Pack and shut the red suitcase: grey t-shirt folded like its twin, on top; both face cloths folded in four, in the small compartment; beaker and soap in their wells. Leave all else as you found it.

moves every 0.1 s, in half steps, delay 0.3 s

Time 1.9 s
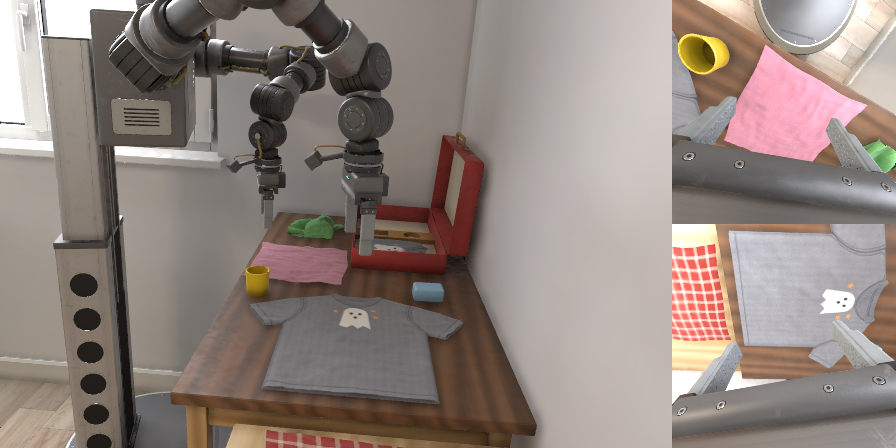C518 R512582475500600500481500598110e471473449 L459607577500600500481500598110e479513628

hold
L510484519501500498500e502466511
L526462547501500496500e504432537
L539444569499500496500
L541440576499500496500
L543438577502500494500
R499498502 L544438575502500494500
L542438572502500494500
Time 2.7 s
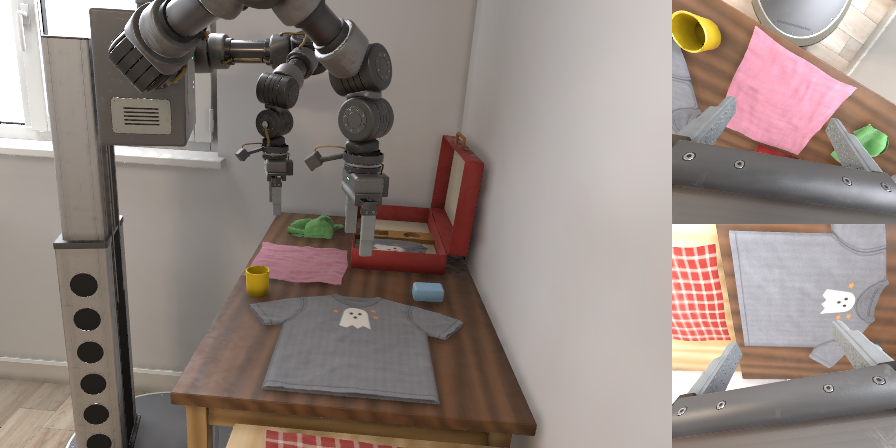C518 R512582475500600500481500598110e471473449 L466597588503600500481500598110e479500640

L542438574502500494500
L542438574
L543440577501500496500
L544440575502500494500e459434568
L542440574502500494500e452424557
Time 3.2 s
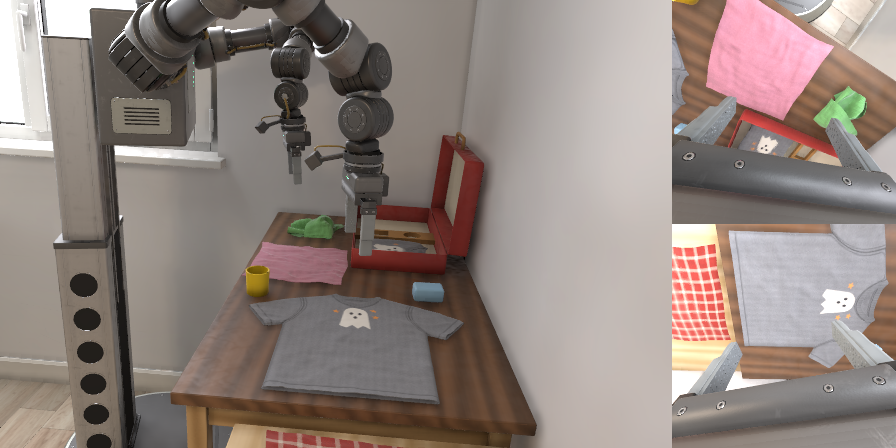C518 R512582475500600500481500598110e471473449 L477581607508600501481500598110e474486660

L540438572502500494500
L542438572500500494500
L531454556
L516478531
hold
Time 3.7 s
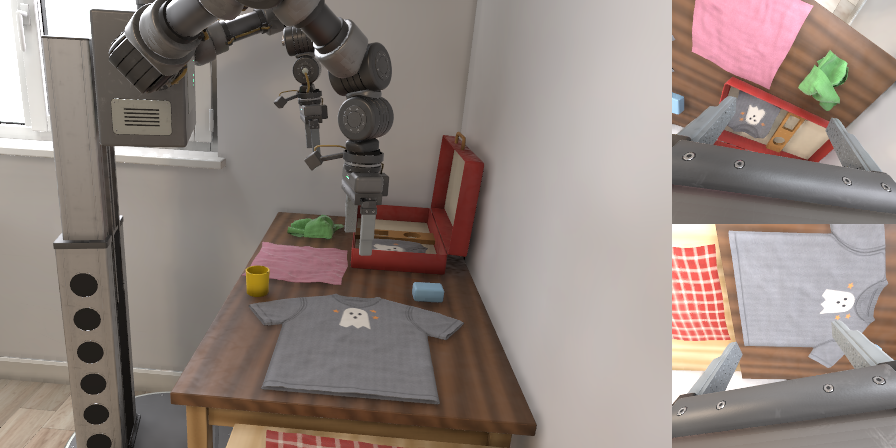C518 R512582475500600500481500598110e471473449 L487566625513599502482500598110e463472677

L501500498
hold
hold
hold
hold
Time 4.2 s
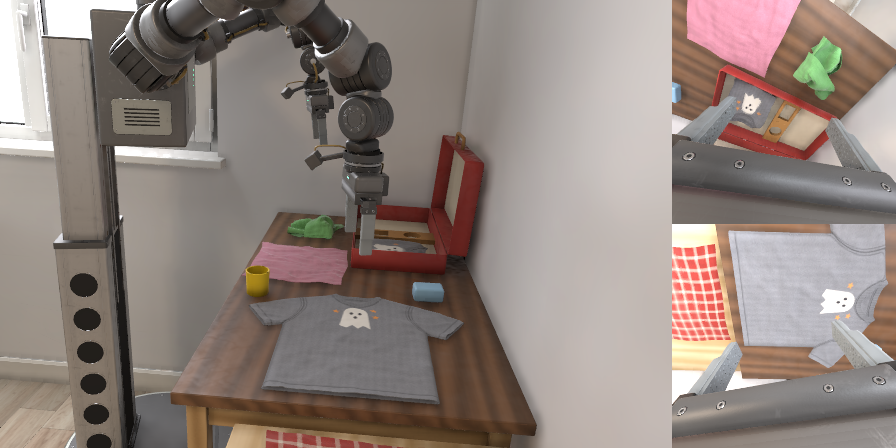C518 R512582475500600500481500598110e471473449 L490563629513599502481500598110e461470680

R499498496
R498498487501502498500
R497496478
R495494471501504498500
R495490466501504496500
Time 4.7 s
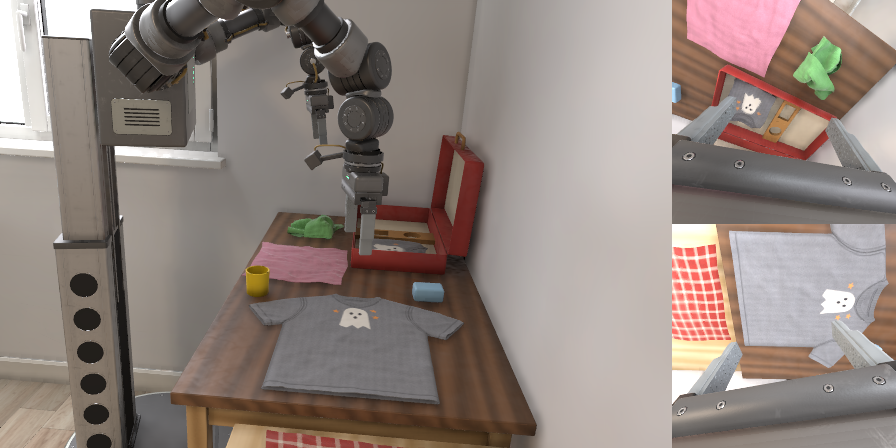C518 R512582474501600500481500598110e470473448 L490563629513599502481500598110e461470680

R494488462502504494500e467498473
R495488460504504495500e462498470
R494490458506504494500e457502466
R492492457506504494500
R489494458509502493500
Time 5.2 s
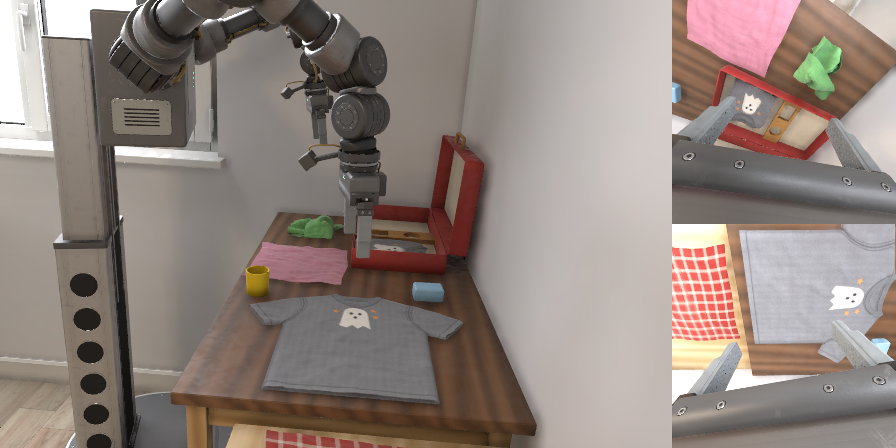C518 R511580466504600502485499599110e463473442 L490563629513599502481500598110e461470680

R487496459509502493500
R486502463512502491500
R485508471513502492500e444534459
R484514479516498491500e446542462
R487520489519496490500
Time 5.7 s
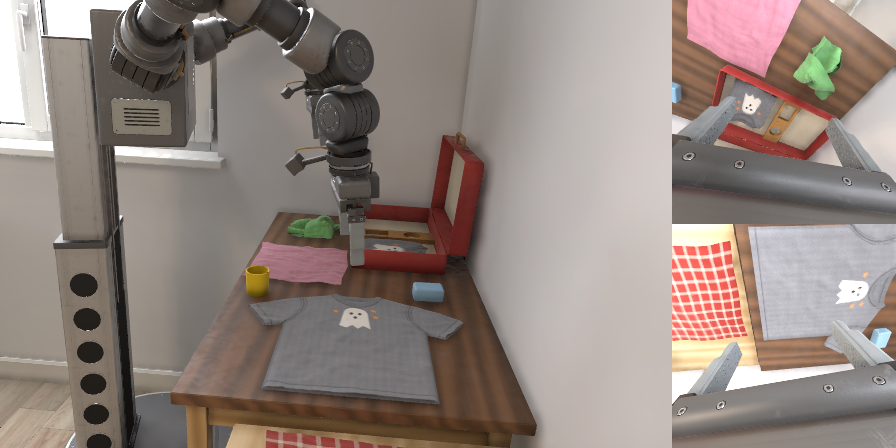C518 R508578455511599510487491599110e449478431 L490563629513599502481500598110e461470680

R489528500520494490500
R493534514522492491500e460572469
R498538529523488489500e467584473
R505540546524486487500e477590481
R510540561524482487500e491592490
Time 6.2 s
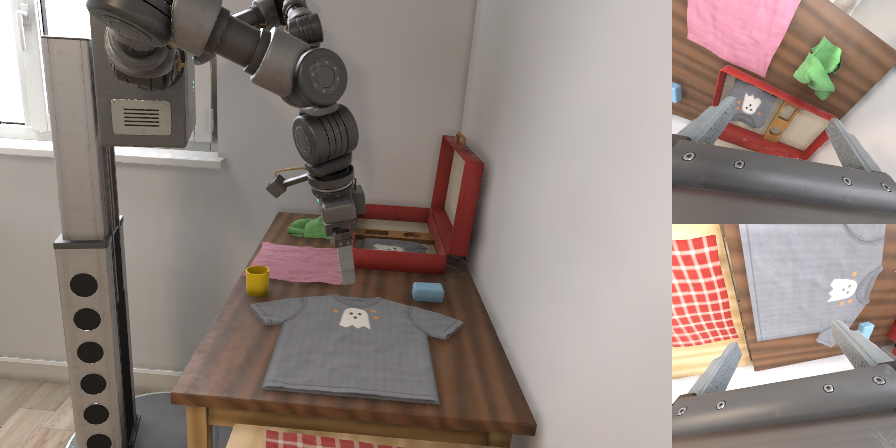C518 R505584453518595527481476595110e437492422 L489563629513599502481500598110e461470680

R519538579524478485500e503594497
R525532596525474483500e514594507
R533526611526470482500e528592516
R537516623524466479500e546584525
R539506635523462478500e558578535
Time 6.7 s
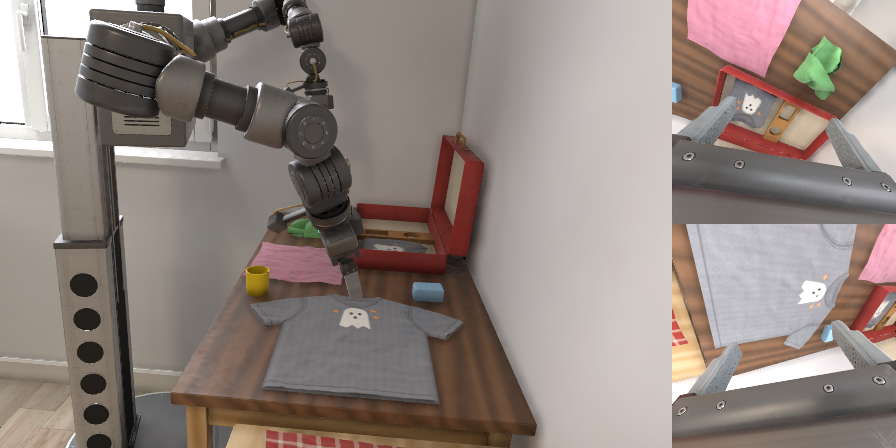C518 R508594470522584550462460584110e435515421 L489563629513599502481500598110e461470680

R538498643519460477500e568568543
R526498647516460480500e576554550
R505506646509458486500e582542557
R488512642501456492500e586528562
R480512633496456492500e592516569
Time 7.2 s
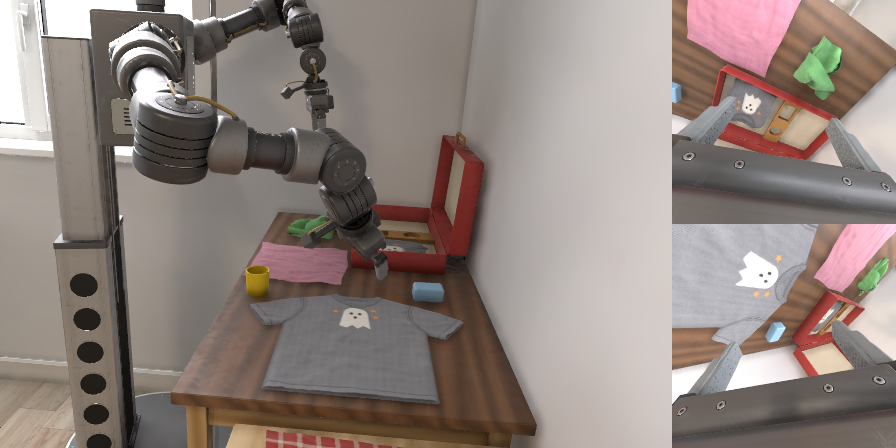C518 R517596504516569571430457558110e450534430 L490563629513599502481500598110e461470680

R477508619493456491500e590500570
R475504608489454490500e590484574
R475500593483454488500e586470575
R478498575479456486500e580460575
R481498559478456484500e573450575
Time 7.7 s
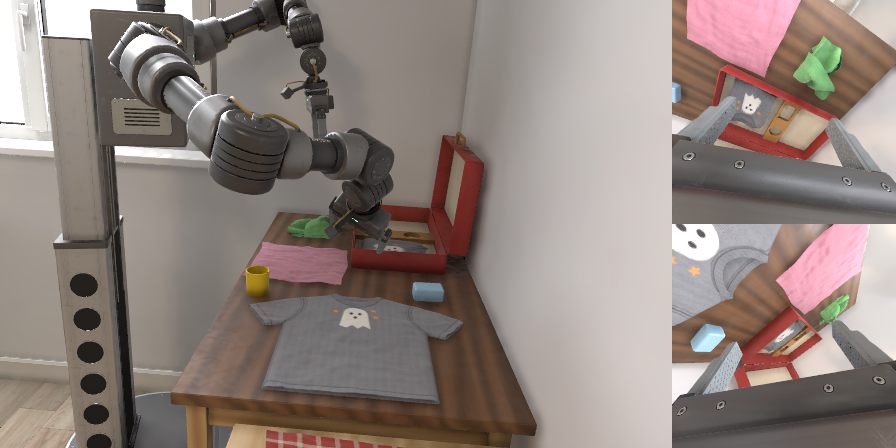C518 R513598537493571570410465527110e473537447 L490563629513599502481500598110e461470680

R487496544476458483500e567440575
R494494530474462482500e557436571
R499492515473464482500e548434568
R505490504473466482500e541432565
R512488496473470482500e535428563
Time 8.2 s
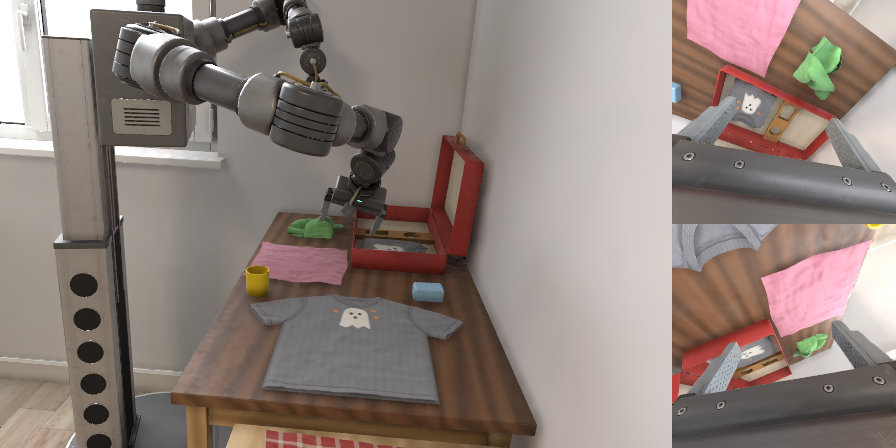C518 R510598551482585550402480497110e491524465 L490563629513599502481500598110e461470680

R517486487473474482500e525428555 Le501500498
R521482482474476482500e520428552
R523482478476478483500e514434545
R524480475478482484500e507442539
R524480475477486486500e505448534
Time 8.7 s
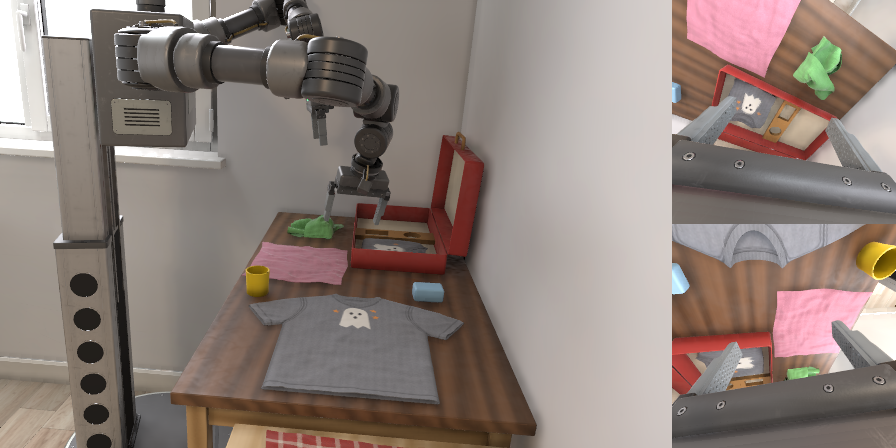C518 R513595549486596524403493475110e499507480 L490563629513599502481500598110e461470680

R521480476481488487500e503458533
R520482479485490488500e501458528
R517486481486492491500
R514488484489496494500
R510492489493498495500
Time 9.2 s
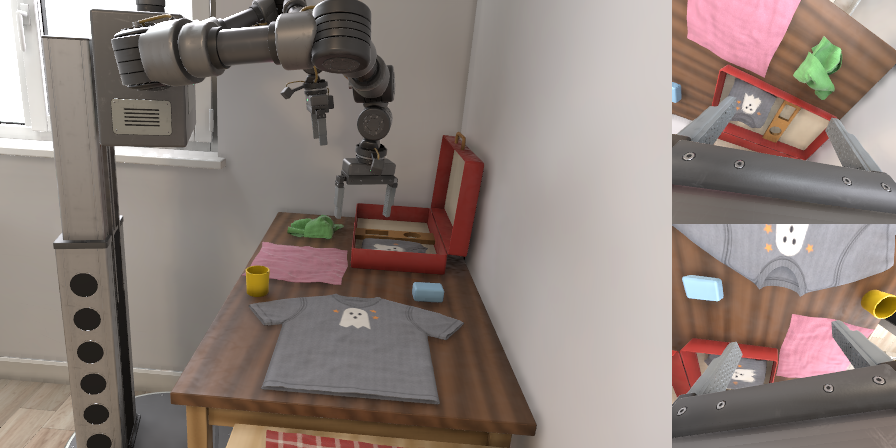C518 R519590543497600506407499463110e500494488 L490563629513599502481500598110e461470680

R504496495497498497500
R501498498
hold
hold
hold
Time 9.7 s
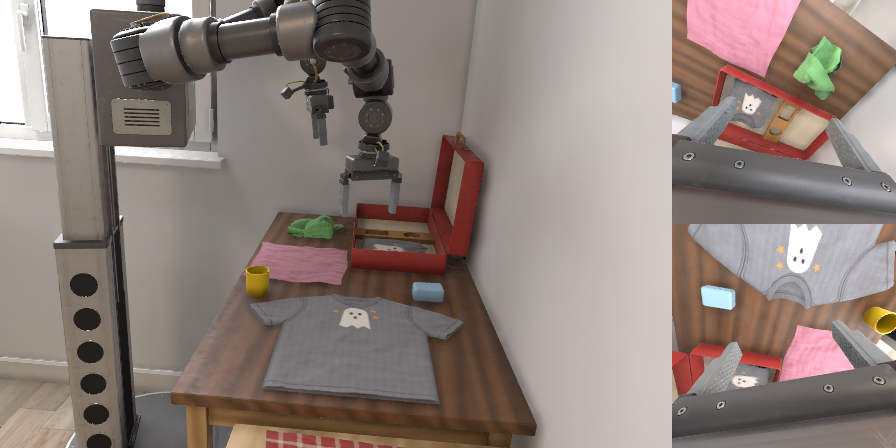C518 R521588541500600500408500461110e500491490 L490563629513599502481500598110e461470680

B500500499
B500500494
B500500486
B501500478
L501500496 B501500471
B501500464
B501500456
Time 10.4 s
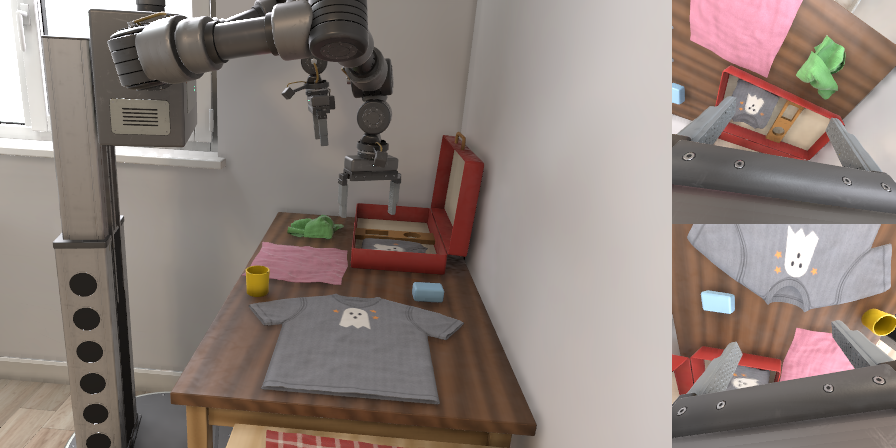C518 R520588536500600500407500464110e497491486 L492563625513599501485501599110e465470677

R499500497 L499498497 B501500450
B501500445
B502500439
R499500497 B502500434
L501500498 B502500430
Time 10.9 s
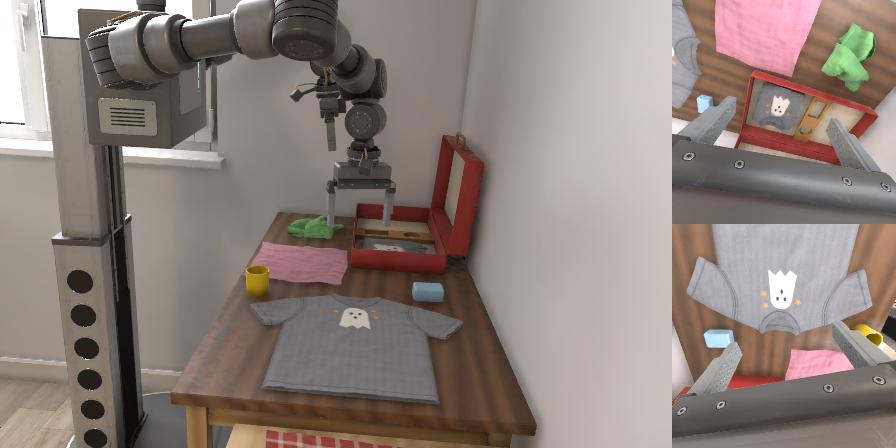C518 R512588512500600500402500481110e481491467 L500563605513599499502501600110e482470661

B502500426
B502500422
B502500420
R498498499500502500500 B502500418
B502500416
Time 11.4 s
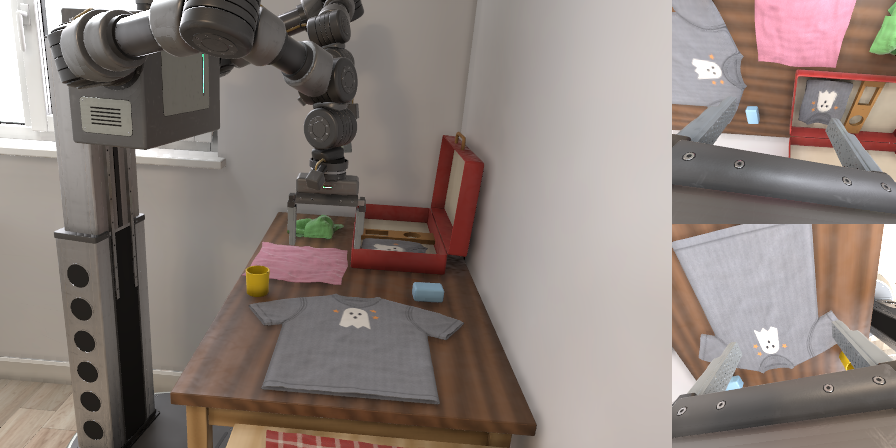C518 R492588479500600500400500508110e450491444 L505563572513599496529501596110e503470630

B502500417
R497500501 B502500417
B502500417
B502500420
B502500422
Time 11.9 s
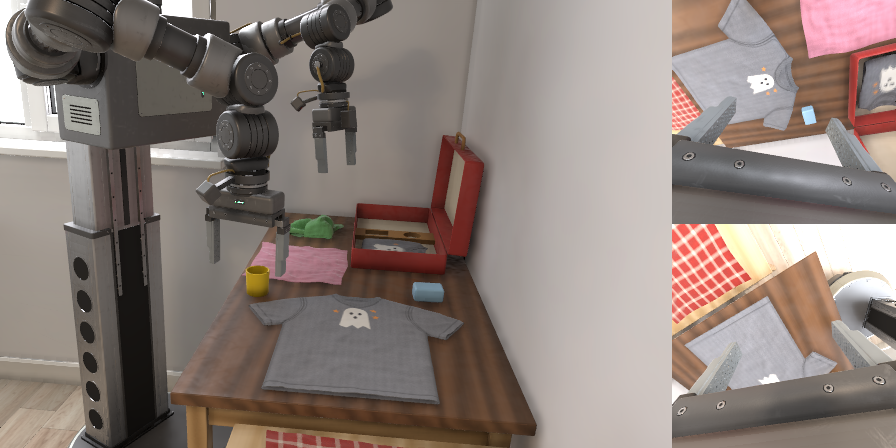C518 R459588449500600500408500539110e408491428 L500563533511599492557500582110e516470589

B502500424
B502500428
B502500433
B502500438
R502498501 B502500443
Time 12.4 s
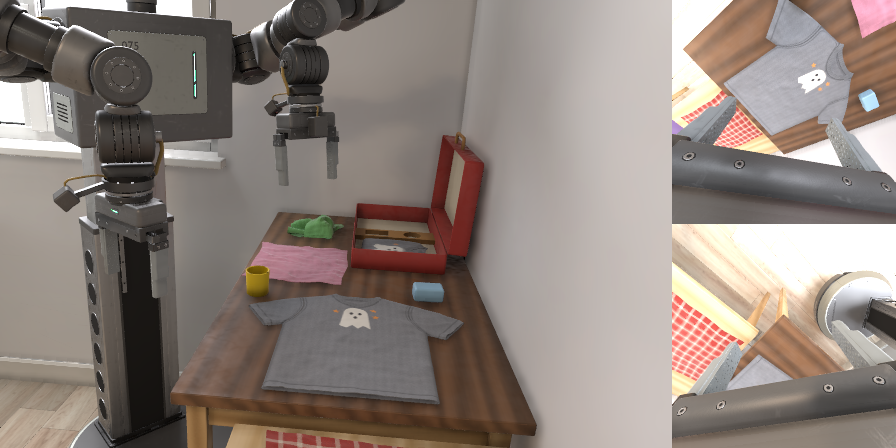C518 R420588431500600500423500564110e366491426 L484563500508599489578500562110e516470549

L501500503 B501500449
B501500455
R501500503 B501500462
B501500469
R504500501500498500500 L502500501 B501500477
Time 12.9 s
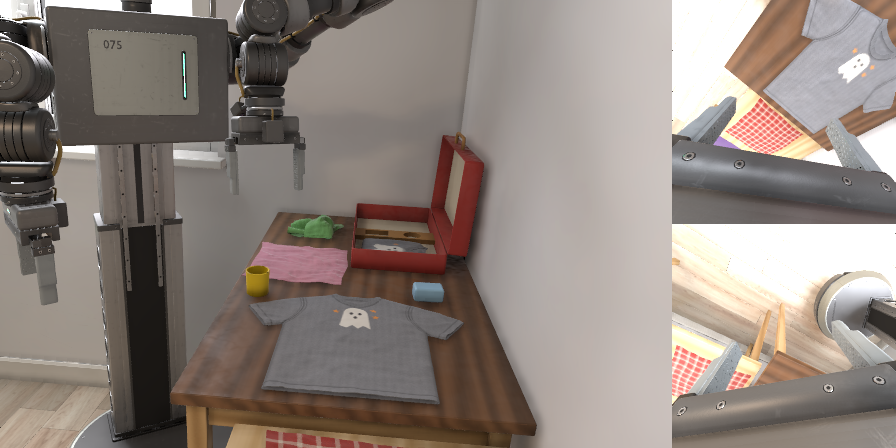C518 R391588426500600500438500579110e337491432 L468563480506599488590500545110e509470521

B501500484
L503500503 B500500492
B503500498
B513500500
R503500499 B527500500
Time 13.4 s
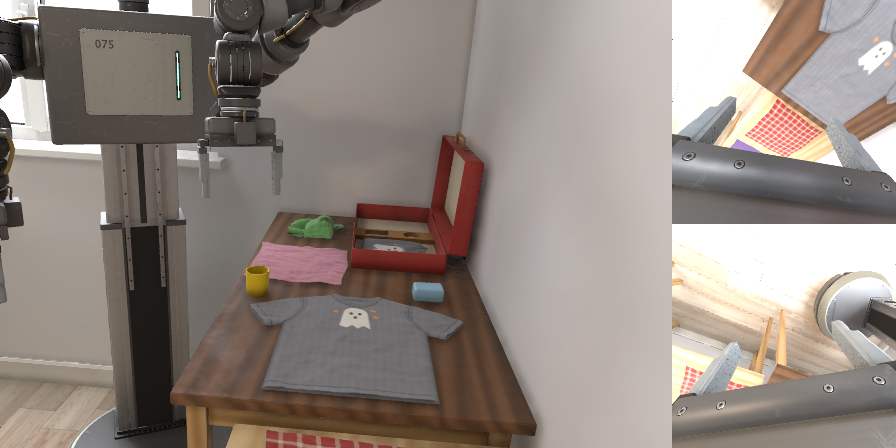C518 R380588425500600500444500583110e326491436 L461563473505599487593500537110e505470511

L503504491 B540500500
B550500500
B556500500
B557500500
B554500500
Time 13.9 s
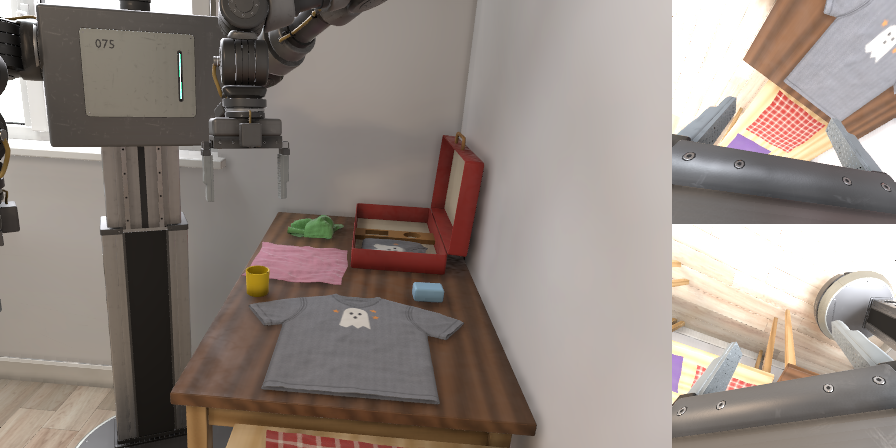C518 R386588411500600500444500583110e333491421 L467563459505599487593500537110e512470496

B548500500
B538500501
B525500501
B511500500
B502500504
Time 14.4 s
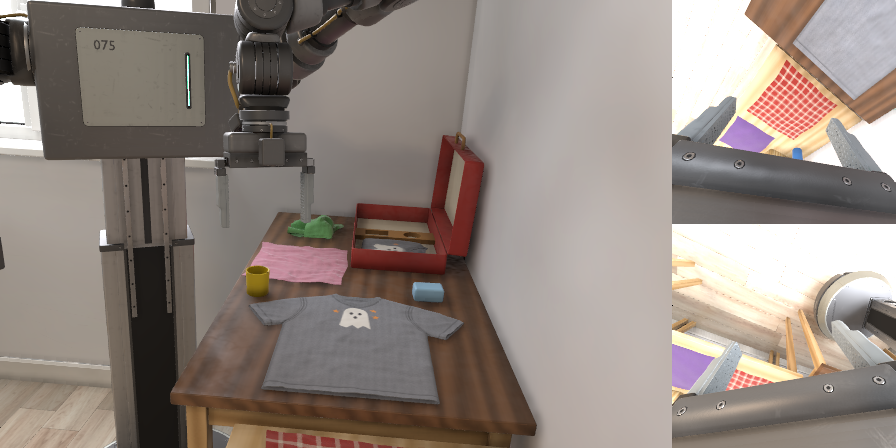C518 R397588384500600500444500583110e343491396 L478563432504599488593500537110e522470471

B499500513
B500500523
L504502499 B501500533
R508504494 L508504494500498500500 B502500541
B502500549
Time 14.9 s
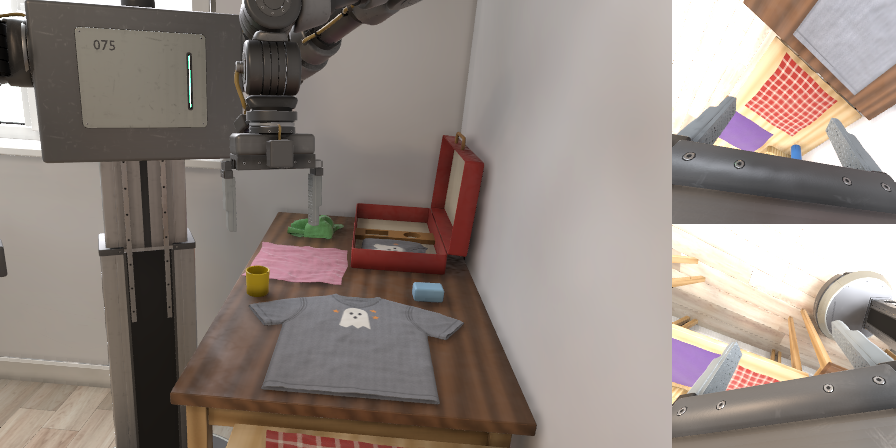C518 R402588383501600500441501581110e349491391 L481562434505599487591500541110e525470473

B502500556
L497498508 B502500563
R501496504 L500498506 B502500570
B503500574
B503500578
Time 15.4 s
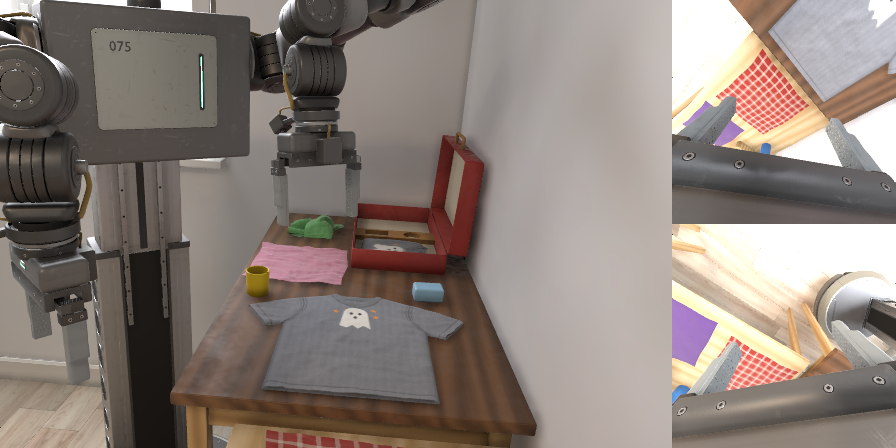C518 R431588384500600500427500568110e377491383 L499563449508599489581500558110e534470496

B503500579
R499500502 B503500580
B503500581
B502500580
B502500578
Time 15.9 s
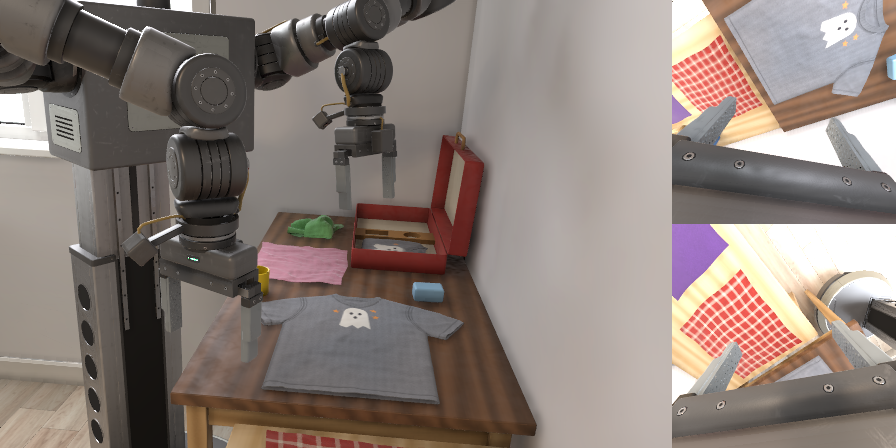C518 R473588398500600500410500544110e421491381 L518563480511599491561500579110e538470535

B503500573
B503500570
B502500565
B502500557
B502500551
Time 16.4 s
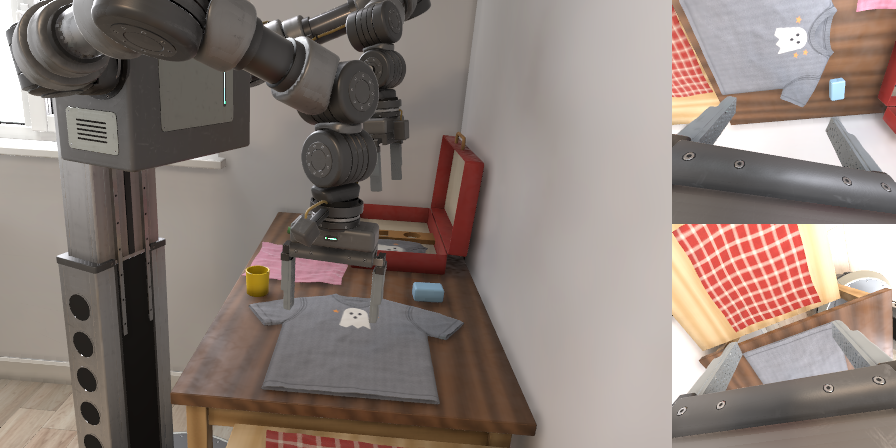C518 R507588423500600500401500516110e462491391 L528563514513599495536500593110e530470572

B501500543
R499500497 L499500497 B501500533
B501500524
R498500495 L499500496 B501500515
L499500496
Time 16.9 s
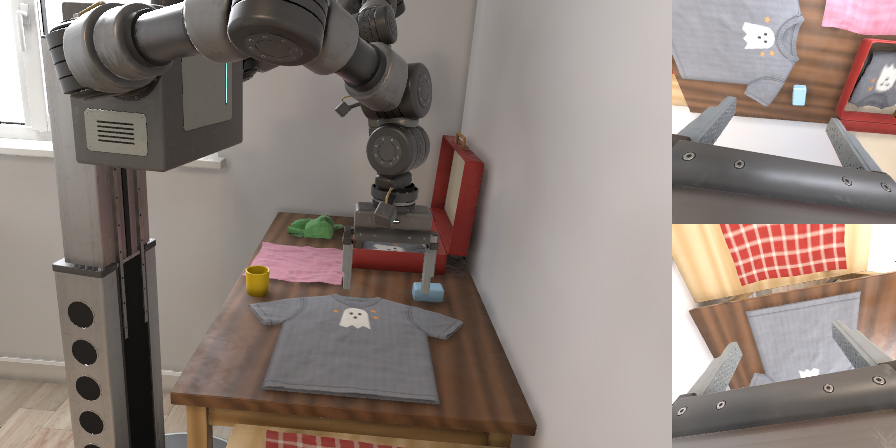C518 R524588443500600500400500498110e486491403 L528563536514599497519500598110e520470594

hold
hold
hold
L500500500500502500500
hold
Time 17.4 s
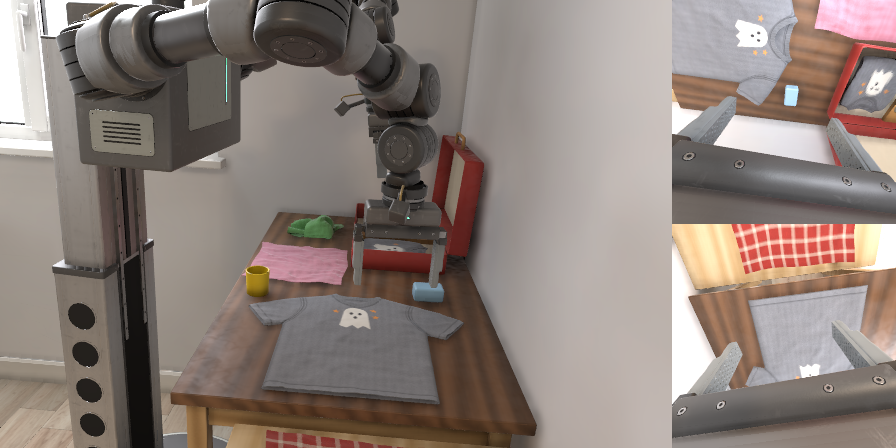C518 R526588445500600500400500496110e489491405 L528563539514599498516500599110e519470596

hold
hold
R500512500500500500495 L503518499499486502495
R502524501500502500489 L505538498499472502489
R504532501 L508550496497464501500
R506530500500502500495 L508550494497462503495
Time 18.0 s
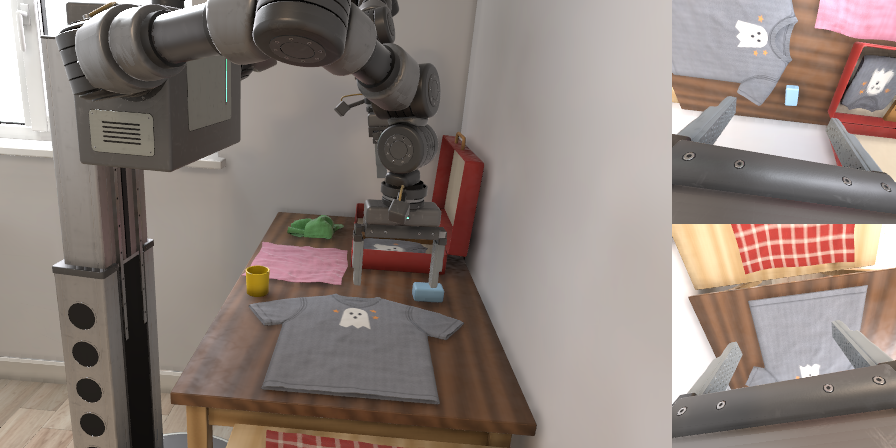C518 R526588445500600500400500496110e489492405 L528563538514599497516500599110e519471596

R504530501500502500500 L506550494497462503500
R504528501500502500495 L506548496499464504494
R504528501500502500500 L506548496499464502500
R502530501500502500494 L506548496497464501495
R504532501500504500500 L506550496497464501500
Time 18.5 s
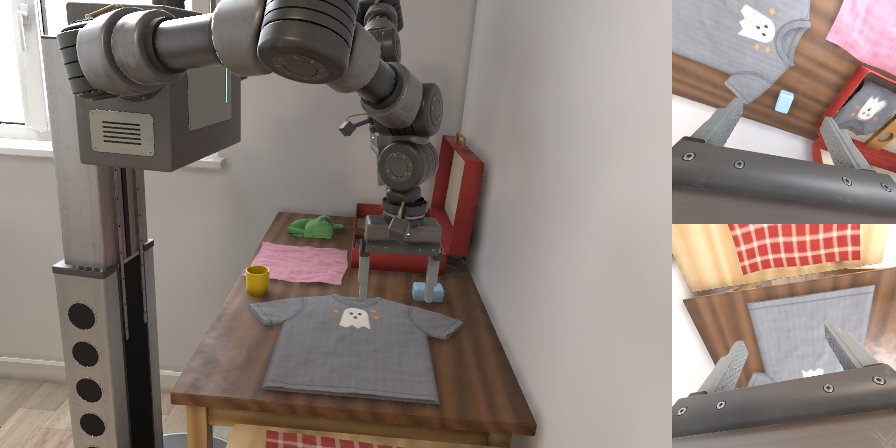C518 R527596445500600500400500498089e491497406 L530576537511599500485502599088e524481592

R504532501500504500495 L506548496497464503494
R504530501 L506550496497464503500
R502528501500502500494 L506548496497464501495
R502528501 L506548496499464502500
R504530501501502498495 L506548496499462502495
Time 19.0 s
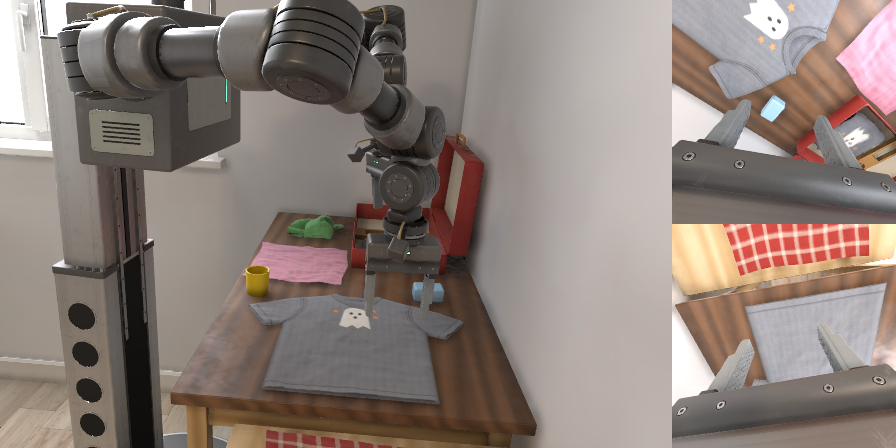C518 R528604446500600500400500500078e492503408 L531588536509600501454503589077e526492589

R504532501 L506550496497462503500
R504530501498502499495 L506548496497464503494
R504530501e510514514 L508548496497464501500
R504528501500502500494 L506548494497464501495e502534488
R504528501 L506550494497464501500e502538488
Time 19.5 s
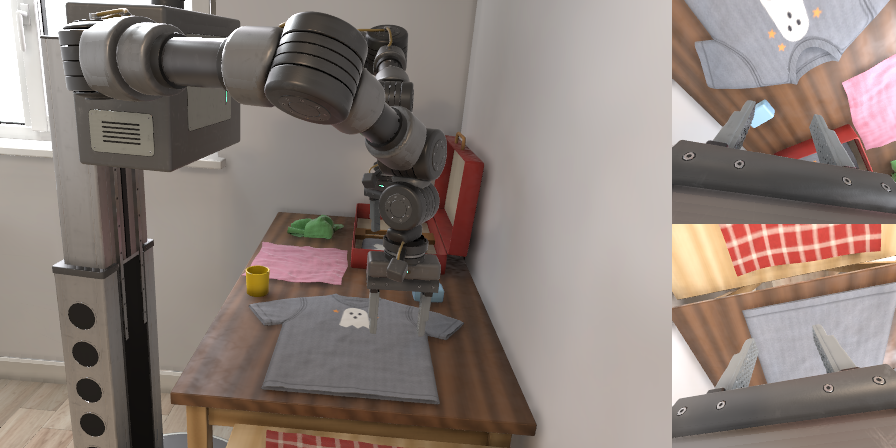C518 R529611446500600500400500502062e494509409 L533601535506600502428503569061e528503587

R504530501500502500495 L506548494497464503495
R502530501500504500500 L506548496497464503500
R504528501500504500495 L506548496497464503494
R504530501 L506548496499464502500
R504530501500502500494 L506548494499464502495
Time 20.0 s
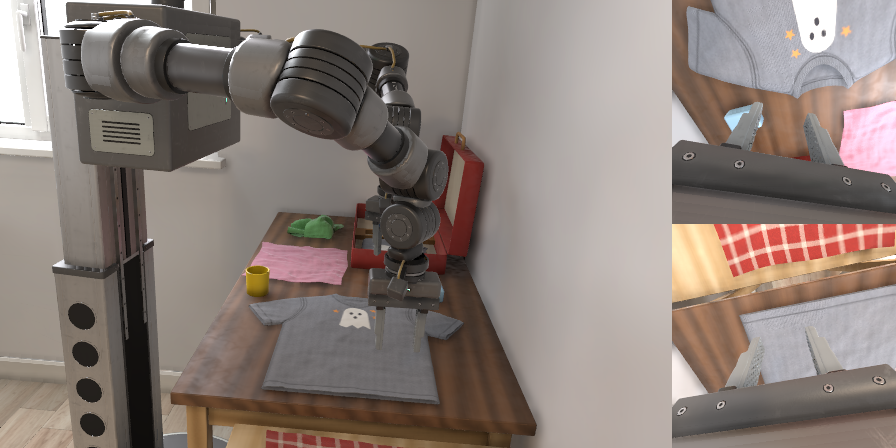C518 R530619446500600500400500503051e495513412 L534613533503600501410502543051e528514584

R502530501 L506548494497464501500
R502530501 L506548494497466501500
R502536501 L503548497497478501500
R502542501 L501546498
R500546500501502498500 L500546500
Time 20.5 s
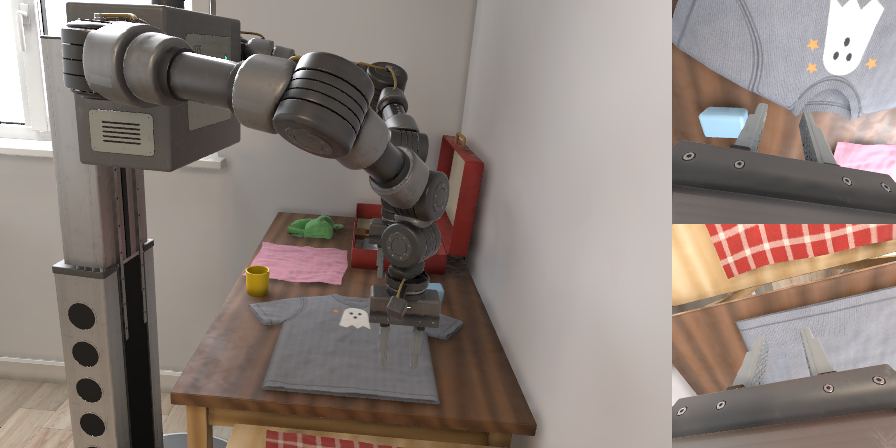C518 R531627446500600500400500505040e496519414 L536626532500600501401500513040e527525583

R498544499 L500542500
R498528499 L500528500
L500510500
hold
hold
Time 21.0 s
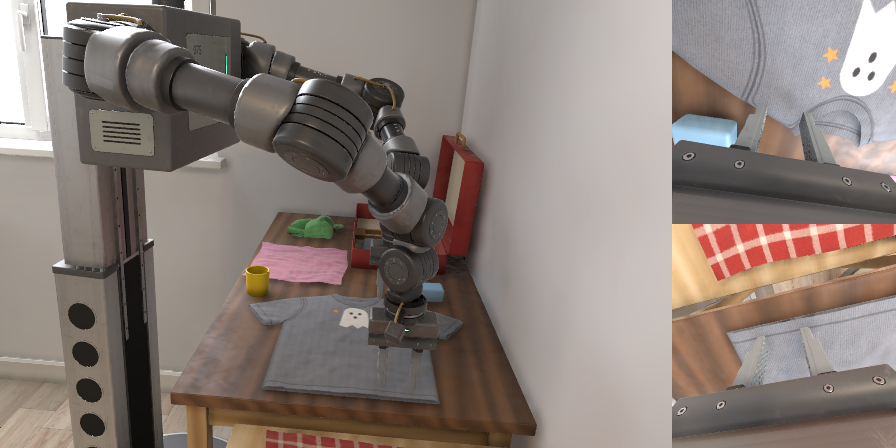C518 R531637446500600500400500506040e495527416 L536637532500600500400500506040e525532581

R500500500
L500502500
R500504500 L500504500
R499508497 L500506500
L500504500
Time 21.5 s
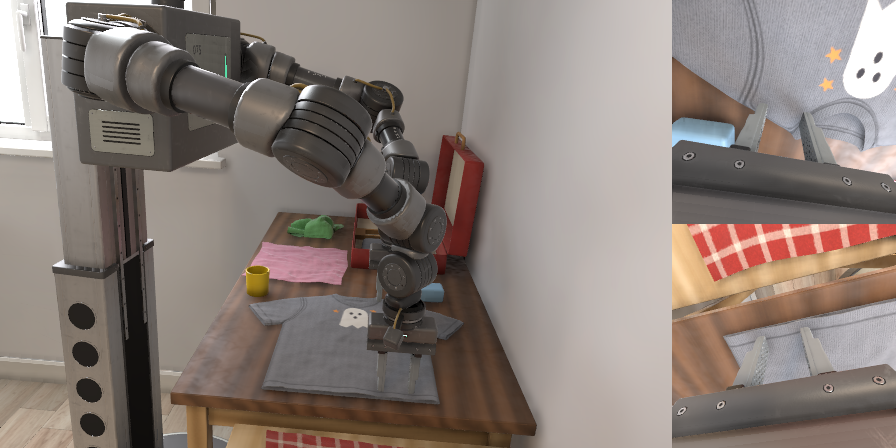C518 R531637446500600500400500506040e495527416 L537637532500600500400500506040e525533581

hold
hold
R499502502 L500502500
R499504502 L500506500
hold
hold
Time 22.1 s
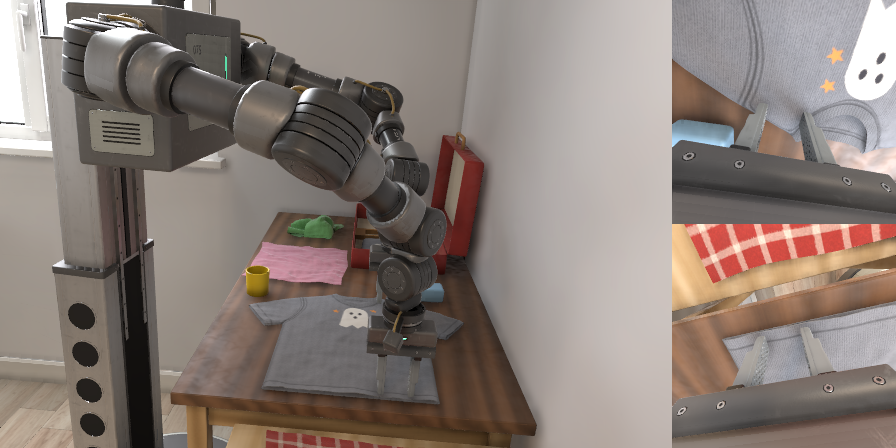C518 R531639446500600500400500506040e495528417 L537638532500600500400500506040e525533580

hold
R500502500 L500500500
R500504500 L500504500
R500504500
hold
hold
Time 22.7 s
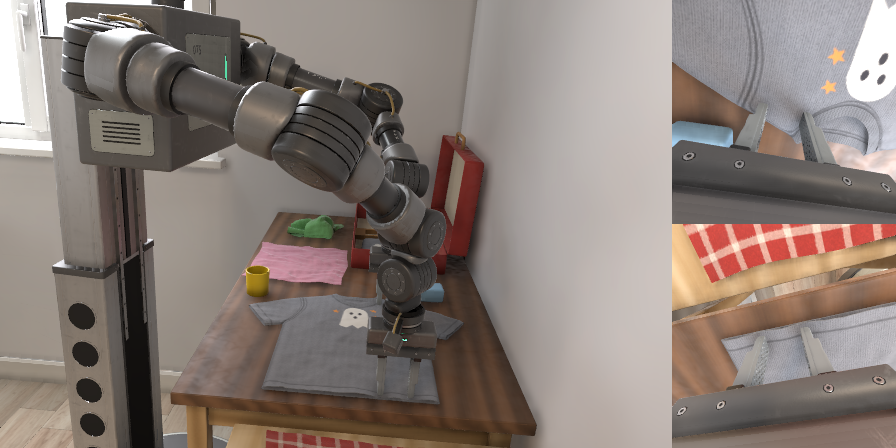C518 R531640446500600500400500506040e495529417 L537639532500600500400500506040e525534580

R500504500 L500502500
L500504500
R500504500
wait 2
R500504500500500500495 L500502500500500500494
hold
R500504500500500500495
hold
R500504500500500500494 L500502500500500500495
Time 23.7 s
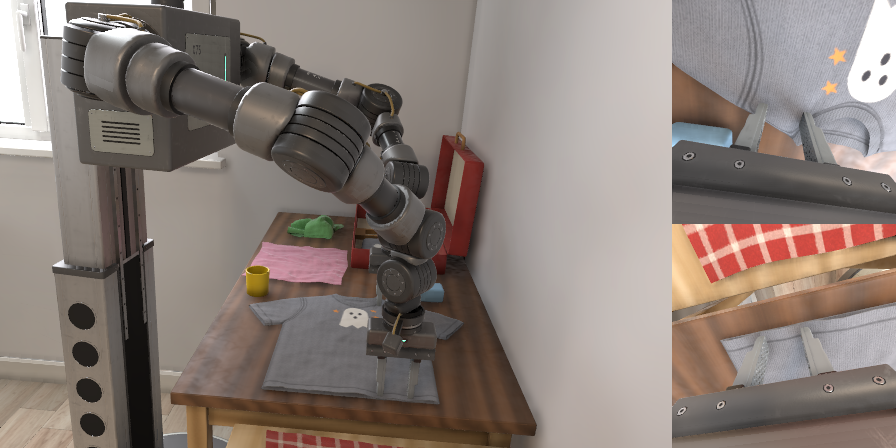C518 R531640446500600500400500506038e495529417 L537640532500600500400500506040e525534580

hold
hold
hold
R501504498500500500495 L500502500500500500495
hold
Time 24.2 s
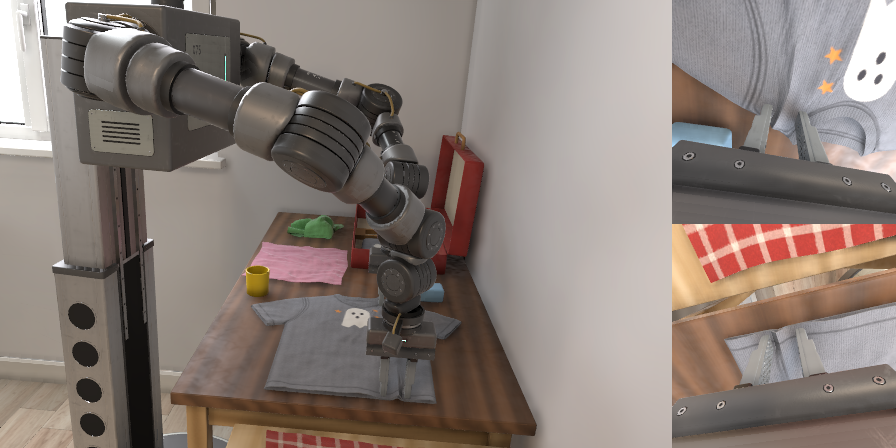C518 R531640446500600500400500506029e495529417 L536640532500600500400500506029e525534580

R500504500499500502495 L502502501500500500495
hold
R500504500500500500500
hold
R501504498500500500495 L500502500500500500495
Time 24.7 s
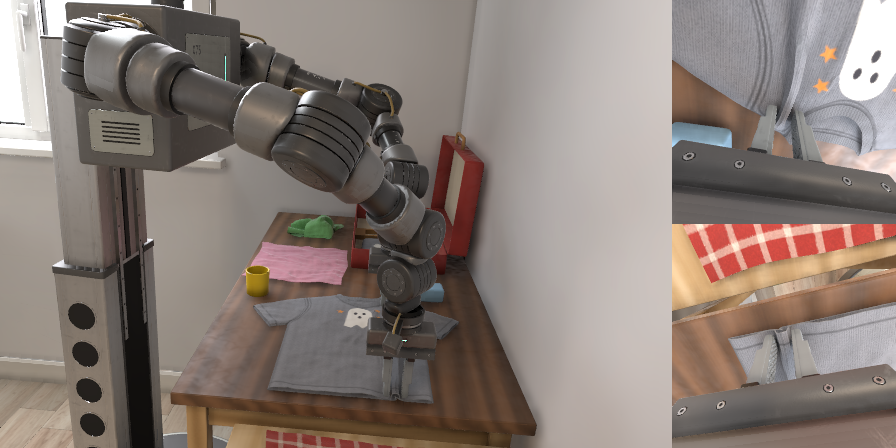C518 R531640446500600500400500506020e496529418 L536640532500600500400500506019e525534580

hold
hold
hold
R501504498500500500495 L500502500500500500495
hold
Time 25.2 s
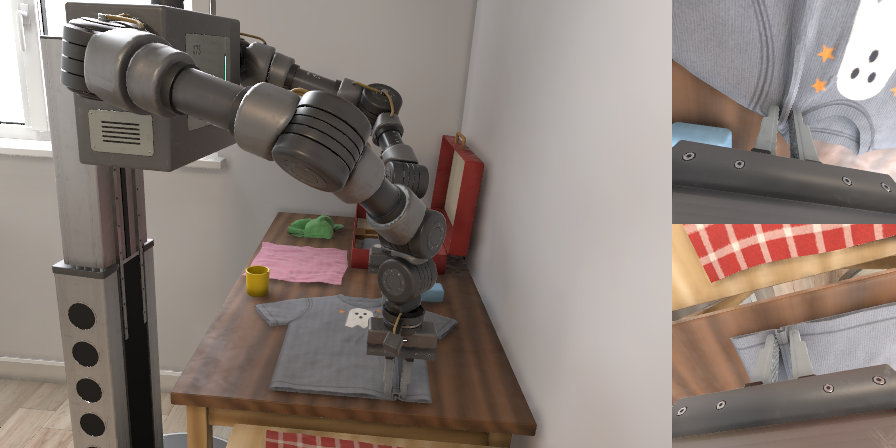C518 R531640446500600500400500506015e496529417 L536640532500600499400500506015e525534580

hold
hold
R498504499500500500497 L502502501502500501497
hold
R498504499500500500503 L502502501500500500503
hold
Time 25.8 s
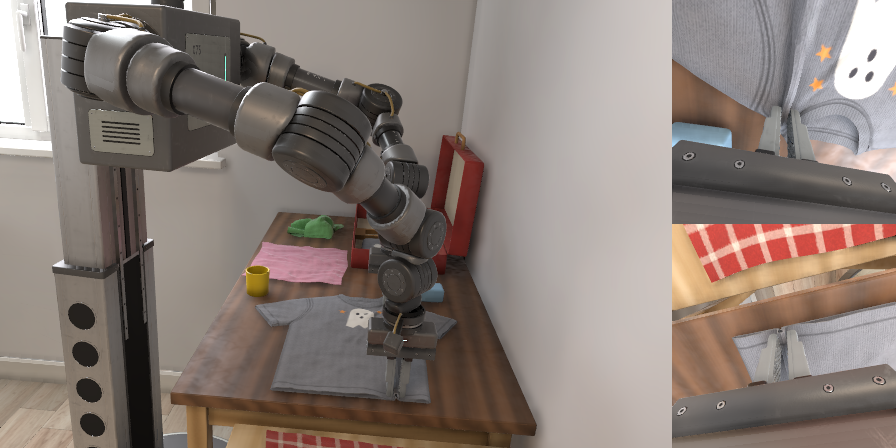C518 R531640446500600500400500506005e496529417 L536640532500600500400500506004e525534580

R501504498500500500495 L500502500500498500495
hold
hold
hold
hold
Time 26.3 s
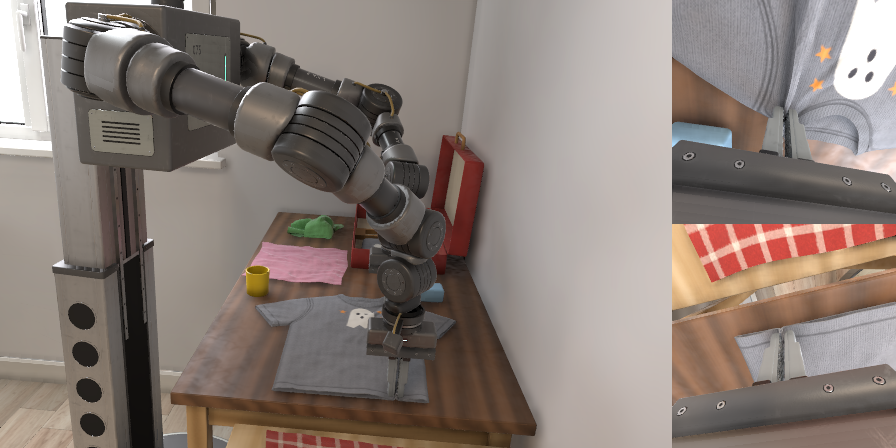C518 R531640446501600500400501506003e495529417 L536640532500600500400500506003e525534580

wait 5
R498496499 L502494501
R498486499 L502484501
R501478498 L500476500
R500476500 L497476501
R498476499e503478497 L497476501
R500474500 L500474500
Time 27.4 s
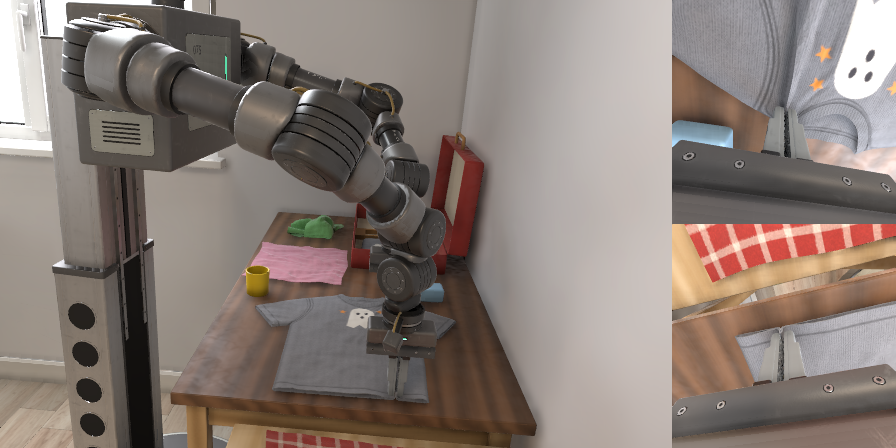C518 R531638446501600500400501506003e495527416 L537638532500600500400500506003e525532580

R504462499 L504462499501500498500
R506450500501500498500 L506450500499500496500
R506440500499500496500 L506442500499500496500
R504440499500500494500 L506440502499500496500
R506440500500500494500 L506440500501500496500
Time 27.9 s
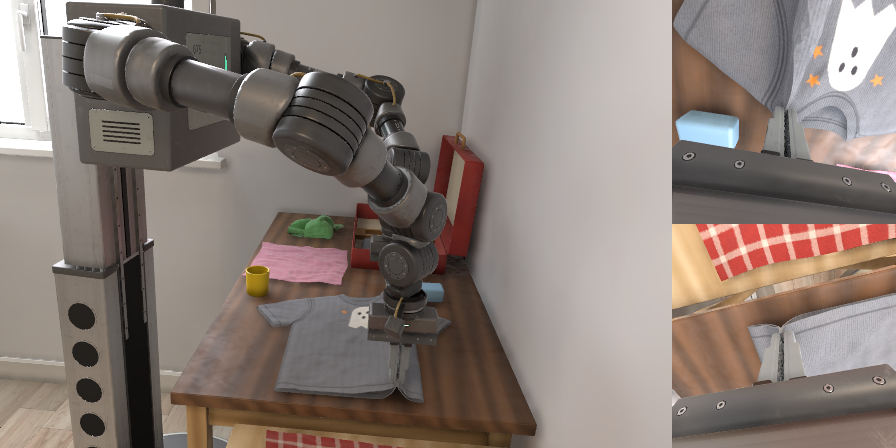C518 R532630446501600500400501506003e495521414 L537630532501600500400501506003e527526582

R509440499499500496500 L506440500501500496500
R508440501499500496500e497452490 L507440498499500496500
R506442500499500496500 L506442500500500494500
R506440500499500496500 L506442500500500494500
R506444500499500496500 L506444500
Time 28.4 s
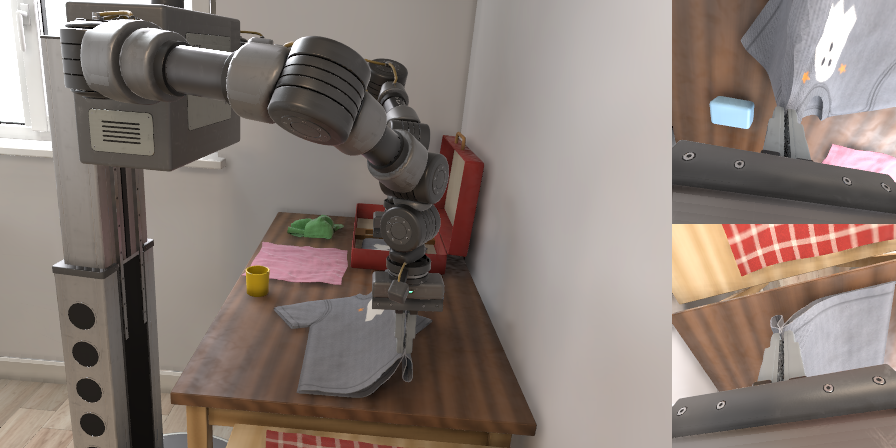C518 R533615446505600500400505506003e494510410 L539615532505600500400505506003e528516585

R504464499 L504462499501500498500
R503486499
hold
hold
hold
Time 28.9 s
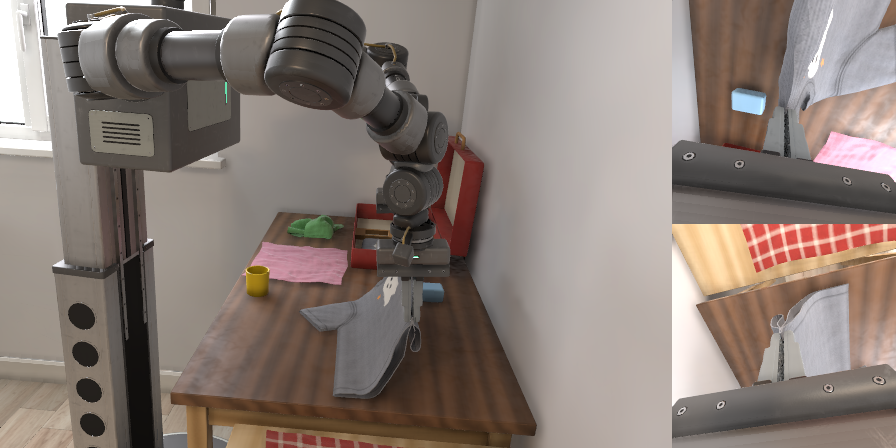C518 R535603446509600499401509506003e493503408 L540603532508600500401508506003e528509587

hold
hold
hold
hold
hold
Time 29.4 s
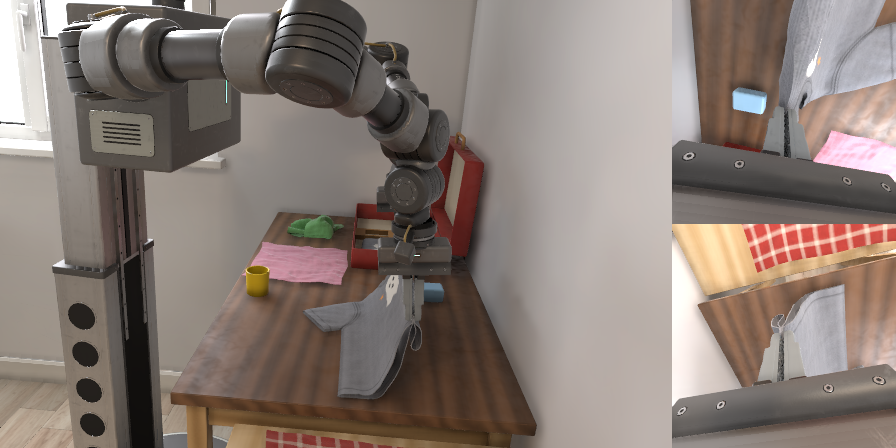C518 R535603446509600499401509506003e493503408 L540603532508600500401508506003e528509586

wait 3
R502496501 L502496501499500497500
R511480500499500496500 L511478500499500496500
R522460499499500491500 L522460499499500491500e499462504
R526448499500500489500 L528448499500500489500e498458499
R528444499500500489500 L528444499500500489500e497460501
R529444497500500489500 L528444499500500489500e497462503
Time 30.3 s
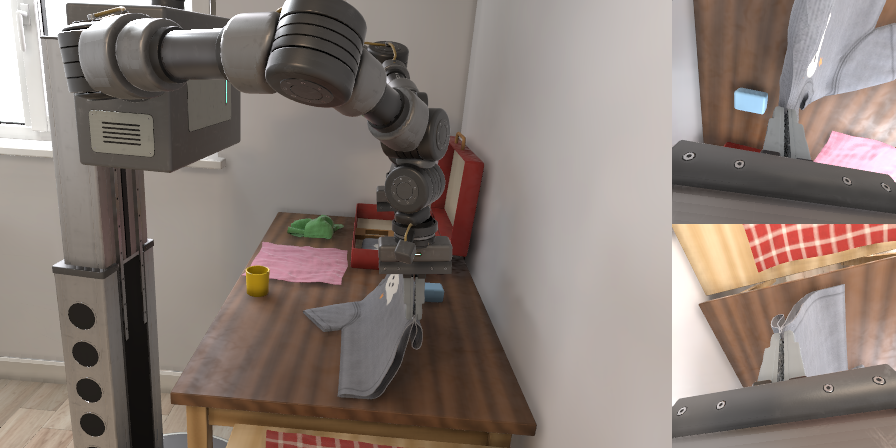C518 R536601446510599499401510506003e492500408 L541600532510599499401510506003e528506587

R530446498500500487500 L528448499500500489500e496460501
R530446498500500487500 L530448500500498489500e493452495
R528446499500500489500 L529446497500498489500e491444497
R528446499500500489500 L529444497500500487500e491450497
R528446499500500489500 L528444499500500487500e491458501
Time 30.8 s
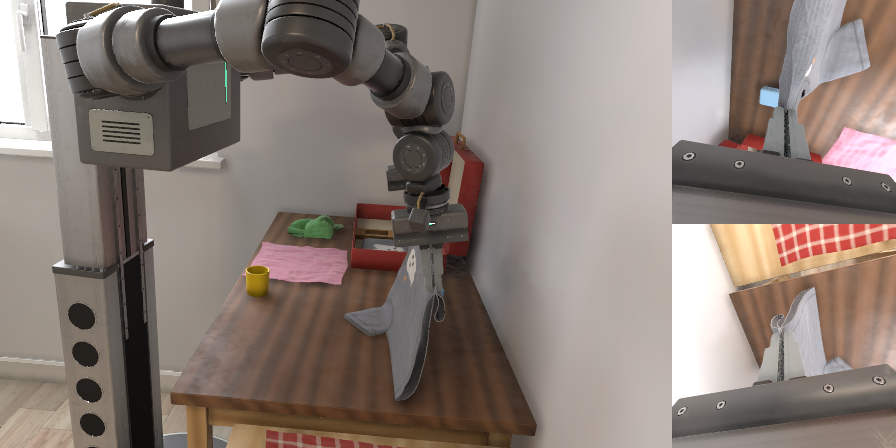C518 R544587445520598499402520505003e490492407 L549587531520598499402520506003e527495587

R530446498498502489500 L528446499500500489500e491462501
R529448497498502489500 L528450499500500489500
R530454498500500489500 L530456498500500489500
R530464498501500492500 L532464499499500491500
R532470499501500492500 L532468499500500494500
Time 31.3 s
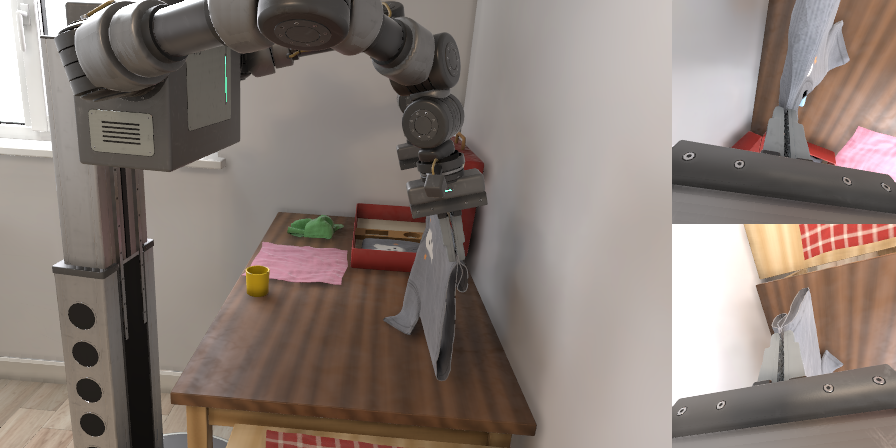C518 R551573445529596498404529506003e489485408 L556573531529596498404529505003e525484587

R532470499499500491500 L532470499500500494500
R532470499498500493500 L532470499501500492500
R532470499498500493500 L532470499499500491500
R532470499499500491500 L532470499499500491500
R530470498501500492500 L530470498499500491500
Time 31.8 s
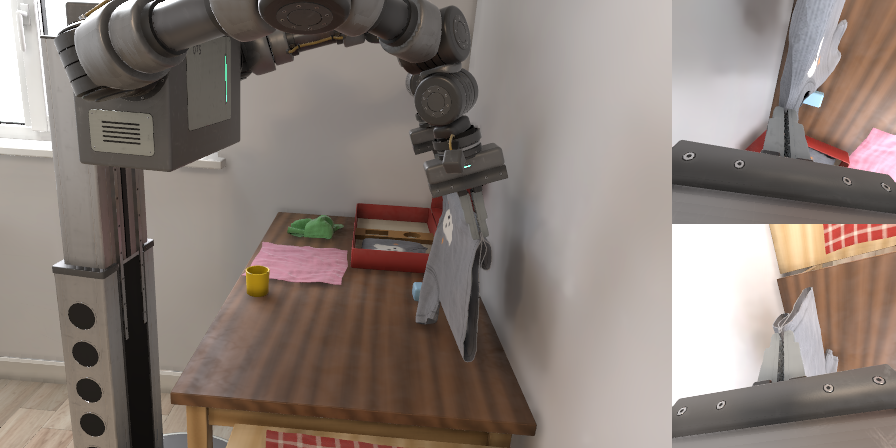C518 R559565444536593498407536506003e489482410 L564564530535594498406535505003e523480586

R530470498501500492500 L532470499501500492500
R529472497500500494500e503484516 L530472498500500494500
R520482498499500496500 L519482500499500496500
L506492500
hold
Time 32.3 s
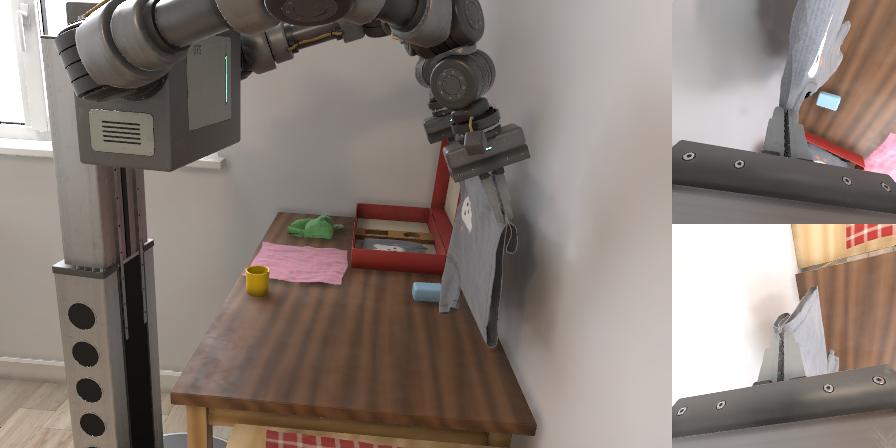C518 R567557444541591498409541505003e489479412 L572557530541591498409541505003e522477585

hold
hold
hold
hold
hold
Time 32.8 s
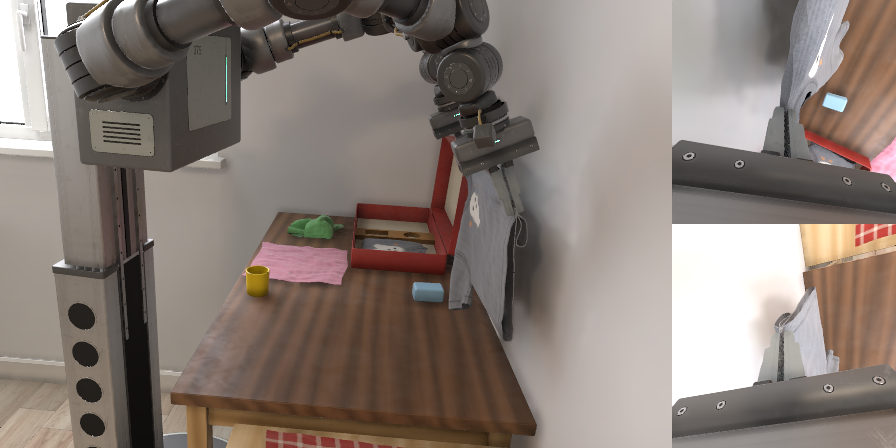C518 R569556444542591498410542505003e490478413 L574555530542591497410543505003e522476585

hold
hold
hold
hold
hold
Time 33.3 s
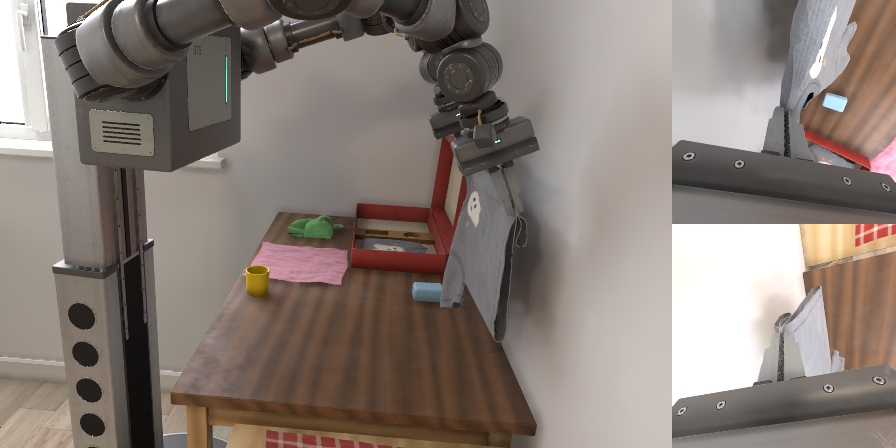C518 R569556444542591498410542505003e490478413 L574555530542591497410542505003e522477585

hold
hold
hold
hold
hold
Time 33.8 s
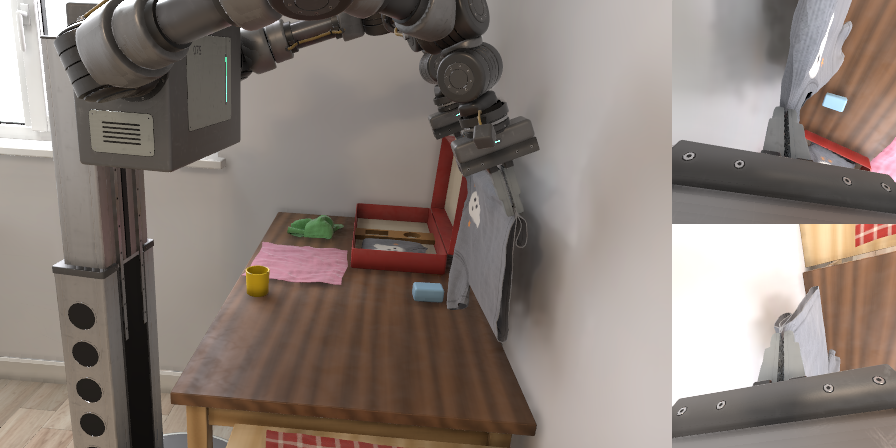C518 R569556444542591498409542505003e490478413 L574555530542591497410542505003e522477585

hold
hold
R489510502 L489510500
R478522503 L478522501
R472528501 L471530503
R472528501 L471528503
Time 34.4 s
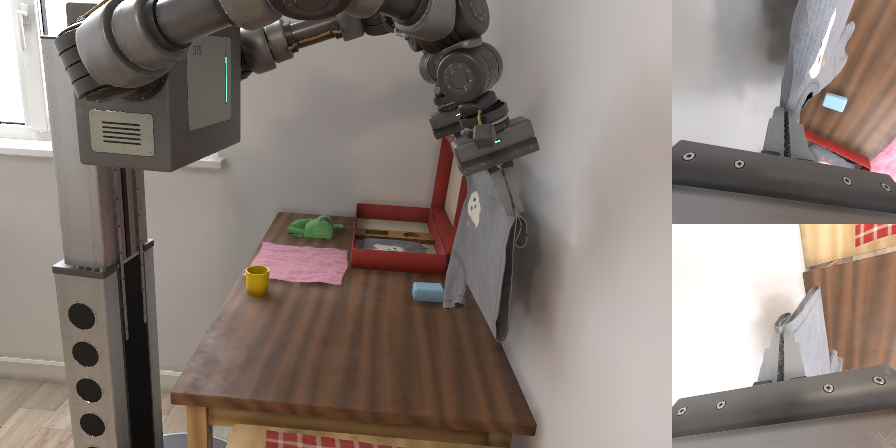C518 R568556444542591498410542505003e489478413 L574556530542591497410542505003e522477586

R472528501 L472528501
R471530503 L472528501
R467532503 L467534503
R461536503499500502500 L461538503501500503500
R457540502 L456540504
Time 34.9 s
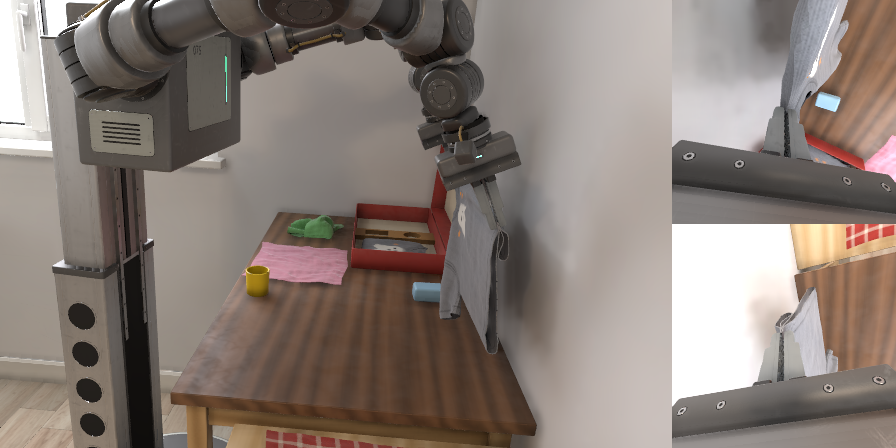C518 R562563444542591497410542505003e488482408 L567563530543590497410543505003e523480587

R455540501501500503500 L455538501499500502500
R455540501501500503500 L457540502499500502500
R456540504 L457540502501500504500
R456540504499500502500e497514490 L456540504
R457540502499500502500e497512490 L456540504
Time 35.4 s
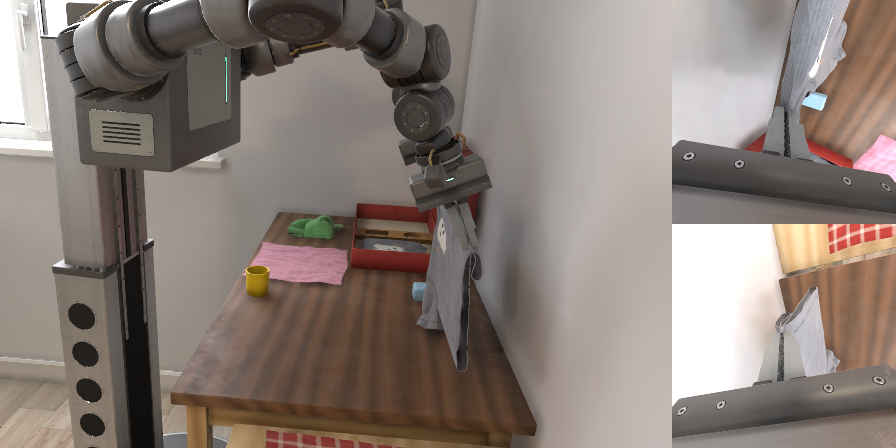C518 R552572445541591498409541506003e486487403 L557572531541591497409541505003e525485587

R457540502 L456540504499500502500
R457540502501500503500 L457540502
R457540502501500504500 L457540502e503520484
R455540501 L457540502501500503500
R457540502499500502500 L457538502
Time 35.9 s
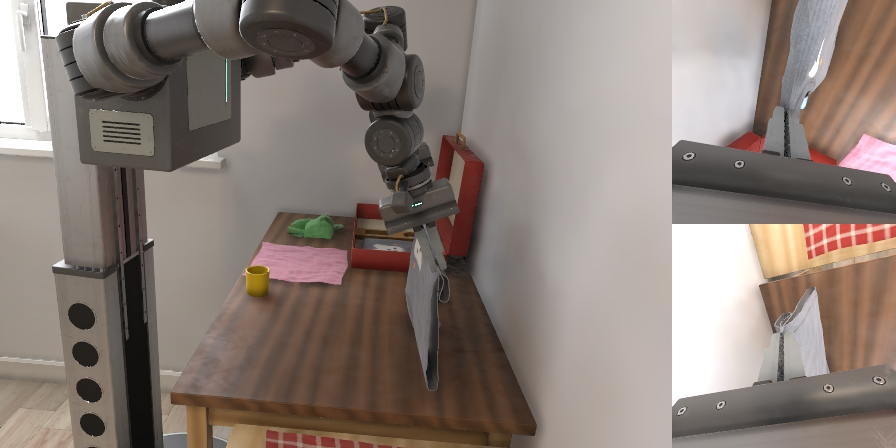C518 R541583446539592498408540505003e486491400 L546583531539592497408539505003e526491586

R456538504 L456538504501500503500
R456540504501500503500 L456540504499500502500
R457540502 L456540504
R457540502499500502500 L457540502499500502500
R457540502499500502500e504520501 L457540502501500503500
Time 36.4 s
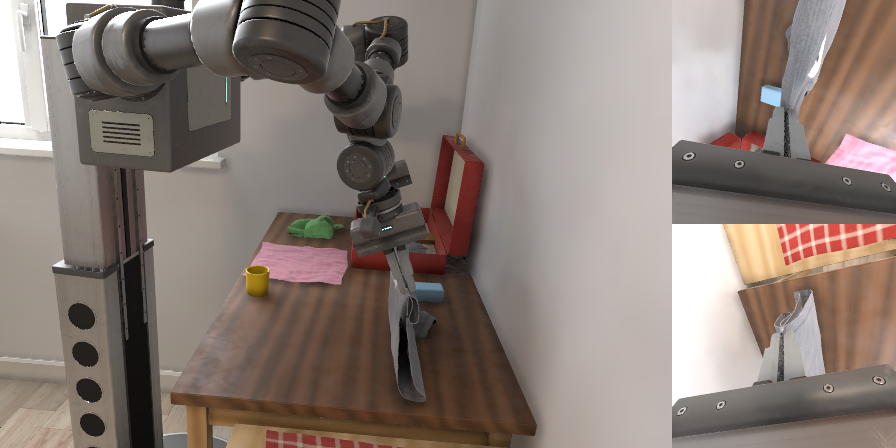C518 R530593446537593498407537506003e485498398 L535593532537593498407537506003e527498581

R457540502e504522501 L457540502
R456540504501500503500e503526499 L457540502499500502500
R456540504e499532496 L456540504499500502500
R459536502499500502500e498532499 L459536502501500503500
R472524501499500502500 L474524501
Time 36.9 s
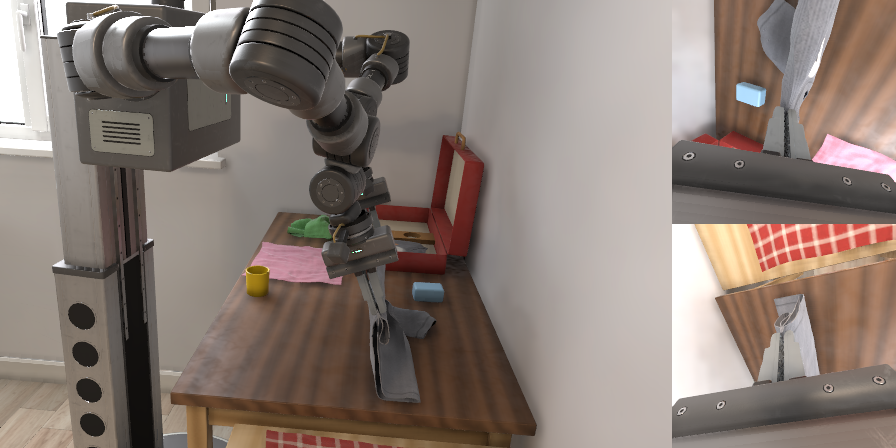C518 R519603447536593498407536506003e485504398 L524603532536593498407536506003e528506576

L489510500
hold
hold
hold
hold
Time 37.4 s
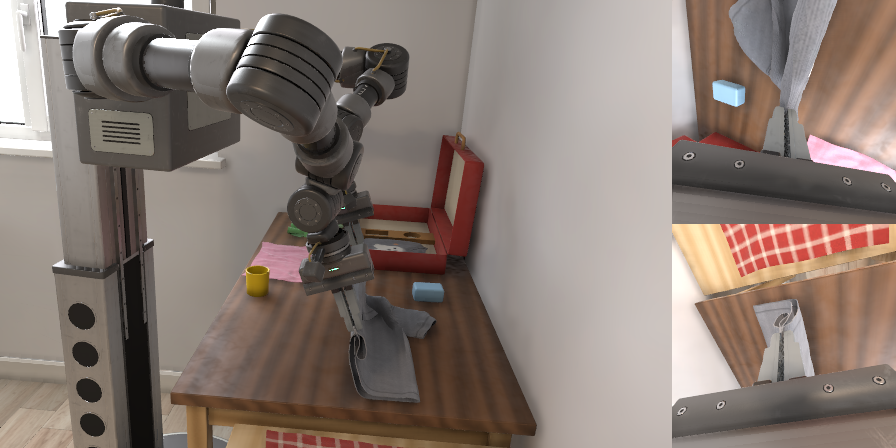C518 R512609447534594498406534506003e485509397 L517609533534594498406534506003e527511572

hold
hold
hold
hold
hold
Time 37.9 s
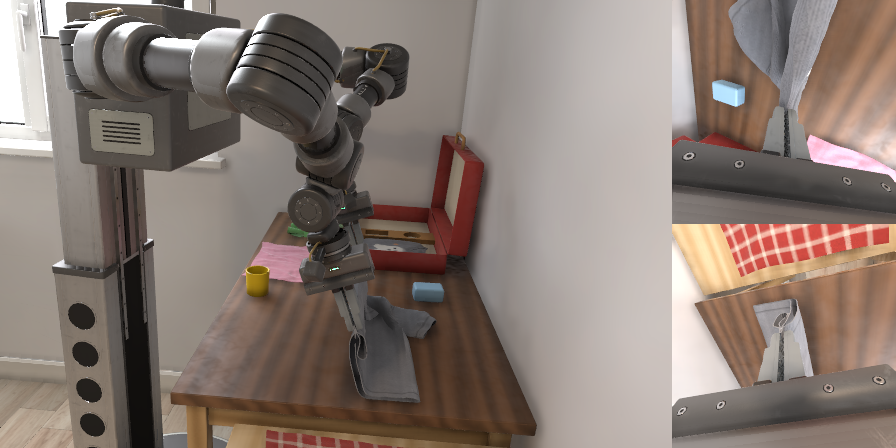C518 R512609447534594498406534506003e485509397 L517609533534594498406534506003e527511572

hold
R485512501 L485512501499500502500
R472524501499500502500 L471524503
R463532502501500504500 L463532504501500504500
R461530501501500504500e494534494 L461530501501500504500
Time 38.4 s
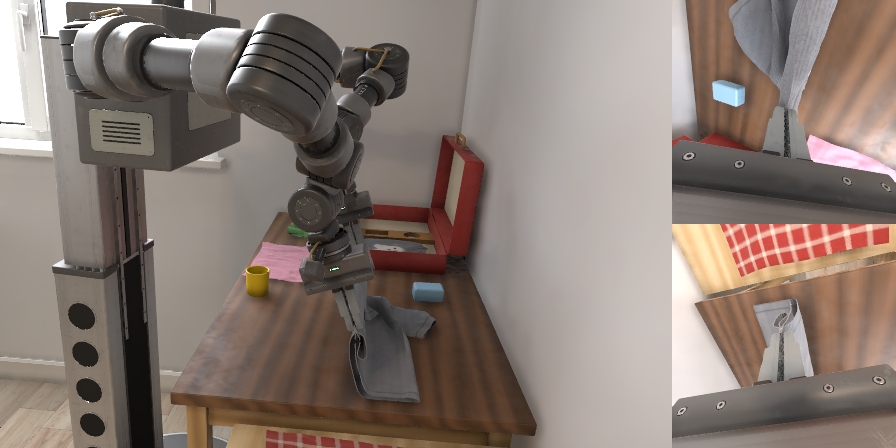C518 R512610447534594498406534506003e485509397 L517610533534594498406534506003e527512572

R461530501501500504500e487546489 L461530501501500504500
R461530501501500504500e486544491 L461530503501500504500
R463530502501500504500 L463530502501500504500
R463530502499500504500 L463532502501500504500
R463532504499500504500 L463532504501500504500
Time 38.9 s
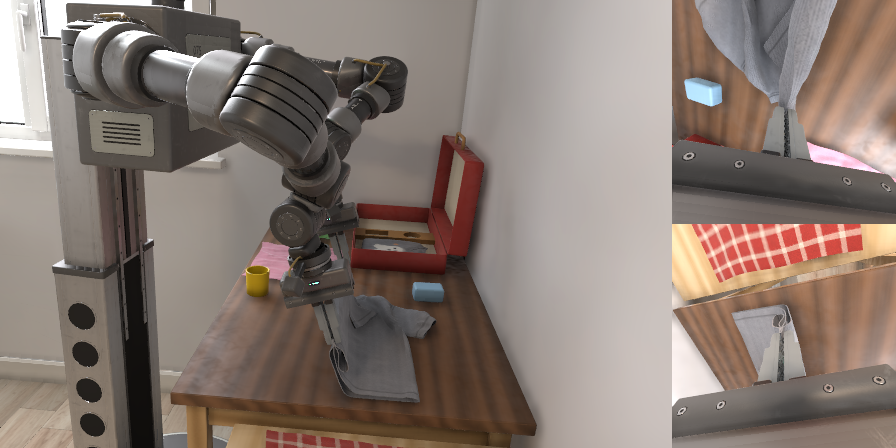C518 R502618448530595498405530506003e483519395 L507618534530595498405531506003e526520567

R463530504501500504500 L463530504499500504500
R461530501501500504500 L463530504499500504500
R463530502501500504500 L463530502501500504500
R465528503501500504500 L466528501501500504500
R470526502501500504500 L470526502501500504500
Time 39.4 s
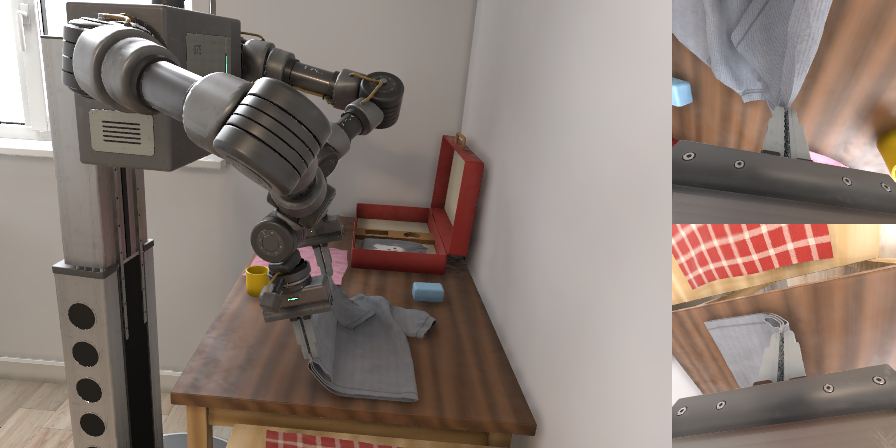C518 R493626448527596498404527506003e482526395 L498626534527596498404527506003e524529564

R472524501501500504500e485530495 L471524503501500504500
R472524501501500504500e480536491 L471524503500500506500
R472524501501500504500e481534493 L472524501500500506500
R472524501500500506500e486528497 L474522501
R484514503e494514498 L483514500501500503500
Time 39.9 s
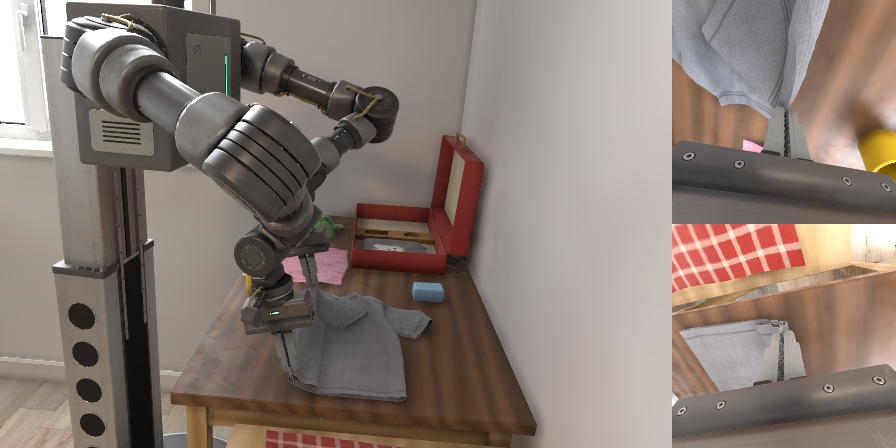C518 R485632449523597499403523506003e479534395 L490632535523597498403523506003e521537562

hold
hold
hold
hold
hold
R498500499500500500513 L497500501500500500513
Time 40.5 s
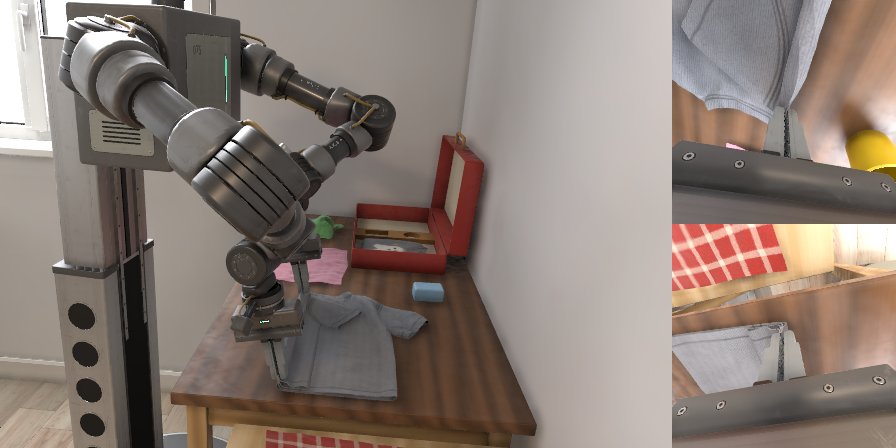C518 R482636449521598499402521506003e477538394 L487635535521598499402521506003e520540561

R494500500 L493500502
R487500500500500500523 L489500502500500500523
R487500502 L487500500
R489498500500500500505 L489498500
R494494500499500502500 L494494500499500502500e502490494
R498488499501500504500 L499488502499500504500
R499484502501500504500 L502486501501500504500
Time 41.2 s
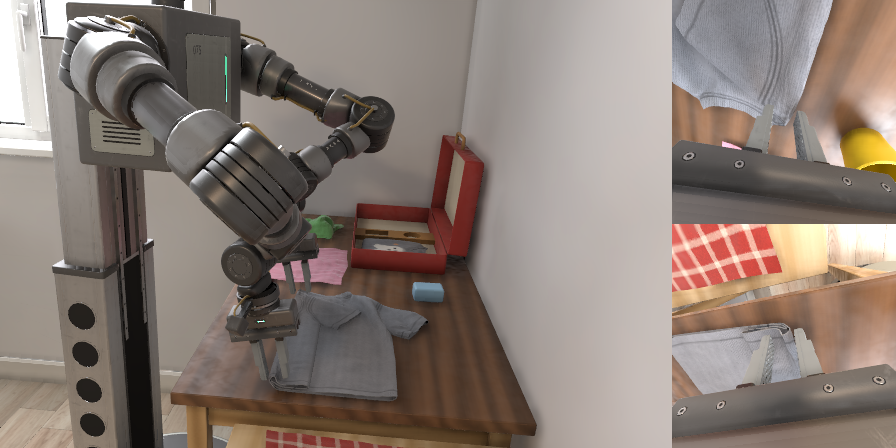C518 R479636449521598499402521506027e476539394 L484635535521598499402521506026e519541559

R502482501501500504500 L500484500500500506503
R504472499500500506500 L504472499500500506500
R509460499499500508503 L508460501499500508500
R512454502501500509500 L511454500501500509500
R512452502501500509500 L511452500501500509500
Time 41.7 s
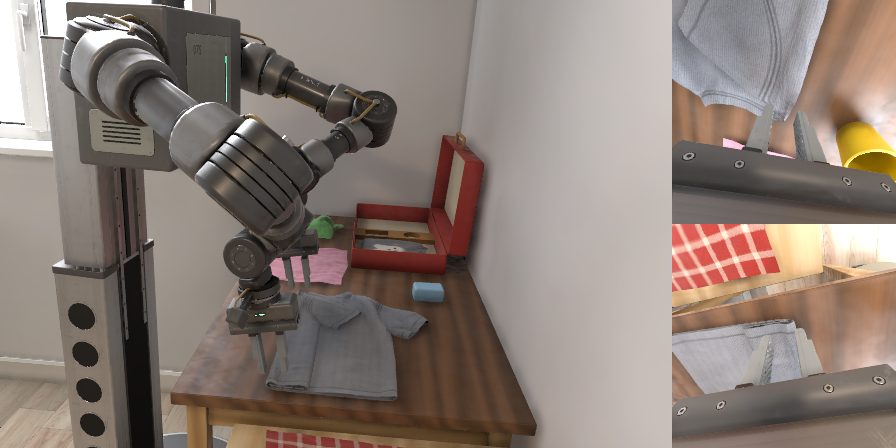C518 R479631449517599499402517506027e478534394 L484631535517599499402517506029e521536561

R511452500499500508500 L511452500501500509500
R511456500499500508500 L511454500502500507500
R507472498e509466503 L506470500501500504500
R503488499
hold
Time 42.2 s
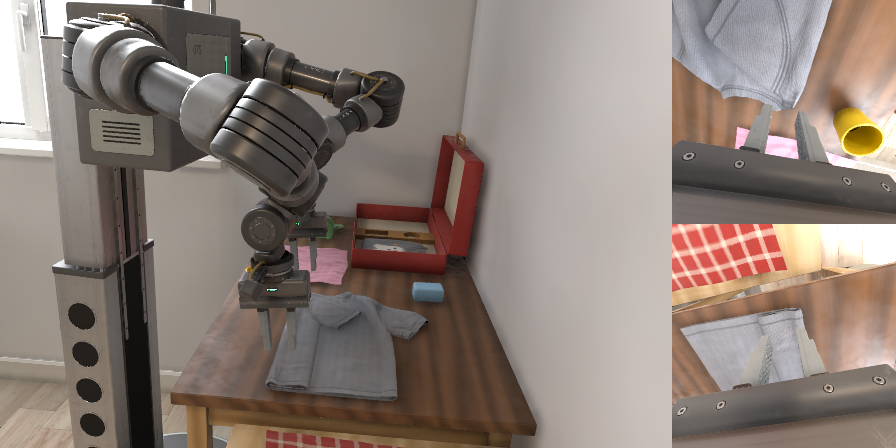C518 R482619449510600499401510506030e482523395 L487619535510600499401510506029e525524566

hold
hold
R522486499501500503500 L530486481499500502503
R545470499 L558472463501500504500
R560462498501500504500 L574462452
R558464497501500504503 L572462453501500504500
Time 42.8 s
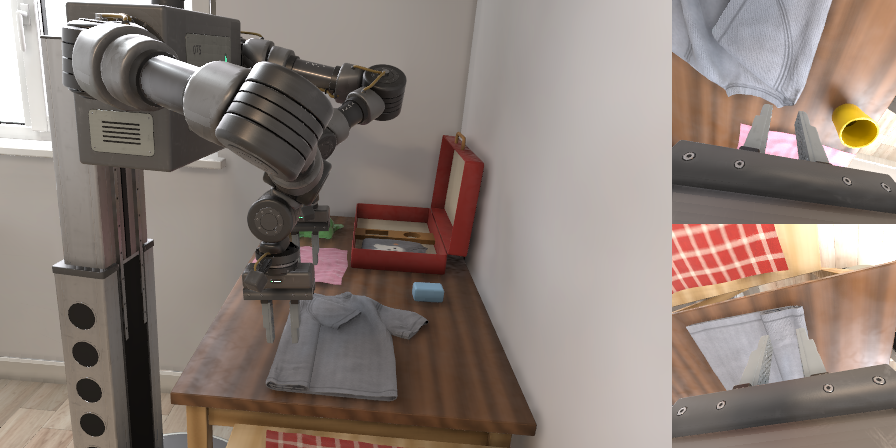C518 R483618449508600499401508506030e483520395 L488618535509600499401509506029e526522568

R558462497501500504500 L572462451
R556462497 L571462451499500504500
R558462497499500504500 L571462451499500504500e499462491
R558462497499500504500 L572462451501500504503e499462485
R558464497501500504500 L572462451501500504500e495468477
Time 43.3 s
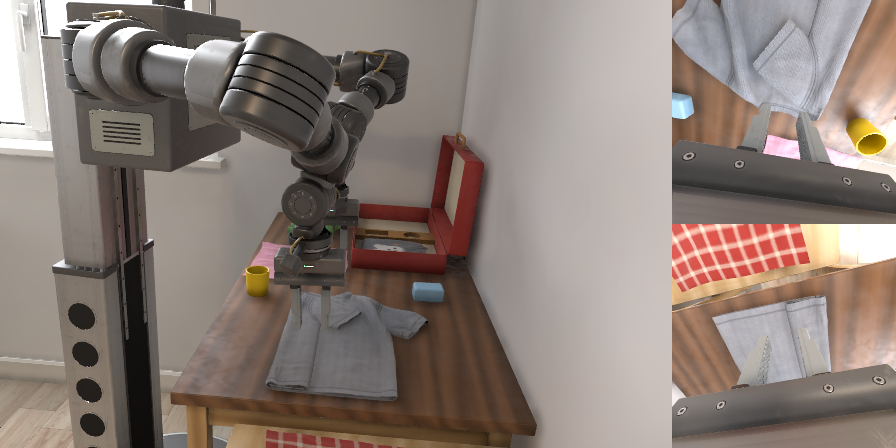C518 R497609448505600500400505506033e484510396 L506609523505600500400505506032e527511570

R556464497501500504503e512466519 L570464453501500504504e493472472
R558464497 L570464453
R554464498499500502500 L567464454499500502500
R534478499 L542478470
L517490489
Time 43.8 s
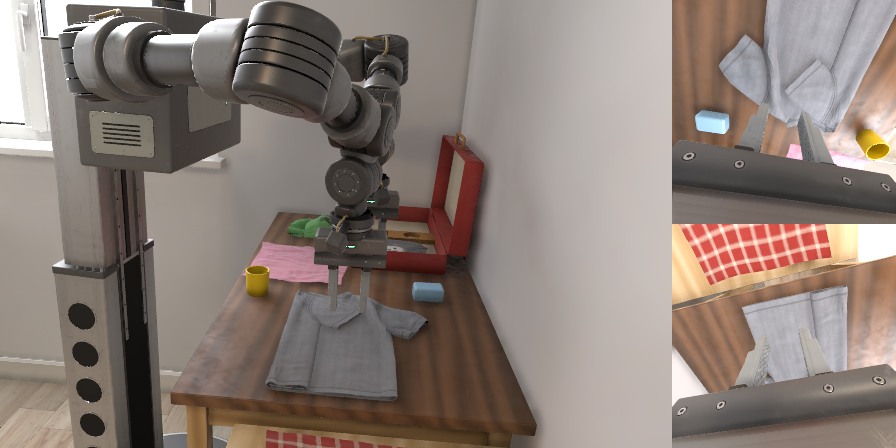C518 R511599447501600500400501506036e487502399 L524599510501600500400501506036e526503564

R502498501500500500500
hold
hold
hold
R507528498500500500497 L513530505500500500497
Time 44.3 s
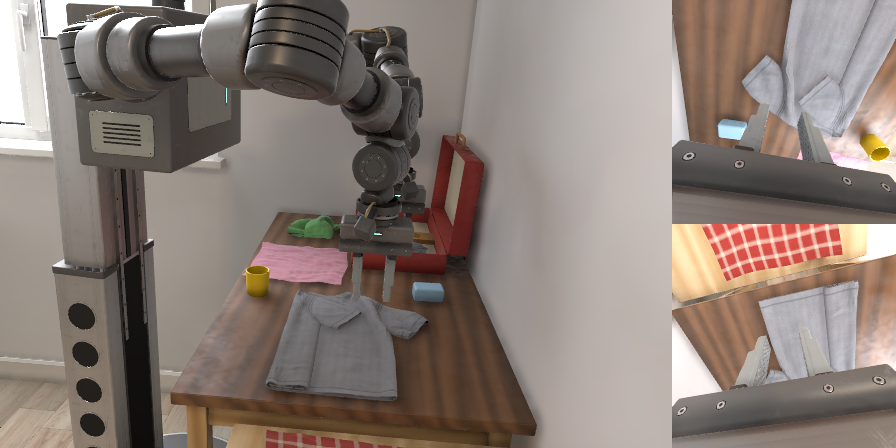C518 R517595447500600500400500506036e488500401 L531595505500600500400500506036e525502561

R513556498500500500496 L526558509500500500496
R520574498 L534574512
R522574497 L536572511
R520572497 L535572510
R516570497500500500496e510544519 L533570509500500500496
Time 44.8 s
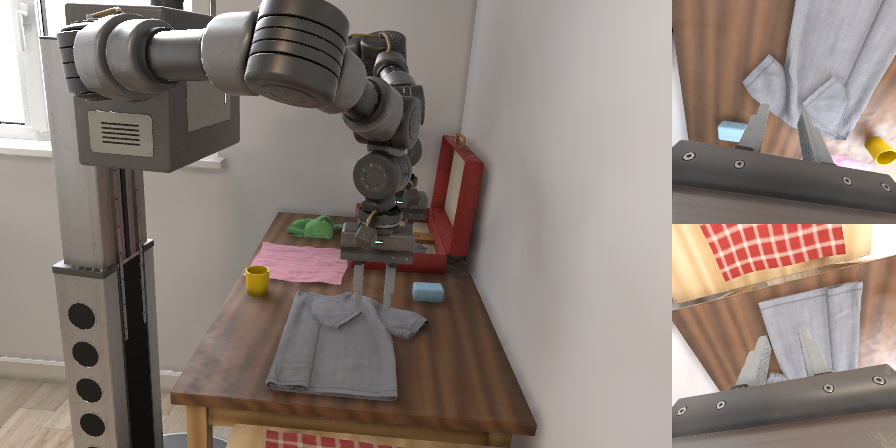C518 R519602447500600500400500506032e489507403 L534602506500600500400500506032e525508560

R517570500e511544523 L531570509
R518570498e509546522 L532570511
R520570498e508548524 L534572512
R518570498e507548524 L532570511
R513554500 L521554505
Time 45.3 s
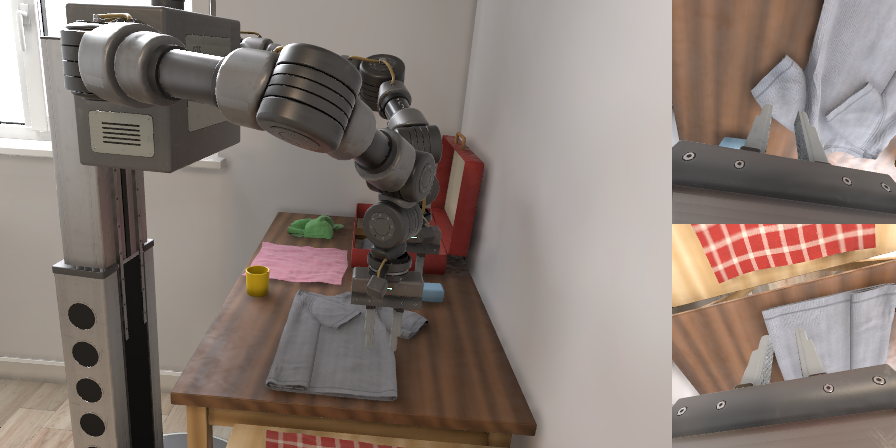C518 R524621446499600500400499506028e492519408 L543621509499600500400499506028e523521557

R504538499501500498497 L508536503499500497497
R500528500 L500528500
R498526499 L499524502
R497520501 L498522499
R500514500 L500516500
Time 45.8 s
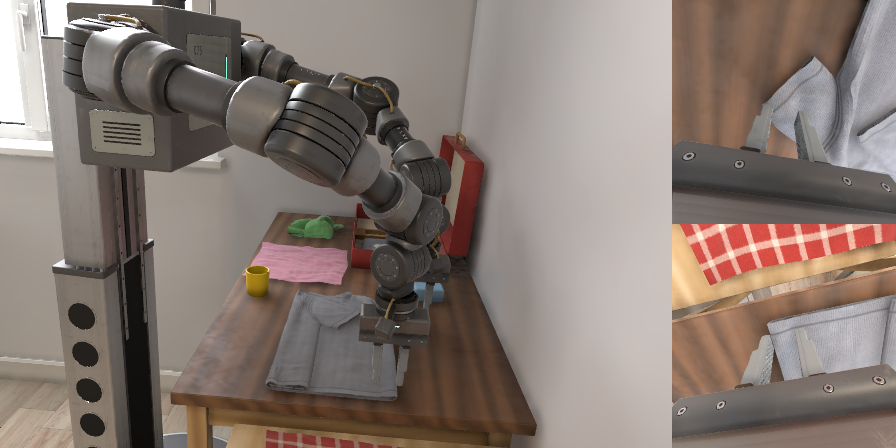C518 R527635446500600500400500506027e493528412 L548635510500600500400500506025e520531553

R500512500 L500514500
R500512500 L500512500
L498508499
hold
R500504500
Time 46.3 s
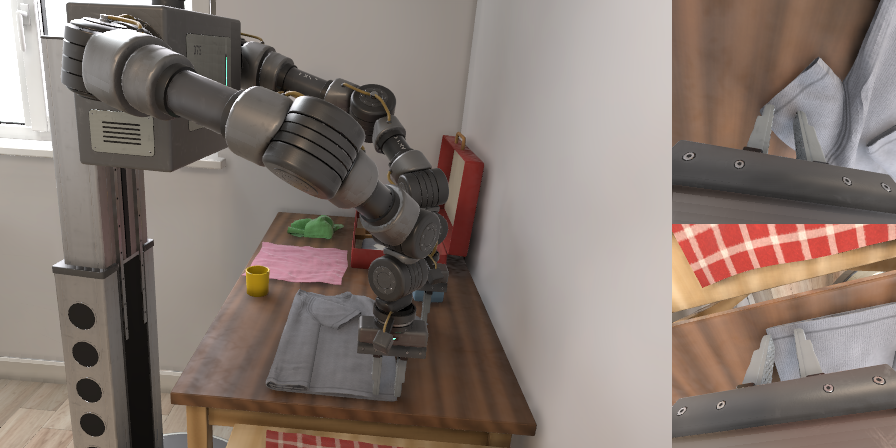C518 R527639446500600500400500506025e493531413 L548639510500600500400500506025e519534552

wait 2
R497504501500500500496 L497504501500500500496
R496504501500500500490 L496504501500500500490
R494504500500500500490 L494504500501500503490
R492504499500500500490 L492504499501500503490
R494504500500500500496 L491504501
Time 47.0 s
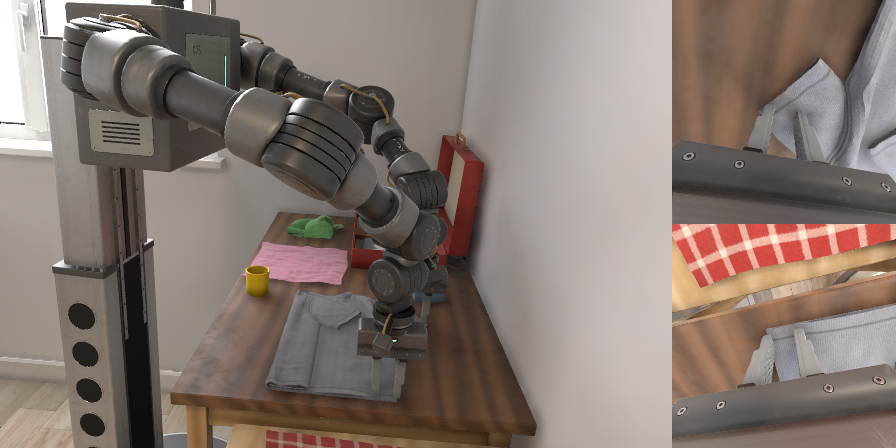C518 R527640446500600500400500506025e493531413 L548640510501600500400501506025e519534552

R494504500500500500494 L493504502500500500493
R494504500 L493504502
R494504500500500500495 L493504502500500500495
R492504499 L493504502
R494504500 L493504502
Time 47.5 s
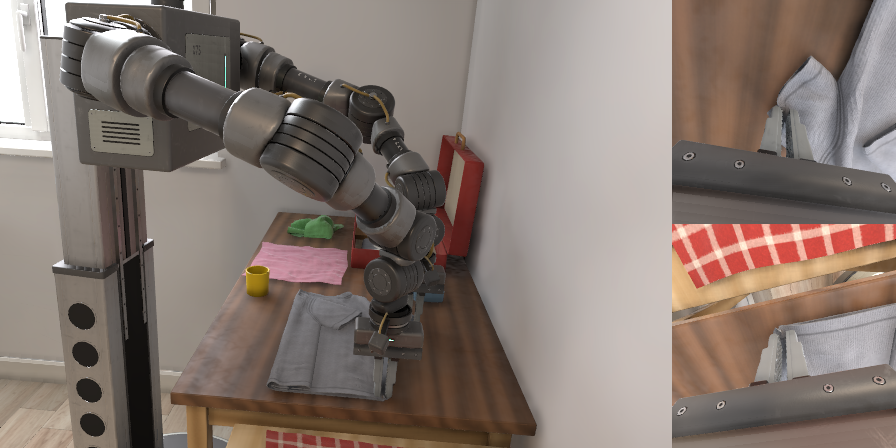C518 R526640446500600500400500506008e492531412 L546640510501600500400501506007e519534553

hold
hold
hold
hold
hold
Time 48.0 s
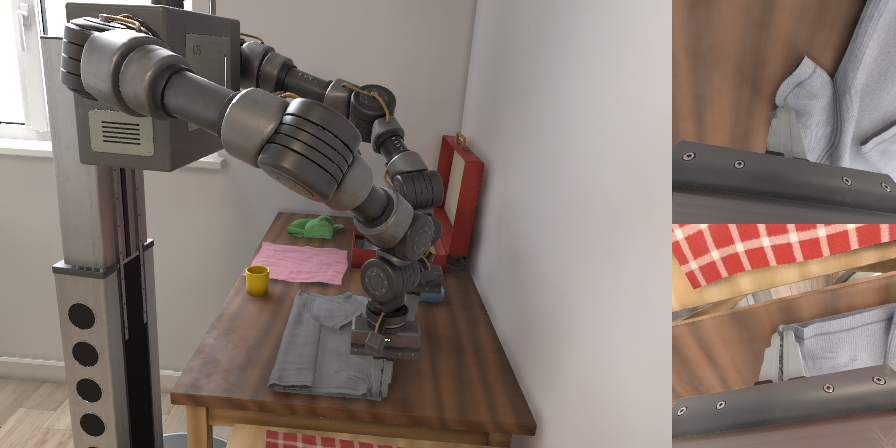C518 R525640446501600500400501506002e492531412 L545640511501600500400501506000e520534554

L497494501
L497482501
L500476500
L500474500500500500540
L495482496
L491490495
L493496495
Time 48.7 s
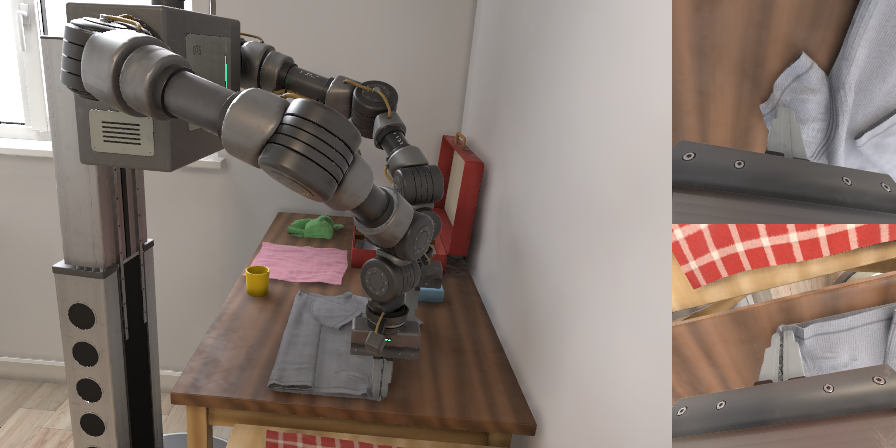C518 R525640446501600500400501506002e492531412 L545636511501600500400501506000e521531555

hold
hold
hold
hold
L497508501
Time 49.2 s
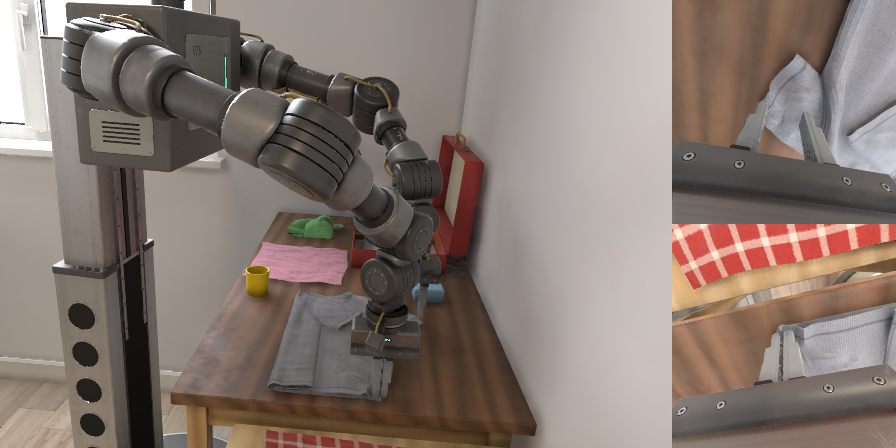C518 R525640446501600500400501506002e492531412 L544634510501600500400501506040e521529555

L495516502
L494522504
L497520503
L497516501
L500510500
L500508500
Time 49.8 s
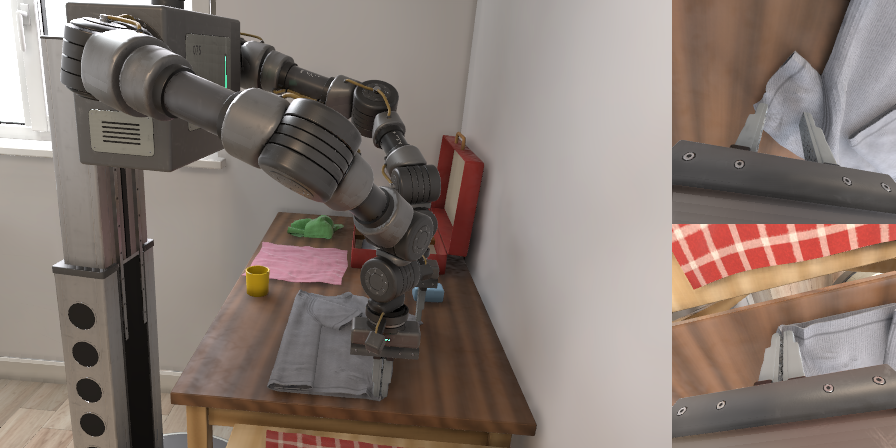C518 R525640446501600500400501506002e492531412 L543638511500600500400500506040e521532555

L500508500
hold
hold
hold
L500504500499500502494
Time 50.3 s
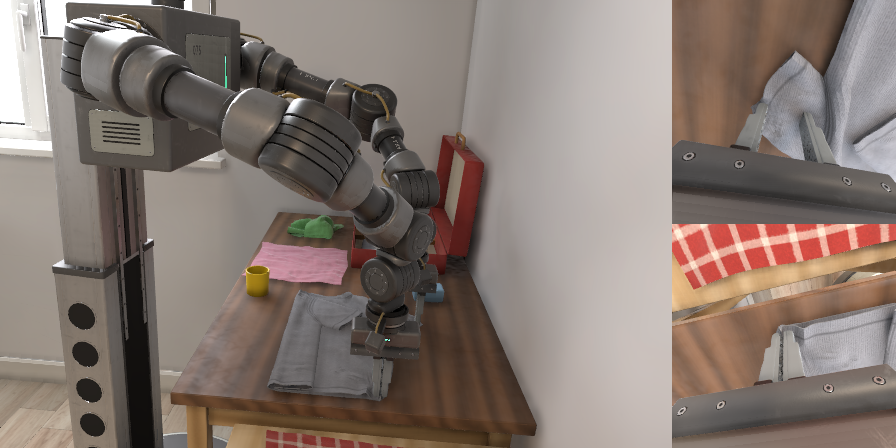C518 R525640446501600500400501506002e492531412 L543640511501600500400501506040e520533555

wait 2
L499504502502500501500
L499504502502500501496
hold
L498504499500500500494
hold
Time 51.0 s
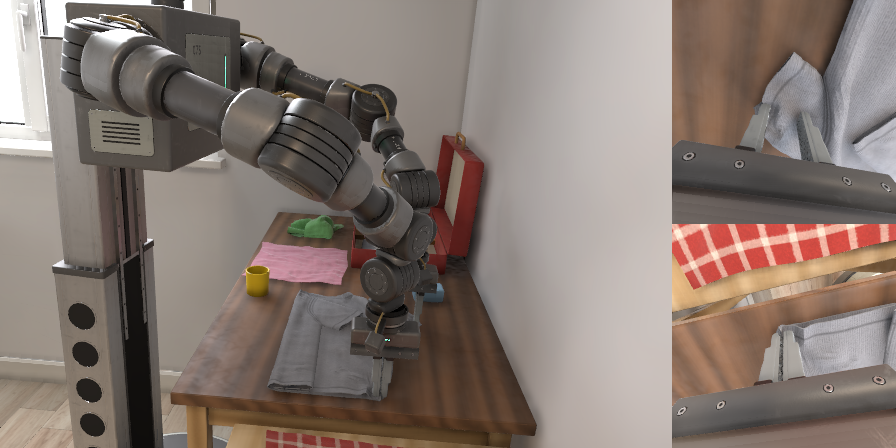C518 R524640446501600500400501506002e492531412 L543640511500600500400500506030e520534555

hold
hold
L499504502499500502495
hold
hold
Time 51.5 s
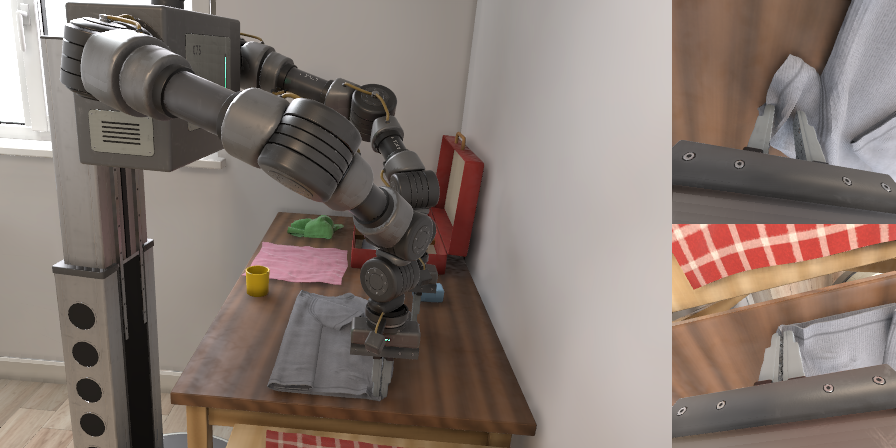C518 R524640446501600500400501506002e492531412 L543640511501600500400501506024e520533555

L499504502502500501500
L500504500502500501495
hold
hold
hold
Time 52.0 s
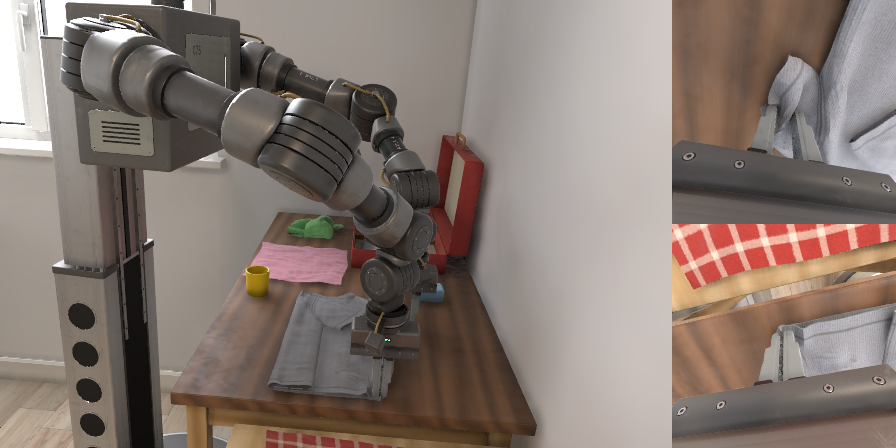C518 R524640446501600500400501506002e492531412 L543640511500600500400500506015e520534555

L497504501500500500495
hold
hold
hold
L500504500501500503497
hold
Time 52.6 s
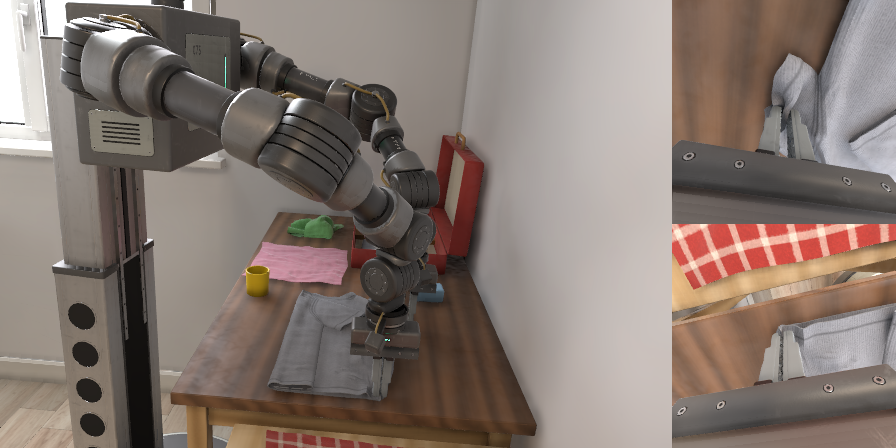C518 R524640446501600500400501506002e492531412 L543640511501600500400501506010e520533555

L500504500500500500503
hold
L499504502500500500495
hold
hold
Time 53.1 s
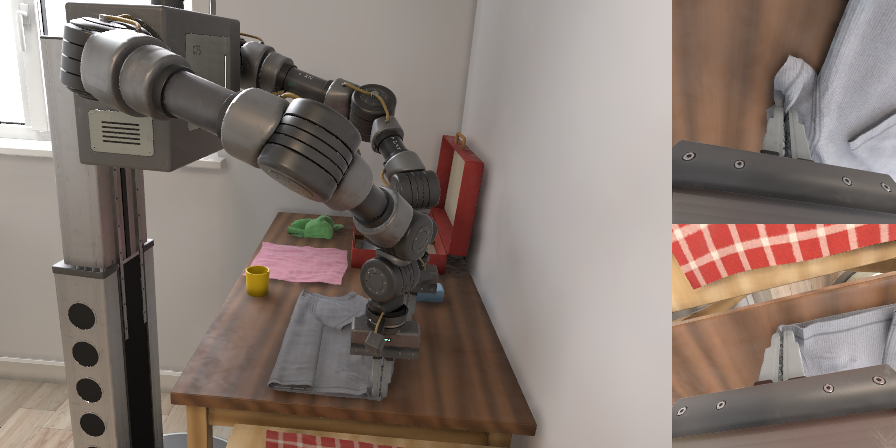C518 R524640446501600500400501506002e492531412 L543640511500600500400500506004e520534555

hold
hold
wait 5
R498498499 L498496499
R496492501 L497488501
R497486501501500498500 L497474501501500498500
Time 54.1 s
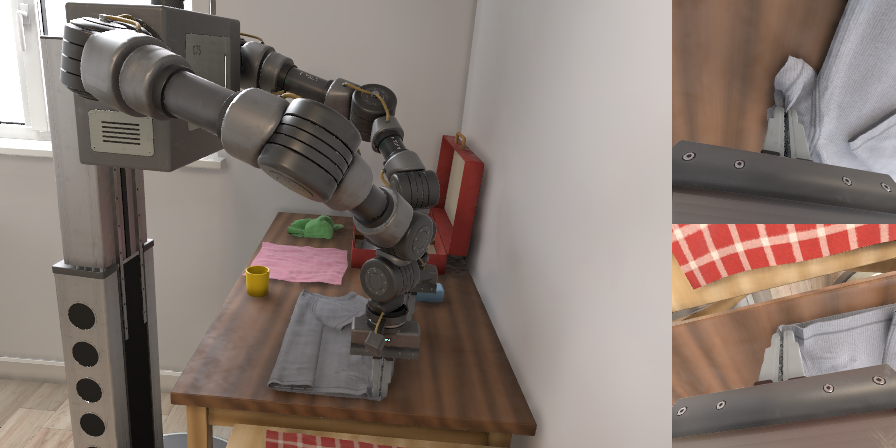C518 R524640446501600500400501506002e492531412 L543640511500600500400500506003e520533555

R497480501500500494500 L496464501500500494500
R496478501499500491500 L491458501498500493500
R494478500499500491500 L487458502499498491500
R494480500500500494500 L482460502499498491500
R491482501500500494500 L478462501501500492500
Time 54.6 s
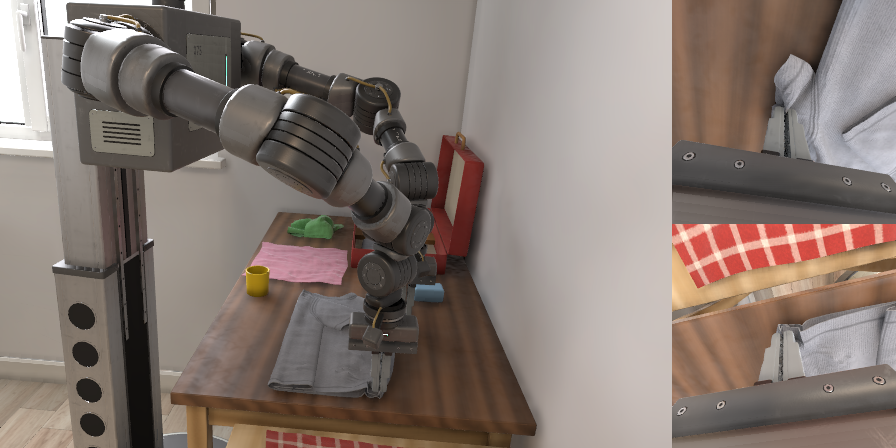C518 R524636446504600500400504506002e491529409 L542633511503600500400503506003e522528558

R489482500501500492500 L474464501500500494500
R487484502499500491500e493486485 L471466503500500494500
R485484499499500491500e493486485 L467470503499500491500
R483486500499500491500e492492487 L463474504501500492500
R482488502500500494500e491492484 L460476505501500492500
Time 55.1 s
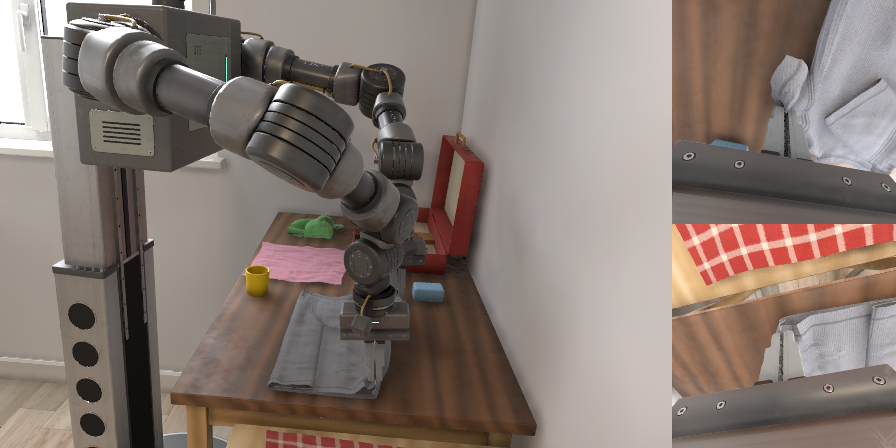C518 R521631446511599500401511506002e489526404 L536624511510599499401510506003e525521563

R482490502500500494500 L459478502500500494500
R481490500501500492500 L456484504498500493500
R478492501499500491500 L454488503499500491500
R478494501499500491500 L454490505501500492500
R478498501498500493500 L453492502501500492500
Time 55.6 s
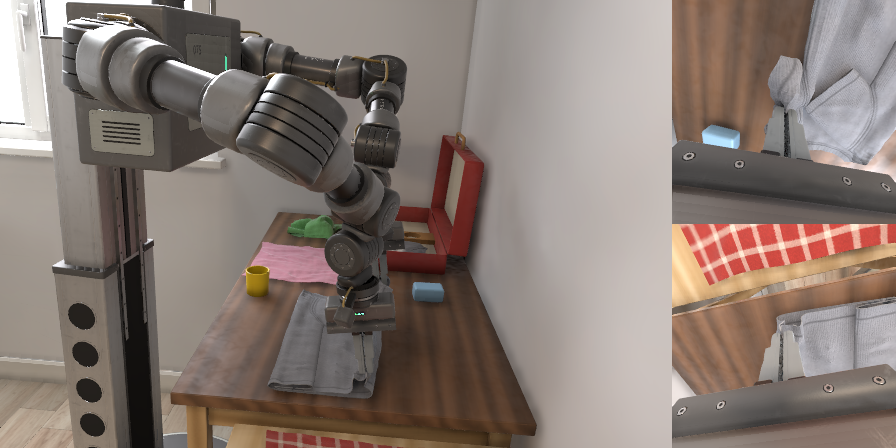C518 R517628447517598499402517506002e486524400 L526618512517598499402517506003e525517563

R478500501500500494500 L454498503500500494500
R480500502501500492500 L452502504501500492500
R480502502501500492500 L454508505501500492500
R480504502499500491500 L454510503501500492500
R480506502499500491500 L456514504499500491500
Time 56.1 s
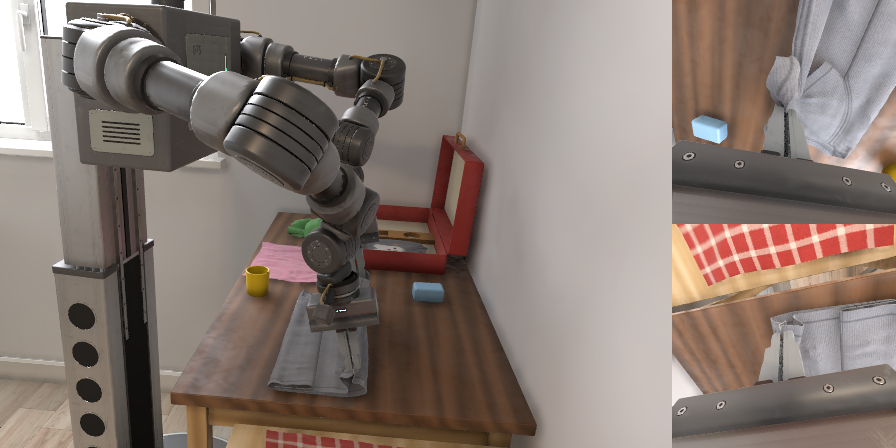C518 R512628447524597499403524506002e484525397 L514617513524597498403524506003e524517558

R483508500499500491500 L458518504499500491500
R483508500500500494500 L461522503501500492500
R485510501500500494500 L465524503501500492500
R485512501499500491500 L467526503501500492500
R487514500499500491500 L471528503499500491500e476526460
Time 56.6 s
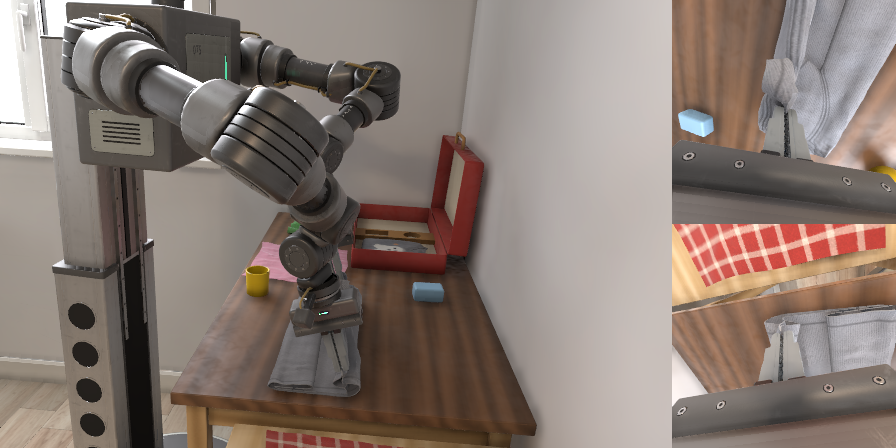C518 R507629447531595498405531505002e481528395 L503620514531595498405531506003e520522549

R489514500499500491500 L476530502499500491500
R491514501501500492500 L480530502498500493500
R495508502 L487520502499500496500
hold
R500500500
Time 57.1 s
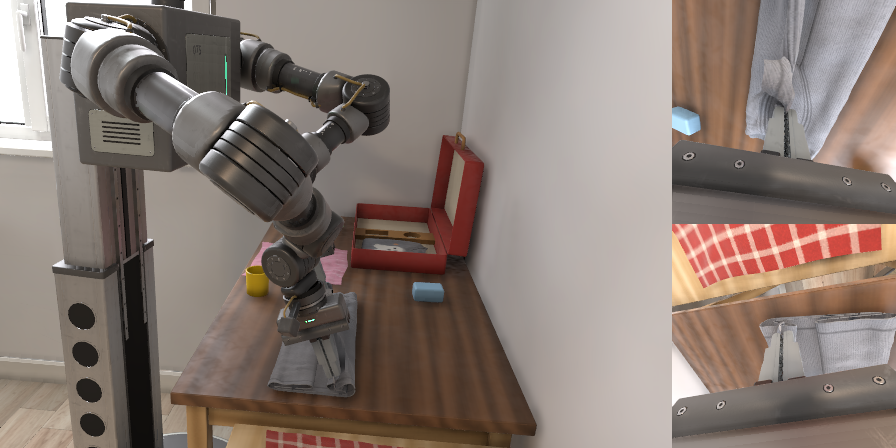C518 R504633447538593498408538505002e478533394 L497628515537593497407537506003e515530540

hold
hold
L500500500
hold
R500500500499500497500 L506500500501500498500
R500500500499500496500 L515498501499500496500
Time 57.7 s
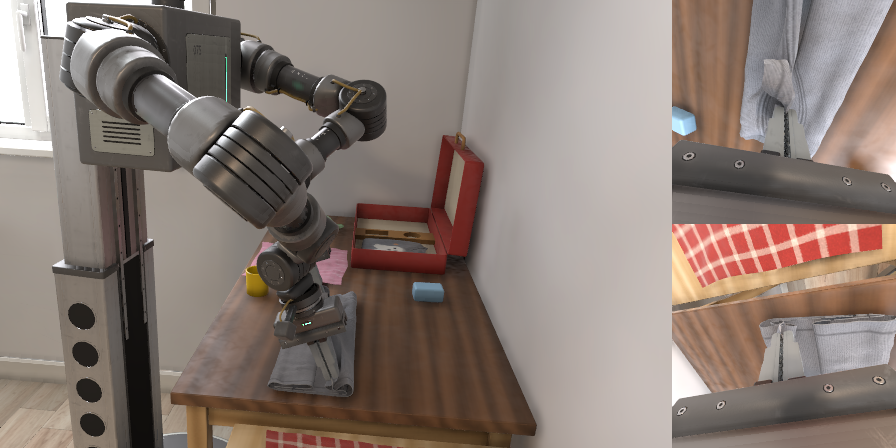C518 R504633447538592498408538505002e478534393 L496629515538592497408538506003e514531540

R500502500499500496500 L521496501500500494500
R502502501500500494500 L523496500500500494500
R500504500 L517502500
R500504500 L506510500499498497500
R497506501 L500516500
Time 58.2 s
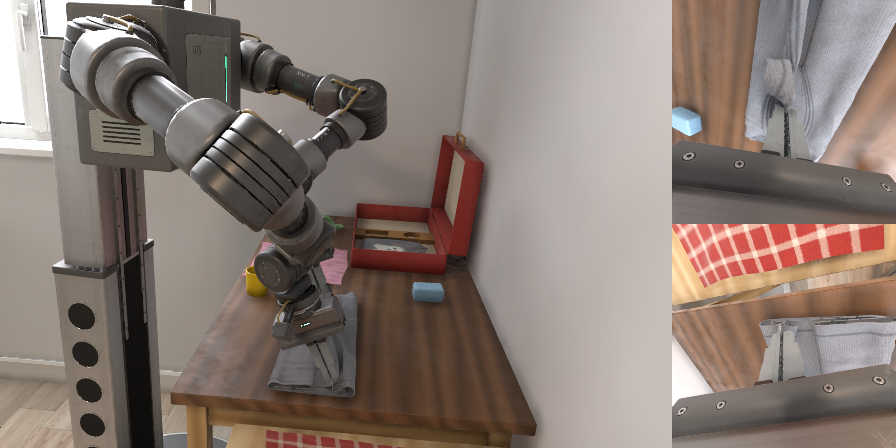C518 R504633447541591498409541505002e477535393 L500628515541591497409541506003e514530540

R497508501 L498518499501500498500
R497508501 L500518500
R500506500e504500506 L497518501
R500504500 L497514501
hold
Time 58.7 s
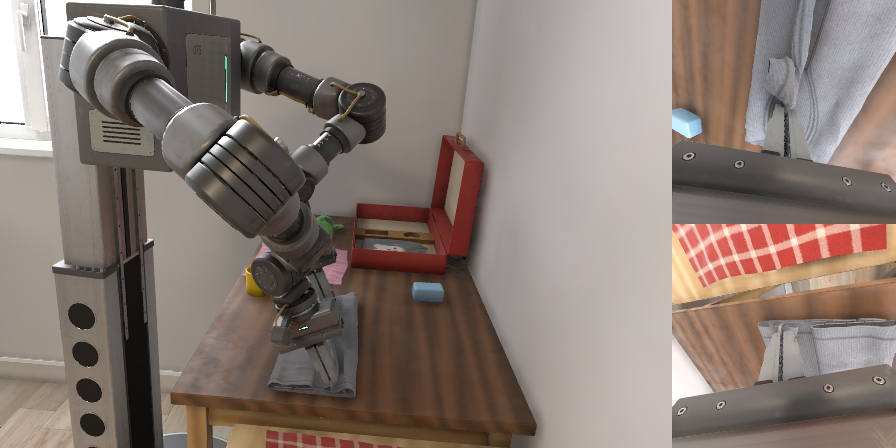C518 R504635447542591498409542505002e476536392 L500632514542591498410543505003e513533540

hold
hold
hold
hold
hold
R493498502500500500514 L494498498500500500513
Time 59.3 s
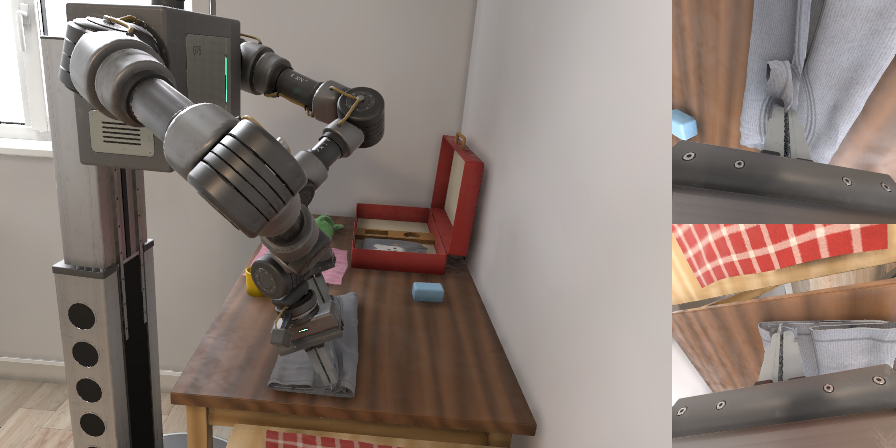C518 R504636447542591498409542505002e476536393 L500633515542591498410542505003e513535540

R487496502500500500522 L489498496500500500521
R485494501 L487498495
R489494500 L486498497499500502500
R491496501500500506500 L482498498500500506500
R491496501500500513500 L477500500500500513500
R491494501501500515500 L473502499501500515500
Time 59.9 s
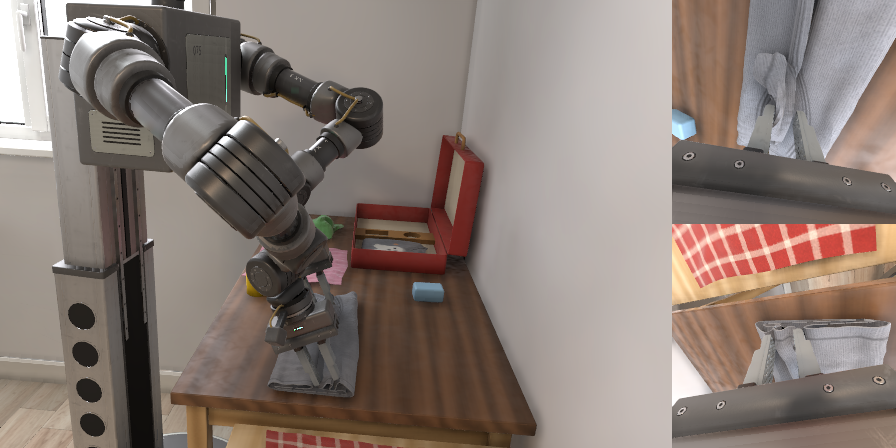C518 R501635447542591498409542505024e476536392 L498633514542591498409542505024e512535539

R491494501500500517500 L471502498500500517500
R489494500500500517500 L470500496500500517500
R489494500500500517503 L471498498500500517503
R493488502501500515500 L479490499501500515500
R497480501500500513504 L487480500502500513504
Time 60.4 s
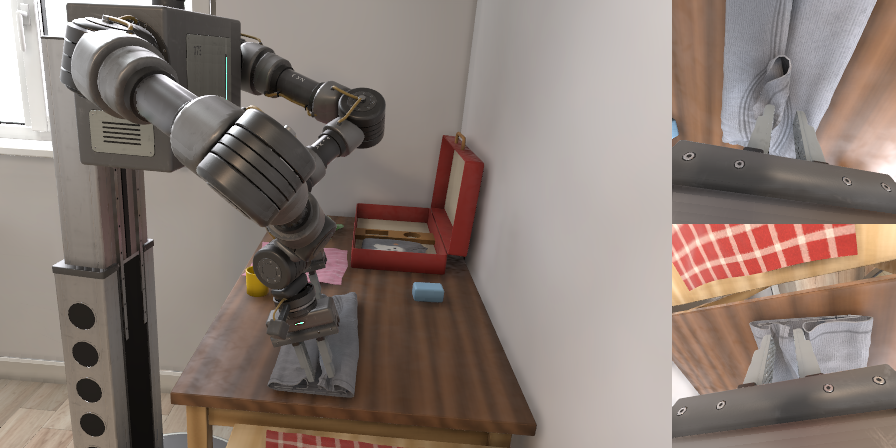C518 R499633448530595499405530505024e479532394 L491633513530595498405530505024e514535542

R498476499500500513500 L491474501500500511500
R498474499500500511500 L491474501500500511500
R497474501500500511500 L491474501500500513500
R497472501500498511504 L494472500500500513504
R497460501499490510500 L500460500500500511500
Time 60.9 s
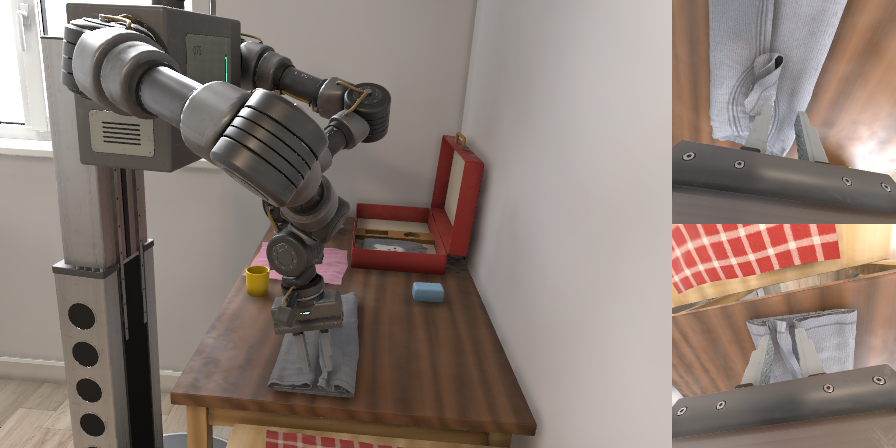C518 R498629448519598499402519506028e482527396 L487629513520598499402520506028e517531545

R497446501499478510500 L510446497501500509500e513448511
R497436501499472510500 L514436496501500509500e514420507
R496436501499470508504 L514436496501500509504e511416506
R496436499497470508500 L514436496502500507500
R498436499497470508500e503440503 L515436495502500507500
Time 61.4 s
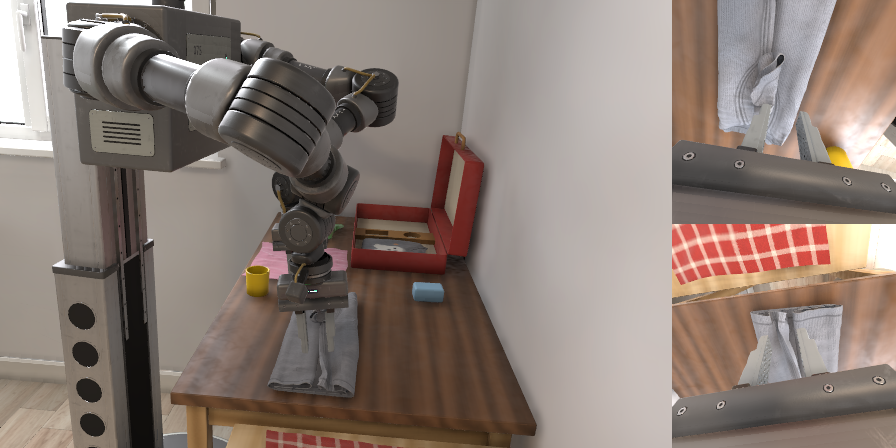C518 R497617448511599500401511493032e484517396 L488617513510599499401510506032e520520549

R499434502497470508500 L516436497499500508500
R497436501499470508504 L516436497499500508504
R497436501499470510500 L514436496501500509500
R498440499499472508500 L512440496501500509500
R498462499498482506500 L508462496
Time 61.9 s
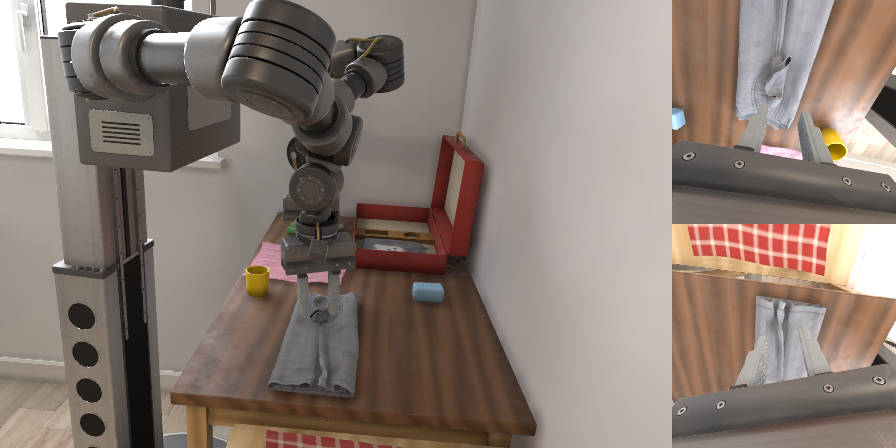C518 R496601448504600500406504467040e483503395 L492601512504600499400504506040e523504554

R498486499499494502500 L504484499
R500498500
hold
hold
L502512501500486500500
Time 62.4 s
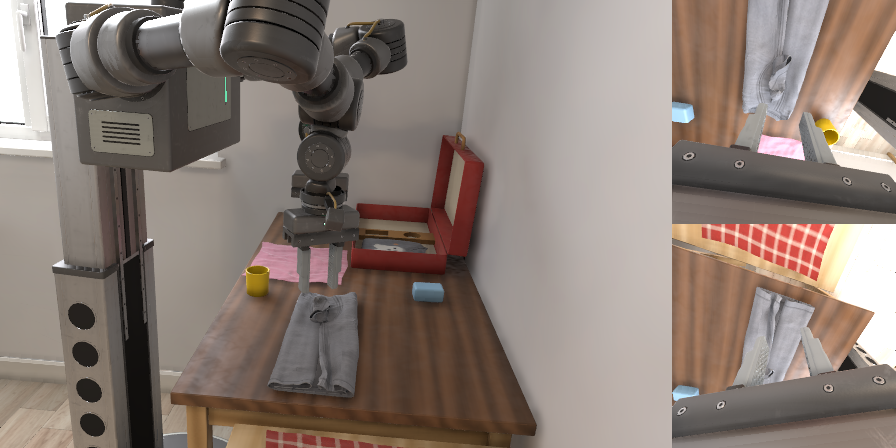C518 R496593448500600500411500455040e483496395 L494593511500600500400500506040e523498557

L506522500500472500497
L511528500500462500500
L513526500500462500500
L513526500500462500500
L510526501500464500500
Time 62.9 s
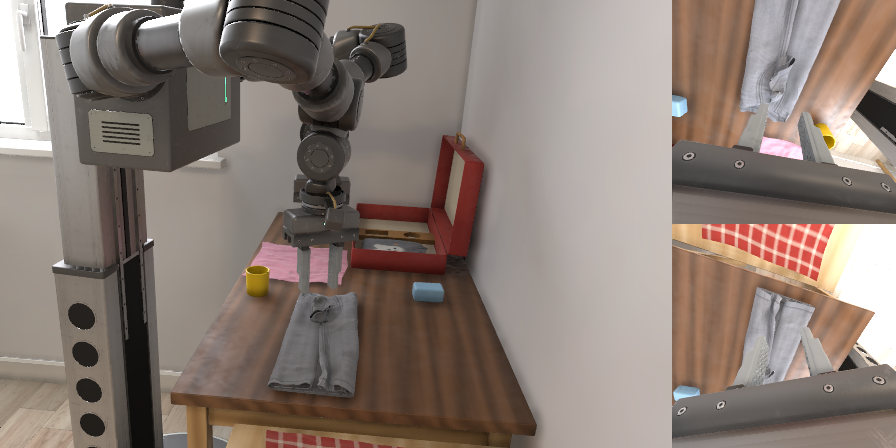C518 R496593448500600500411500455040e483496396 L495596511500600500401500490037e524501558

L508526501500464500500
L511526500501464498497
L511526500501464498500
L511526500500462500500e501520504
L509528499498462499500e501522504
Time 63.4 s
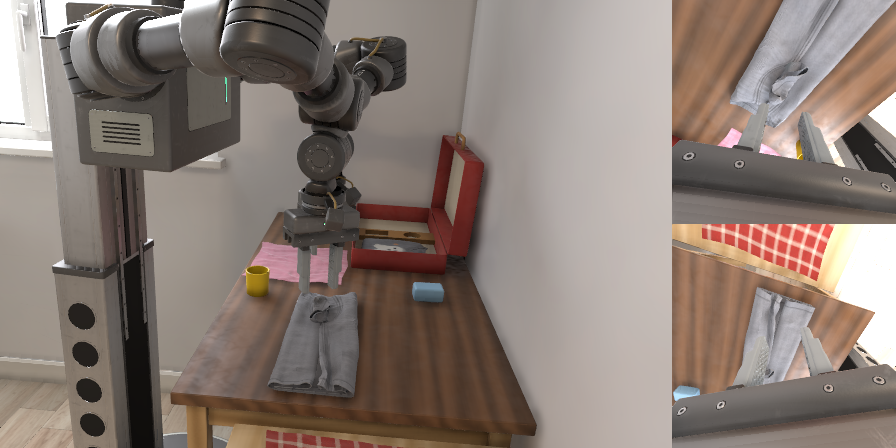C518 R496593448500600500411500455040e483496396 L498603511500600500409500458037e524508559

L511526500498462499500
L510526501500464500500
L510528501500464500497
L511526500500464500500
L511526500500462500500
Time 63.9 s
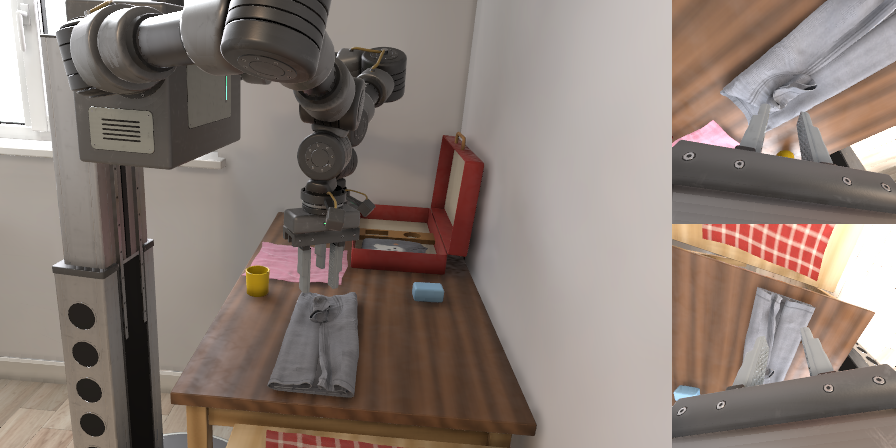C518 R496593448500600500411500455040e483496396 L500610511500600500427500431034e525514560

L511526500500462500500
L511526500500464500497
L510526501500464500500
L510526501500464500500
L511526500500464500500
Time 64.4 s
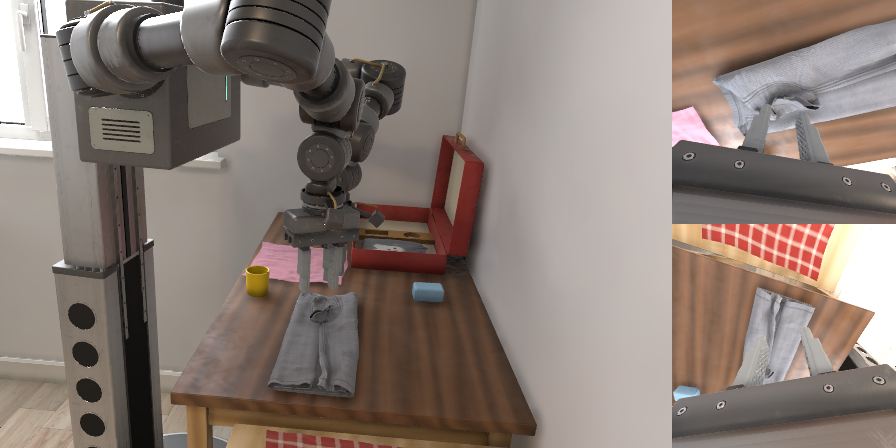C518 R496593448500600500411500455040e483496396 L503617511500600500453500412028e524521561

L511526500501462498500
L511526500501462498500
L508526501500466500497
L506526500500478500500
L502526501
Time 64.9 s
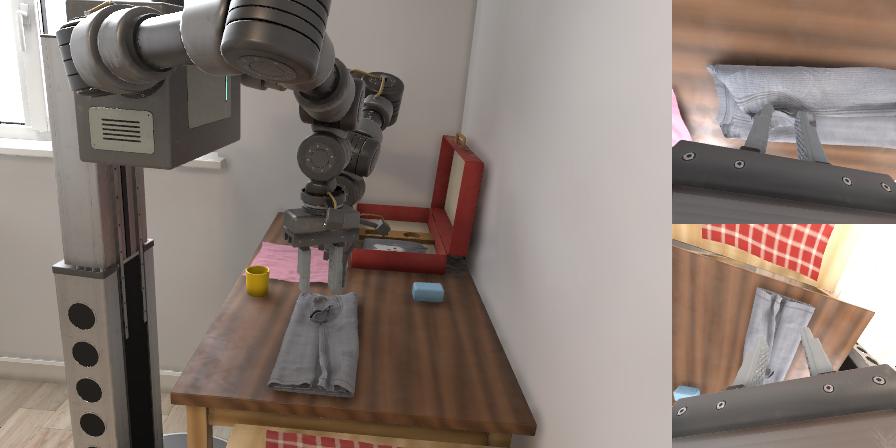C518 R496593448500600500411500455040e483496396 L506623511500600500484500401028e523528562

L500526500
L500526500
L498526499
L498524499e499510497
L491518501
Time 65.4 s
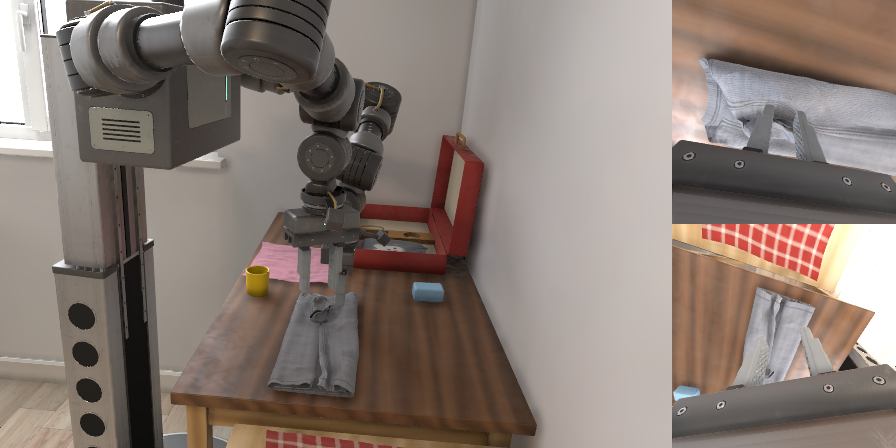C518 R496593448500600500411500455040e483496396 L507630511500600500494500400025e522533562

L480506502
L473500503
L473500503
L473502503
L474502501
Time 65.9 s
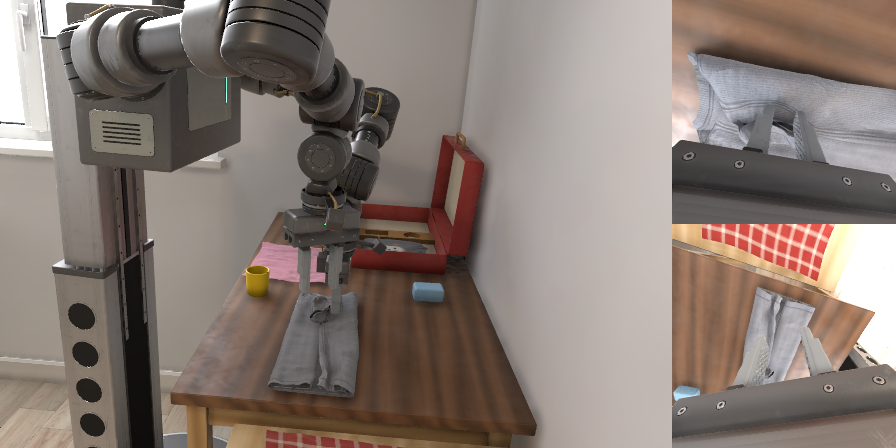C518 R496593448500600500411500455040e483496396 L504634511500600500494500400025e521535561

L474502501
L476500502
L473500503
L473500503
L473500503
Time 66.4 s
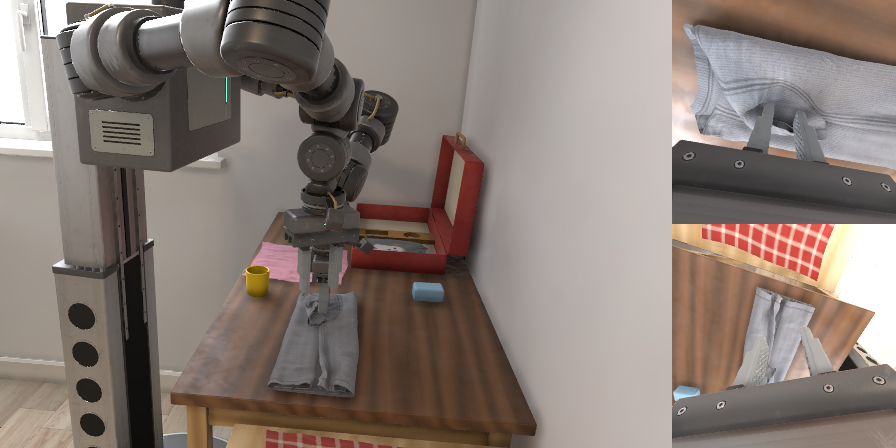C518 R496593448500600500411500455040e483496396 L497634512500600500494500400025e521537560

L475500504
L473502503
L473502503
L474500501
L474500501
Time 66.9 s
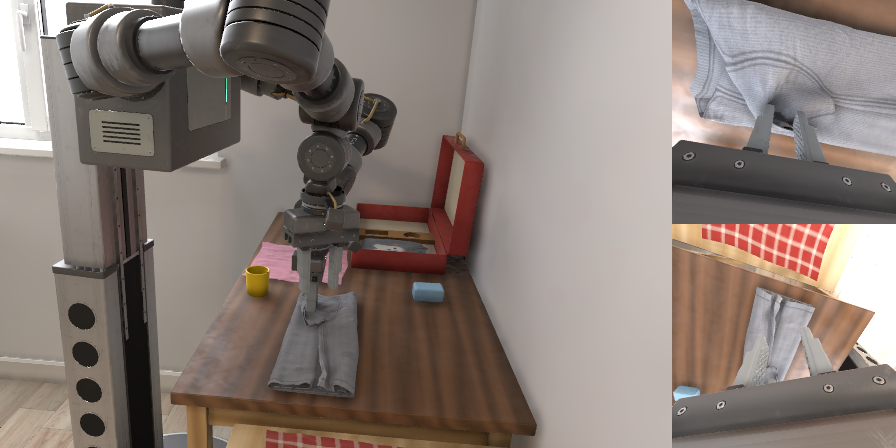C518 R496593448500600500411500455040e483496396 L491634513500600500494500400025e520539559

L474500501
L475498504
L480488503
L487476502e503482491
L489468500e508462484
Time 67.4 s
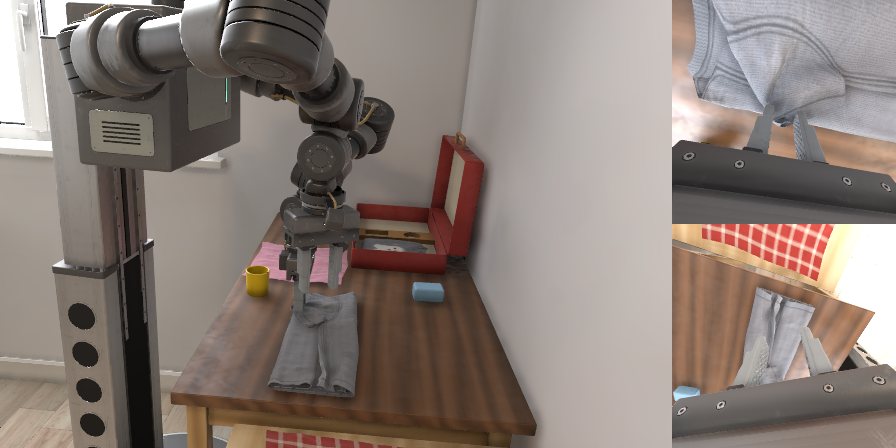C518 R496593448500600500411500455040e483496396 L484634513500600500494500400025e518541556

L496466501500500500504e509448480
L514460503e514446496
L533450508500500500508e519446517
L547446510e523444531
L549444511499500502503
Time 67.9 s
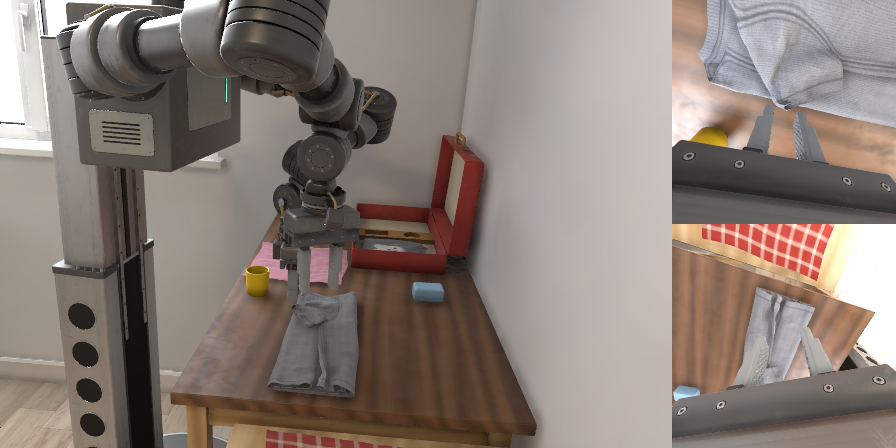C518 R496593448500600500411500455040e483496396 L483627513500600500494500400026e520532553

L552444510
L550444509500500500504
L550444509
L546448508
L530466506
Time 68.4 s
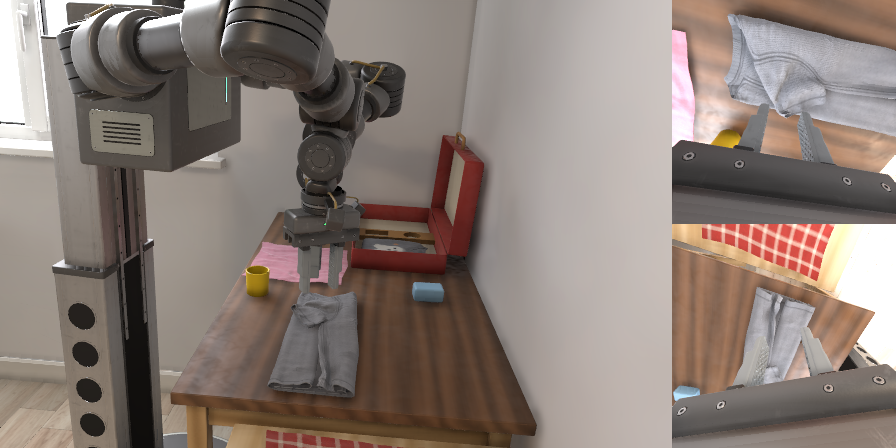C518 R496593448500600500411500455040e483496396 L495613516500600500494500400040e525518562

L512488502
hold
hold
hold
L487524500500500500503
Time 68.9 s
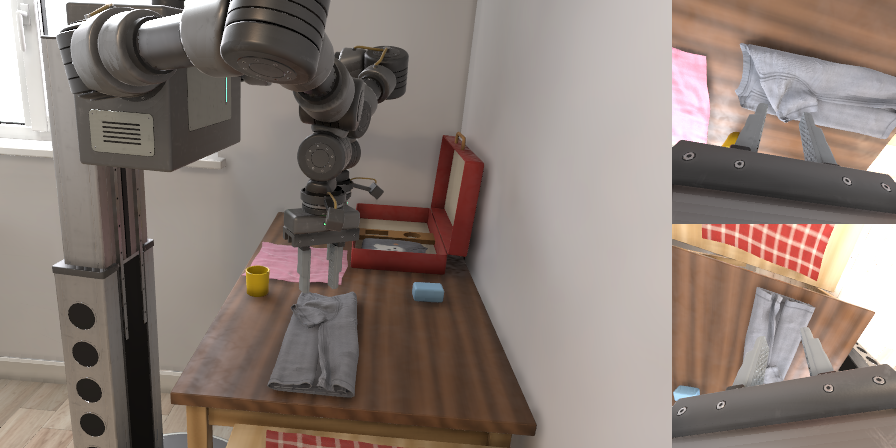C518 R496593448500600500411500455040e483496396 L502605517500600500494500400040e526512566

L475548498500500500505
L469562498
L468562495500500500507
L468562495
L468562495500500500503
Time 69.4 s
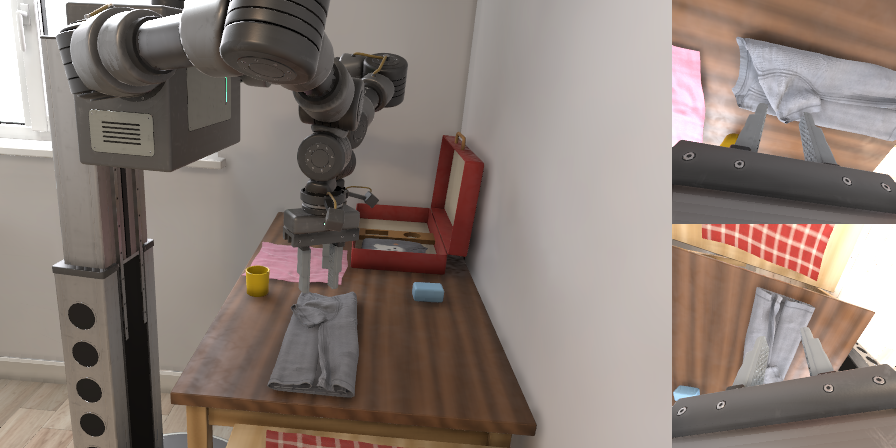C518 R496593448500600500411500455040e483496396 L498613517500600500494500400045e525519564

L469560498
L471558498
L480544497
L492530499
L500522500
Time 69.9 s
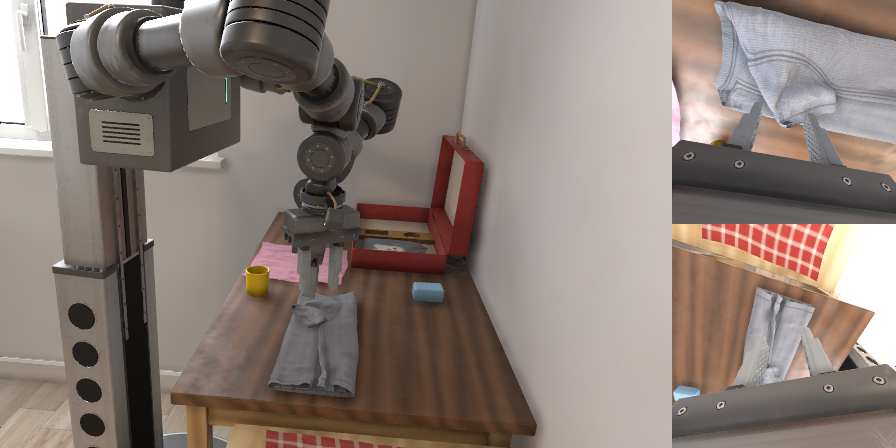C518 R496593448500600500411500455040e483496396 L490629516500600500494500400050e522532559

L502520501e496510499
L500520500e496510499
L500520500e496510499
hold
L500504500
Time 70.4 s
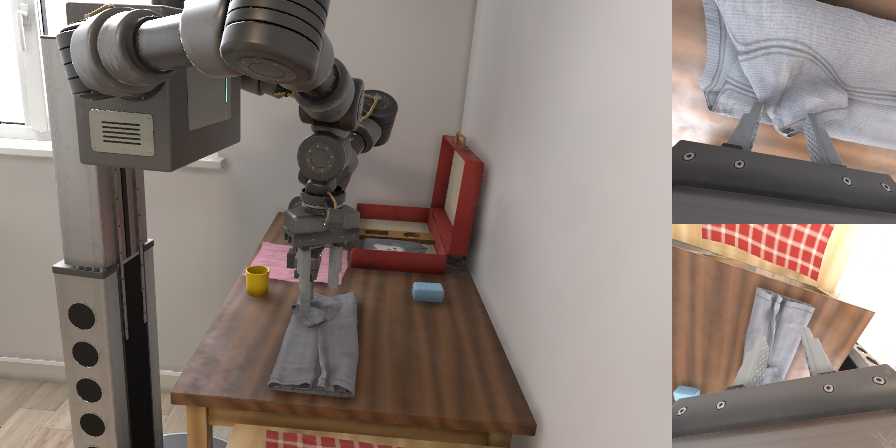C518 R496593448500600500411500455040e483496396 L489635515500600500494500400050e520537559

hold
L499500502500500500494
hold
L500500500
hold
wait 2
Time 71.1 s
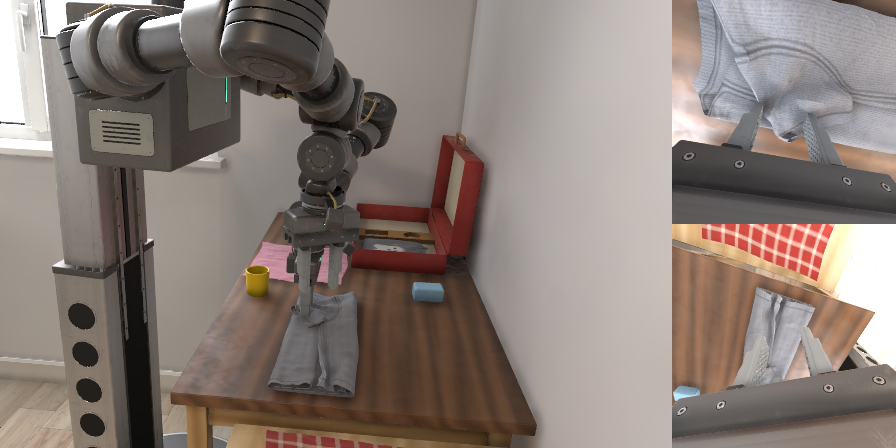C518 R496593448500600500411500455040e483496396 L489637516500600500494500400044e520538559

L500500500500500500495
hold
hold
hold
L499500502500500500495
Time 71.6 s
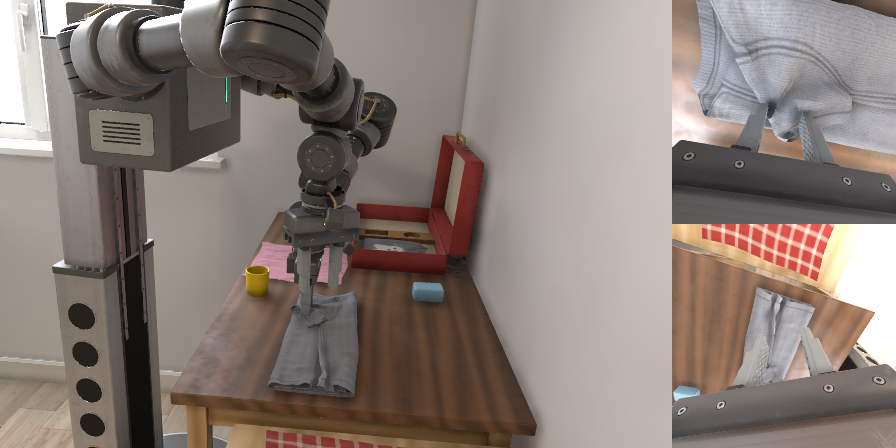C518 R496593448500600500411500455040e483496396 L489637515500600500494500400039e520538559

hold
hold
hold
L500500500500500500495
hold
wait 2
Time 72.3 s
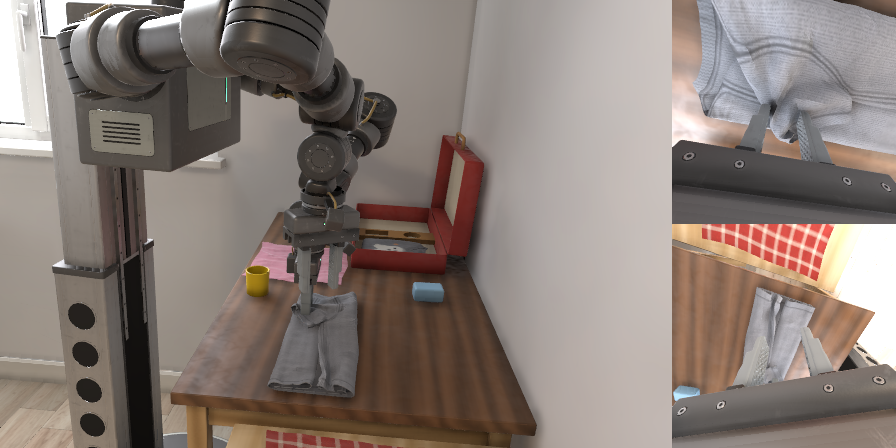C518 R496593448500600500411500455040e483496396 L489637516500600500494500400029e520538559

L498500499500500500494
hold
hold
hold
L500498500500500500495
hold
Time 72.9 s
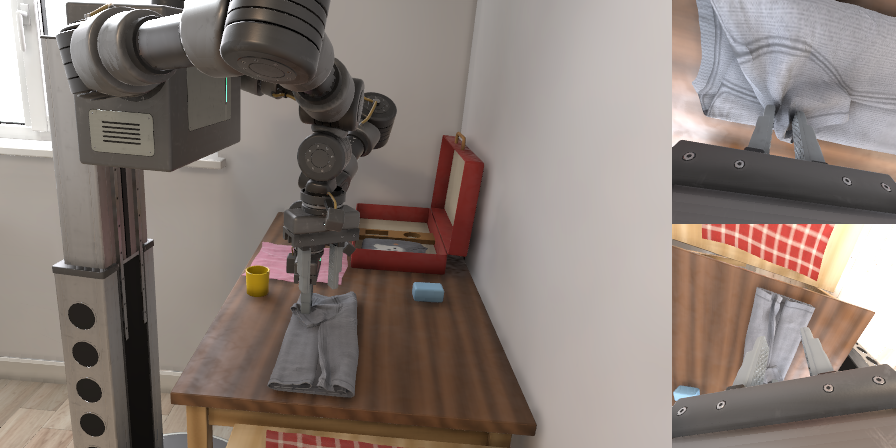C518 R496593448500600500411500455040e483496396 L489637515500600500494500400023e520538559

hold
hold
L500500500500500500495
hold
hold
hold
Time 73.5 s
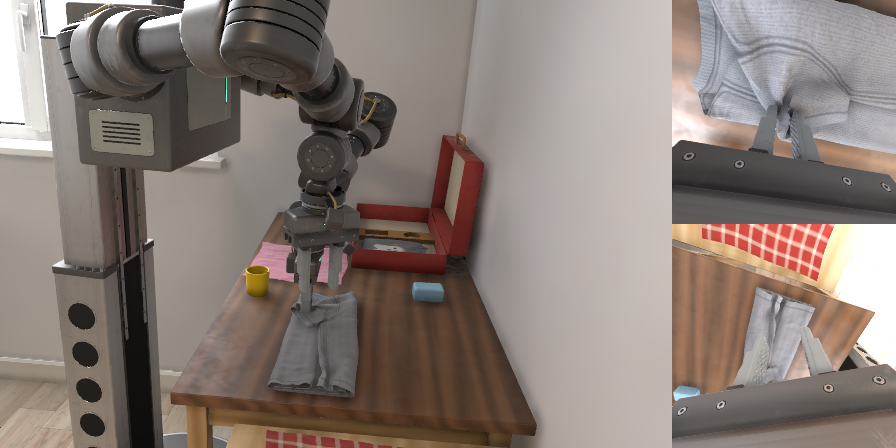C518 R496593448500600500411500455040e483496396 L489637515500600500494500400013e520538559

L500500500500500500496
hold
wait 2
L499500502500500500495
hold
hold
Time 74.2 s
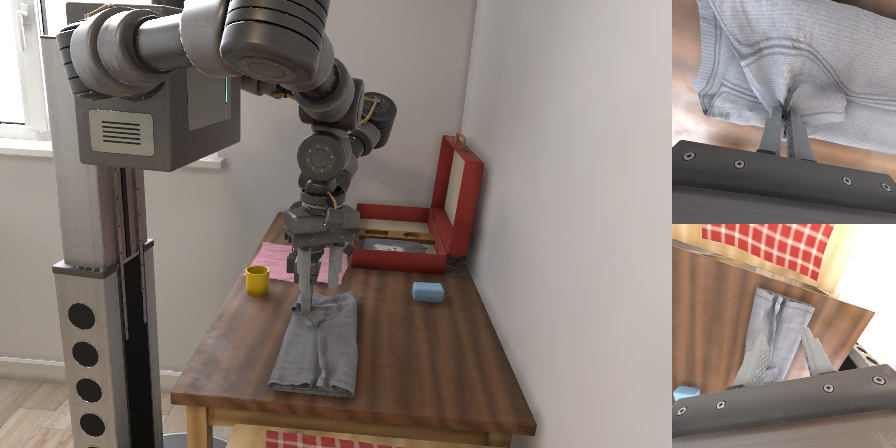C518 R496593448500600500411500455040e483496396 L489637515500600500494500400008e520538559

L500500500
hold
hold
hold
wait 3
L503490499
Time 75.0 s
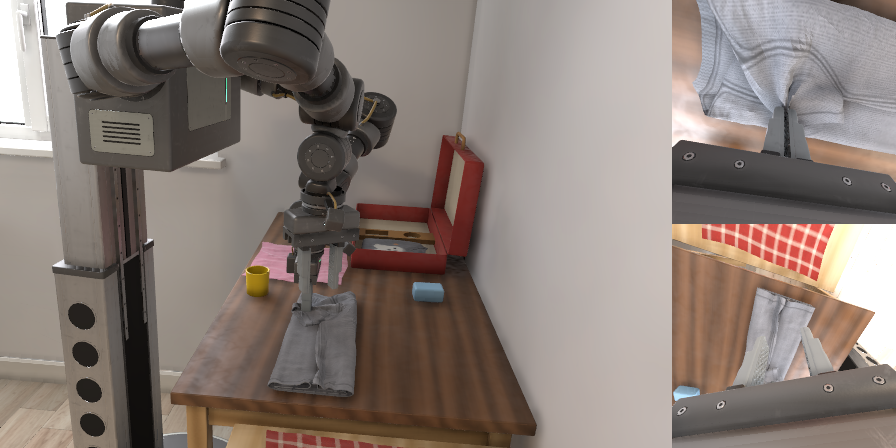C518 R496593448500600500411500455040e483496396 L489637515500600500494500400003e520538559

L506478500
L508472501
L508472501
L511474500
L515474499
L517476500
L516476502
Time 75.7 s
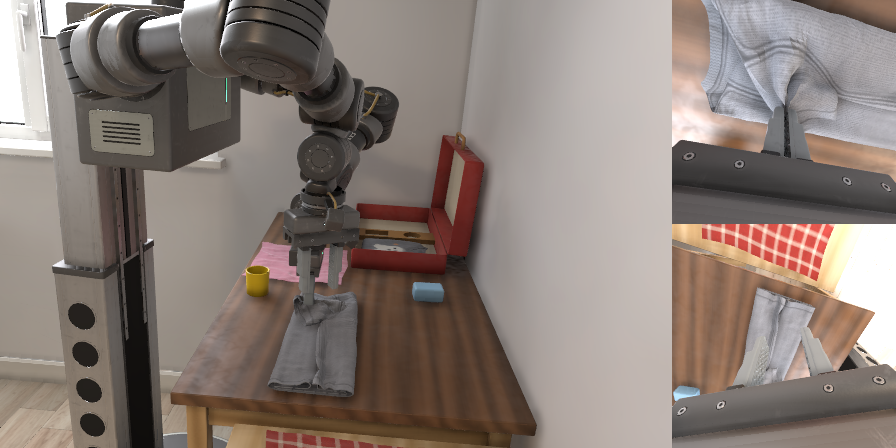C518 R496593448500600500411500455040e483496396 L491631515500600500494500400003e521533559

L518476502
L519476500
L519476500
L519476500
L523480500
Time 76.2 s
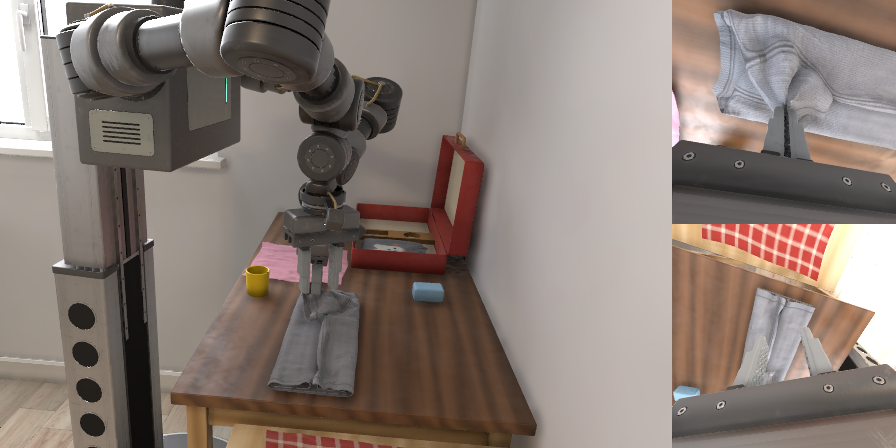C518 R496593448500600500411500455040e483496396 L495625515500600500494500400003e523528561

L530482500
L534482501
L534482501
L534482501
L534482499
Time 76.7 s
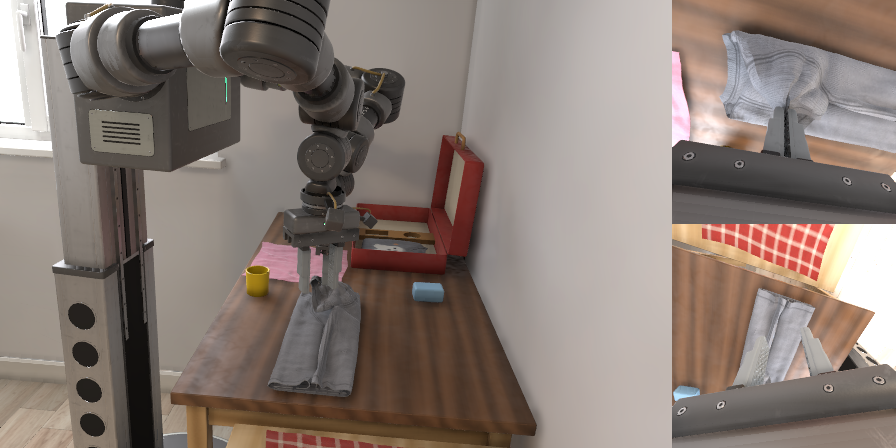C518 R496593448500600500411500455040e483496396 L501620515500600500494500400003e525523564

L534482499
L534484499
L532492501
L532498501
L532502501
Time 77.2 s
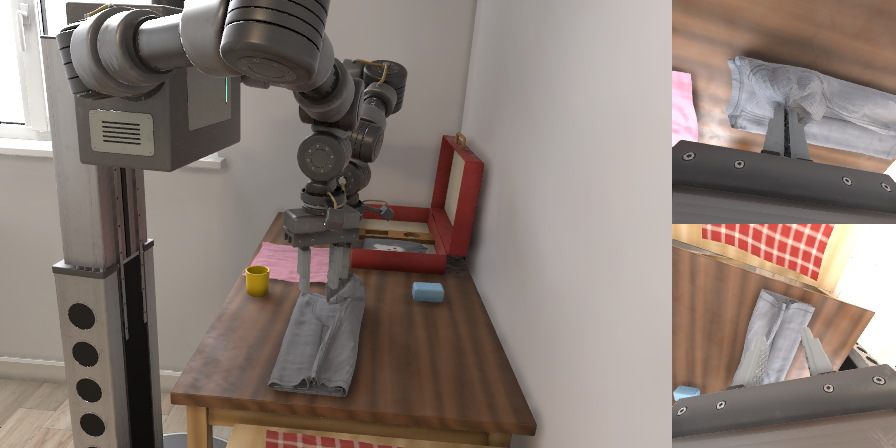C518 R496593448500600500411500455040e483496396 L510616515500600500494500400003e526519567

L532504499e501490503
L532504499e501494498
L530502500
L532502501
L532504501
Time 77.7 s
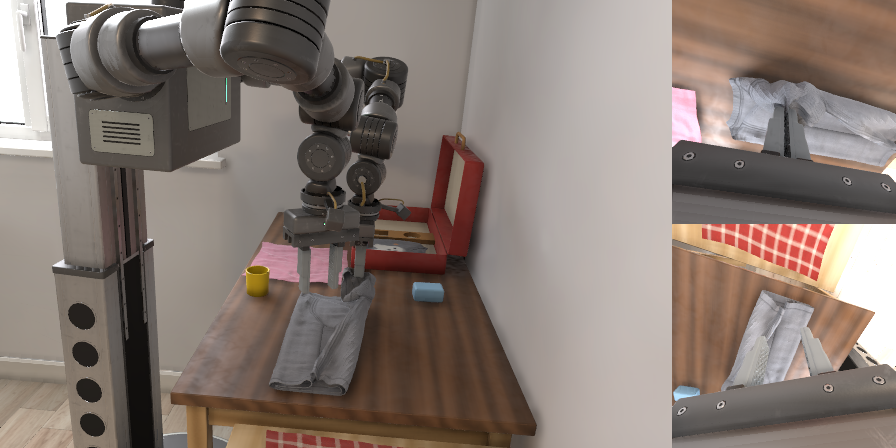C518 R496593448500600500411500455040e483496395 L518616515500600500494500400003e526517568

L532504501498500499500
L528502499
L519502500
hold
hold
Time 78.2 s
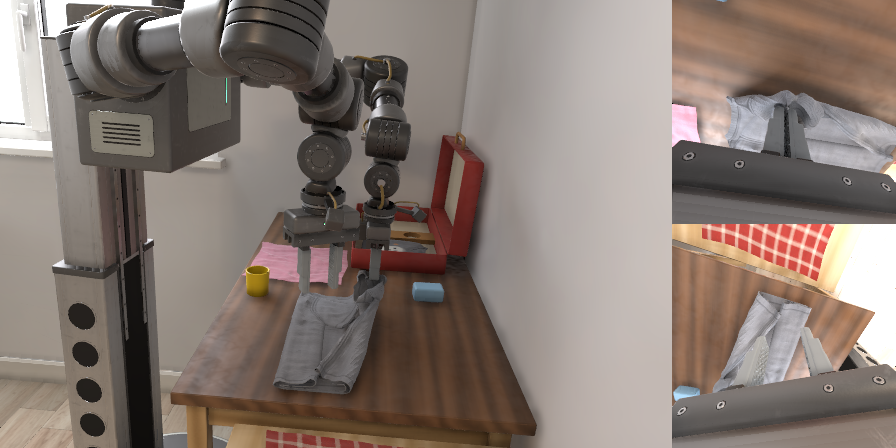C518 R496593448500600500411500455040e483496395 L526616515500600500494500400003e526517568

hold
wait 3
L496506494
L491514488
L488520485
L488520485
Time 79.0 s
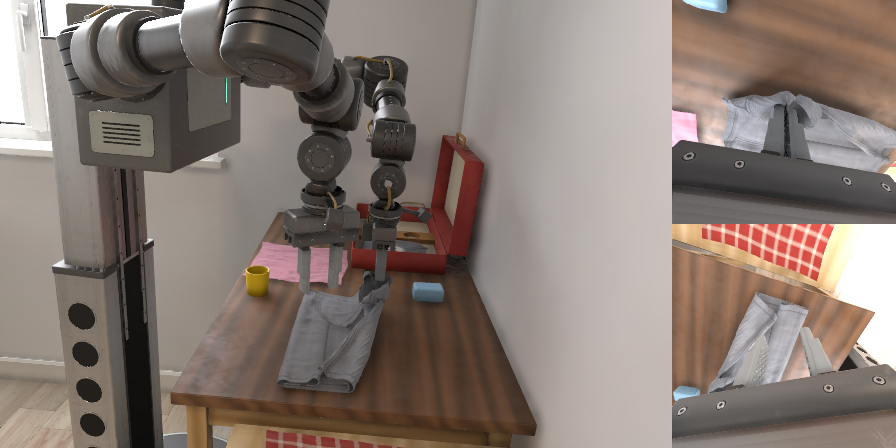C518 R496593448500600500411500455040e483496395 L527617515500600500494500400003e526518568

L483514488
L479506493
L474504495
L473504497
L472504496
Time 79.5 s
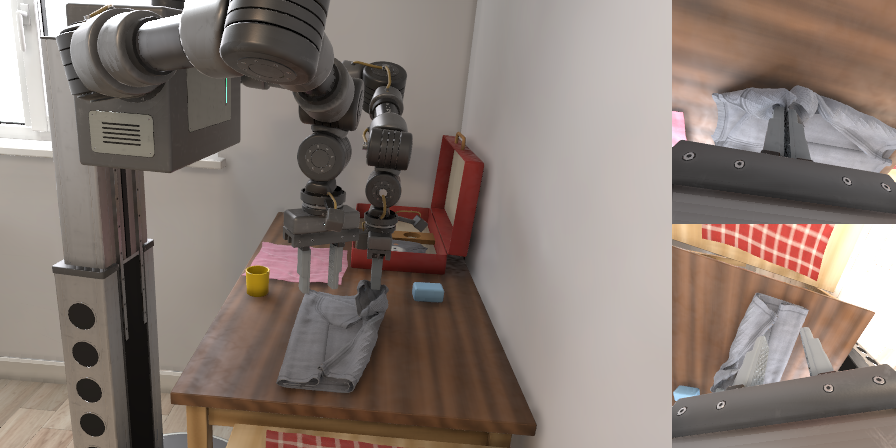C518 R496593448500600500411500455040e483496395 L524621512500600500494500400003e525521565

L474504495
L476506496
L477510498
L477512500
L475512500
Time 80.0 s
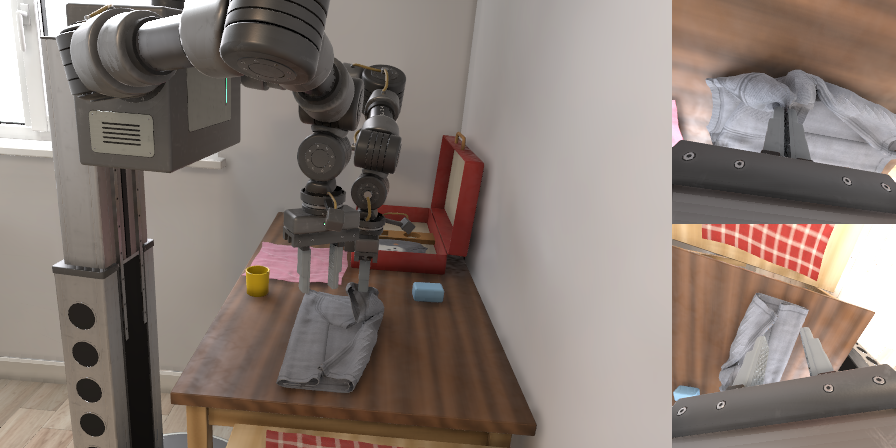C518 R496593448500600500411500455040e483496395 L518622511500600500494500400003e525523563

L477512500
L477512500
L477512500
L477512498
L478516501
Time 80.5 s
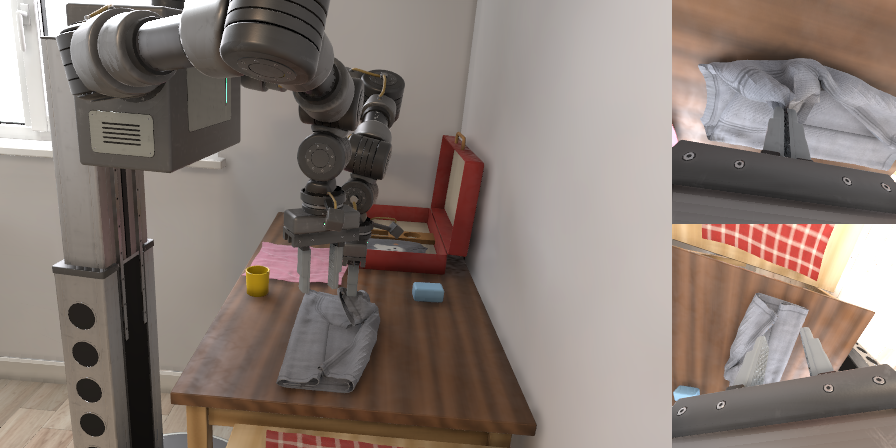C518 R496593448500600500411500455040e483496395 L512625510500600500494500400003e524526562

L480518502
L482518502
L485516501e495508490
L483518500
L483518500500500500500
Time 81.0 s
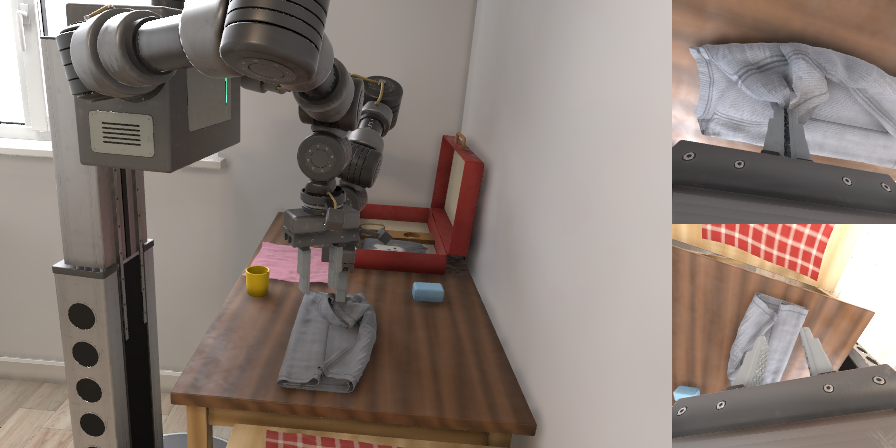C518 R496593448500600500411500455040e483496395 L506629510500600500494500400003e523530561

L482518502
L485514501
L489510500
hold
hold
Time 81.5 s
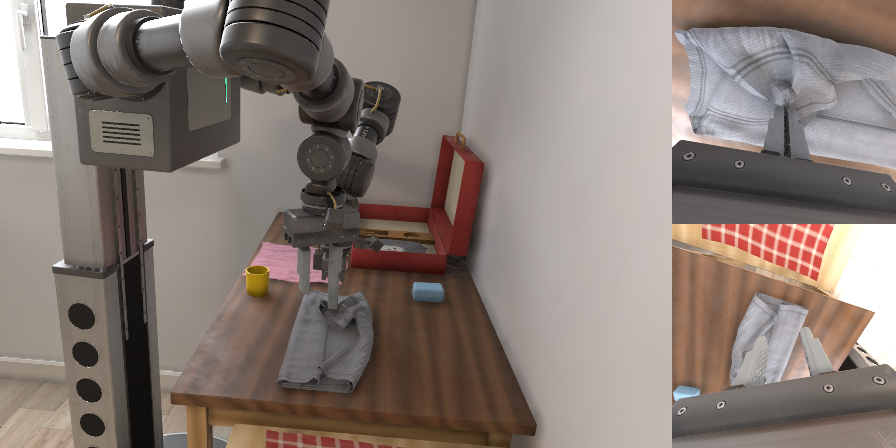C518 R496593448500600500411500455040e483496396 L502633511500600500494500400003e522533559

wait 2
R501502503500498500496
R504518508500486500500 L497500501
R507534515500472500492 L496500501
R509542518500464500500 L494502500
R510542519500462500496e521526520 L494502500
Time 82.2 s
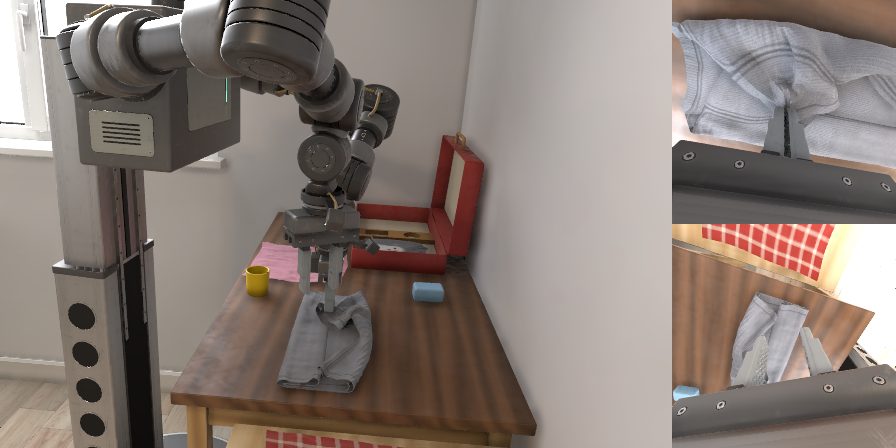C518 R496594448500600500412500452036e483497396 L501634511500600500494500400003e521534559

R509542518500462500500e521524524 L493502502
R509542518500464500496 L494502500
R508544520500464500500 L496502501
R509542518501462498496
R510542519501462498500
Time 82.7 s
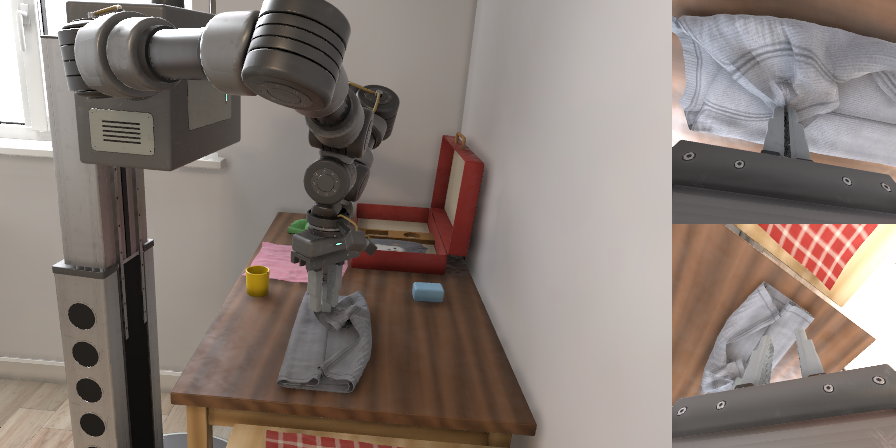C518 R499605453500600500432500427024e489504402 L500634511500600500494500400003e521534559

R510542519500464500496
R509542518500464500500
R509542518500464500496
R509542518501462498500
R510542519501462498497
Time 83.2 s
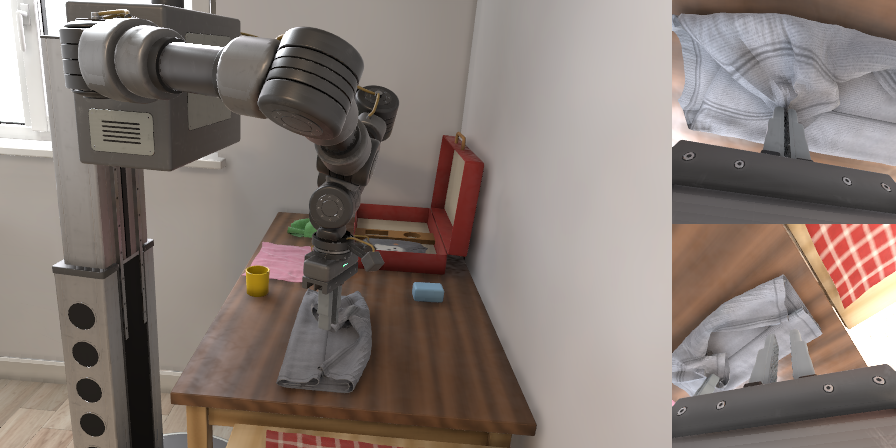C518 R501616457500600500459500409016e492513408 L499635511500600500494500400003e521534559

R509544518500464500500
R509542518500466500500
R504534512500478500500
R502526505
R500522500e502512507
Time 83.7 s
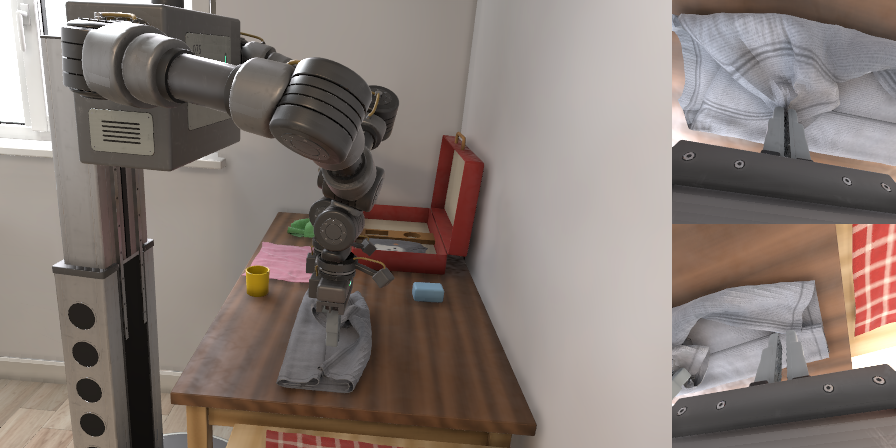C518 R504627462500600500490500400008e495521414 L499635511500600500494500400003e521534559

R499522502
R501522503
R499522502
R499518502
R500514500
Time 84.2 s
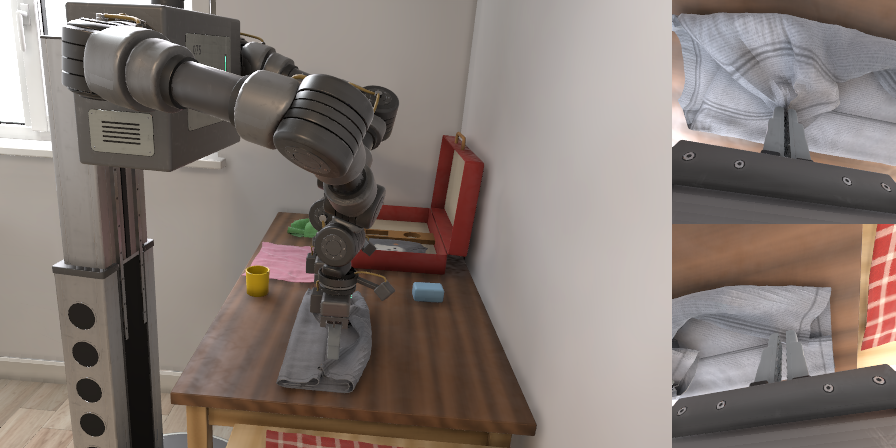C518 R504633463500600500494500400008e496525416 L499635511500600500494500400003e521534559

R500512500
R500512500
R502508494
R505502487
R506500483
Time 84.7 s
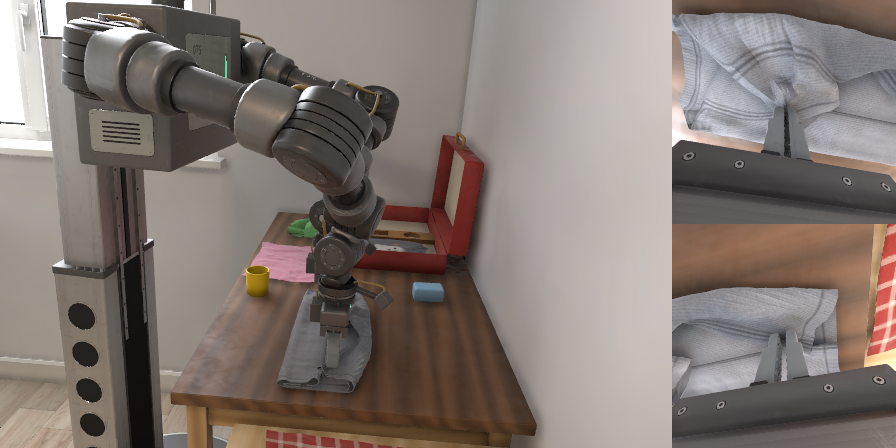C518 R504637463500600500494500400008e495528417 L499635511500600500494500400003e521534559

R506500483e491506484
R505500485e488512481
R505500485e488510481
R505500485
R506500483
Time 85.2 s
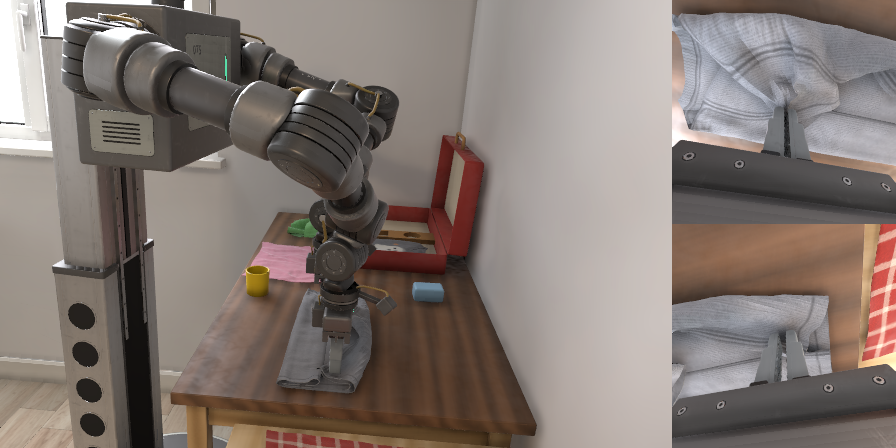C518 R505638459500600500494500400008e493529413 L499635511500600500494500400003e521534559

R506500483
R508500484
R505500485
R505498487
R503492491
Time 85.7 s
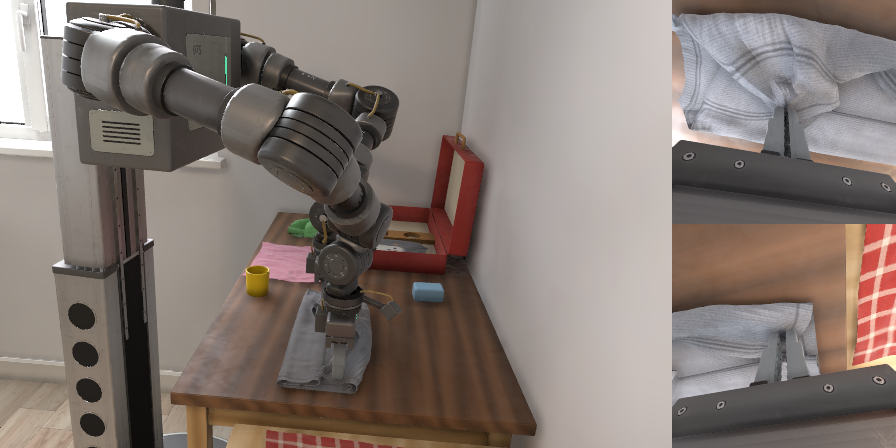C518 R507638455500600500494500400008e492529410 L499635511500600500494500400003e521534559

R502484494
R501480498
R500480500
R500480500
R499478497500500500512
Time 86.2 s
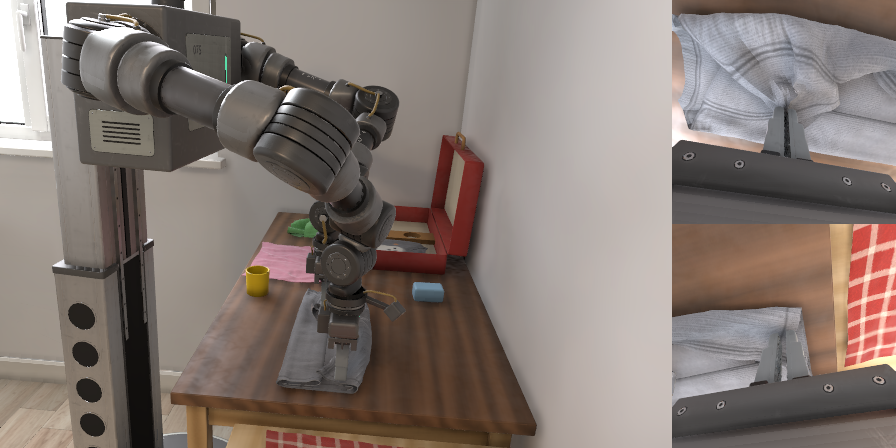C518 R508635453500600500494500400008e491527408 L499635511500600500494500400003e521534559

R492468497
R486456497500500500524
R484448498
R484446498500500500513
R484446498
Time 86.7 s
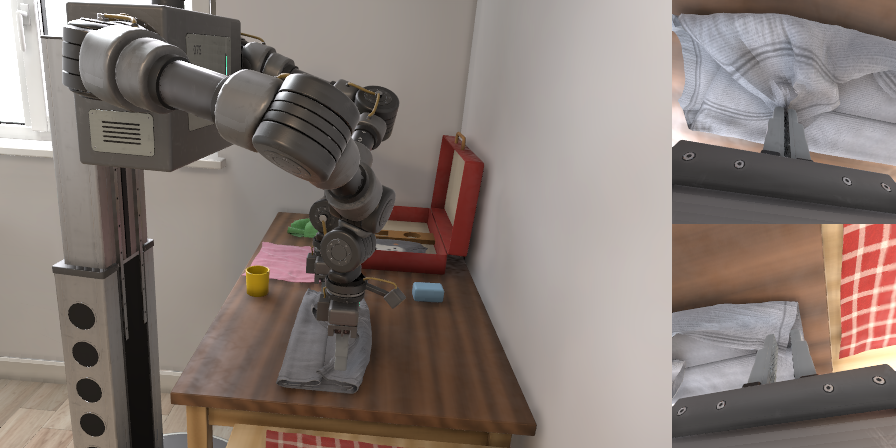C518 R506628452500600500494500400031e490522406 L500635511500600500494500400003e521534559

R484450498
R490468499
hold
R500498500
hold
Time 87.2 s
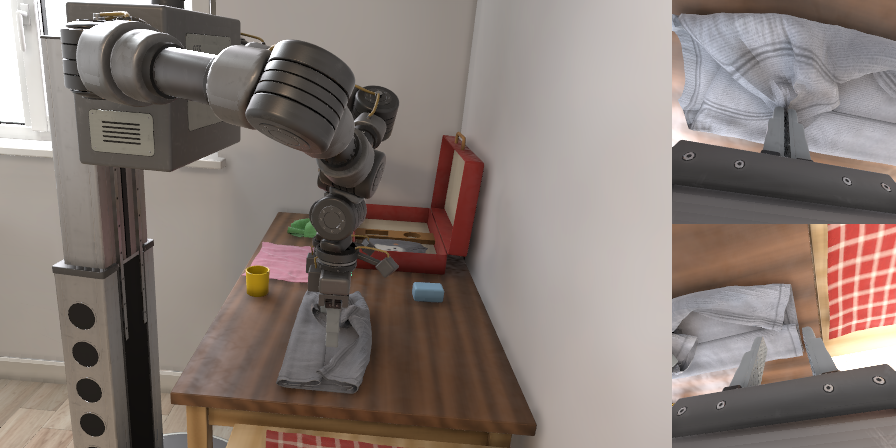C518 R503616452500600500494500400044e489514402 L499635511500600500494500400003e521534559

hold
R500522506
R502544513e512528521
R502558518
R502558518
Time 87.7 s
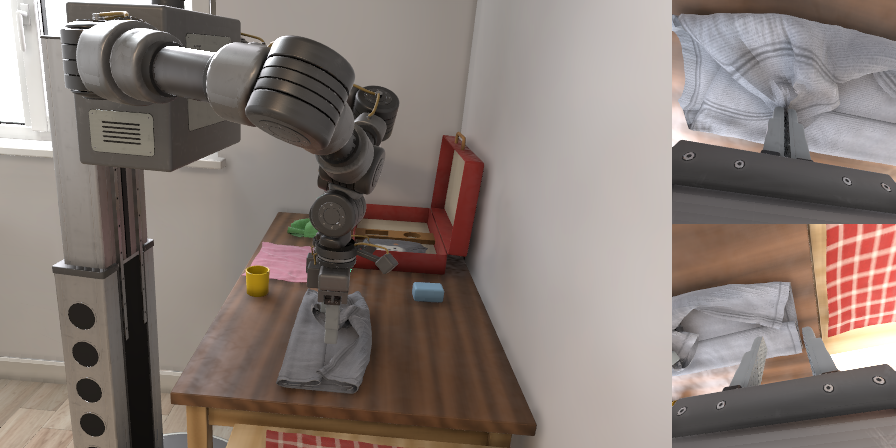C518 R503617452500600500494500400044e489515403 L499634511500600500494500400003e521534559

R502558518
R501554515
R500542511
R501526504
R500518500
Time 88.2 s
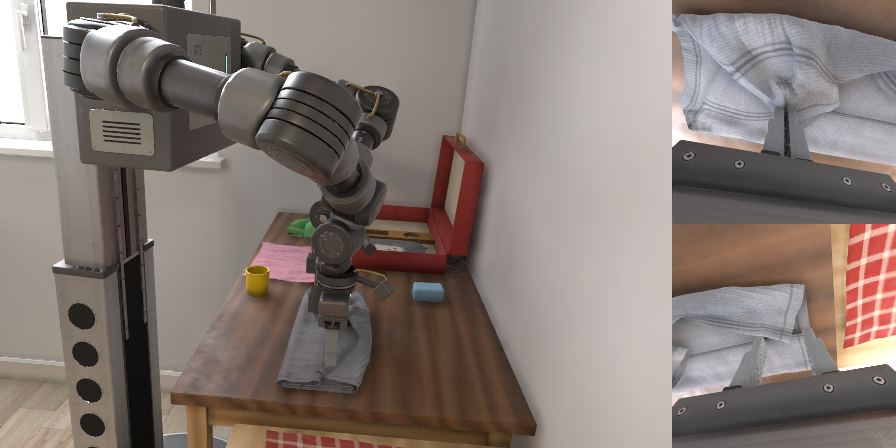C518 R503631456500600500494500400044e492525409 L499635511500600500494500400003e521534559

R500516500
R500516500
R500514500
hold
R500504500
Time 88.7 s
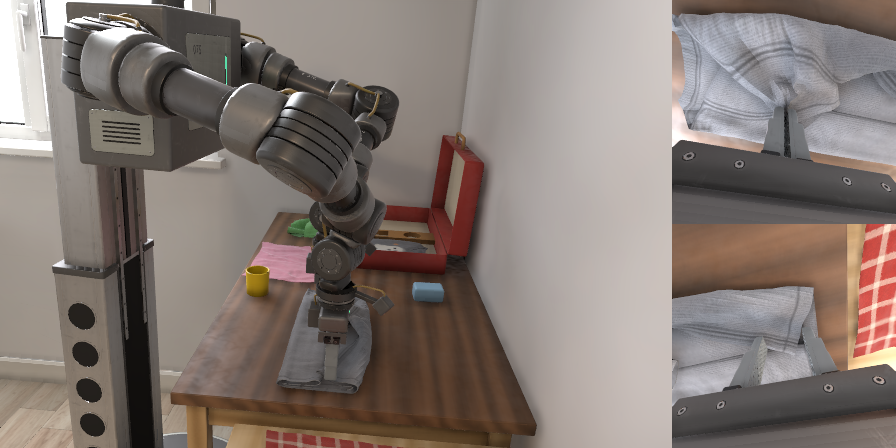C518 R504637457500600500494500400044e492530410 L499635511500600500494500400003e521534559

hold
R500500500500500500497
hold
hold
hold
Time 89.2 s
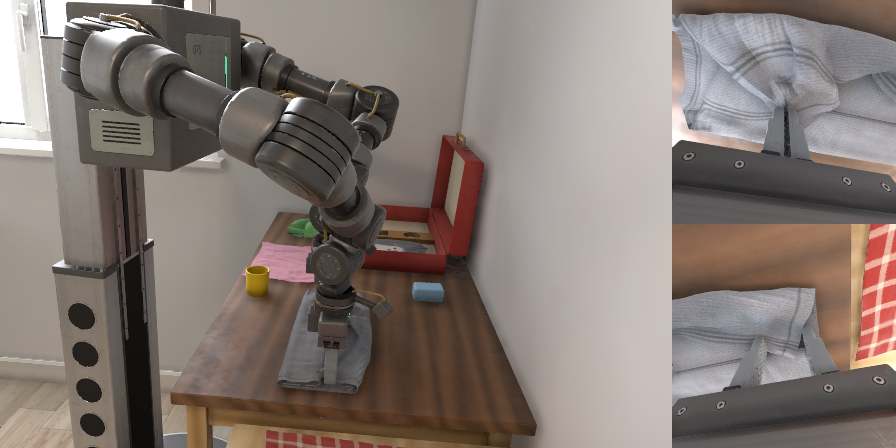C518 R503638457500600500494500400044e491531410 L499635511500600500494500400003e521534559

R500500500500500500494
hold
hold
hold
R497500501500500500496
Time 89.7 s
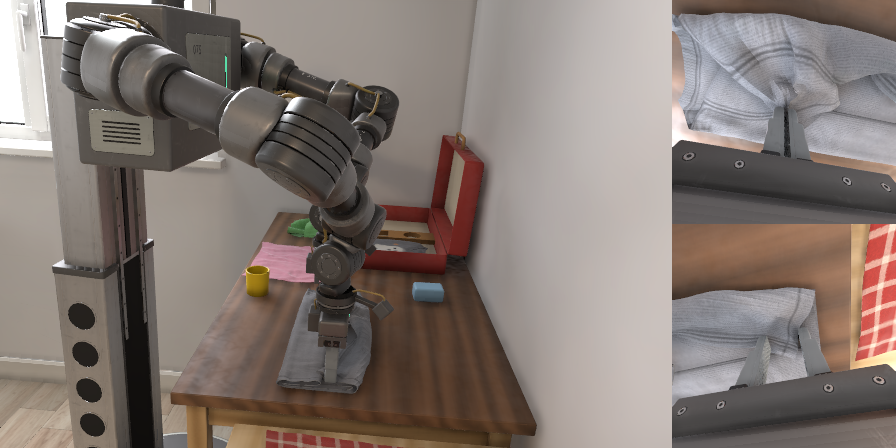C518 R504638457500600500494500400035e491531410 L499635511500600500494500400003e521534559

hold
hold
hold
R500500500500500500495
hold
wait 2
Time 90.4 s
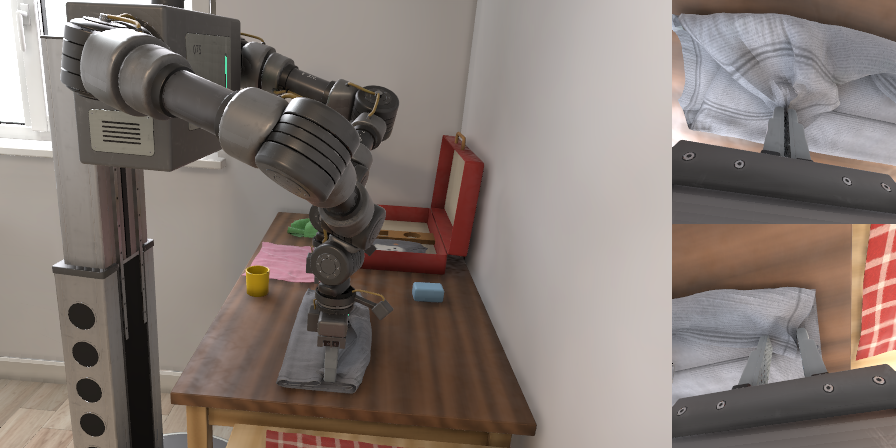C518 R503638457500600500494500400026e491531410 L499635511500600500494500400003e521534559

R500498500500500500495
hold
hold
R500500500
R500500500500500500496
hold
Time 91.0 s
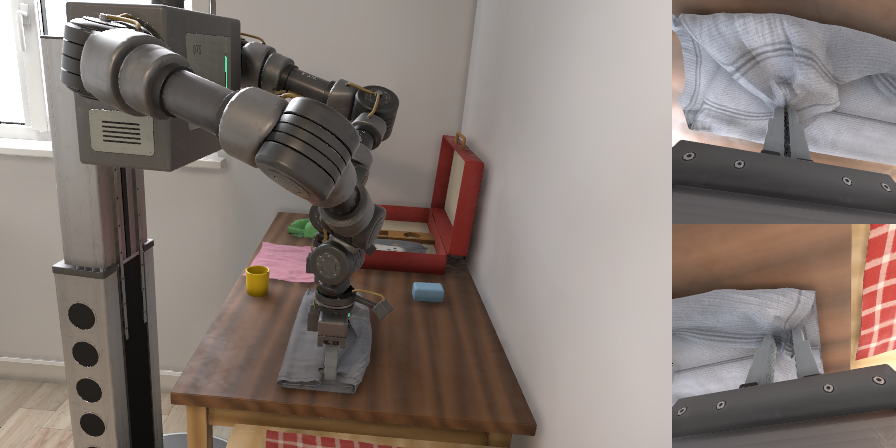C518 R503638457500600500494500400021e491531410 L499635511500600500494500400003e521534559

hold
hold
R500500500500500500495
hold
hold
hold
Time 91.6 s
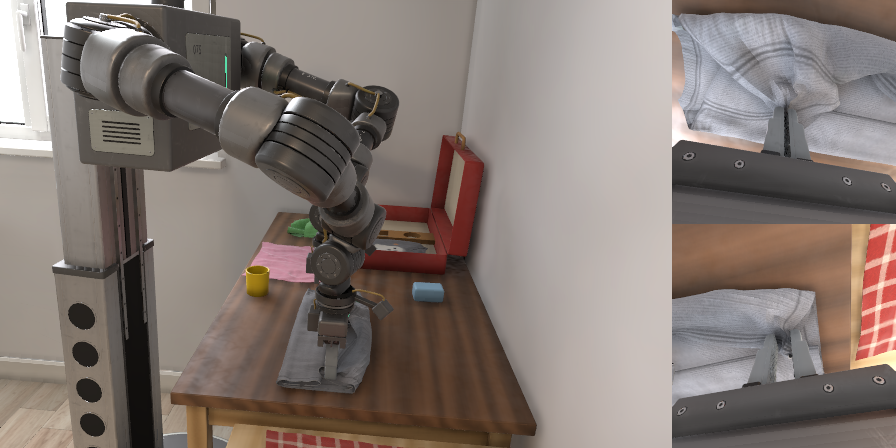C518 R503638457500600500494500400012e491531410 L499635511500600500494500400003e521534559

R500500500500500500496
hold
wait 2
R500500500500500500495
hold
hold
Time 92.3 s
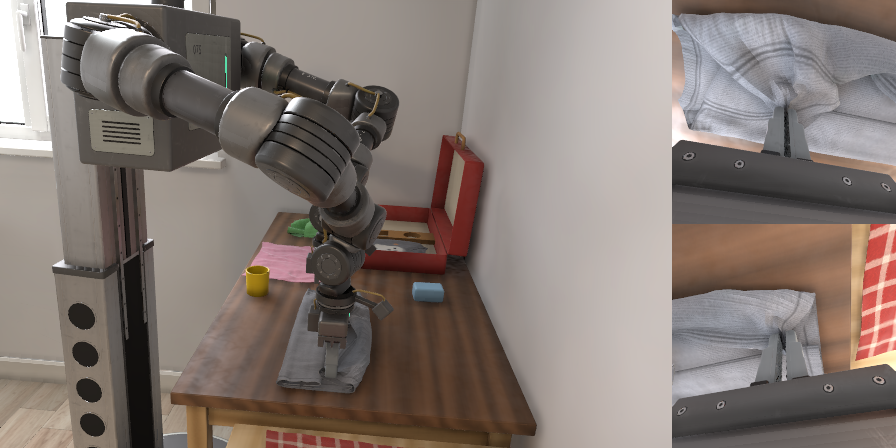C518 R503638457500600500494500400007e491531410 L499635511500600500494500400003e521534559

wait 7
R501494498
R503490497
R505488498
R503488497
R503488497
R505488498
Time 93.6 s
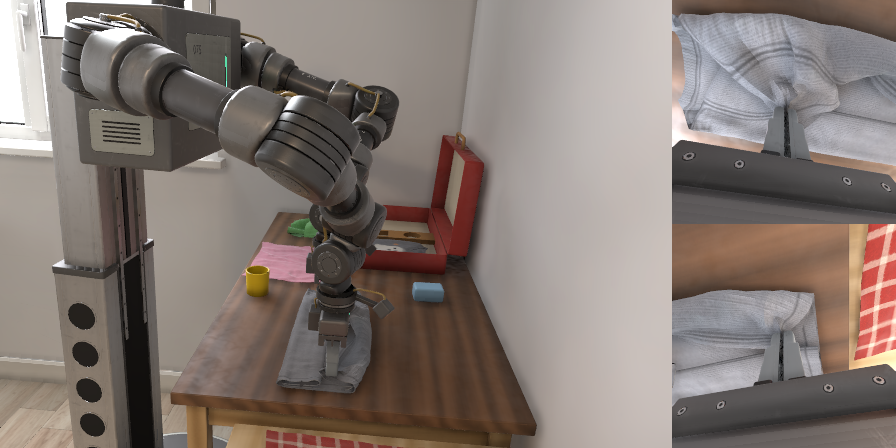C518 R504637457500600500494500400002e491529410 L499635511500600500494500400003e521534559

R510492497
R515494495
R517496493
R517498495
R510498497
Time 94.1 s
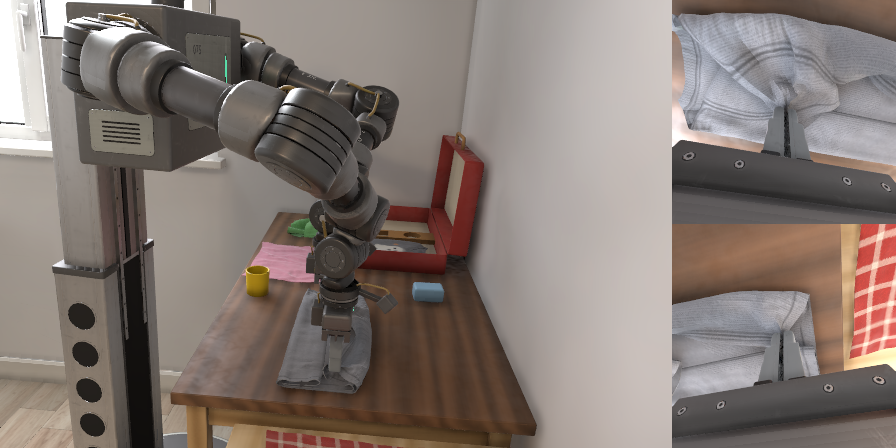C518 R506635456500600500494500400002e491528409 L499635511500600500494500400003e521534559

hold
hold
hold
hold
hold
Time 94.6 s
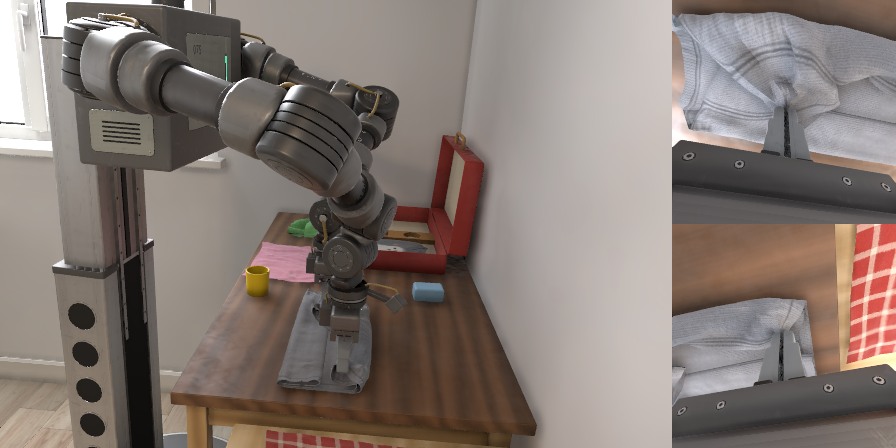C518 R508634455500600500494500400002e492527409 L499635511500600500494500400003e521534559

R499508497 L500502500
R498514495 L498504499
R496516492 L497508501
R498514493500500500510 L497508501500500500510
R498510493500500500507 L500506500500500500507
R499504491500500500516 L500502500500500500517
R500502489
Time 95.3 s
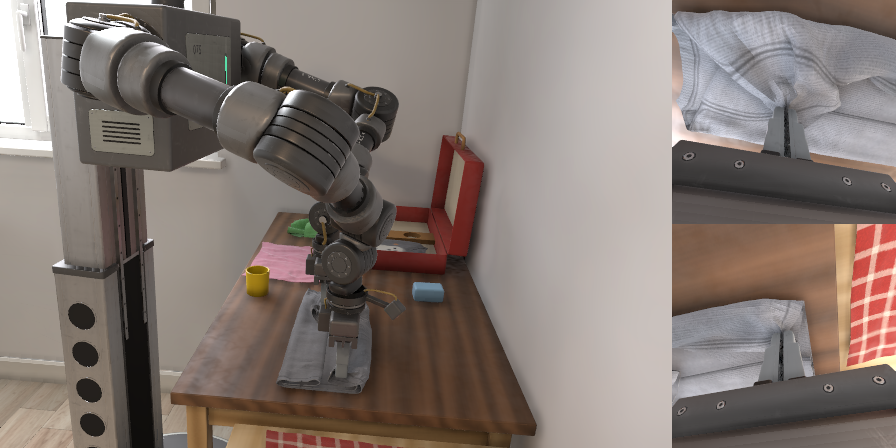C518 R508637453500600500494500400002e491529409 L499636511500600500494500400003e521535559

R500500489500500500522 L497500501500500500526
R498500489
R498500487500500500509 L500500500500500500516
R498500487e498492493
R500498489 L500498500
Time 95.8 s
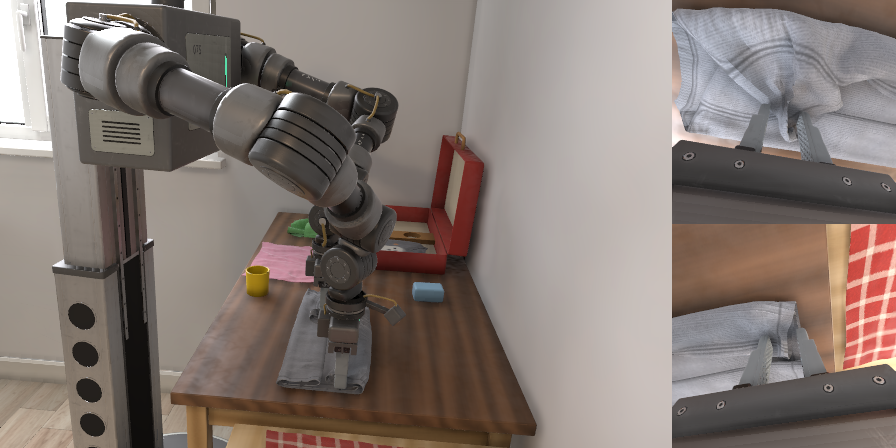C518 R508637451500600500494500400031e490529407 L499636511500600500494500400036e521535559

R500496494
R499494497 L500496500
R498486499 L500490500
R497476501498500499503 L499480502
R497472501 L499474502
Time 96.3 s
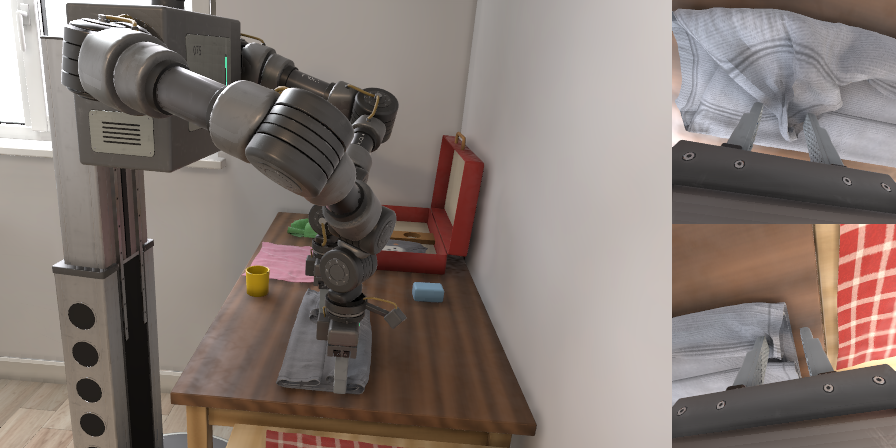C518 R507637449500600500494500400040e489528405 L499636511500600500494500400050e521535559

R497470503500500500500 L499472502
R497470501 L499474502
R495468502 L502472505
R494464506 L507458517
R490456511500500500503 L511442529
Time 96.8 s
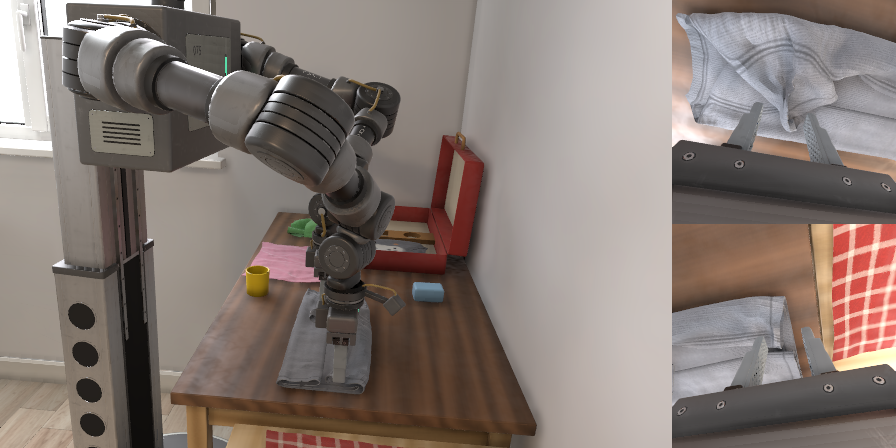C518 R507630449500600500494500400043e489523404 L499630511500600500494500400050e522531559

R488450515 L512432538
R488448515 L511432540
R486450514 L512432538e514438539
R487452512 L512434538
R487452512 L514432537
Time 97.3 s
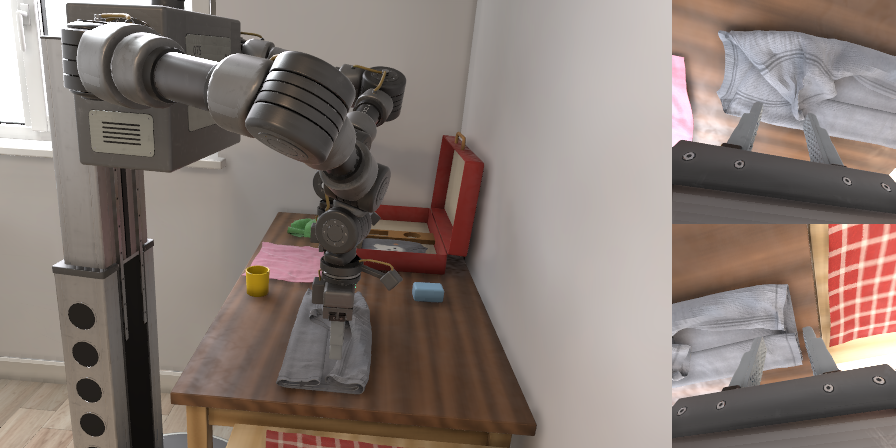C518 R504619451500600500494500400046e489516403 L502616518500600500494500400050e526521567

R487456512 L513438536e505438540
R492470510 L508458524e501452522
R497488503e502488505 Le500478506
Re502494505
hold
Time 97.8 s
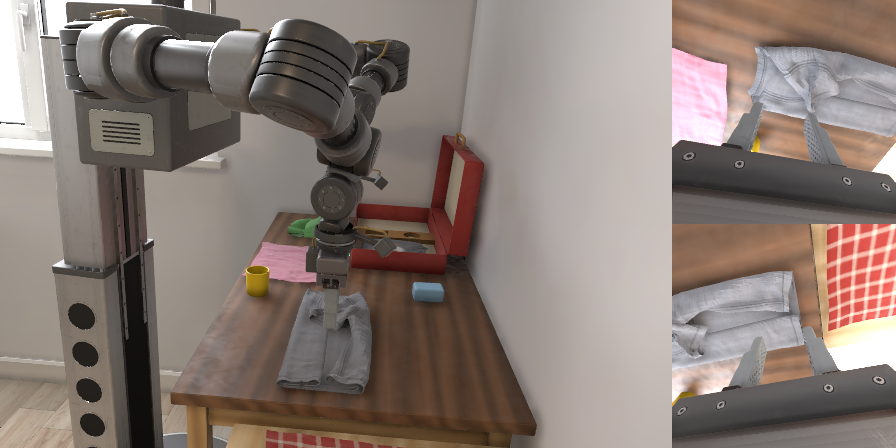C518 R501608454500600500494500400046e490508403 L505601527500600500494500400050e528506576

hold
hold
hold
R499498502 L499500502
R499500502 L499500502
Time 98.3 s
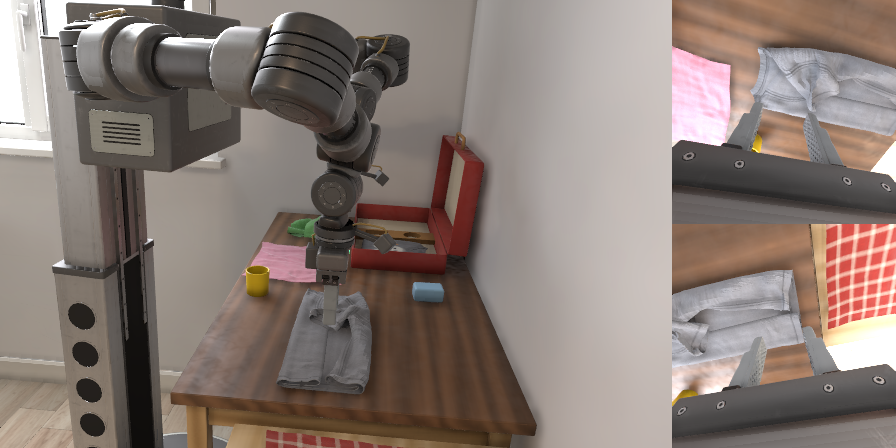C518 R502608454500600500494500400046e490507404 L505600527500600500494500400050e528505576

hold
hold
hold
R499522502500514500500 L507490524
R497548501500528500503 L515480548
R497562501500536500500 L522476563
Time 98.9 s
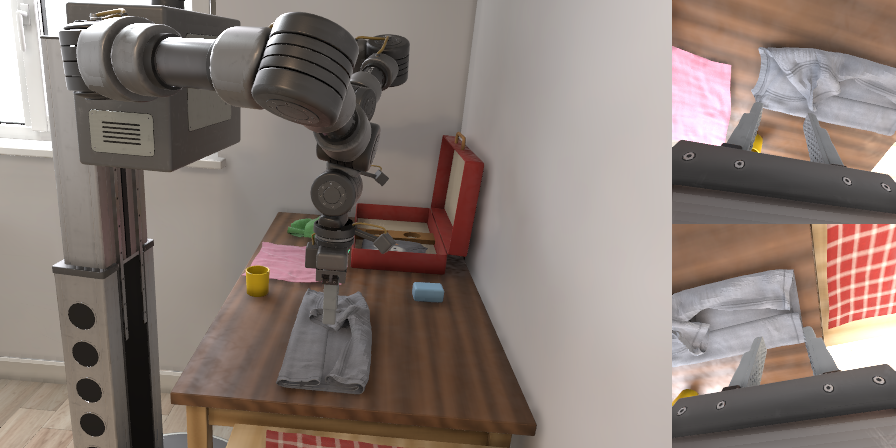C518 R501608455500600500494500400046e490508404 L505600527500600500494500400050e528505576

R499562504500536500500 L522476565
R499560502500536500500 L520476564
R497560501500536500500 L520474562
R496560501500536500500 L520474562
R497558501501532498500e497544509 L521476560e484474569
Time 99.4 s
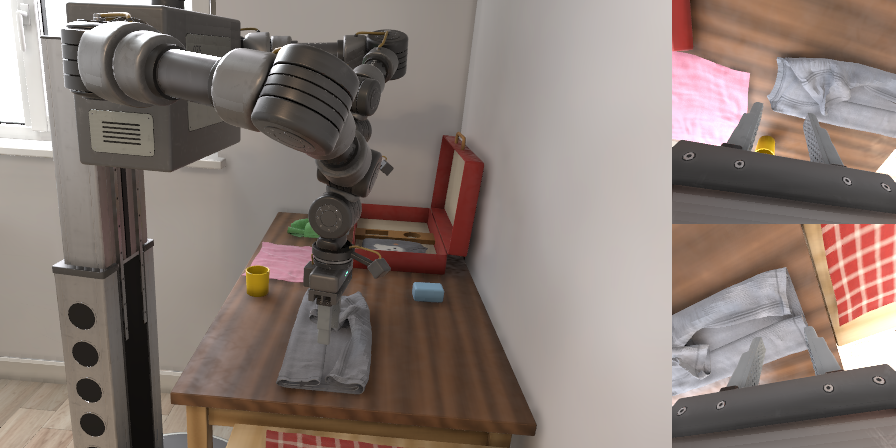C518 R501621455500600500469500405049e490520405 L509596540500600500494500400050e527500593

R497546501500522500500 L520476562
R500532500 L520476562
R500526500 L520474562
R500524500 L520474562
R500518500 L520476562
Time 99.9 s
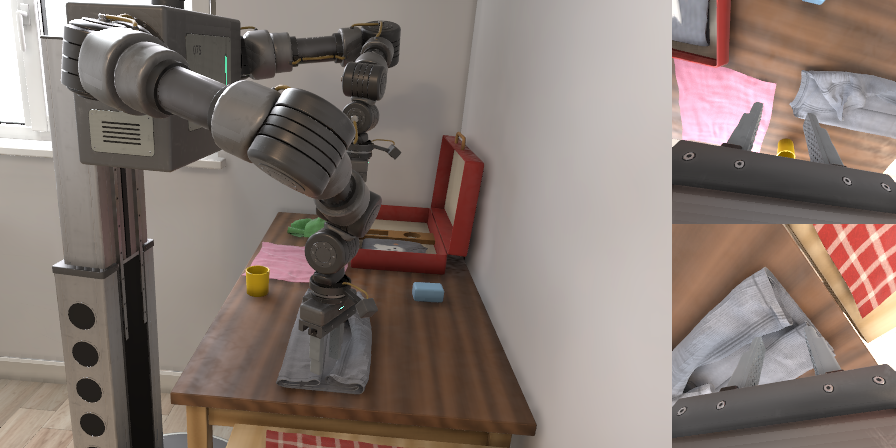C518 R501634455499600500446500416049e490529407 L514589555500600500494500400050e523495611

R500512500 L519478560
R500510500 L512486538
R498510499 L505494515
hold
hold
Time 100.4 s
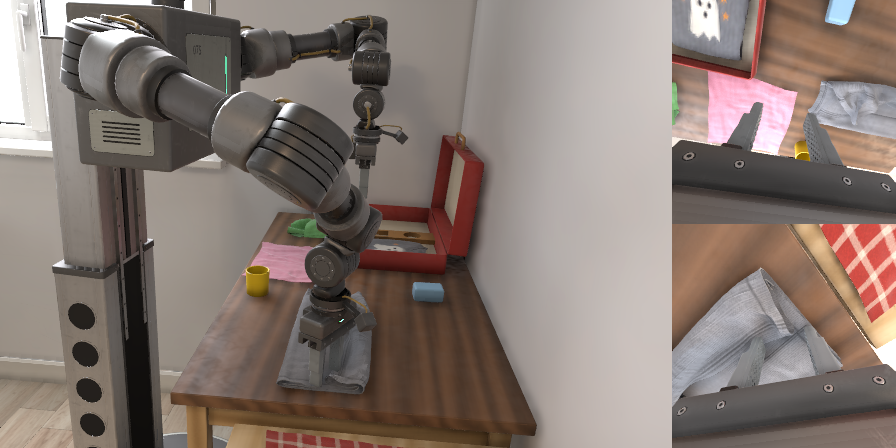C518 R501639455499600500446500416049e489533408 L519583571500600500494500400050e516492627

hold
hold
hold
hold
hold
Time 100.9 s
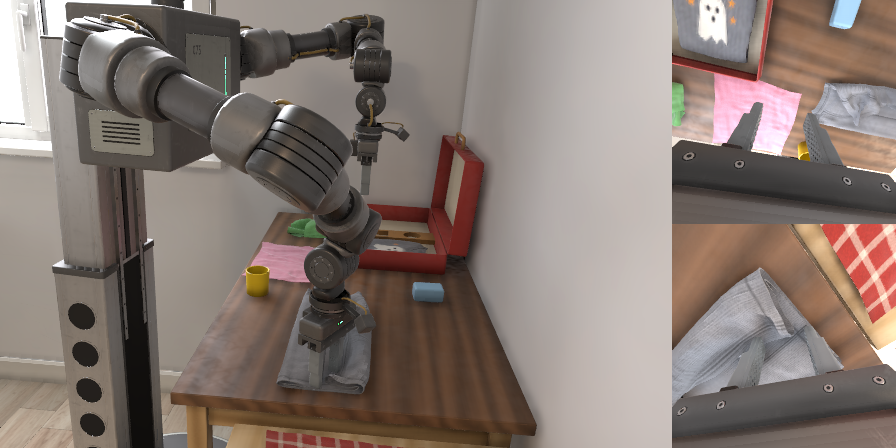C518 R501639455500600500446500416049e489533408 L520583571500600500494500400050e516492627

L501498496
hold
hold
hold
hold
R500506500500500500496
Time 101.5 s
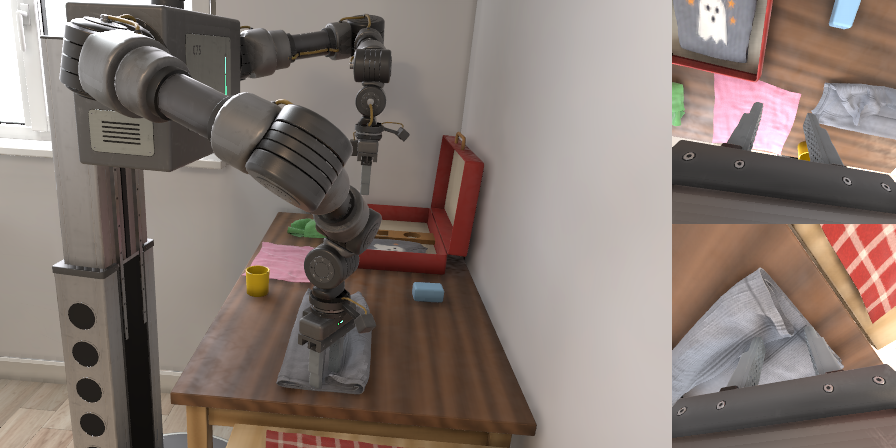C518 R501639455500600500446500416049e489533408 L520583571500600500494500400050e516491627

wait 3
R498506499500500500494
hold
R498506499500500500495
hold
R500506500500500500494
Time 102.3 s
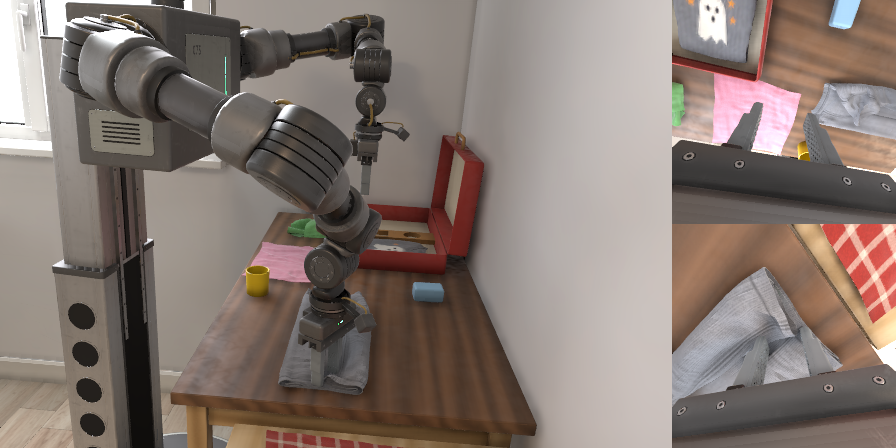C518 R501639455500600500446500416039e489533408 L520583571500600500494500400050e517491627

hold
R498506499502500501495
hold
R498506499500500500494
hold
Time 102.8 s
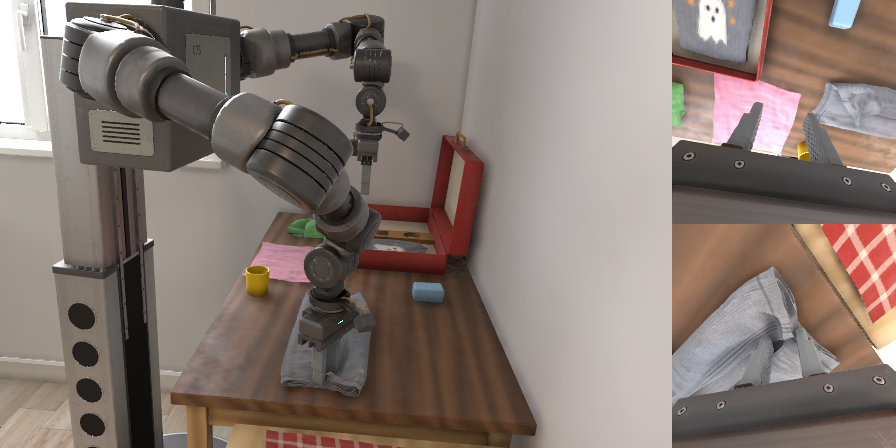C518 R501639455500600499446500416024e489533408 L520583571500600500494500400050e516491627

R500506500500500500494
hold
R500506500500500500496
hold
R501506498500500500495
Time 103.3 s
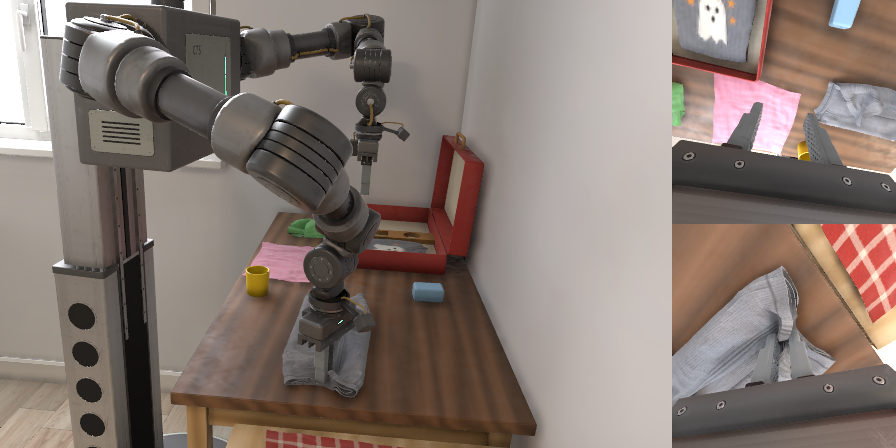C518 R501639455500600500446500416013e489533408 L520583571500600500494500400050e517491627

R501506498502500501495
hold
hold
hold
hold
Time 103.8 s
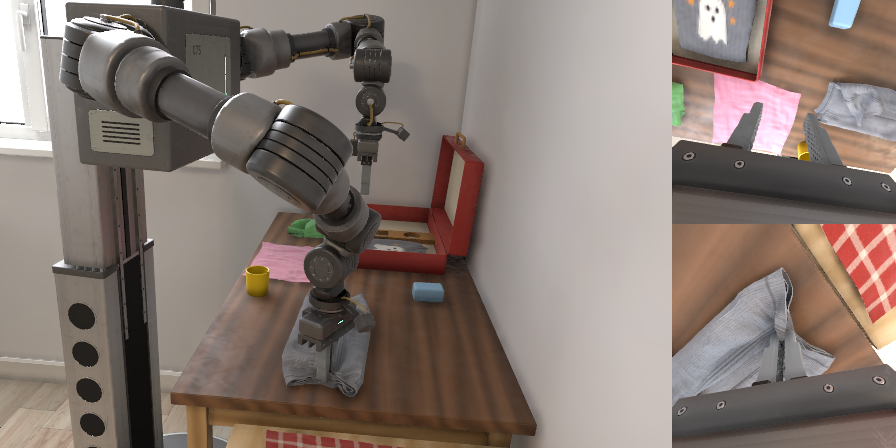C518 R501639455500600500446500416005e489533408 L520583571500600500494500400050e516491627

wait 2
R500498500
R499488502
R499474502498500499500
R501460504 L500500500
R499452508496500501500
R500452513
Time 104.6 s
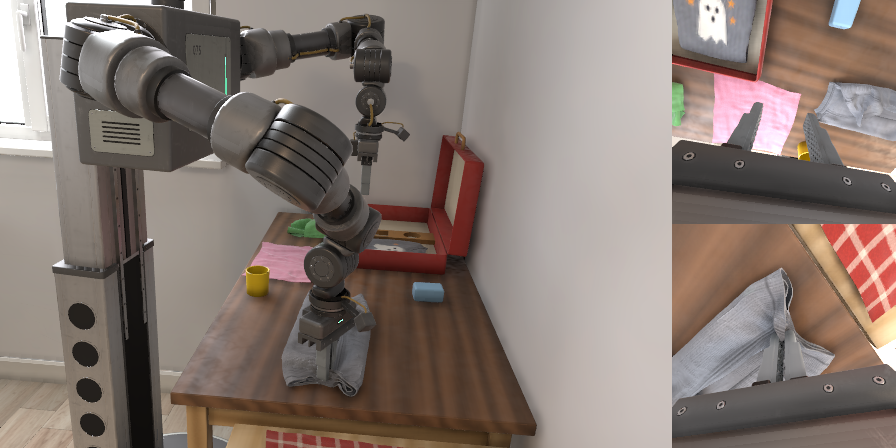C518 R501638455500600500446500416005e489531407 L520583571500600500494500400050e516491627

R500454517496500501500
R502456520
R502458524e520466528
R501460528497500501500
R501460532496500501500
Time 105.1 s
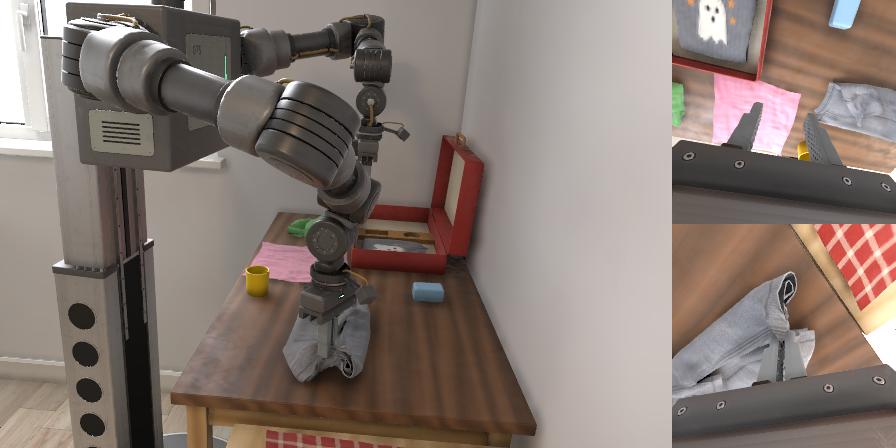C518 R501626458500600497446498416005e493524410 L520583571500600500494500400050e517491627

R503464535
R503466539497500501500
R502470541497500501500
R502472543496500501500
R500474547
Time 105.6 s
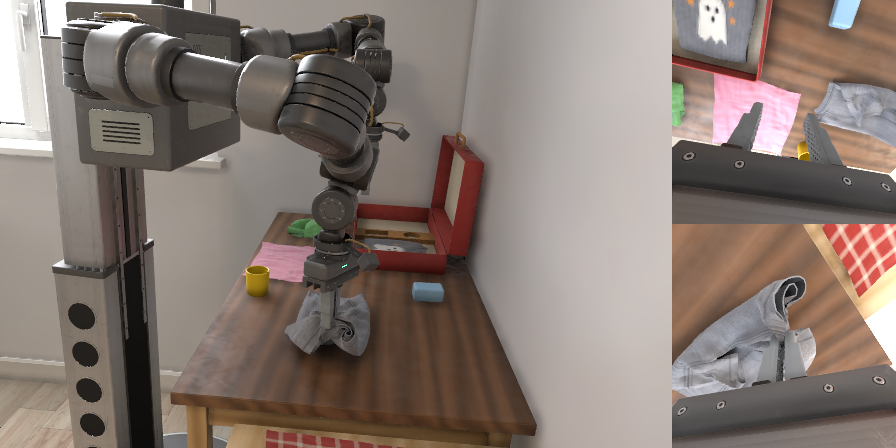C518 R501616466500600495446496416005e498516418 L520583571500600500494500400050e517491627

R501478551497500501500
R503480552496500501500e520474564
R503484552e520462569
R503488552e513472566
R502492554497500501500
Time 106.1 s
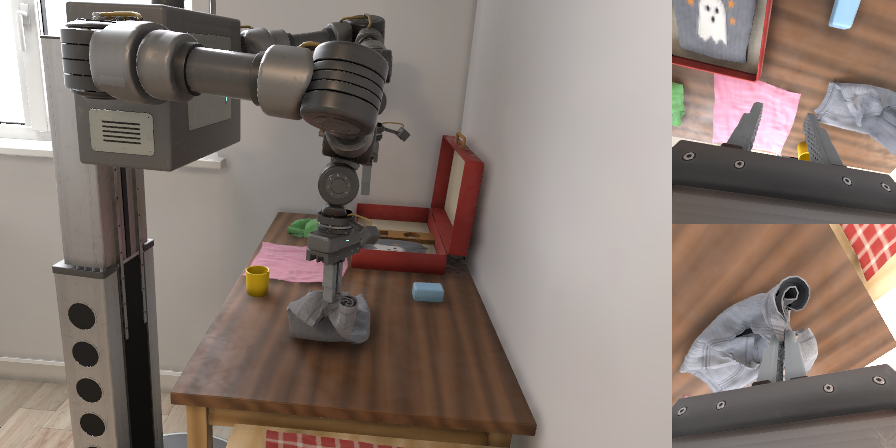C518 R502610478499600492447493416005e503512432 L520583571500600500494500400050e517491627

R502496554
R502498554496500499500
R502502554
R503506552496500499500
R503510552
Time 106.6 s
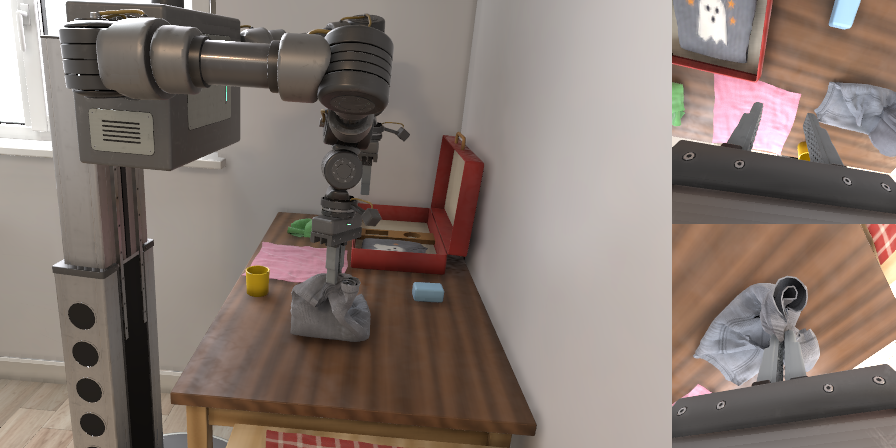C518 R503608491499599489447491416005e506508448 L520583571500600500494500400050e517491627

R503512552497502501500
R502516549497502501500
R503518546496500499500
R502522543
R502526541498500499500
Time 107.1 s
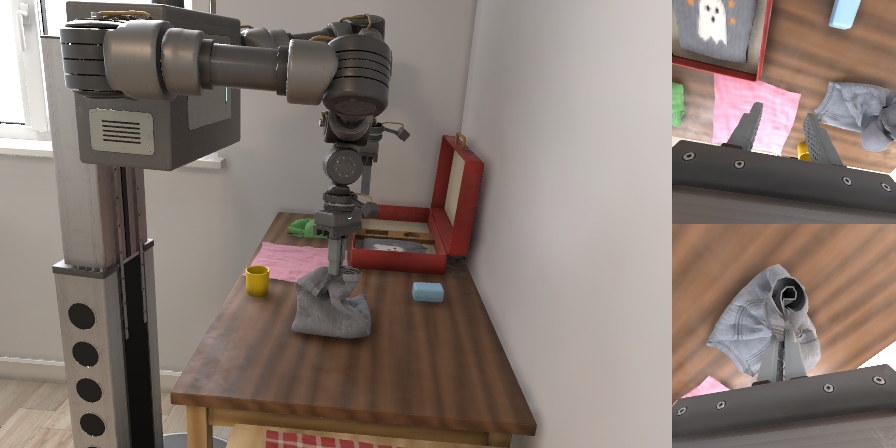C518 R504610504499599487446488417005e506512463 L520583571500600500494500400050e517491627

R501528539497500501500
R500530536496500501500
R501532532
R503534529498500499500
R501536526498500499500
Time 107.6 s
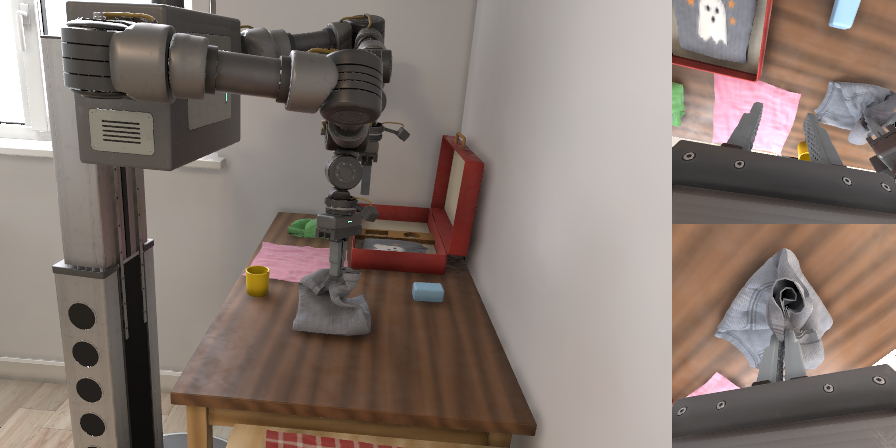C518 R504616515499599484447486417004e504518476 L520583571500600500494500400050e517491627

R501538522496500499500
R498538516
R499524510
R501508503500500500500
hold
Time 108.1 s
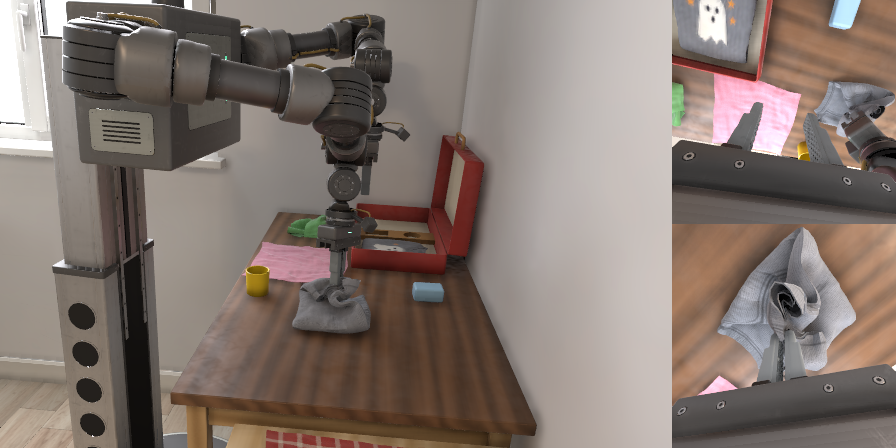C518 R505625522499598481446484417004e501525485 L520583571500600500494500400050e517491627

hold
hold
hold
hold
hold
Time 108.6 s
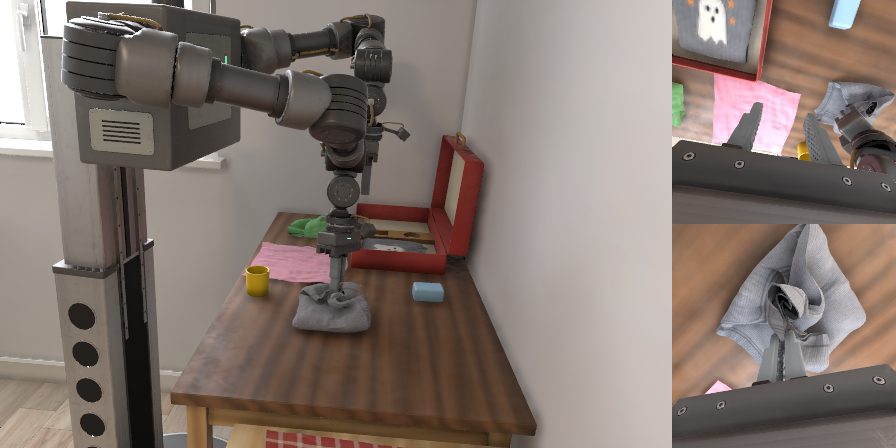C518 R505627522499598481447484417004e500526486 L520583571500600500494500400050e517491627

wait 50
R500498500499490502500
R500496500501478504500
R500496500502472507500
R501496498502472507500
R501496498501472504500
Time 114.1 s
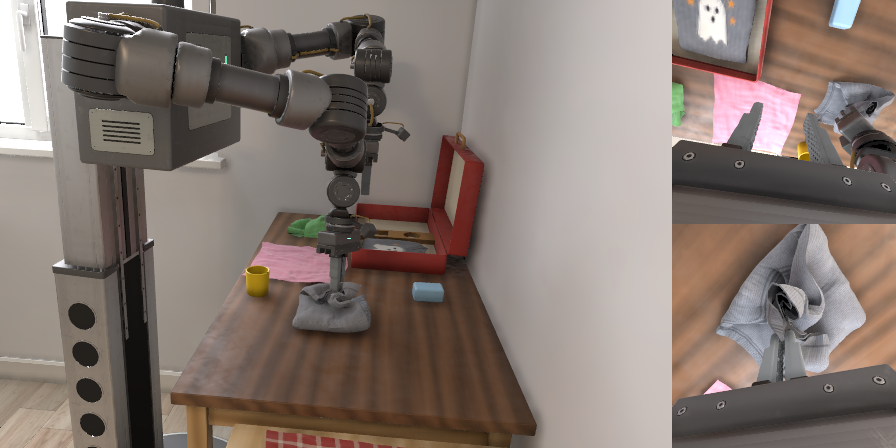C518 R505627523499598481450483415004e500525486 L520583571500600500494500400050e517491627

R501494498501472504500
R501494498502472505500
R501494498502472505500
R501496498501470504500e502500494
R500496500501470504500e501508490
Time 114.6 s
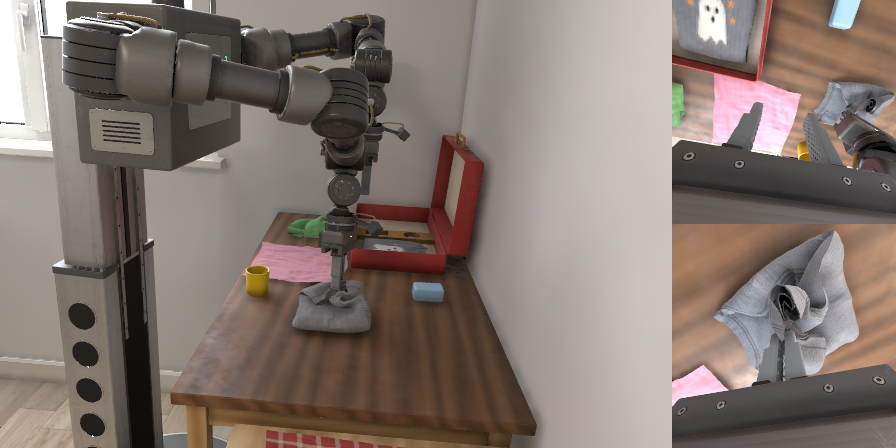C518 R505626522499598482474482405004e501522486 L520583571500600500494500400050e517491627

R500498500500472506500
R501500498501474504500
R500502500501474504500
R500500500501474504500
R503500499501474504490
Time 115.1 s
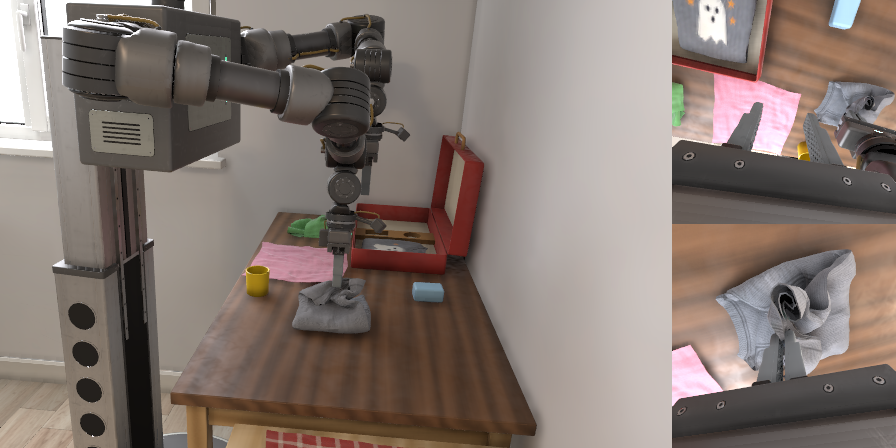C518 R505625522499598482499482402004e501523485 L520583571500600500494500400050e516491627

R501502498501474504500e501506498
R500502500501474504500e500514494
R500502500501474504500
R503502499501474504500
R500502500501474504500
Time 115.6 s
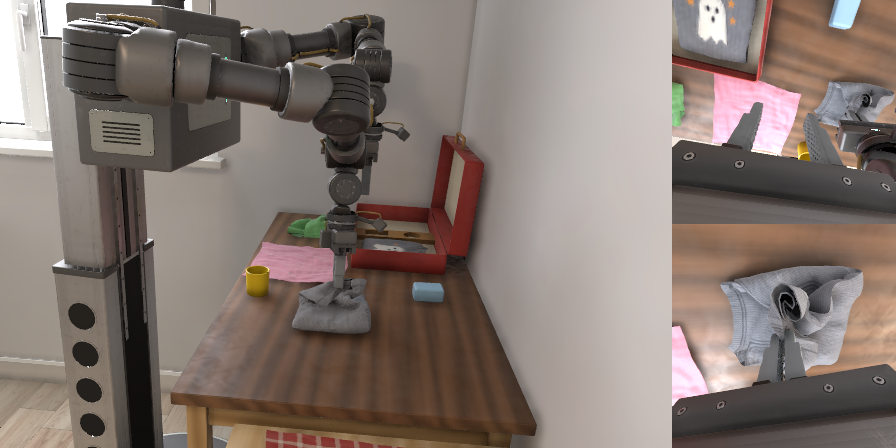C518 R505626522499598483522483404004e501523484 L520583571500600500494500400050e516492627

R500500500501474504500
R500500500501476504500
R500500500501484504500
hold
R500500500500498500500
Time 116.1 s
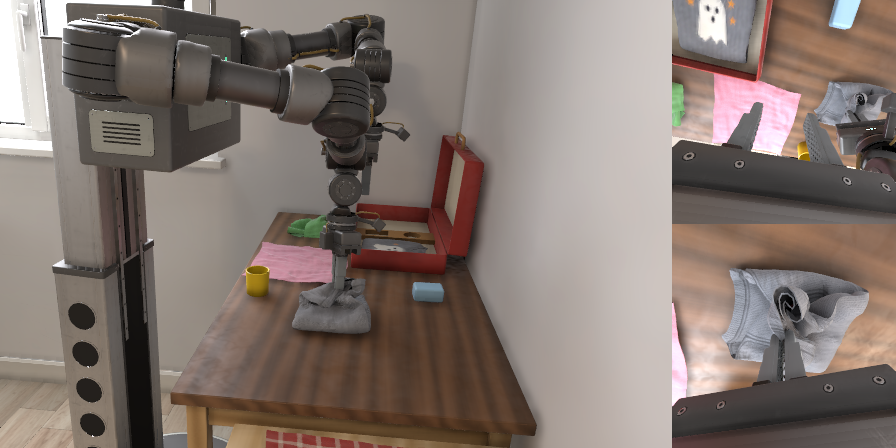C518 R506626522499598483543485411004e501522485 L520583571500600500494500400050e516491627

hold
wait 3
R499500497
hold
hold
R500500500
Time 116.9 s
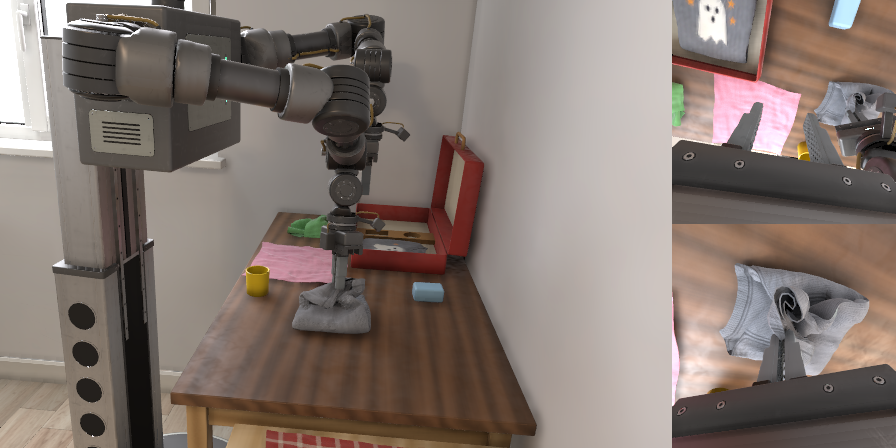C518 R506626522499598483548485413004e501522485 L520583571500600500494500400050e516492627

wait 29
R499506502503504499500
R501512504504508499500e500522487
R500516506507512498500e501530479
R500516506507512498500e500530481
R500516506507510498500
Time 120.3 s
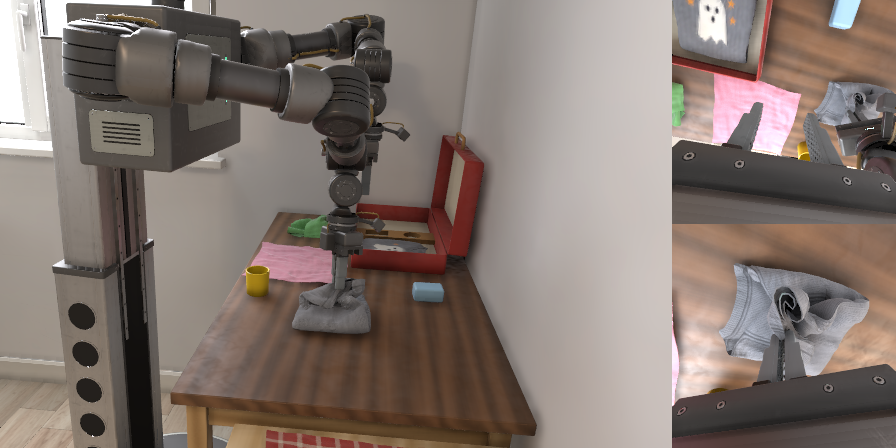C518 R506627522499599484546486412004e501524484 L520583571500600500494500400050e516491627

R500516506507510498512
R501512509507506498500
R500508513509502499526e500518483
R499504515511500500500
R501502515511500500500
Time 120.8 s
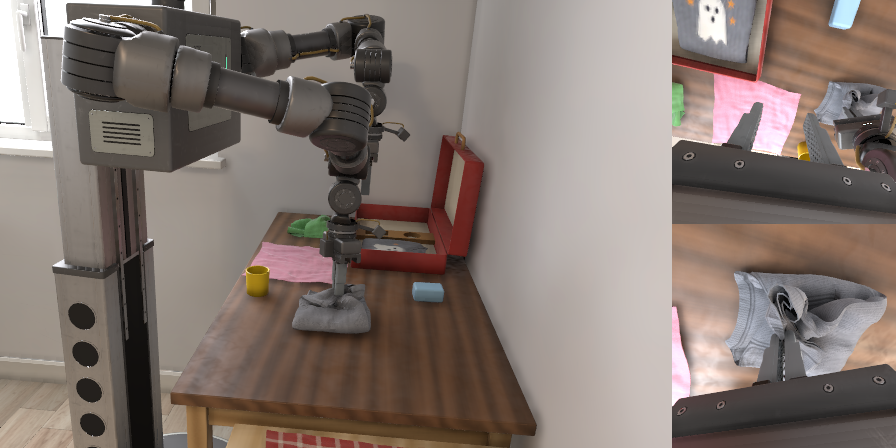C518 R506631524499599489537490408012e501530480 L520583571500600500494500400050e516492627

R502502520513500498500
R501502526513500498500
R501502526515500499500
R501500528515500499500
R501500526515500499500
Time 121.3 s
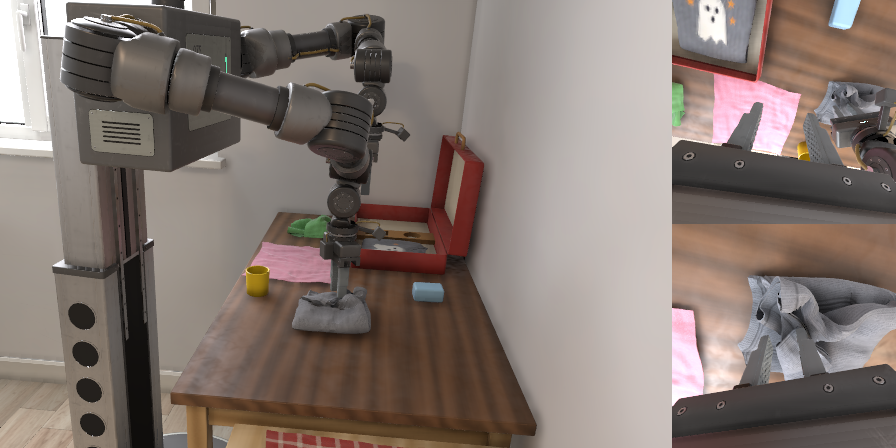C518 R506632528500600499537499407030e501532476 L520583571500600500494500400050e517491627

R501500528515500499500
R501500528515500499500
R500500525515500499500
R498490516
R498480506504500499503
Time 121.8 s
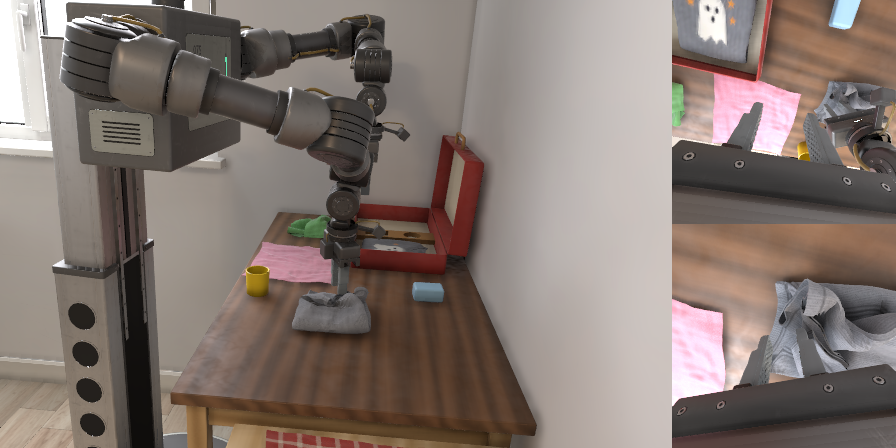C518 R507632535501599512537511408030e502534473 L520583571500600500494500400050e517491627

R497474501
R496474501500500500504
R498474499
R498472495499502502500
R492470476497508501500
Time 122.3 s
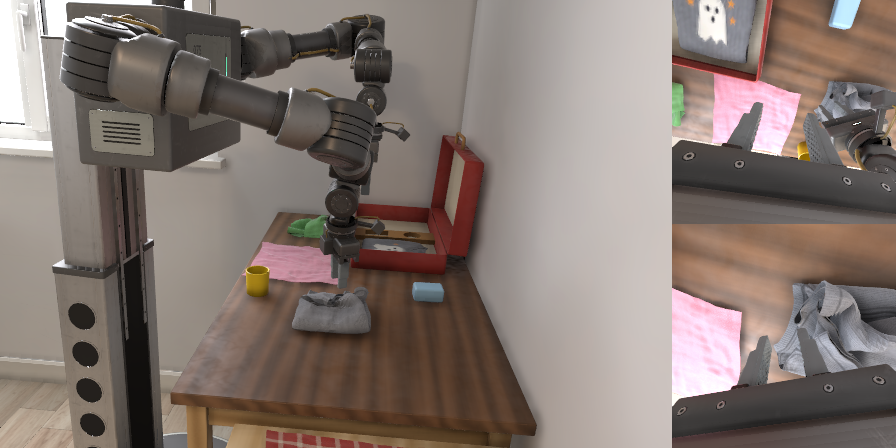C518 R506628538501598518537516409034e502533471 L520583571500600500494500400050e517491627

R487464453493516502503
R484462437491520501500
R483460435492520504500
R482462436492520504500
R483462439490520503504
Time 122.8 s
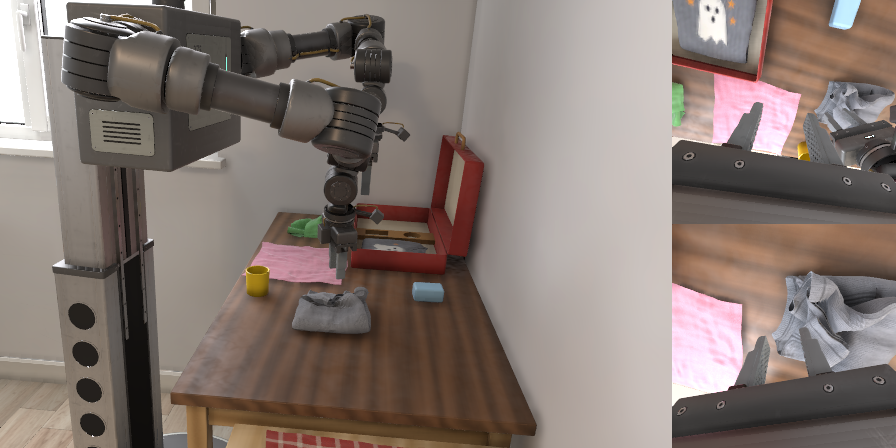C518 R504620532502599514530513406037e504527465 L520583571500600500494500400050e517491627

R484462437490520503500
R484460437490520503500e505454462
R482460436492520504500e504440470
R482460436490520503503e503428473 Le500500500
R482462436490520503500e500438470
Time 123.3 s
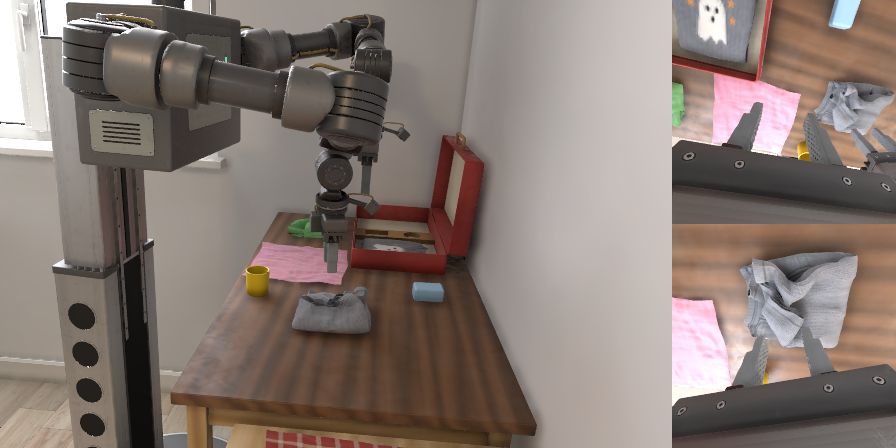C518 R500611516502600507512507401041e506519454 L520583571500600500494500400050e517491627

R485464442492520504500e497452467
R488476462495514502500e497474478
hold
R499500497
hold
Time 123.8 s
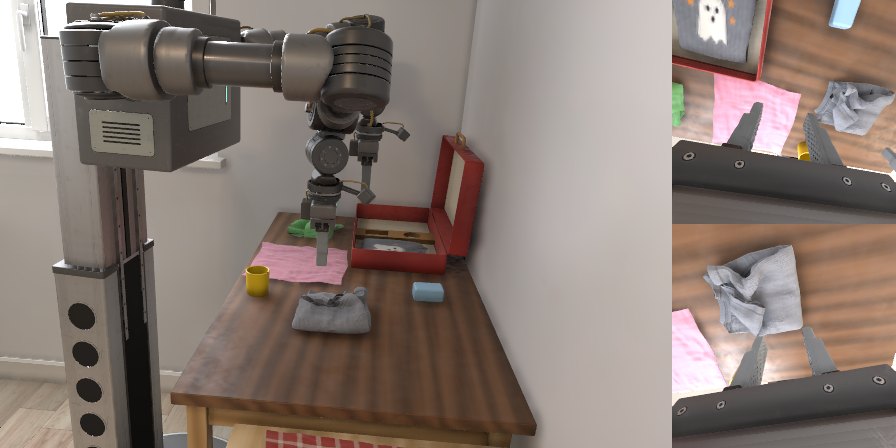C518 R496601501500600501495501400044e506506446 L520583571500600500494500400050e517491627

hold
hold
R492510499501500492500 L504508470499500502500e514490467
R483522500499500485500 L512516441e527486429
R479530499498500480500e504510542 L517518423501500503500
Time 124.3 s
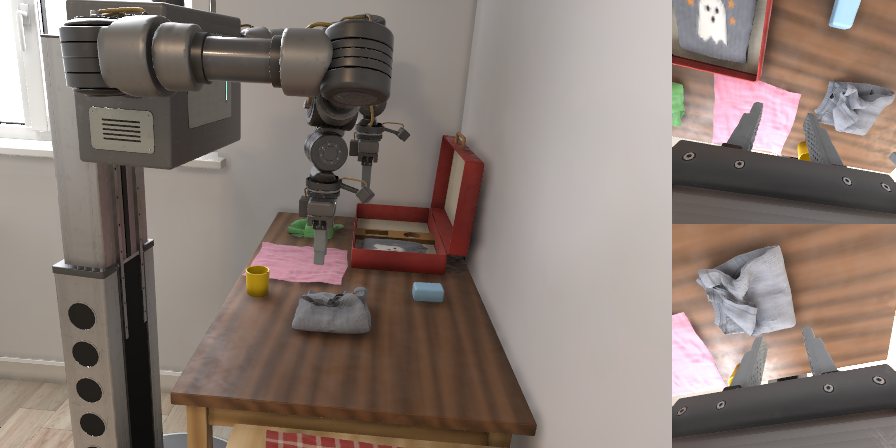C518 R495601500500600500494500400044e506506446 L520583571500600500494500400050e517491627

R480532497498500480500e505500553 L517518421501500504497
R482530498498500480500e499508551 L516518425501500504500
R481530500498500480500e501520551 L515520427499500504500
R478530501498500480500 L513520426499500504500
R479528499498500480500 L516520425
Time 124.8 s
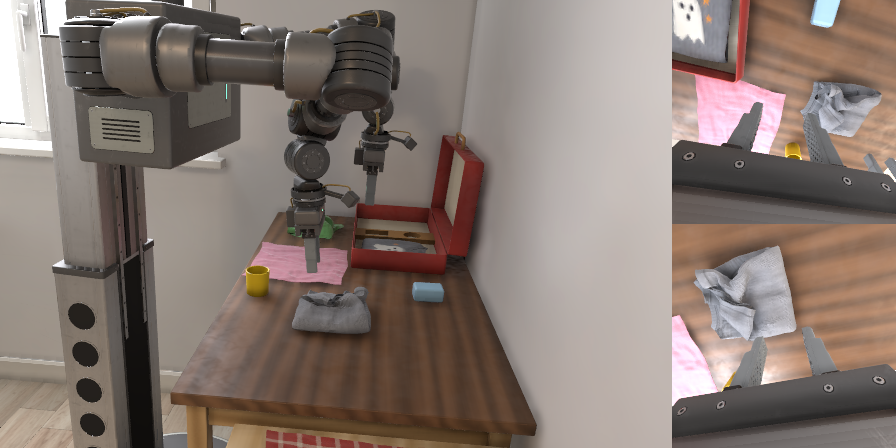C518 R492607499514599499494500400044e506508456 L523587555497600500494500400049e524491608

R480528497498500480500 L516518425501500503500
R480528497498498480500 L514520424501500504500
R487526500 L503530431
R497522501500500494500 L490542437
R504520499 L485548442
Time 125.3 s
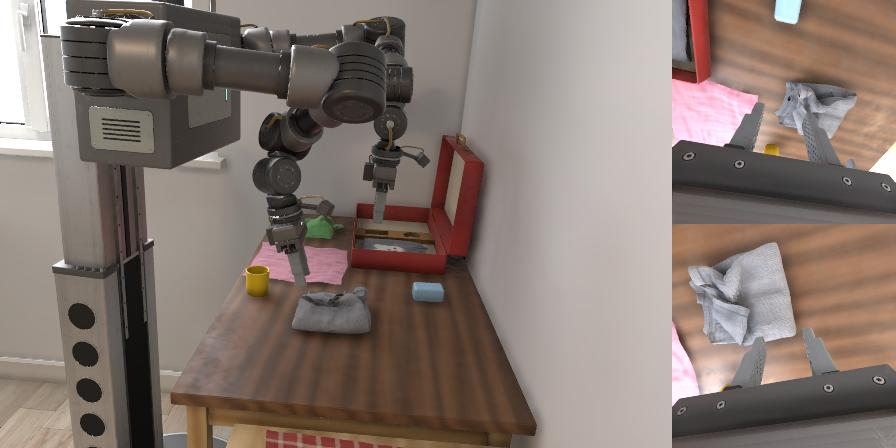C518 R487614499530595498494500400044e505516471 L527592537494600501494500400047e527496589

R504520499500500500500 L483550441
R505520498 L483550441
R504520499 L483550441
R503520499 L483548441
R504520501 L483548441
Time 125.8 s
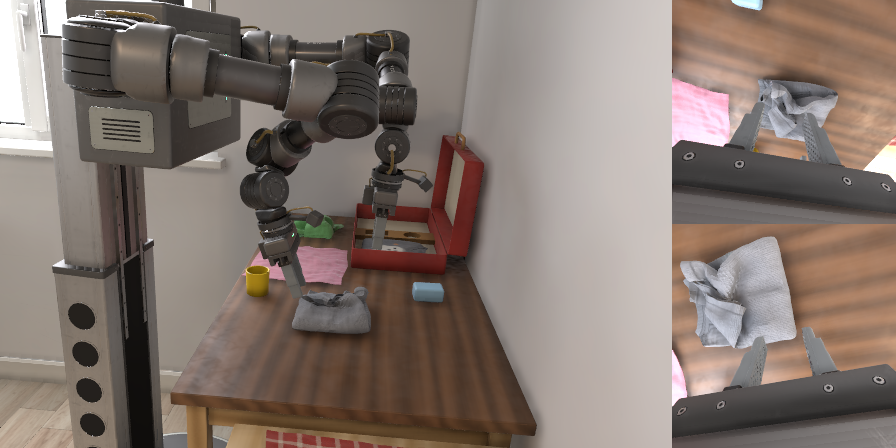C518 R486620499534594498494500400044e504522472 L524603521492600501494500400047e527506573

R504520499 L485548442
R503520499 L485548442e480534436
R504520499 L482548443
R504520501 L483548445
R502520501 L489546464
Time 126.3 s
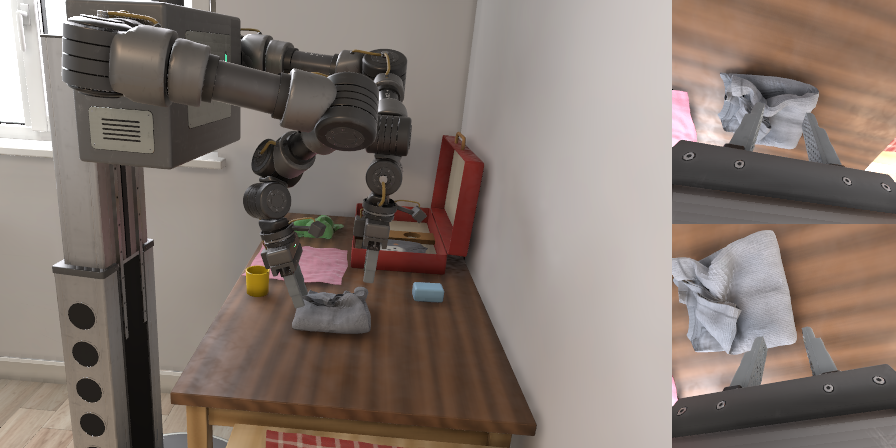C518 R487625499534594498494500400044e504526470 L520615506492600501494500400047e524517557

R502520501 L496542486
R502522501 L500538500
R502522501 L499538502
R502520501 L502538501
R503520499e495524483 L500538500
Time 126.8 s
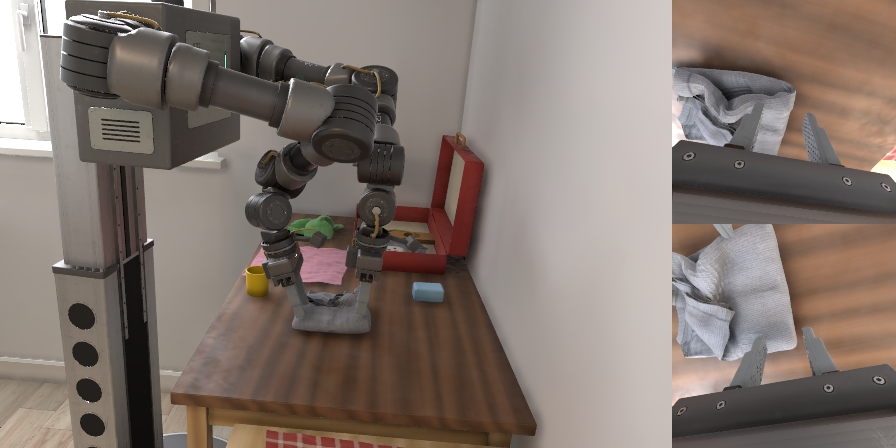C518 R488630499534594498494500400044e503531468 L517627497493600501494500400047e519525548

R501518498e493530478 L500530500
R500516500e493530478 L498520499
R499514502 L500514500
R500514500 L500514500
R500514500 L499516502
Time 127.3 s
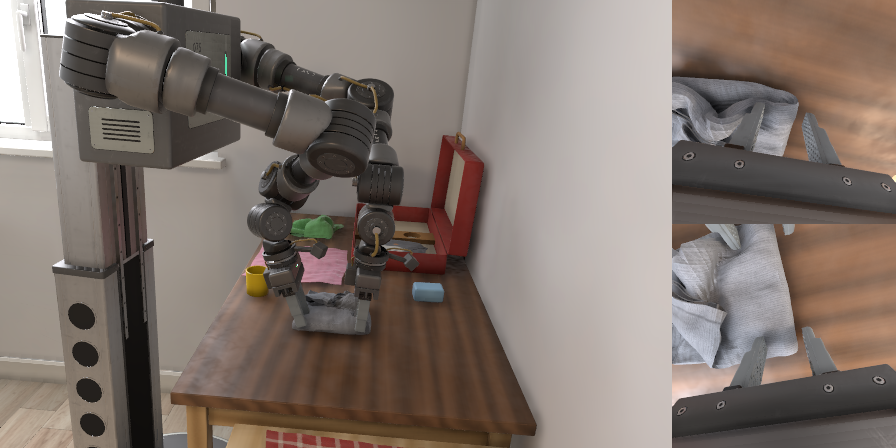C518 R489635499534594498494500400044e502537464 L517636497493600501494500400047e517531547

R500512500 L500514500
R500508500 L500510500
hold
hold
hold
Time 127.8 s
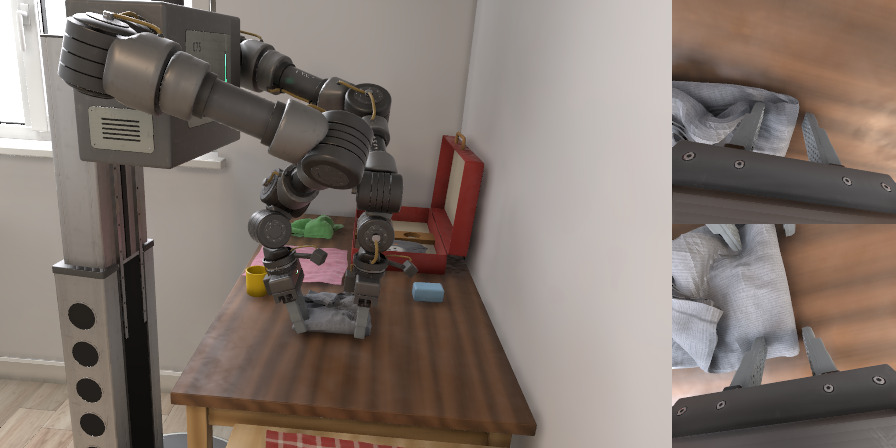C518 R489638499534594498494500400044e501540463 L518638497493600501494500400047e516533546

hold
R500506500499500502503
hold
R501504498497500501503
hold
R500506500
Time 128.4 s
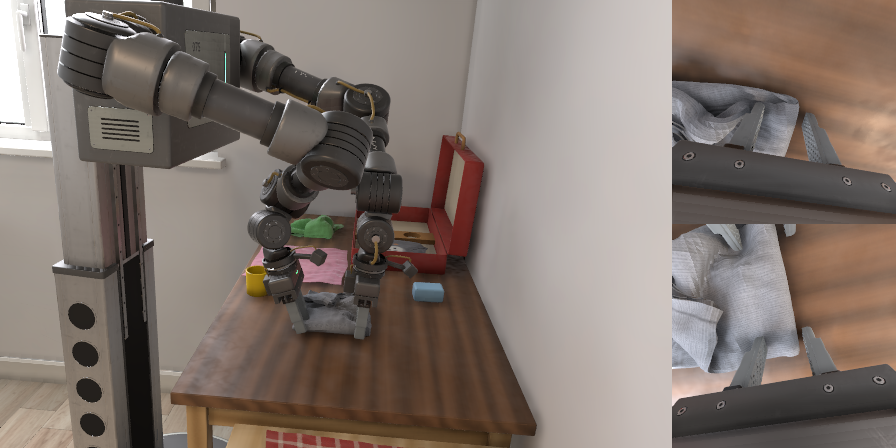C518 R489638499534594498494501400047e501540462 L517638497493600501494501400047e516533545

hold
R500506500500500500495 L500506500498500499494
hold
hold
hold
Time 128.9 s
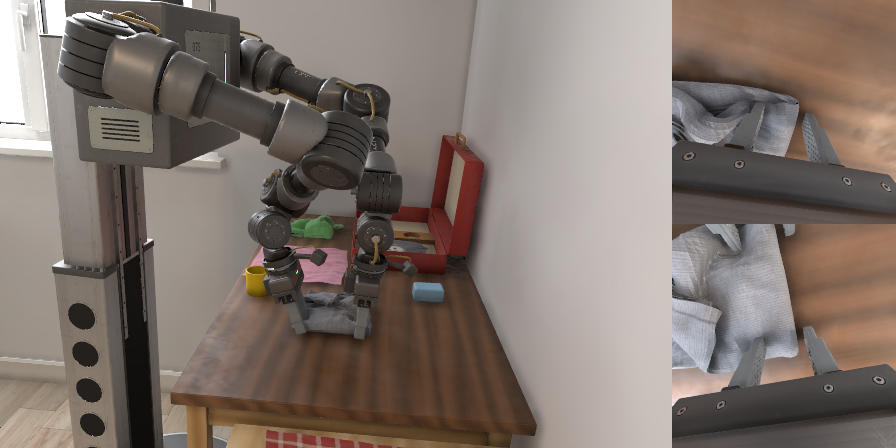C518 R489638499534594498494500400042e501540463 L517638497493600501494501400047e516533545

R501504498497500501495 L501506498497500501495
hold
R501506496497500501494 L501506498498500499494
hold
hold
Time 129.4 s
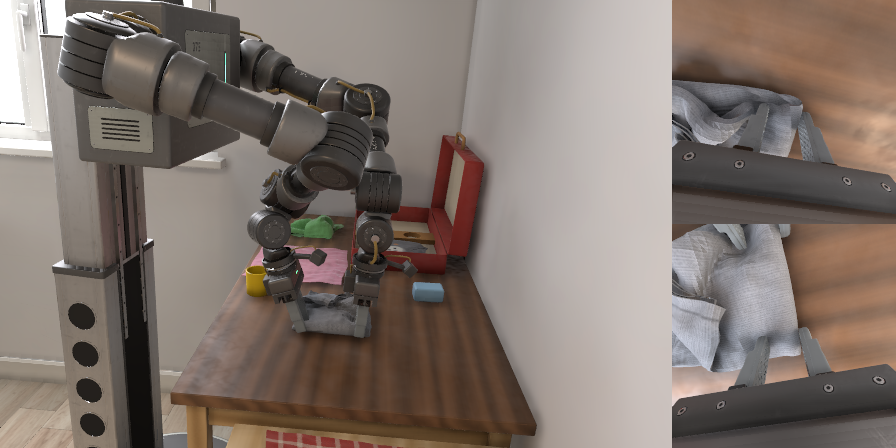C518 R488638500535594499494501400037e501540463 L517638498493600501494501400037e516533546

hold
R501506496497498501495 L501506498497500501495
hold
hold
hold
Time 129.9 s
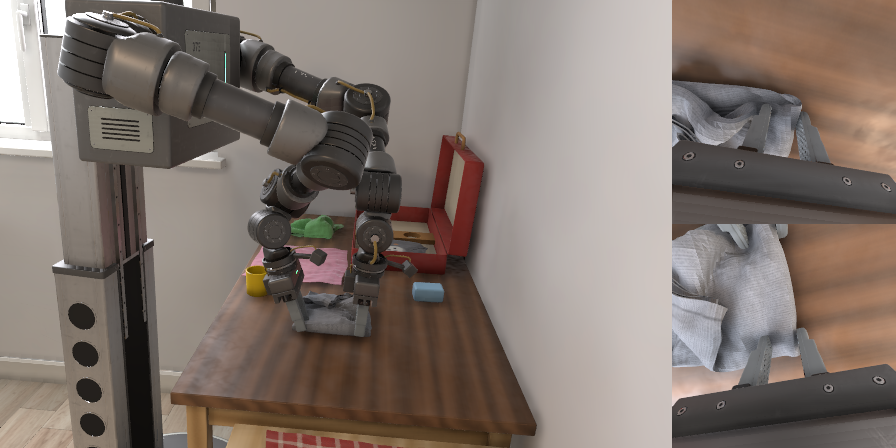C518 R488638500534594499494501400027e501540463 L517638498493600501494501400027e516533546

R499506496500500500495 L501508498500500500495
hold
hold
R501506496497500501500
R501506496497500501495 L501506498498500499494
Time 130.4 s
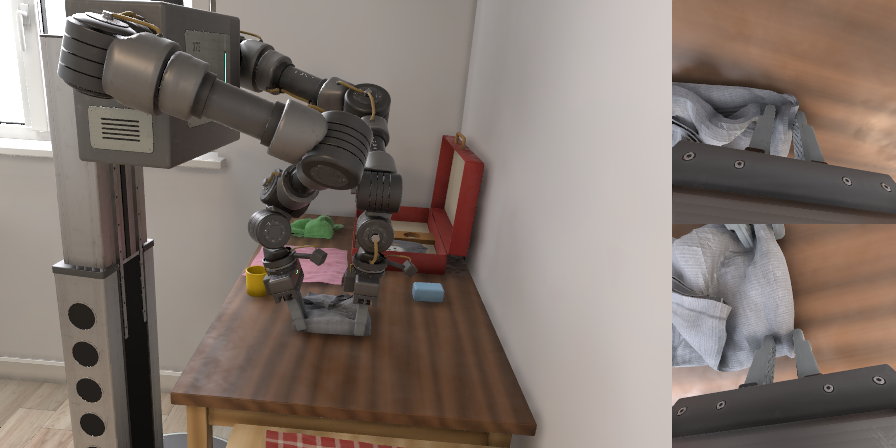C518 R488638500535594499494501400022e501540462 L517638498493600501494501400022e516533546

hold
hold
hold
R501506496497500501494 L501508498497498501495
hold
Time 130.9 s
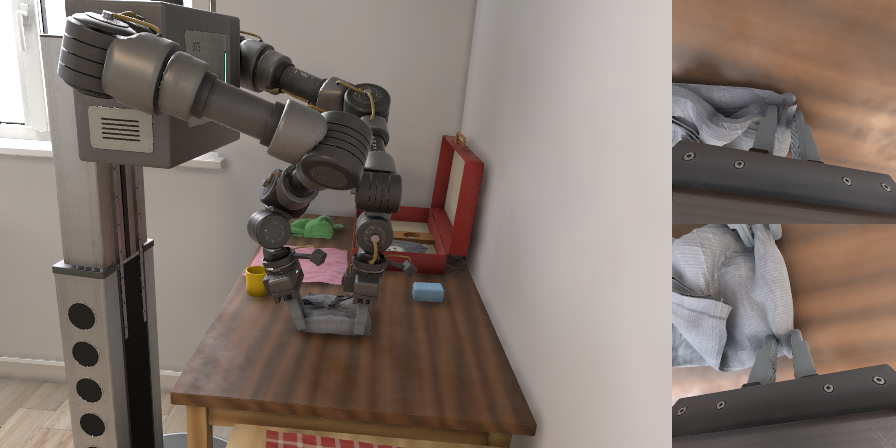C518 R488638500535594499494501400018e501540462 L517638498493600501494501400017e516533546

L501508498500500500500
hold
R501506496500500500495 L501508498500500500495
hold
R501506496499500502495 L502508501498500499495
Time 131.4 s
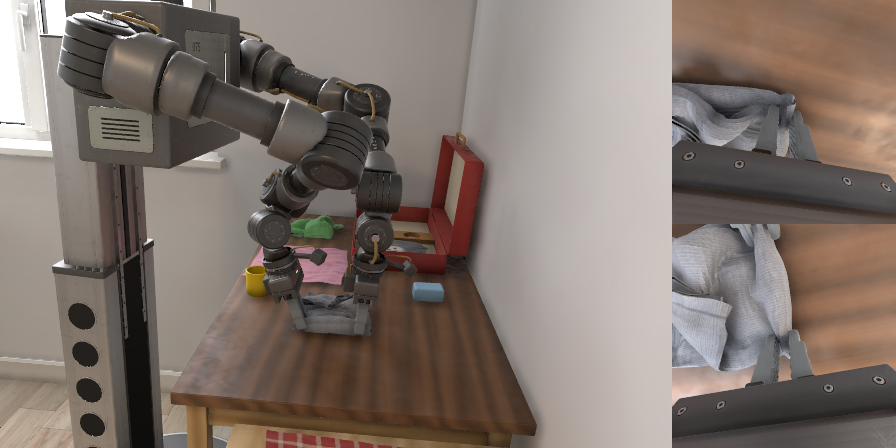C518 R488638500534594498494500400013e501540463 L517638497493600501494501400014e516533546

R501506498497500501495 L502508501498500499495
hold
hold
hold
hold
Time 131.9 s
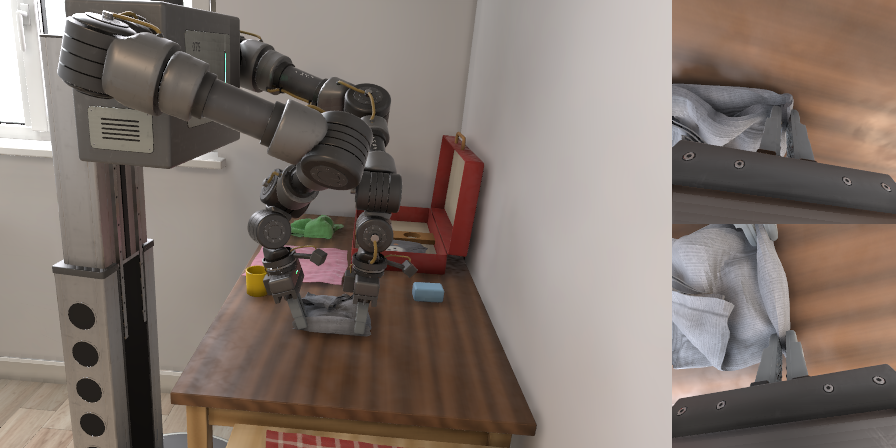C518 R489638500535594498494500400007e501540463 L517638497493600500494500400008e516533546

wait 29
R501498498 L502500501
R501490498 L502490501
R501484498 L501484503
R499480502 L501480503
R499478502 L499480502
R499476504 L499476502
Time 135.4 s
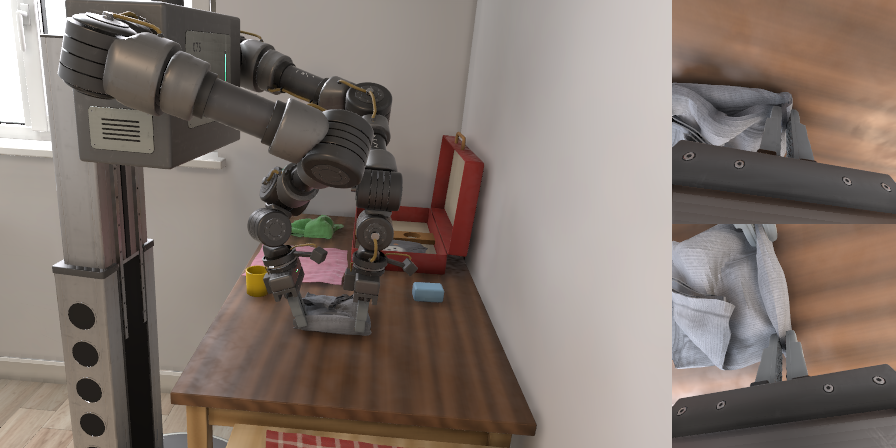C518 R489636499534594498494500400007e501538463 L518637497493600500494500400008e517532547

R499468504 L501468504
R501460504 L502458505
R500452506e510456519 L500452506
R499452508e512444527 L500450506
R500450506500500500500e507434534 L500452506
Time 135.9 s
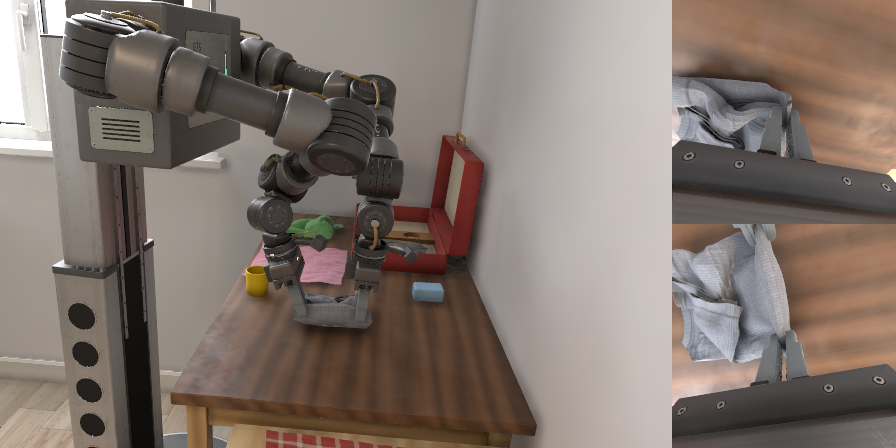C518 R489629500534594498494500400007e503533466 L518629498494600500494500400008e519526549

R500452506e507436528 L500452506
R501452504e502446520 L501452504
R498452506e501452515 L501450504
R498450506e499440521 L502450505
R500450506e499430527 L502450507
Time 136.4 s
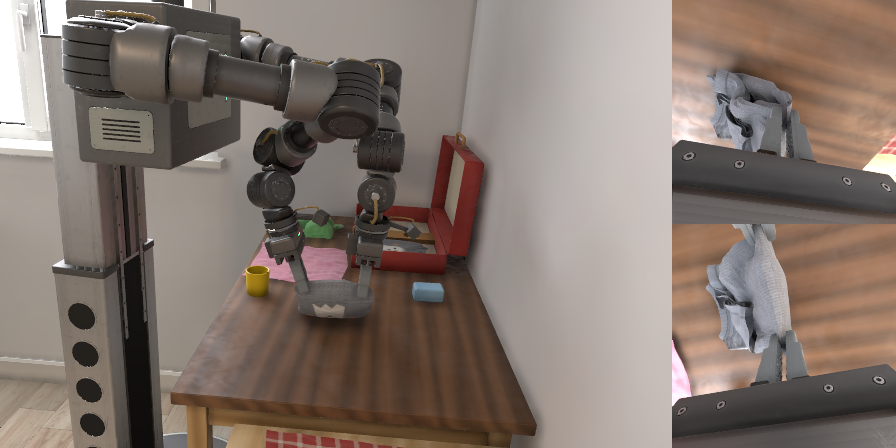C518 R489616502534594498494500400007e505518472 L518617500494600500494500400007e522518553

R500448511e494428528 L500448511
R500444517 L500444517
R500440519 L500442517
R500442517 L500442517
R501442515 L500440517e502452520
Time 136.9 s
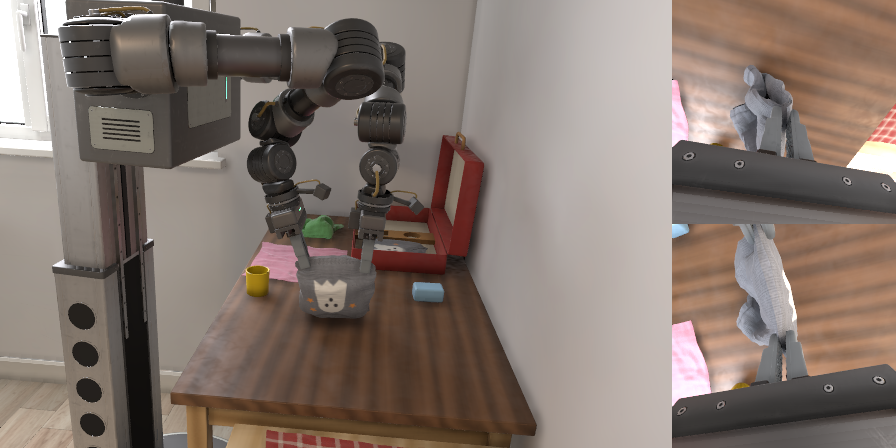C518 R489603504534594498494500400007e504501478 L518603502494600500494500400007e524508557

R500442517 L500440517e501450522
R500440517e480426508 L502440518
R500440517e474416512 L502440518
R500440519e475422506 L500442517e494440517
R500444517e480440497 L500446517e490436516
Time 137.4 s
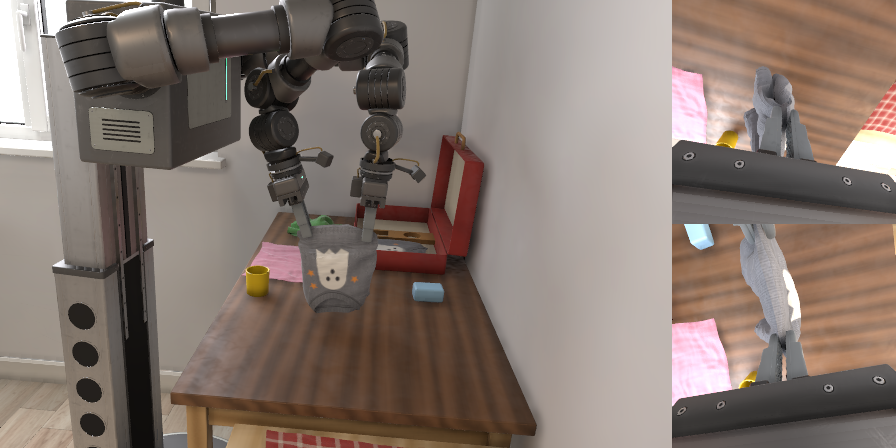C518 R489588508534594498494500400007e501486479 L518588506494600500494500400007e525496563

R500464511 L499464510
hold
hold
hold
hold
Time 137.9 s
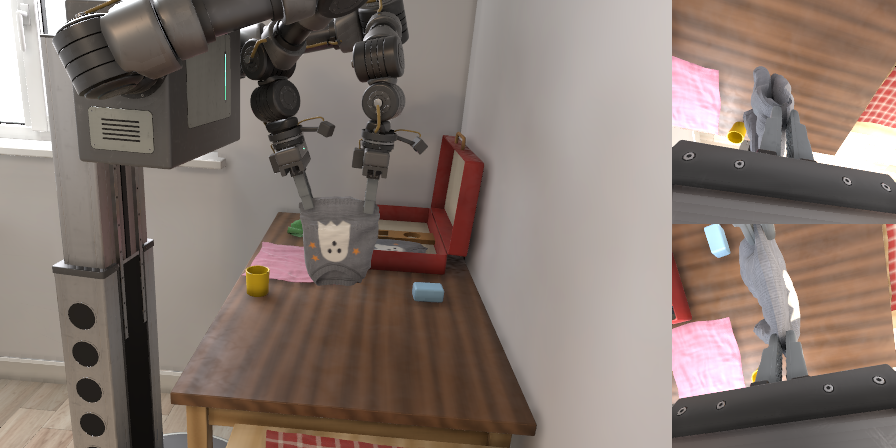C518 R489577511534594498494500400007e497473480 L518578510494600500494500400007e523485566

hold
hold
hold
L500500500
hold
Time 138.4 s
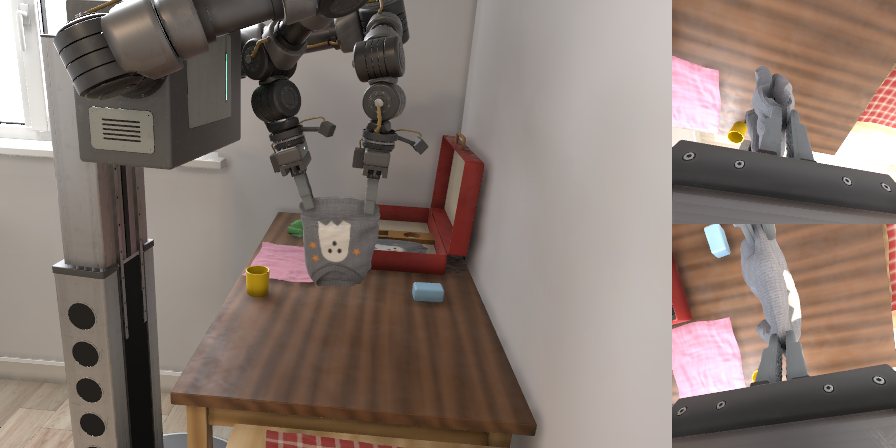C518 R489577512534594498494500400007e497473480 L518578510493600500494500400007e523485566

hold
hold
hold
hold
hold
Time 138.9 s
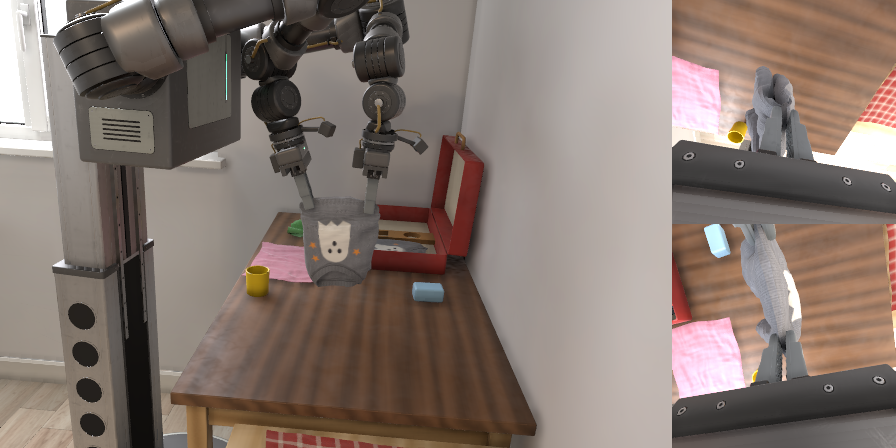C518 R489577512534594498494500400007e497473480 L518578510493600500494500400007e523485566

hold
hold
hold
hold
hold
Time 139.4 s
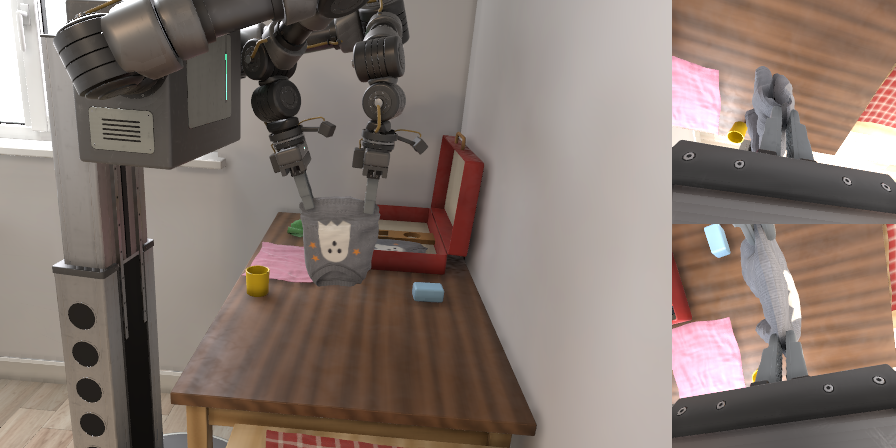C518 R489578511534594498494500400007e497473480 L518578510493600500494500400007e523485566

hold
hold
hold
hold
hold
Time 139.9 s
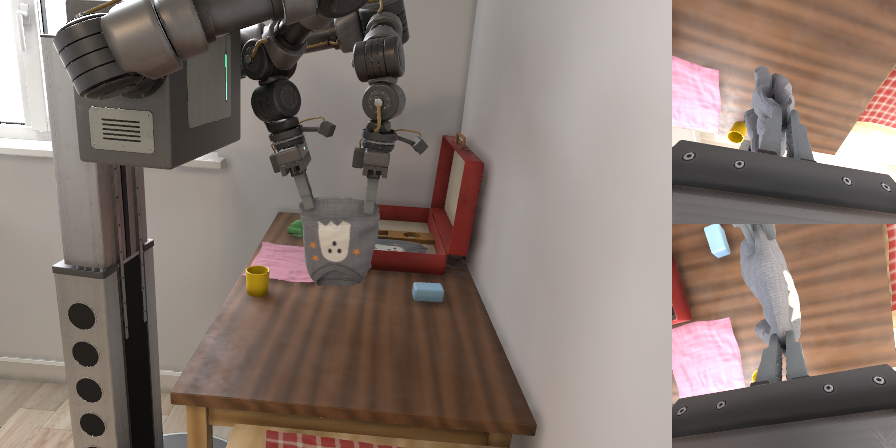C518 R489578511534594498494500400007e497473480 L518578510493600500494500400007e523485566

hold
hold
hold
hold
hold
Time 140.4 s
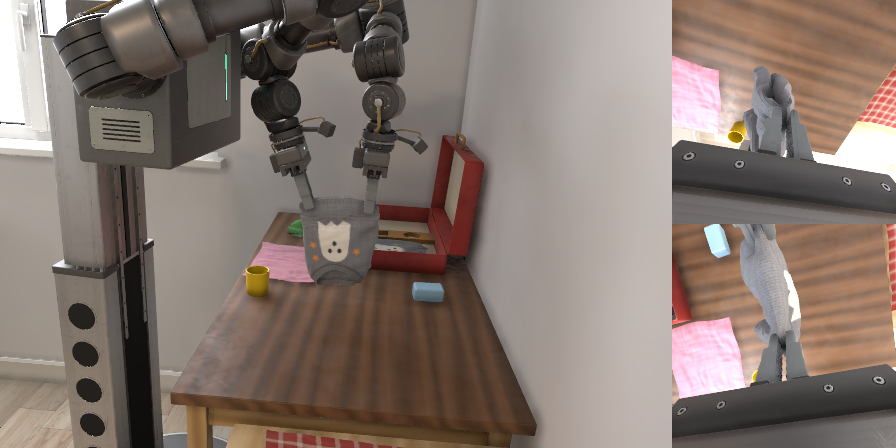C518 R489578511534594498494500400007e497473480 L518578510493600500494500400007e523485566

hold
hold
R509496493496490501500 L510496501496490501500
R521494484492482499500 L522492504493482502500
R528492480490476499500 L530492506491476501500
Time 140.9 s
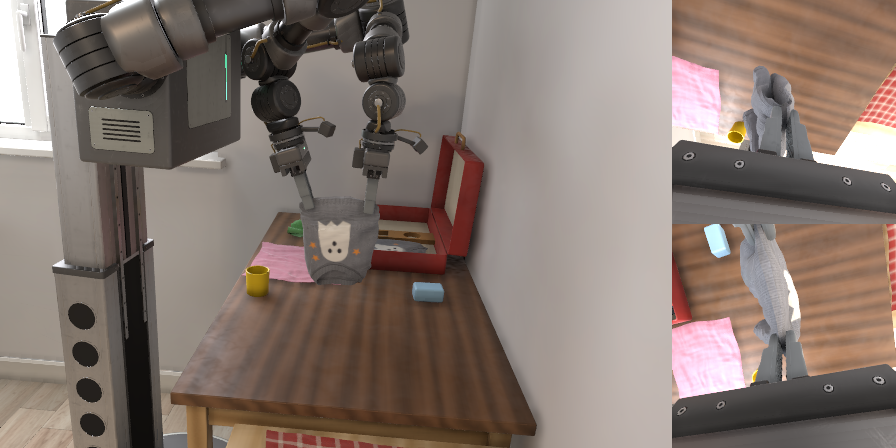C518 R489578511534594498494500400007e497473480 L518578510493600500494500400007e523485566

R531492479490476499500 L530492506490476499500
R531492479489476500500 L528492506490476499500
R531492479490476499500 L524492504490476499500
R528490480490474499500 L525492502490476499500
R530490481491474497500 L525492502489476496500
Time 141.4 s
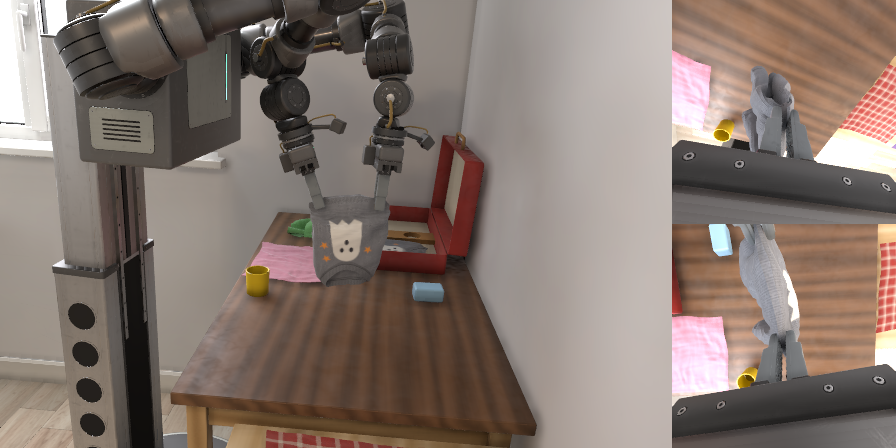C518 R496576507535594497513492401007e498472472 L525576511494599491513492401007e525487575

R533490480491476497500 L526490505489474496500
R533492480491476497500 L526490505491474497500
R533492480491476497500 L524490504491476497500
R533492480491476497500 L523492502491476497500
R533492480489476494500 L522492504491474497500
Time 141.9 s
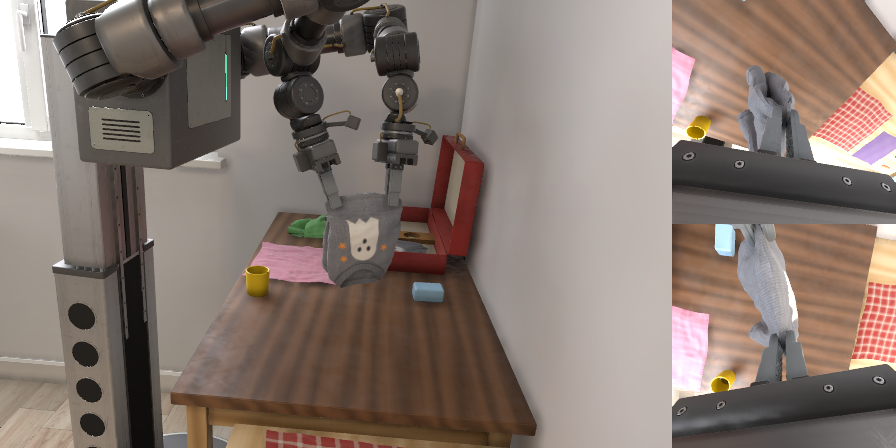C518 R504574502538593497533483407007e499472462 L531574512499598482533483407007e526488583

R532492482489476494500 L522492504491474495500
R534490482491474495500e495494471 L522492504489476494500
R534490482491474495500 L520492503489476494500
R535490480492476493500 L520492503492476493500
R535492480492476493500 L521490501492476493500
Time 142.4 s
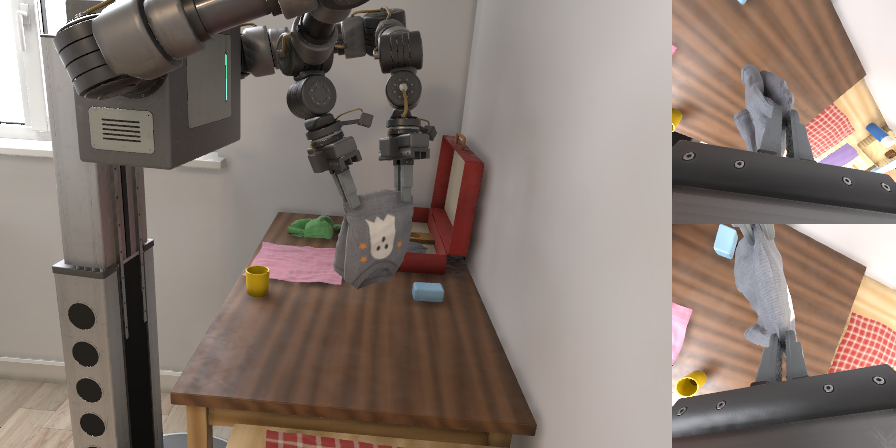C518 R512572497542591497551474418006e499471454 L537572512508596474551474418007e526490589

R536492483492476493500 L521490501492476493500e497492508
R536492483492476493500 L519492500492476493500e498494506
R536490483492476493500 L519492500494476494500
R536490483494474492500 L519492500494474494500
R538492484494476492500 L519490500493474491500
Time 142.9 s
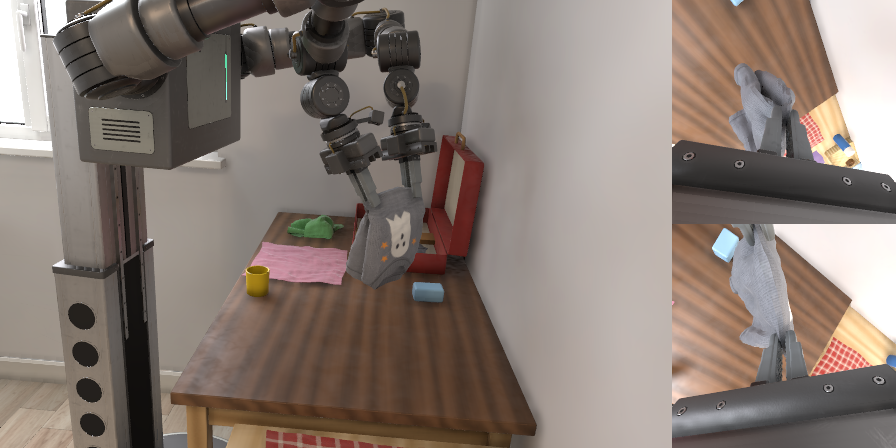C518 R521569492547588500565465432006e498471445 L542570513519593470565465433007e526489592

R535492485494478492500 L517492500494478492500
R522494491496484494500 L511494500496486494500
hold
hold
R499500502
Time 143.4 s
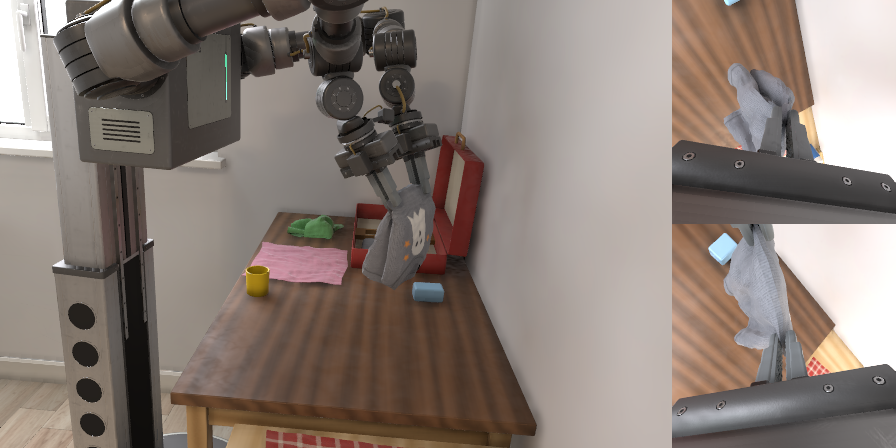C518 R530567489552585505574458448006e497473435 L546568513530590470574458448007e526489592

hold
hold
hold
hold
hold
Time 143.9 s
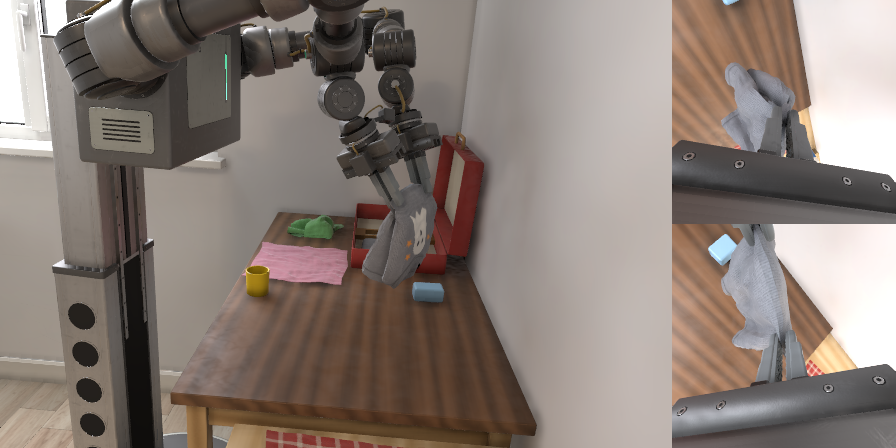C518 R530567489552585506574458448006e497474435 L546568513531590470574457448007e526489592

hold
hold
hold
hold
hold
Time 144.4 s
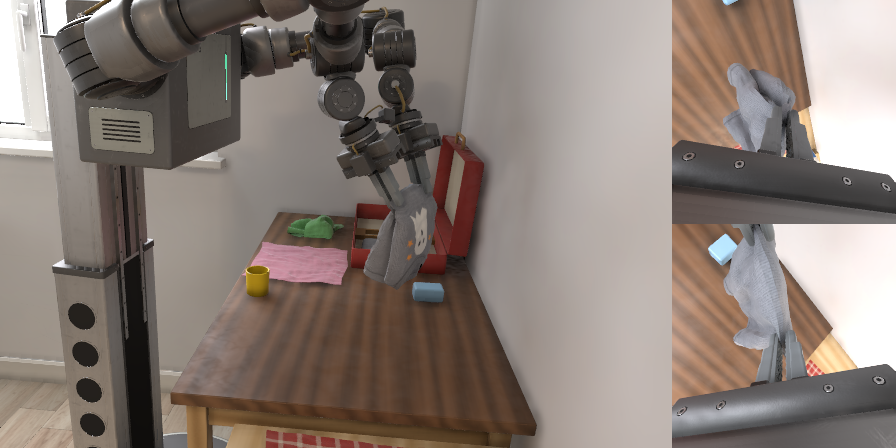C518 R530567489552585506574458448006e497474435 L546568513531590470574457448007e526489592

hold
hold
hold
hold
hold
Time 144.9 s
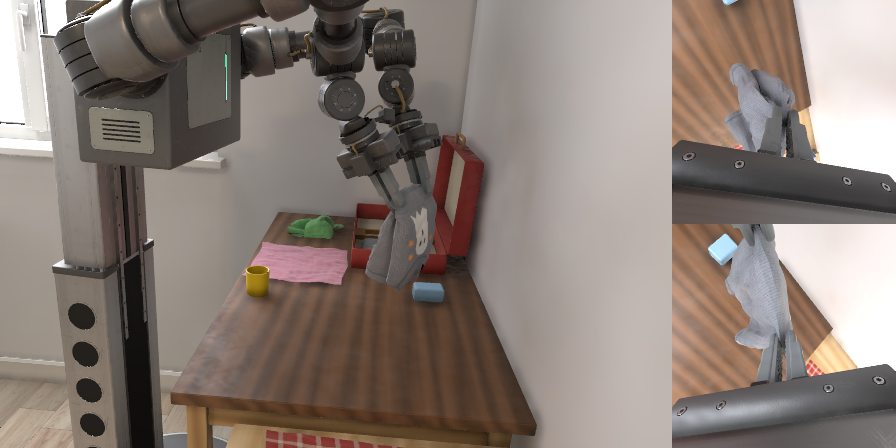C518 R530567489552585506574458448006e497474435 L546568513531590470574457448007e526489592

hold
hold
hold
B499500500
B492500500
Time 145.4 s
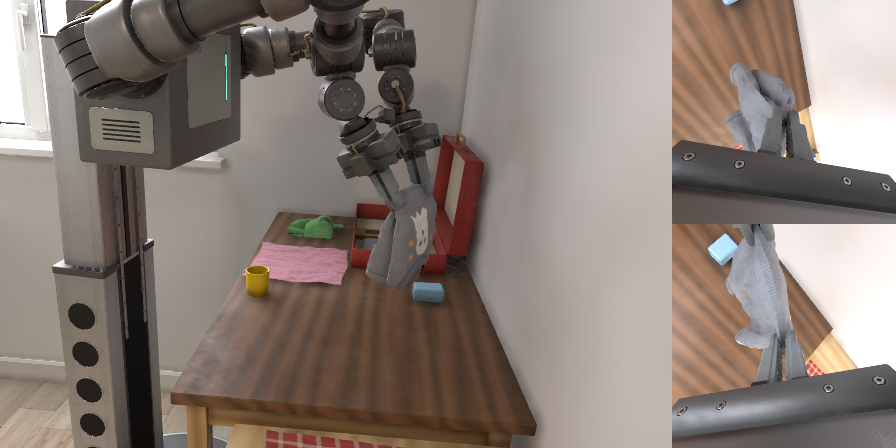C518 R530568489552585506574458448006e497474435 L546568513531590470574457448007e526489592

B478500501
B463500501
B452500501
B445500501
B443500501
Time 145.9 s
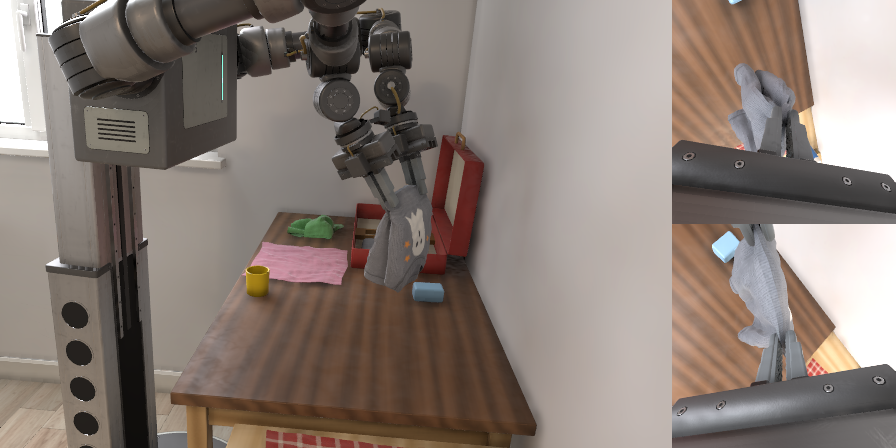C518 R524569490552585506575458448006e489474437 L540569514530591470575458448007e517489594

B446500501
B455500501
R514508496499500502500 B467500500
B482500500
B495500502
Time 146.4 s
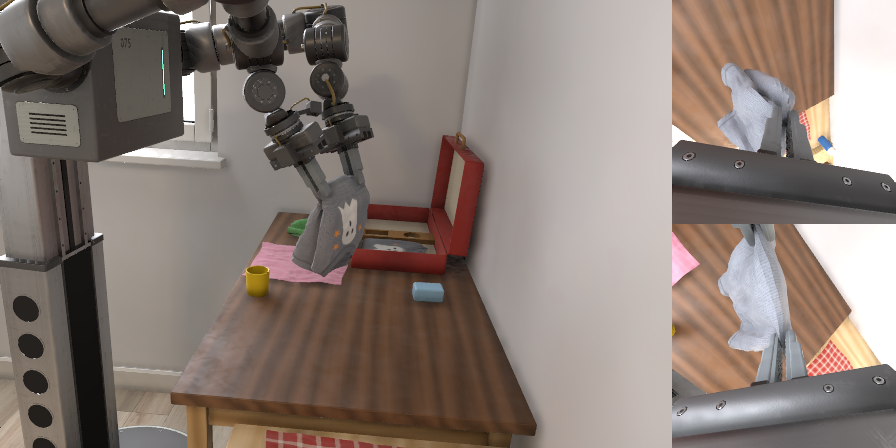C518 R492567496553585506574457449006e461474442 L508567520532590470574457449007e489489599

B501500508
R504502499 B501500518
B501500528
R496498505 L496498505500498500500 B501500537
L495498507 B502500544
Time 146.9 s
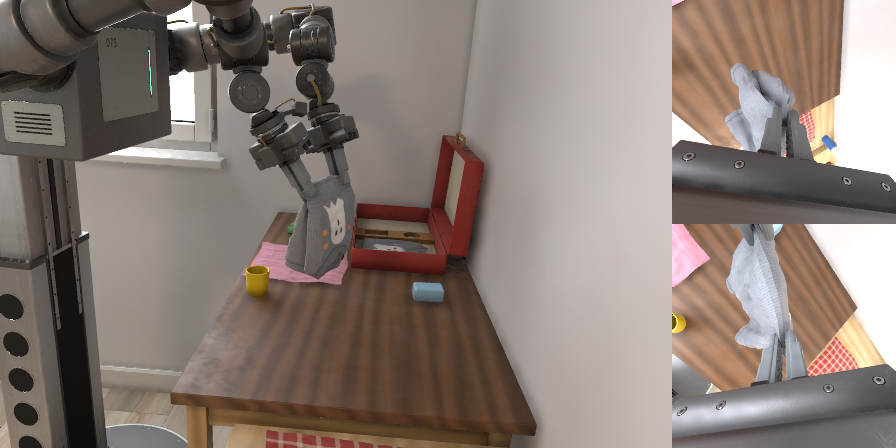C518 R490568499552585507576458450006e459474445 L506568523532590471576458450007e483489603

R499498504 B502500551
B502500558
R502500501 L502500501 B502500565
B502500570
R497498503 B502500574
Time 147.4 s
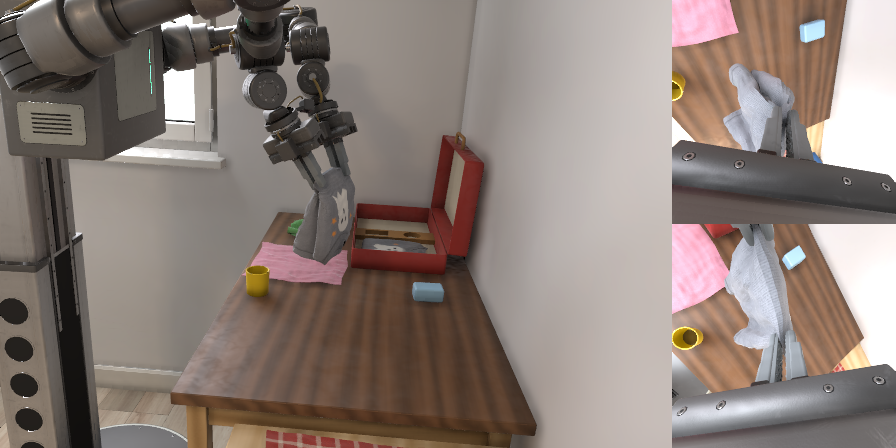C518 R494568522550585516583458464006e473474463 L506568549536590477583458465007e469489622

L497498503 B502500577
B503500580
R500500500500498500500 B503500582
R500500500 L500500500 B503500582
B503500581
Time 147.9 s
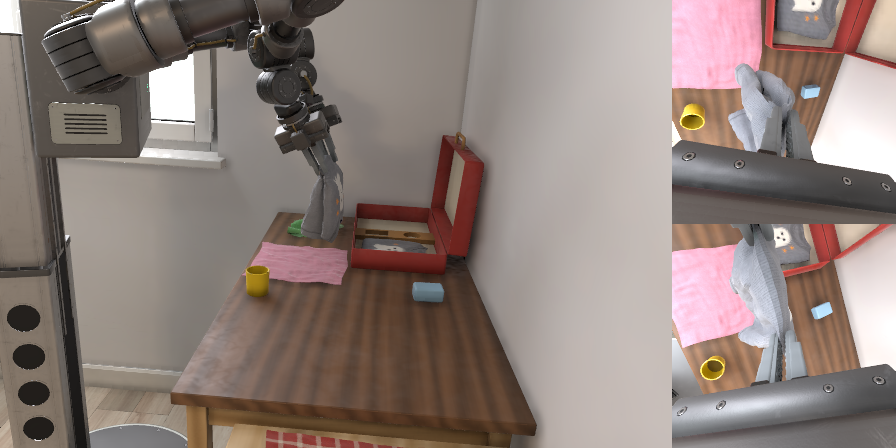C518 R493567559544585529590457489006e489474496 L496568588541590488590458489007e441489648

B503500579
B502500575
B502500572
B502500566
B502500561
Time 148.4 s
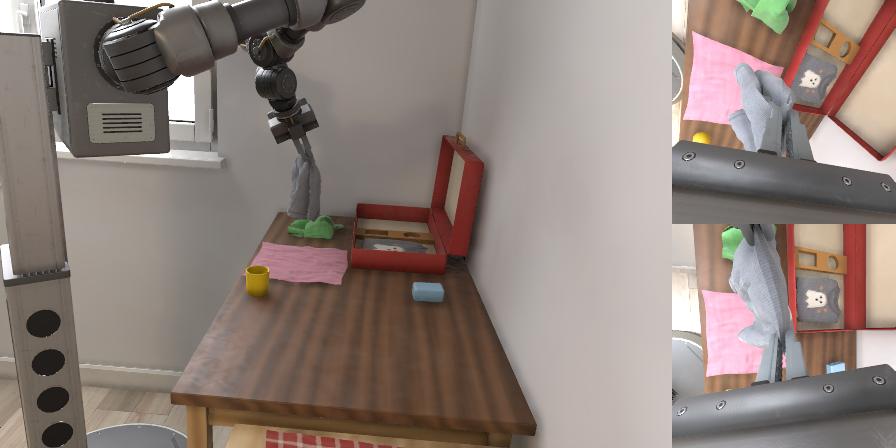C518 R480568596533585541589458517006e495474535 L474568625543590501589458517007e404489666

B502500554
R501500498 L501500498 B502500546
R501500496500500500500 B501500538
B501500530
B501500521
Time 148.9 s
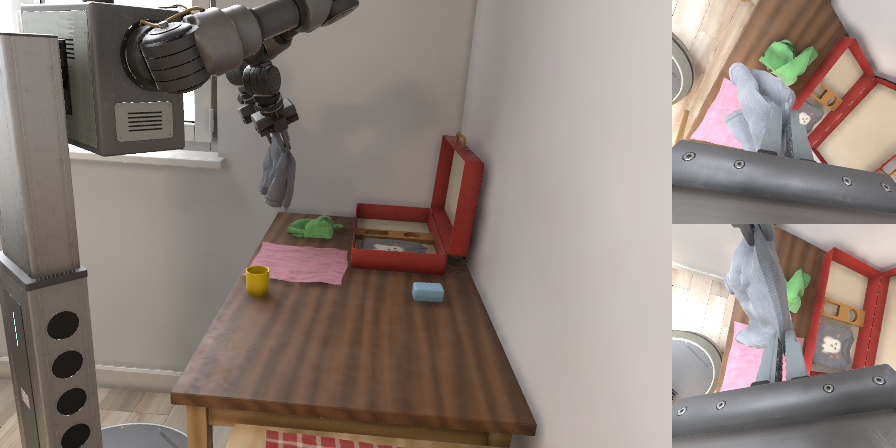C518 R464568620523585547583458536006e492474563 L452568646542590510583458536007e374489671

L503498499 B501500511
R503500497500500500500 L505500498 B502500501
B508500487
L503500499 B517500473
L506502500 B527499460
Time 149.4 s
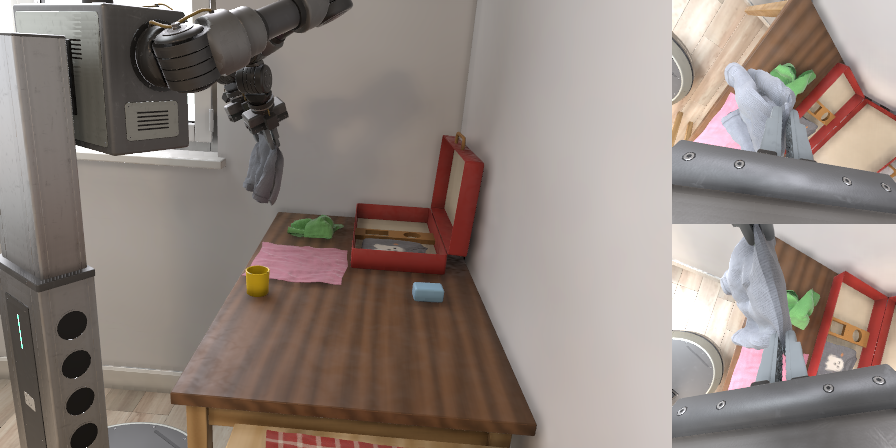C518 R458568626520585549581458541006e490474572 L445568652541590513581457541007e366489671

R509504503 B535499448
B542498438
R506502500 B546497432
L503500497 B548497428
L502498494500502500500 B549497428
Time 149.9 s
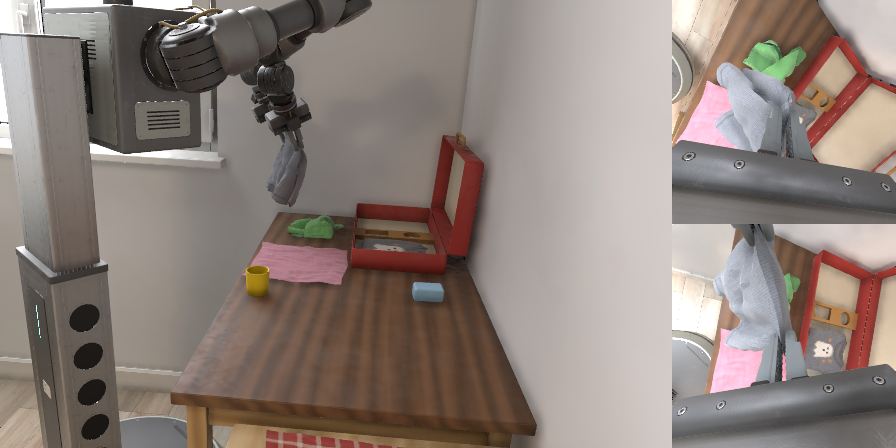C518 R483567621528585545586457528006e506474563 L474568649543590506586457528007e399489681

B547497430
R501500498500502500500 B543497436
L496498499 B538498443
B531498455
R494496500 L494496500 B523499467
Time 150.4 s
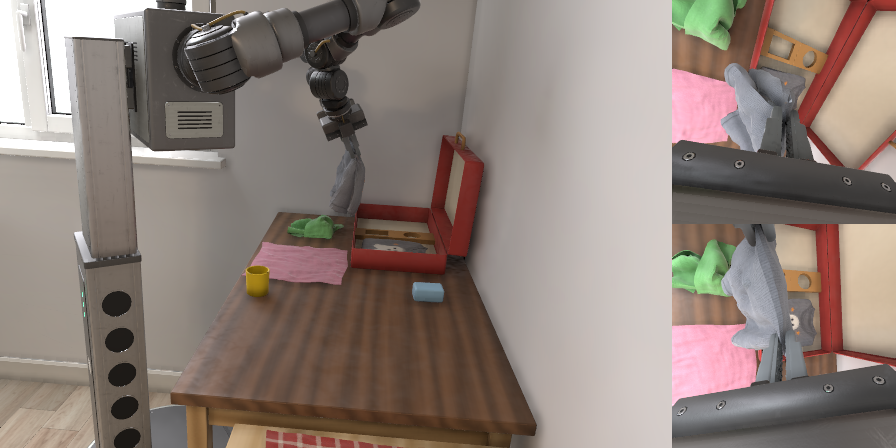C518 R521568606538585536591458504006e527474543 L520568635542590494591458503007e455490686

B513499481
L492496504
R492496504 L490496505
hold
hold
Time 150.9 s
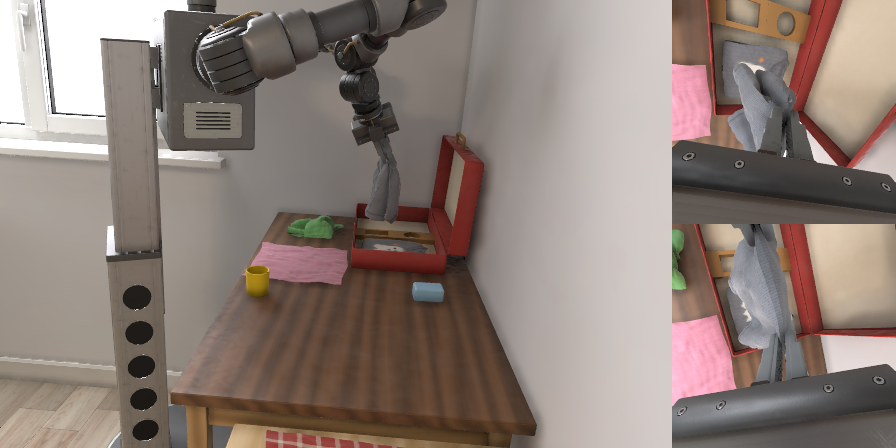C518 R535568597542585531591458494006e534474534 L537568626541591490591458494007e478490684

hold
hold
R500500500
hold
hold
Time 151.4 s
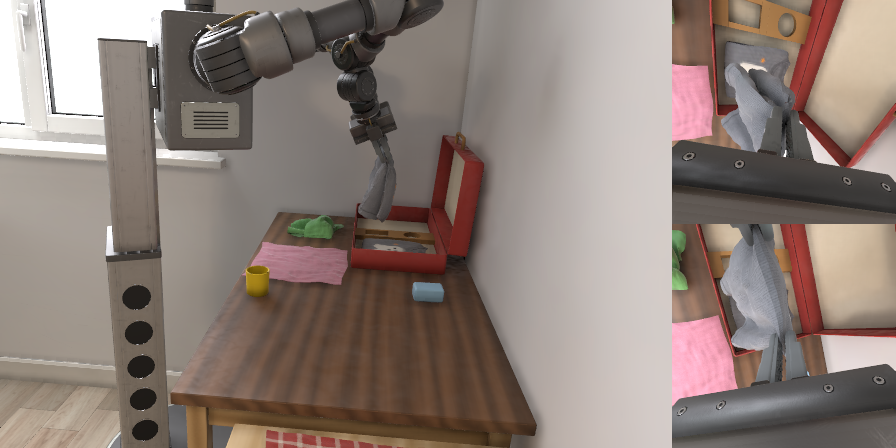C518 R535568597542585531590458494006e534474535 L536568626542590490590458494007e478490684

hold
L500500500
hold
hold
hold
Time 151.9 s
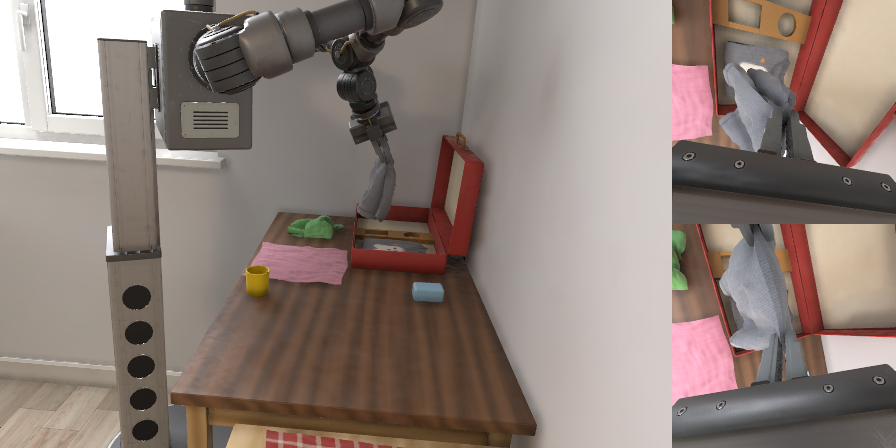C518 R534567597542585531590458494006e534474535 L536568626542590490590458494007e478490684

hold
hold
R500500500
hold
hold
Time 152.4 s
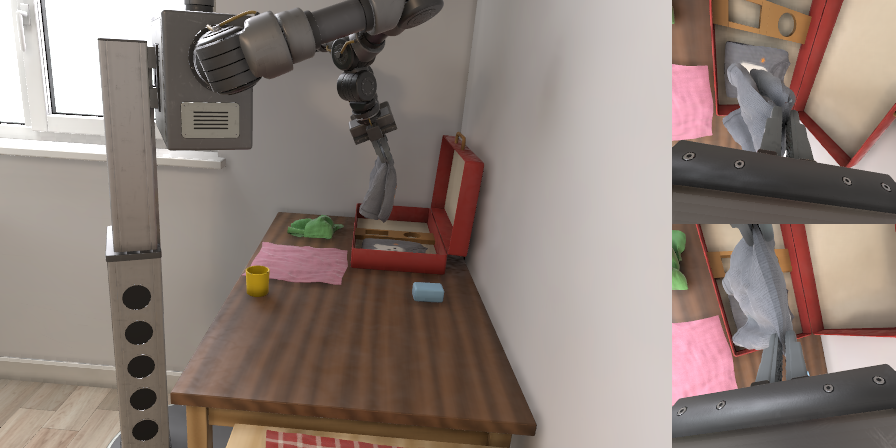C518 R534567597542585531590458494006e534474535 L536568626542590490590458494007e478490684

hold
hold
hold
hold
hold
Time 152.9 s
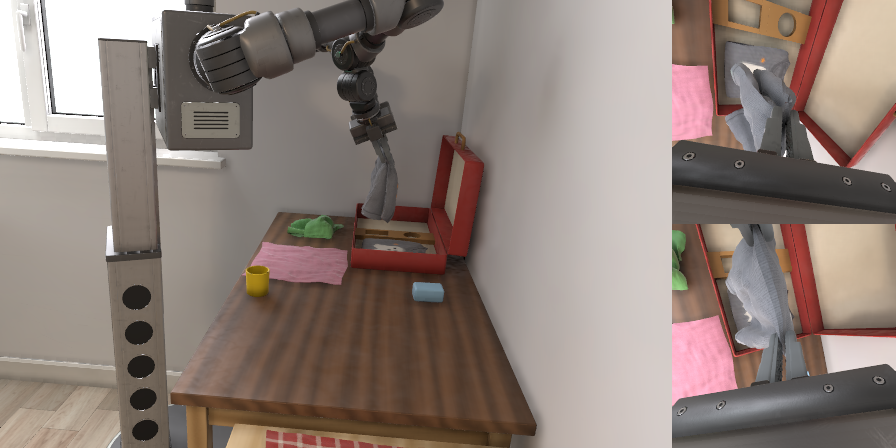C518 R534567597542585531590458494006e534474535 L536568626542590490590458494007e478490684

hold
hold
hold
hold
hold
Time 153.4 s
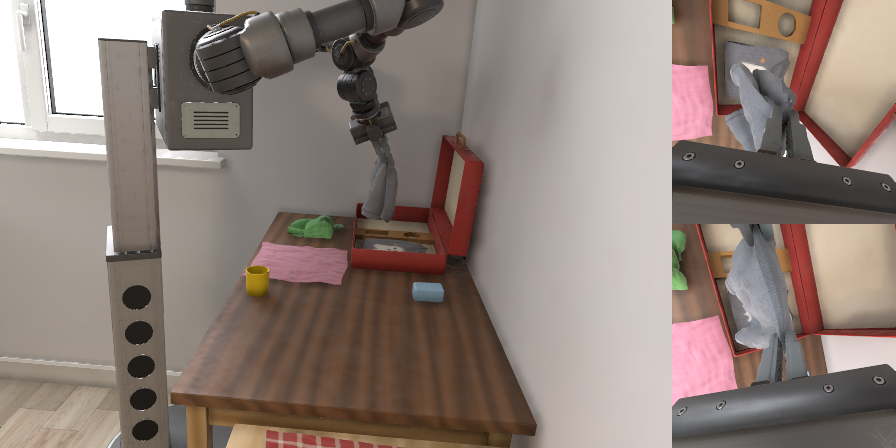C518 R534567597542585531590458494006e534474535 L536568626542590490590458494007e478490684

hold
hold
hold
hold
hold
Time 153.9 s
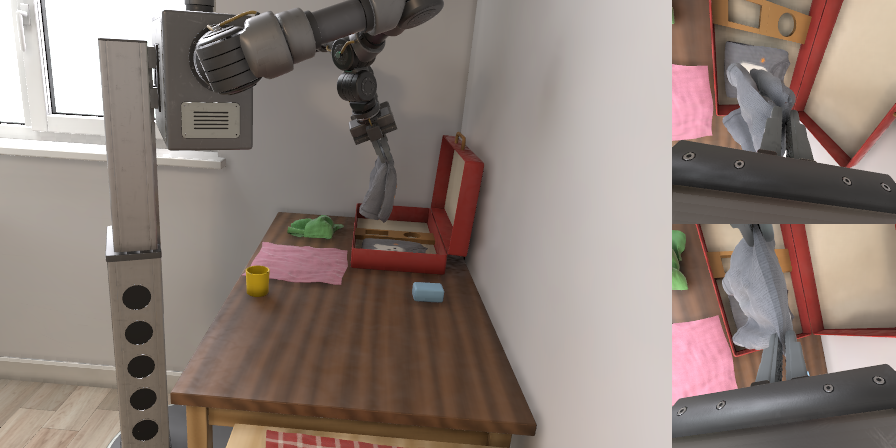C518 R534567597542585531590458494006e534474535 L536568626542590490590458494007e478490684

hold
hold
R504500499 L504502501
R527510501501498498500 L525510502501498498500
R551520501500496494500 L550520503500496494500
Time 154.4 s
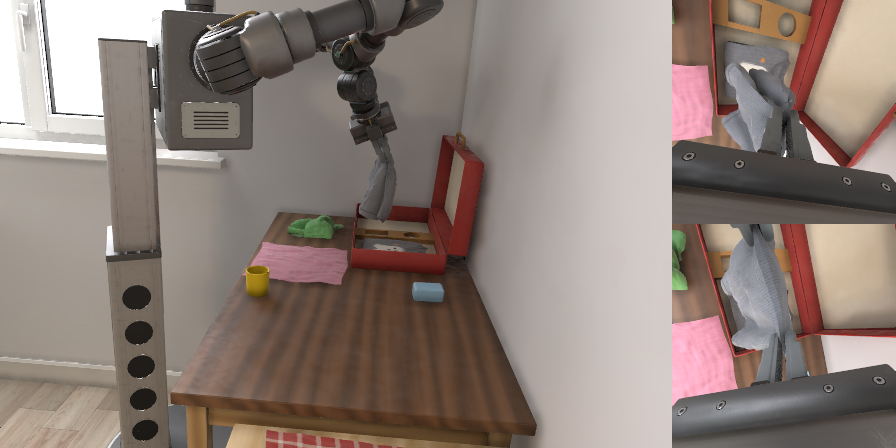C518 R534567597542585531590458494006e534474535 L536568626542590490590458494007e478490684

R568526501501498492500 L565526502501498492500
R570526499501500492500 L570526501501500492500
R567524503501500492500 L567524503501500492500
R564524504501500492500 L564524504499500491500
R564524504501500492500 L564524504499500491500
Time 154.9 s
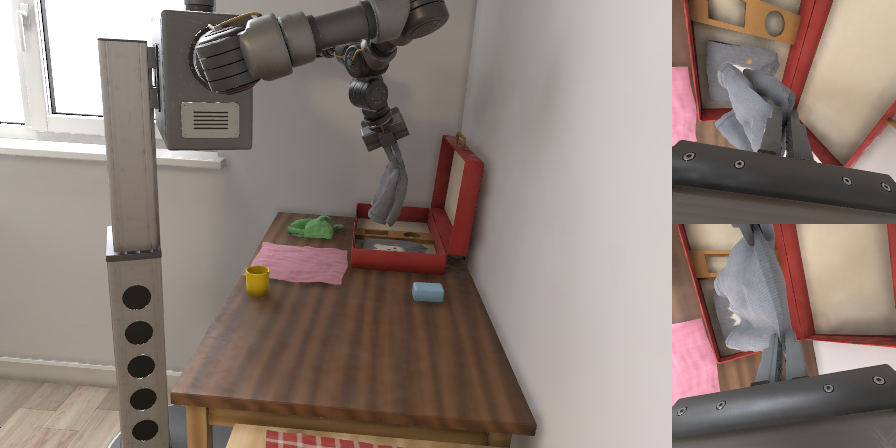C518 R546572598545583532588454495006e538480530 L548573627545589491589454495007e481495681

R565524502501500492500e508526490 L567524503499500491500e519522475
R568524501499500491500 L569524503500500489500
R565524502499500491500 L565524502500500489500
R555528500500500494500 L552526502501500492500
R541528498500502494500 L542528500500500494500
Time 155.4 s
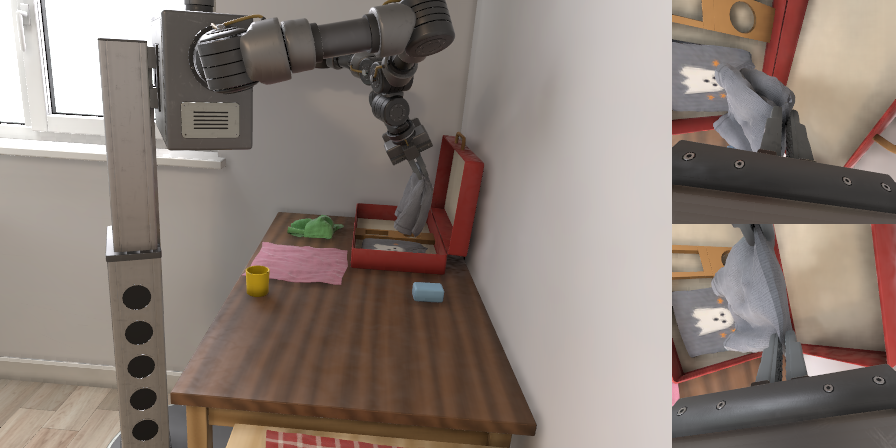C518 R563578598551580532585448496006e540488527 L565579628551585490585448495007e486502675

R535528497500500494500 L537530498500500494500
R532530499500500494500 L534528499500500494500
R535530497502500494500 L532528499500500494500
R530530498502500494500 L532530499500500494500
R518530498 L518532498
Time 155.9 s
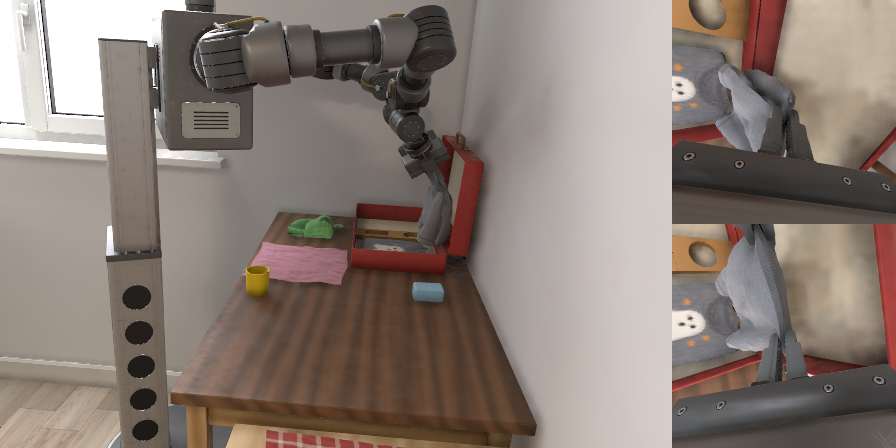C518 R575586598555578531582443496006e542495526 L576586628556582490582444495007e489509668

R503532499 L503532499
R493532502 L493532502
R491530501 L490530503
R493520502 L493520502
hold
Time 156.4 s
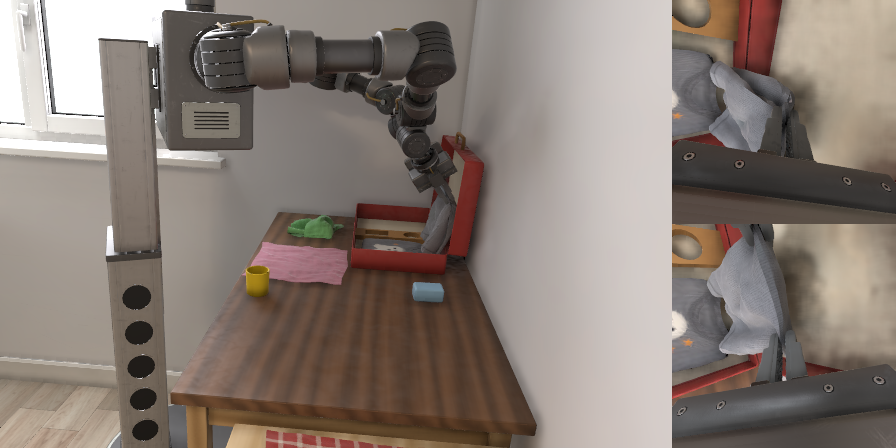C518 R578594598557576532581442495006e543502526 L580594627558581490581442495007e490516665

hold
hold
hold
hold
L500500500
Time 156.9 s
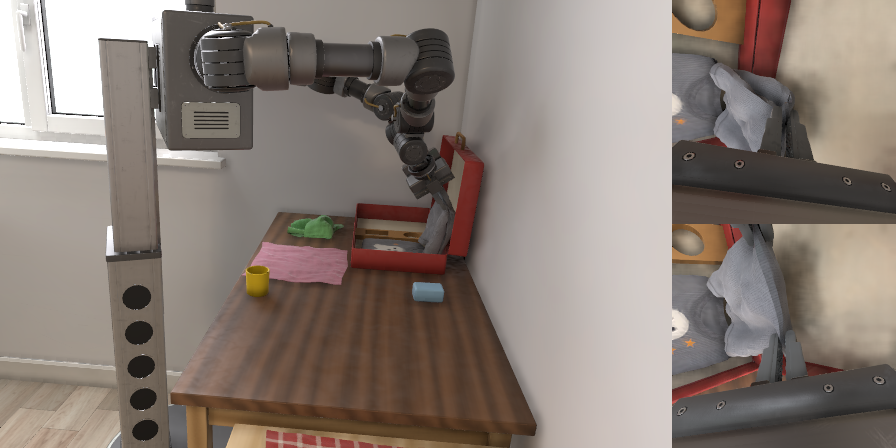C518 R577597598557576532581442495006e543504526 L579597627558581490581441495007e490518665

hold
R496502499 L498500499
R490506499 L489504500
R481510500 L480510502
R474512501 L476514502
R471512503 L474512501
R468506501 L468506501e489496524
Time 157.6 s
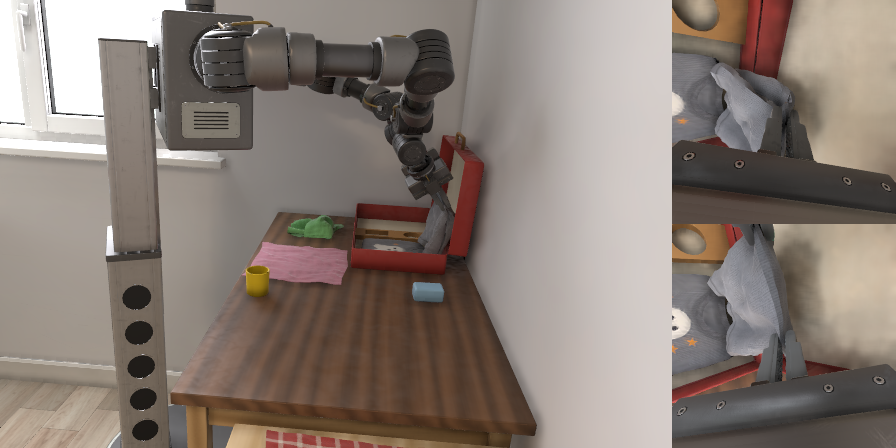C518 R576598598557576532581442496006e543505527 L577598627558581490581441495007e489518667

R464500500 L463502502e489492526
R461498501 L461498503e485492531
R461498501 L461498503e486494529
R461498503 L461498503
R461500501 L461500501
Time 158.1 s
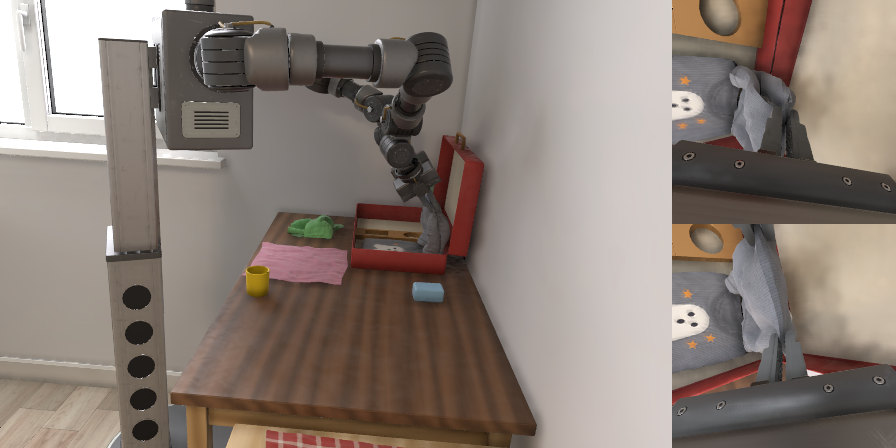C518 R567599599557576532581441495006e542506529 L569600628558581490581441495007e486518673

R463504502 L463504502
R463510502e495504526 L463508502
R463512502 L461514501
R463512502498500499500 L463512502
R463512502 L463512502
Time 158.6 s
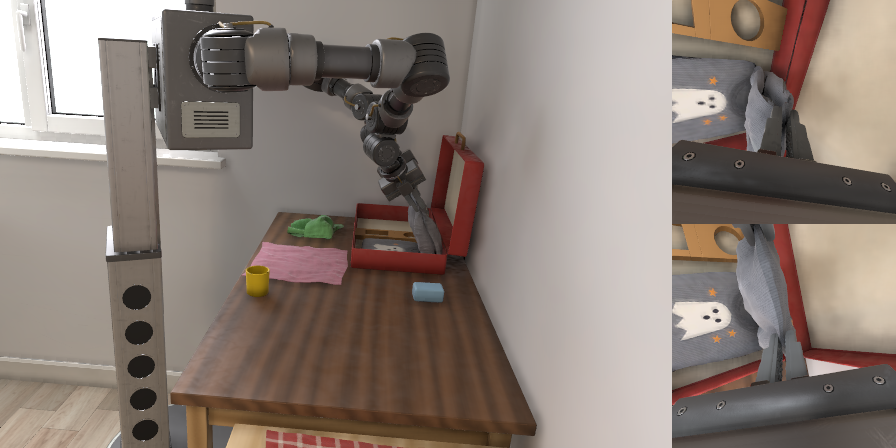C518 R558600599557576532581442495006e541506533 L559600628558581490581441495007e483518679

R466512501 L468512501
R479508499 L478508501
R492502499
hold
L501500498
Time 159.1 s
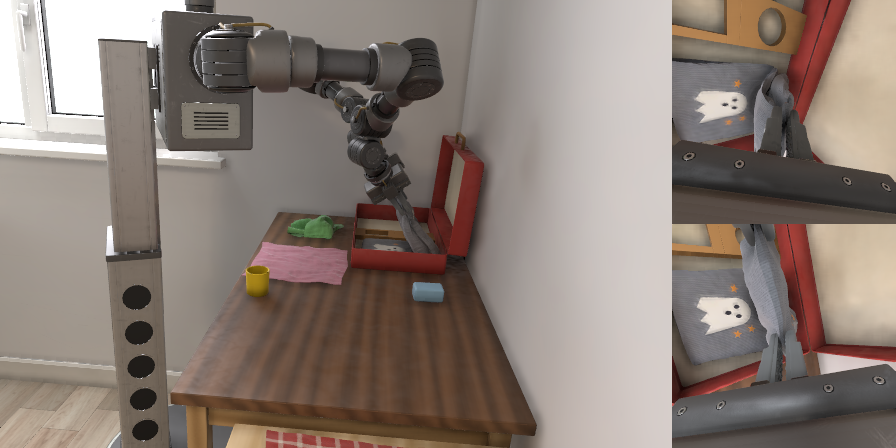C518 R550603600557576532581441496006e540509538 L551603629558581490581441495007e480520684

hold
hold
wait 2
R487512500 L487512500e496502505
R472524501501500503500 L472524501499500502500e494508506
R463532502 L463532502
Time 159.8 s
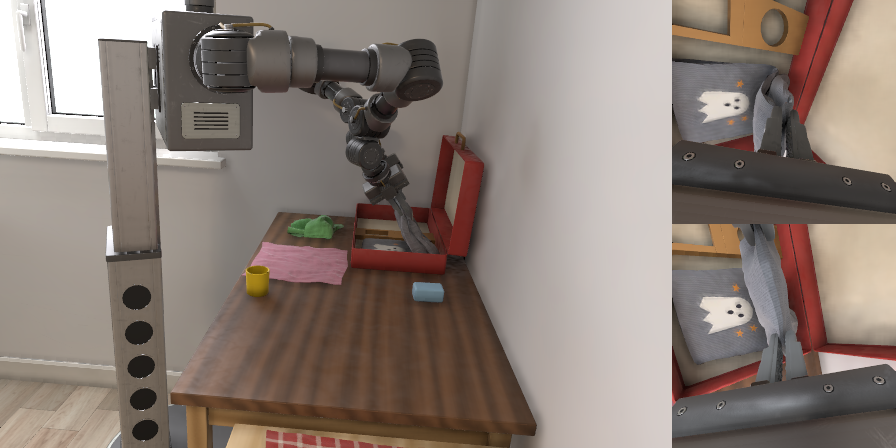C518 R549603600557576531581441496006e540509539 L551603629558581490581441495007e480520684

R463532502501502503500 L463532504501500503500
R465530503499502504500 L465530503501500503500
R468530501499500504500 L466530501501500504500
R470532500501500504500 L470532502501500504500
R472534501501500504500 L474534501501500504500
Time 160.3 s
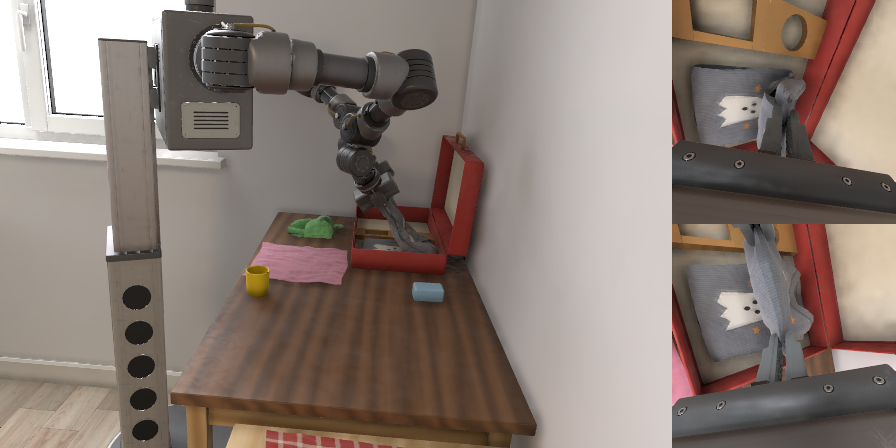C518 R542610600555577531582443495006e538515543 L543610629556582490582443495007e478523686

R474536501501500504500 L474538501501500504500
R474536501501500504500 L476536502501500504500
R475536500501500504500 L476536502501500504500
R477534500501500504500 L477534500501500504500e496516499
R481532500501500504500 L481532500501500504500e499512497
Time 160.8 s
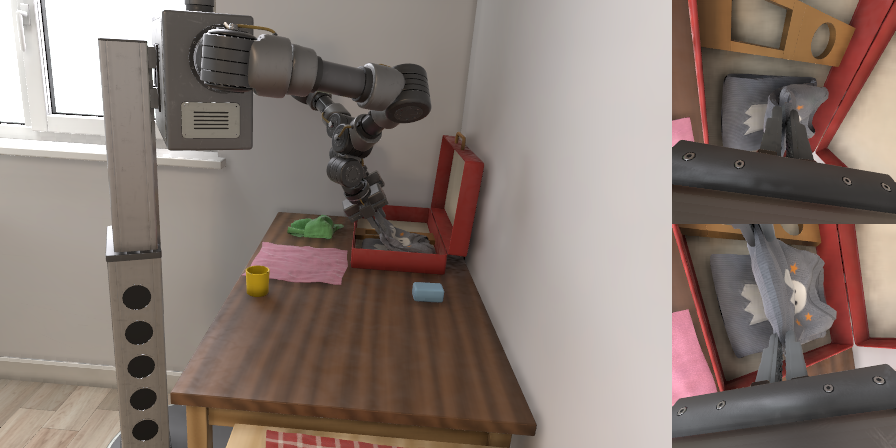C518 R535619601552580532585447495006e536523545 L536619630553584491584447495007e475529687

R485530499e498530493 L485530499
R489530500501500503500e496536486 L487528500499500504500
R491526501e496534486 L489526500
R494516500e499520491
Re500510494 L497508501
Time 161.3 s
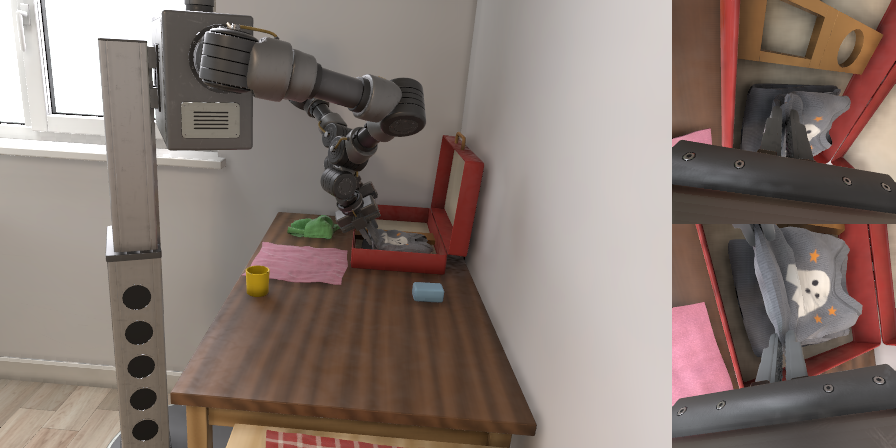C518 R530627601549581532586449495006e535531544 L532627630550586491586449496007e475533686

hold
hold
hold
hold
hold
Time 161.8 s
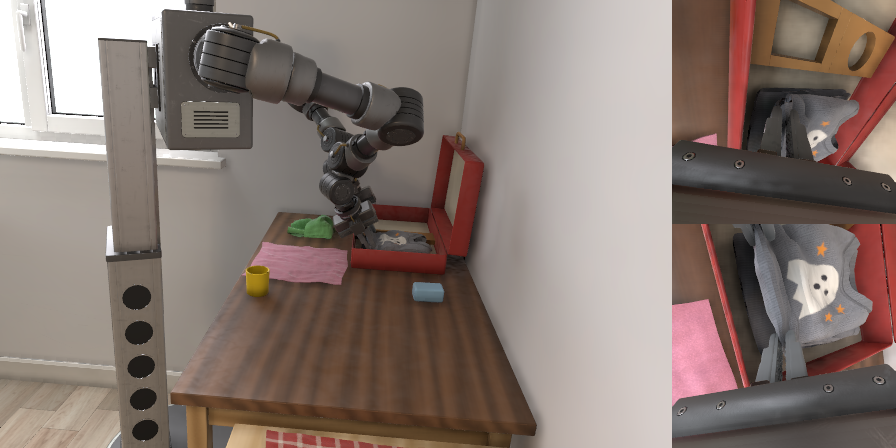C518 R529629601549581532586450495006e534534543 L531630630550586490586450496007e474535686

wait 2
R494502500499500508500 L494502500501500509500
R489504500500500517512 L489504500501500515511
R487502500500500517500 L487502500501500515500
R490498499502500513520 L487500500502500513519
R489496500500500511500 L489496500502500511500
R491496501501500509500 L493494502500500511500
R496496501500500506500 L496494501
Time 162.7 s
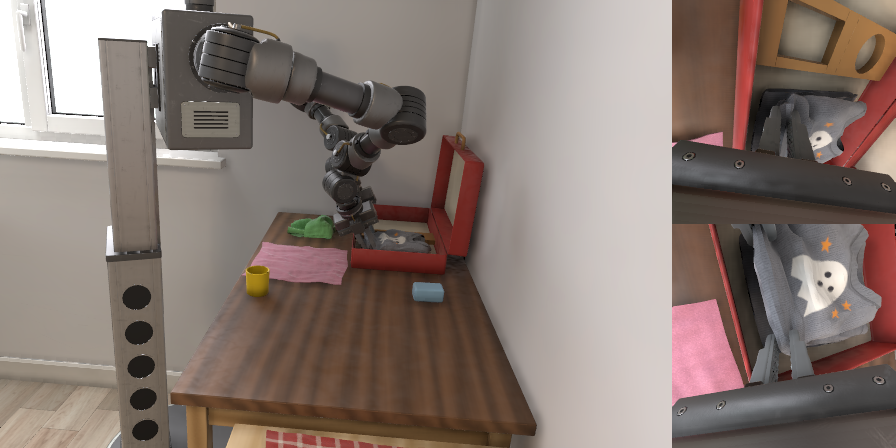C518 R527629601541585532591458495025e536532540 L529630630542590491590457495024e476533684

R498494499
R497490501499500502500 L496492499501502503500
R494486500501500503503 L494484500501500504503
R492482499501500504500 L492480499501500504500
R492478499500500506504 L489480500501500504500
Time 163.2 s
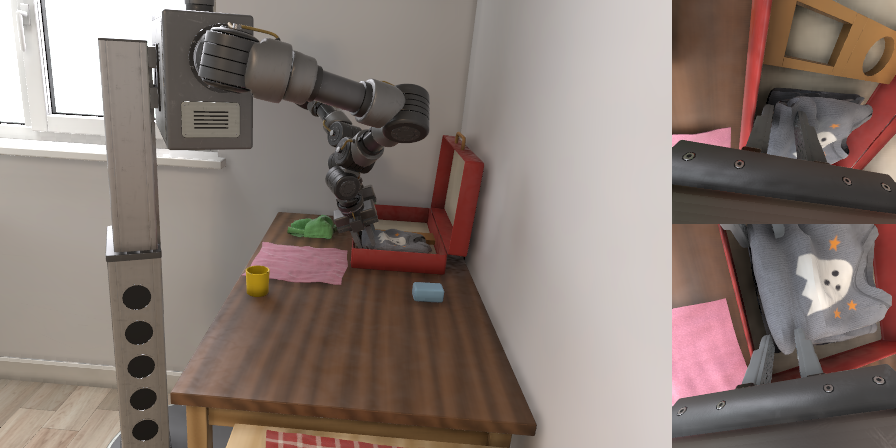C518 R526628601536587532593463495026e537531539 L528629630537593491593463495026e477531684

R489464500500500506500 L489466500500500506500
R489452500499500508500 L489450500501500509503
R487442502500500511500 L489442500500500511500
R485440499500502511503 L492440499500500511500
R481446483495508513500 L508444501502500513500e517446487
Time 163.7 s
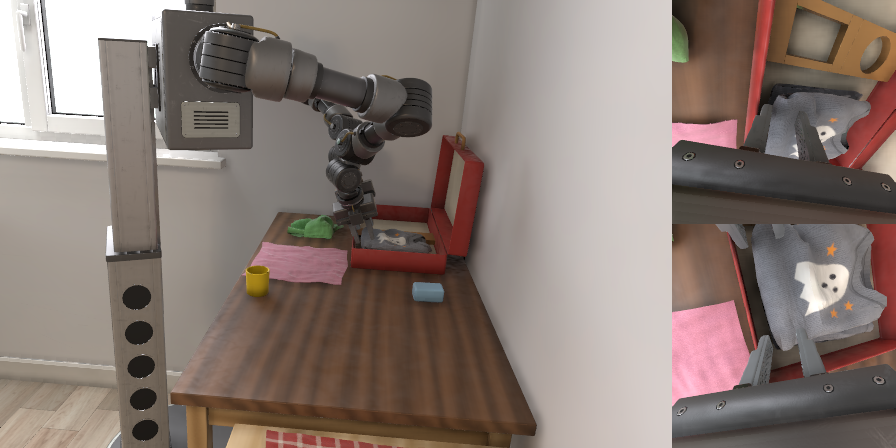C518 R524622601532589533594467495030e538525538 L525622630532594492594467495032e478525684

R475450468491516518500 L527448503504500514503
R472452460489520519500 L538452505505500517500
R470454460488522521504e504446501 L539452503505500517500
R468454459488522521500 L539450503505498517500
R468452459488522521500 L539450503505498515503
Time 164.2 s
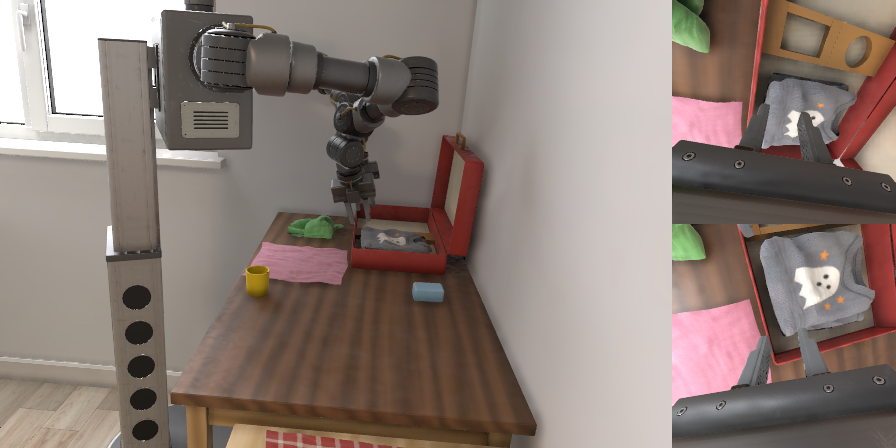C518 R519608597523593528597479489033e540513537 L527608631522597493597477495035e483513680

R468452459488522521500 L539450503505500515500
R468450459488522521503 L539452503505500515500
R468452459488522521500 L541450504505500517500
R469454461489520519500 L537454503505500515500
R479470476492512512500 L525468502503500510500
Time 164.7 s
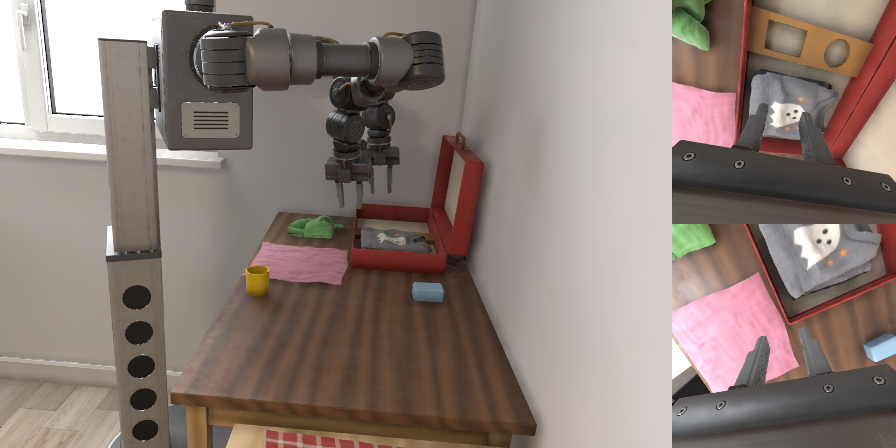C518 R511596587510598516596495472040e541501534 L537596632508600497599492495038e489503668

L508488501501500503503
hold
L499502504
hold
hold
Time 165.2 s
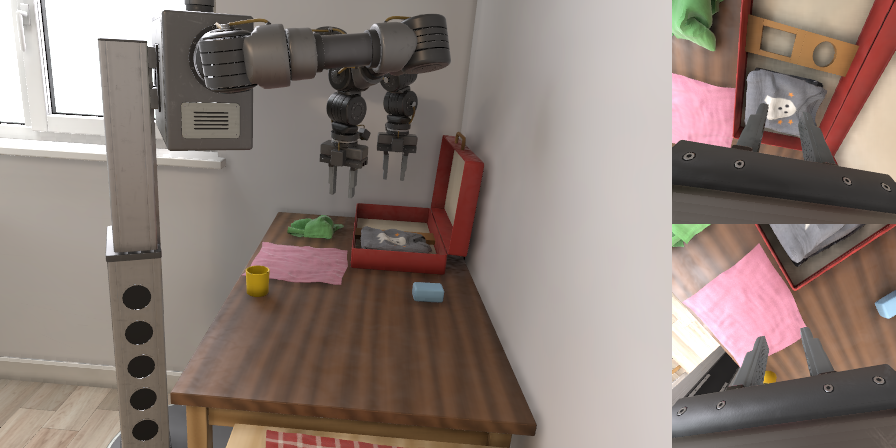C518 R506588580501600509592503461040e541496531 L544588632500600500600500494041e492500659

hold
hold
hold
hold
hold
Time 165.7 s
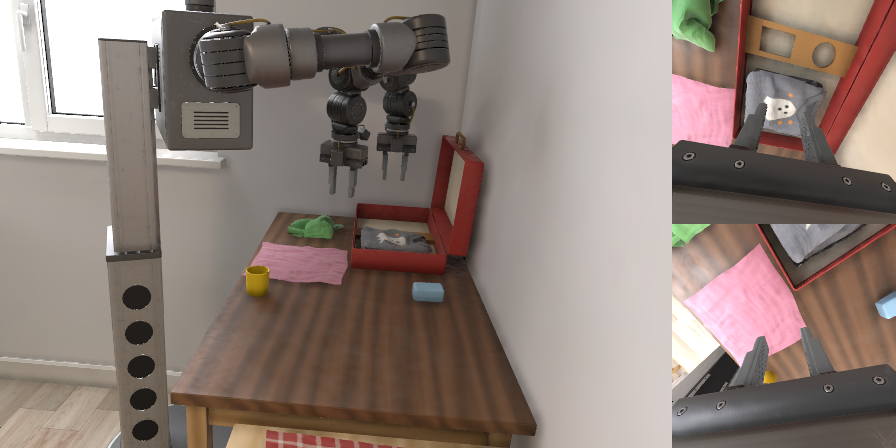C518 R506588580501600509592503461040e541496531 L544588632500600500600500494041e492500659

R501500498 L501500498 B499500501
B490500501
B475500499
R492496499500500500500 B462500493
B458501488
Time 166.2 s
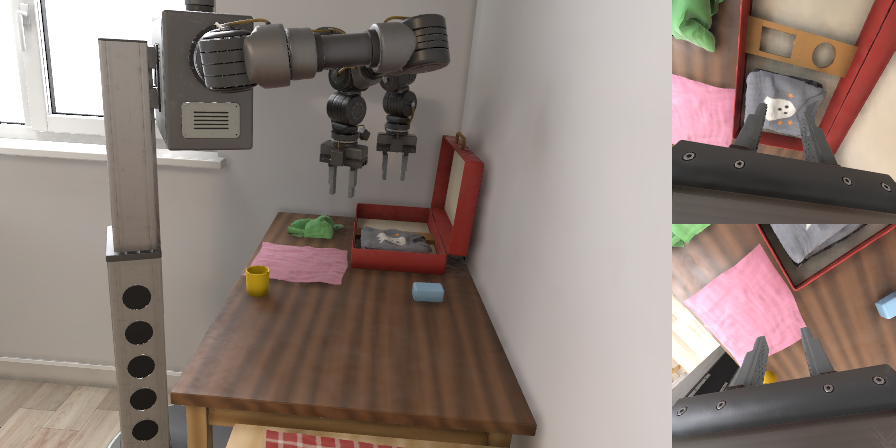C518 R506588581501600509592503462040e540496532 L543588633500600500600500495041e490500659

B464501489
B477501490
hold
hold
L516512508
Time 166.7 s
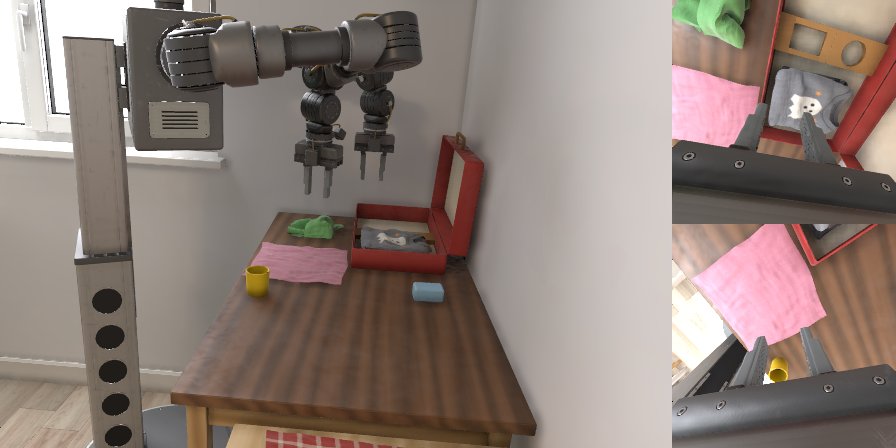C518 R486587573501600509593502462040e523496524 L523587626501600500600499496041e473500652

hold
hold
hold
hold
hold
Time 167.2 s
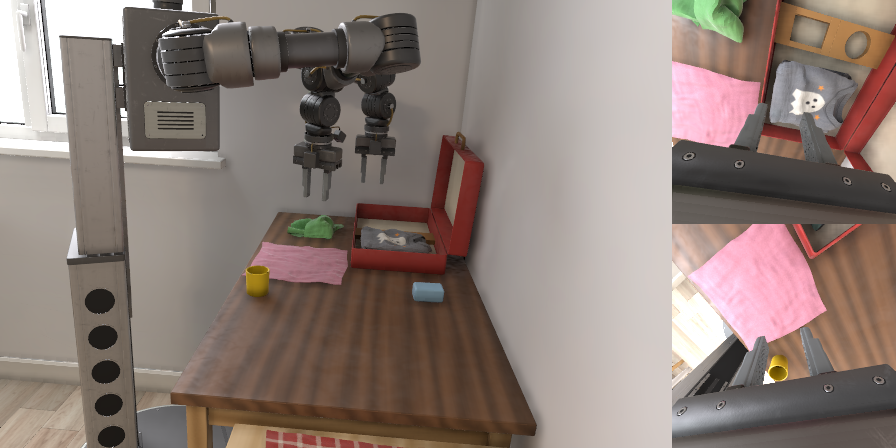C518 R489589573500600509592504461040e523496523 L527589625500600500600500494041e474500651

hold
hold
hold
R488512492498492499500 L469508493e493496519 B500500500
R484530484496484499500 L447524488e487498536
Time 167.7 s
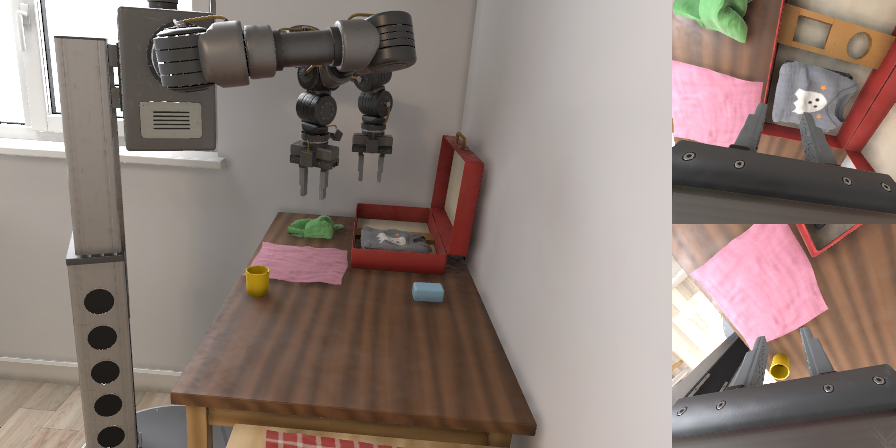C518 R488589573500600509592503461040e523496523 L527589625500600500600500494041e474500651

R483540481496480499500 L434536487e485506543
R483540481496480501500 L433536487e485516541
R481538481494480500500 L431534486e486516533
R479538480494480498500 L429532483e488522528
R481536481496480499500 L431532484e490522528
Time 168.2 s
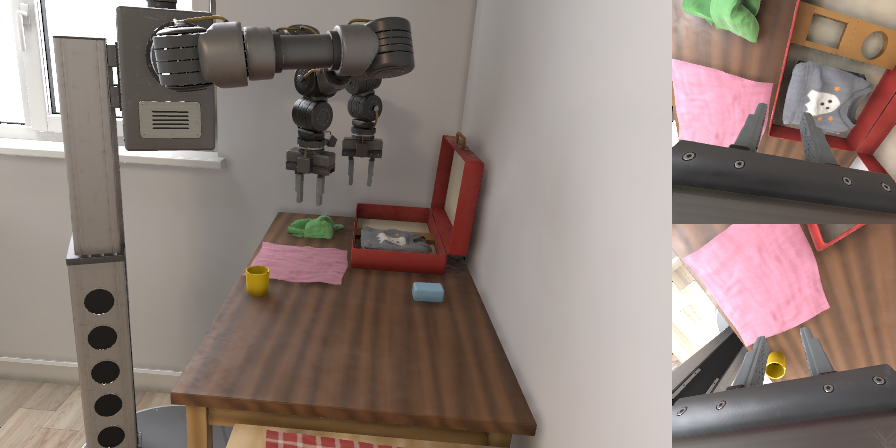C518 R485594570500600507596502471040e523502525 L516594623500600500600500494041e472501659

R483536481496480499500 L433530485
R483540481494482500500 L433534487
R483540481494482498500 L434536487
R486542485498488499500 L448542490
R491546488 L464550494
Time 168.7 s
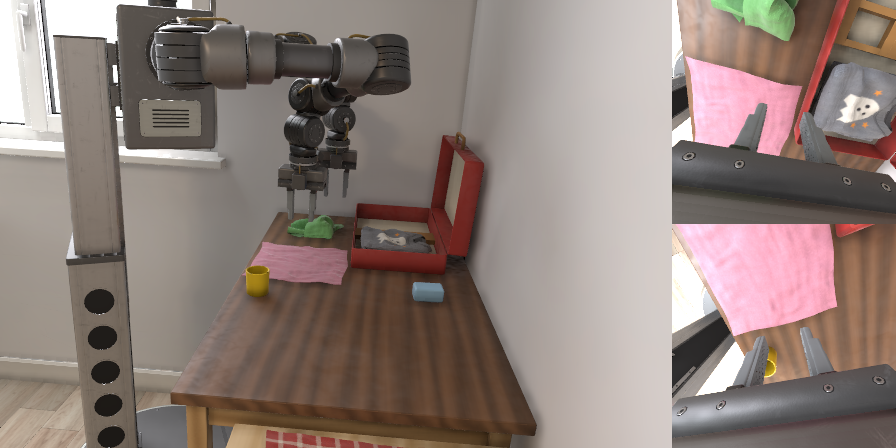C518 R480604565500600502599500488040e522510529 L499602619501600500600499494041e469507665

R494548492500500500500 L473554493
R496550492 L475556493
R496550494 L474556495
R493548495 L473554497
R494548494 L473554497
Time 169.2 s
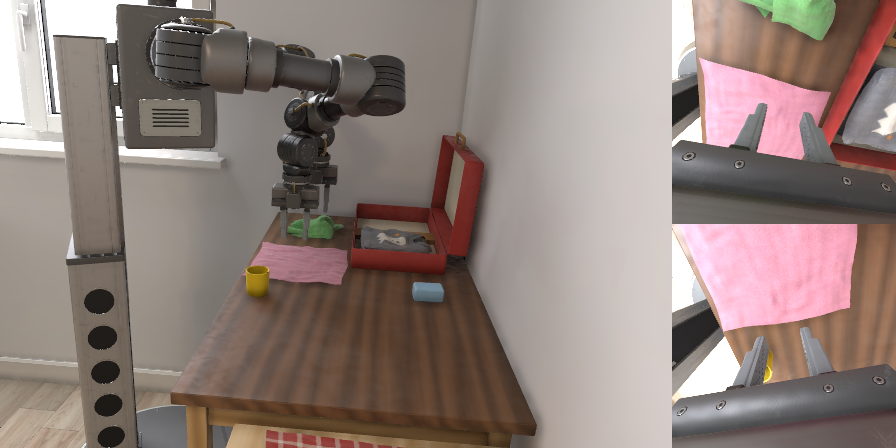C518 R478615562500600500600500495040e521521529 L488614617500600500600500494041e468517666

R494546494 L474552495
R498530495 L484534497
L494514498
hold
hold
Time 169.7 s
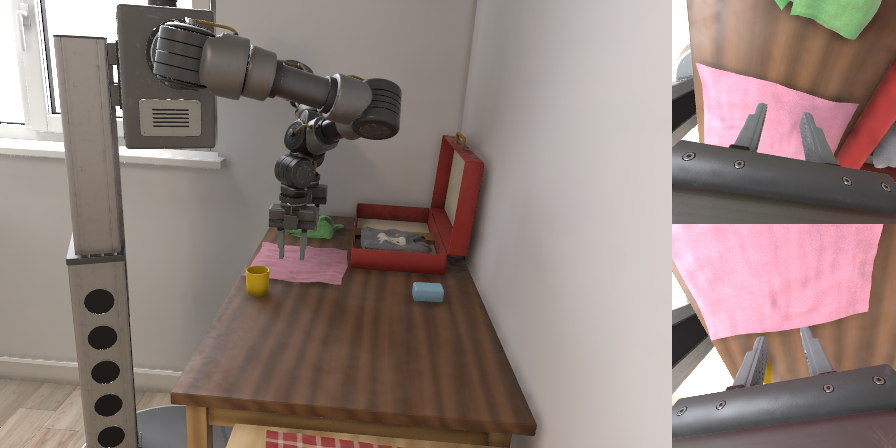C518 R477627561500600500600500495040e519531527 L481627616500600500600500494041e466527666

hold
R502518501 L500518500
R504538501 L500536500502498501500
R504548501 L499548502
R504544501 L501544503
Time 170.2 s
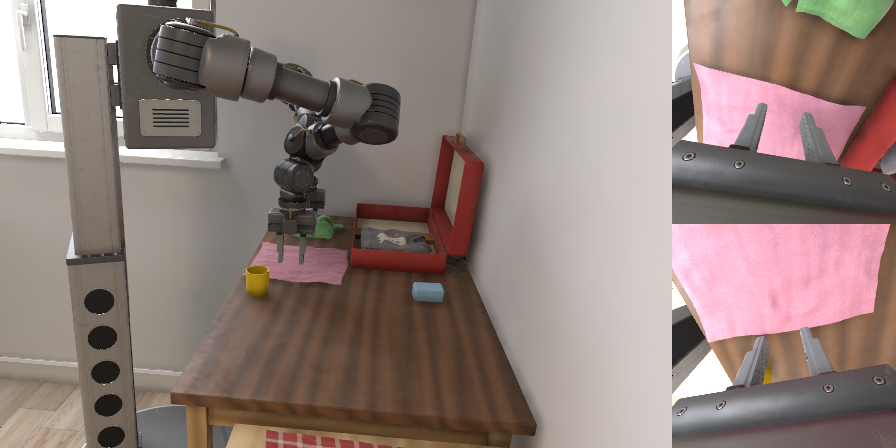C518 R477628560500600500600500495040e519532527 L481628616500600500600500494041e466528666

R502534501 L499534502
R500522500 L500520500
R500514500 L499514497
R498512499 L500512500
L500508500
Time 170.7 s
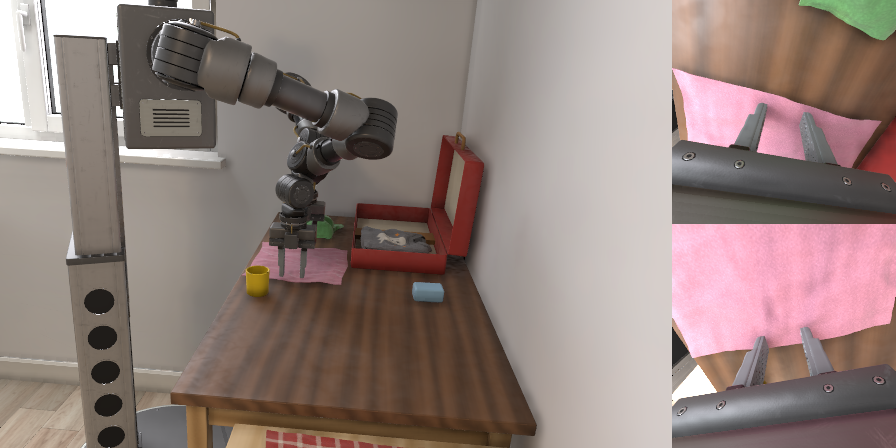C518 R477638561500600500600500495040e517540525 L481638616500600501600500495041e465535664

hold
L498502499500500500497
hold
hold
hold
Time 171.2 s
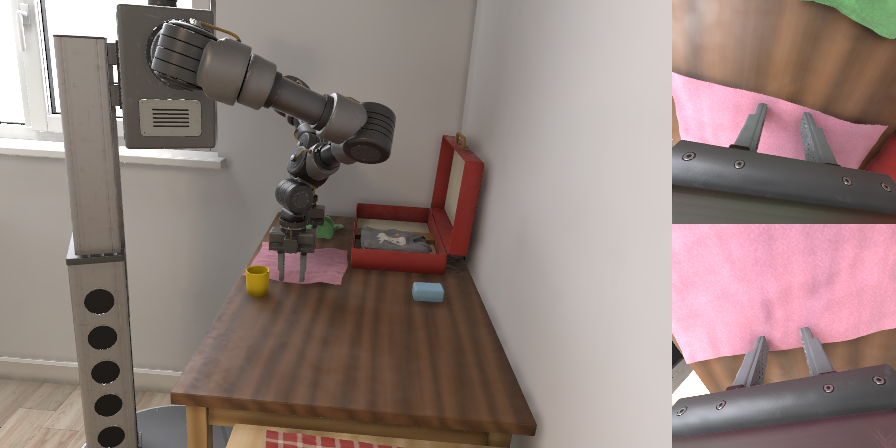C518 R477640561500600500600500495040e517541525 L481640616500600501600500495041e465536663

hold
R500502500500500500494 L500502500500500500496
hold
hold
hold
hold
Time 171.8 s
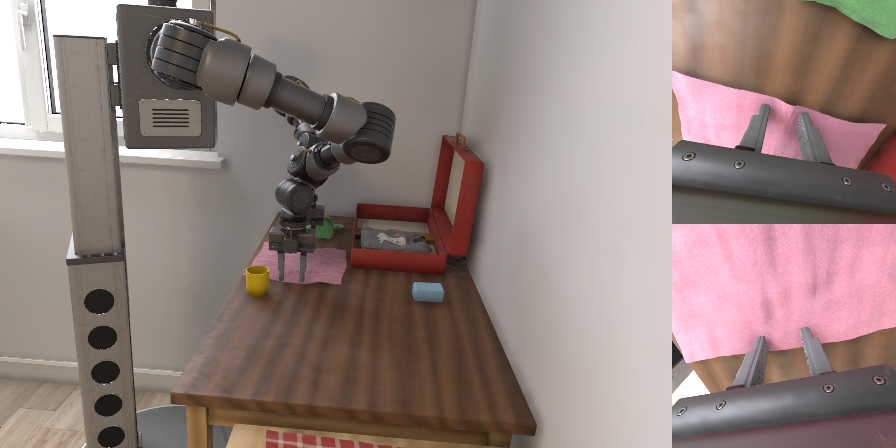C518 R477640561500600500600500495034e517541525 L481640616500600501600500495034e465536663

hold
R501502498499500502495 L500502500500500500495
hold
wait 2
R500502500500500500494 L500502500500500500494
hold
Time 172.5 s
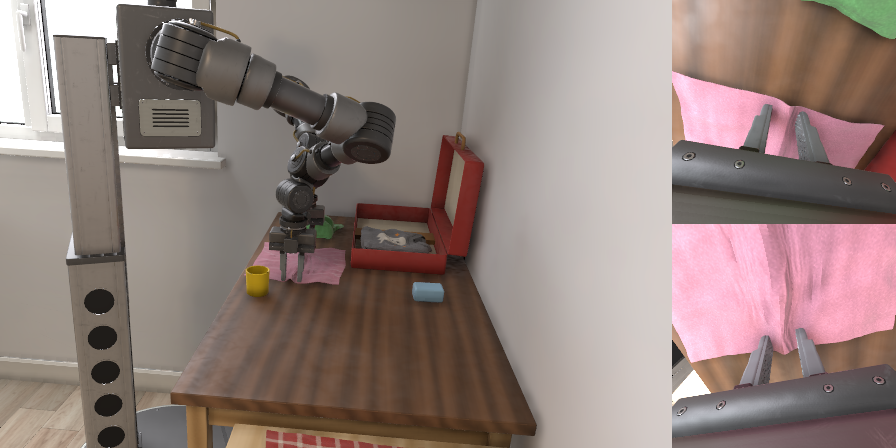C518 R477640561500600500600500495029e517541524 L481640616500600501600500495029e465536663

hold
hold
R500502500500500500495 L500502500499500502495
hold
hold
hold
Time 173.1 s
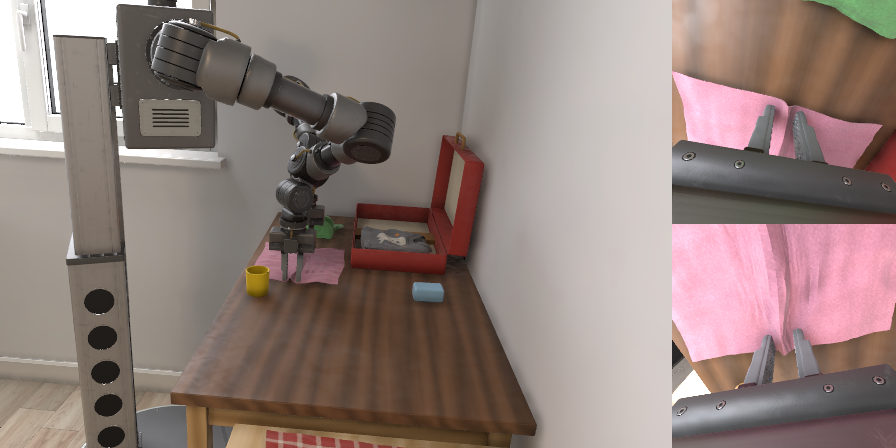C518 R477640561500600500600500495019e517541525 L481640616500600501600500495019e465536663

R500502500500500500495 L499502502500500500494
hold
hold
hold
R501502498500500500495 L498502499500500500496
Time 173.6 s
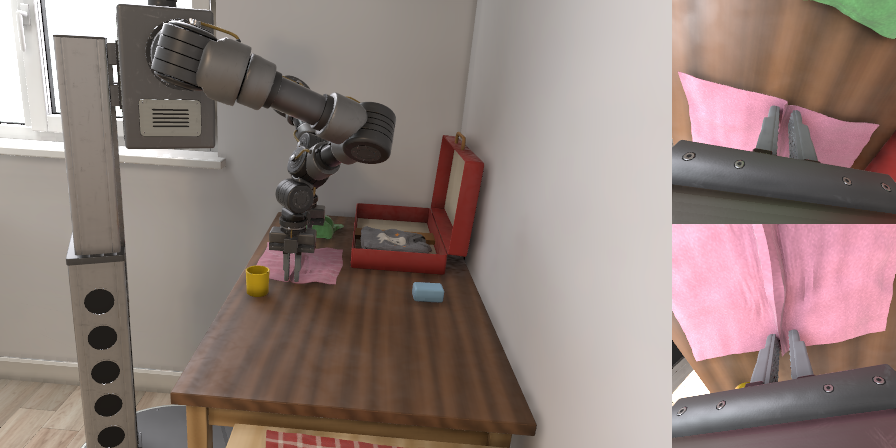C518 R477640561500600500600500495014e517541525 L481640616500600500600500495013e465536663

hold
hold
hold
R500502500498502499495 L500502500500500500495
hold
R500502500500500500500
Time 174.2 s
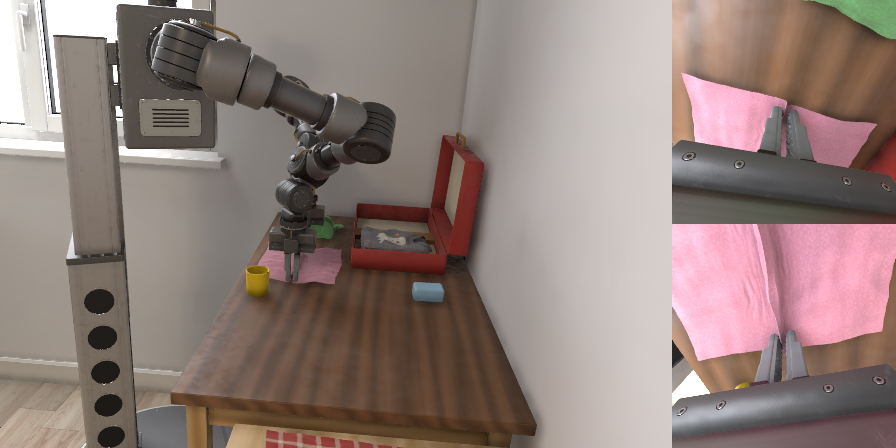C518 R477640561500600500600500495007e517541524 L481640616500600500600500495007e465536663

hold
hold
hold
hold
hold
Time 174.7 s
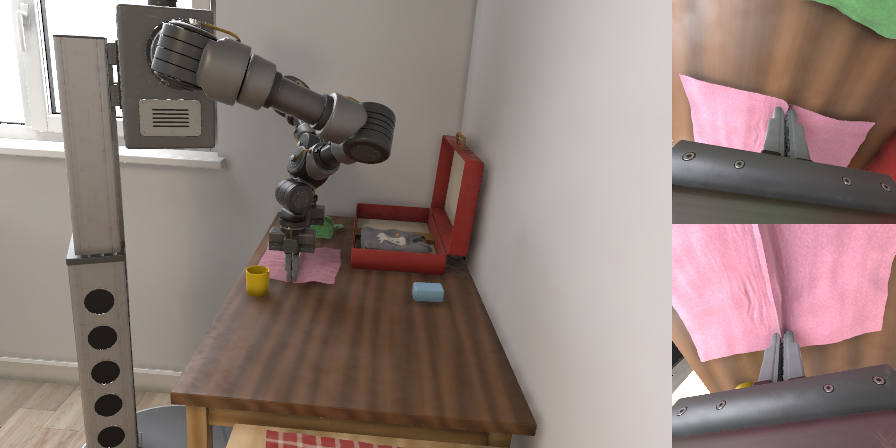C518 R477640561500600500600500495002e517541525 L481640616500600500600500495002e465536663

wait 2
R500494500 L499494502
R500486500 L499486502
R500480500 L500480500
R498480499 L500478500
R500480500 L500478500
R500478500 L500478500
R504470499 L502470501
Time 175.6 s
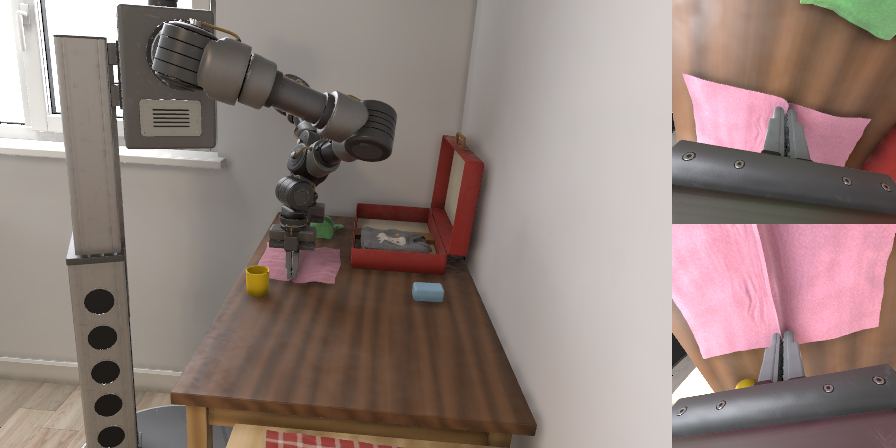C518 R477637561500600500600500495002e518538525 L481637616500600500600500495002e465534664

R509460499 L506460500e507468505
R511454500 L508454501e509460503
R509454499 L508454501
R511454500 L508454501
R511454500 L508452501
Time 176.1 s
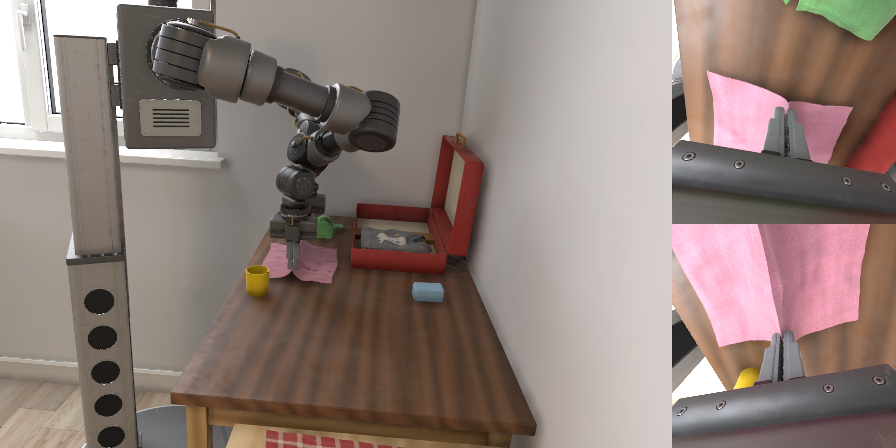C518 R478629561500600500600500495002e520532525 L482629616500600500600500496002e466528666

R511454500 L508454501
R511454500 L508456501
R518458498499500497500e506454500 L517458500501500496500
R527462497498500495500e507454498 L526462499500502494500
R531464496498500493500e505456498 L532464499499502491500
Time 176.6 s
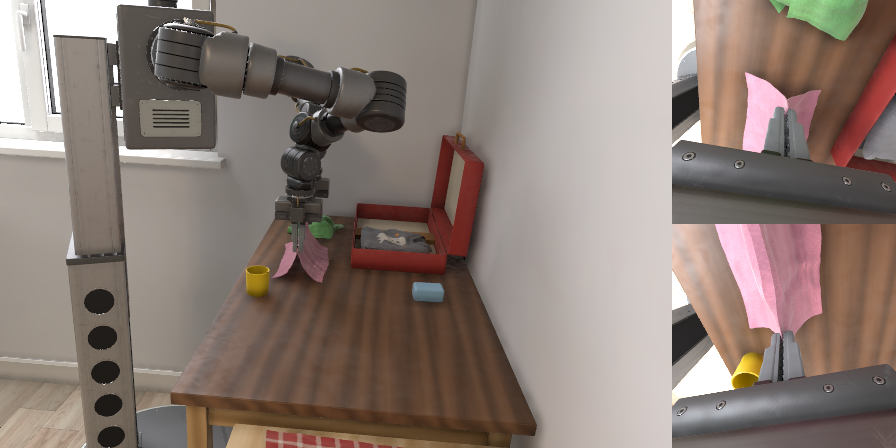C518 R481618561500600500600500495002e522522524 L484618616500600500600500496002e467519667

R535464497499500491500 L534464499499500491500
R534464499499500491500 L532462499501500492500
R532466499499500491500e501452503 L532464499501500492500
R533480497499500491500e499454508 L534480499501500492500
R535496497499500491500e499468504 L537498498499500491500
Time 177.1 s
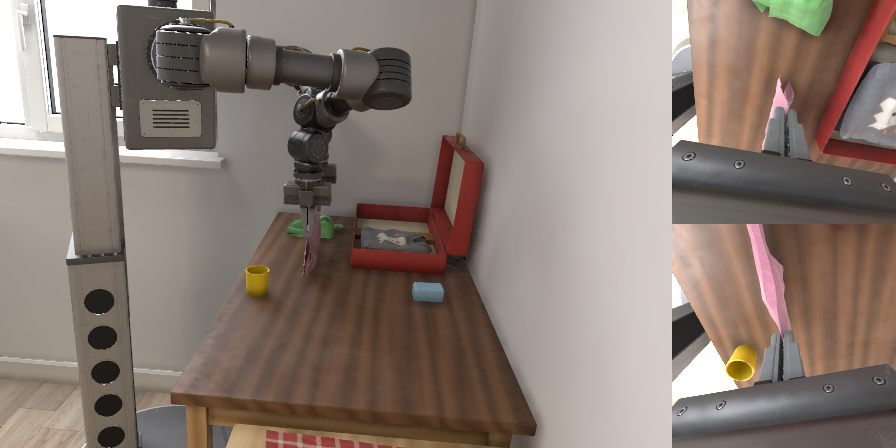C518 R488608560506600500600494495002e524511523 L491608616506600500600494495002e468512667

R537508498499500491500 L538510501499500491500
R539510499501500492500 L538510501499500491500
R539508499501500492500 L539506499501500492500
R536508496499500491500 L533508497501500492500
R522504497 L522504499
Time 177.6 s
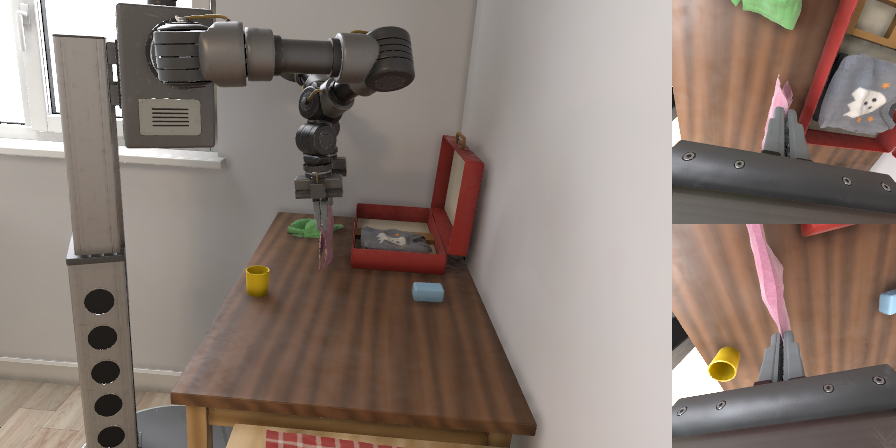C518 R497605560513599499599487495002e524505523 L500606615513599499599487495002e469511666

hold
R500500500
hold
hold
hold
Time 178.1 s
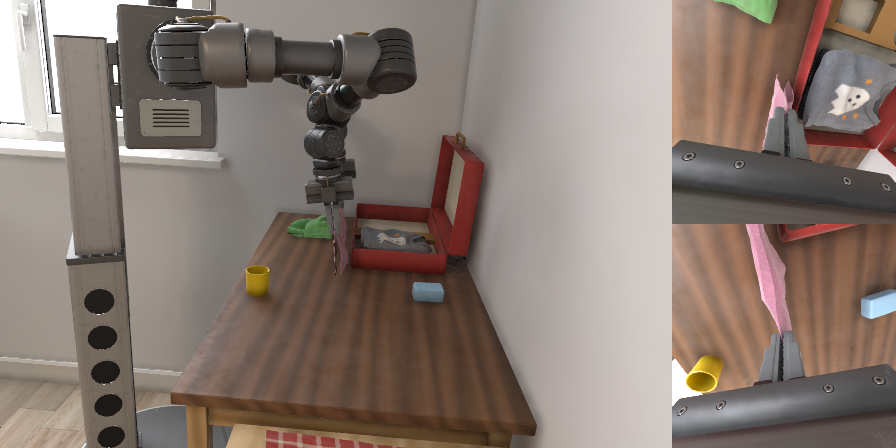C518 R503607559517598499598483495002e524505522 L506607615517599499598483495002e469512664

L500500500
hold
hold
hold
hold
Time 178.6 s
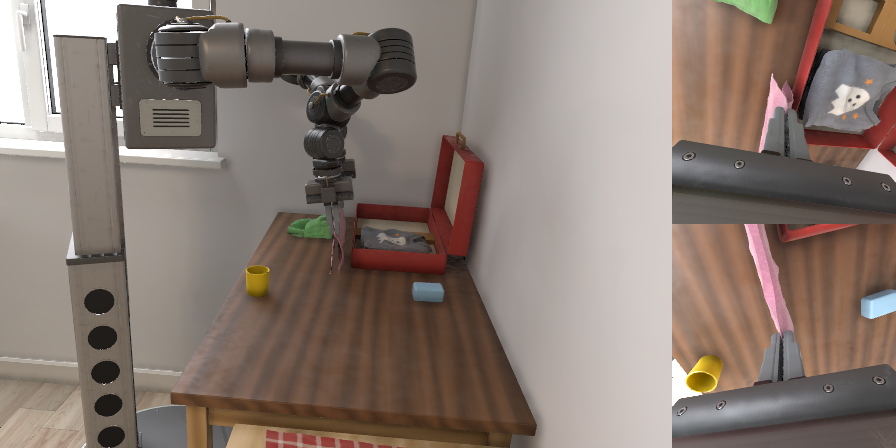C518 R503607559517598499598483495002e524505522 L506607615517599499598483495002e469512664

hold
hold
hold
hold
hold
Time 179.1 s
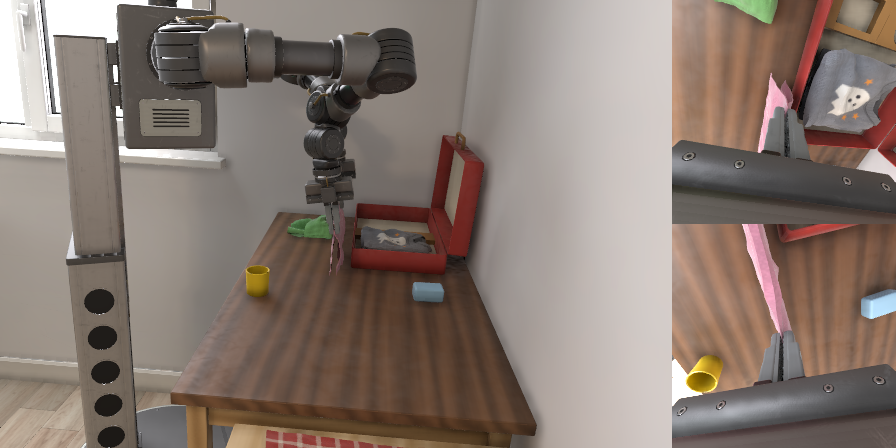C518 R503607559517598499598483495002e524505522 L506607615517599499598483495002e469512664

hold
hold
hold
hold
hold
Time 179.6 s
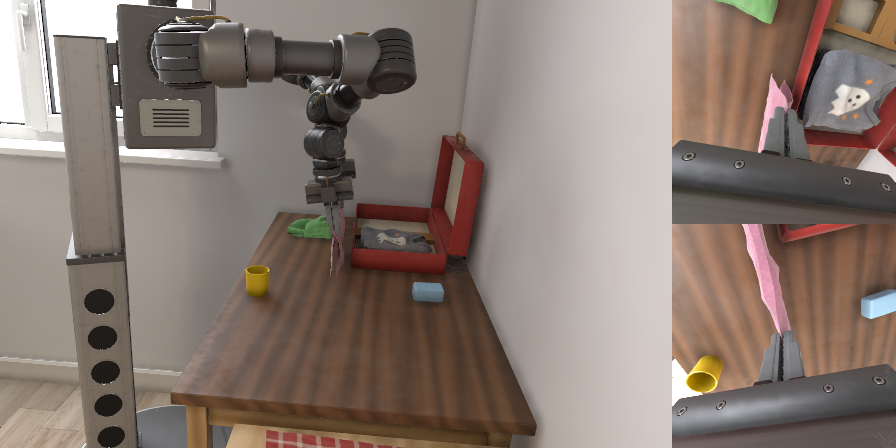C518 R503607559517598499598483495002e524505522 L506607615517599499598483495002e469512664

hold
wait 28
R496512501 L496512501
R492524499 L493524502
R492530499 L491530501
R491530501 L491528501e497516501
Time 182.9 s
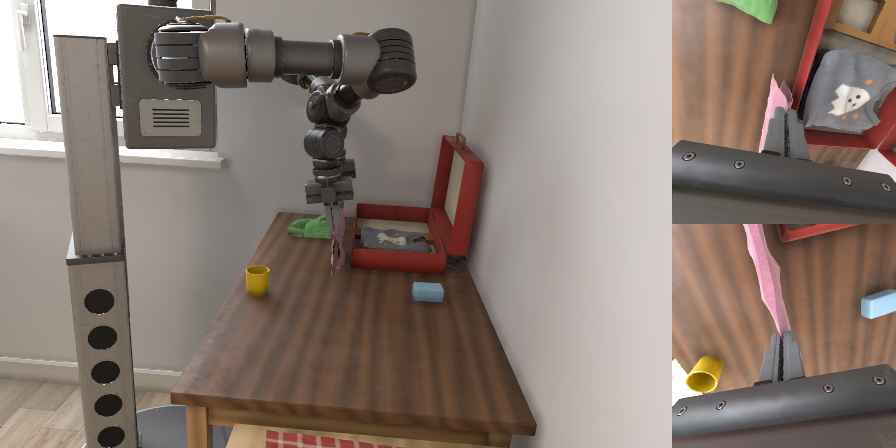C518 R503607559517598499598483495002e524506522 L506607615517599499598483495002e469513664

R483524500 L485522501501500498500e496512505
R477516500 L477516500e495510509
R473510499 L472512501e495510509
R472508501 L471510503e495508509
R472510501 L471510503e495506509
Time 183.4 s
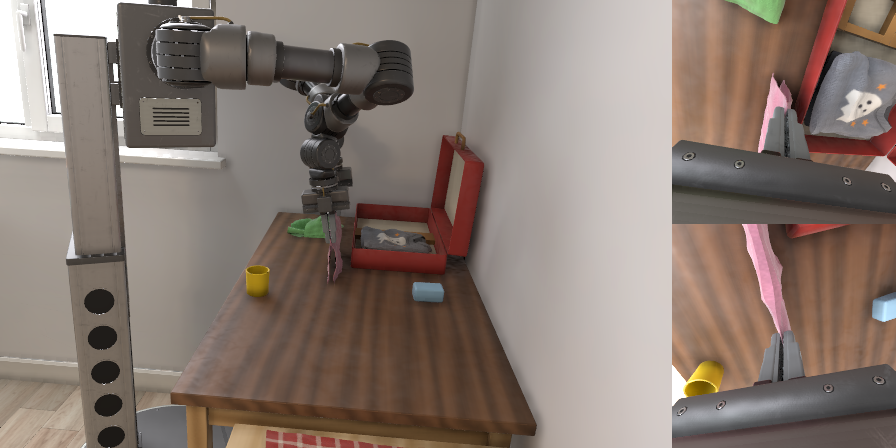C518 R500614560517599499598483495002e523512525 L503613615517599500598483495002e468517665

R472512501 L471512503
R470516500 L471516503
R470520500 L470520502
R470522502 L470522502
R468524501 L470524502
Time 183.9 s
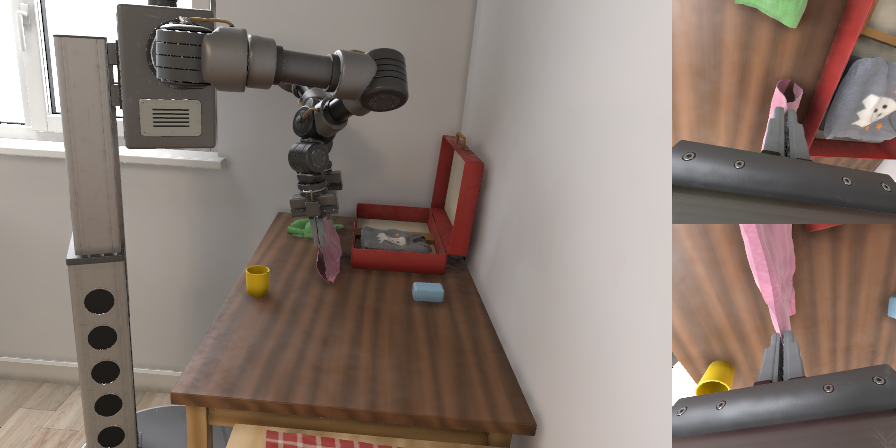C518 R493616560517599499598483495002e521516531 L496616616517598499598483495002e467519667

R468524499 L468524501
R468524499 L468524501
R470524502 L470524502
R470524502 L470524502
R472524501 L474524501
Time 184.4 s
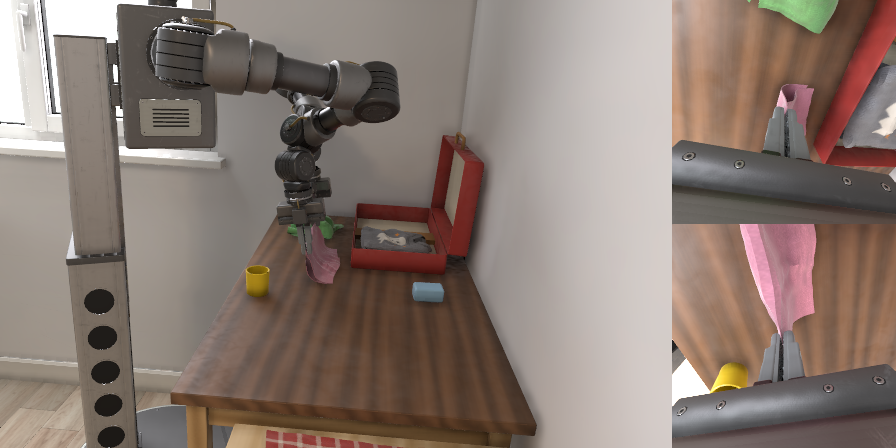C518 R485622560517598499598483495002e518523537 L488622616517598499598483495002e465525669

R475524500 L474524501
R477524500 L474526501
R475526500 L476526502
R475526500 L476526502
R477526500 L476524502e493518502
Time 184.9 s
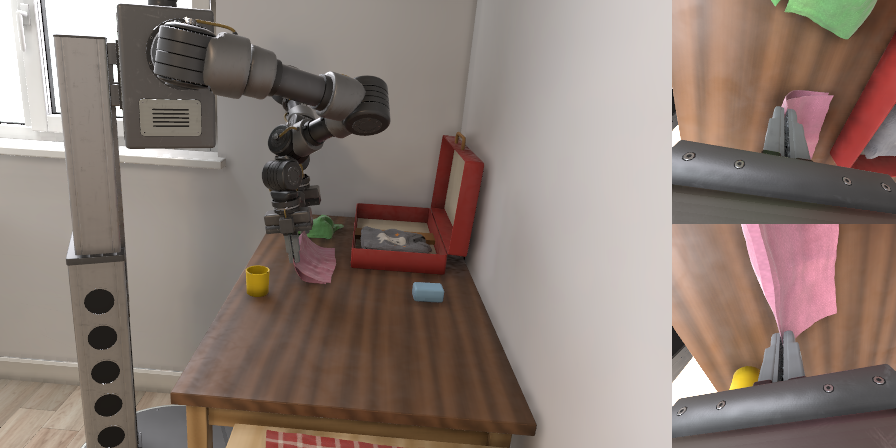C518 R478628561517598499598483495002e514531542 L481628616517599499598483495002e463531670

R477526500 L476526502e494518500
R477524500 L477524500
R481518500 L483518500
R487512500 L489512502
R492508499 L491510501
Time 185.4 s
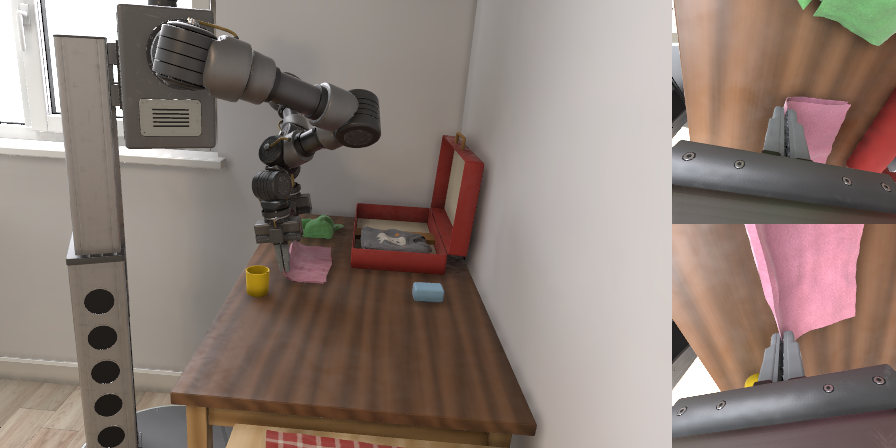C518 R472635561517599499598483495002e510538545 L475635617517598499598483495002e461536671

R494508500 L493508502
L496504501
hold
L500500500
hold
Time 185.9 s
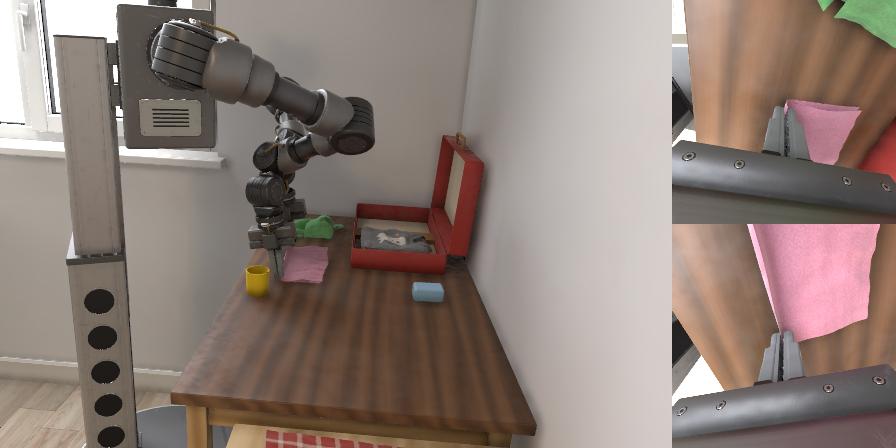C518 R469638561517598499598483495002e508541546 L472638617517598499598483495002e460538671

hold
R494498500501500509514e512492485 L494498500501500509514
R489496502500500517522 L489496500500498517522
R489496502501500515500 L489494500501498515500
R490498503 L489496500
R489496502 L487498500
R484496503 L485498501
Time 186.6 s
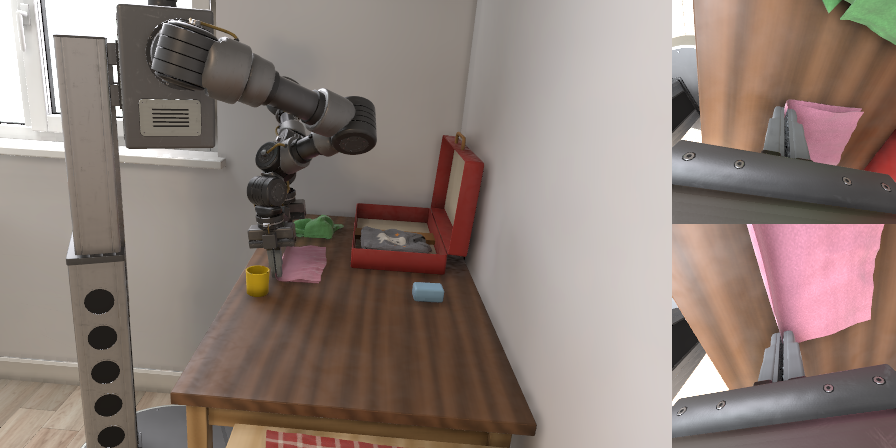C518 R468638562510599499599490495015e511539542 L471638617510599500599490496014e461537670

R482496502 L484498503
R483498500 L483498500
R484498498 L481498500
R483496500 L483494500
R487482502 L487482500
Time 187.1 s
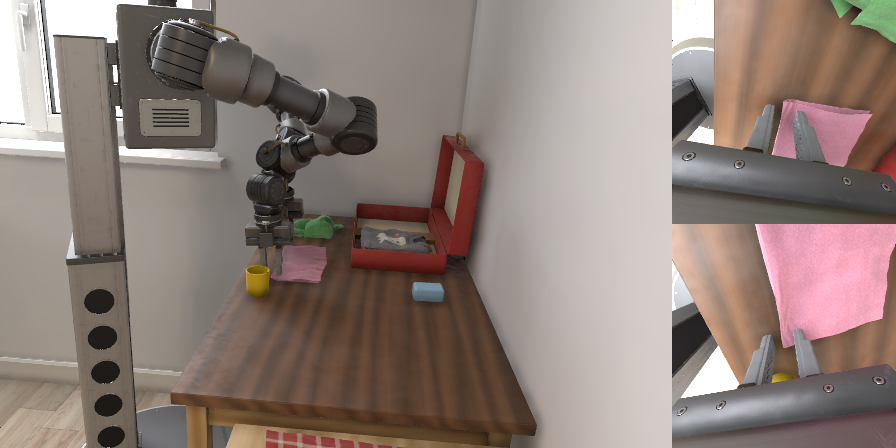C518 R464637562509600499599491495024e509540544 L467637617509600500600491496024e460537671

R493466502500500500504 L494466500500500500504
R497456501 L496458499
R501456498500502500505 L500456500500502500505
R503454497499508504500 L505456498501510504500e516456497
R510450495500512506500 L511454493502520507500
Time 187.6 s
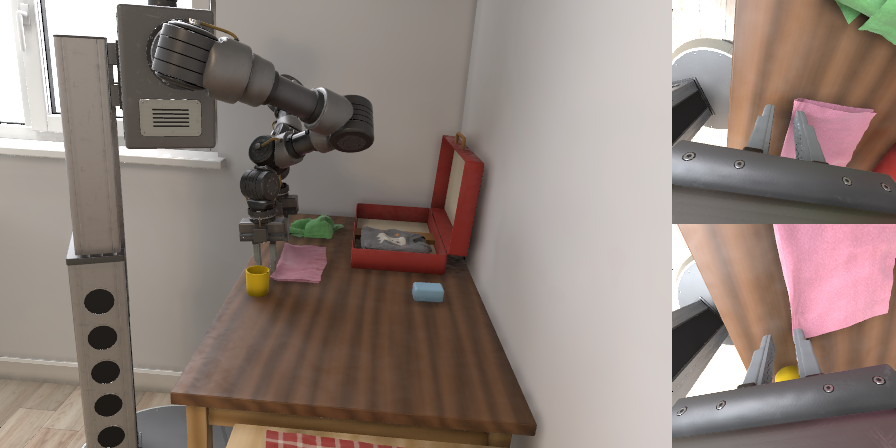C518 R461632562509600500599491495026e508536548 L464632617509600500600491496025e461534672

R515446495502516507500 L513454492501524509500
R515448493501516509500 L514456490501524509503
R513446494501516509503 L513456492501524509500
R513450492501518509500 L513458492502526507500
R516464484501522504500 L513470488501530504500
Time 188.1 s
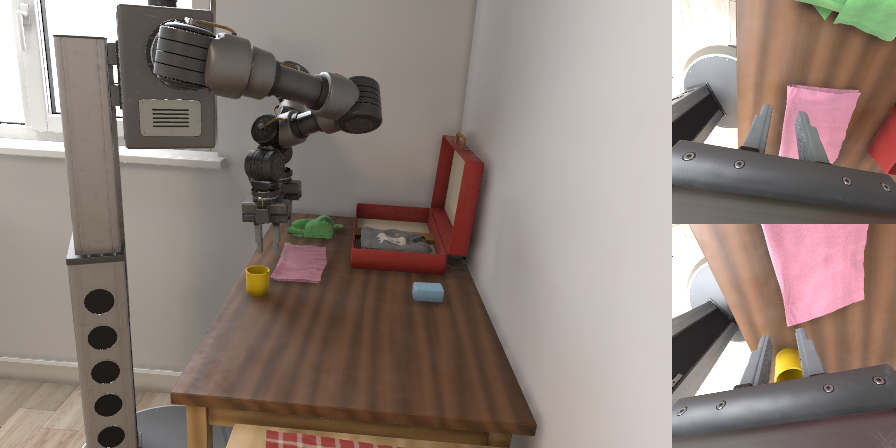C518 R463620561505600500599495486029e514525545 L466621616504600500598496483032e465523670

R519478475499526502500 L514484479501534503500
R520488467500528500500 L517492476500536500500
R523490466500530500500e521480459 L517494476500538500503
R523490466500530500503 L514494477500538500500
R522488468500530500500 L513494475500538500500
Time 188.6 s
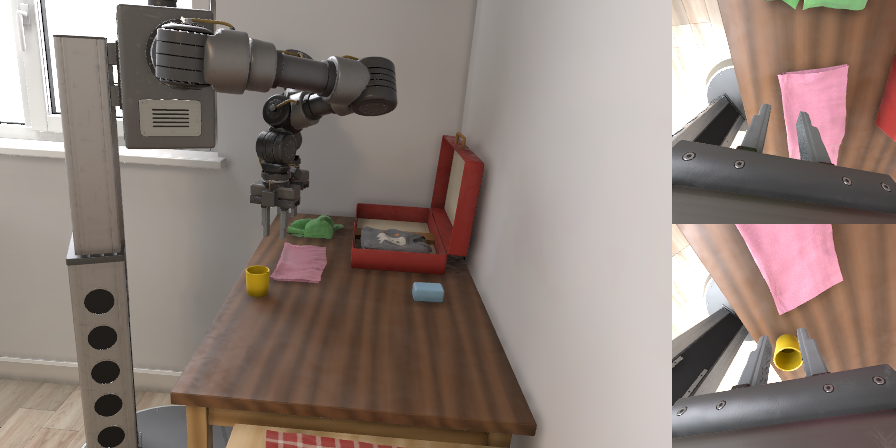C518 R467610557500600500595500468032e519517535 L469614613500600501591500458032e468516665

R520488467500530500500 L514494477500536500500
R523488466498530499500 L516494478500536500500e513482475
R523490466498530499500 L516494478500536500500e513486471
R522490468500530500500 L514494477500538500500e511486474
R520488467500530500500 L515492476500538500500e510490478
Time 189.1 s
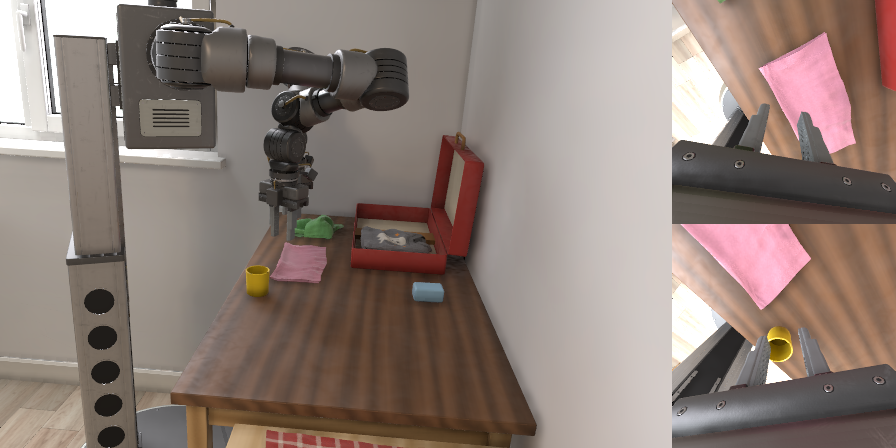C518 R473608549500600500583500444035e523513524 L473612607500600500572500431035e471514659

R520488467500528500503 L515492476500536500503e509492474
R522490468500528500500 L515494476500536500500e509494474
R523488466500530500500 L514494477500538500500e509488474
R521490465500530500500 L514496477500536500500
R522488468500530500504 L516490478500536500500
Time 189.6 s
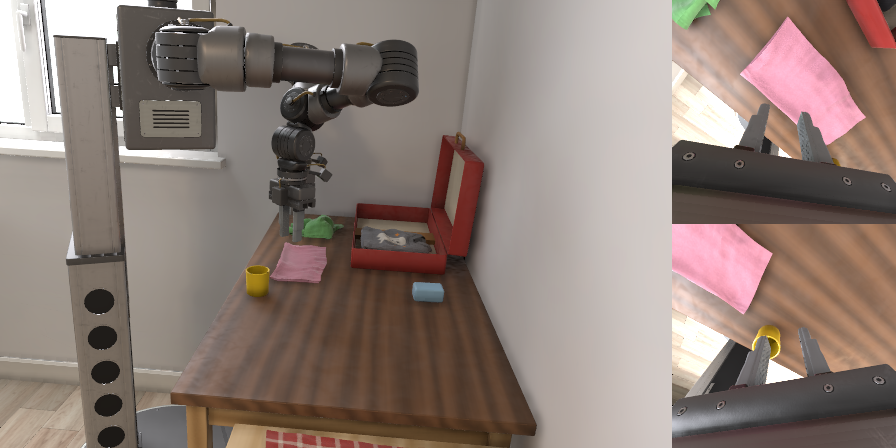C518 R478605540500600500566500425035e526509511 L477610601500600501546501411035e474511653

R522490468500530500500 L514494477500536500500
R522488468500530500500 L514494477500536500500
R522488468500528500500e496468452 L514494477498538499500
R520490469498528499500e496466458 L514494477498536499500
R513492481498518499500e497474478 L509496486500522500500
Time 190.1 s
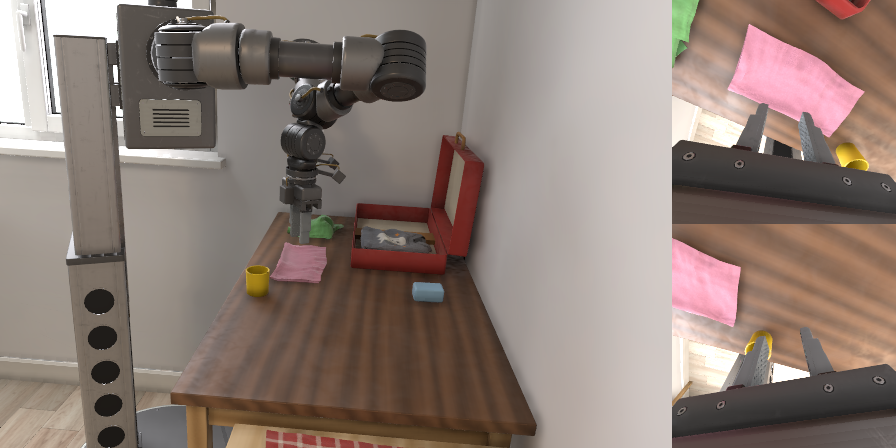C518 R484602532500600500544500410039e526505496 L481609595500600501515501401038e476509646

Re499492491
hold
R498502499500500500500
R500498500
hold
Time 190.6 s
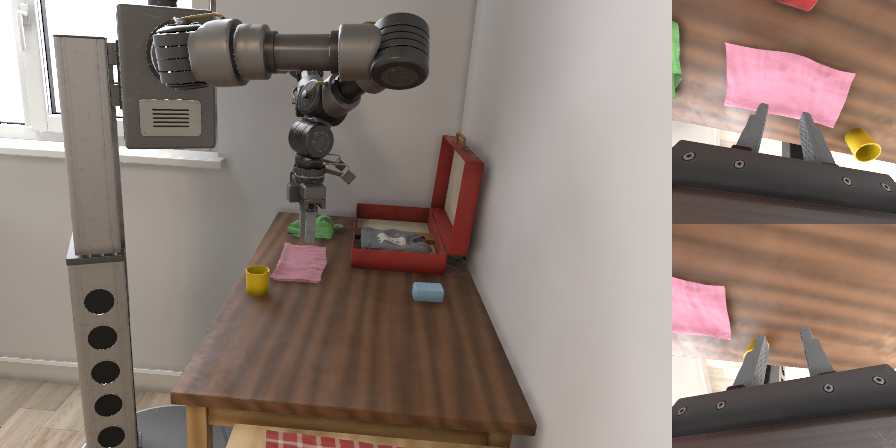C518 R487600527500600500529500404039e525501490 L483608592500600501495501400038e477508643

L499512497500500500503
L497536497
L496556494
L496562494
L496562494
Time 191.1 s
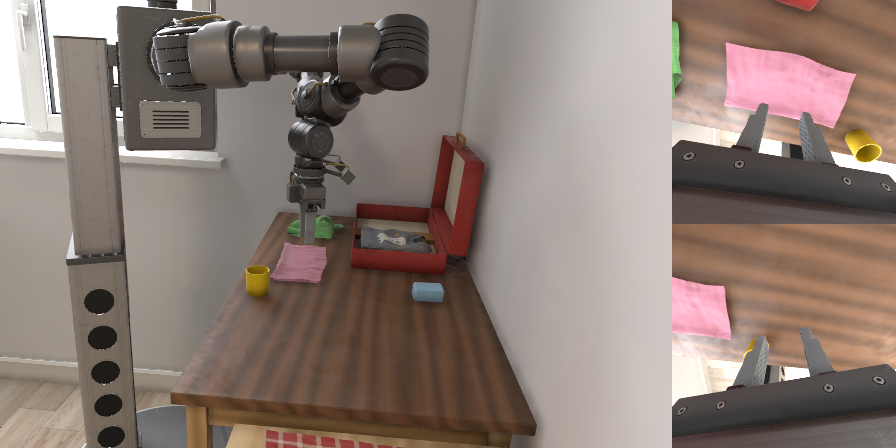C518 R487600527500600500529500404039e525501490 L483610591500600501495501400041e477510643

L496562494
L496560494e496540486
L496560494500500500503
L498552495
L499540497
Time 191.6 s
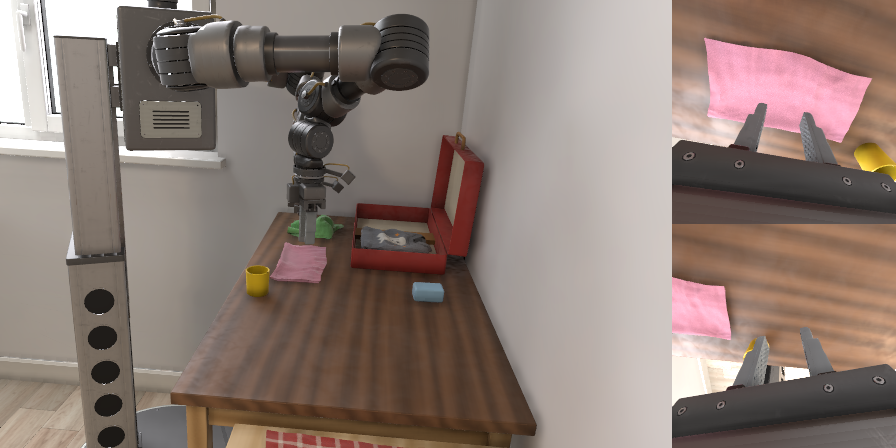C518 R487600527500600500529500404039e525501490 L482625590500600501495501400041e476523639

L500528500
L500524500e492526504
L498522499e492528506
L500516500e491526507
L499514502e493520508
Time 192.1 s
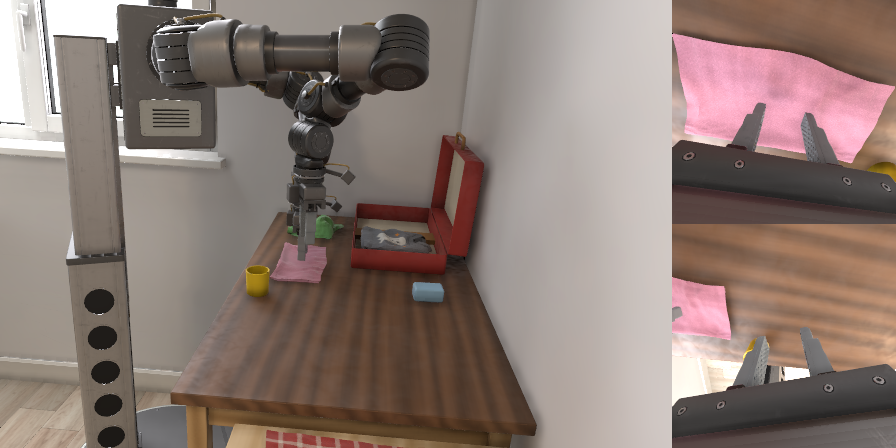C518 R487600527500600500529500404039e525501490 L482636589500600501495501400044e475530637

L500510500
L500510500
hold
hold
hold
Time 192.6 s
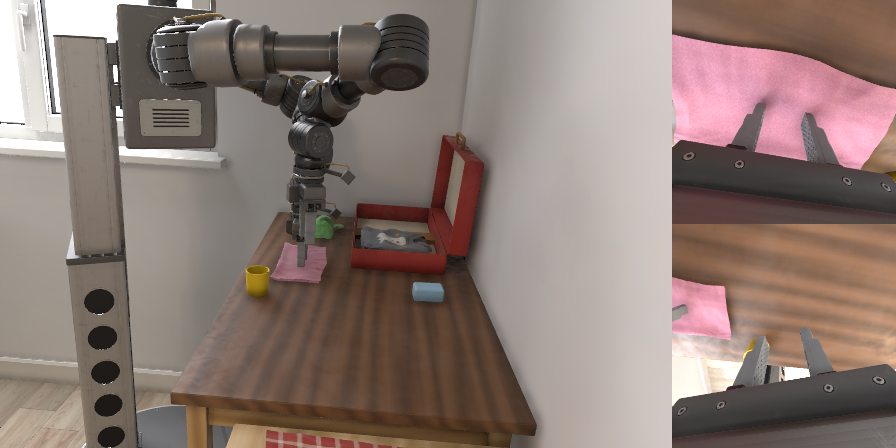C518 R487600527500600500529500404039e525501490 L482640589500600501495501400044e474535638

L500502500500500500494
hold
hold
hold
L500504500500500500495
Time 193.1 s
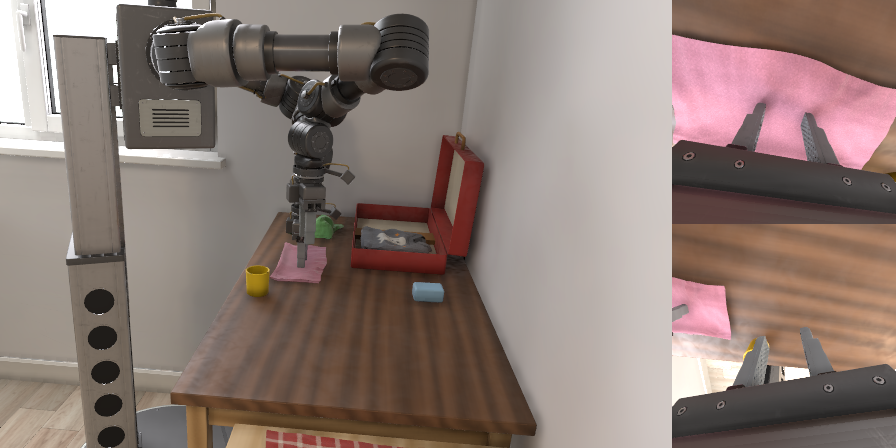C518 R487600527500600500529500404039e525501490 L482640589500600500495500400038e474535638

hold
hold
L500502500500500500494
hold
hold
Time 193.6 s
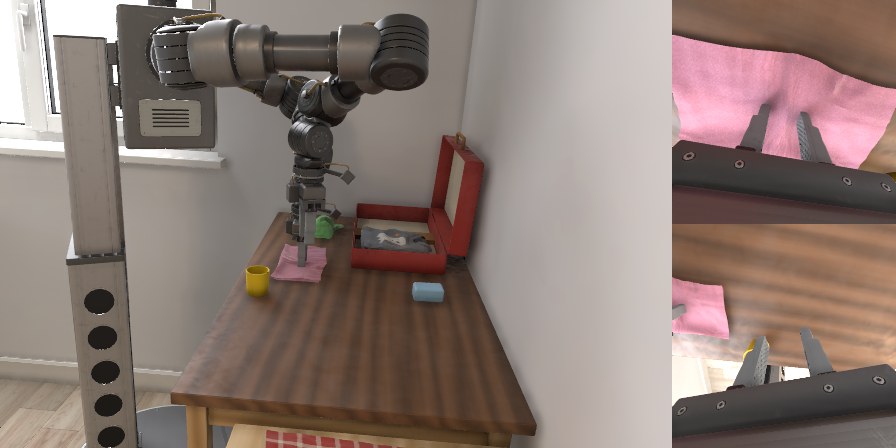C518 R487600527500600500529500404039e525501490 L482640589500600500495500400034e474535638

hold
L499502502500500500495
hold
hold
hold
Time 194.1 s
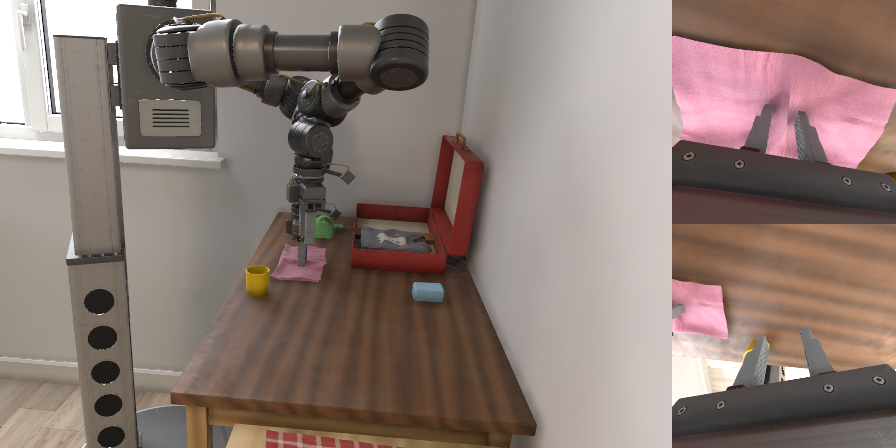C518 R487600527500600500529500404039e525501490 L482640589500600500495500400023e474535638

L500502500500500500495
hold
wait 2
L500504500500500500494
hold
hold
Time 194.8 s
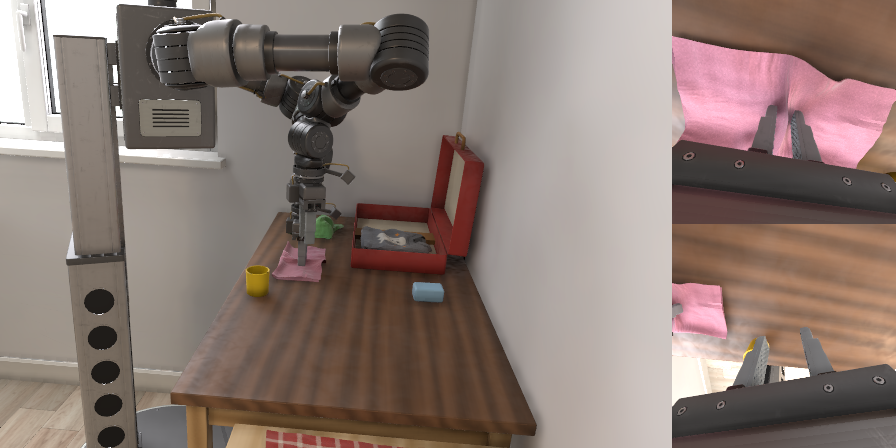C518 R487600527500600500529500404039e525501490 L482640589500600500496500400019e474535638

hold
L499502502500502500496
hold
hold
hold
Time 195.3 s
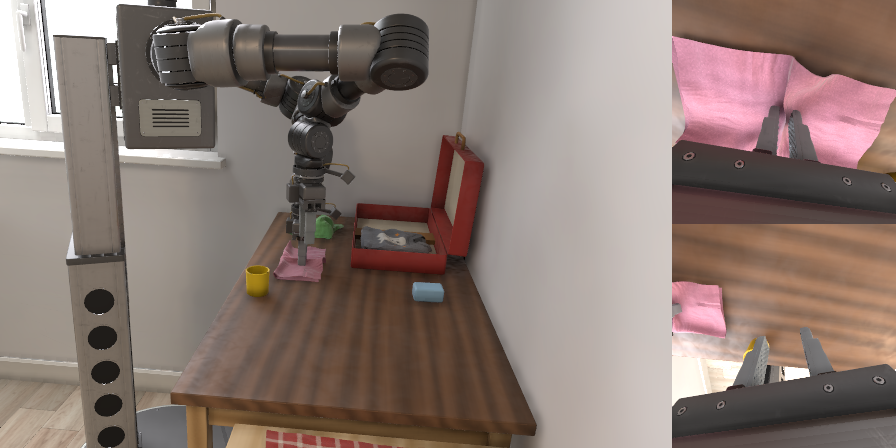C518 R487600527500600500529500404039e525501490 L482640589500600500495500400008e474535638

L500502500500500500495
hold
hold
hold
hold
hold
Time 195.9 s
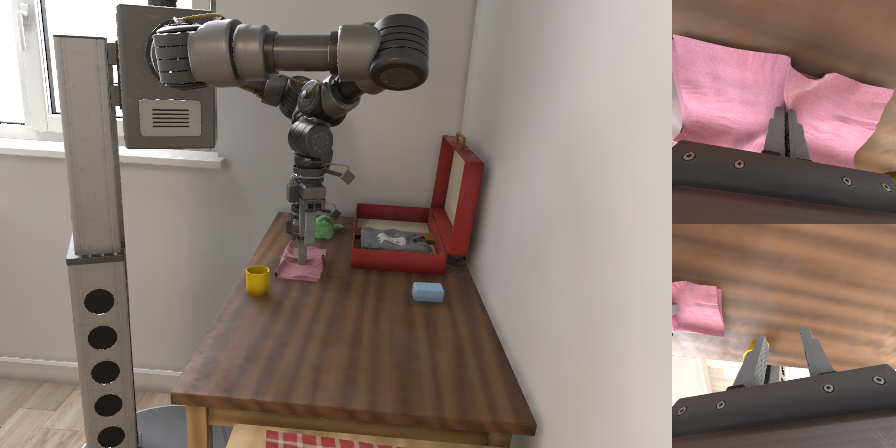C518 R487600527500600500529500404039e525501490 L482640589500600500495500400002e474535638

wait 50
L499494502
L499488502
L500482500
L498480499
L498478499
L500476500
L502468501
L502460501
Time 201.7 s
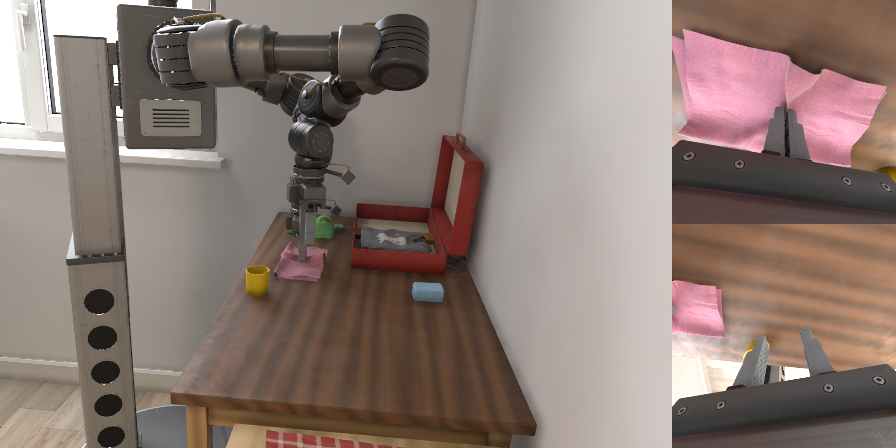C518 R487600527500600500529500404039e525501490 L482636589500600500495500400002e474532639

L504456501
L504454501
L502454501
L504454501
L502454501
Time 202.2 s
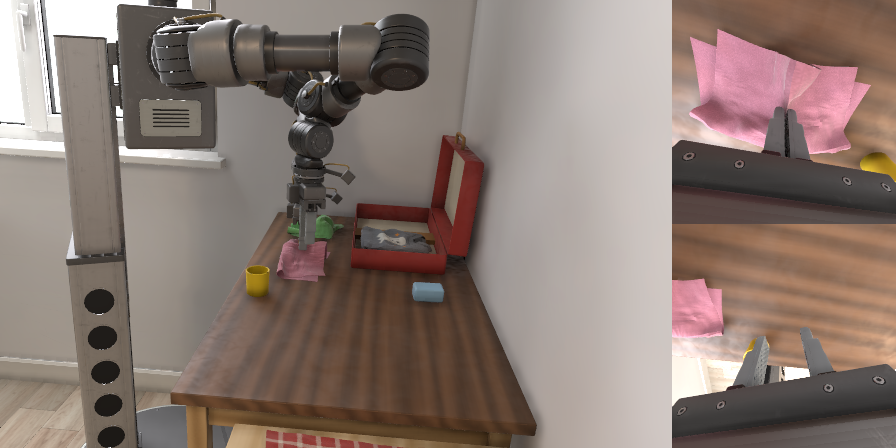C518 R487600527500600500529500404039e525501490 L482627589500600500495500400002e476525641

L503454503
L504454506
L507458511
L508460513
L509460516
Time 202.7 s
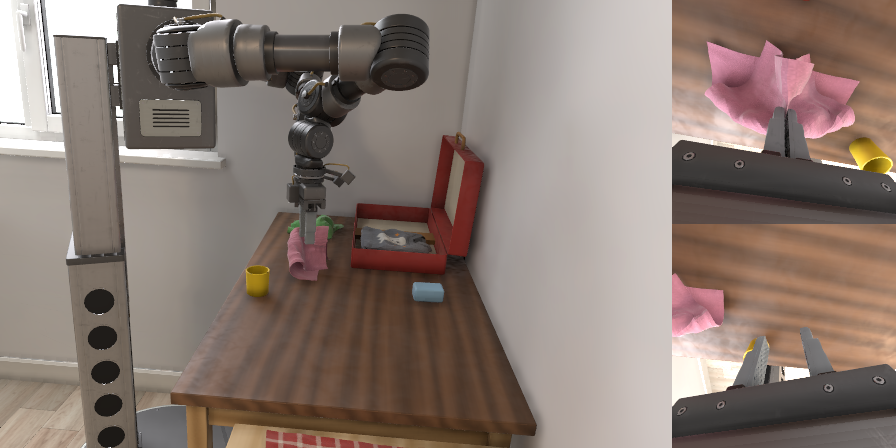C518 R487600527500600500529500404039e525501490 L483615590500600500495500400002e476516643

L509458516
L508462513
L504476508
L501490503
hold
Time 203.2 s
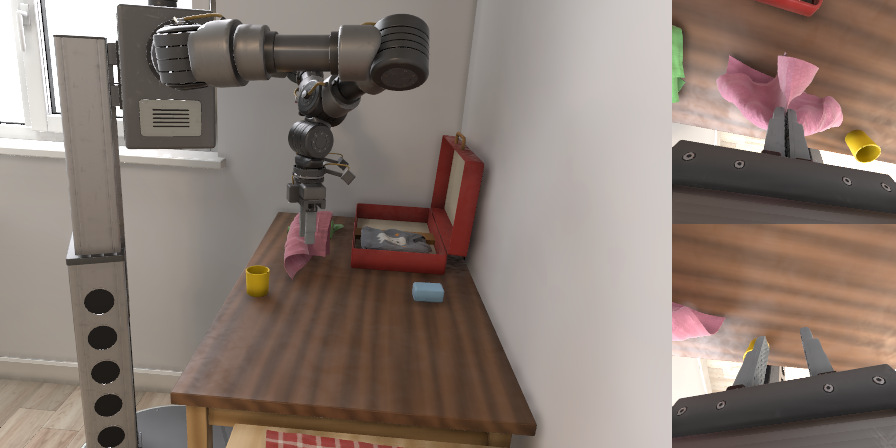C518 R487600527500600500529500404039e525501490 L486605593500600500495500400002e476508647

hold
hold
hold
hold
hold
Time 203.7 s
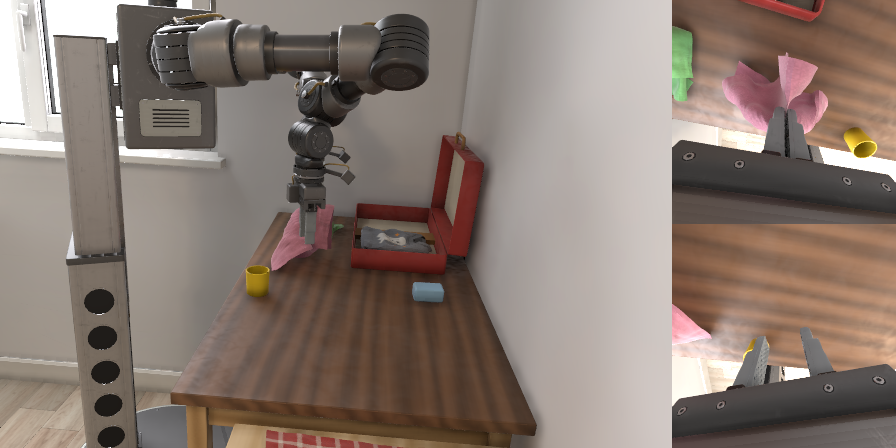C518 R487600527500600500529500404039e525501490 L486603594500600500495500400002e476507647

hold
hold
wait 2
L484506509500504500500e499496508
L468512518500510500500
L460516524500512500500
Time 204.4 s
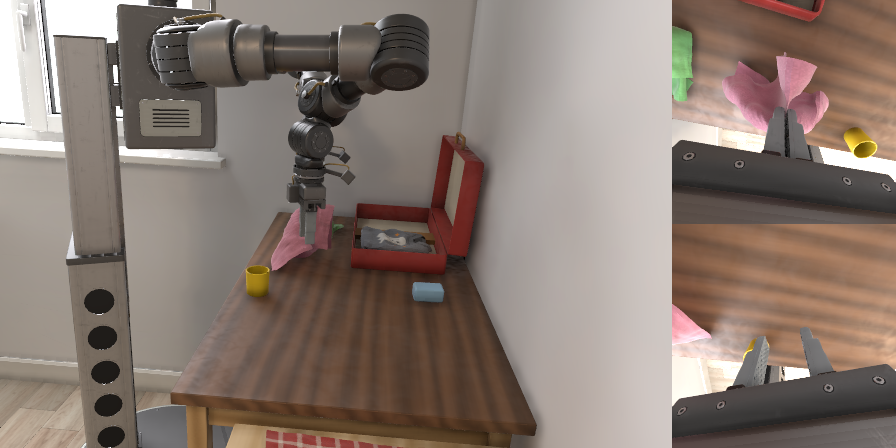C518 R487600527500600500529500404039e525501490 L486603594500600500495500400002e476508647

L458516523500512500500
L460516524500514500500
L460518522500514500500
L467522520500510500500
L471526517499508502500
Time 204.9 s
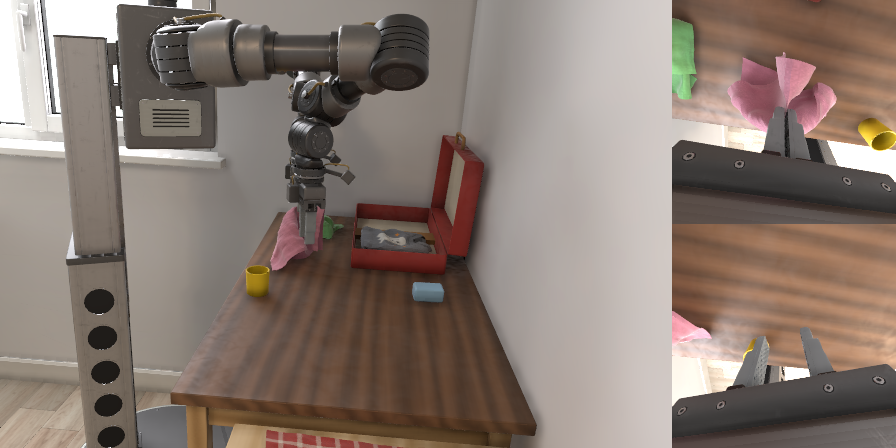C518 R487600527500600500529500404039e525501490 L478606599500600500486500401002e474509652

L475528517499508502500
L478530515500508500500
L476530515500506500500
L476528515500506500500
L475528517500508500500
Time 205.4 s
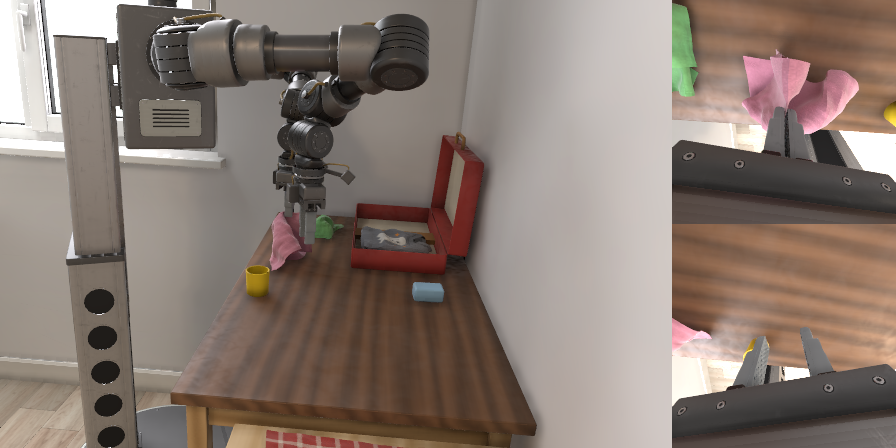C518 R487600527500600500529500404039e525501490 L470612603500600500478500403002e472515657

L475530517500508500500
L475530517500506500500
L476530515500506500500
L480528514
L483528511
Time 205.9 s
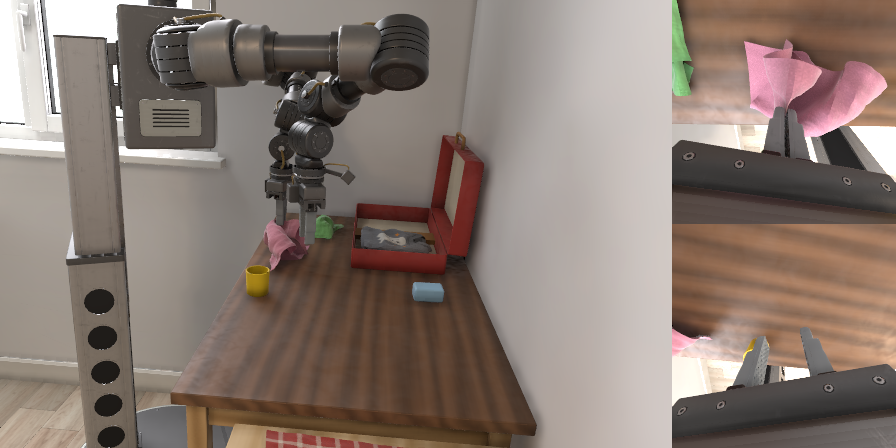C518 R487600527500600500529500404039e525501490 L464620607500600500472500404002e470522660

L485528507
L485530507
L486530510
L486530510
L484528509e492518504
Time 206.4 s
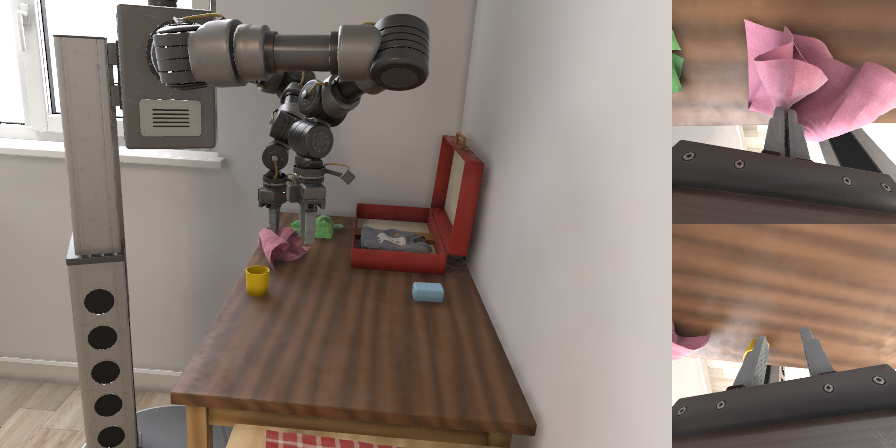C518 R487600527500600500529500404039e525501490 L459627610500600500470500405002e468529663

L487526508500500500518e493518502
L492518506
hold
hold
L500498500500500500520
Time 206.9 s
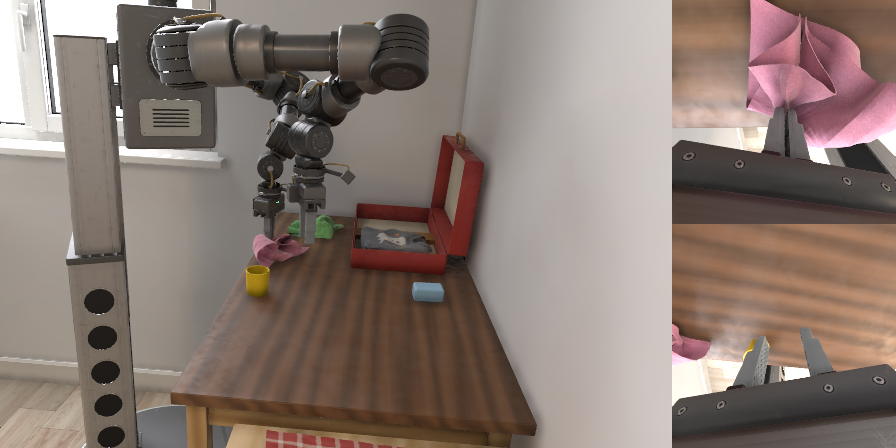C518 R487600527500600500529500404039e525501490 L456634613500600500470500405005e465534664

hold
L500494500
L500482500
L500470500
L501462498
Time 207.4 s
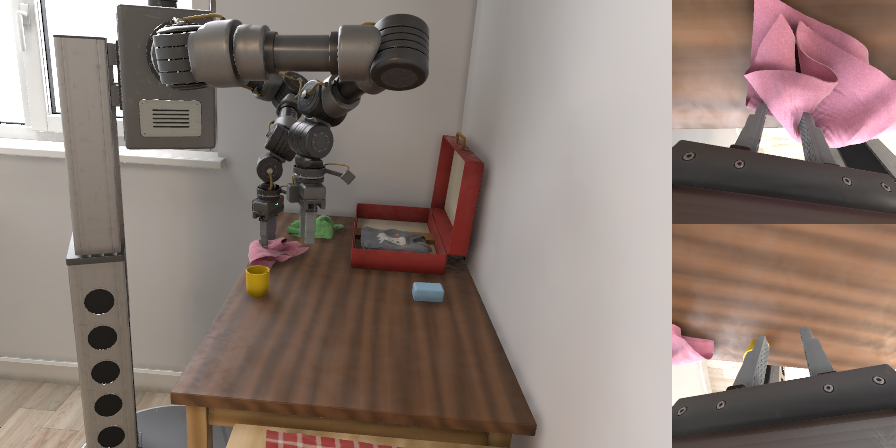C518 R487600527500600500529500404039e525501490 L456635613500600500470500405040e465534665

L501462498
R500500500 L502462501
L504462499
L519452490
L533442480
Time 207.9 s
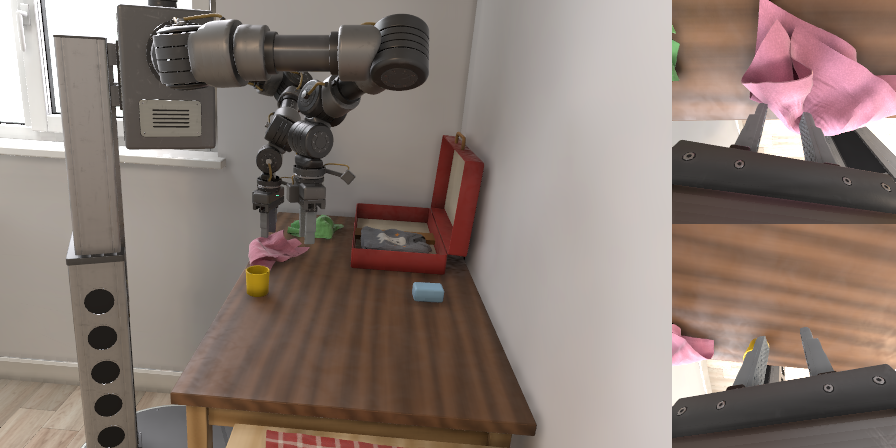C518 R487600527500600500529500404039e525501490 L456627613500600500470500405040e467527665

L544436473
L545436474
L545436474e515434476
L543436475
L543436475
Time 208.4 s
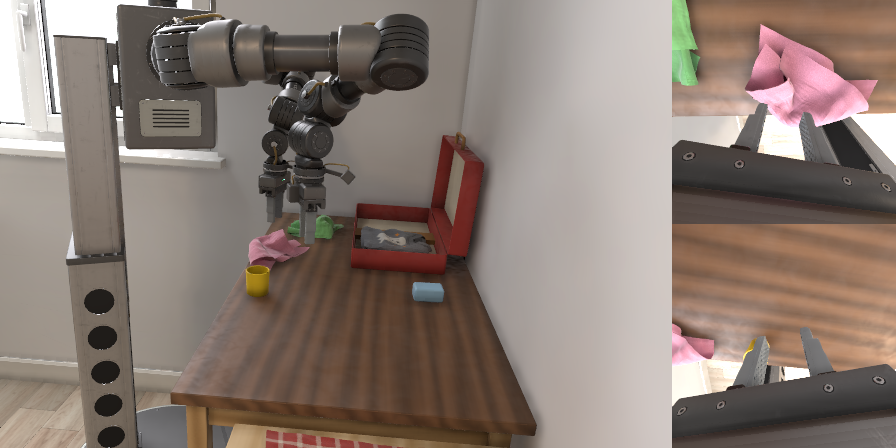C518 R487600527500600500529500404039e525501490 L463613609500600500470500405040e471514661

L544438473
L545436474
L542440477
L527460484
hold
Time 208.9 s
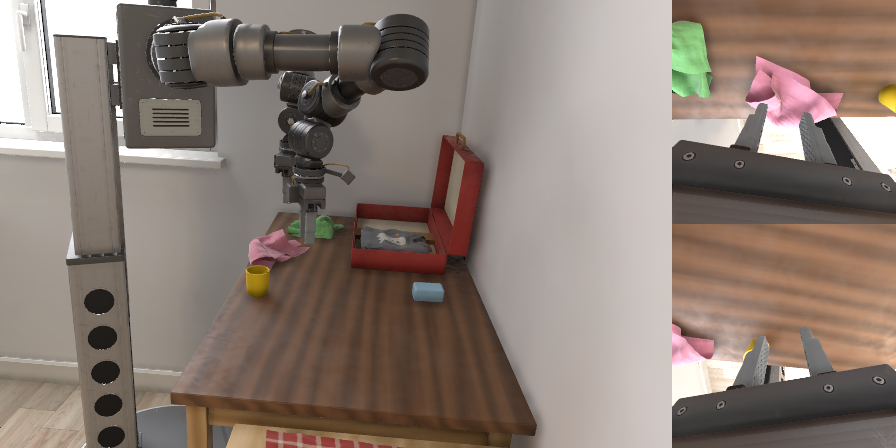C518 R487600527500600500529500404039e525501490 L474597602500600500470500405040e473499655

hold
hold
hold
L500500500
hold
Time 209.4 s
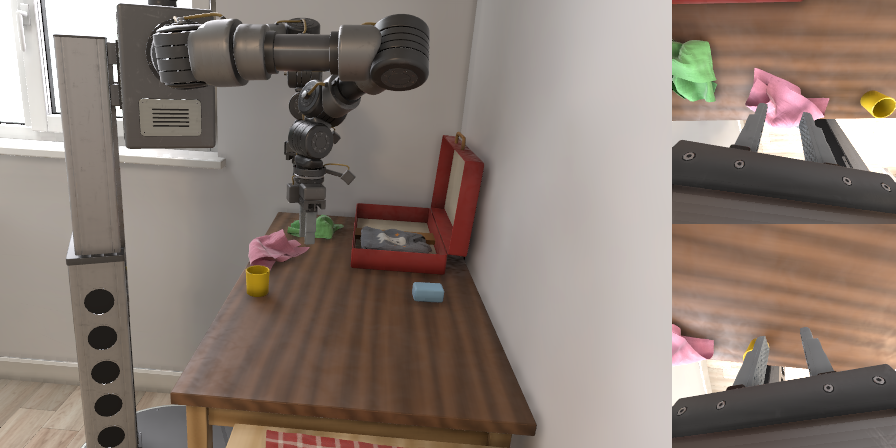C518 R487600527500600500529500404039e525501490 L478590599500600500470500405040e473495653

hold
hold
L496518505501486498500
L492534506501470498500
L489542507500460500500
L489540507500460500500
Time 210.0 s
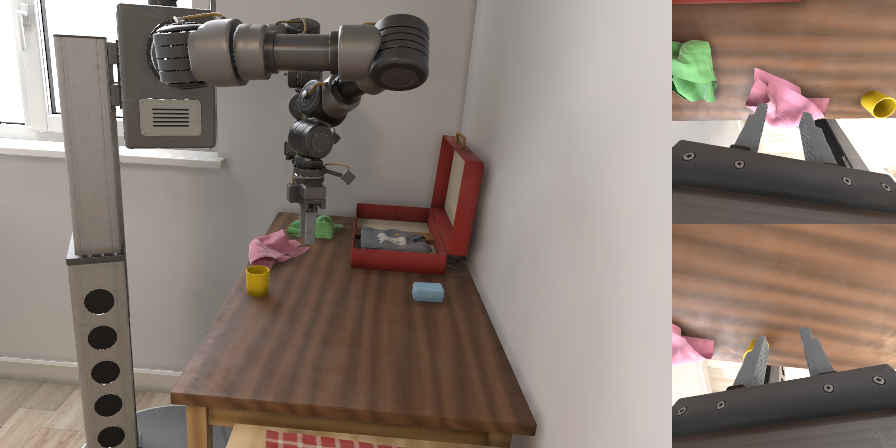C518 R487600527500600500529500404039e525501490 L479591599500600500470500404040e473496654

L489540507500460500500
L489540507500462500497
L489540507500462500500e498532506
L489540507500460500500
L489542507500460500500
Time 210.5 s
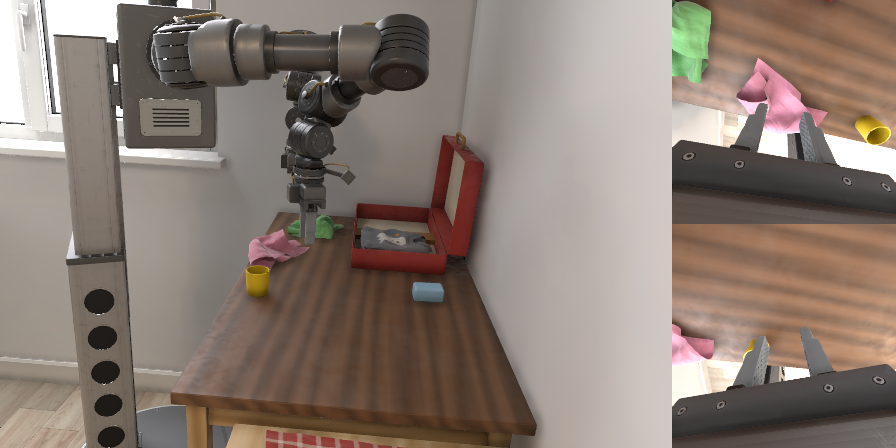C518 R487600527500600500529500404039e525501490 L476601601500600500504500400040e473506655

L487542506500460500500
L489540507501462498500
L489540507501462498500
L489540507500462500500
L488540504500460500500
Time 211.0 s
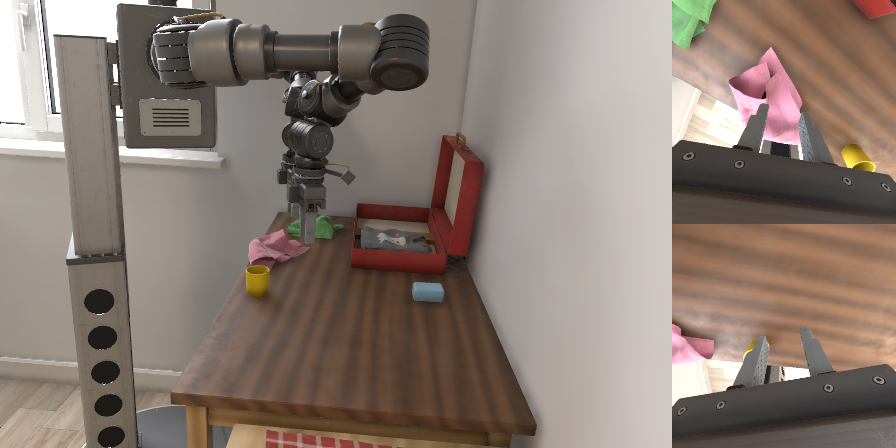C518 R487600527500600500529500404039e525501490 L473612603500600500537501407037e473515656

L489540507500460500500
L489540507500460500500
L489542507500462500500
L490540505500464500500
L494536504501476498500e493526502
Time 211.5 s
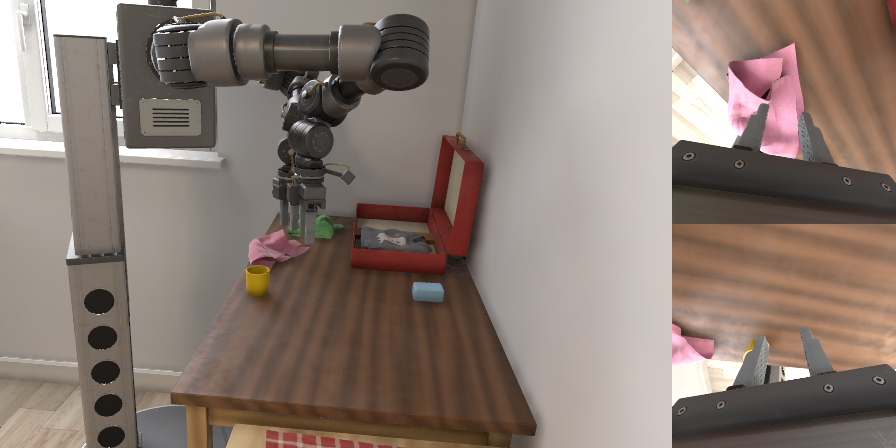C518 R487600527500600500529500404039e525501490 L471622604500600501567501426037e470526658

L497530503
L498528499
L498528499
L500528500
L500528500
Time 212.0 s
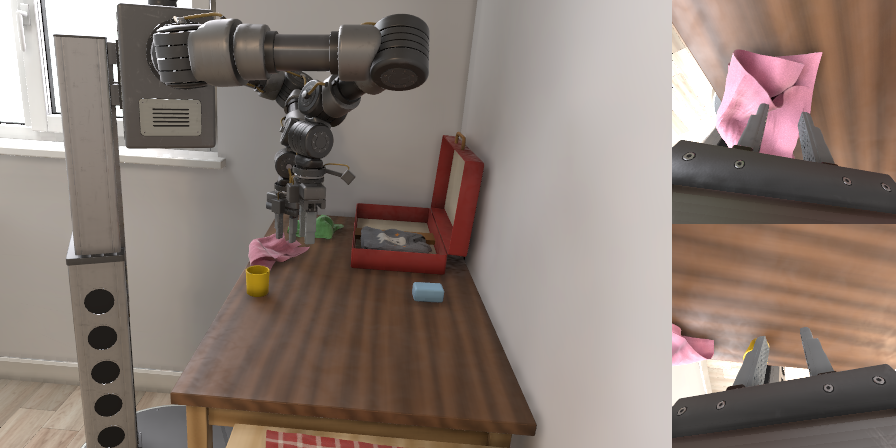C518 R487600527500600500529500404039e525501490 L469631605500600501581500441037e468533658

L500522500
L500514500
L500510500
L500512500
L500512500
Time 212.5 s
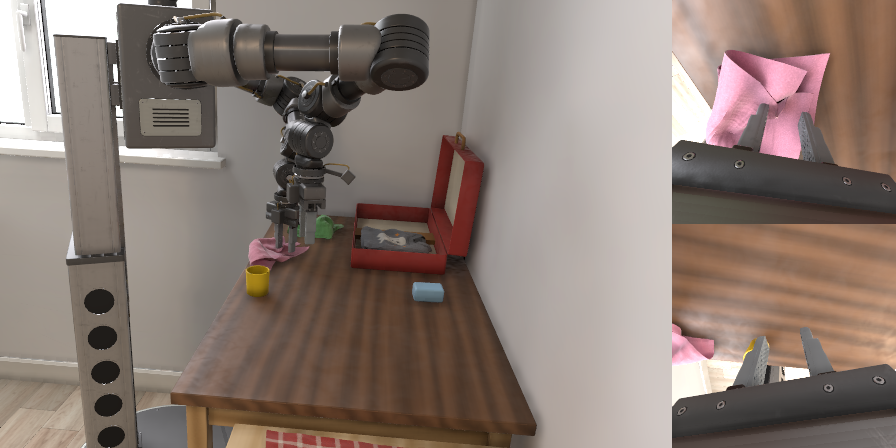C518 R487600527500600500529500404039e525501490 L469638605500600501581500441037e467537658

L500510500500500500497
hold
hold
hold
hold
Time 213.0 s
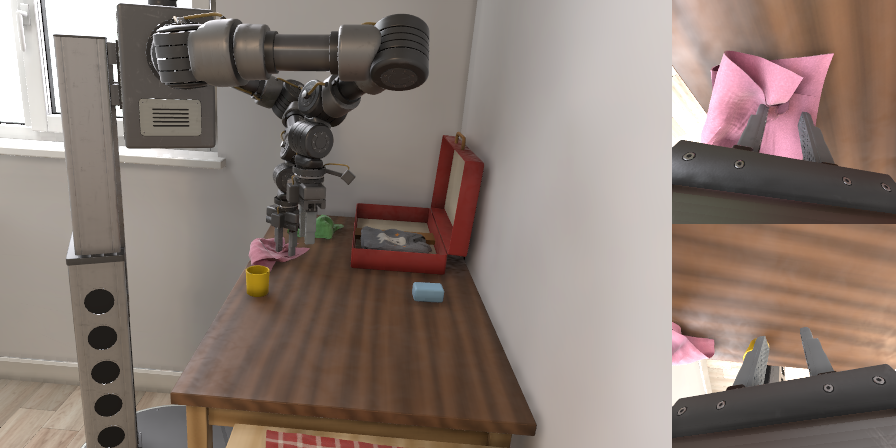C518 R487600527500600500529500404039e525501490 L469640605500600501581500441037e467539657

hold
hold
L500504500498500499497
hold
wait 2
L500504500500500500494
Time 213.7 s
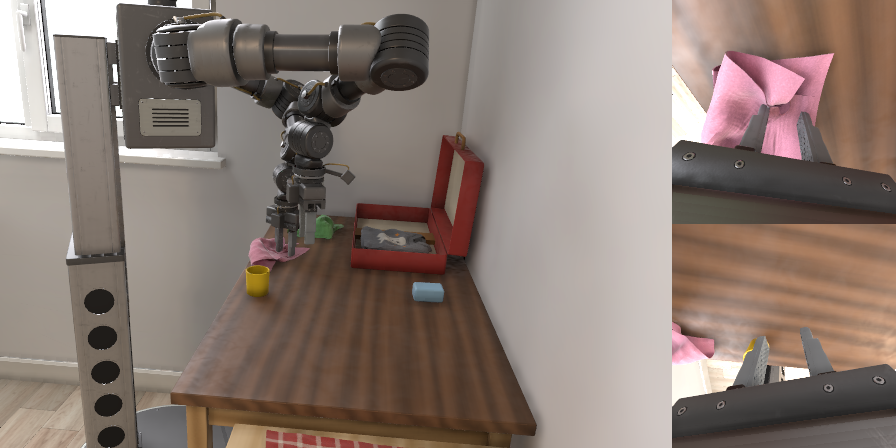C518 R487600527500600500529500404039e525501490 L469640605500600501581500441032e467539658

hold
hold
hold
L501504498498500499495
hold
hold
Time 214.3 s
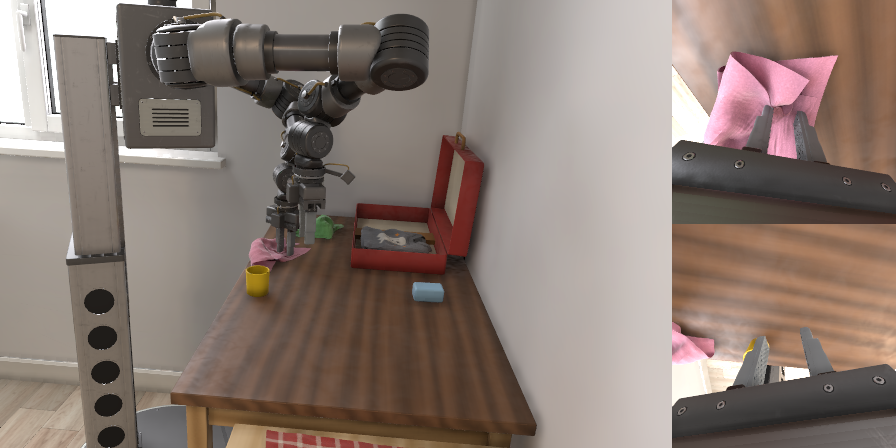C518 R487600527500600500529500404039e525501490 L469640606500600501581501441026e467539657

hold
L500506500500500500495
hold
hold
hold
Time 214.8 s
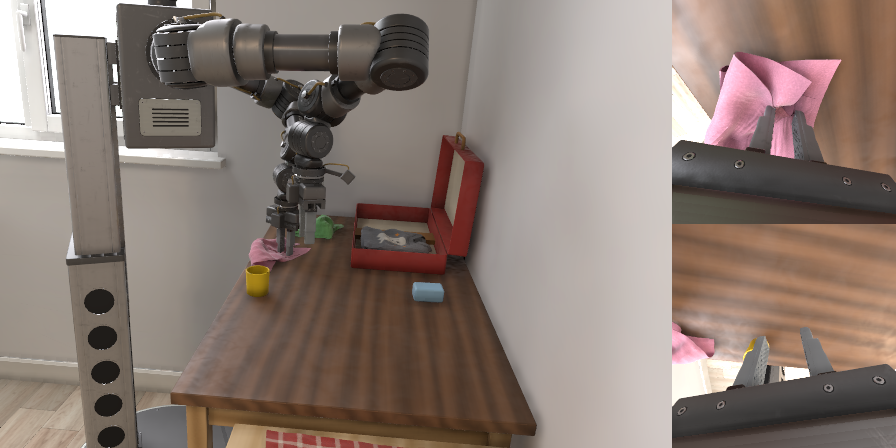C518 R487600527500600500529500404039e525501490 L469640605500600501581500441017e467539657

L500504500498500499495
hold
hold
L501506498500500500500
L501506498500500500496
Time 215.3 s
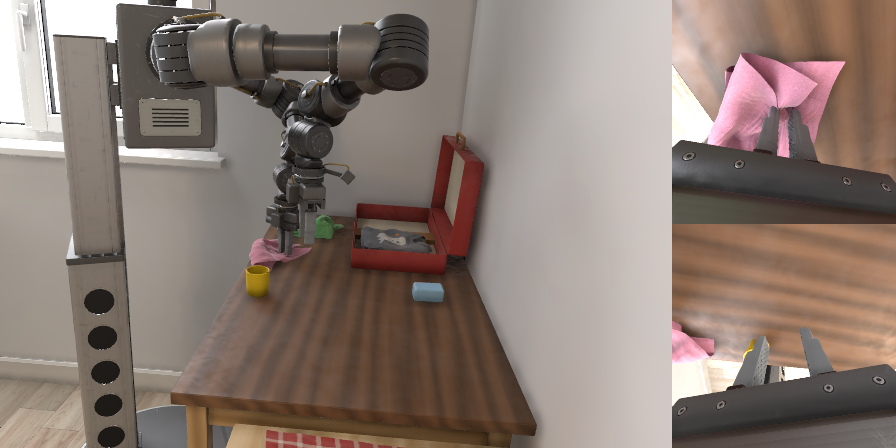C518 R487600527500600500529500404039e525501490 L469640606500600500581500441013e466539658

hold
hold
hold
L500506500498500499495
L500506500500500500495
hold
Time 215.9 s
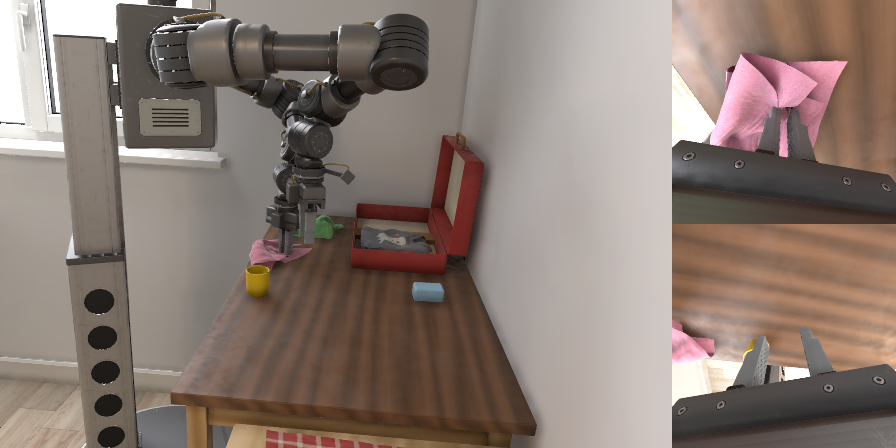C518 R487600527500600500529500404039e525501490 L469640605500600501581501441010e467539657

hold
L502508501
L502508501498500499490
hold
hold
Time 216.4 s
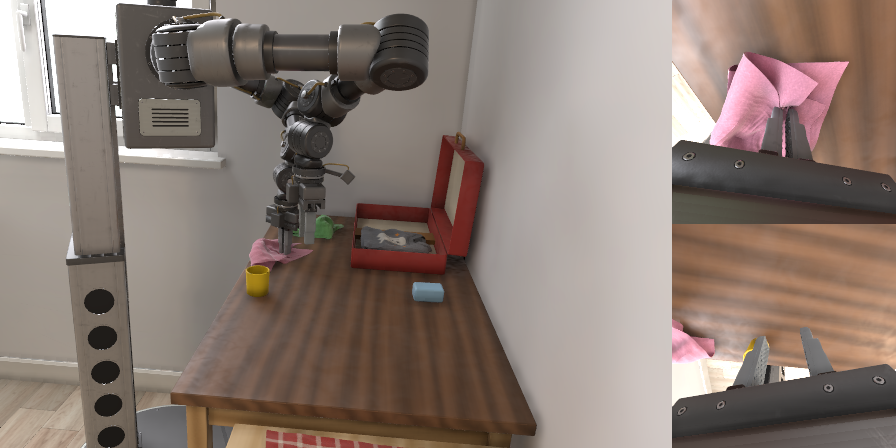C518 R487600527500600500529500404039e525501490 L469639605499600501581501441006e467539657

hold
hold
hold
R501502504 L502508501
R492506516500506500500 L504500501
R483512530500514500500 L504492501
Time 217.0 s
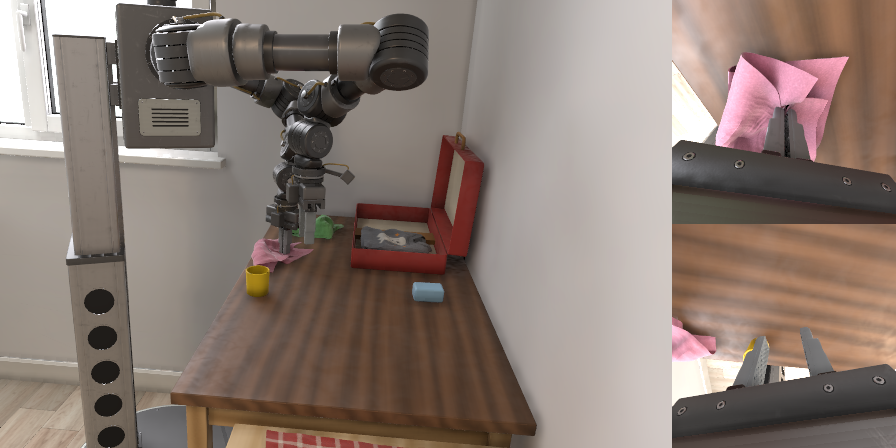C518 R487600527500600500529500404039e525501490 L469639605499600500580501441002e467539658

R478516537500516500500e504514567 L504484501
R478516539500516500500e501514568 L503478503
R476516538500516500500e499514570 L501476503
R476516538500516500497e497516569 L502474501
R478516539500516500500e496516566 L507466505500492500500
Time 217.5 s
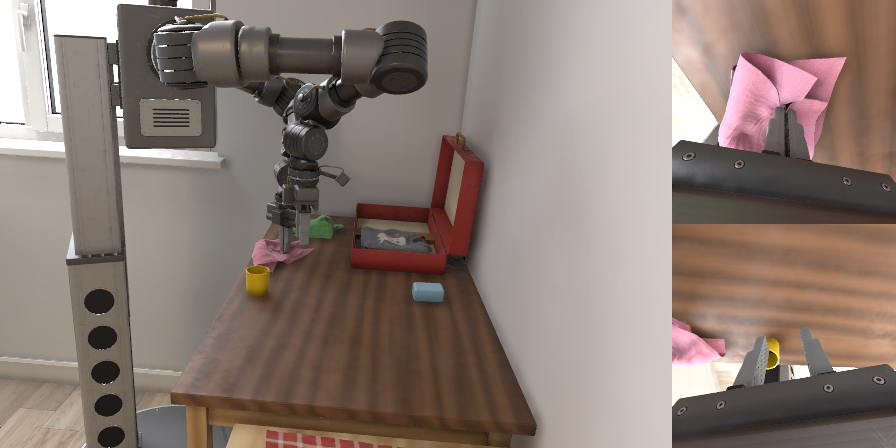C518 R483603533500600500519500402039e526504502 L469636606500600500581500441002e467536658

R478518539500518500500e492518563 L514456509500486500500
R476516538500518500500e491516561 L516452510500482500500
R476516538500516500500e491520556 L518452510502482501500
R476516538502516501500e488516553 L516452510500480500500
R477516534502514501500e488518547 L516452510500482500500
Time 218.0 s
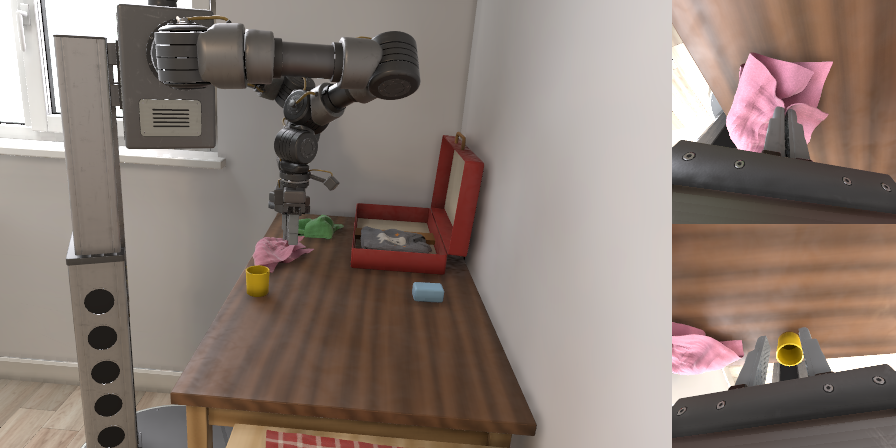C518 R478607543500600499505499400036e524508519 L472627607500600500585500447002e468529661

R488508523500510500500e493506531 L518448510500482500500
L518450510502482501500
L516452510500480500500e501456509
L514454507500482500500e503452503
R500500500 L509470505e501464503
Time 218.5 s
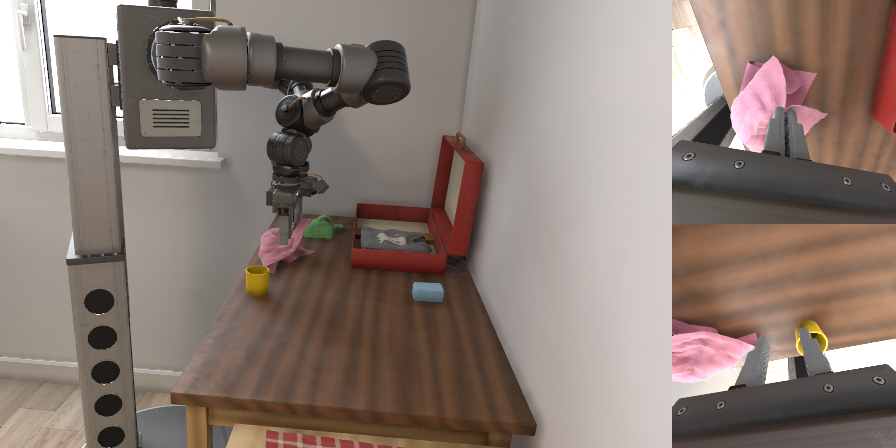C518 R473610550500600500494500400036e522511529 L476614610500600500592500462002e469520663

L503488503500496500500e502484501
hold
L500502500
hold
hold
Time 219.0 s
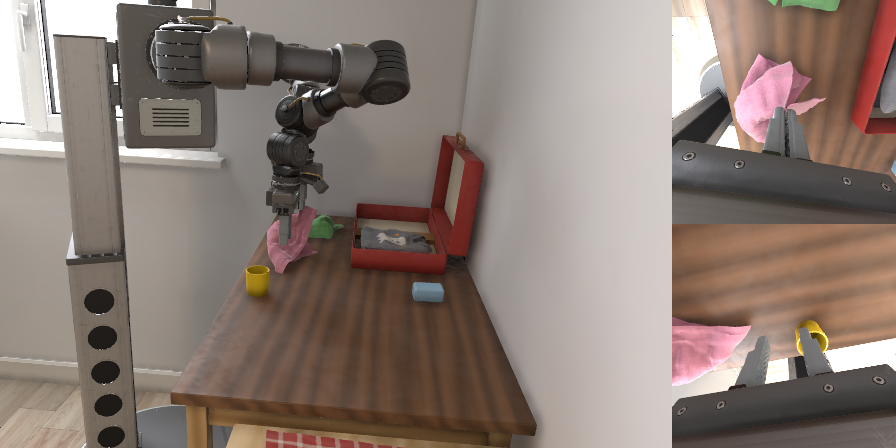C518 R473611550500600500495500400036e522511529 L478608611500600500595500469002e469513664

hold
hold
R501502498
hold
L501500498
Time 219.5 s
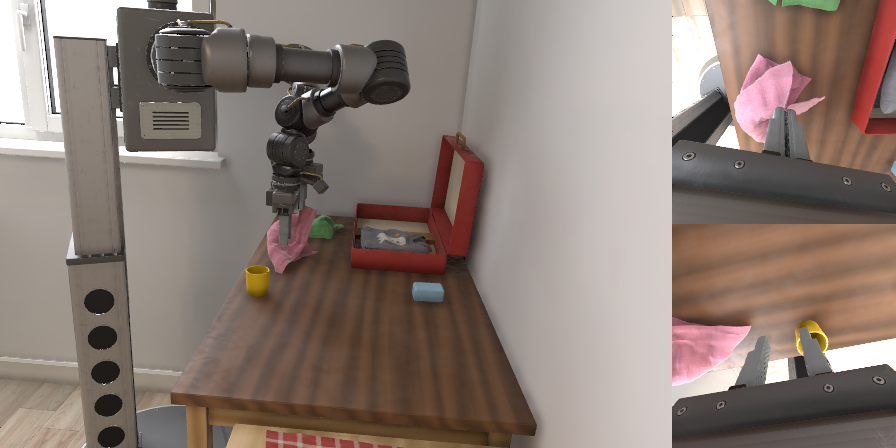C518 R473610550500600500495500400036e522511529 L478608611500600500595500469002e469513664

hold
hold
hold
hold
hold
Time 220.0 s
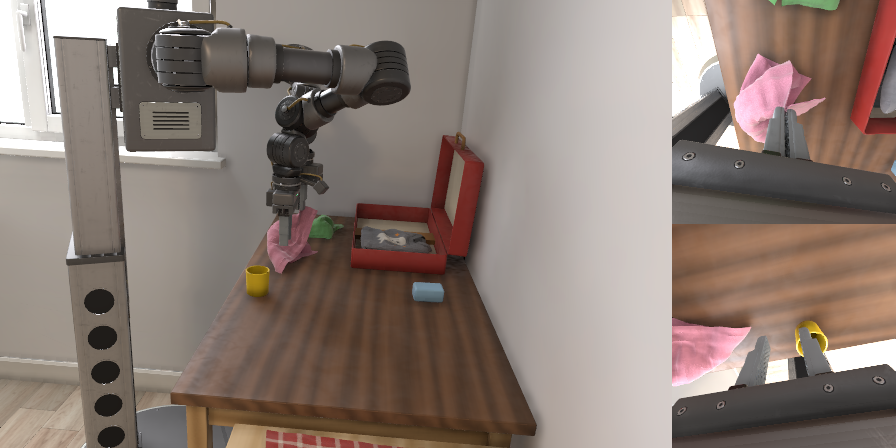C518 R473611550500600500495500400036e522511529 L478608611500600500595500469002e469513664

hold
R497502509502514501500 L500502500497498501500
R494506517503528503500 L499504502496498501500
R493510521505536504500 L499504502494498500500
R495510521505538504500 L499504502494498500500
R495510521505538504500 L500504500494498500500
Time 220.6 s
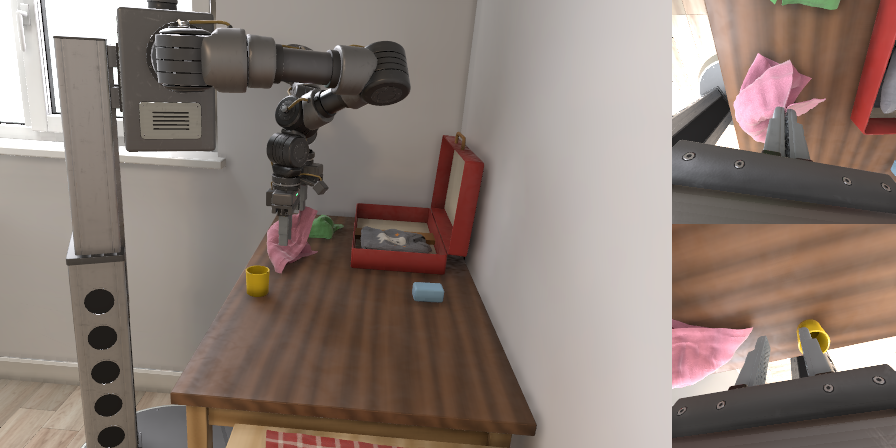C518 R473611551499600501486501401036e522512529 L478608611500600499595500470002e469513665

R495510521504538506500 L500506500494498500500
R495510521504538506500 L502504501494498500500
R495510521505536504500 L501504503494498500500
R493508521503536503500 L501504503494498500500
R493508521503536503500e499508508 L500506500494498500500
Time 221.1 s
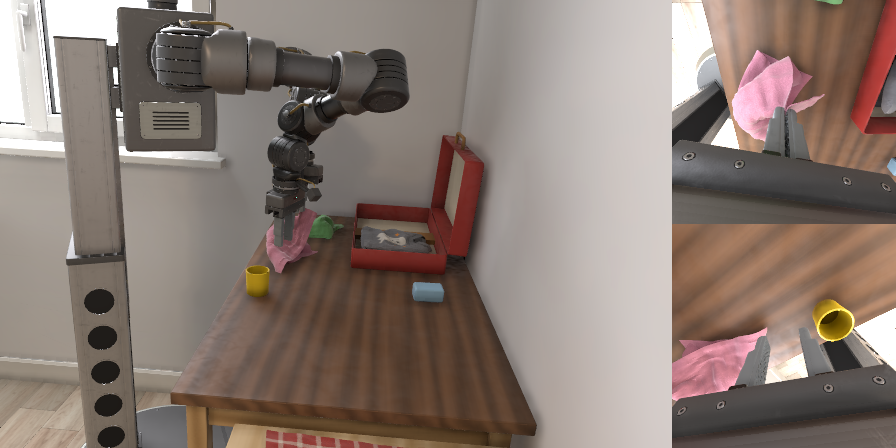C518 R472614557496600506454503411036e522516528 L478610611500600493596498471002e467515669

R495508521505538504500e498506506 L500504500493498502500
R495510521505538504500e499514502 L500504500493498502500
R495510520505536504500e497516501 L502504501494496500500
R495510521504536506500 L502504501494496500500
R495508521504536506500 L501504503494498500500
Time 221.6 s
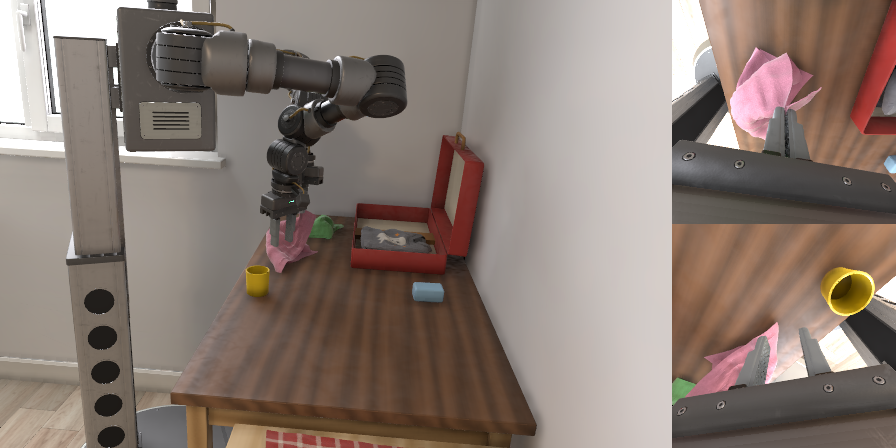C518 R470616562495599511428504431036e522518529 L478611611499599488596498473002e464517673

R495508521505538504500 L499504502494498500500
R495508520503536503500
R495510520503536503500
R496510522505536504500
R495510521505538504500
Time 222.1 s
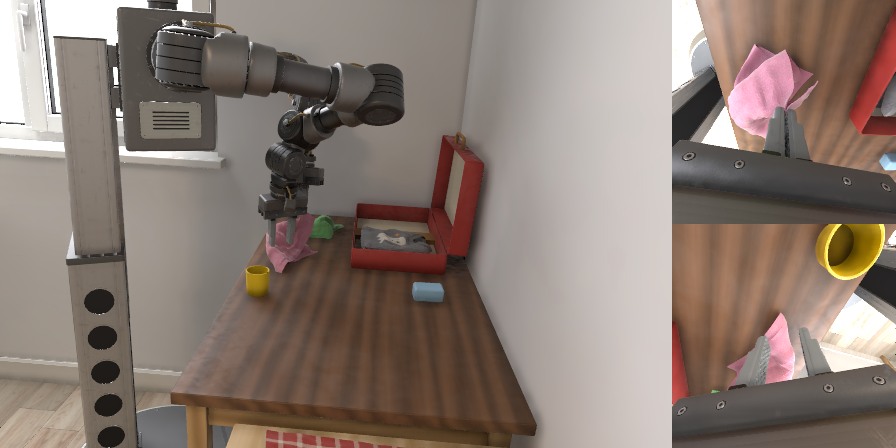C518 R469618567496599516409503458036e521523530 L479612611499599483597496475002e462519676

R495510521504538506500
R496508522505536504500
R497508520505536504500e493510513
R495508520505536504500
R495510520504538506500
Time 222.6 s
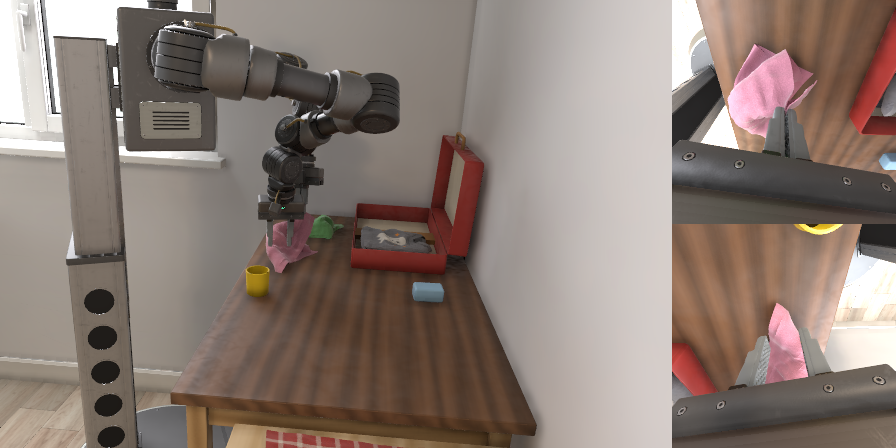C518 R468621573498598521401500489036e519527532 L478612611499599483597496475002e462519676

R495510520503534503500
R498516516502522501500
R499522510
R500528506
R500528506
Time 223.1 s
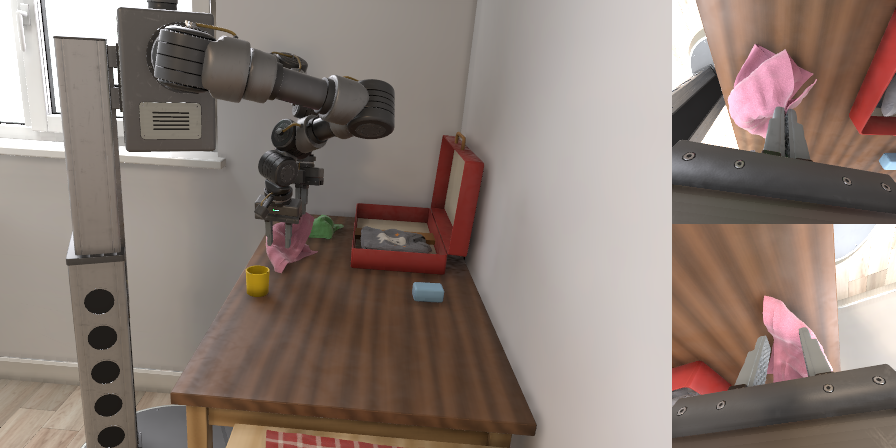C518 R467624578502597524402497518036e517531536 L478612611499599483597496475002e462519676

R500528506
R500526506
R500526506
R500526506
R501516504
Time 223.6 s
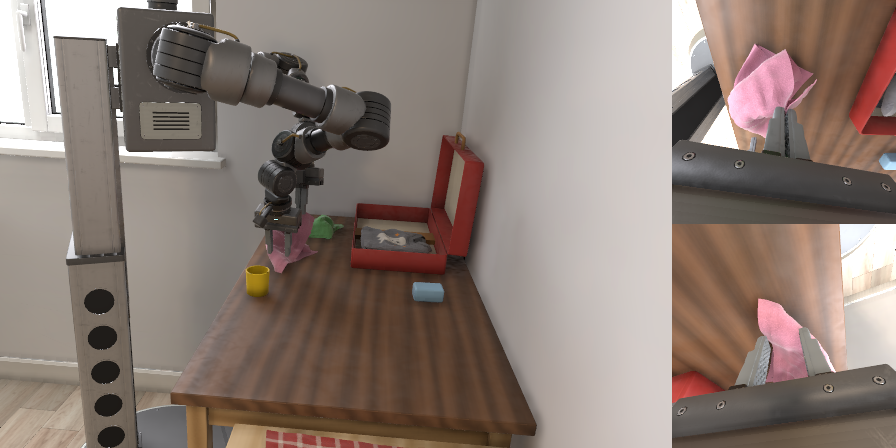C518 R467631580502597524402497519036e515537535 L478612611499599483597496475002e462519676

hold
R500500500
hold
hold
hold
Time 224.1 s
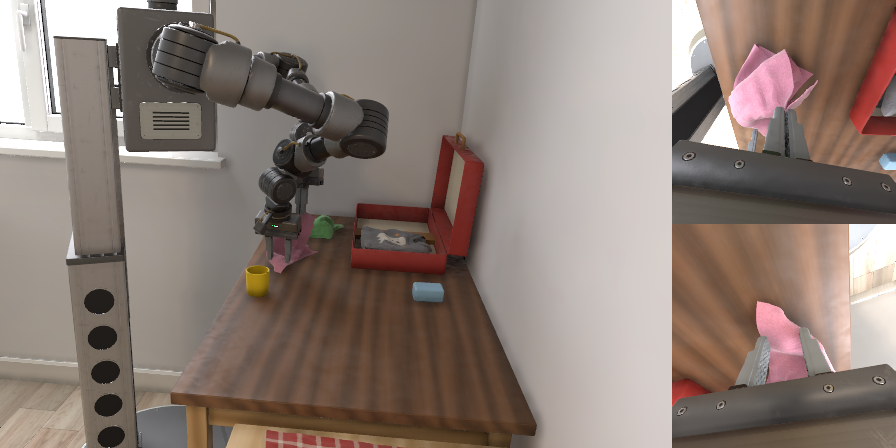C518 R467634581502597524402497518036e515540534 L478612611499599483597496475002e462519676

hold
R502498501
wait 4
R500506500
R500510500e499506497
R501514498e499506496
R503514499e500508494
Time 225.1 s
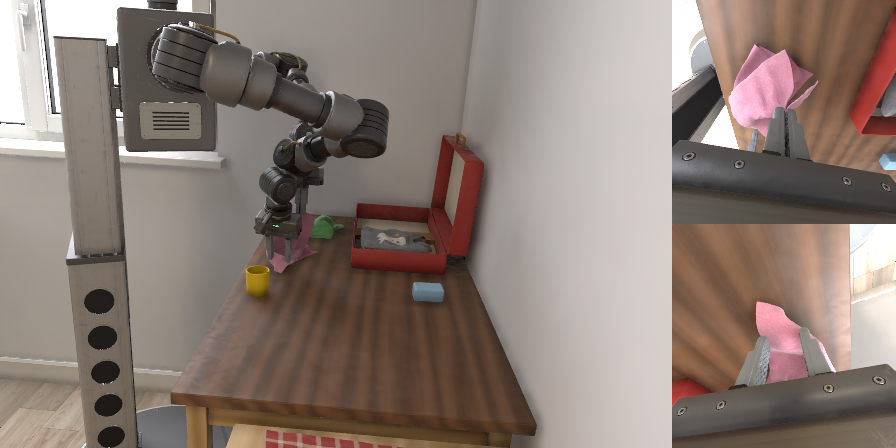C518 R468634581502597524402497518036e515540534 L478612611499599483597496475002e462519676

R503514499e500508494
R501512498e500510494
R501512498e500508494
R501512498e500508494
R503508499e499506496
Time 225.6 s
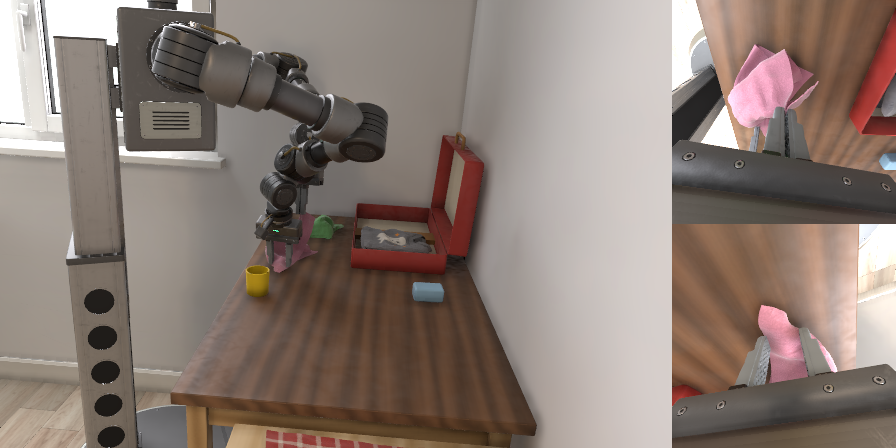C518 R468638580502597524402497518036e514542533 L478612611499599483597496475002e462519676

Re501502496 L500500500
hold
hold
hold
hold
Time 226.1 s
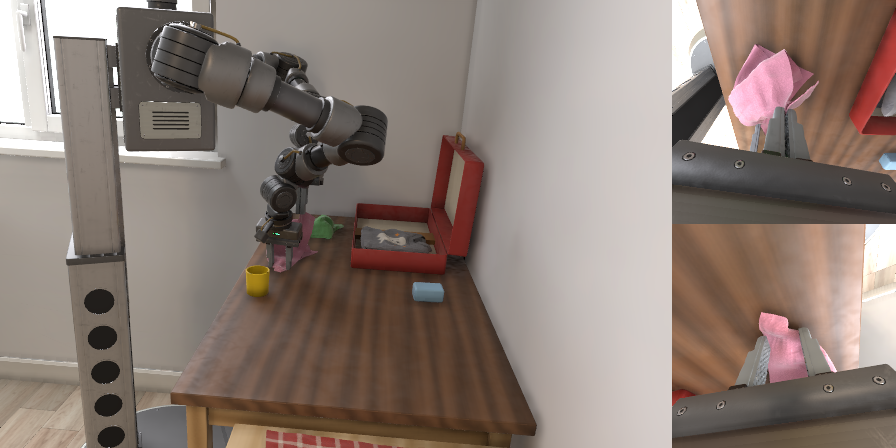C518 R468639580502597524402497518036e514543532 L478612611499599483597496475002e462519676

R500502500500500500496
hold
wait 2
R500502500499500502495
hold
hold
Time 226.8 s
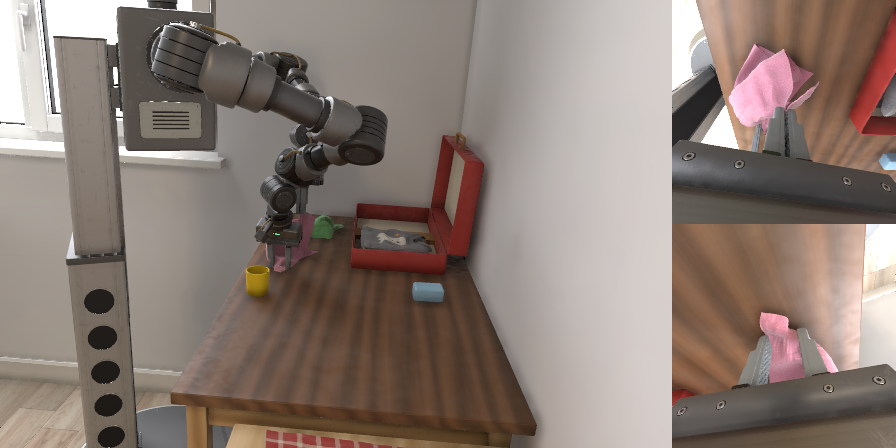C518 R468639580502597524402497519032e514543532 L478612611499599483597496475002e462519676

hold
R500502500500500500495
hold
hold
hold
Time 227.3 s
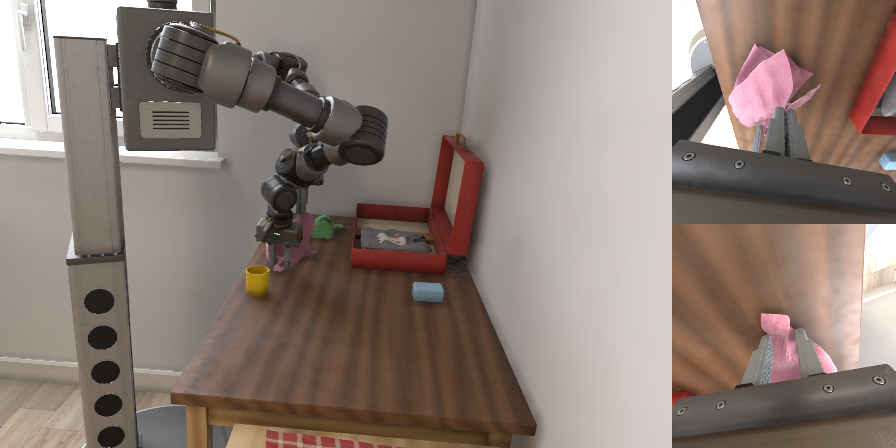C518 R468639580501597524402497519023e514543532 L478612611499599483597496475002e462519676

R500502500500500500495
hold
hold
hold
R498502499500500500495
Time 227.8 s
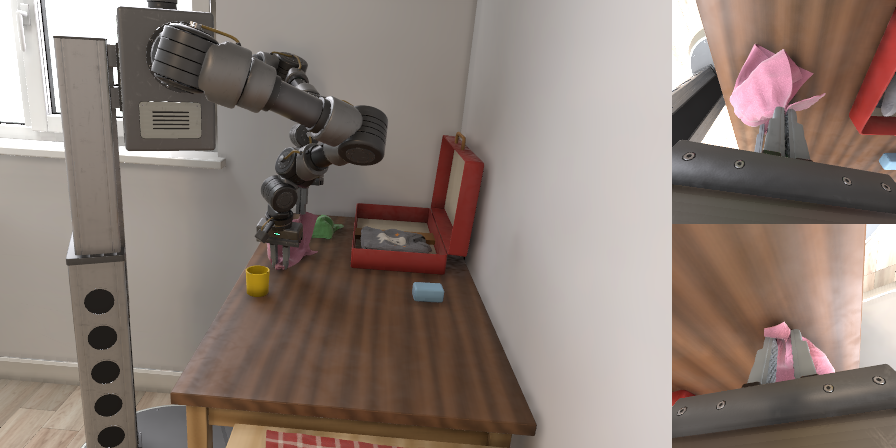C518 R468639580501597524402497519018e514543532 L478612611499599483597496475002e462519676

hold
hold
hold
R500502500500500500496
hold
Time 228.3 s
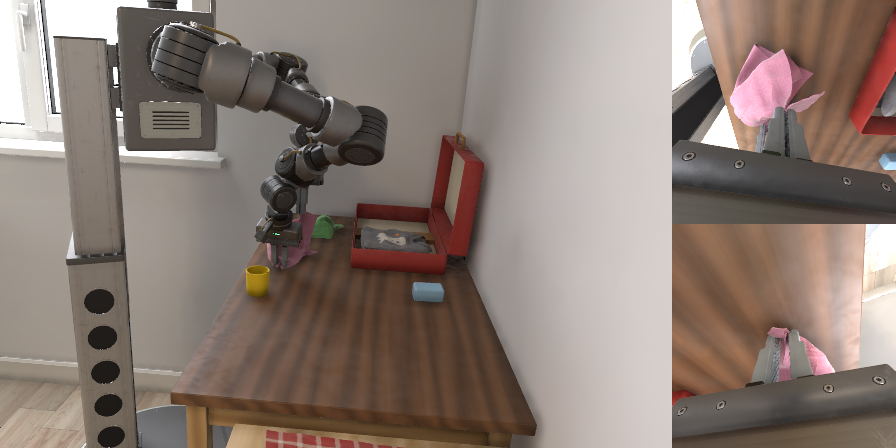C518 R468639580502597524402497519013e514543532 L478612611499599483597496475002e462519676

hold
hold
R501502498500500500495
hold
hold
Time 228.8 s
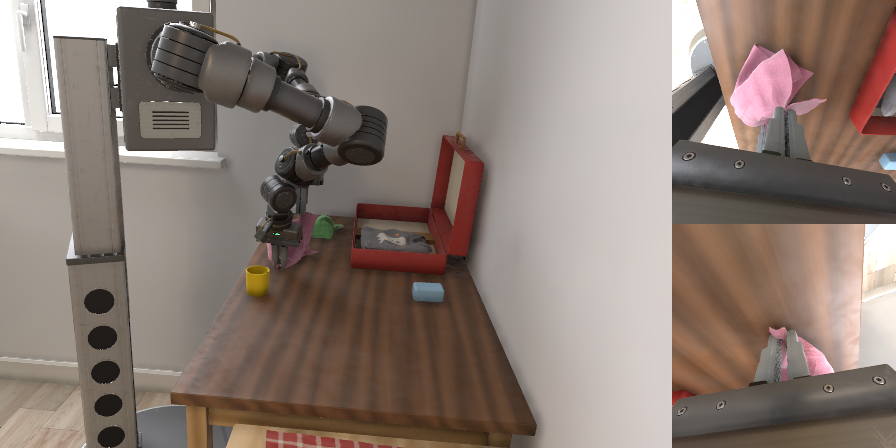C518 R468639580502597524402497519009e514543532 L478612611499599483597496475002e462519676

hold
hold
hold
hold
hold
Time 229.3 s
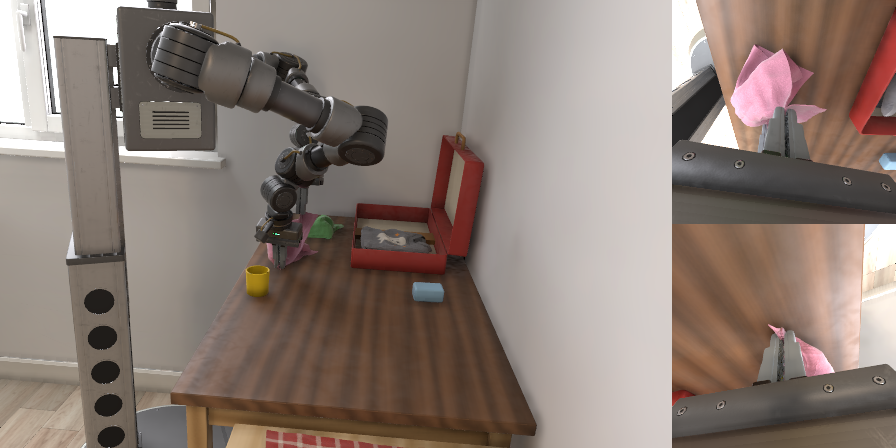C518 R468639580501597524402497519004e514543532 L478612611499599483597496475002e462519676

hold
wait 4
R501492498 L502496501
R501482496 L502494501
R503474497 L502492501
R501474496 L502492501
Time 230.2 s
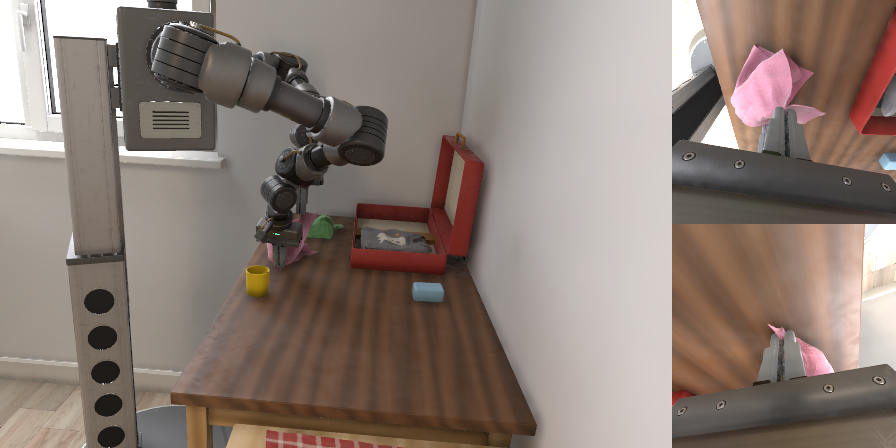C518 R468639580501597524402497519004e514543532 L479612612499599483597496475002e462519676

R501474496 L504490501
R501472496 L504490501
R508466494500498500500e509466503 L506486502500498500500
R513462492500496500500e513458498 L508482503499494502500
R520458492500496500500 L509480503499492502500
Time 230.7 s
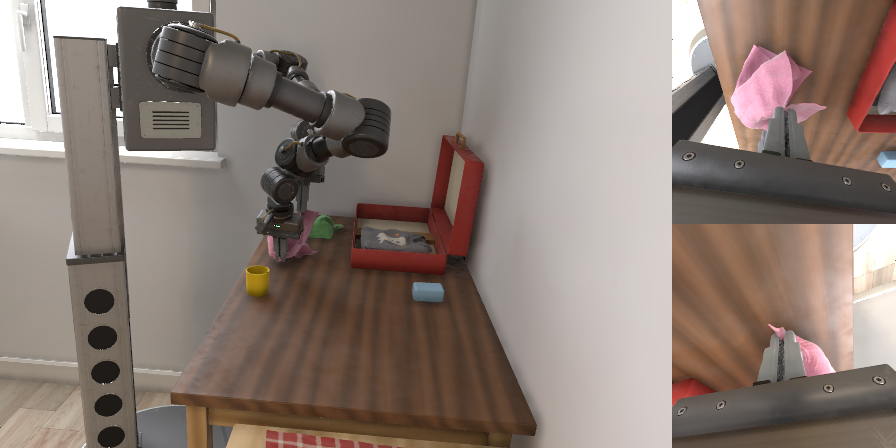C518 R469632579502597524402497519004e516538532 L479609612499599483597496475002e462517677

R520458490501494498500 L510480501501492503500
R520456490 L510480501502492501500
R520456490499496497500 L508480501500492500500
R520456490498494499500 L508480503499492502500
R518458491498494499500 L507480505499492502500
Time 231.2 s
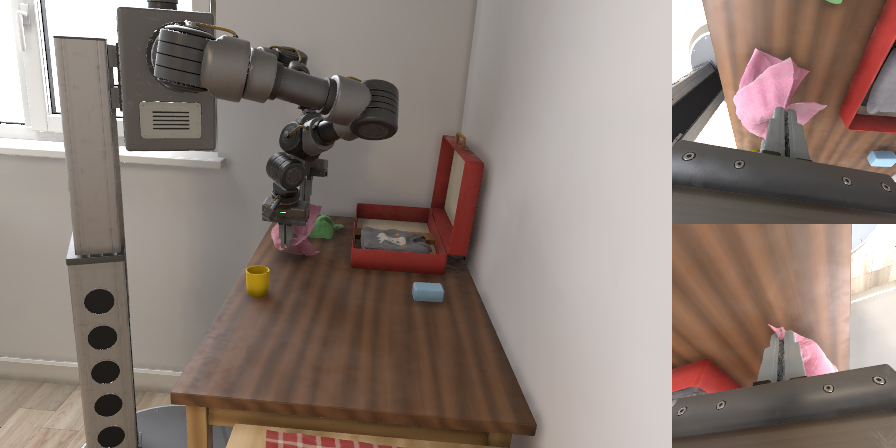C518 R473622577501597525401498515004e520528530 L482605612499599483598498481002e462514677

R518458491500496500500 L509480503499494502500
R520458490501496498500 L510480501500494500500
R521458488501494498500 L510480501502492501500
R520456490 L508480503501492503500
R518456491500494500500e509450480 L508480503499492502500
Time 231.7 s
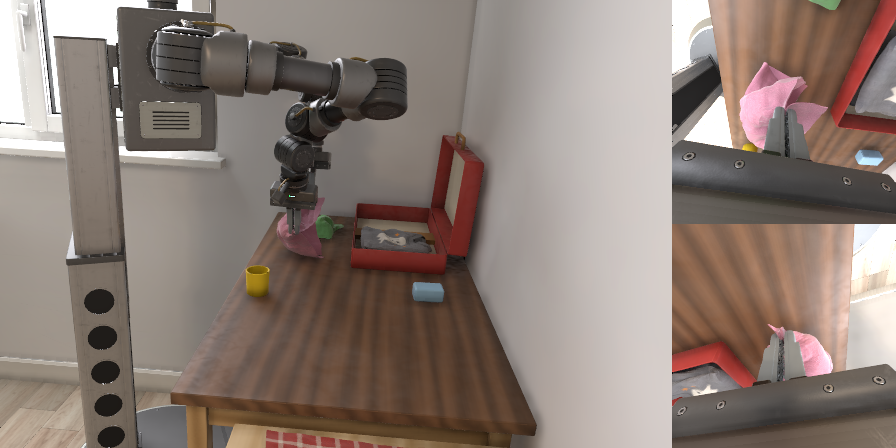C518 R478611575501597524401499511004e523517526 L484600613499598483599498486002e462510677

R520456492499494497500 L509480503500492500500
R520458492499494497500 L509480503500492500500
R520456490 L510476501499494502500
R519452488500498500500 L513468498499496502500
R519446490 L518458496
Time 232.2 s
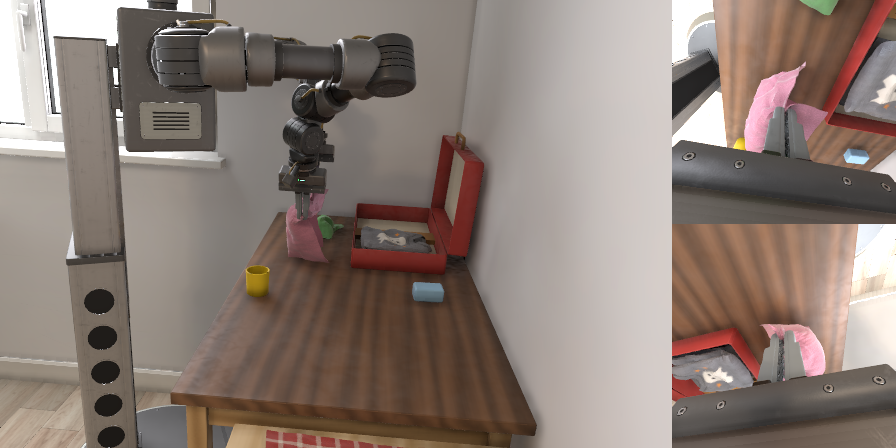C518 R483600572502597524400500506004e524505521 L486595614499599483600499493002e462507677

R520444490 L519452494e505458487
R520442490 L520450492
R519442490 L519450494
R519444490 L519450494
R519444490 L519450494
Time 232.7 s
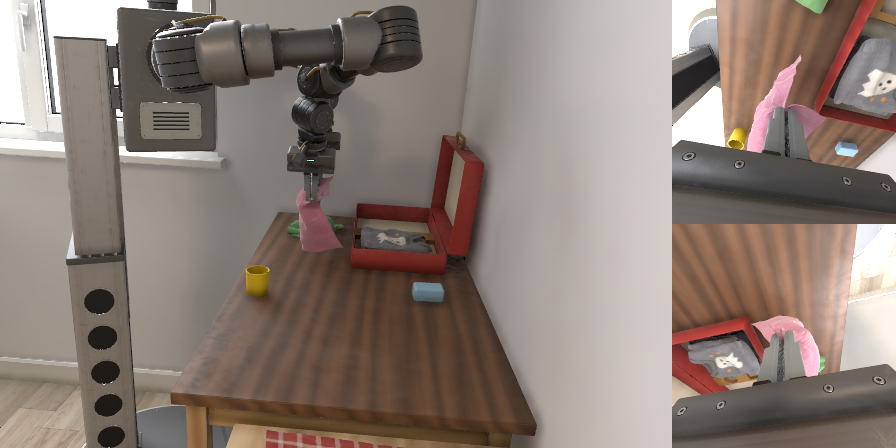C518 R488587570501597524400500506004e524492512 L490584613499599483600500495002e462499676

R520444492e489448464 L519450494
R518444491e486448467 L519452494
R518446491 L517454493e500456483
R511466493 L512470496
L504488499
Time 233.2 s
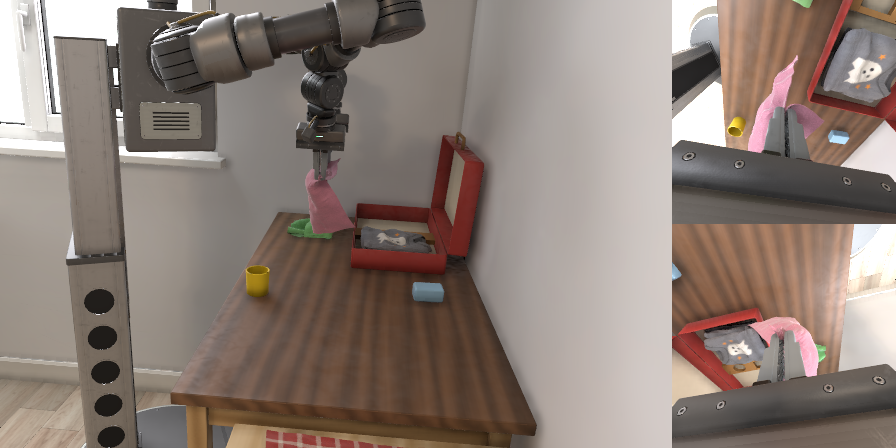C518 R493572567501597524400500506004e522480503 L495572611499598483600500495002e463490673

hold
R501500503
hold
hold
hold
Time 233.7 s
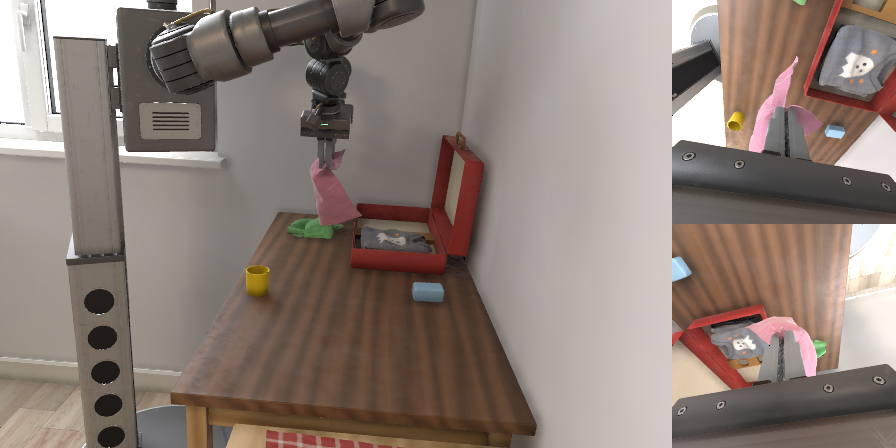C518 R494568566501597524400500506004e520476500 L497568611499598483600500495002e462486671

hold
hold
hold
hold
hold
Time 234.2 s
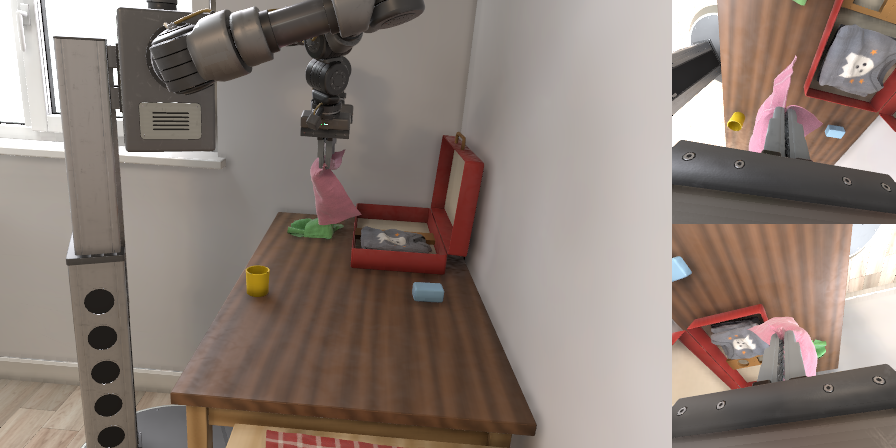C518 R494568566501597524400500506004e520476500 L497568611499598483600500495002e462486671

hold
hold
hold
hold
hold
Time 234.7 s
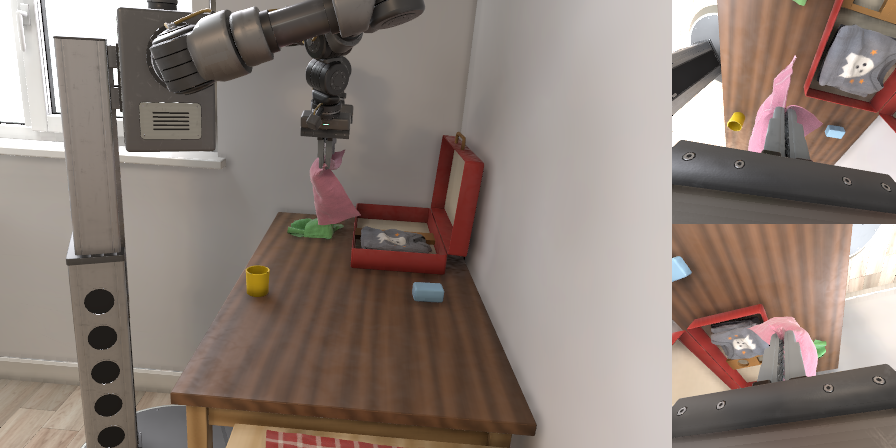C518 R494568566501597524400500506004e520476500 L497568611499598483600500495002e462486671

hold
R503500499500498500500 L501500498501498498500
R517502493498494495500 L506502496501492496500
R533504486496488492500 L513502492503486492500
R542504483495486490500 L517504489503484491500
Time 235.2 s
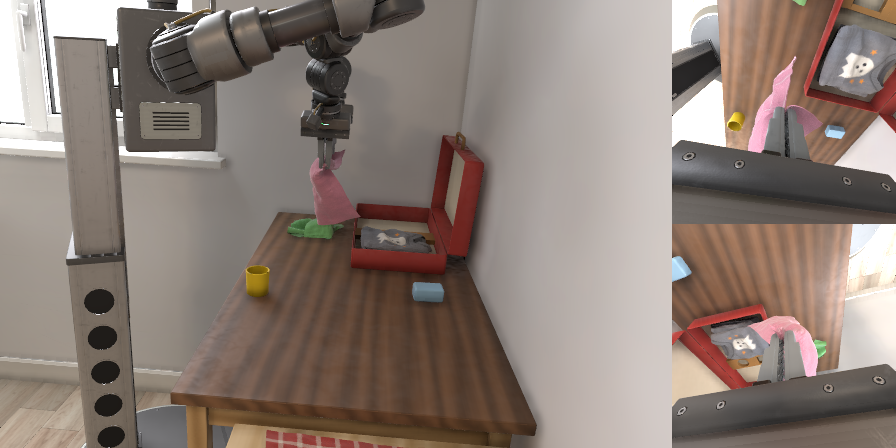C518 R495568566501597524400500505004e520477500 L497568611499599483600500495002e462486671

R545504482495486490500 L517504489503484491500
R545504482495486490500 L517506489503484491500
R542504483495484490500 L518504491503482491500
R542506483494484487500 L518504491504482489500
R544504484494486487500 L516504491504484489500
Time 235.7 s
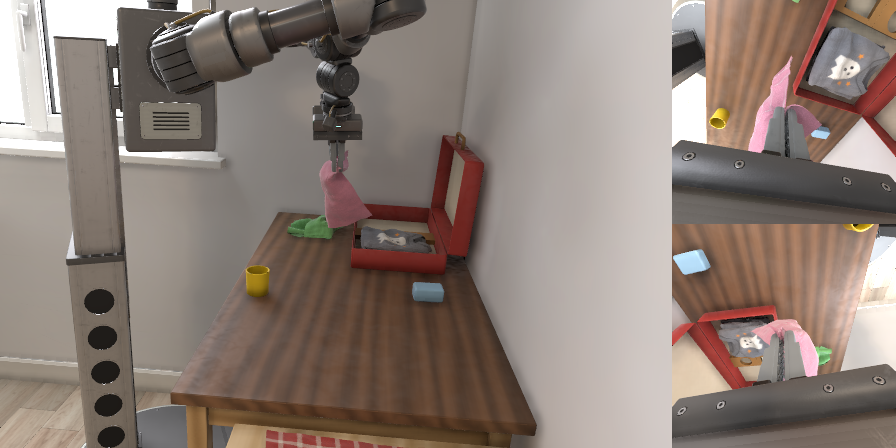C518 R504569563506598521400508494004e521478496 L501569608508599486599493508002e464487669

R545504482494486487500 L516506491503484491500
R540504482495486490500 L515504493503484491500
R526504488 L510502495502488494500
R511502493
hold
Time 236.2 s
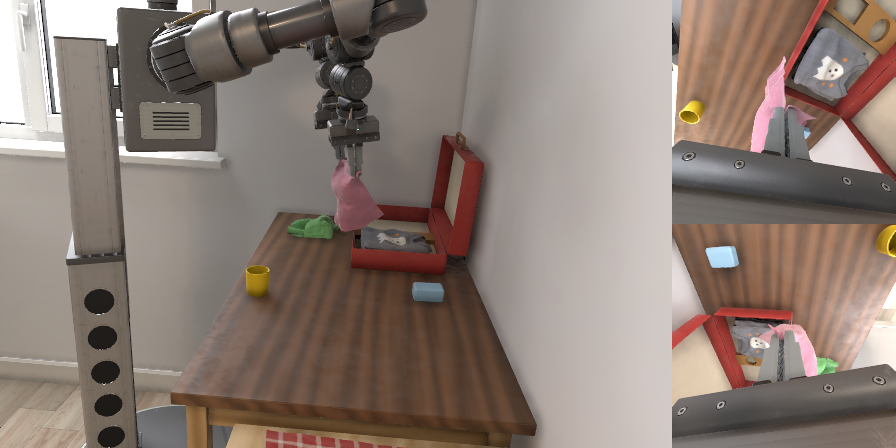C518 R515570559513598518403516480004e521479492 L505570606519598490596484522002e466488665

hold
hold
hold
hold
B500500495
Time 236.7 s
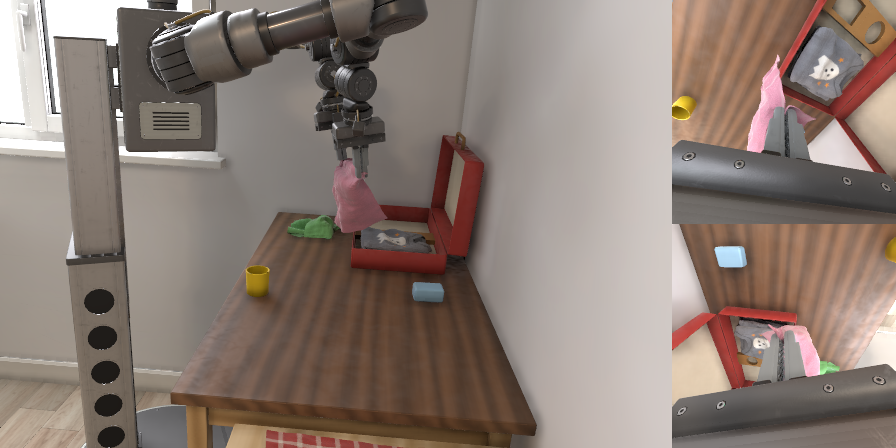C518 R516570558514597518404517479004e521479491 L505570605520597490596483524002e467488665

B500500481
B500500462
L500500500 B500500447
R500500489 L501500496 B500500439
R500500489 B500500437
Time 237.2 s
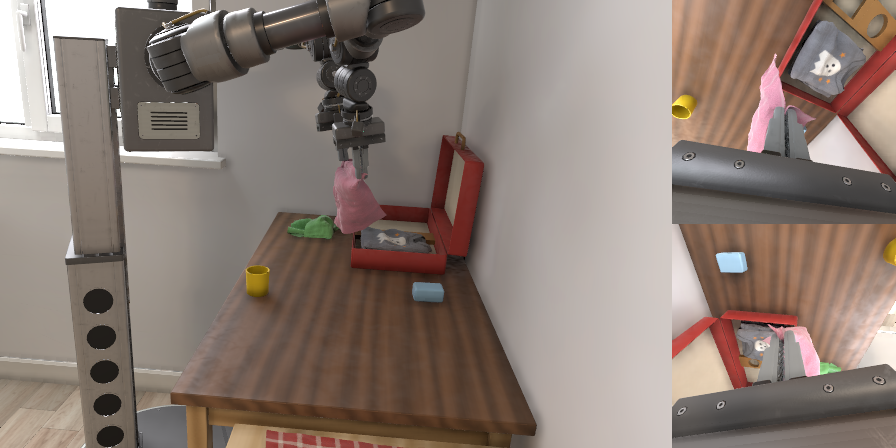C518 R516570552515598517403517484004e517479485 L508570600520597489597483519002e472488661

B500500443
B500500455
B500500471
R499498504
R501500504 L500500511
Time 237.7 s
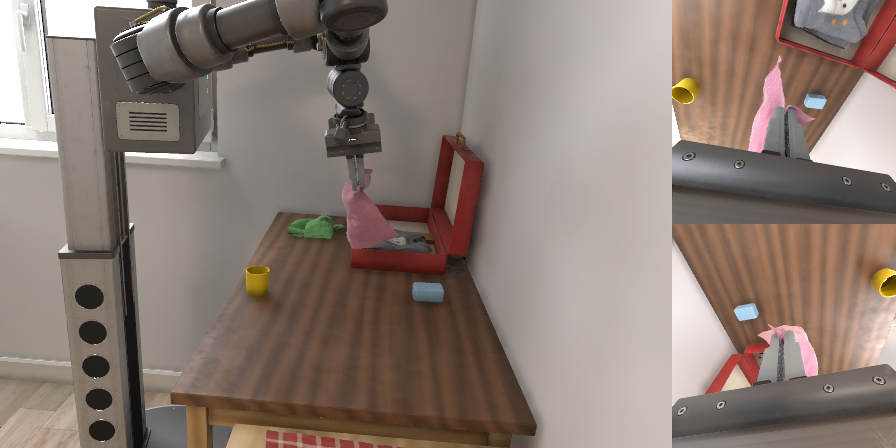C518 R512571524518597514402517505004e499479459 L515571572517598485599483498002e493488641

hold
hold
hold
hold
R498500499500500500500 L498500499500500500500
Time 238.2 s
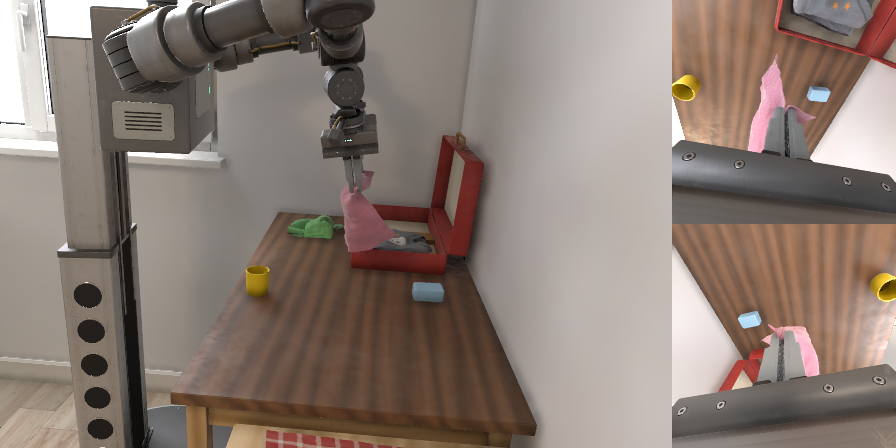C518 R512571523518597513402517507004e497479457 L515571571516597485598483496002e494488639

R500500500 L500500500
hold
hold
hold
hold
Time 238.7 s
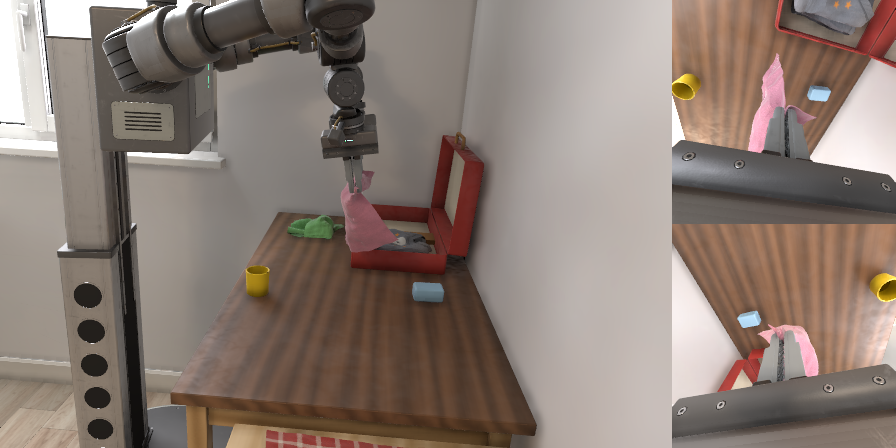C518 R512571523518597514402517507004e497479457 L515571570516597484598483496002e494488639

hold
hold
hold
hold
hold
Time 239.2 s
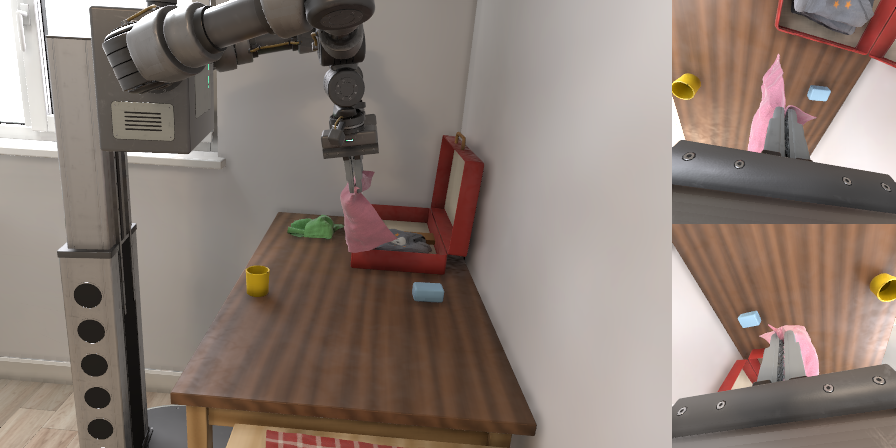C518 R512571523518597514402517507004e497479457 L515571570516597484598483496002e494488639

hold
hold
hold
hold
hold
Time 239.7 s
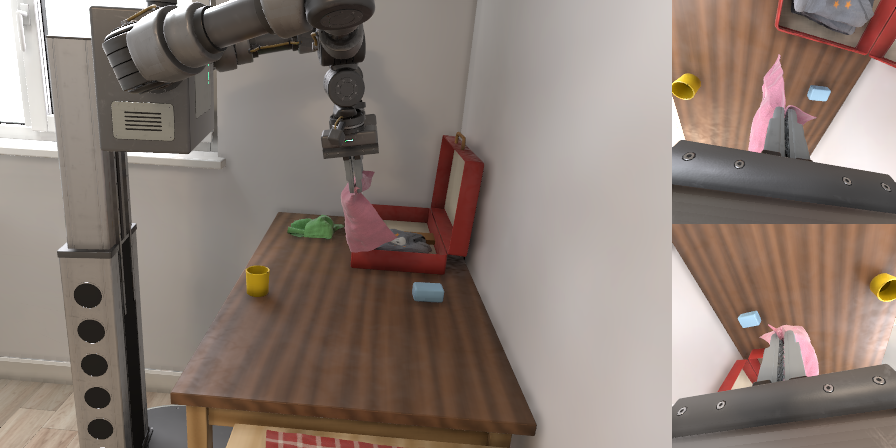C518 R512571522518597514402517507004e497479457 L515571570516597484598483496002e494488639

hold
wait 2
R516506497 L517506500
R536510496 L535510497
R547514493 L546514495
R548516491 L549516494
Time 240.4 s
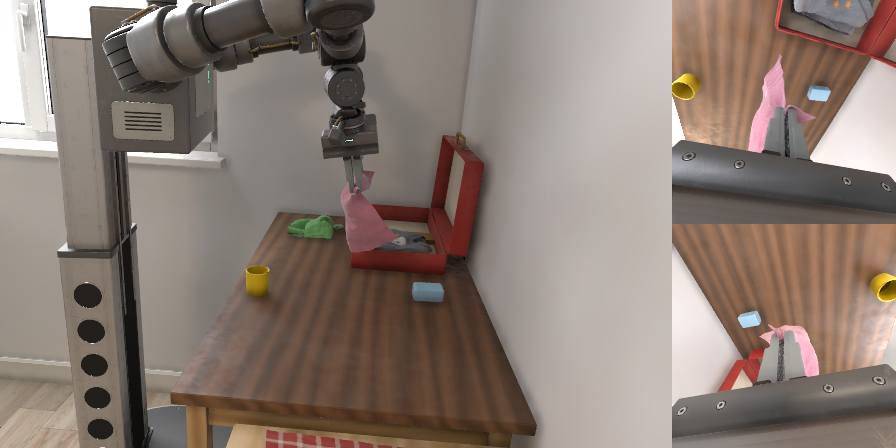C518 R512571523518597514402517507004e497480457 L515571570516597484598483496002e495489639

R548516491 L547516493
R545514493 L547514493503500499500
R545514493499500497500 L547514493
R547514493 L545514493
R547516493e507508511 L547514493
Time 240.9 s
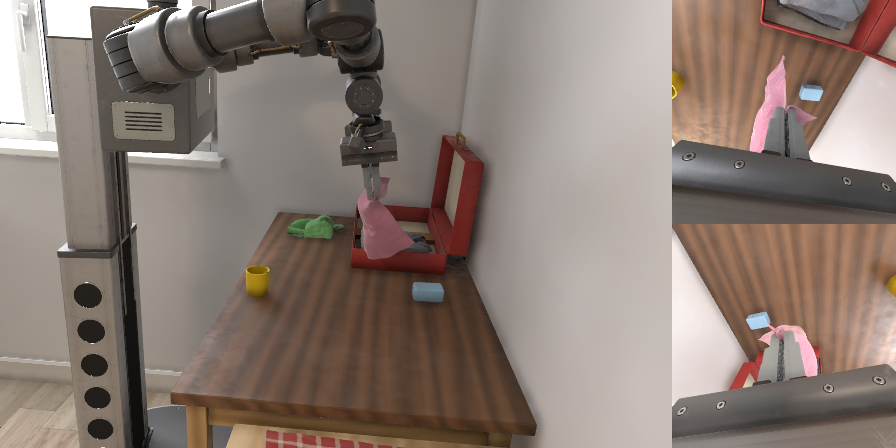C518 R524574521518598513402517507004e499484457 L526574568516598485598483496002e496492634

R544516495500500500500 L543516492
R524520498 L525522496
R503526499 L503528499
R489530500 L491528501
R487530502 L489528502
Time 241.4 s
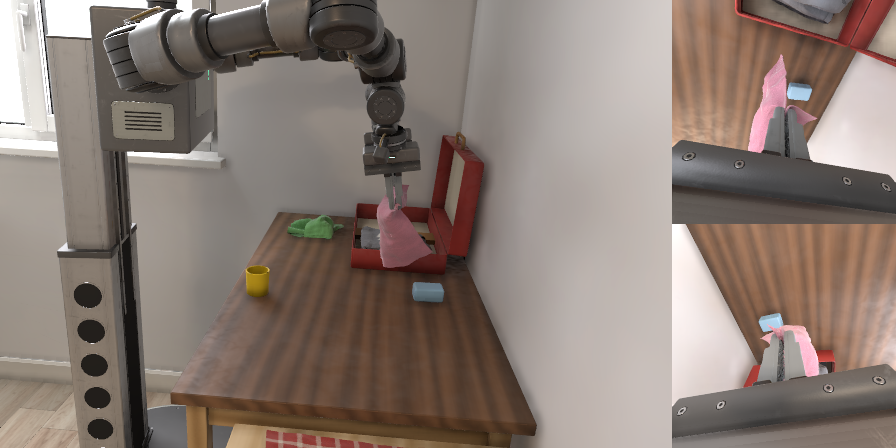C518 R535578519518598513402517506004e500487458 L537578566516598486598483496002e497495627

R489530502 L489530502
R487530500 L487532502
R483526500 L480526502
R475520500 L474520501e500506506
R470516500 L470516502
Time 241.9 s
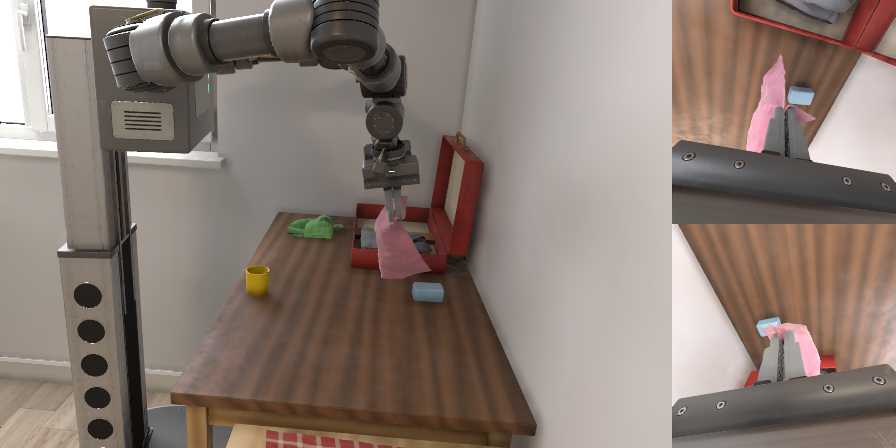C518 R533586519518597513402517506004e501493458 L535586566517598486598483496002e498501628

R468514501 L470514502
R470516502 L471516503
R471516503 L471516503
R472518501 L471516503
R470518500e502506505 L470516502
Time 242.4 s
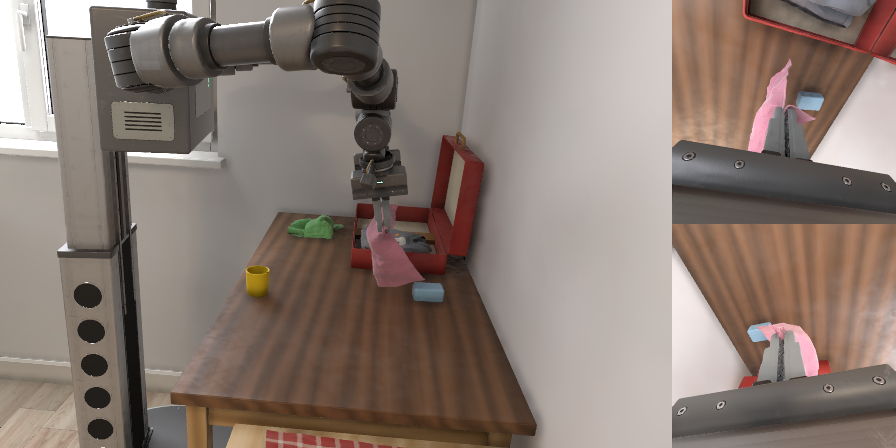C518 R526591520518597513402518506004e501496457 L529591567517598485598483496002e498503631

R468522501 L468522501
R468528501 L467530503
R466532501 L467534503
R466534501 L468534501
R466532501 L466532501
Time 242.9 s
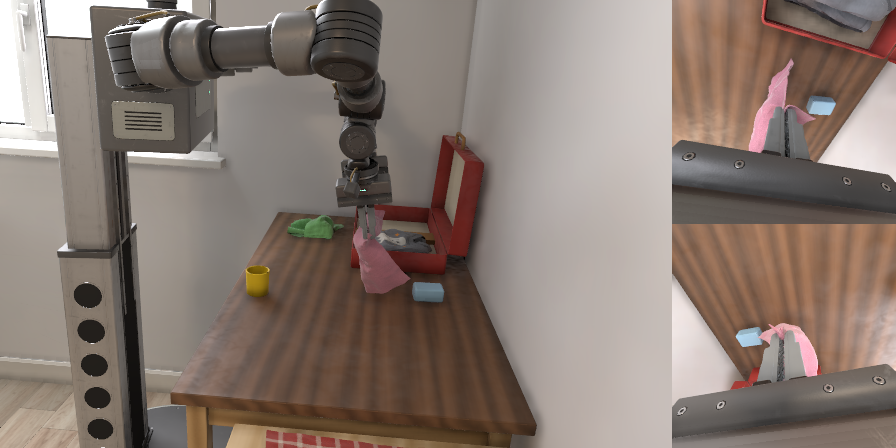C518 R519596520518597513402518506004e502499458 L521596567517598486598483496002e498507633

R466534501 L465532503
R466532501 L465532503
R466534501 L467534503
R468532501 L467534503
R468532501 L467532503e499520497
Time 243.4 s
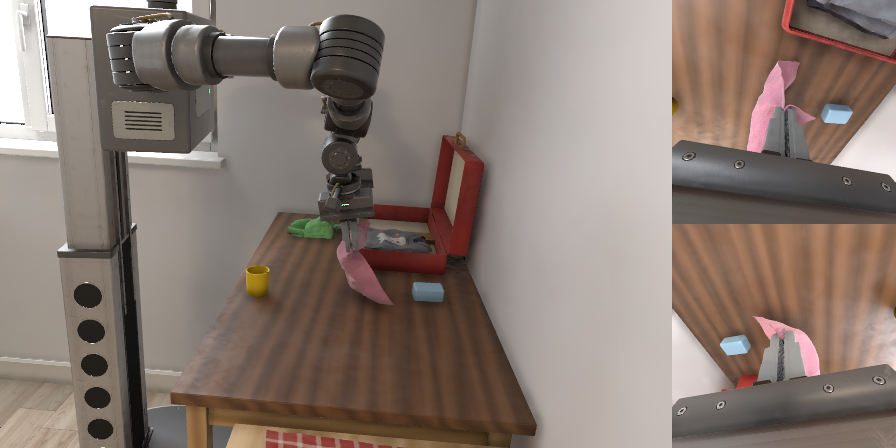C518 R511604520518597513402518506004e503506459 L513604568517598486598483496002e498513634

R466532501 L465532503
R466534501e504524514 L465534503
R466534501e503524516 L466534501
R468532501e502528513 L468532501
R468532501e499536508 L468532501
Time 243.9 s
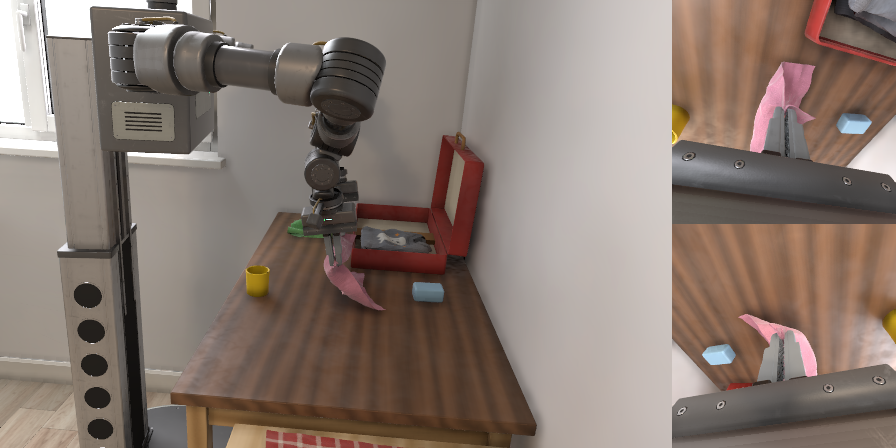C518 R502613521518597513402518506004e503514461 L504613568517598485598483496002e497520633

R470532502 L470532502
R468532501 L470532502
R470530502 L470530502
R470530500 L470530502
R470532500 L470530502
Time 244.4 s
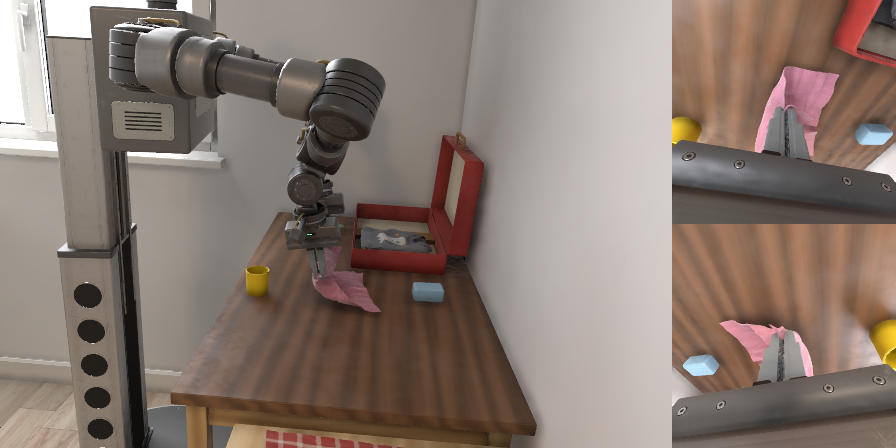C518 R494621521518597513402518506004e503522463 L497621568517598485598483496002e496527632

R470532500 L470532502
R470530500 L470532502
R470530500e489542502 L470532502
R472530501e482550496 L471530503
R477526500e483544494 L476524502
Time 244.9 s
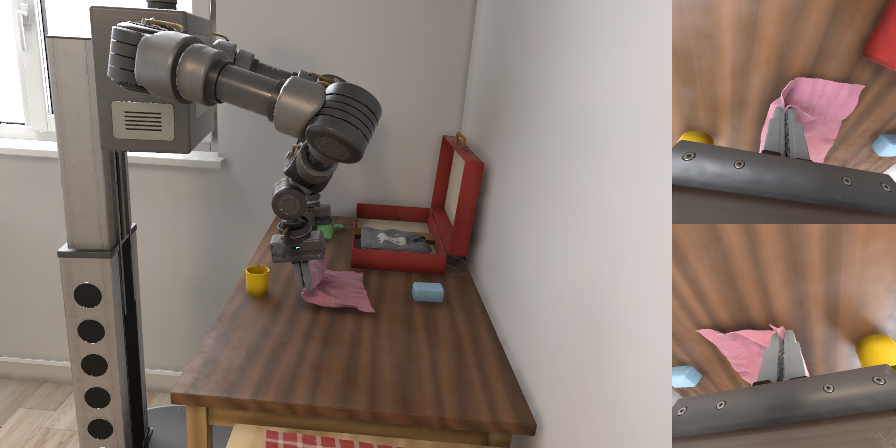C518 R487629522518597513402518506004e502531465 L489629569517598486598483496002e494535632

R481520500 L480520502
R485518499 L485518501
R485516499 L487516502
R491510501 L490510503
hold
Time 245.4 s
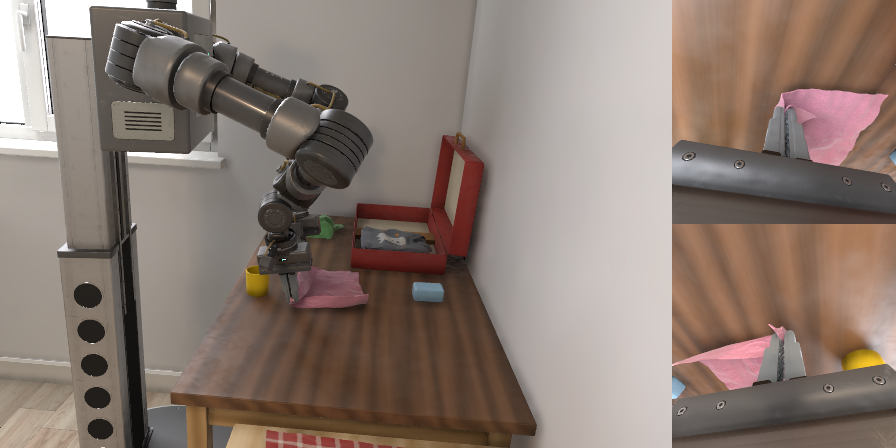C518 R481636522518597513402518506004e499541464 L483636569517598485598483496002e492541631

hold
R499500497
hold
hold
hold
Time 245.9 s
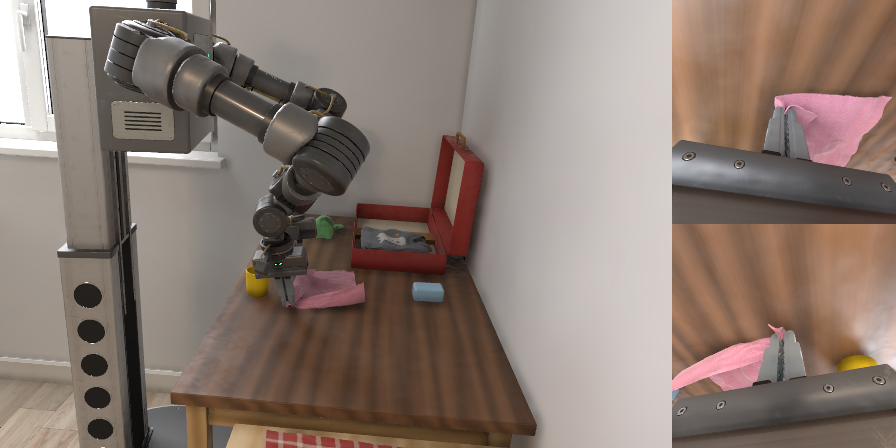C518 R479637522518597513402518506004e498542464 L481637569517597485598482496002e492542631

hold
hold
hold
R498500499495500507510 L497502501506500508510
R494498498491500514512 L495502502510500514514
R494496498490500518500 L494502500511500517500
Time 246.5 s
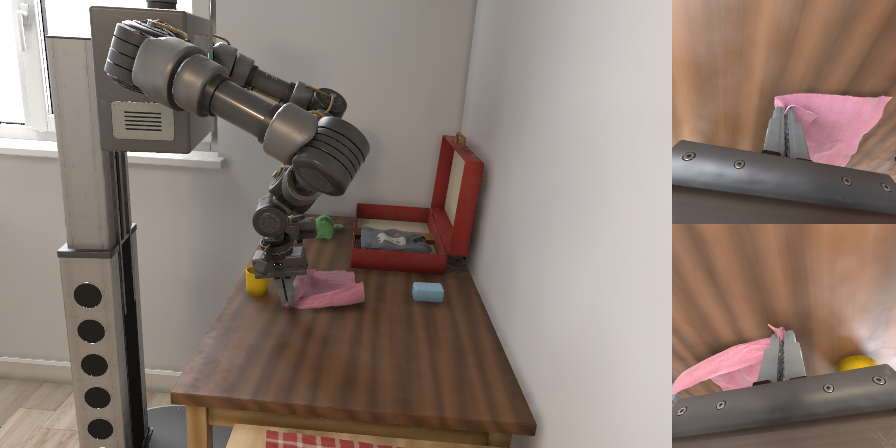C518 R479637522518597513402518506004e498542464 L481637569517597485598482496002e492542631

R494494498491500518518 L494500500509500516510
R492496499 L492498499507500511500
R489498500 L489498500e504492489
R489500502 L489500500
R489502500 L489500500
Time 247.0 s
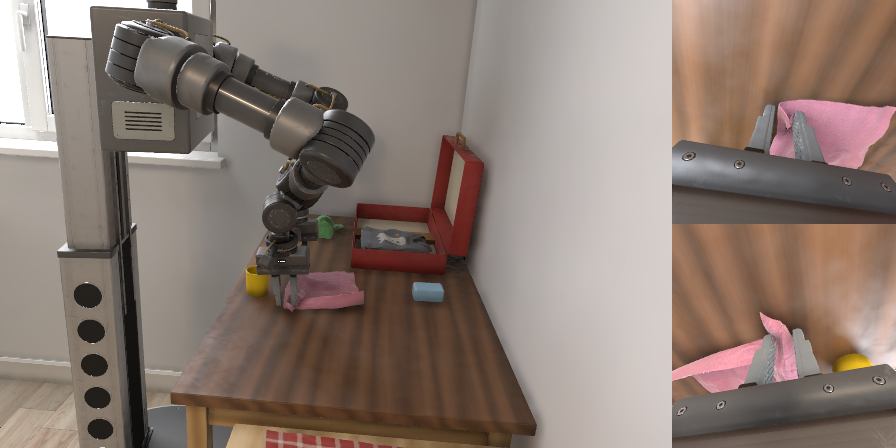C518 R478637521506600507400506505026e501539468 L480637569506600492600494495026e493540627

R491502501 L489500500
R489502500 L489502500
R485500501 L485502501
R478500501 L480500502
R477500500 L476498502
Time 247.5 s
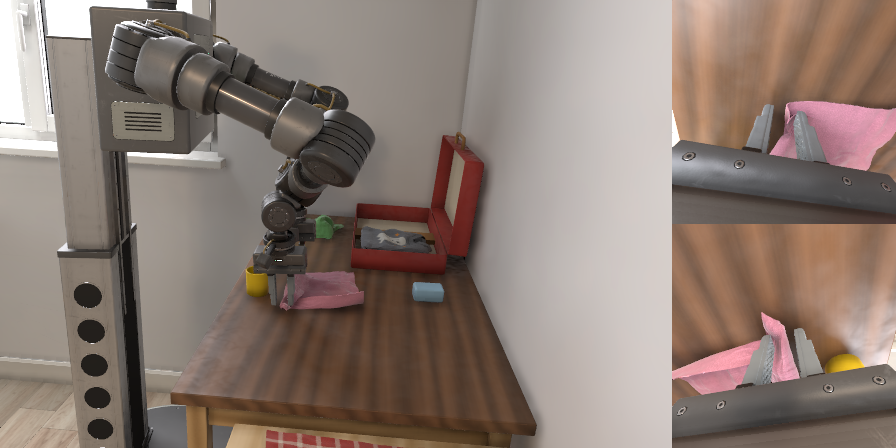C518 R475637522506600507400506505026e501540470 L477637570505600493600495495026e493540626

R474500501 L474500501
R476500502 L474500501
R476500502 L477500500
R477500500 L478500501
R478498501 L478498501
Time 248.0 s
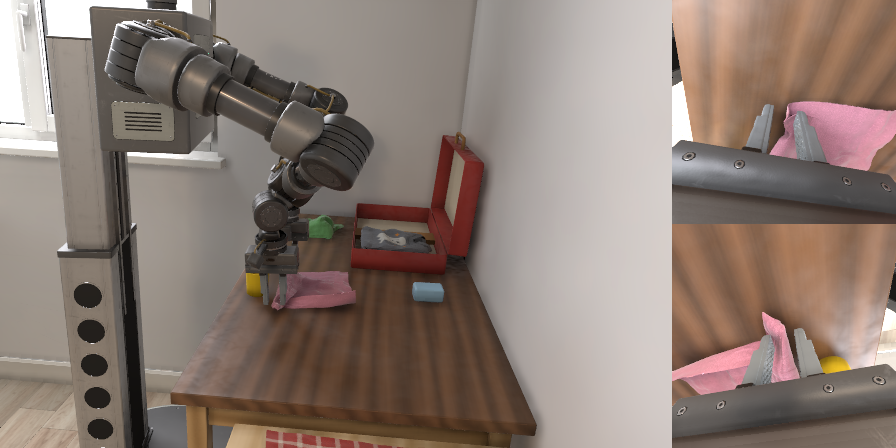C518 R470637522506600507400506505026e501543472 L472637570505600493600495495026e492542625

R485488501 L485488501
R492476499499500502503 L494476500500500500503
R498470499e514468522 L498470499
R499468502498500499504e517470525 L498470499500500500504
R499468502e515472522 L497468501
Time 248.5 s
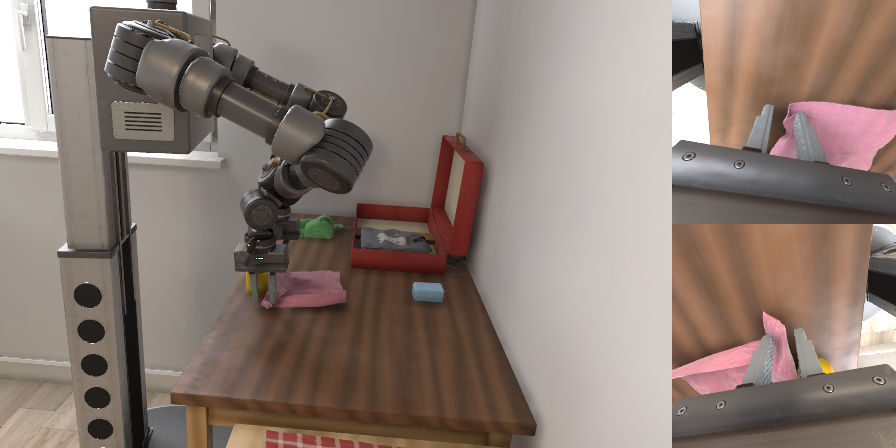C518 R465635522506600507400506505026e501543475 L467636570505600493600495495026e493542623

R502468501e512472513 L502466501
R518462496499500502500e510456495 L520462503501500503500
R540456495e511438481 L540456506503500503503
R553452495497500503500e514430473 L554452510
R555452494497500503497e507436469 L554450510504500501500
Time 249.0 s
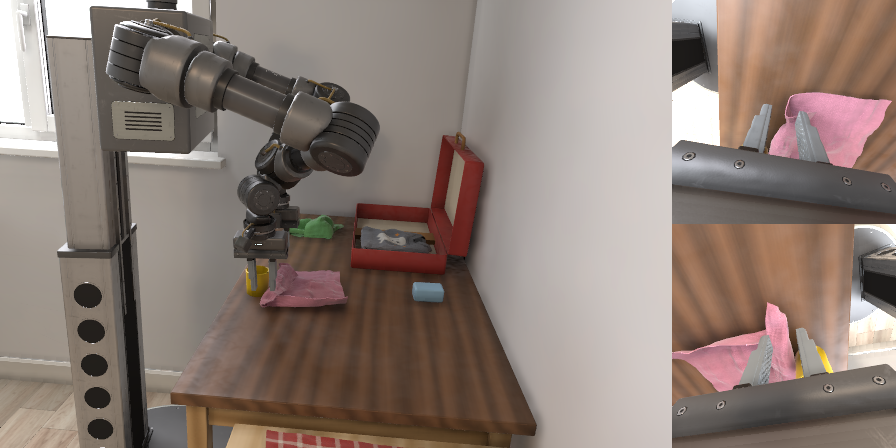C518 R465627522506600506400505505030e505534479 L467628570505600493600495495030e495535623

R553452495497500503500 L555450511504500501500
R553452493497500503500 L554450509503500503504
R553450493497500503500 L554450509503500503500
R553452493495500502500 L554452510504500501500e504446512
R553452495 L554452510504500501500
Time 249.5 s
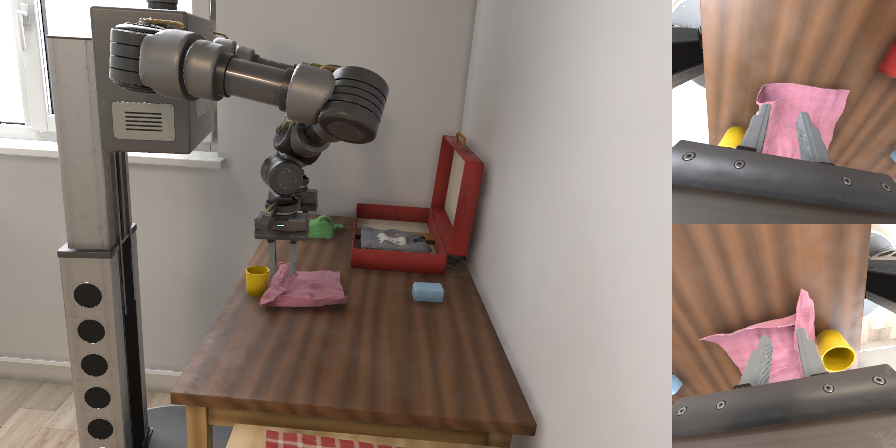C518 R478615521503600504400503505027e506518471 L481615572503600496600497495037e497521628

R553452495497500503500 L554452510504500501503e502440505
R553452495497500503500 L552452510503500503500
R551454495 L550452509503500503500
R533470497 L534468506
L514488503
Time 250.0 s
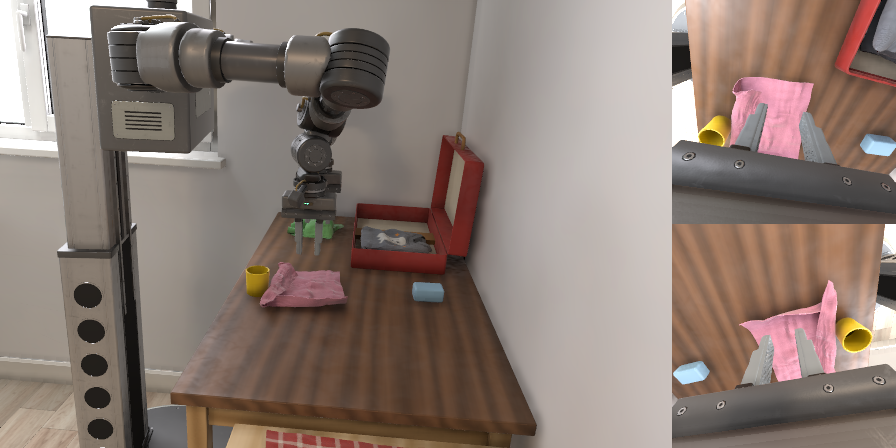C518 R491603519501600501400501505027e505505466 L494603575501600499600499495040e498508631

hold
hold
hold
R506534506500496500500 L499534496501498498500
R514568515500492500505e510546527 L501568492501496498500
R519588519499488502500 L501588490500494500500
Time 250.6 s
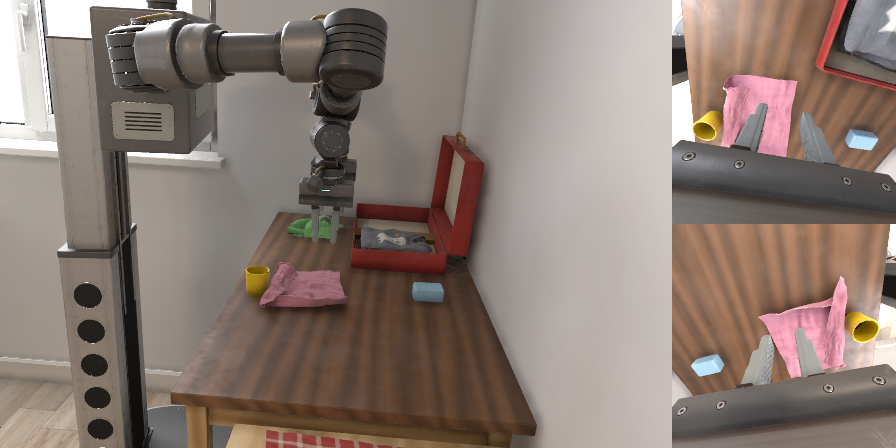C518 R497598518500600500400500505027e505501465 L500598576500600500600500495040e498504631

R522586521500488500508 L505588491500494500500
R520586522500488500500 L503588492500494500500e497560480
R519586519501490498503 L501586490500494500497
R517586519501490498500 L500584489500494500500
R517580519501490498500 L500580489500494500500
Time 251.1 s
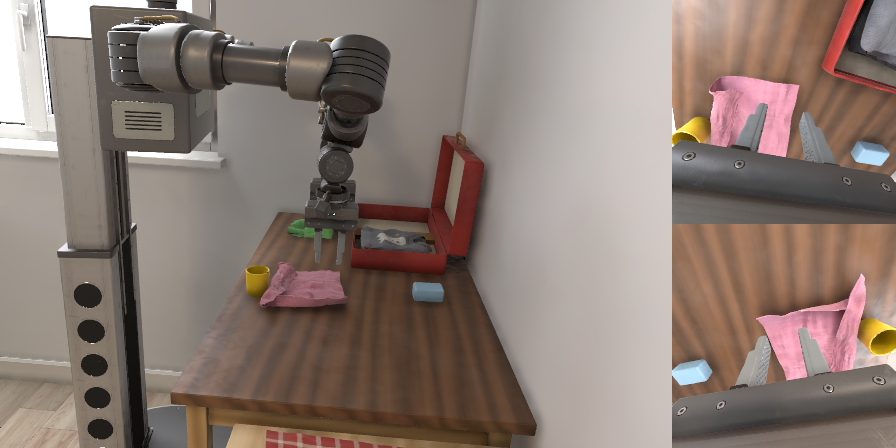C518 R501615522499600500400499497035e507516472 L500615574500600500600500499040e498519626

R511560512 L502562494
R504538506 L501540498
R499524502 L500524500
R500522500 L498520499
R498524499 L500522500
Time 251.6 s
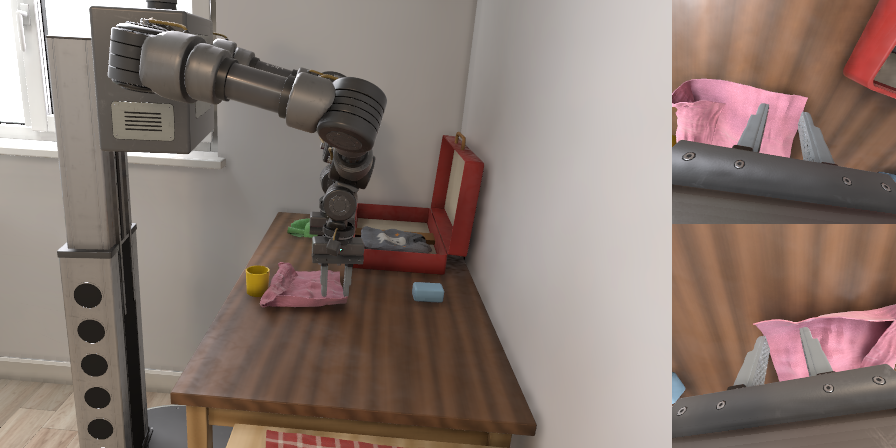C518 R505634526500600500401500490038e506529477 L501634572499600500600501503037e495532622

R500522500 L500522500
R500514500 L499516502
L499506502
hold
hold
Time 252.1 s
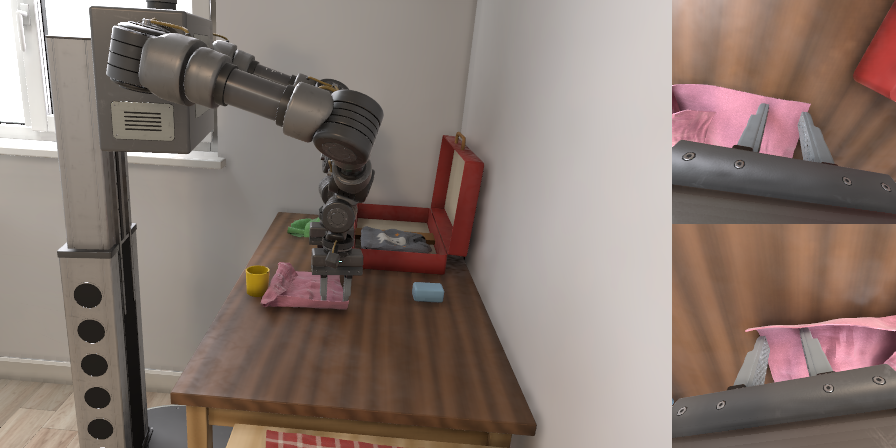C518 R505640526500600500401500490038e505533478 L501640572500600500600500503037e494536621

R500502500499500502494 L500500500500500500495
hold
hold
hold
hold
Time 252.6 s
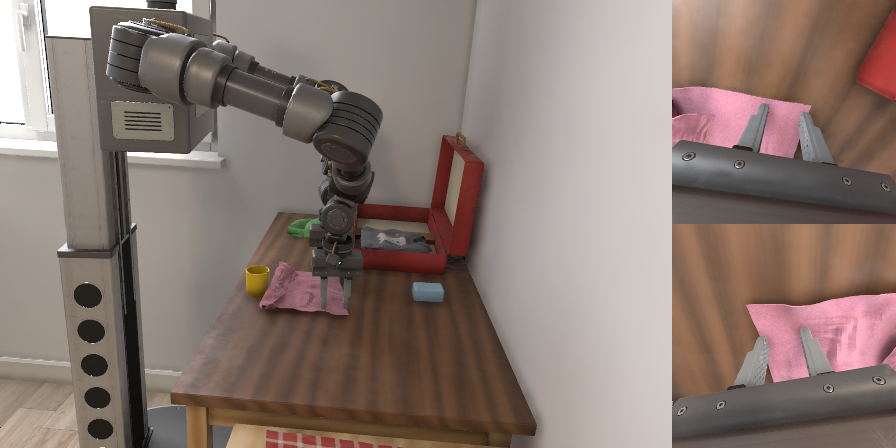C518 R505640526500600500401500490033e505533478 L500640572500600500600500503037e494536621

hold
R498502499500500500495 L500502500500500500496
hold
hold
hold
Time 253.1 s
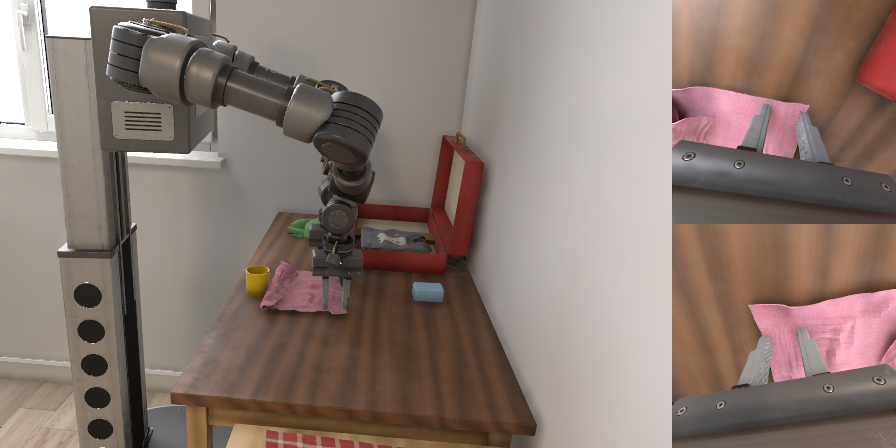C518 R505640526500600500401500490028e505533478 L500640572500600500600500503028e494536621

R500502500
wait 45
R500502500500500500495 L500500500500500500494
hold
hold
hold
R498502499500500500495 L500502500500498500495
hold
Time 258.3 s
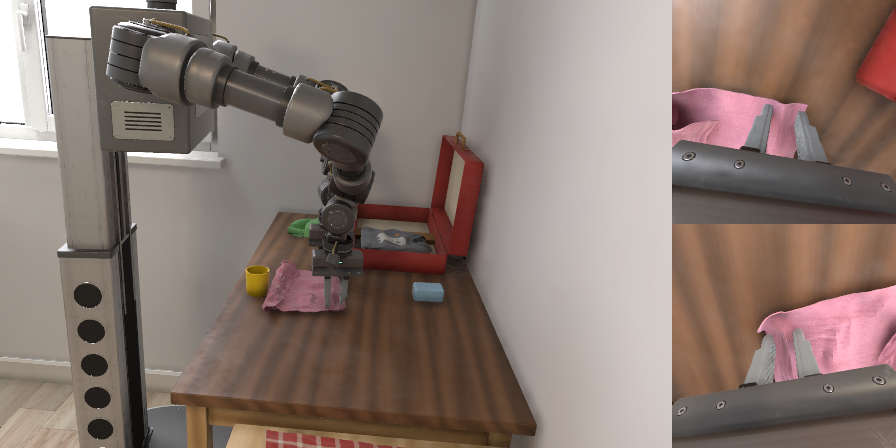C518 R505640526500600500401500489023e505533478 L500640572500600500600500503022e494536621

L500500500500500500500
hold
R500502500500500500495 L502502501500500500495
hold
hold
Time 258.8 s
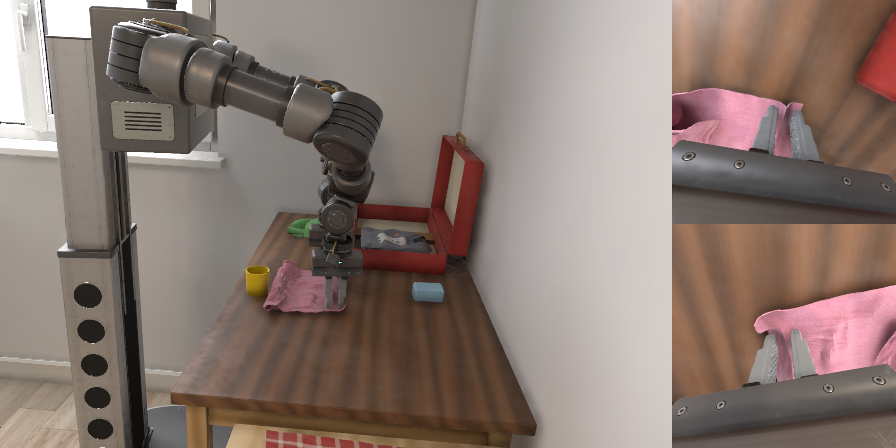C518 R505640526501600500401501489018e505533478 L500640572500600500600500503017e494536621

hold
R500502500499500502496 L500500500500500500497
L500500500500500500505
hold
hold
R500502500502500501495 L500502500500500500495
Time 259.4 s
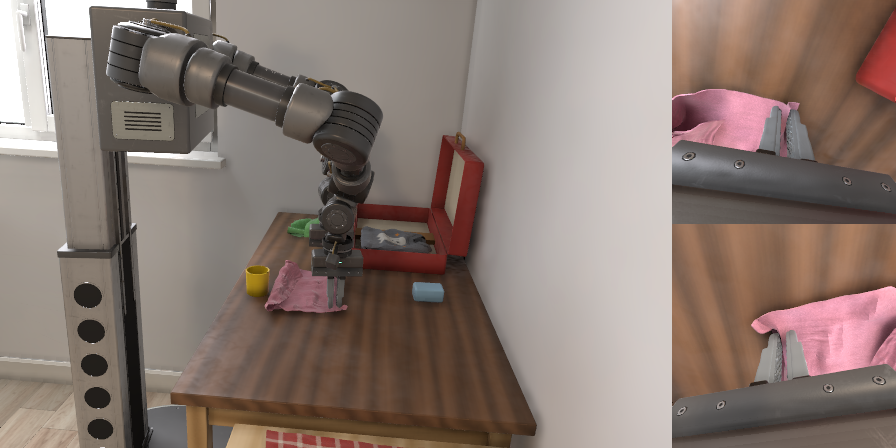C518 R505640526500600499401500489008e505533479 L500640572500600500600500504007e494536621

hold
hold
hold
hold
hold
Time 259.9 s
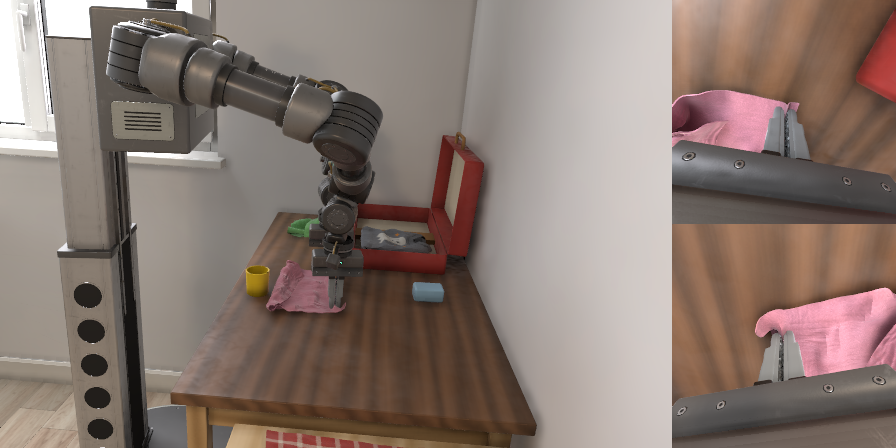C518 R504640526500600500401500489002e505533478 L500640572500600500600500504002e494536621

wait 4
R499484497500502500500e504482499 L502482501500502500500
R499464497500504500500 L504464499
R499452496500506500500 L507450498500504500500e511460500
R499450497500506500500 L506450496e510458501
R499450497500504500500 L506450496500504500500e509460499
R497450497500504500500 L507450498
R493438495498508499500 L504438499500504500500
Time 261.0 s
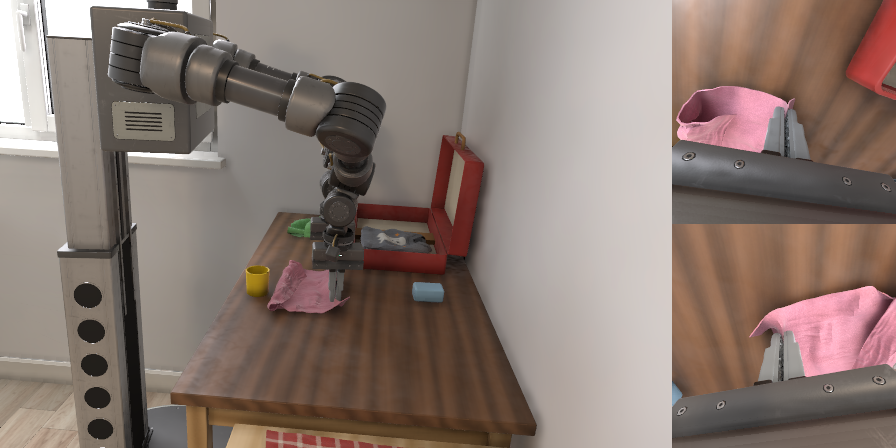C518 R504633526500600500400500492002e506526476 L502633572500600500600500502002e496529622

R489426496499510502500 L499428497500504500500
R487418495499510502500 L497418497500506500500
R483418494500510500500 L497418497500506500500
R483418494500510500500e499436491 L499418497500506500500e504466506
R484420497499508502500e496434492 L497420497e501432503
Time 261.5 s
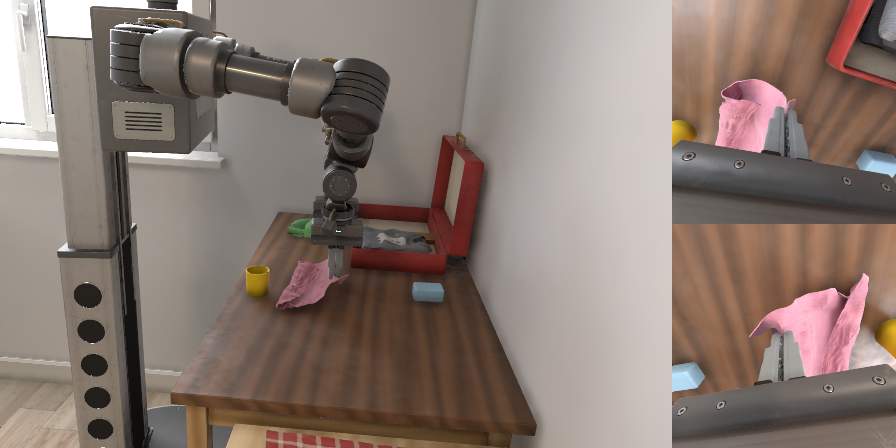C518 R503617525500600500400500498002e507515473 L502617571500600500600500499002e498517624

R486428497499506502500e495442496 L492428497e499412491
R484434497 L488434498e496414492
R482436496 L484436498501502503500
R482440498 L482438498
R484442498 L484440498
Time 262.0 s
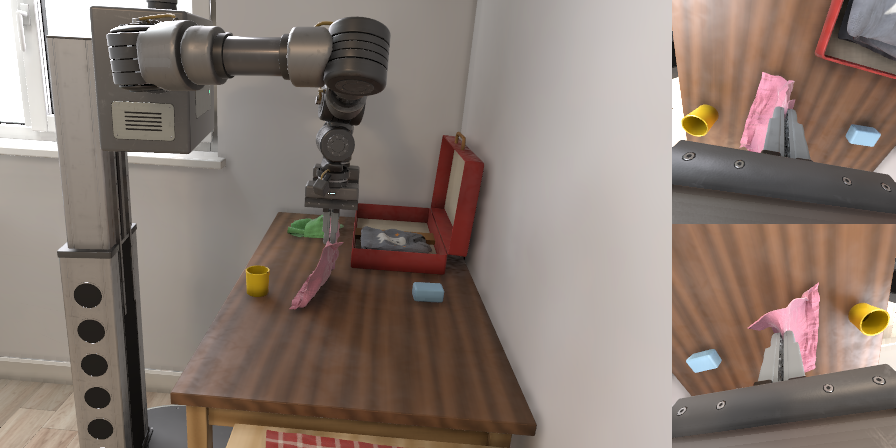C518 R499597524500600500400500505002e506500470 L501597570501600500600499495002e498500625

R485442499 L485444499500500500500
R490462499 L490462499
hold
hold
L502502501
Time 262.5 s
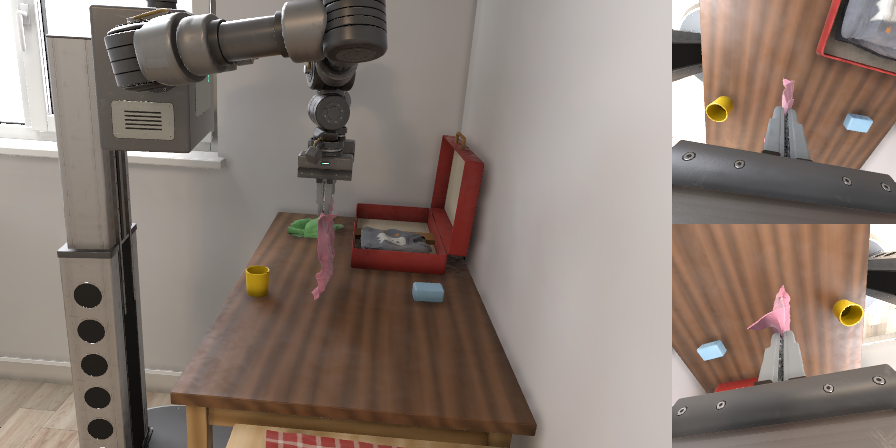C518 R495582523500600500400500505002e504489468 L497582570500600500600500495002e496490626

hold
hold
hold
L497500501
hold
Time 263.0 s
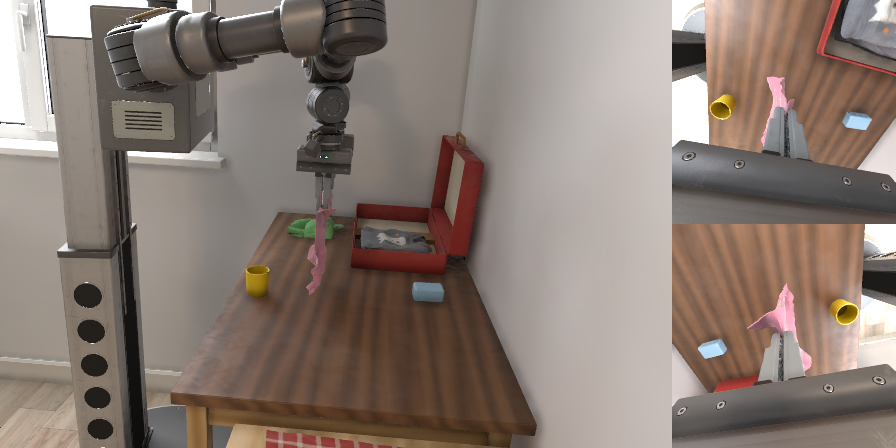C518 R495582523500600500400500505002e504489468 L497582570500600500600500495002e496489626

hold
hold
hold
hold
hold
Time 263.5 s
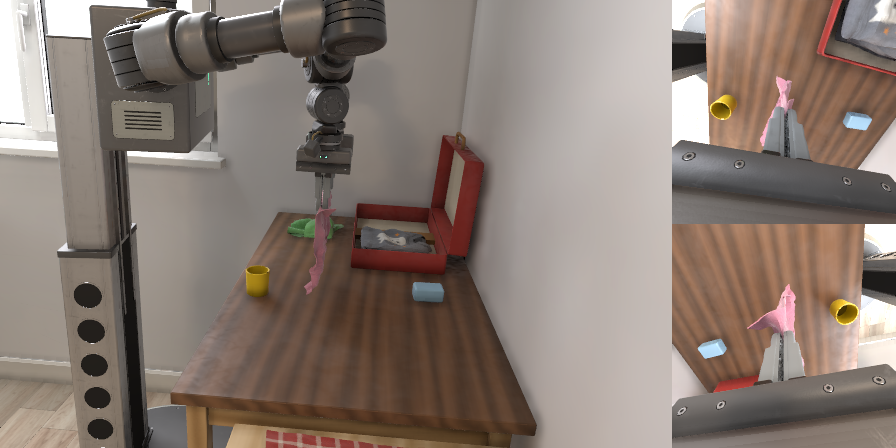C518 R495582523500600500400500505002e504489468 L497582570500600500600500495002e496490626

hold
hold
hold
hold
hold
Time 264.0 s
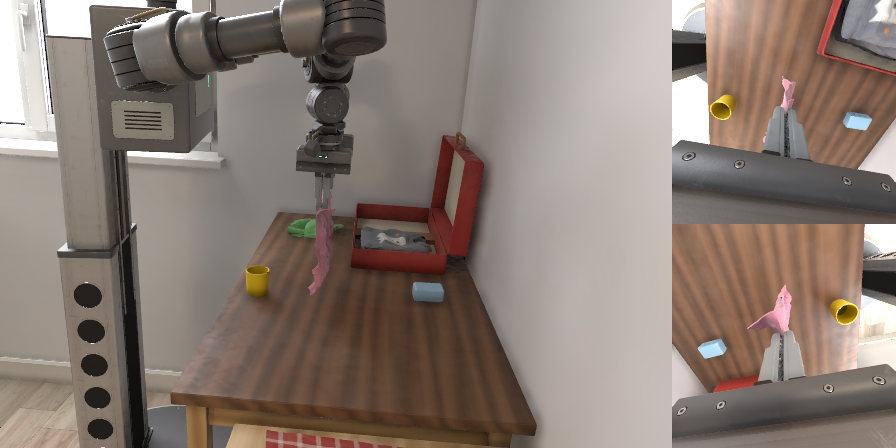C518 R495582523500600500400500505002e504489468 L497582570500600500600500495002e496490626

hold
hold
hold
hold
hold
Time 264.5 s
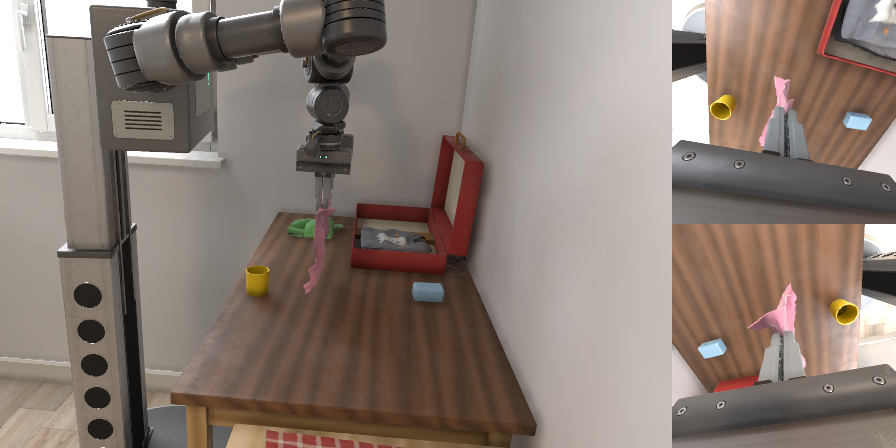C518 R495582523500600500400500505002e504489468 L497582570500600500600500495002e496490626

hold
hold
hold
hold
hold
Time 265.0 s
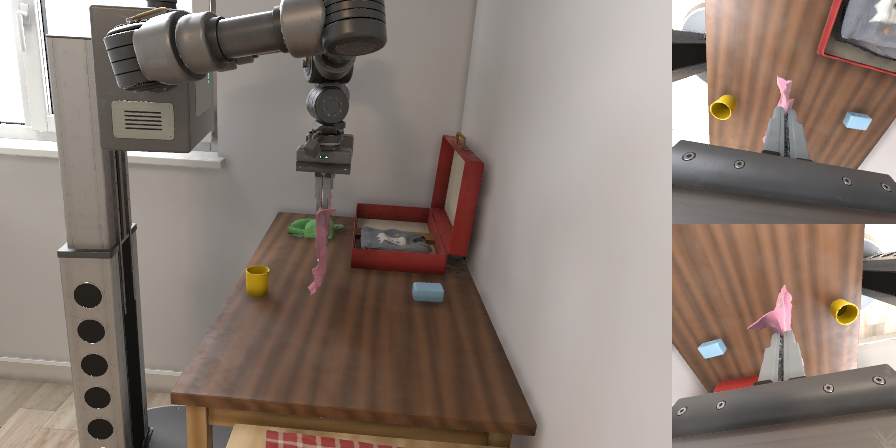C518 R495582523500600500400500505002e504489468 L497582570500600500600500495002e496490626

hold
hold
hold
hold
hold
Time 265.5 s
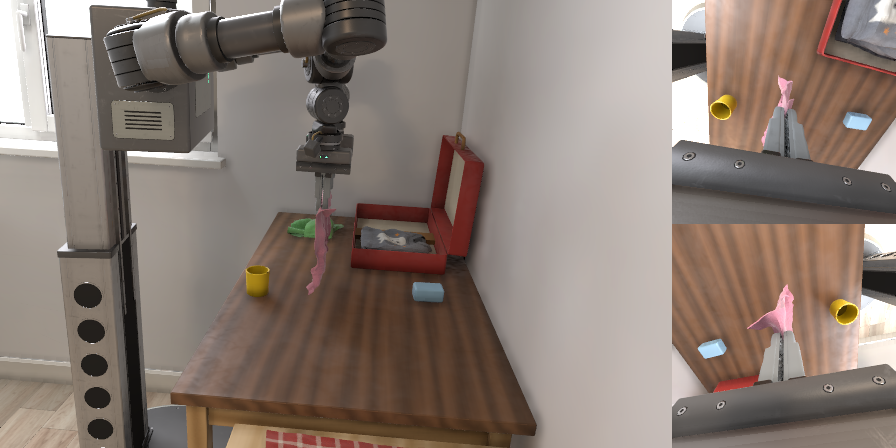C518 R495582523500600500400500505002e504489468 L497582570500600500600500495002e496490626

hold
hold
hold
hold
hold
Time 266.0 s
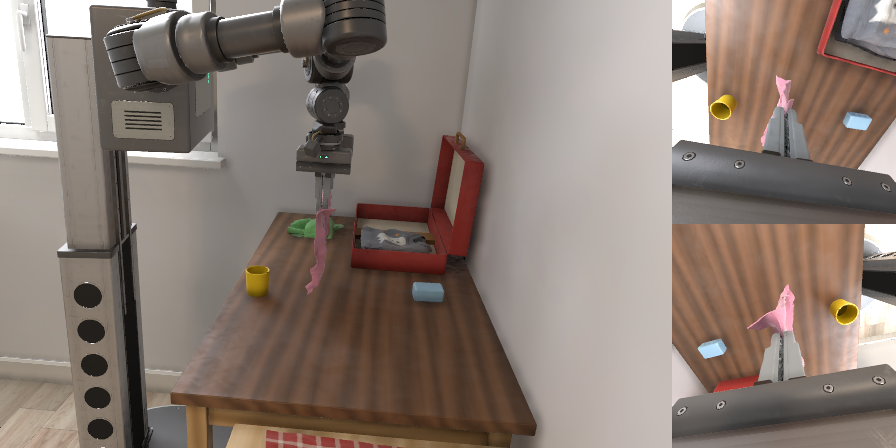C518 R495582523500600500400500505002e504489468 L497582570500600500600500495002e496490626

hold
hold
hold
hold
R470500500 L470502500e497486497
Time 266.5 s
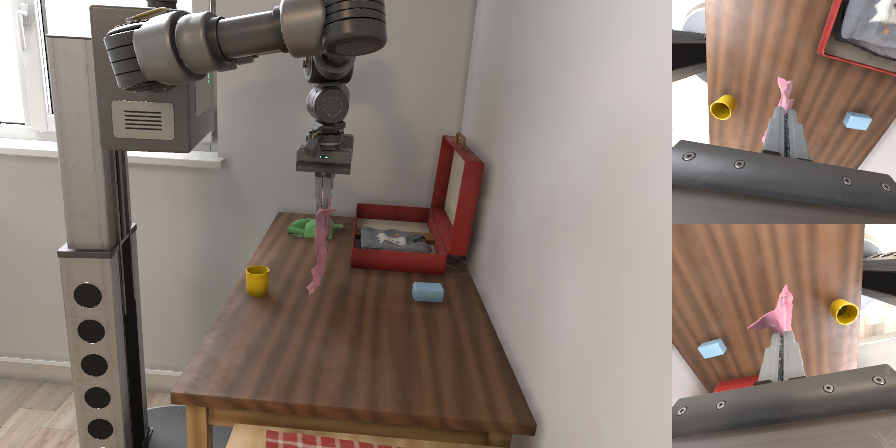C518 R495582523500600500400500505002e504489468 L497582570500600500600500495002e496490626

R441504500 L442504501e494474487
R423504500 L423504500e495478483
R428506500e508496537 L428506500e498496482
R449518499e508500537 L449520501e501514485
R477532500e508516526 L477532500
R511538500 L511538500
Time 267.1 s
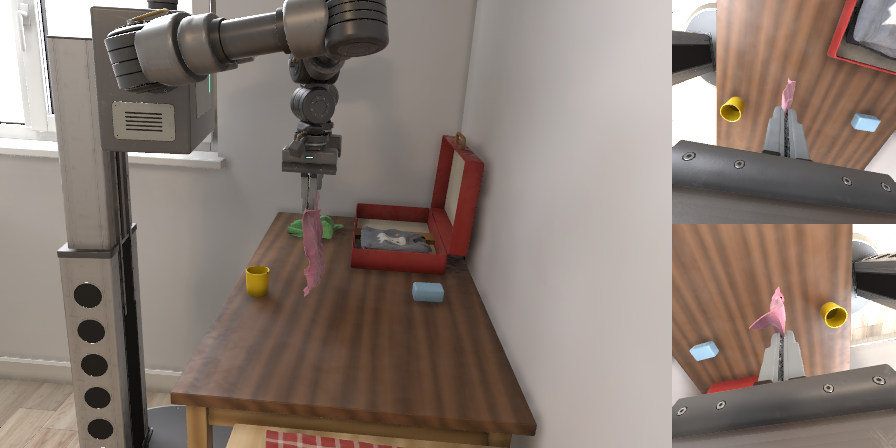C518 R483583523500600500400500505002e505489473 L486583570501600500600500495002e496486623

R537538498 L537536498
R548538496 L547538498
R548540496 L547540498
R546542497 L545542499
R545542499 L545542499e505544504
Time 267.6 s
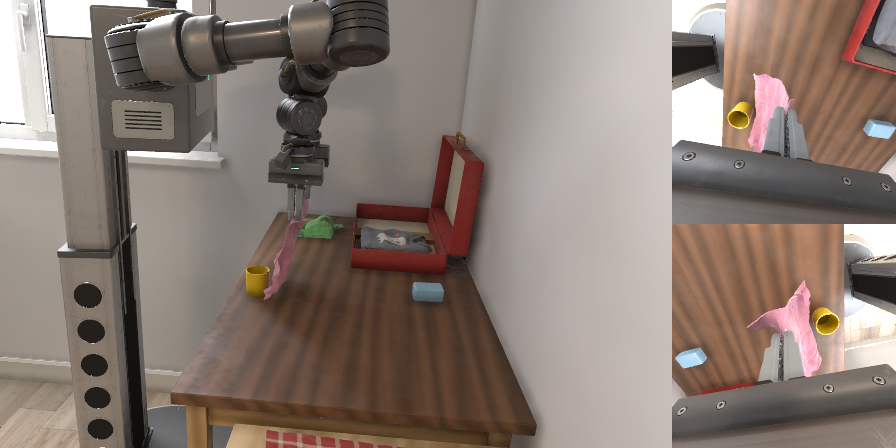C518 R483591523499600500400499505002e506495473 L485591570500600500600500495002e497493622

R541540498 L542542500
R539538499 L538538501
R537536498 L536536500
R535536497 L534536499
R533536497 L535536497
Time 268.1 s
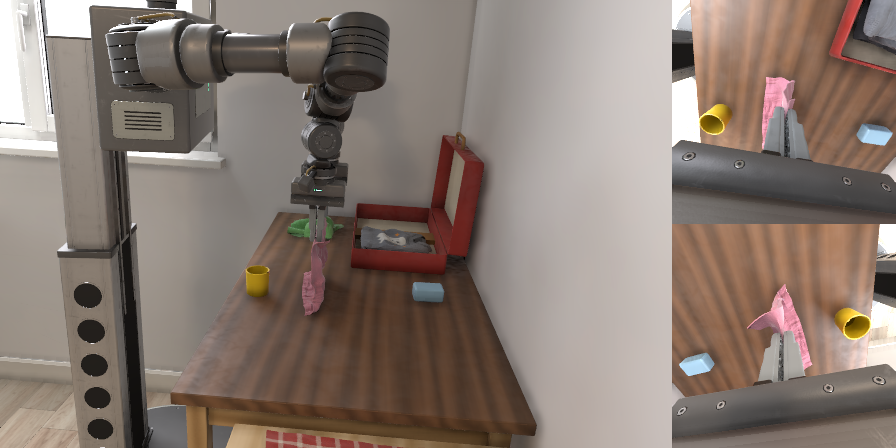C518 R494601522499600500400499505002e506504470 L497601569500600500600500495002e498503622

R535538497 L535536497
R535540497 L536538500
R535540497 L536542500
R537542498e501522509 L537542498
R537542498 L535542497
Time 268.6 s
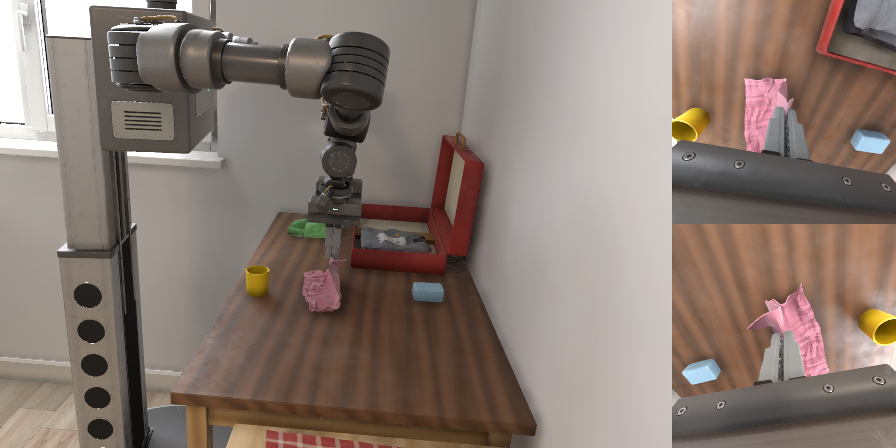C518 R503611522499600500400499505002e506512470 L506610569500600500600500495002e498510620

R537542498 L536542500
R537540498 L536542500
R537538498 L537538498
R534536499 L534536499
R532536499 L534536499
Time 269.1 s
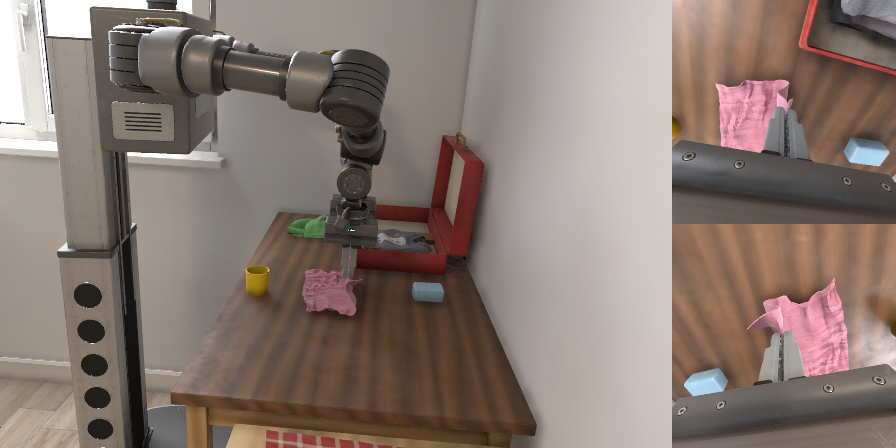C518 R513621521499600500400499505002e506518472 L515621568500600500600500495002e498519615

R532536499 L534536499
R535536497 L534534499
R535534497 L535534497
R530528498 L532530499
R528522499 L528524499e486536474
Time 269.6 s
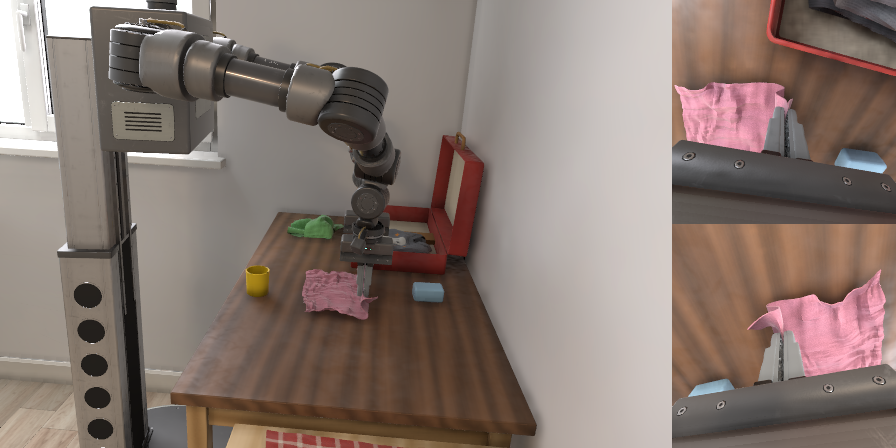C518 R521631521499600500400499505002e506525475 L524631568500600500600500495002e496527609

R526520499 L526518499e483534475
R526520499 L525520500e482534466
R522516499 L521518501e484528467
R513514498499500497510 L513516500500500500510e486524474
R510510497498500499507 L509508499500500500507e490516481
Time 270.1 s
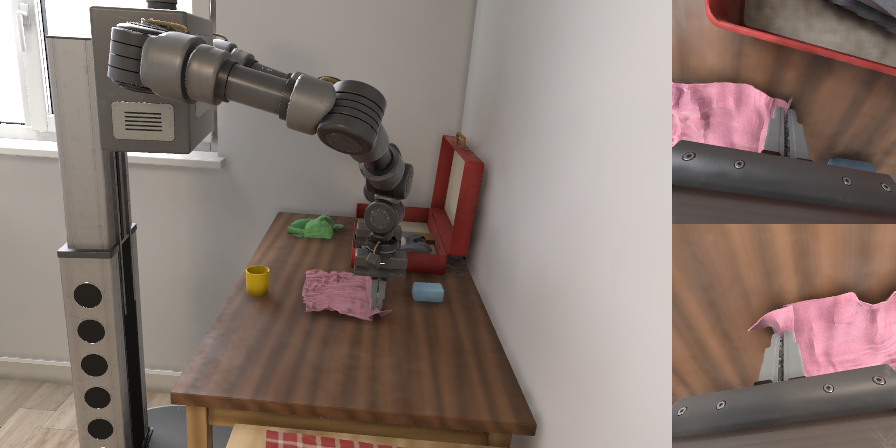C518 R529638521499600500400499505002e506529480 L531637567500600500600500495002e492535601

R507504498500500500514 L508504501501500498514
R506502500500500500500 L509500499
R509502499500500500514 L509500499500500500514
R507502498 L509500499
R507502498500500500507 L508500501500500500507
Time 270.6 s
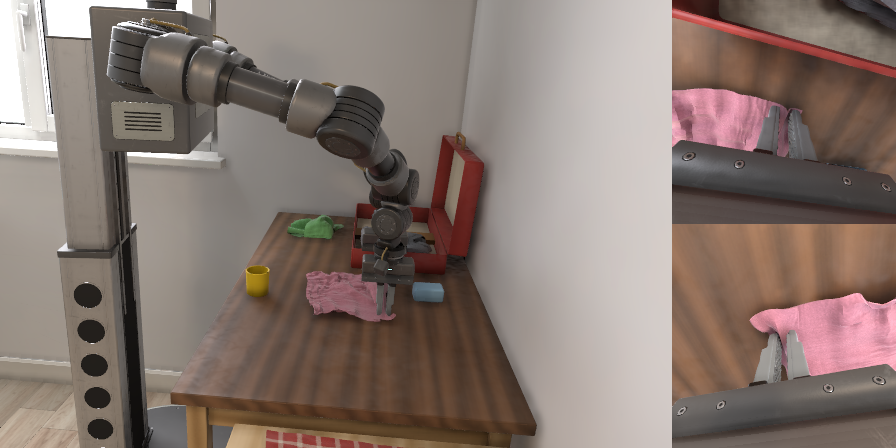C518 R532640521500600500400500505014e506531482 L534640567500600500600500495009e490539596

R508502501 L508500501
R508502501500500500508 L509500499500500500508
R508502501 L509502499
R508502501 L509500499
R506502500
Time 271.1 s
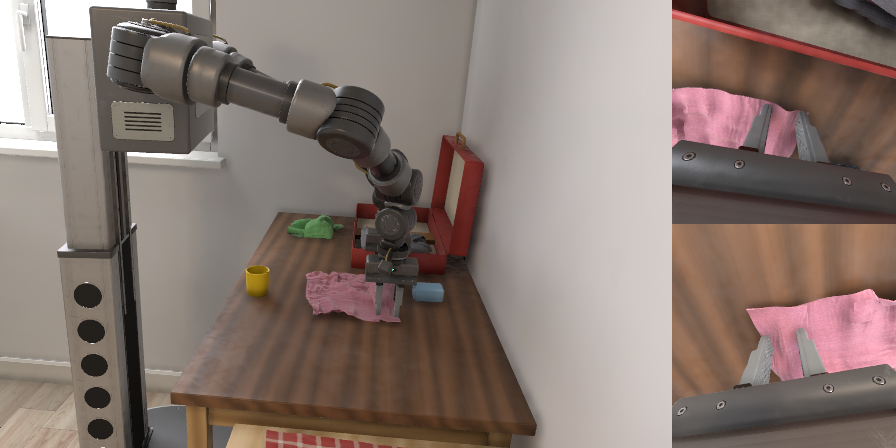C518 R534640520500600500400500505036e506531483 L537640567500600500600500495037e488541592

hold
hold
hold
hold
L503500499
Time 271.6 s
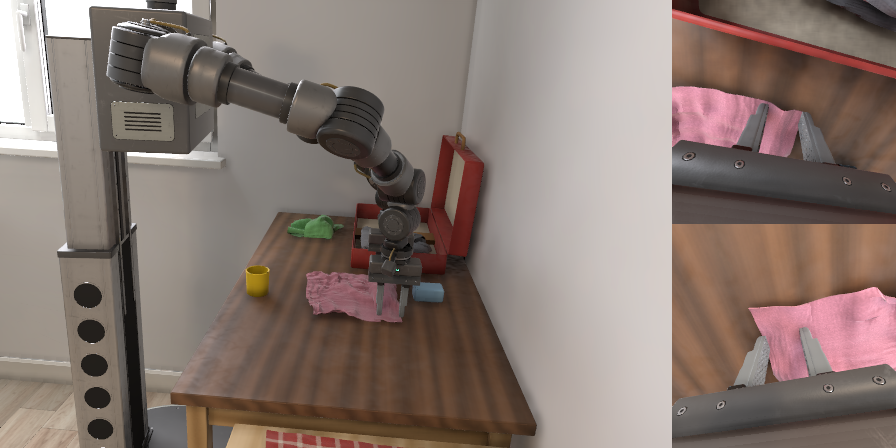C518 R536640520499600500400499505038e506531484 L538640567500600500600500495038e486542589

hold
hold
hold
R502486501 L500486500
R502470501 L500470500
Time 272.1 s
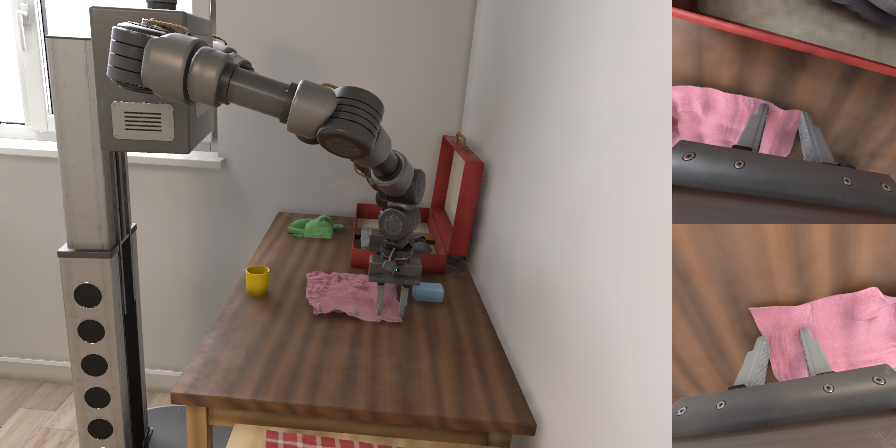C518 R536640520499600500400499505038e506531484 L538640567500600500600500495038e486542588

R502458501e506462489 L503458499
R496456501 L495456502
R476446496 L476448507502500501500
R457436489 L458436511e535452597
R446428485 L447426511
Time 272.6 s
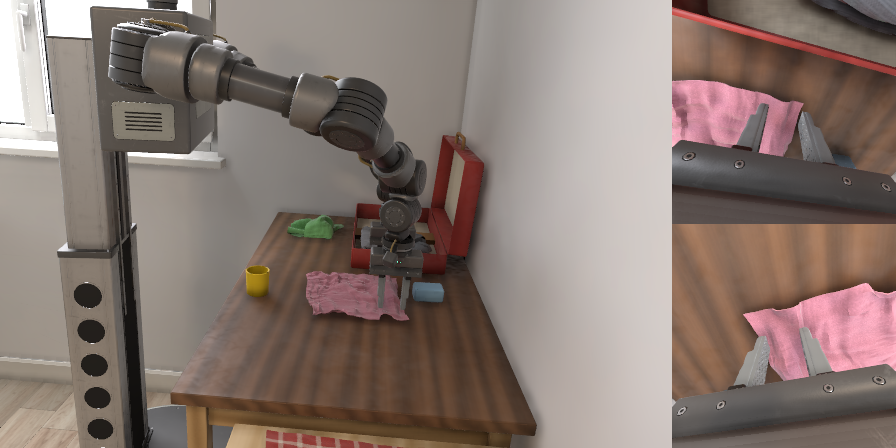C518 R536633520500600500400500505038e507525482 L538633567500600500600500495038e490535595

R443428486 L443424512
R441428488500500500500 L443426512
R441428488 L443428512e510440556
R441428486e491446465 L442430513499500502500e510426544
R447434488e490450473 L444436514e503420535
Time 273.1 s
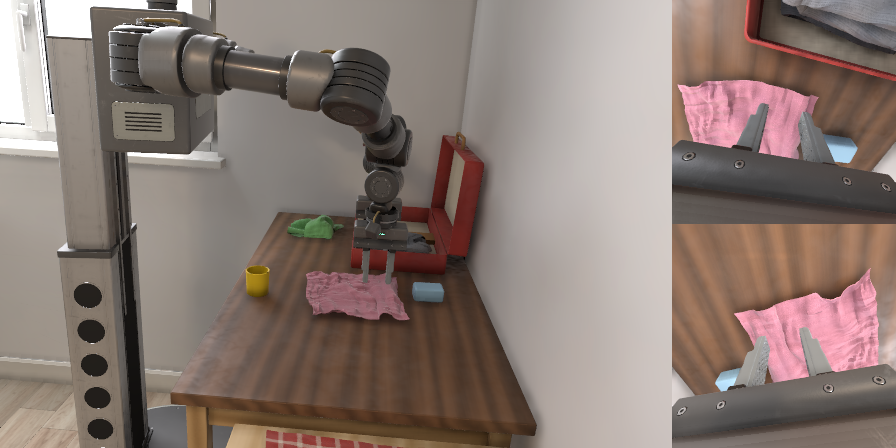C518 R523616517500600500400500505038e506513469 L526616570501600501600499495038e497523617

R465456492e495468485 L462458510e503446522
Re498488495 Le500480506
L497502501
hold
hold
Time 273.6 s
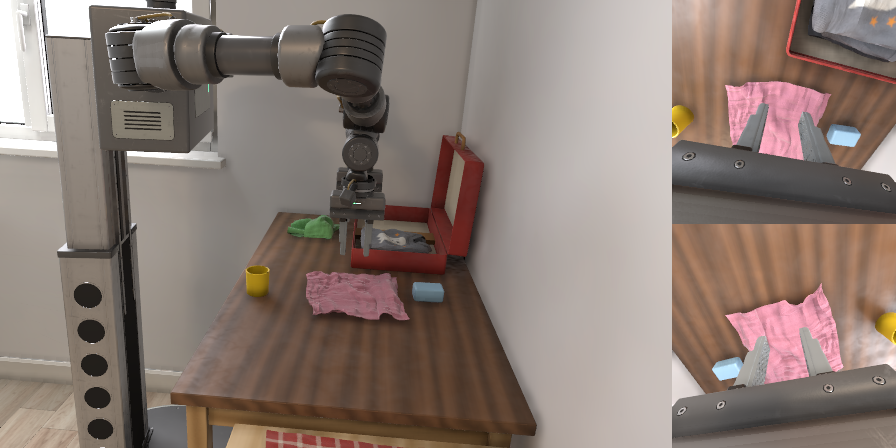C518 R512603515501600500400501505038e504504463 L516603572501600500600499495038e498509624

hold
hold
R497498503 L496498501
hold
hold
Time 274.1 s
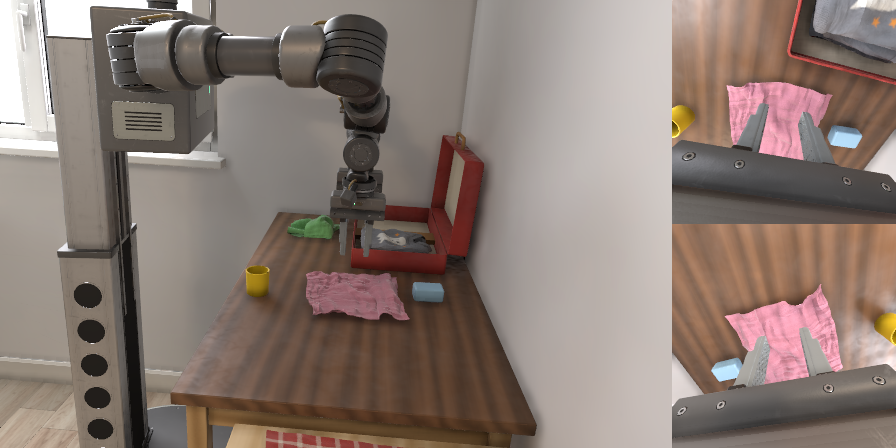C518 R513603515500600500400500505038e504503463 L516603572500600500600500495038e498509624

hold
hold
R502528501500498500500 L495528496500496500500
R504558501500494500500 L493558491500494500500
R506576502500492500500 L491576488500492500500
R508574503500492500500 L494574487500492500500
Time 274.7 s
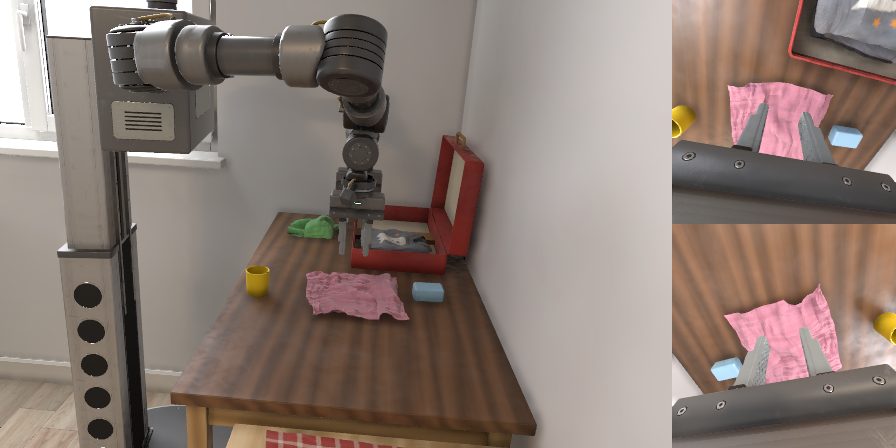C518 R513603515500600500400500505038e504505463 L516603572500600500600500495038e498511624

R506574502500492500500 L491574488500492500500
R506572502500492500500e502548518 L491572488498492499500e493548476
R505572504501492498500e501546522 L491572488499492497500
R505570504501494498500 L493570489501494498500
R504554501501496498500 L494556494500496500500
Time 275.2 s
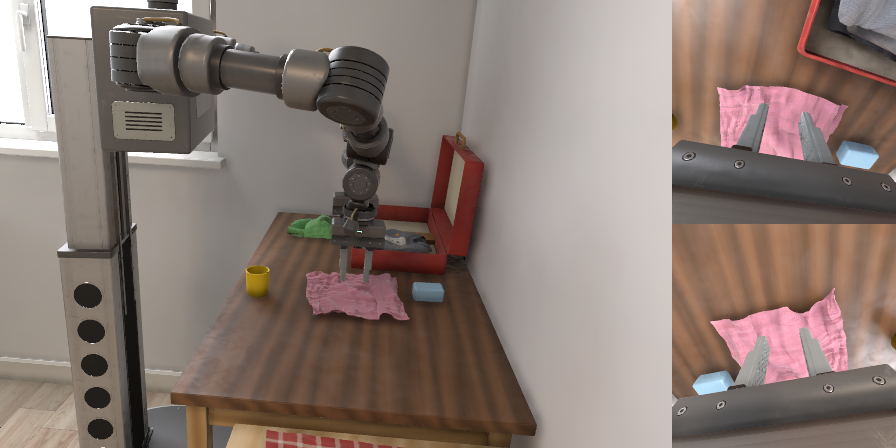C518 R514622516499600500400499498038e505518467 L514622569499600500600501502038e497525619

R503536499500498500500 L497536497
R500524500 L500524500
R497522501 L499522502
R497522501 L500522500
R500522500 L500522500
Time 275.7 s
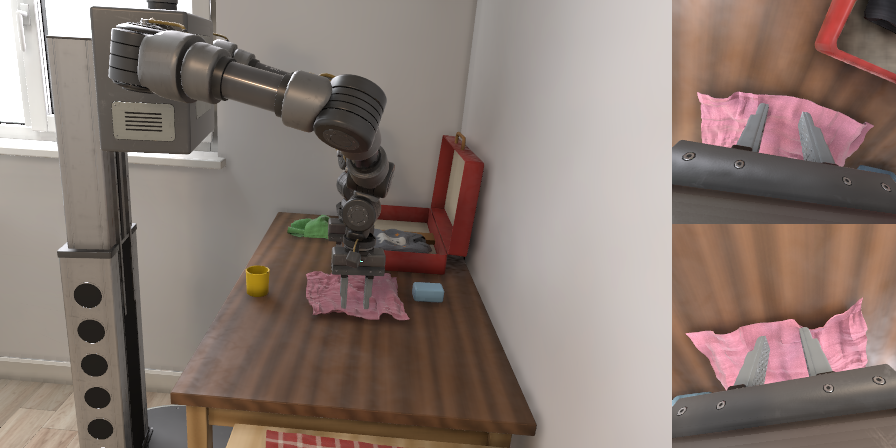C518 R515635516500600500400500494038e505527471 L512635567500600500600500506038e495533615

R502514501
hold
L500500500
hold
R500502500500500500495 L500500500500500500494
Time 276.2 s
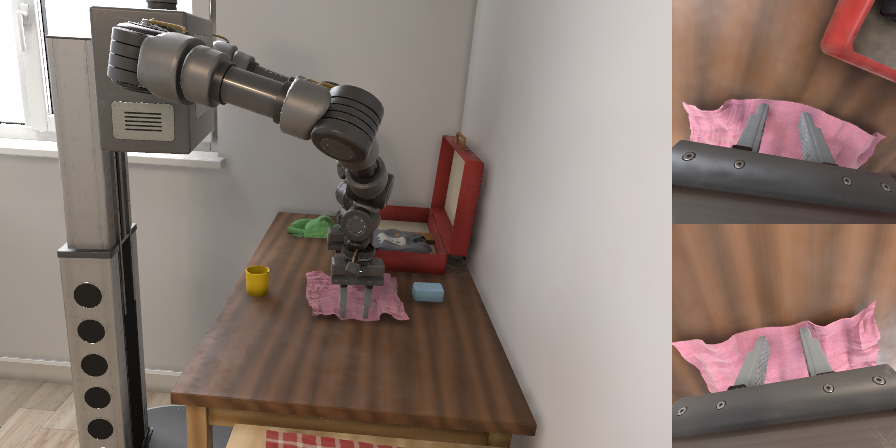C518 R515640516500600500400500494038e504530472 L512640567500600500600500506038e494536614

hold
hold
hold
hold
hold
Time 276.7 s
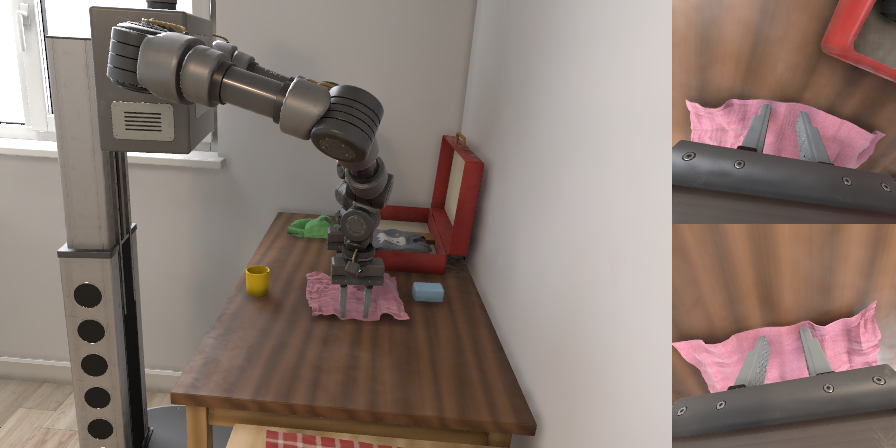C518 R515640516500600500400500494033e504530472 L512640567500600500600500506032e494536614

R498502499500500500495 L500500500500500500496
hold
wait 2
R500502500500500500494 L500500500500500500494
hold
hold
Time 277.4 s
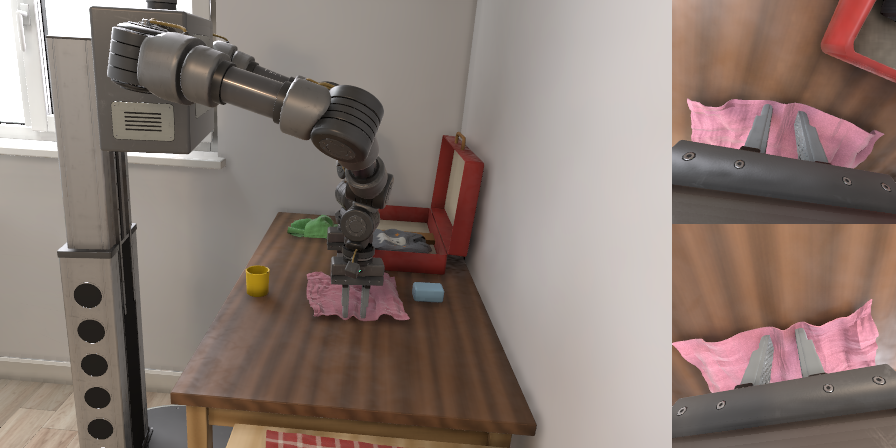C518 R515640516500600500400500494028e504530471 L512640567500600500600500506028e494536614

hold
R500502500500500500496 L502502501500500500496
hold
L500500500
hold
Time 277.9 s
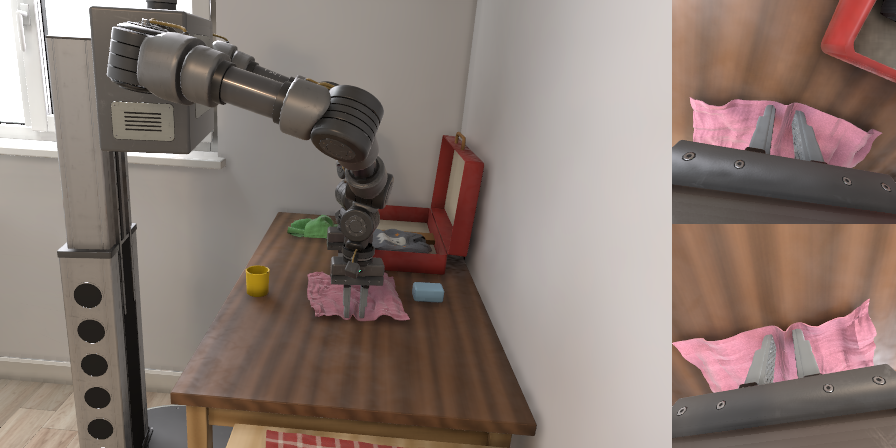C518 R515640516500600500400500494018e504530471 L512640567500600500600500506018e494536614

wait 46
R498502499500500500494 L500500500500500500494
hold
hold
R500502500
hold
hold
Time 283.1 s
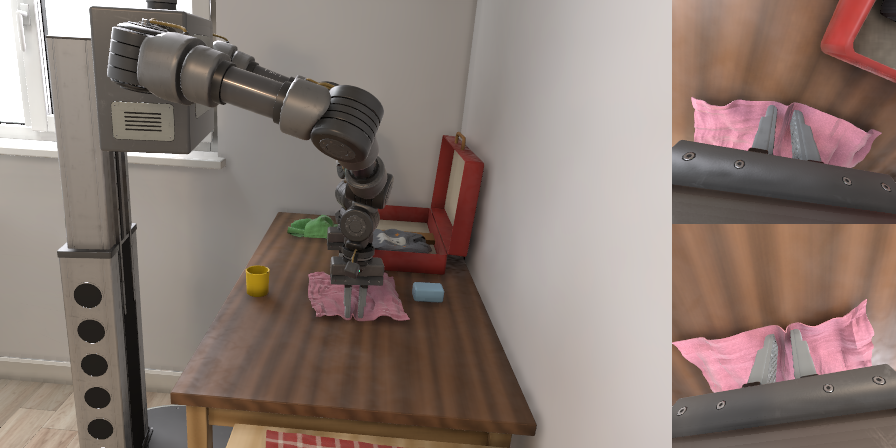C518 R515640516501600500400501494012e504530471 L512640567500600500600500506012e494536614

R500502500500500500497 L500502500500500500497
R500502500500500500505 L500502500500500500505
L500500500500500500490
hold
L502502501500500500507
hold
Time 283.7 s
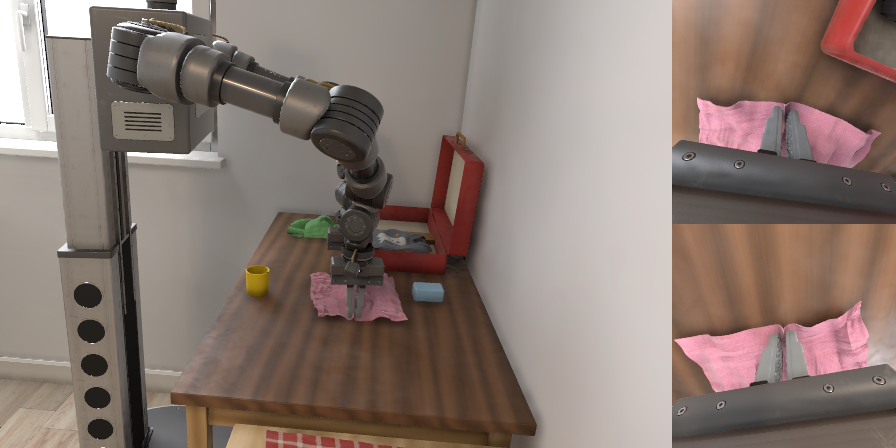C518 R515640516501600500400501494008e504530471 L512640567500600500600500506003e494536614

L500500500
hold
L500500500500500500497
hold
hold
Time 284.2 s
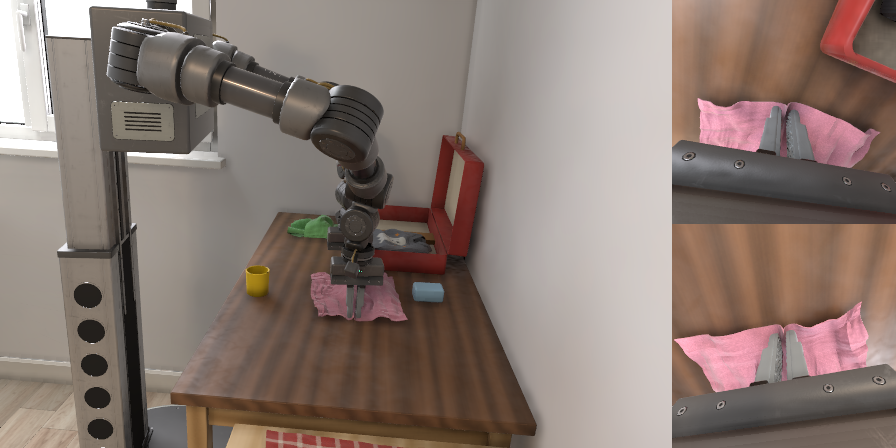C518 R515640516501600500400501494008e504530471 L512640567500600500600500505009e494536614

L500500500500500500506
hold
hold
hold
hold
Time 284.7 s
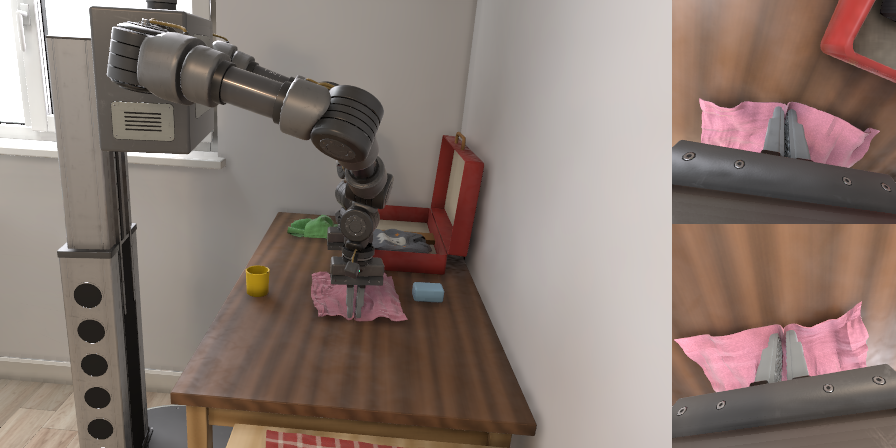C518 R515640516501600500400501494008e504530471 L512640567500600500600500505007e494536614

R500502500499500502495 L500502500500500500495
hold
hold
L500500500
hold
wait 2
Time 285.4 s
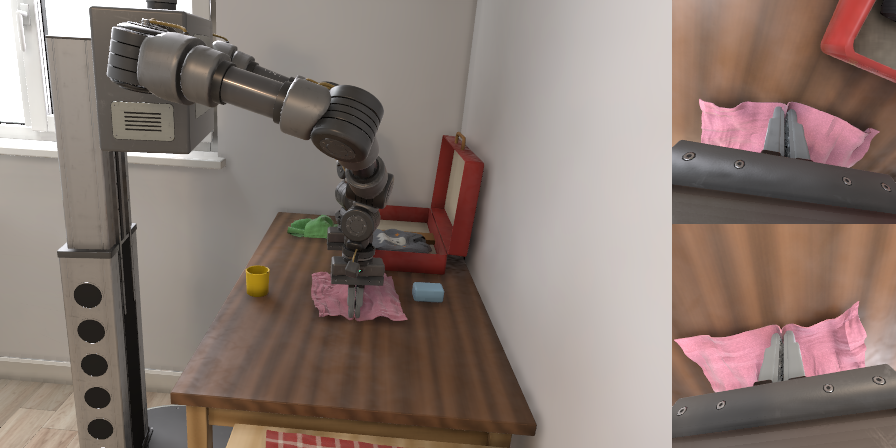C518 R515640516500600499400500494002e504530472 L512640567500600500600500505002e494536614

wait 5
L503502499
L504502499
hold
hold
hold
R498486499 L497486501
R494470500 L495470502
R494460500 L494460504
R493458502 L492458504
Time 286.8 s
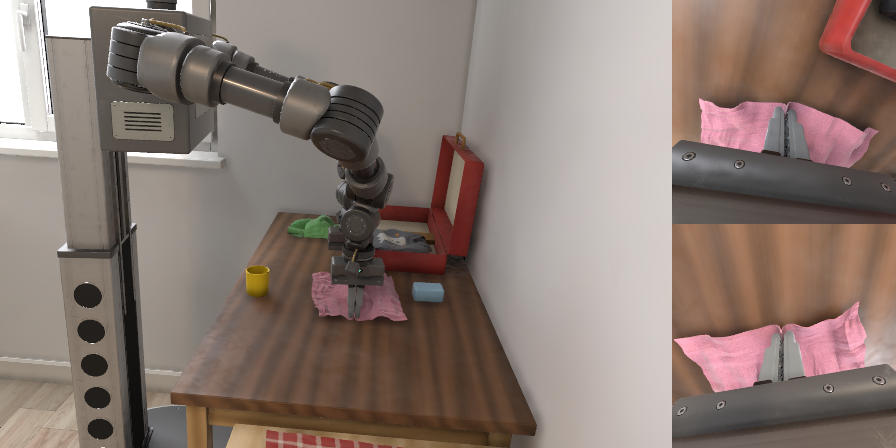C518 R515640516500600499400500494002e504530472 L513640567500600500600500505002e494536615

R494458500 L492458504
R493458502e503464491 L490458503
R487452502502498501500e503458491 L483452507500498500500
R479444505500494500500e503458492 L472444507500494500500
R475438506500494500500e502458494 L464440511502494501500
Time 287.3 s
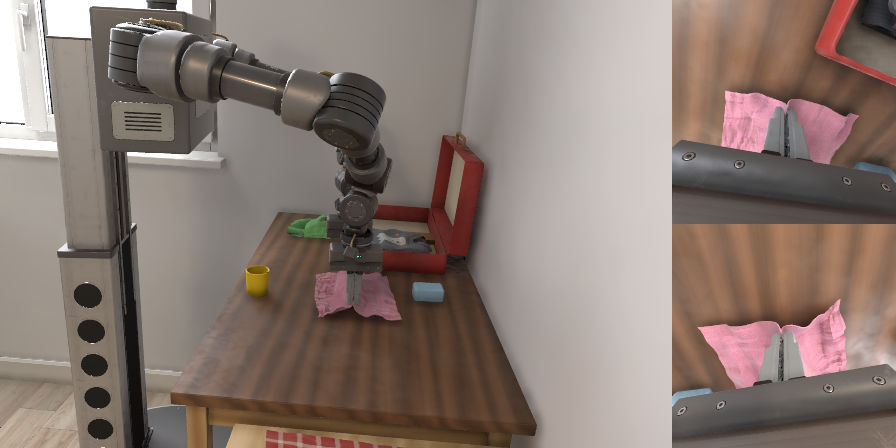C518 R514630516500600500400500494002e505522469 L511630568500600500600500505002e496529619

R476438508500494500500 L461438509499494502500
R476438508500494500500 L462438510499492502500e505458521
R474442508499492502500 L463442508500492500500e505446515
R468460512499490502500 L452460510502492501500e504450508
R459478513499490502500 L438480512502490501500e501472509
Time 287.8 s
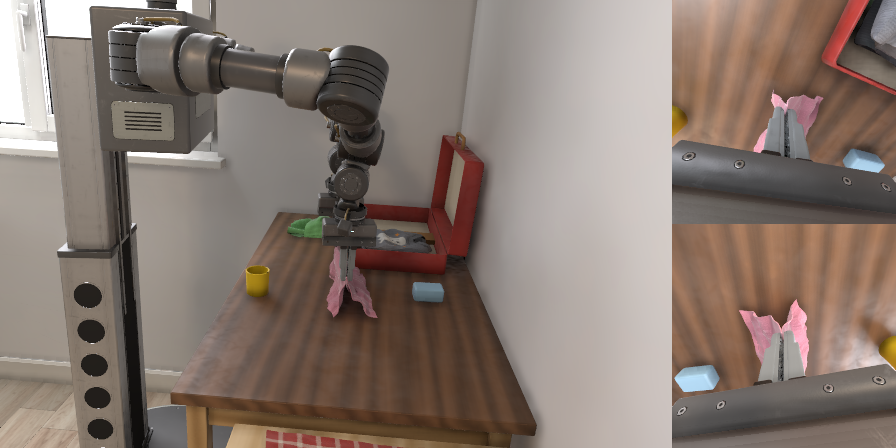C518 R509615518501600500401501490002e506511467 L503615570500600500600500510002e498520625

R455488518500488500500 L434488513499488502500e500488506
R455492518500488500500 L435492515499488502500e500488506
R455492520500488500500 L433492516499488502500e501476496
R455492518499488502500 L433492515500488500500
R453492517499486502500 L431490514502488501500
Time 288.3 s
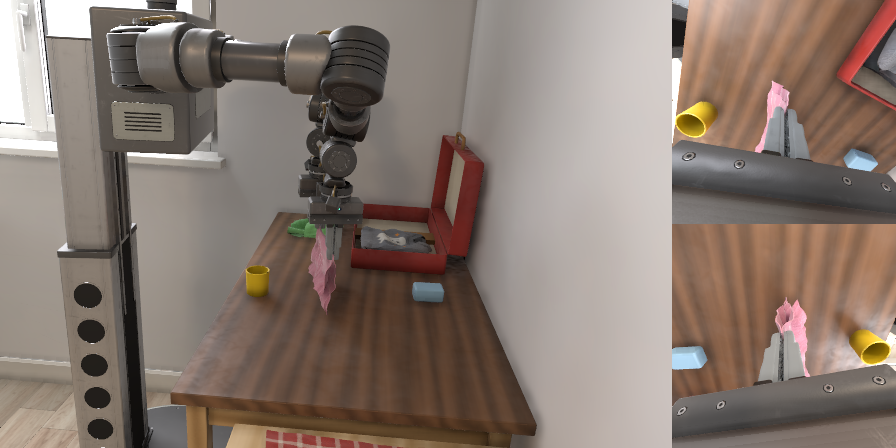C518 R499608521500600500402500481002e506507470 L490608573500600500598500519002e498512627

R458492517500488500500 L438492512502488501500
R476508513500492500500 L462508510
R495524507 L489524507500496500500
R506534502 L503534503
R510534501 L510534501
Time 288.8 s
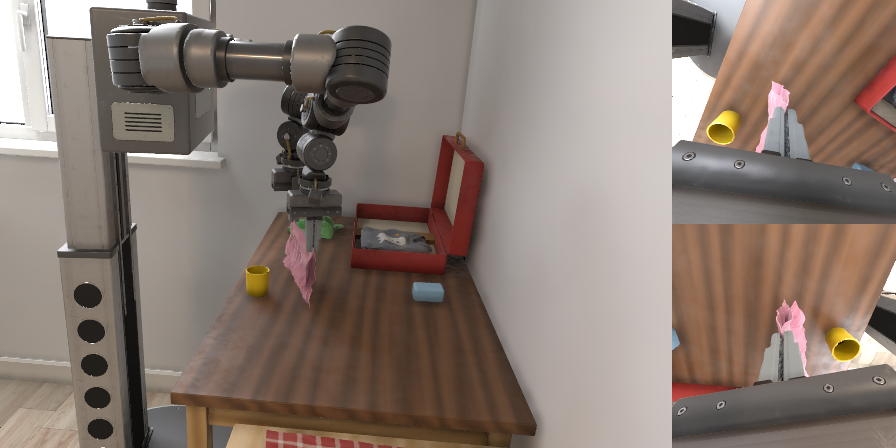C518 R489606526500600500404500471002e508508477 L474606577500600500596500528002e498511625

R520528505 L521528505
R530522511 L532522511
R538518513 L540518514
R541518515 L541520515
R542522513e500510511 L540524512
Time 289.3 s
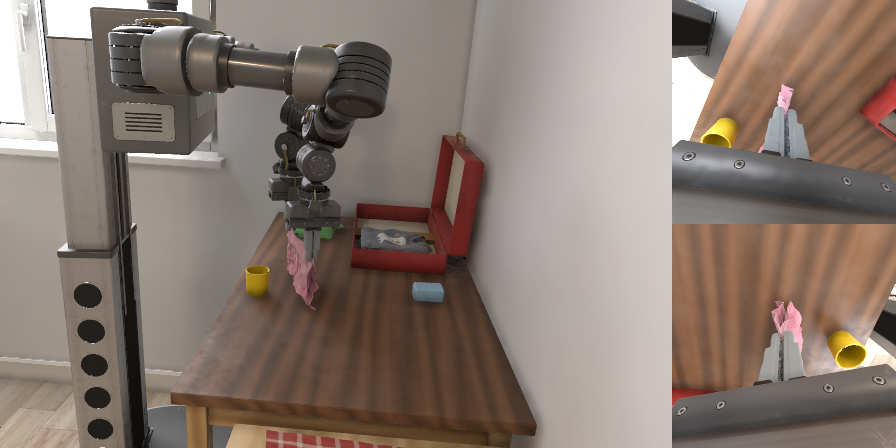C518 R491613527500600500404500471002e508514477 L476613578500600501596500529002e498517628

R540528512e500514511 L540528512
R538532511e500516513 L538530511e495524520
R538532511 L538532511
R538530513 L538532513
R538532511 L540530514
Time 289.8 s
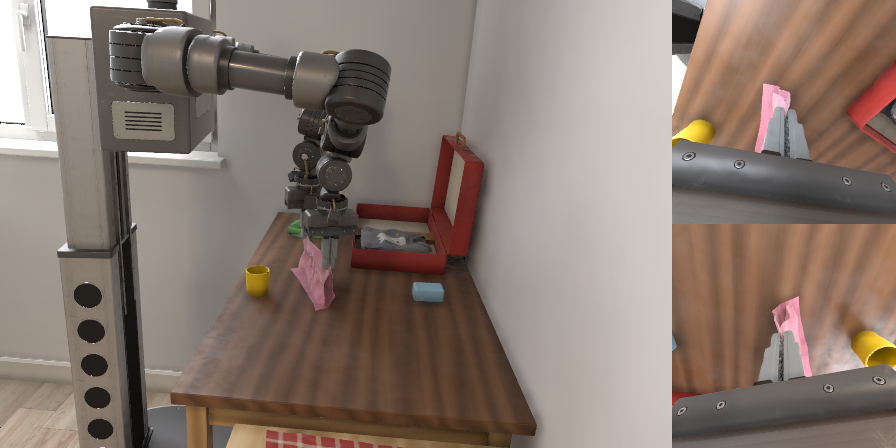C518 R502619530499600500404499471002e508517480 L486619581500600500596500529002e497521633

R536534511 L536532513
R533534509 L533534509
R531534509 L531534509
R531532509 L529534508
R530534511 L530534511
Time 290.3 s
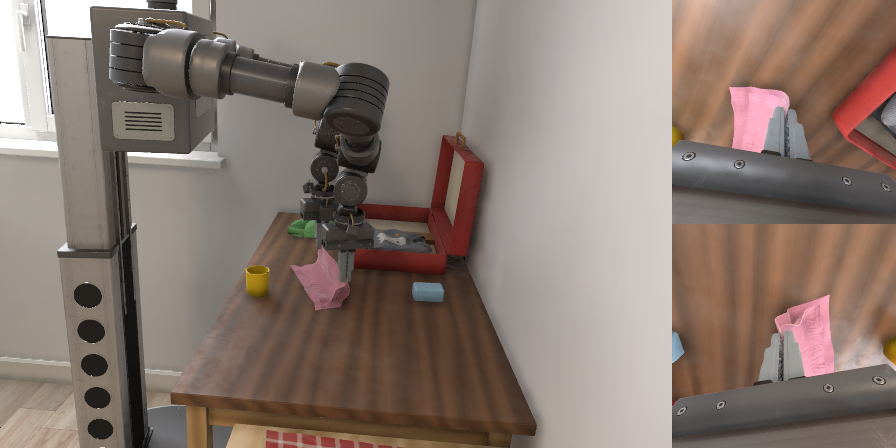C518 R511628533499600500404499471002e508523485 L496628584500600500596500529002e496527636

R528532510 L528532510
R523528506 L523528508
R515520505 L518520504
R509512503 L510512501
hold
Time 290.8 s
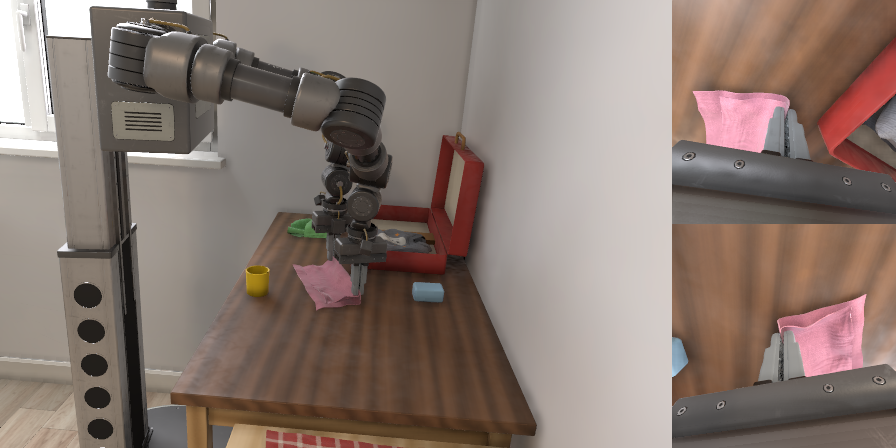C518 R519636535500600500404499471002e507529490 L503636587500600500596500529002e495532635

hold
hold
R497502497500500500510 L496502499500500500510
R494504498500500500512 L494504498500500500512
R492504497 L492504497
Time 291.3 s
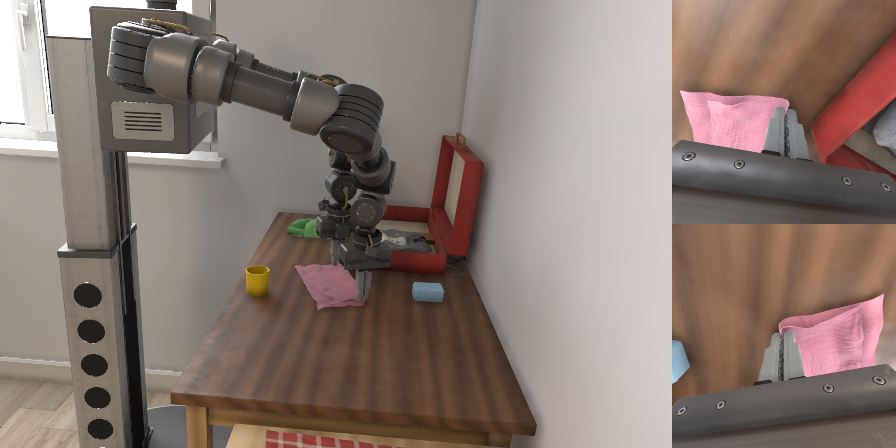C518 R520638536500600500404500471002e507530491 L505638587500600500596500529002e494533635

R492502497500500500506 L492502497500500500516
R492500497 L494500498
R492500499500500500504 L494500498500500500504
R494500500 L494500498
R496500499 L494500498
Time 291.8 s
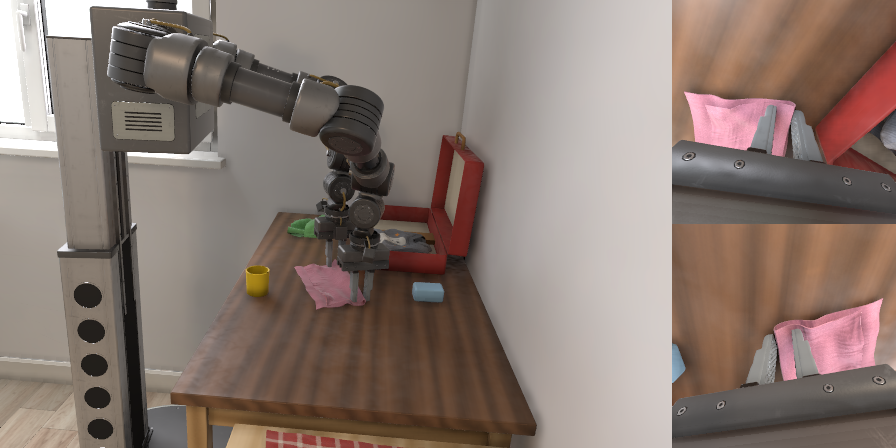C518 R519639535500600500404500471020e506531490 L504639587500600500596500529020e494534635

hold
R498496499 L498496499
R498484499 L498484499
R500472500e506474496 L500472500e505474504
R499464502 L500464500
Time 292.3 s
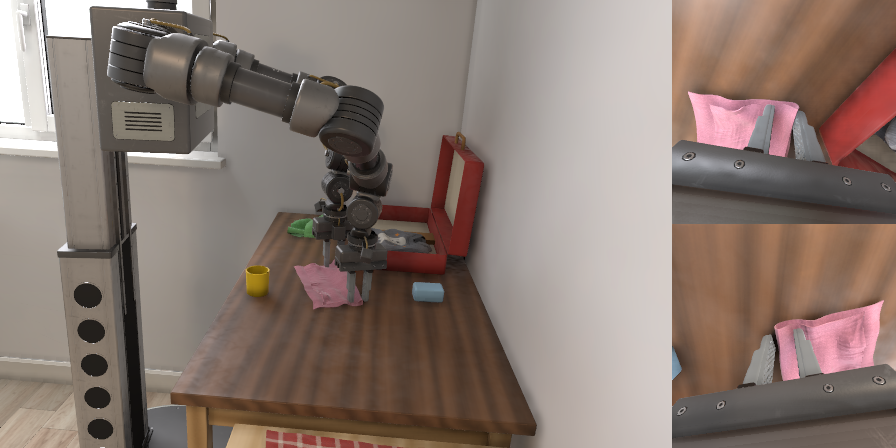C518 R518639535500600500404500471024e506531489 L503639586500600500596500529024e494534635

R499462502 L498464499
R498464499 L500464500
R500466500 L499466502
R500478500 L499478502
hold
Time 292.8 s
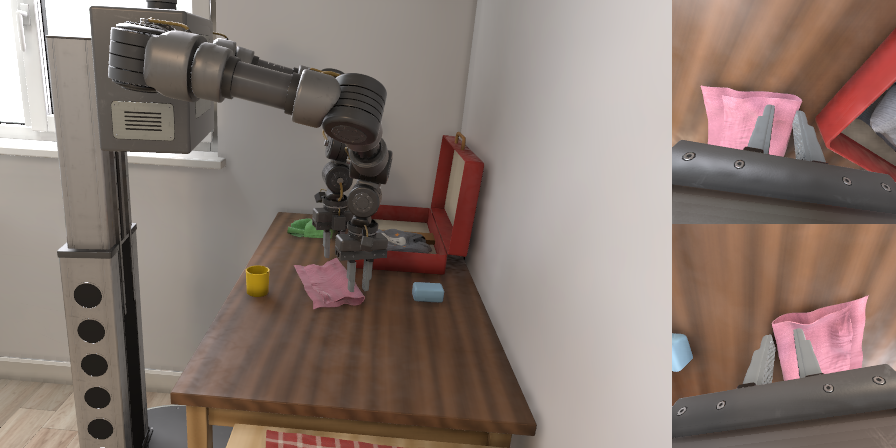C518 R518631535500600500404500471024e508524488 L502631586500600500596500529024e495527636

L500498500
hold
hold
hold
hold
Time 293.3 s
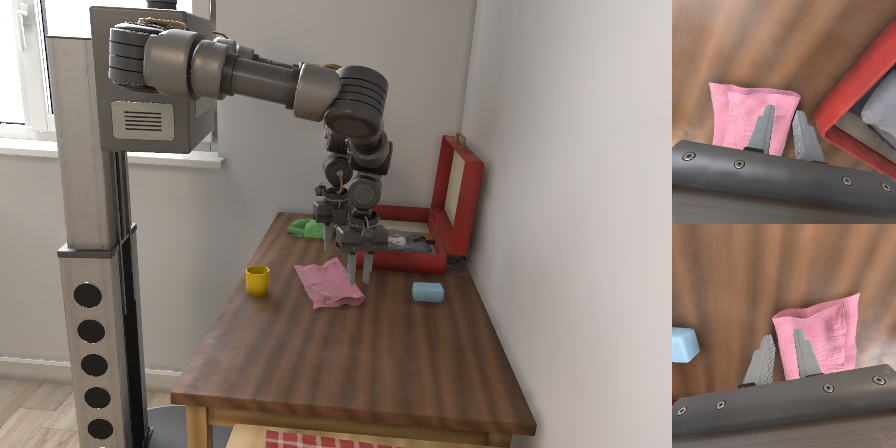C518 R518628535500600500404500471024e508522487 L502628586500600500596500529024e496525637

R501500498
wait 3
R485490501501486496503 L499490496500514500503
R468478501501470492505 L500480489500528500505
R457472502499464491500 L501472485500536500500
R457472502499464491500 L499472485500538500503
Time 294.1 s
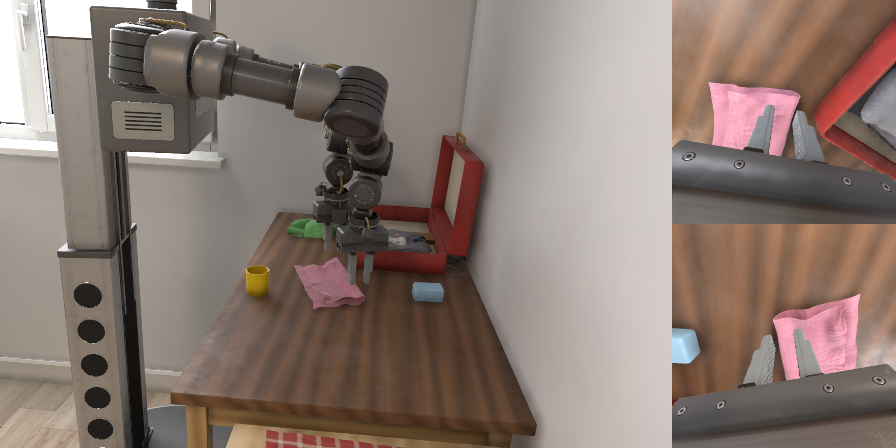C518 R517627535501600500405501468024e508522486 L502627586500600500596500526027e496525636

R459472502499464491500e503470503 L499472485500538500500e507470481
R459472502499462491505e502470507 L500474487500538500503e507468481
R458472504499462491500e503472510 L500474487500538500500
R456472504499462491503 L500474487500538500500
R458472504499464491500 L499472485500536500500
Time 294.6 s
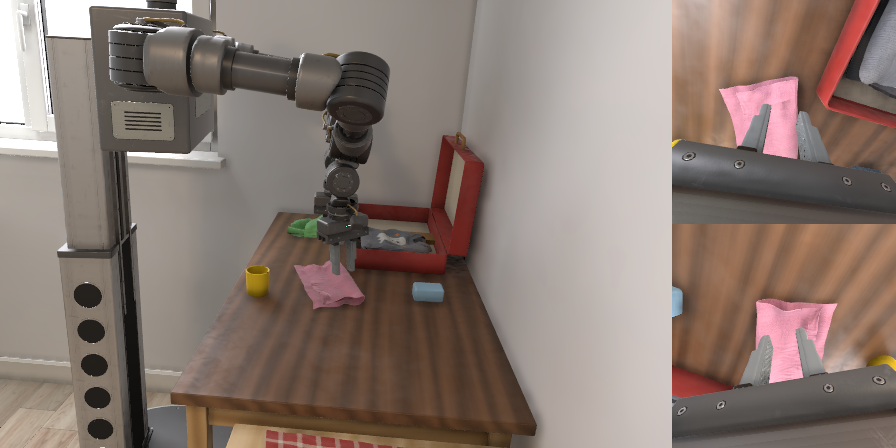C518 R507620536509600501421508439034e509515486 L503621582500600500600500494035e497518633

R458472504499464491503 L499472485500536500505
R458472504501464492500 L500474487500536500500
R460472505499462491500 L503474486500538500500
R466482511496462492500 L505482480499538502500
R474492518494464492500 L511490474499536504500
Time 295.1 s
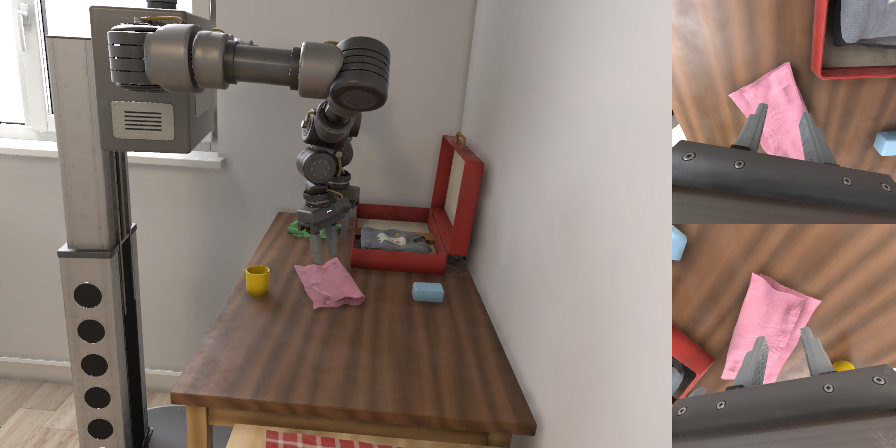C518 R496613537516599505445513417040e509510489 L503614579500600500593500462040e498511630

R479496522493464491500 L514496473497536503500
R483496524491464490500e495492562 L514496471497536503500
R481496525493466491500e496490564 L514496473497536501500
R481496525493464489500e493494561 L514496473497538501500
R479496524493464489500 L514494471497538501500
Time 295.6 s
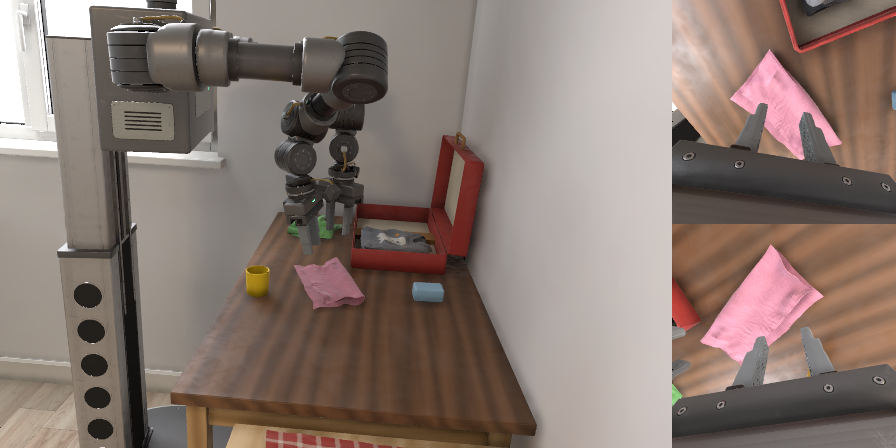C518 R490610541522597506476511404040e509508500 L505611573498600499576501434040e498508624

R479496522493464489500 L514496471499538504500
R481496523493466491500 L514496473499536504500e498486463
R481496525493464491500 L514496473497536503500
R481494525491464490500 L514494471497536501500
R481494523493466489500 L513496475497534501500
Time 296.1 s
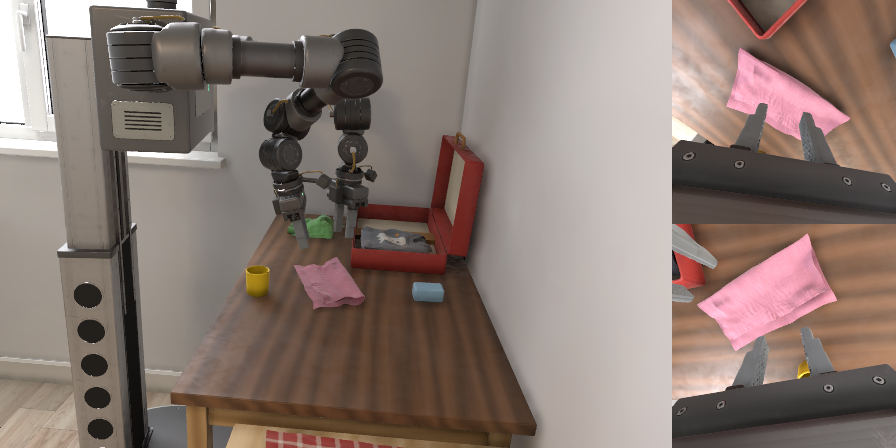C518 R485609547529595508507506400040e506507515 L509610566495600499550501414040e498506616

R486498514496480492500 L508498484497522501500
R494500506499492497500
L501500498
hold
hold
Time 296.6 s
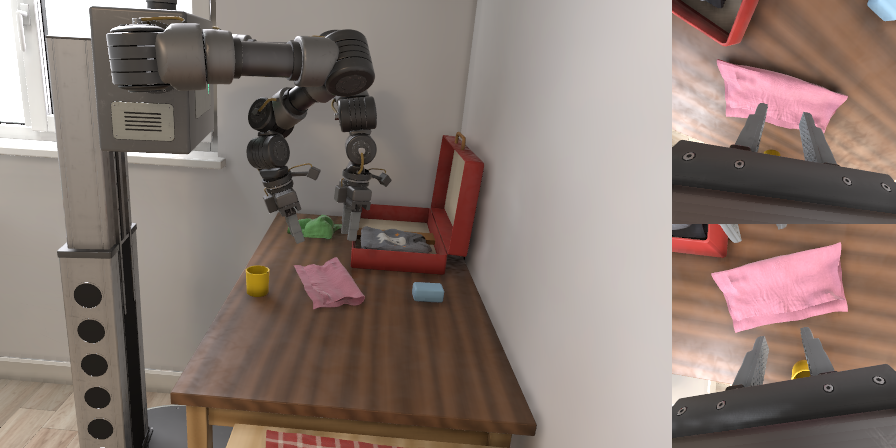C518 R481609552533594510530500404040e503507525 L511609561493600498529500404040e497504610

R513528500500502500500 L500528500499502502500
R523558502499504502503 L501558498499504504503e503560492
R528576504499504502500 L501576496500504506500e495576490
R533576503499504502500e508586448 L504576495498504506504e494578487
R530574504499504502500e502586446 L503574497498504506500e491582488
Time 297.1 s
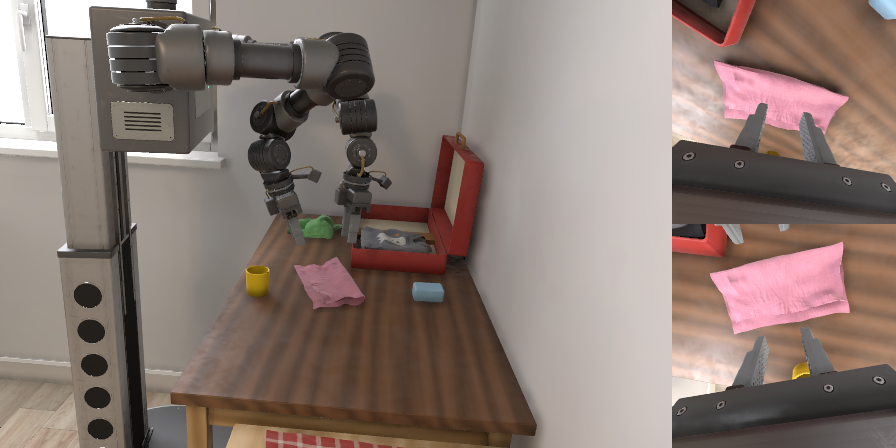C518 R483614552533594509528500404040e504512522 L511615561492600498528500404040e497509609

R525570502e499572455 L501570498498504506500e488576487
R514554503502502501500e495550473 L498552499
R506538500e493542476 L500536500
R500528500e492538480 L500528500
R498526499e493538483 L500526500e491528495
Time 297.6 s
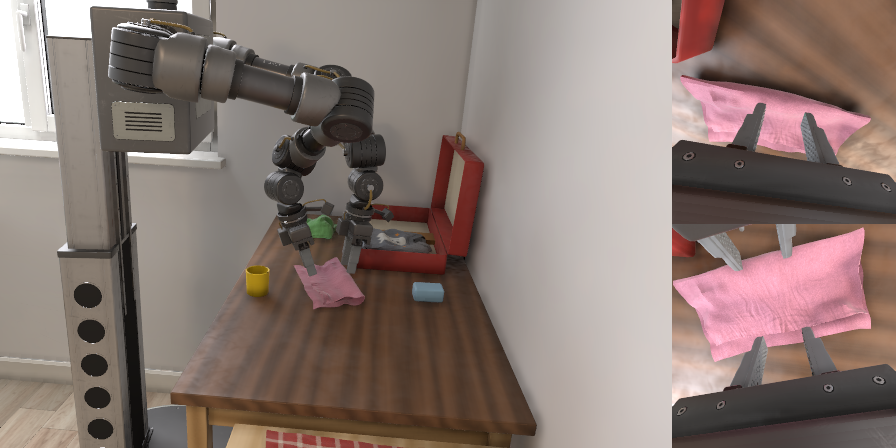C518 R490632553531595508525500403043e505531512 L512632560486599497525500403044e495528606

R500526500e493530489 L500526500e491530495
R500524500e494524494 L500524500e491528495
R500516500 L500516500
hold
R500504500500500500500
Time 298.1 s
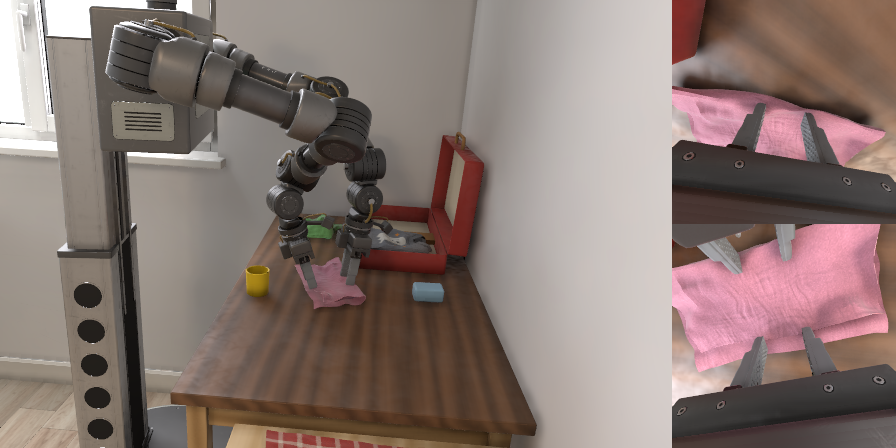C518 R490639553531595508525500403043e503539508 L512639560487599497525500403044e493534604

hold
R500502500500500500495 L500502500500500500494
hold
hold
hold
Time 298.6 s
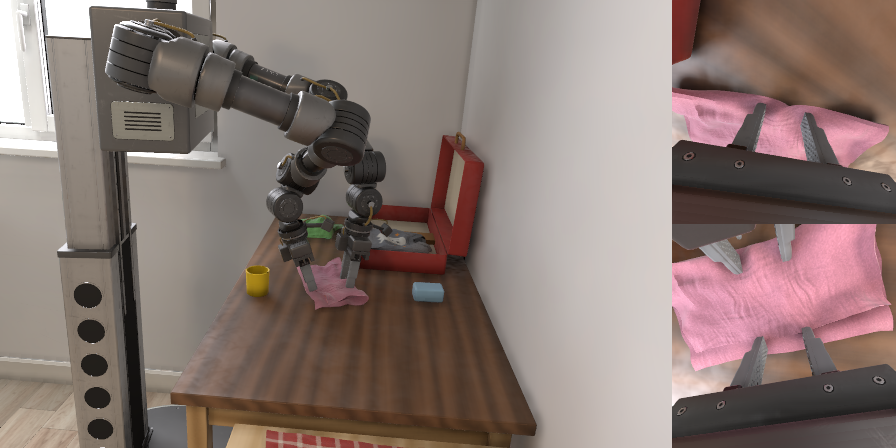C518 R490639553532595508525500403043e503539508 L512640560487599497525500403038e493535604

R500504500500500500495 L500502500499500502495
hold
hold
hold
R500502500500500500494 L500502500500500500495
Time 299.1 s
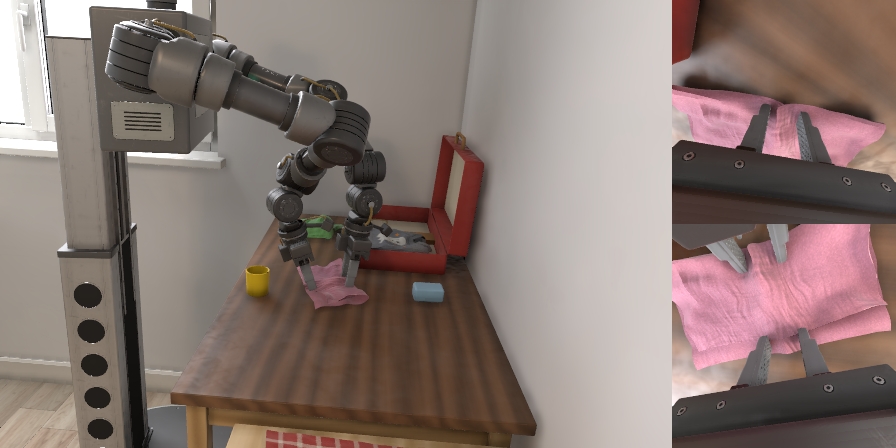C518 R490639553532594508525500403034e503539508 L512640560487599496525500403033e493535604

hold
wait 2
R500504500499500502495 L500502500500500500495
hold
hold
R500502500500500500500
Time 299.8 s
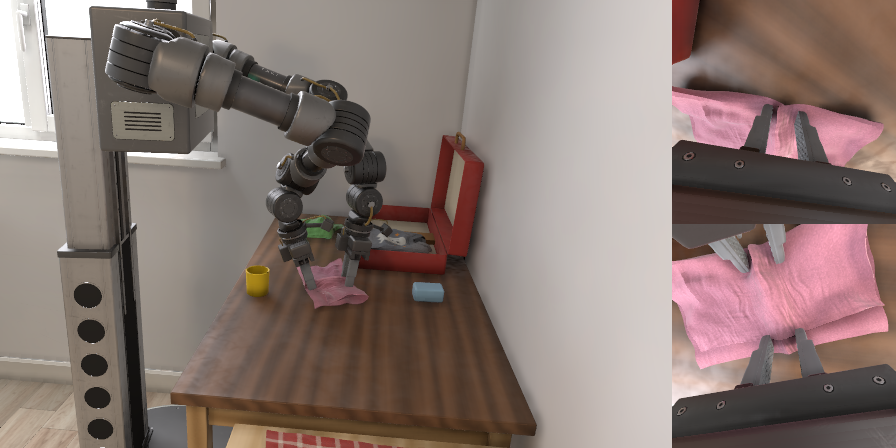C518 R490639553532594508525500403023e503539508 L512640560487599496525500403024e493535604

R500502500500500500495 L499502502500500500494
hold
hold
hold
R500504500500500500494 L500502500502500501494
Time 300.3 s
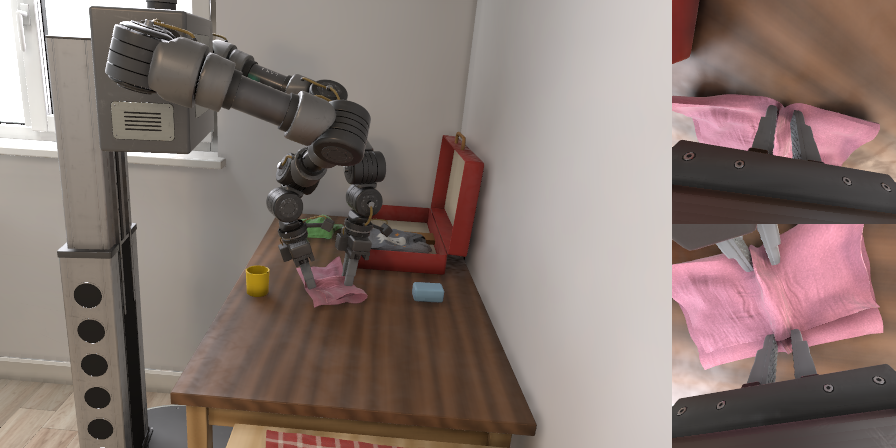C518 R490639553532595508525500403018e503539508 L512640560487599496525500403018e493535604

hold
hold
hold
R500502500500500500496 L499502502500500500496
hold
hold
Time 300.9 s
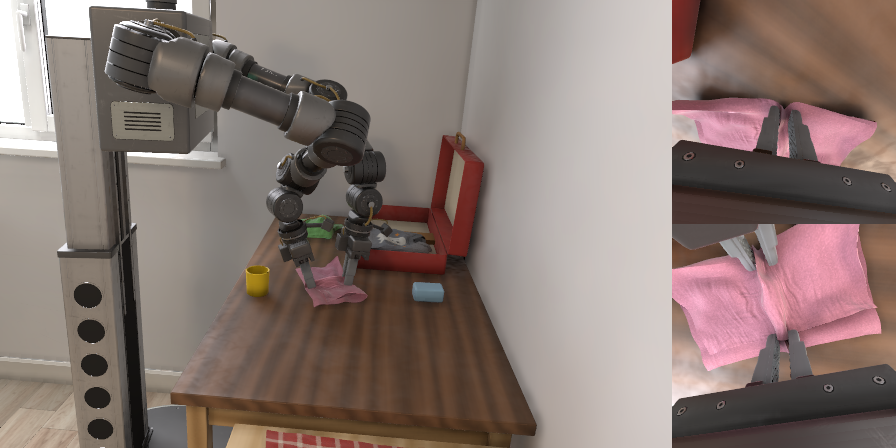C518 R490639553532594508525500403013e503539508 L512640560487599497525500403013e493535604

R498504499
R498504499500500500495 L500502500499500502495
hold
L502502501500500500500
hold
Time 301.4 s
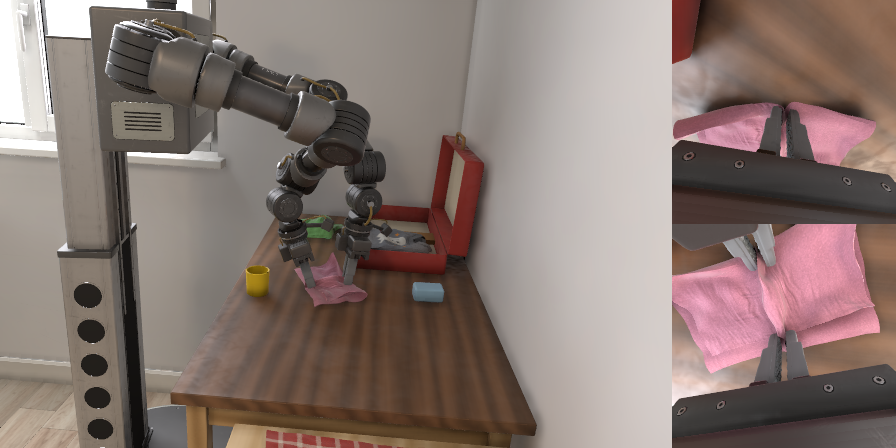C518 R490639553532594508525500403004e503539508 L512640560487599497525500403003e493535604

hold
hold
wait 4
R500492500 L500492500
R501482498 L501482498
R501474498 L503474499
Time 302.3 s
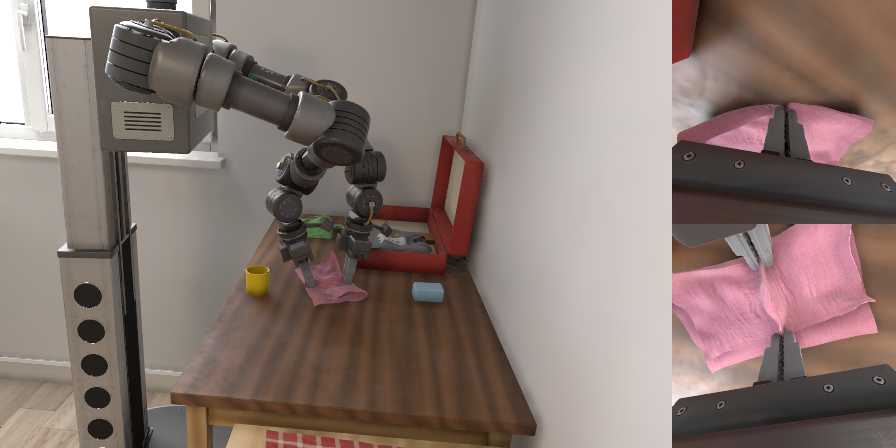C518 R490639553532594508525500403003e503539508 L512640560486599497525500403003e493535604

R499472497 L501472498
R499472497 L501472498
R499470496 L501470496
R503462492 L503462492
R503452486 L505454487
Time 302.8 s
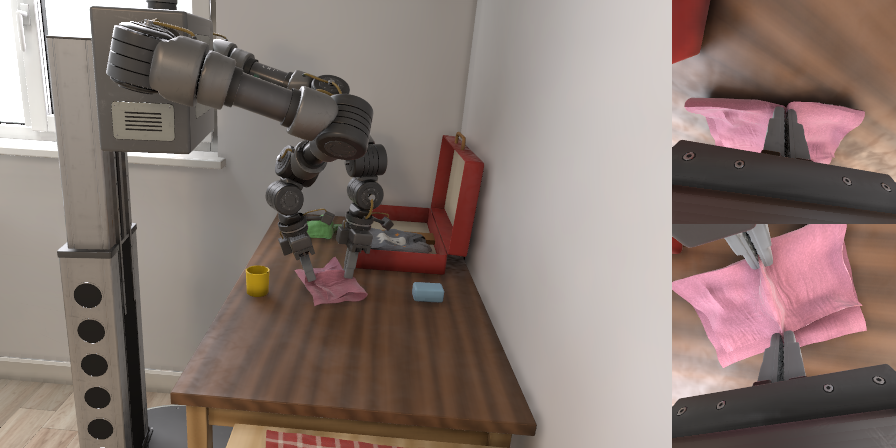C518 R490633552532594508525500403003e504535508 L512634559487599497525500403003e494531605

R504448482 L504448482
R502448482 L505446480
R504448482 L504446482
R504448482 L506448483
R505450474 L508450477
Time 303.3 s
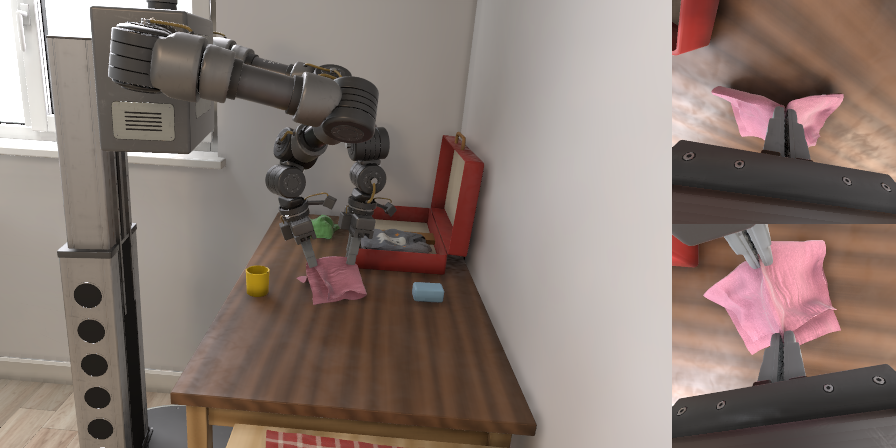C518 R491622549532594508525500403003e507526506 L513622556487599497525500403003e496523605

R507454469499500502500e508450471 L509456469
R508456465 L511456464
R508460465 L510460465
R504474478 L506474477
R501490492 L503490492
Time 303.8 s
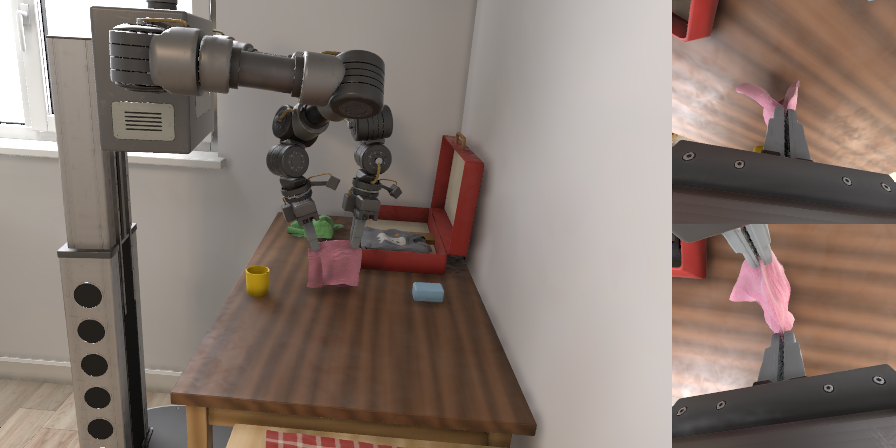C518 R492609542532595508525500403003e509513500 L515610549486599497525500403003e495515600

hold
hold
hold
hold
hold
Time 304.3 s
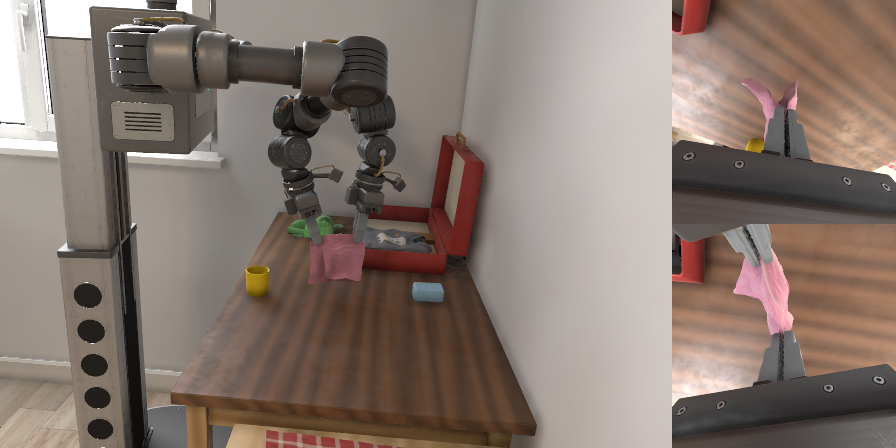C518 R493606540531595508525500403003e509510497 L516607547486599497525500403003e495513597

hold
hold
hold
hold
hold
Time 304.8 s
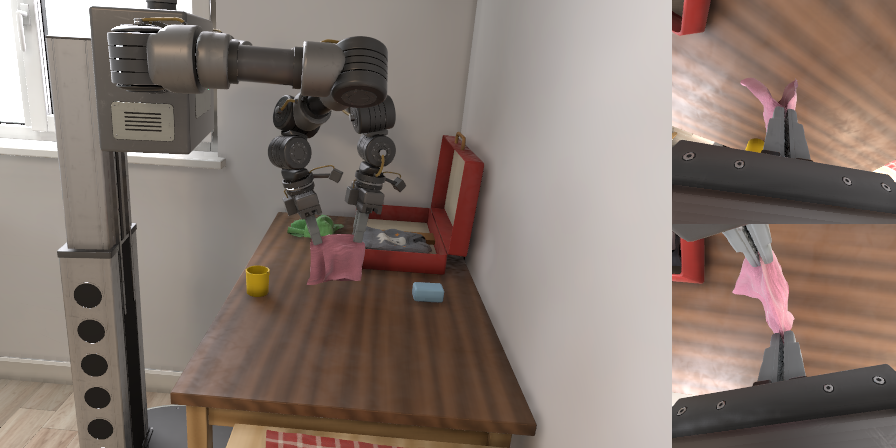C518 R493606539531595508525500403003e509510497 L515607547486599497525500403003e495513597

L500500500
hold
hold
hold
hold
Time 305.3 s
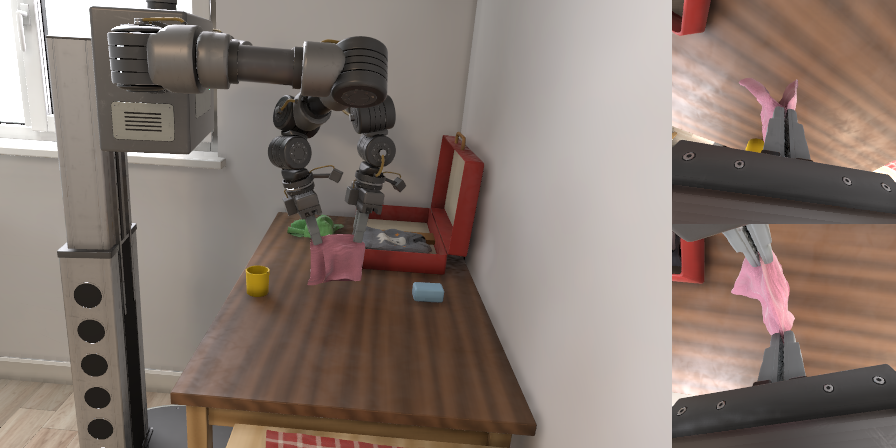C518 R493606539531595508525500403003e509510497 L515607547487599497525500403003e495513597

hold
hold
hold
hold
hold
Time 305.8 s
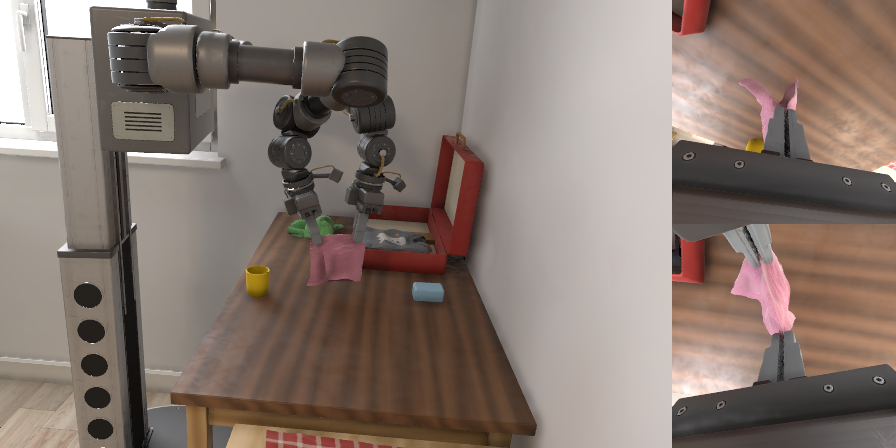C518 R493606539531595508525500403003e509510497 L515607547486599497525500403003e495513597

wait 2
R499500504 L498500506
R492498529502500501500e496478541 L494498530502500501500
R484498558504500501500e492474571 L486498559506500502500
R480496576506500502500e492484576 L481496576506500502500
R478496581506500502500 L479496582506500502500
R479496577508500503500 L480496580508500503500
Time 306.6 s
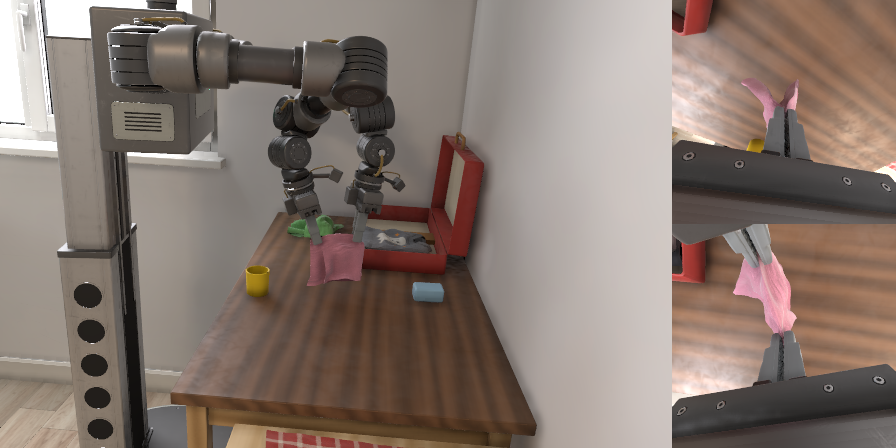C518 R492606543531595509525501403003e508507505 L515607550486599498525501403003e496513602

R478500573508500503500 L480500576508500503500
R479502571512500502500 L480502574510500501500
R479506571514500503500 L480506574514500503500e500488536
R478508573516500503500e492534523 L480510576516500503500e500478519
R480510567514500503500e494538517 L482512568515500505500e500480517
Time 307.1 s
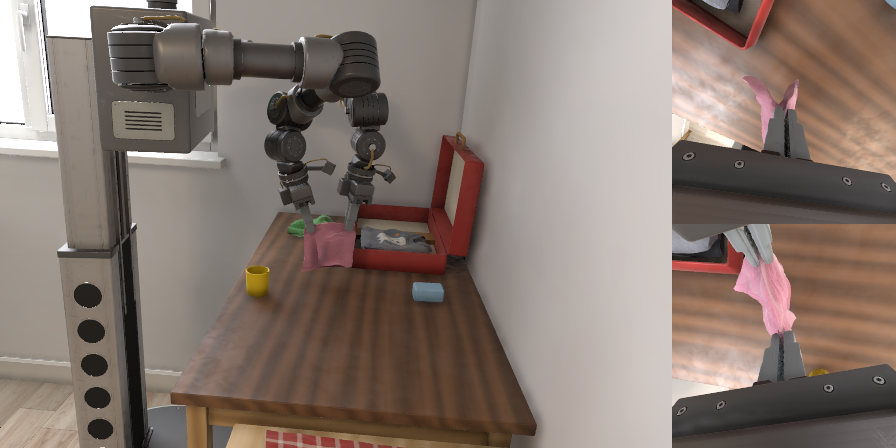C518 R487606562530594514525507403003e505509519 L510606569485599503525507403003e498511619

R488522540509500503500e495538507 L489522543e500500506
R497532508 L498532512
R505532479 L506532483503500499500
R509526463 L510524465
R510522455 L511520457
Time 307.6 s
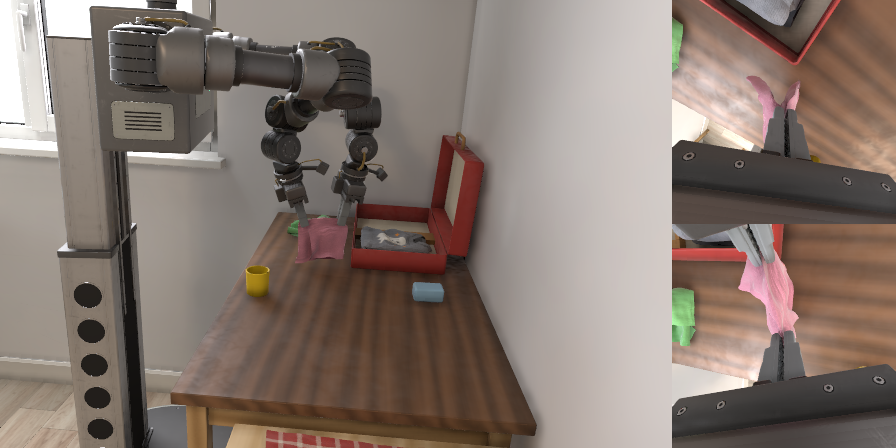C518 R483610577527593523525517405003e504517523 L506610584482598512525517405003e498510622

R510520455 L511520457
R511524457498500499500 L510524459498500499500
R510530459494500498500 L511530462494500498500
R510532461494500498500 L511532462492500497500
R510532461494500498500 L511532462492500497500
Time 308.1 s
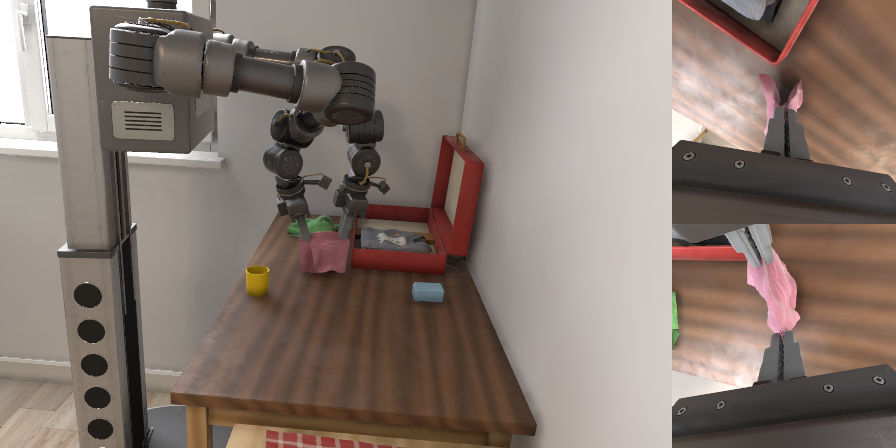C518 R486616568527593524525517405003e506522512 L508616575482597513525517405003e497515610

R510532459494500498500 L510532461494500498500
R510530459494500498500 L511532462494500498500
R508532460492500499500 L511532464494500498500
R508532465492500499500e498514489 L510532465492500497500
R507532469492500497500 L509532469491500495500
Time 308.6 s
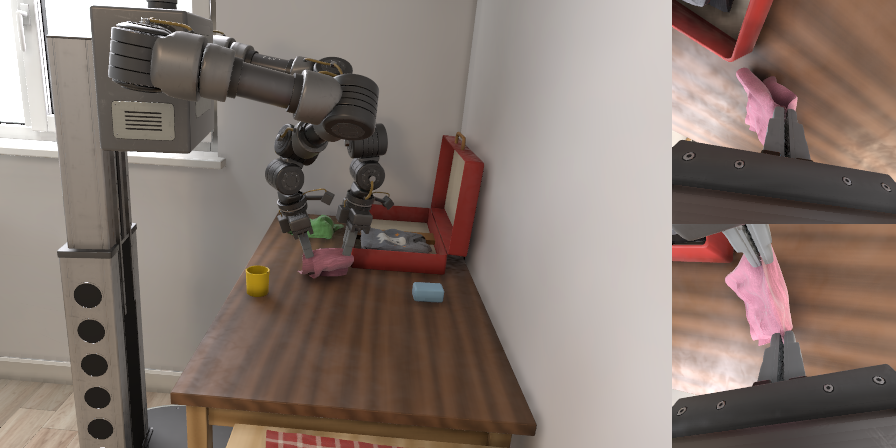C518 R488624558529594519525512404003e506528505 L511624565483598508525512404003e495523602

R506532470492500497500 L509532469491500495500e488536485
R507532469492500499500e494530481 L509532469492500497500e484538479
R507530469492500499500e493530478 L508532471492500497500
R506522477494500498500 L508524477
R503514486496500499500 L505514487496500499500
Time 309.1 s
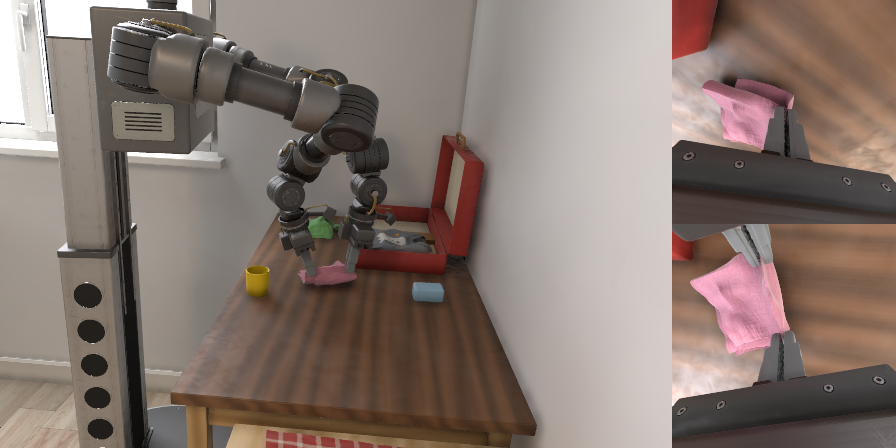C518 R490632549530594513525505403003e505533501 L513633556485599501525505403003e492531597

R501510492496500499500e496516492 L503510492496500499500
R500508494e495518490 L502510494
R499506496
R501504496
hold
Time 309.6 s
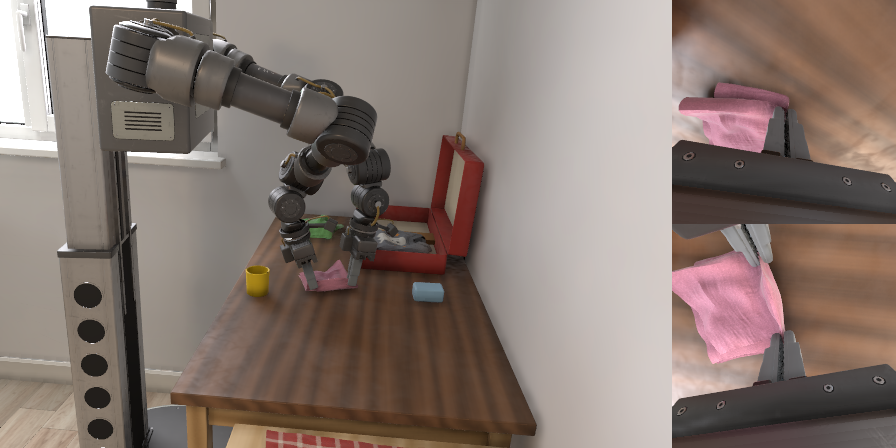C518 R492637545532595509526500403003e504538498 L514637552486599497525500403003e490535594

hold
hold
hold
hold
R500502500500500500521 L501502503500500500521
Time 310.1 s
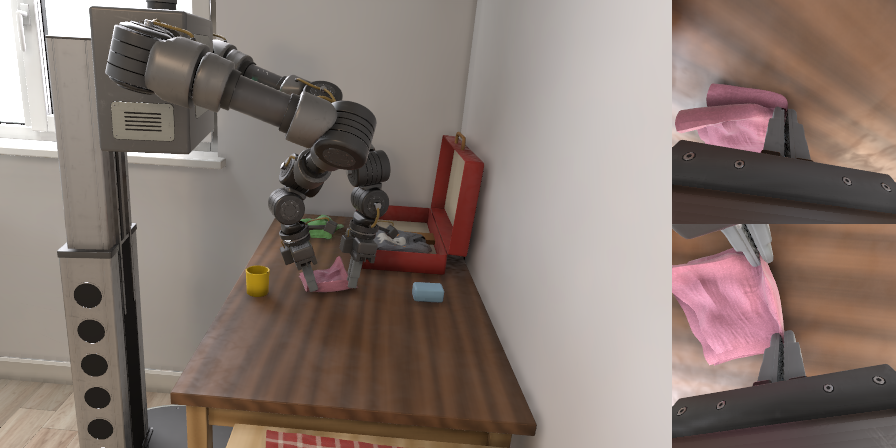C518 R492637544532594509525500403003e504538497 L514638551486599497525500403003e490535593

L501502503
hold
R502500501
hold
hold
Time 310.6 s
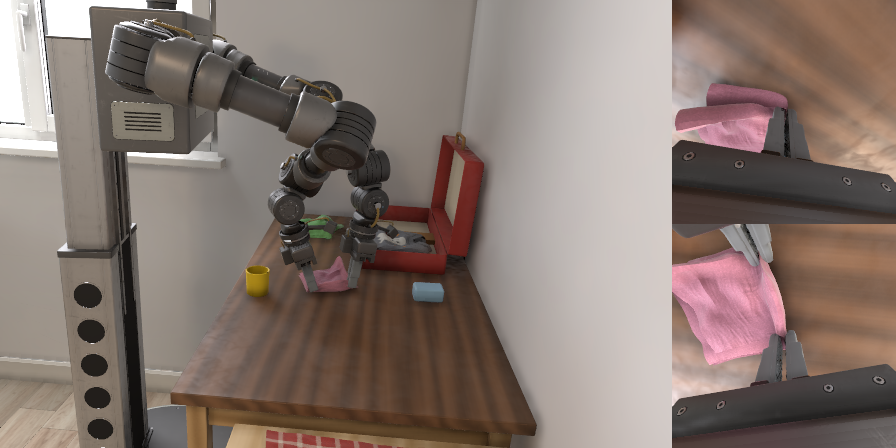C518 R491638544532594509525500403021e504539497 L514638552486599497525500403013e490535594

hold
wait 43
R500498500
R500486500 L500488500
R500470500 L500472500
R499460502 L500460500
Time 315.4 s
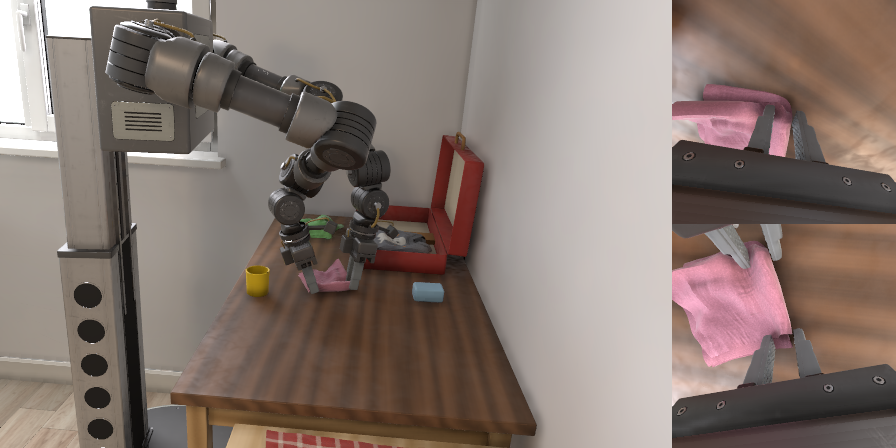C518 R492638544532594509525500403024e504538497 L514638552486599497525500403024e490535594

R498458499500500500503 L498456499500500500503
R498456489501508503500 L500464500
R495454471502516505505 L500476500
R495454460504522506500 L498486499
R493454455506524506500 L499488497500500500504
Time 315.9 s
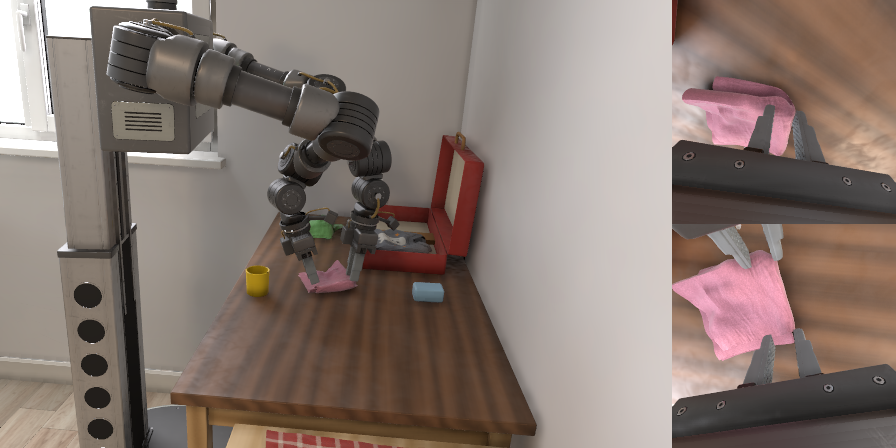C518 R492629544532594509525501403027e506532498 L514630551487599497525500403027e493529597

R493462459506528506500 L499488497
R493472466507532509503 L498488499
R493478472507534509500 L498488499
R495480473507536509500 L498488499500500500505
R495480473507536509500e501478468 L498488499
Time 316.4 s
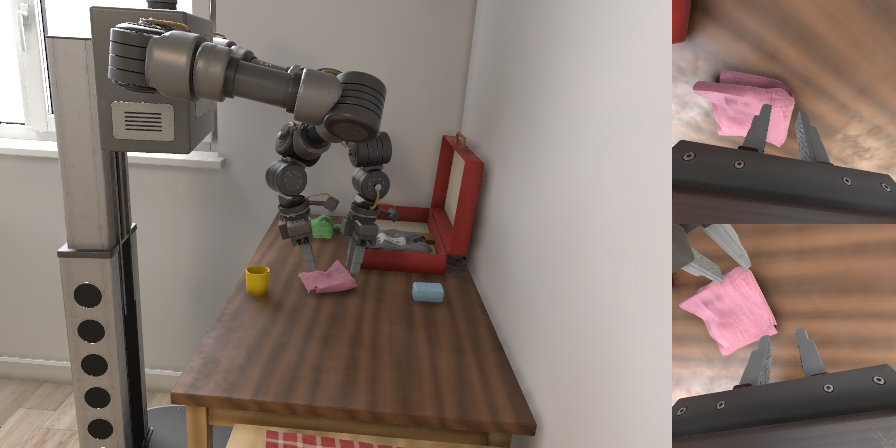C518 R490619534528596507504506400033e508523489 L514626551487599497525500403031e494527598

R493482472509536510503e498476463 L500488500
R493480472509536510500 L500486500
R492480474509534510500 L498486499500500500504
R493480472507534509500 L498488499
R495480473507536509500 L498488499
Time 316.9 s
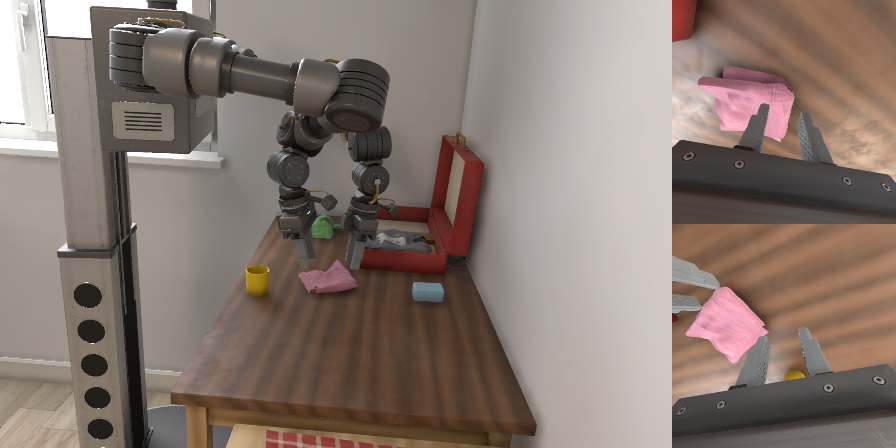C518 R488614527522597507472513405036e508518480 L514623551487599497525500403036e494524599

R495484471509536512500 L492490497501500498500
R501488468510536514500 L482494496502500494500
R504490465509536516500 L475498493503500492500
R504490465509536516500 L474496491503500491503
R504490465509536516500 L475496493501500490500
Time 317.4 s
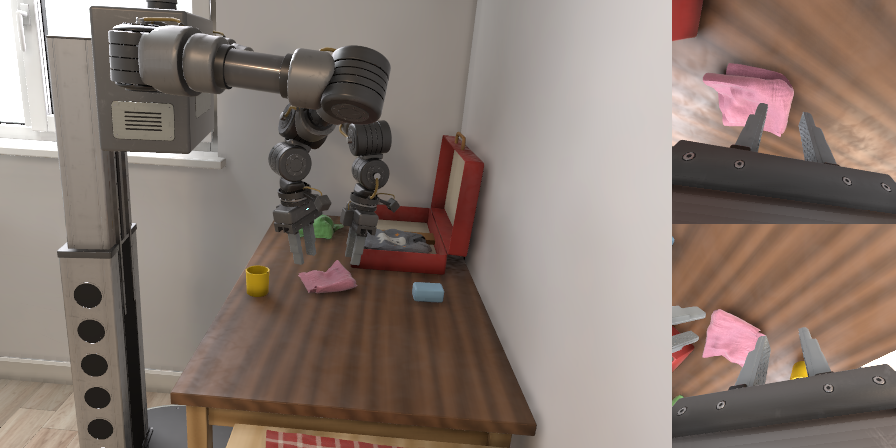C518 R487609520516598508443516419036e505514466 L513620551488599497525500403040e495522600

R505490468511536517500 L474496495501500490500
R505490468511534517500 L476496496501500490500
R503492467511534517500 L475496493503500491500
R502494475507526511500 L481496493
R502496488502512505500 L491498497501502498500
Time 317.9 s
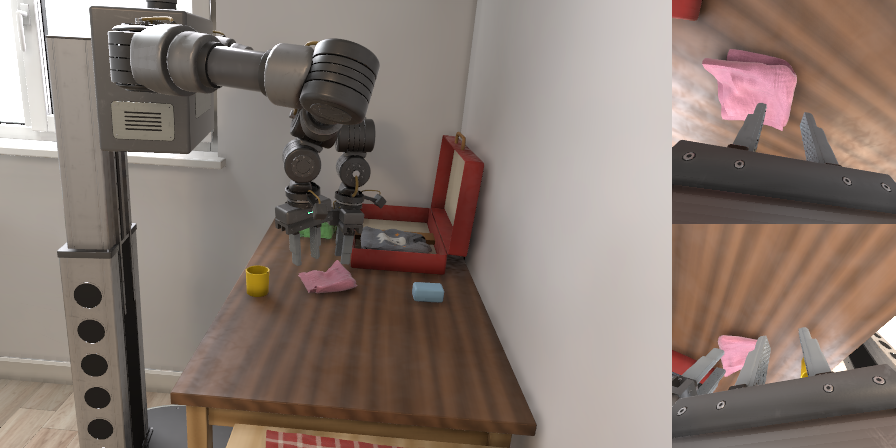C518 R488607512505599514419512443036e497512446 L506620549496600499525500403043e495522602

hold
R501500503
hold
L499504497501500496500
L498514495507500487500
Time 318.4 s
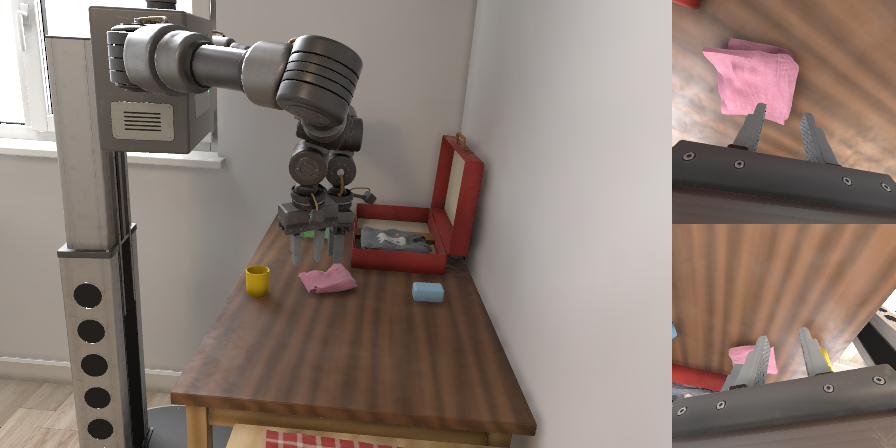C518 R489605507501598517411509455036e493512440 L503619548500600500525500403043e495521601

L496524494509500480500
L496530494511500476500
L495530496513500475500
L497530497513502475500
L498528495511502474500
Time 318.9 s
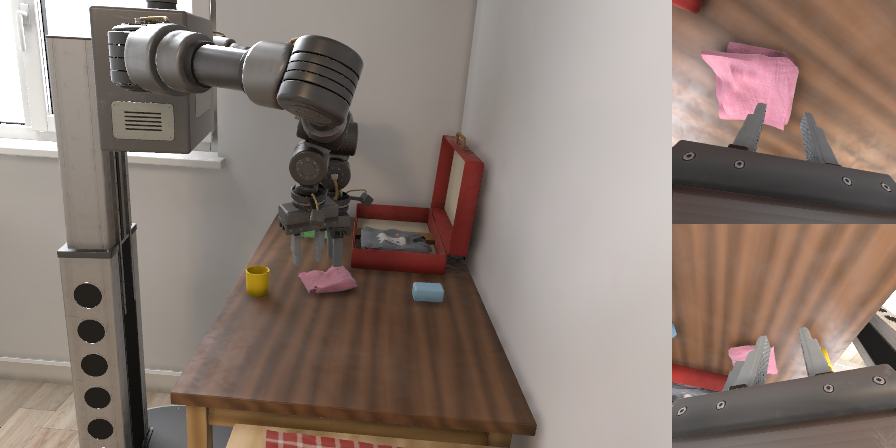C518 R489606507501599517411509455036e493512440 L503623547509599504525502403043e493524596

L496528494511500474500e475540457
L497526497511500476500e474558472
L498526499e480552484
L501526503e489532496
L503526503501500498500e492522499
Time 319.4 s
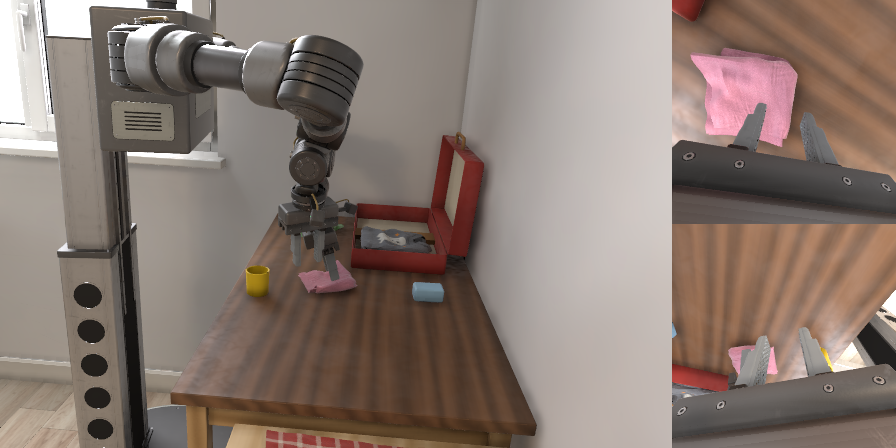C518 R489606507501599517411509455036e493512440 L502630546531594514525506403043e488533585

L503526503
L503526503
L501524503e494524504
L501514503e496518505
L499504502500500500496
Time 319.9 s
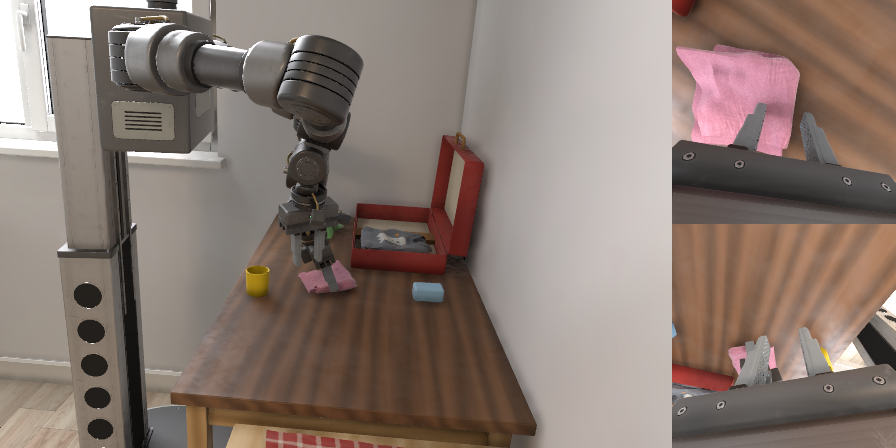C518 R489606507501599517411509455036e493512440 L503637547535592516525507404043e485539585

L499500504
L499502504500500500492
L498500506
L498500506500500500495
L500500506
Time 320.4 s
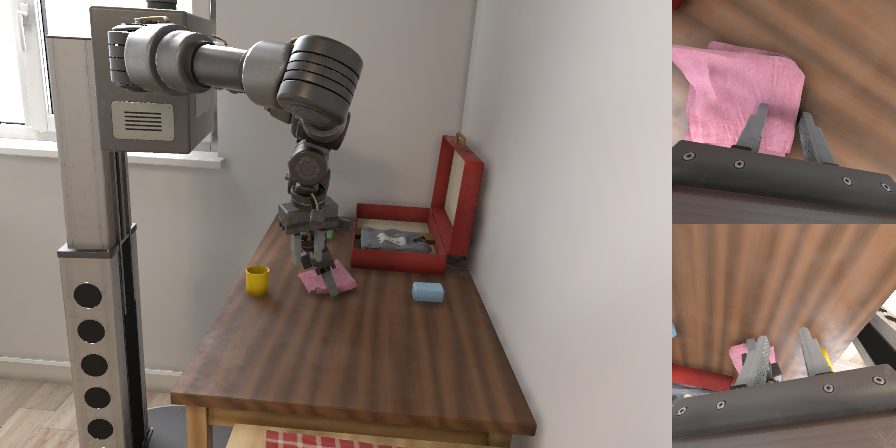C518 R489606507501599517411509455036e493512440 L503639547535592516525507404034e485541586

L500500506500500500494
L499500508
L497502508500500500495
L498502506
L498502506499500502495
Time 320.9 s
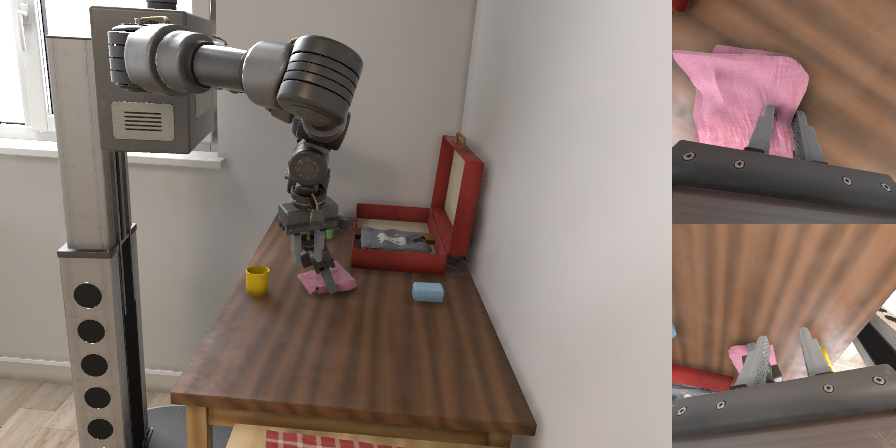C518 R489606507501599517411509455036e493512440 L503639549535592516525508404023e486541587

L497502508
L497502508500500500495
L497502508
L497502508500500500494
L497502508499500502494
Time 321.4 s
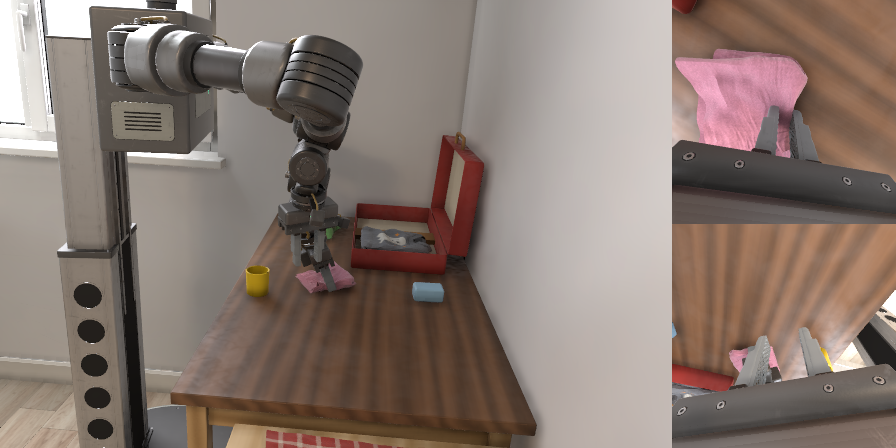C518 R489606507501599517411509455036e493512440 L502639550535592516525507404012e486541589

L495506507
L498506506
hold
L499506504500500500490
hold
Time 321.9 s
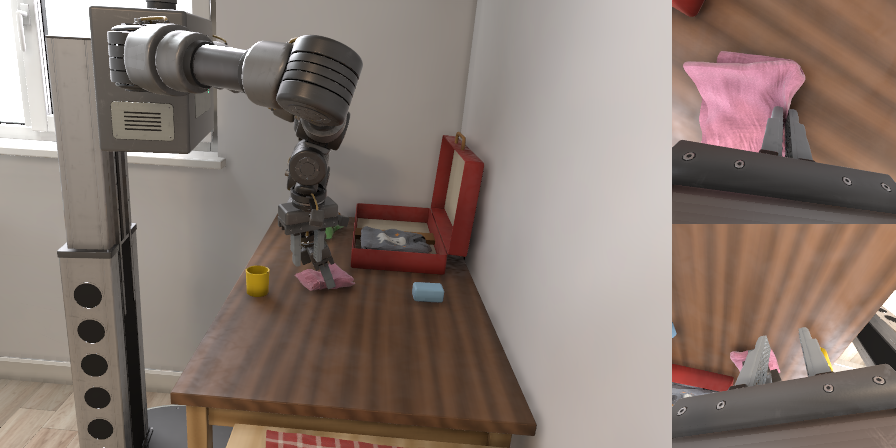C518 R489606507501599517411509455036e493512440 L502638551535592516525507403005e487541590

hold
hold
L498508499
hold
hold
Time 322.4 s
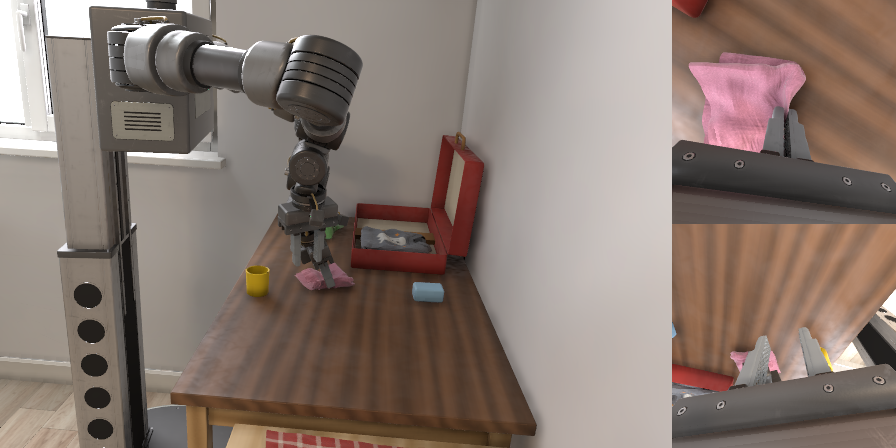C518 R489605507501599517411509455036e493512440 L502638552535592516525507404004e487541590

hold
L499494504
L497480508
L499468510
L497464509
L497464509
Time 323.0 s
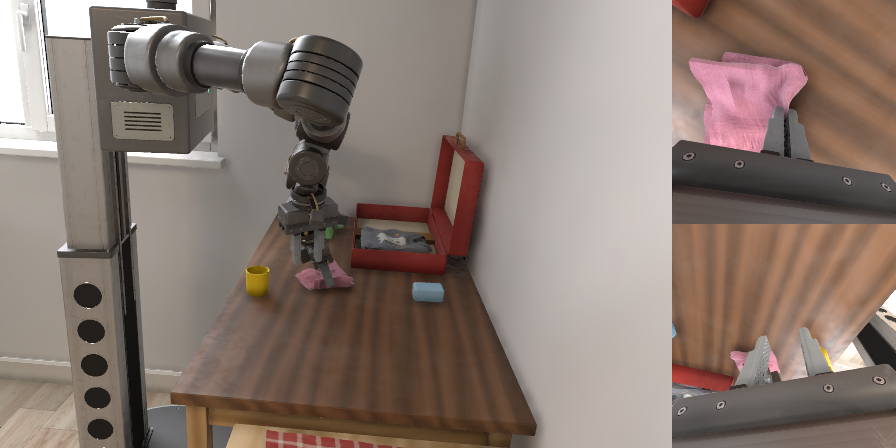C518 R489606507501599517411509455036e493512440 L502636552535592516525507403003e488540591

L496464511e512462502
L496460518e515448501
L494456523e517438506
L492454529e516434508
L492454529e513436507
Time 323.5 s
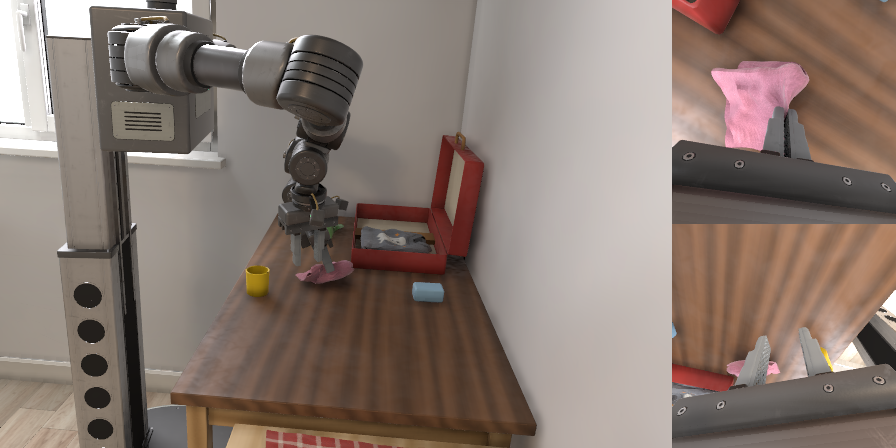C518 R489606507501599517411509455036e493512440 L501627555535592515525507403003e491531593

L492454529e512434508
L492452529e509442512
L492454529e509440512
L495454532e506438508
L499462544502504501500e507448524
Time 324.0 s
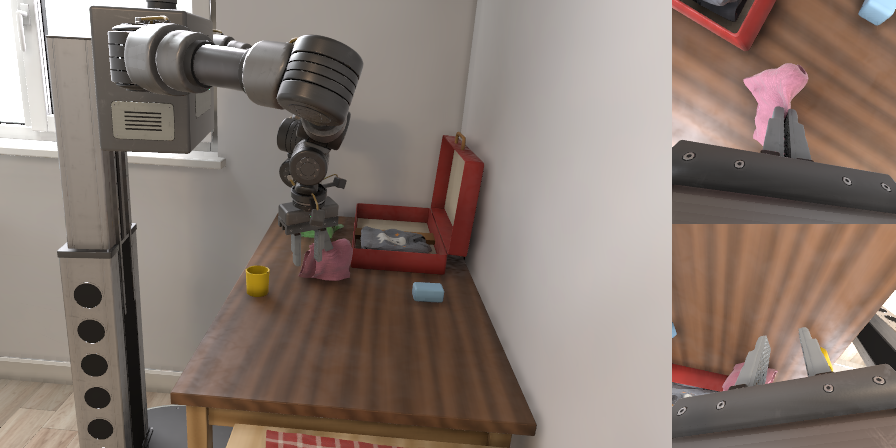C518 R489606507501599517411509455036e493512440 L499615562535592515525507403003e494515595

L503466556503508499500e509458541
L505472563503510499500
L509470565503510499500
L510470563503510499500
L510470563503510499500
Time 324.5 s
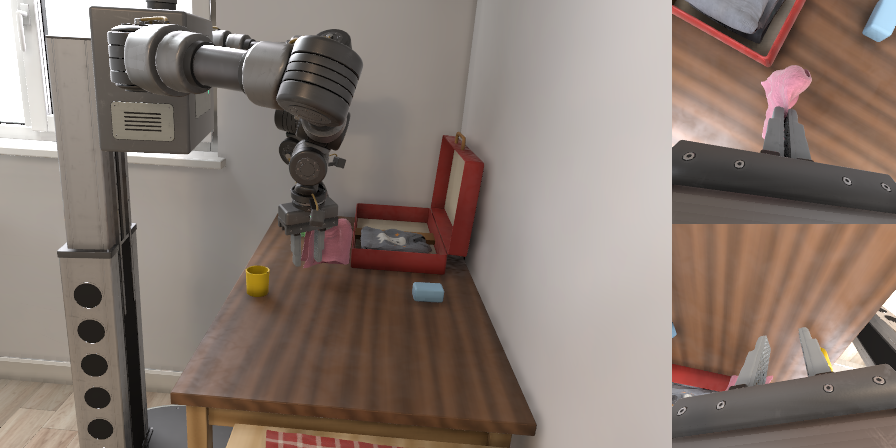C518 R489606507501599517411509455036e493512440 L499606574536592515521508402003e496503603

L508470562503510499500
L507470564503508499500
L507470564503510499500
L508474562504510499500
L505482540
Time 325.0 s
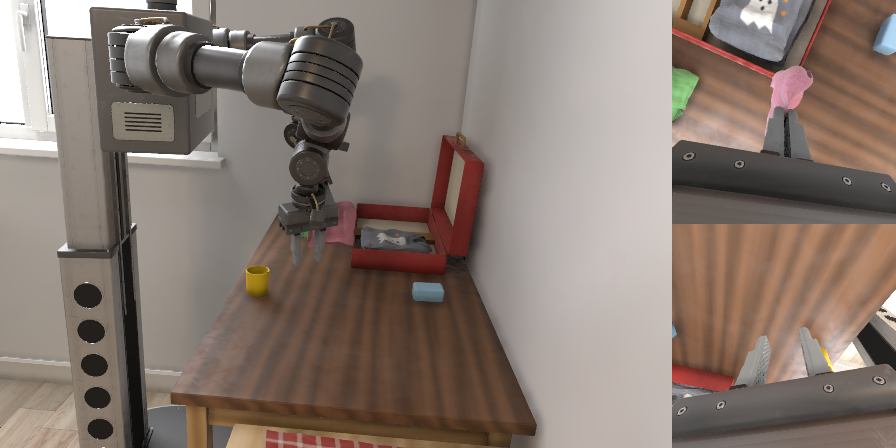C518 R489606507501599517411509455036e493512440 L501598590539591513513509401003e497495620

hold
L500498500
hold
hold
hold
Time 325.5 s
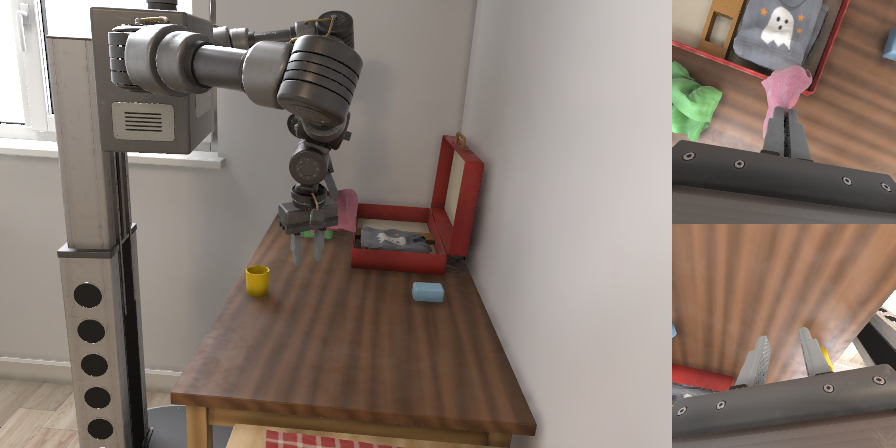C518 R489606508501599517411509455036e493512440 L502594598539591513509511401003e496492629

hold
hold
hold
hold
hold
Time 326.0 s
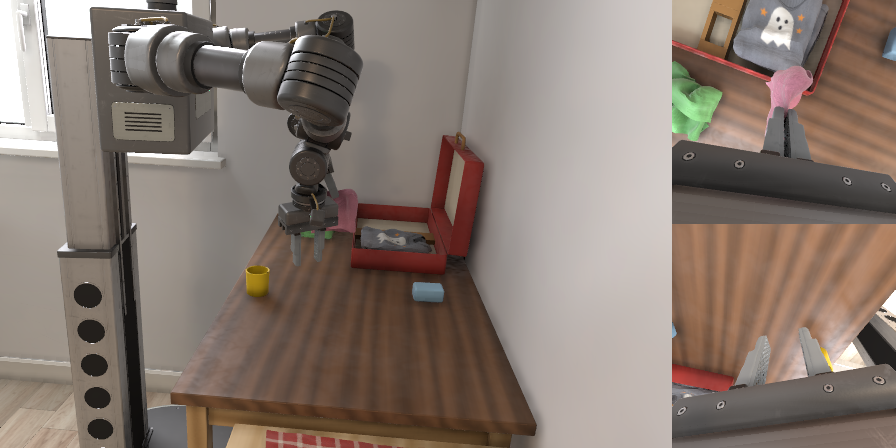C518 R489606508501599517411509455036e493512440 L502594598539591513509511401003e496492629

hold
hold
hold
hold
hold
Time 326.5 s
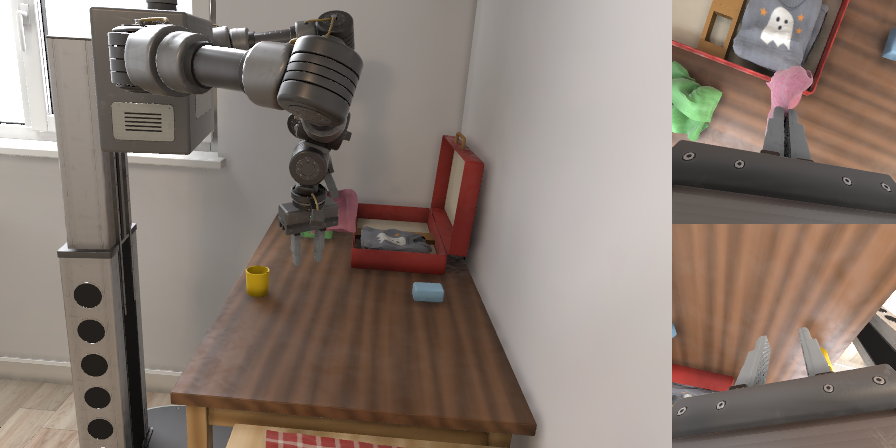C518 R489606507501599517411509455036e493512440 L502594598539591513509511401003e496492629

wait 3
L520500533502504501500e495496543
L539500565503506499500e488496587
L551500584503508499500e480498612
L550502586503508499500e474504610
L551498584504508499500
L550498581504510499500e462520607
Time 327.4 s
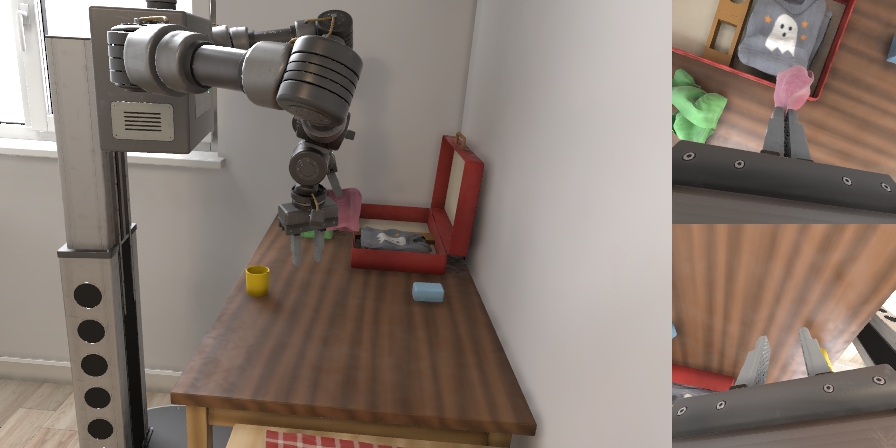C518 R489606507501598517411509455036e493512440 L507594606540591514506512401003e494491643

Re504496501 L550498579504510499500e459528602
L550500581504508501500e458520589
L551500584504508499500e459508575
L550500581504508499500e461504563
L550500575503506499500e463514557
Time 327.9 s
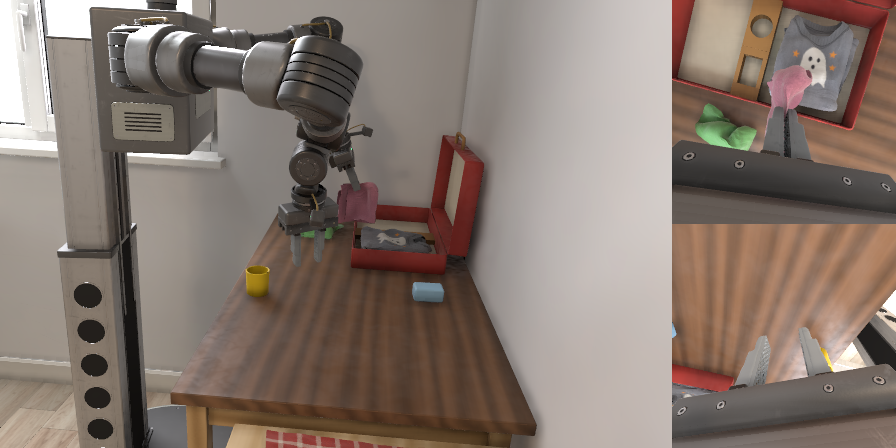C518 R489606507501599517411509455036e493511440 L520594627541590514499516401003e485495668

L547502570e464526553
L546504567e470526542
L546504567
L548504568
L546504567
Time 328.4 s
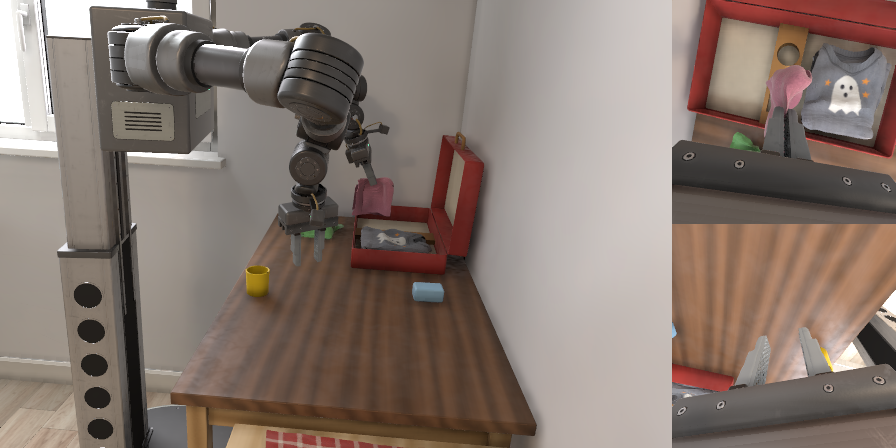C518 R489606507501599517411509455036e493511440 L533595646541590514495517402003e477500682

L547504565
L547504565
L546504567
L544504567
L539510556
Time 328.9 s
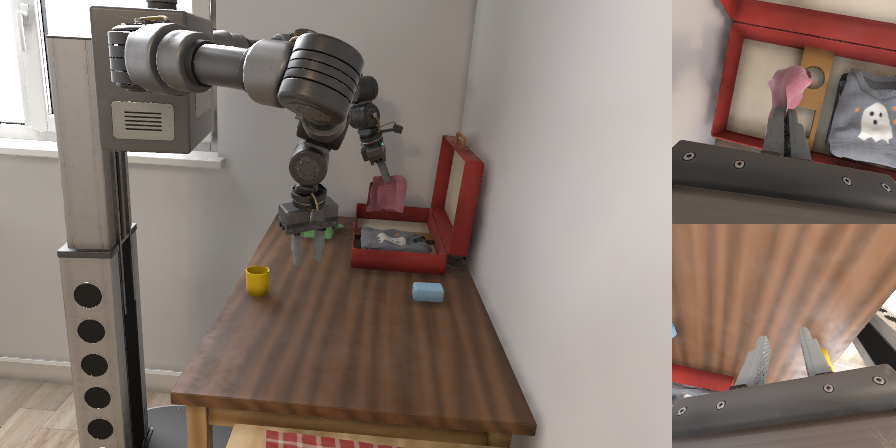C518 R489606507501599517411509455036e493511440 L545596663541590514495517402003e474502685

L533516546
L528518540e506530496
L525520538
L524520540
L525518538
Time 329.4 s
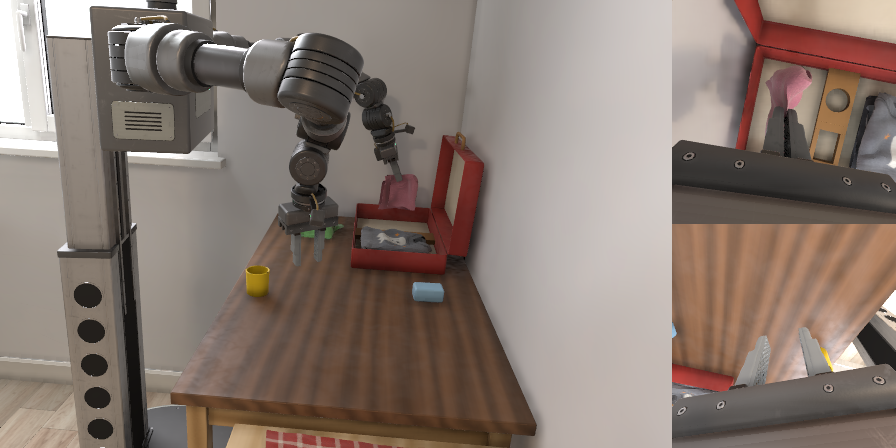C518 R489606507501599517411509455036e493511440 L555599677541590514495517402003e475507684

L515512522
L506504508
hold
hold
hold
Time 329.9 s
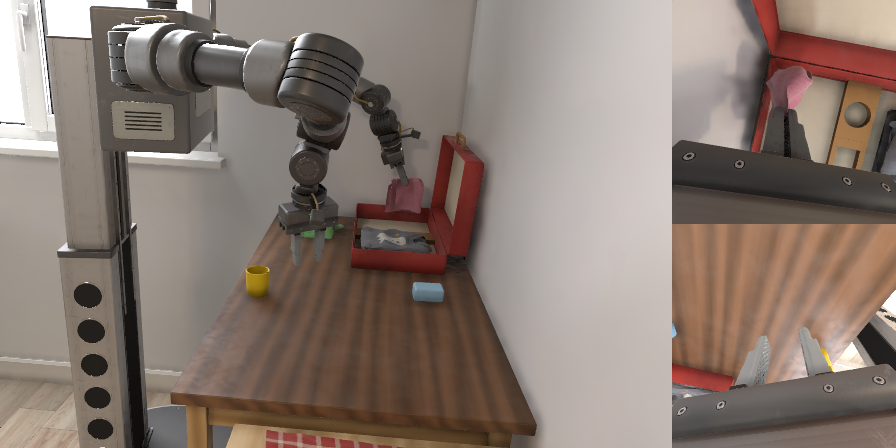C518 R489606508501599517411509455036e493511440 L561603685541590514495517402003e477512682

hold
hold
hold
hold
hold
L501512496502500501500
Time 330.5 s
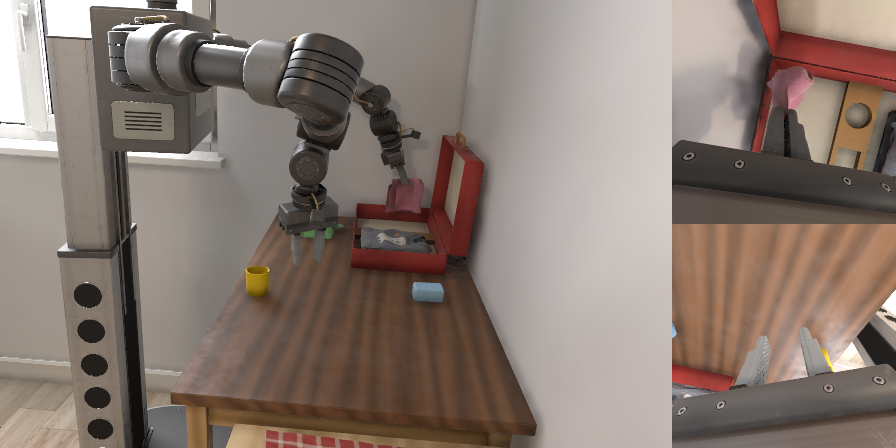C518 R489606507501599517411509455036e493511440 L561603685542590514495517402003e477512682

L504526495504500501500
L505534491506500502500
L506530496508500503500
L504522512512500502500
L504512531517500500500
L504506542520500498500
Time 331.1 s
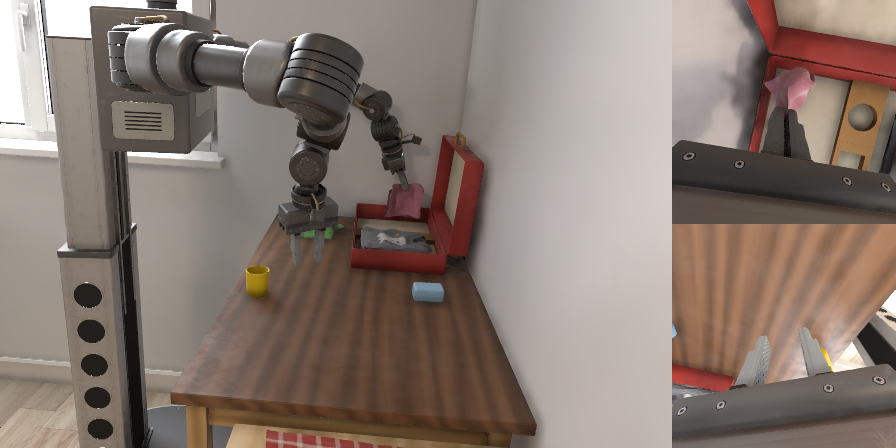C518 R489606507501599517411509455036e493511440 L562609684540590517495521402003e480516678

L503510539520500498500e503520492
L502518520
L499526496
L500528475
L497528465
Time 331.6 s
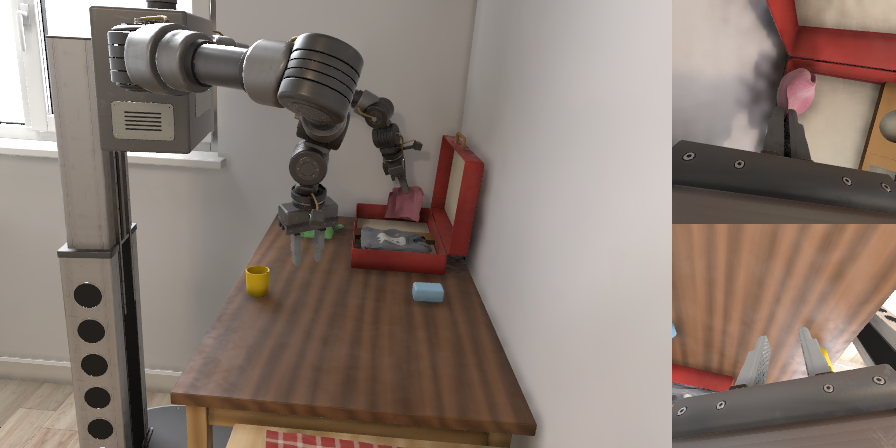C518 R489606507501599517411509455036e493511440 L562612692541587529495534406003e481520676

L497526461
L497528461
L498528463
L499526468
L498526470
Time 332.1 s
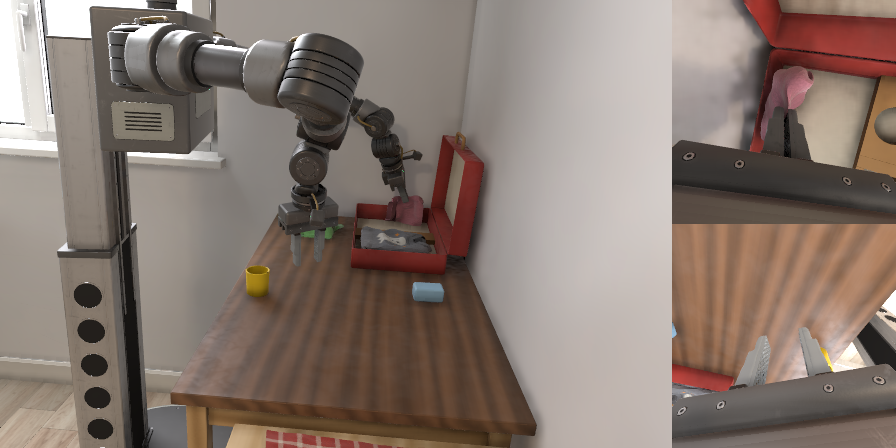C518 R489606507501599517411509455036e493511440 L562619684541586529495534406003e483525672

L497526471
L499526472
L499526472
L499528472
L498530470
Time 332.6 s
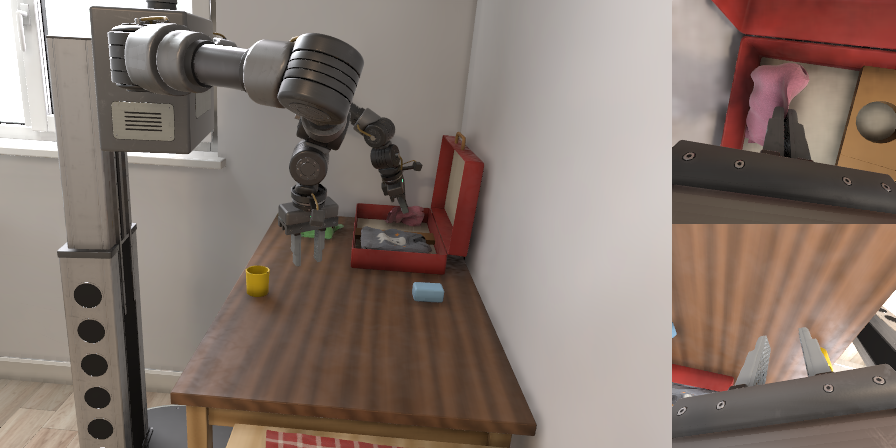C518 R489606507501599517411509455036e493511440 L562626676541586529495534406003e484529667

L497532471
L499530474
L499524478
L497518484
L499508491
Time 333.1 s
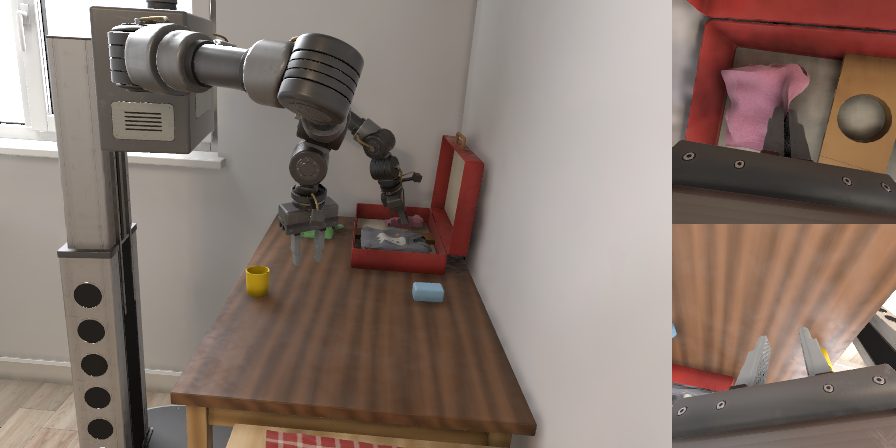C518 R489606507501599517411509455036e493511440 L561633669541586529495534406003e486535662

hold
L500500500
hold
hold
L499500504500500500511
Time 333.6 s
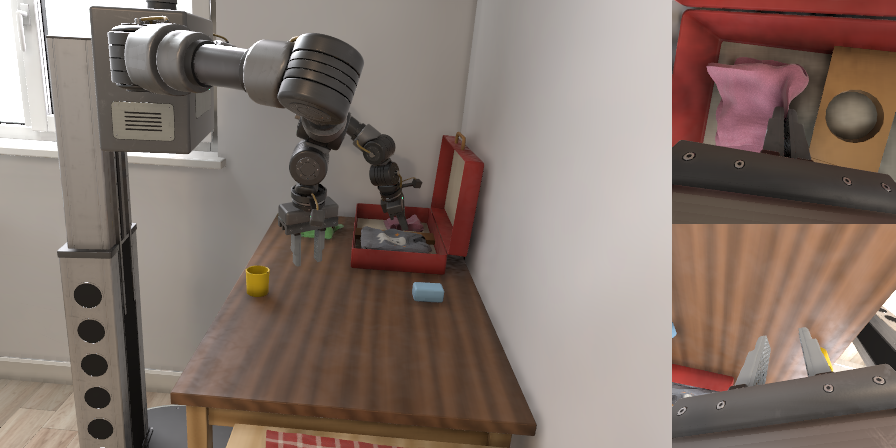C518 R489606507501599517411509455036e493511440 L561636667541586529495534406003e486537660

L500498506500500500523
L501496509
L501494509
hold
L499496502
L496484499
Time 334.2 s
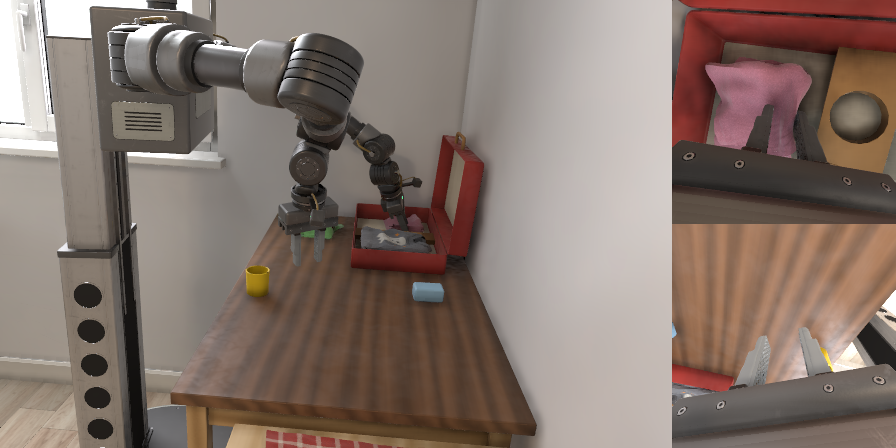C518 R489606507501599517411509455036e493511440 L561635669541586529495534406026e486536661

L492468497497500501500
L490458499
L490460499497500501500
L490460499496500499500
L489458496496500501504
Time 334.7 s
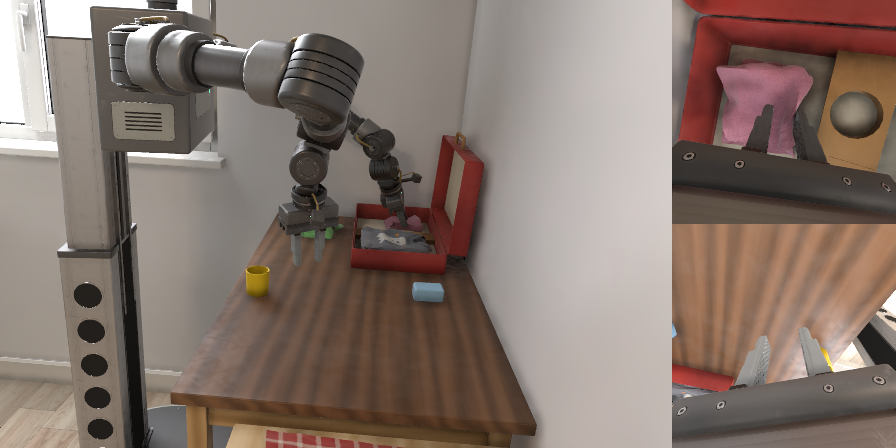C518 R489606507501599517411509455036e493511440 L560630668540587528495533406026e485532665

L484450498491500501500
L479440499487500502509
L475434504483500500500
L476434502483500500505
L476434502483500500500
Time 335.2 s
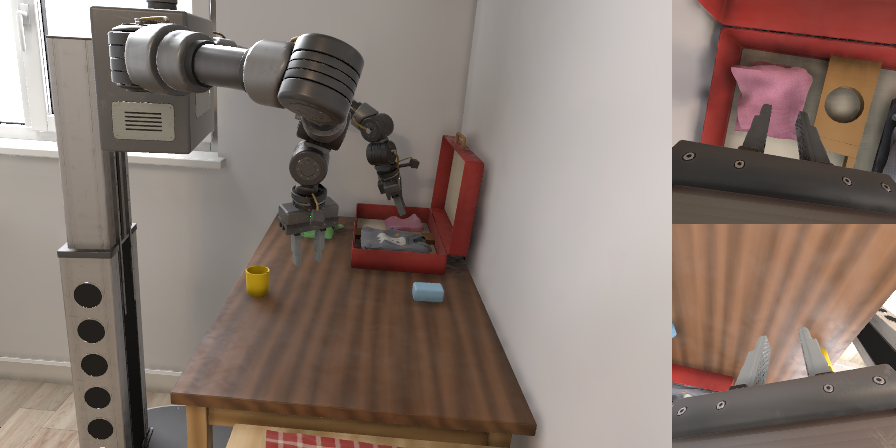C518 R489606507501599517411509455036e493511440 L556618668540589523495527404035e482522674

L475436500484500503503
L463450497485500507500e470462536
L449462495485500512503e472466532
L438470495486500514500
L436472496488498515504
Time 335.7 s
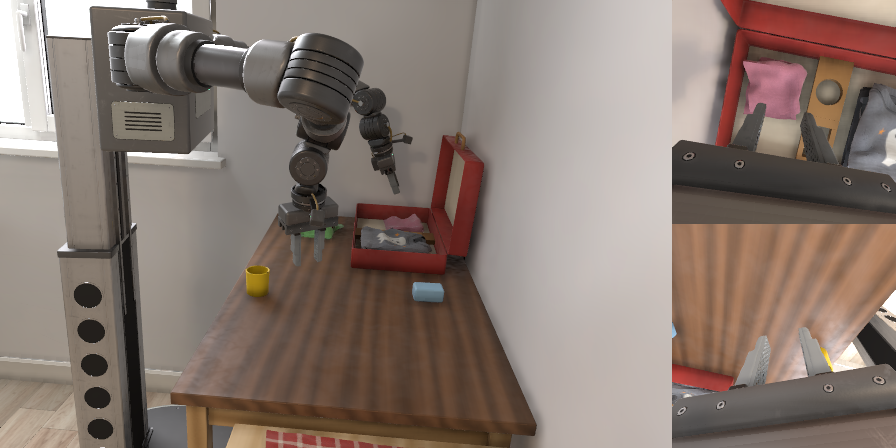C518 R489606507501599517411509455036e493511440 L549602668539592510495513401043e473512686

L438472495488498515500
L443474494487500512500
L463484496490500509500
L485494499
hold
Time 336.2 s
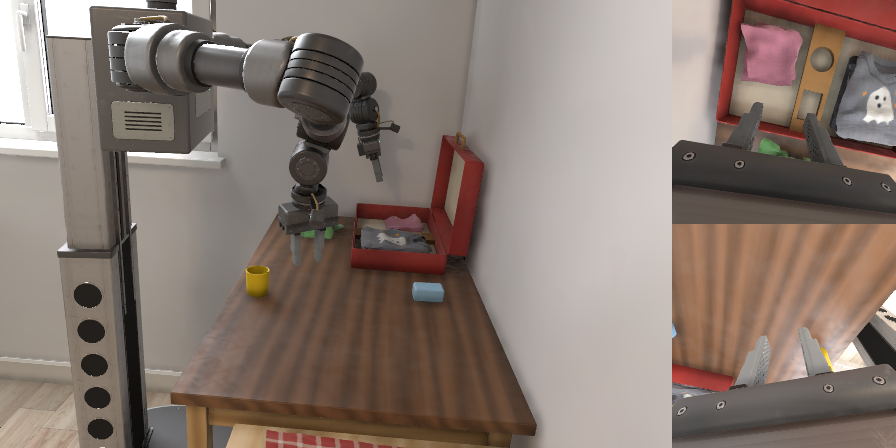C518 R489606507501599517411509455036e493511440 L534595667528596500495502400050e465506694

hold
hold
L465502496502500501507
L431504492503500503515
L412504492505500504500
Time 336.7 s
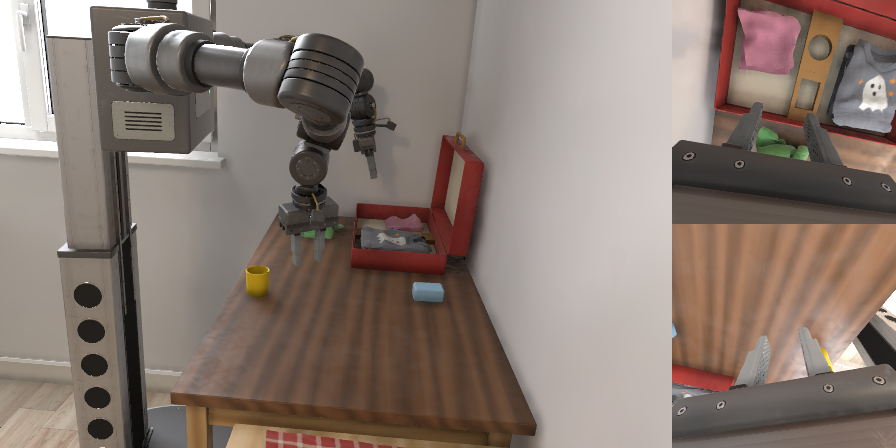C518 R489606507501599517411509455036e493511440 L532594667526597498495500400050e464506695

L412504492505500504522e463496525
L497502501500500500500
hold
hold
hold
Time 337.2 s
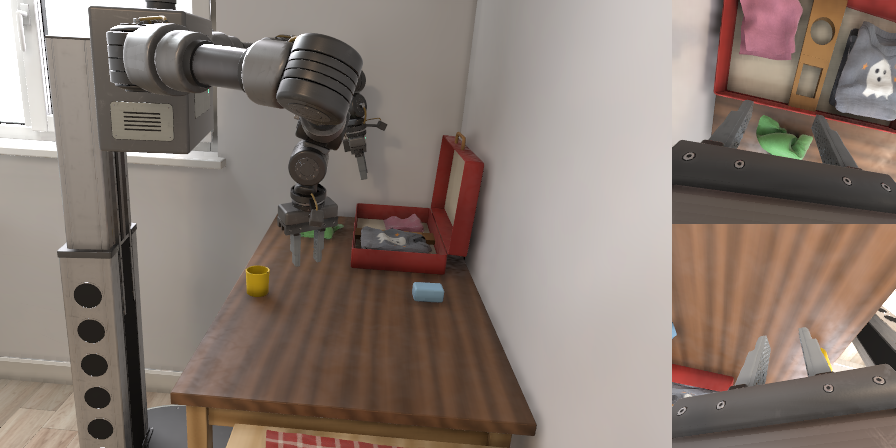C518 R489605507501598517411509455036e493511440 L524595666525597500495501400072e460506698

hold
L479510476505500504500
L457520449511500506494
L444524431515498505500
L444522429515498505487
L444524429515498505500
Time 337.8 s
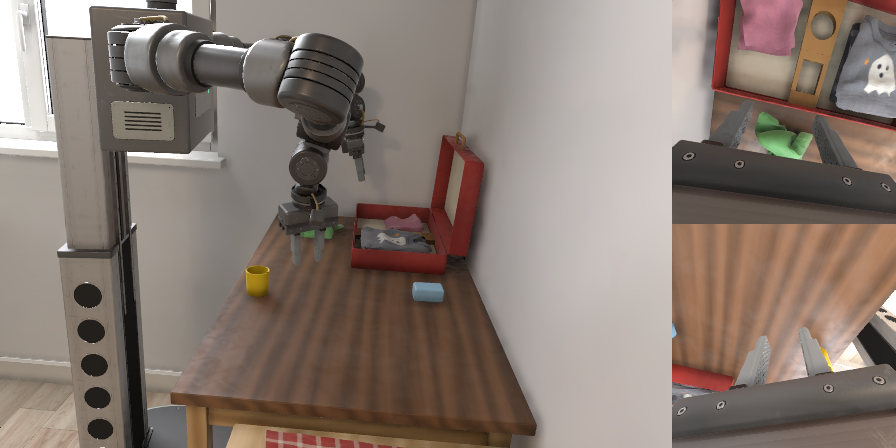C518 R489605508501599517411509455036e493511440 L520597661523597503495505400072e463506696

Re501500498 L447524434514498507500e562498439
L463516459e546492453
L486504485504500501500
hold
hold
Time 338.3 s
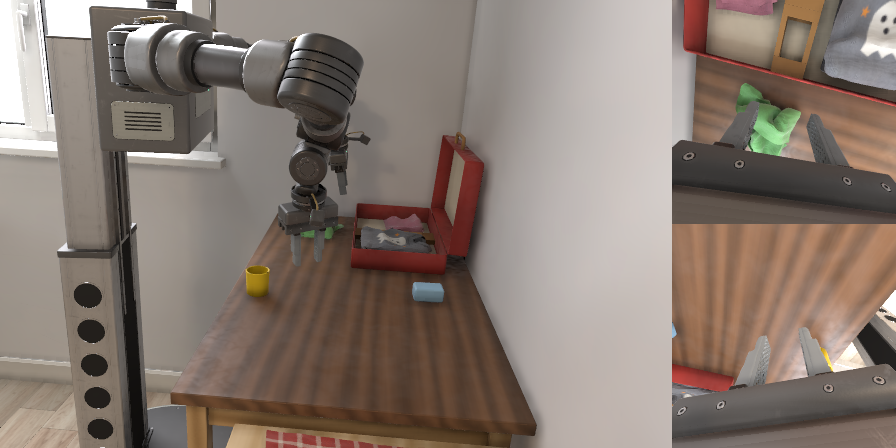C518 R489606507501599517411509455036e493511440 L507602645519597515496516401059e475507684

hold
R500500500 L504508512499512508497
L506514525499524515495
L505520534498530518500
L504520536498530518500
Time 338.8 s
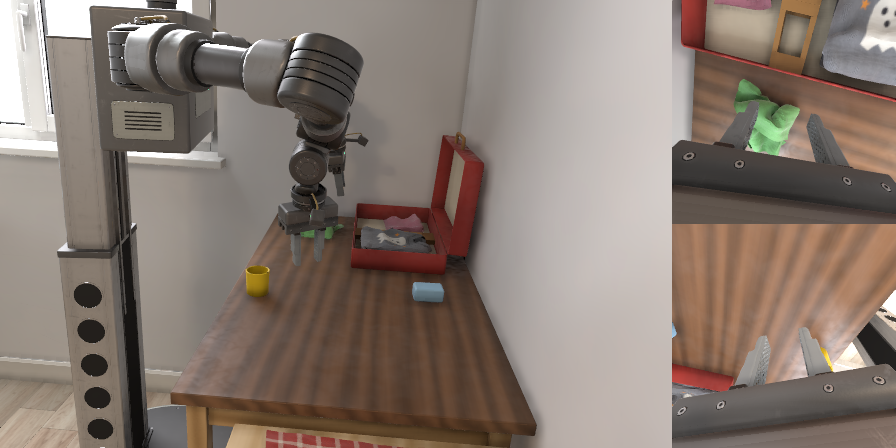C518 R489606507501599517411509455036e493511440 L507602646518597515493517402059e475507684

L504520536498530518500
L504518536500532519495
L505518534500532519500
L506518532500530517500
L505518534498530516500
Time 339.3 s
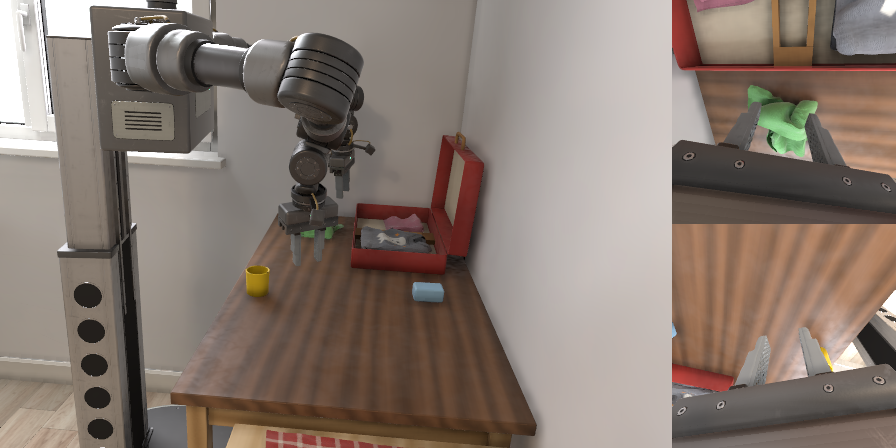C518 R489605508501599517411509455036e493511440 L508608655505599511465512407049e472509688

L504518536498530518495
L504518537498532518500
L504518536500532519500
L505518534500530517500
L506520532500528517500
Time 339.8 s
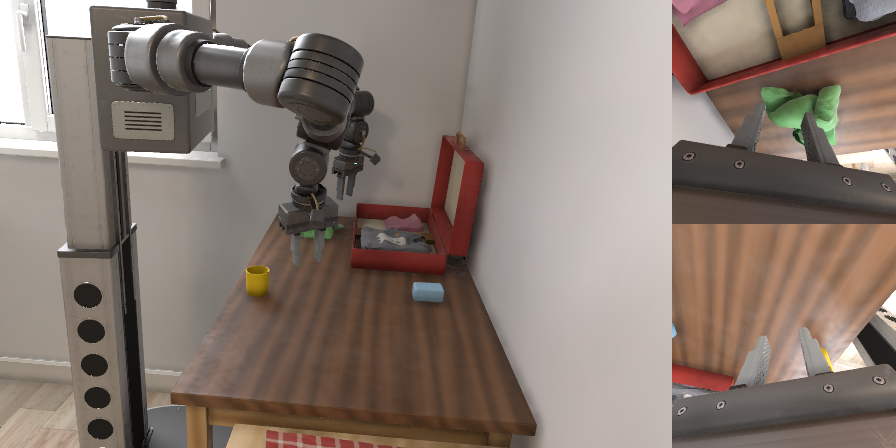C518 R489606508501599517411509455036e493511440 L510612663492599510440503420044e474510685

L500532523500520511500
L495544515501508504497
L492552510
L493552508
L494554506
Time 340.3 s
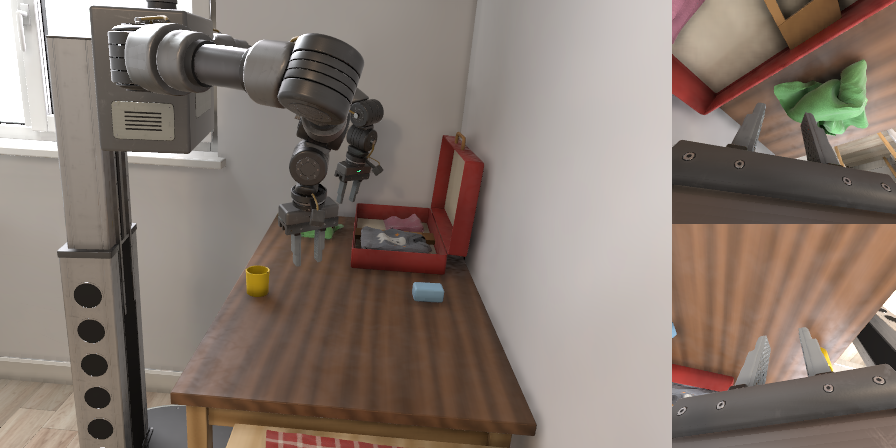C518 R489606507501599517411509455036e494511440 L510620670482598513426495433044e478515680

L494552504
L497542503
L497532503
L497526503
L497526503
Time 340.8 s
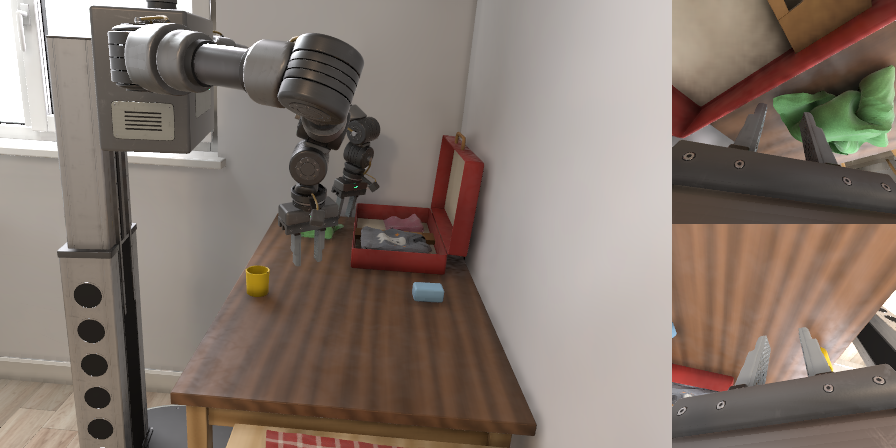C518 R489606508501599517411509455036e494511440 L509632672482598513426495433041e479523678

L497526503
L497526501
hold
L498506499500500500496
hold
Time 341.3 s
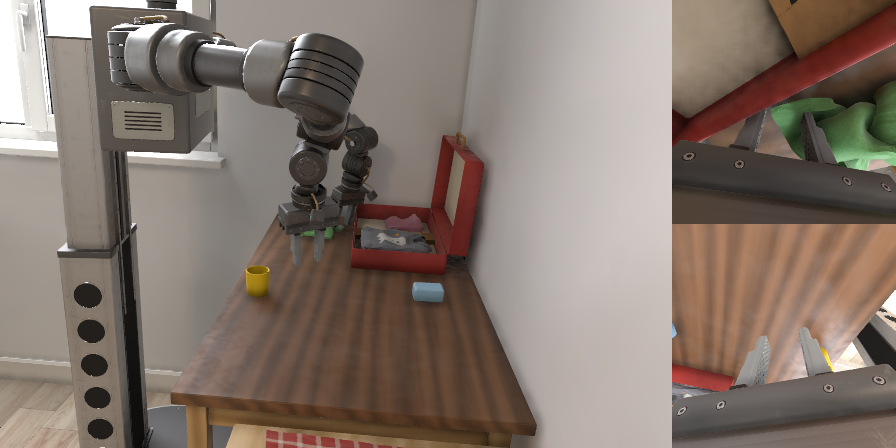C518 R489606508501599517411509455036e493511440 L508639672483598513426495433041e479528677

L498502499500500500491
L497502497
L497502497500500500495
hold
L496502499497500501495
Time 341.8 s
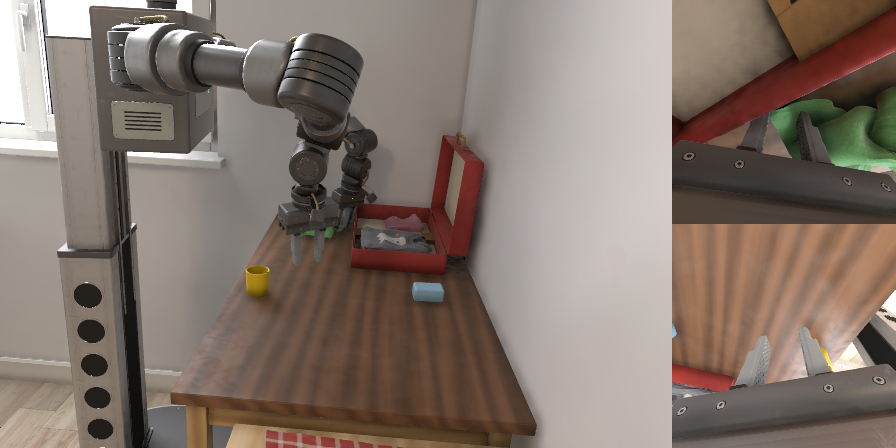C518 R489606507501599517411509455036e493511440 L508640672483598513426496433033e479529677

L496502499
L498502499500500500495
L497502497
L496502499500500500496
hold
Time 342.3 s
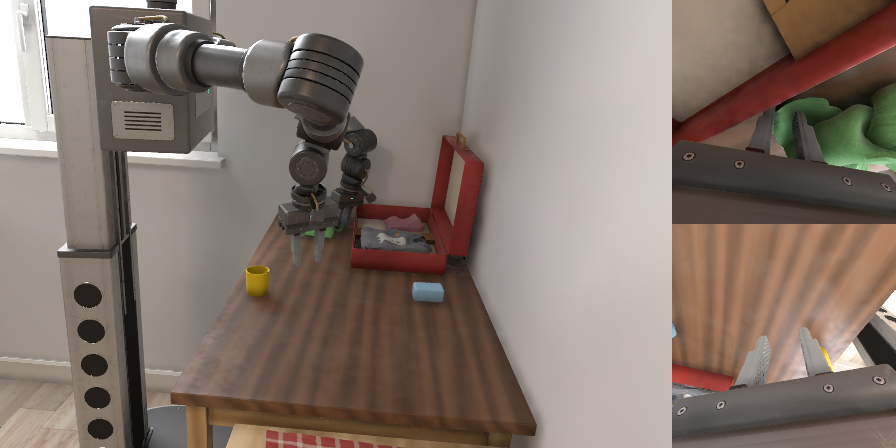C518 R489606507501599517411509455036e493511440 L507640672482598512426495433017e478529677

L498502499500500500496
hold
L498502499500500500495
L497502497
hold
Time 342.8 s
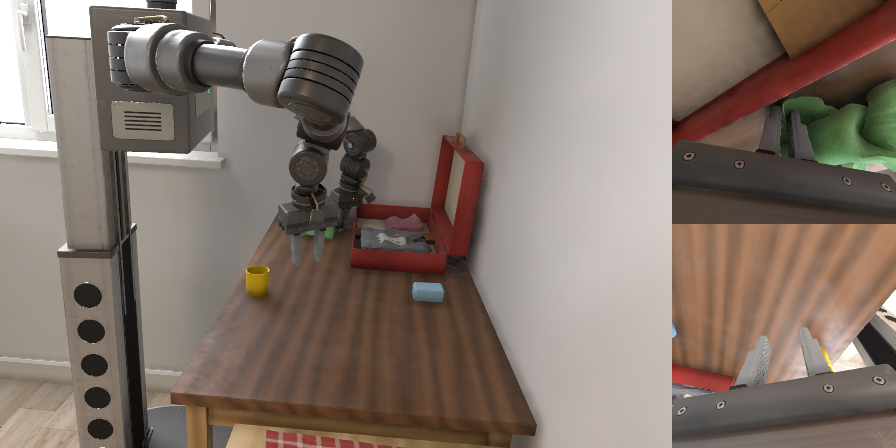C518 R489606507501599517411509455036e493511440 L507640671482598512426495433009e478529677

hold
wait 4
L497486497
L496472494
L496462494e500466511
L496460494
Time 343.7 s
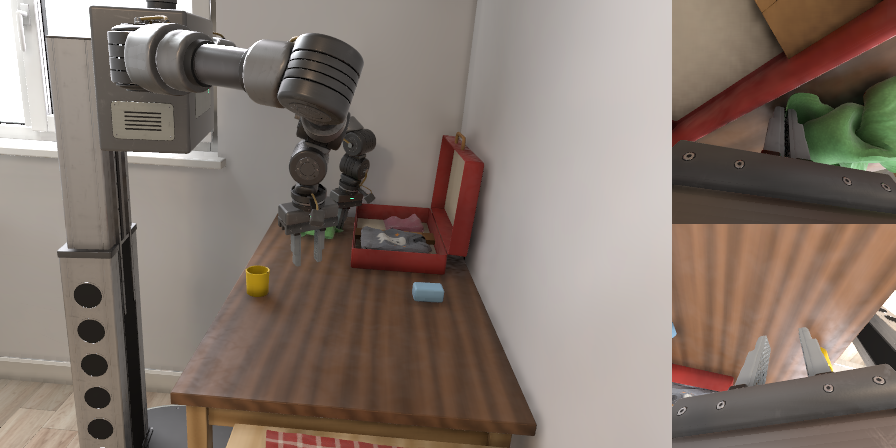C518 R489606507501599517411509455036e493511440 L506639671482598512426495433003e478528678

L496458494
L496458492501500498500
L494450487501500492500
L490440480501502485500
L487432476502502484500
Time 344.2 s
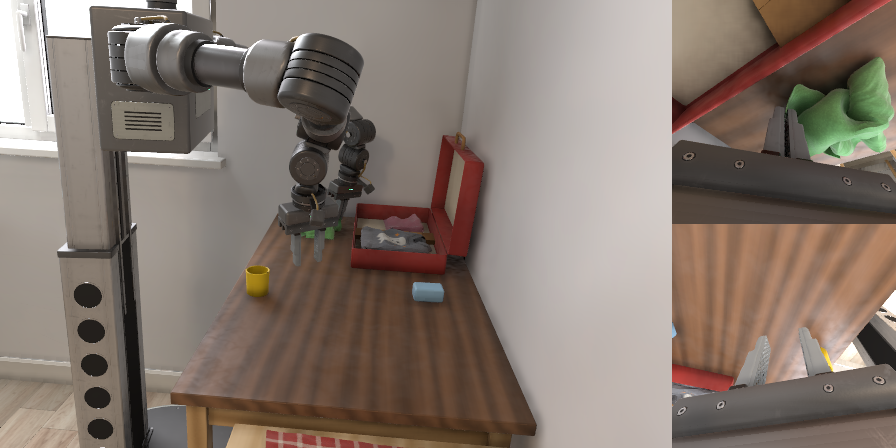C518 R489606507501599517411509455036e493511440 L505630669483598512426495433003e477520681

L488430474500500481500
L488432474500500481500
L490434475500500481500
L490434475500502483500
L488432473500502483500
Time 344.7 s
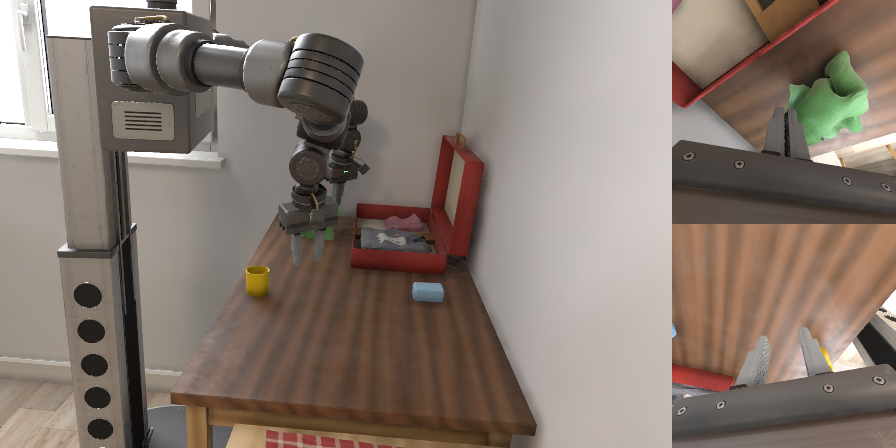C518 R489606508501599517411509455036e493511440 L503614664496599513426506433003e470509690

L492430463500500483500
L498428453498500482500e496456499
L501426443496502482500e503452491
L501426443495502483500e505452487
L501426443495502483500e509452482
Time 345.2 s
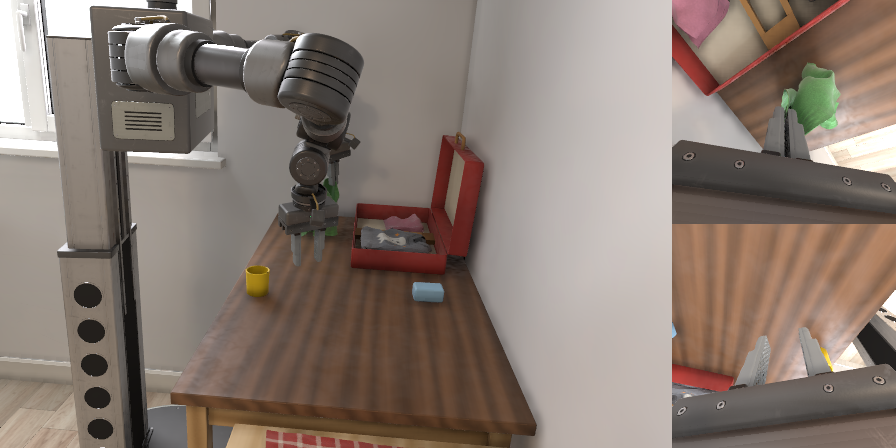C518 R489606508501599517411509455036e493511440 L500597656512598512427518434003e465499693

L500428445496502482500e512442472
L500426445496502482500e512428466
L501428443495500483500e511430462
L504438434495500483500e522444455
L507452426495502485500e530454445
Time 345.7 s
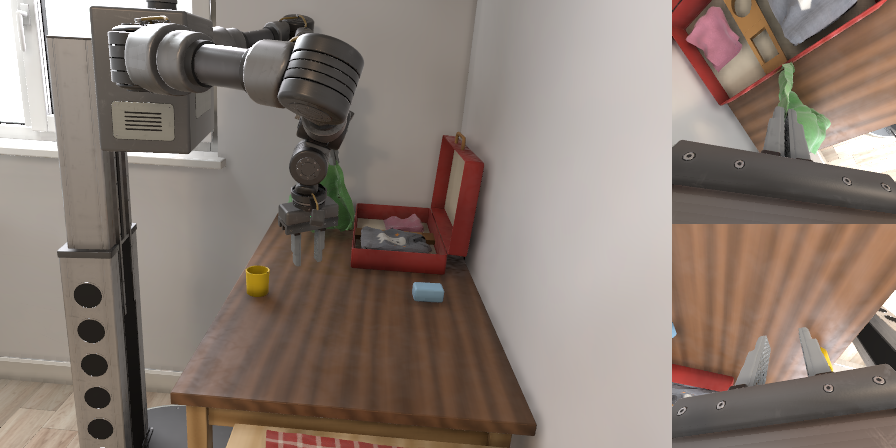C518 R489605508501599517411509455036e494511440 L501578642528596508429527434003e467485688

L509458420493502485500e532448433
L510458419492502487500e526434420
L508456418492502487500e522434414
L508456418495502485500
L508456418493502485500
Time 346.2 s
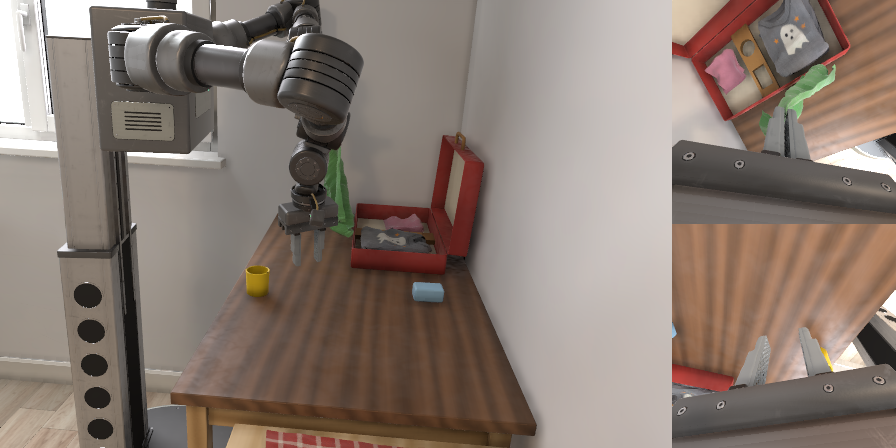C518 R489606508501599517411509455036e494511440 L502564624542591503433533433003e474470673

L509460420492502487500
L507470422491502490500
L505484421491504497500
L503492420489504500500e515492446
L503494418487504500500e512494447
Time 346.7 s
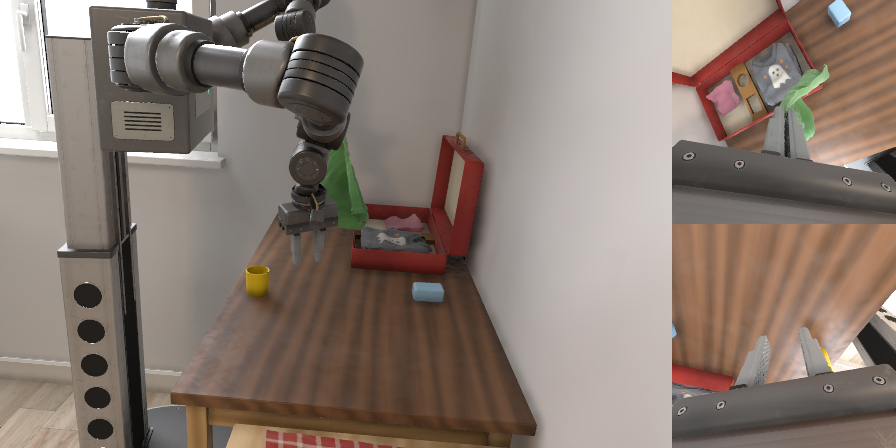C518 R489606507501599517411509455036e494511440 L504553604552585497436536432003e478459652

L503494420487504500500
L501494420487504500500
L501494420487502500500
L501494426489502500500
L502494452493502502500
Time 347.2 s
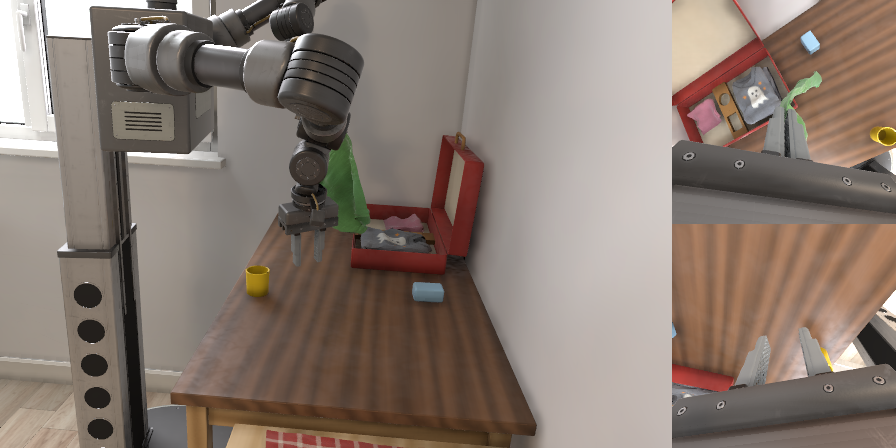C518 R489606507501599517411509455036e494511440 L505551583552584487434530431003e482458639

L500496481496502501500
hold
L499500504
hold
hold
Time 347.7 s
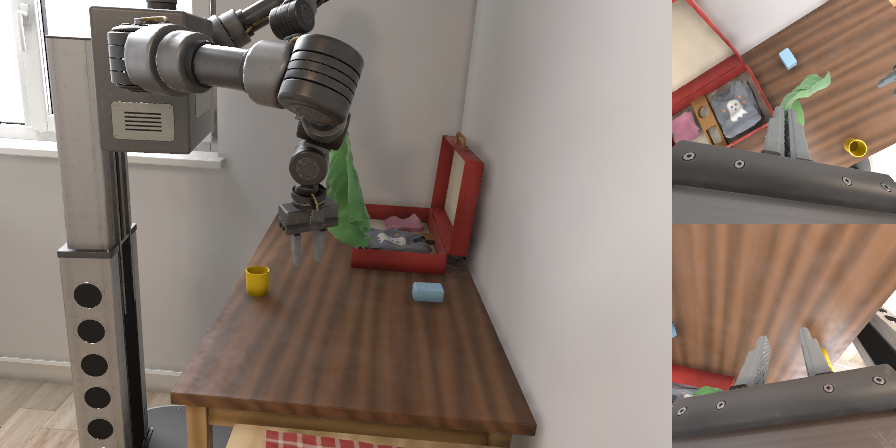C518 R489606507501599517411509455036e493511440 L505550571551584481433525430003e483459633

hold
L501500498
hold
hold
hold
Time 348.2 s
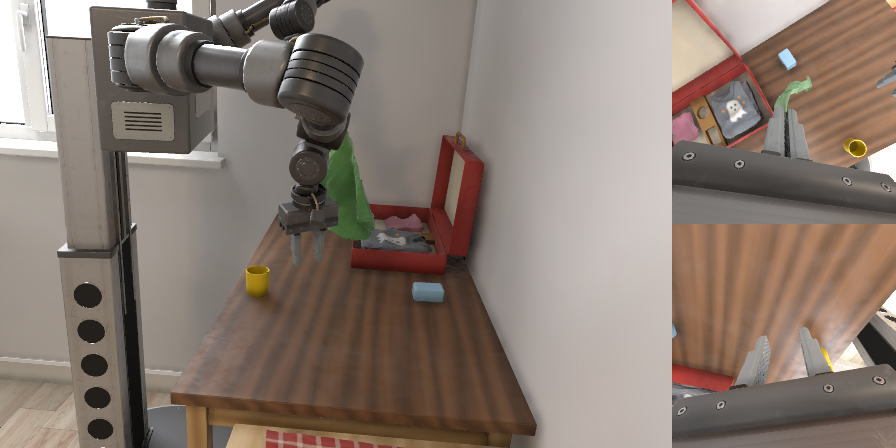C518 R489606507501599517411509455036e493511440 L505550571551584480433525430003e483459633

hold
hold
hold
hold
hold
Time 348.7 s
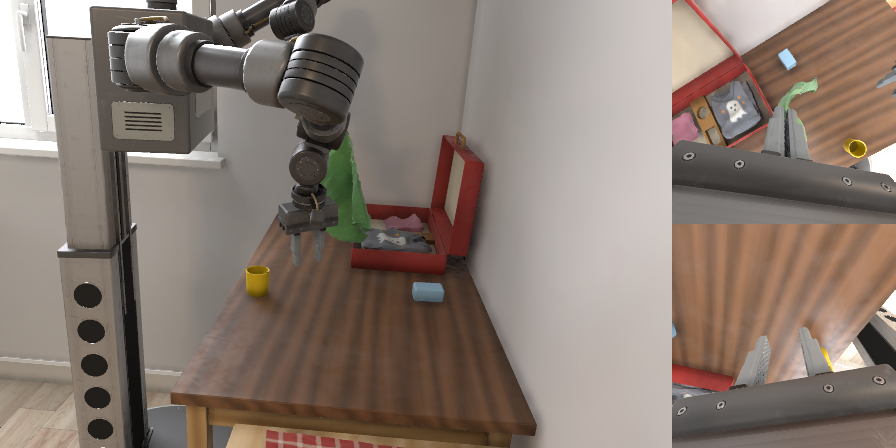C518 R489606507501599517411509455036e493511440 L505550571551584480433525430003e483459633

hold
hold
hold
hold
hold
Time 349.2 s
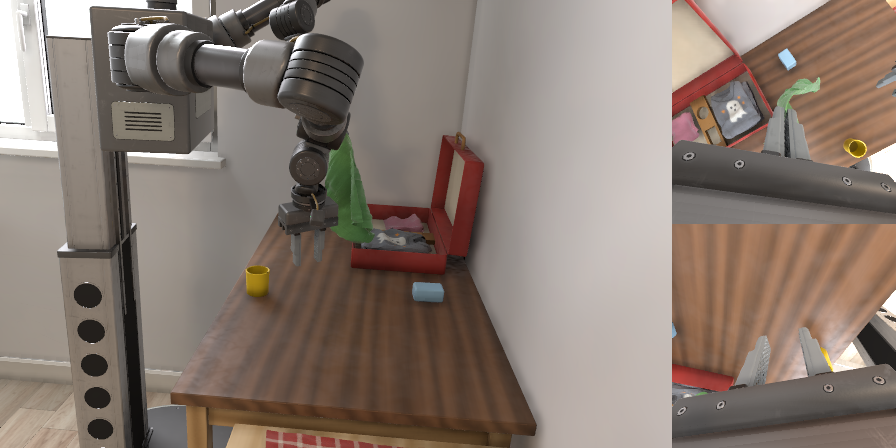C518 R489606507501599517411509455036e493511440 L505550571551584480433525430003e483459633

hold
hold
hold
hold
hold
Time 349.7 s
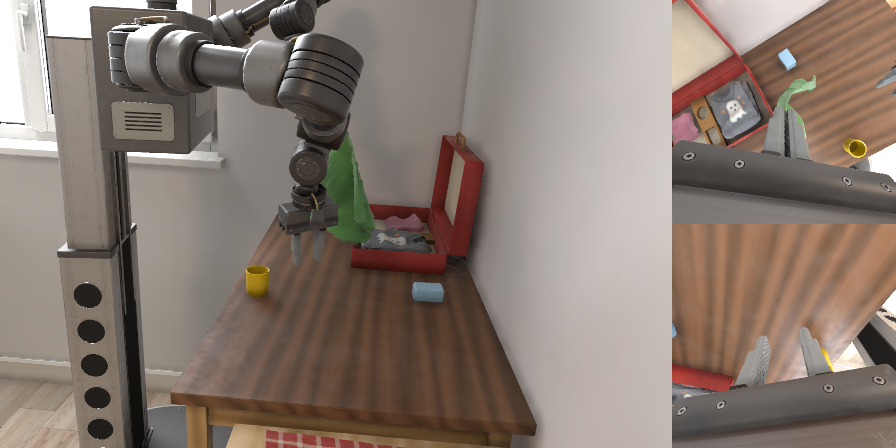C518 R489606507501599517411509455036e494511440 L505550571551584480433525430003e483459633

hold
hold
hold
hold
hold
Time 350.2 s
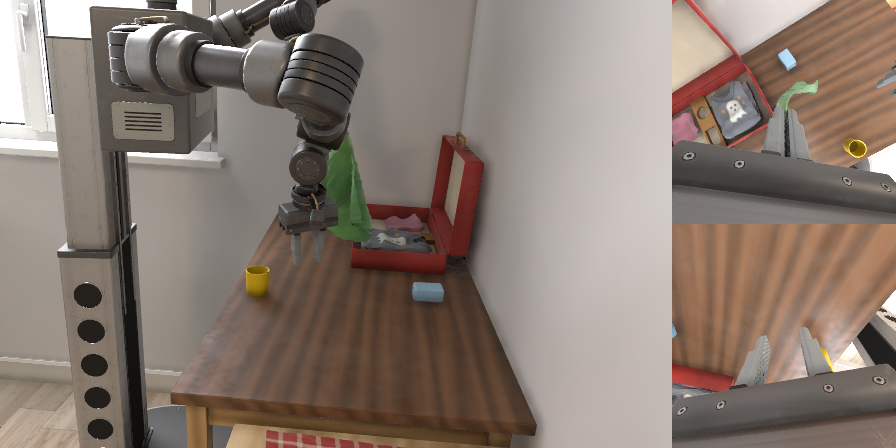C518 R489606507501599517411509455036e493511440 L505550571551584480433525430003e483459633

hold
hold
hold
hold
hold
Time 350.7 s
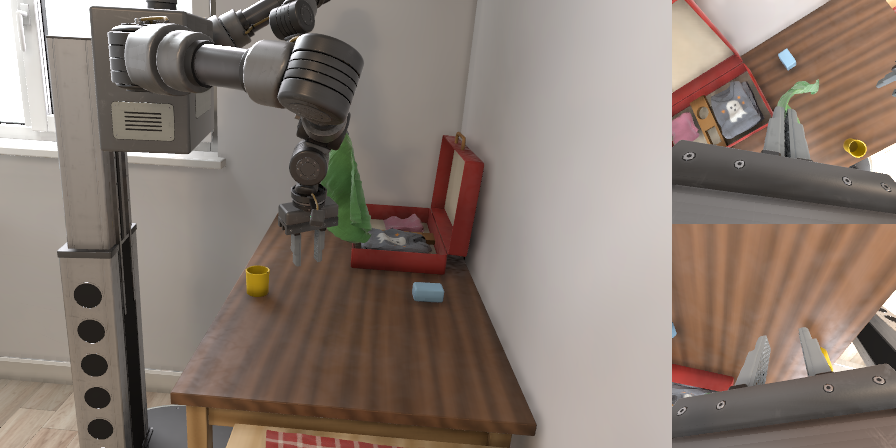C518 R489606507501599517411509455036e493511440 L505550571551584480433525430003e483459633

hold
hold
hold
hold
hold
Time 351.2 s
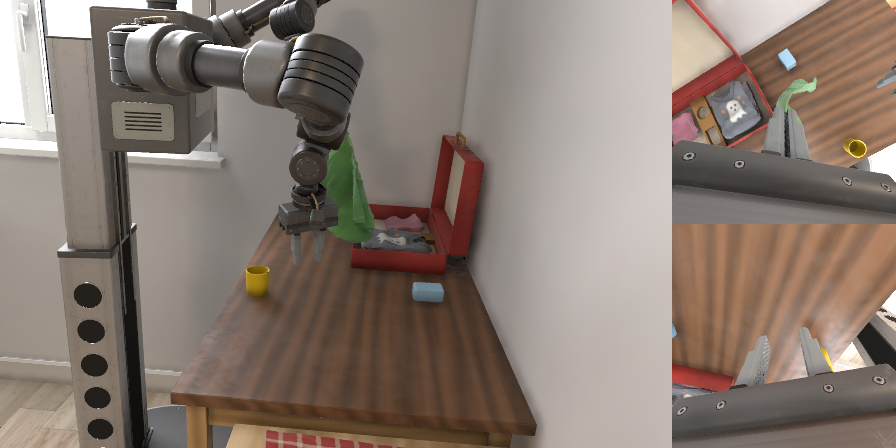C518 R489606507501599517411509455036e493511440 L505550571551584480433525430003e483459633

hold
hold
hold
hold
hold
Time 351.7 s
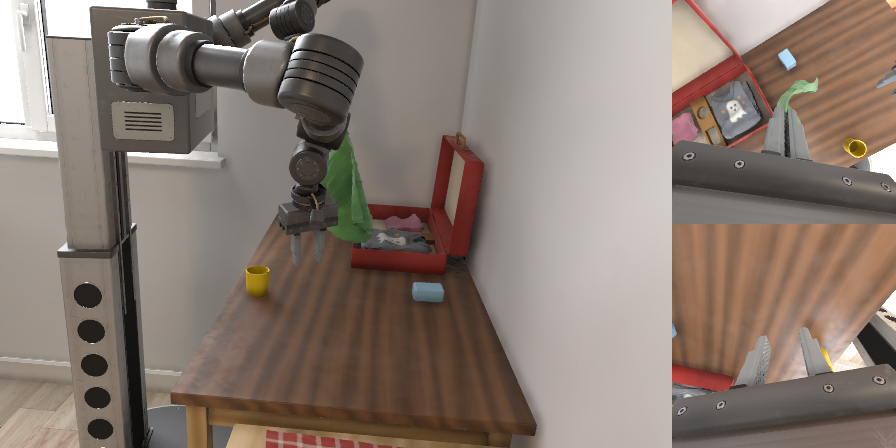C518 R489606507501599517411509455036e493511440 L505550571551584480433525430003e483459633

hold
hold
hold
hold
hold
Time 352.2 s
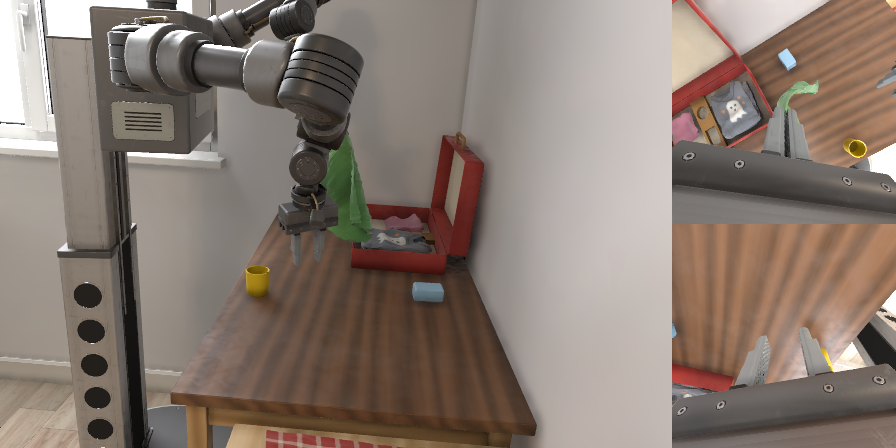C518 R489606507501599517411509455036e493511440 L505550571551584480433525430003e483459633

hold
hold
hold
hold
hold
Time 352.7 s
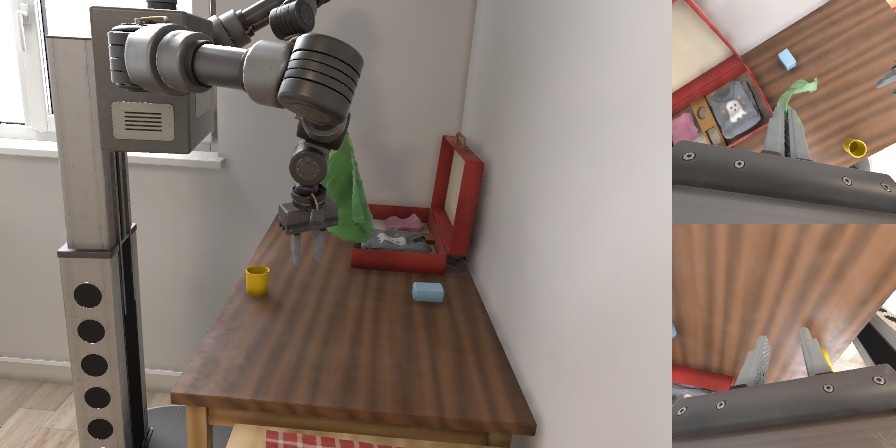C518 R489606507501599517411509455036e493511440 L505550571551584480433525430003e483459633

hold
hold
hold
hold
hold
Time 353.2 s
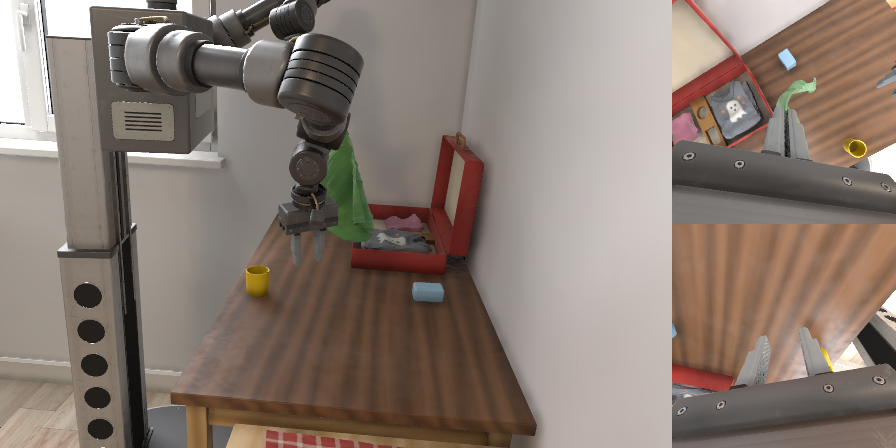C518 R489606507501599517411509455036e493511440 L505550571551584480433525430003e483459633

hold
hold
hold
R502498501502500501506
R509492505510506501500
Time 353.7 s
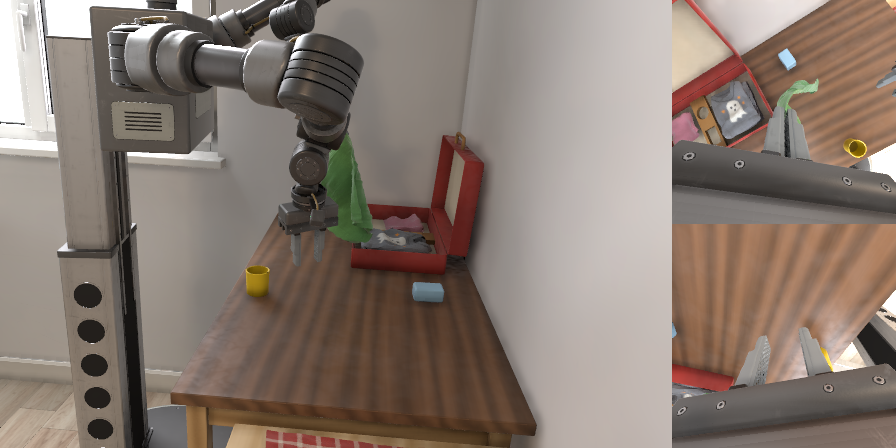C518 R489606507501599517411509455036e493511440 L505550571551584480433525430003e483459633

R518484510520514505511
R523480514523516506500
R525478513525516507504
R524478515526516505500
R525478513526518505504
R527476514526516505500
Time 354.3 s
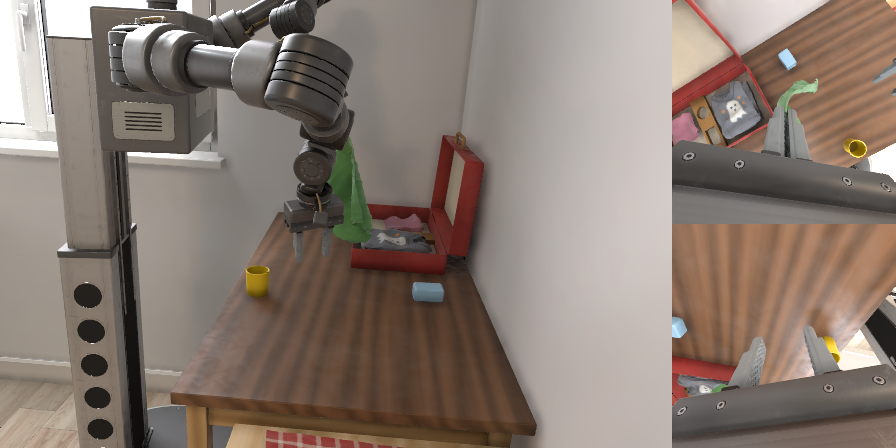C518 R492602510500596529407511464051e487512432 L505550571551584480433525430003e483459633

R527476514526516505505
R527476514525518507500
R525478513523516506500
R523478519525514507500
R519478524525512509500
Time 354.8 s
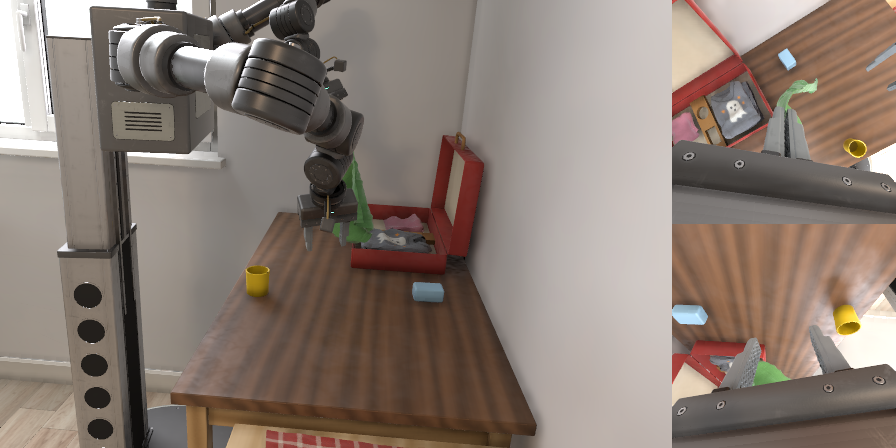C518 R499597513501587550403513481060e479514423 L505550571551584480433525430003e483459633

R518478528526512509500
R520478528526510509500
R520480526526510509500e493510495
R520478528525510509500
R518478528525512509500
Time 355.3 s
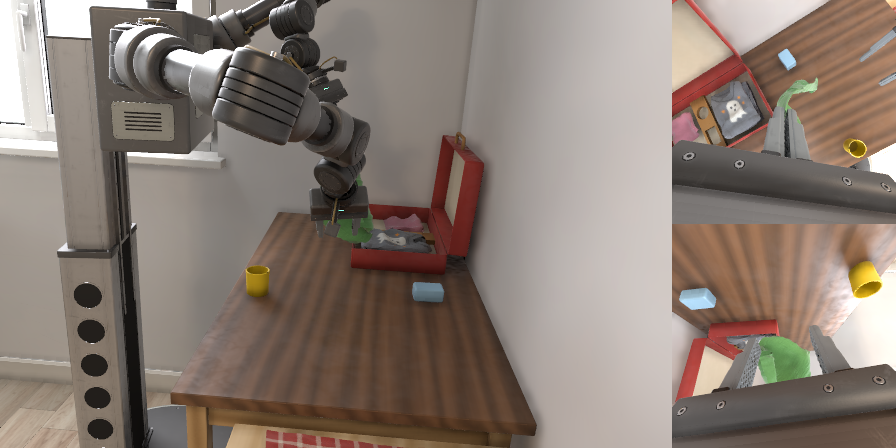C518 R504591518502574567400508495060e475518420 L505550571551584480433525430003e483459633

R517478525525510509500
R512486515515506505500
hold
hold
hold
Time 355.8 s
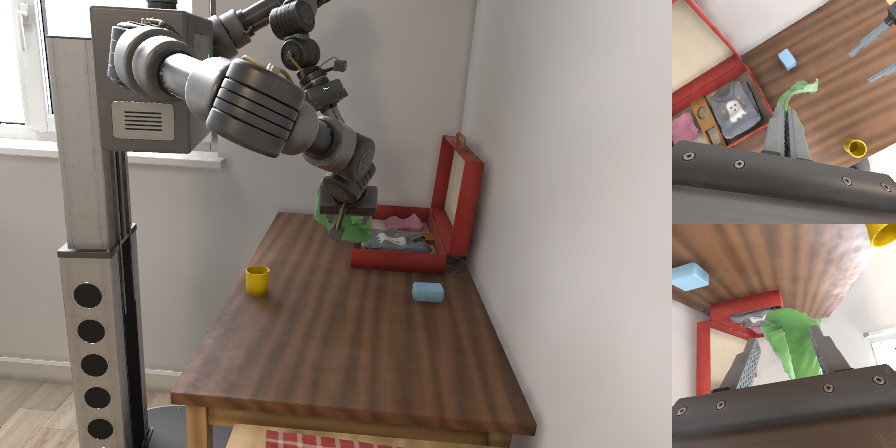C518 R509586525504559581400501504060e474521420 L505550571551584480433525430003e483459633

R507498515498492499497
R515496531496482499494
R520496539494476500500
R520496539494474500497
R519496536494474500500
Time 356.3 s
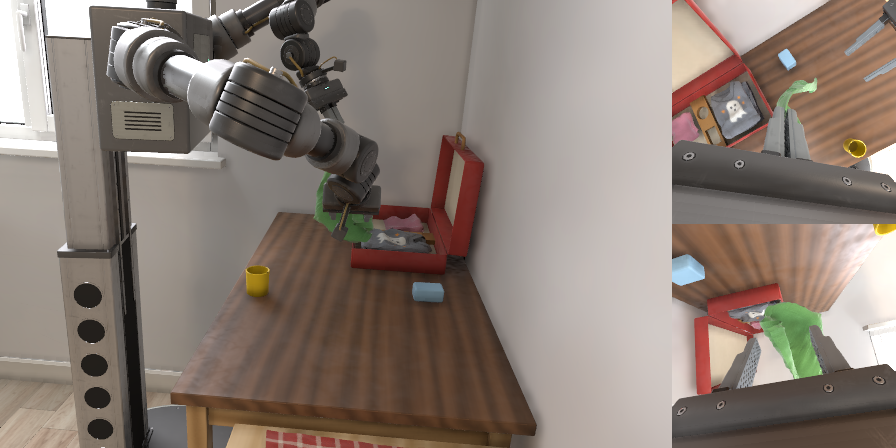C518 R511585528499559581400501499054e478521423 L505550571551584480433525430003e483459633

R517496536494476500497
R517496536494476498500
R517498536494476498500
R508506531
R499516527498494499500
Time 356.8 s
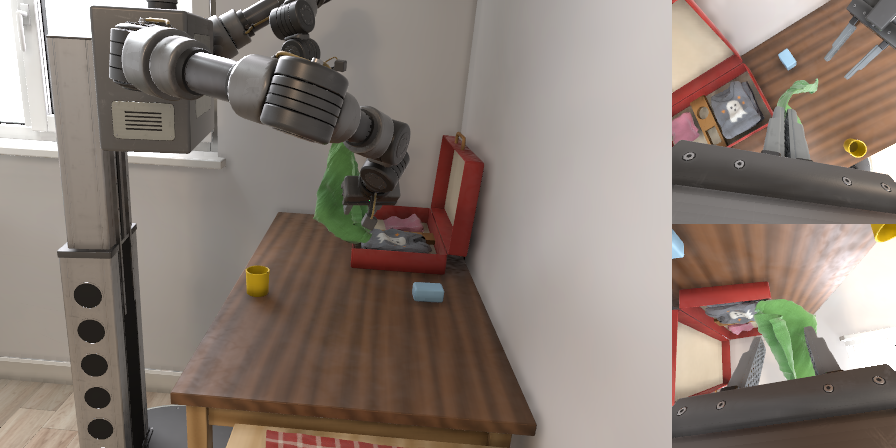C518 R516584537482563576403500477048e491517437 L505550571551584480433525430003e483459633

R491522525
R491522525500500500500
R491522525
R493520525500500500497e512508521
R491522525
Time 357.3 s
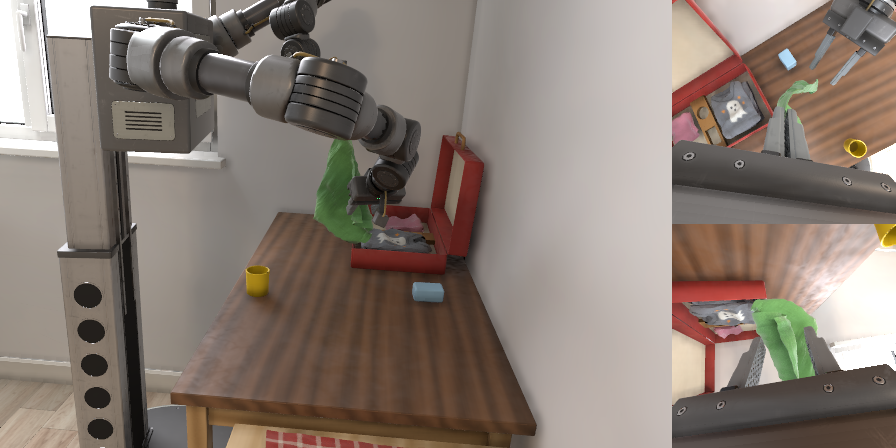C518 R516588544477564573405500470048e496519445 L505550571551584480433525430003e483459633

R492520523
R493514514
hold
hold
R500498500500500500489
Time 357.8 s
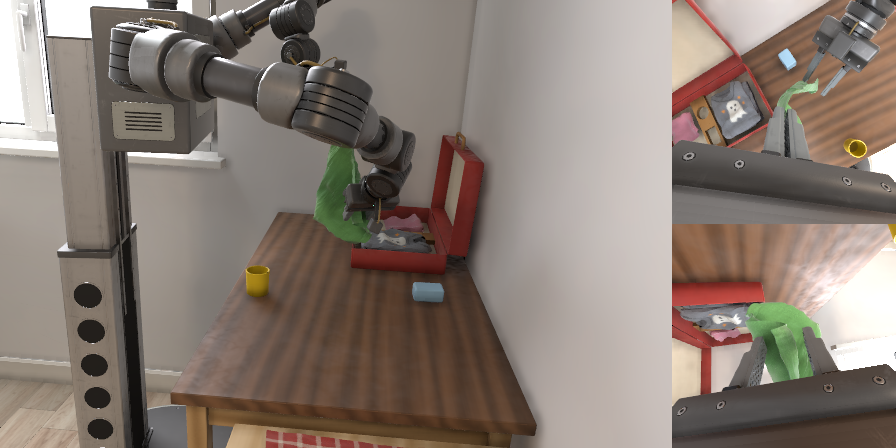C518 R514593550477564573405500470045e498522450 L505550571551584480433525430003e483459633

hold
R500500500500500500488
R500500500
R500500500500500500490
R500500500500500500488
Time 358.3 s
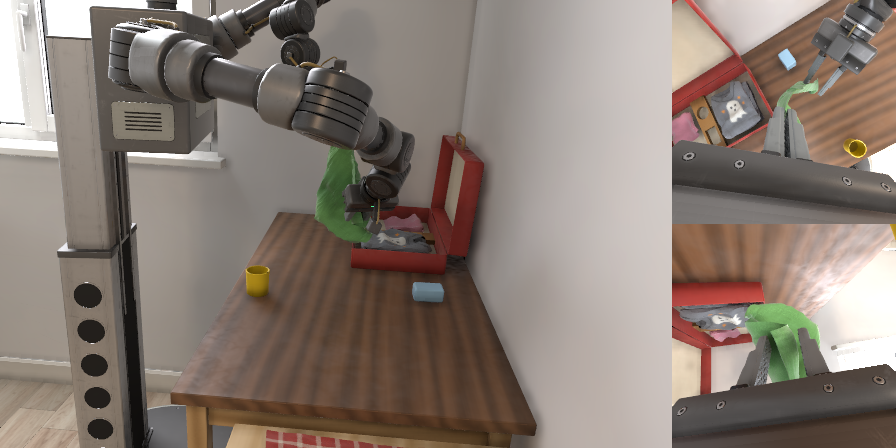C518 R514593550477564573405500470022e498522450 L505550571551584480433525430003e483459633

R500500500500500500494
R500500500500500500495
hold
hold
hold
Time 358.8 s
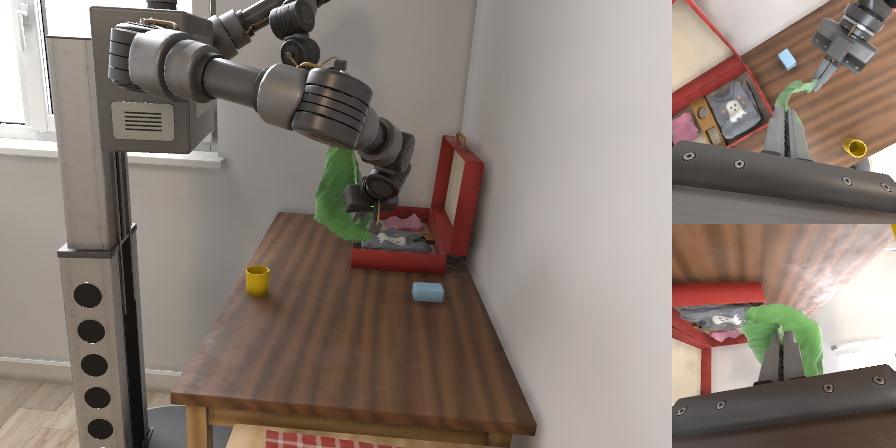C518 R514593550477564573405500470002e498522450 L505550571551584480433525430003e483459633

hold
hold
hold
hold
hold
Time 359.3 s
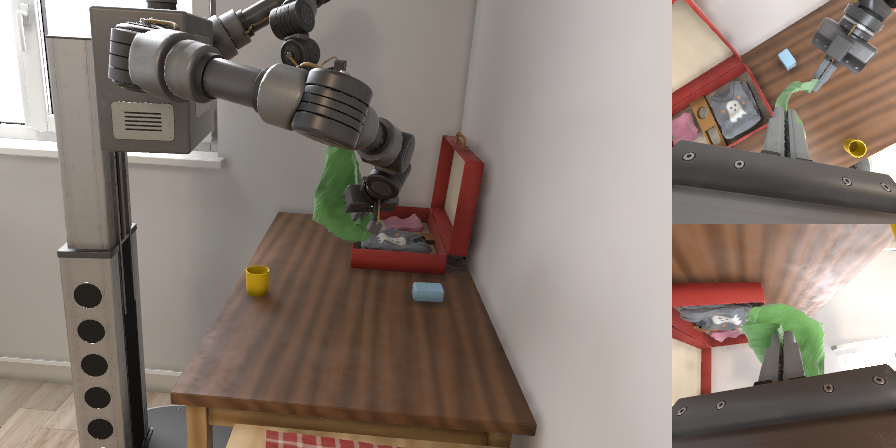C518 R514593550477564573405500470002e498522450 L505550571551584480433525430003e483459633

hold
hold
hold
hold
hold
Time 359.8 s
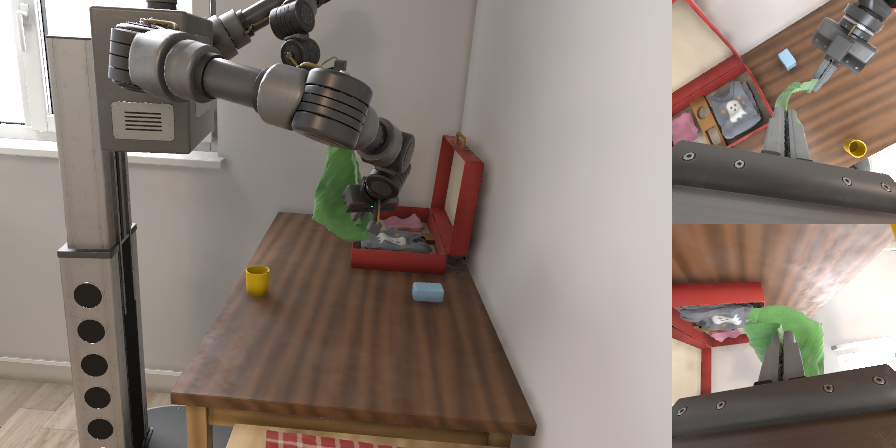C518 R514593550477564573405500470002e498522450 L505550571551584480433525430003e483459633

hold
hold
hold
hold
hold
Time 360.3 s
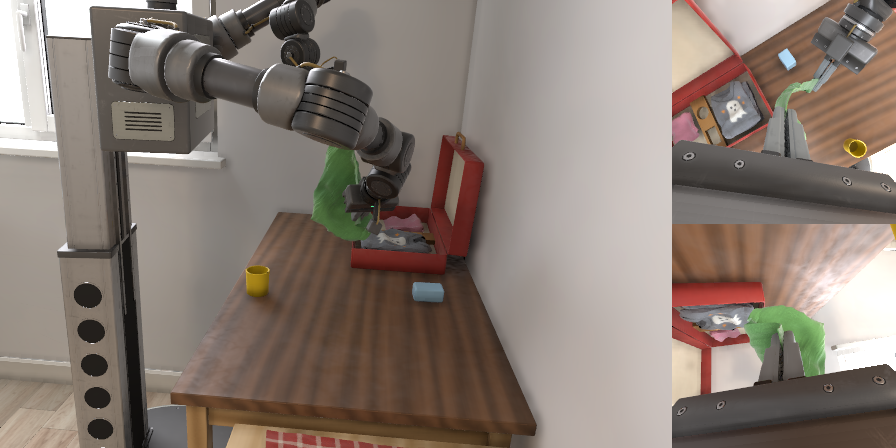C518 R514593550477564573405500470002e498522450 L505550571551584480433525430003e483459633

hold
hold
hold
hold
hold
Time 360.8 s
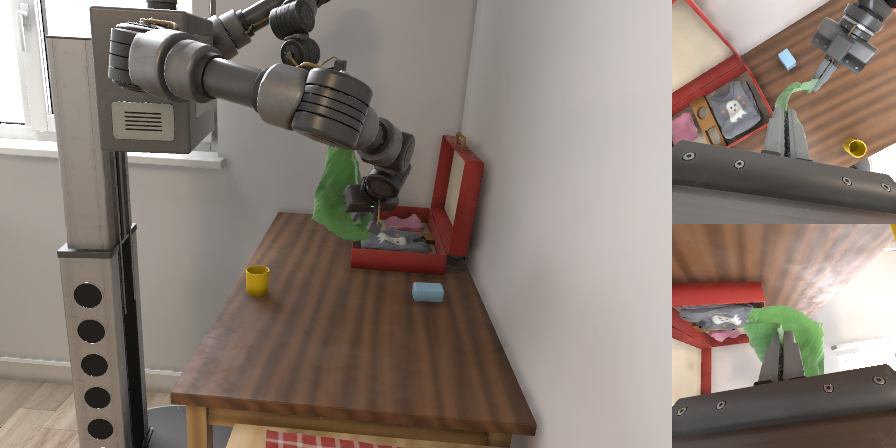C518 R514593550477564573405500470002e498522450 L505550571551584480433525430003e483459633

hold
hold
hold
hold
hold
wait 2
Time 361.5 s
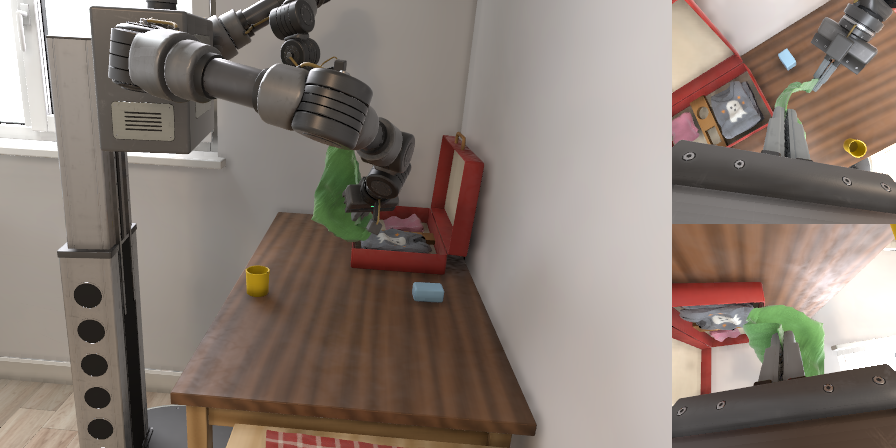C518 R514593550477564573405500470002e498522450 L505550571551584480433525430003e483459633

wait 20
R490492481488506498500 L497510501501506504500
R481484464477510494500 L497522503501510509500
R477478451469512491500 L496528505500514511500
R477478451469512493500 L496526505500514511500
R476478453468512495500 L497528503500514513500
R476478453468512495500 L497528503500514513500e508530532
R477478451469512493500 L497528503500514513500e506528530
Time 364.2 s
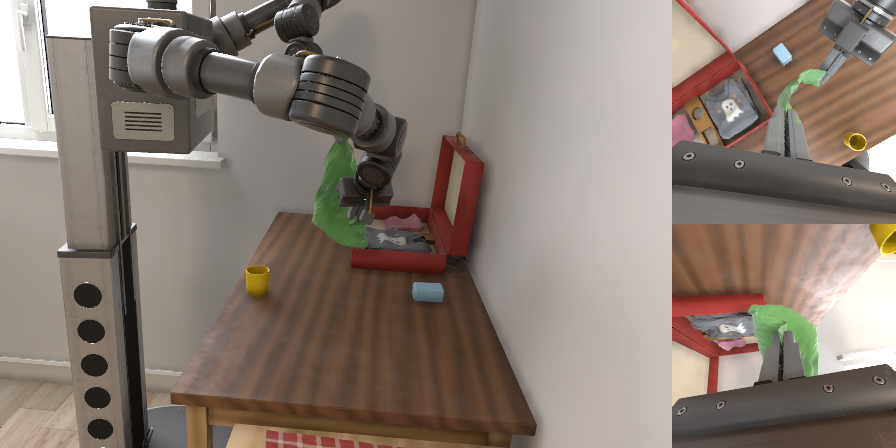C518 R511590543485576564403500477002e496513445 L504555571545586477427521436003e486465639

R476476453470512494500 L495526502498514512500
R471478462470512494500 L487530502499516510500
R466480471469512493500 L477532498497516509500
R462482476467512491500e519440549 L473534499497518509500
R461480478469514491500 L471534498494518511500
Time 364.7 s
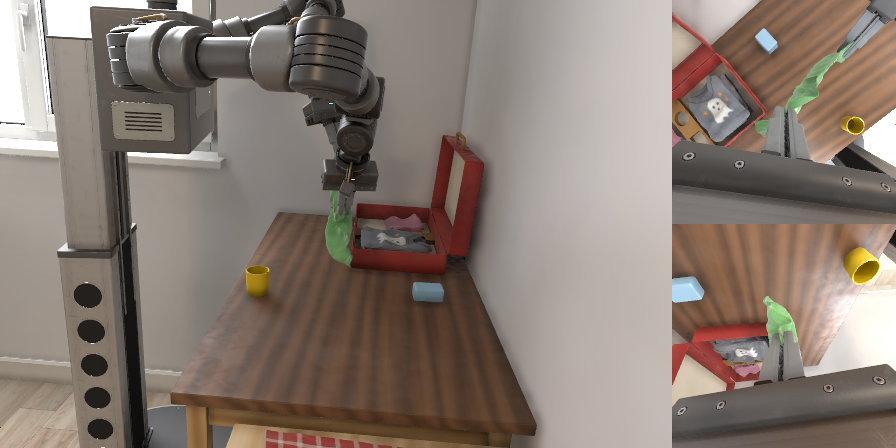C518 R505584531495590542401500488002e496501445 L503562572532590472417513445003e488473647

R461480478469514491500 L471536498496518511500
R462480476469514493500 L471534498497518509500
R460478475469514493500 L472534496497520509500
R464480477471512492500 L473532497495518509500
R476486483480508495500 L484522498
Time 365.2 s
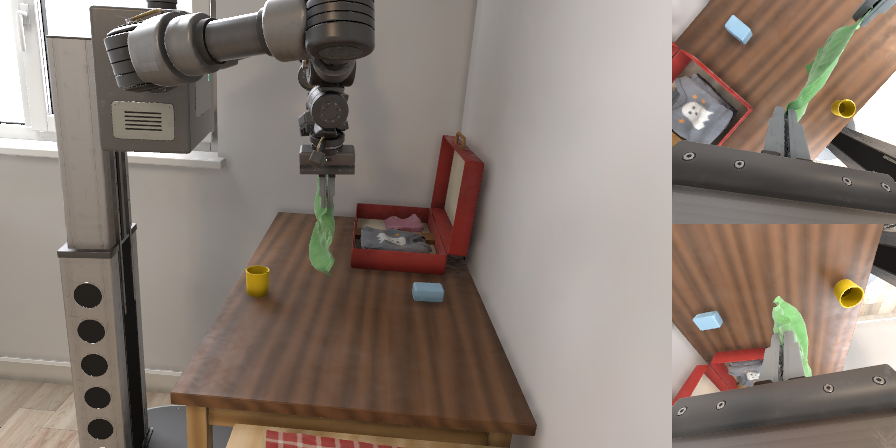C518 R495579525506598517400506499002e500486459 L497570571519592465409504458003e490483652

L493508502499504502500
hold
hold
R501500498500500500500
R499500502
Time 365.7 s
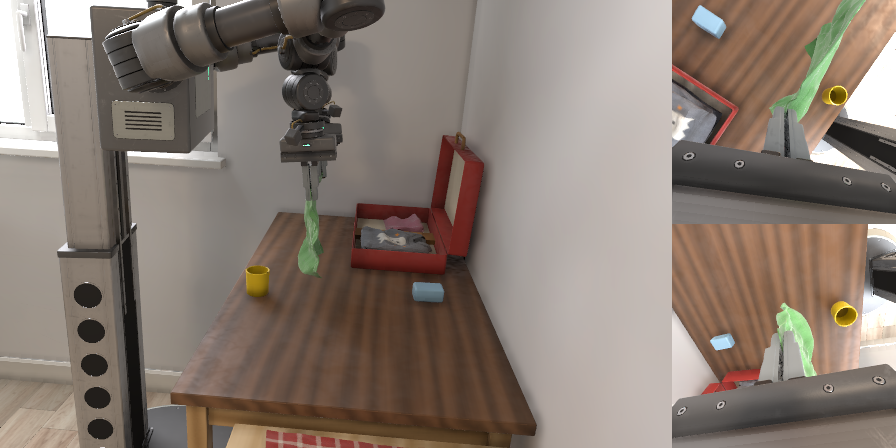C518 R489576521511599500401511505002e502479471 L492576571511592461405498468003e490489654

hold
hold
hold
hold
hold
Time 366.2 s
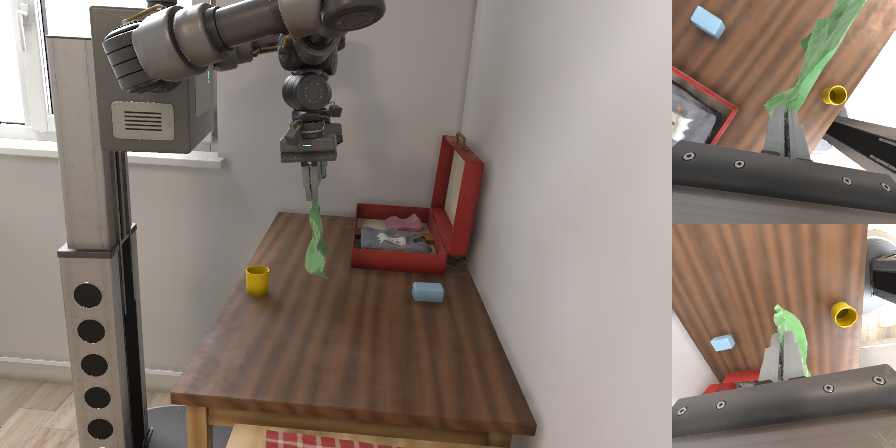C518 R489576521511599499401511505002e502479471 L492576571511592462405498468003e490489654

hold
hold
hold
hold
hold
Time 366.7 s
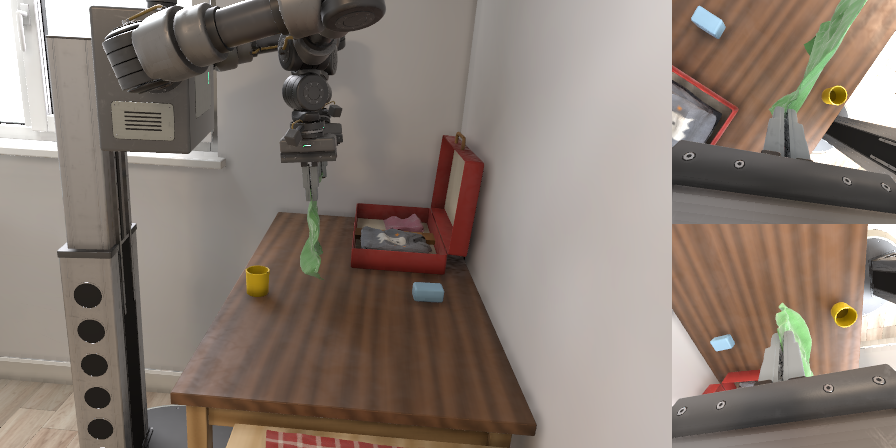C518 R489576521511599500401511505002e502479471 L492576571511592462405498468003e490489654

hold
hold
hold
hold
hold
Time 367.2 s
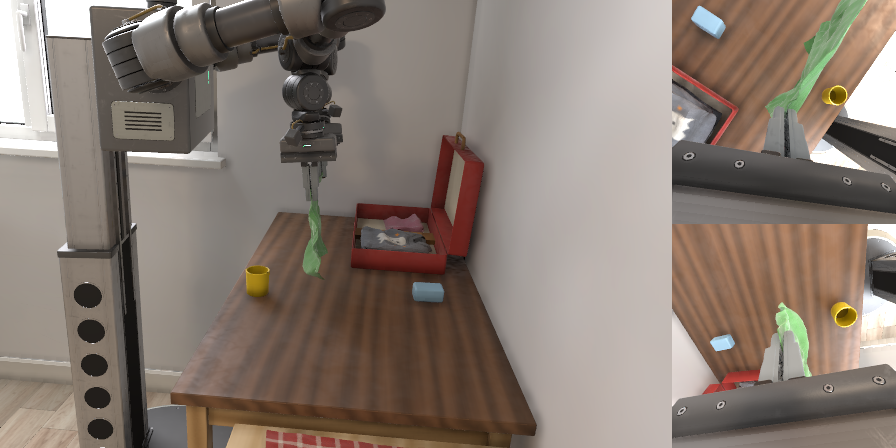C518 R489576521511599500401511505002e502479471 L492576571511592462405498468003e490489654

hold
hold
hold
hold
R485512499500500506500 L485514501
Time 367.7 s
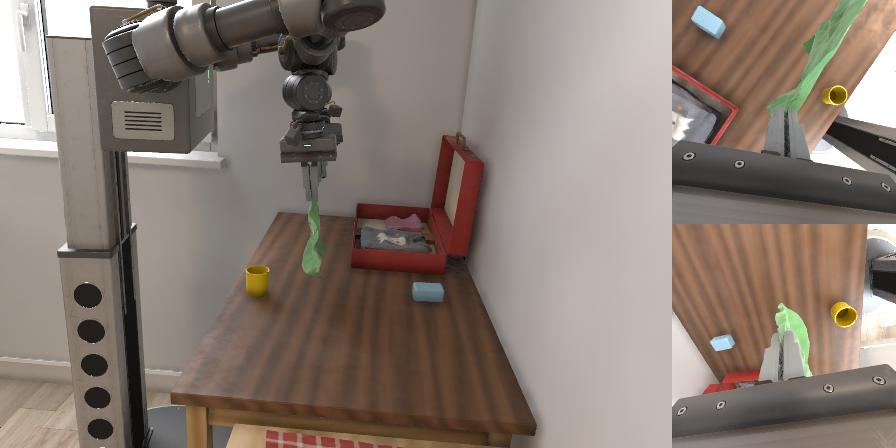C518 R489576521511599500401511505002e502479471 L492576571511592462405498468003e490489654

R471526498500500511500 L470528502
R463534497501500515500 L463534502
R464536500501500515500 L465534503e508522488
R475540500 L475538504504498501500e510524484
R487542500 L489542502505496504500e510528482
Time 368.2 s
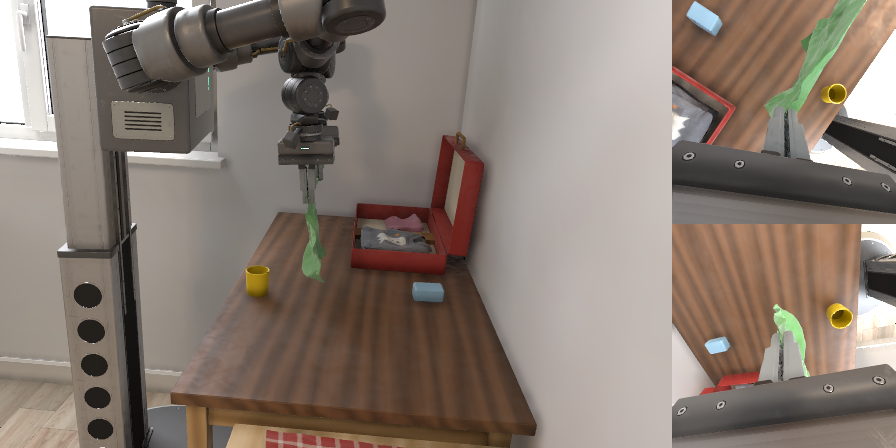C518 R486579521506600500400506505002e503483471 L489579571511592462405498468003e492492653

R511536498 L513538500505496504500e508524484
R533530497 L534530499506496502500
R546526497 L545526499504496501500
R546526495e498518487 L547526500504496501500
R546528497 L544530501506496502500
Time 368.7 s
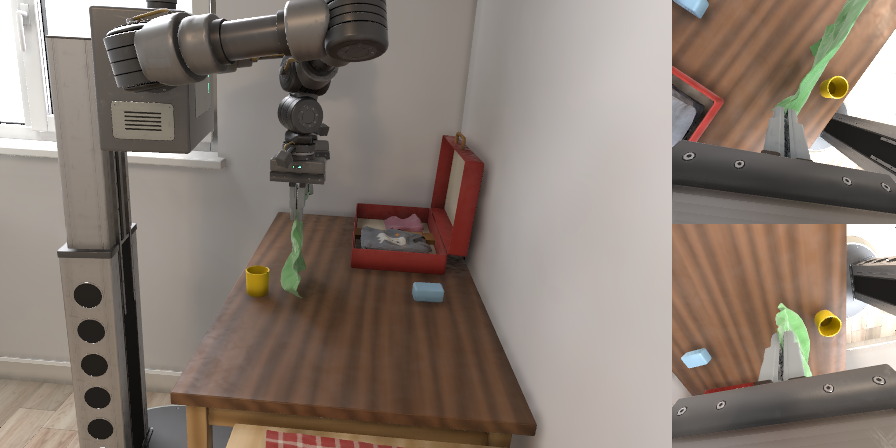C518 R484589521500600500400500505002e505493471 L486588571511593464406497465003e494498650

R543532498 L542534500506496502500
R541534498 L542536500506496502500
R542534496 L544534501506496502500
R542534496 L542534500505496504500
R542536496 L542534500506496502500
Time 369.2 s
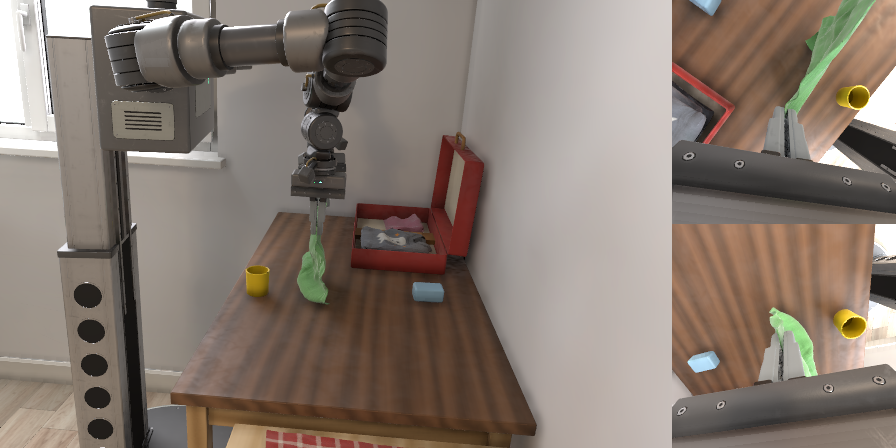C518 R495596520500600500400500505002e505498468 L497596570510594468408497462003e495503647

R541538498 L540538499506496502500
R541540498 L540542501504496501500
R539542497 L540544501504496501500
R539544497 L540544501506494502500
R539544497 L540542499506494502500
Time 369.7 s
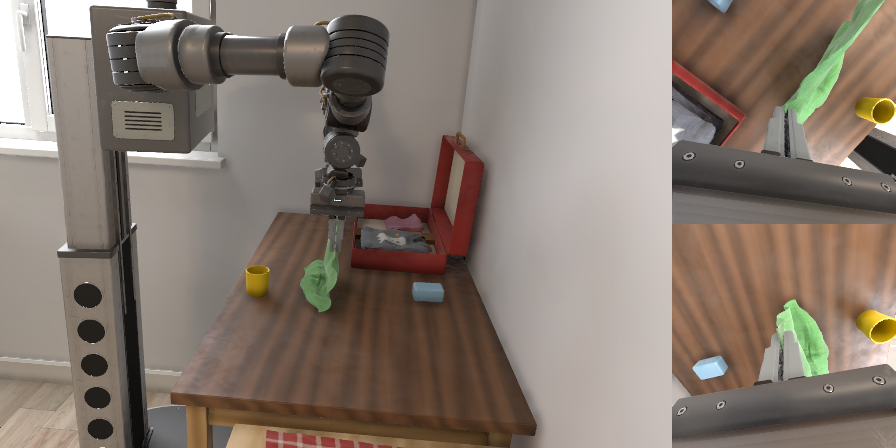C518 R505605520500600500400500505002e506506468 L508605570509596472409496459003e496510643

R540542495 L539544499506496502500
R540542495e503526516 L540544501506496502500
R537542498e503520516 L538544501506496502500
R537544498e503526520 L537544503506496502500
R535544497e502532518 L535544502506496502500
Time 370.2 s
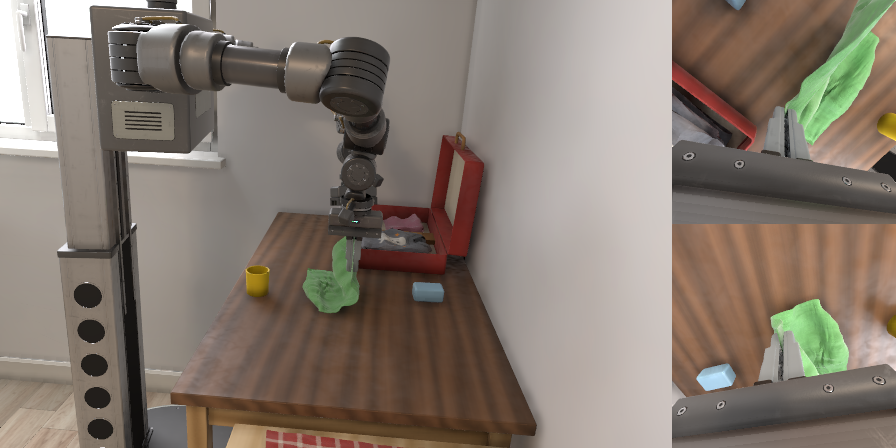C518 R515616519500600500400500505002e506513470 L517616569507597475411495455003e497517636

R537542496 L538542501506496502500
R536542496 L536544500506494502500
R536540496 L536540500506494502500
R537540496 L536540500506494502500
R537538496 L538538501506496502500
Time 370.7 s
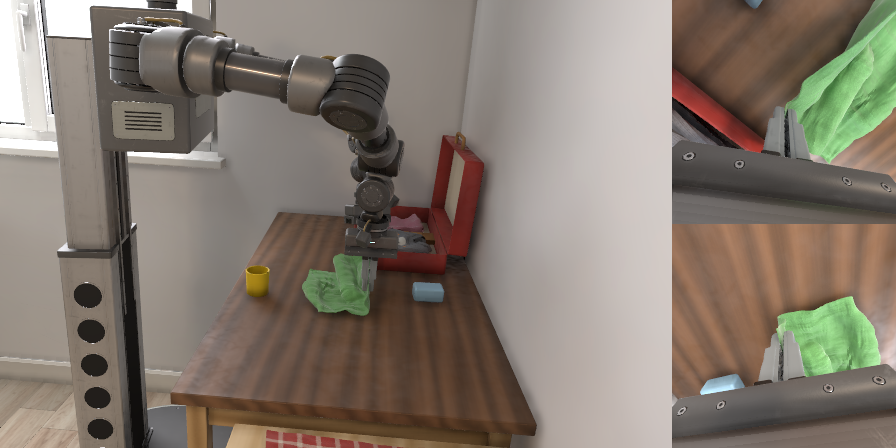C518 R524627519500600500400500505002e507520474 L526627569506598480412495452003e497525627

R535536497 L536538500506496502500
R527528497 L527528501
R518520498 L516518502504498499500
R511514498 L512512502503498499500
R509510499500500500510 L509512503502498501509
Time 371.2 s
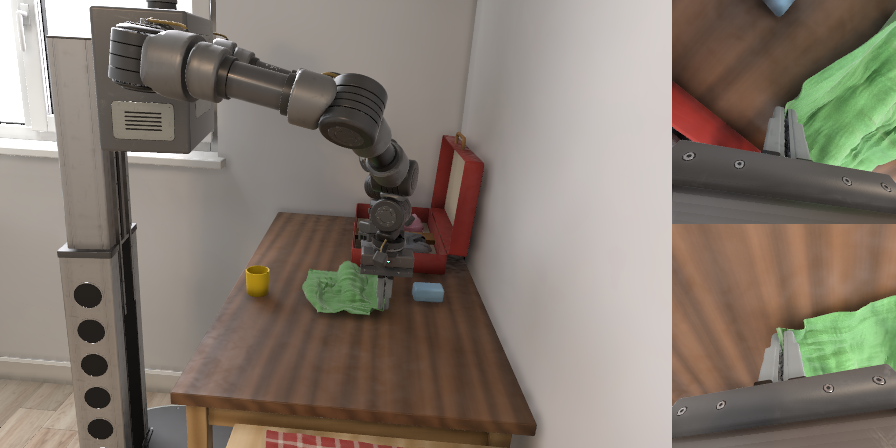C518 R532636518500600500400500505002e506527480 L535636568504599484414495449003e495533615

R509508499 L511508506502498501500
R509506499500500500522 L509502505502498501521
R511502500 L509500503
R511500500500500500511 L509500505501500498519
R508498501 L509500505
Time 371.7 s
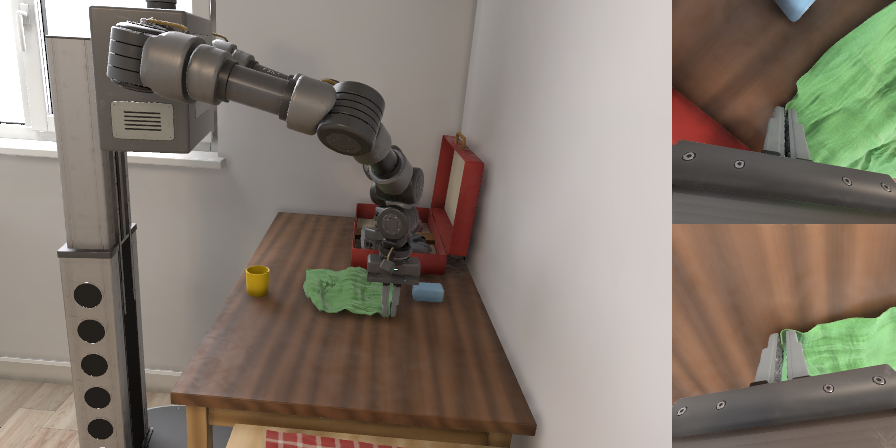C518 R535639518500600500400500505019e506530482 L538639569504599485415495447009e494535611

R508498501 L508498507500500500500
hold
L502500501
hold
hold
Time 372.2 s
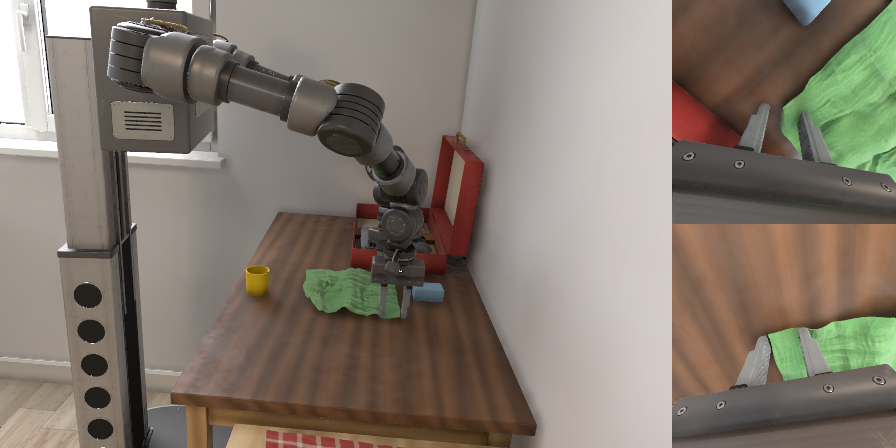C518 R538639518500600500400500505036e506530483 L540639570504599486415496447036e494535610

hold
R500500500
R500498500 L500496500
R500488500 L500482500
R500474500 L500464500500500500503
R500466500 L501452503
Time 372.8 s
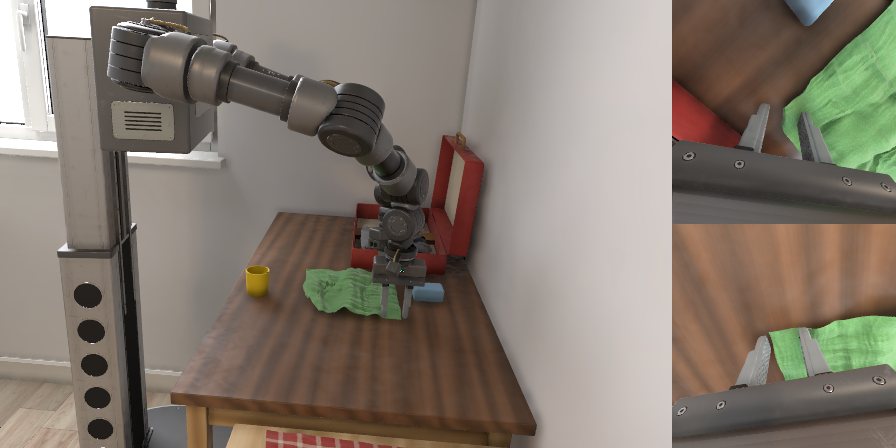C518 R538639518500600500400500505036e506530483 L540639570504599486415496447036e494535610

R500466500498500499503 L497450501500502500500
R500466500 L479448499503512499500
R497464501500500500500 L460448499506524500500
R475454498e500456470 L450448497508532501500
R450444493 L448448497510534501500
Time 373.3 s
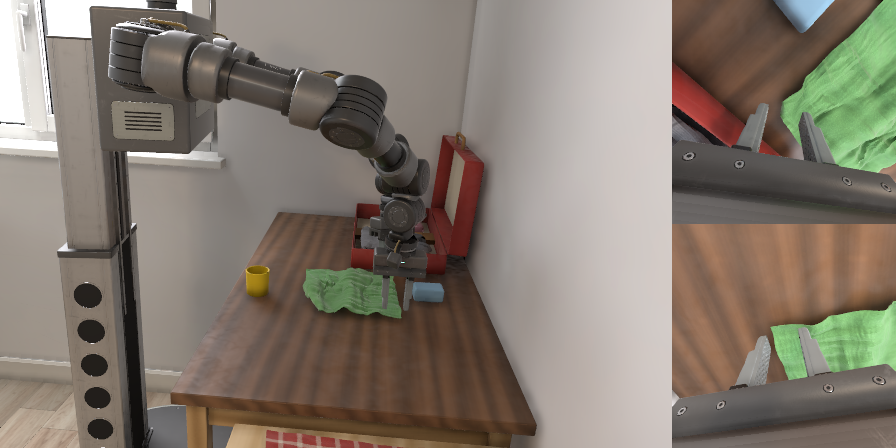C518 R538633518500600499400500505039e507524481 L540629570504599486415496448039e497526615

R435436492 L448448497510534501500
R432434493 L448446497508532501500
R435434492 L449448499508532501500
R436436494 L449448499508532501500
R436436494 L449448499510532501500
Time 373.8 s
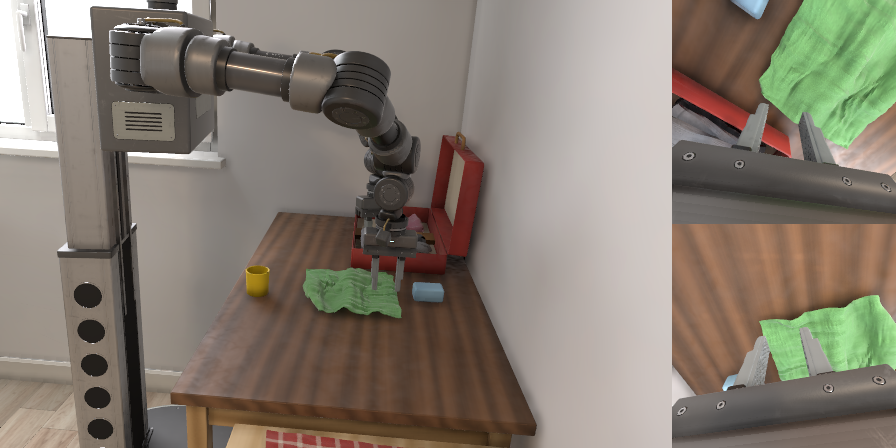C518 R528619517501600500400501505039e506513471 L527616569501600493404499473039e498512619

R439440493e492452476 L452452498508530501500
R460460494e495466485 L469468498506520502500
hold
R499500502
hold
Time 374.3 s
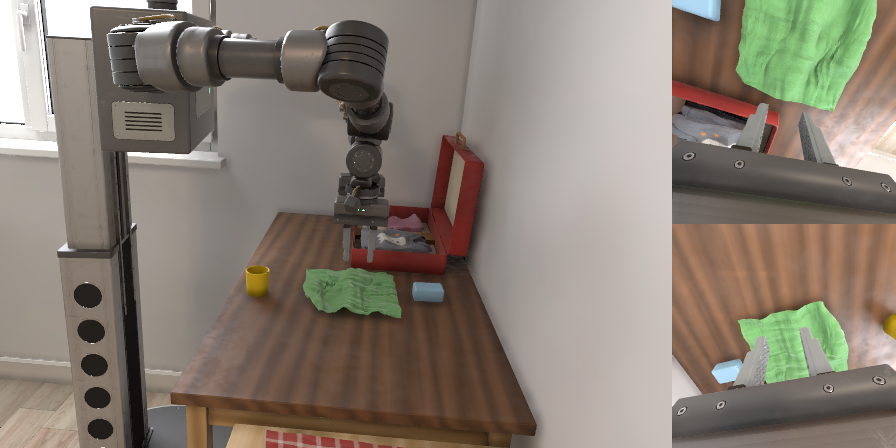C518 R513604515501600500400501505039e504503464 L515603569501600499400501500039e498500618

hold
hold
L496498499
R498498499 L496498501
hold
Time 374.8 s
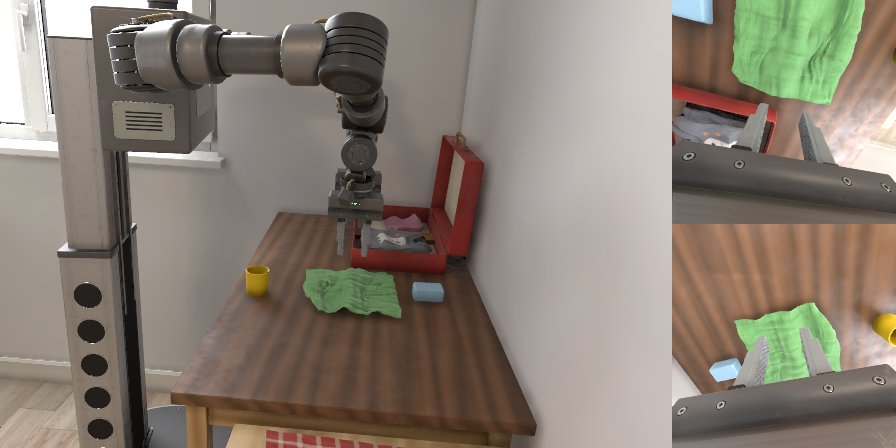C518 R512603515500600500400500505039e504503464 L515603569499600500400499501039e498500618

hold
hold
hold
R500528506 L499528504500502500500
R500558513 L499558508
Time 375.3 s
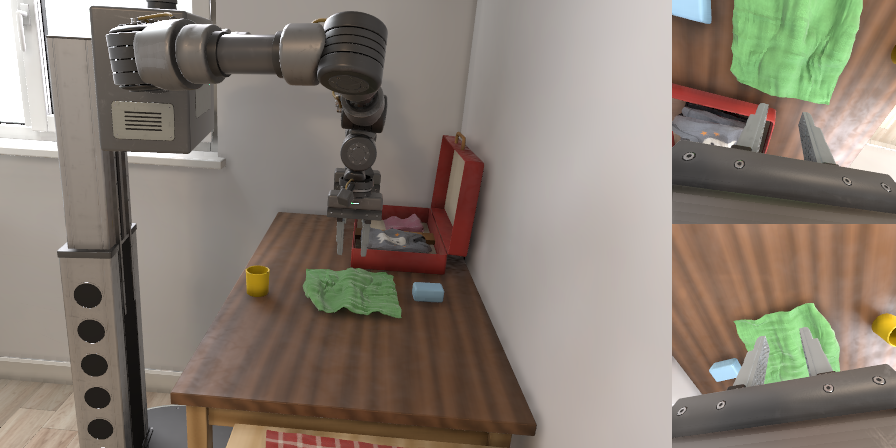C518 R512603515500600500400500505039e504503464 L514603569499600500400499501039e498499618

R502576518500498500500 L498576512
R504574518 L502576513
R502572518 L498574512
R500574517500498500500e504550531 L498572512
R502574518 L499572510
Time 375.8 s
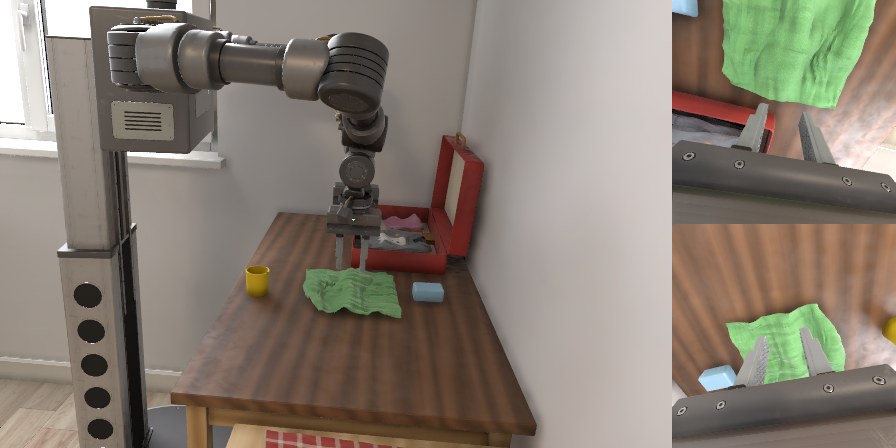C518 R512616518500600500400500504039e506513468 L514616571499600500400499502039e498509618

R502570518501498498500 L499570510
R502552511 L499554508
R499536504 L499536504e494538504
R498524499 L500524500e494532504
R498522499 L498522499e494528504
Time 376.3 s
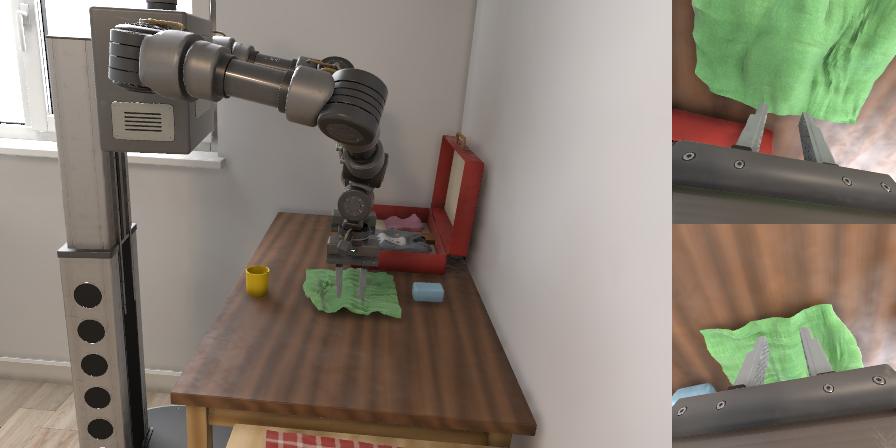C518 R513633522500600500400500503039e506525475 L514633574499600500400499502039e497523617

R500522500 L500522500e494526504
R500522500 L500522500e494526500
R502514501 L500514500500502500500e496516501
R500506500500500500497
R498502499500500500509 L498500499500500500497
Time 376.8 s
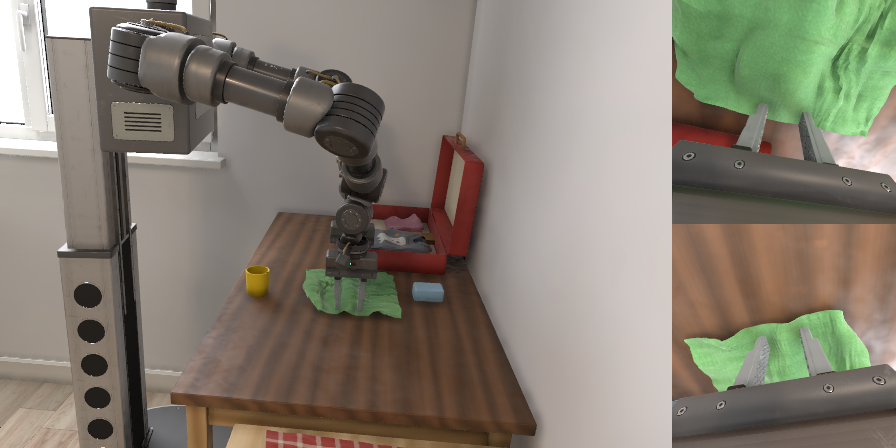C518 R513639522500600500400500503039e505530476 L514639574499600500400499502039e496530617

L500498500500500500509
R500502500 L502500501
R500502500500500500495 L502500501500500500497
hold
hold
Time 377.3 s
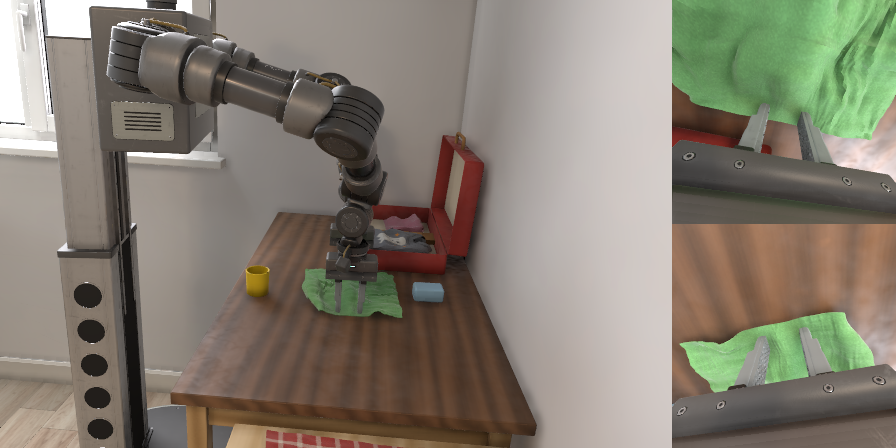C518 R513640522500600500400500503038e505530476 L514640574499600500400499503038e496531617

hold
hold
hold
R500502500500500500495 L500500500500500500495
hold
hold
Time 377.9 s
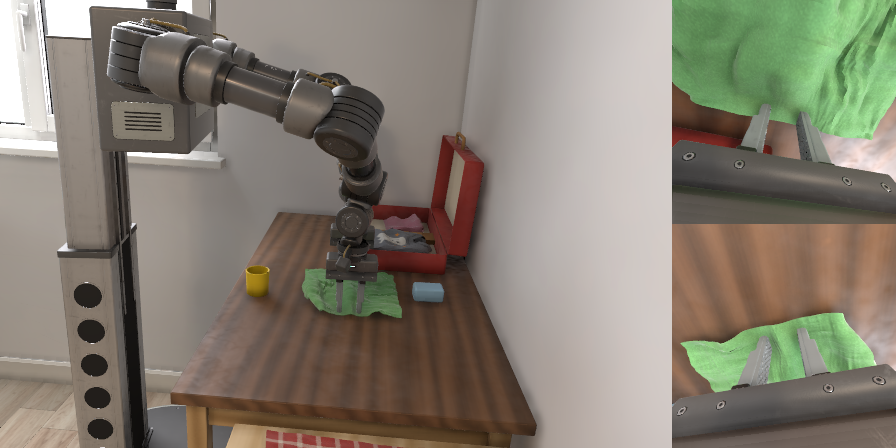C518 R513640522500600500400500503033e505530476 L514640574499600500400499503033e496531617

hold
R498502499500500500495 L500500500500500500495
hold
hold
hold
R500502500500500500495 L500500500500500500495
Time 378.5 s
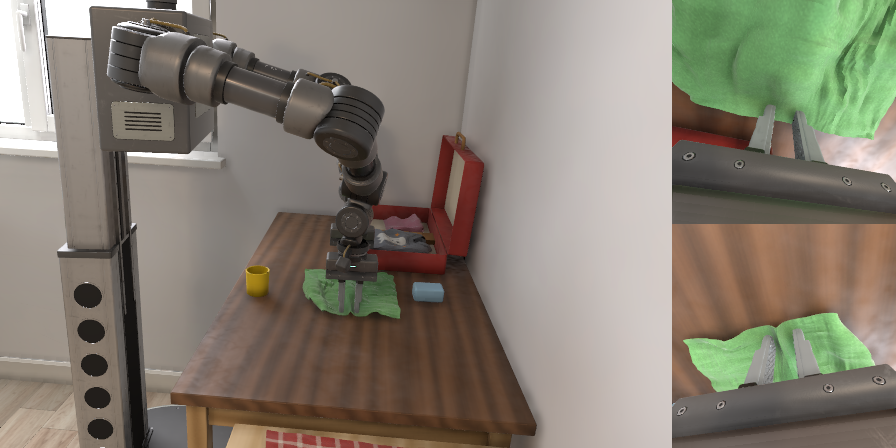C518 R513640522501600500400501503023e505530476 L514640574499600500400499503023e496531617

hold
hold
hold
R498502499500500500495 L500500500500500500495
hold
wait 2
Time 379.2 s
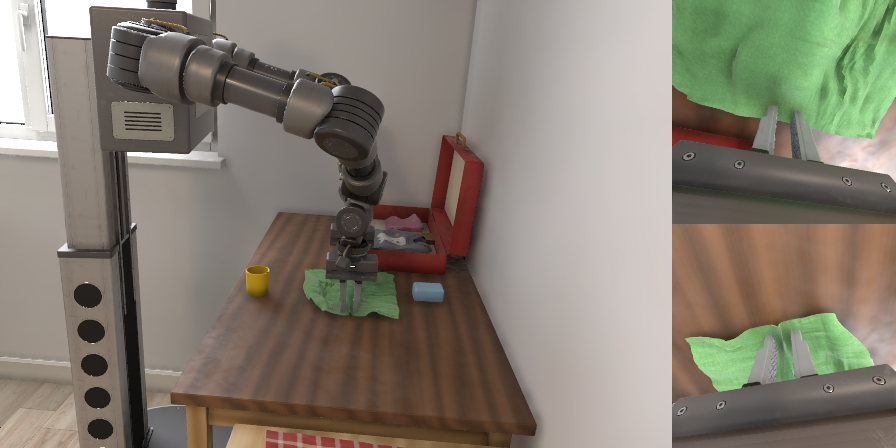C518 R513640522501600500400501503013e505530476 L514640574499600500400499503013e496531617

R500502500499500502496 L500500500500500500496
hold
hold
hold
R498502499500500500495 L500500500500500500495
hold
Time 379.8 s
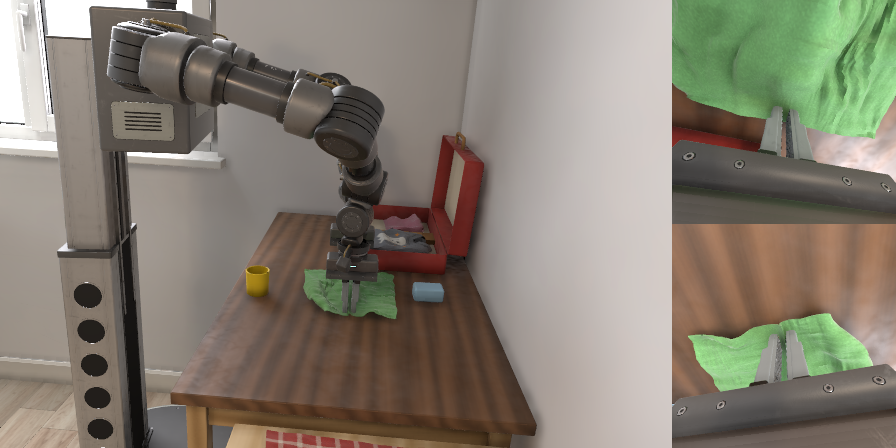C518 R513640522500600499400500503008e505530477 L514640574499600500400499503007e496531617

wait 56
L502500501
hold
L502502501
hold
hold
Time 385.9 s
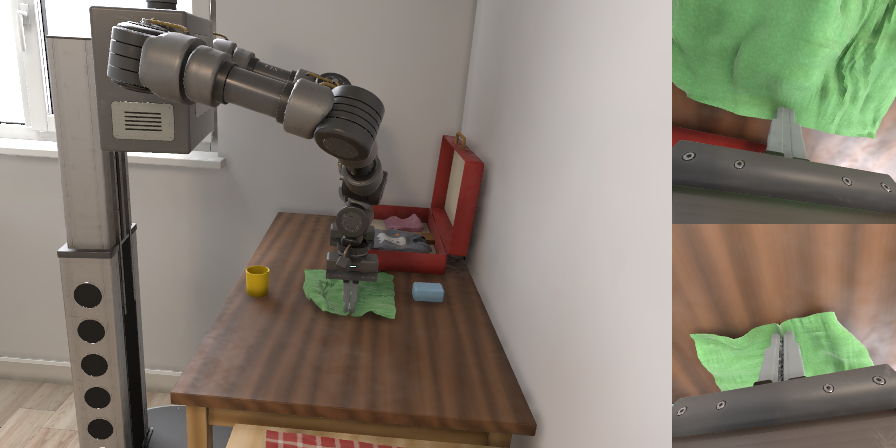C518 R513640522500600499400500503002e505530477 L514640574499600500400499503000e496531617

L500500500
L500496500
L501490503
L501486503500500500515
L499484502
L500486500500500500532
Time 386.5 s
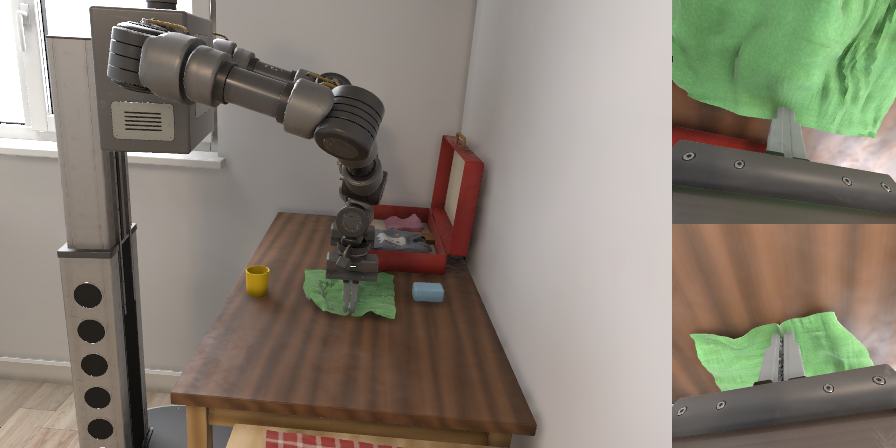C518 R513640522500600499400500503002e505530477 L514639574499600500400499503000e496530618

L500492500
hold
hold
L500500500500500500514
L500502500
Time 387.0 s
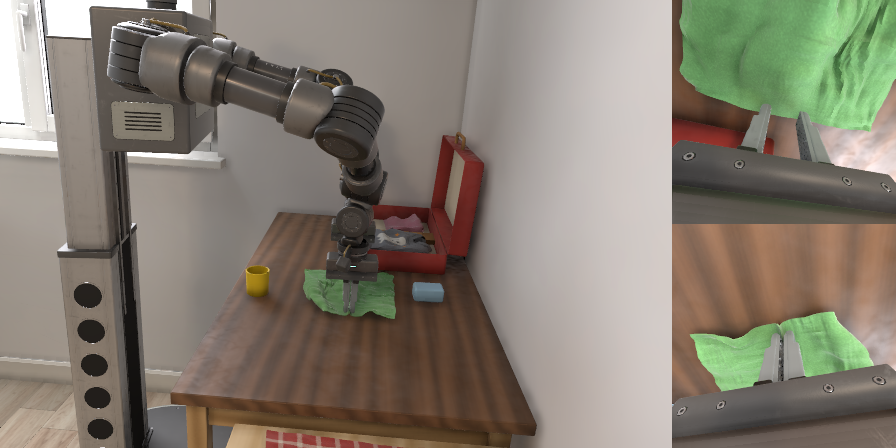C518 R513640522500600499400500503002e505530477 L514637574500600500400500503032e496529618

L500506500
L500512500
L500514500
L500516500
L500514500
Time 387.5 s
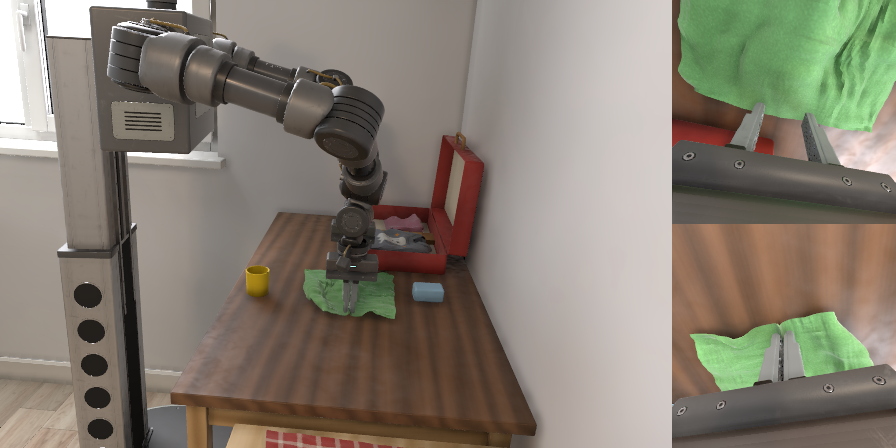C518 R513640522500600499400500503002e505530477 L514638574500600500400500503046e496529618

hold
hold
L500504500500500500496
hold
hold
hold
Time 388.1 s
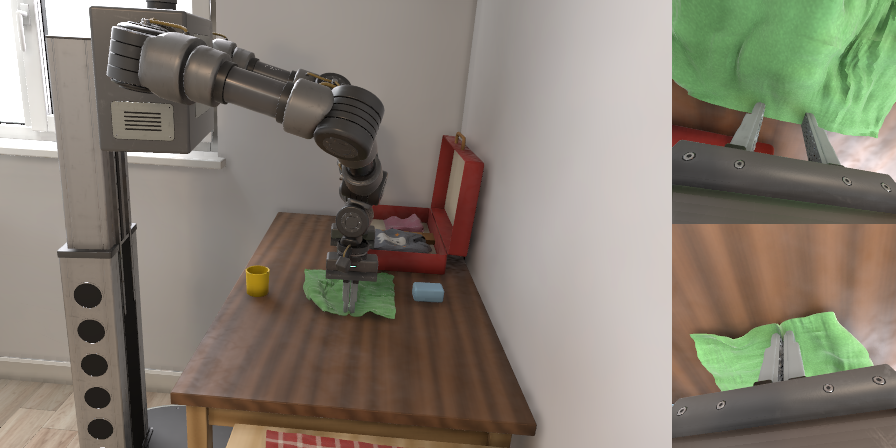C518 R513640522500600499400500503002e505530477 L514640574500600500400500503046e496531618

L500502500500500500496
hold
hold
hold
L500502500500500500496
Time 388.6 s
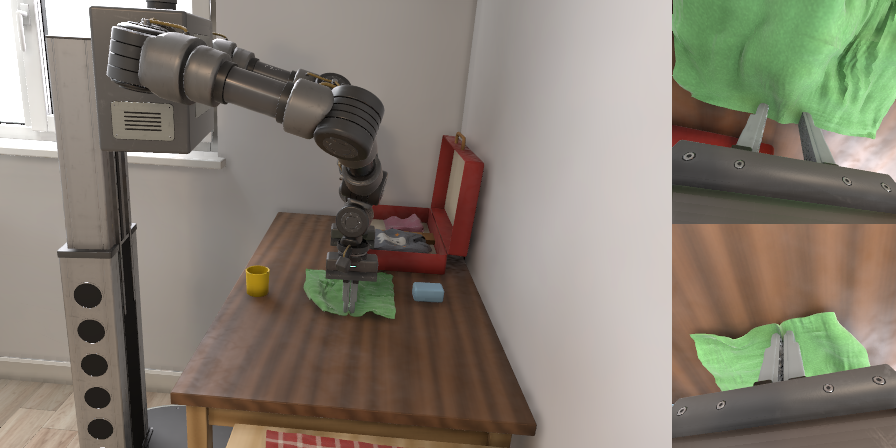C518 R513640522500600499400500503002e505530477 L514640574500600500400500503038e496531618

hold
hold
hold
L500502500500500500496
hold
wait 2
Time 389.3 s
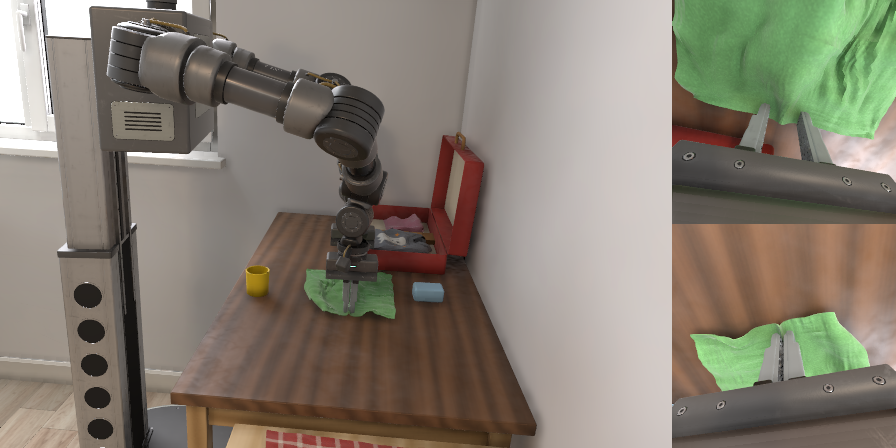C518 R513640522500600499400500503002e505530477 L514640574500600500400500503030e496531618

L500502500500500500496
hold
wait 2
L500502500500500500496
hold
hold
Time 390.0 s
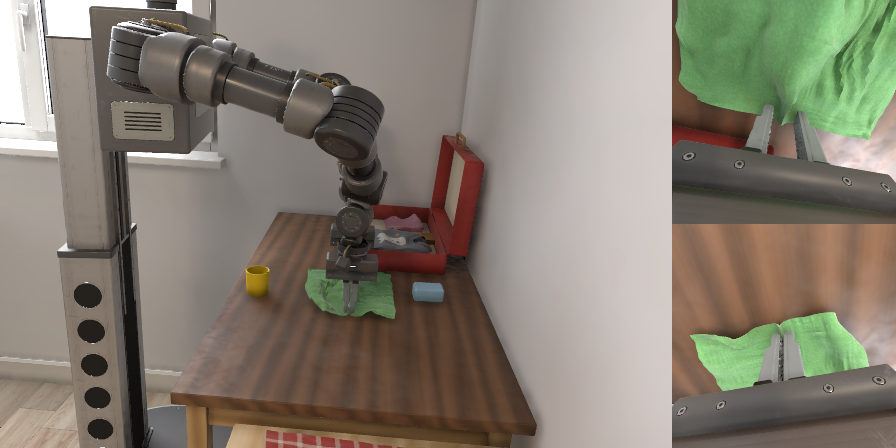C518 R513640522500600499400500503002e505530477 L514640574500600500400500503026e496531618

hold
L499502502500500500496
hold
hold
hold
L500502500502500501496
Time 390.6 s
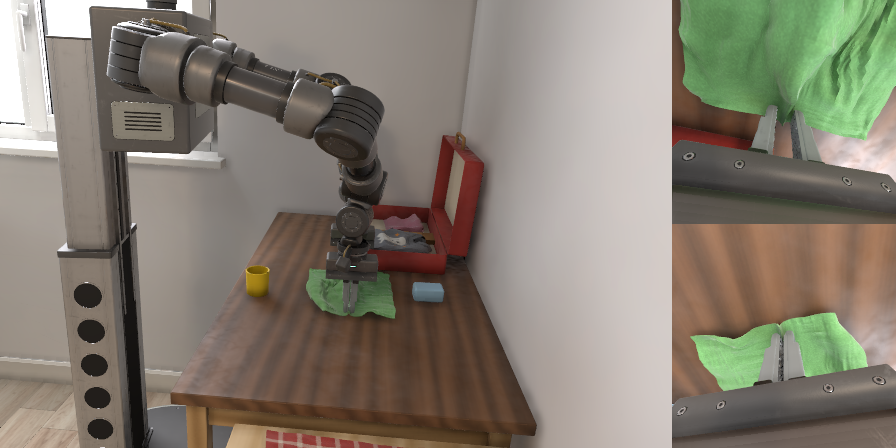C518 R513640522500600499400500503002e505530477 L514640574500600500400500503019e496531618

hold
hold
hold
L500502500500500500496
hold
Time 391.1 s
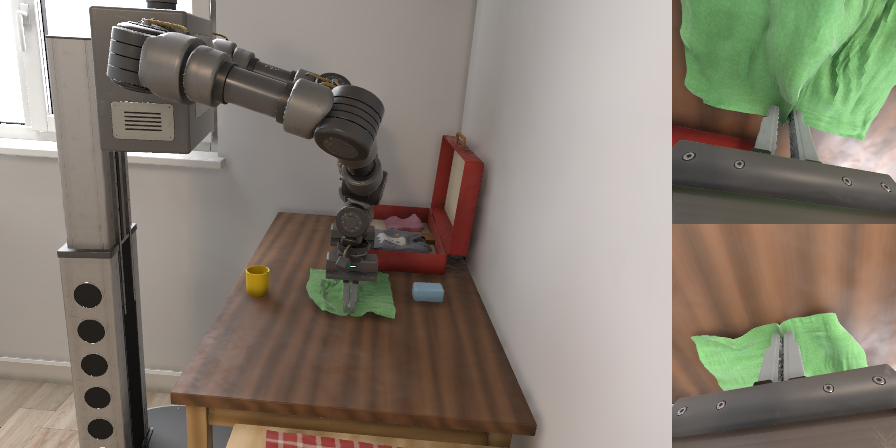C518 R513640522500600499400500503002e505530477 L514640574500600500400500503015e496531617

hold
hold
L500502500500500500497
hold
hold
hold
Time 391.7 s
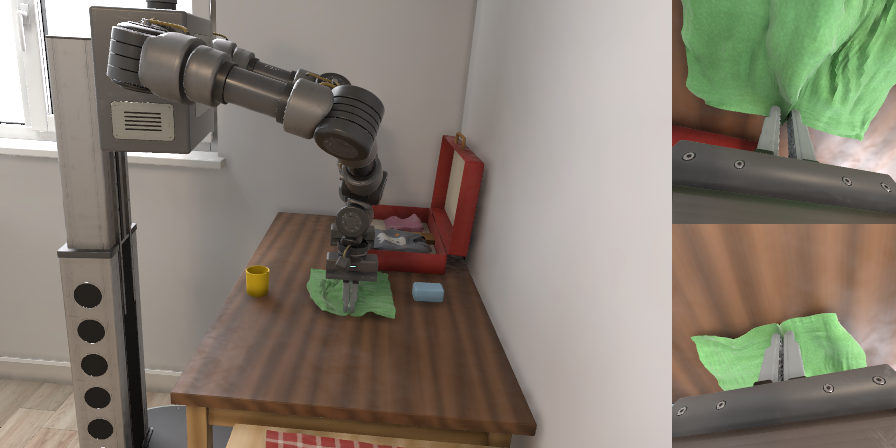C518 R513640522500600499400500503002e505530477 L514640574500600500400500503006e496531617

L500502500499500502495
hold
hold
hold
hold
hold
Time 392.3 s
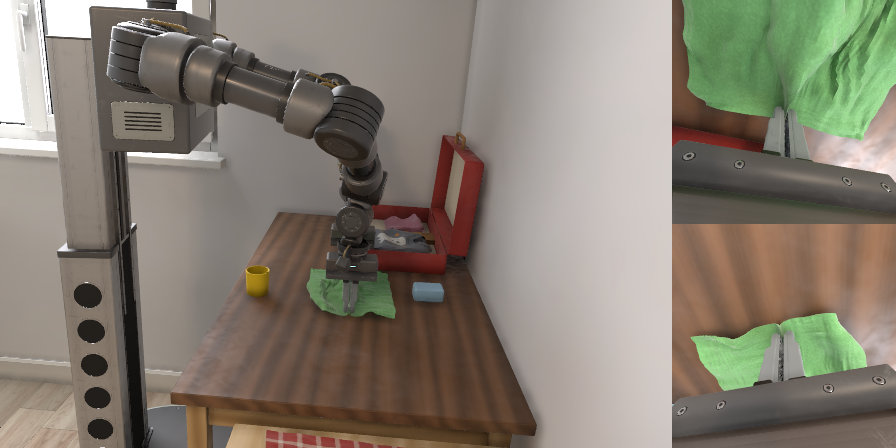C518 R513640522500600499400500503002e505530477 L514640574499600500400499503002e496531617

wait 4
R498486499 L499486502
R498470499 L499470502
R500460500 L499458502
R498458499 L496458501
R496458499 L497458501
R497458501 L499456502500498500500
R504452506500496500500e505460498 L495450507500494500500
R509444512500490500500e507450505 L492444512500492500500
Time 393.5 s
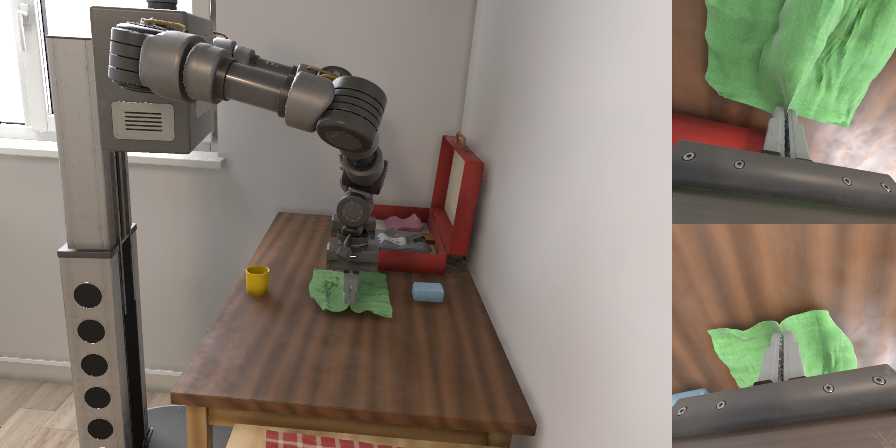C518 R512632522500600499400500503002e506524474 L514632575499600500400499503002e497524620

R510438514500488500500 L490440516500490500500
R509438516500490500500 L490438518500490500500
R509438516500490500500 L490438516500488500500
R512440515500488500500 L490442516500488500500
R517452523500484500500 L488452521500484500500
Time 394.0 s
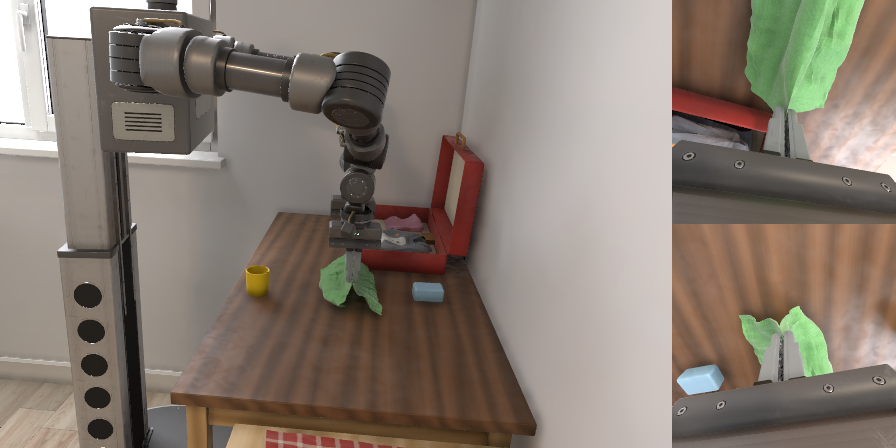C518 R514619524500600500400500497002e507513474 L512619577500600500400500497002e498514627

R523464531499480502500 L486464529500480500500
R526472539499476502500 L484472533501476503500
R526474539500478500500 L487474531501478503500
R517482525501486498500 L491484518500486500500
R506492508 L495494507
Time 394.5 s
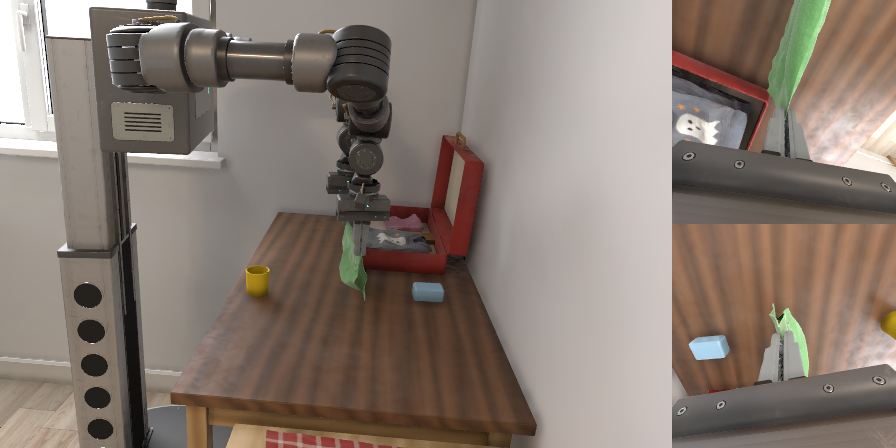C518 R518606530500600500401500483002e508505480 L509606582500600500401500483002e497507635

L498500499500498500500
L499500497
hold
hold
hold
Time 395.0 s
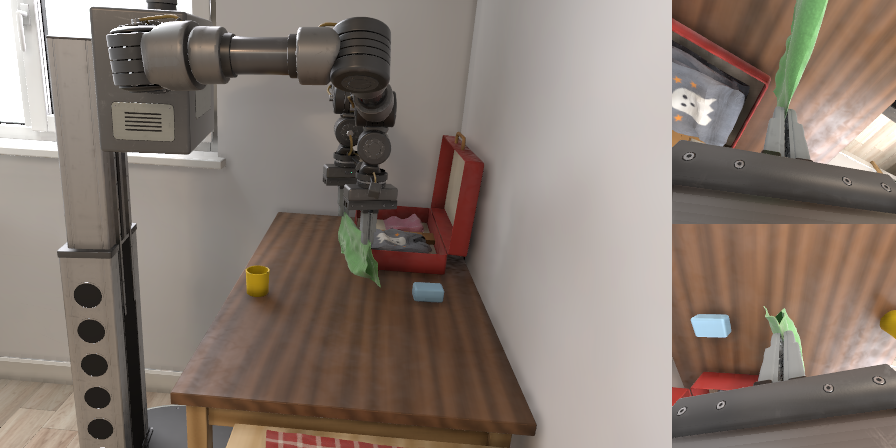C518 R521603534500600500403500475002e508503483 L508603586500600500403500475002e497505638

R502502501
hold
hold
hold
hold
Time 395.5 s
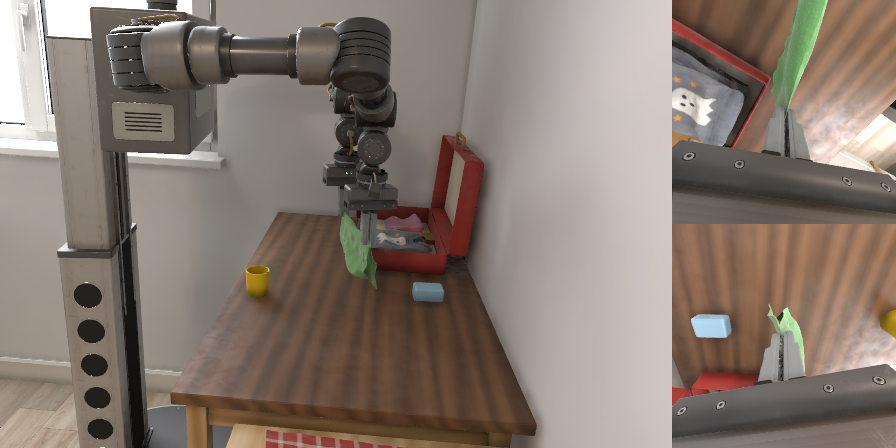C518 R521603534500600500403500475002e508503483 L508603586500600500403500475002e497505638

hold
hold
hold
hold
hold
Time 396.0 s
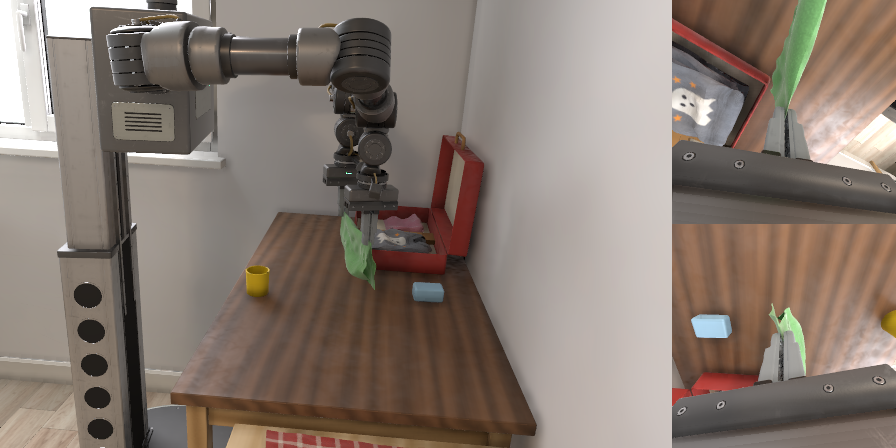C518 R521604534500600500403500475002e508503483 L508603586500600500403500475002e497505638

hold
hold
hold
hold
hold
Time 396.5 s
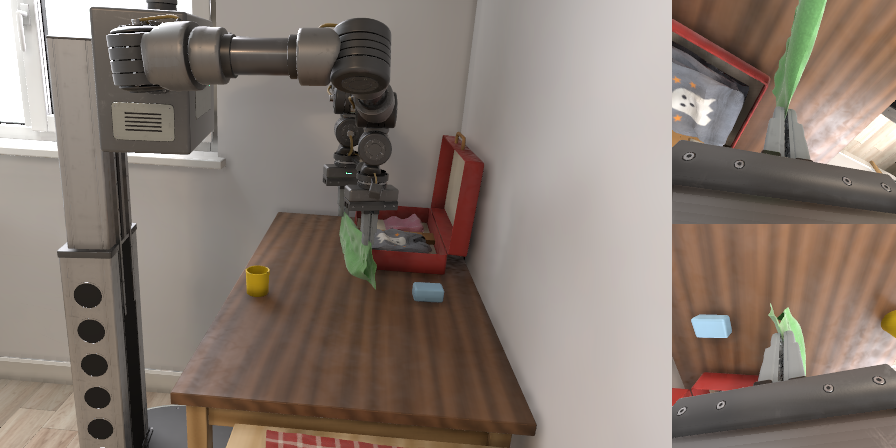C518 R521604534500600500403500475002e508503483 L508603586500600500403500475002e497505638

hold
hold
hold
hold
hold
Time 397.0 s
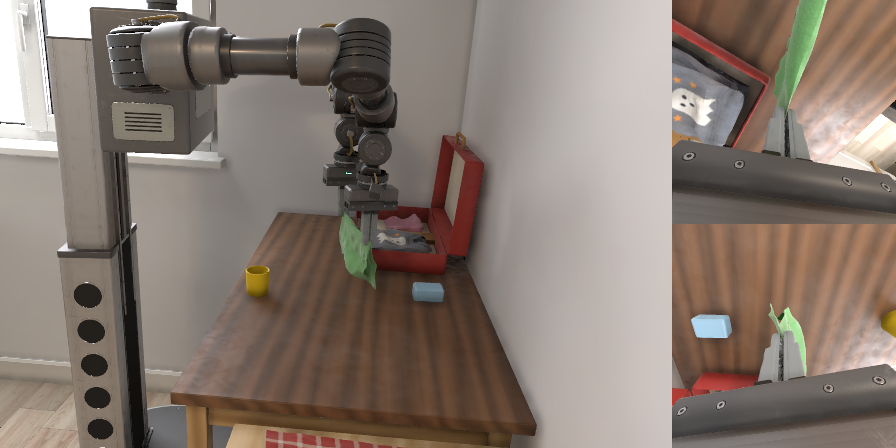C518 R521604534500600500403500475002e508503483 L508603586500600500403500475002e497505638

hold
hold
hold
hold
R500512500502498488500 L500510500504500489500
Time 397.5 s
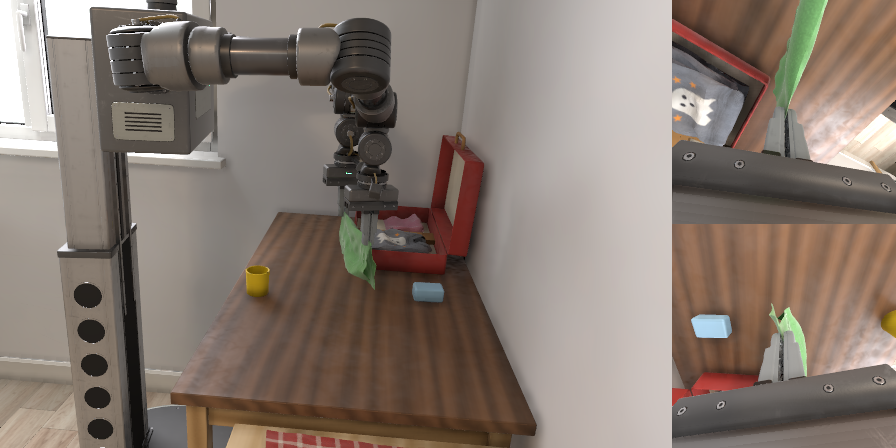C518 R521604534500600500403500475002e508503483 L508603586500600500403500475002e497505638

R502522501507498475500e499510485 L502522501507500475500
R500528500509500469500 L500528500509500467500
R501526498509500467500 L500526500509500467500
R500526500509500467500 L500526500509500467500
R498526499509500469500 L498526499509500469500
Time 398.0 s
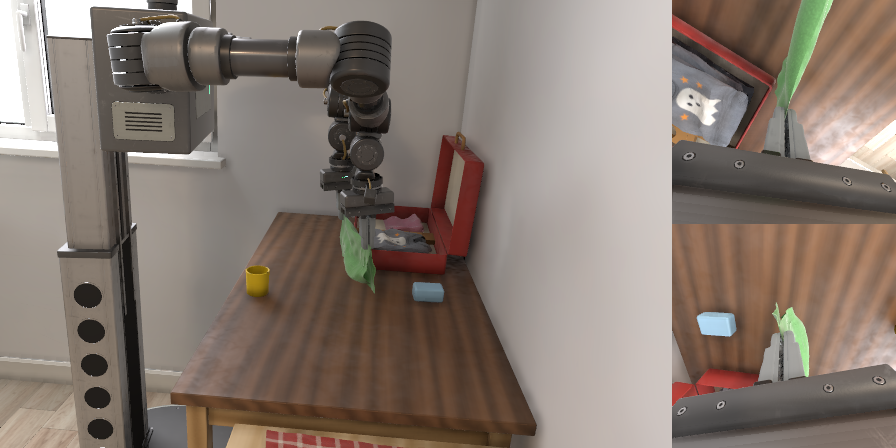C518 R521607534514599503404514475002e508505481 L508607586513599503404514475002e497507635

R484522497505500480500 L485522495505500480500
R467522491 L467520491
R457520489501500498500 L457520491
R455522488 L455522488e501518468
R464520489 L465520492
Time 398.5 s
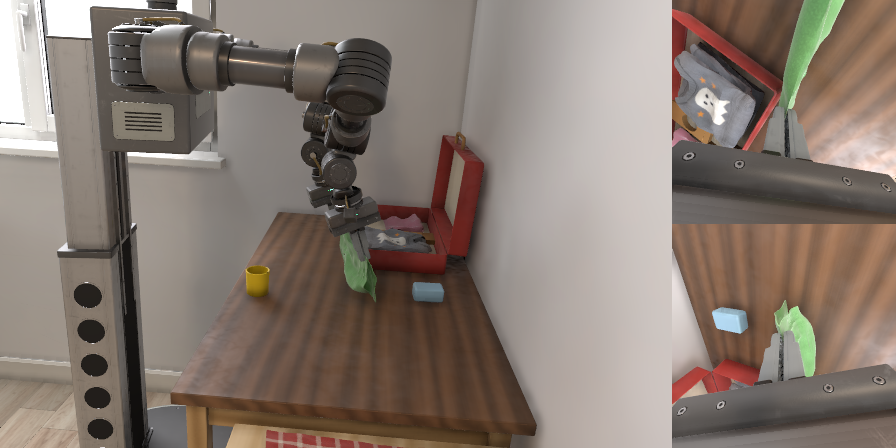C518 R519613533533594508409534476002e508513478 L505613585532594508409534476002e498513626

R473520493 L473520493
R477522494e500514506 L477522494
R478522496 L477522494
R479520495 L477520494
R477522494 L477522494
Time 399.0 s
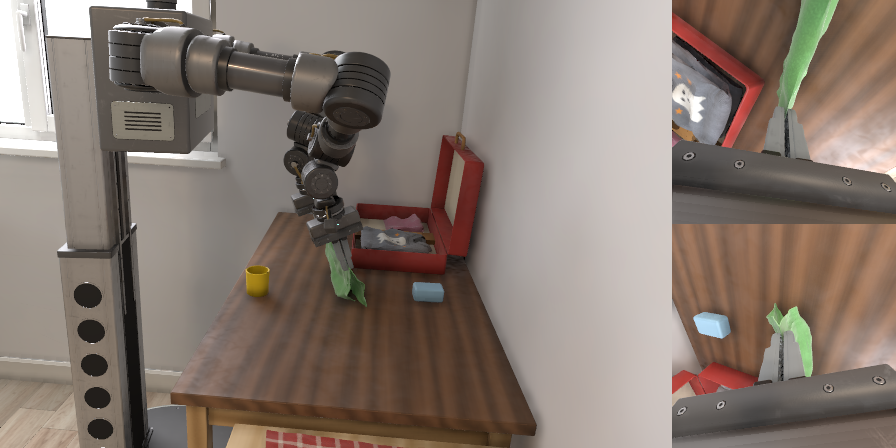C518 R510619531533594509409534476002e508518478 L497618583532594509409533476002e498518620

R471526492499500504500 L473526493499500502500
R467530491497500508500 L467530491498500506500
R463532491497500509500e493540491 L465532492497500509500
R463532491499500510500e488546481 L463532491496500511500
R462534489497500514500e489540483 L461534490495500513500
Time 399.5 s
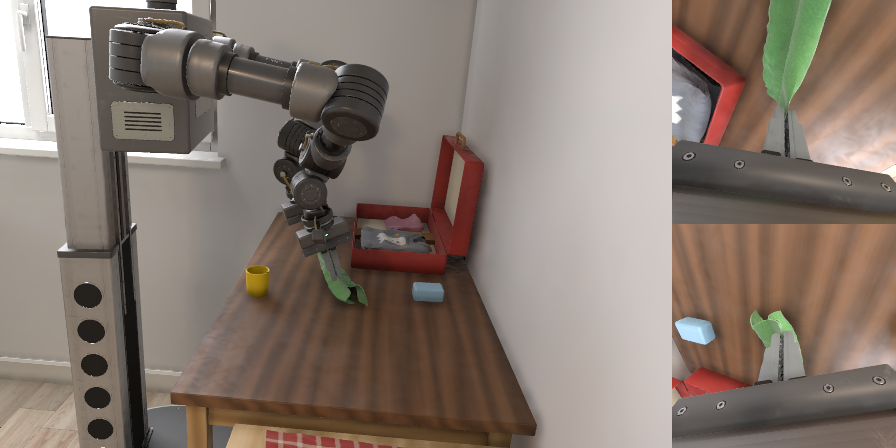C518 R503625529531595508408532476002e507523479 L490625581531595508408532476002e497525617

R462536489496500518500e490534492 L460536488497500516500
R459536490495500520500e493526502 L462536489495500520500
R461534490496500518500e493524502 L461532490495500520500
R472524494495500513500 L472524494495500515500
R482516496496500511500 L482516496497500509500
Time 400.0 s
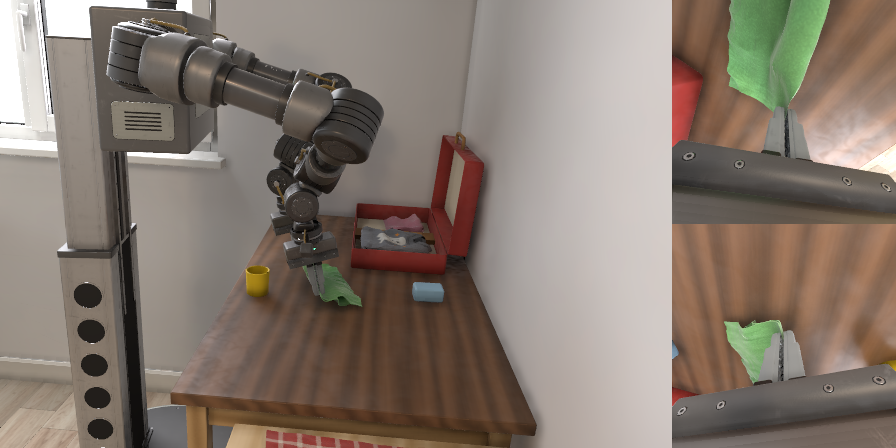C518 R493634527519598505405519475002e505533476 L480634578518598505405519475002e495533619

R489510496497500509500 L489510496497500508500
R491508497499500508500 L491508497497500508500
L494504498
R498502499
hold
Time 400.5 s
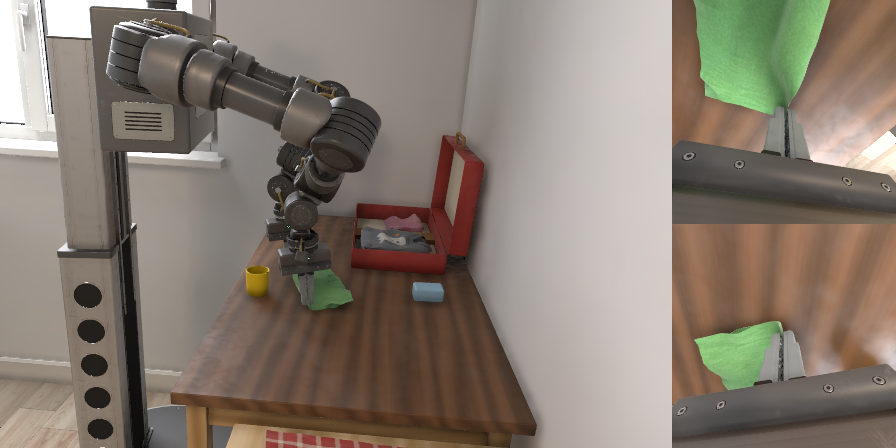C518 R489638525509600502404509475002e504535477 L475638577509600502404509475002e494537622

hold
hold
R500500500500500500512
hold
hold
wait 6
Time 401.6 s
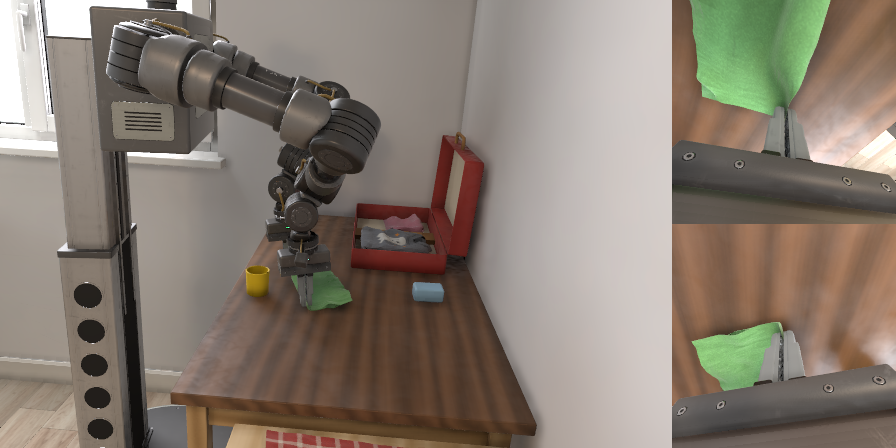C518 R488639525509600502404509475013e504536476 L475638577508600502404509475002e494537622

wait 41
R500500500500500500512
R500498500
hold
hold
R500492500
R501480498
R503470497
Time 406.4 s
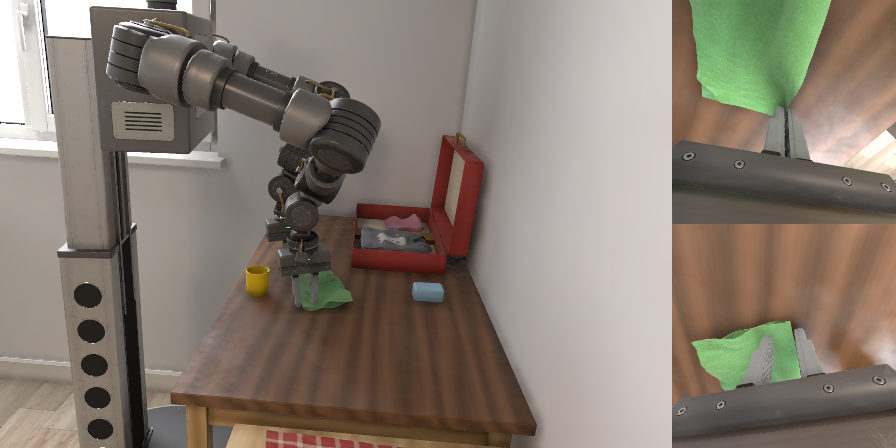C518 R488638525508600502404509475026e504535476 L475638577508600502404509475002e494537622

R503466497500500500503
R503466497
R501466496
R509474493506500502507
R517486487516498508500
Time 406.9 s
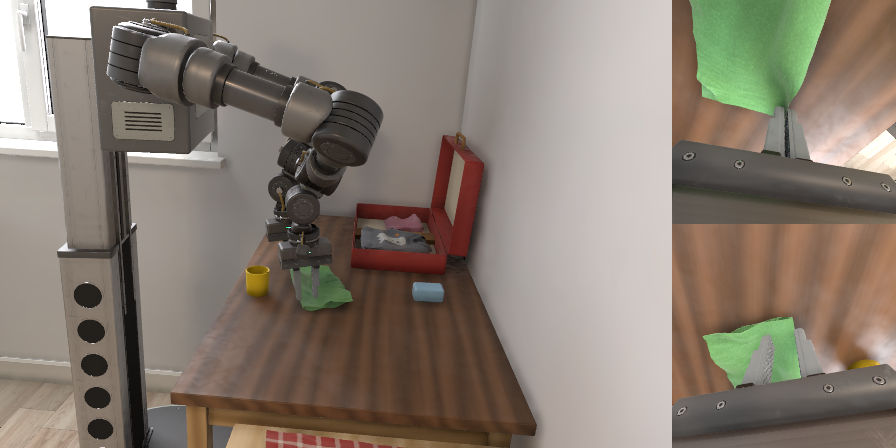C518 R489632525508600502404509475029e505530475 L475638577508600502404509475002e494537622

R526496482525498513506
R529498478529498513500
R529498478529500513506
R530498481529500513500
R529498483531498513506
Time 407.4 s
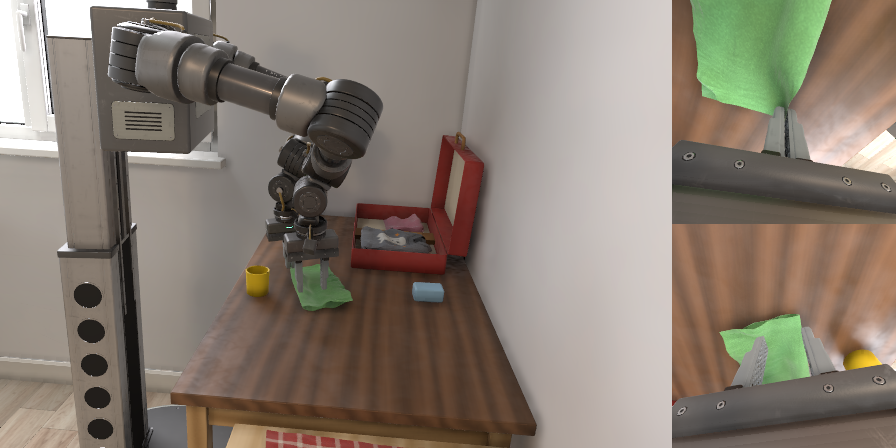C518 R493628522502599514403506475042e500528457 L475638577508600502404509475002e494537622

R529496483531498513500e463502438
R530496481529500513506e469498451
R529496478529500513500
R529502483530500511503
R529510491533500509500
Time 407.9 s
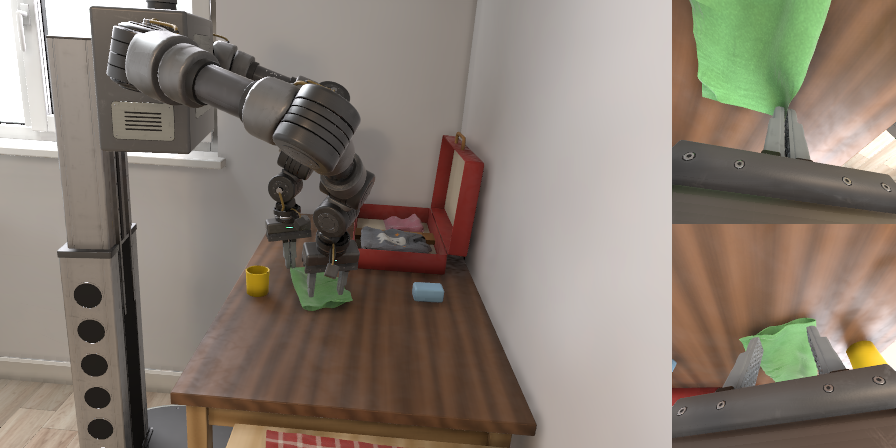C518 R500627517491592539403502475060e491528440 L475638577508600502404509475002e494537622

R531518496535500510503
R531520496537500509500
R531520496535500508504
R531520496535500508500
R524516498527500507500
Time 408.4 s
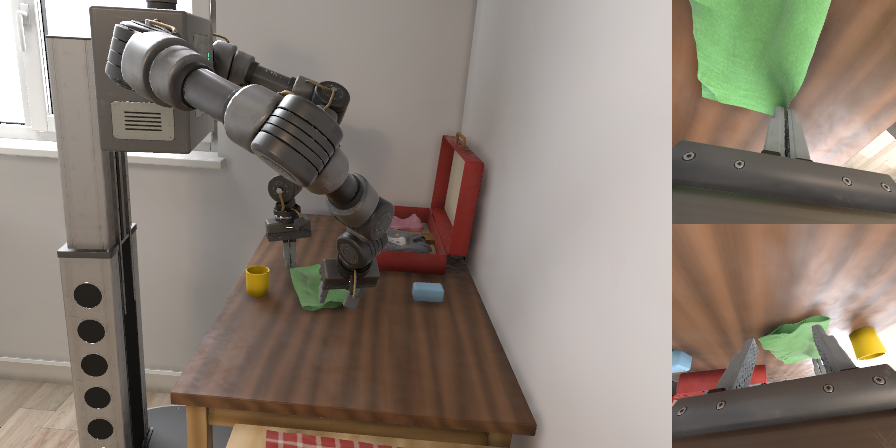C518 R508629514483576563403500475066e486535436 L475638577508600502404509475002e494537622

R511508498516500503500
hold
hold
hold
hold
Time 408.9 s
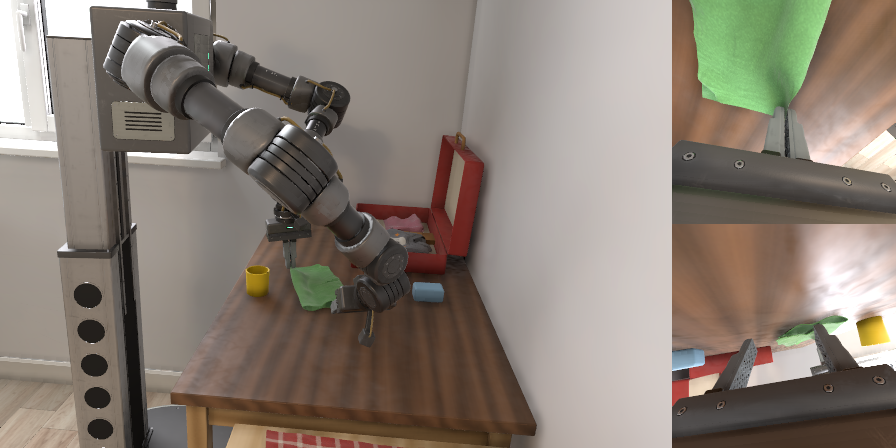C518 R514633513479559578403500474070e485543439 L475638577508600502404508475002e494537622

L500502500500500500512
hold
hold
hold
hold
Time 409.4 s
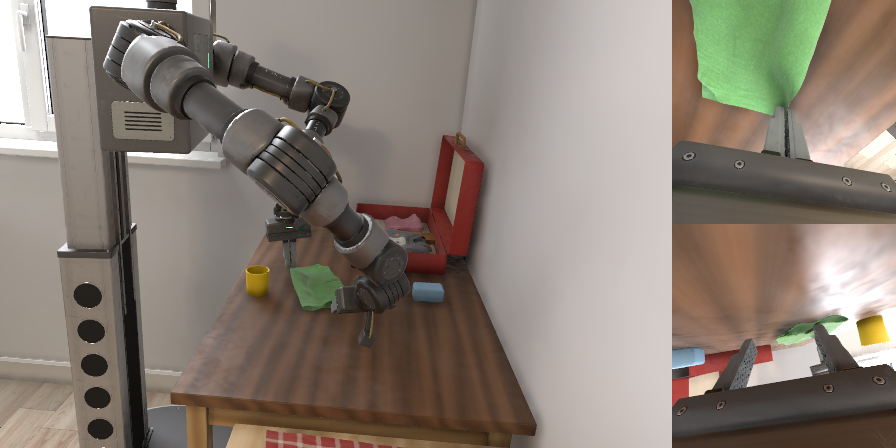C518 R513633513480559578403500474070e485543439 L475638577508600502404509475014e494537622

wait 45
L500498500500500500512
hold
R498498499497500501497
R496492501488500498500
R491484501479500495500 L499496502
R487478502473500493500 L499486502
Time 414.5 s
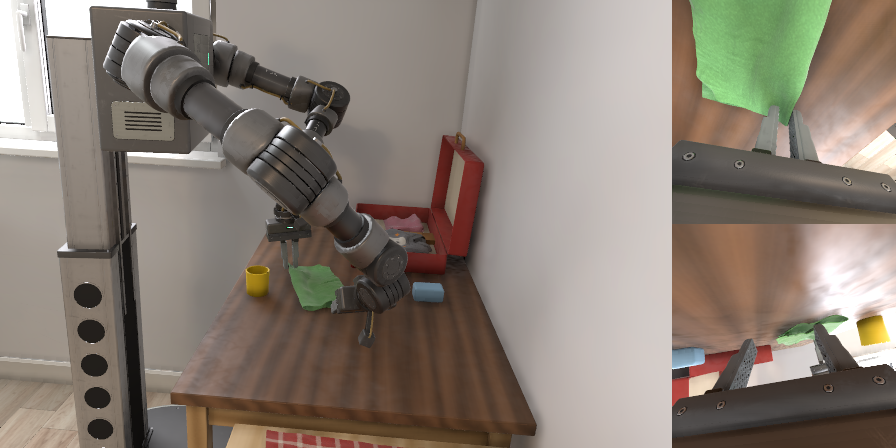C518 R513633513479559578403500474070e485543439 L475638577508600502404509475026e494537622

R485478501471500492495 L499474502
R487478500471500492500 L500468500
R487478500471500492500e516456502 L500466500500500500504
R487478500470500494500 L501466498
R487478502471498492496 L501466498500498500505
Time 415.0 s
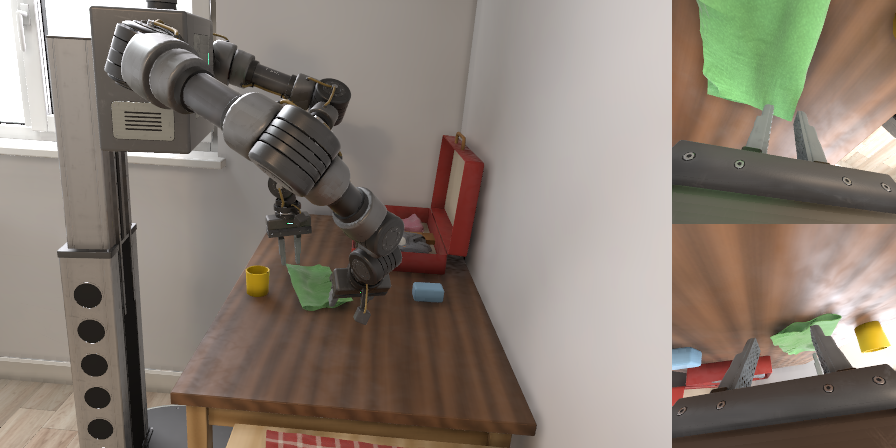C518 R510628513484576563403500475062e486534436 L475634577508600502404509475026e495534622

R482478509477486486500 L511472498499486502500
R476478515485474482500 L521476495499472504500
R472480520488466481500 L530478494499464504500
R472480520490466481497 L530480494499462504504
R471480522490466480500 L530480494497462503500
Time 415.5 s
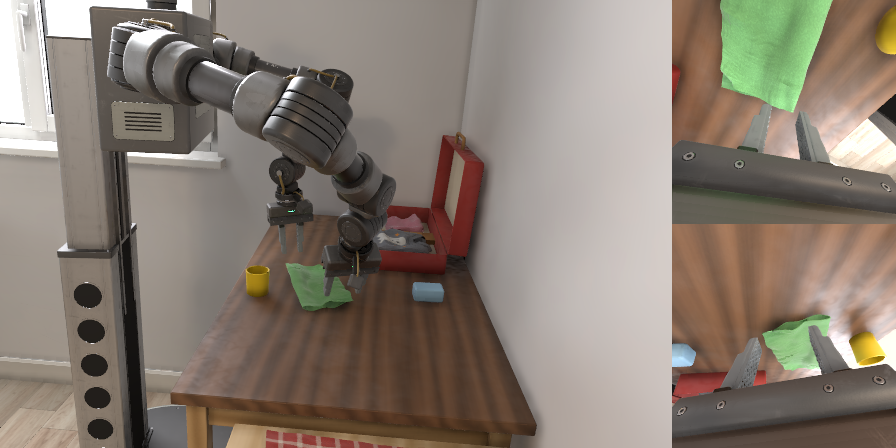C518 R506623514488589545406505466058e491525438 L477626576507600502406507466031e497528622

R474478520490466480500 L528480493497462503500
R471480522488466479500 L528480493497464503500
R473478522488466479496 L530480494499464504503e502482505
R473480522490466480500 L530480494499464504500e502482505
R476480521490466481500 L529480491497462503500e502482505
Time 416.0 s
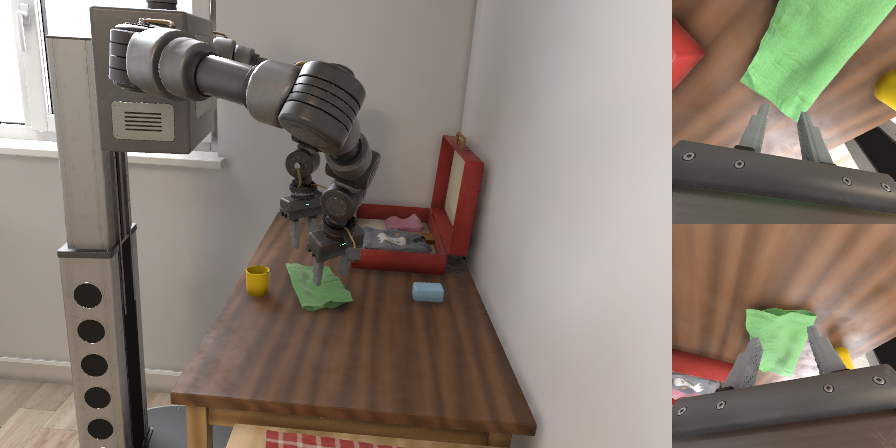C518 R499618519493594533422516439055e495519445 L485621575503600501422503437035e497524625

R474480520488466481500 L529480491497462503500e502486507
R475478523488466481500 L529480491497464503500e501492504
R477486530489466483500 L527488488499464504500
R478494537490466486497e526484581 L528496482501464504503
R480498539489464488500 L527502478501464504500
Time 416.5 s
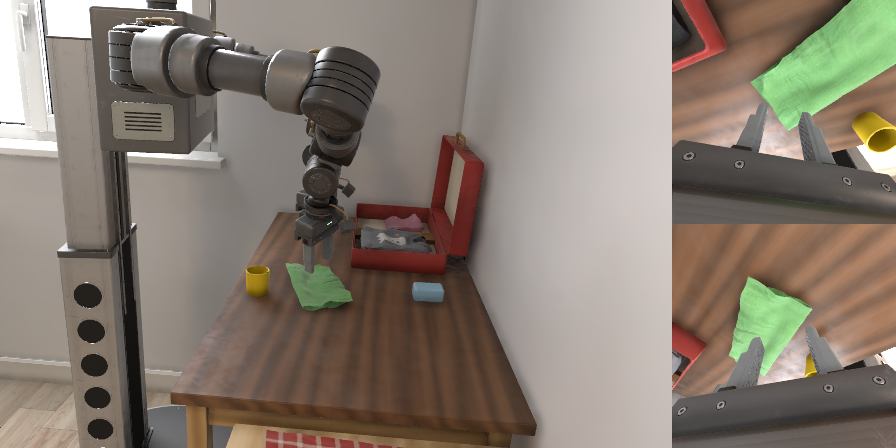C518 R493612525502597523447520418051e502514457 L492616572500600500446500416038e498520627

R482498540489464490496 L528502476501464504504
R479498541487464489500 L527502478501462504500
R480498544487464489500 L526502480501462504500
R480498544487464489500 L525502477501464504500
R481498542489466490500 L527502478501464504500
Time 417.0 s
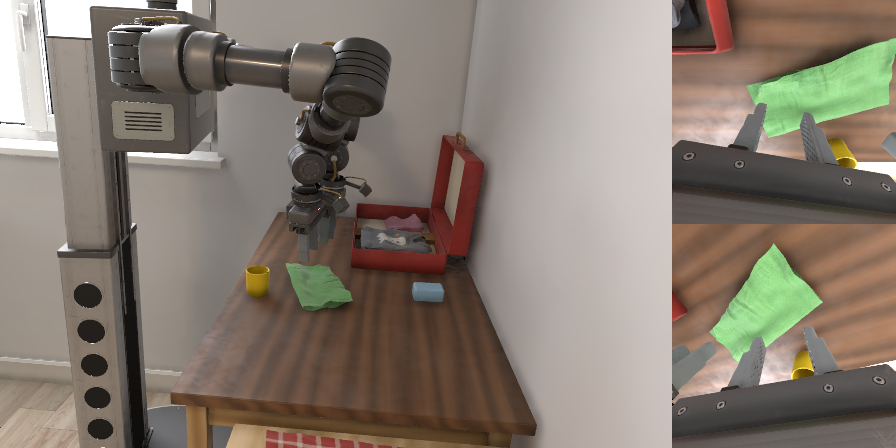C518 R488611535507599515477516404047e508511478 L499616567496600500476499403042e497522622

R482498540489466490500 L527502478502464505500e499494472
R482498540489464490497 L527502478501462504500e501490466
R481496542489464490500 L528500476501462504500e500490470
R482496540489466490500 L524500479501466504500e499502474
R488500528492478493500 L515502486501478503500
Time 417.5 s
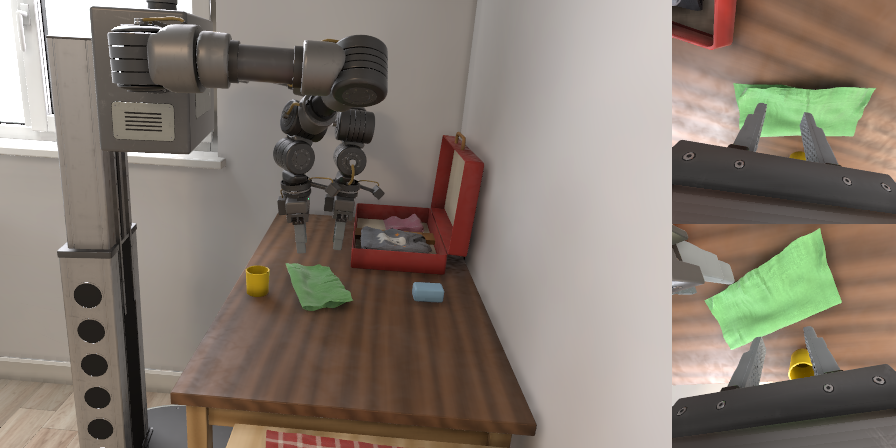C518 R483611545513599507510506401047e509509502 L506616562491600499509499400042e497522616

R496498511
hold
hold
hold
hold
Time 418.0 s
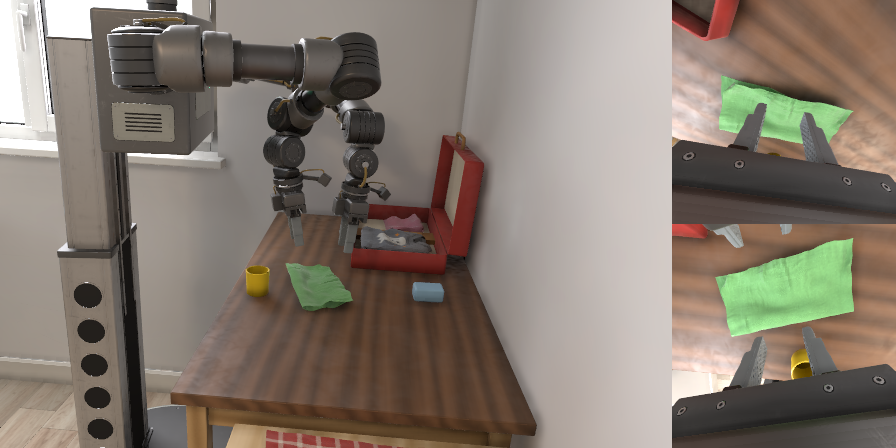C518 R481611551517599504525499403044e506508514 L509617559489599497525500403042e497523612

hold
hold
hold
R501500498
hold
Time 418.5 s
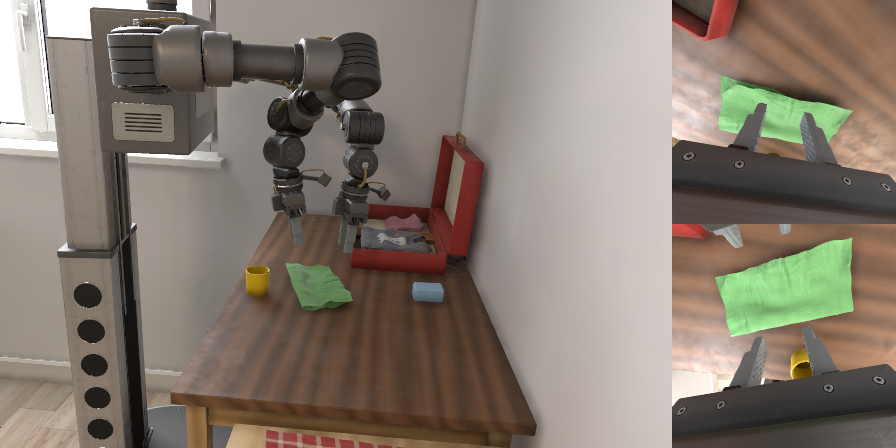C518 R481611551517599504525499403044e506508514 L509617559490599497525500403042e497523612

hold
hold
R501518498501500496507 L497512497500500500509
R501538496502500494514 L492526493500500500516
R499548496503500492500 L488534492
R501548496503500492518 L488534492500500500510
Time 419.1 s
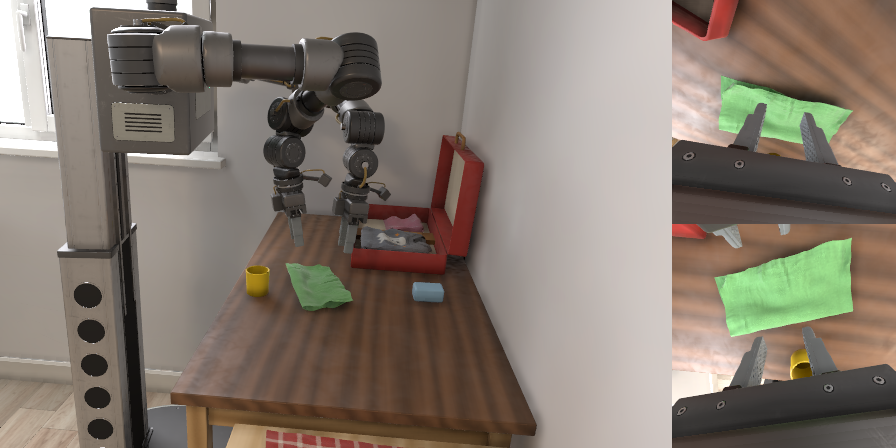C518 R481611551517598504525500403044e507509514 L509617559490599497525500403042e497523612

R501548496503500492500 L486534491
R501548498503500492507 L486534491500500500507
R501548498503500492500 L489532490
R499546496501500492500e493552495 L488532492
R501536496e493546489 L493530495
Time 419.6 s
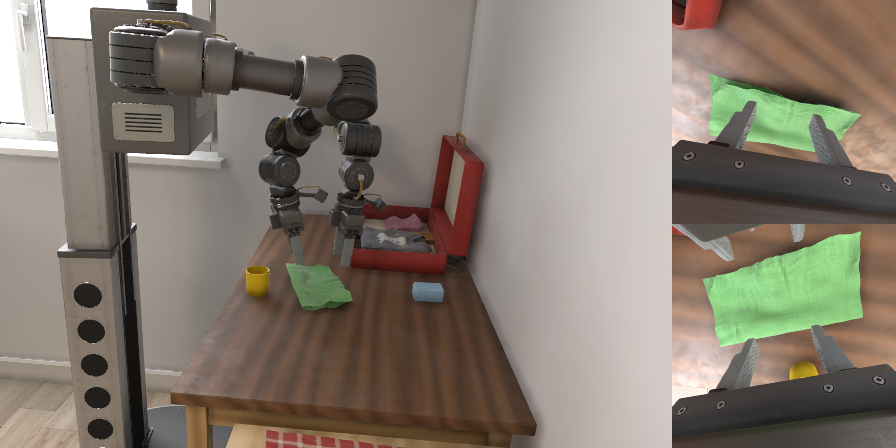C518 R481623550523597506525500403071e506522515 L506625556489599497525500403071e495530609

R501530498e495540483 L496528499
R500526500e497536480 L500524500
R500524500e494536481 L500522500
R500522500 L500524500
R500524500 L500524500
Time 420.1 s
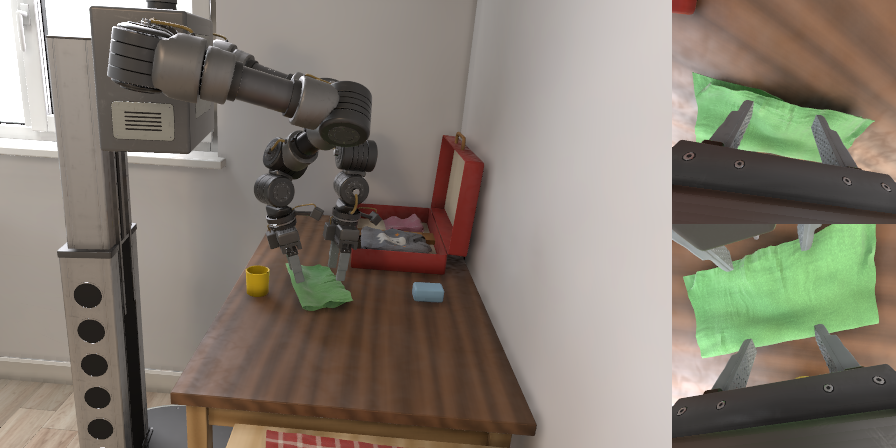C518 R481633549527596506525499403072e504533512 L505633555489599498525500403072e493534606

R500524500 L500524500
R498522499e493530483 L498522499
R498512499 L498514499
R498506499
hold
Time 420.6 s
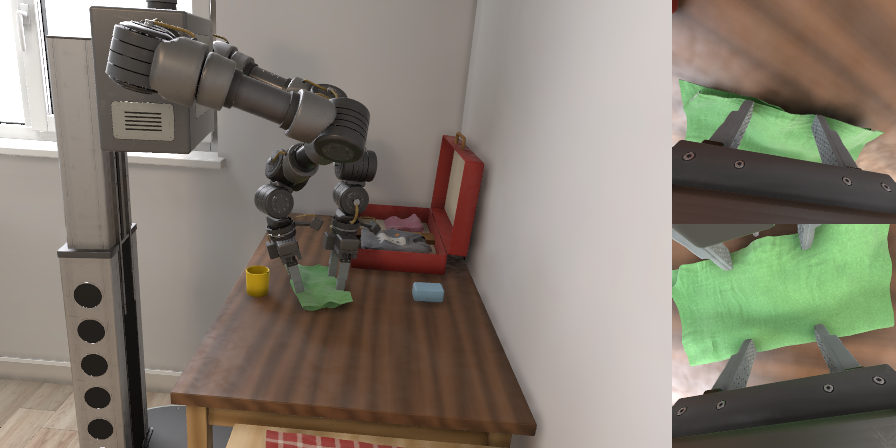C518 R482639549527596506525499403072e502540509 L505639555489599497525500403072e492538605

R500504500500500500494 L500502500498500499494
hold
hold
hold
R500504500499500502495 L500504500500500500495
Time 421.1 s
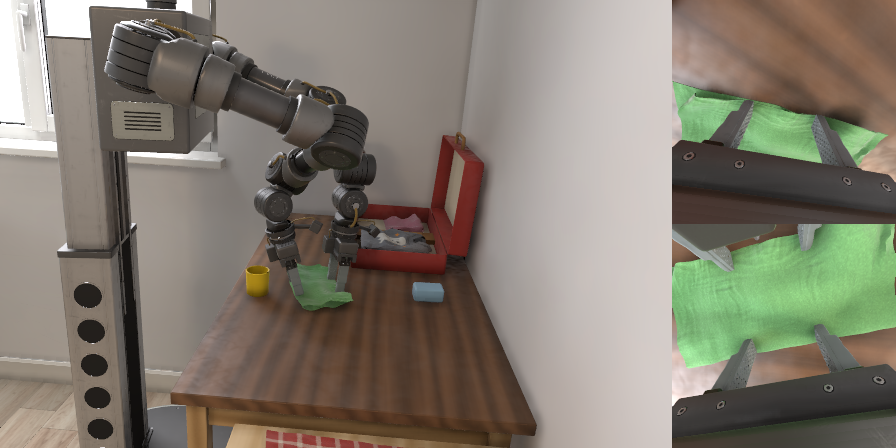C518 R481639549527596507525500403068e502541508 L504640555490599497525500403066e492539605

hold
hold
hold
R502504501500500500494 L500502500499500502494
hold
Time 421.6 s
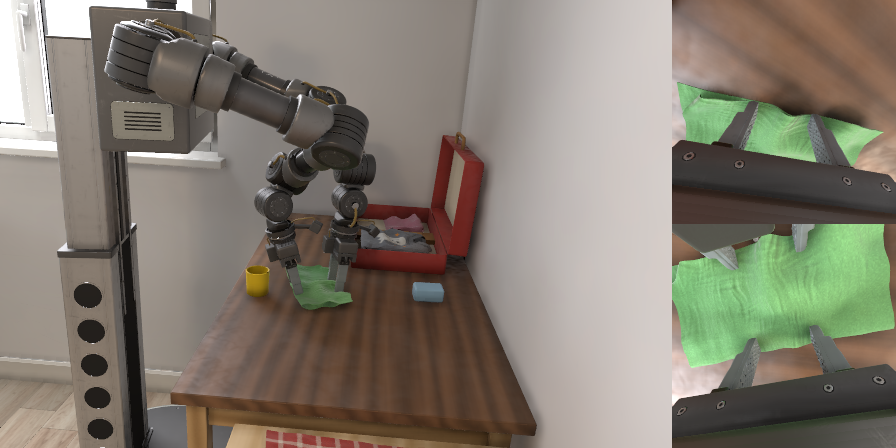C518 R481639549527596507525500403061e502541508 L504640555490599497525500403061e492539605

hold
hold
R500504500500500500495 L501502498500500500495
hold
hold
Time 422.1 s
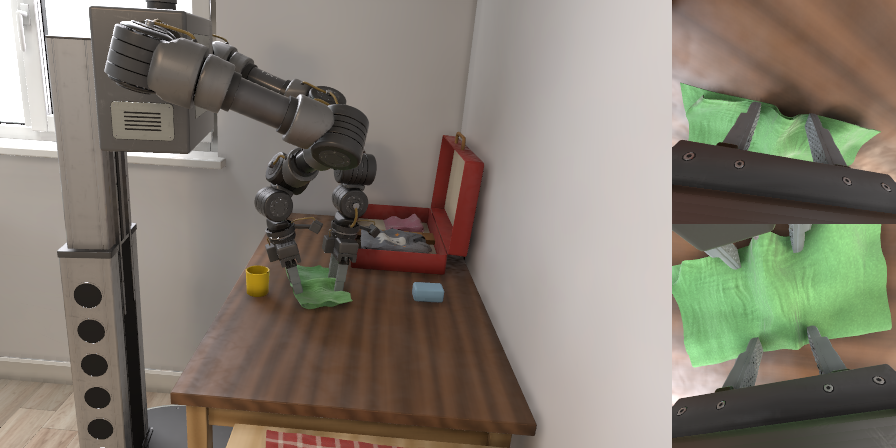C518 R481639549527596507525500403055e502541508 L504640555489599497525500403055e492539605

hold
R500504500500500500494 L500502500498500499495
hold
hold
hold
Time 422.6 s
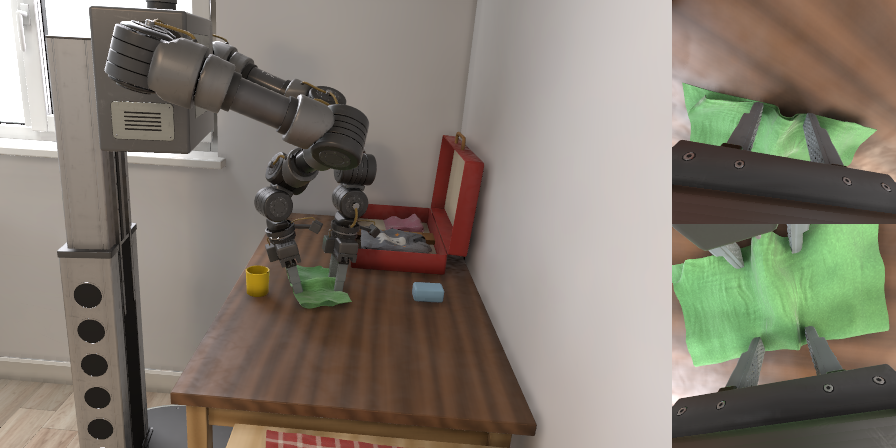C518 R481639549527596507525500403045e502541508 L504640555489599498525500403045e492539605

R503504499500500500495 L502504501500500500494
hold
L500502500
hold
R502504501500500500495 L502502501500500500495
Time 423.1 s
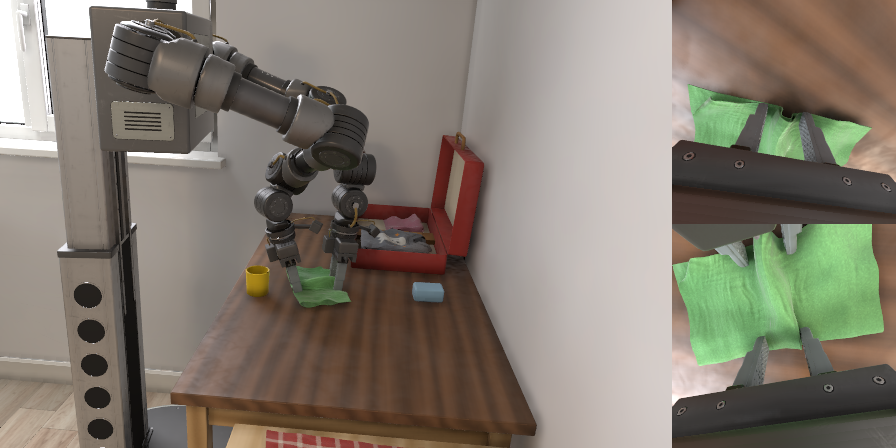C518 R481639549527596507525500403040e502541508 L505640555490599497525500403039e492539605

hold
R500504500
hold
R500504500500500500494 L500502500500500500495
hold
hold
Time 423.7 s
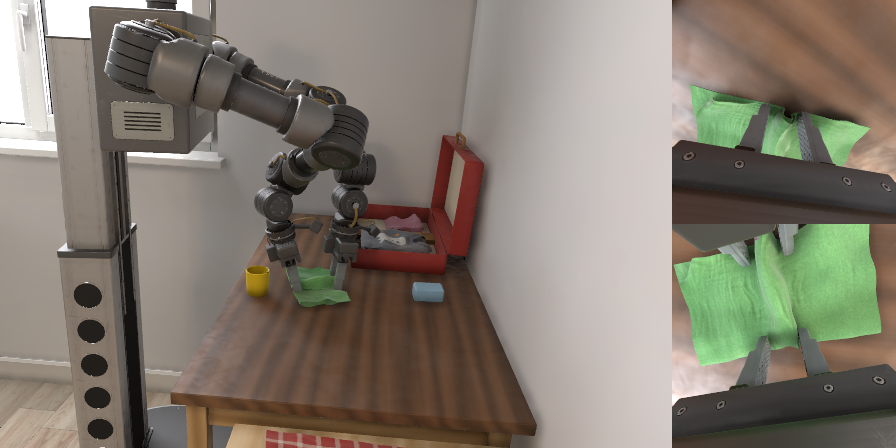C518 R481639549527596507525500403035e502541508 L505640555490599497525500403034e492539605

hold
R500504500500500500494 L500502500499500502494
hold
hold
hold
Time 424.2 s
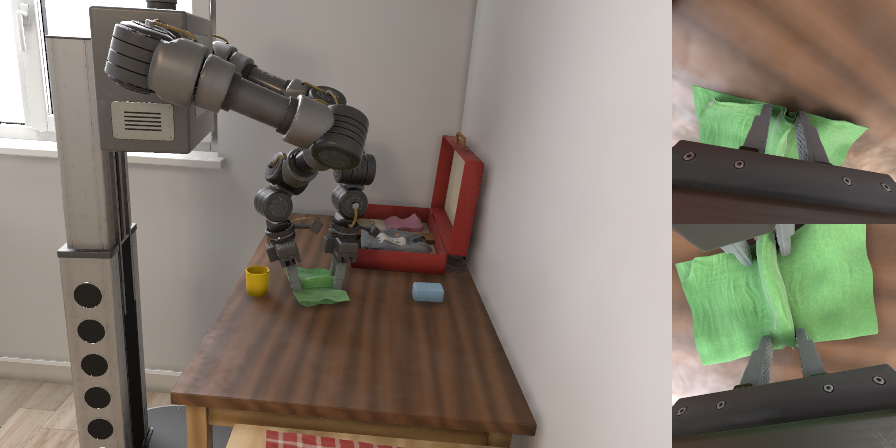C518 R481639549527596507525500403024e502541508 L505640555490599498525500403024e492539605

R500504500499500502495 L500502500500500500495
hold
hold
hold
R502504501500500500494 L500502500500500500494
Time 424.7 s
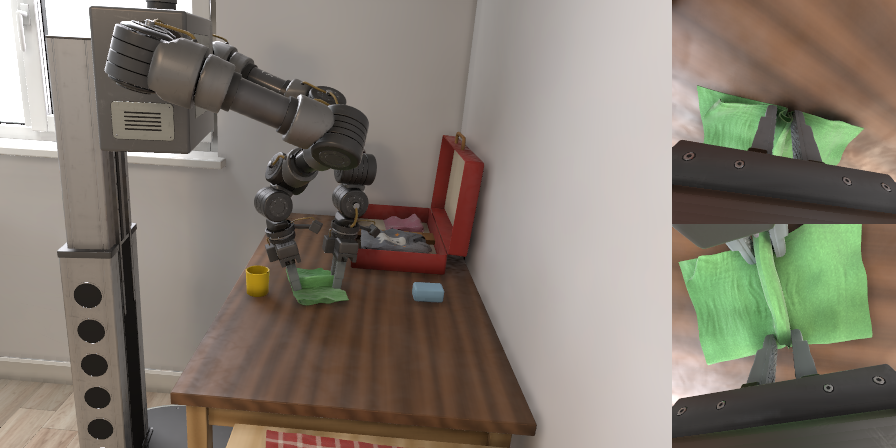C518 R481639549527596507525500403019e502541508 L505640555489599497525500403019e492539605

hold
hold
hold
R500504500500500500496 L500502500498500499495
hold
L500502500500500500497
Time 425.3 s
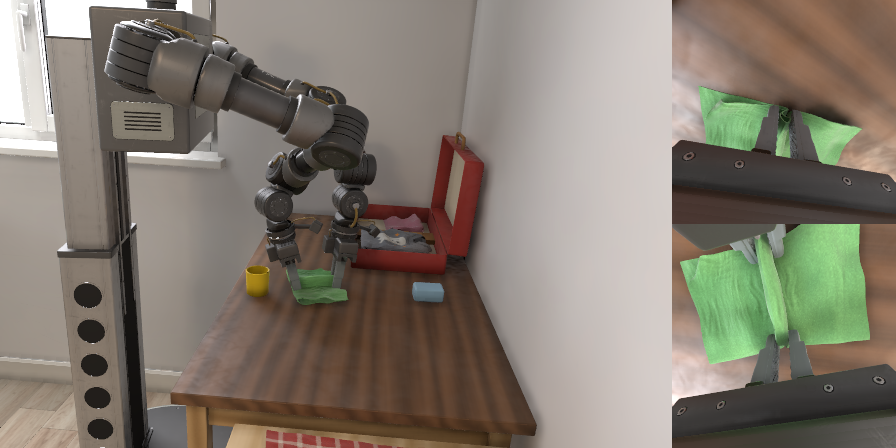C518 R481639549527596507525500403013e502541508 L504640555489599498525500403014e492539605

hold
R501504498500500500495
R501504498500500500495
hold
hold
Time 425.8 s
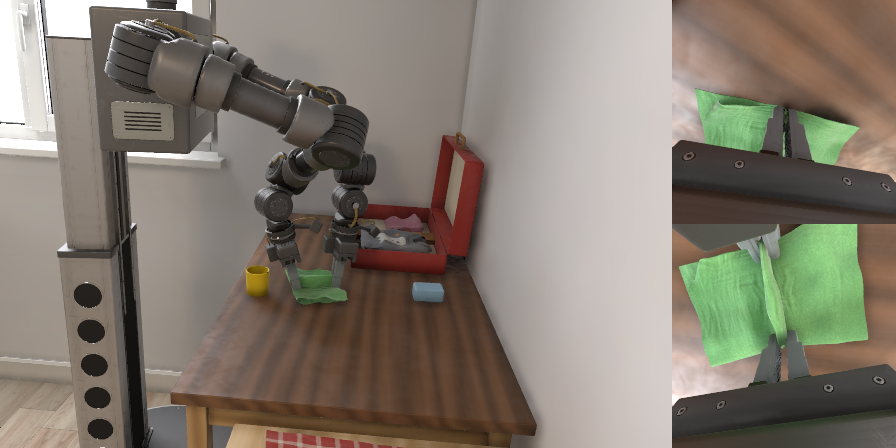C518 R481639549527596507525500403004e502541508 L504640555490599497525500403005e492539605

hold
R500504500500500500490
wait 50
R500494500 L502492501
R500482500 L501480503
R501474503 L501472503
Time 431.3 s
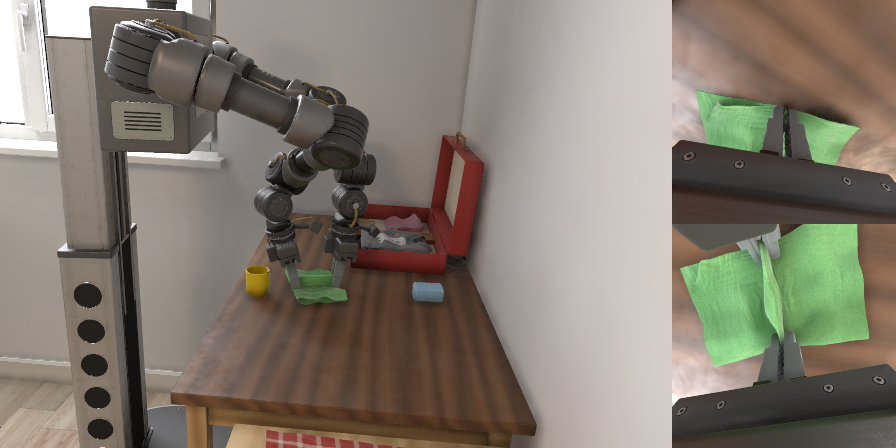C518 R481639549527596507526500403003e502541508 L504640555490599497525500403005e492539605

R499470502 L499470502
R497472501 L497470501
R499470504 L499470504
R499464510 L501464509
R498456516 L501456515
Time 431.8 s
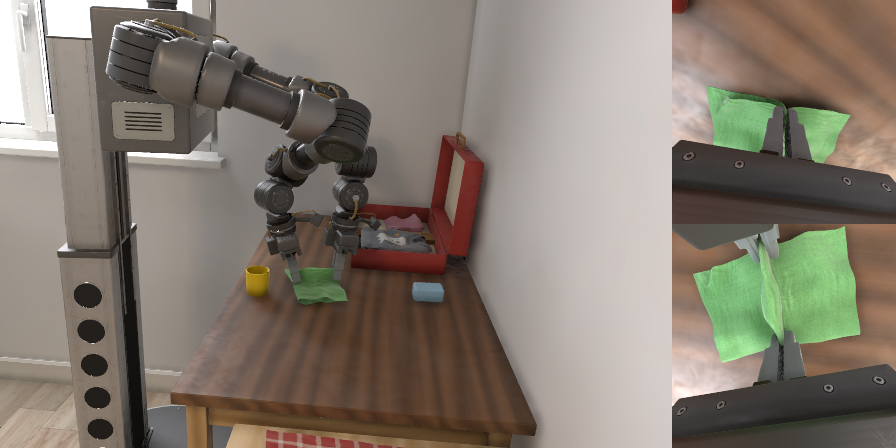C518 R481633550527596507526500403003e503537509 L504634555490599497525500403005e494535607

R500450519 L502450520
R499450521e503440539 L501452522
R499450521e500426547 L502450520
R497452520e499436540 L498452523
R494460534503500503500e498462523 L496460535506500502500e507456524
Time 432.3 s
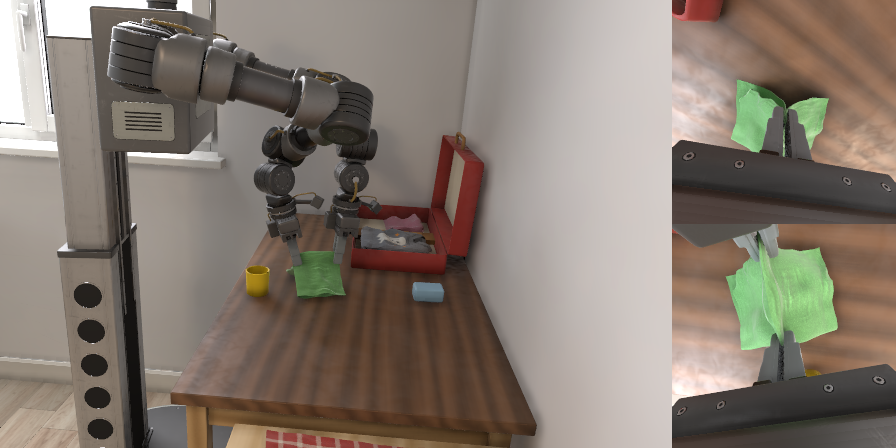C518 R481623553527596507526500403003e504527515 L505623559490599497525500403005e496528613

R490470547509500503500e497480516 L493472549509500503500e509452518
R489476555513500505500e497486514 L493476555513500505500e503456516
R488476557514500503500 L491476556513500505500e505462517
R490476558514500503500 L490476558514500503500e504456514
R490478554513500505500 L491476556512500502500e502460518
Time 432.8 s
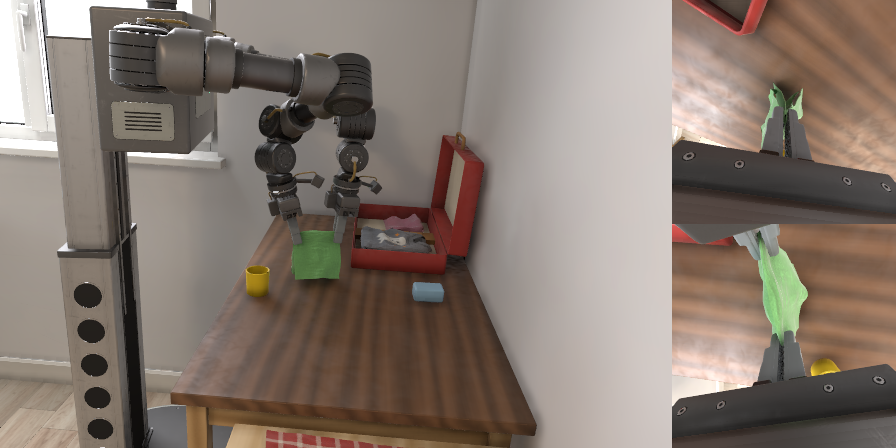C518 R480613563525596512526505403003e504517522 L504613568488599502525505403005e498517619

R492484533 L494484536508500503500
R495494513 L497496514
hold
hold
hold
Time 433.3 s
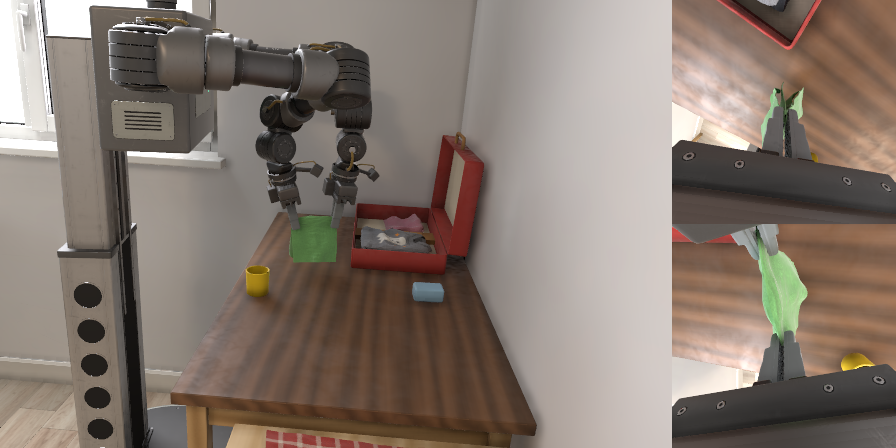C518 R478609573523595519525513404003e503515525 L502609579486599510525513404005e498510623

hold
hold
hold
hold
hold
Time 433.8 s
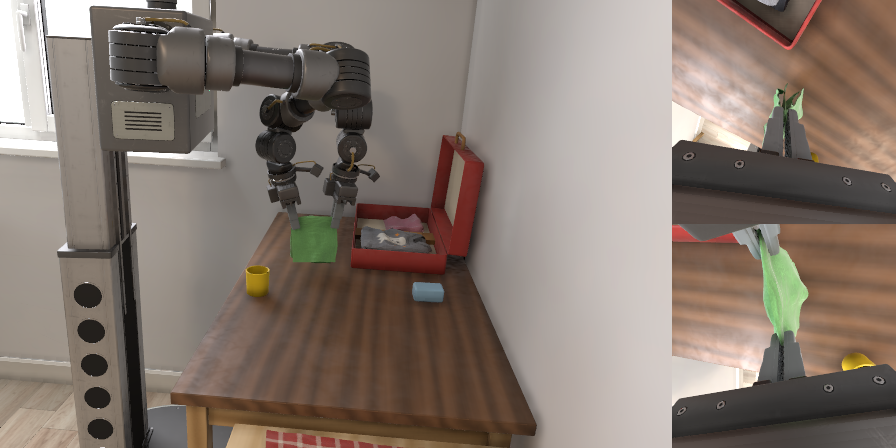C518 R478609573523595519525513404003e503515525 L502609579486598510525513404005e498510623

hold
hold
hold
hold
hold
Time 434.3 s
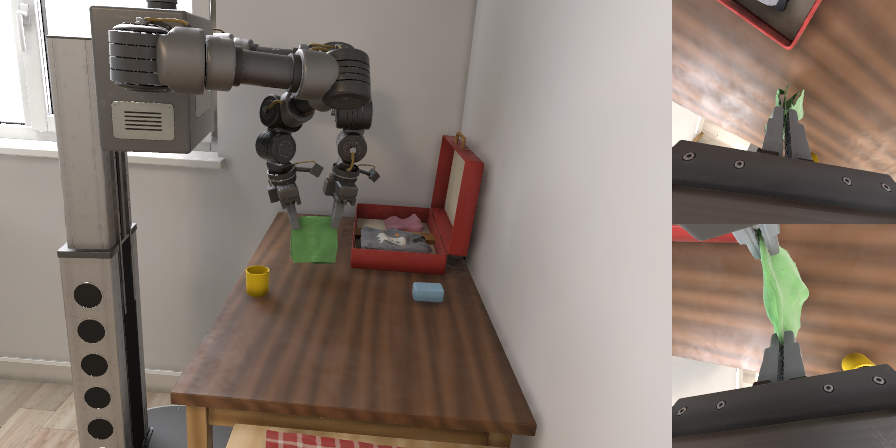C518 R478609573523595519525513404003e503515525 L502609579486598510525513404005e498510623

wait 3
R499512504512500502500 L499512504512500502500e501496462
R497524508523500506500 L499524510523500506500e498496427
R495532507531502509500 L499532508529500508500
R499530502529502508500 L501528503528500506500
R503526486520500505500 L502526488520502505500
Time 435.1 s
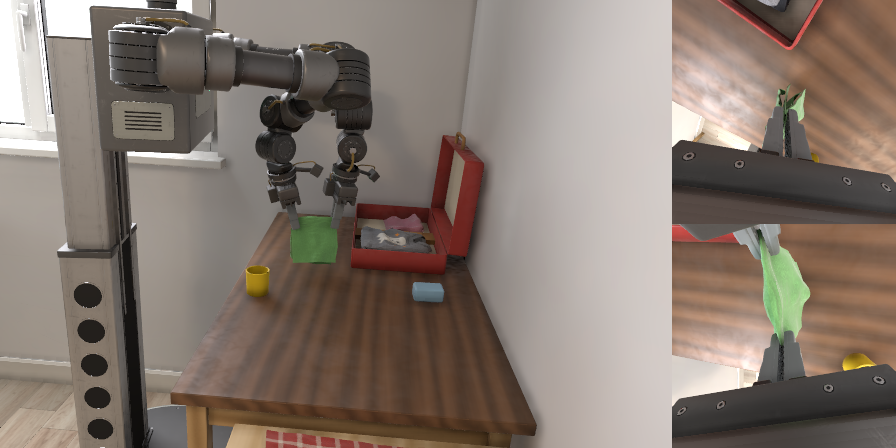C518 R478610574522595523525518405003e505519519 L501611580485598515525518405005e498510616

R508520471 L507520473
R509520463 L510520461
R510522459 L511520457499500497500
R510528453494500498500 L512528453493500495500
R512534449486500497500 L514536450485500495500
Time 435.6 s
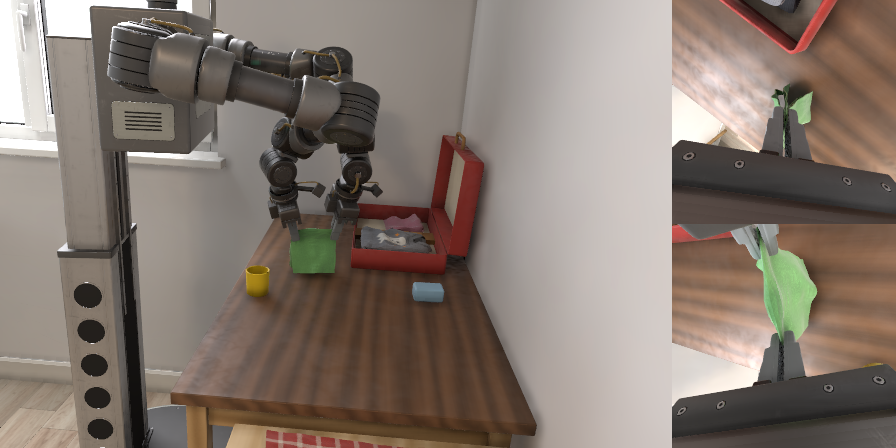C518 R479617571518591538524534409003e506531500 L503617577480593530523534409005e495516599

R513540452480500495500 L513542452480500495500
R513540452479500495500e498506512 L514540454479500495500
R512540453479500495500e498506516 L512540453479500493500e495540507
R513540452479500495500e497506520 L513540452479500493500e493548513
R512540453479500495500e496510524 L512540453479500493500e493548514
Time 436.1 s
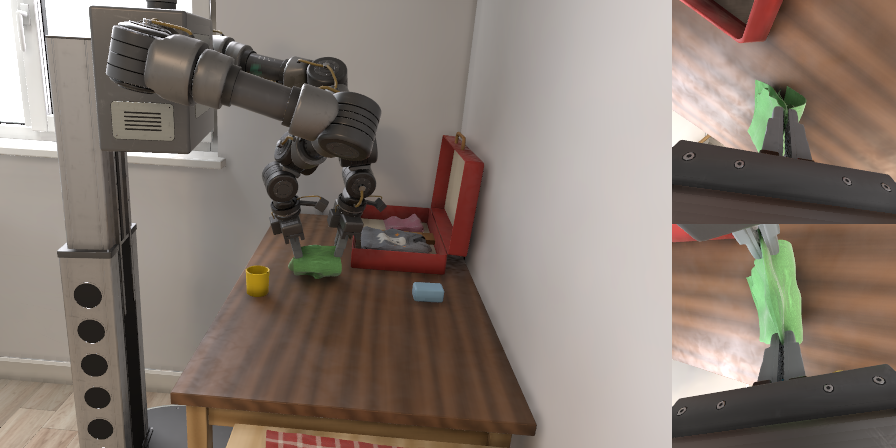C518 R482625559520593530525524406003e506534495 L505626565483596521524525406005e493523594

R511538457479500493500 L513538458479500495500
R509528469483500494500 L509528469482500496500
R504516482489502496500 L506516483489500496500
R501510490492502499500 L503510491491500497500
R501508490494500500500 L501510490492500497500
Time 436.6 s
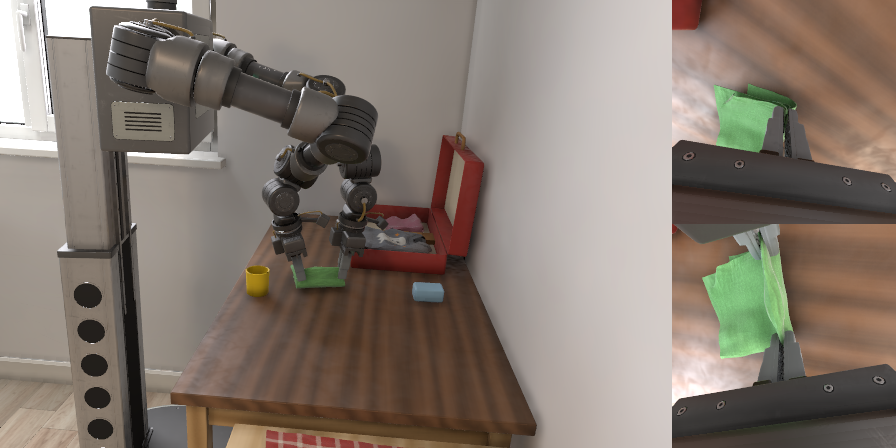C518 R485635548525596513526506404003e505537500 L508635553488599503525506403005e491534596

R500506494
R501502498498500499500
hold
hold
R500500500500500500523 L500502500500500500521
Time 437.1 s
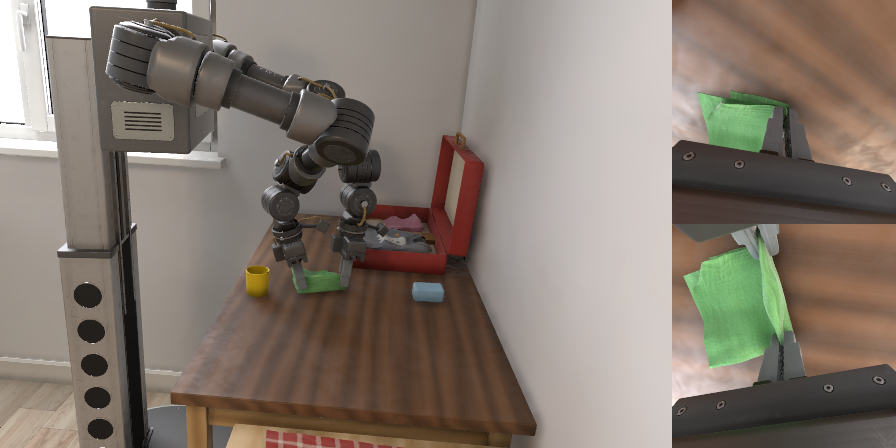C518 R485638545526596507525500403003e504538502 L509637551490599497525500403005e491535598

R500496500 L500498500
R501482498 L500486500
R500468500 L500468500
R499458502 L499458502
R499458502 L499456502
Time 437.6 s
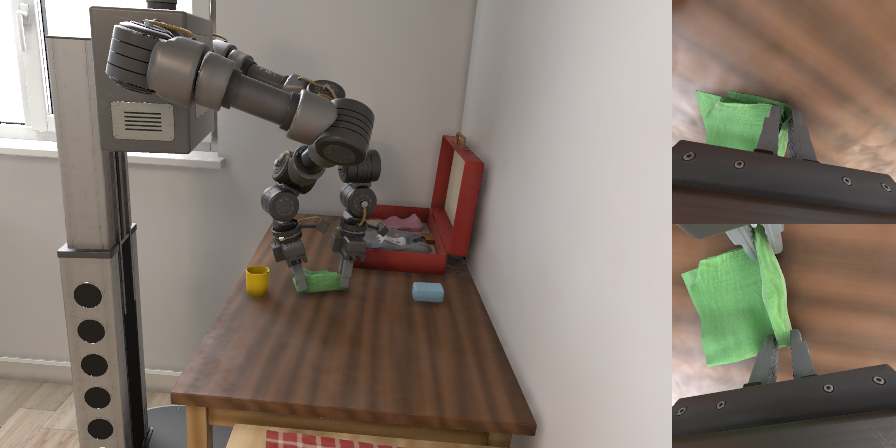C518 R485637545527596507525500403026e504537502 L509637551489599497525500403025e492534598

R500458500 L499458502
R499458496500502500507 L501460498500500500505
R504456478501508503500 L499468497
R506456460502514505511 L499478497500500500509
R508456448502518505500e512454449 L499484497
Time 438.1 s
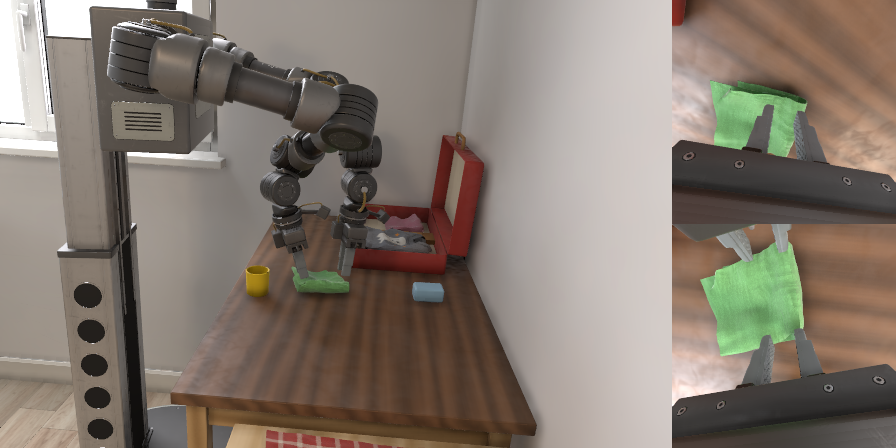C518 R485627545527596507525500403026e506529504 L509627551490599497525500403026e494527601

R507458445502520505503e511454445 L499486497499500502504
R507464445504526508500e505460438 L499484497
R506474447506532508500e501472430 L497486497501500498500
R506478447506536508500e499474432 L486488493503500492500
R508478448506536508505 L472490488503500486504
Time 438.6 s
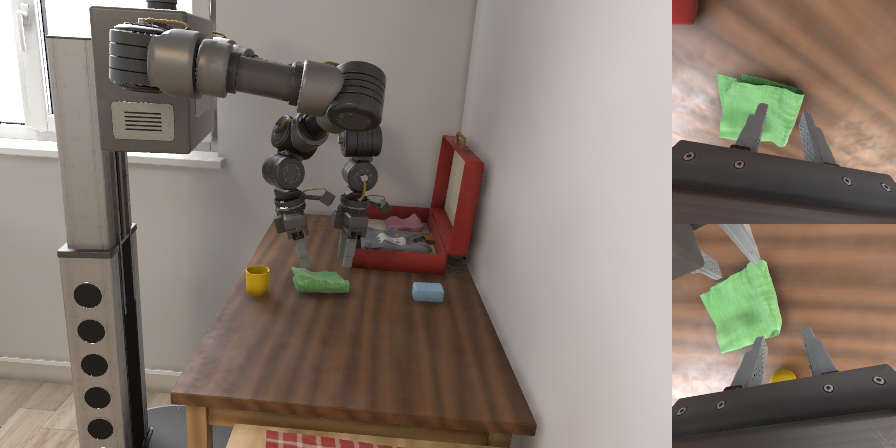C518 R487616534524597506511503401043e509518491 L509622550489599497525500403040e495524602

R507478445506536508500 L462494487504500482500
R506478447506534508500 L460494486505500480500
R504478446505534510500 L462494487505500480500
R505480451506534508500 L466494488504500482500
R503488467502522505500 L477496492504500489500
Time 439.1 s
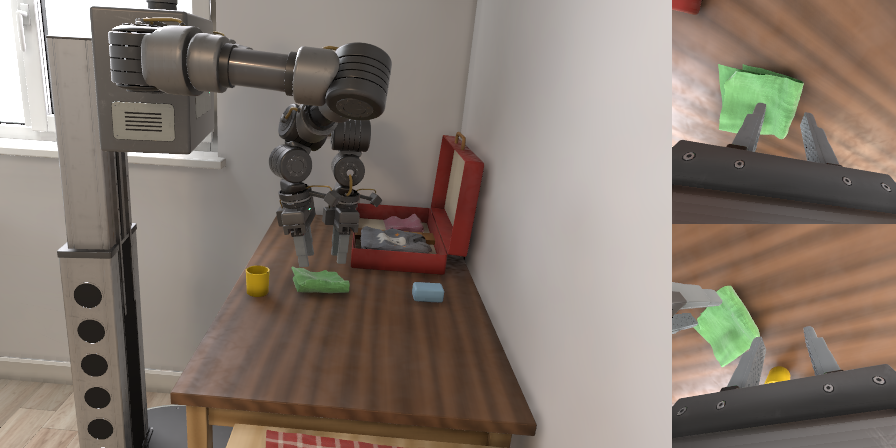C518 R488610521518598505480508402048e507512472 L503619548499600499525500403044e495522602

R500496487501508503503 L491498497502500494503
hold
R501500503
hold
hold
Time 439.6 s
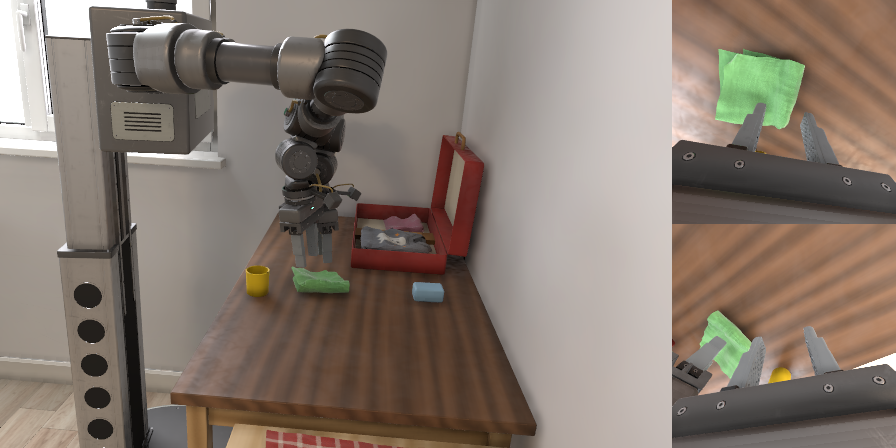C518 R489607512514599505462510408051e504509462 L498618546510599502525500403044e494522598

hold
hold
L498522495504500501500
L497544490508500503497
L496556486509500503500
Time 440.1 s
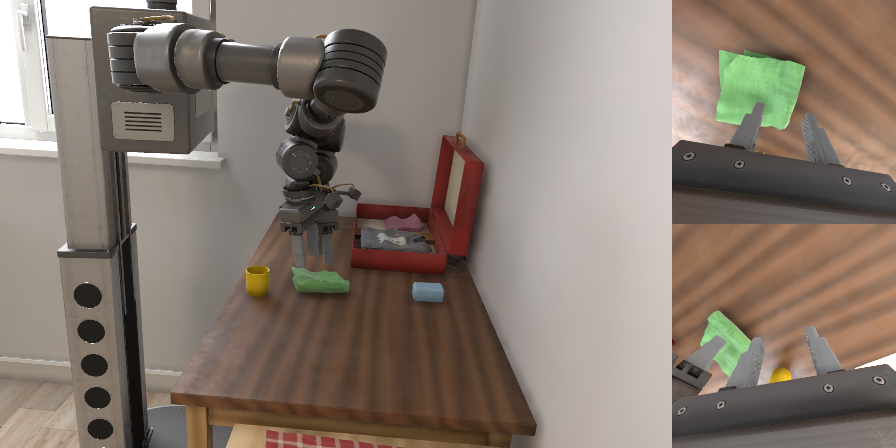C518 R489607512514599505462510408051e504509462 L498618546510599502525499403047e494522598

L496552486510500501500
L497544490
L499532497
L501524503
L499524502
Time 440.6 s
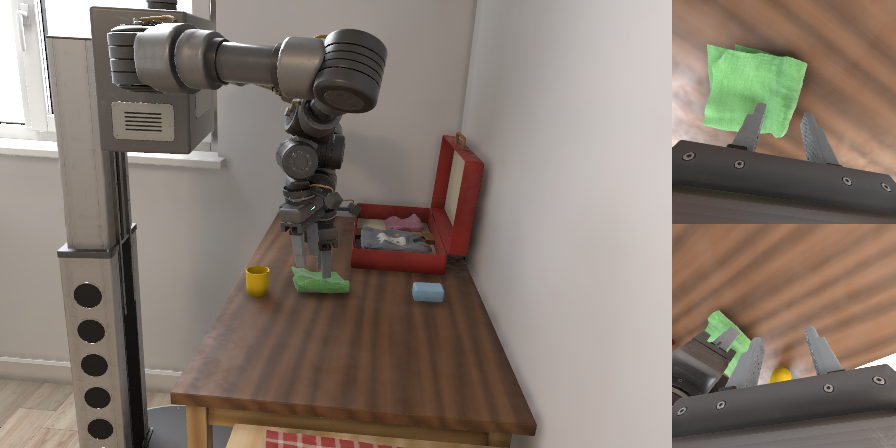C518 R489607512514599505462510408051e504509462 L497629543508599509525507403044e490530589

L500524500e492526497
L499522497e492528499
L498522499e492526504
L499522502e494520500
L499516502
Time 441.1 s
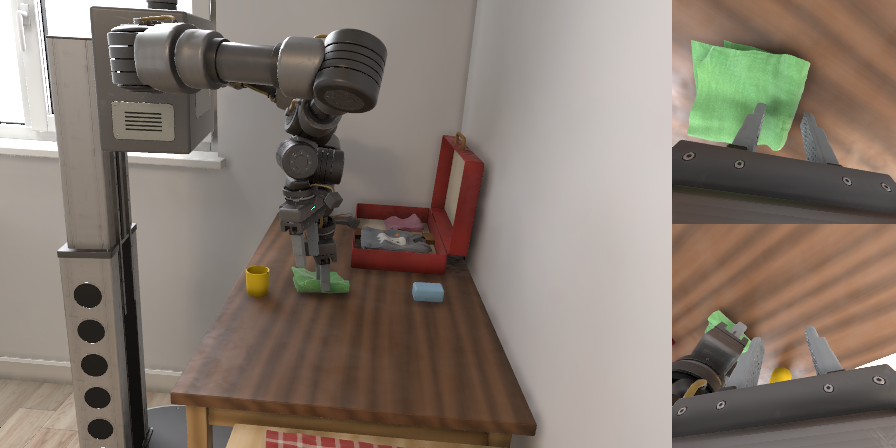C518 R489607512514599505462510408051e504509462 L497636543508599509525507403044e488536588

L500506500500500500495
L499500502
L499498504500500500491
L498498506
L498500506500500500495
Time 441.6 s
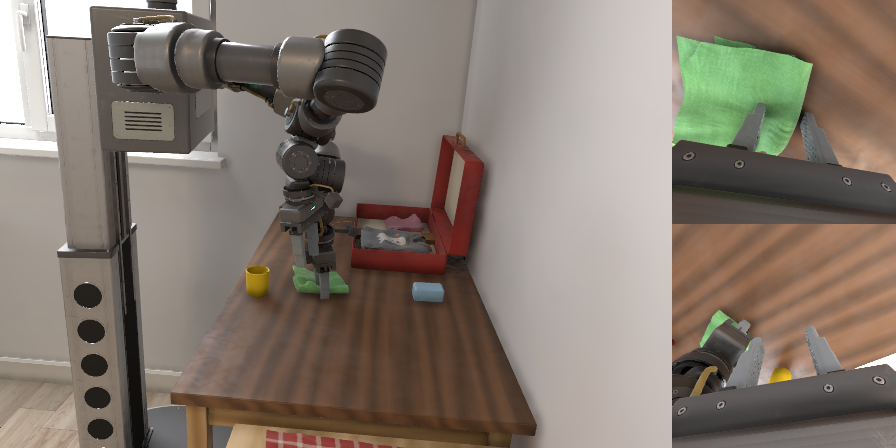C518 R489607512514599505462510408051e504509462 L497640544508599509525507403039e487539588

L499500508
L497500508500500500495
L498500506
L498500506500500500495
L498498506
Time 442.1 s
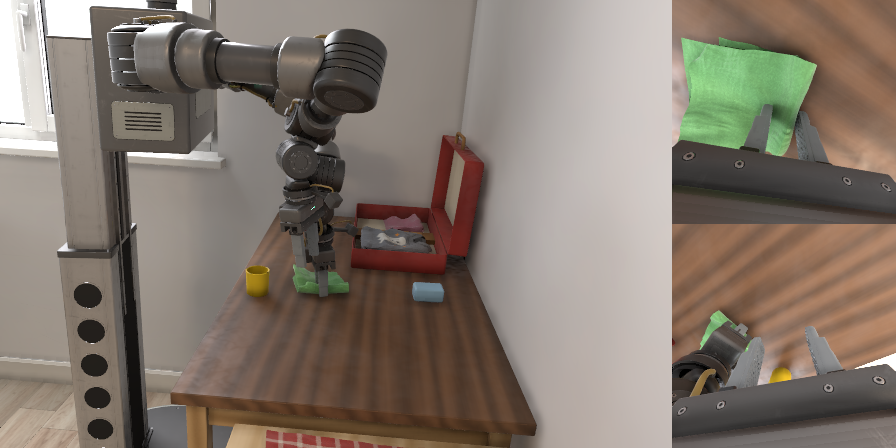C518 R489607512514599505462510408051e504509462 L497639545508599509525507403024e488538590

L497498508500500500494
L498500506
L498500506500500500495
L498500506
L499500508500500500494
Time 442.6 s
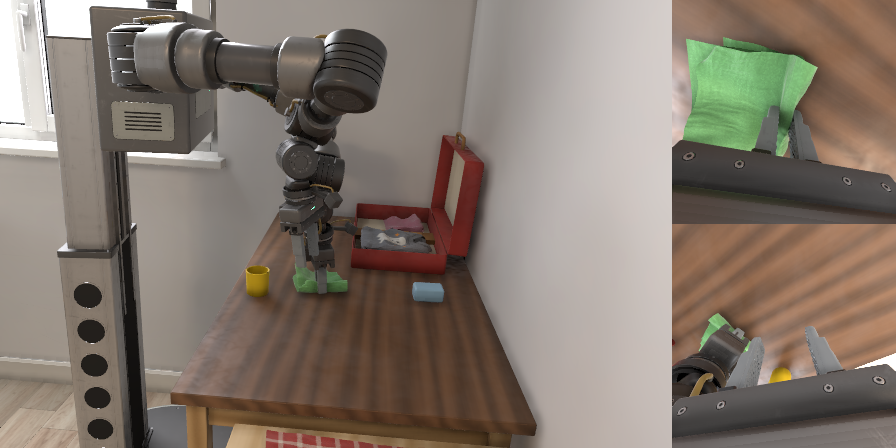C518 R489607512514599505462510408051e504509462 L496639546508599509525507403014e488538591

L499500508500500500494
L500500506
L499500504
hold
hold
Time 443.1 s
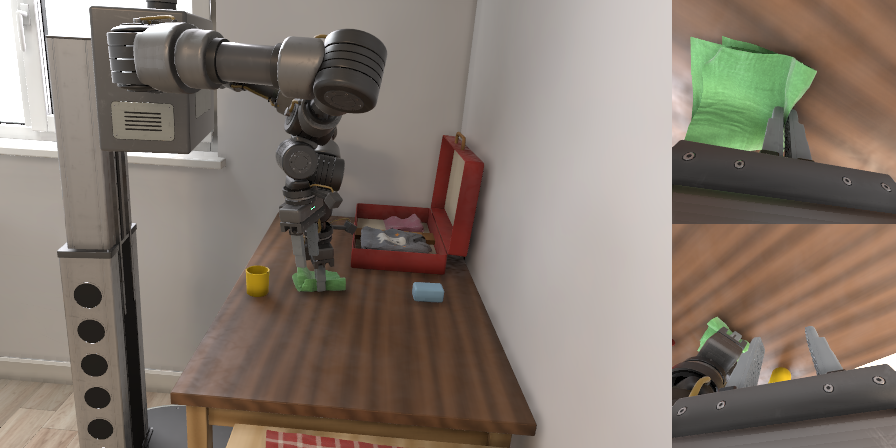C518 R489607512514599505462510408051e504509462 L496639548508599509525507403004e489538593

hold
hold
L499490504
L498478506
L499472508
L497472508
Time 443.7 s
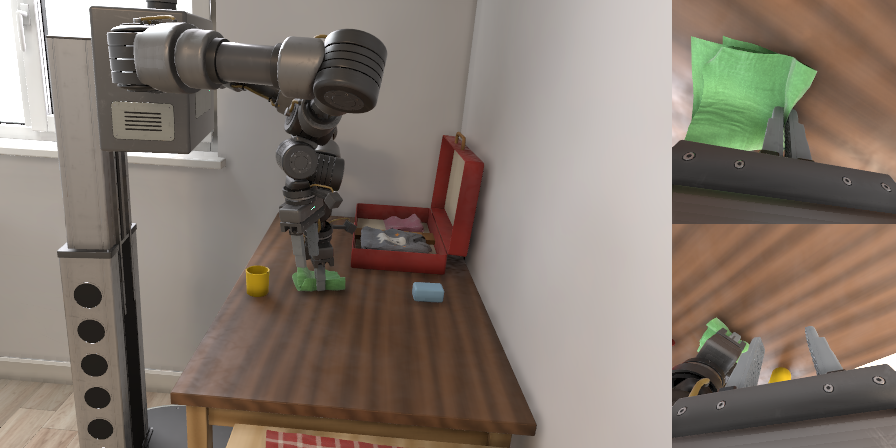C518 R489607512514599505462510408051e504509462 L496638548508599509525507403004e489538593

L497472508
L499470508
L499470508
L497470508
L497466516
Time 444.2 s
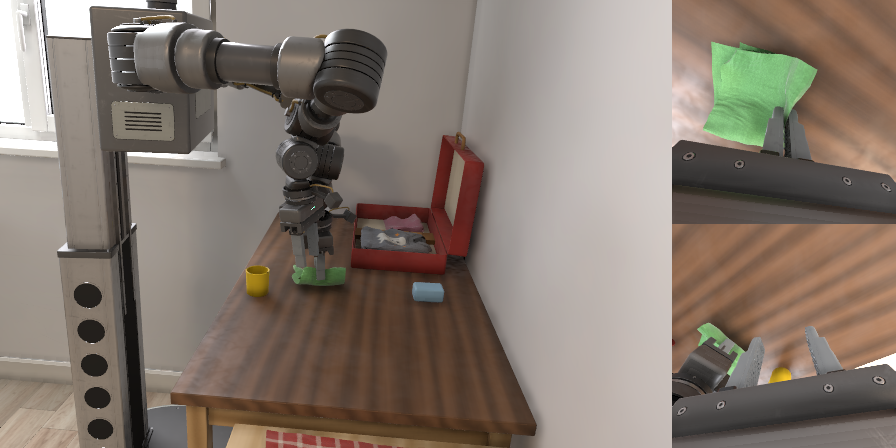C518 R489607512514599505462510408051e504509462 L495631550508599509525507403004e492533597

L494458523e514458520
L492454529e516442521
L492454529e514448522
L492454529e512458527
L492454529e509454522
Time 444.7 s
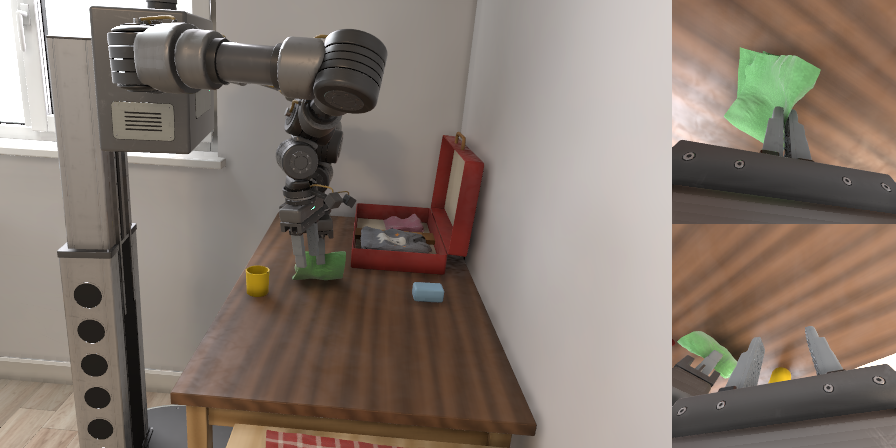C518 R489607512514599505462510408051e504509462 L494622555508599509525506403004e495524601

L492454529e508444520
L493456531e507446522
L501464540502502501500e508460532
L511468553504506501500e505466544
L517472559504508501500e504464548
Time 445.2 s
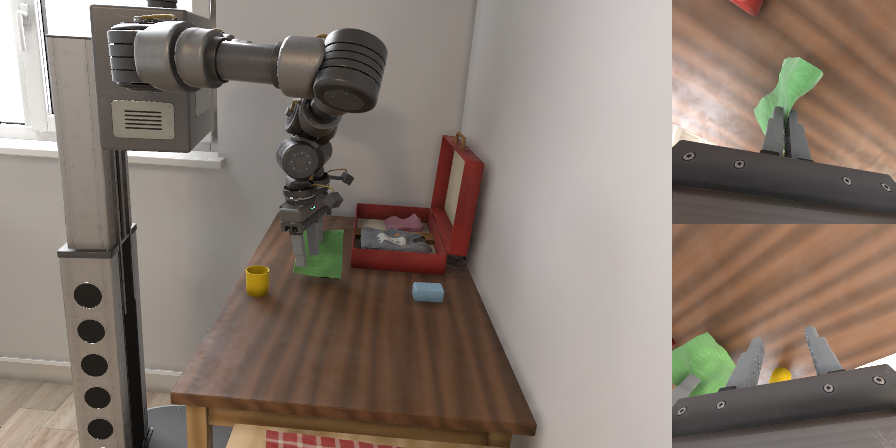C518 R489607512514599505462510408051e504509462 L492610562508599509525507403004e497512607

L517474559504508501500e502450543
L517472559504508501500e499448540
L515472558504508501500e498458548
L515474558504508501500e497466552
L517474559504508501500
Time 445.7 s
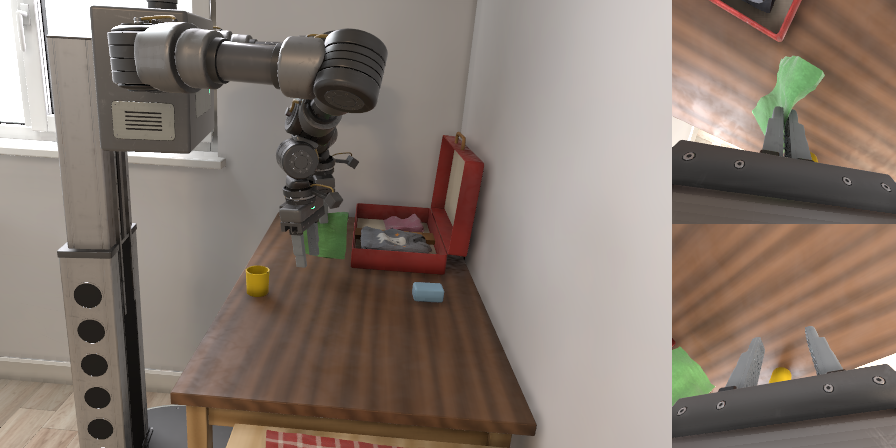C518 R489607513514599505462510408051e504509462 L496603576508599511519509402004e498501618

L517474559504508501500
L515474560504508501500
L515474558504506501500
L517474559504506499500
L525484566503508499500
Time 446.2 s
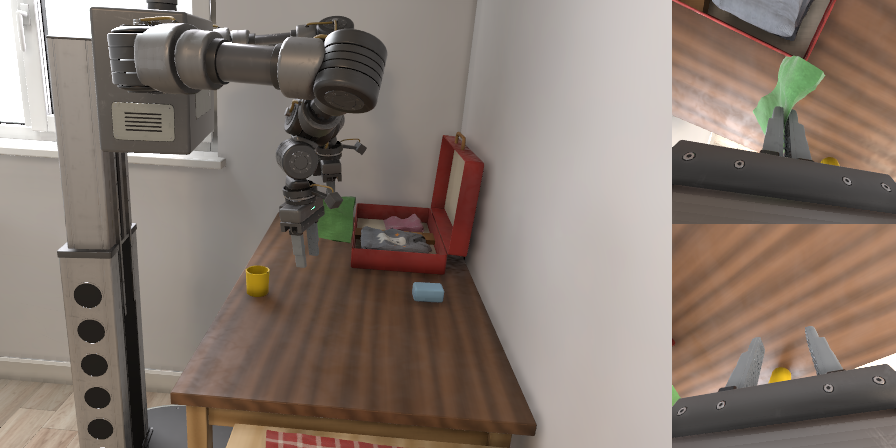C518 R489607513514599505462510408051e504509462 L500596591508599513512512401004e497493631

L533494573502508501500
L538500577504506501500
L538500577504506499500
L537500575504506499500
L538500577504506499500
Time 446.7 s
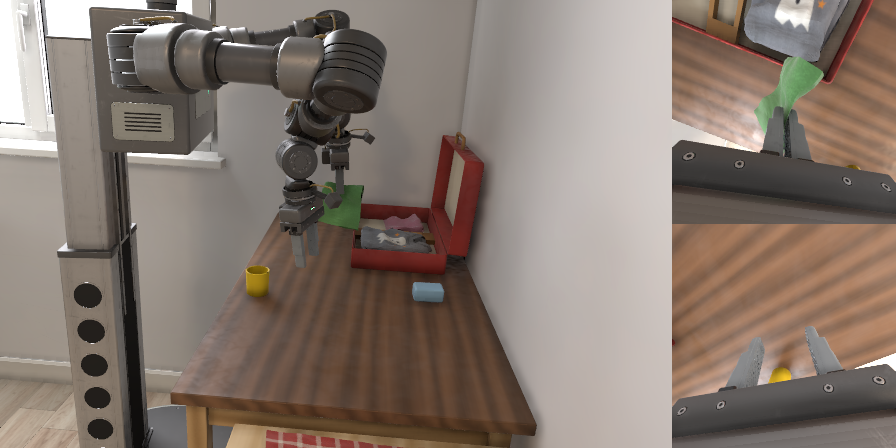C518 R489607512514599505462510408051e504509462 L507593608509598516506515401004e493490646

L538500577504506499500
L538500577503508499500
L538500577503508499500
L538500577503506499500
L539498575504506499500e480514546
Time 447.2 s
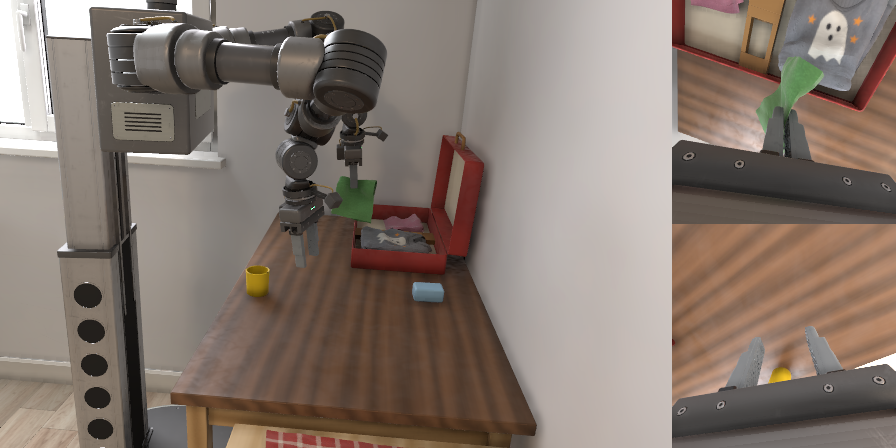C518 R489607512514599505462510408051e504509462 L517593627510598518500518402004e489490659

L537500575504506499500e480520544
L532504577504504499500
L529508580504502499500
L527508580506500500500
L528508578506500500500e486524527
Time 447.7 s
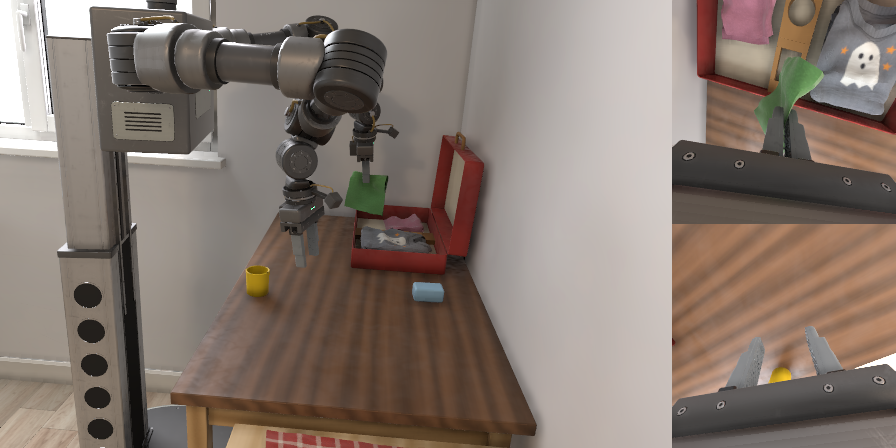C518 R489607512514599505462510408051e504509462 L527593647511597520495521402004e484493670

L528508576505500498500
L527510580505500498500
L527510580506500500500
L524510576506500500500e493522513
L518516562e493530514
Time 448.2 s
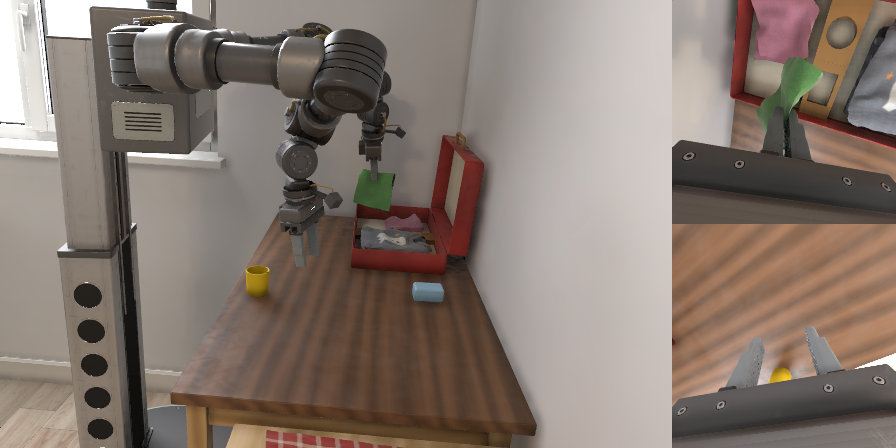C518 R489607512514599505462510408051e504509462 L534596667511596524495525403004e481498676

L510524548505500498500e493536514
R500500500 L507530541507500498500
L506528536
L505518523
hold
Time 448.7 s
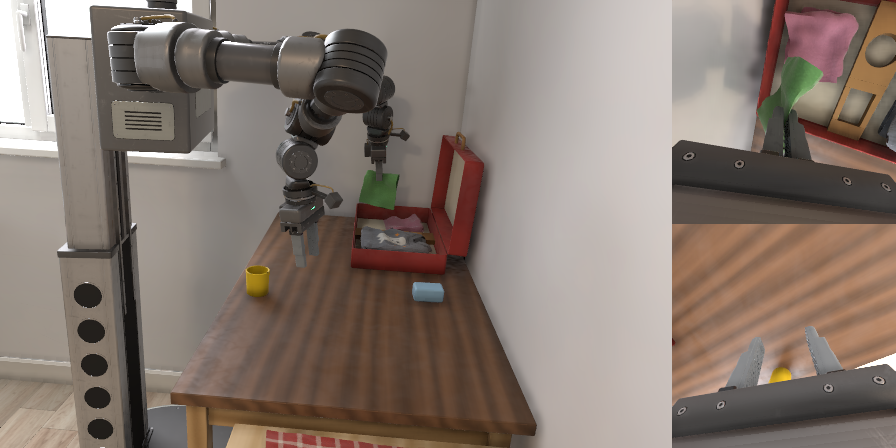C518 R489607513514599505462510408051e504509462 L538601682511595529495529405004e480505679

hold
hold
hold
hold
hold
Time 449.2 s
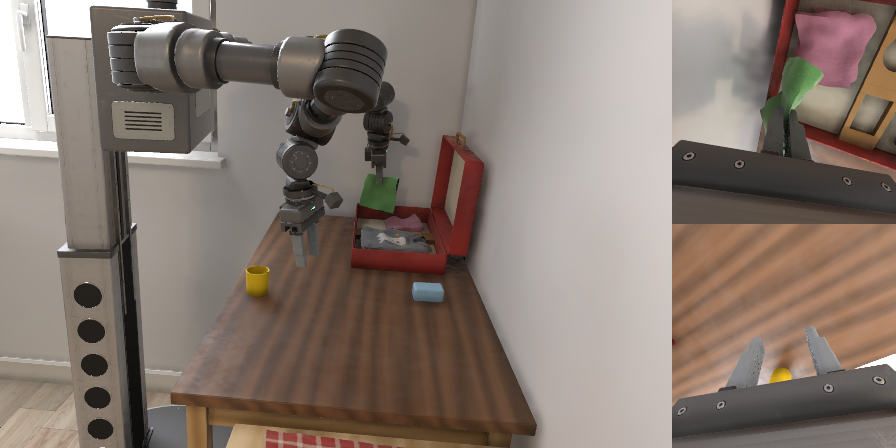C518 R489607512514599505462510408051e504509462 L539603685512595530495530405004e480507678

hold
hold
hold
hold
hold
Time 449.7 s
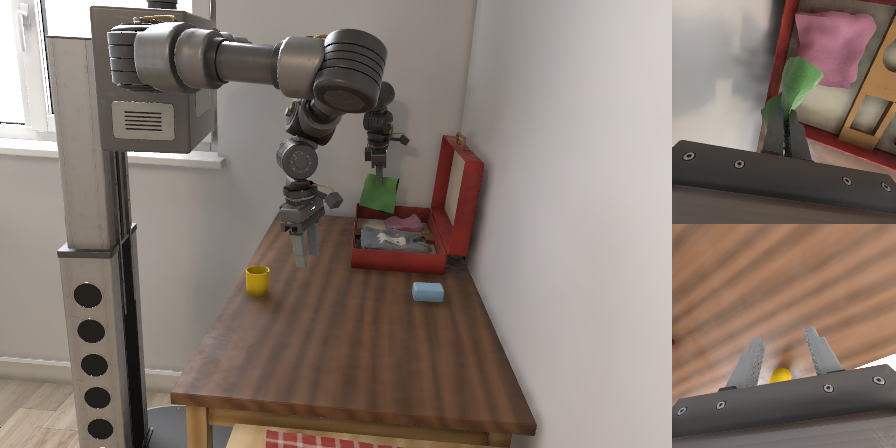C518 R489607512514599505462510408051e504509462 L539603685512595530495530405004e480507678

L504508499
L509516499
L511520500
L509518503
L507514515503500499500
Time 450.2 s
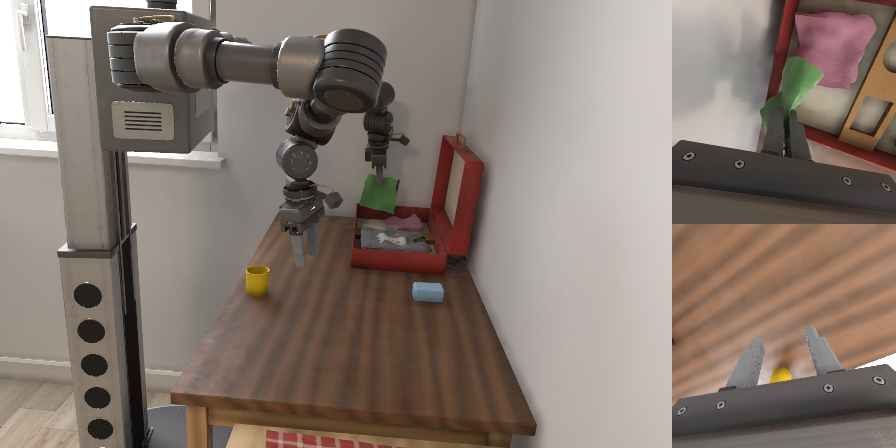C518 R489607512514599505462510408051e504509462 L539605685512595530495530405004e481508677

L504512531504500499500e497522503
L501510540506500500500e494522506
L501510540
L501514522
L501518504503500499500
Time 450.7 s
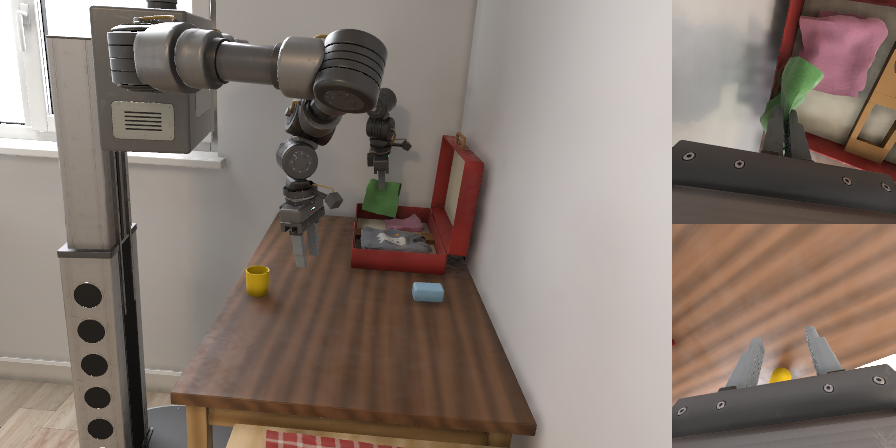C518 R489607512514599505462510408051e504509462 L541608690512594532495533406004e481513677

L500522494
L500522489
L498524480
L498528470
L498530463
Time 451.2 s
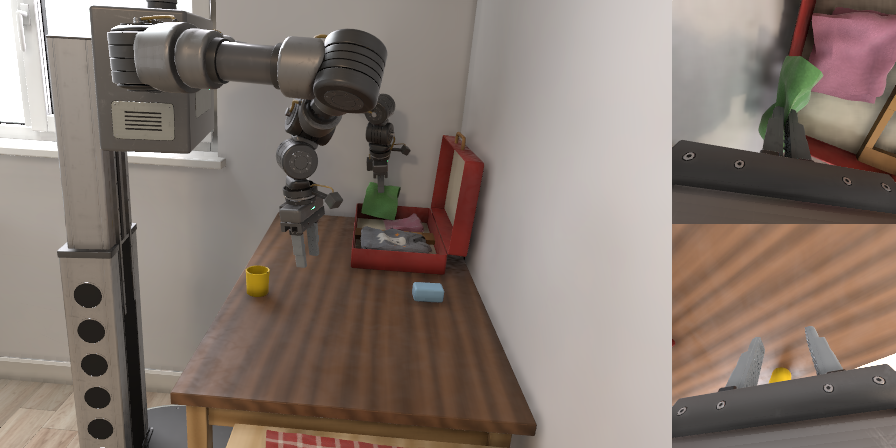C518 R489607512514599505462510408051e504509462 L541613692512593534495534406004e481517676

L499528461
L497526465
L498526470
L499526472
L499526472
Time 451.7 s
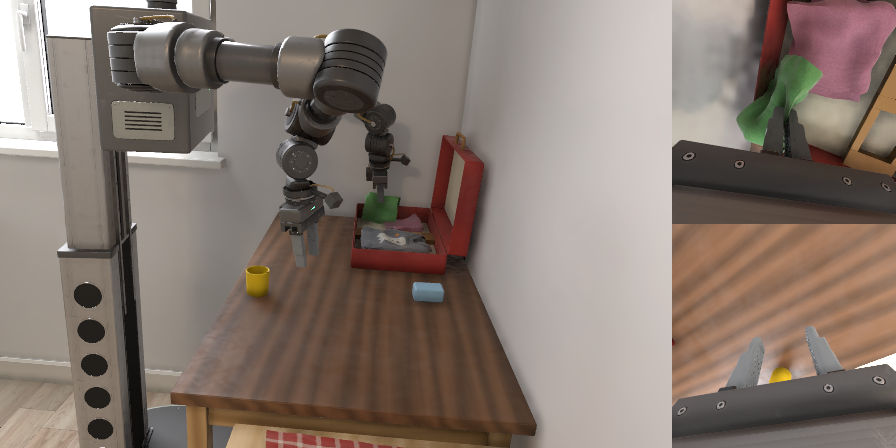C518 R489607512514599505462510408051e504509462 L541620683512593534495534406004e483521672

L497526473
L497526471
L497528471
L499530474
L499532474
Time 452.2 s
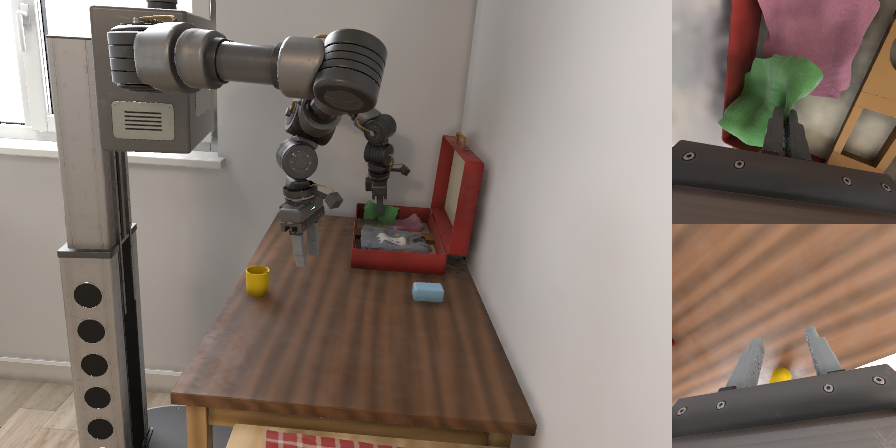C518 R489607512514599505462510408051e504509462 L540627676512593533495534406004e485526667

L499530474
L499526478
L500518483
L498510493
L499504497
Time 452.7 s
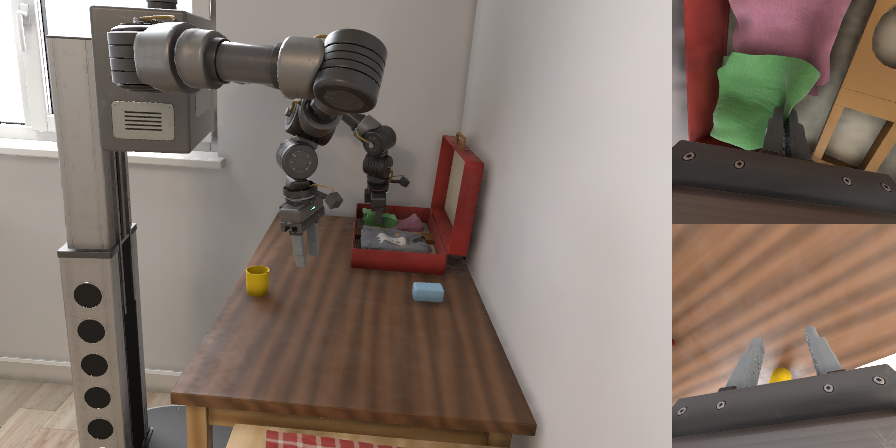C518 R489607512514599505462510408051e504509462 L540634670512593534495534406004e486532662

hold
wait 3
L501498503500500500510
L500496506500500500522
L501496509
L499496510
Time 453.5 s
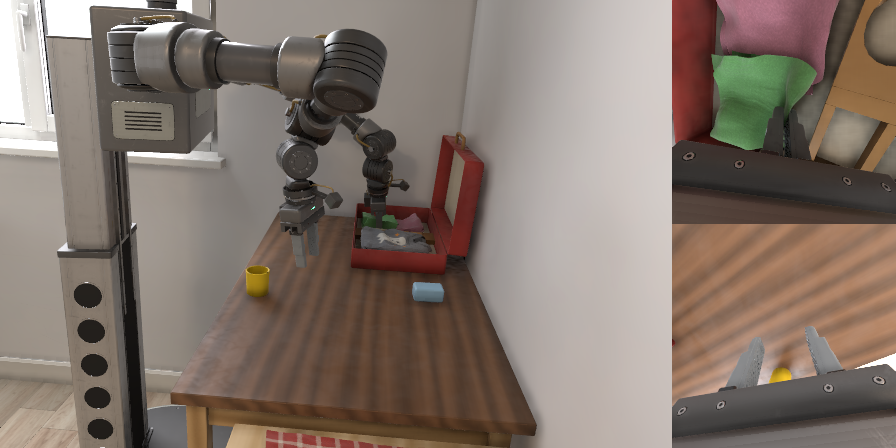C518 R489607512514599505462510408051e504509462 L540636669512593534495534406004e487533661

hold
L499496502
L501482498497500501500
L499466496
L500456494496500501500
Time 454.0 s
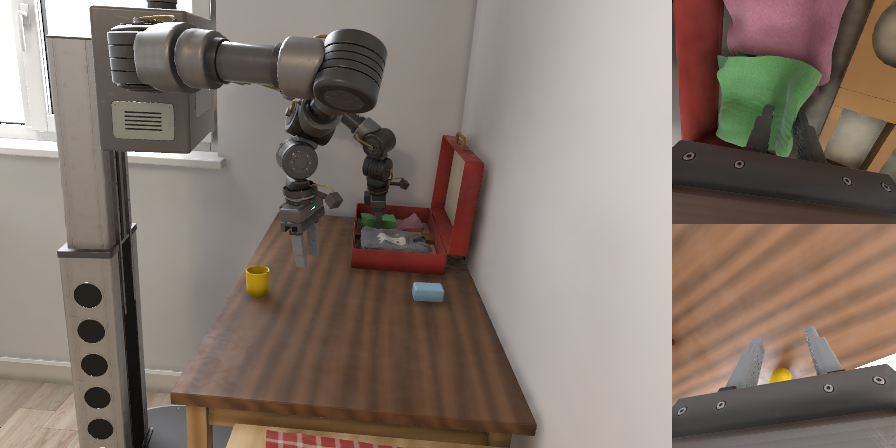C518 R489607513514599505462510408051e504509462 L540635671512593534495534406026e486532662

L501456492
L500456494
L499456491496500499513
L502448484493502491500
L504438476491504484525
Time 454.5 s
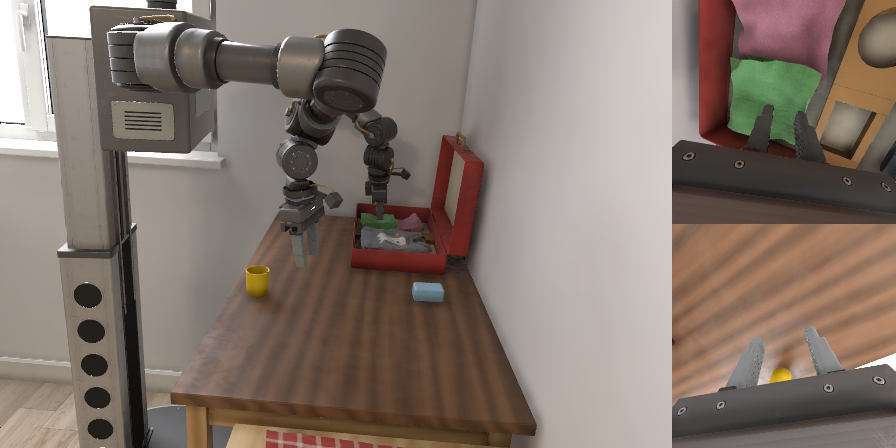C518 R489607513514599505462510408051e504509462 L540625669512594531495532405026e486525666

L503432473490506480500
L504432472488506479513
L504432470488506479500
Re500500500 L505432468488506479512e471460539
L504434470488504479500
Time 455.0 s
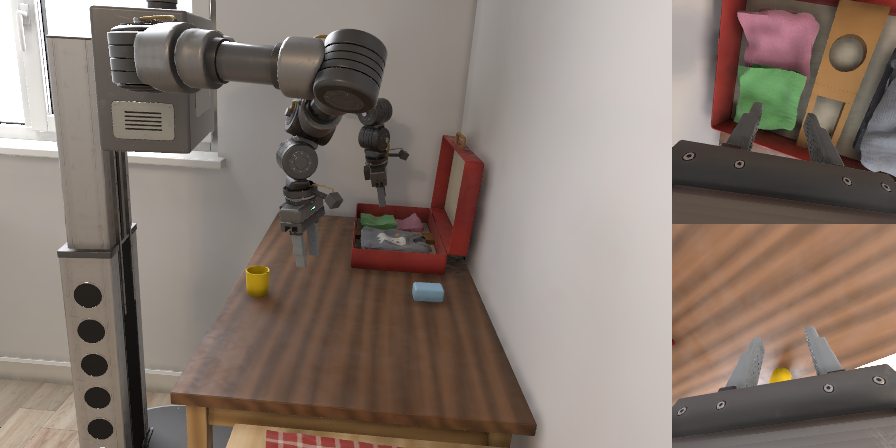C518 R489607513514599505462510408051e504509462 L541610664525594523495525403064e480515678

L503436473490504481500
L502458484493504489500
L500484494498502495500
hold
hold
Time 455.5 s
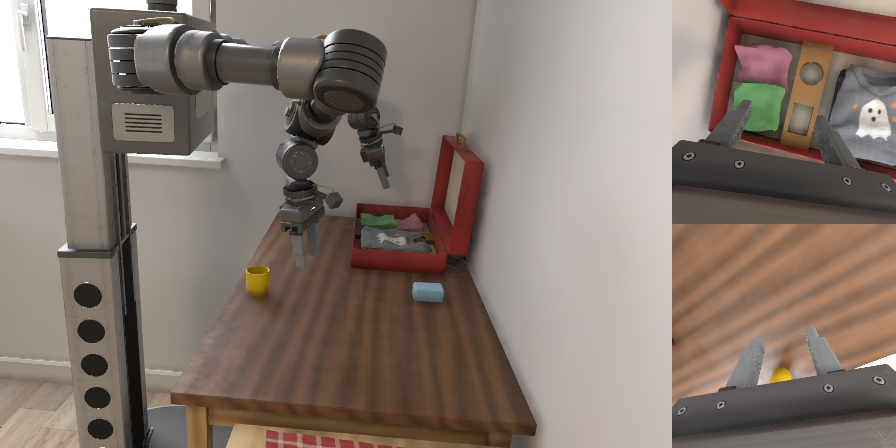C518 R489607512514599505462510408051e504509462 L542594657541590514495518402076e473507686

hold
L479498469497508501500
L459498441495516502500
L448498424493522502500
L446498424493522502500
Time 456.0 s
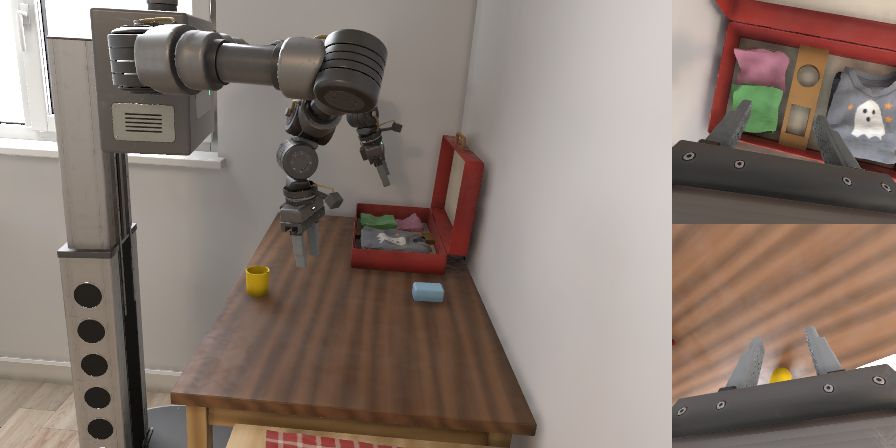C518 R489607513514599505462510408051e504509462 L540594655541590512493517402076e473507687

L446498424492522504500
L448498424492520504500
L448498424492520504500e510494489
L448498424493522502500
L446498424493522502500
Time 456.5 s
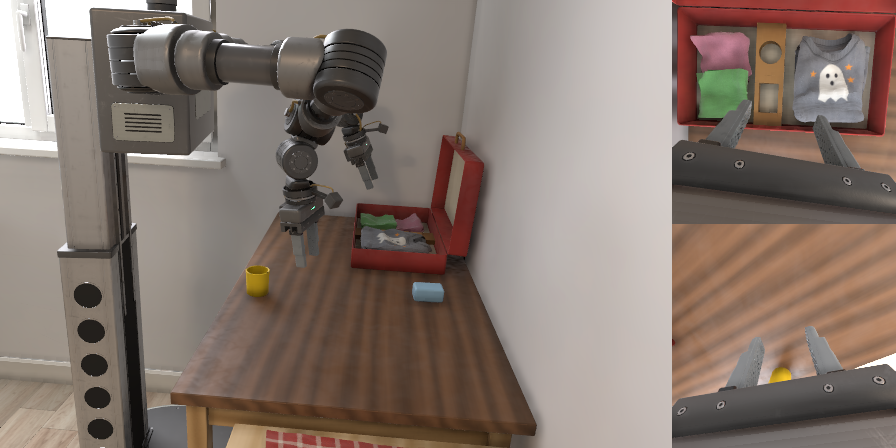C518 R489607513514599505462510408051e504509462 L527594636541591499475511404076e473507687

L445500423492522504500
L448498426492520504500
L448498426492520504500
L448496426493522502500
L446498426493522502500
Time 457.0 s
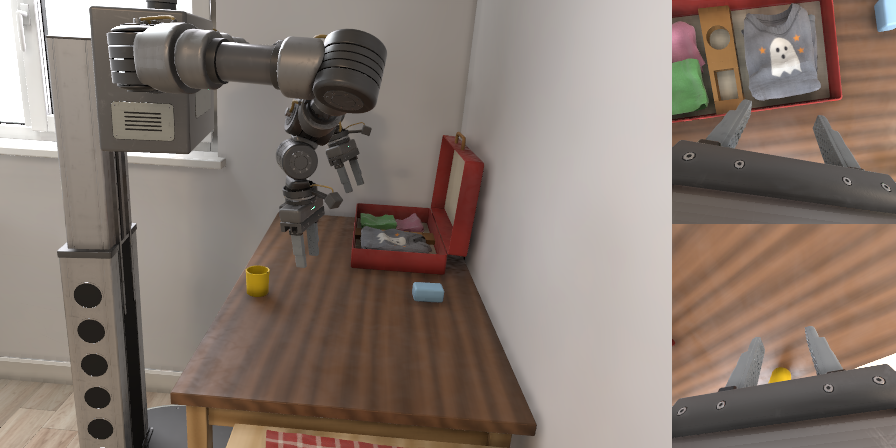C518 R489607512514599505462510408051e504509462 L514593617537592487457504410076e477507682

L443502427496526501500e528506463
L441508428496530501500e525510460
L442510431496532499500
L440510430496532499500
L442508431496532499500
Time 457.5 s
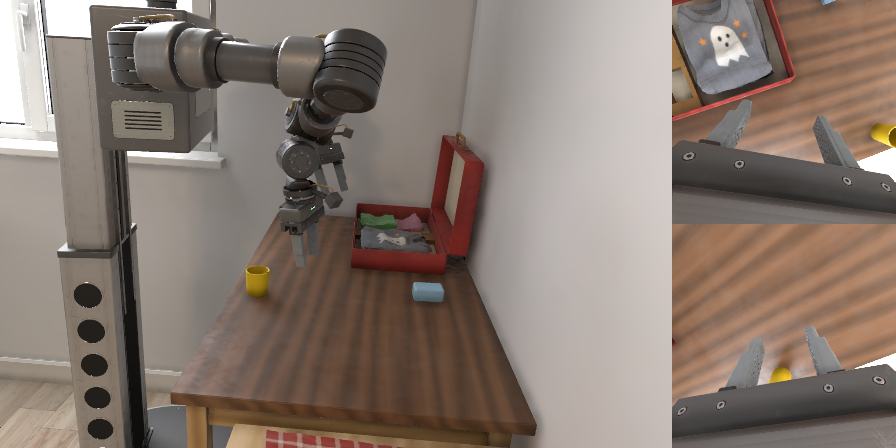C518 R489607512514599505462510408051e504509462 L499593598532591475439500421076e483509674

L440510430498532499500
L440510430498532499500
L438508429496532499500
L439508432496532499500
L439510432496532499500
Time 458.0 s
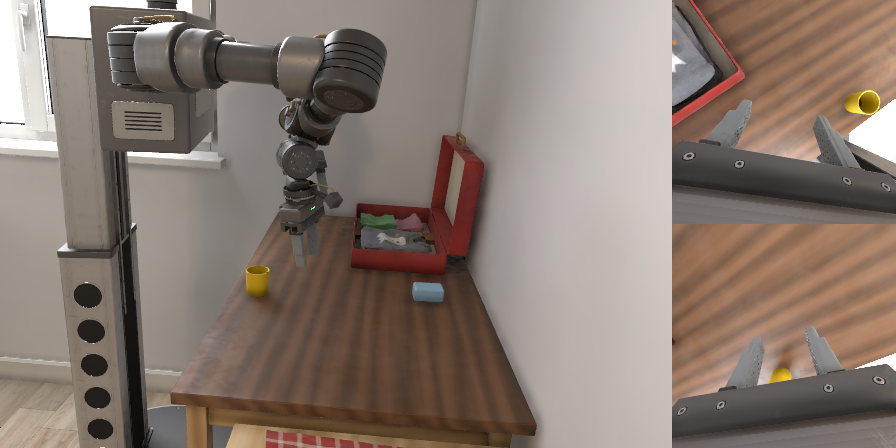C518 R489607513514599505462510408051e504509462 L484596581525590465419499441076e490515660

L439510432497532497500e521522423
L439510432498530499500
L439508432498532499500
L442508435498530499500
L462506459498520499500
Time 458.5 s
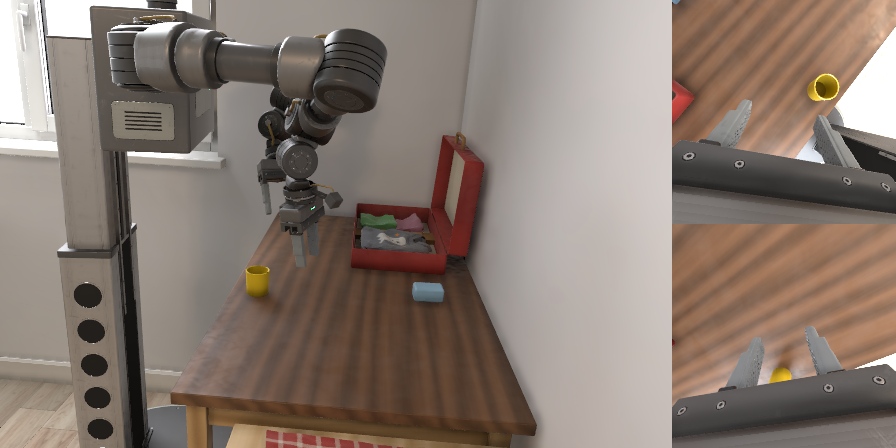C518 R489607513514599505462510408051e504509462 L469599564515589457406499465076e496521641

L484502486498508499500
hold
hold
hold
L494520487
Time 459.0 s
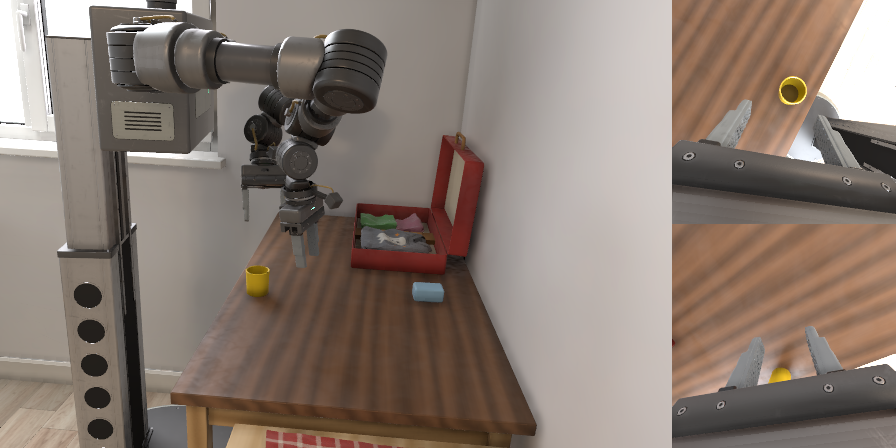C518 R489607512514599505462510408051e504509462 L461600555509588454402500479076e496525631

L488540479
L486552474
L485550476
L485550476
L485546478
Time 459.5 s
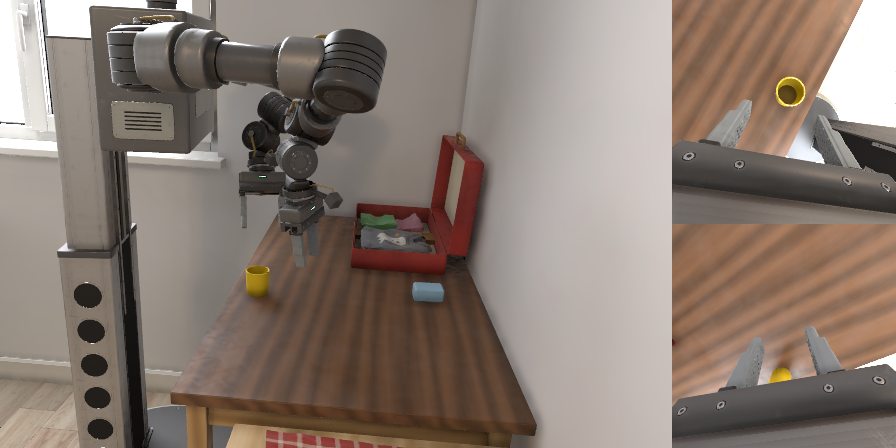C518 R489607512514599505462510408051e504509462 L459606552509588454402499479076e495533629

L491530484
L496512494
hold
hold
hold
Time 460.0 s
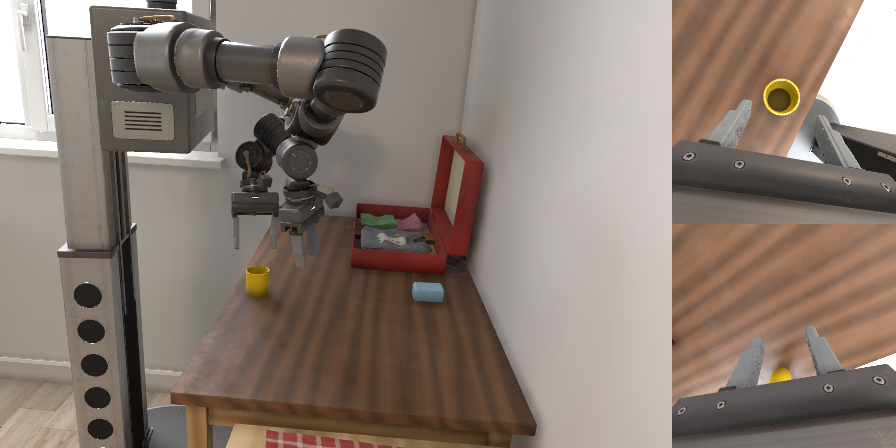C518 R489607512514599505462510408051e504509462 L456615547509588454402500479076e491544626

L502510494
L506522489
L505526487
L505526487
L505526487
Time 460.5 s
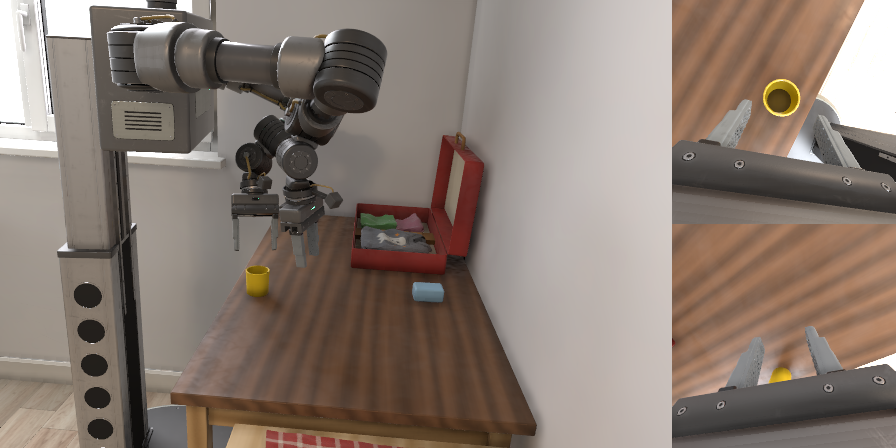C518 R489607512514599505462510408051e504509462 L457617546509588454402500479076e491546627

L505528487
L505528487e491520497
L503532484e489520494
L504532482
L504532482500500500497
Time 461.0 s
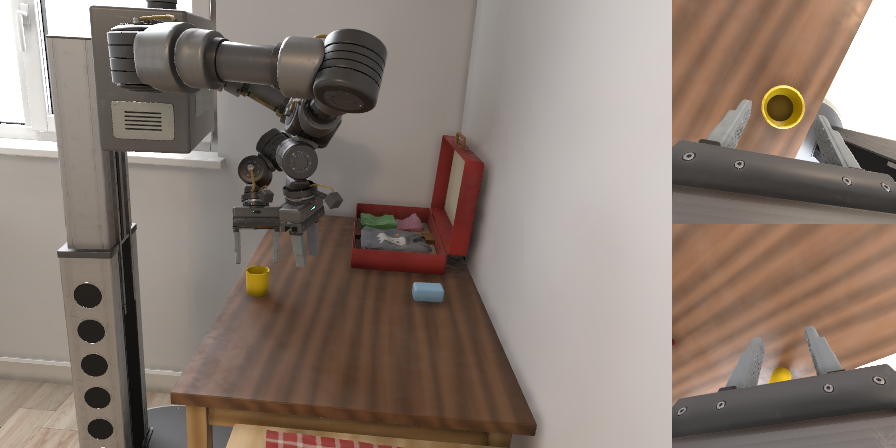C518 R489607512514599505462510408051e504509462 L458624543509588454402500479076e488552627

L502532484500500500497
L502528484500500500497
L501518490
L501508496
hold
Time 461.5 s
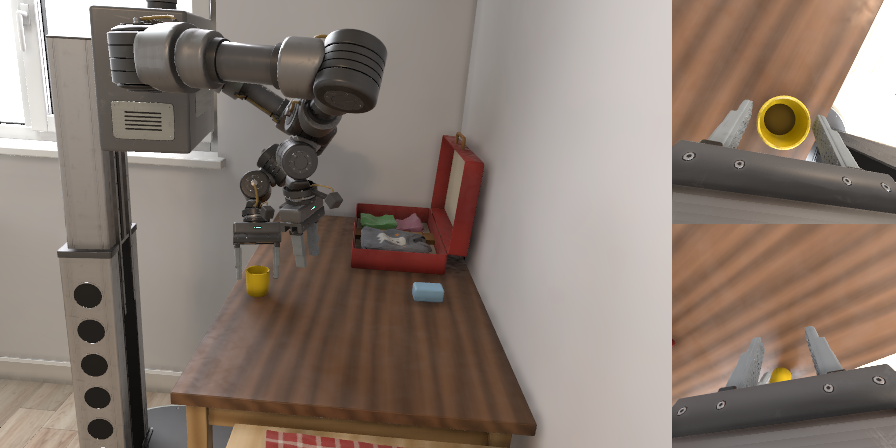C518 R489607512514599505462510408051e504509462 L459632538509588454402499479073e485558625

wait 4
L500498500500500500497
hold
hold
L500500500500500500497
hold
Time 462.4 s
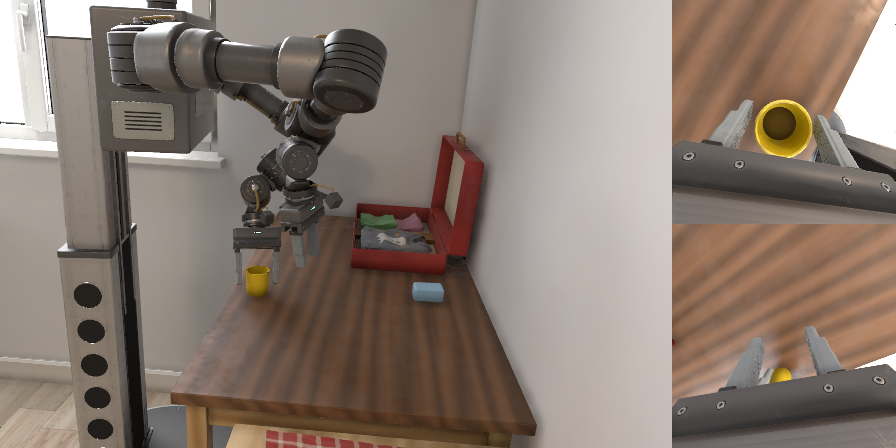C518 R489607512514599505462510408051e504509462 L459633538509588454402499479072e484558625

L500500500500500500497
hold
L500500500500500500497
hold
L498500499500500500497
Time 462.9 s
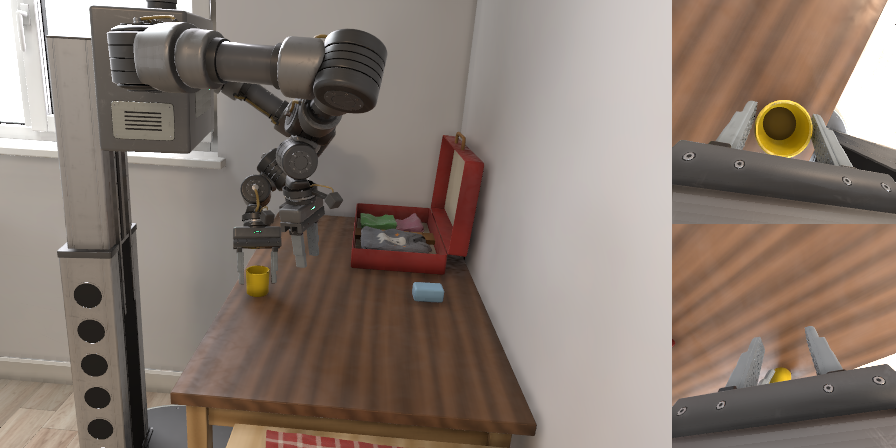C518 R489607512514599505462510408051e504509462 L459633538509588454402499479064e484558625

hold
L500500500500500500497
hold
L500500500500500500497
hold
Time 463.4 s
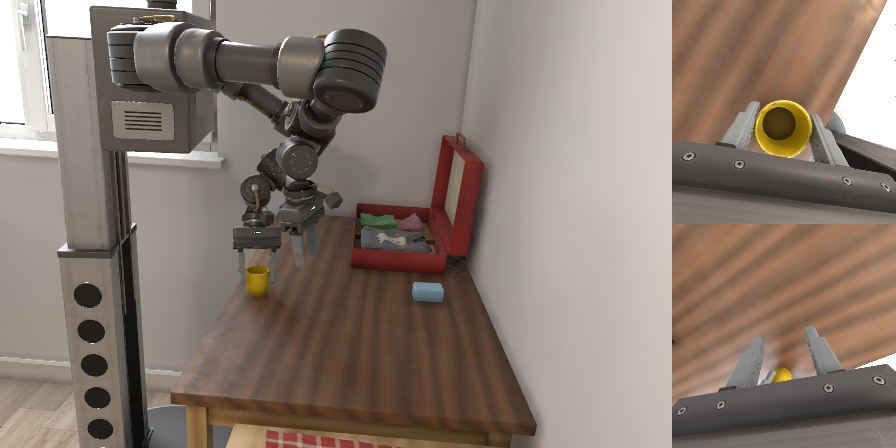C518 R489607512514599505462510408051e504509462 L459633538509588454402499479055e484558625

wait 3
L499484502
L501470503
L501462503
L501462503
L501460503
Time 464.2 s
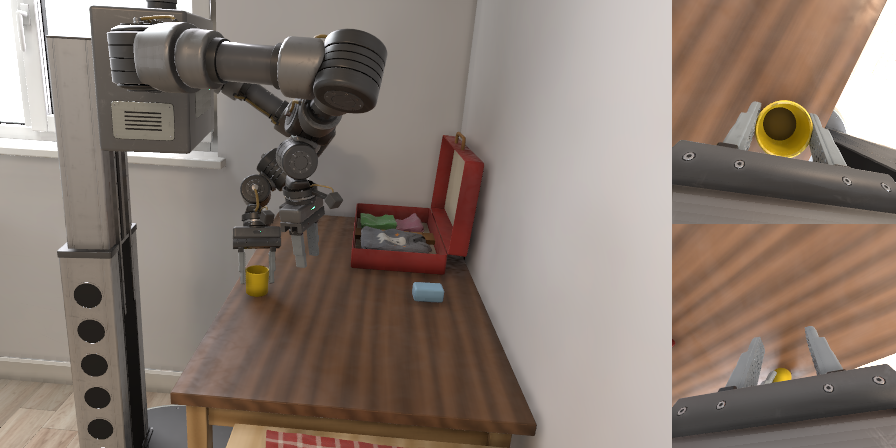C518 R489607512514599505462510408051e504509462 L459631538509588454402499479055e485556624

L504460506500498500500
L522464521500492500500
L540466537500486500500
L552466550500482500500
L553466553500482500500
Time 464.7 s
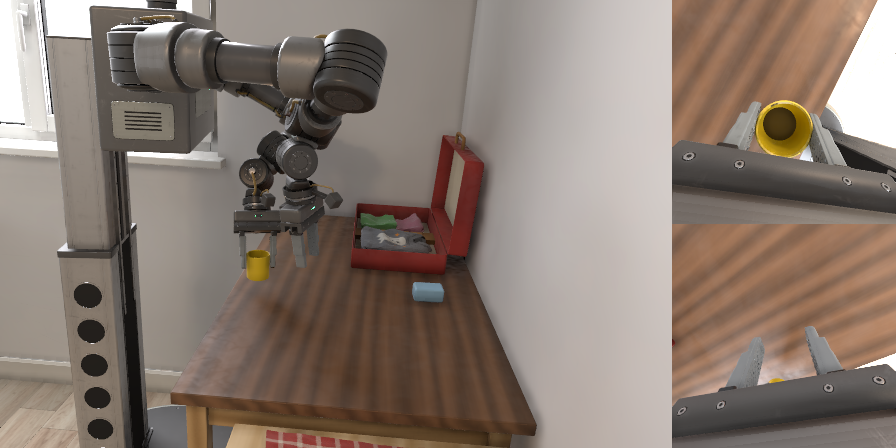C518 R489607512514599505462510408051e504509462 L460622539510588454402499478055e489549624

L553466553500482500500
L552466550500482500500
L552466550500480500500
L552468550500480500500
L556480558500482500500
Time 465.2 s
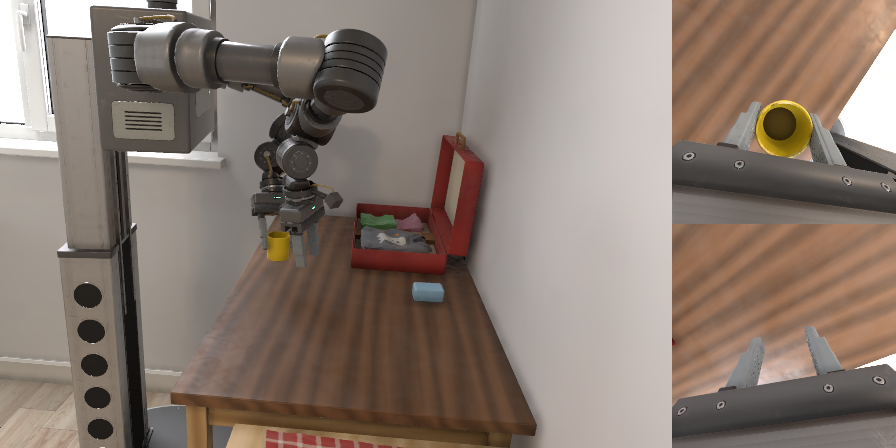C518 R489607513514599505462510408051e504509462 L473613551516588456407499464055e492539637

L560490564501482498500e488474570
L561496566500482500500
L562496564500482500500
L560496564500484500500
L559496566501484498500
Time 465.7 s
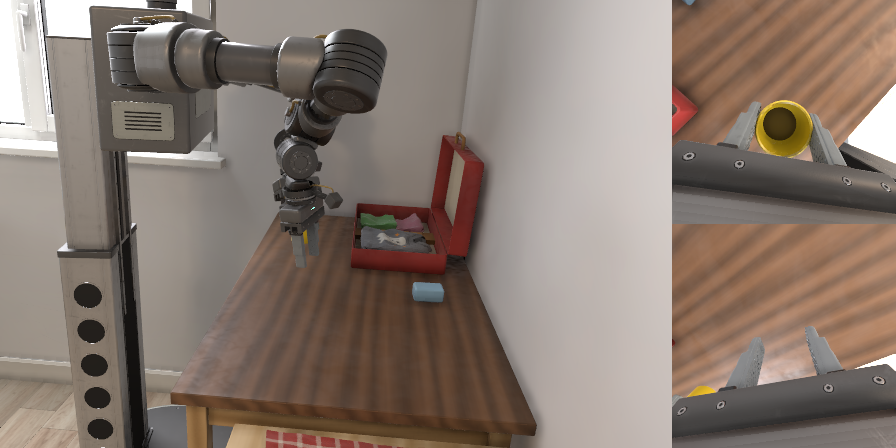C518 R489607512514599505462510408051e504509462 L487608566524588459414500449055e490531654

L561498568500482500500
L559498566500482500500
L561496566500482500500
L561496566500482500500
L560496564500482500500
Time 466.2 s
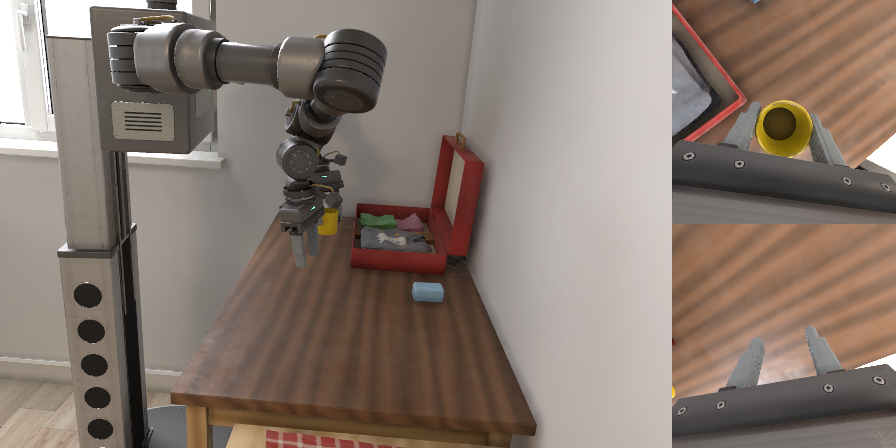C518 R489607512514599505462510408051e504509462 L503607582529588463423499436055e483528669

L560496564501482498500e482480532
L559496566501482498500e484480526
L561496566500482500500e483488524
L563500569500480500500e484494520
L566504570502480501500
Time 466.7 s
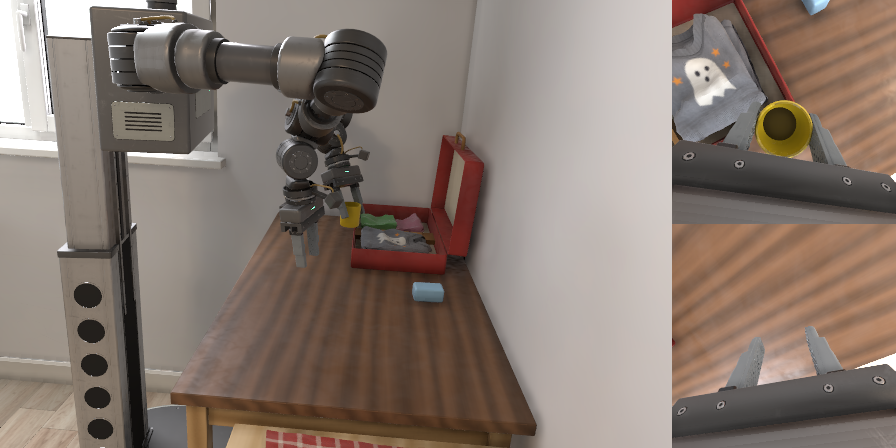C518 R489607512514599505462510408051e504509462 L518606599535588468434500425055e478525679

L568506571502480501500
L568504571501480498500
L568504571501478498500
L568504571500478500500
L567504568500480500500
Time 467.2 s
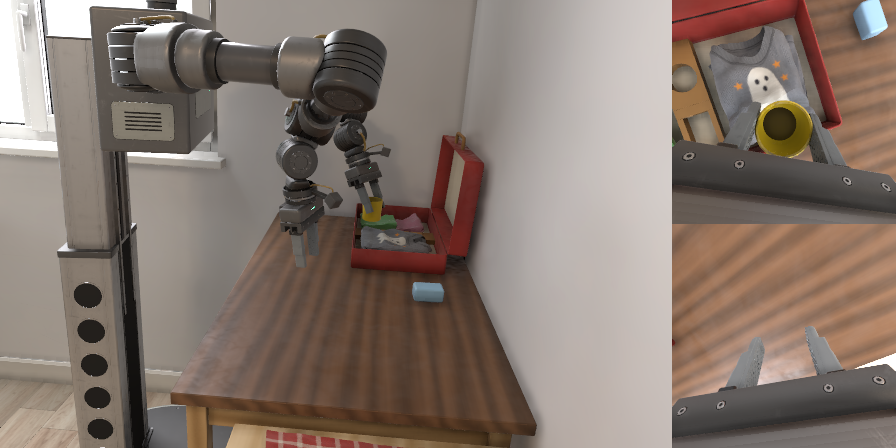C518 R489607512514599505462510408051e504509462 L535607616539589475447500415055e475524682

L566504570501480498500
L566504570501478498500
L564506570500478500500
L550512552500484500500
L535520534501490498500
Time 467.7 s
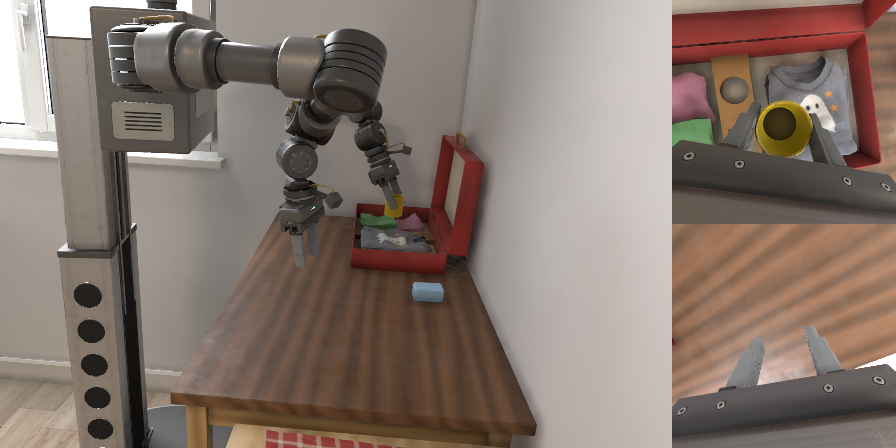C518 R489607512514599505462510408051e504509462 L552608634543588483464500407055e476524681

L527524525501494498500
L524524523500494500500
L525522524502494501500
L522524523502494501500
L514528514
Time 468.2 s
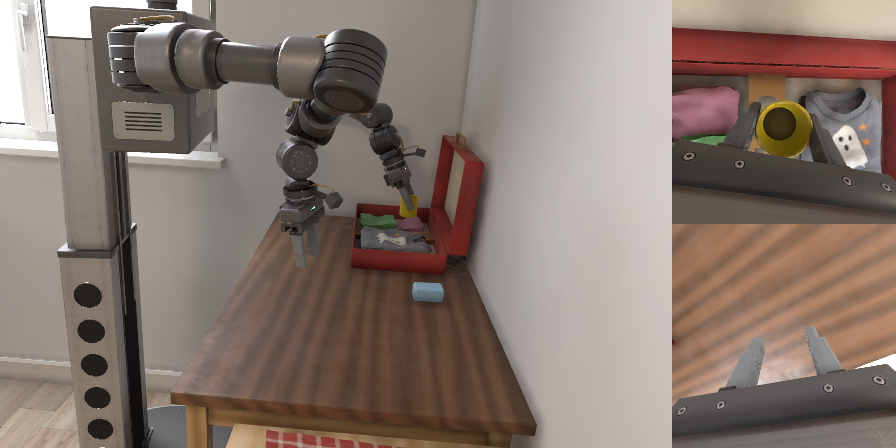C518 R489607512514599505462510408051e504509462 L563612645545588487474499403055e480527676

L504530506501498498500
L500530500
L497532501
L500532500
L500528500
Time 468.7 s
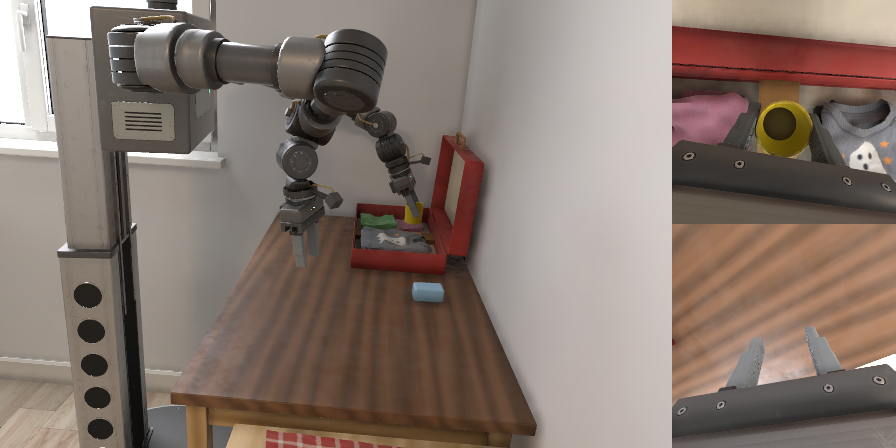C518 R489607512514599505462510408051e504509462 L567619648546588489477500403055e481532671

L501518498
L500506500
hold
hold
hold
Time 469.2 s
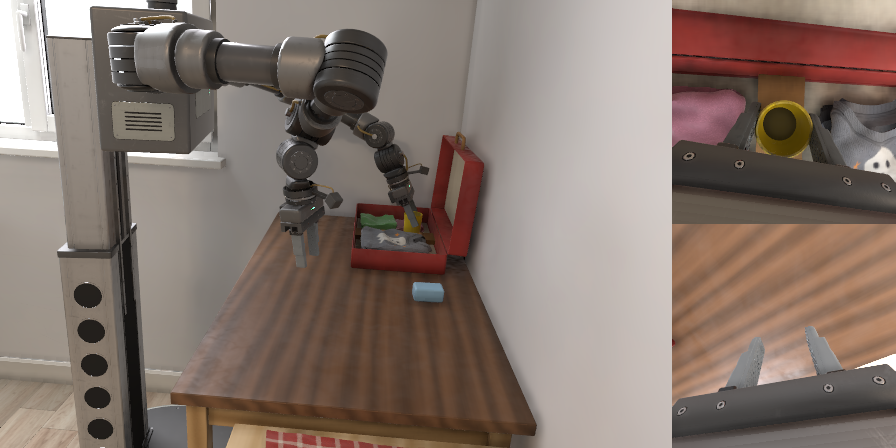C518 R489607512514599505462510408051e504509462 L567626648546588490477500403055e482536669

L501506498
L501512496499500502500
L499516496
L499516497
L498516499
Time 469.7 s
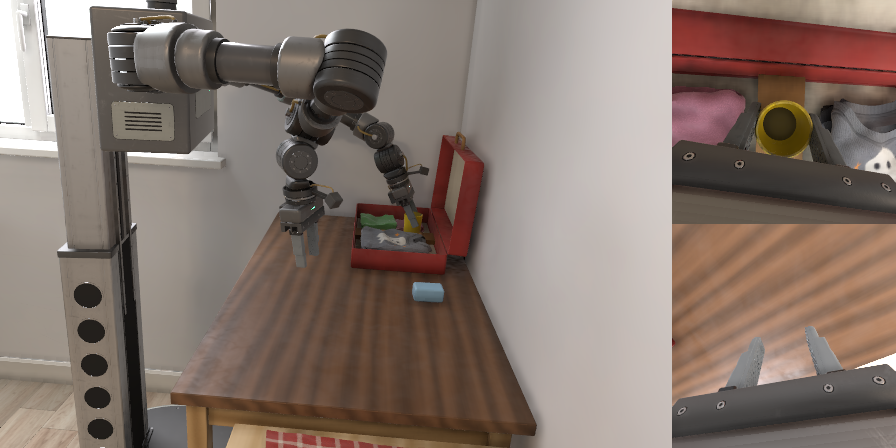C518 R489607513514599505462510408051e504509462 L567627648546588490477500403055e482536668

L500514500
L500514500
L500514500
hold
L498504499
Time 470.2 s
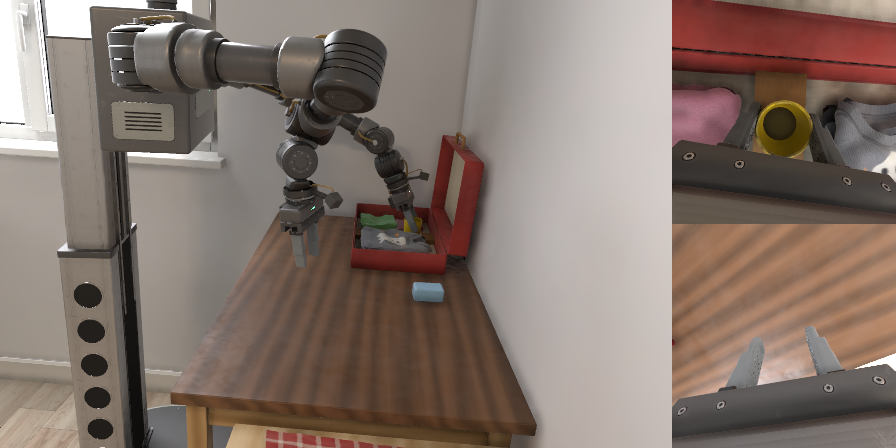C518 R489607513514599505462510408051e504509462 L567631648545589489477500403055e482539666

hold
hold
hold
L500500500500500500513
hold
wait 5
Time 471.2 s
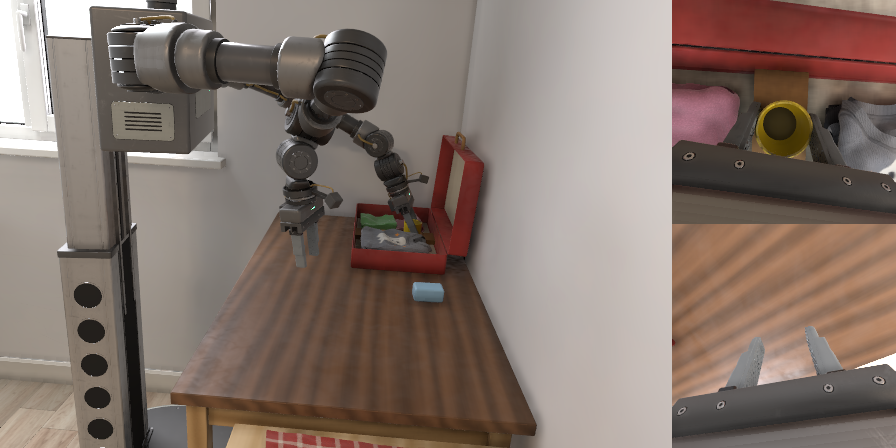C518 R489607512514599505462510408051e504509462 L567632648545589489477500403055e482540665

hold
L498496499
L496482501
L493466502
L490456503
L490452503
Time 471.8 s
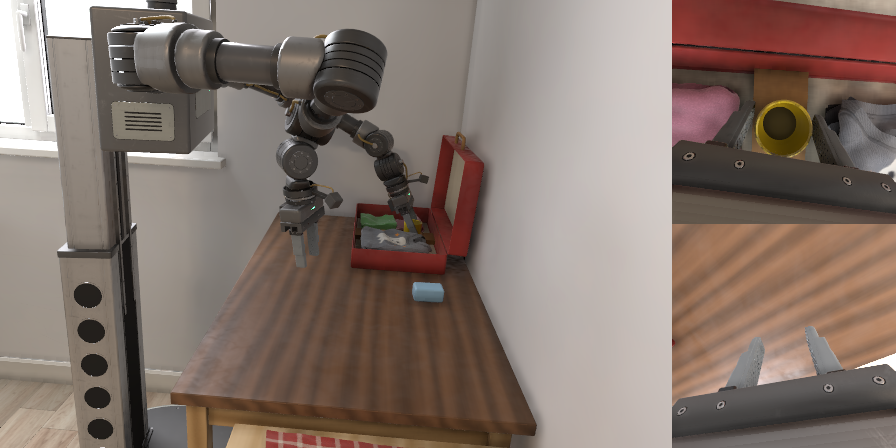C518 R489607512514599505462510408051e504509462 L567631648545589489477500403068e482539666

L490454503
L490454499
L484458484500498500500
L480458467500494500500
L477458458500494500500
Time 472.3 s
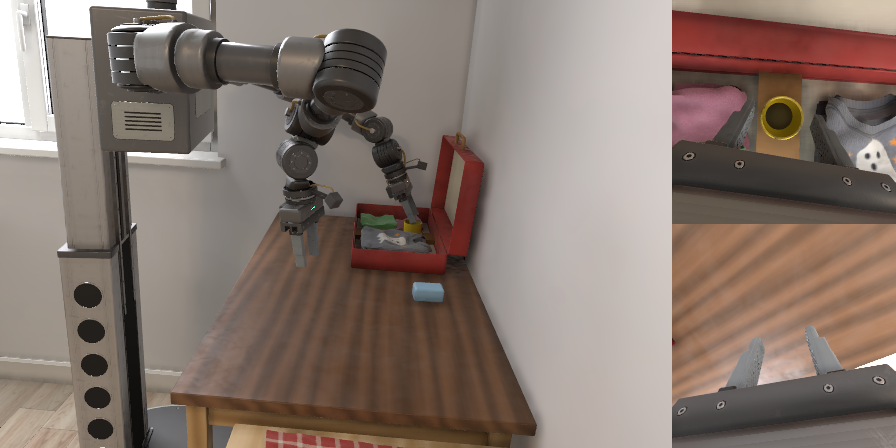C518 R489607512514599505462510408051e504509462 L564620648545588489478500403068e480532674

L475458457500494500500e501470509
L475458457500494500500e502472505
L476462460499494502500
L484474473499496502500
hold
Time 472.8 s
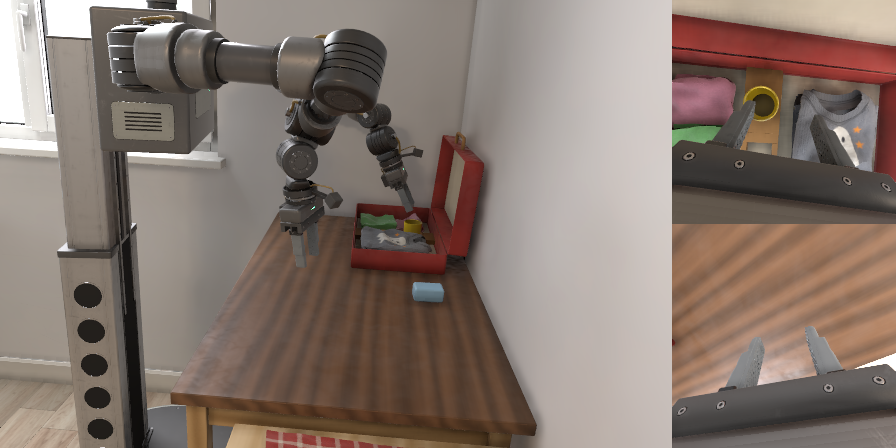C518 R489607512514599505462510408051e504509462 L559609639546588492482500402068e479525677

hold
hold
hold
L493502466499498497500
L488502432499496496500
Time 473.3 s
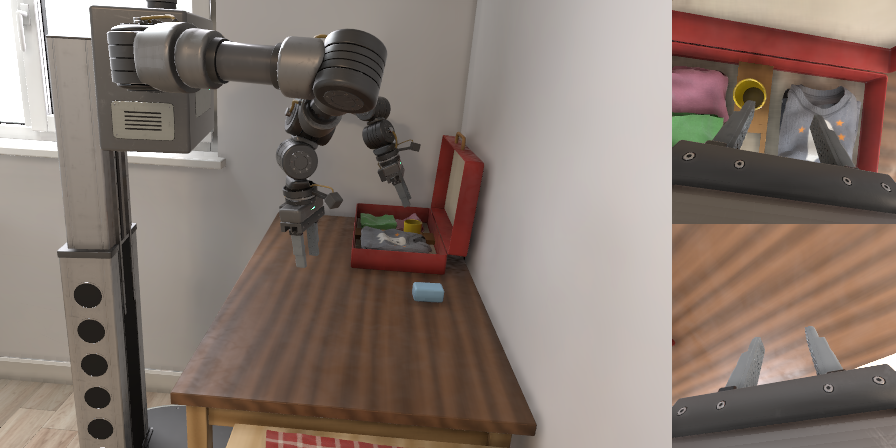C518 R489607513514599505462510408051e504509462 L557606636546589493484500401068e479524677

L483504411499494496500
L485502412499494496500
L485504412
L484502414499496496500
L483504416499494496500
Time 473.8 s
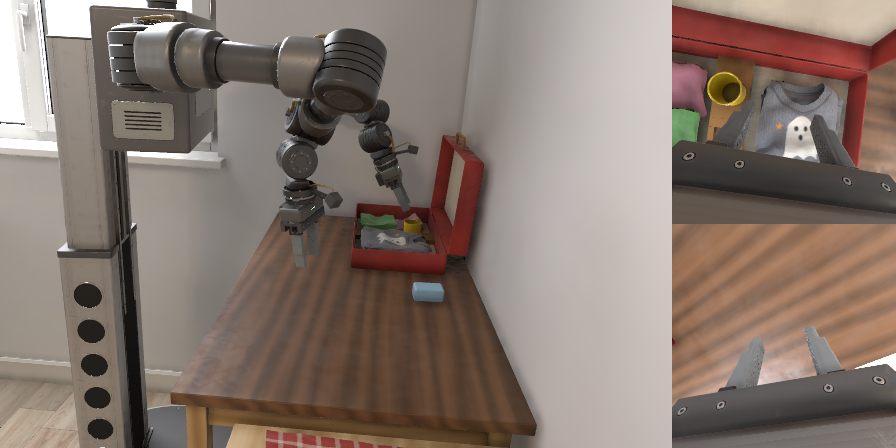C518 R489607512514599505462510408051e504509462 L554607621549587494488500401068e483526671

L483504416499494496500
L484504414501496496500
L484502414501496496497e527506429
L484502414499494496497
L485502416
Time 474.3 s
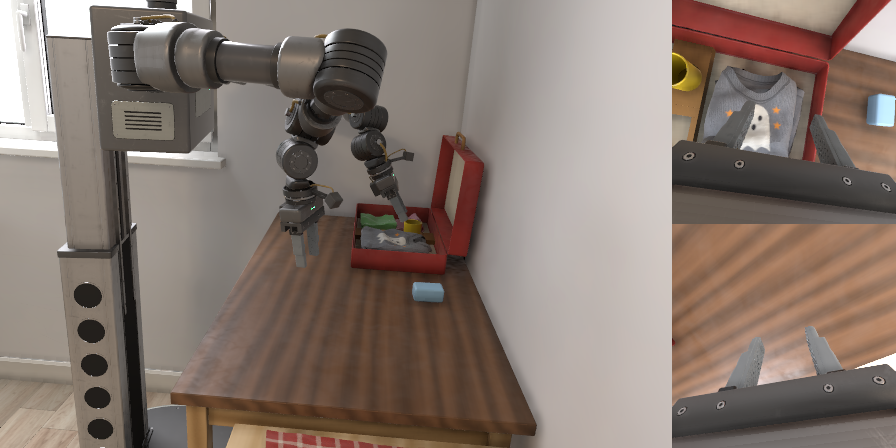C518 R489607513514599505462510408051e504509462 L550608599552585496492500400068e489530657

L489508424499496497500
L496512433501496498500
L497516435501496498500
L500516434499496496500
L498514434
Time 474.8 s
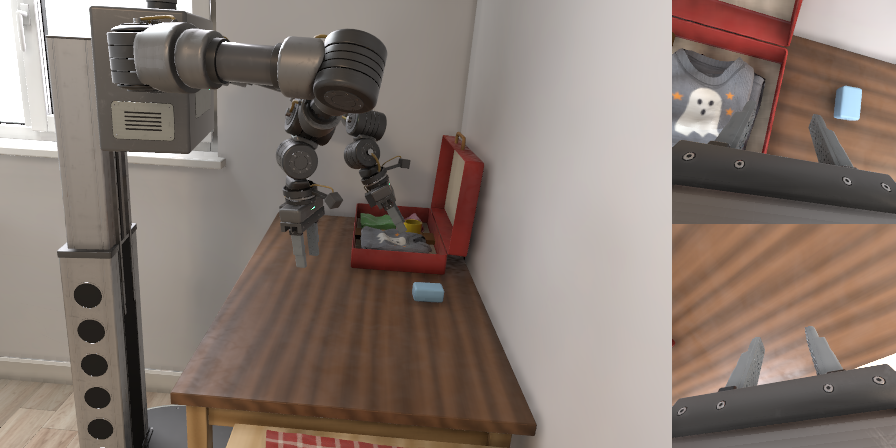C518 R489607512514599505462510408051e504509462 L547609579554584498496500400065e494533639

L497514435501496498500
L497514435501496498500
L498514440499496497500
L499508461
L499502485
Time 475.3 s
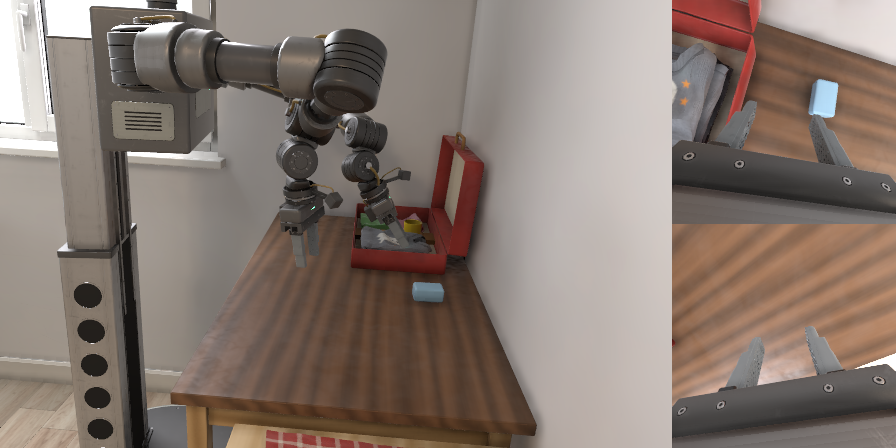C518 R489607512514599505462510408051e504509462 L546613563556583500499500400065e494537621

L500500500
hold
hold
L507514486
L515526469
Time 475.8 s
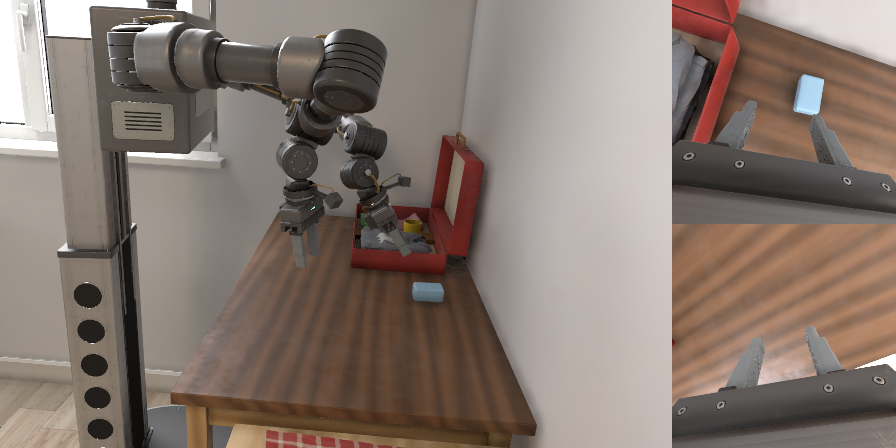C518 R489607513514599505462510408051e504509462 L546614558557582500500499400065e494538616

L520534461
L522532461
L522534463501500498500
L518532466
L510520478
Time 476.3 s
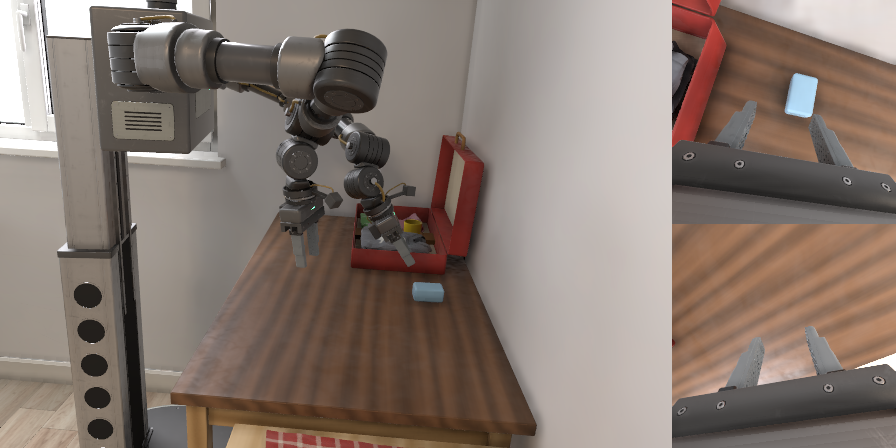C518 R489607512514599505462510408051e504509462 L550620551557582500500500400065e492540607

hold
L501500498
hold
hold
L507508498
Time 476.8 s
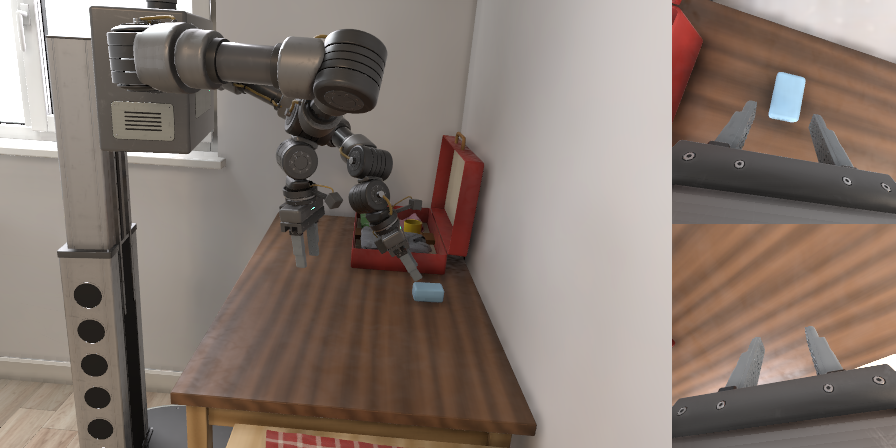C518 R489607512514599505462510408051e504509462 L552625546557582500500500400065e489543600

L516516497
L521522495
L523522495
L520520497
L516520497500500500497
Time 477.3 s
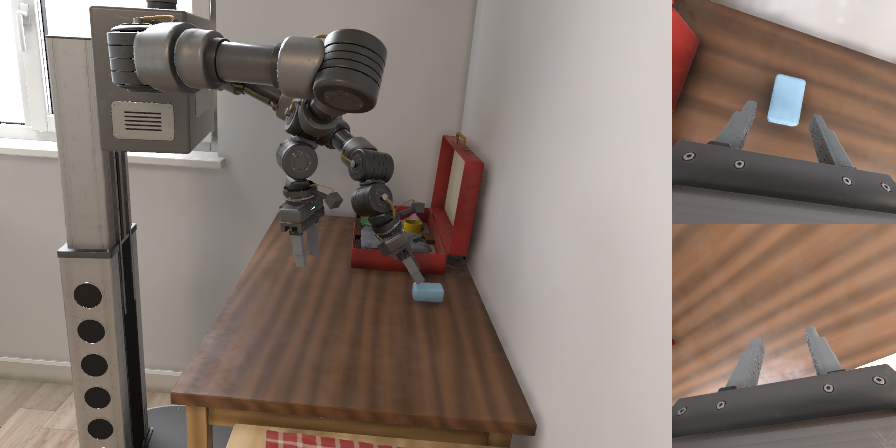C518 R489607512514599505462510408051e504509462 L555627545557582500500500400065e488544596

L513520500
L513518500
L508510501e491514490
Le496518511
Le500524525
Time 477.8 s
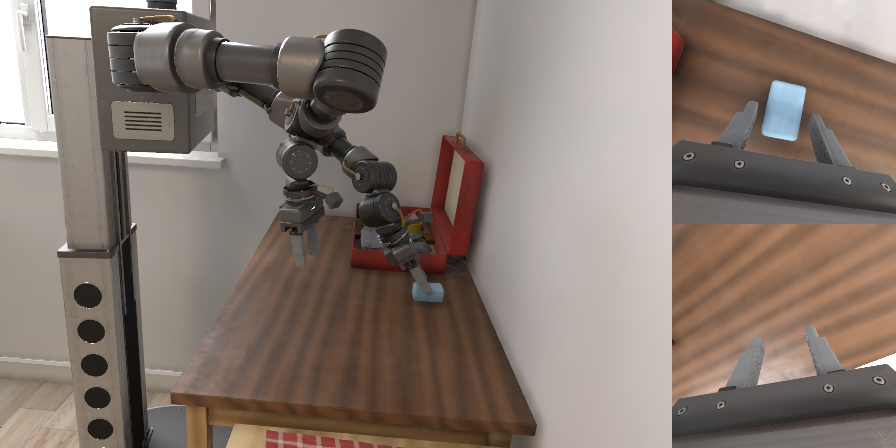C518 R489607512514599505462510408051e504509462 L559633545557582500500500400062e484547588

Le495526526
Le493530525
L500500500e492530523
Le489534519
Le485534518
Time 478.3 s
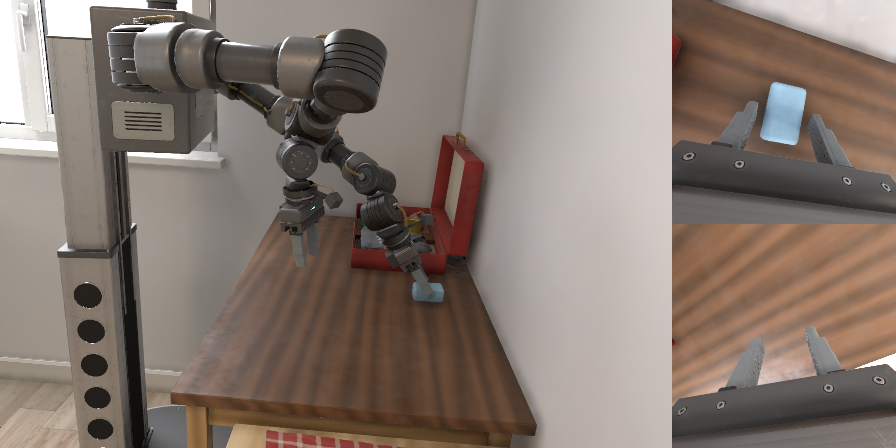C518 R489607513514599505462510408051e504509462 L560633545557582500500500400062e482552593

Le483532513
L504508499
L510514501
L509512499
hold
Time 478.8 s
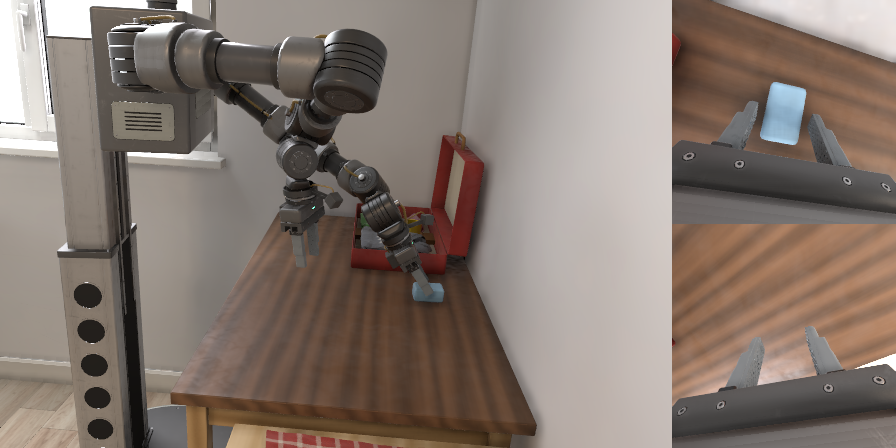C518 R489607513514599505462510408051e504509462 L560634545557582500500500400062e479559595

hold
L499500502
hold
L500500500500500500497
hold
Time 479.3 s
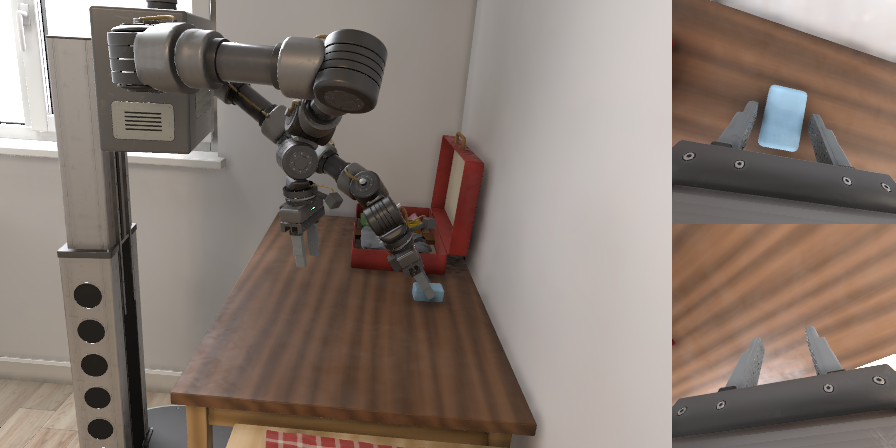C518 R489607512514599505462510408051e504509462 L561635545557582500500500400062e479558593

L500500500500500500497
L499500502500500500497
hold
L498500499500500500497
hold
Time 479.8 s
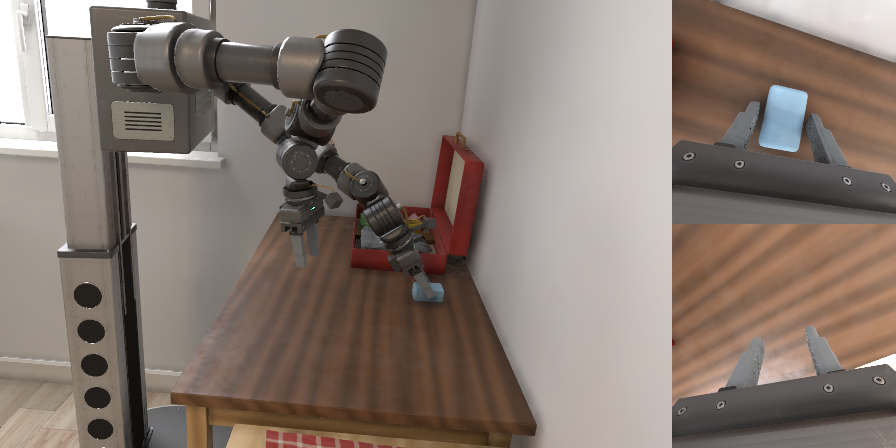C518 R489607512514599505462510408051e504509462 L561635545557582500500500400056e479558593

L500500500500500500497
hold
L500498500500500500497
hold
L500500500500500500497
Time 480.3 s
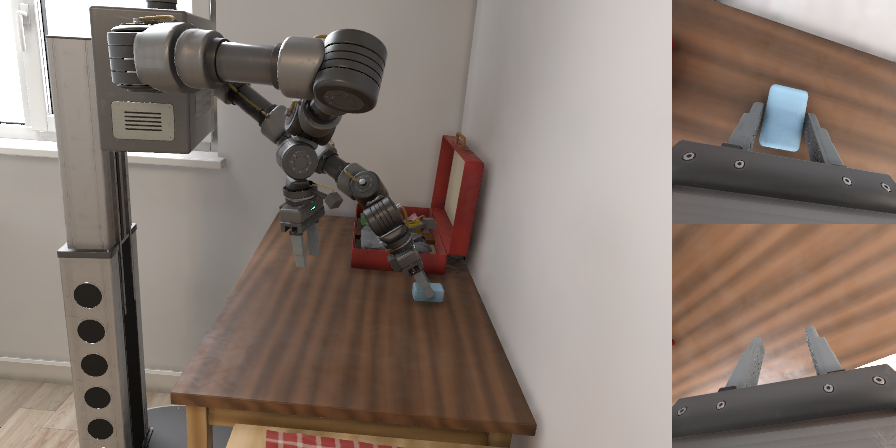C518 R489607512514599505462510408051e504509462 L561635545557582500500500400050e479558593

L500500500
L500500500500500500497
hold
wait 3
L497486503
L494472504
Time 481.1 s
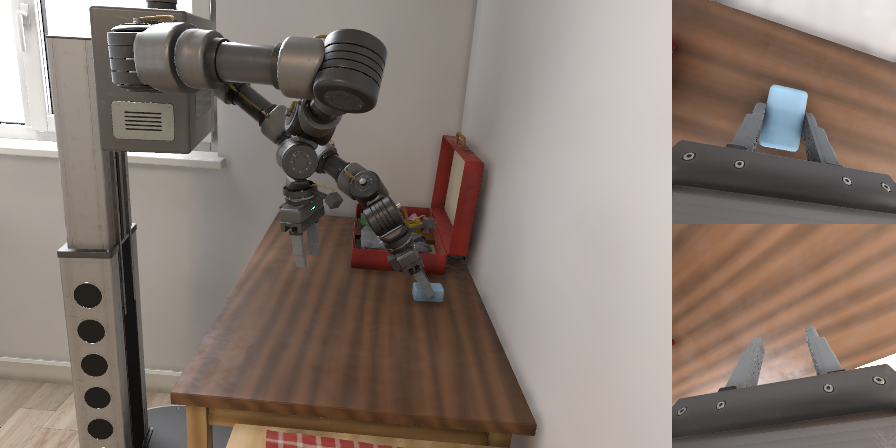C518 R489607512514599505462510408051e504509462 L561635545557582500500500400045e479558593

L494462504
L492460504
L492460504
L491462507e501510532
L486460523
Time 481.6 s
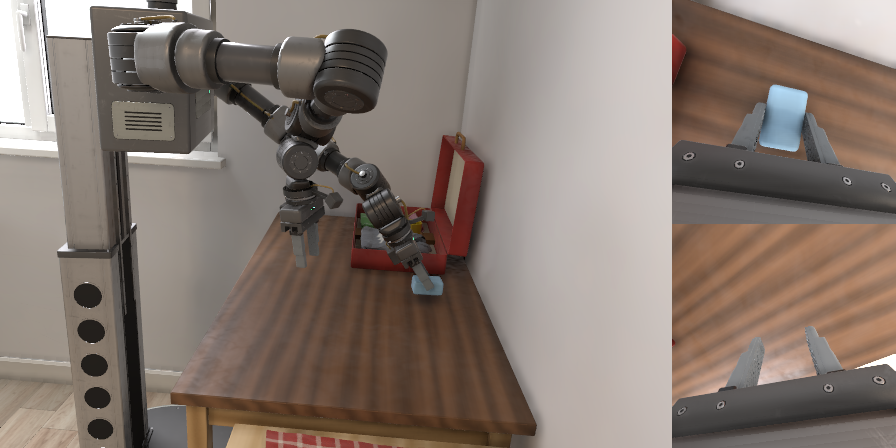C518 R489607513514599505462510408051e504509462 L560629546557582500500500400045e481559599

L480456544
L477450558
L477450560
L477450560
L477452560
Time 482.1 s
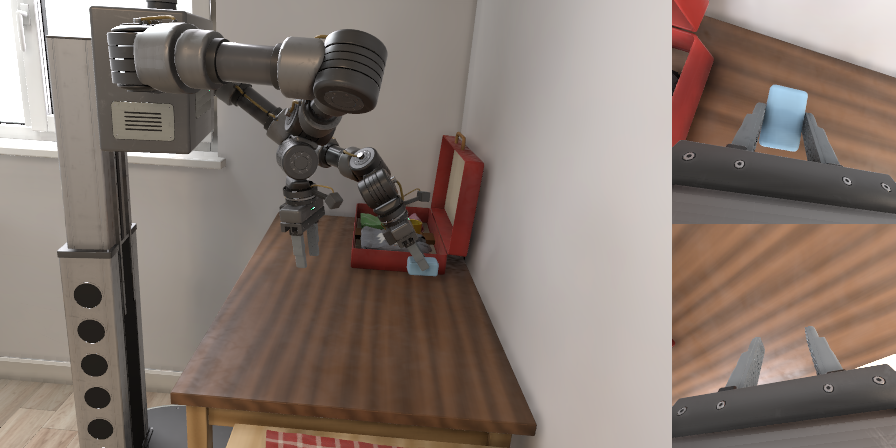C518 R489607512514599505462510408051e504509462 L556618553557582500500500400045e480564613

L480470569
L483488579
L484498588500502500500
L484498586
L484498586
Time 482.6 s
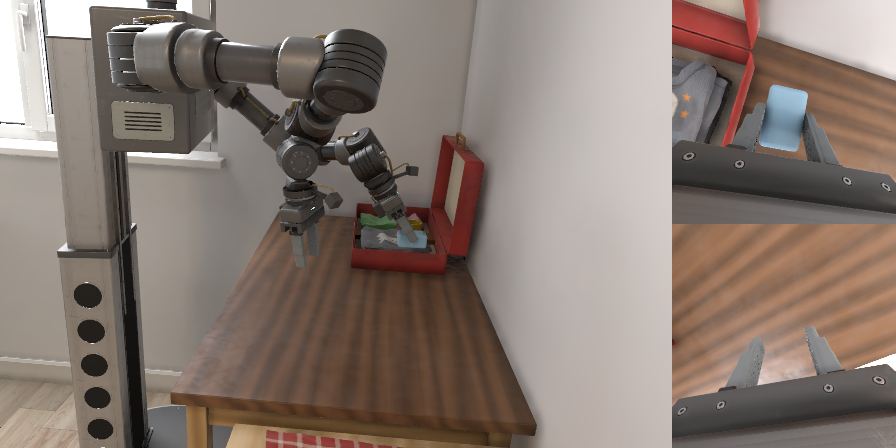C518 R489607512514599505462510408051e504509462 L551609570557582500500500400045e475571625

L484498586e467526539
L485498584e468524537
L483498583500502500500
L484498588
L484498588
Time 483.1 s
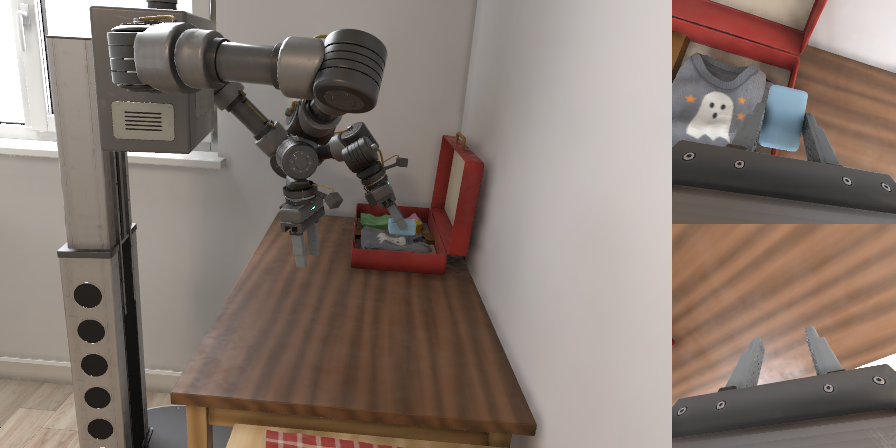C518 R489607512514599505462510408051e504509462 L547608591557582499499500400045e467578637

L484498586
L485496584500502500500
L485498584e481480576
L485496579e484468588
L490496554e491474562
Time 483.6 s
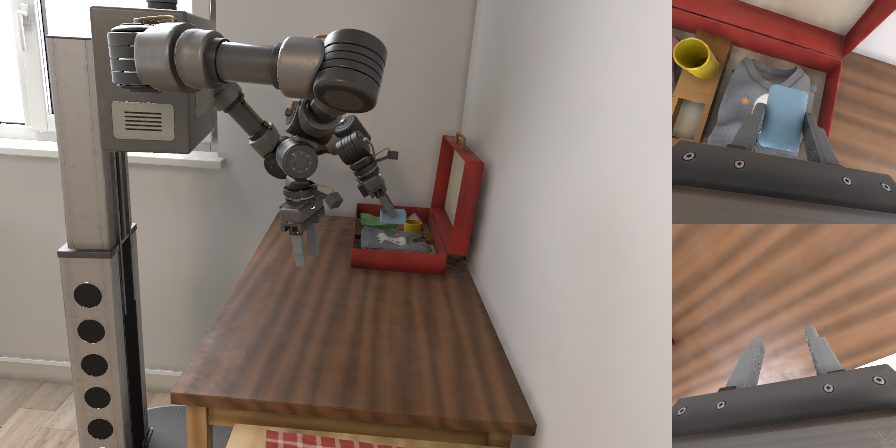C518 R489607512514599505462510408051e504509462 L543608613558582498497499400045e461579651

L496500522e496488524
L500500500
L501498498502500501500
hold
hold
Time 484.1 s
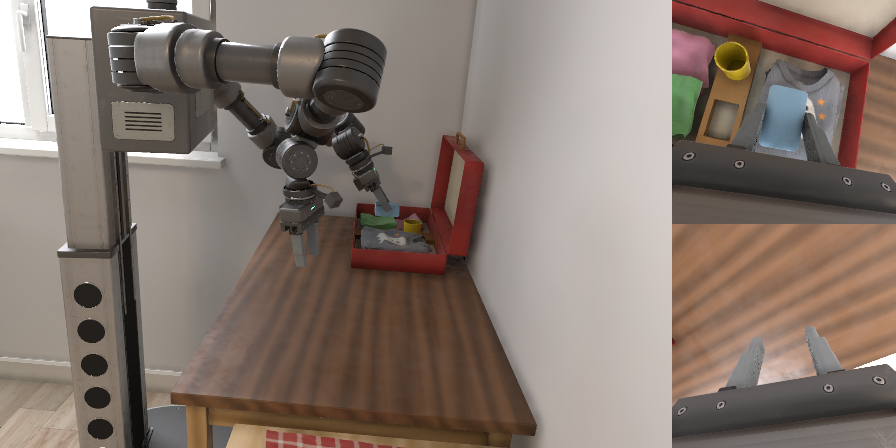C518 R489607513514599505462510408051e504509462 L541608624557582498497499400045e458575663

hold
hold
L495504526e487486536
L491510554500502500500e473472569
L489514573e465466581
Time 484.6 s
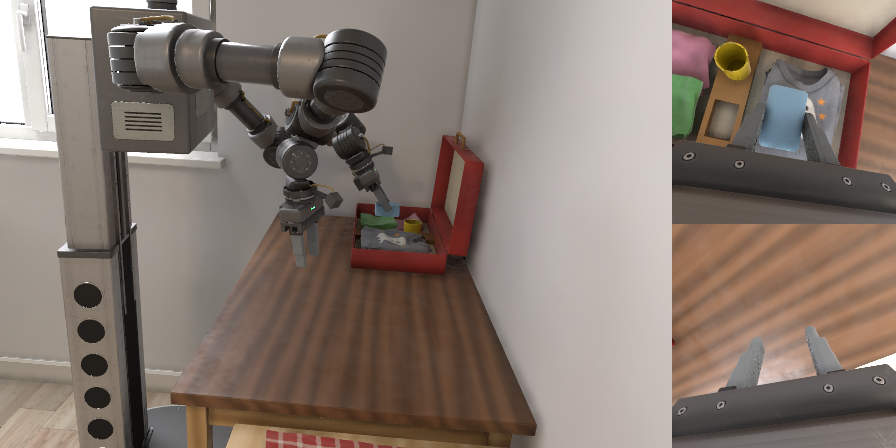C518 R489607513514599505462510408051e504509462 L541607624557582498497500400045e459575663

L487514574
L487514572
L489512566
L492516548
L496520528
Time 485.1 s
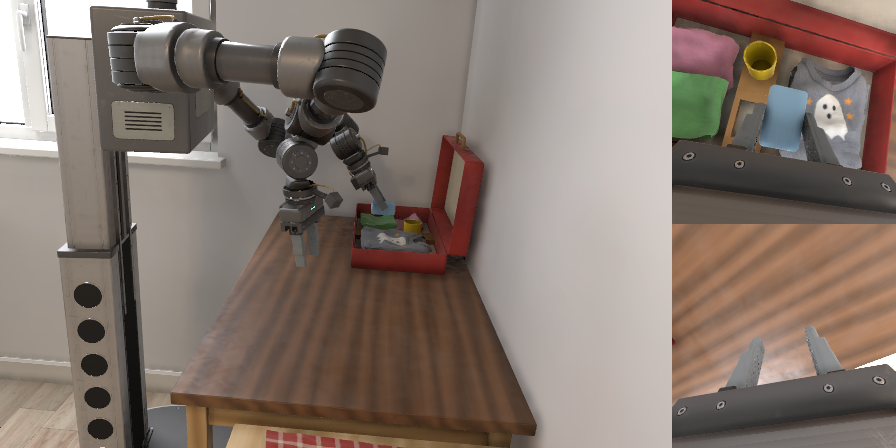C518 R489607513514599505462510408051e504509462 L539611640557582498496500400045e451569678

L498526518
L498524516
L497524516
L497524514
L499526510
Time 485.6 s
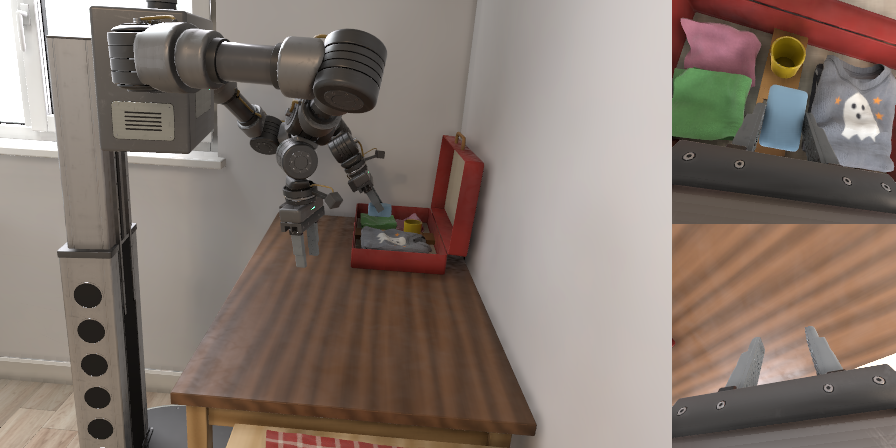C518 R489607513514599505462510408051e504509462 L538616649557582498496500400045e445569683

L499526504
L497528501
L498528499
L500526500
L501524498
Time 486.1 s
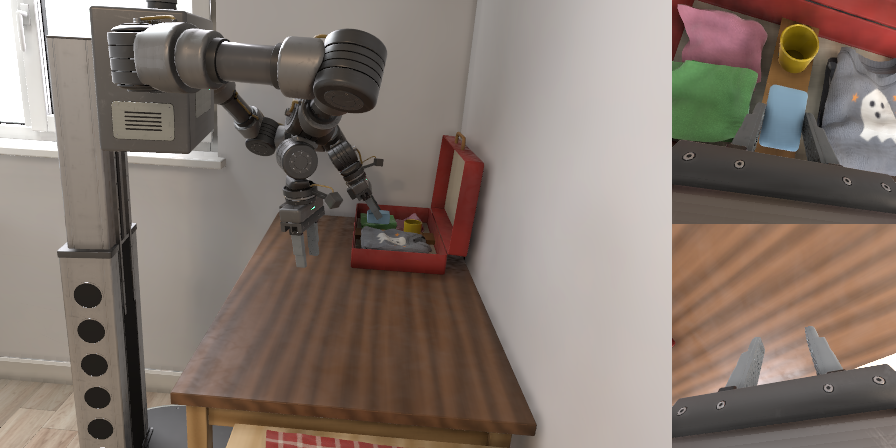C518 R489607513514599505462510408051e504509462 L538623651557582498496500400045e442571683

L498516499
hold
L500500500
hold
hold
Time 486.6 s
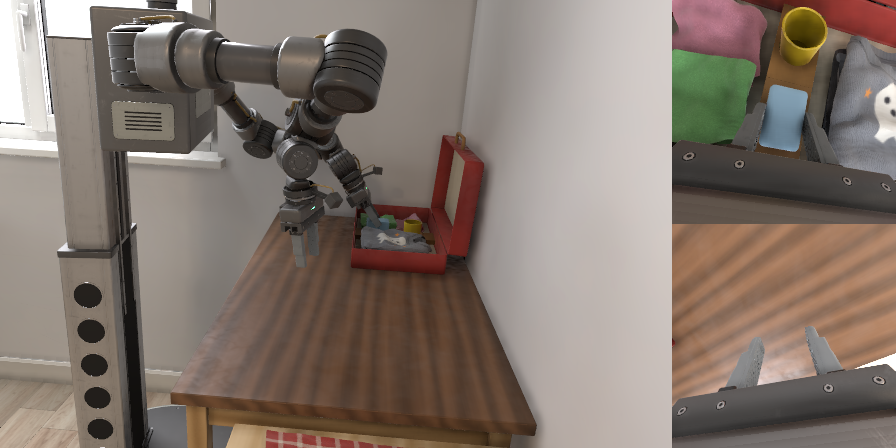C518 R489607513514599505462510408051e504509462 L537628651557582498496500400045e440572682

hold
L499504497500504500500
L499508497
L498510499500504500500
L500510500
L500510500
L501508498
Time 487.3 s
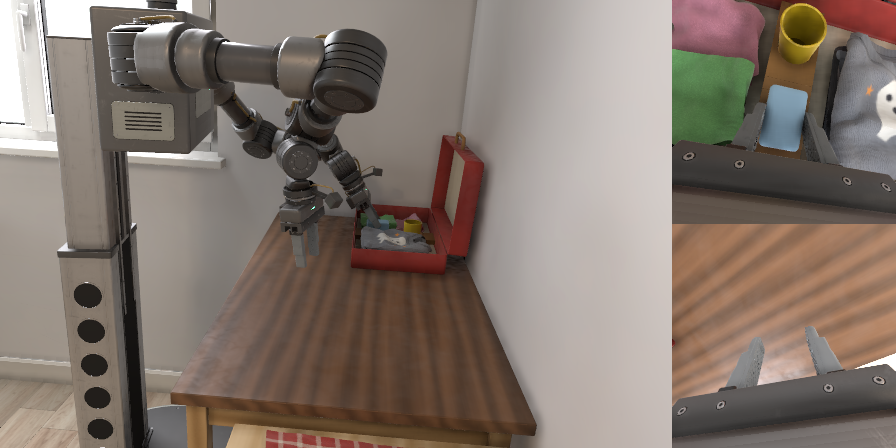C518 R489607513514599505462510408051e504509462 L538630650557582496494500400045e440572682

L499508497
L498508499
L500510500
L500508500
L500506500
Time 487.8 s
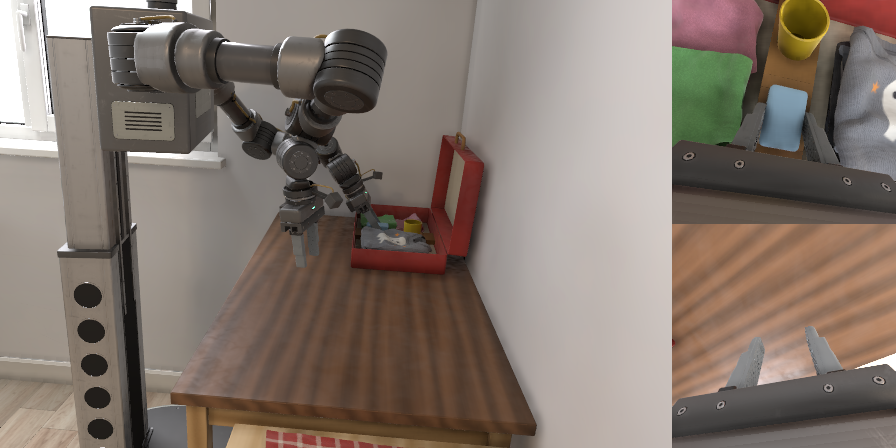C518 R489607512514599505462510408051e504509462 L538632650557582496493500400045e440573682

hold
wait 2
L498498499500500500511
hold
hold
L500500500
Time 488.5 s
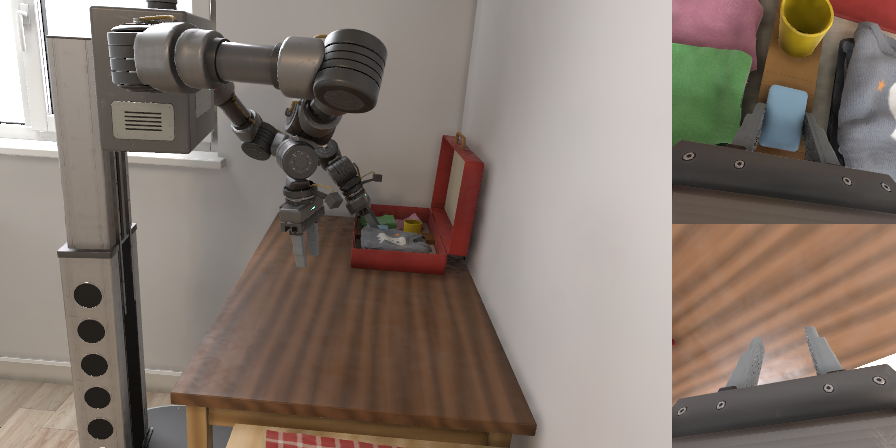C518 R489607512514599505462510408051e504509462 L538634650557582496493500400045e440573681

L498492499
L497476497
L495462496e501496504
L495456496
L493456495500500500503
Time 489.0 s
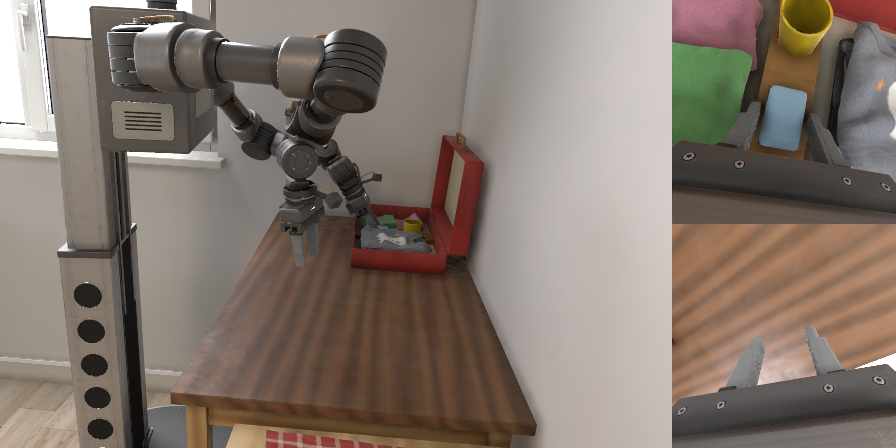C518 R489607512514599505462510408051e504509462 L537632650557582496493500400056e440573682

L495456496
L499454491500498500506
L509442486499494497500
L517434483500490494504
L522432480500490494500
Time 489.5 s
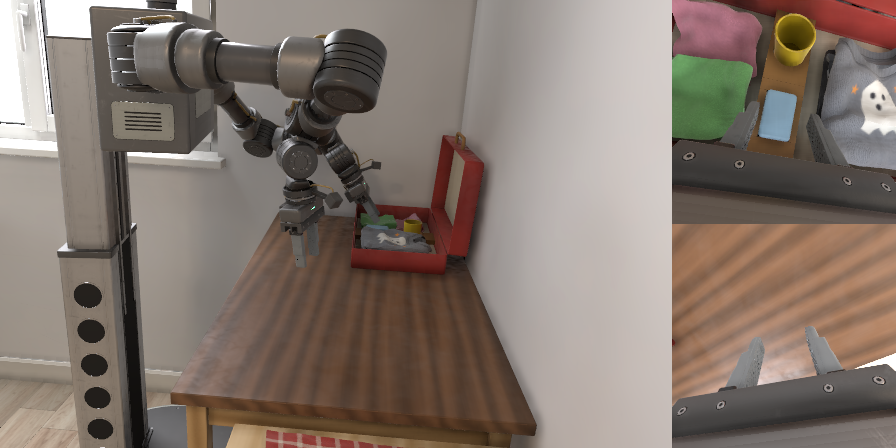C518 R489607512514599505462510408051e504509462 L536622649557582496493500400062e441570684

L523432478500490494505
L520430479500490494500
L520430479500488494504e552466491
L520430479500488494500e558448499
L519432481500490494504e561434502
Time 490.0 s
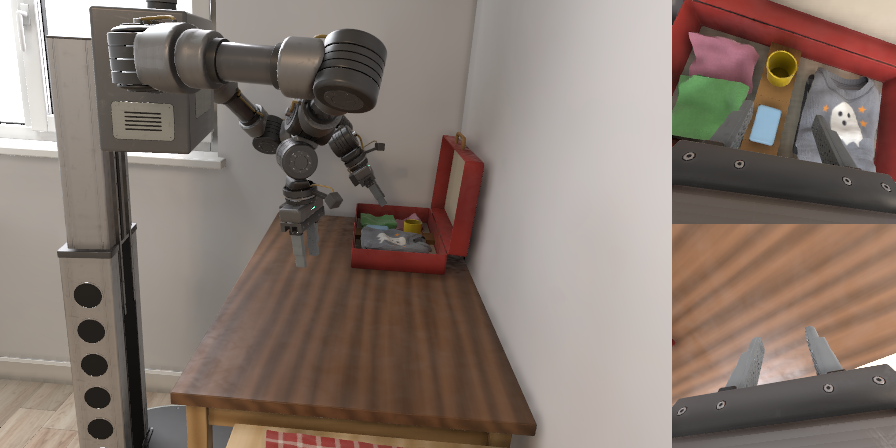C518 R489607512514599505462510408051e504509462 L540605644561579501502500400071e451567681

L519430481500490494500e561428502
L515446486501492496500e549438498
L509470493501494498500e529464497
hold
hold
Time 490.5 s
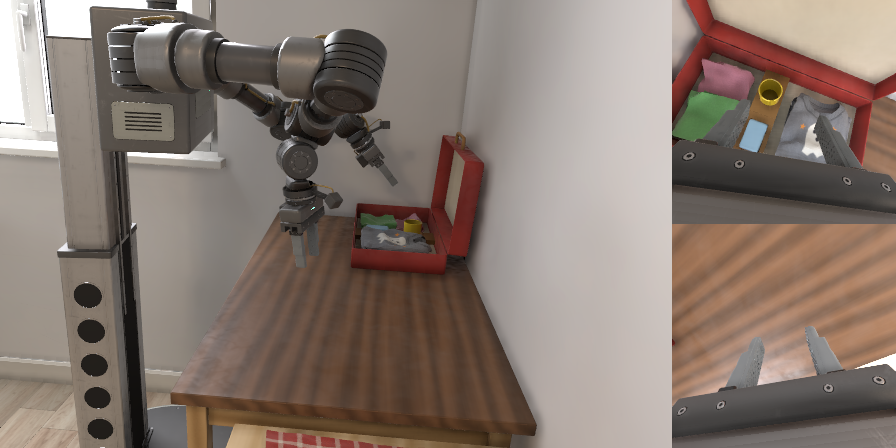C518 R489607512514599505462510408051e504509462 L545587640566575507511500401079e465552681

hold
L517476495501500490500e506480508
L531450490502500482500e512460513
L538436488504498476500e516448514
L538436488504498476500e514458507
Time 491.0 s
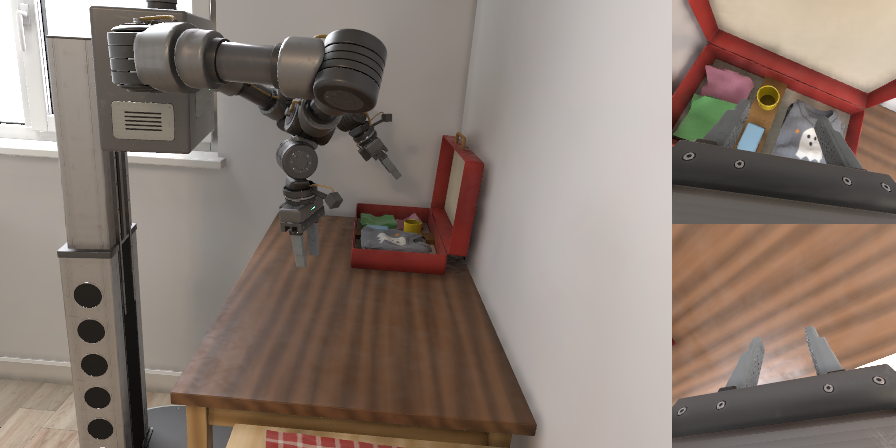C518 R489607513514599505462510408051e504509462 L546585639566574508513500401079e466549681

L540436489504498476500
L540434489502498475500
L538436488502498475500
L538434488502498475500
L538434488504498476500
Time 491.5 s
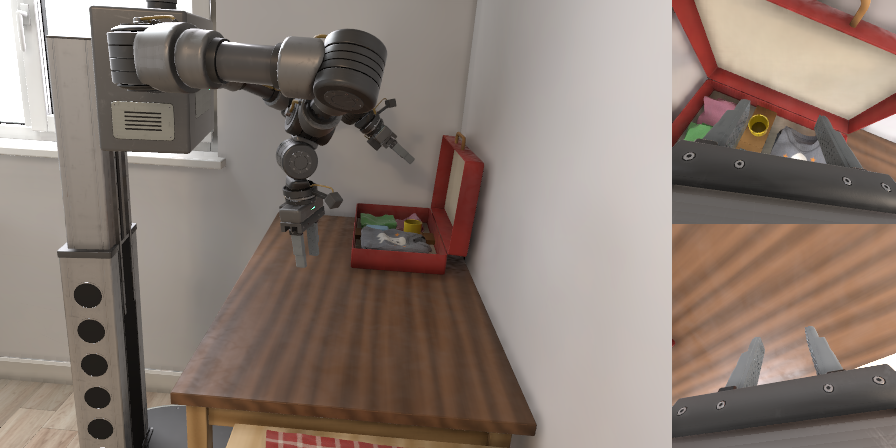C518 R489607512514599505462510408051e504509462 L556570636580559512514501401079e470541682

L534438489504498478500
L522460493503500486500
L507484498500500494500
hold
hold
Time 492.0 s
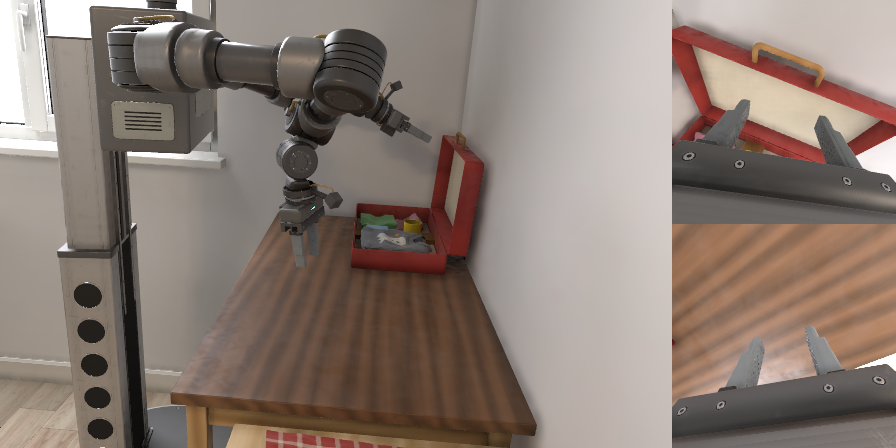C518 R489607512514599505462510408051e504509462 L565554633589542515516500401079e472537682

L500498500
L504498499494496498496
L510494497482486496500
L513494498472478496490
L516494497468474495500
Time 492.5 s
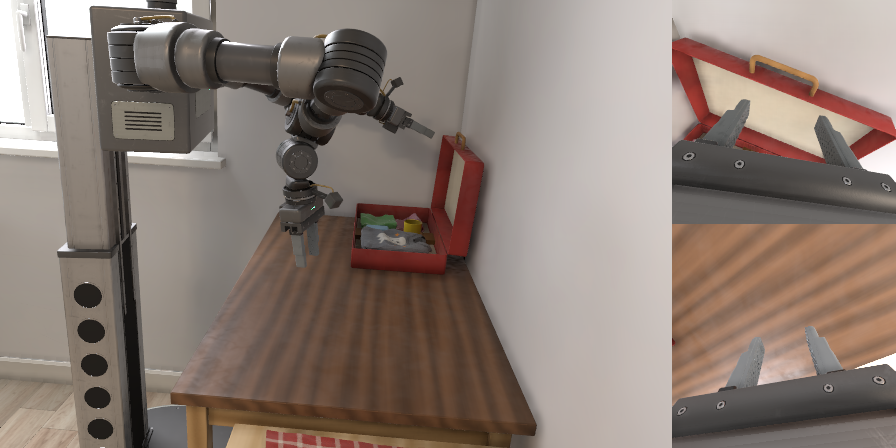C518 R489607513514599505462510408051e504509462 L566553633590541515516500401079e471537682

L515494499470474496496
L513492498470474496500
L513494498470474496494
L515494499468474495500
L515494499468474495496
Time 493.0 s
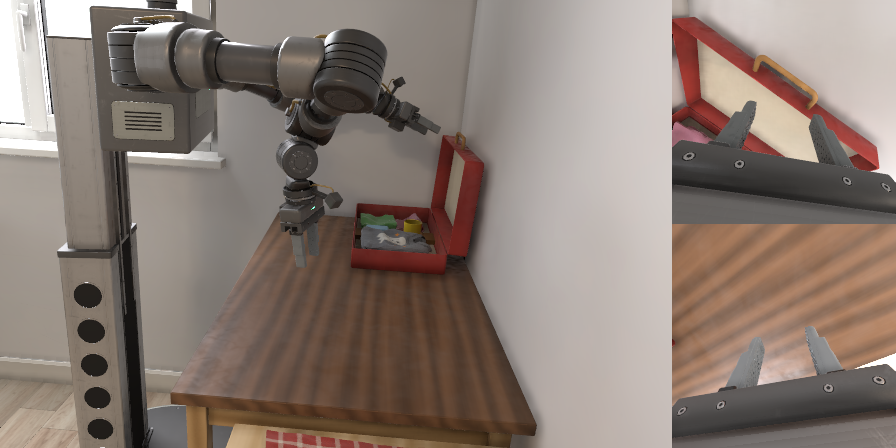C518 R489607512514599505462510408051e504509462 L569552633588542522534475409065e476544673

L513494498470474496500
L514494496470472494495
L514492496470474494500
L513492498470474494494
L513494500470474496500
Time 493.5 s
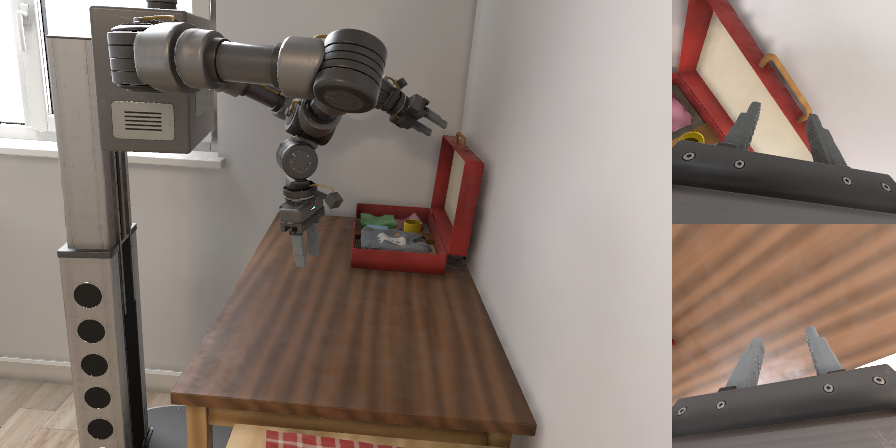C518 R489607513514599505462510408051e504509462 L573550633584546529552451430050e479550662

L513494498470474496496
L514494496468474495500
L514494496469474493494
L514494496470474494500
L514492496470474496496
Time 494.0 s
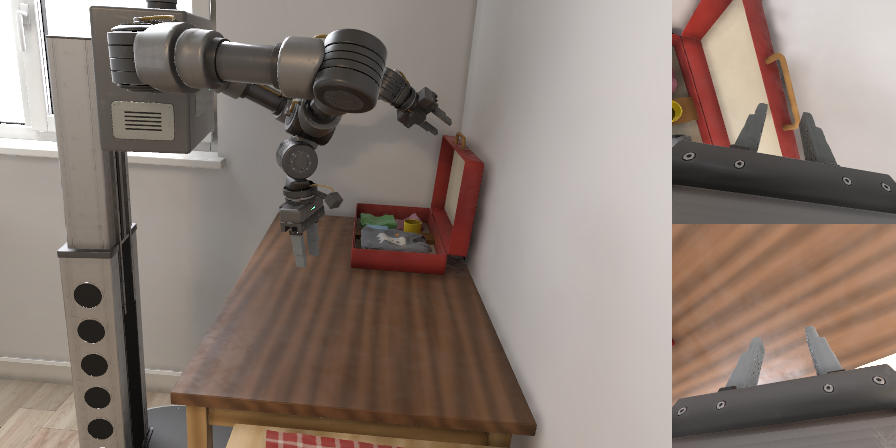C518 R489607512514599505462510408051e504509462 L577549632578552535562434459040e483551653

L513492498470474496500
L511496498476480496500
L504498499
hold
hold
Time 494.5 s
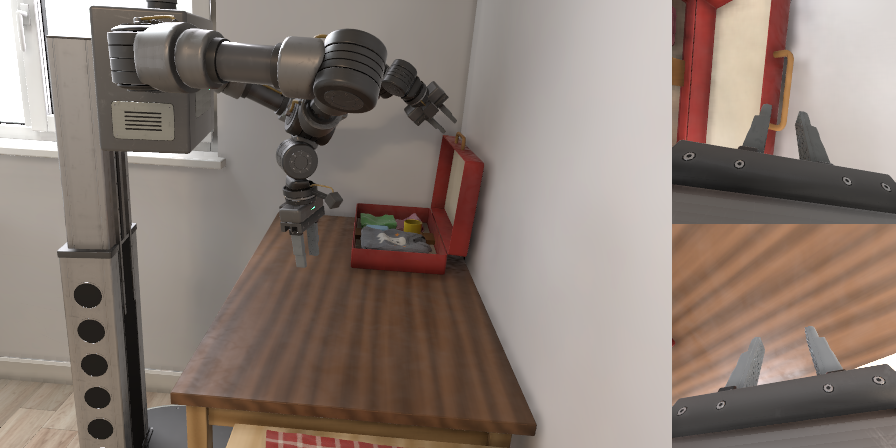C518 R489607512514599505462510408051e504509462 L580547631572558537565424493030e486549646

hold
L511508504500500500500
L522516510500500500497
L527520514
L524522515
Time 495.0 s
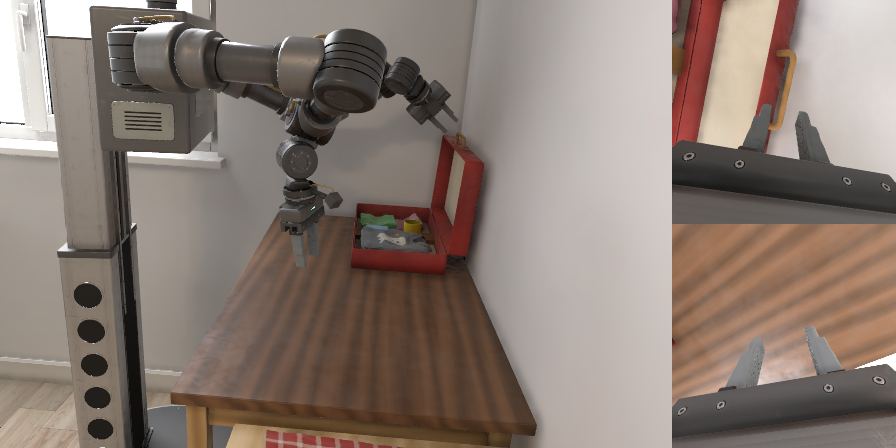C518 R489607513514599505462510408051e504509462 L581547631572559537564424497030e486549647

L524522515
L523520512
L521516512
L516514508
L514512507500500500497
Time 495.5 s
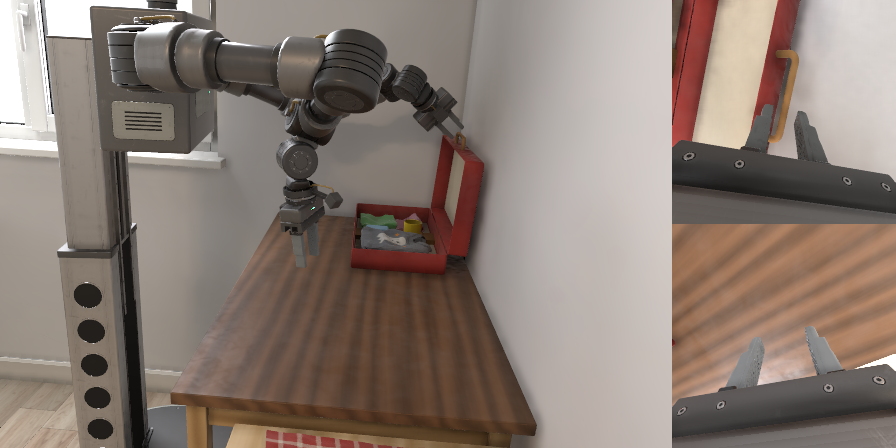C518 R489607513514599505462510408051e504509462 L587552635572559537565424497027e487544650

L514510507
L514510507
L513510507
L507508505
hold
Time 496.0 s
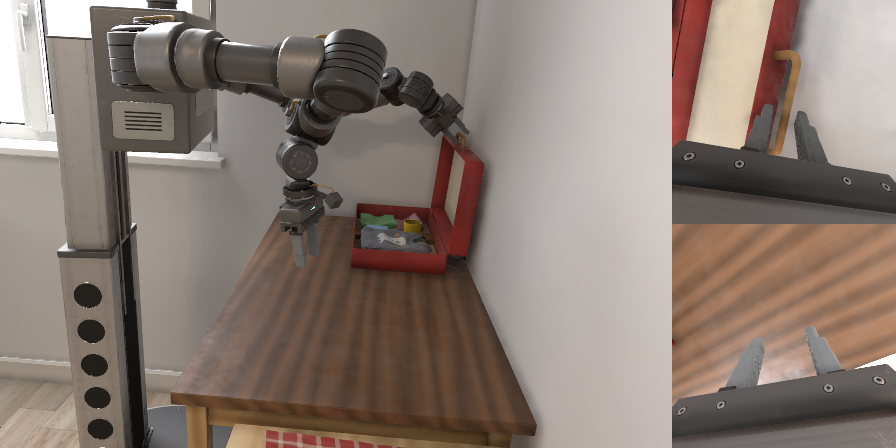C518 R489607512514599505462510408051e504509462 L592556637572559537565424497024e488542651

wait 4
L500500500500500500497
hold
hold
L500498500500500500497
L500498500500500500497
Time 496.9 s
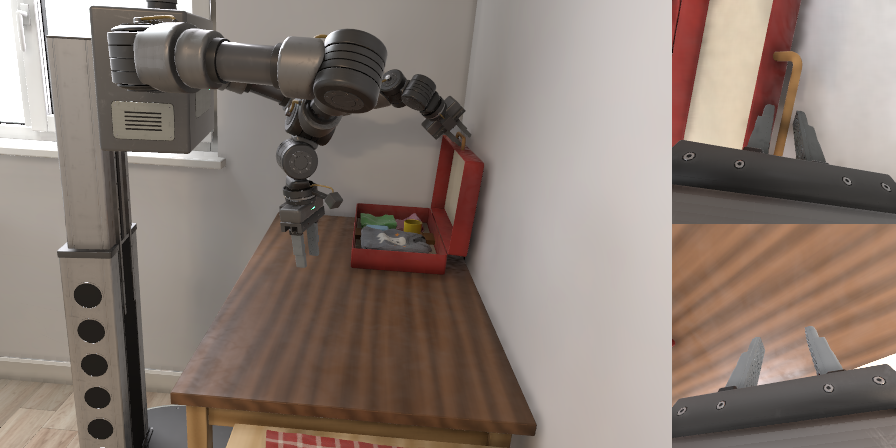C518 R489607512514599505462510408051e504509462 L593557638572559537565424497024e488541651

hold
L500500500500500500497
hold
L500500500500500500497
hold
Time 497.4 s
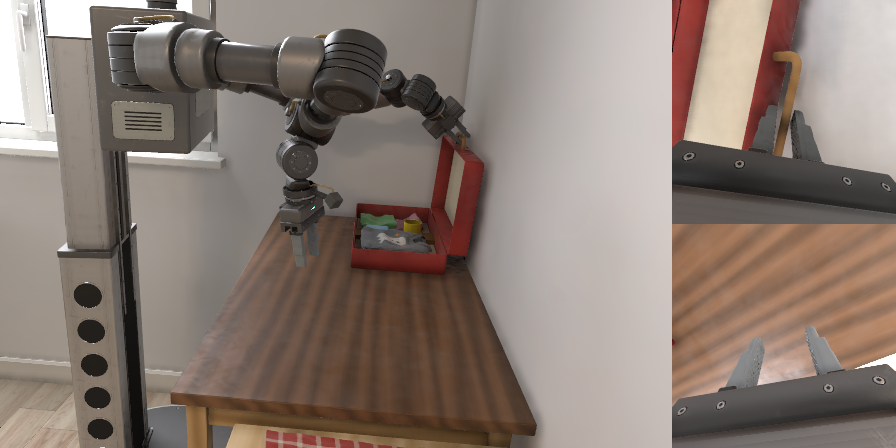C518 R489607512514599505462510408051e504509462 L593557638572559537565424497015e488541651

L498500499500500500497
hold
L498500499500500500497
hold
L500500500498500499500
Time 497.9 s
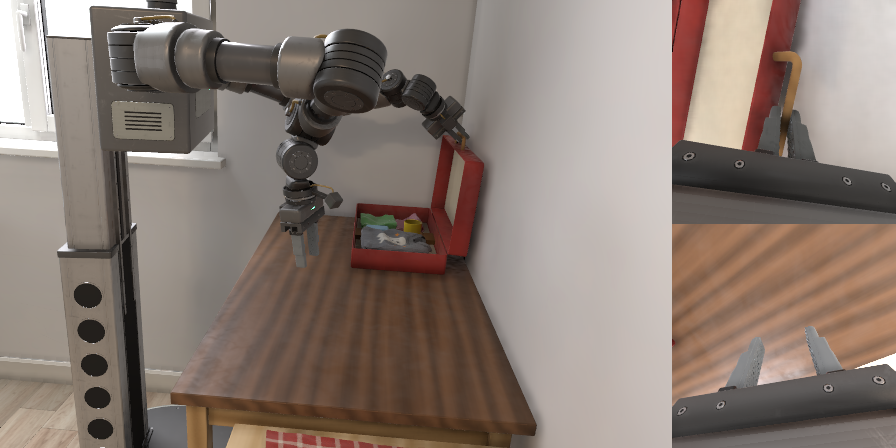C518 R489607512514599505462510408051e504509462 L593557638572559537565424497010e488541651

hold
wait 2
L492498499
L484498498
L477498500497500501500
L470498500499500504500
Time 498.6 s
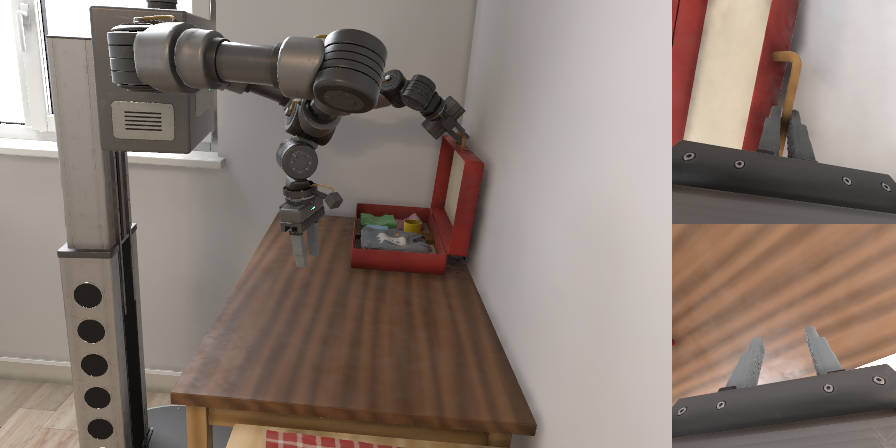C518 R489607512514599505462510408051e504509462 L593557638572559537564423496010e488541651

L466498501
L464498500
L458498498497500503500
L454500499
L451502500499500504500
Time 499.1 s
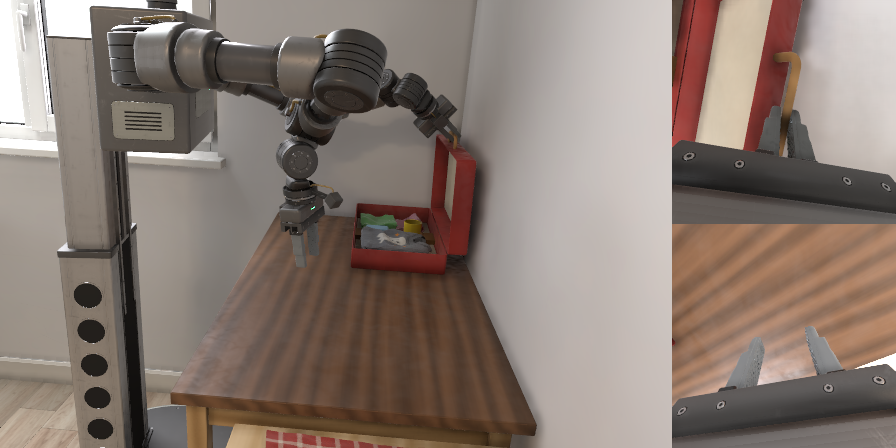C518 R489607513514599505462510408051e504509462 L586557638571559537565424496010e484547653

L449502499499498504500
L449504499
L452506498497500503500
L452508498496500505500
L450510497
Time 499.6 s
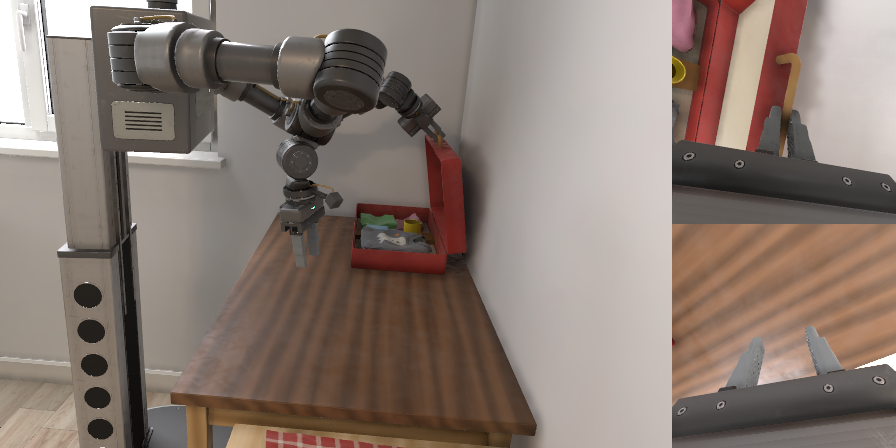C518 R489607513514599505462510408051e504509462 L574557639570560538566425496010e479558652

L449512499499498504500
L452512498499500504500
L452514498498500506500
L454516499
L452518498
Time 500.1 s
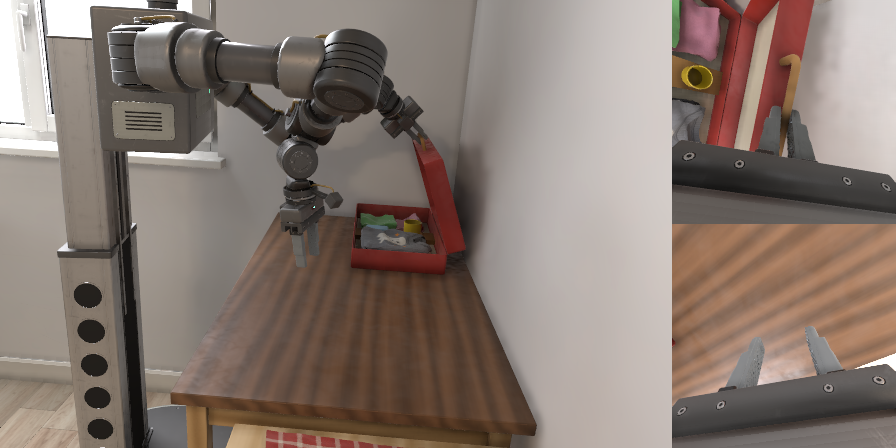C518 R489607513514599505462510408051e504509462 L562560640569562538568427496010e472570647

L455520497497500503500
L455520497
L456522497499500504500
L456524497498500506500
L459526496
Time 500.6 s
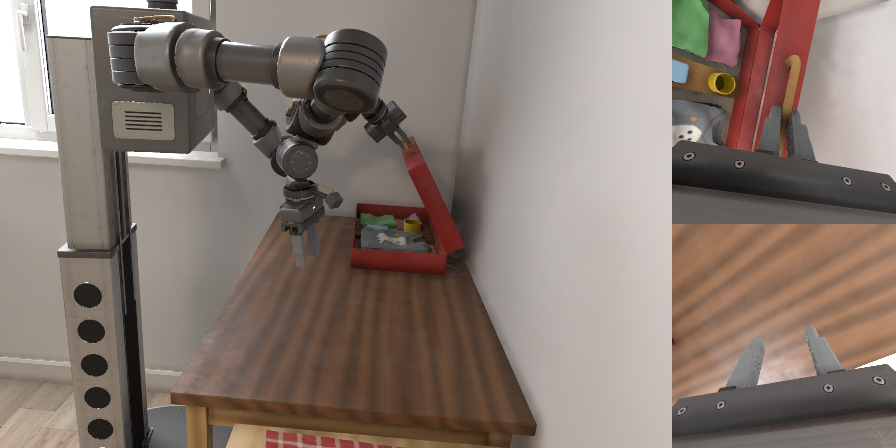C518 R489607513514599505462510408051e504509462 L550565640568564537570428496010e464579642

L459528496
L461528497499500504500
L465526496
L472524496499500504500e476520485
L480516495
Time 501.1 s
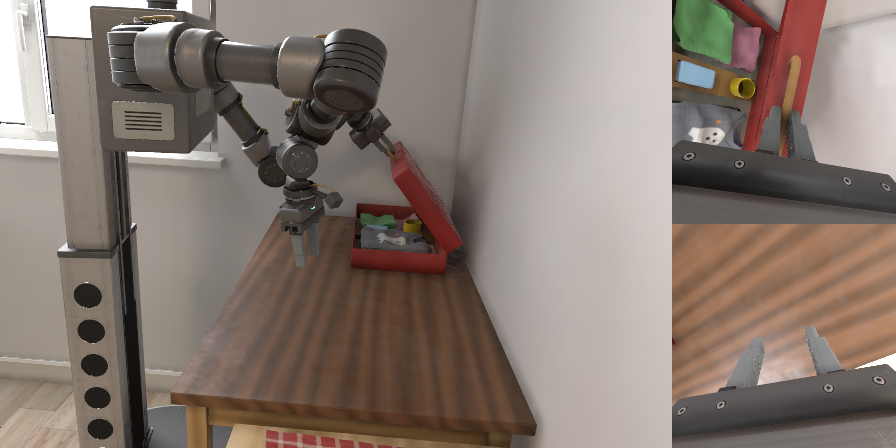C518 R489607513514599505462510408051e504509462 L540571641566565537571430496010e455586641

hold
hold
hold
L494506494
L487512495499500502500
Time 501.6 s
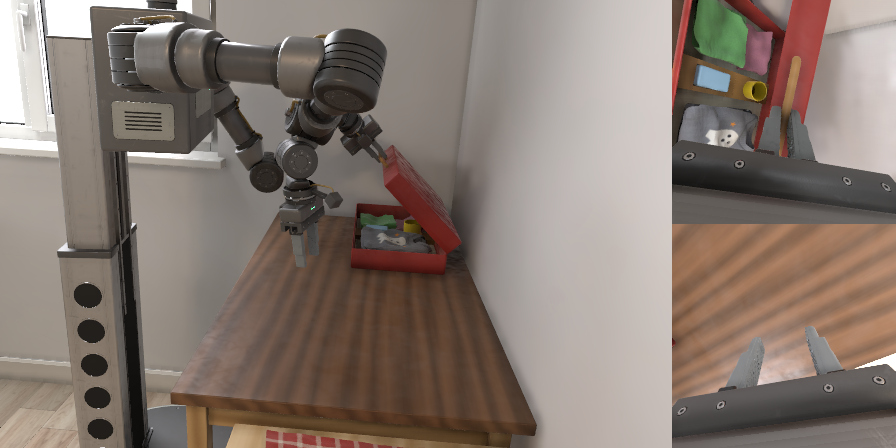C518 R489607513514599505462510408051e504509462 L536575641565566538572431496010e451589639

L476522496
L470530496499500504500
L468536495
L468538495499500504500
L470538496
L472540496499500504500
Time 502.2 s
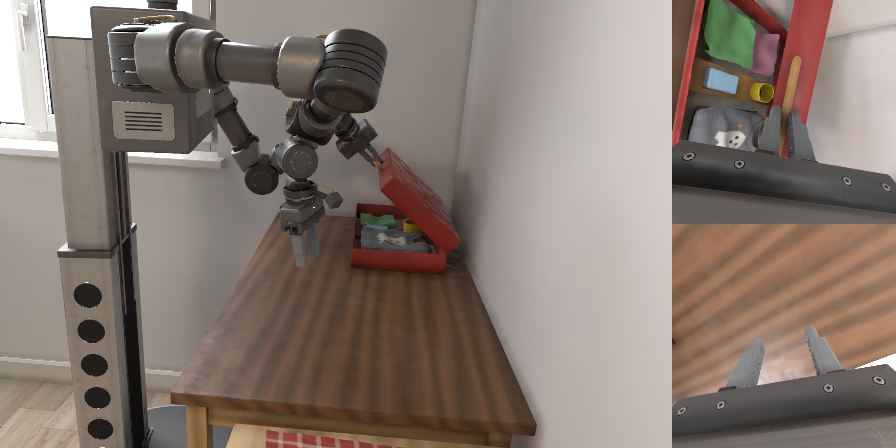C518 R489607513514599505462510408051e504509462 L531580641564567538573432496010e444592641

L472542496499502504500
L473542497499502504500
L476542496499500504500
L476544496499500504500
L478544496499500504500
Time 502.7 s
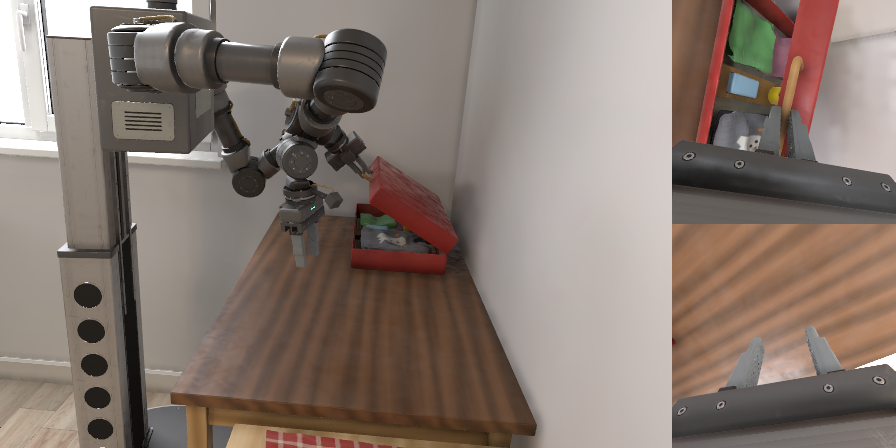C518 R489607513514599505462510408051e504509462 L523589642563568538574433496010e435595646

L480546497501500504500
L482546498501500504500
L482546496
L486544497499502504500
L488542498499502504500
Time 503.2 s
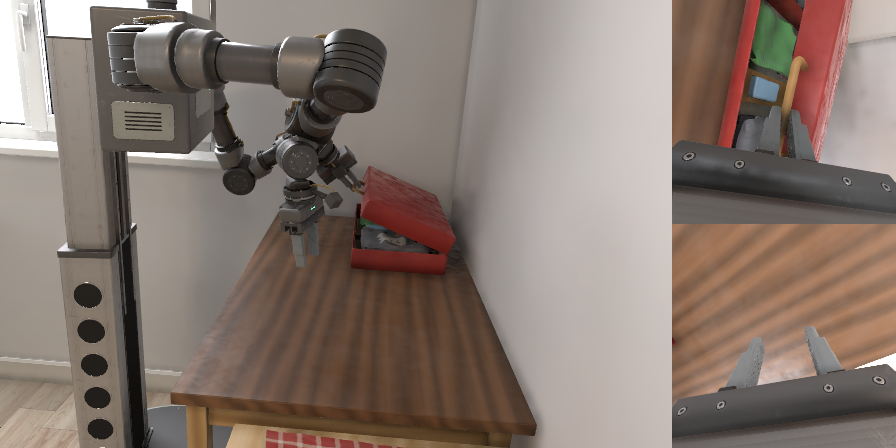C518 R489607513514599505462510408051e504509462 L517600642561569538576435496010e429594655

L490540499501500504500
L491538497501500504500
L492534497
L495530496
L497526497
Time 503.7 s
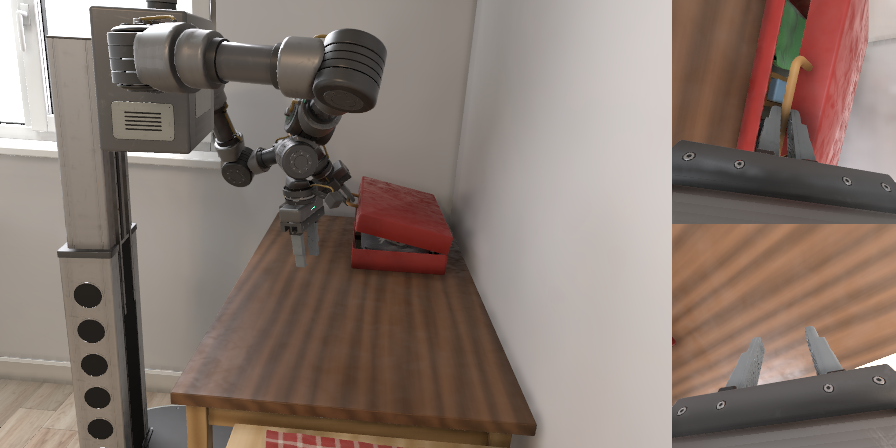C518 R489607513514599505462510408051e504509462 L514611642560571538577437496010e428590665

L496524499501500503500
L496522499
L498518499
L499516497499502502500
L499512497
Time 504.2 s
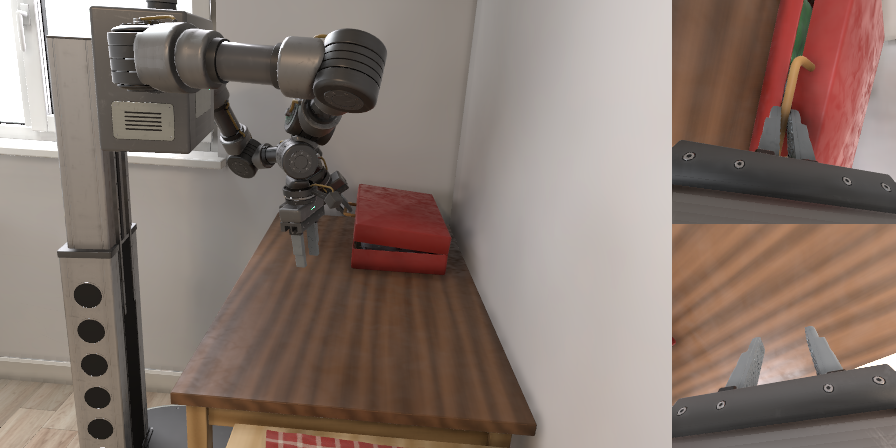C518 R489607513514599505462510408051e504509462 L512618642559571538578438496010e432585672

L501508498
L501502498501500503500
hold
hold
hold
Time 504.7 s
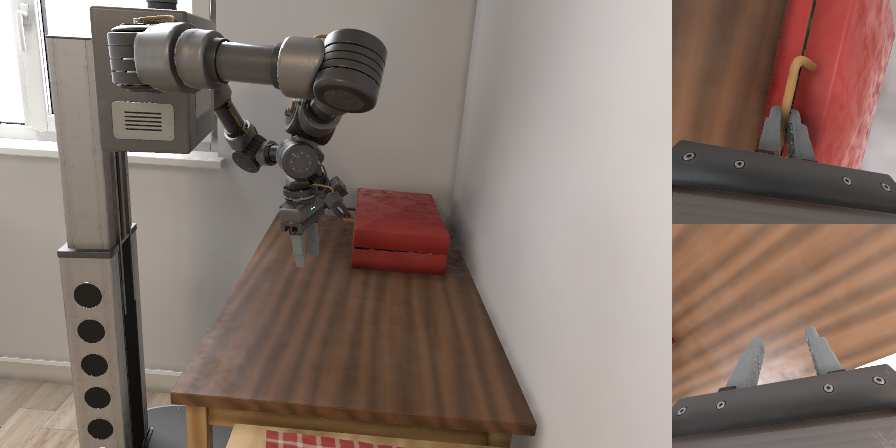C518 R489607513514599505462510408051e504509462 L512622642558572537579438496010e434582674

L501502498
L500506500
L500508500
L500506500
L501506498
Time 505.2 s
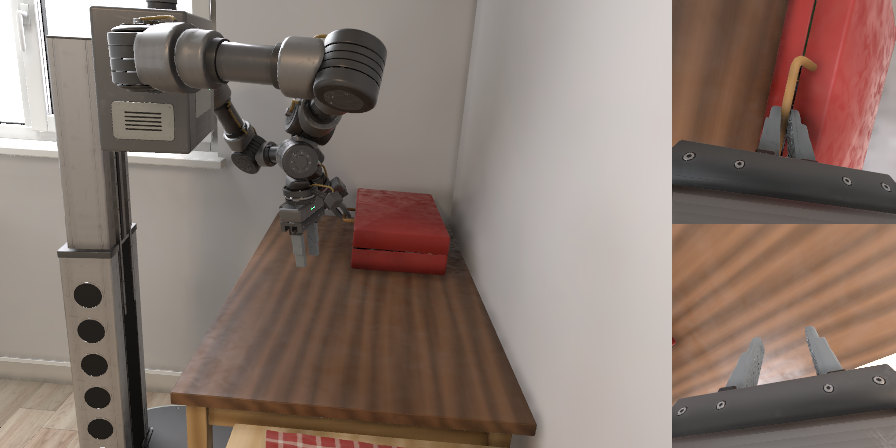C518 R489607513514599505462510408051e504509462 L512622642558572538579439496010e435582674

L501506498
hold
hold
hold
R502500501500500500505 L501502498499500502515
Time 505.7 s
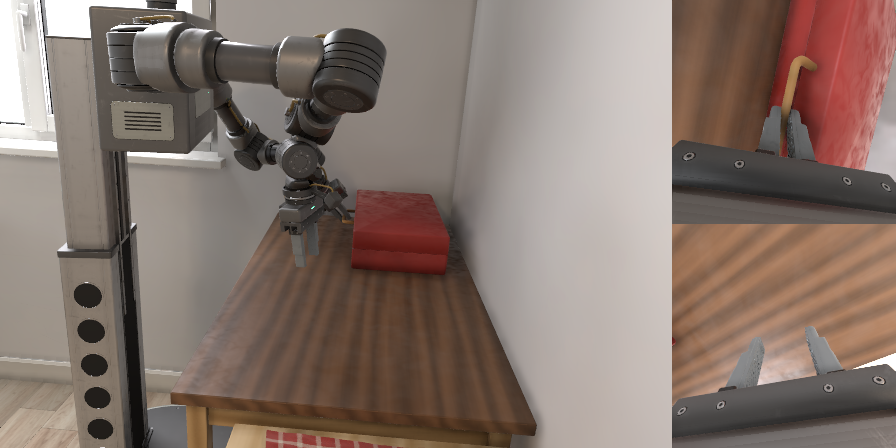C518 R489607512514599505462510408051e504509462 L512623642558572538579439496010e436580675

R500500500500500500511 L501500498
hold
R500500500500500500506 L500498500
L493492495500502500500
R500498500500500500506 L487484493499502497500
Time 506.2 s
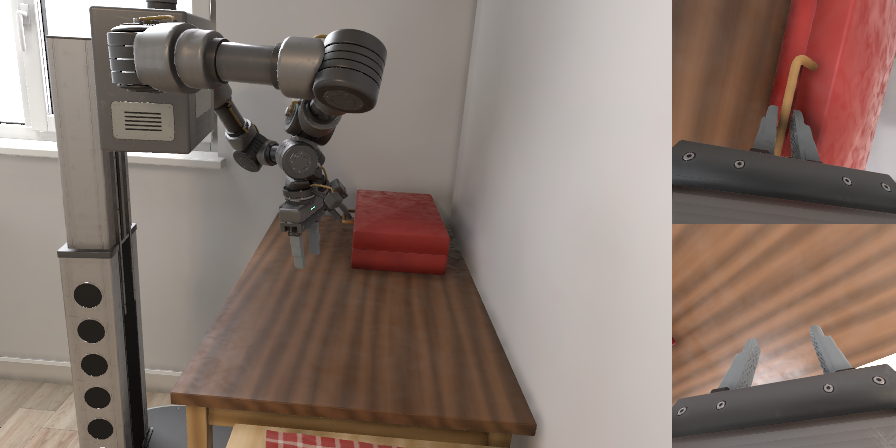C518 R489607512514599505462510408062e504509462 L512623641558573538579439496025e435582674

L484482490
R500500500500500500506 L484480490e471526475
L484482490499500497500e470528472
R500500500500500500506 L486478491499502497518e470524477
L492464493497504497500e463526472
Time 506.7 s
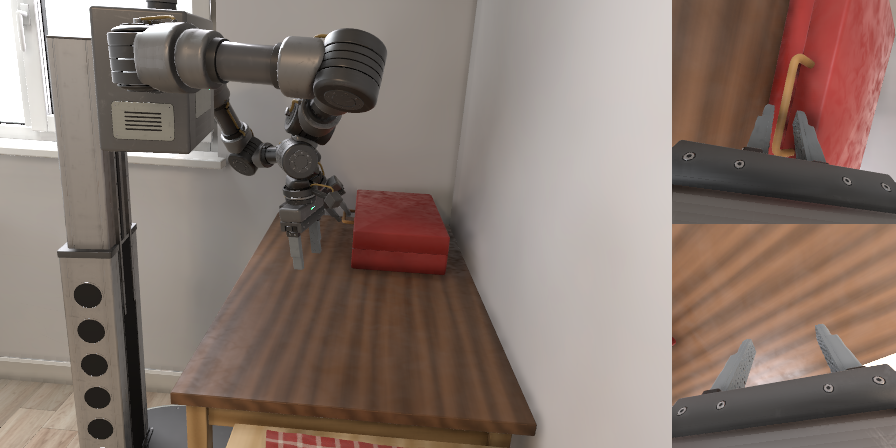C518 R489607513514599505462510408080e504509462 L509620640559572537579438496025e430586671

R500498500500500500506 L496448494493506495535e455532459
L498438495491506495500e452538445
R498500499500500500506 L498434493492506493529e456538433
L498434493492506493500
R500500500500500500506 L499434496492508493519
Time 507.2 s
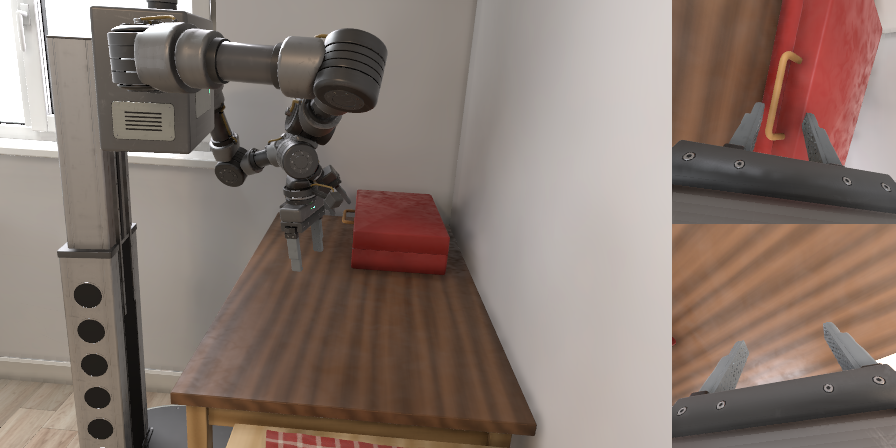C518 R489607513514599505462510408092e504509462 L507610638562572531577436496060e420594661

L499434496492508493500
R500500500500500500506 L499434496494506494520
L499434496494506494500
L499438496494506494500
L499460497496504494500
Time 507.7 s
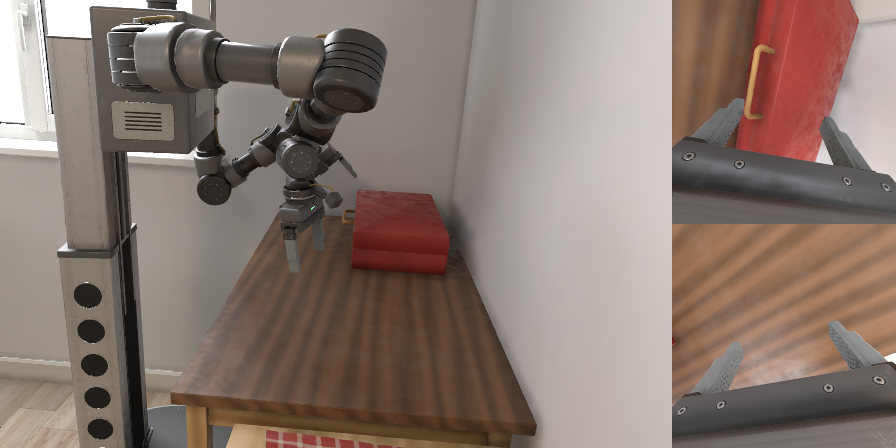C518 R489607513514599505462510408110e504509462 L507594637567571521573432497107e413602637

R500500500
hold
L500500500
hold
hold
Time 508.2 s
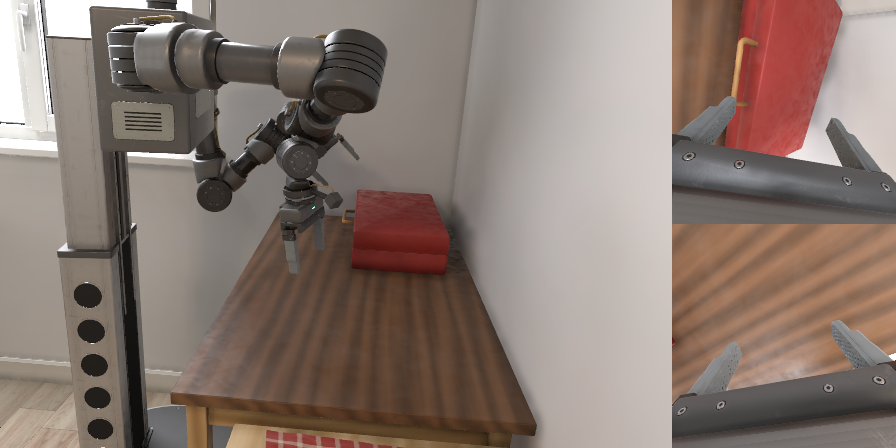C518 R489607512514599505462510408110e504509462 L507585636570569517571430497110e415603628

hold
hold
hold
hold
hold
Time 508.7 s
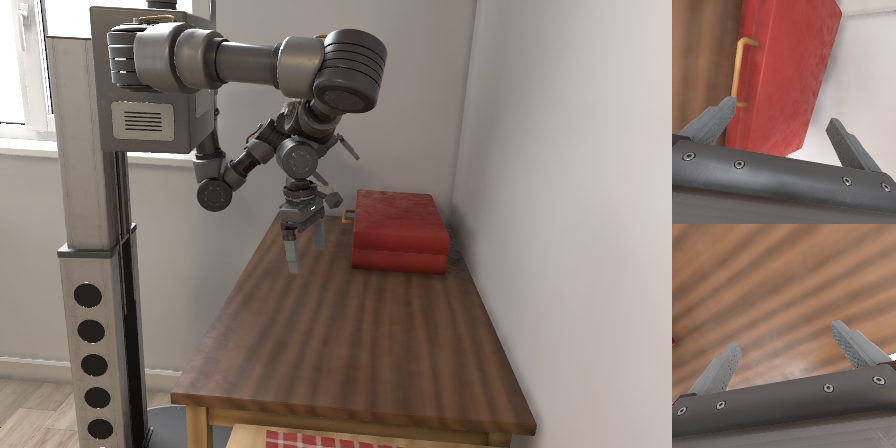C518 R489607512514599505462510408110e504509462 L507585636570569517571430497110e415603628

hold
hold
hold
hold
hold
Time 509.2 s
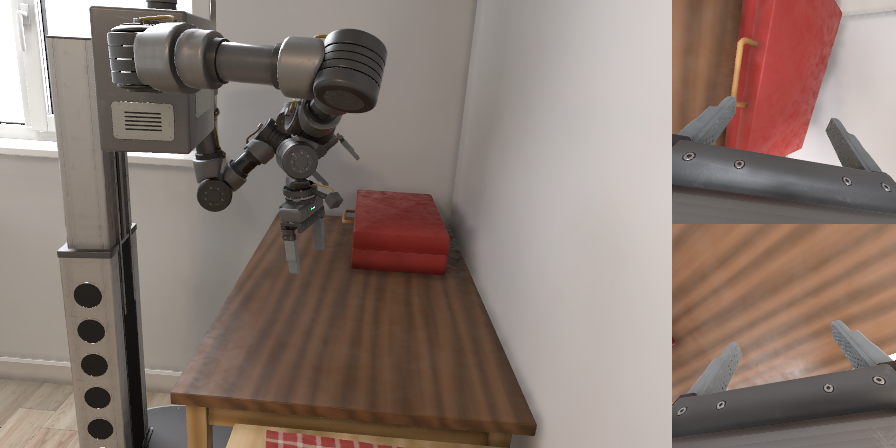C518 R489607512514599505462510408110e504509462 L507585636570569517571430497110e415603628

done
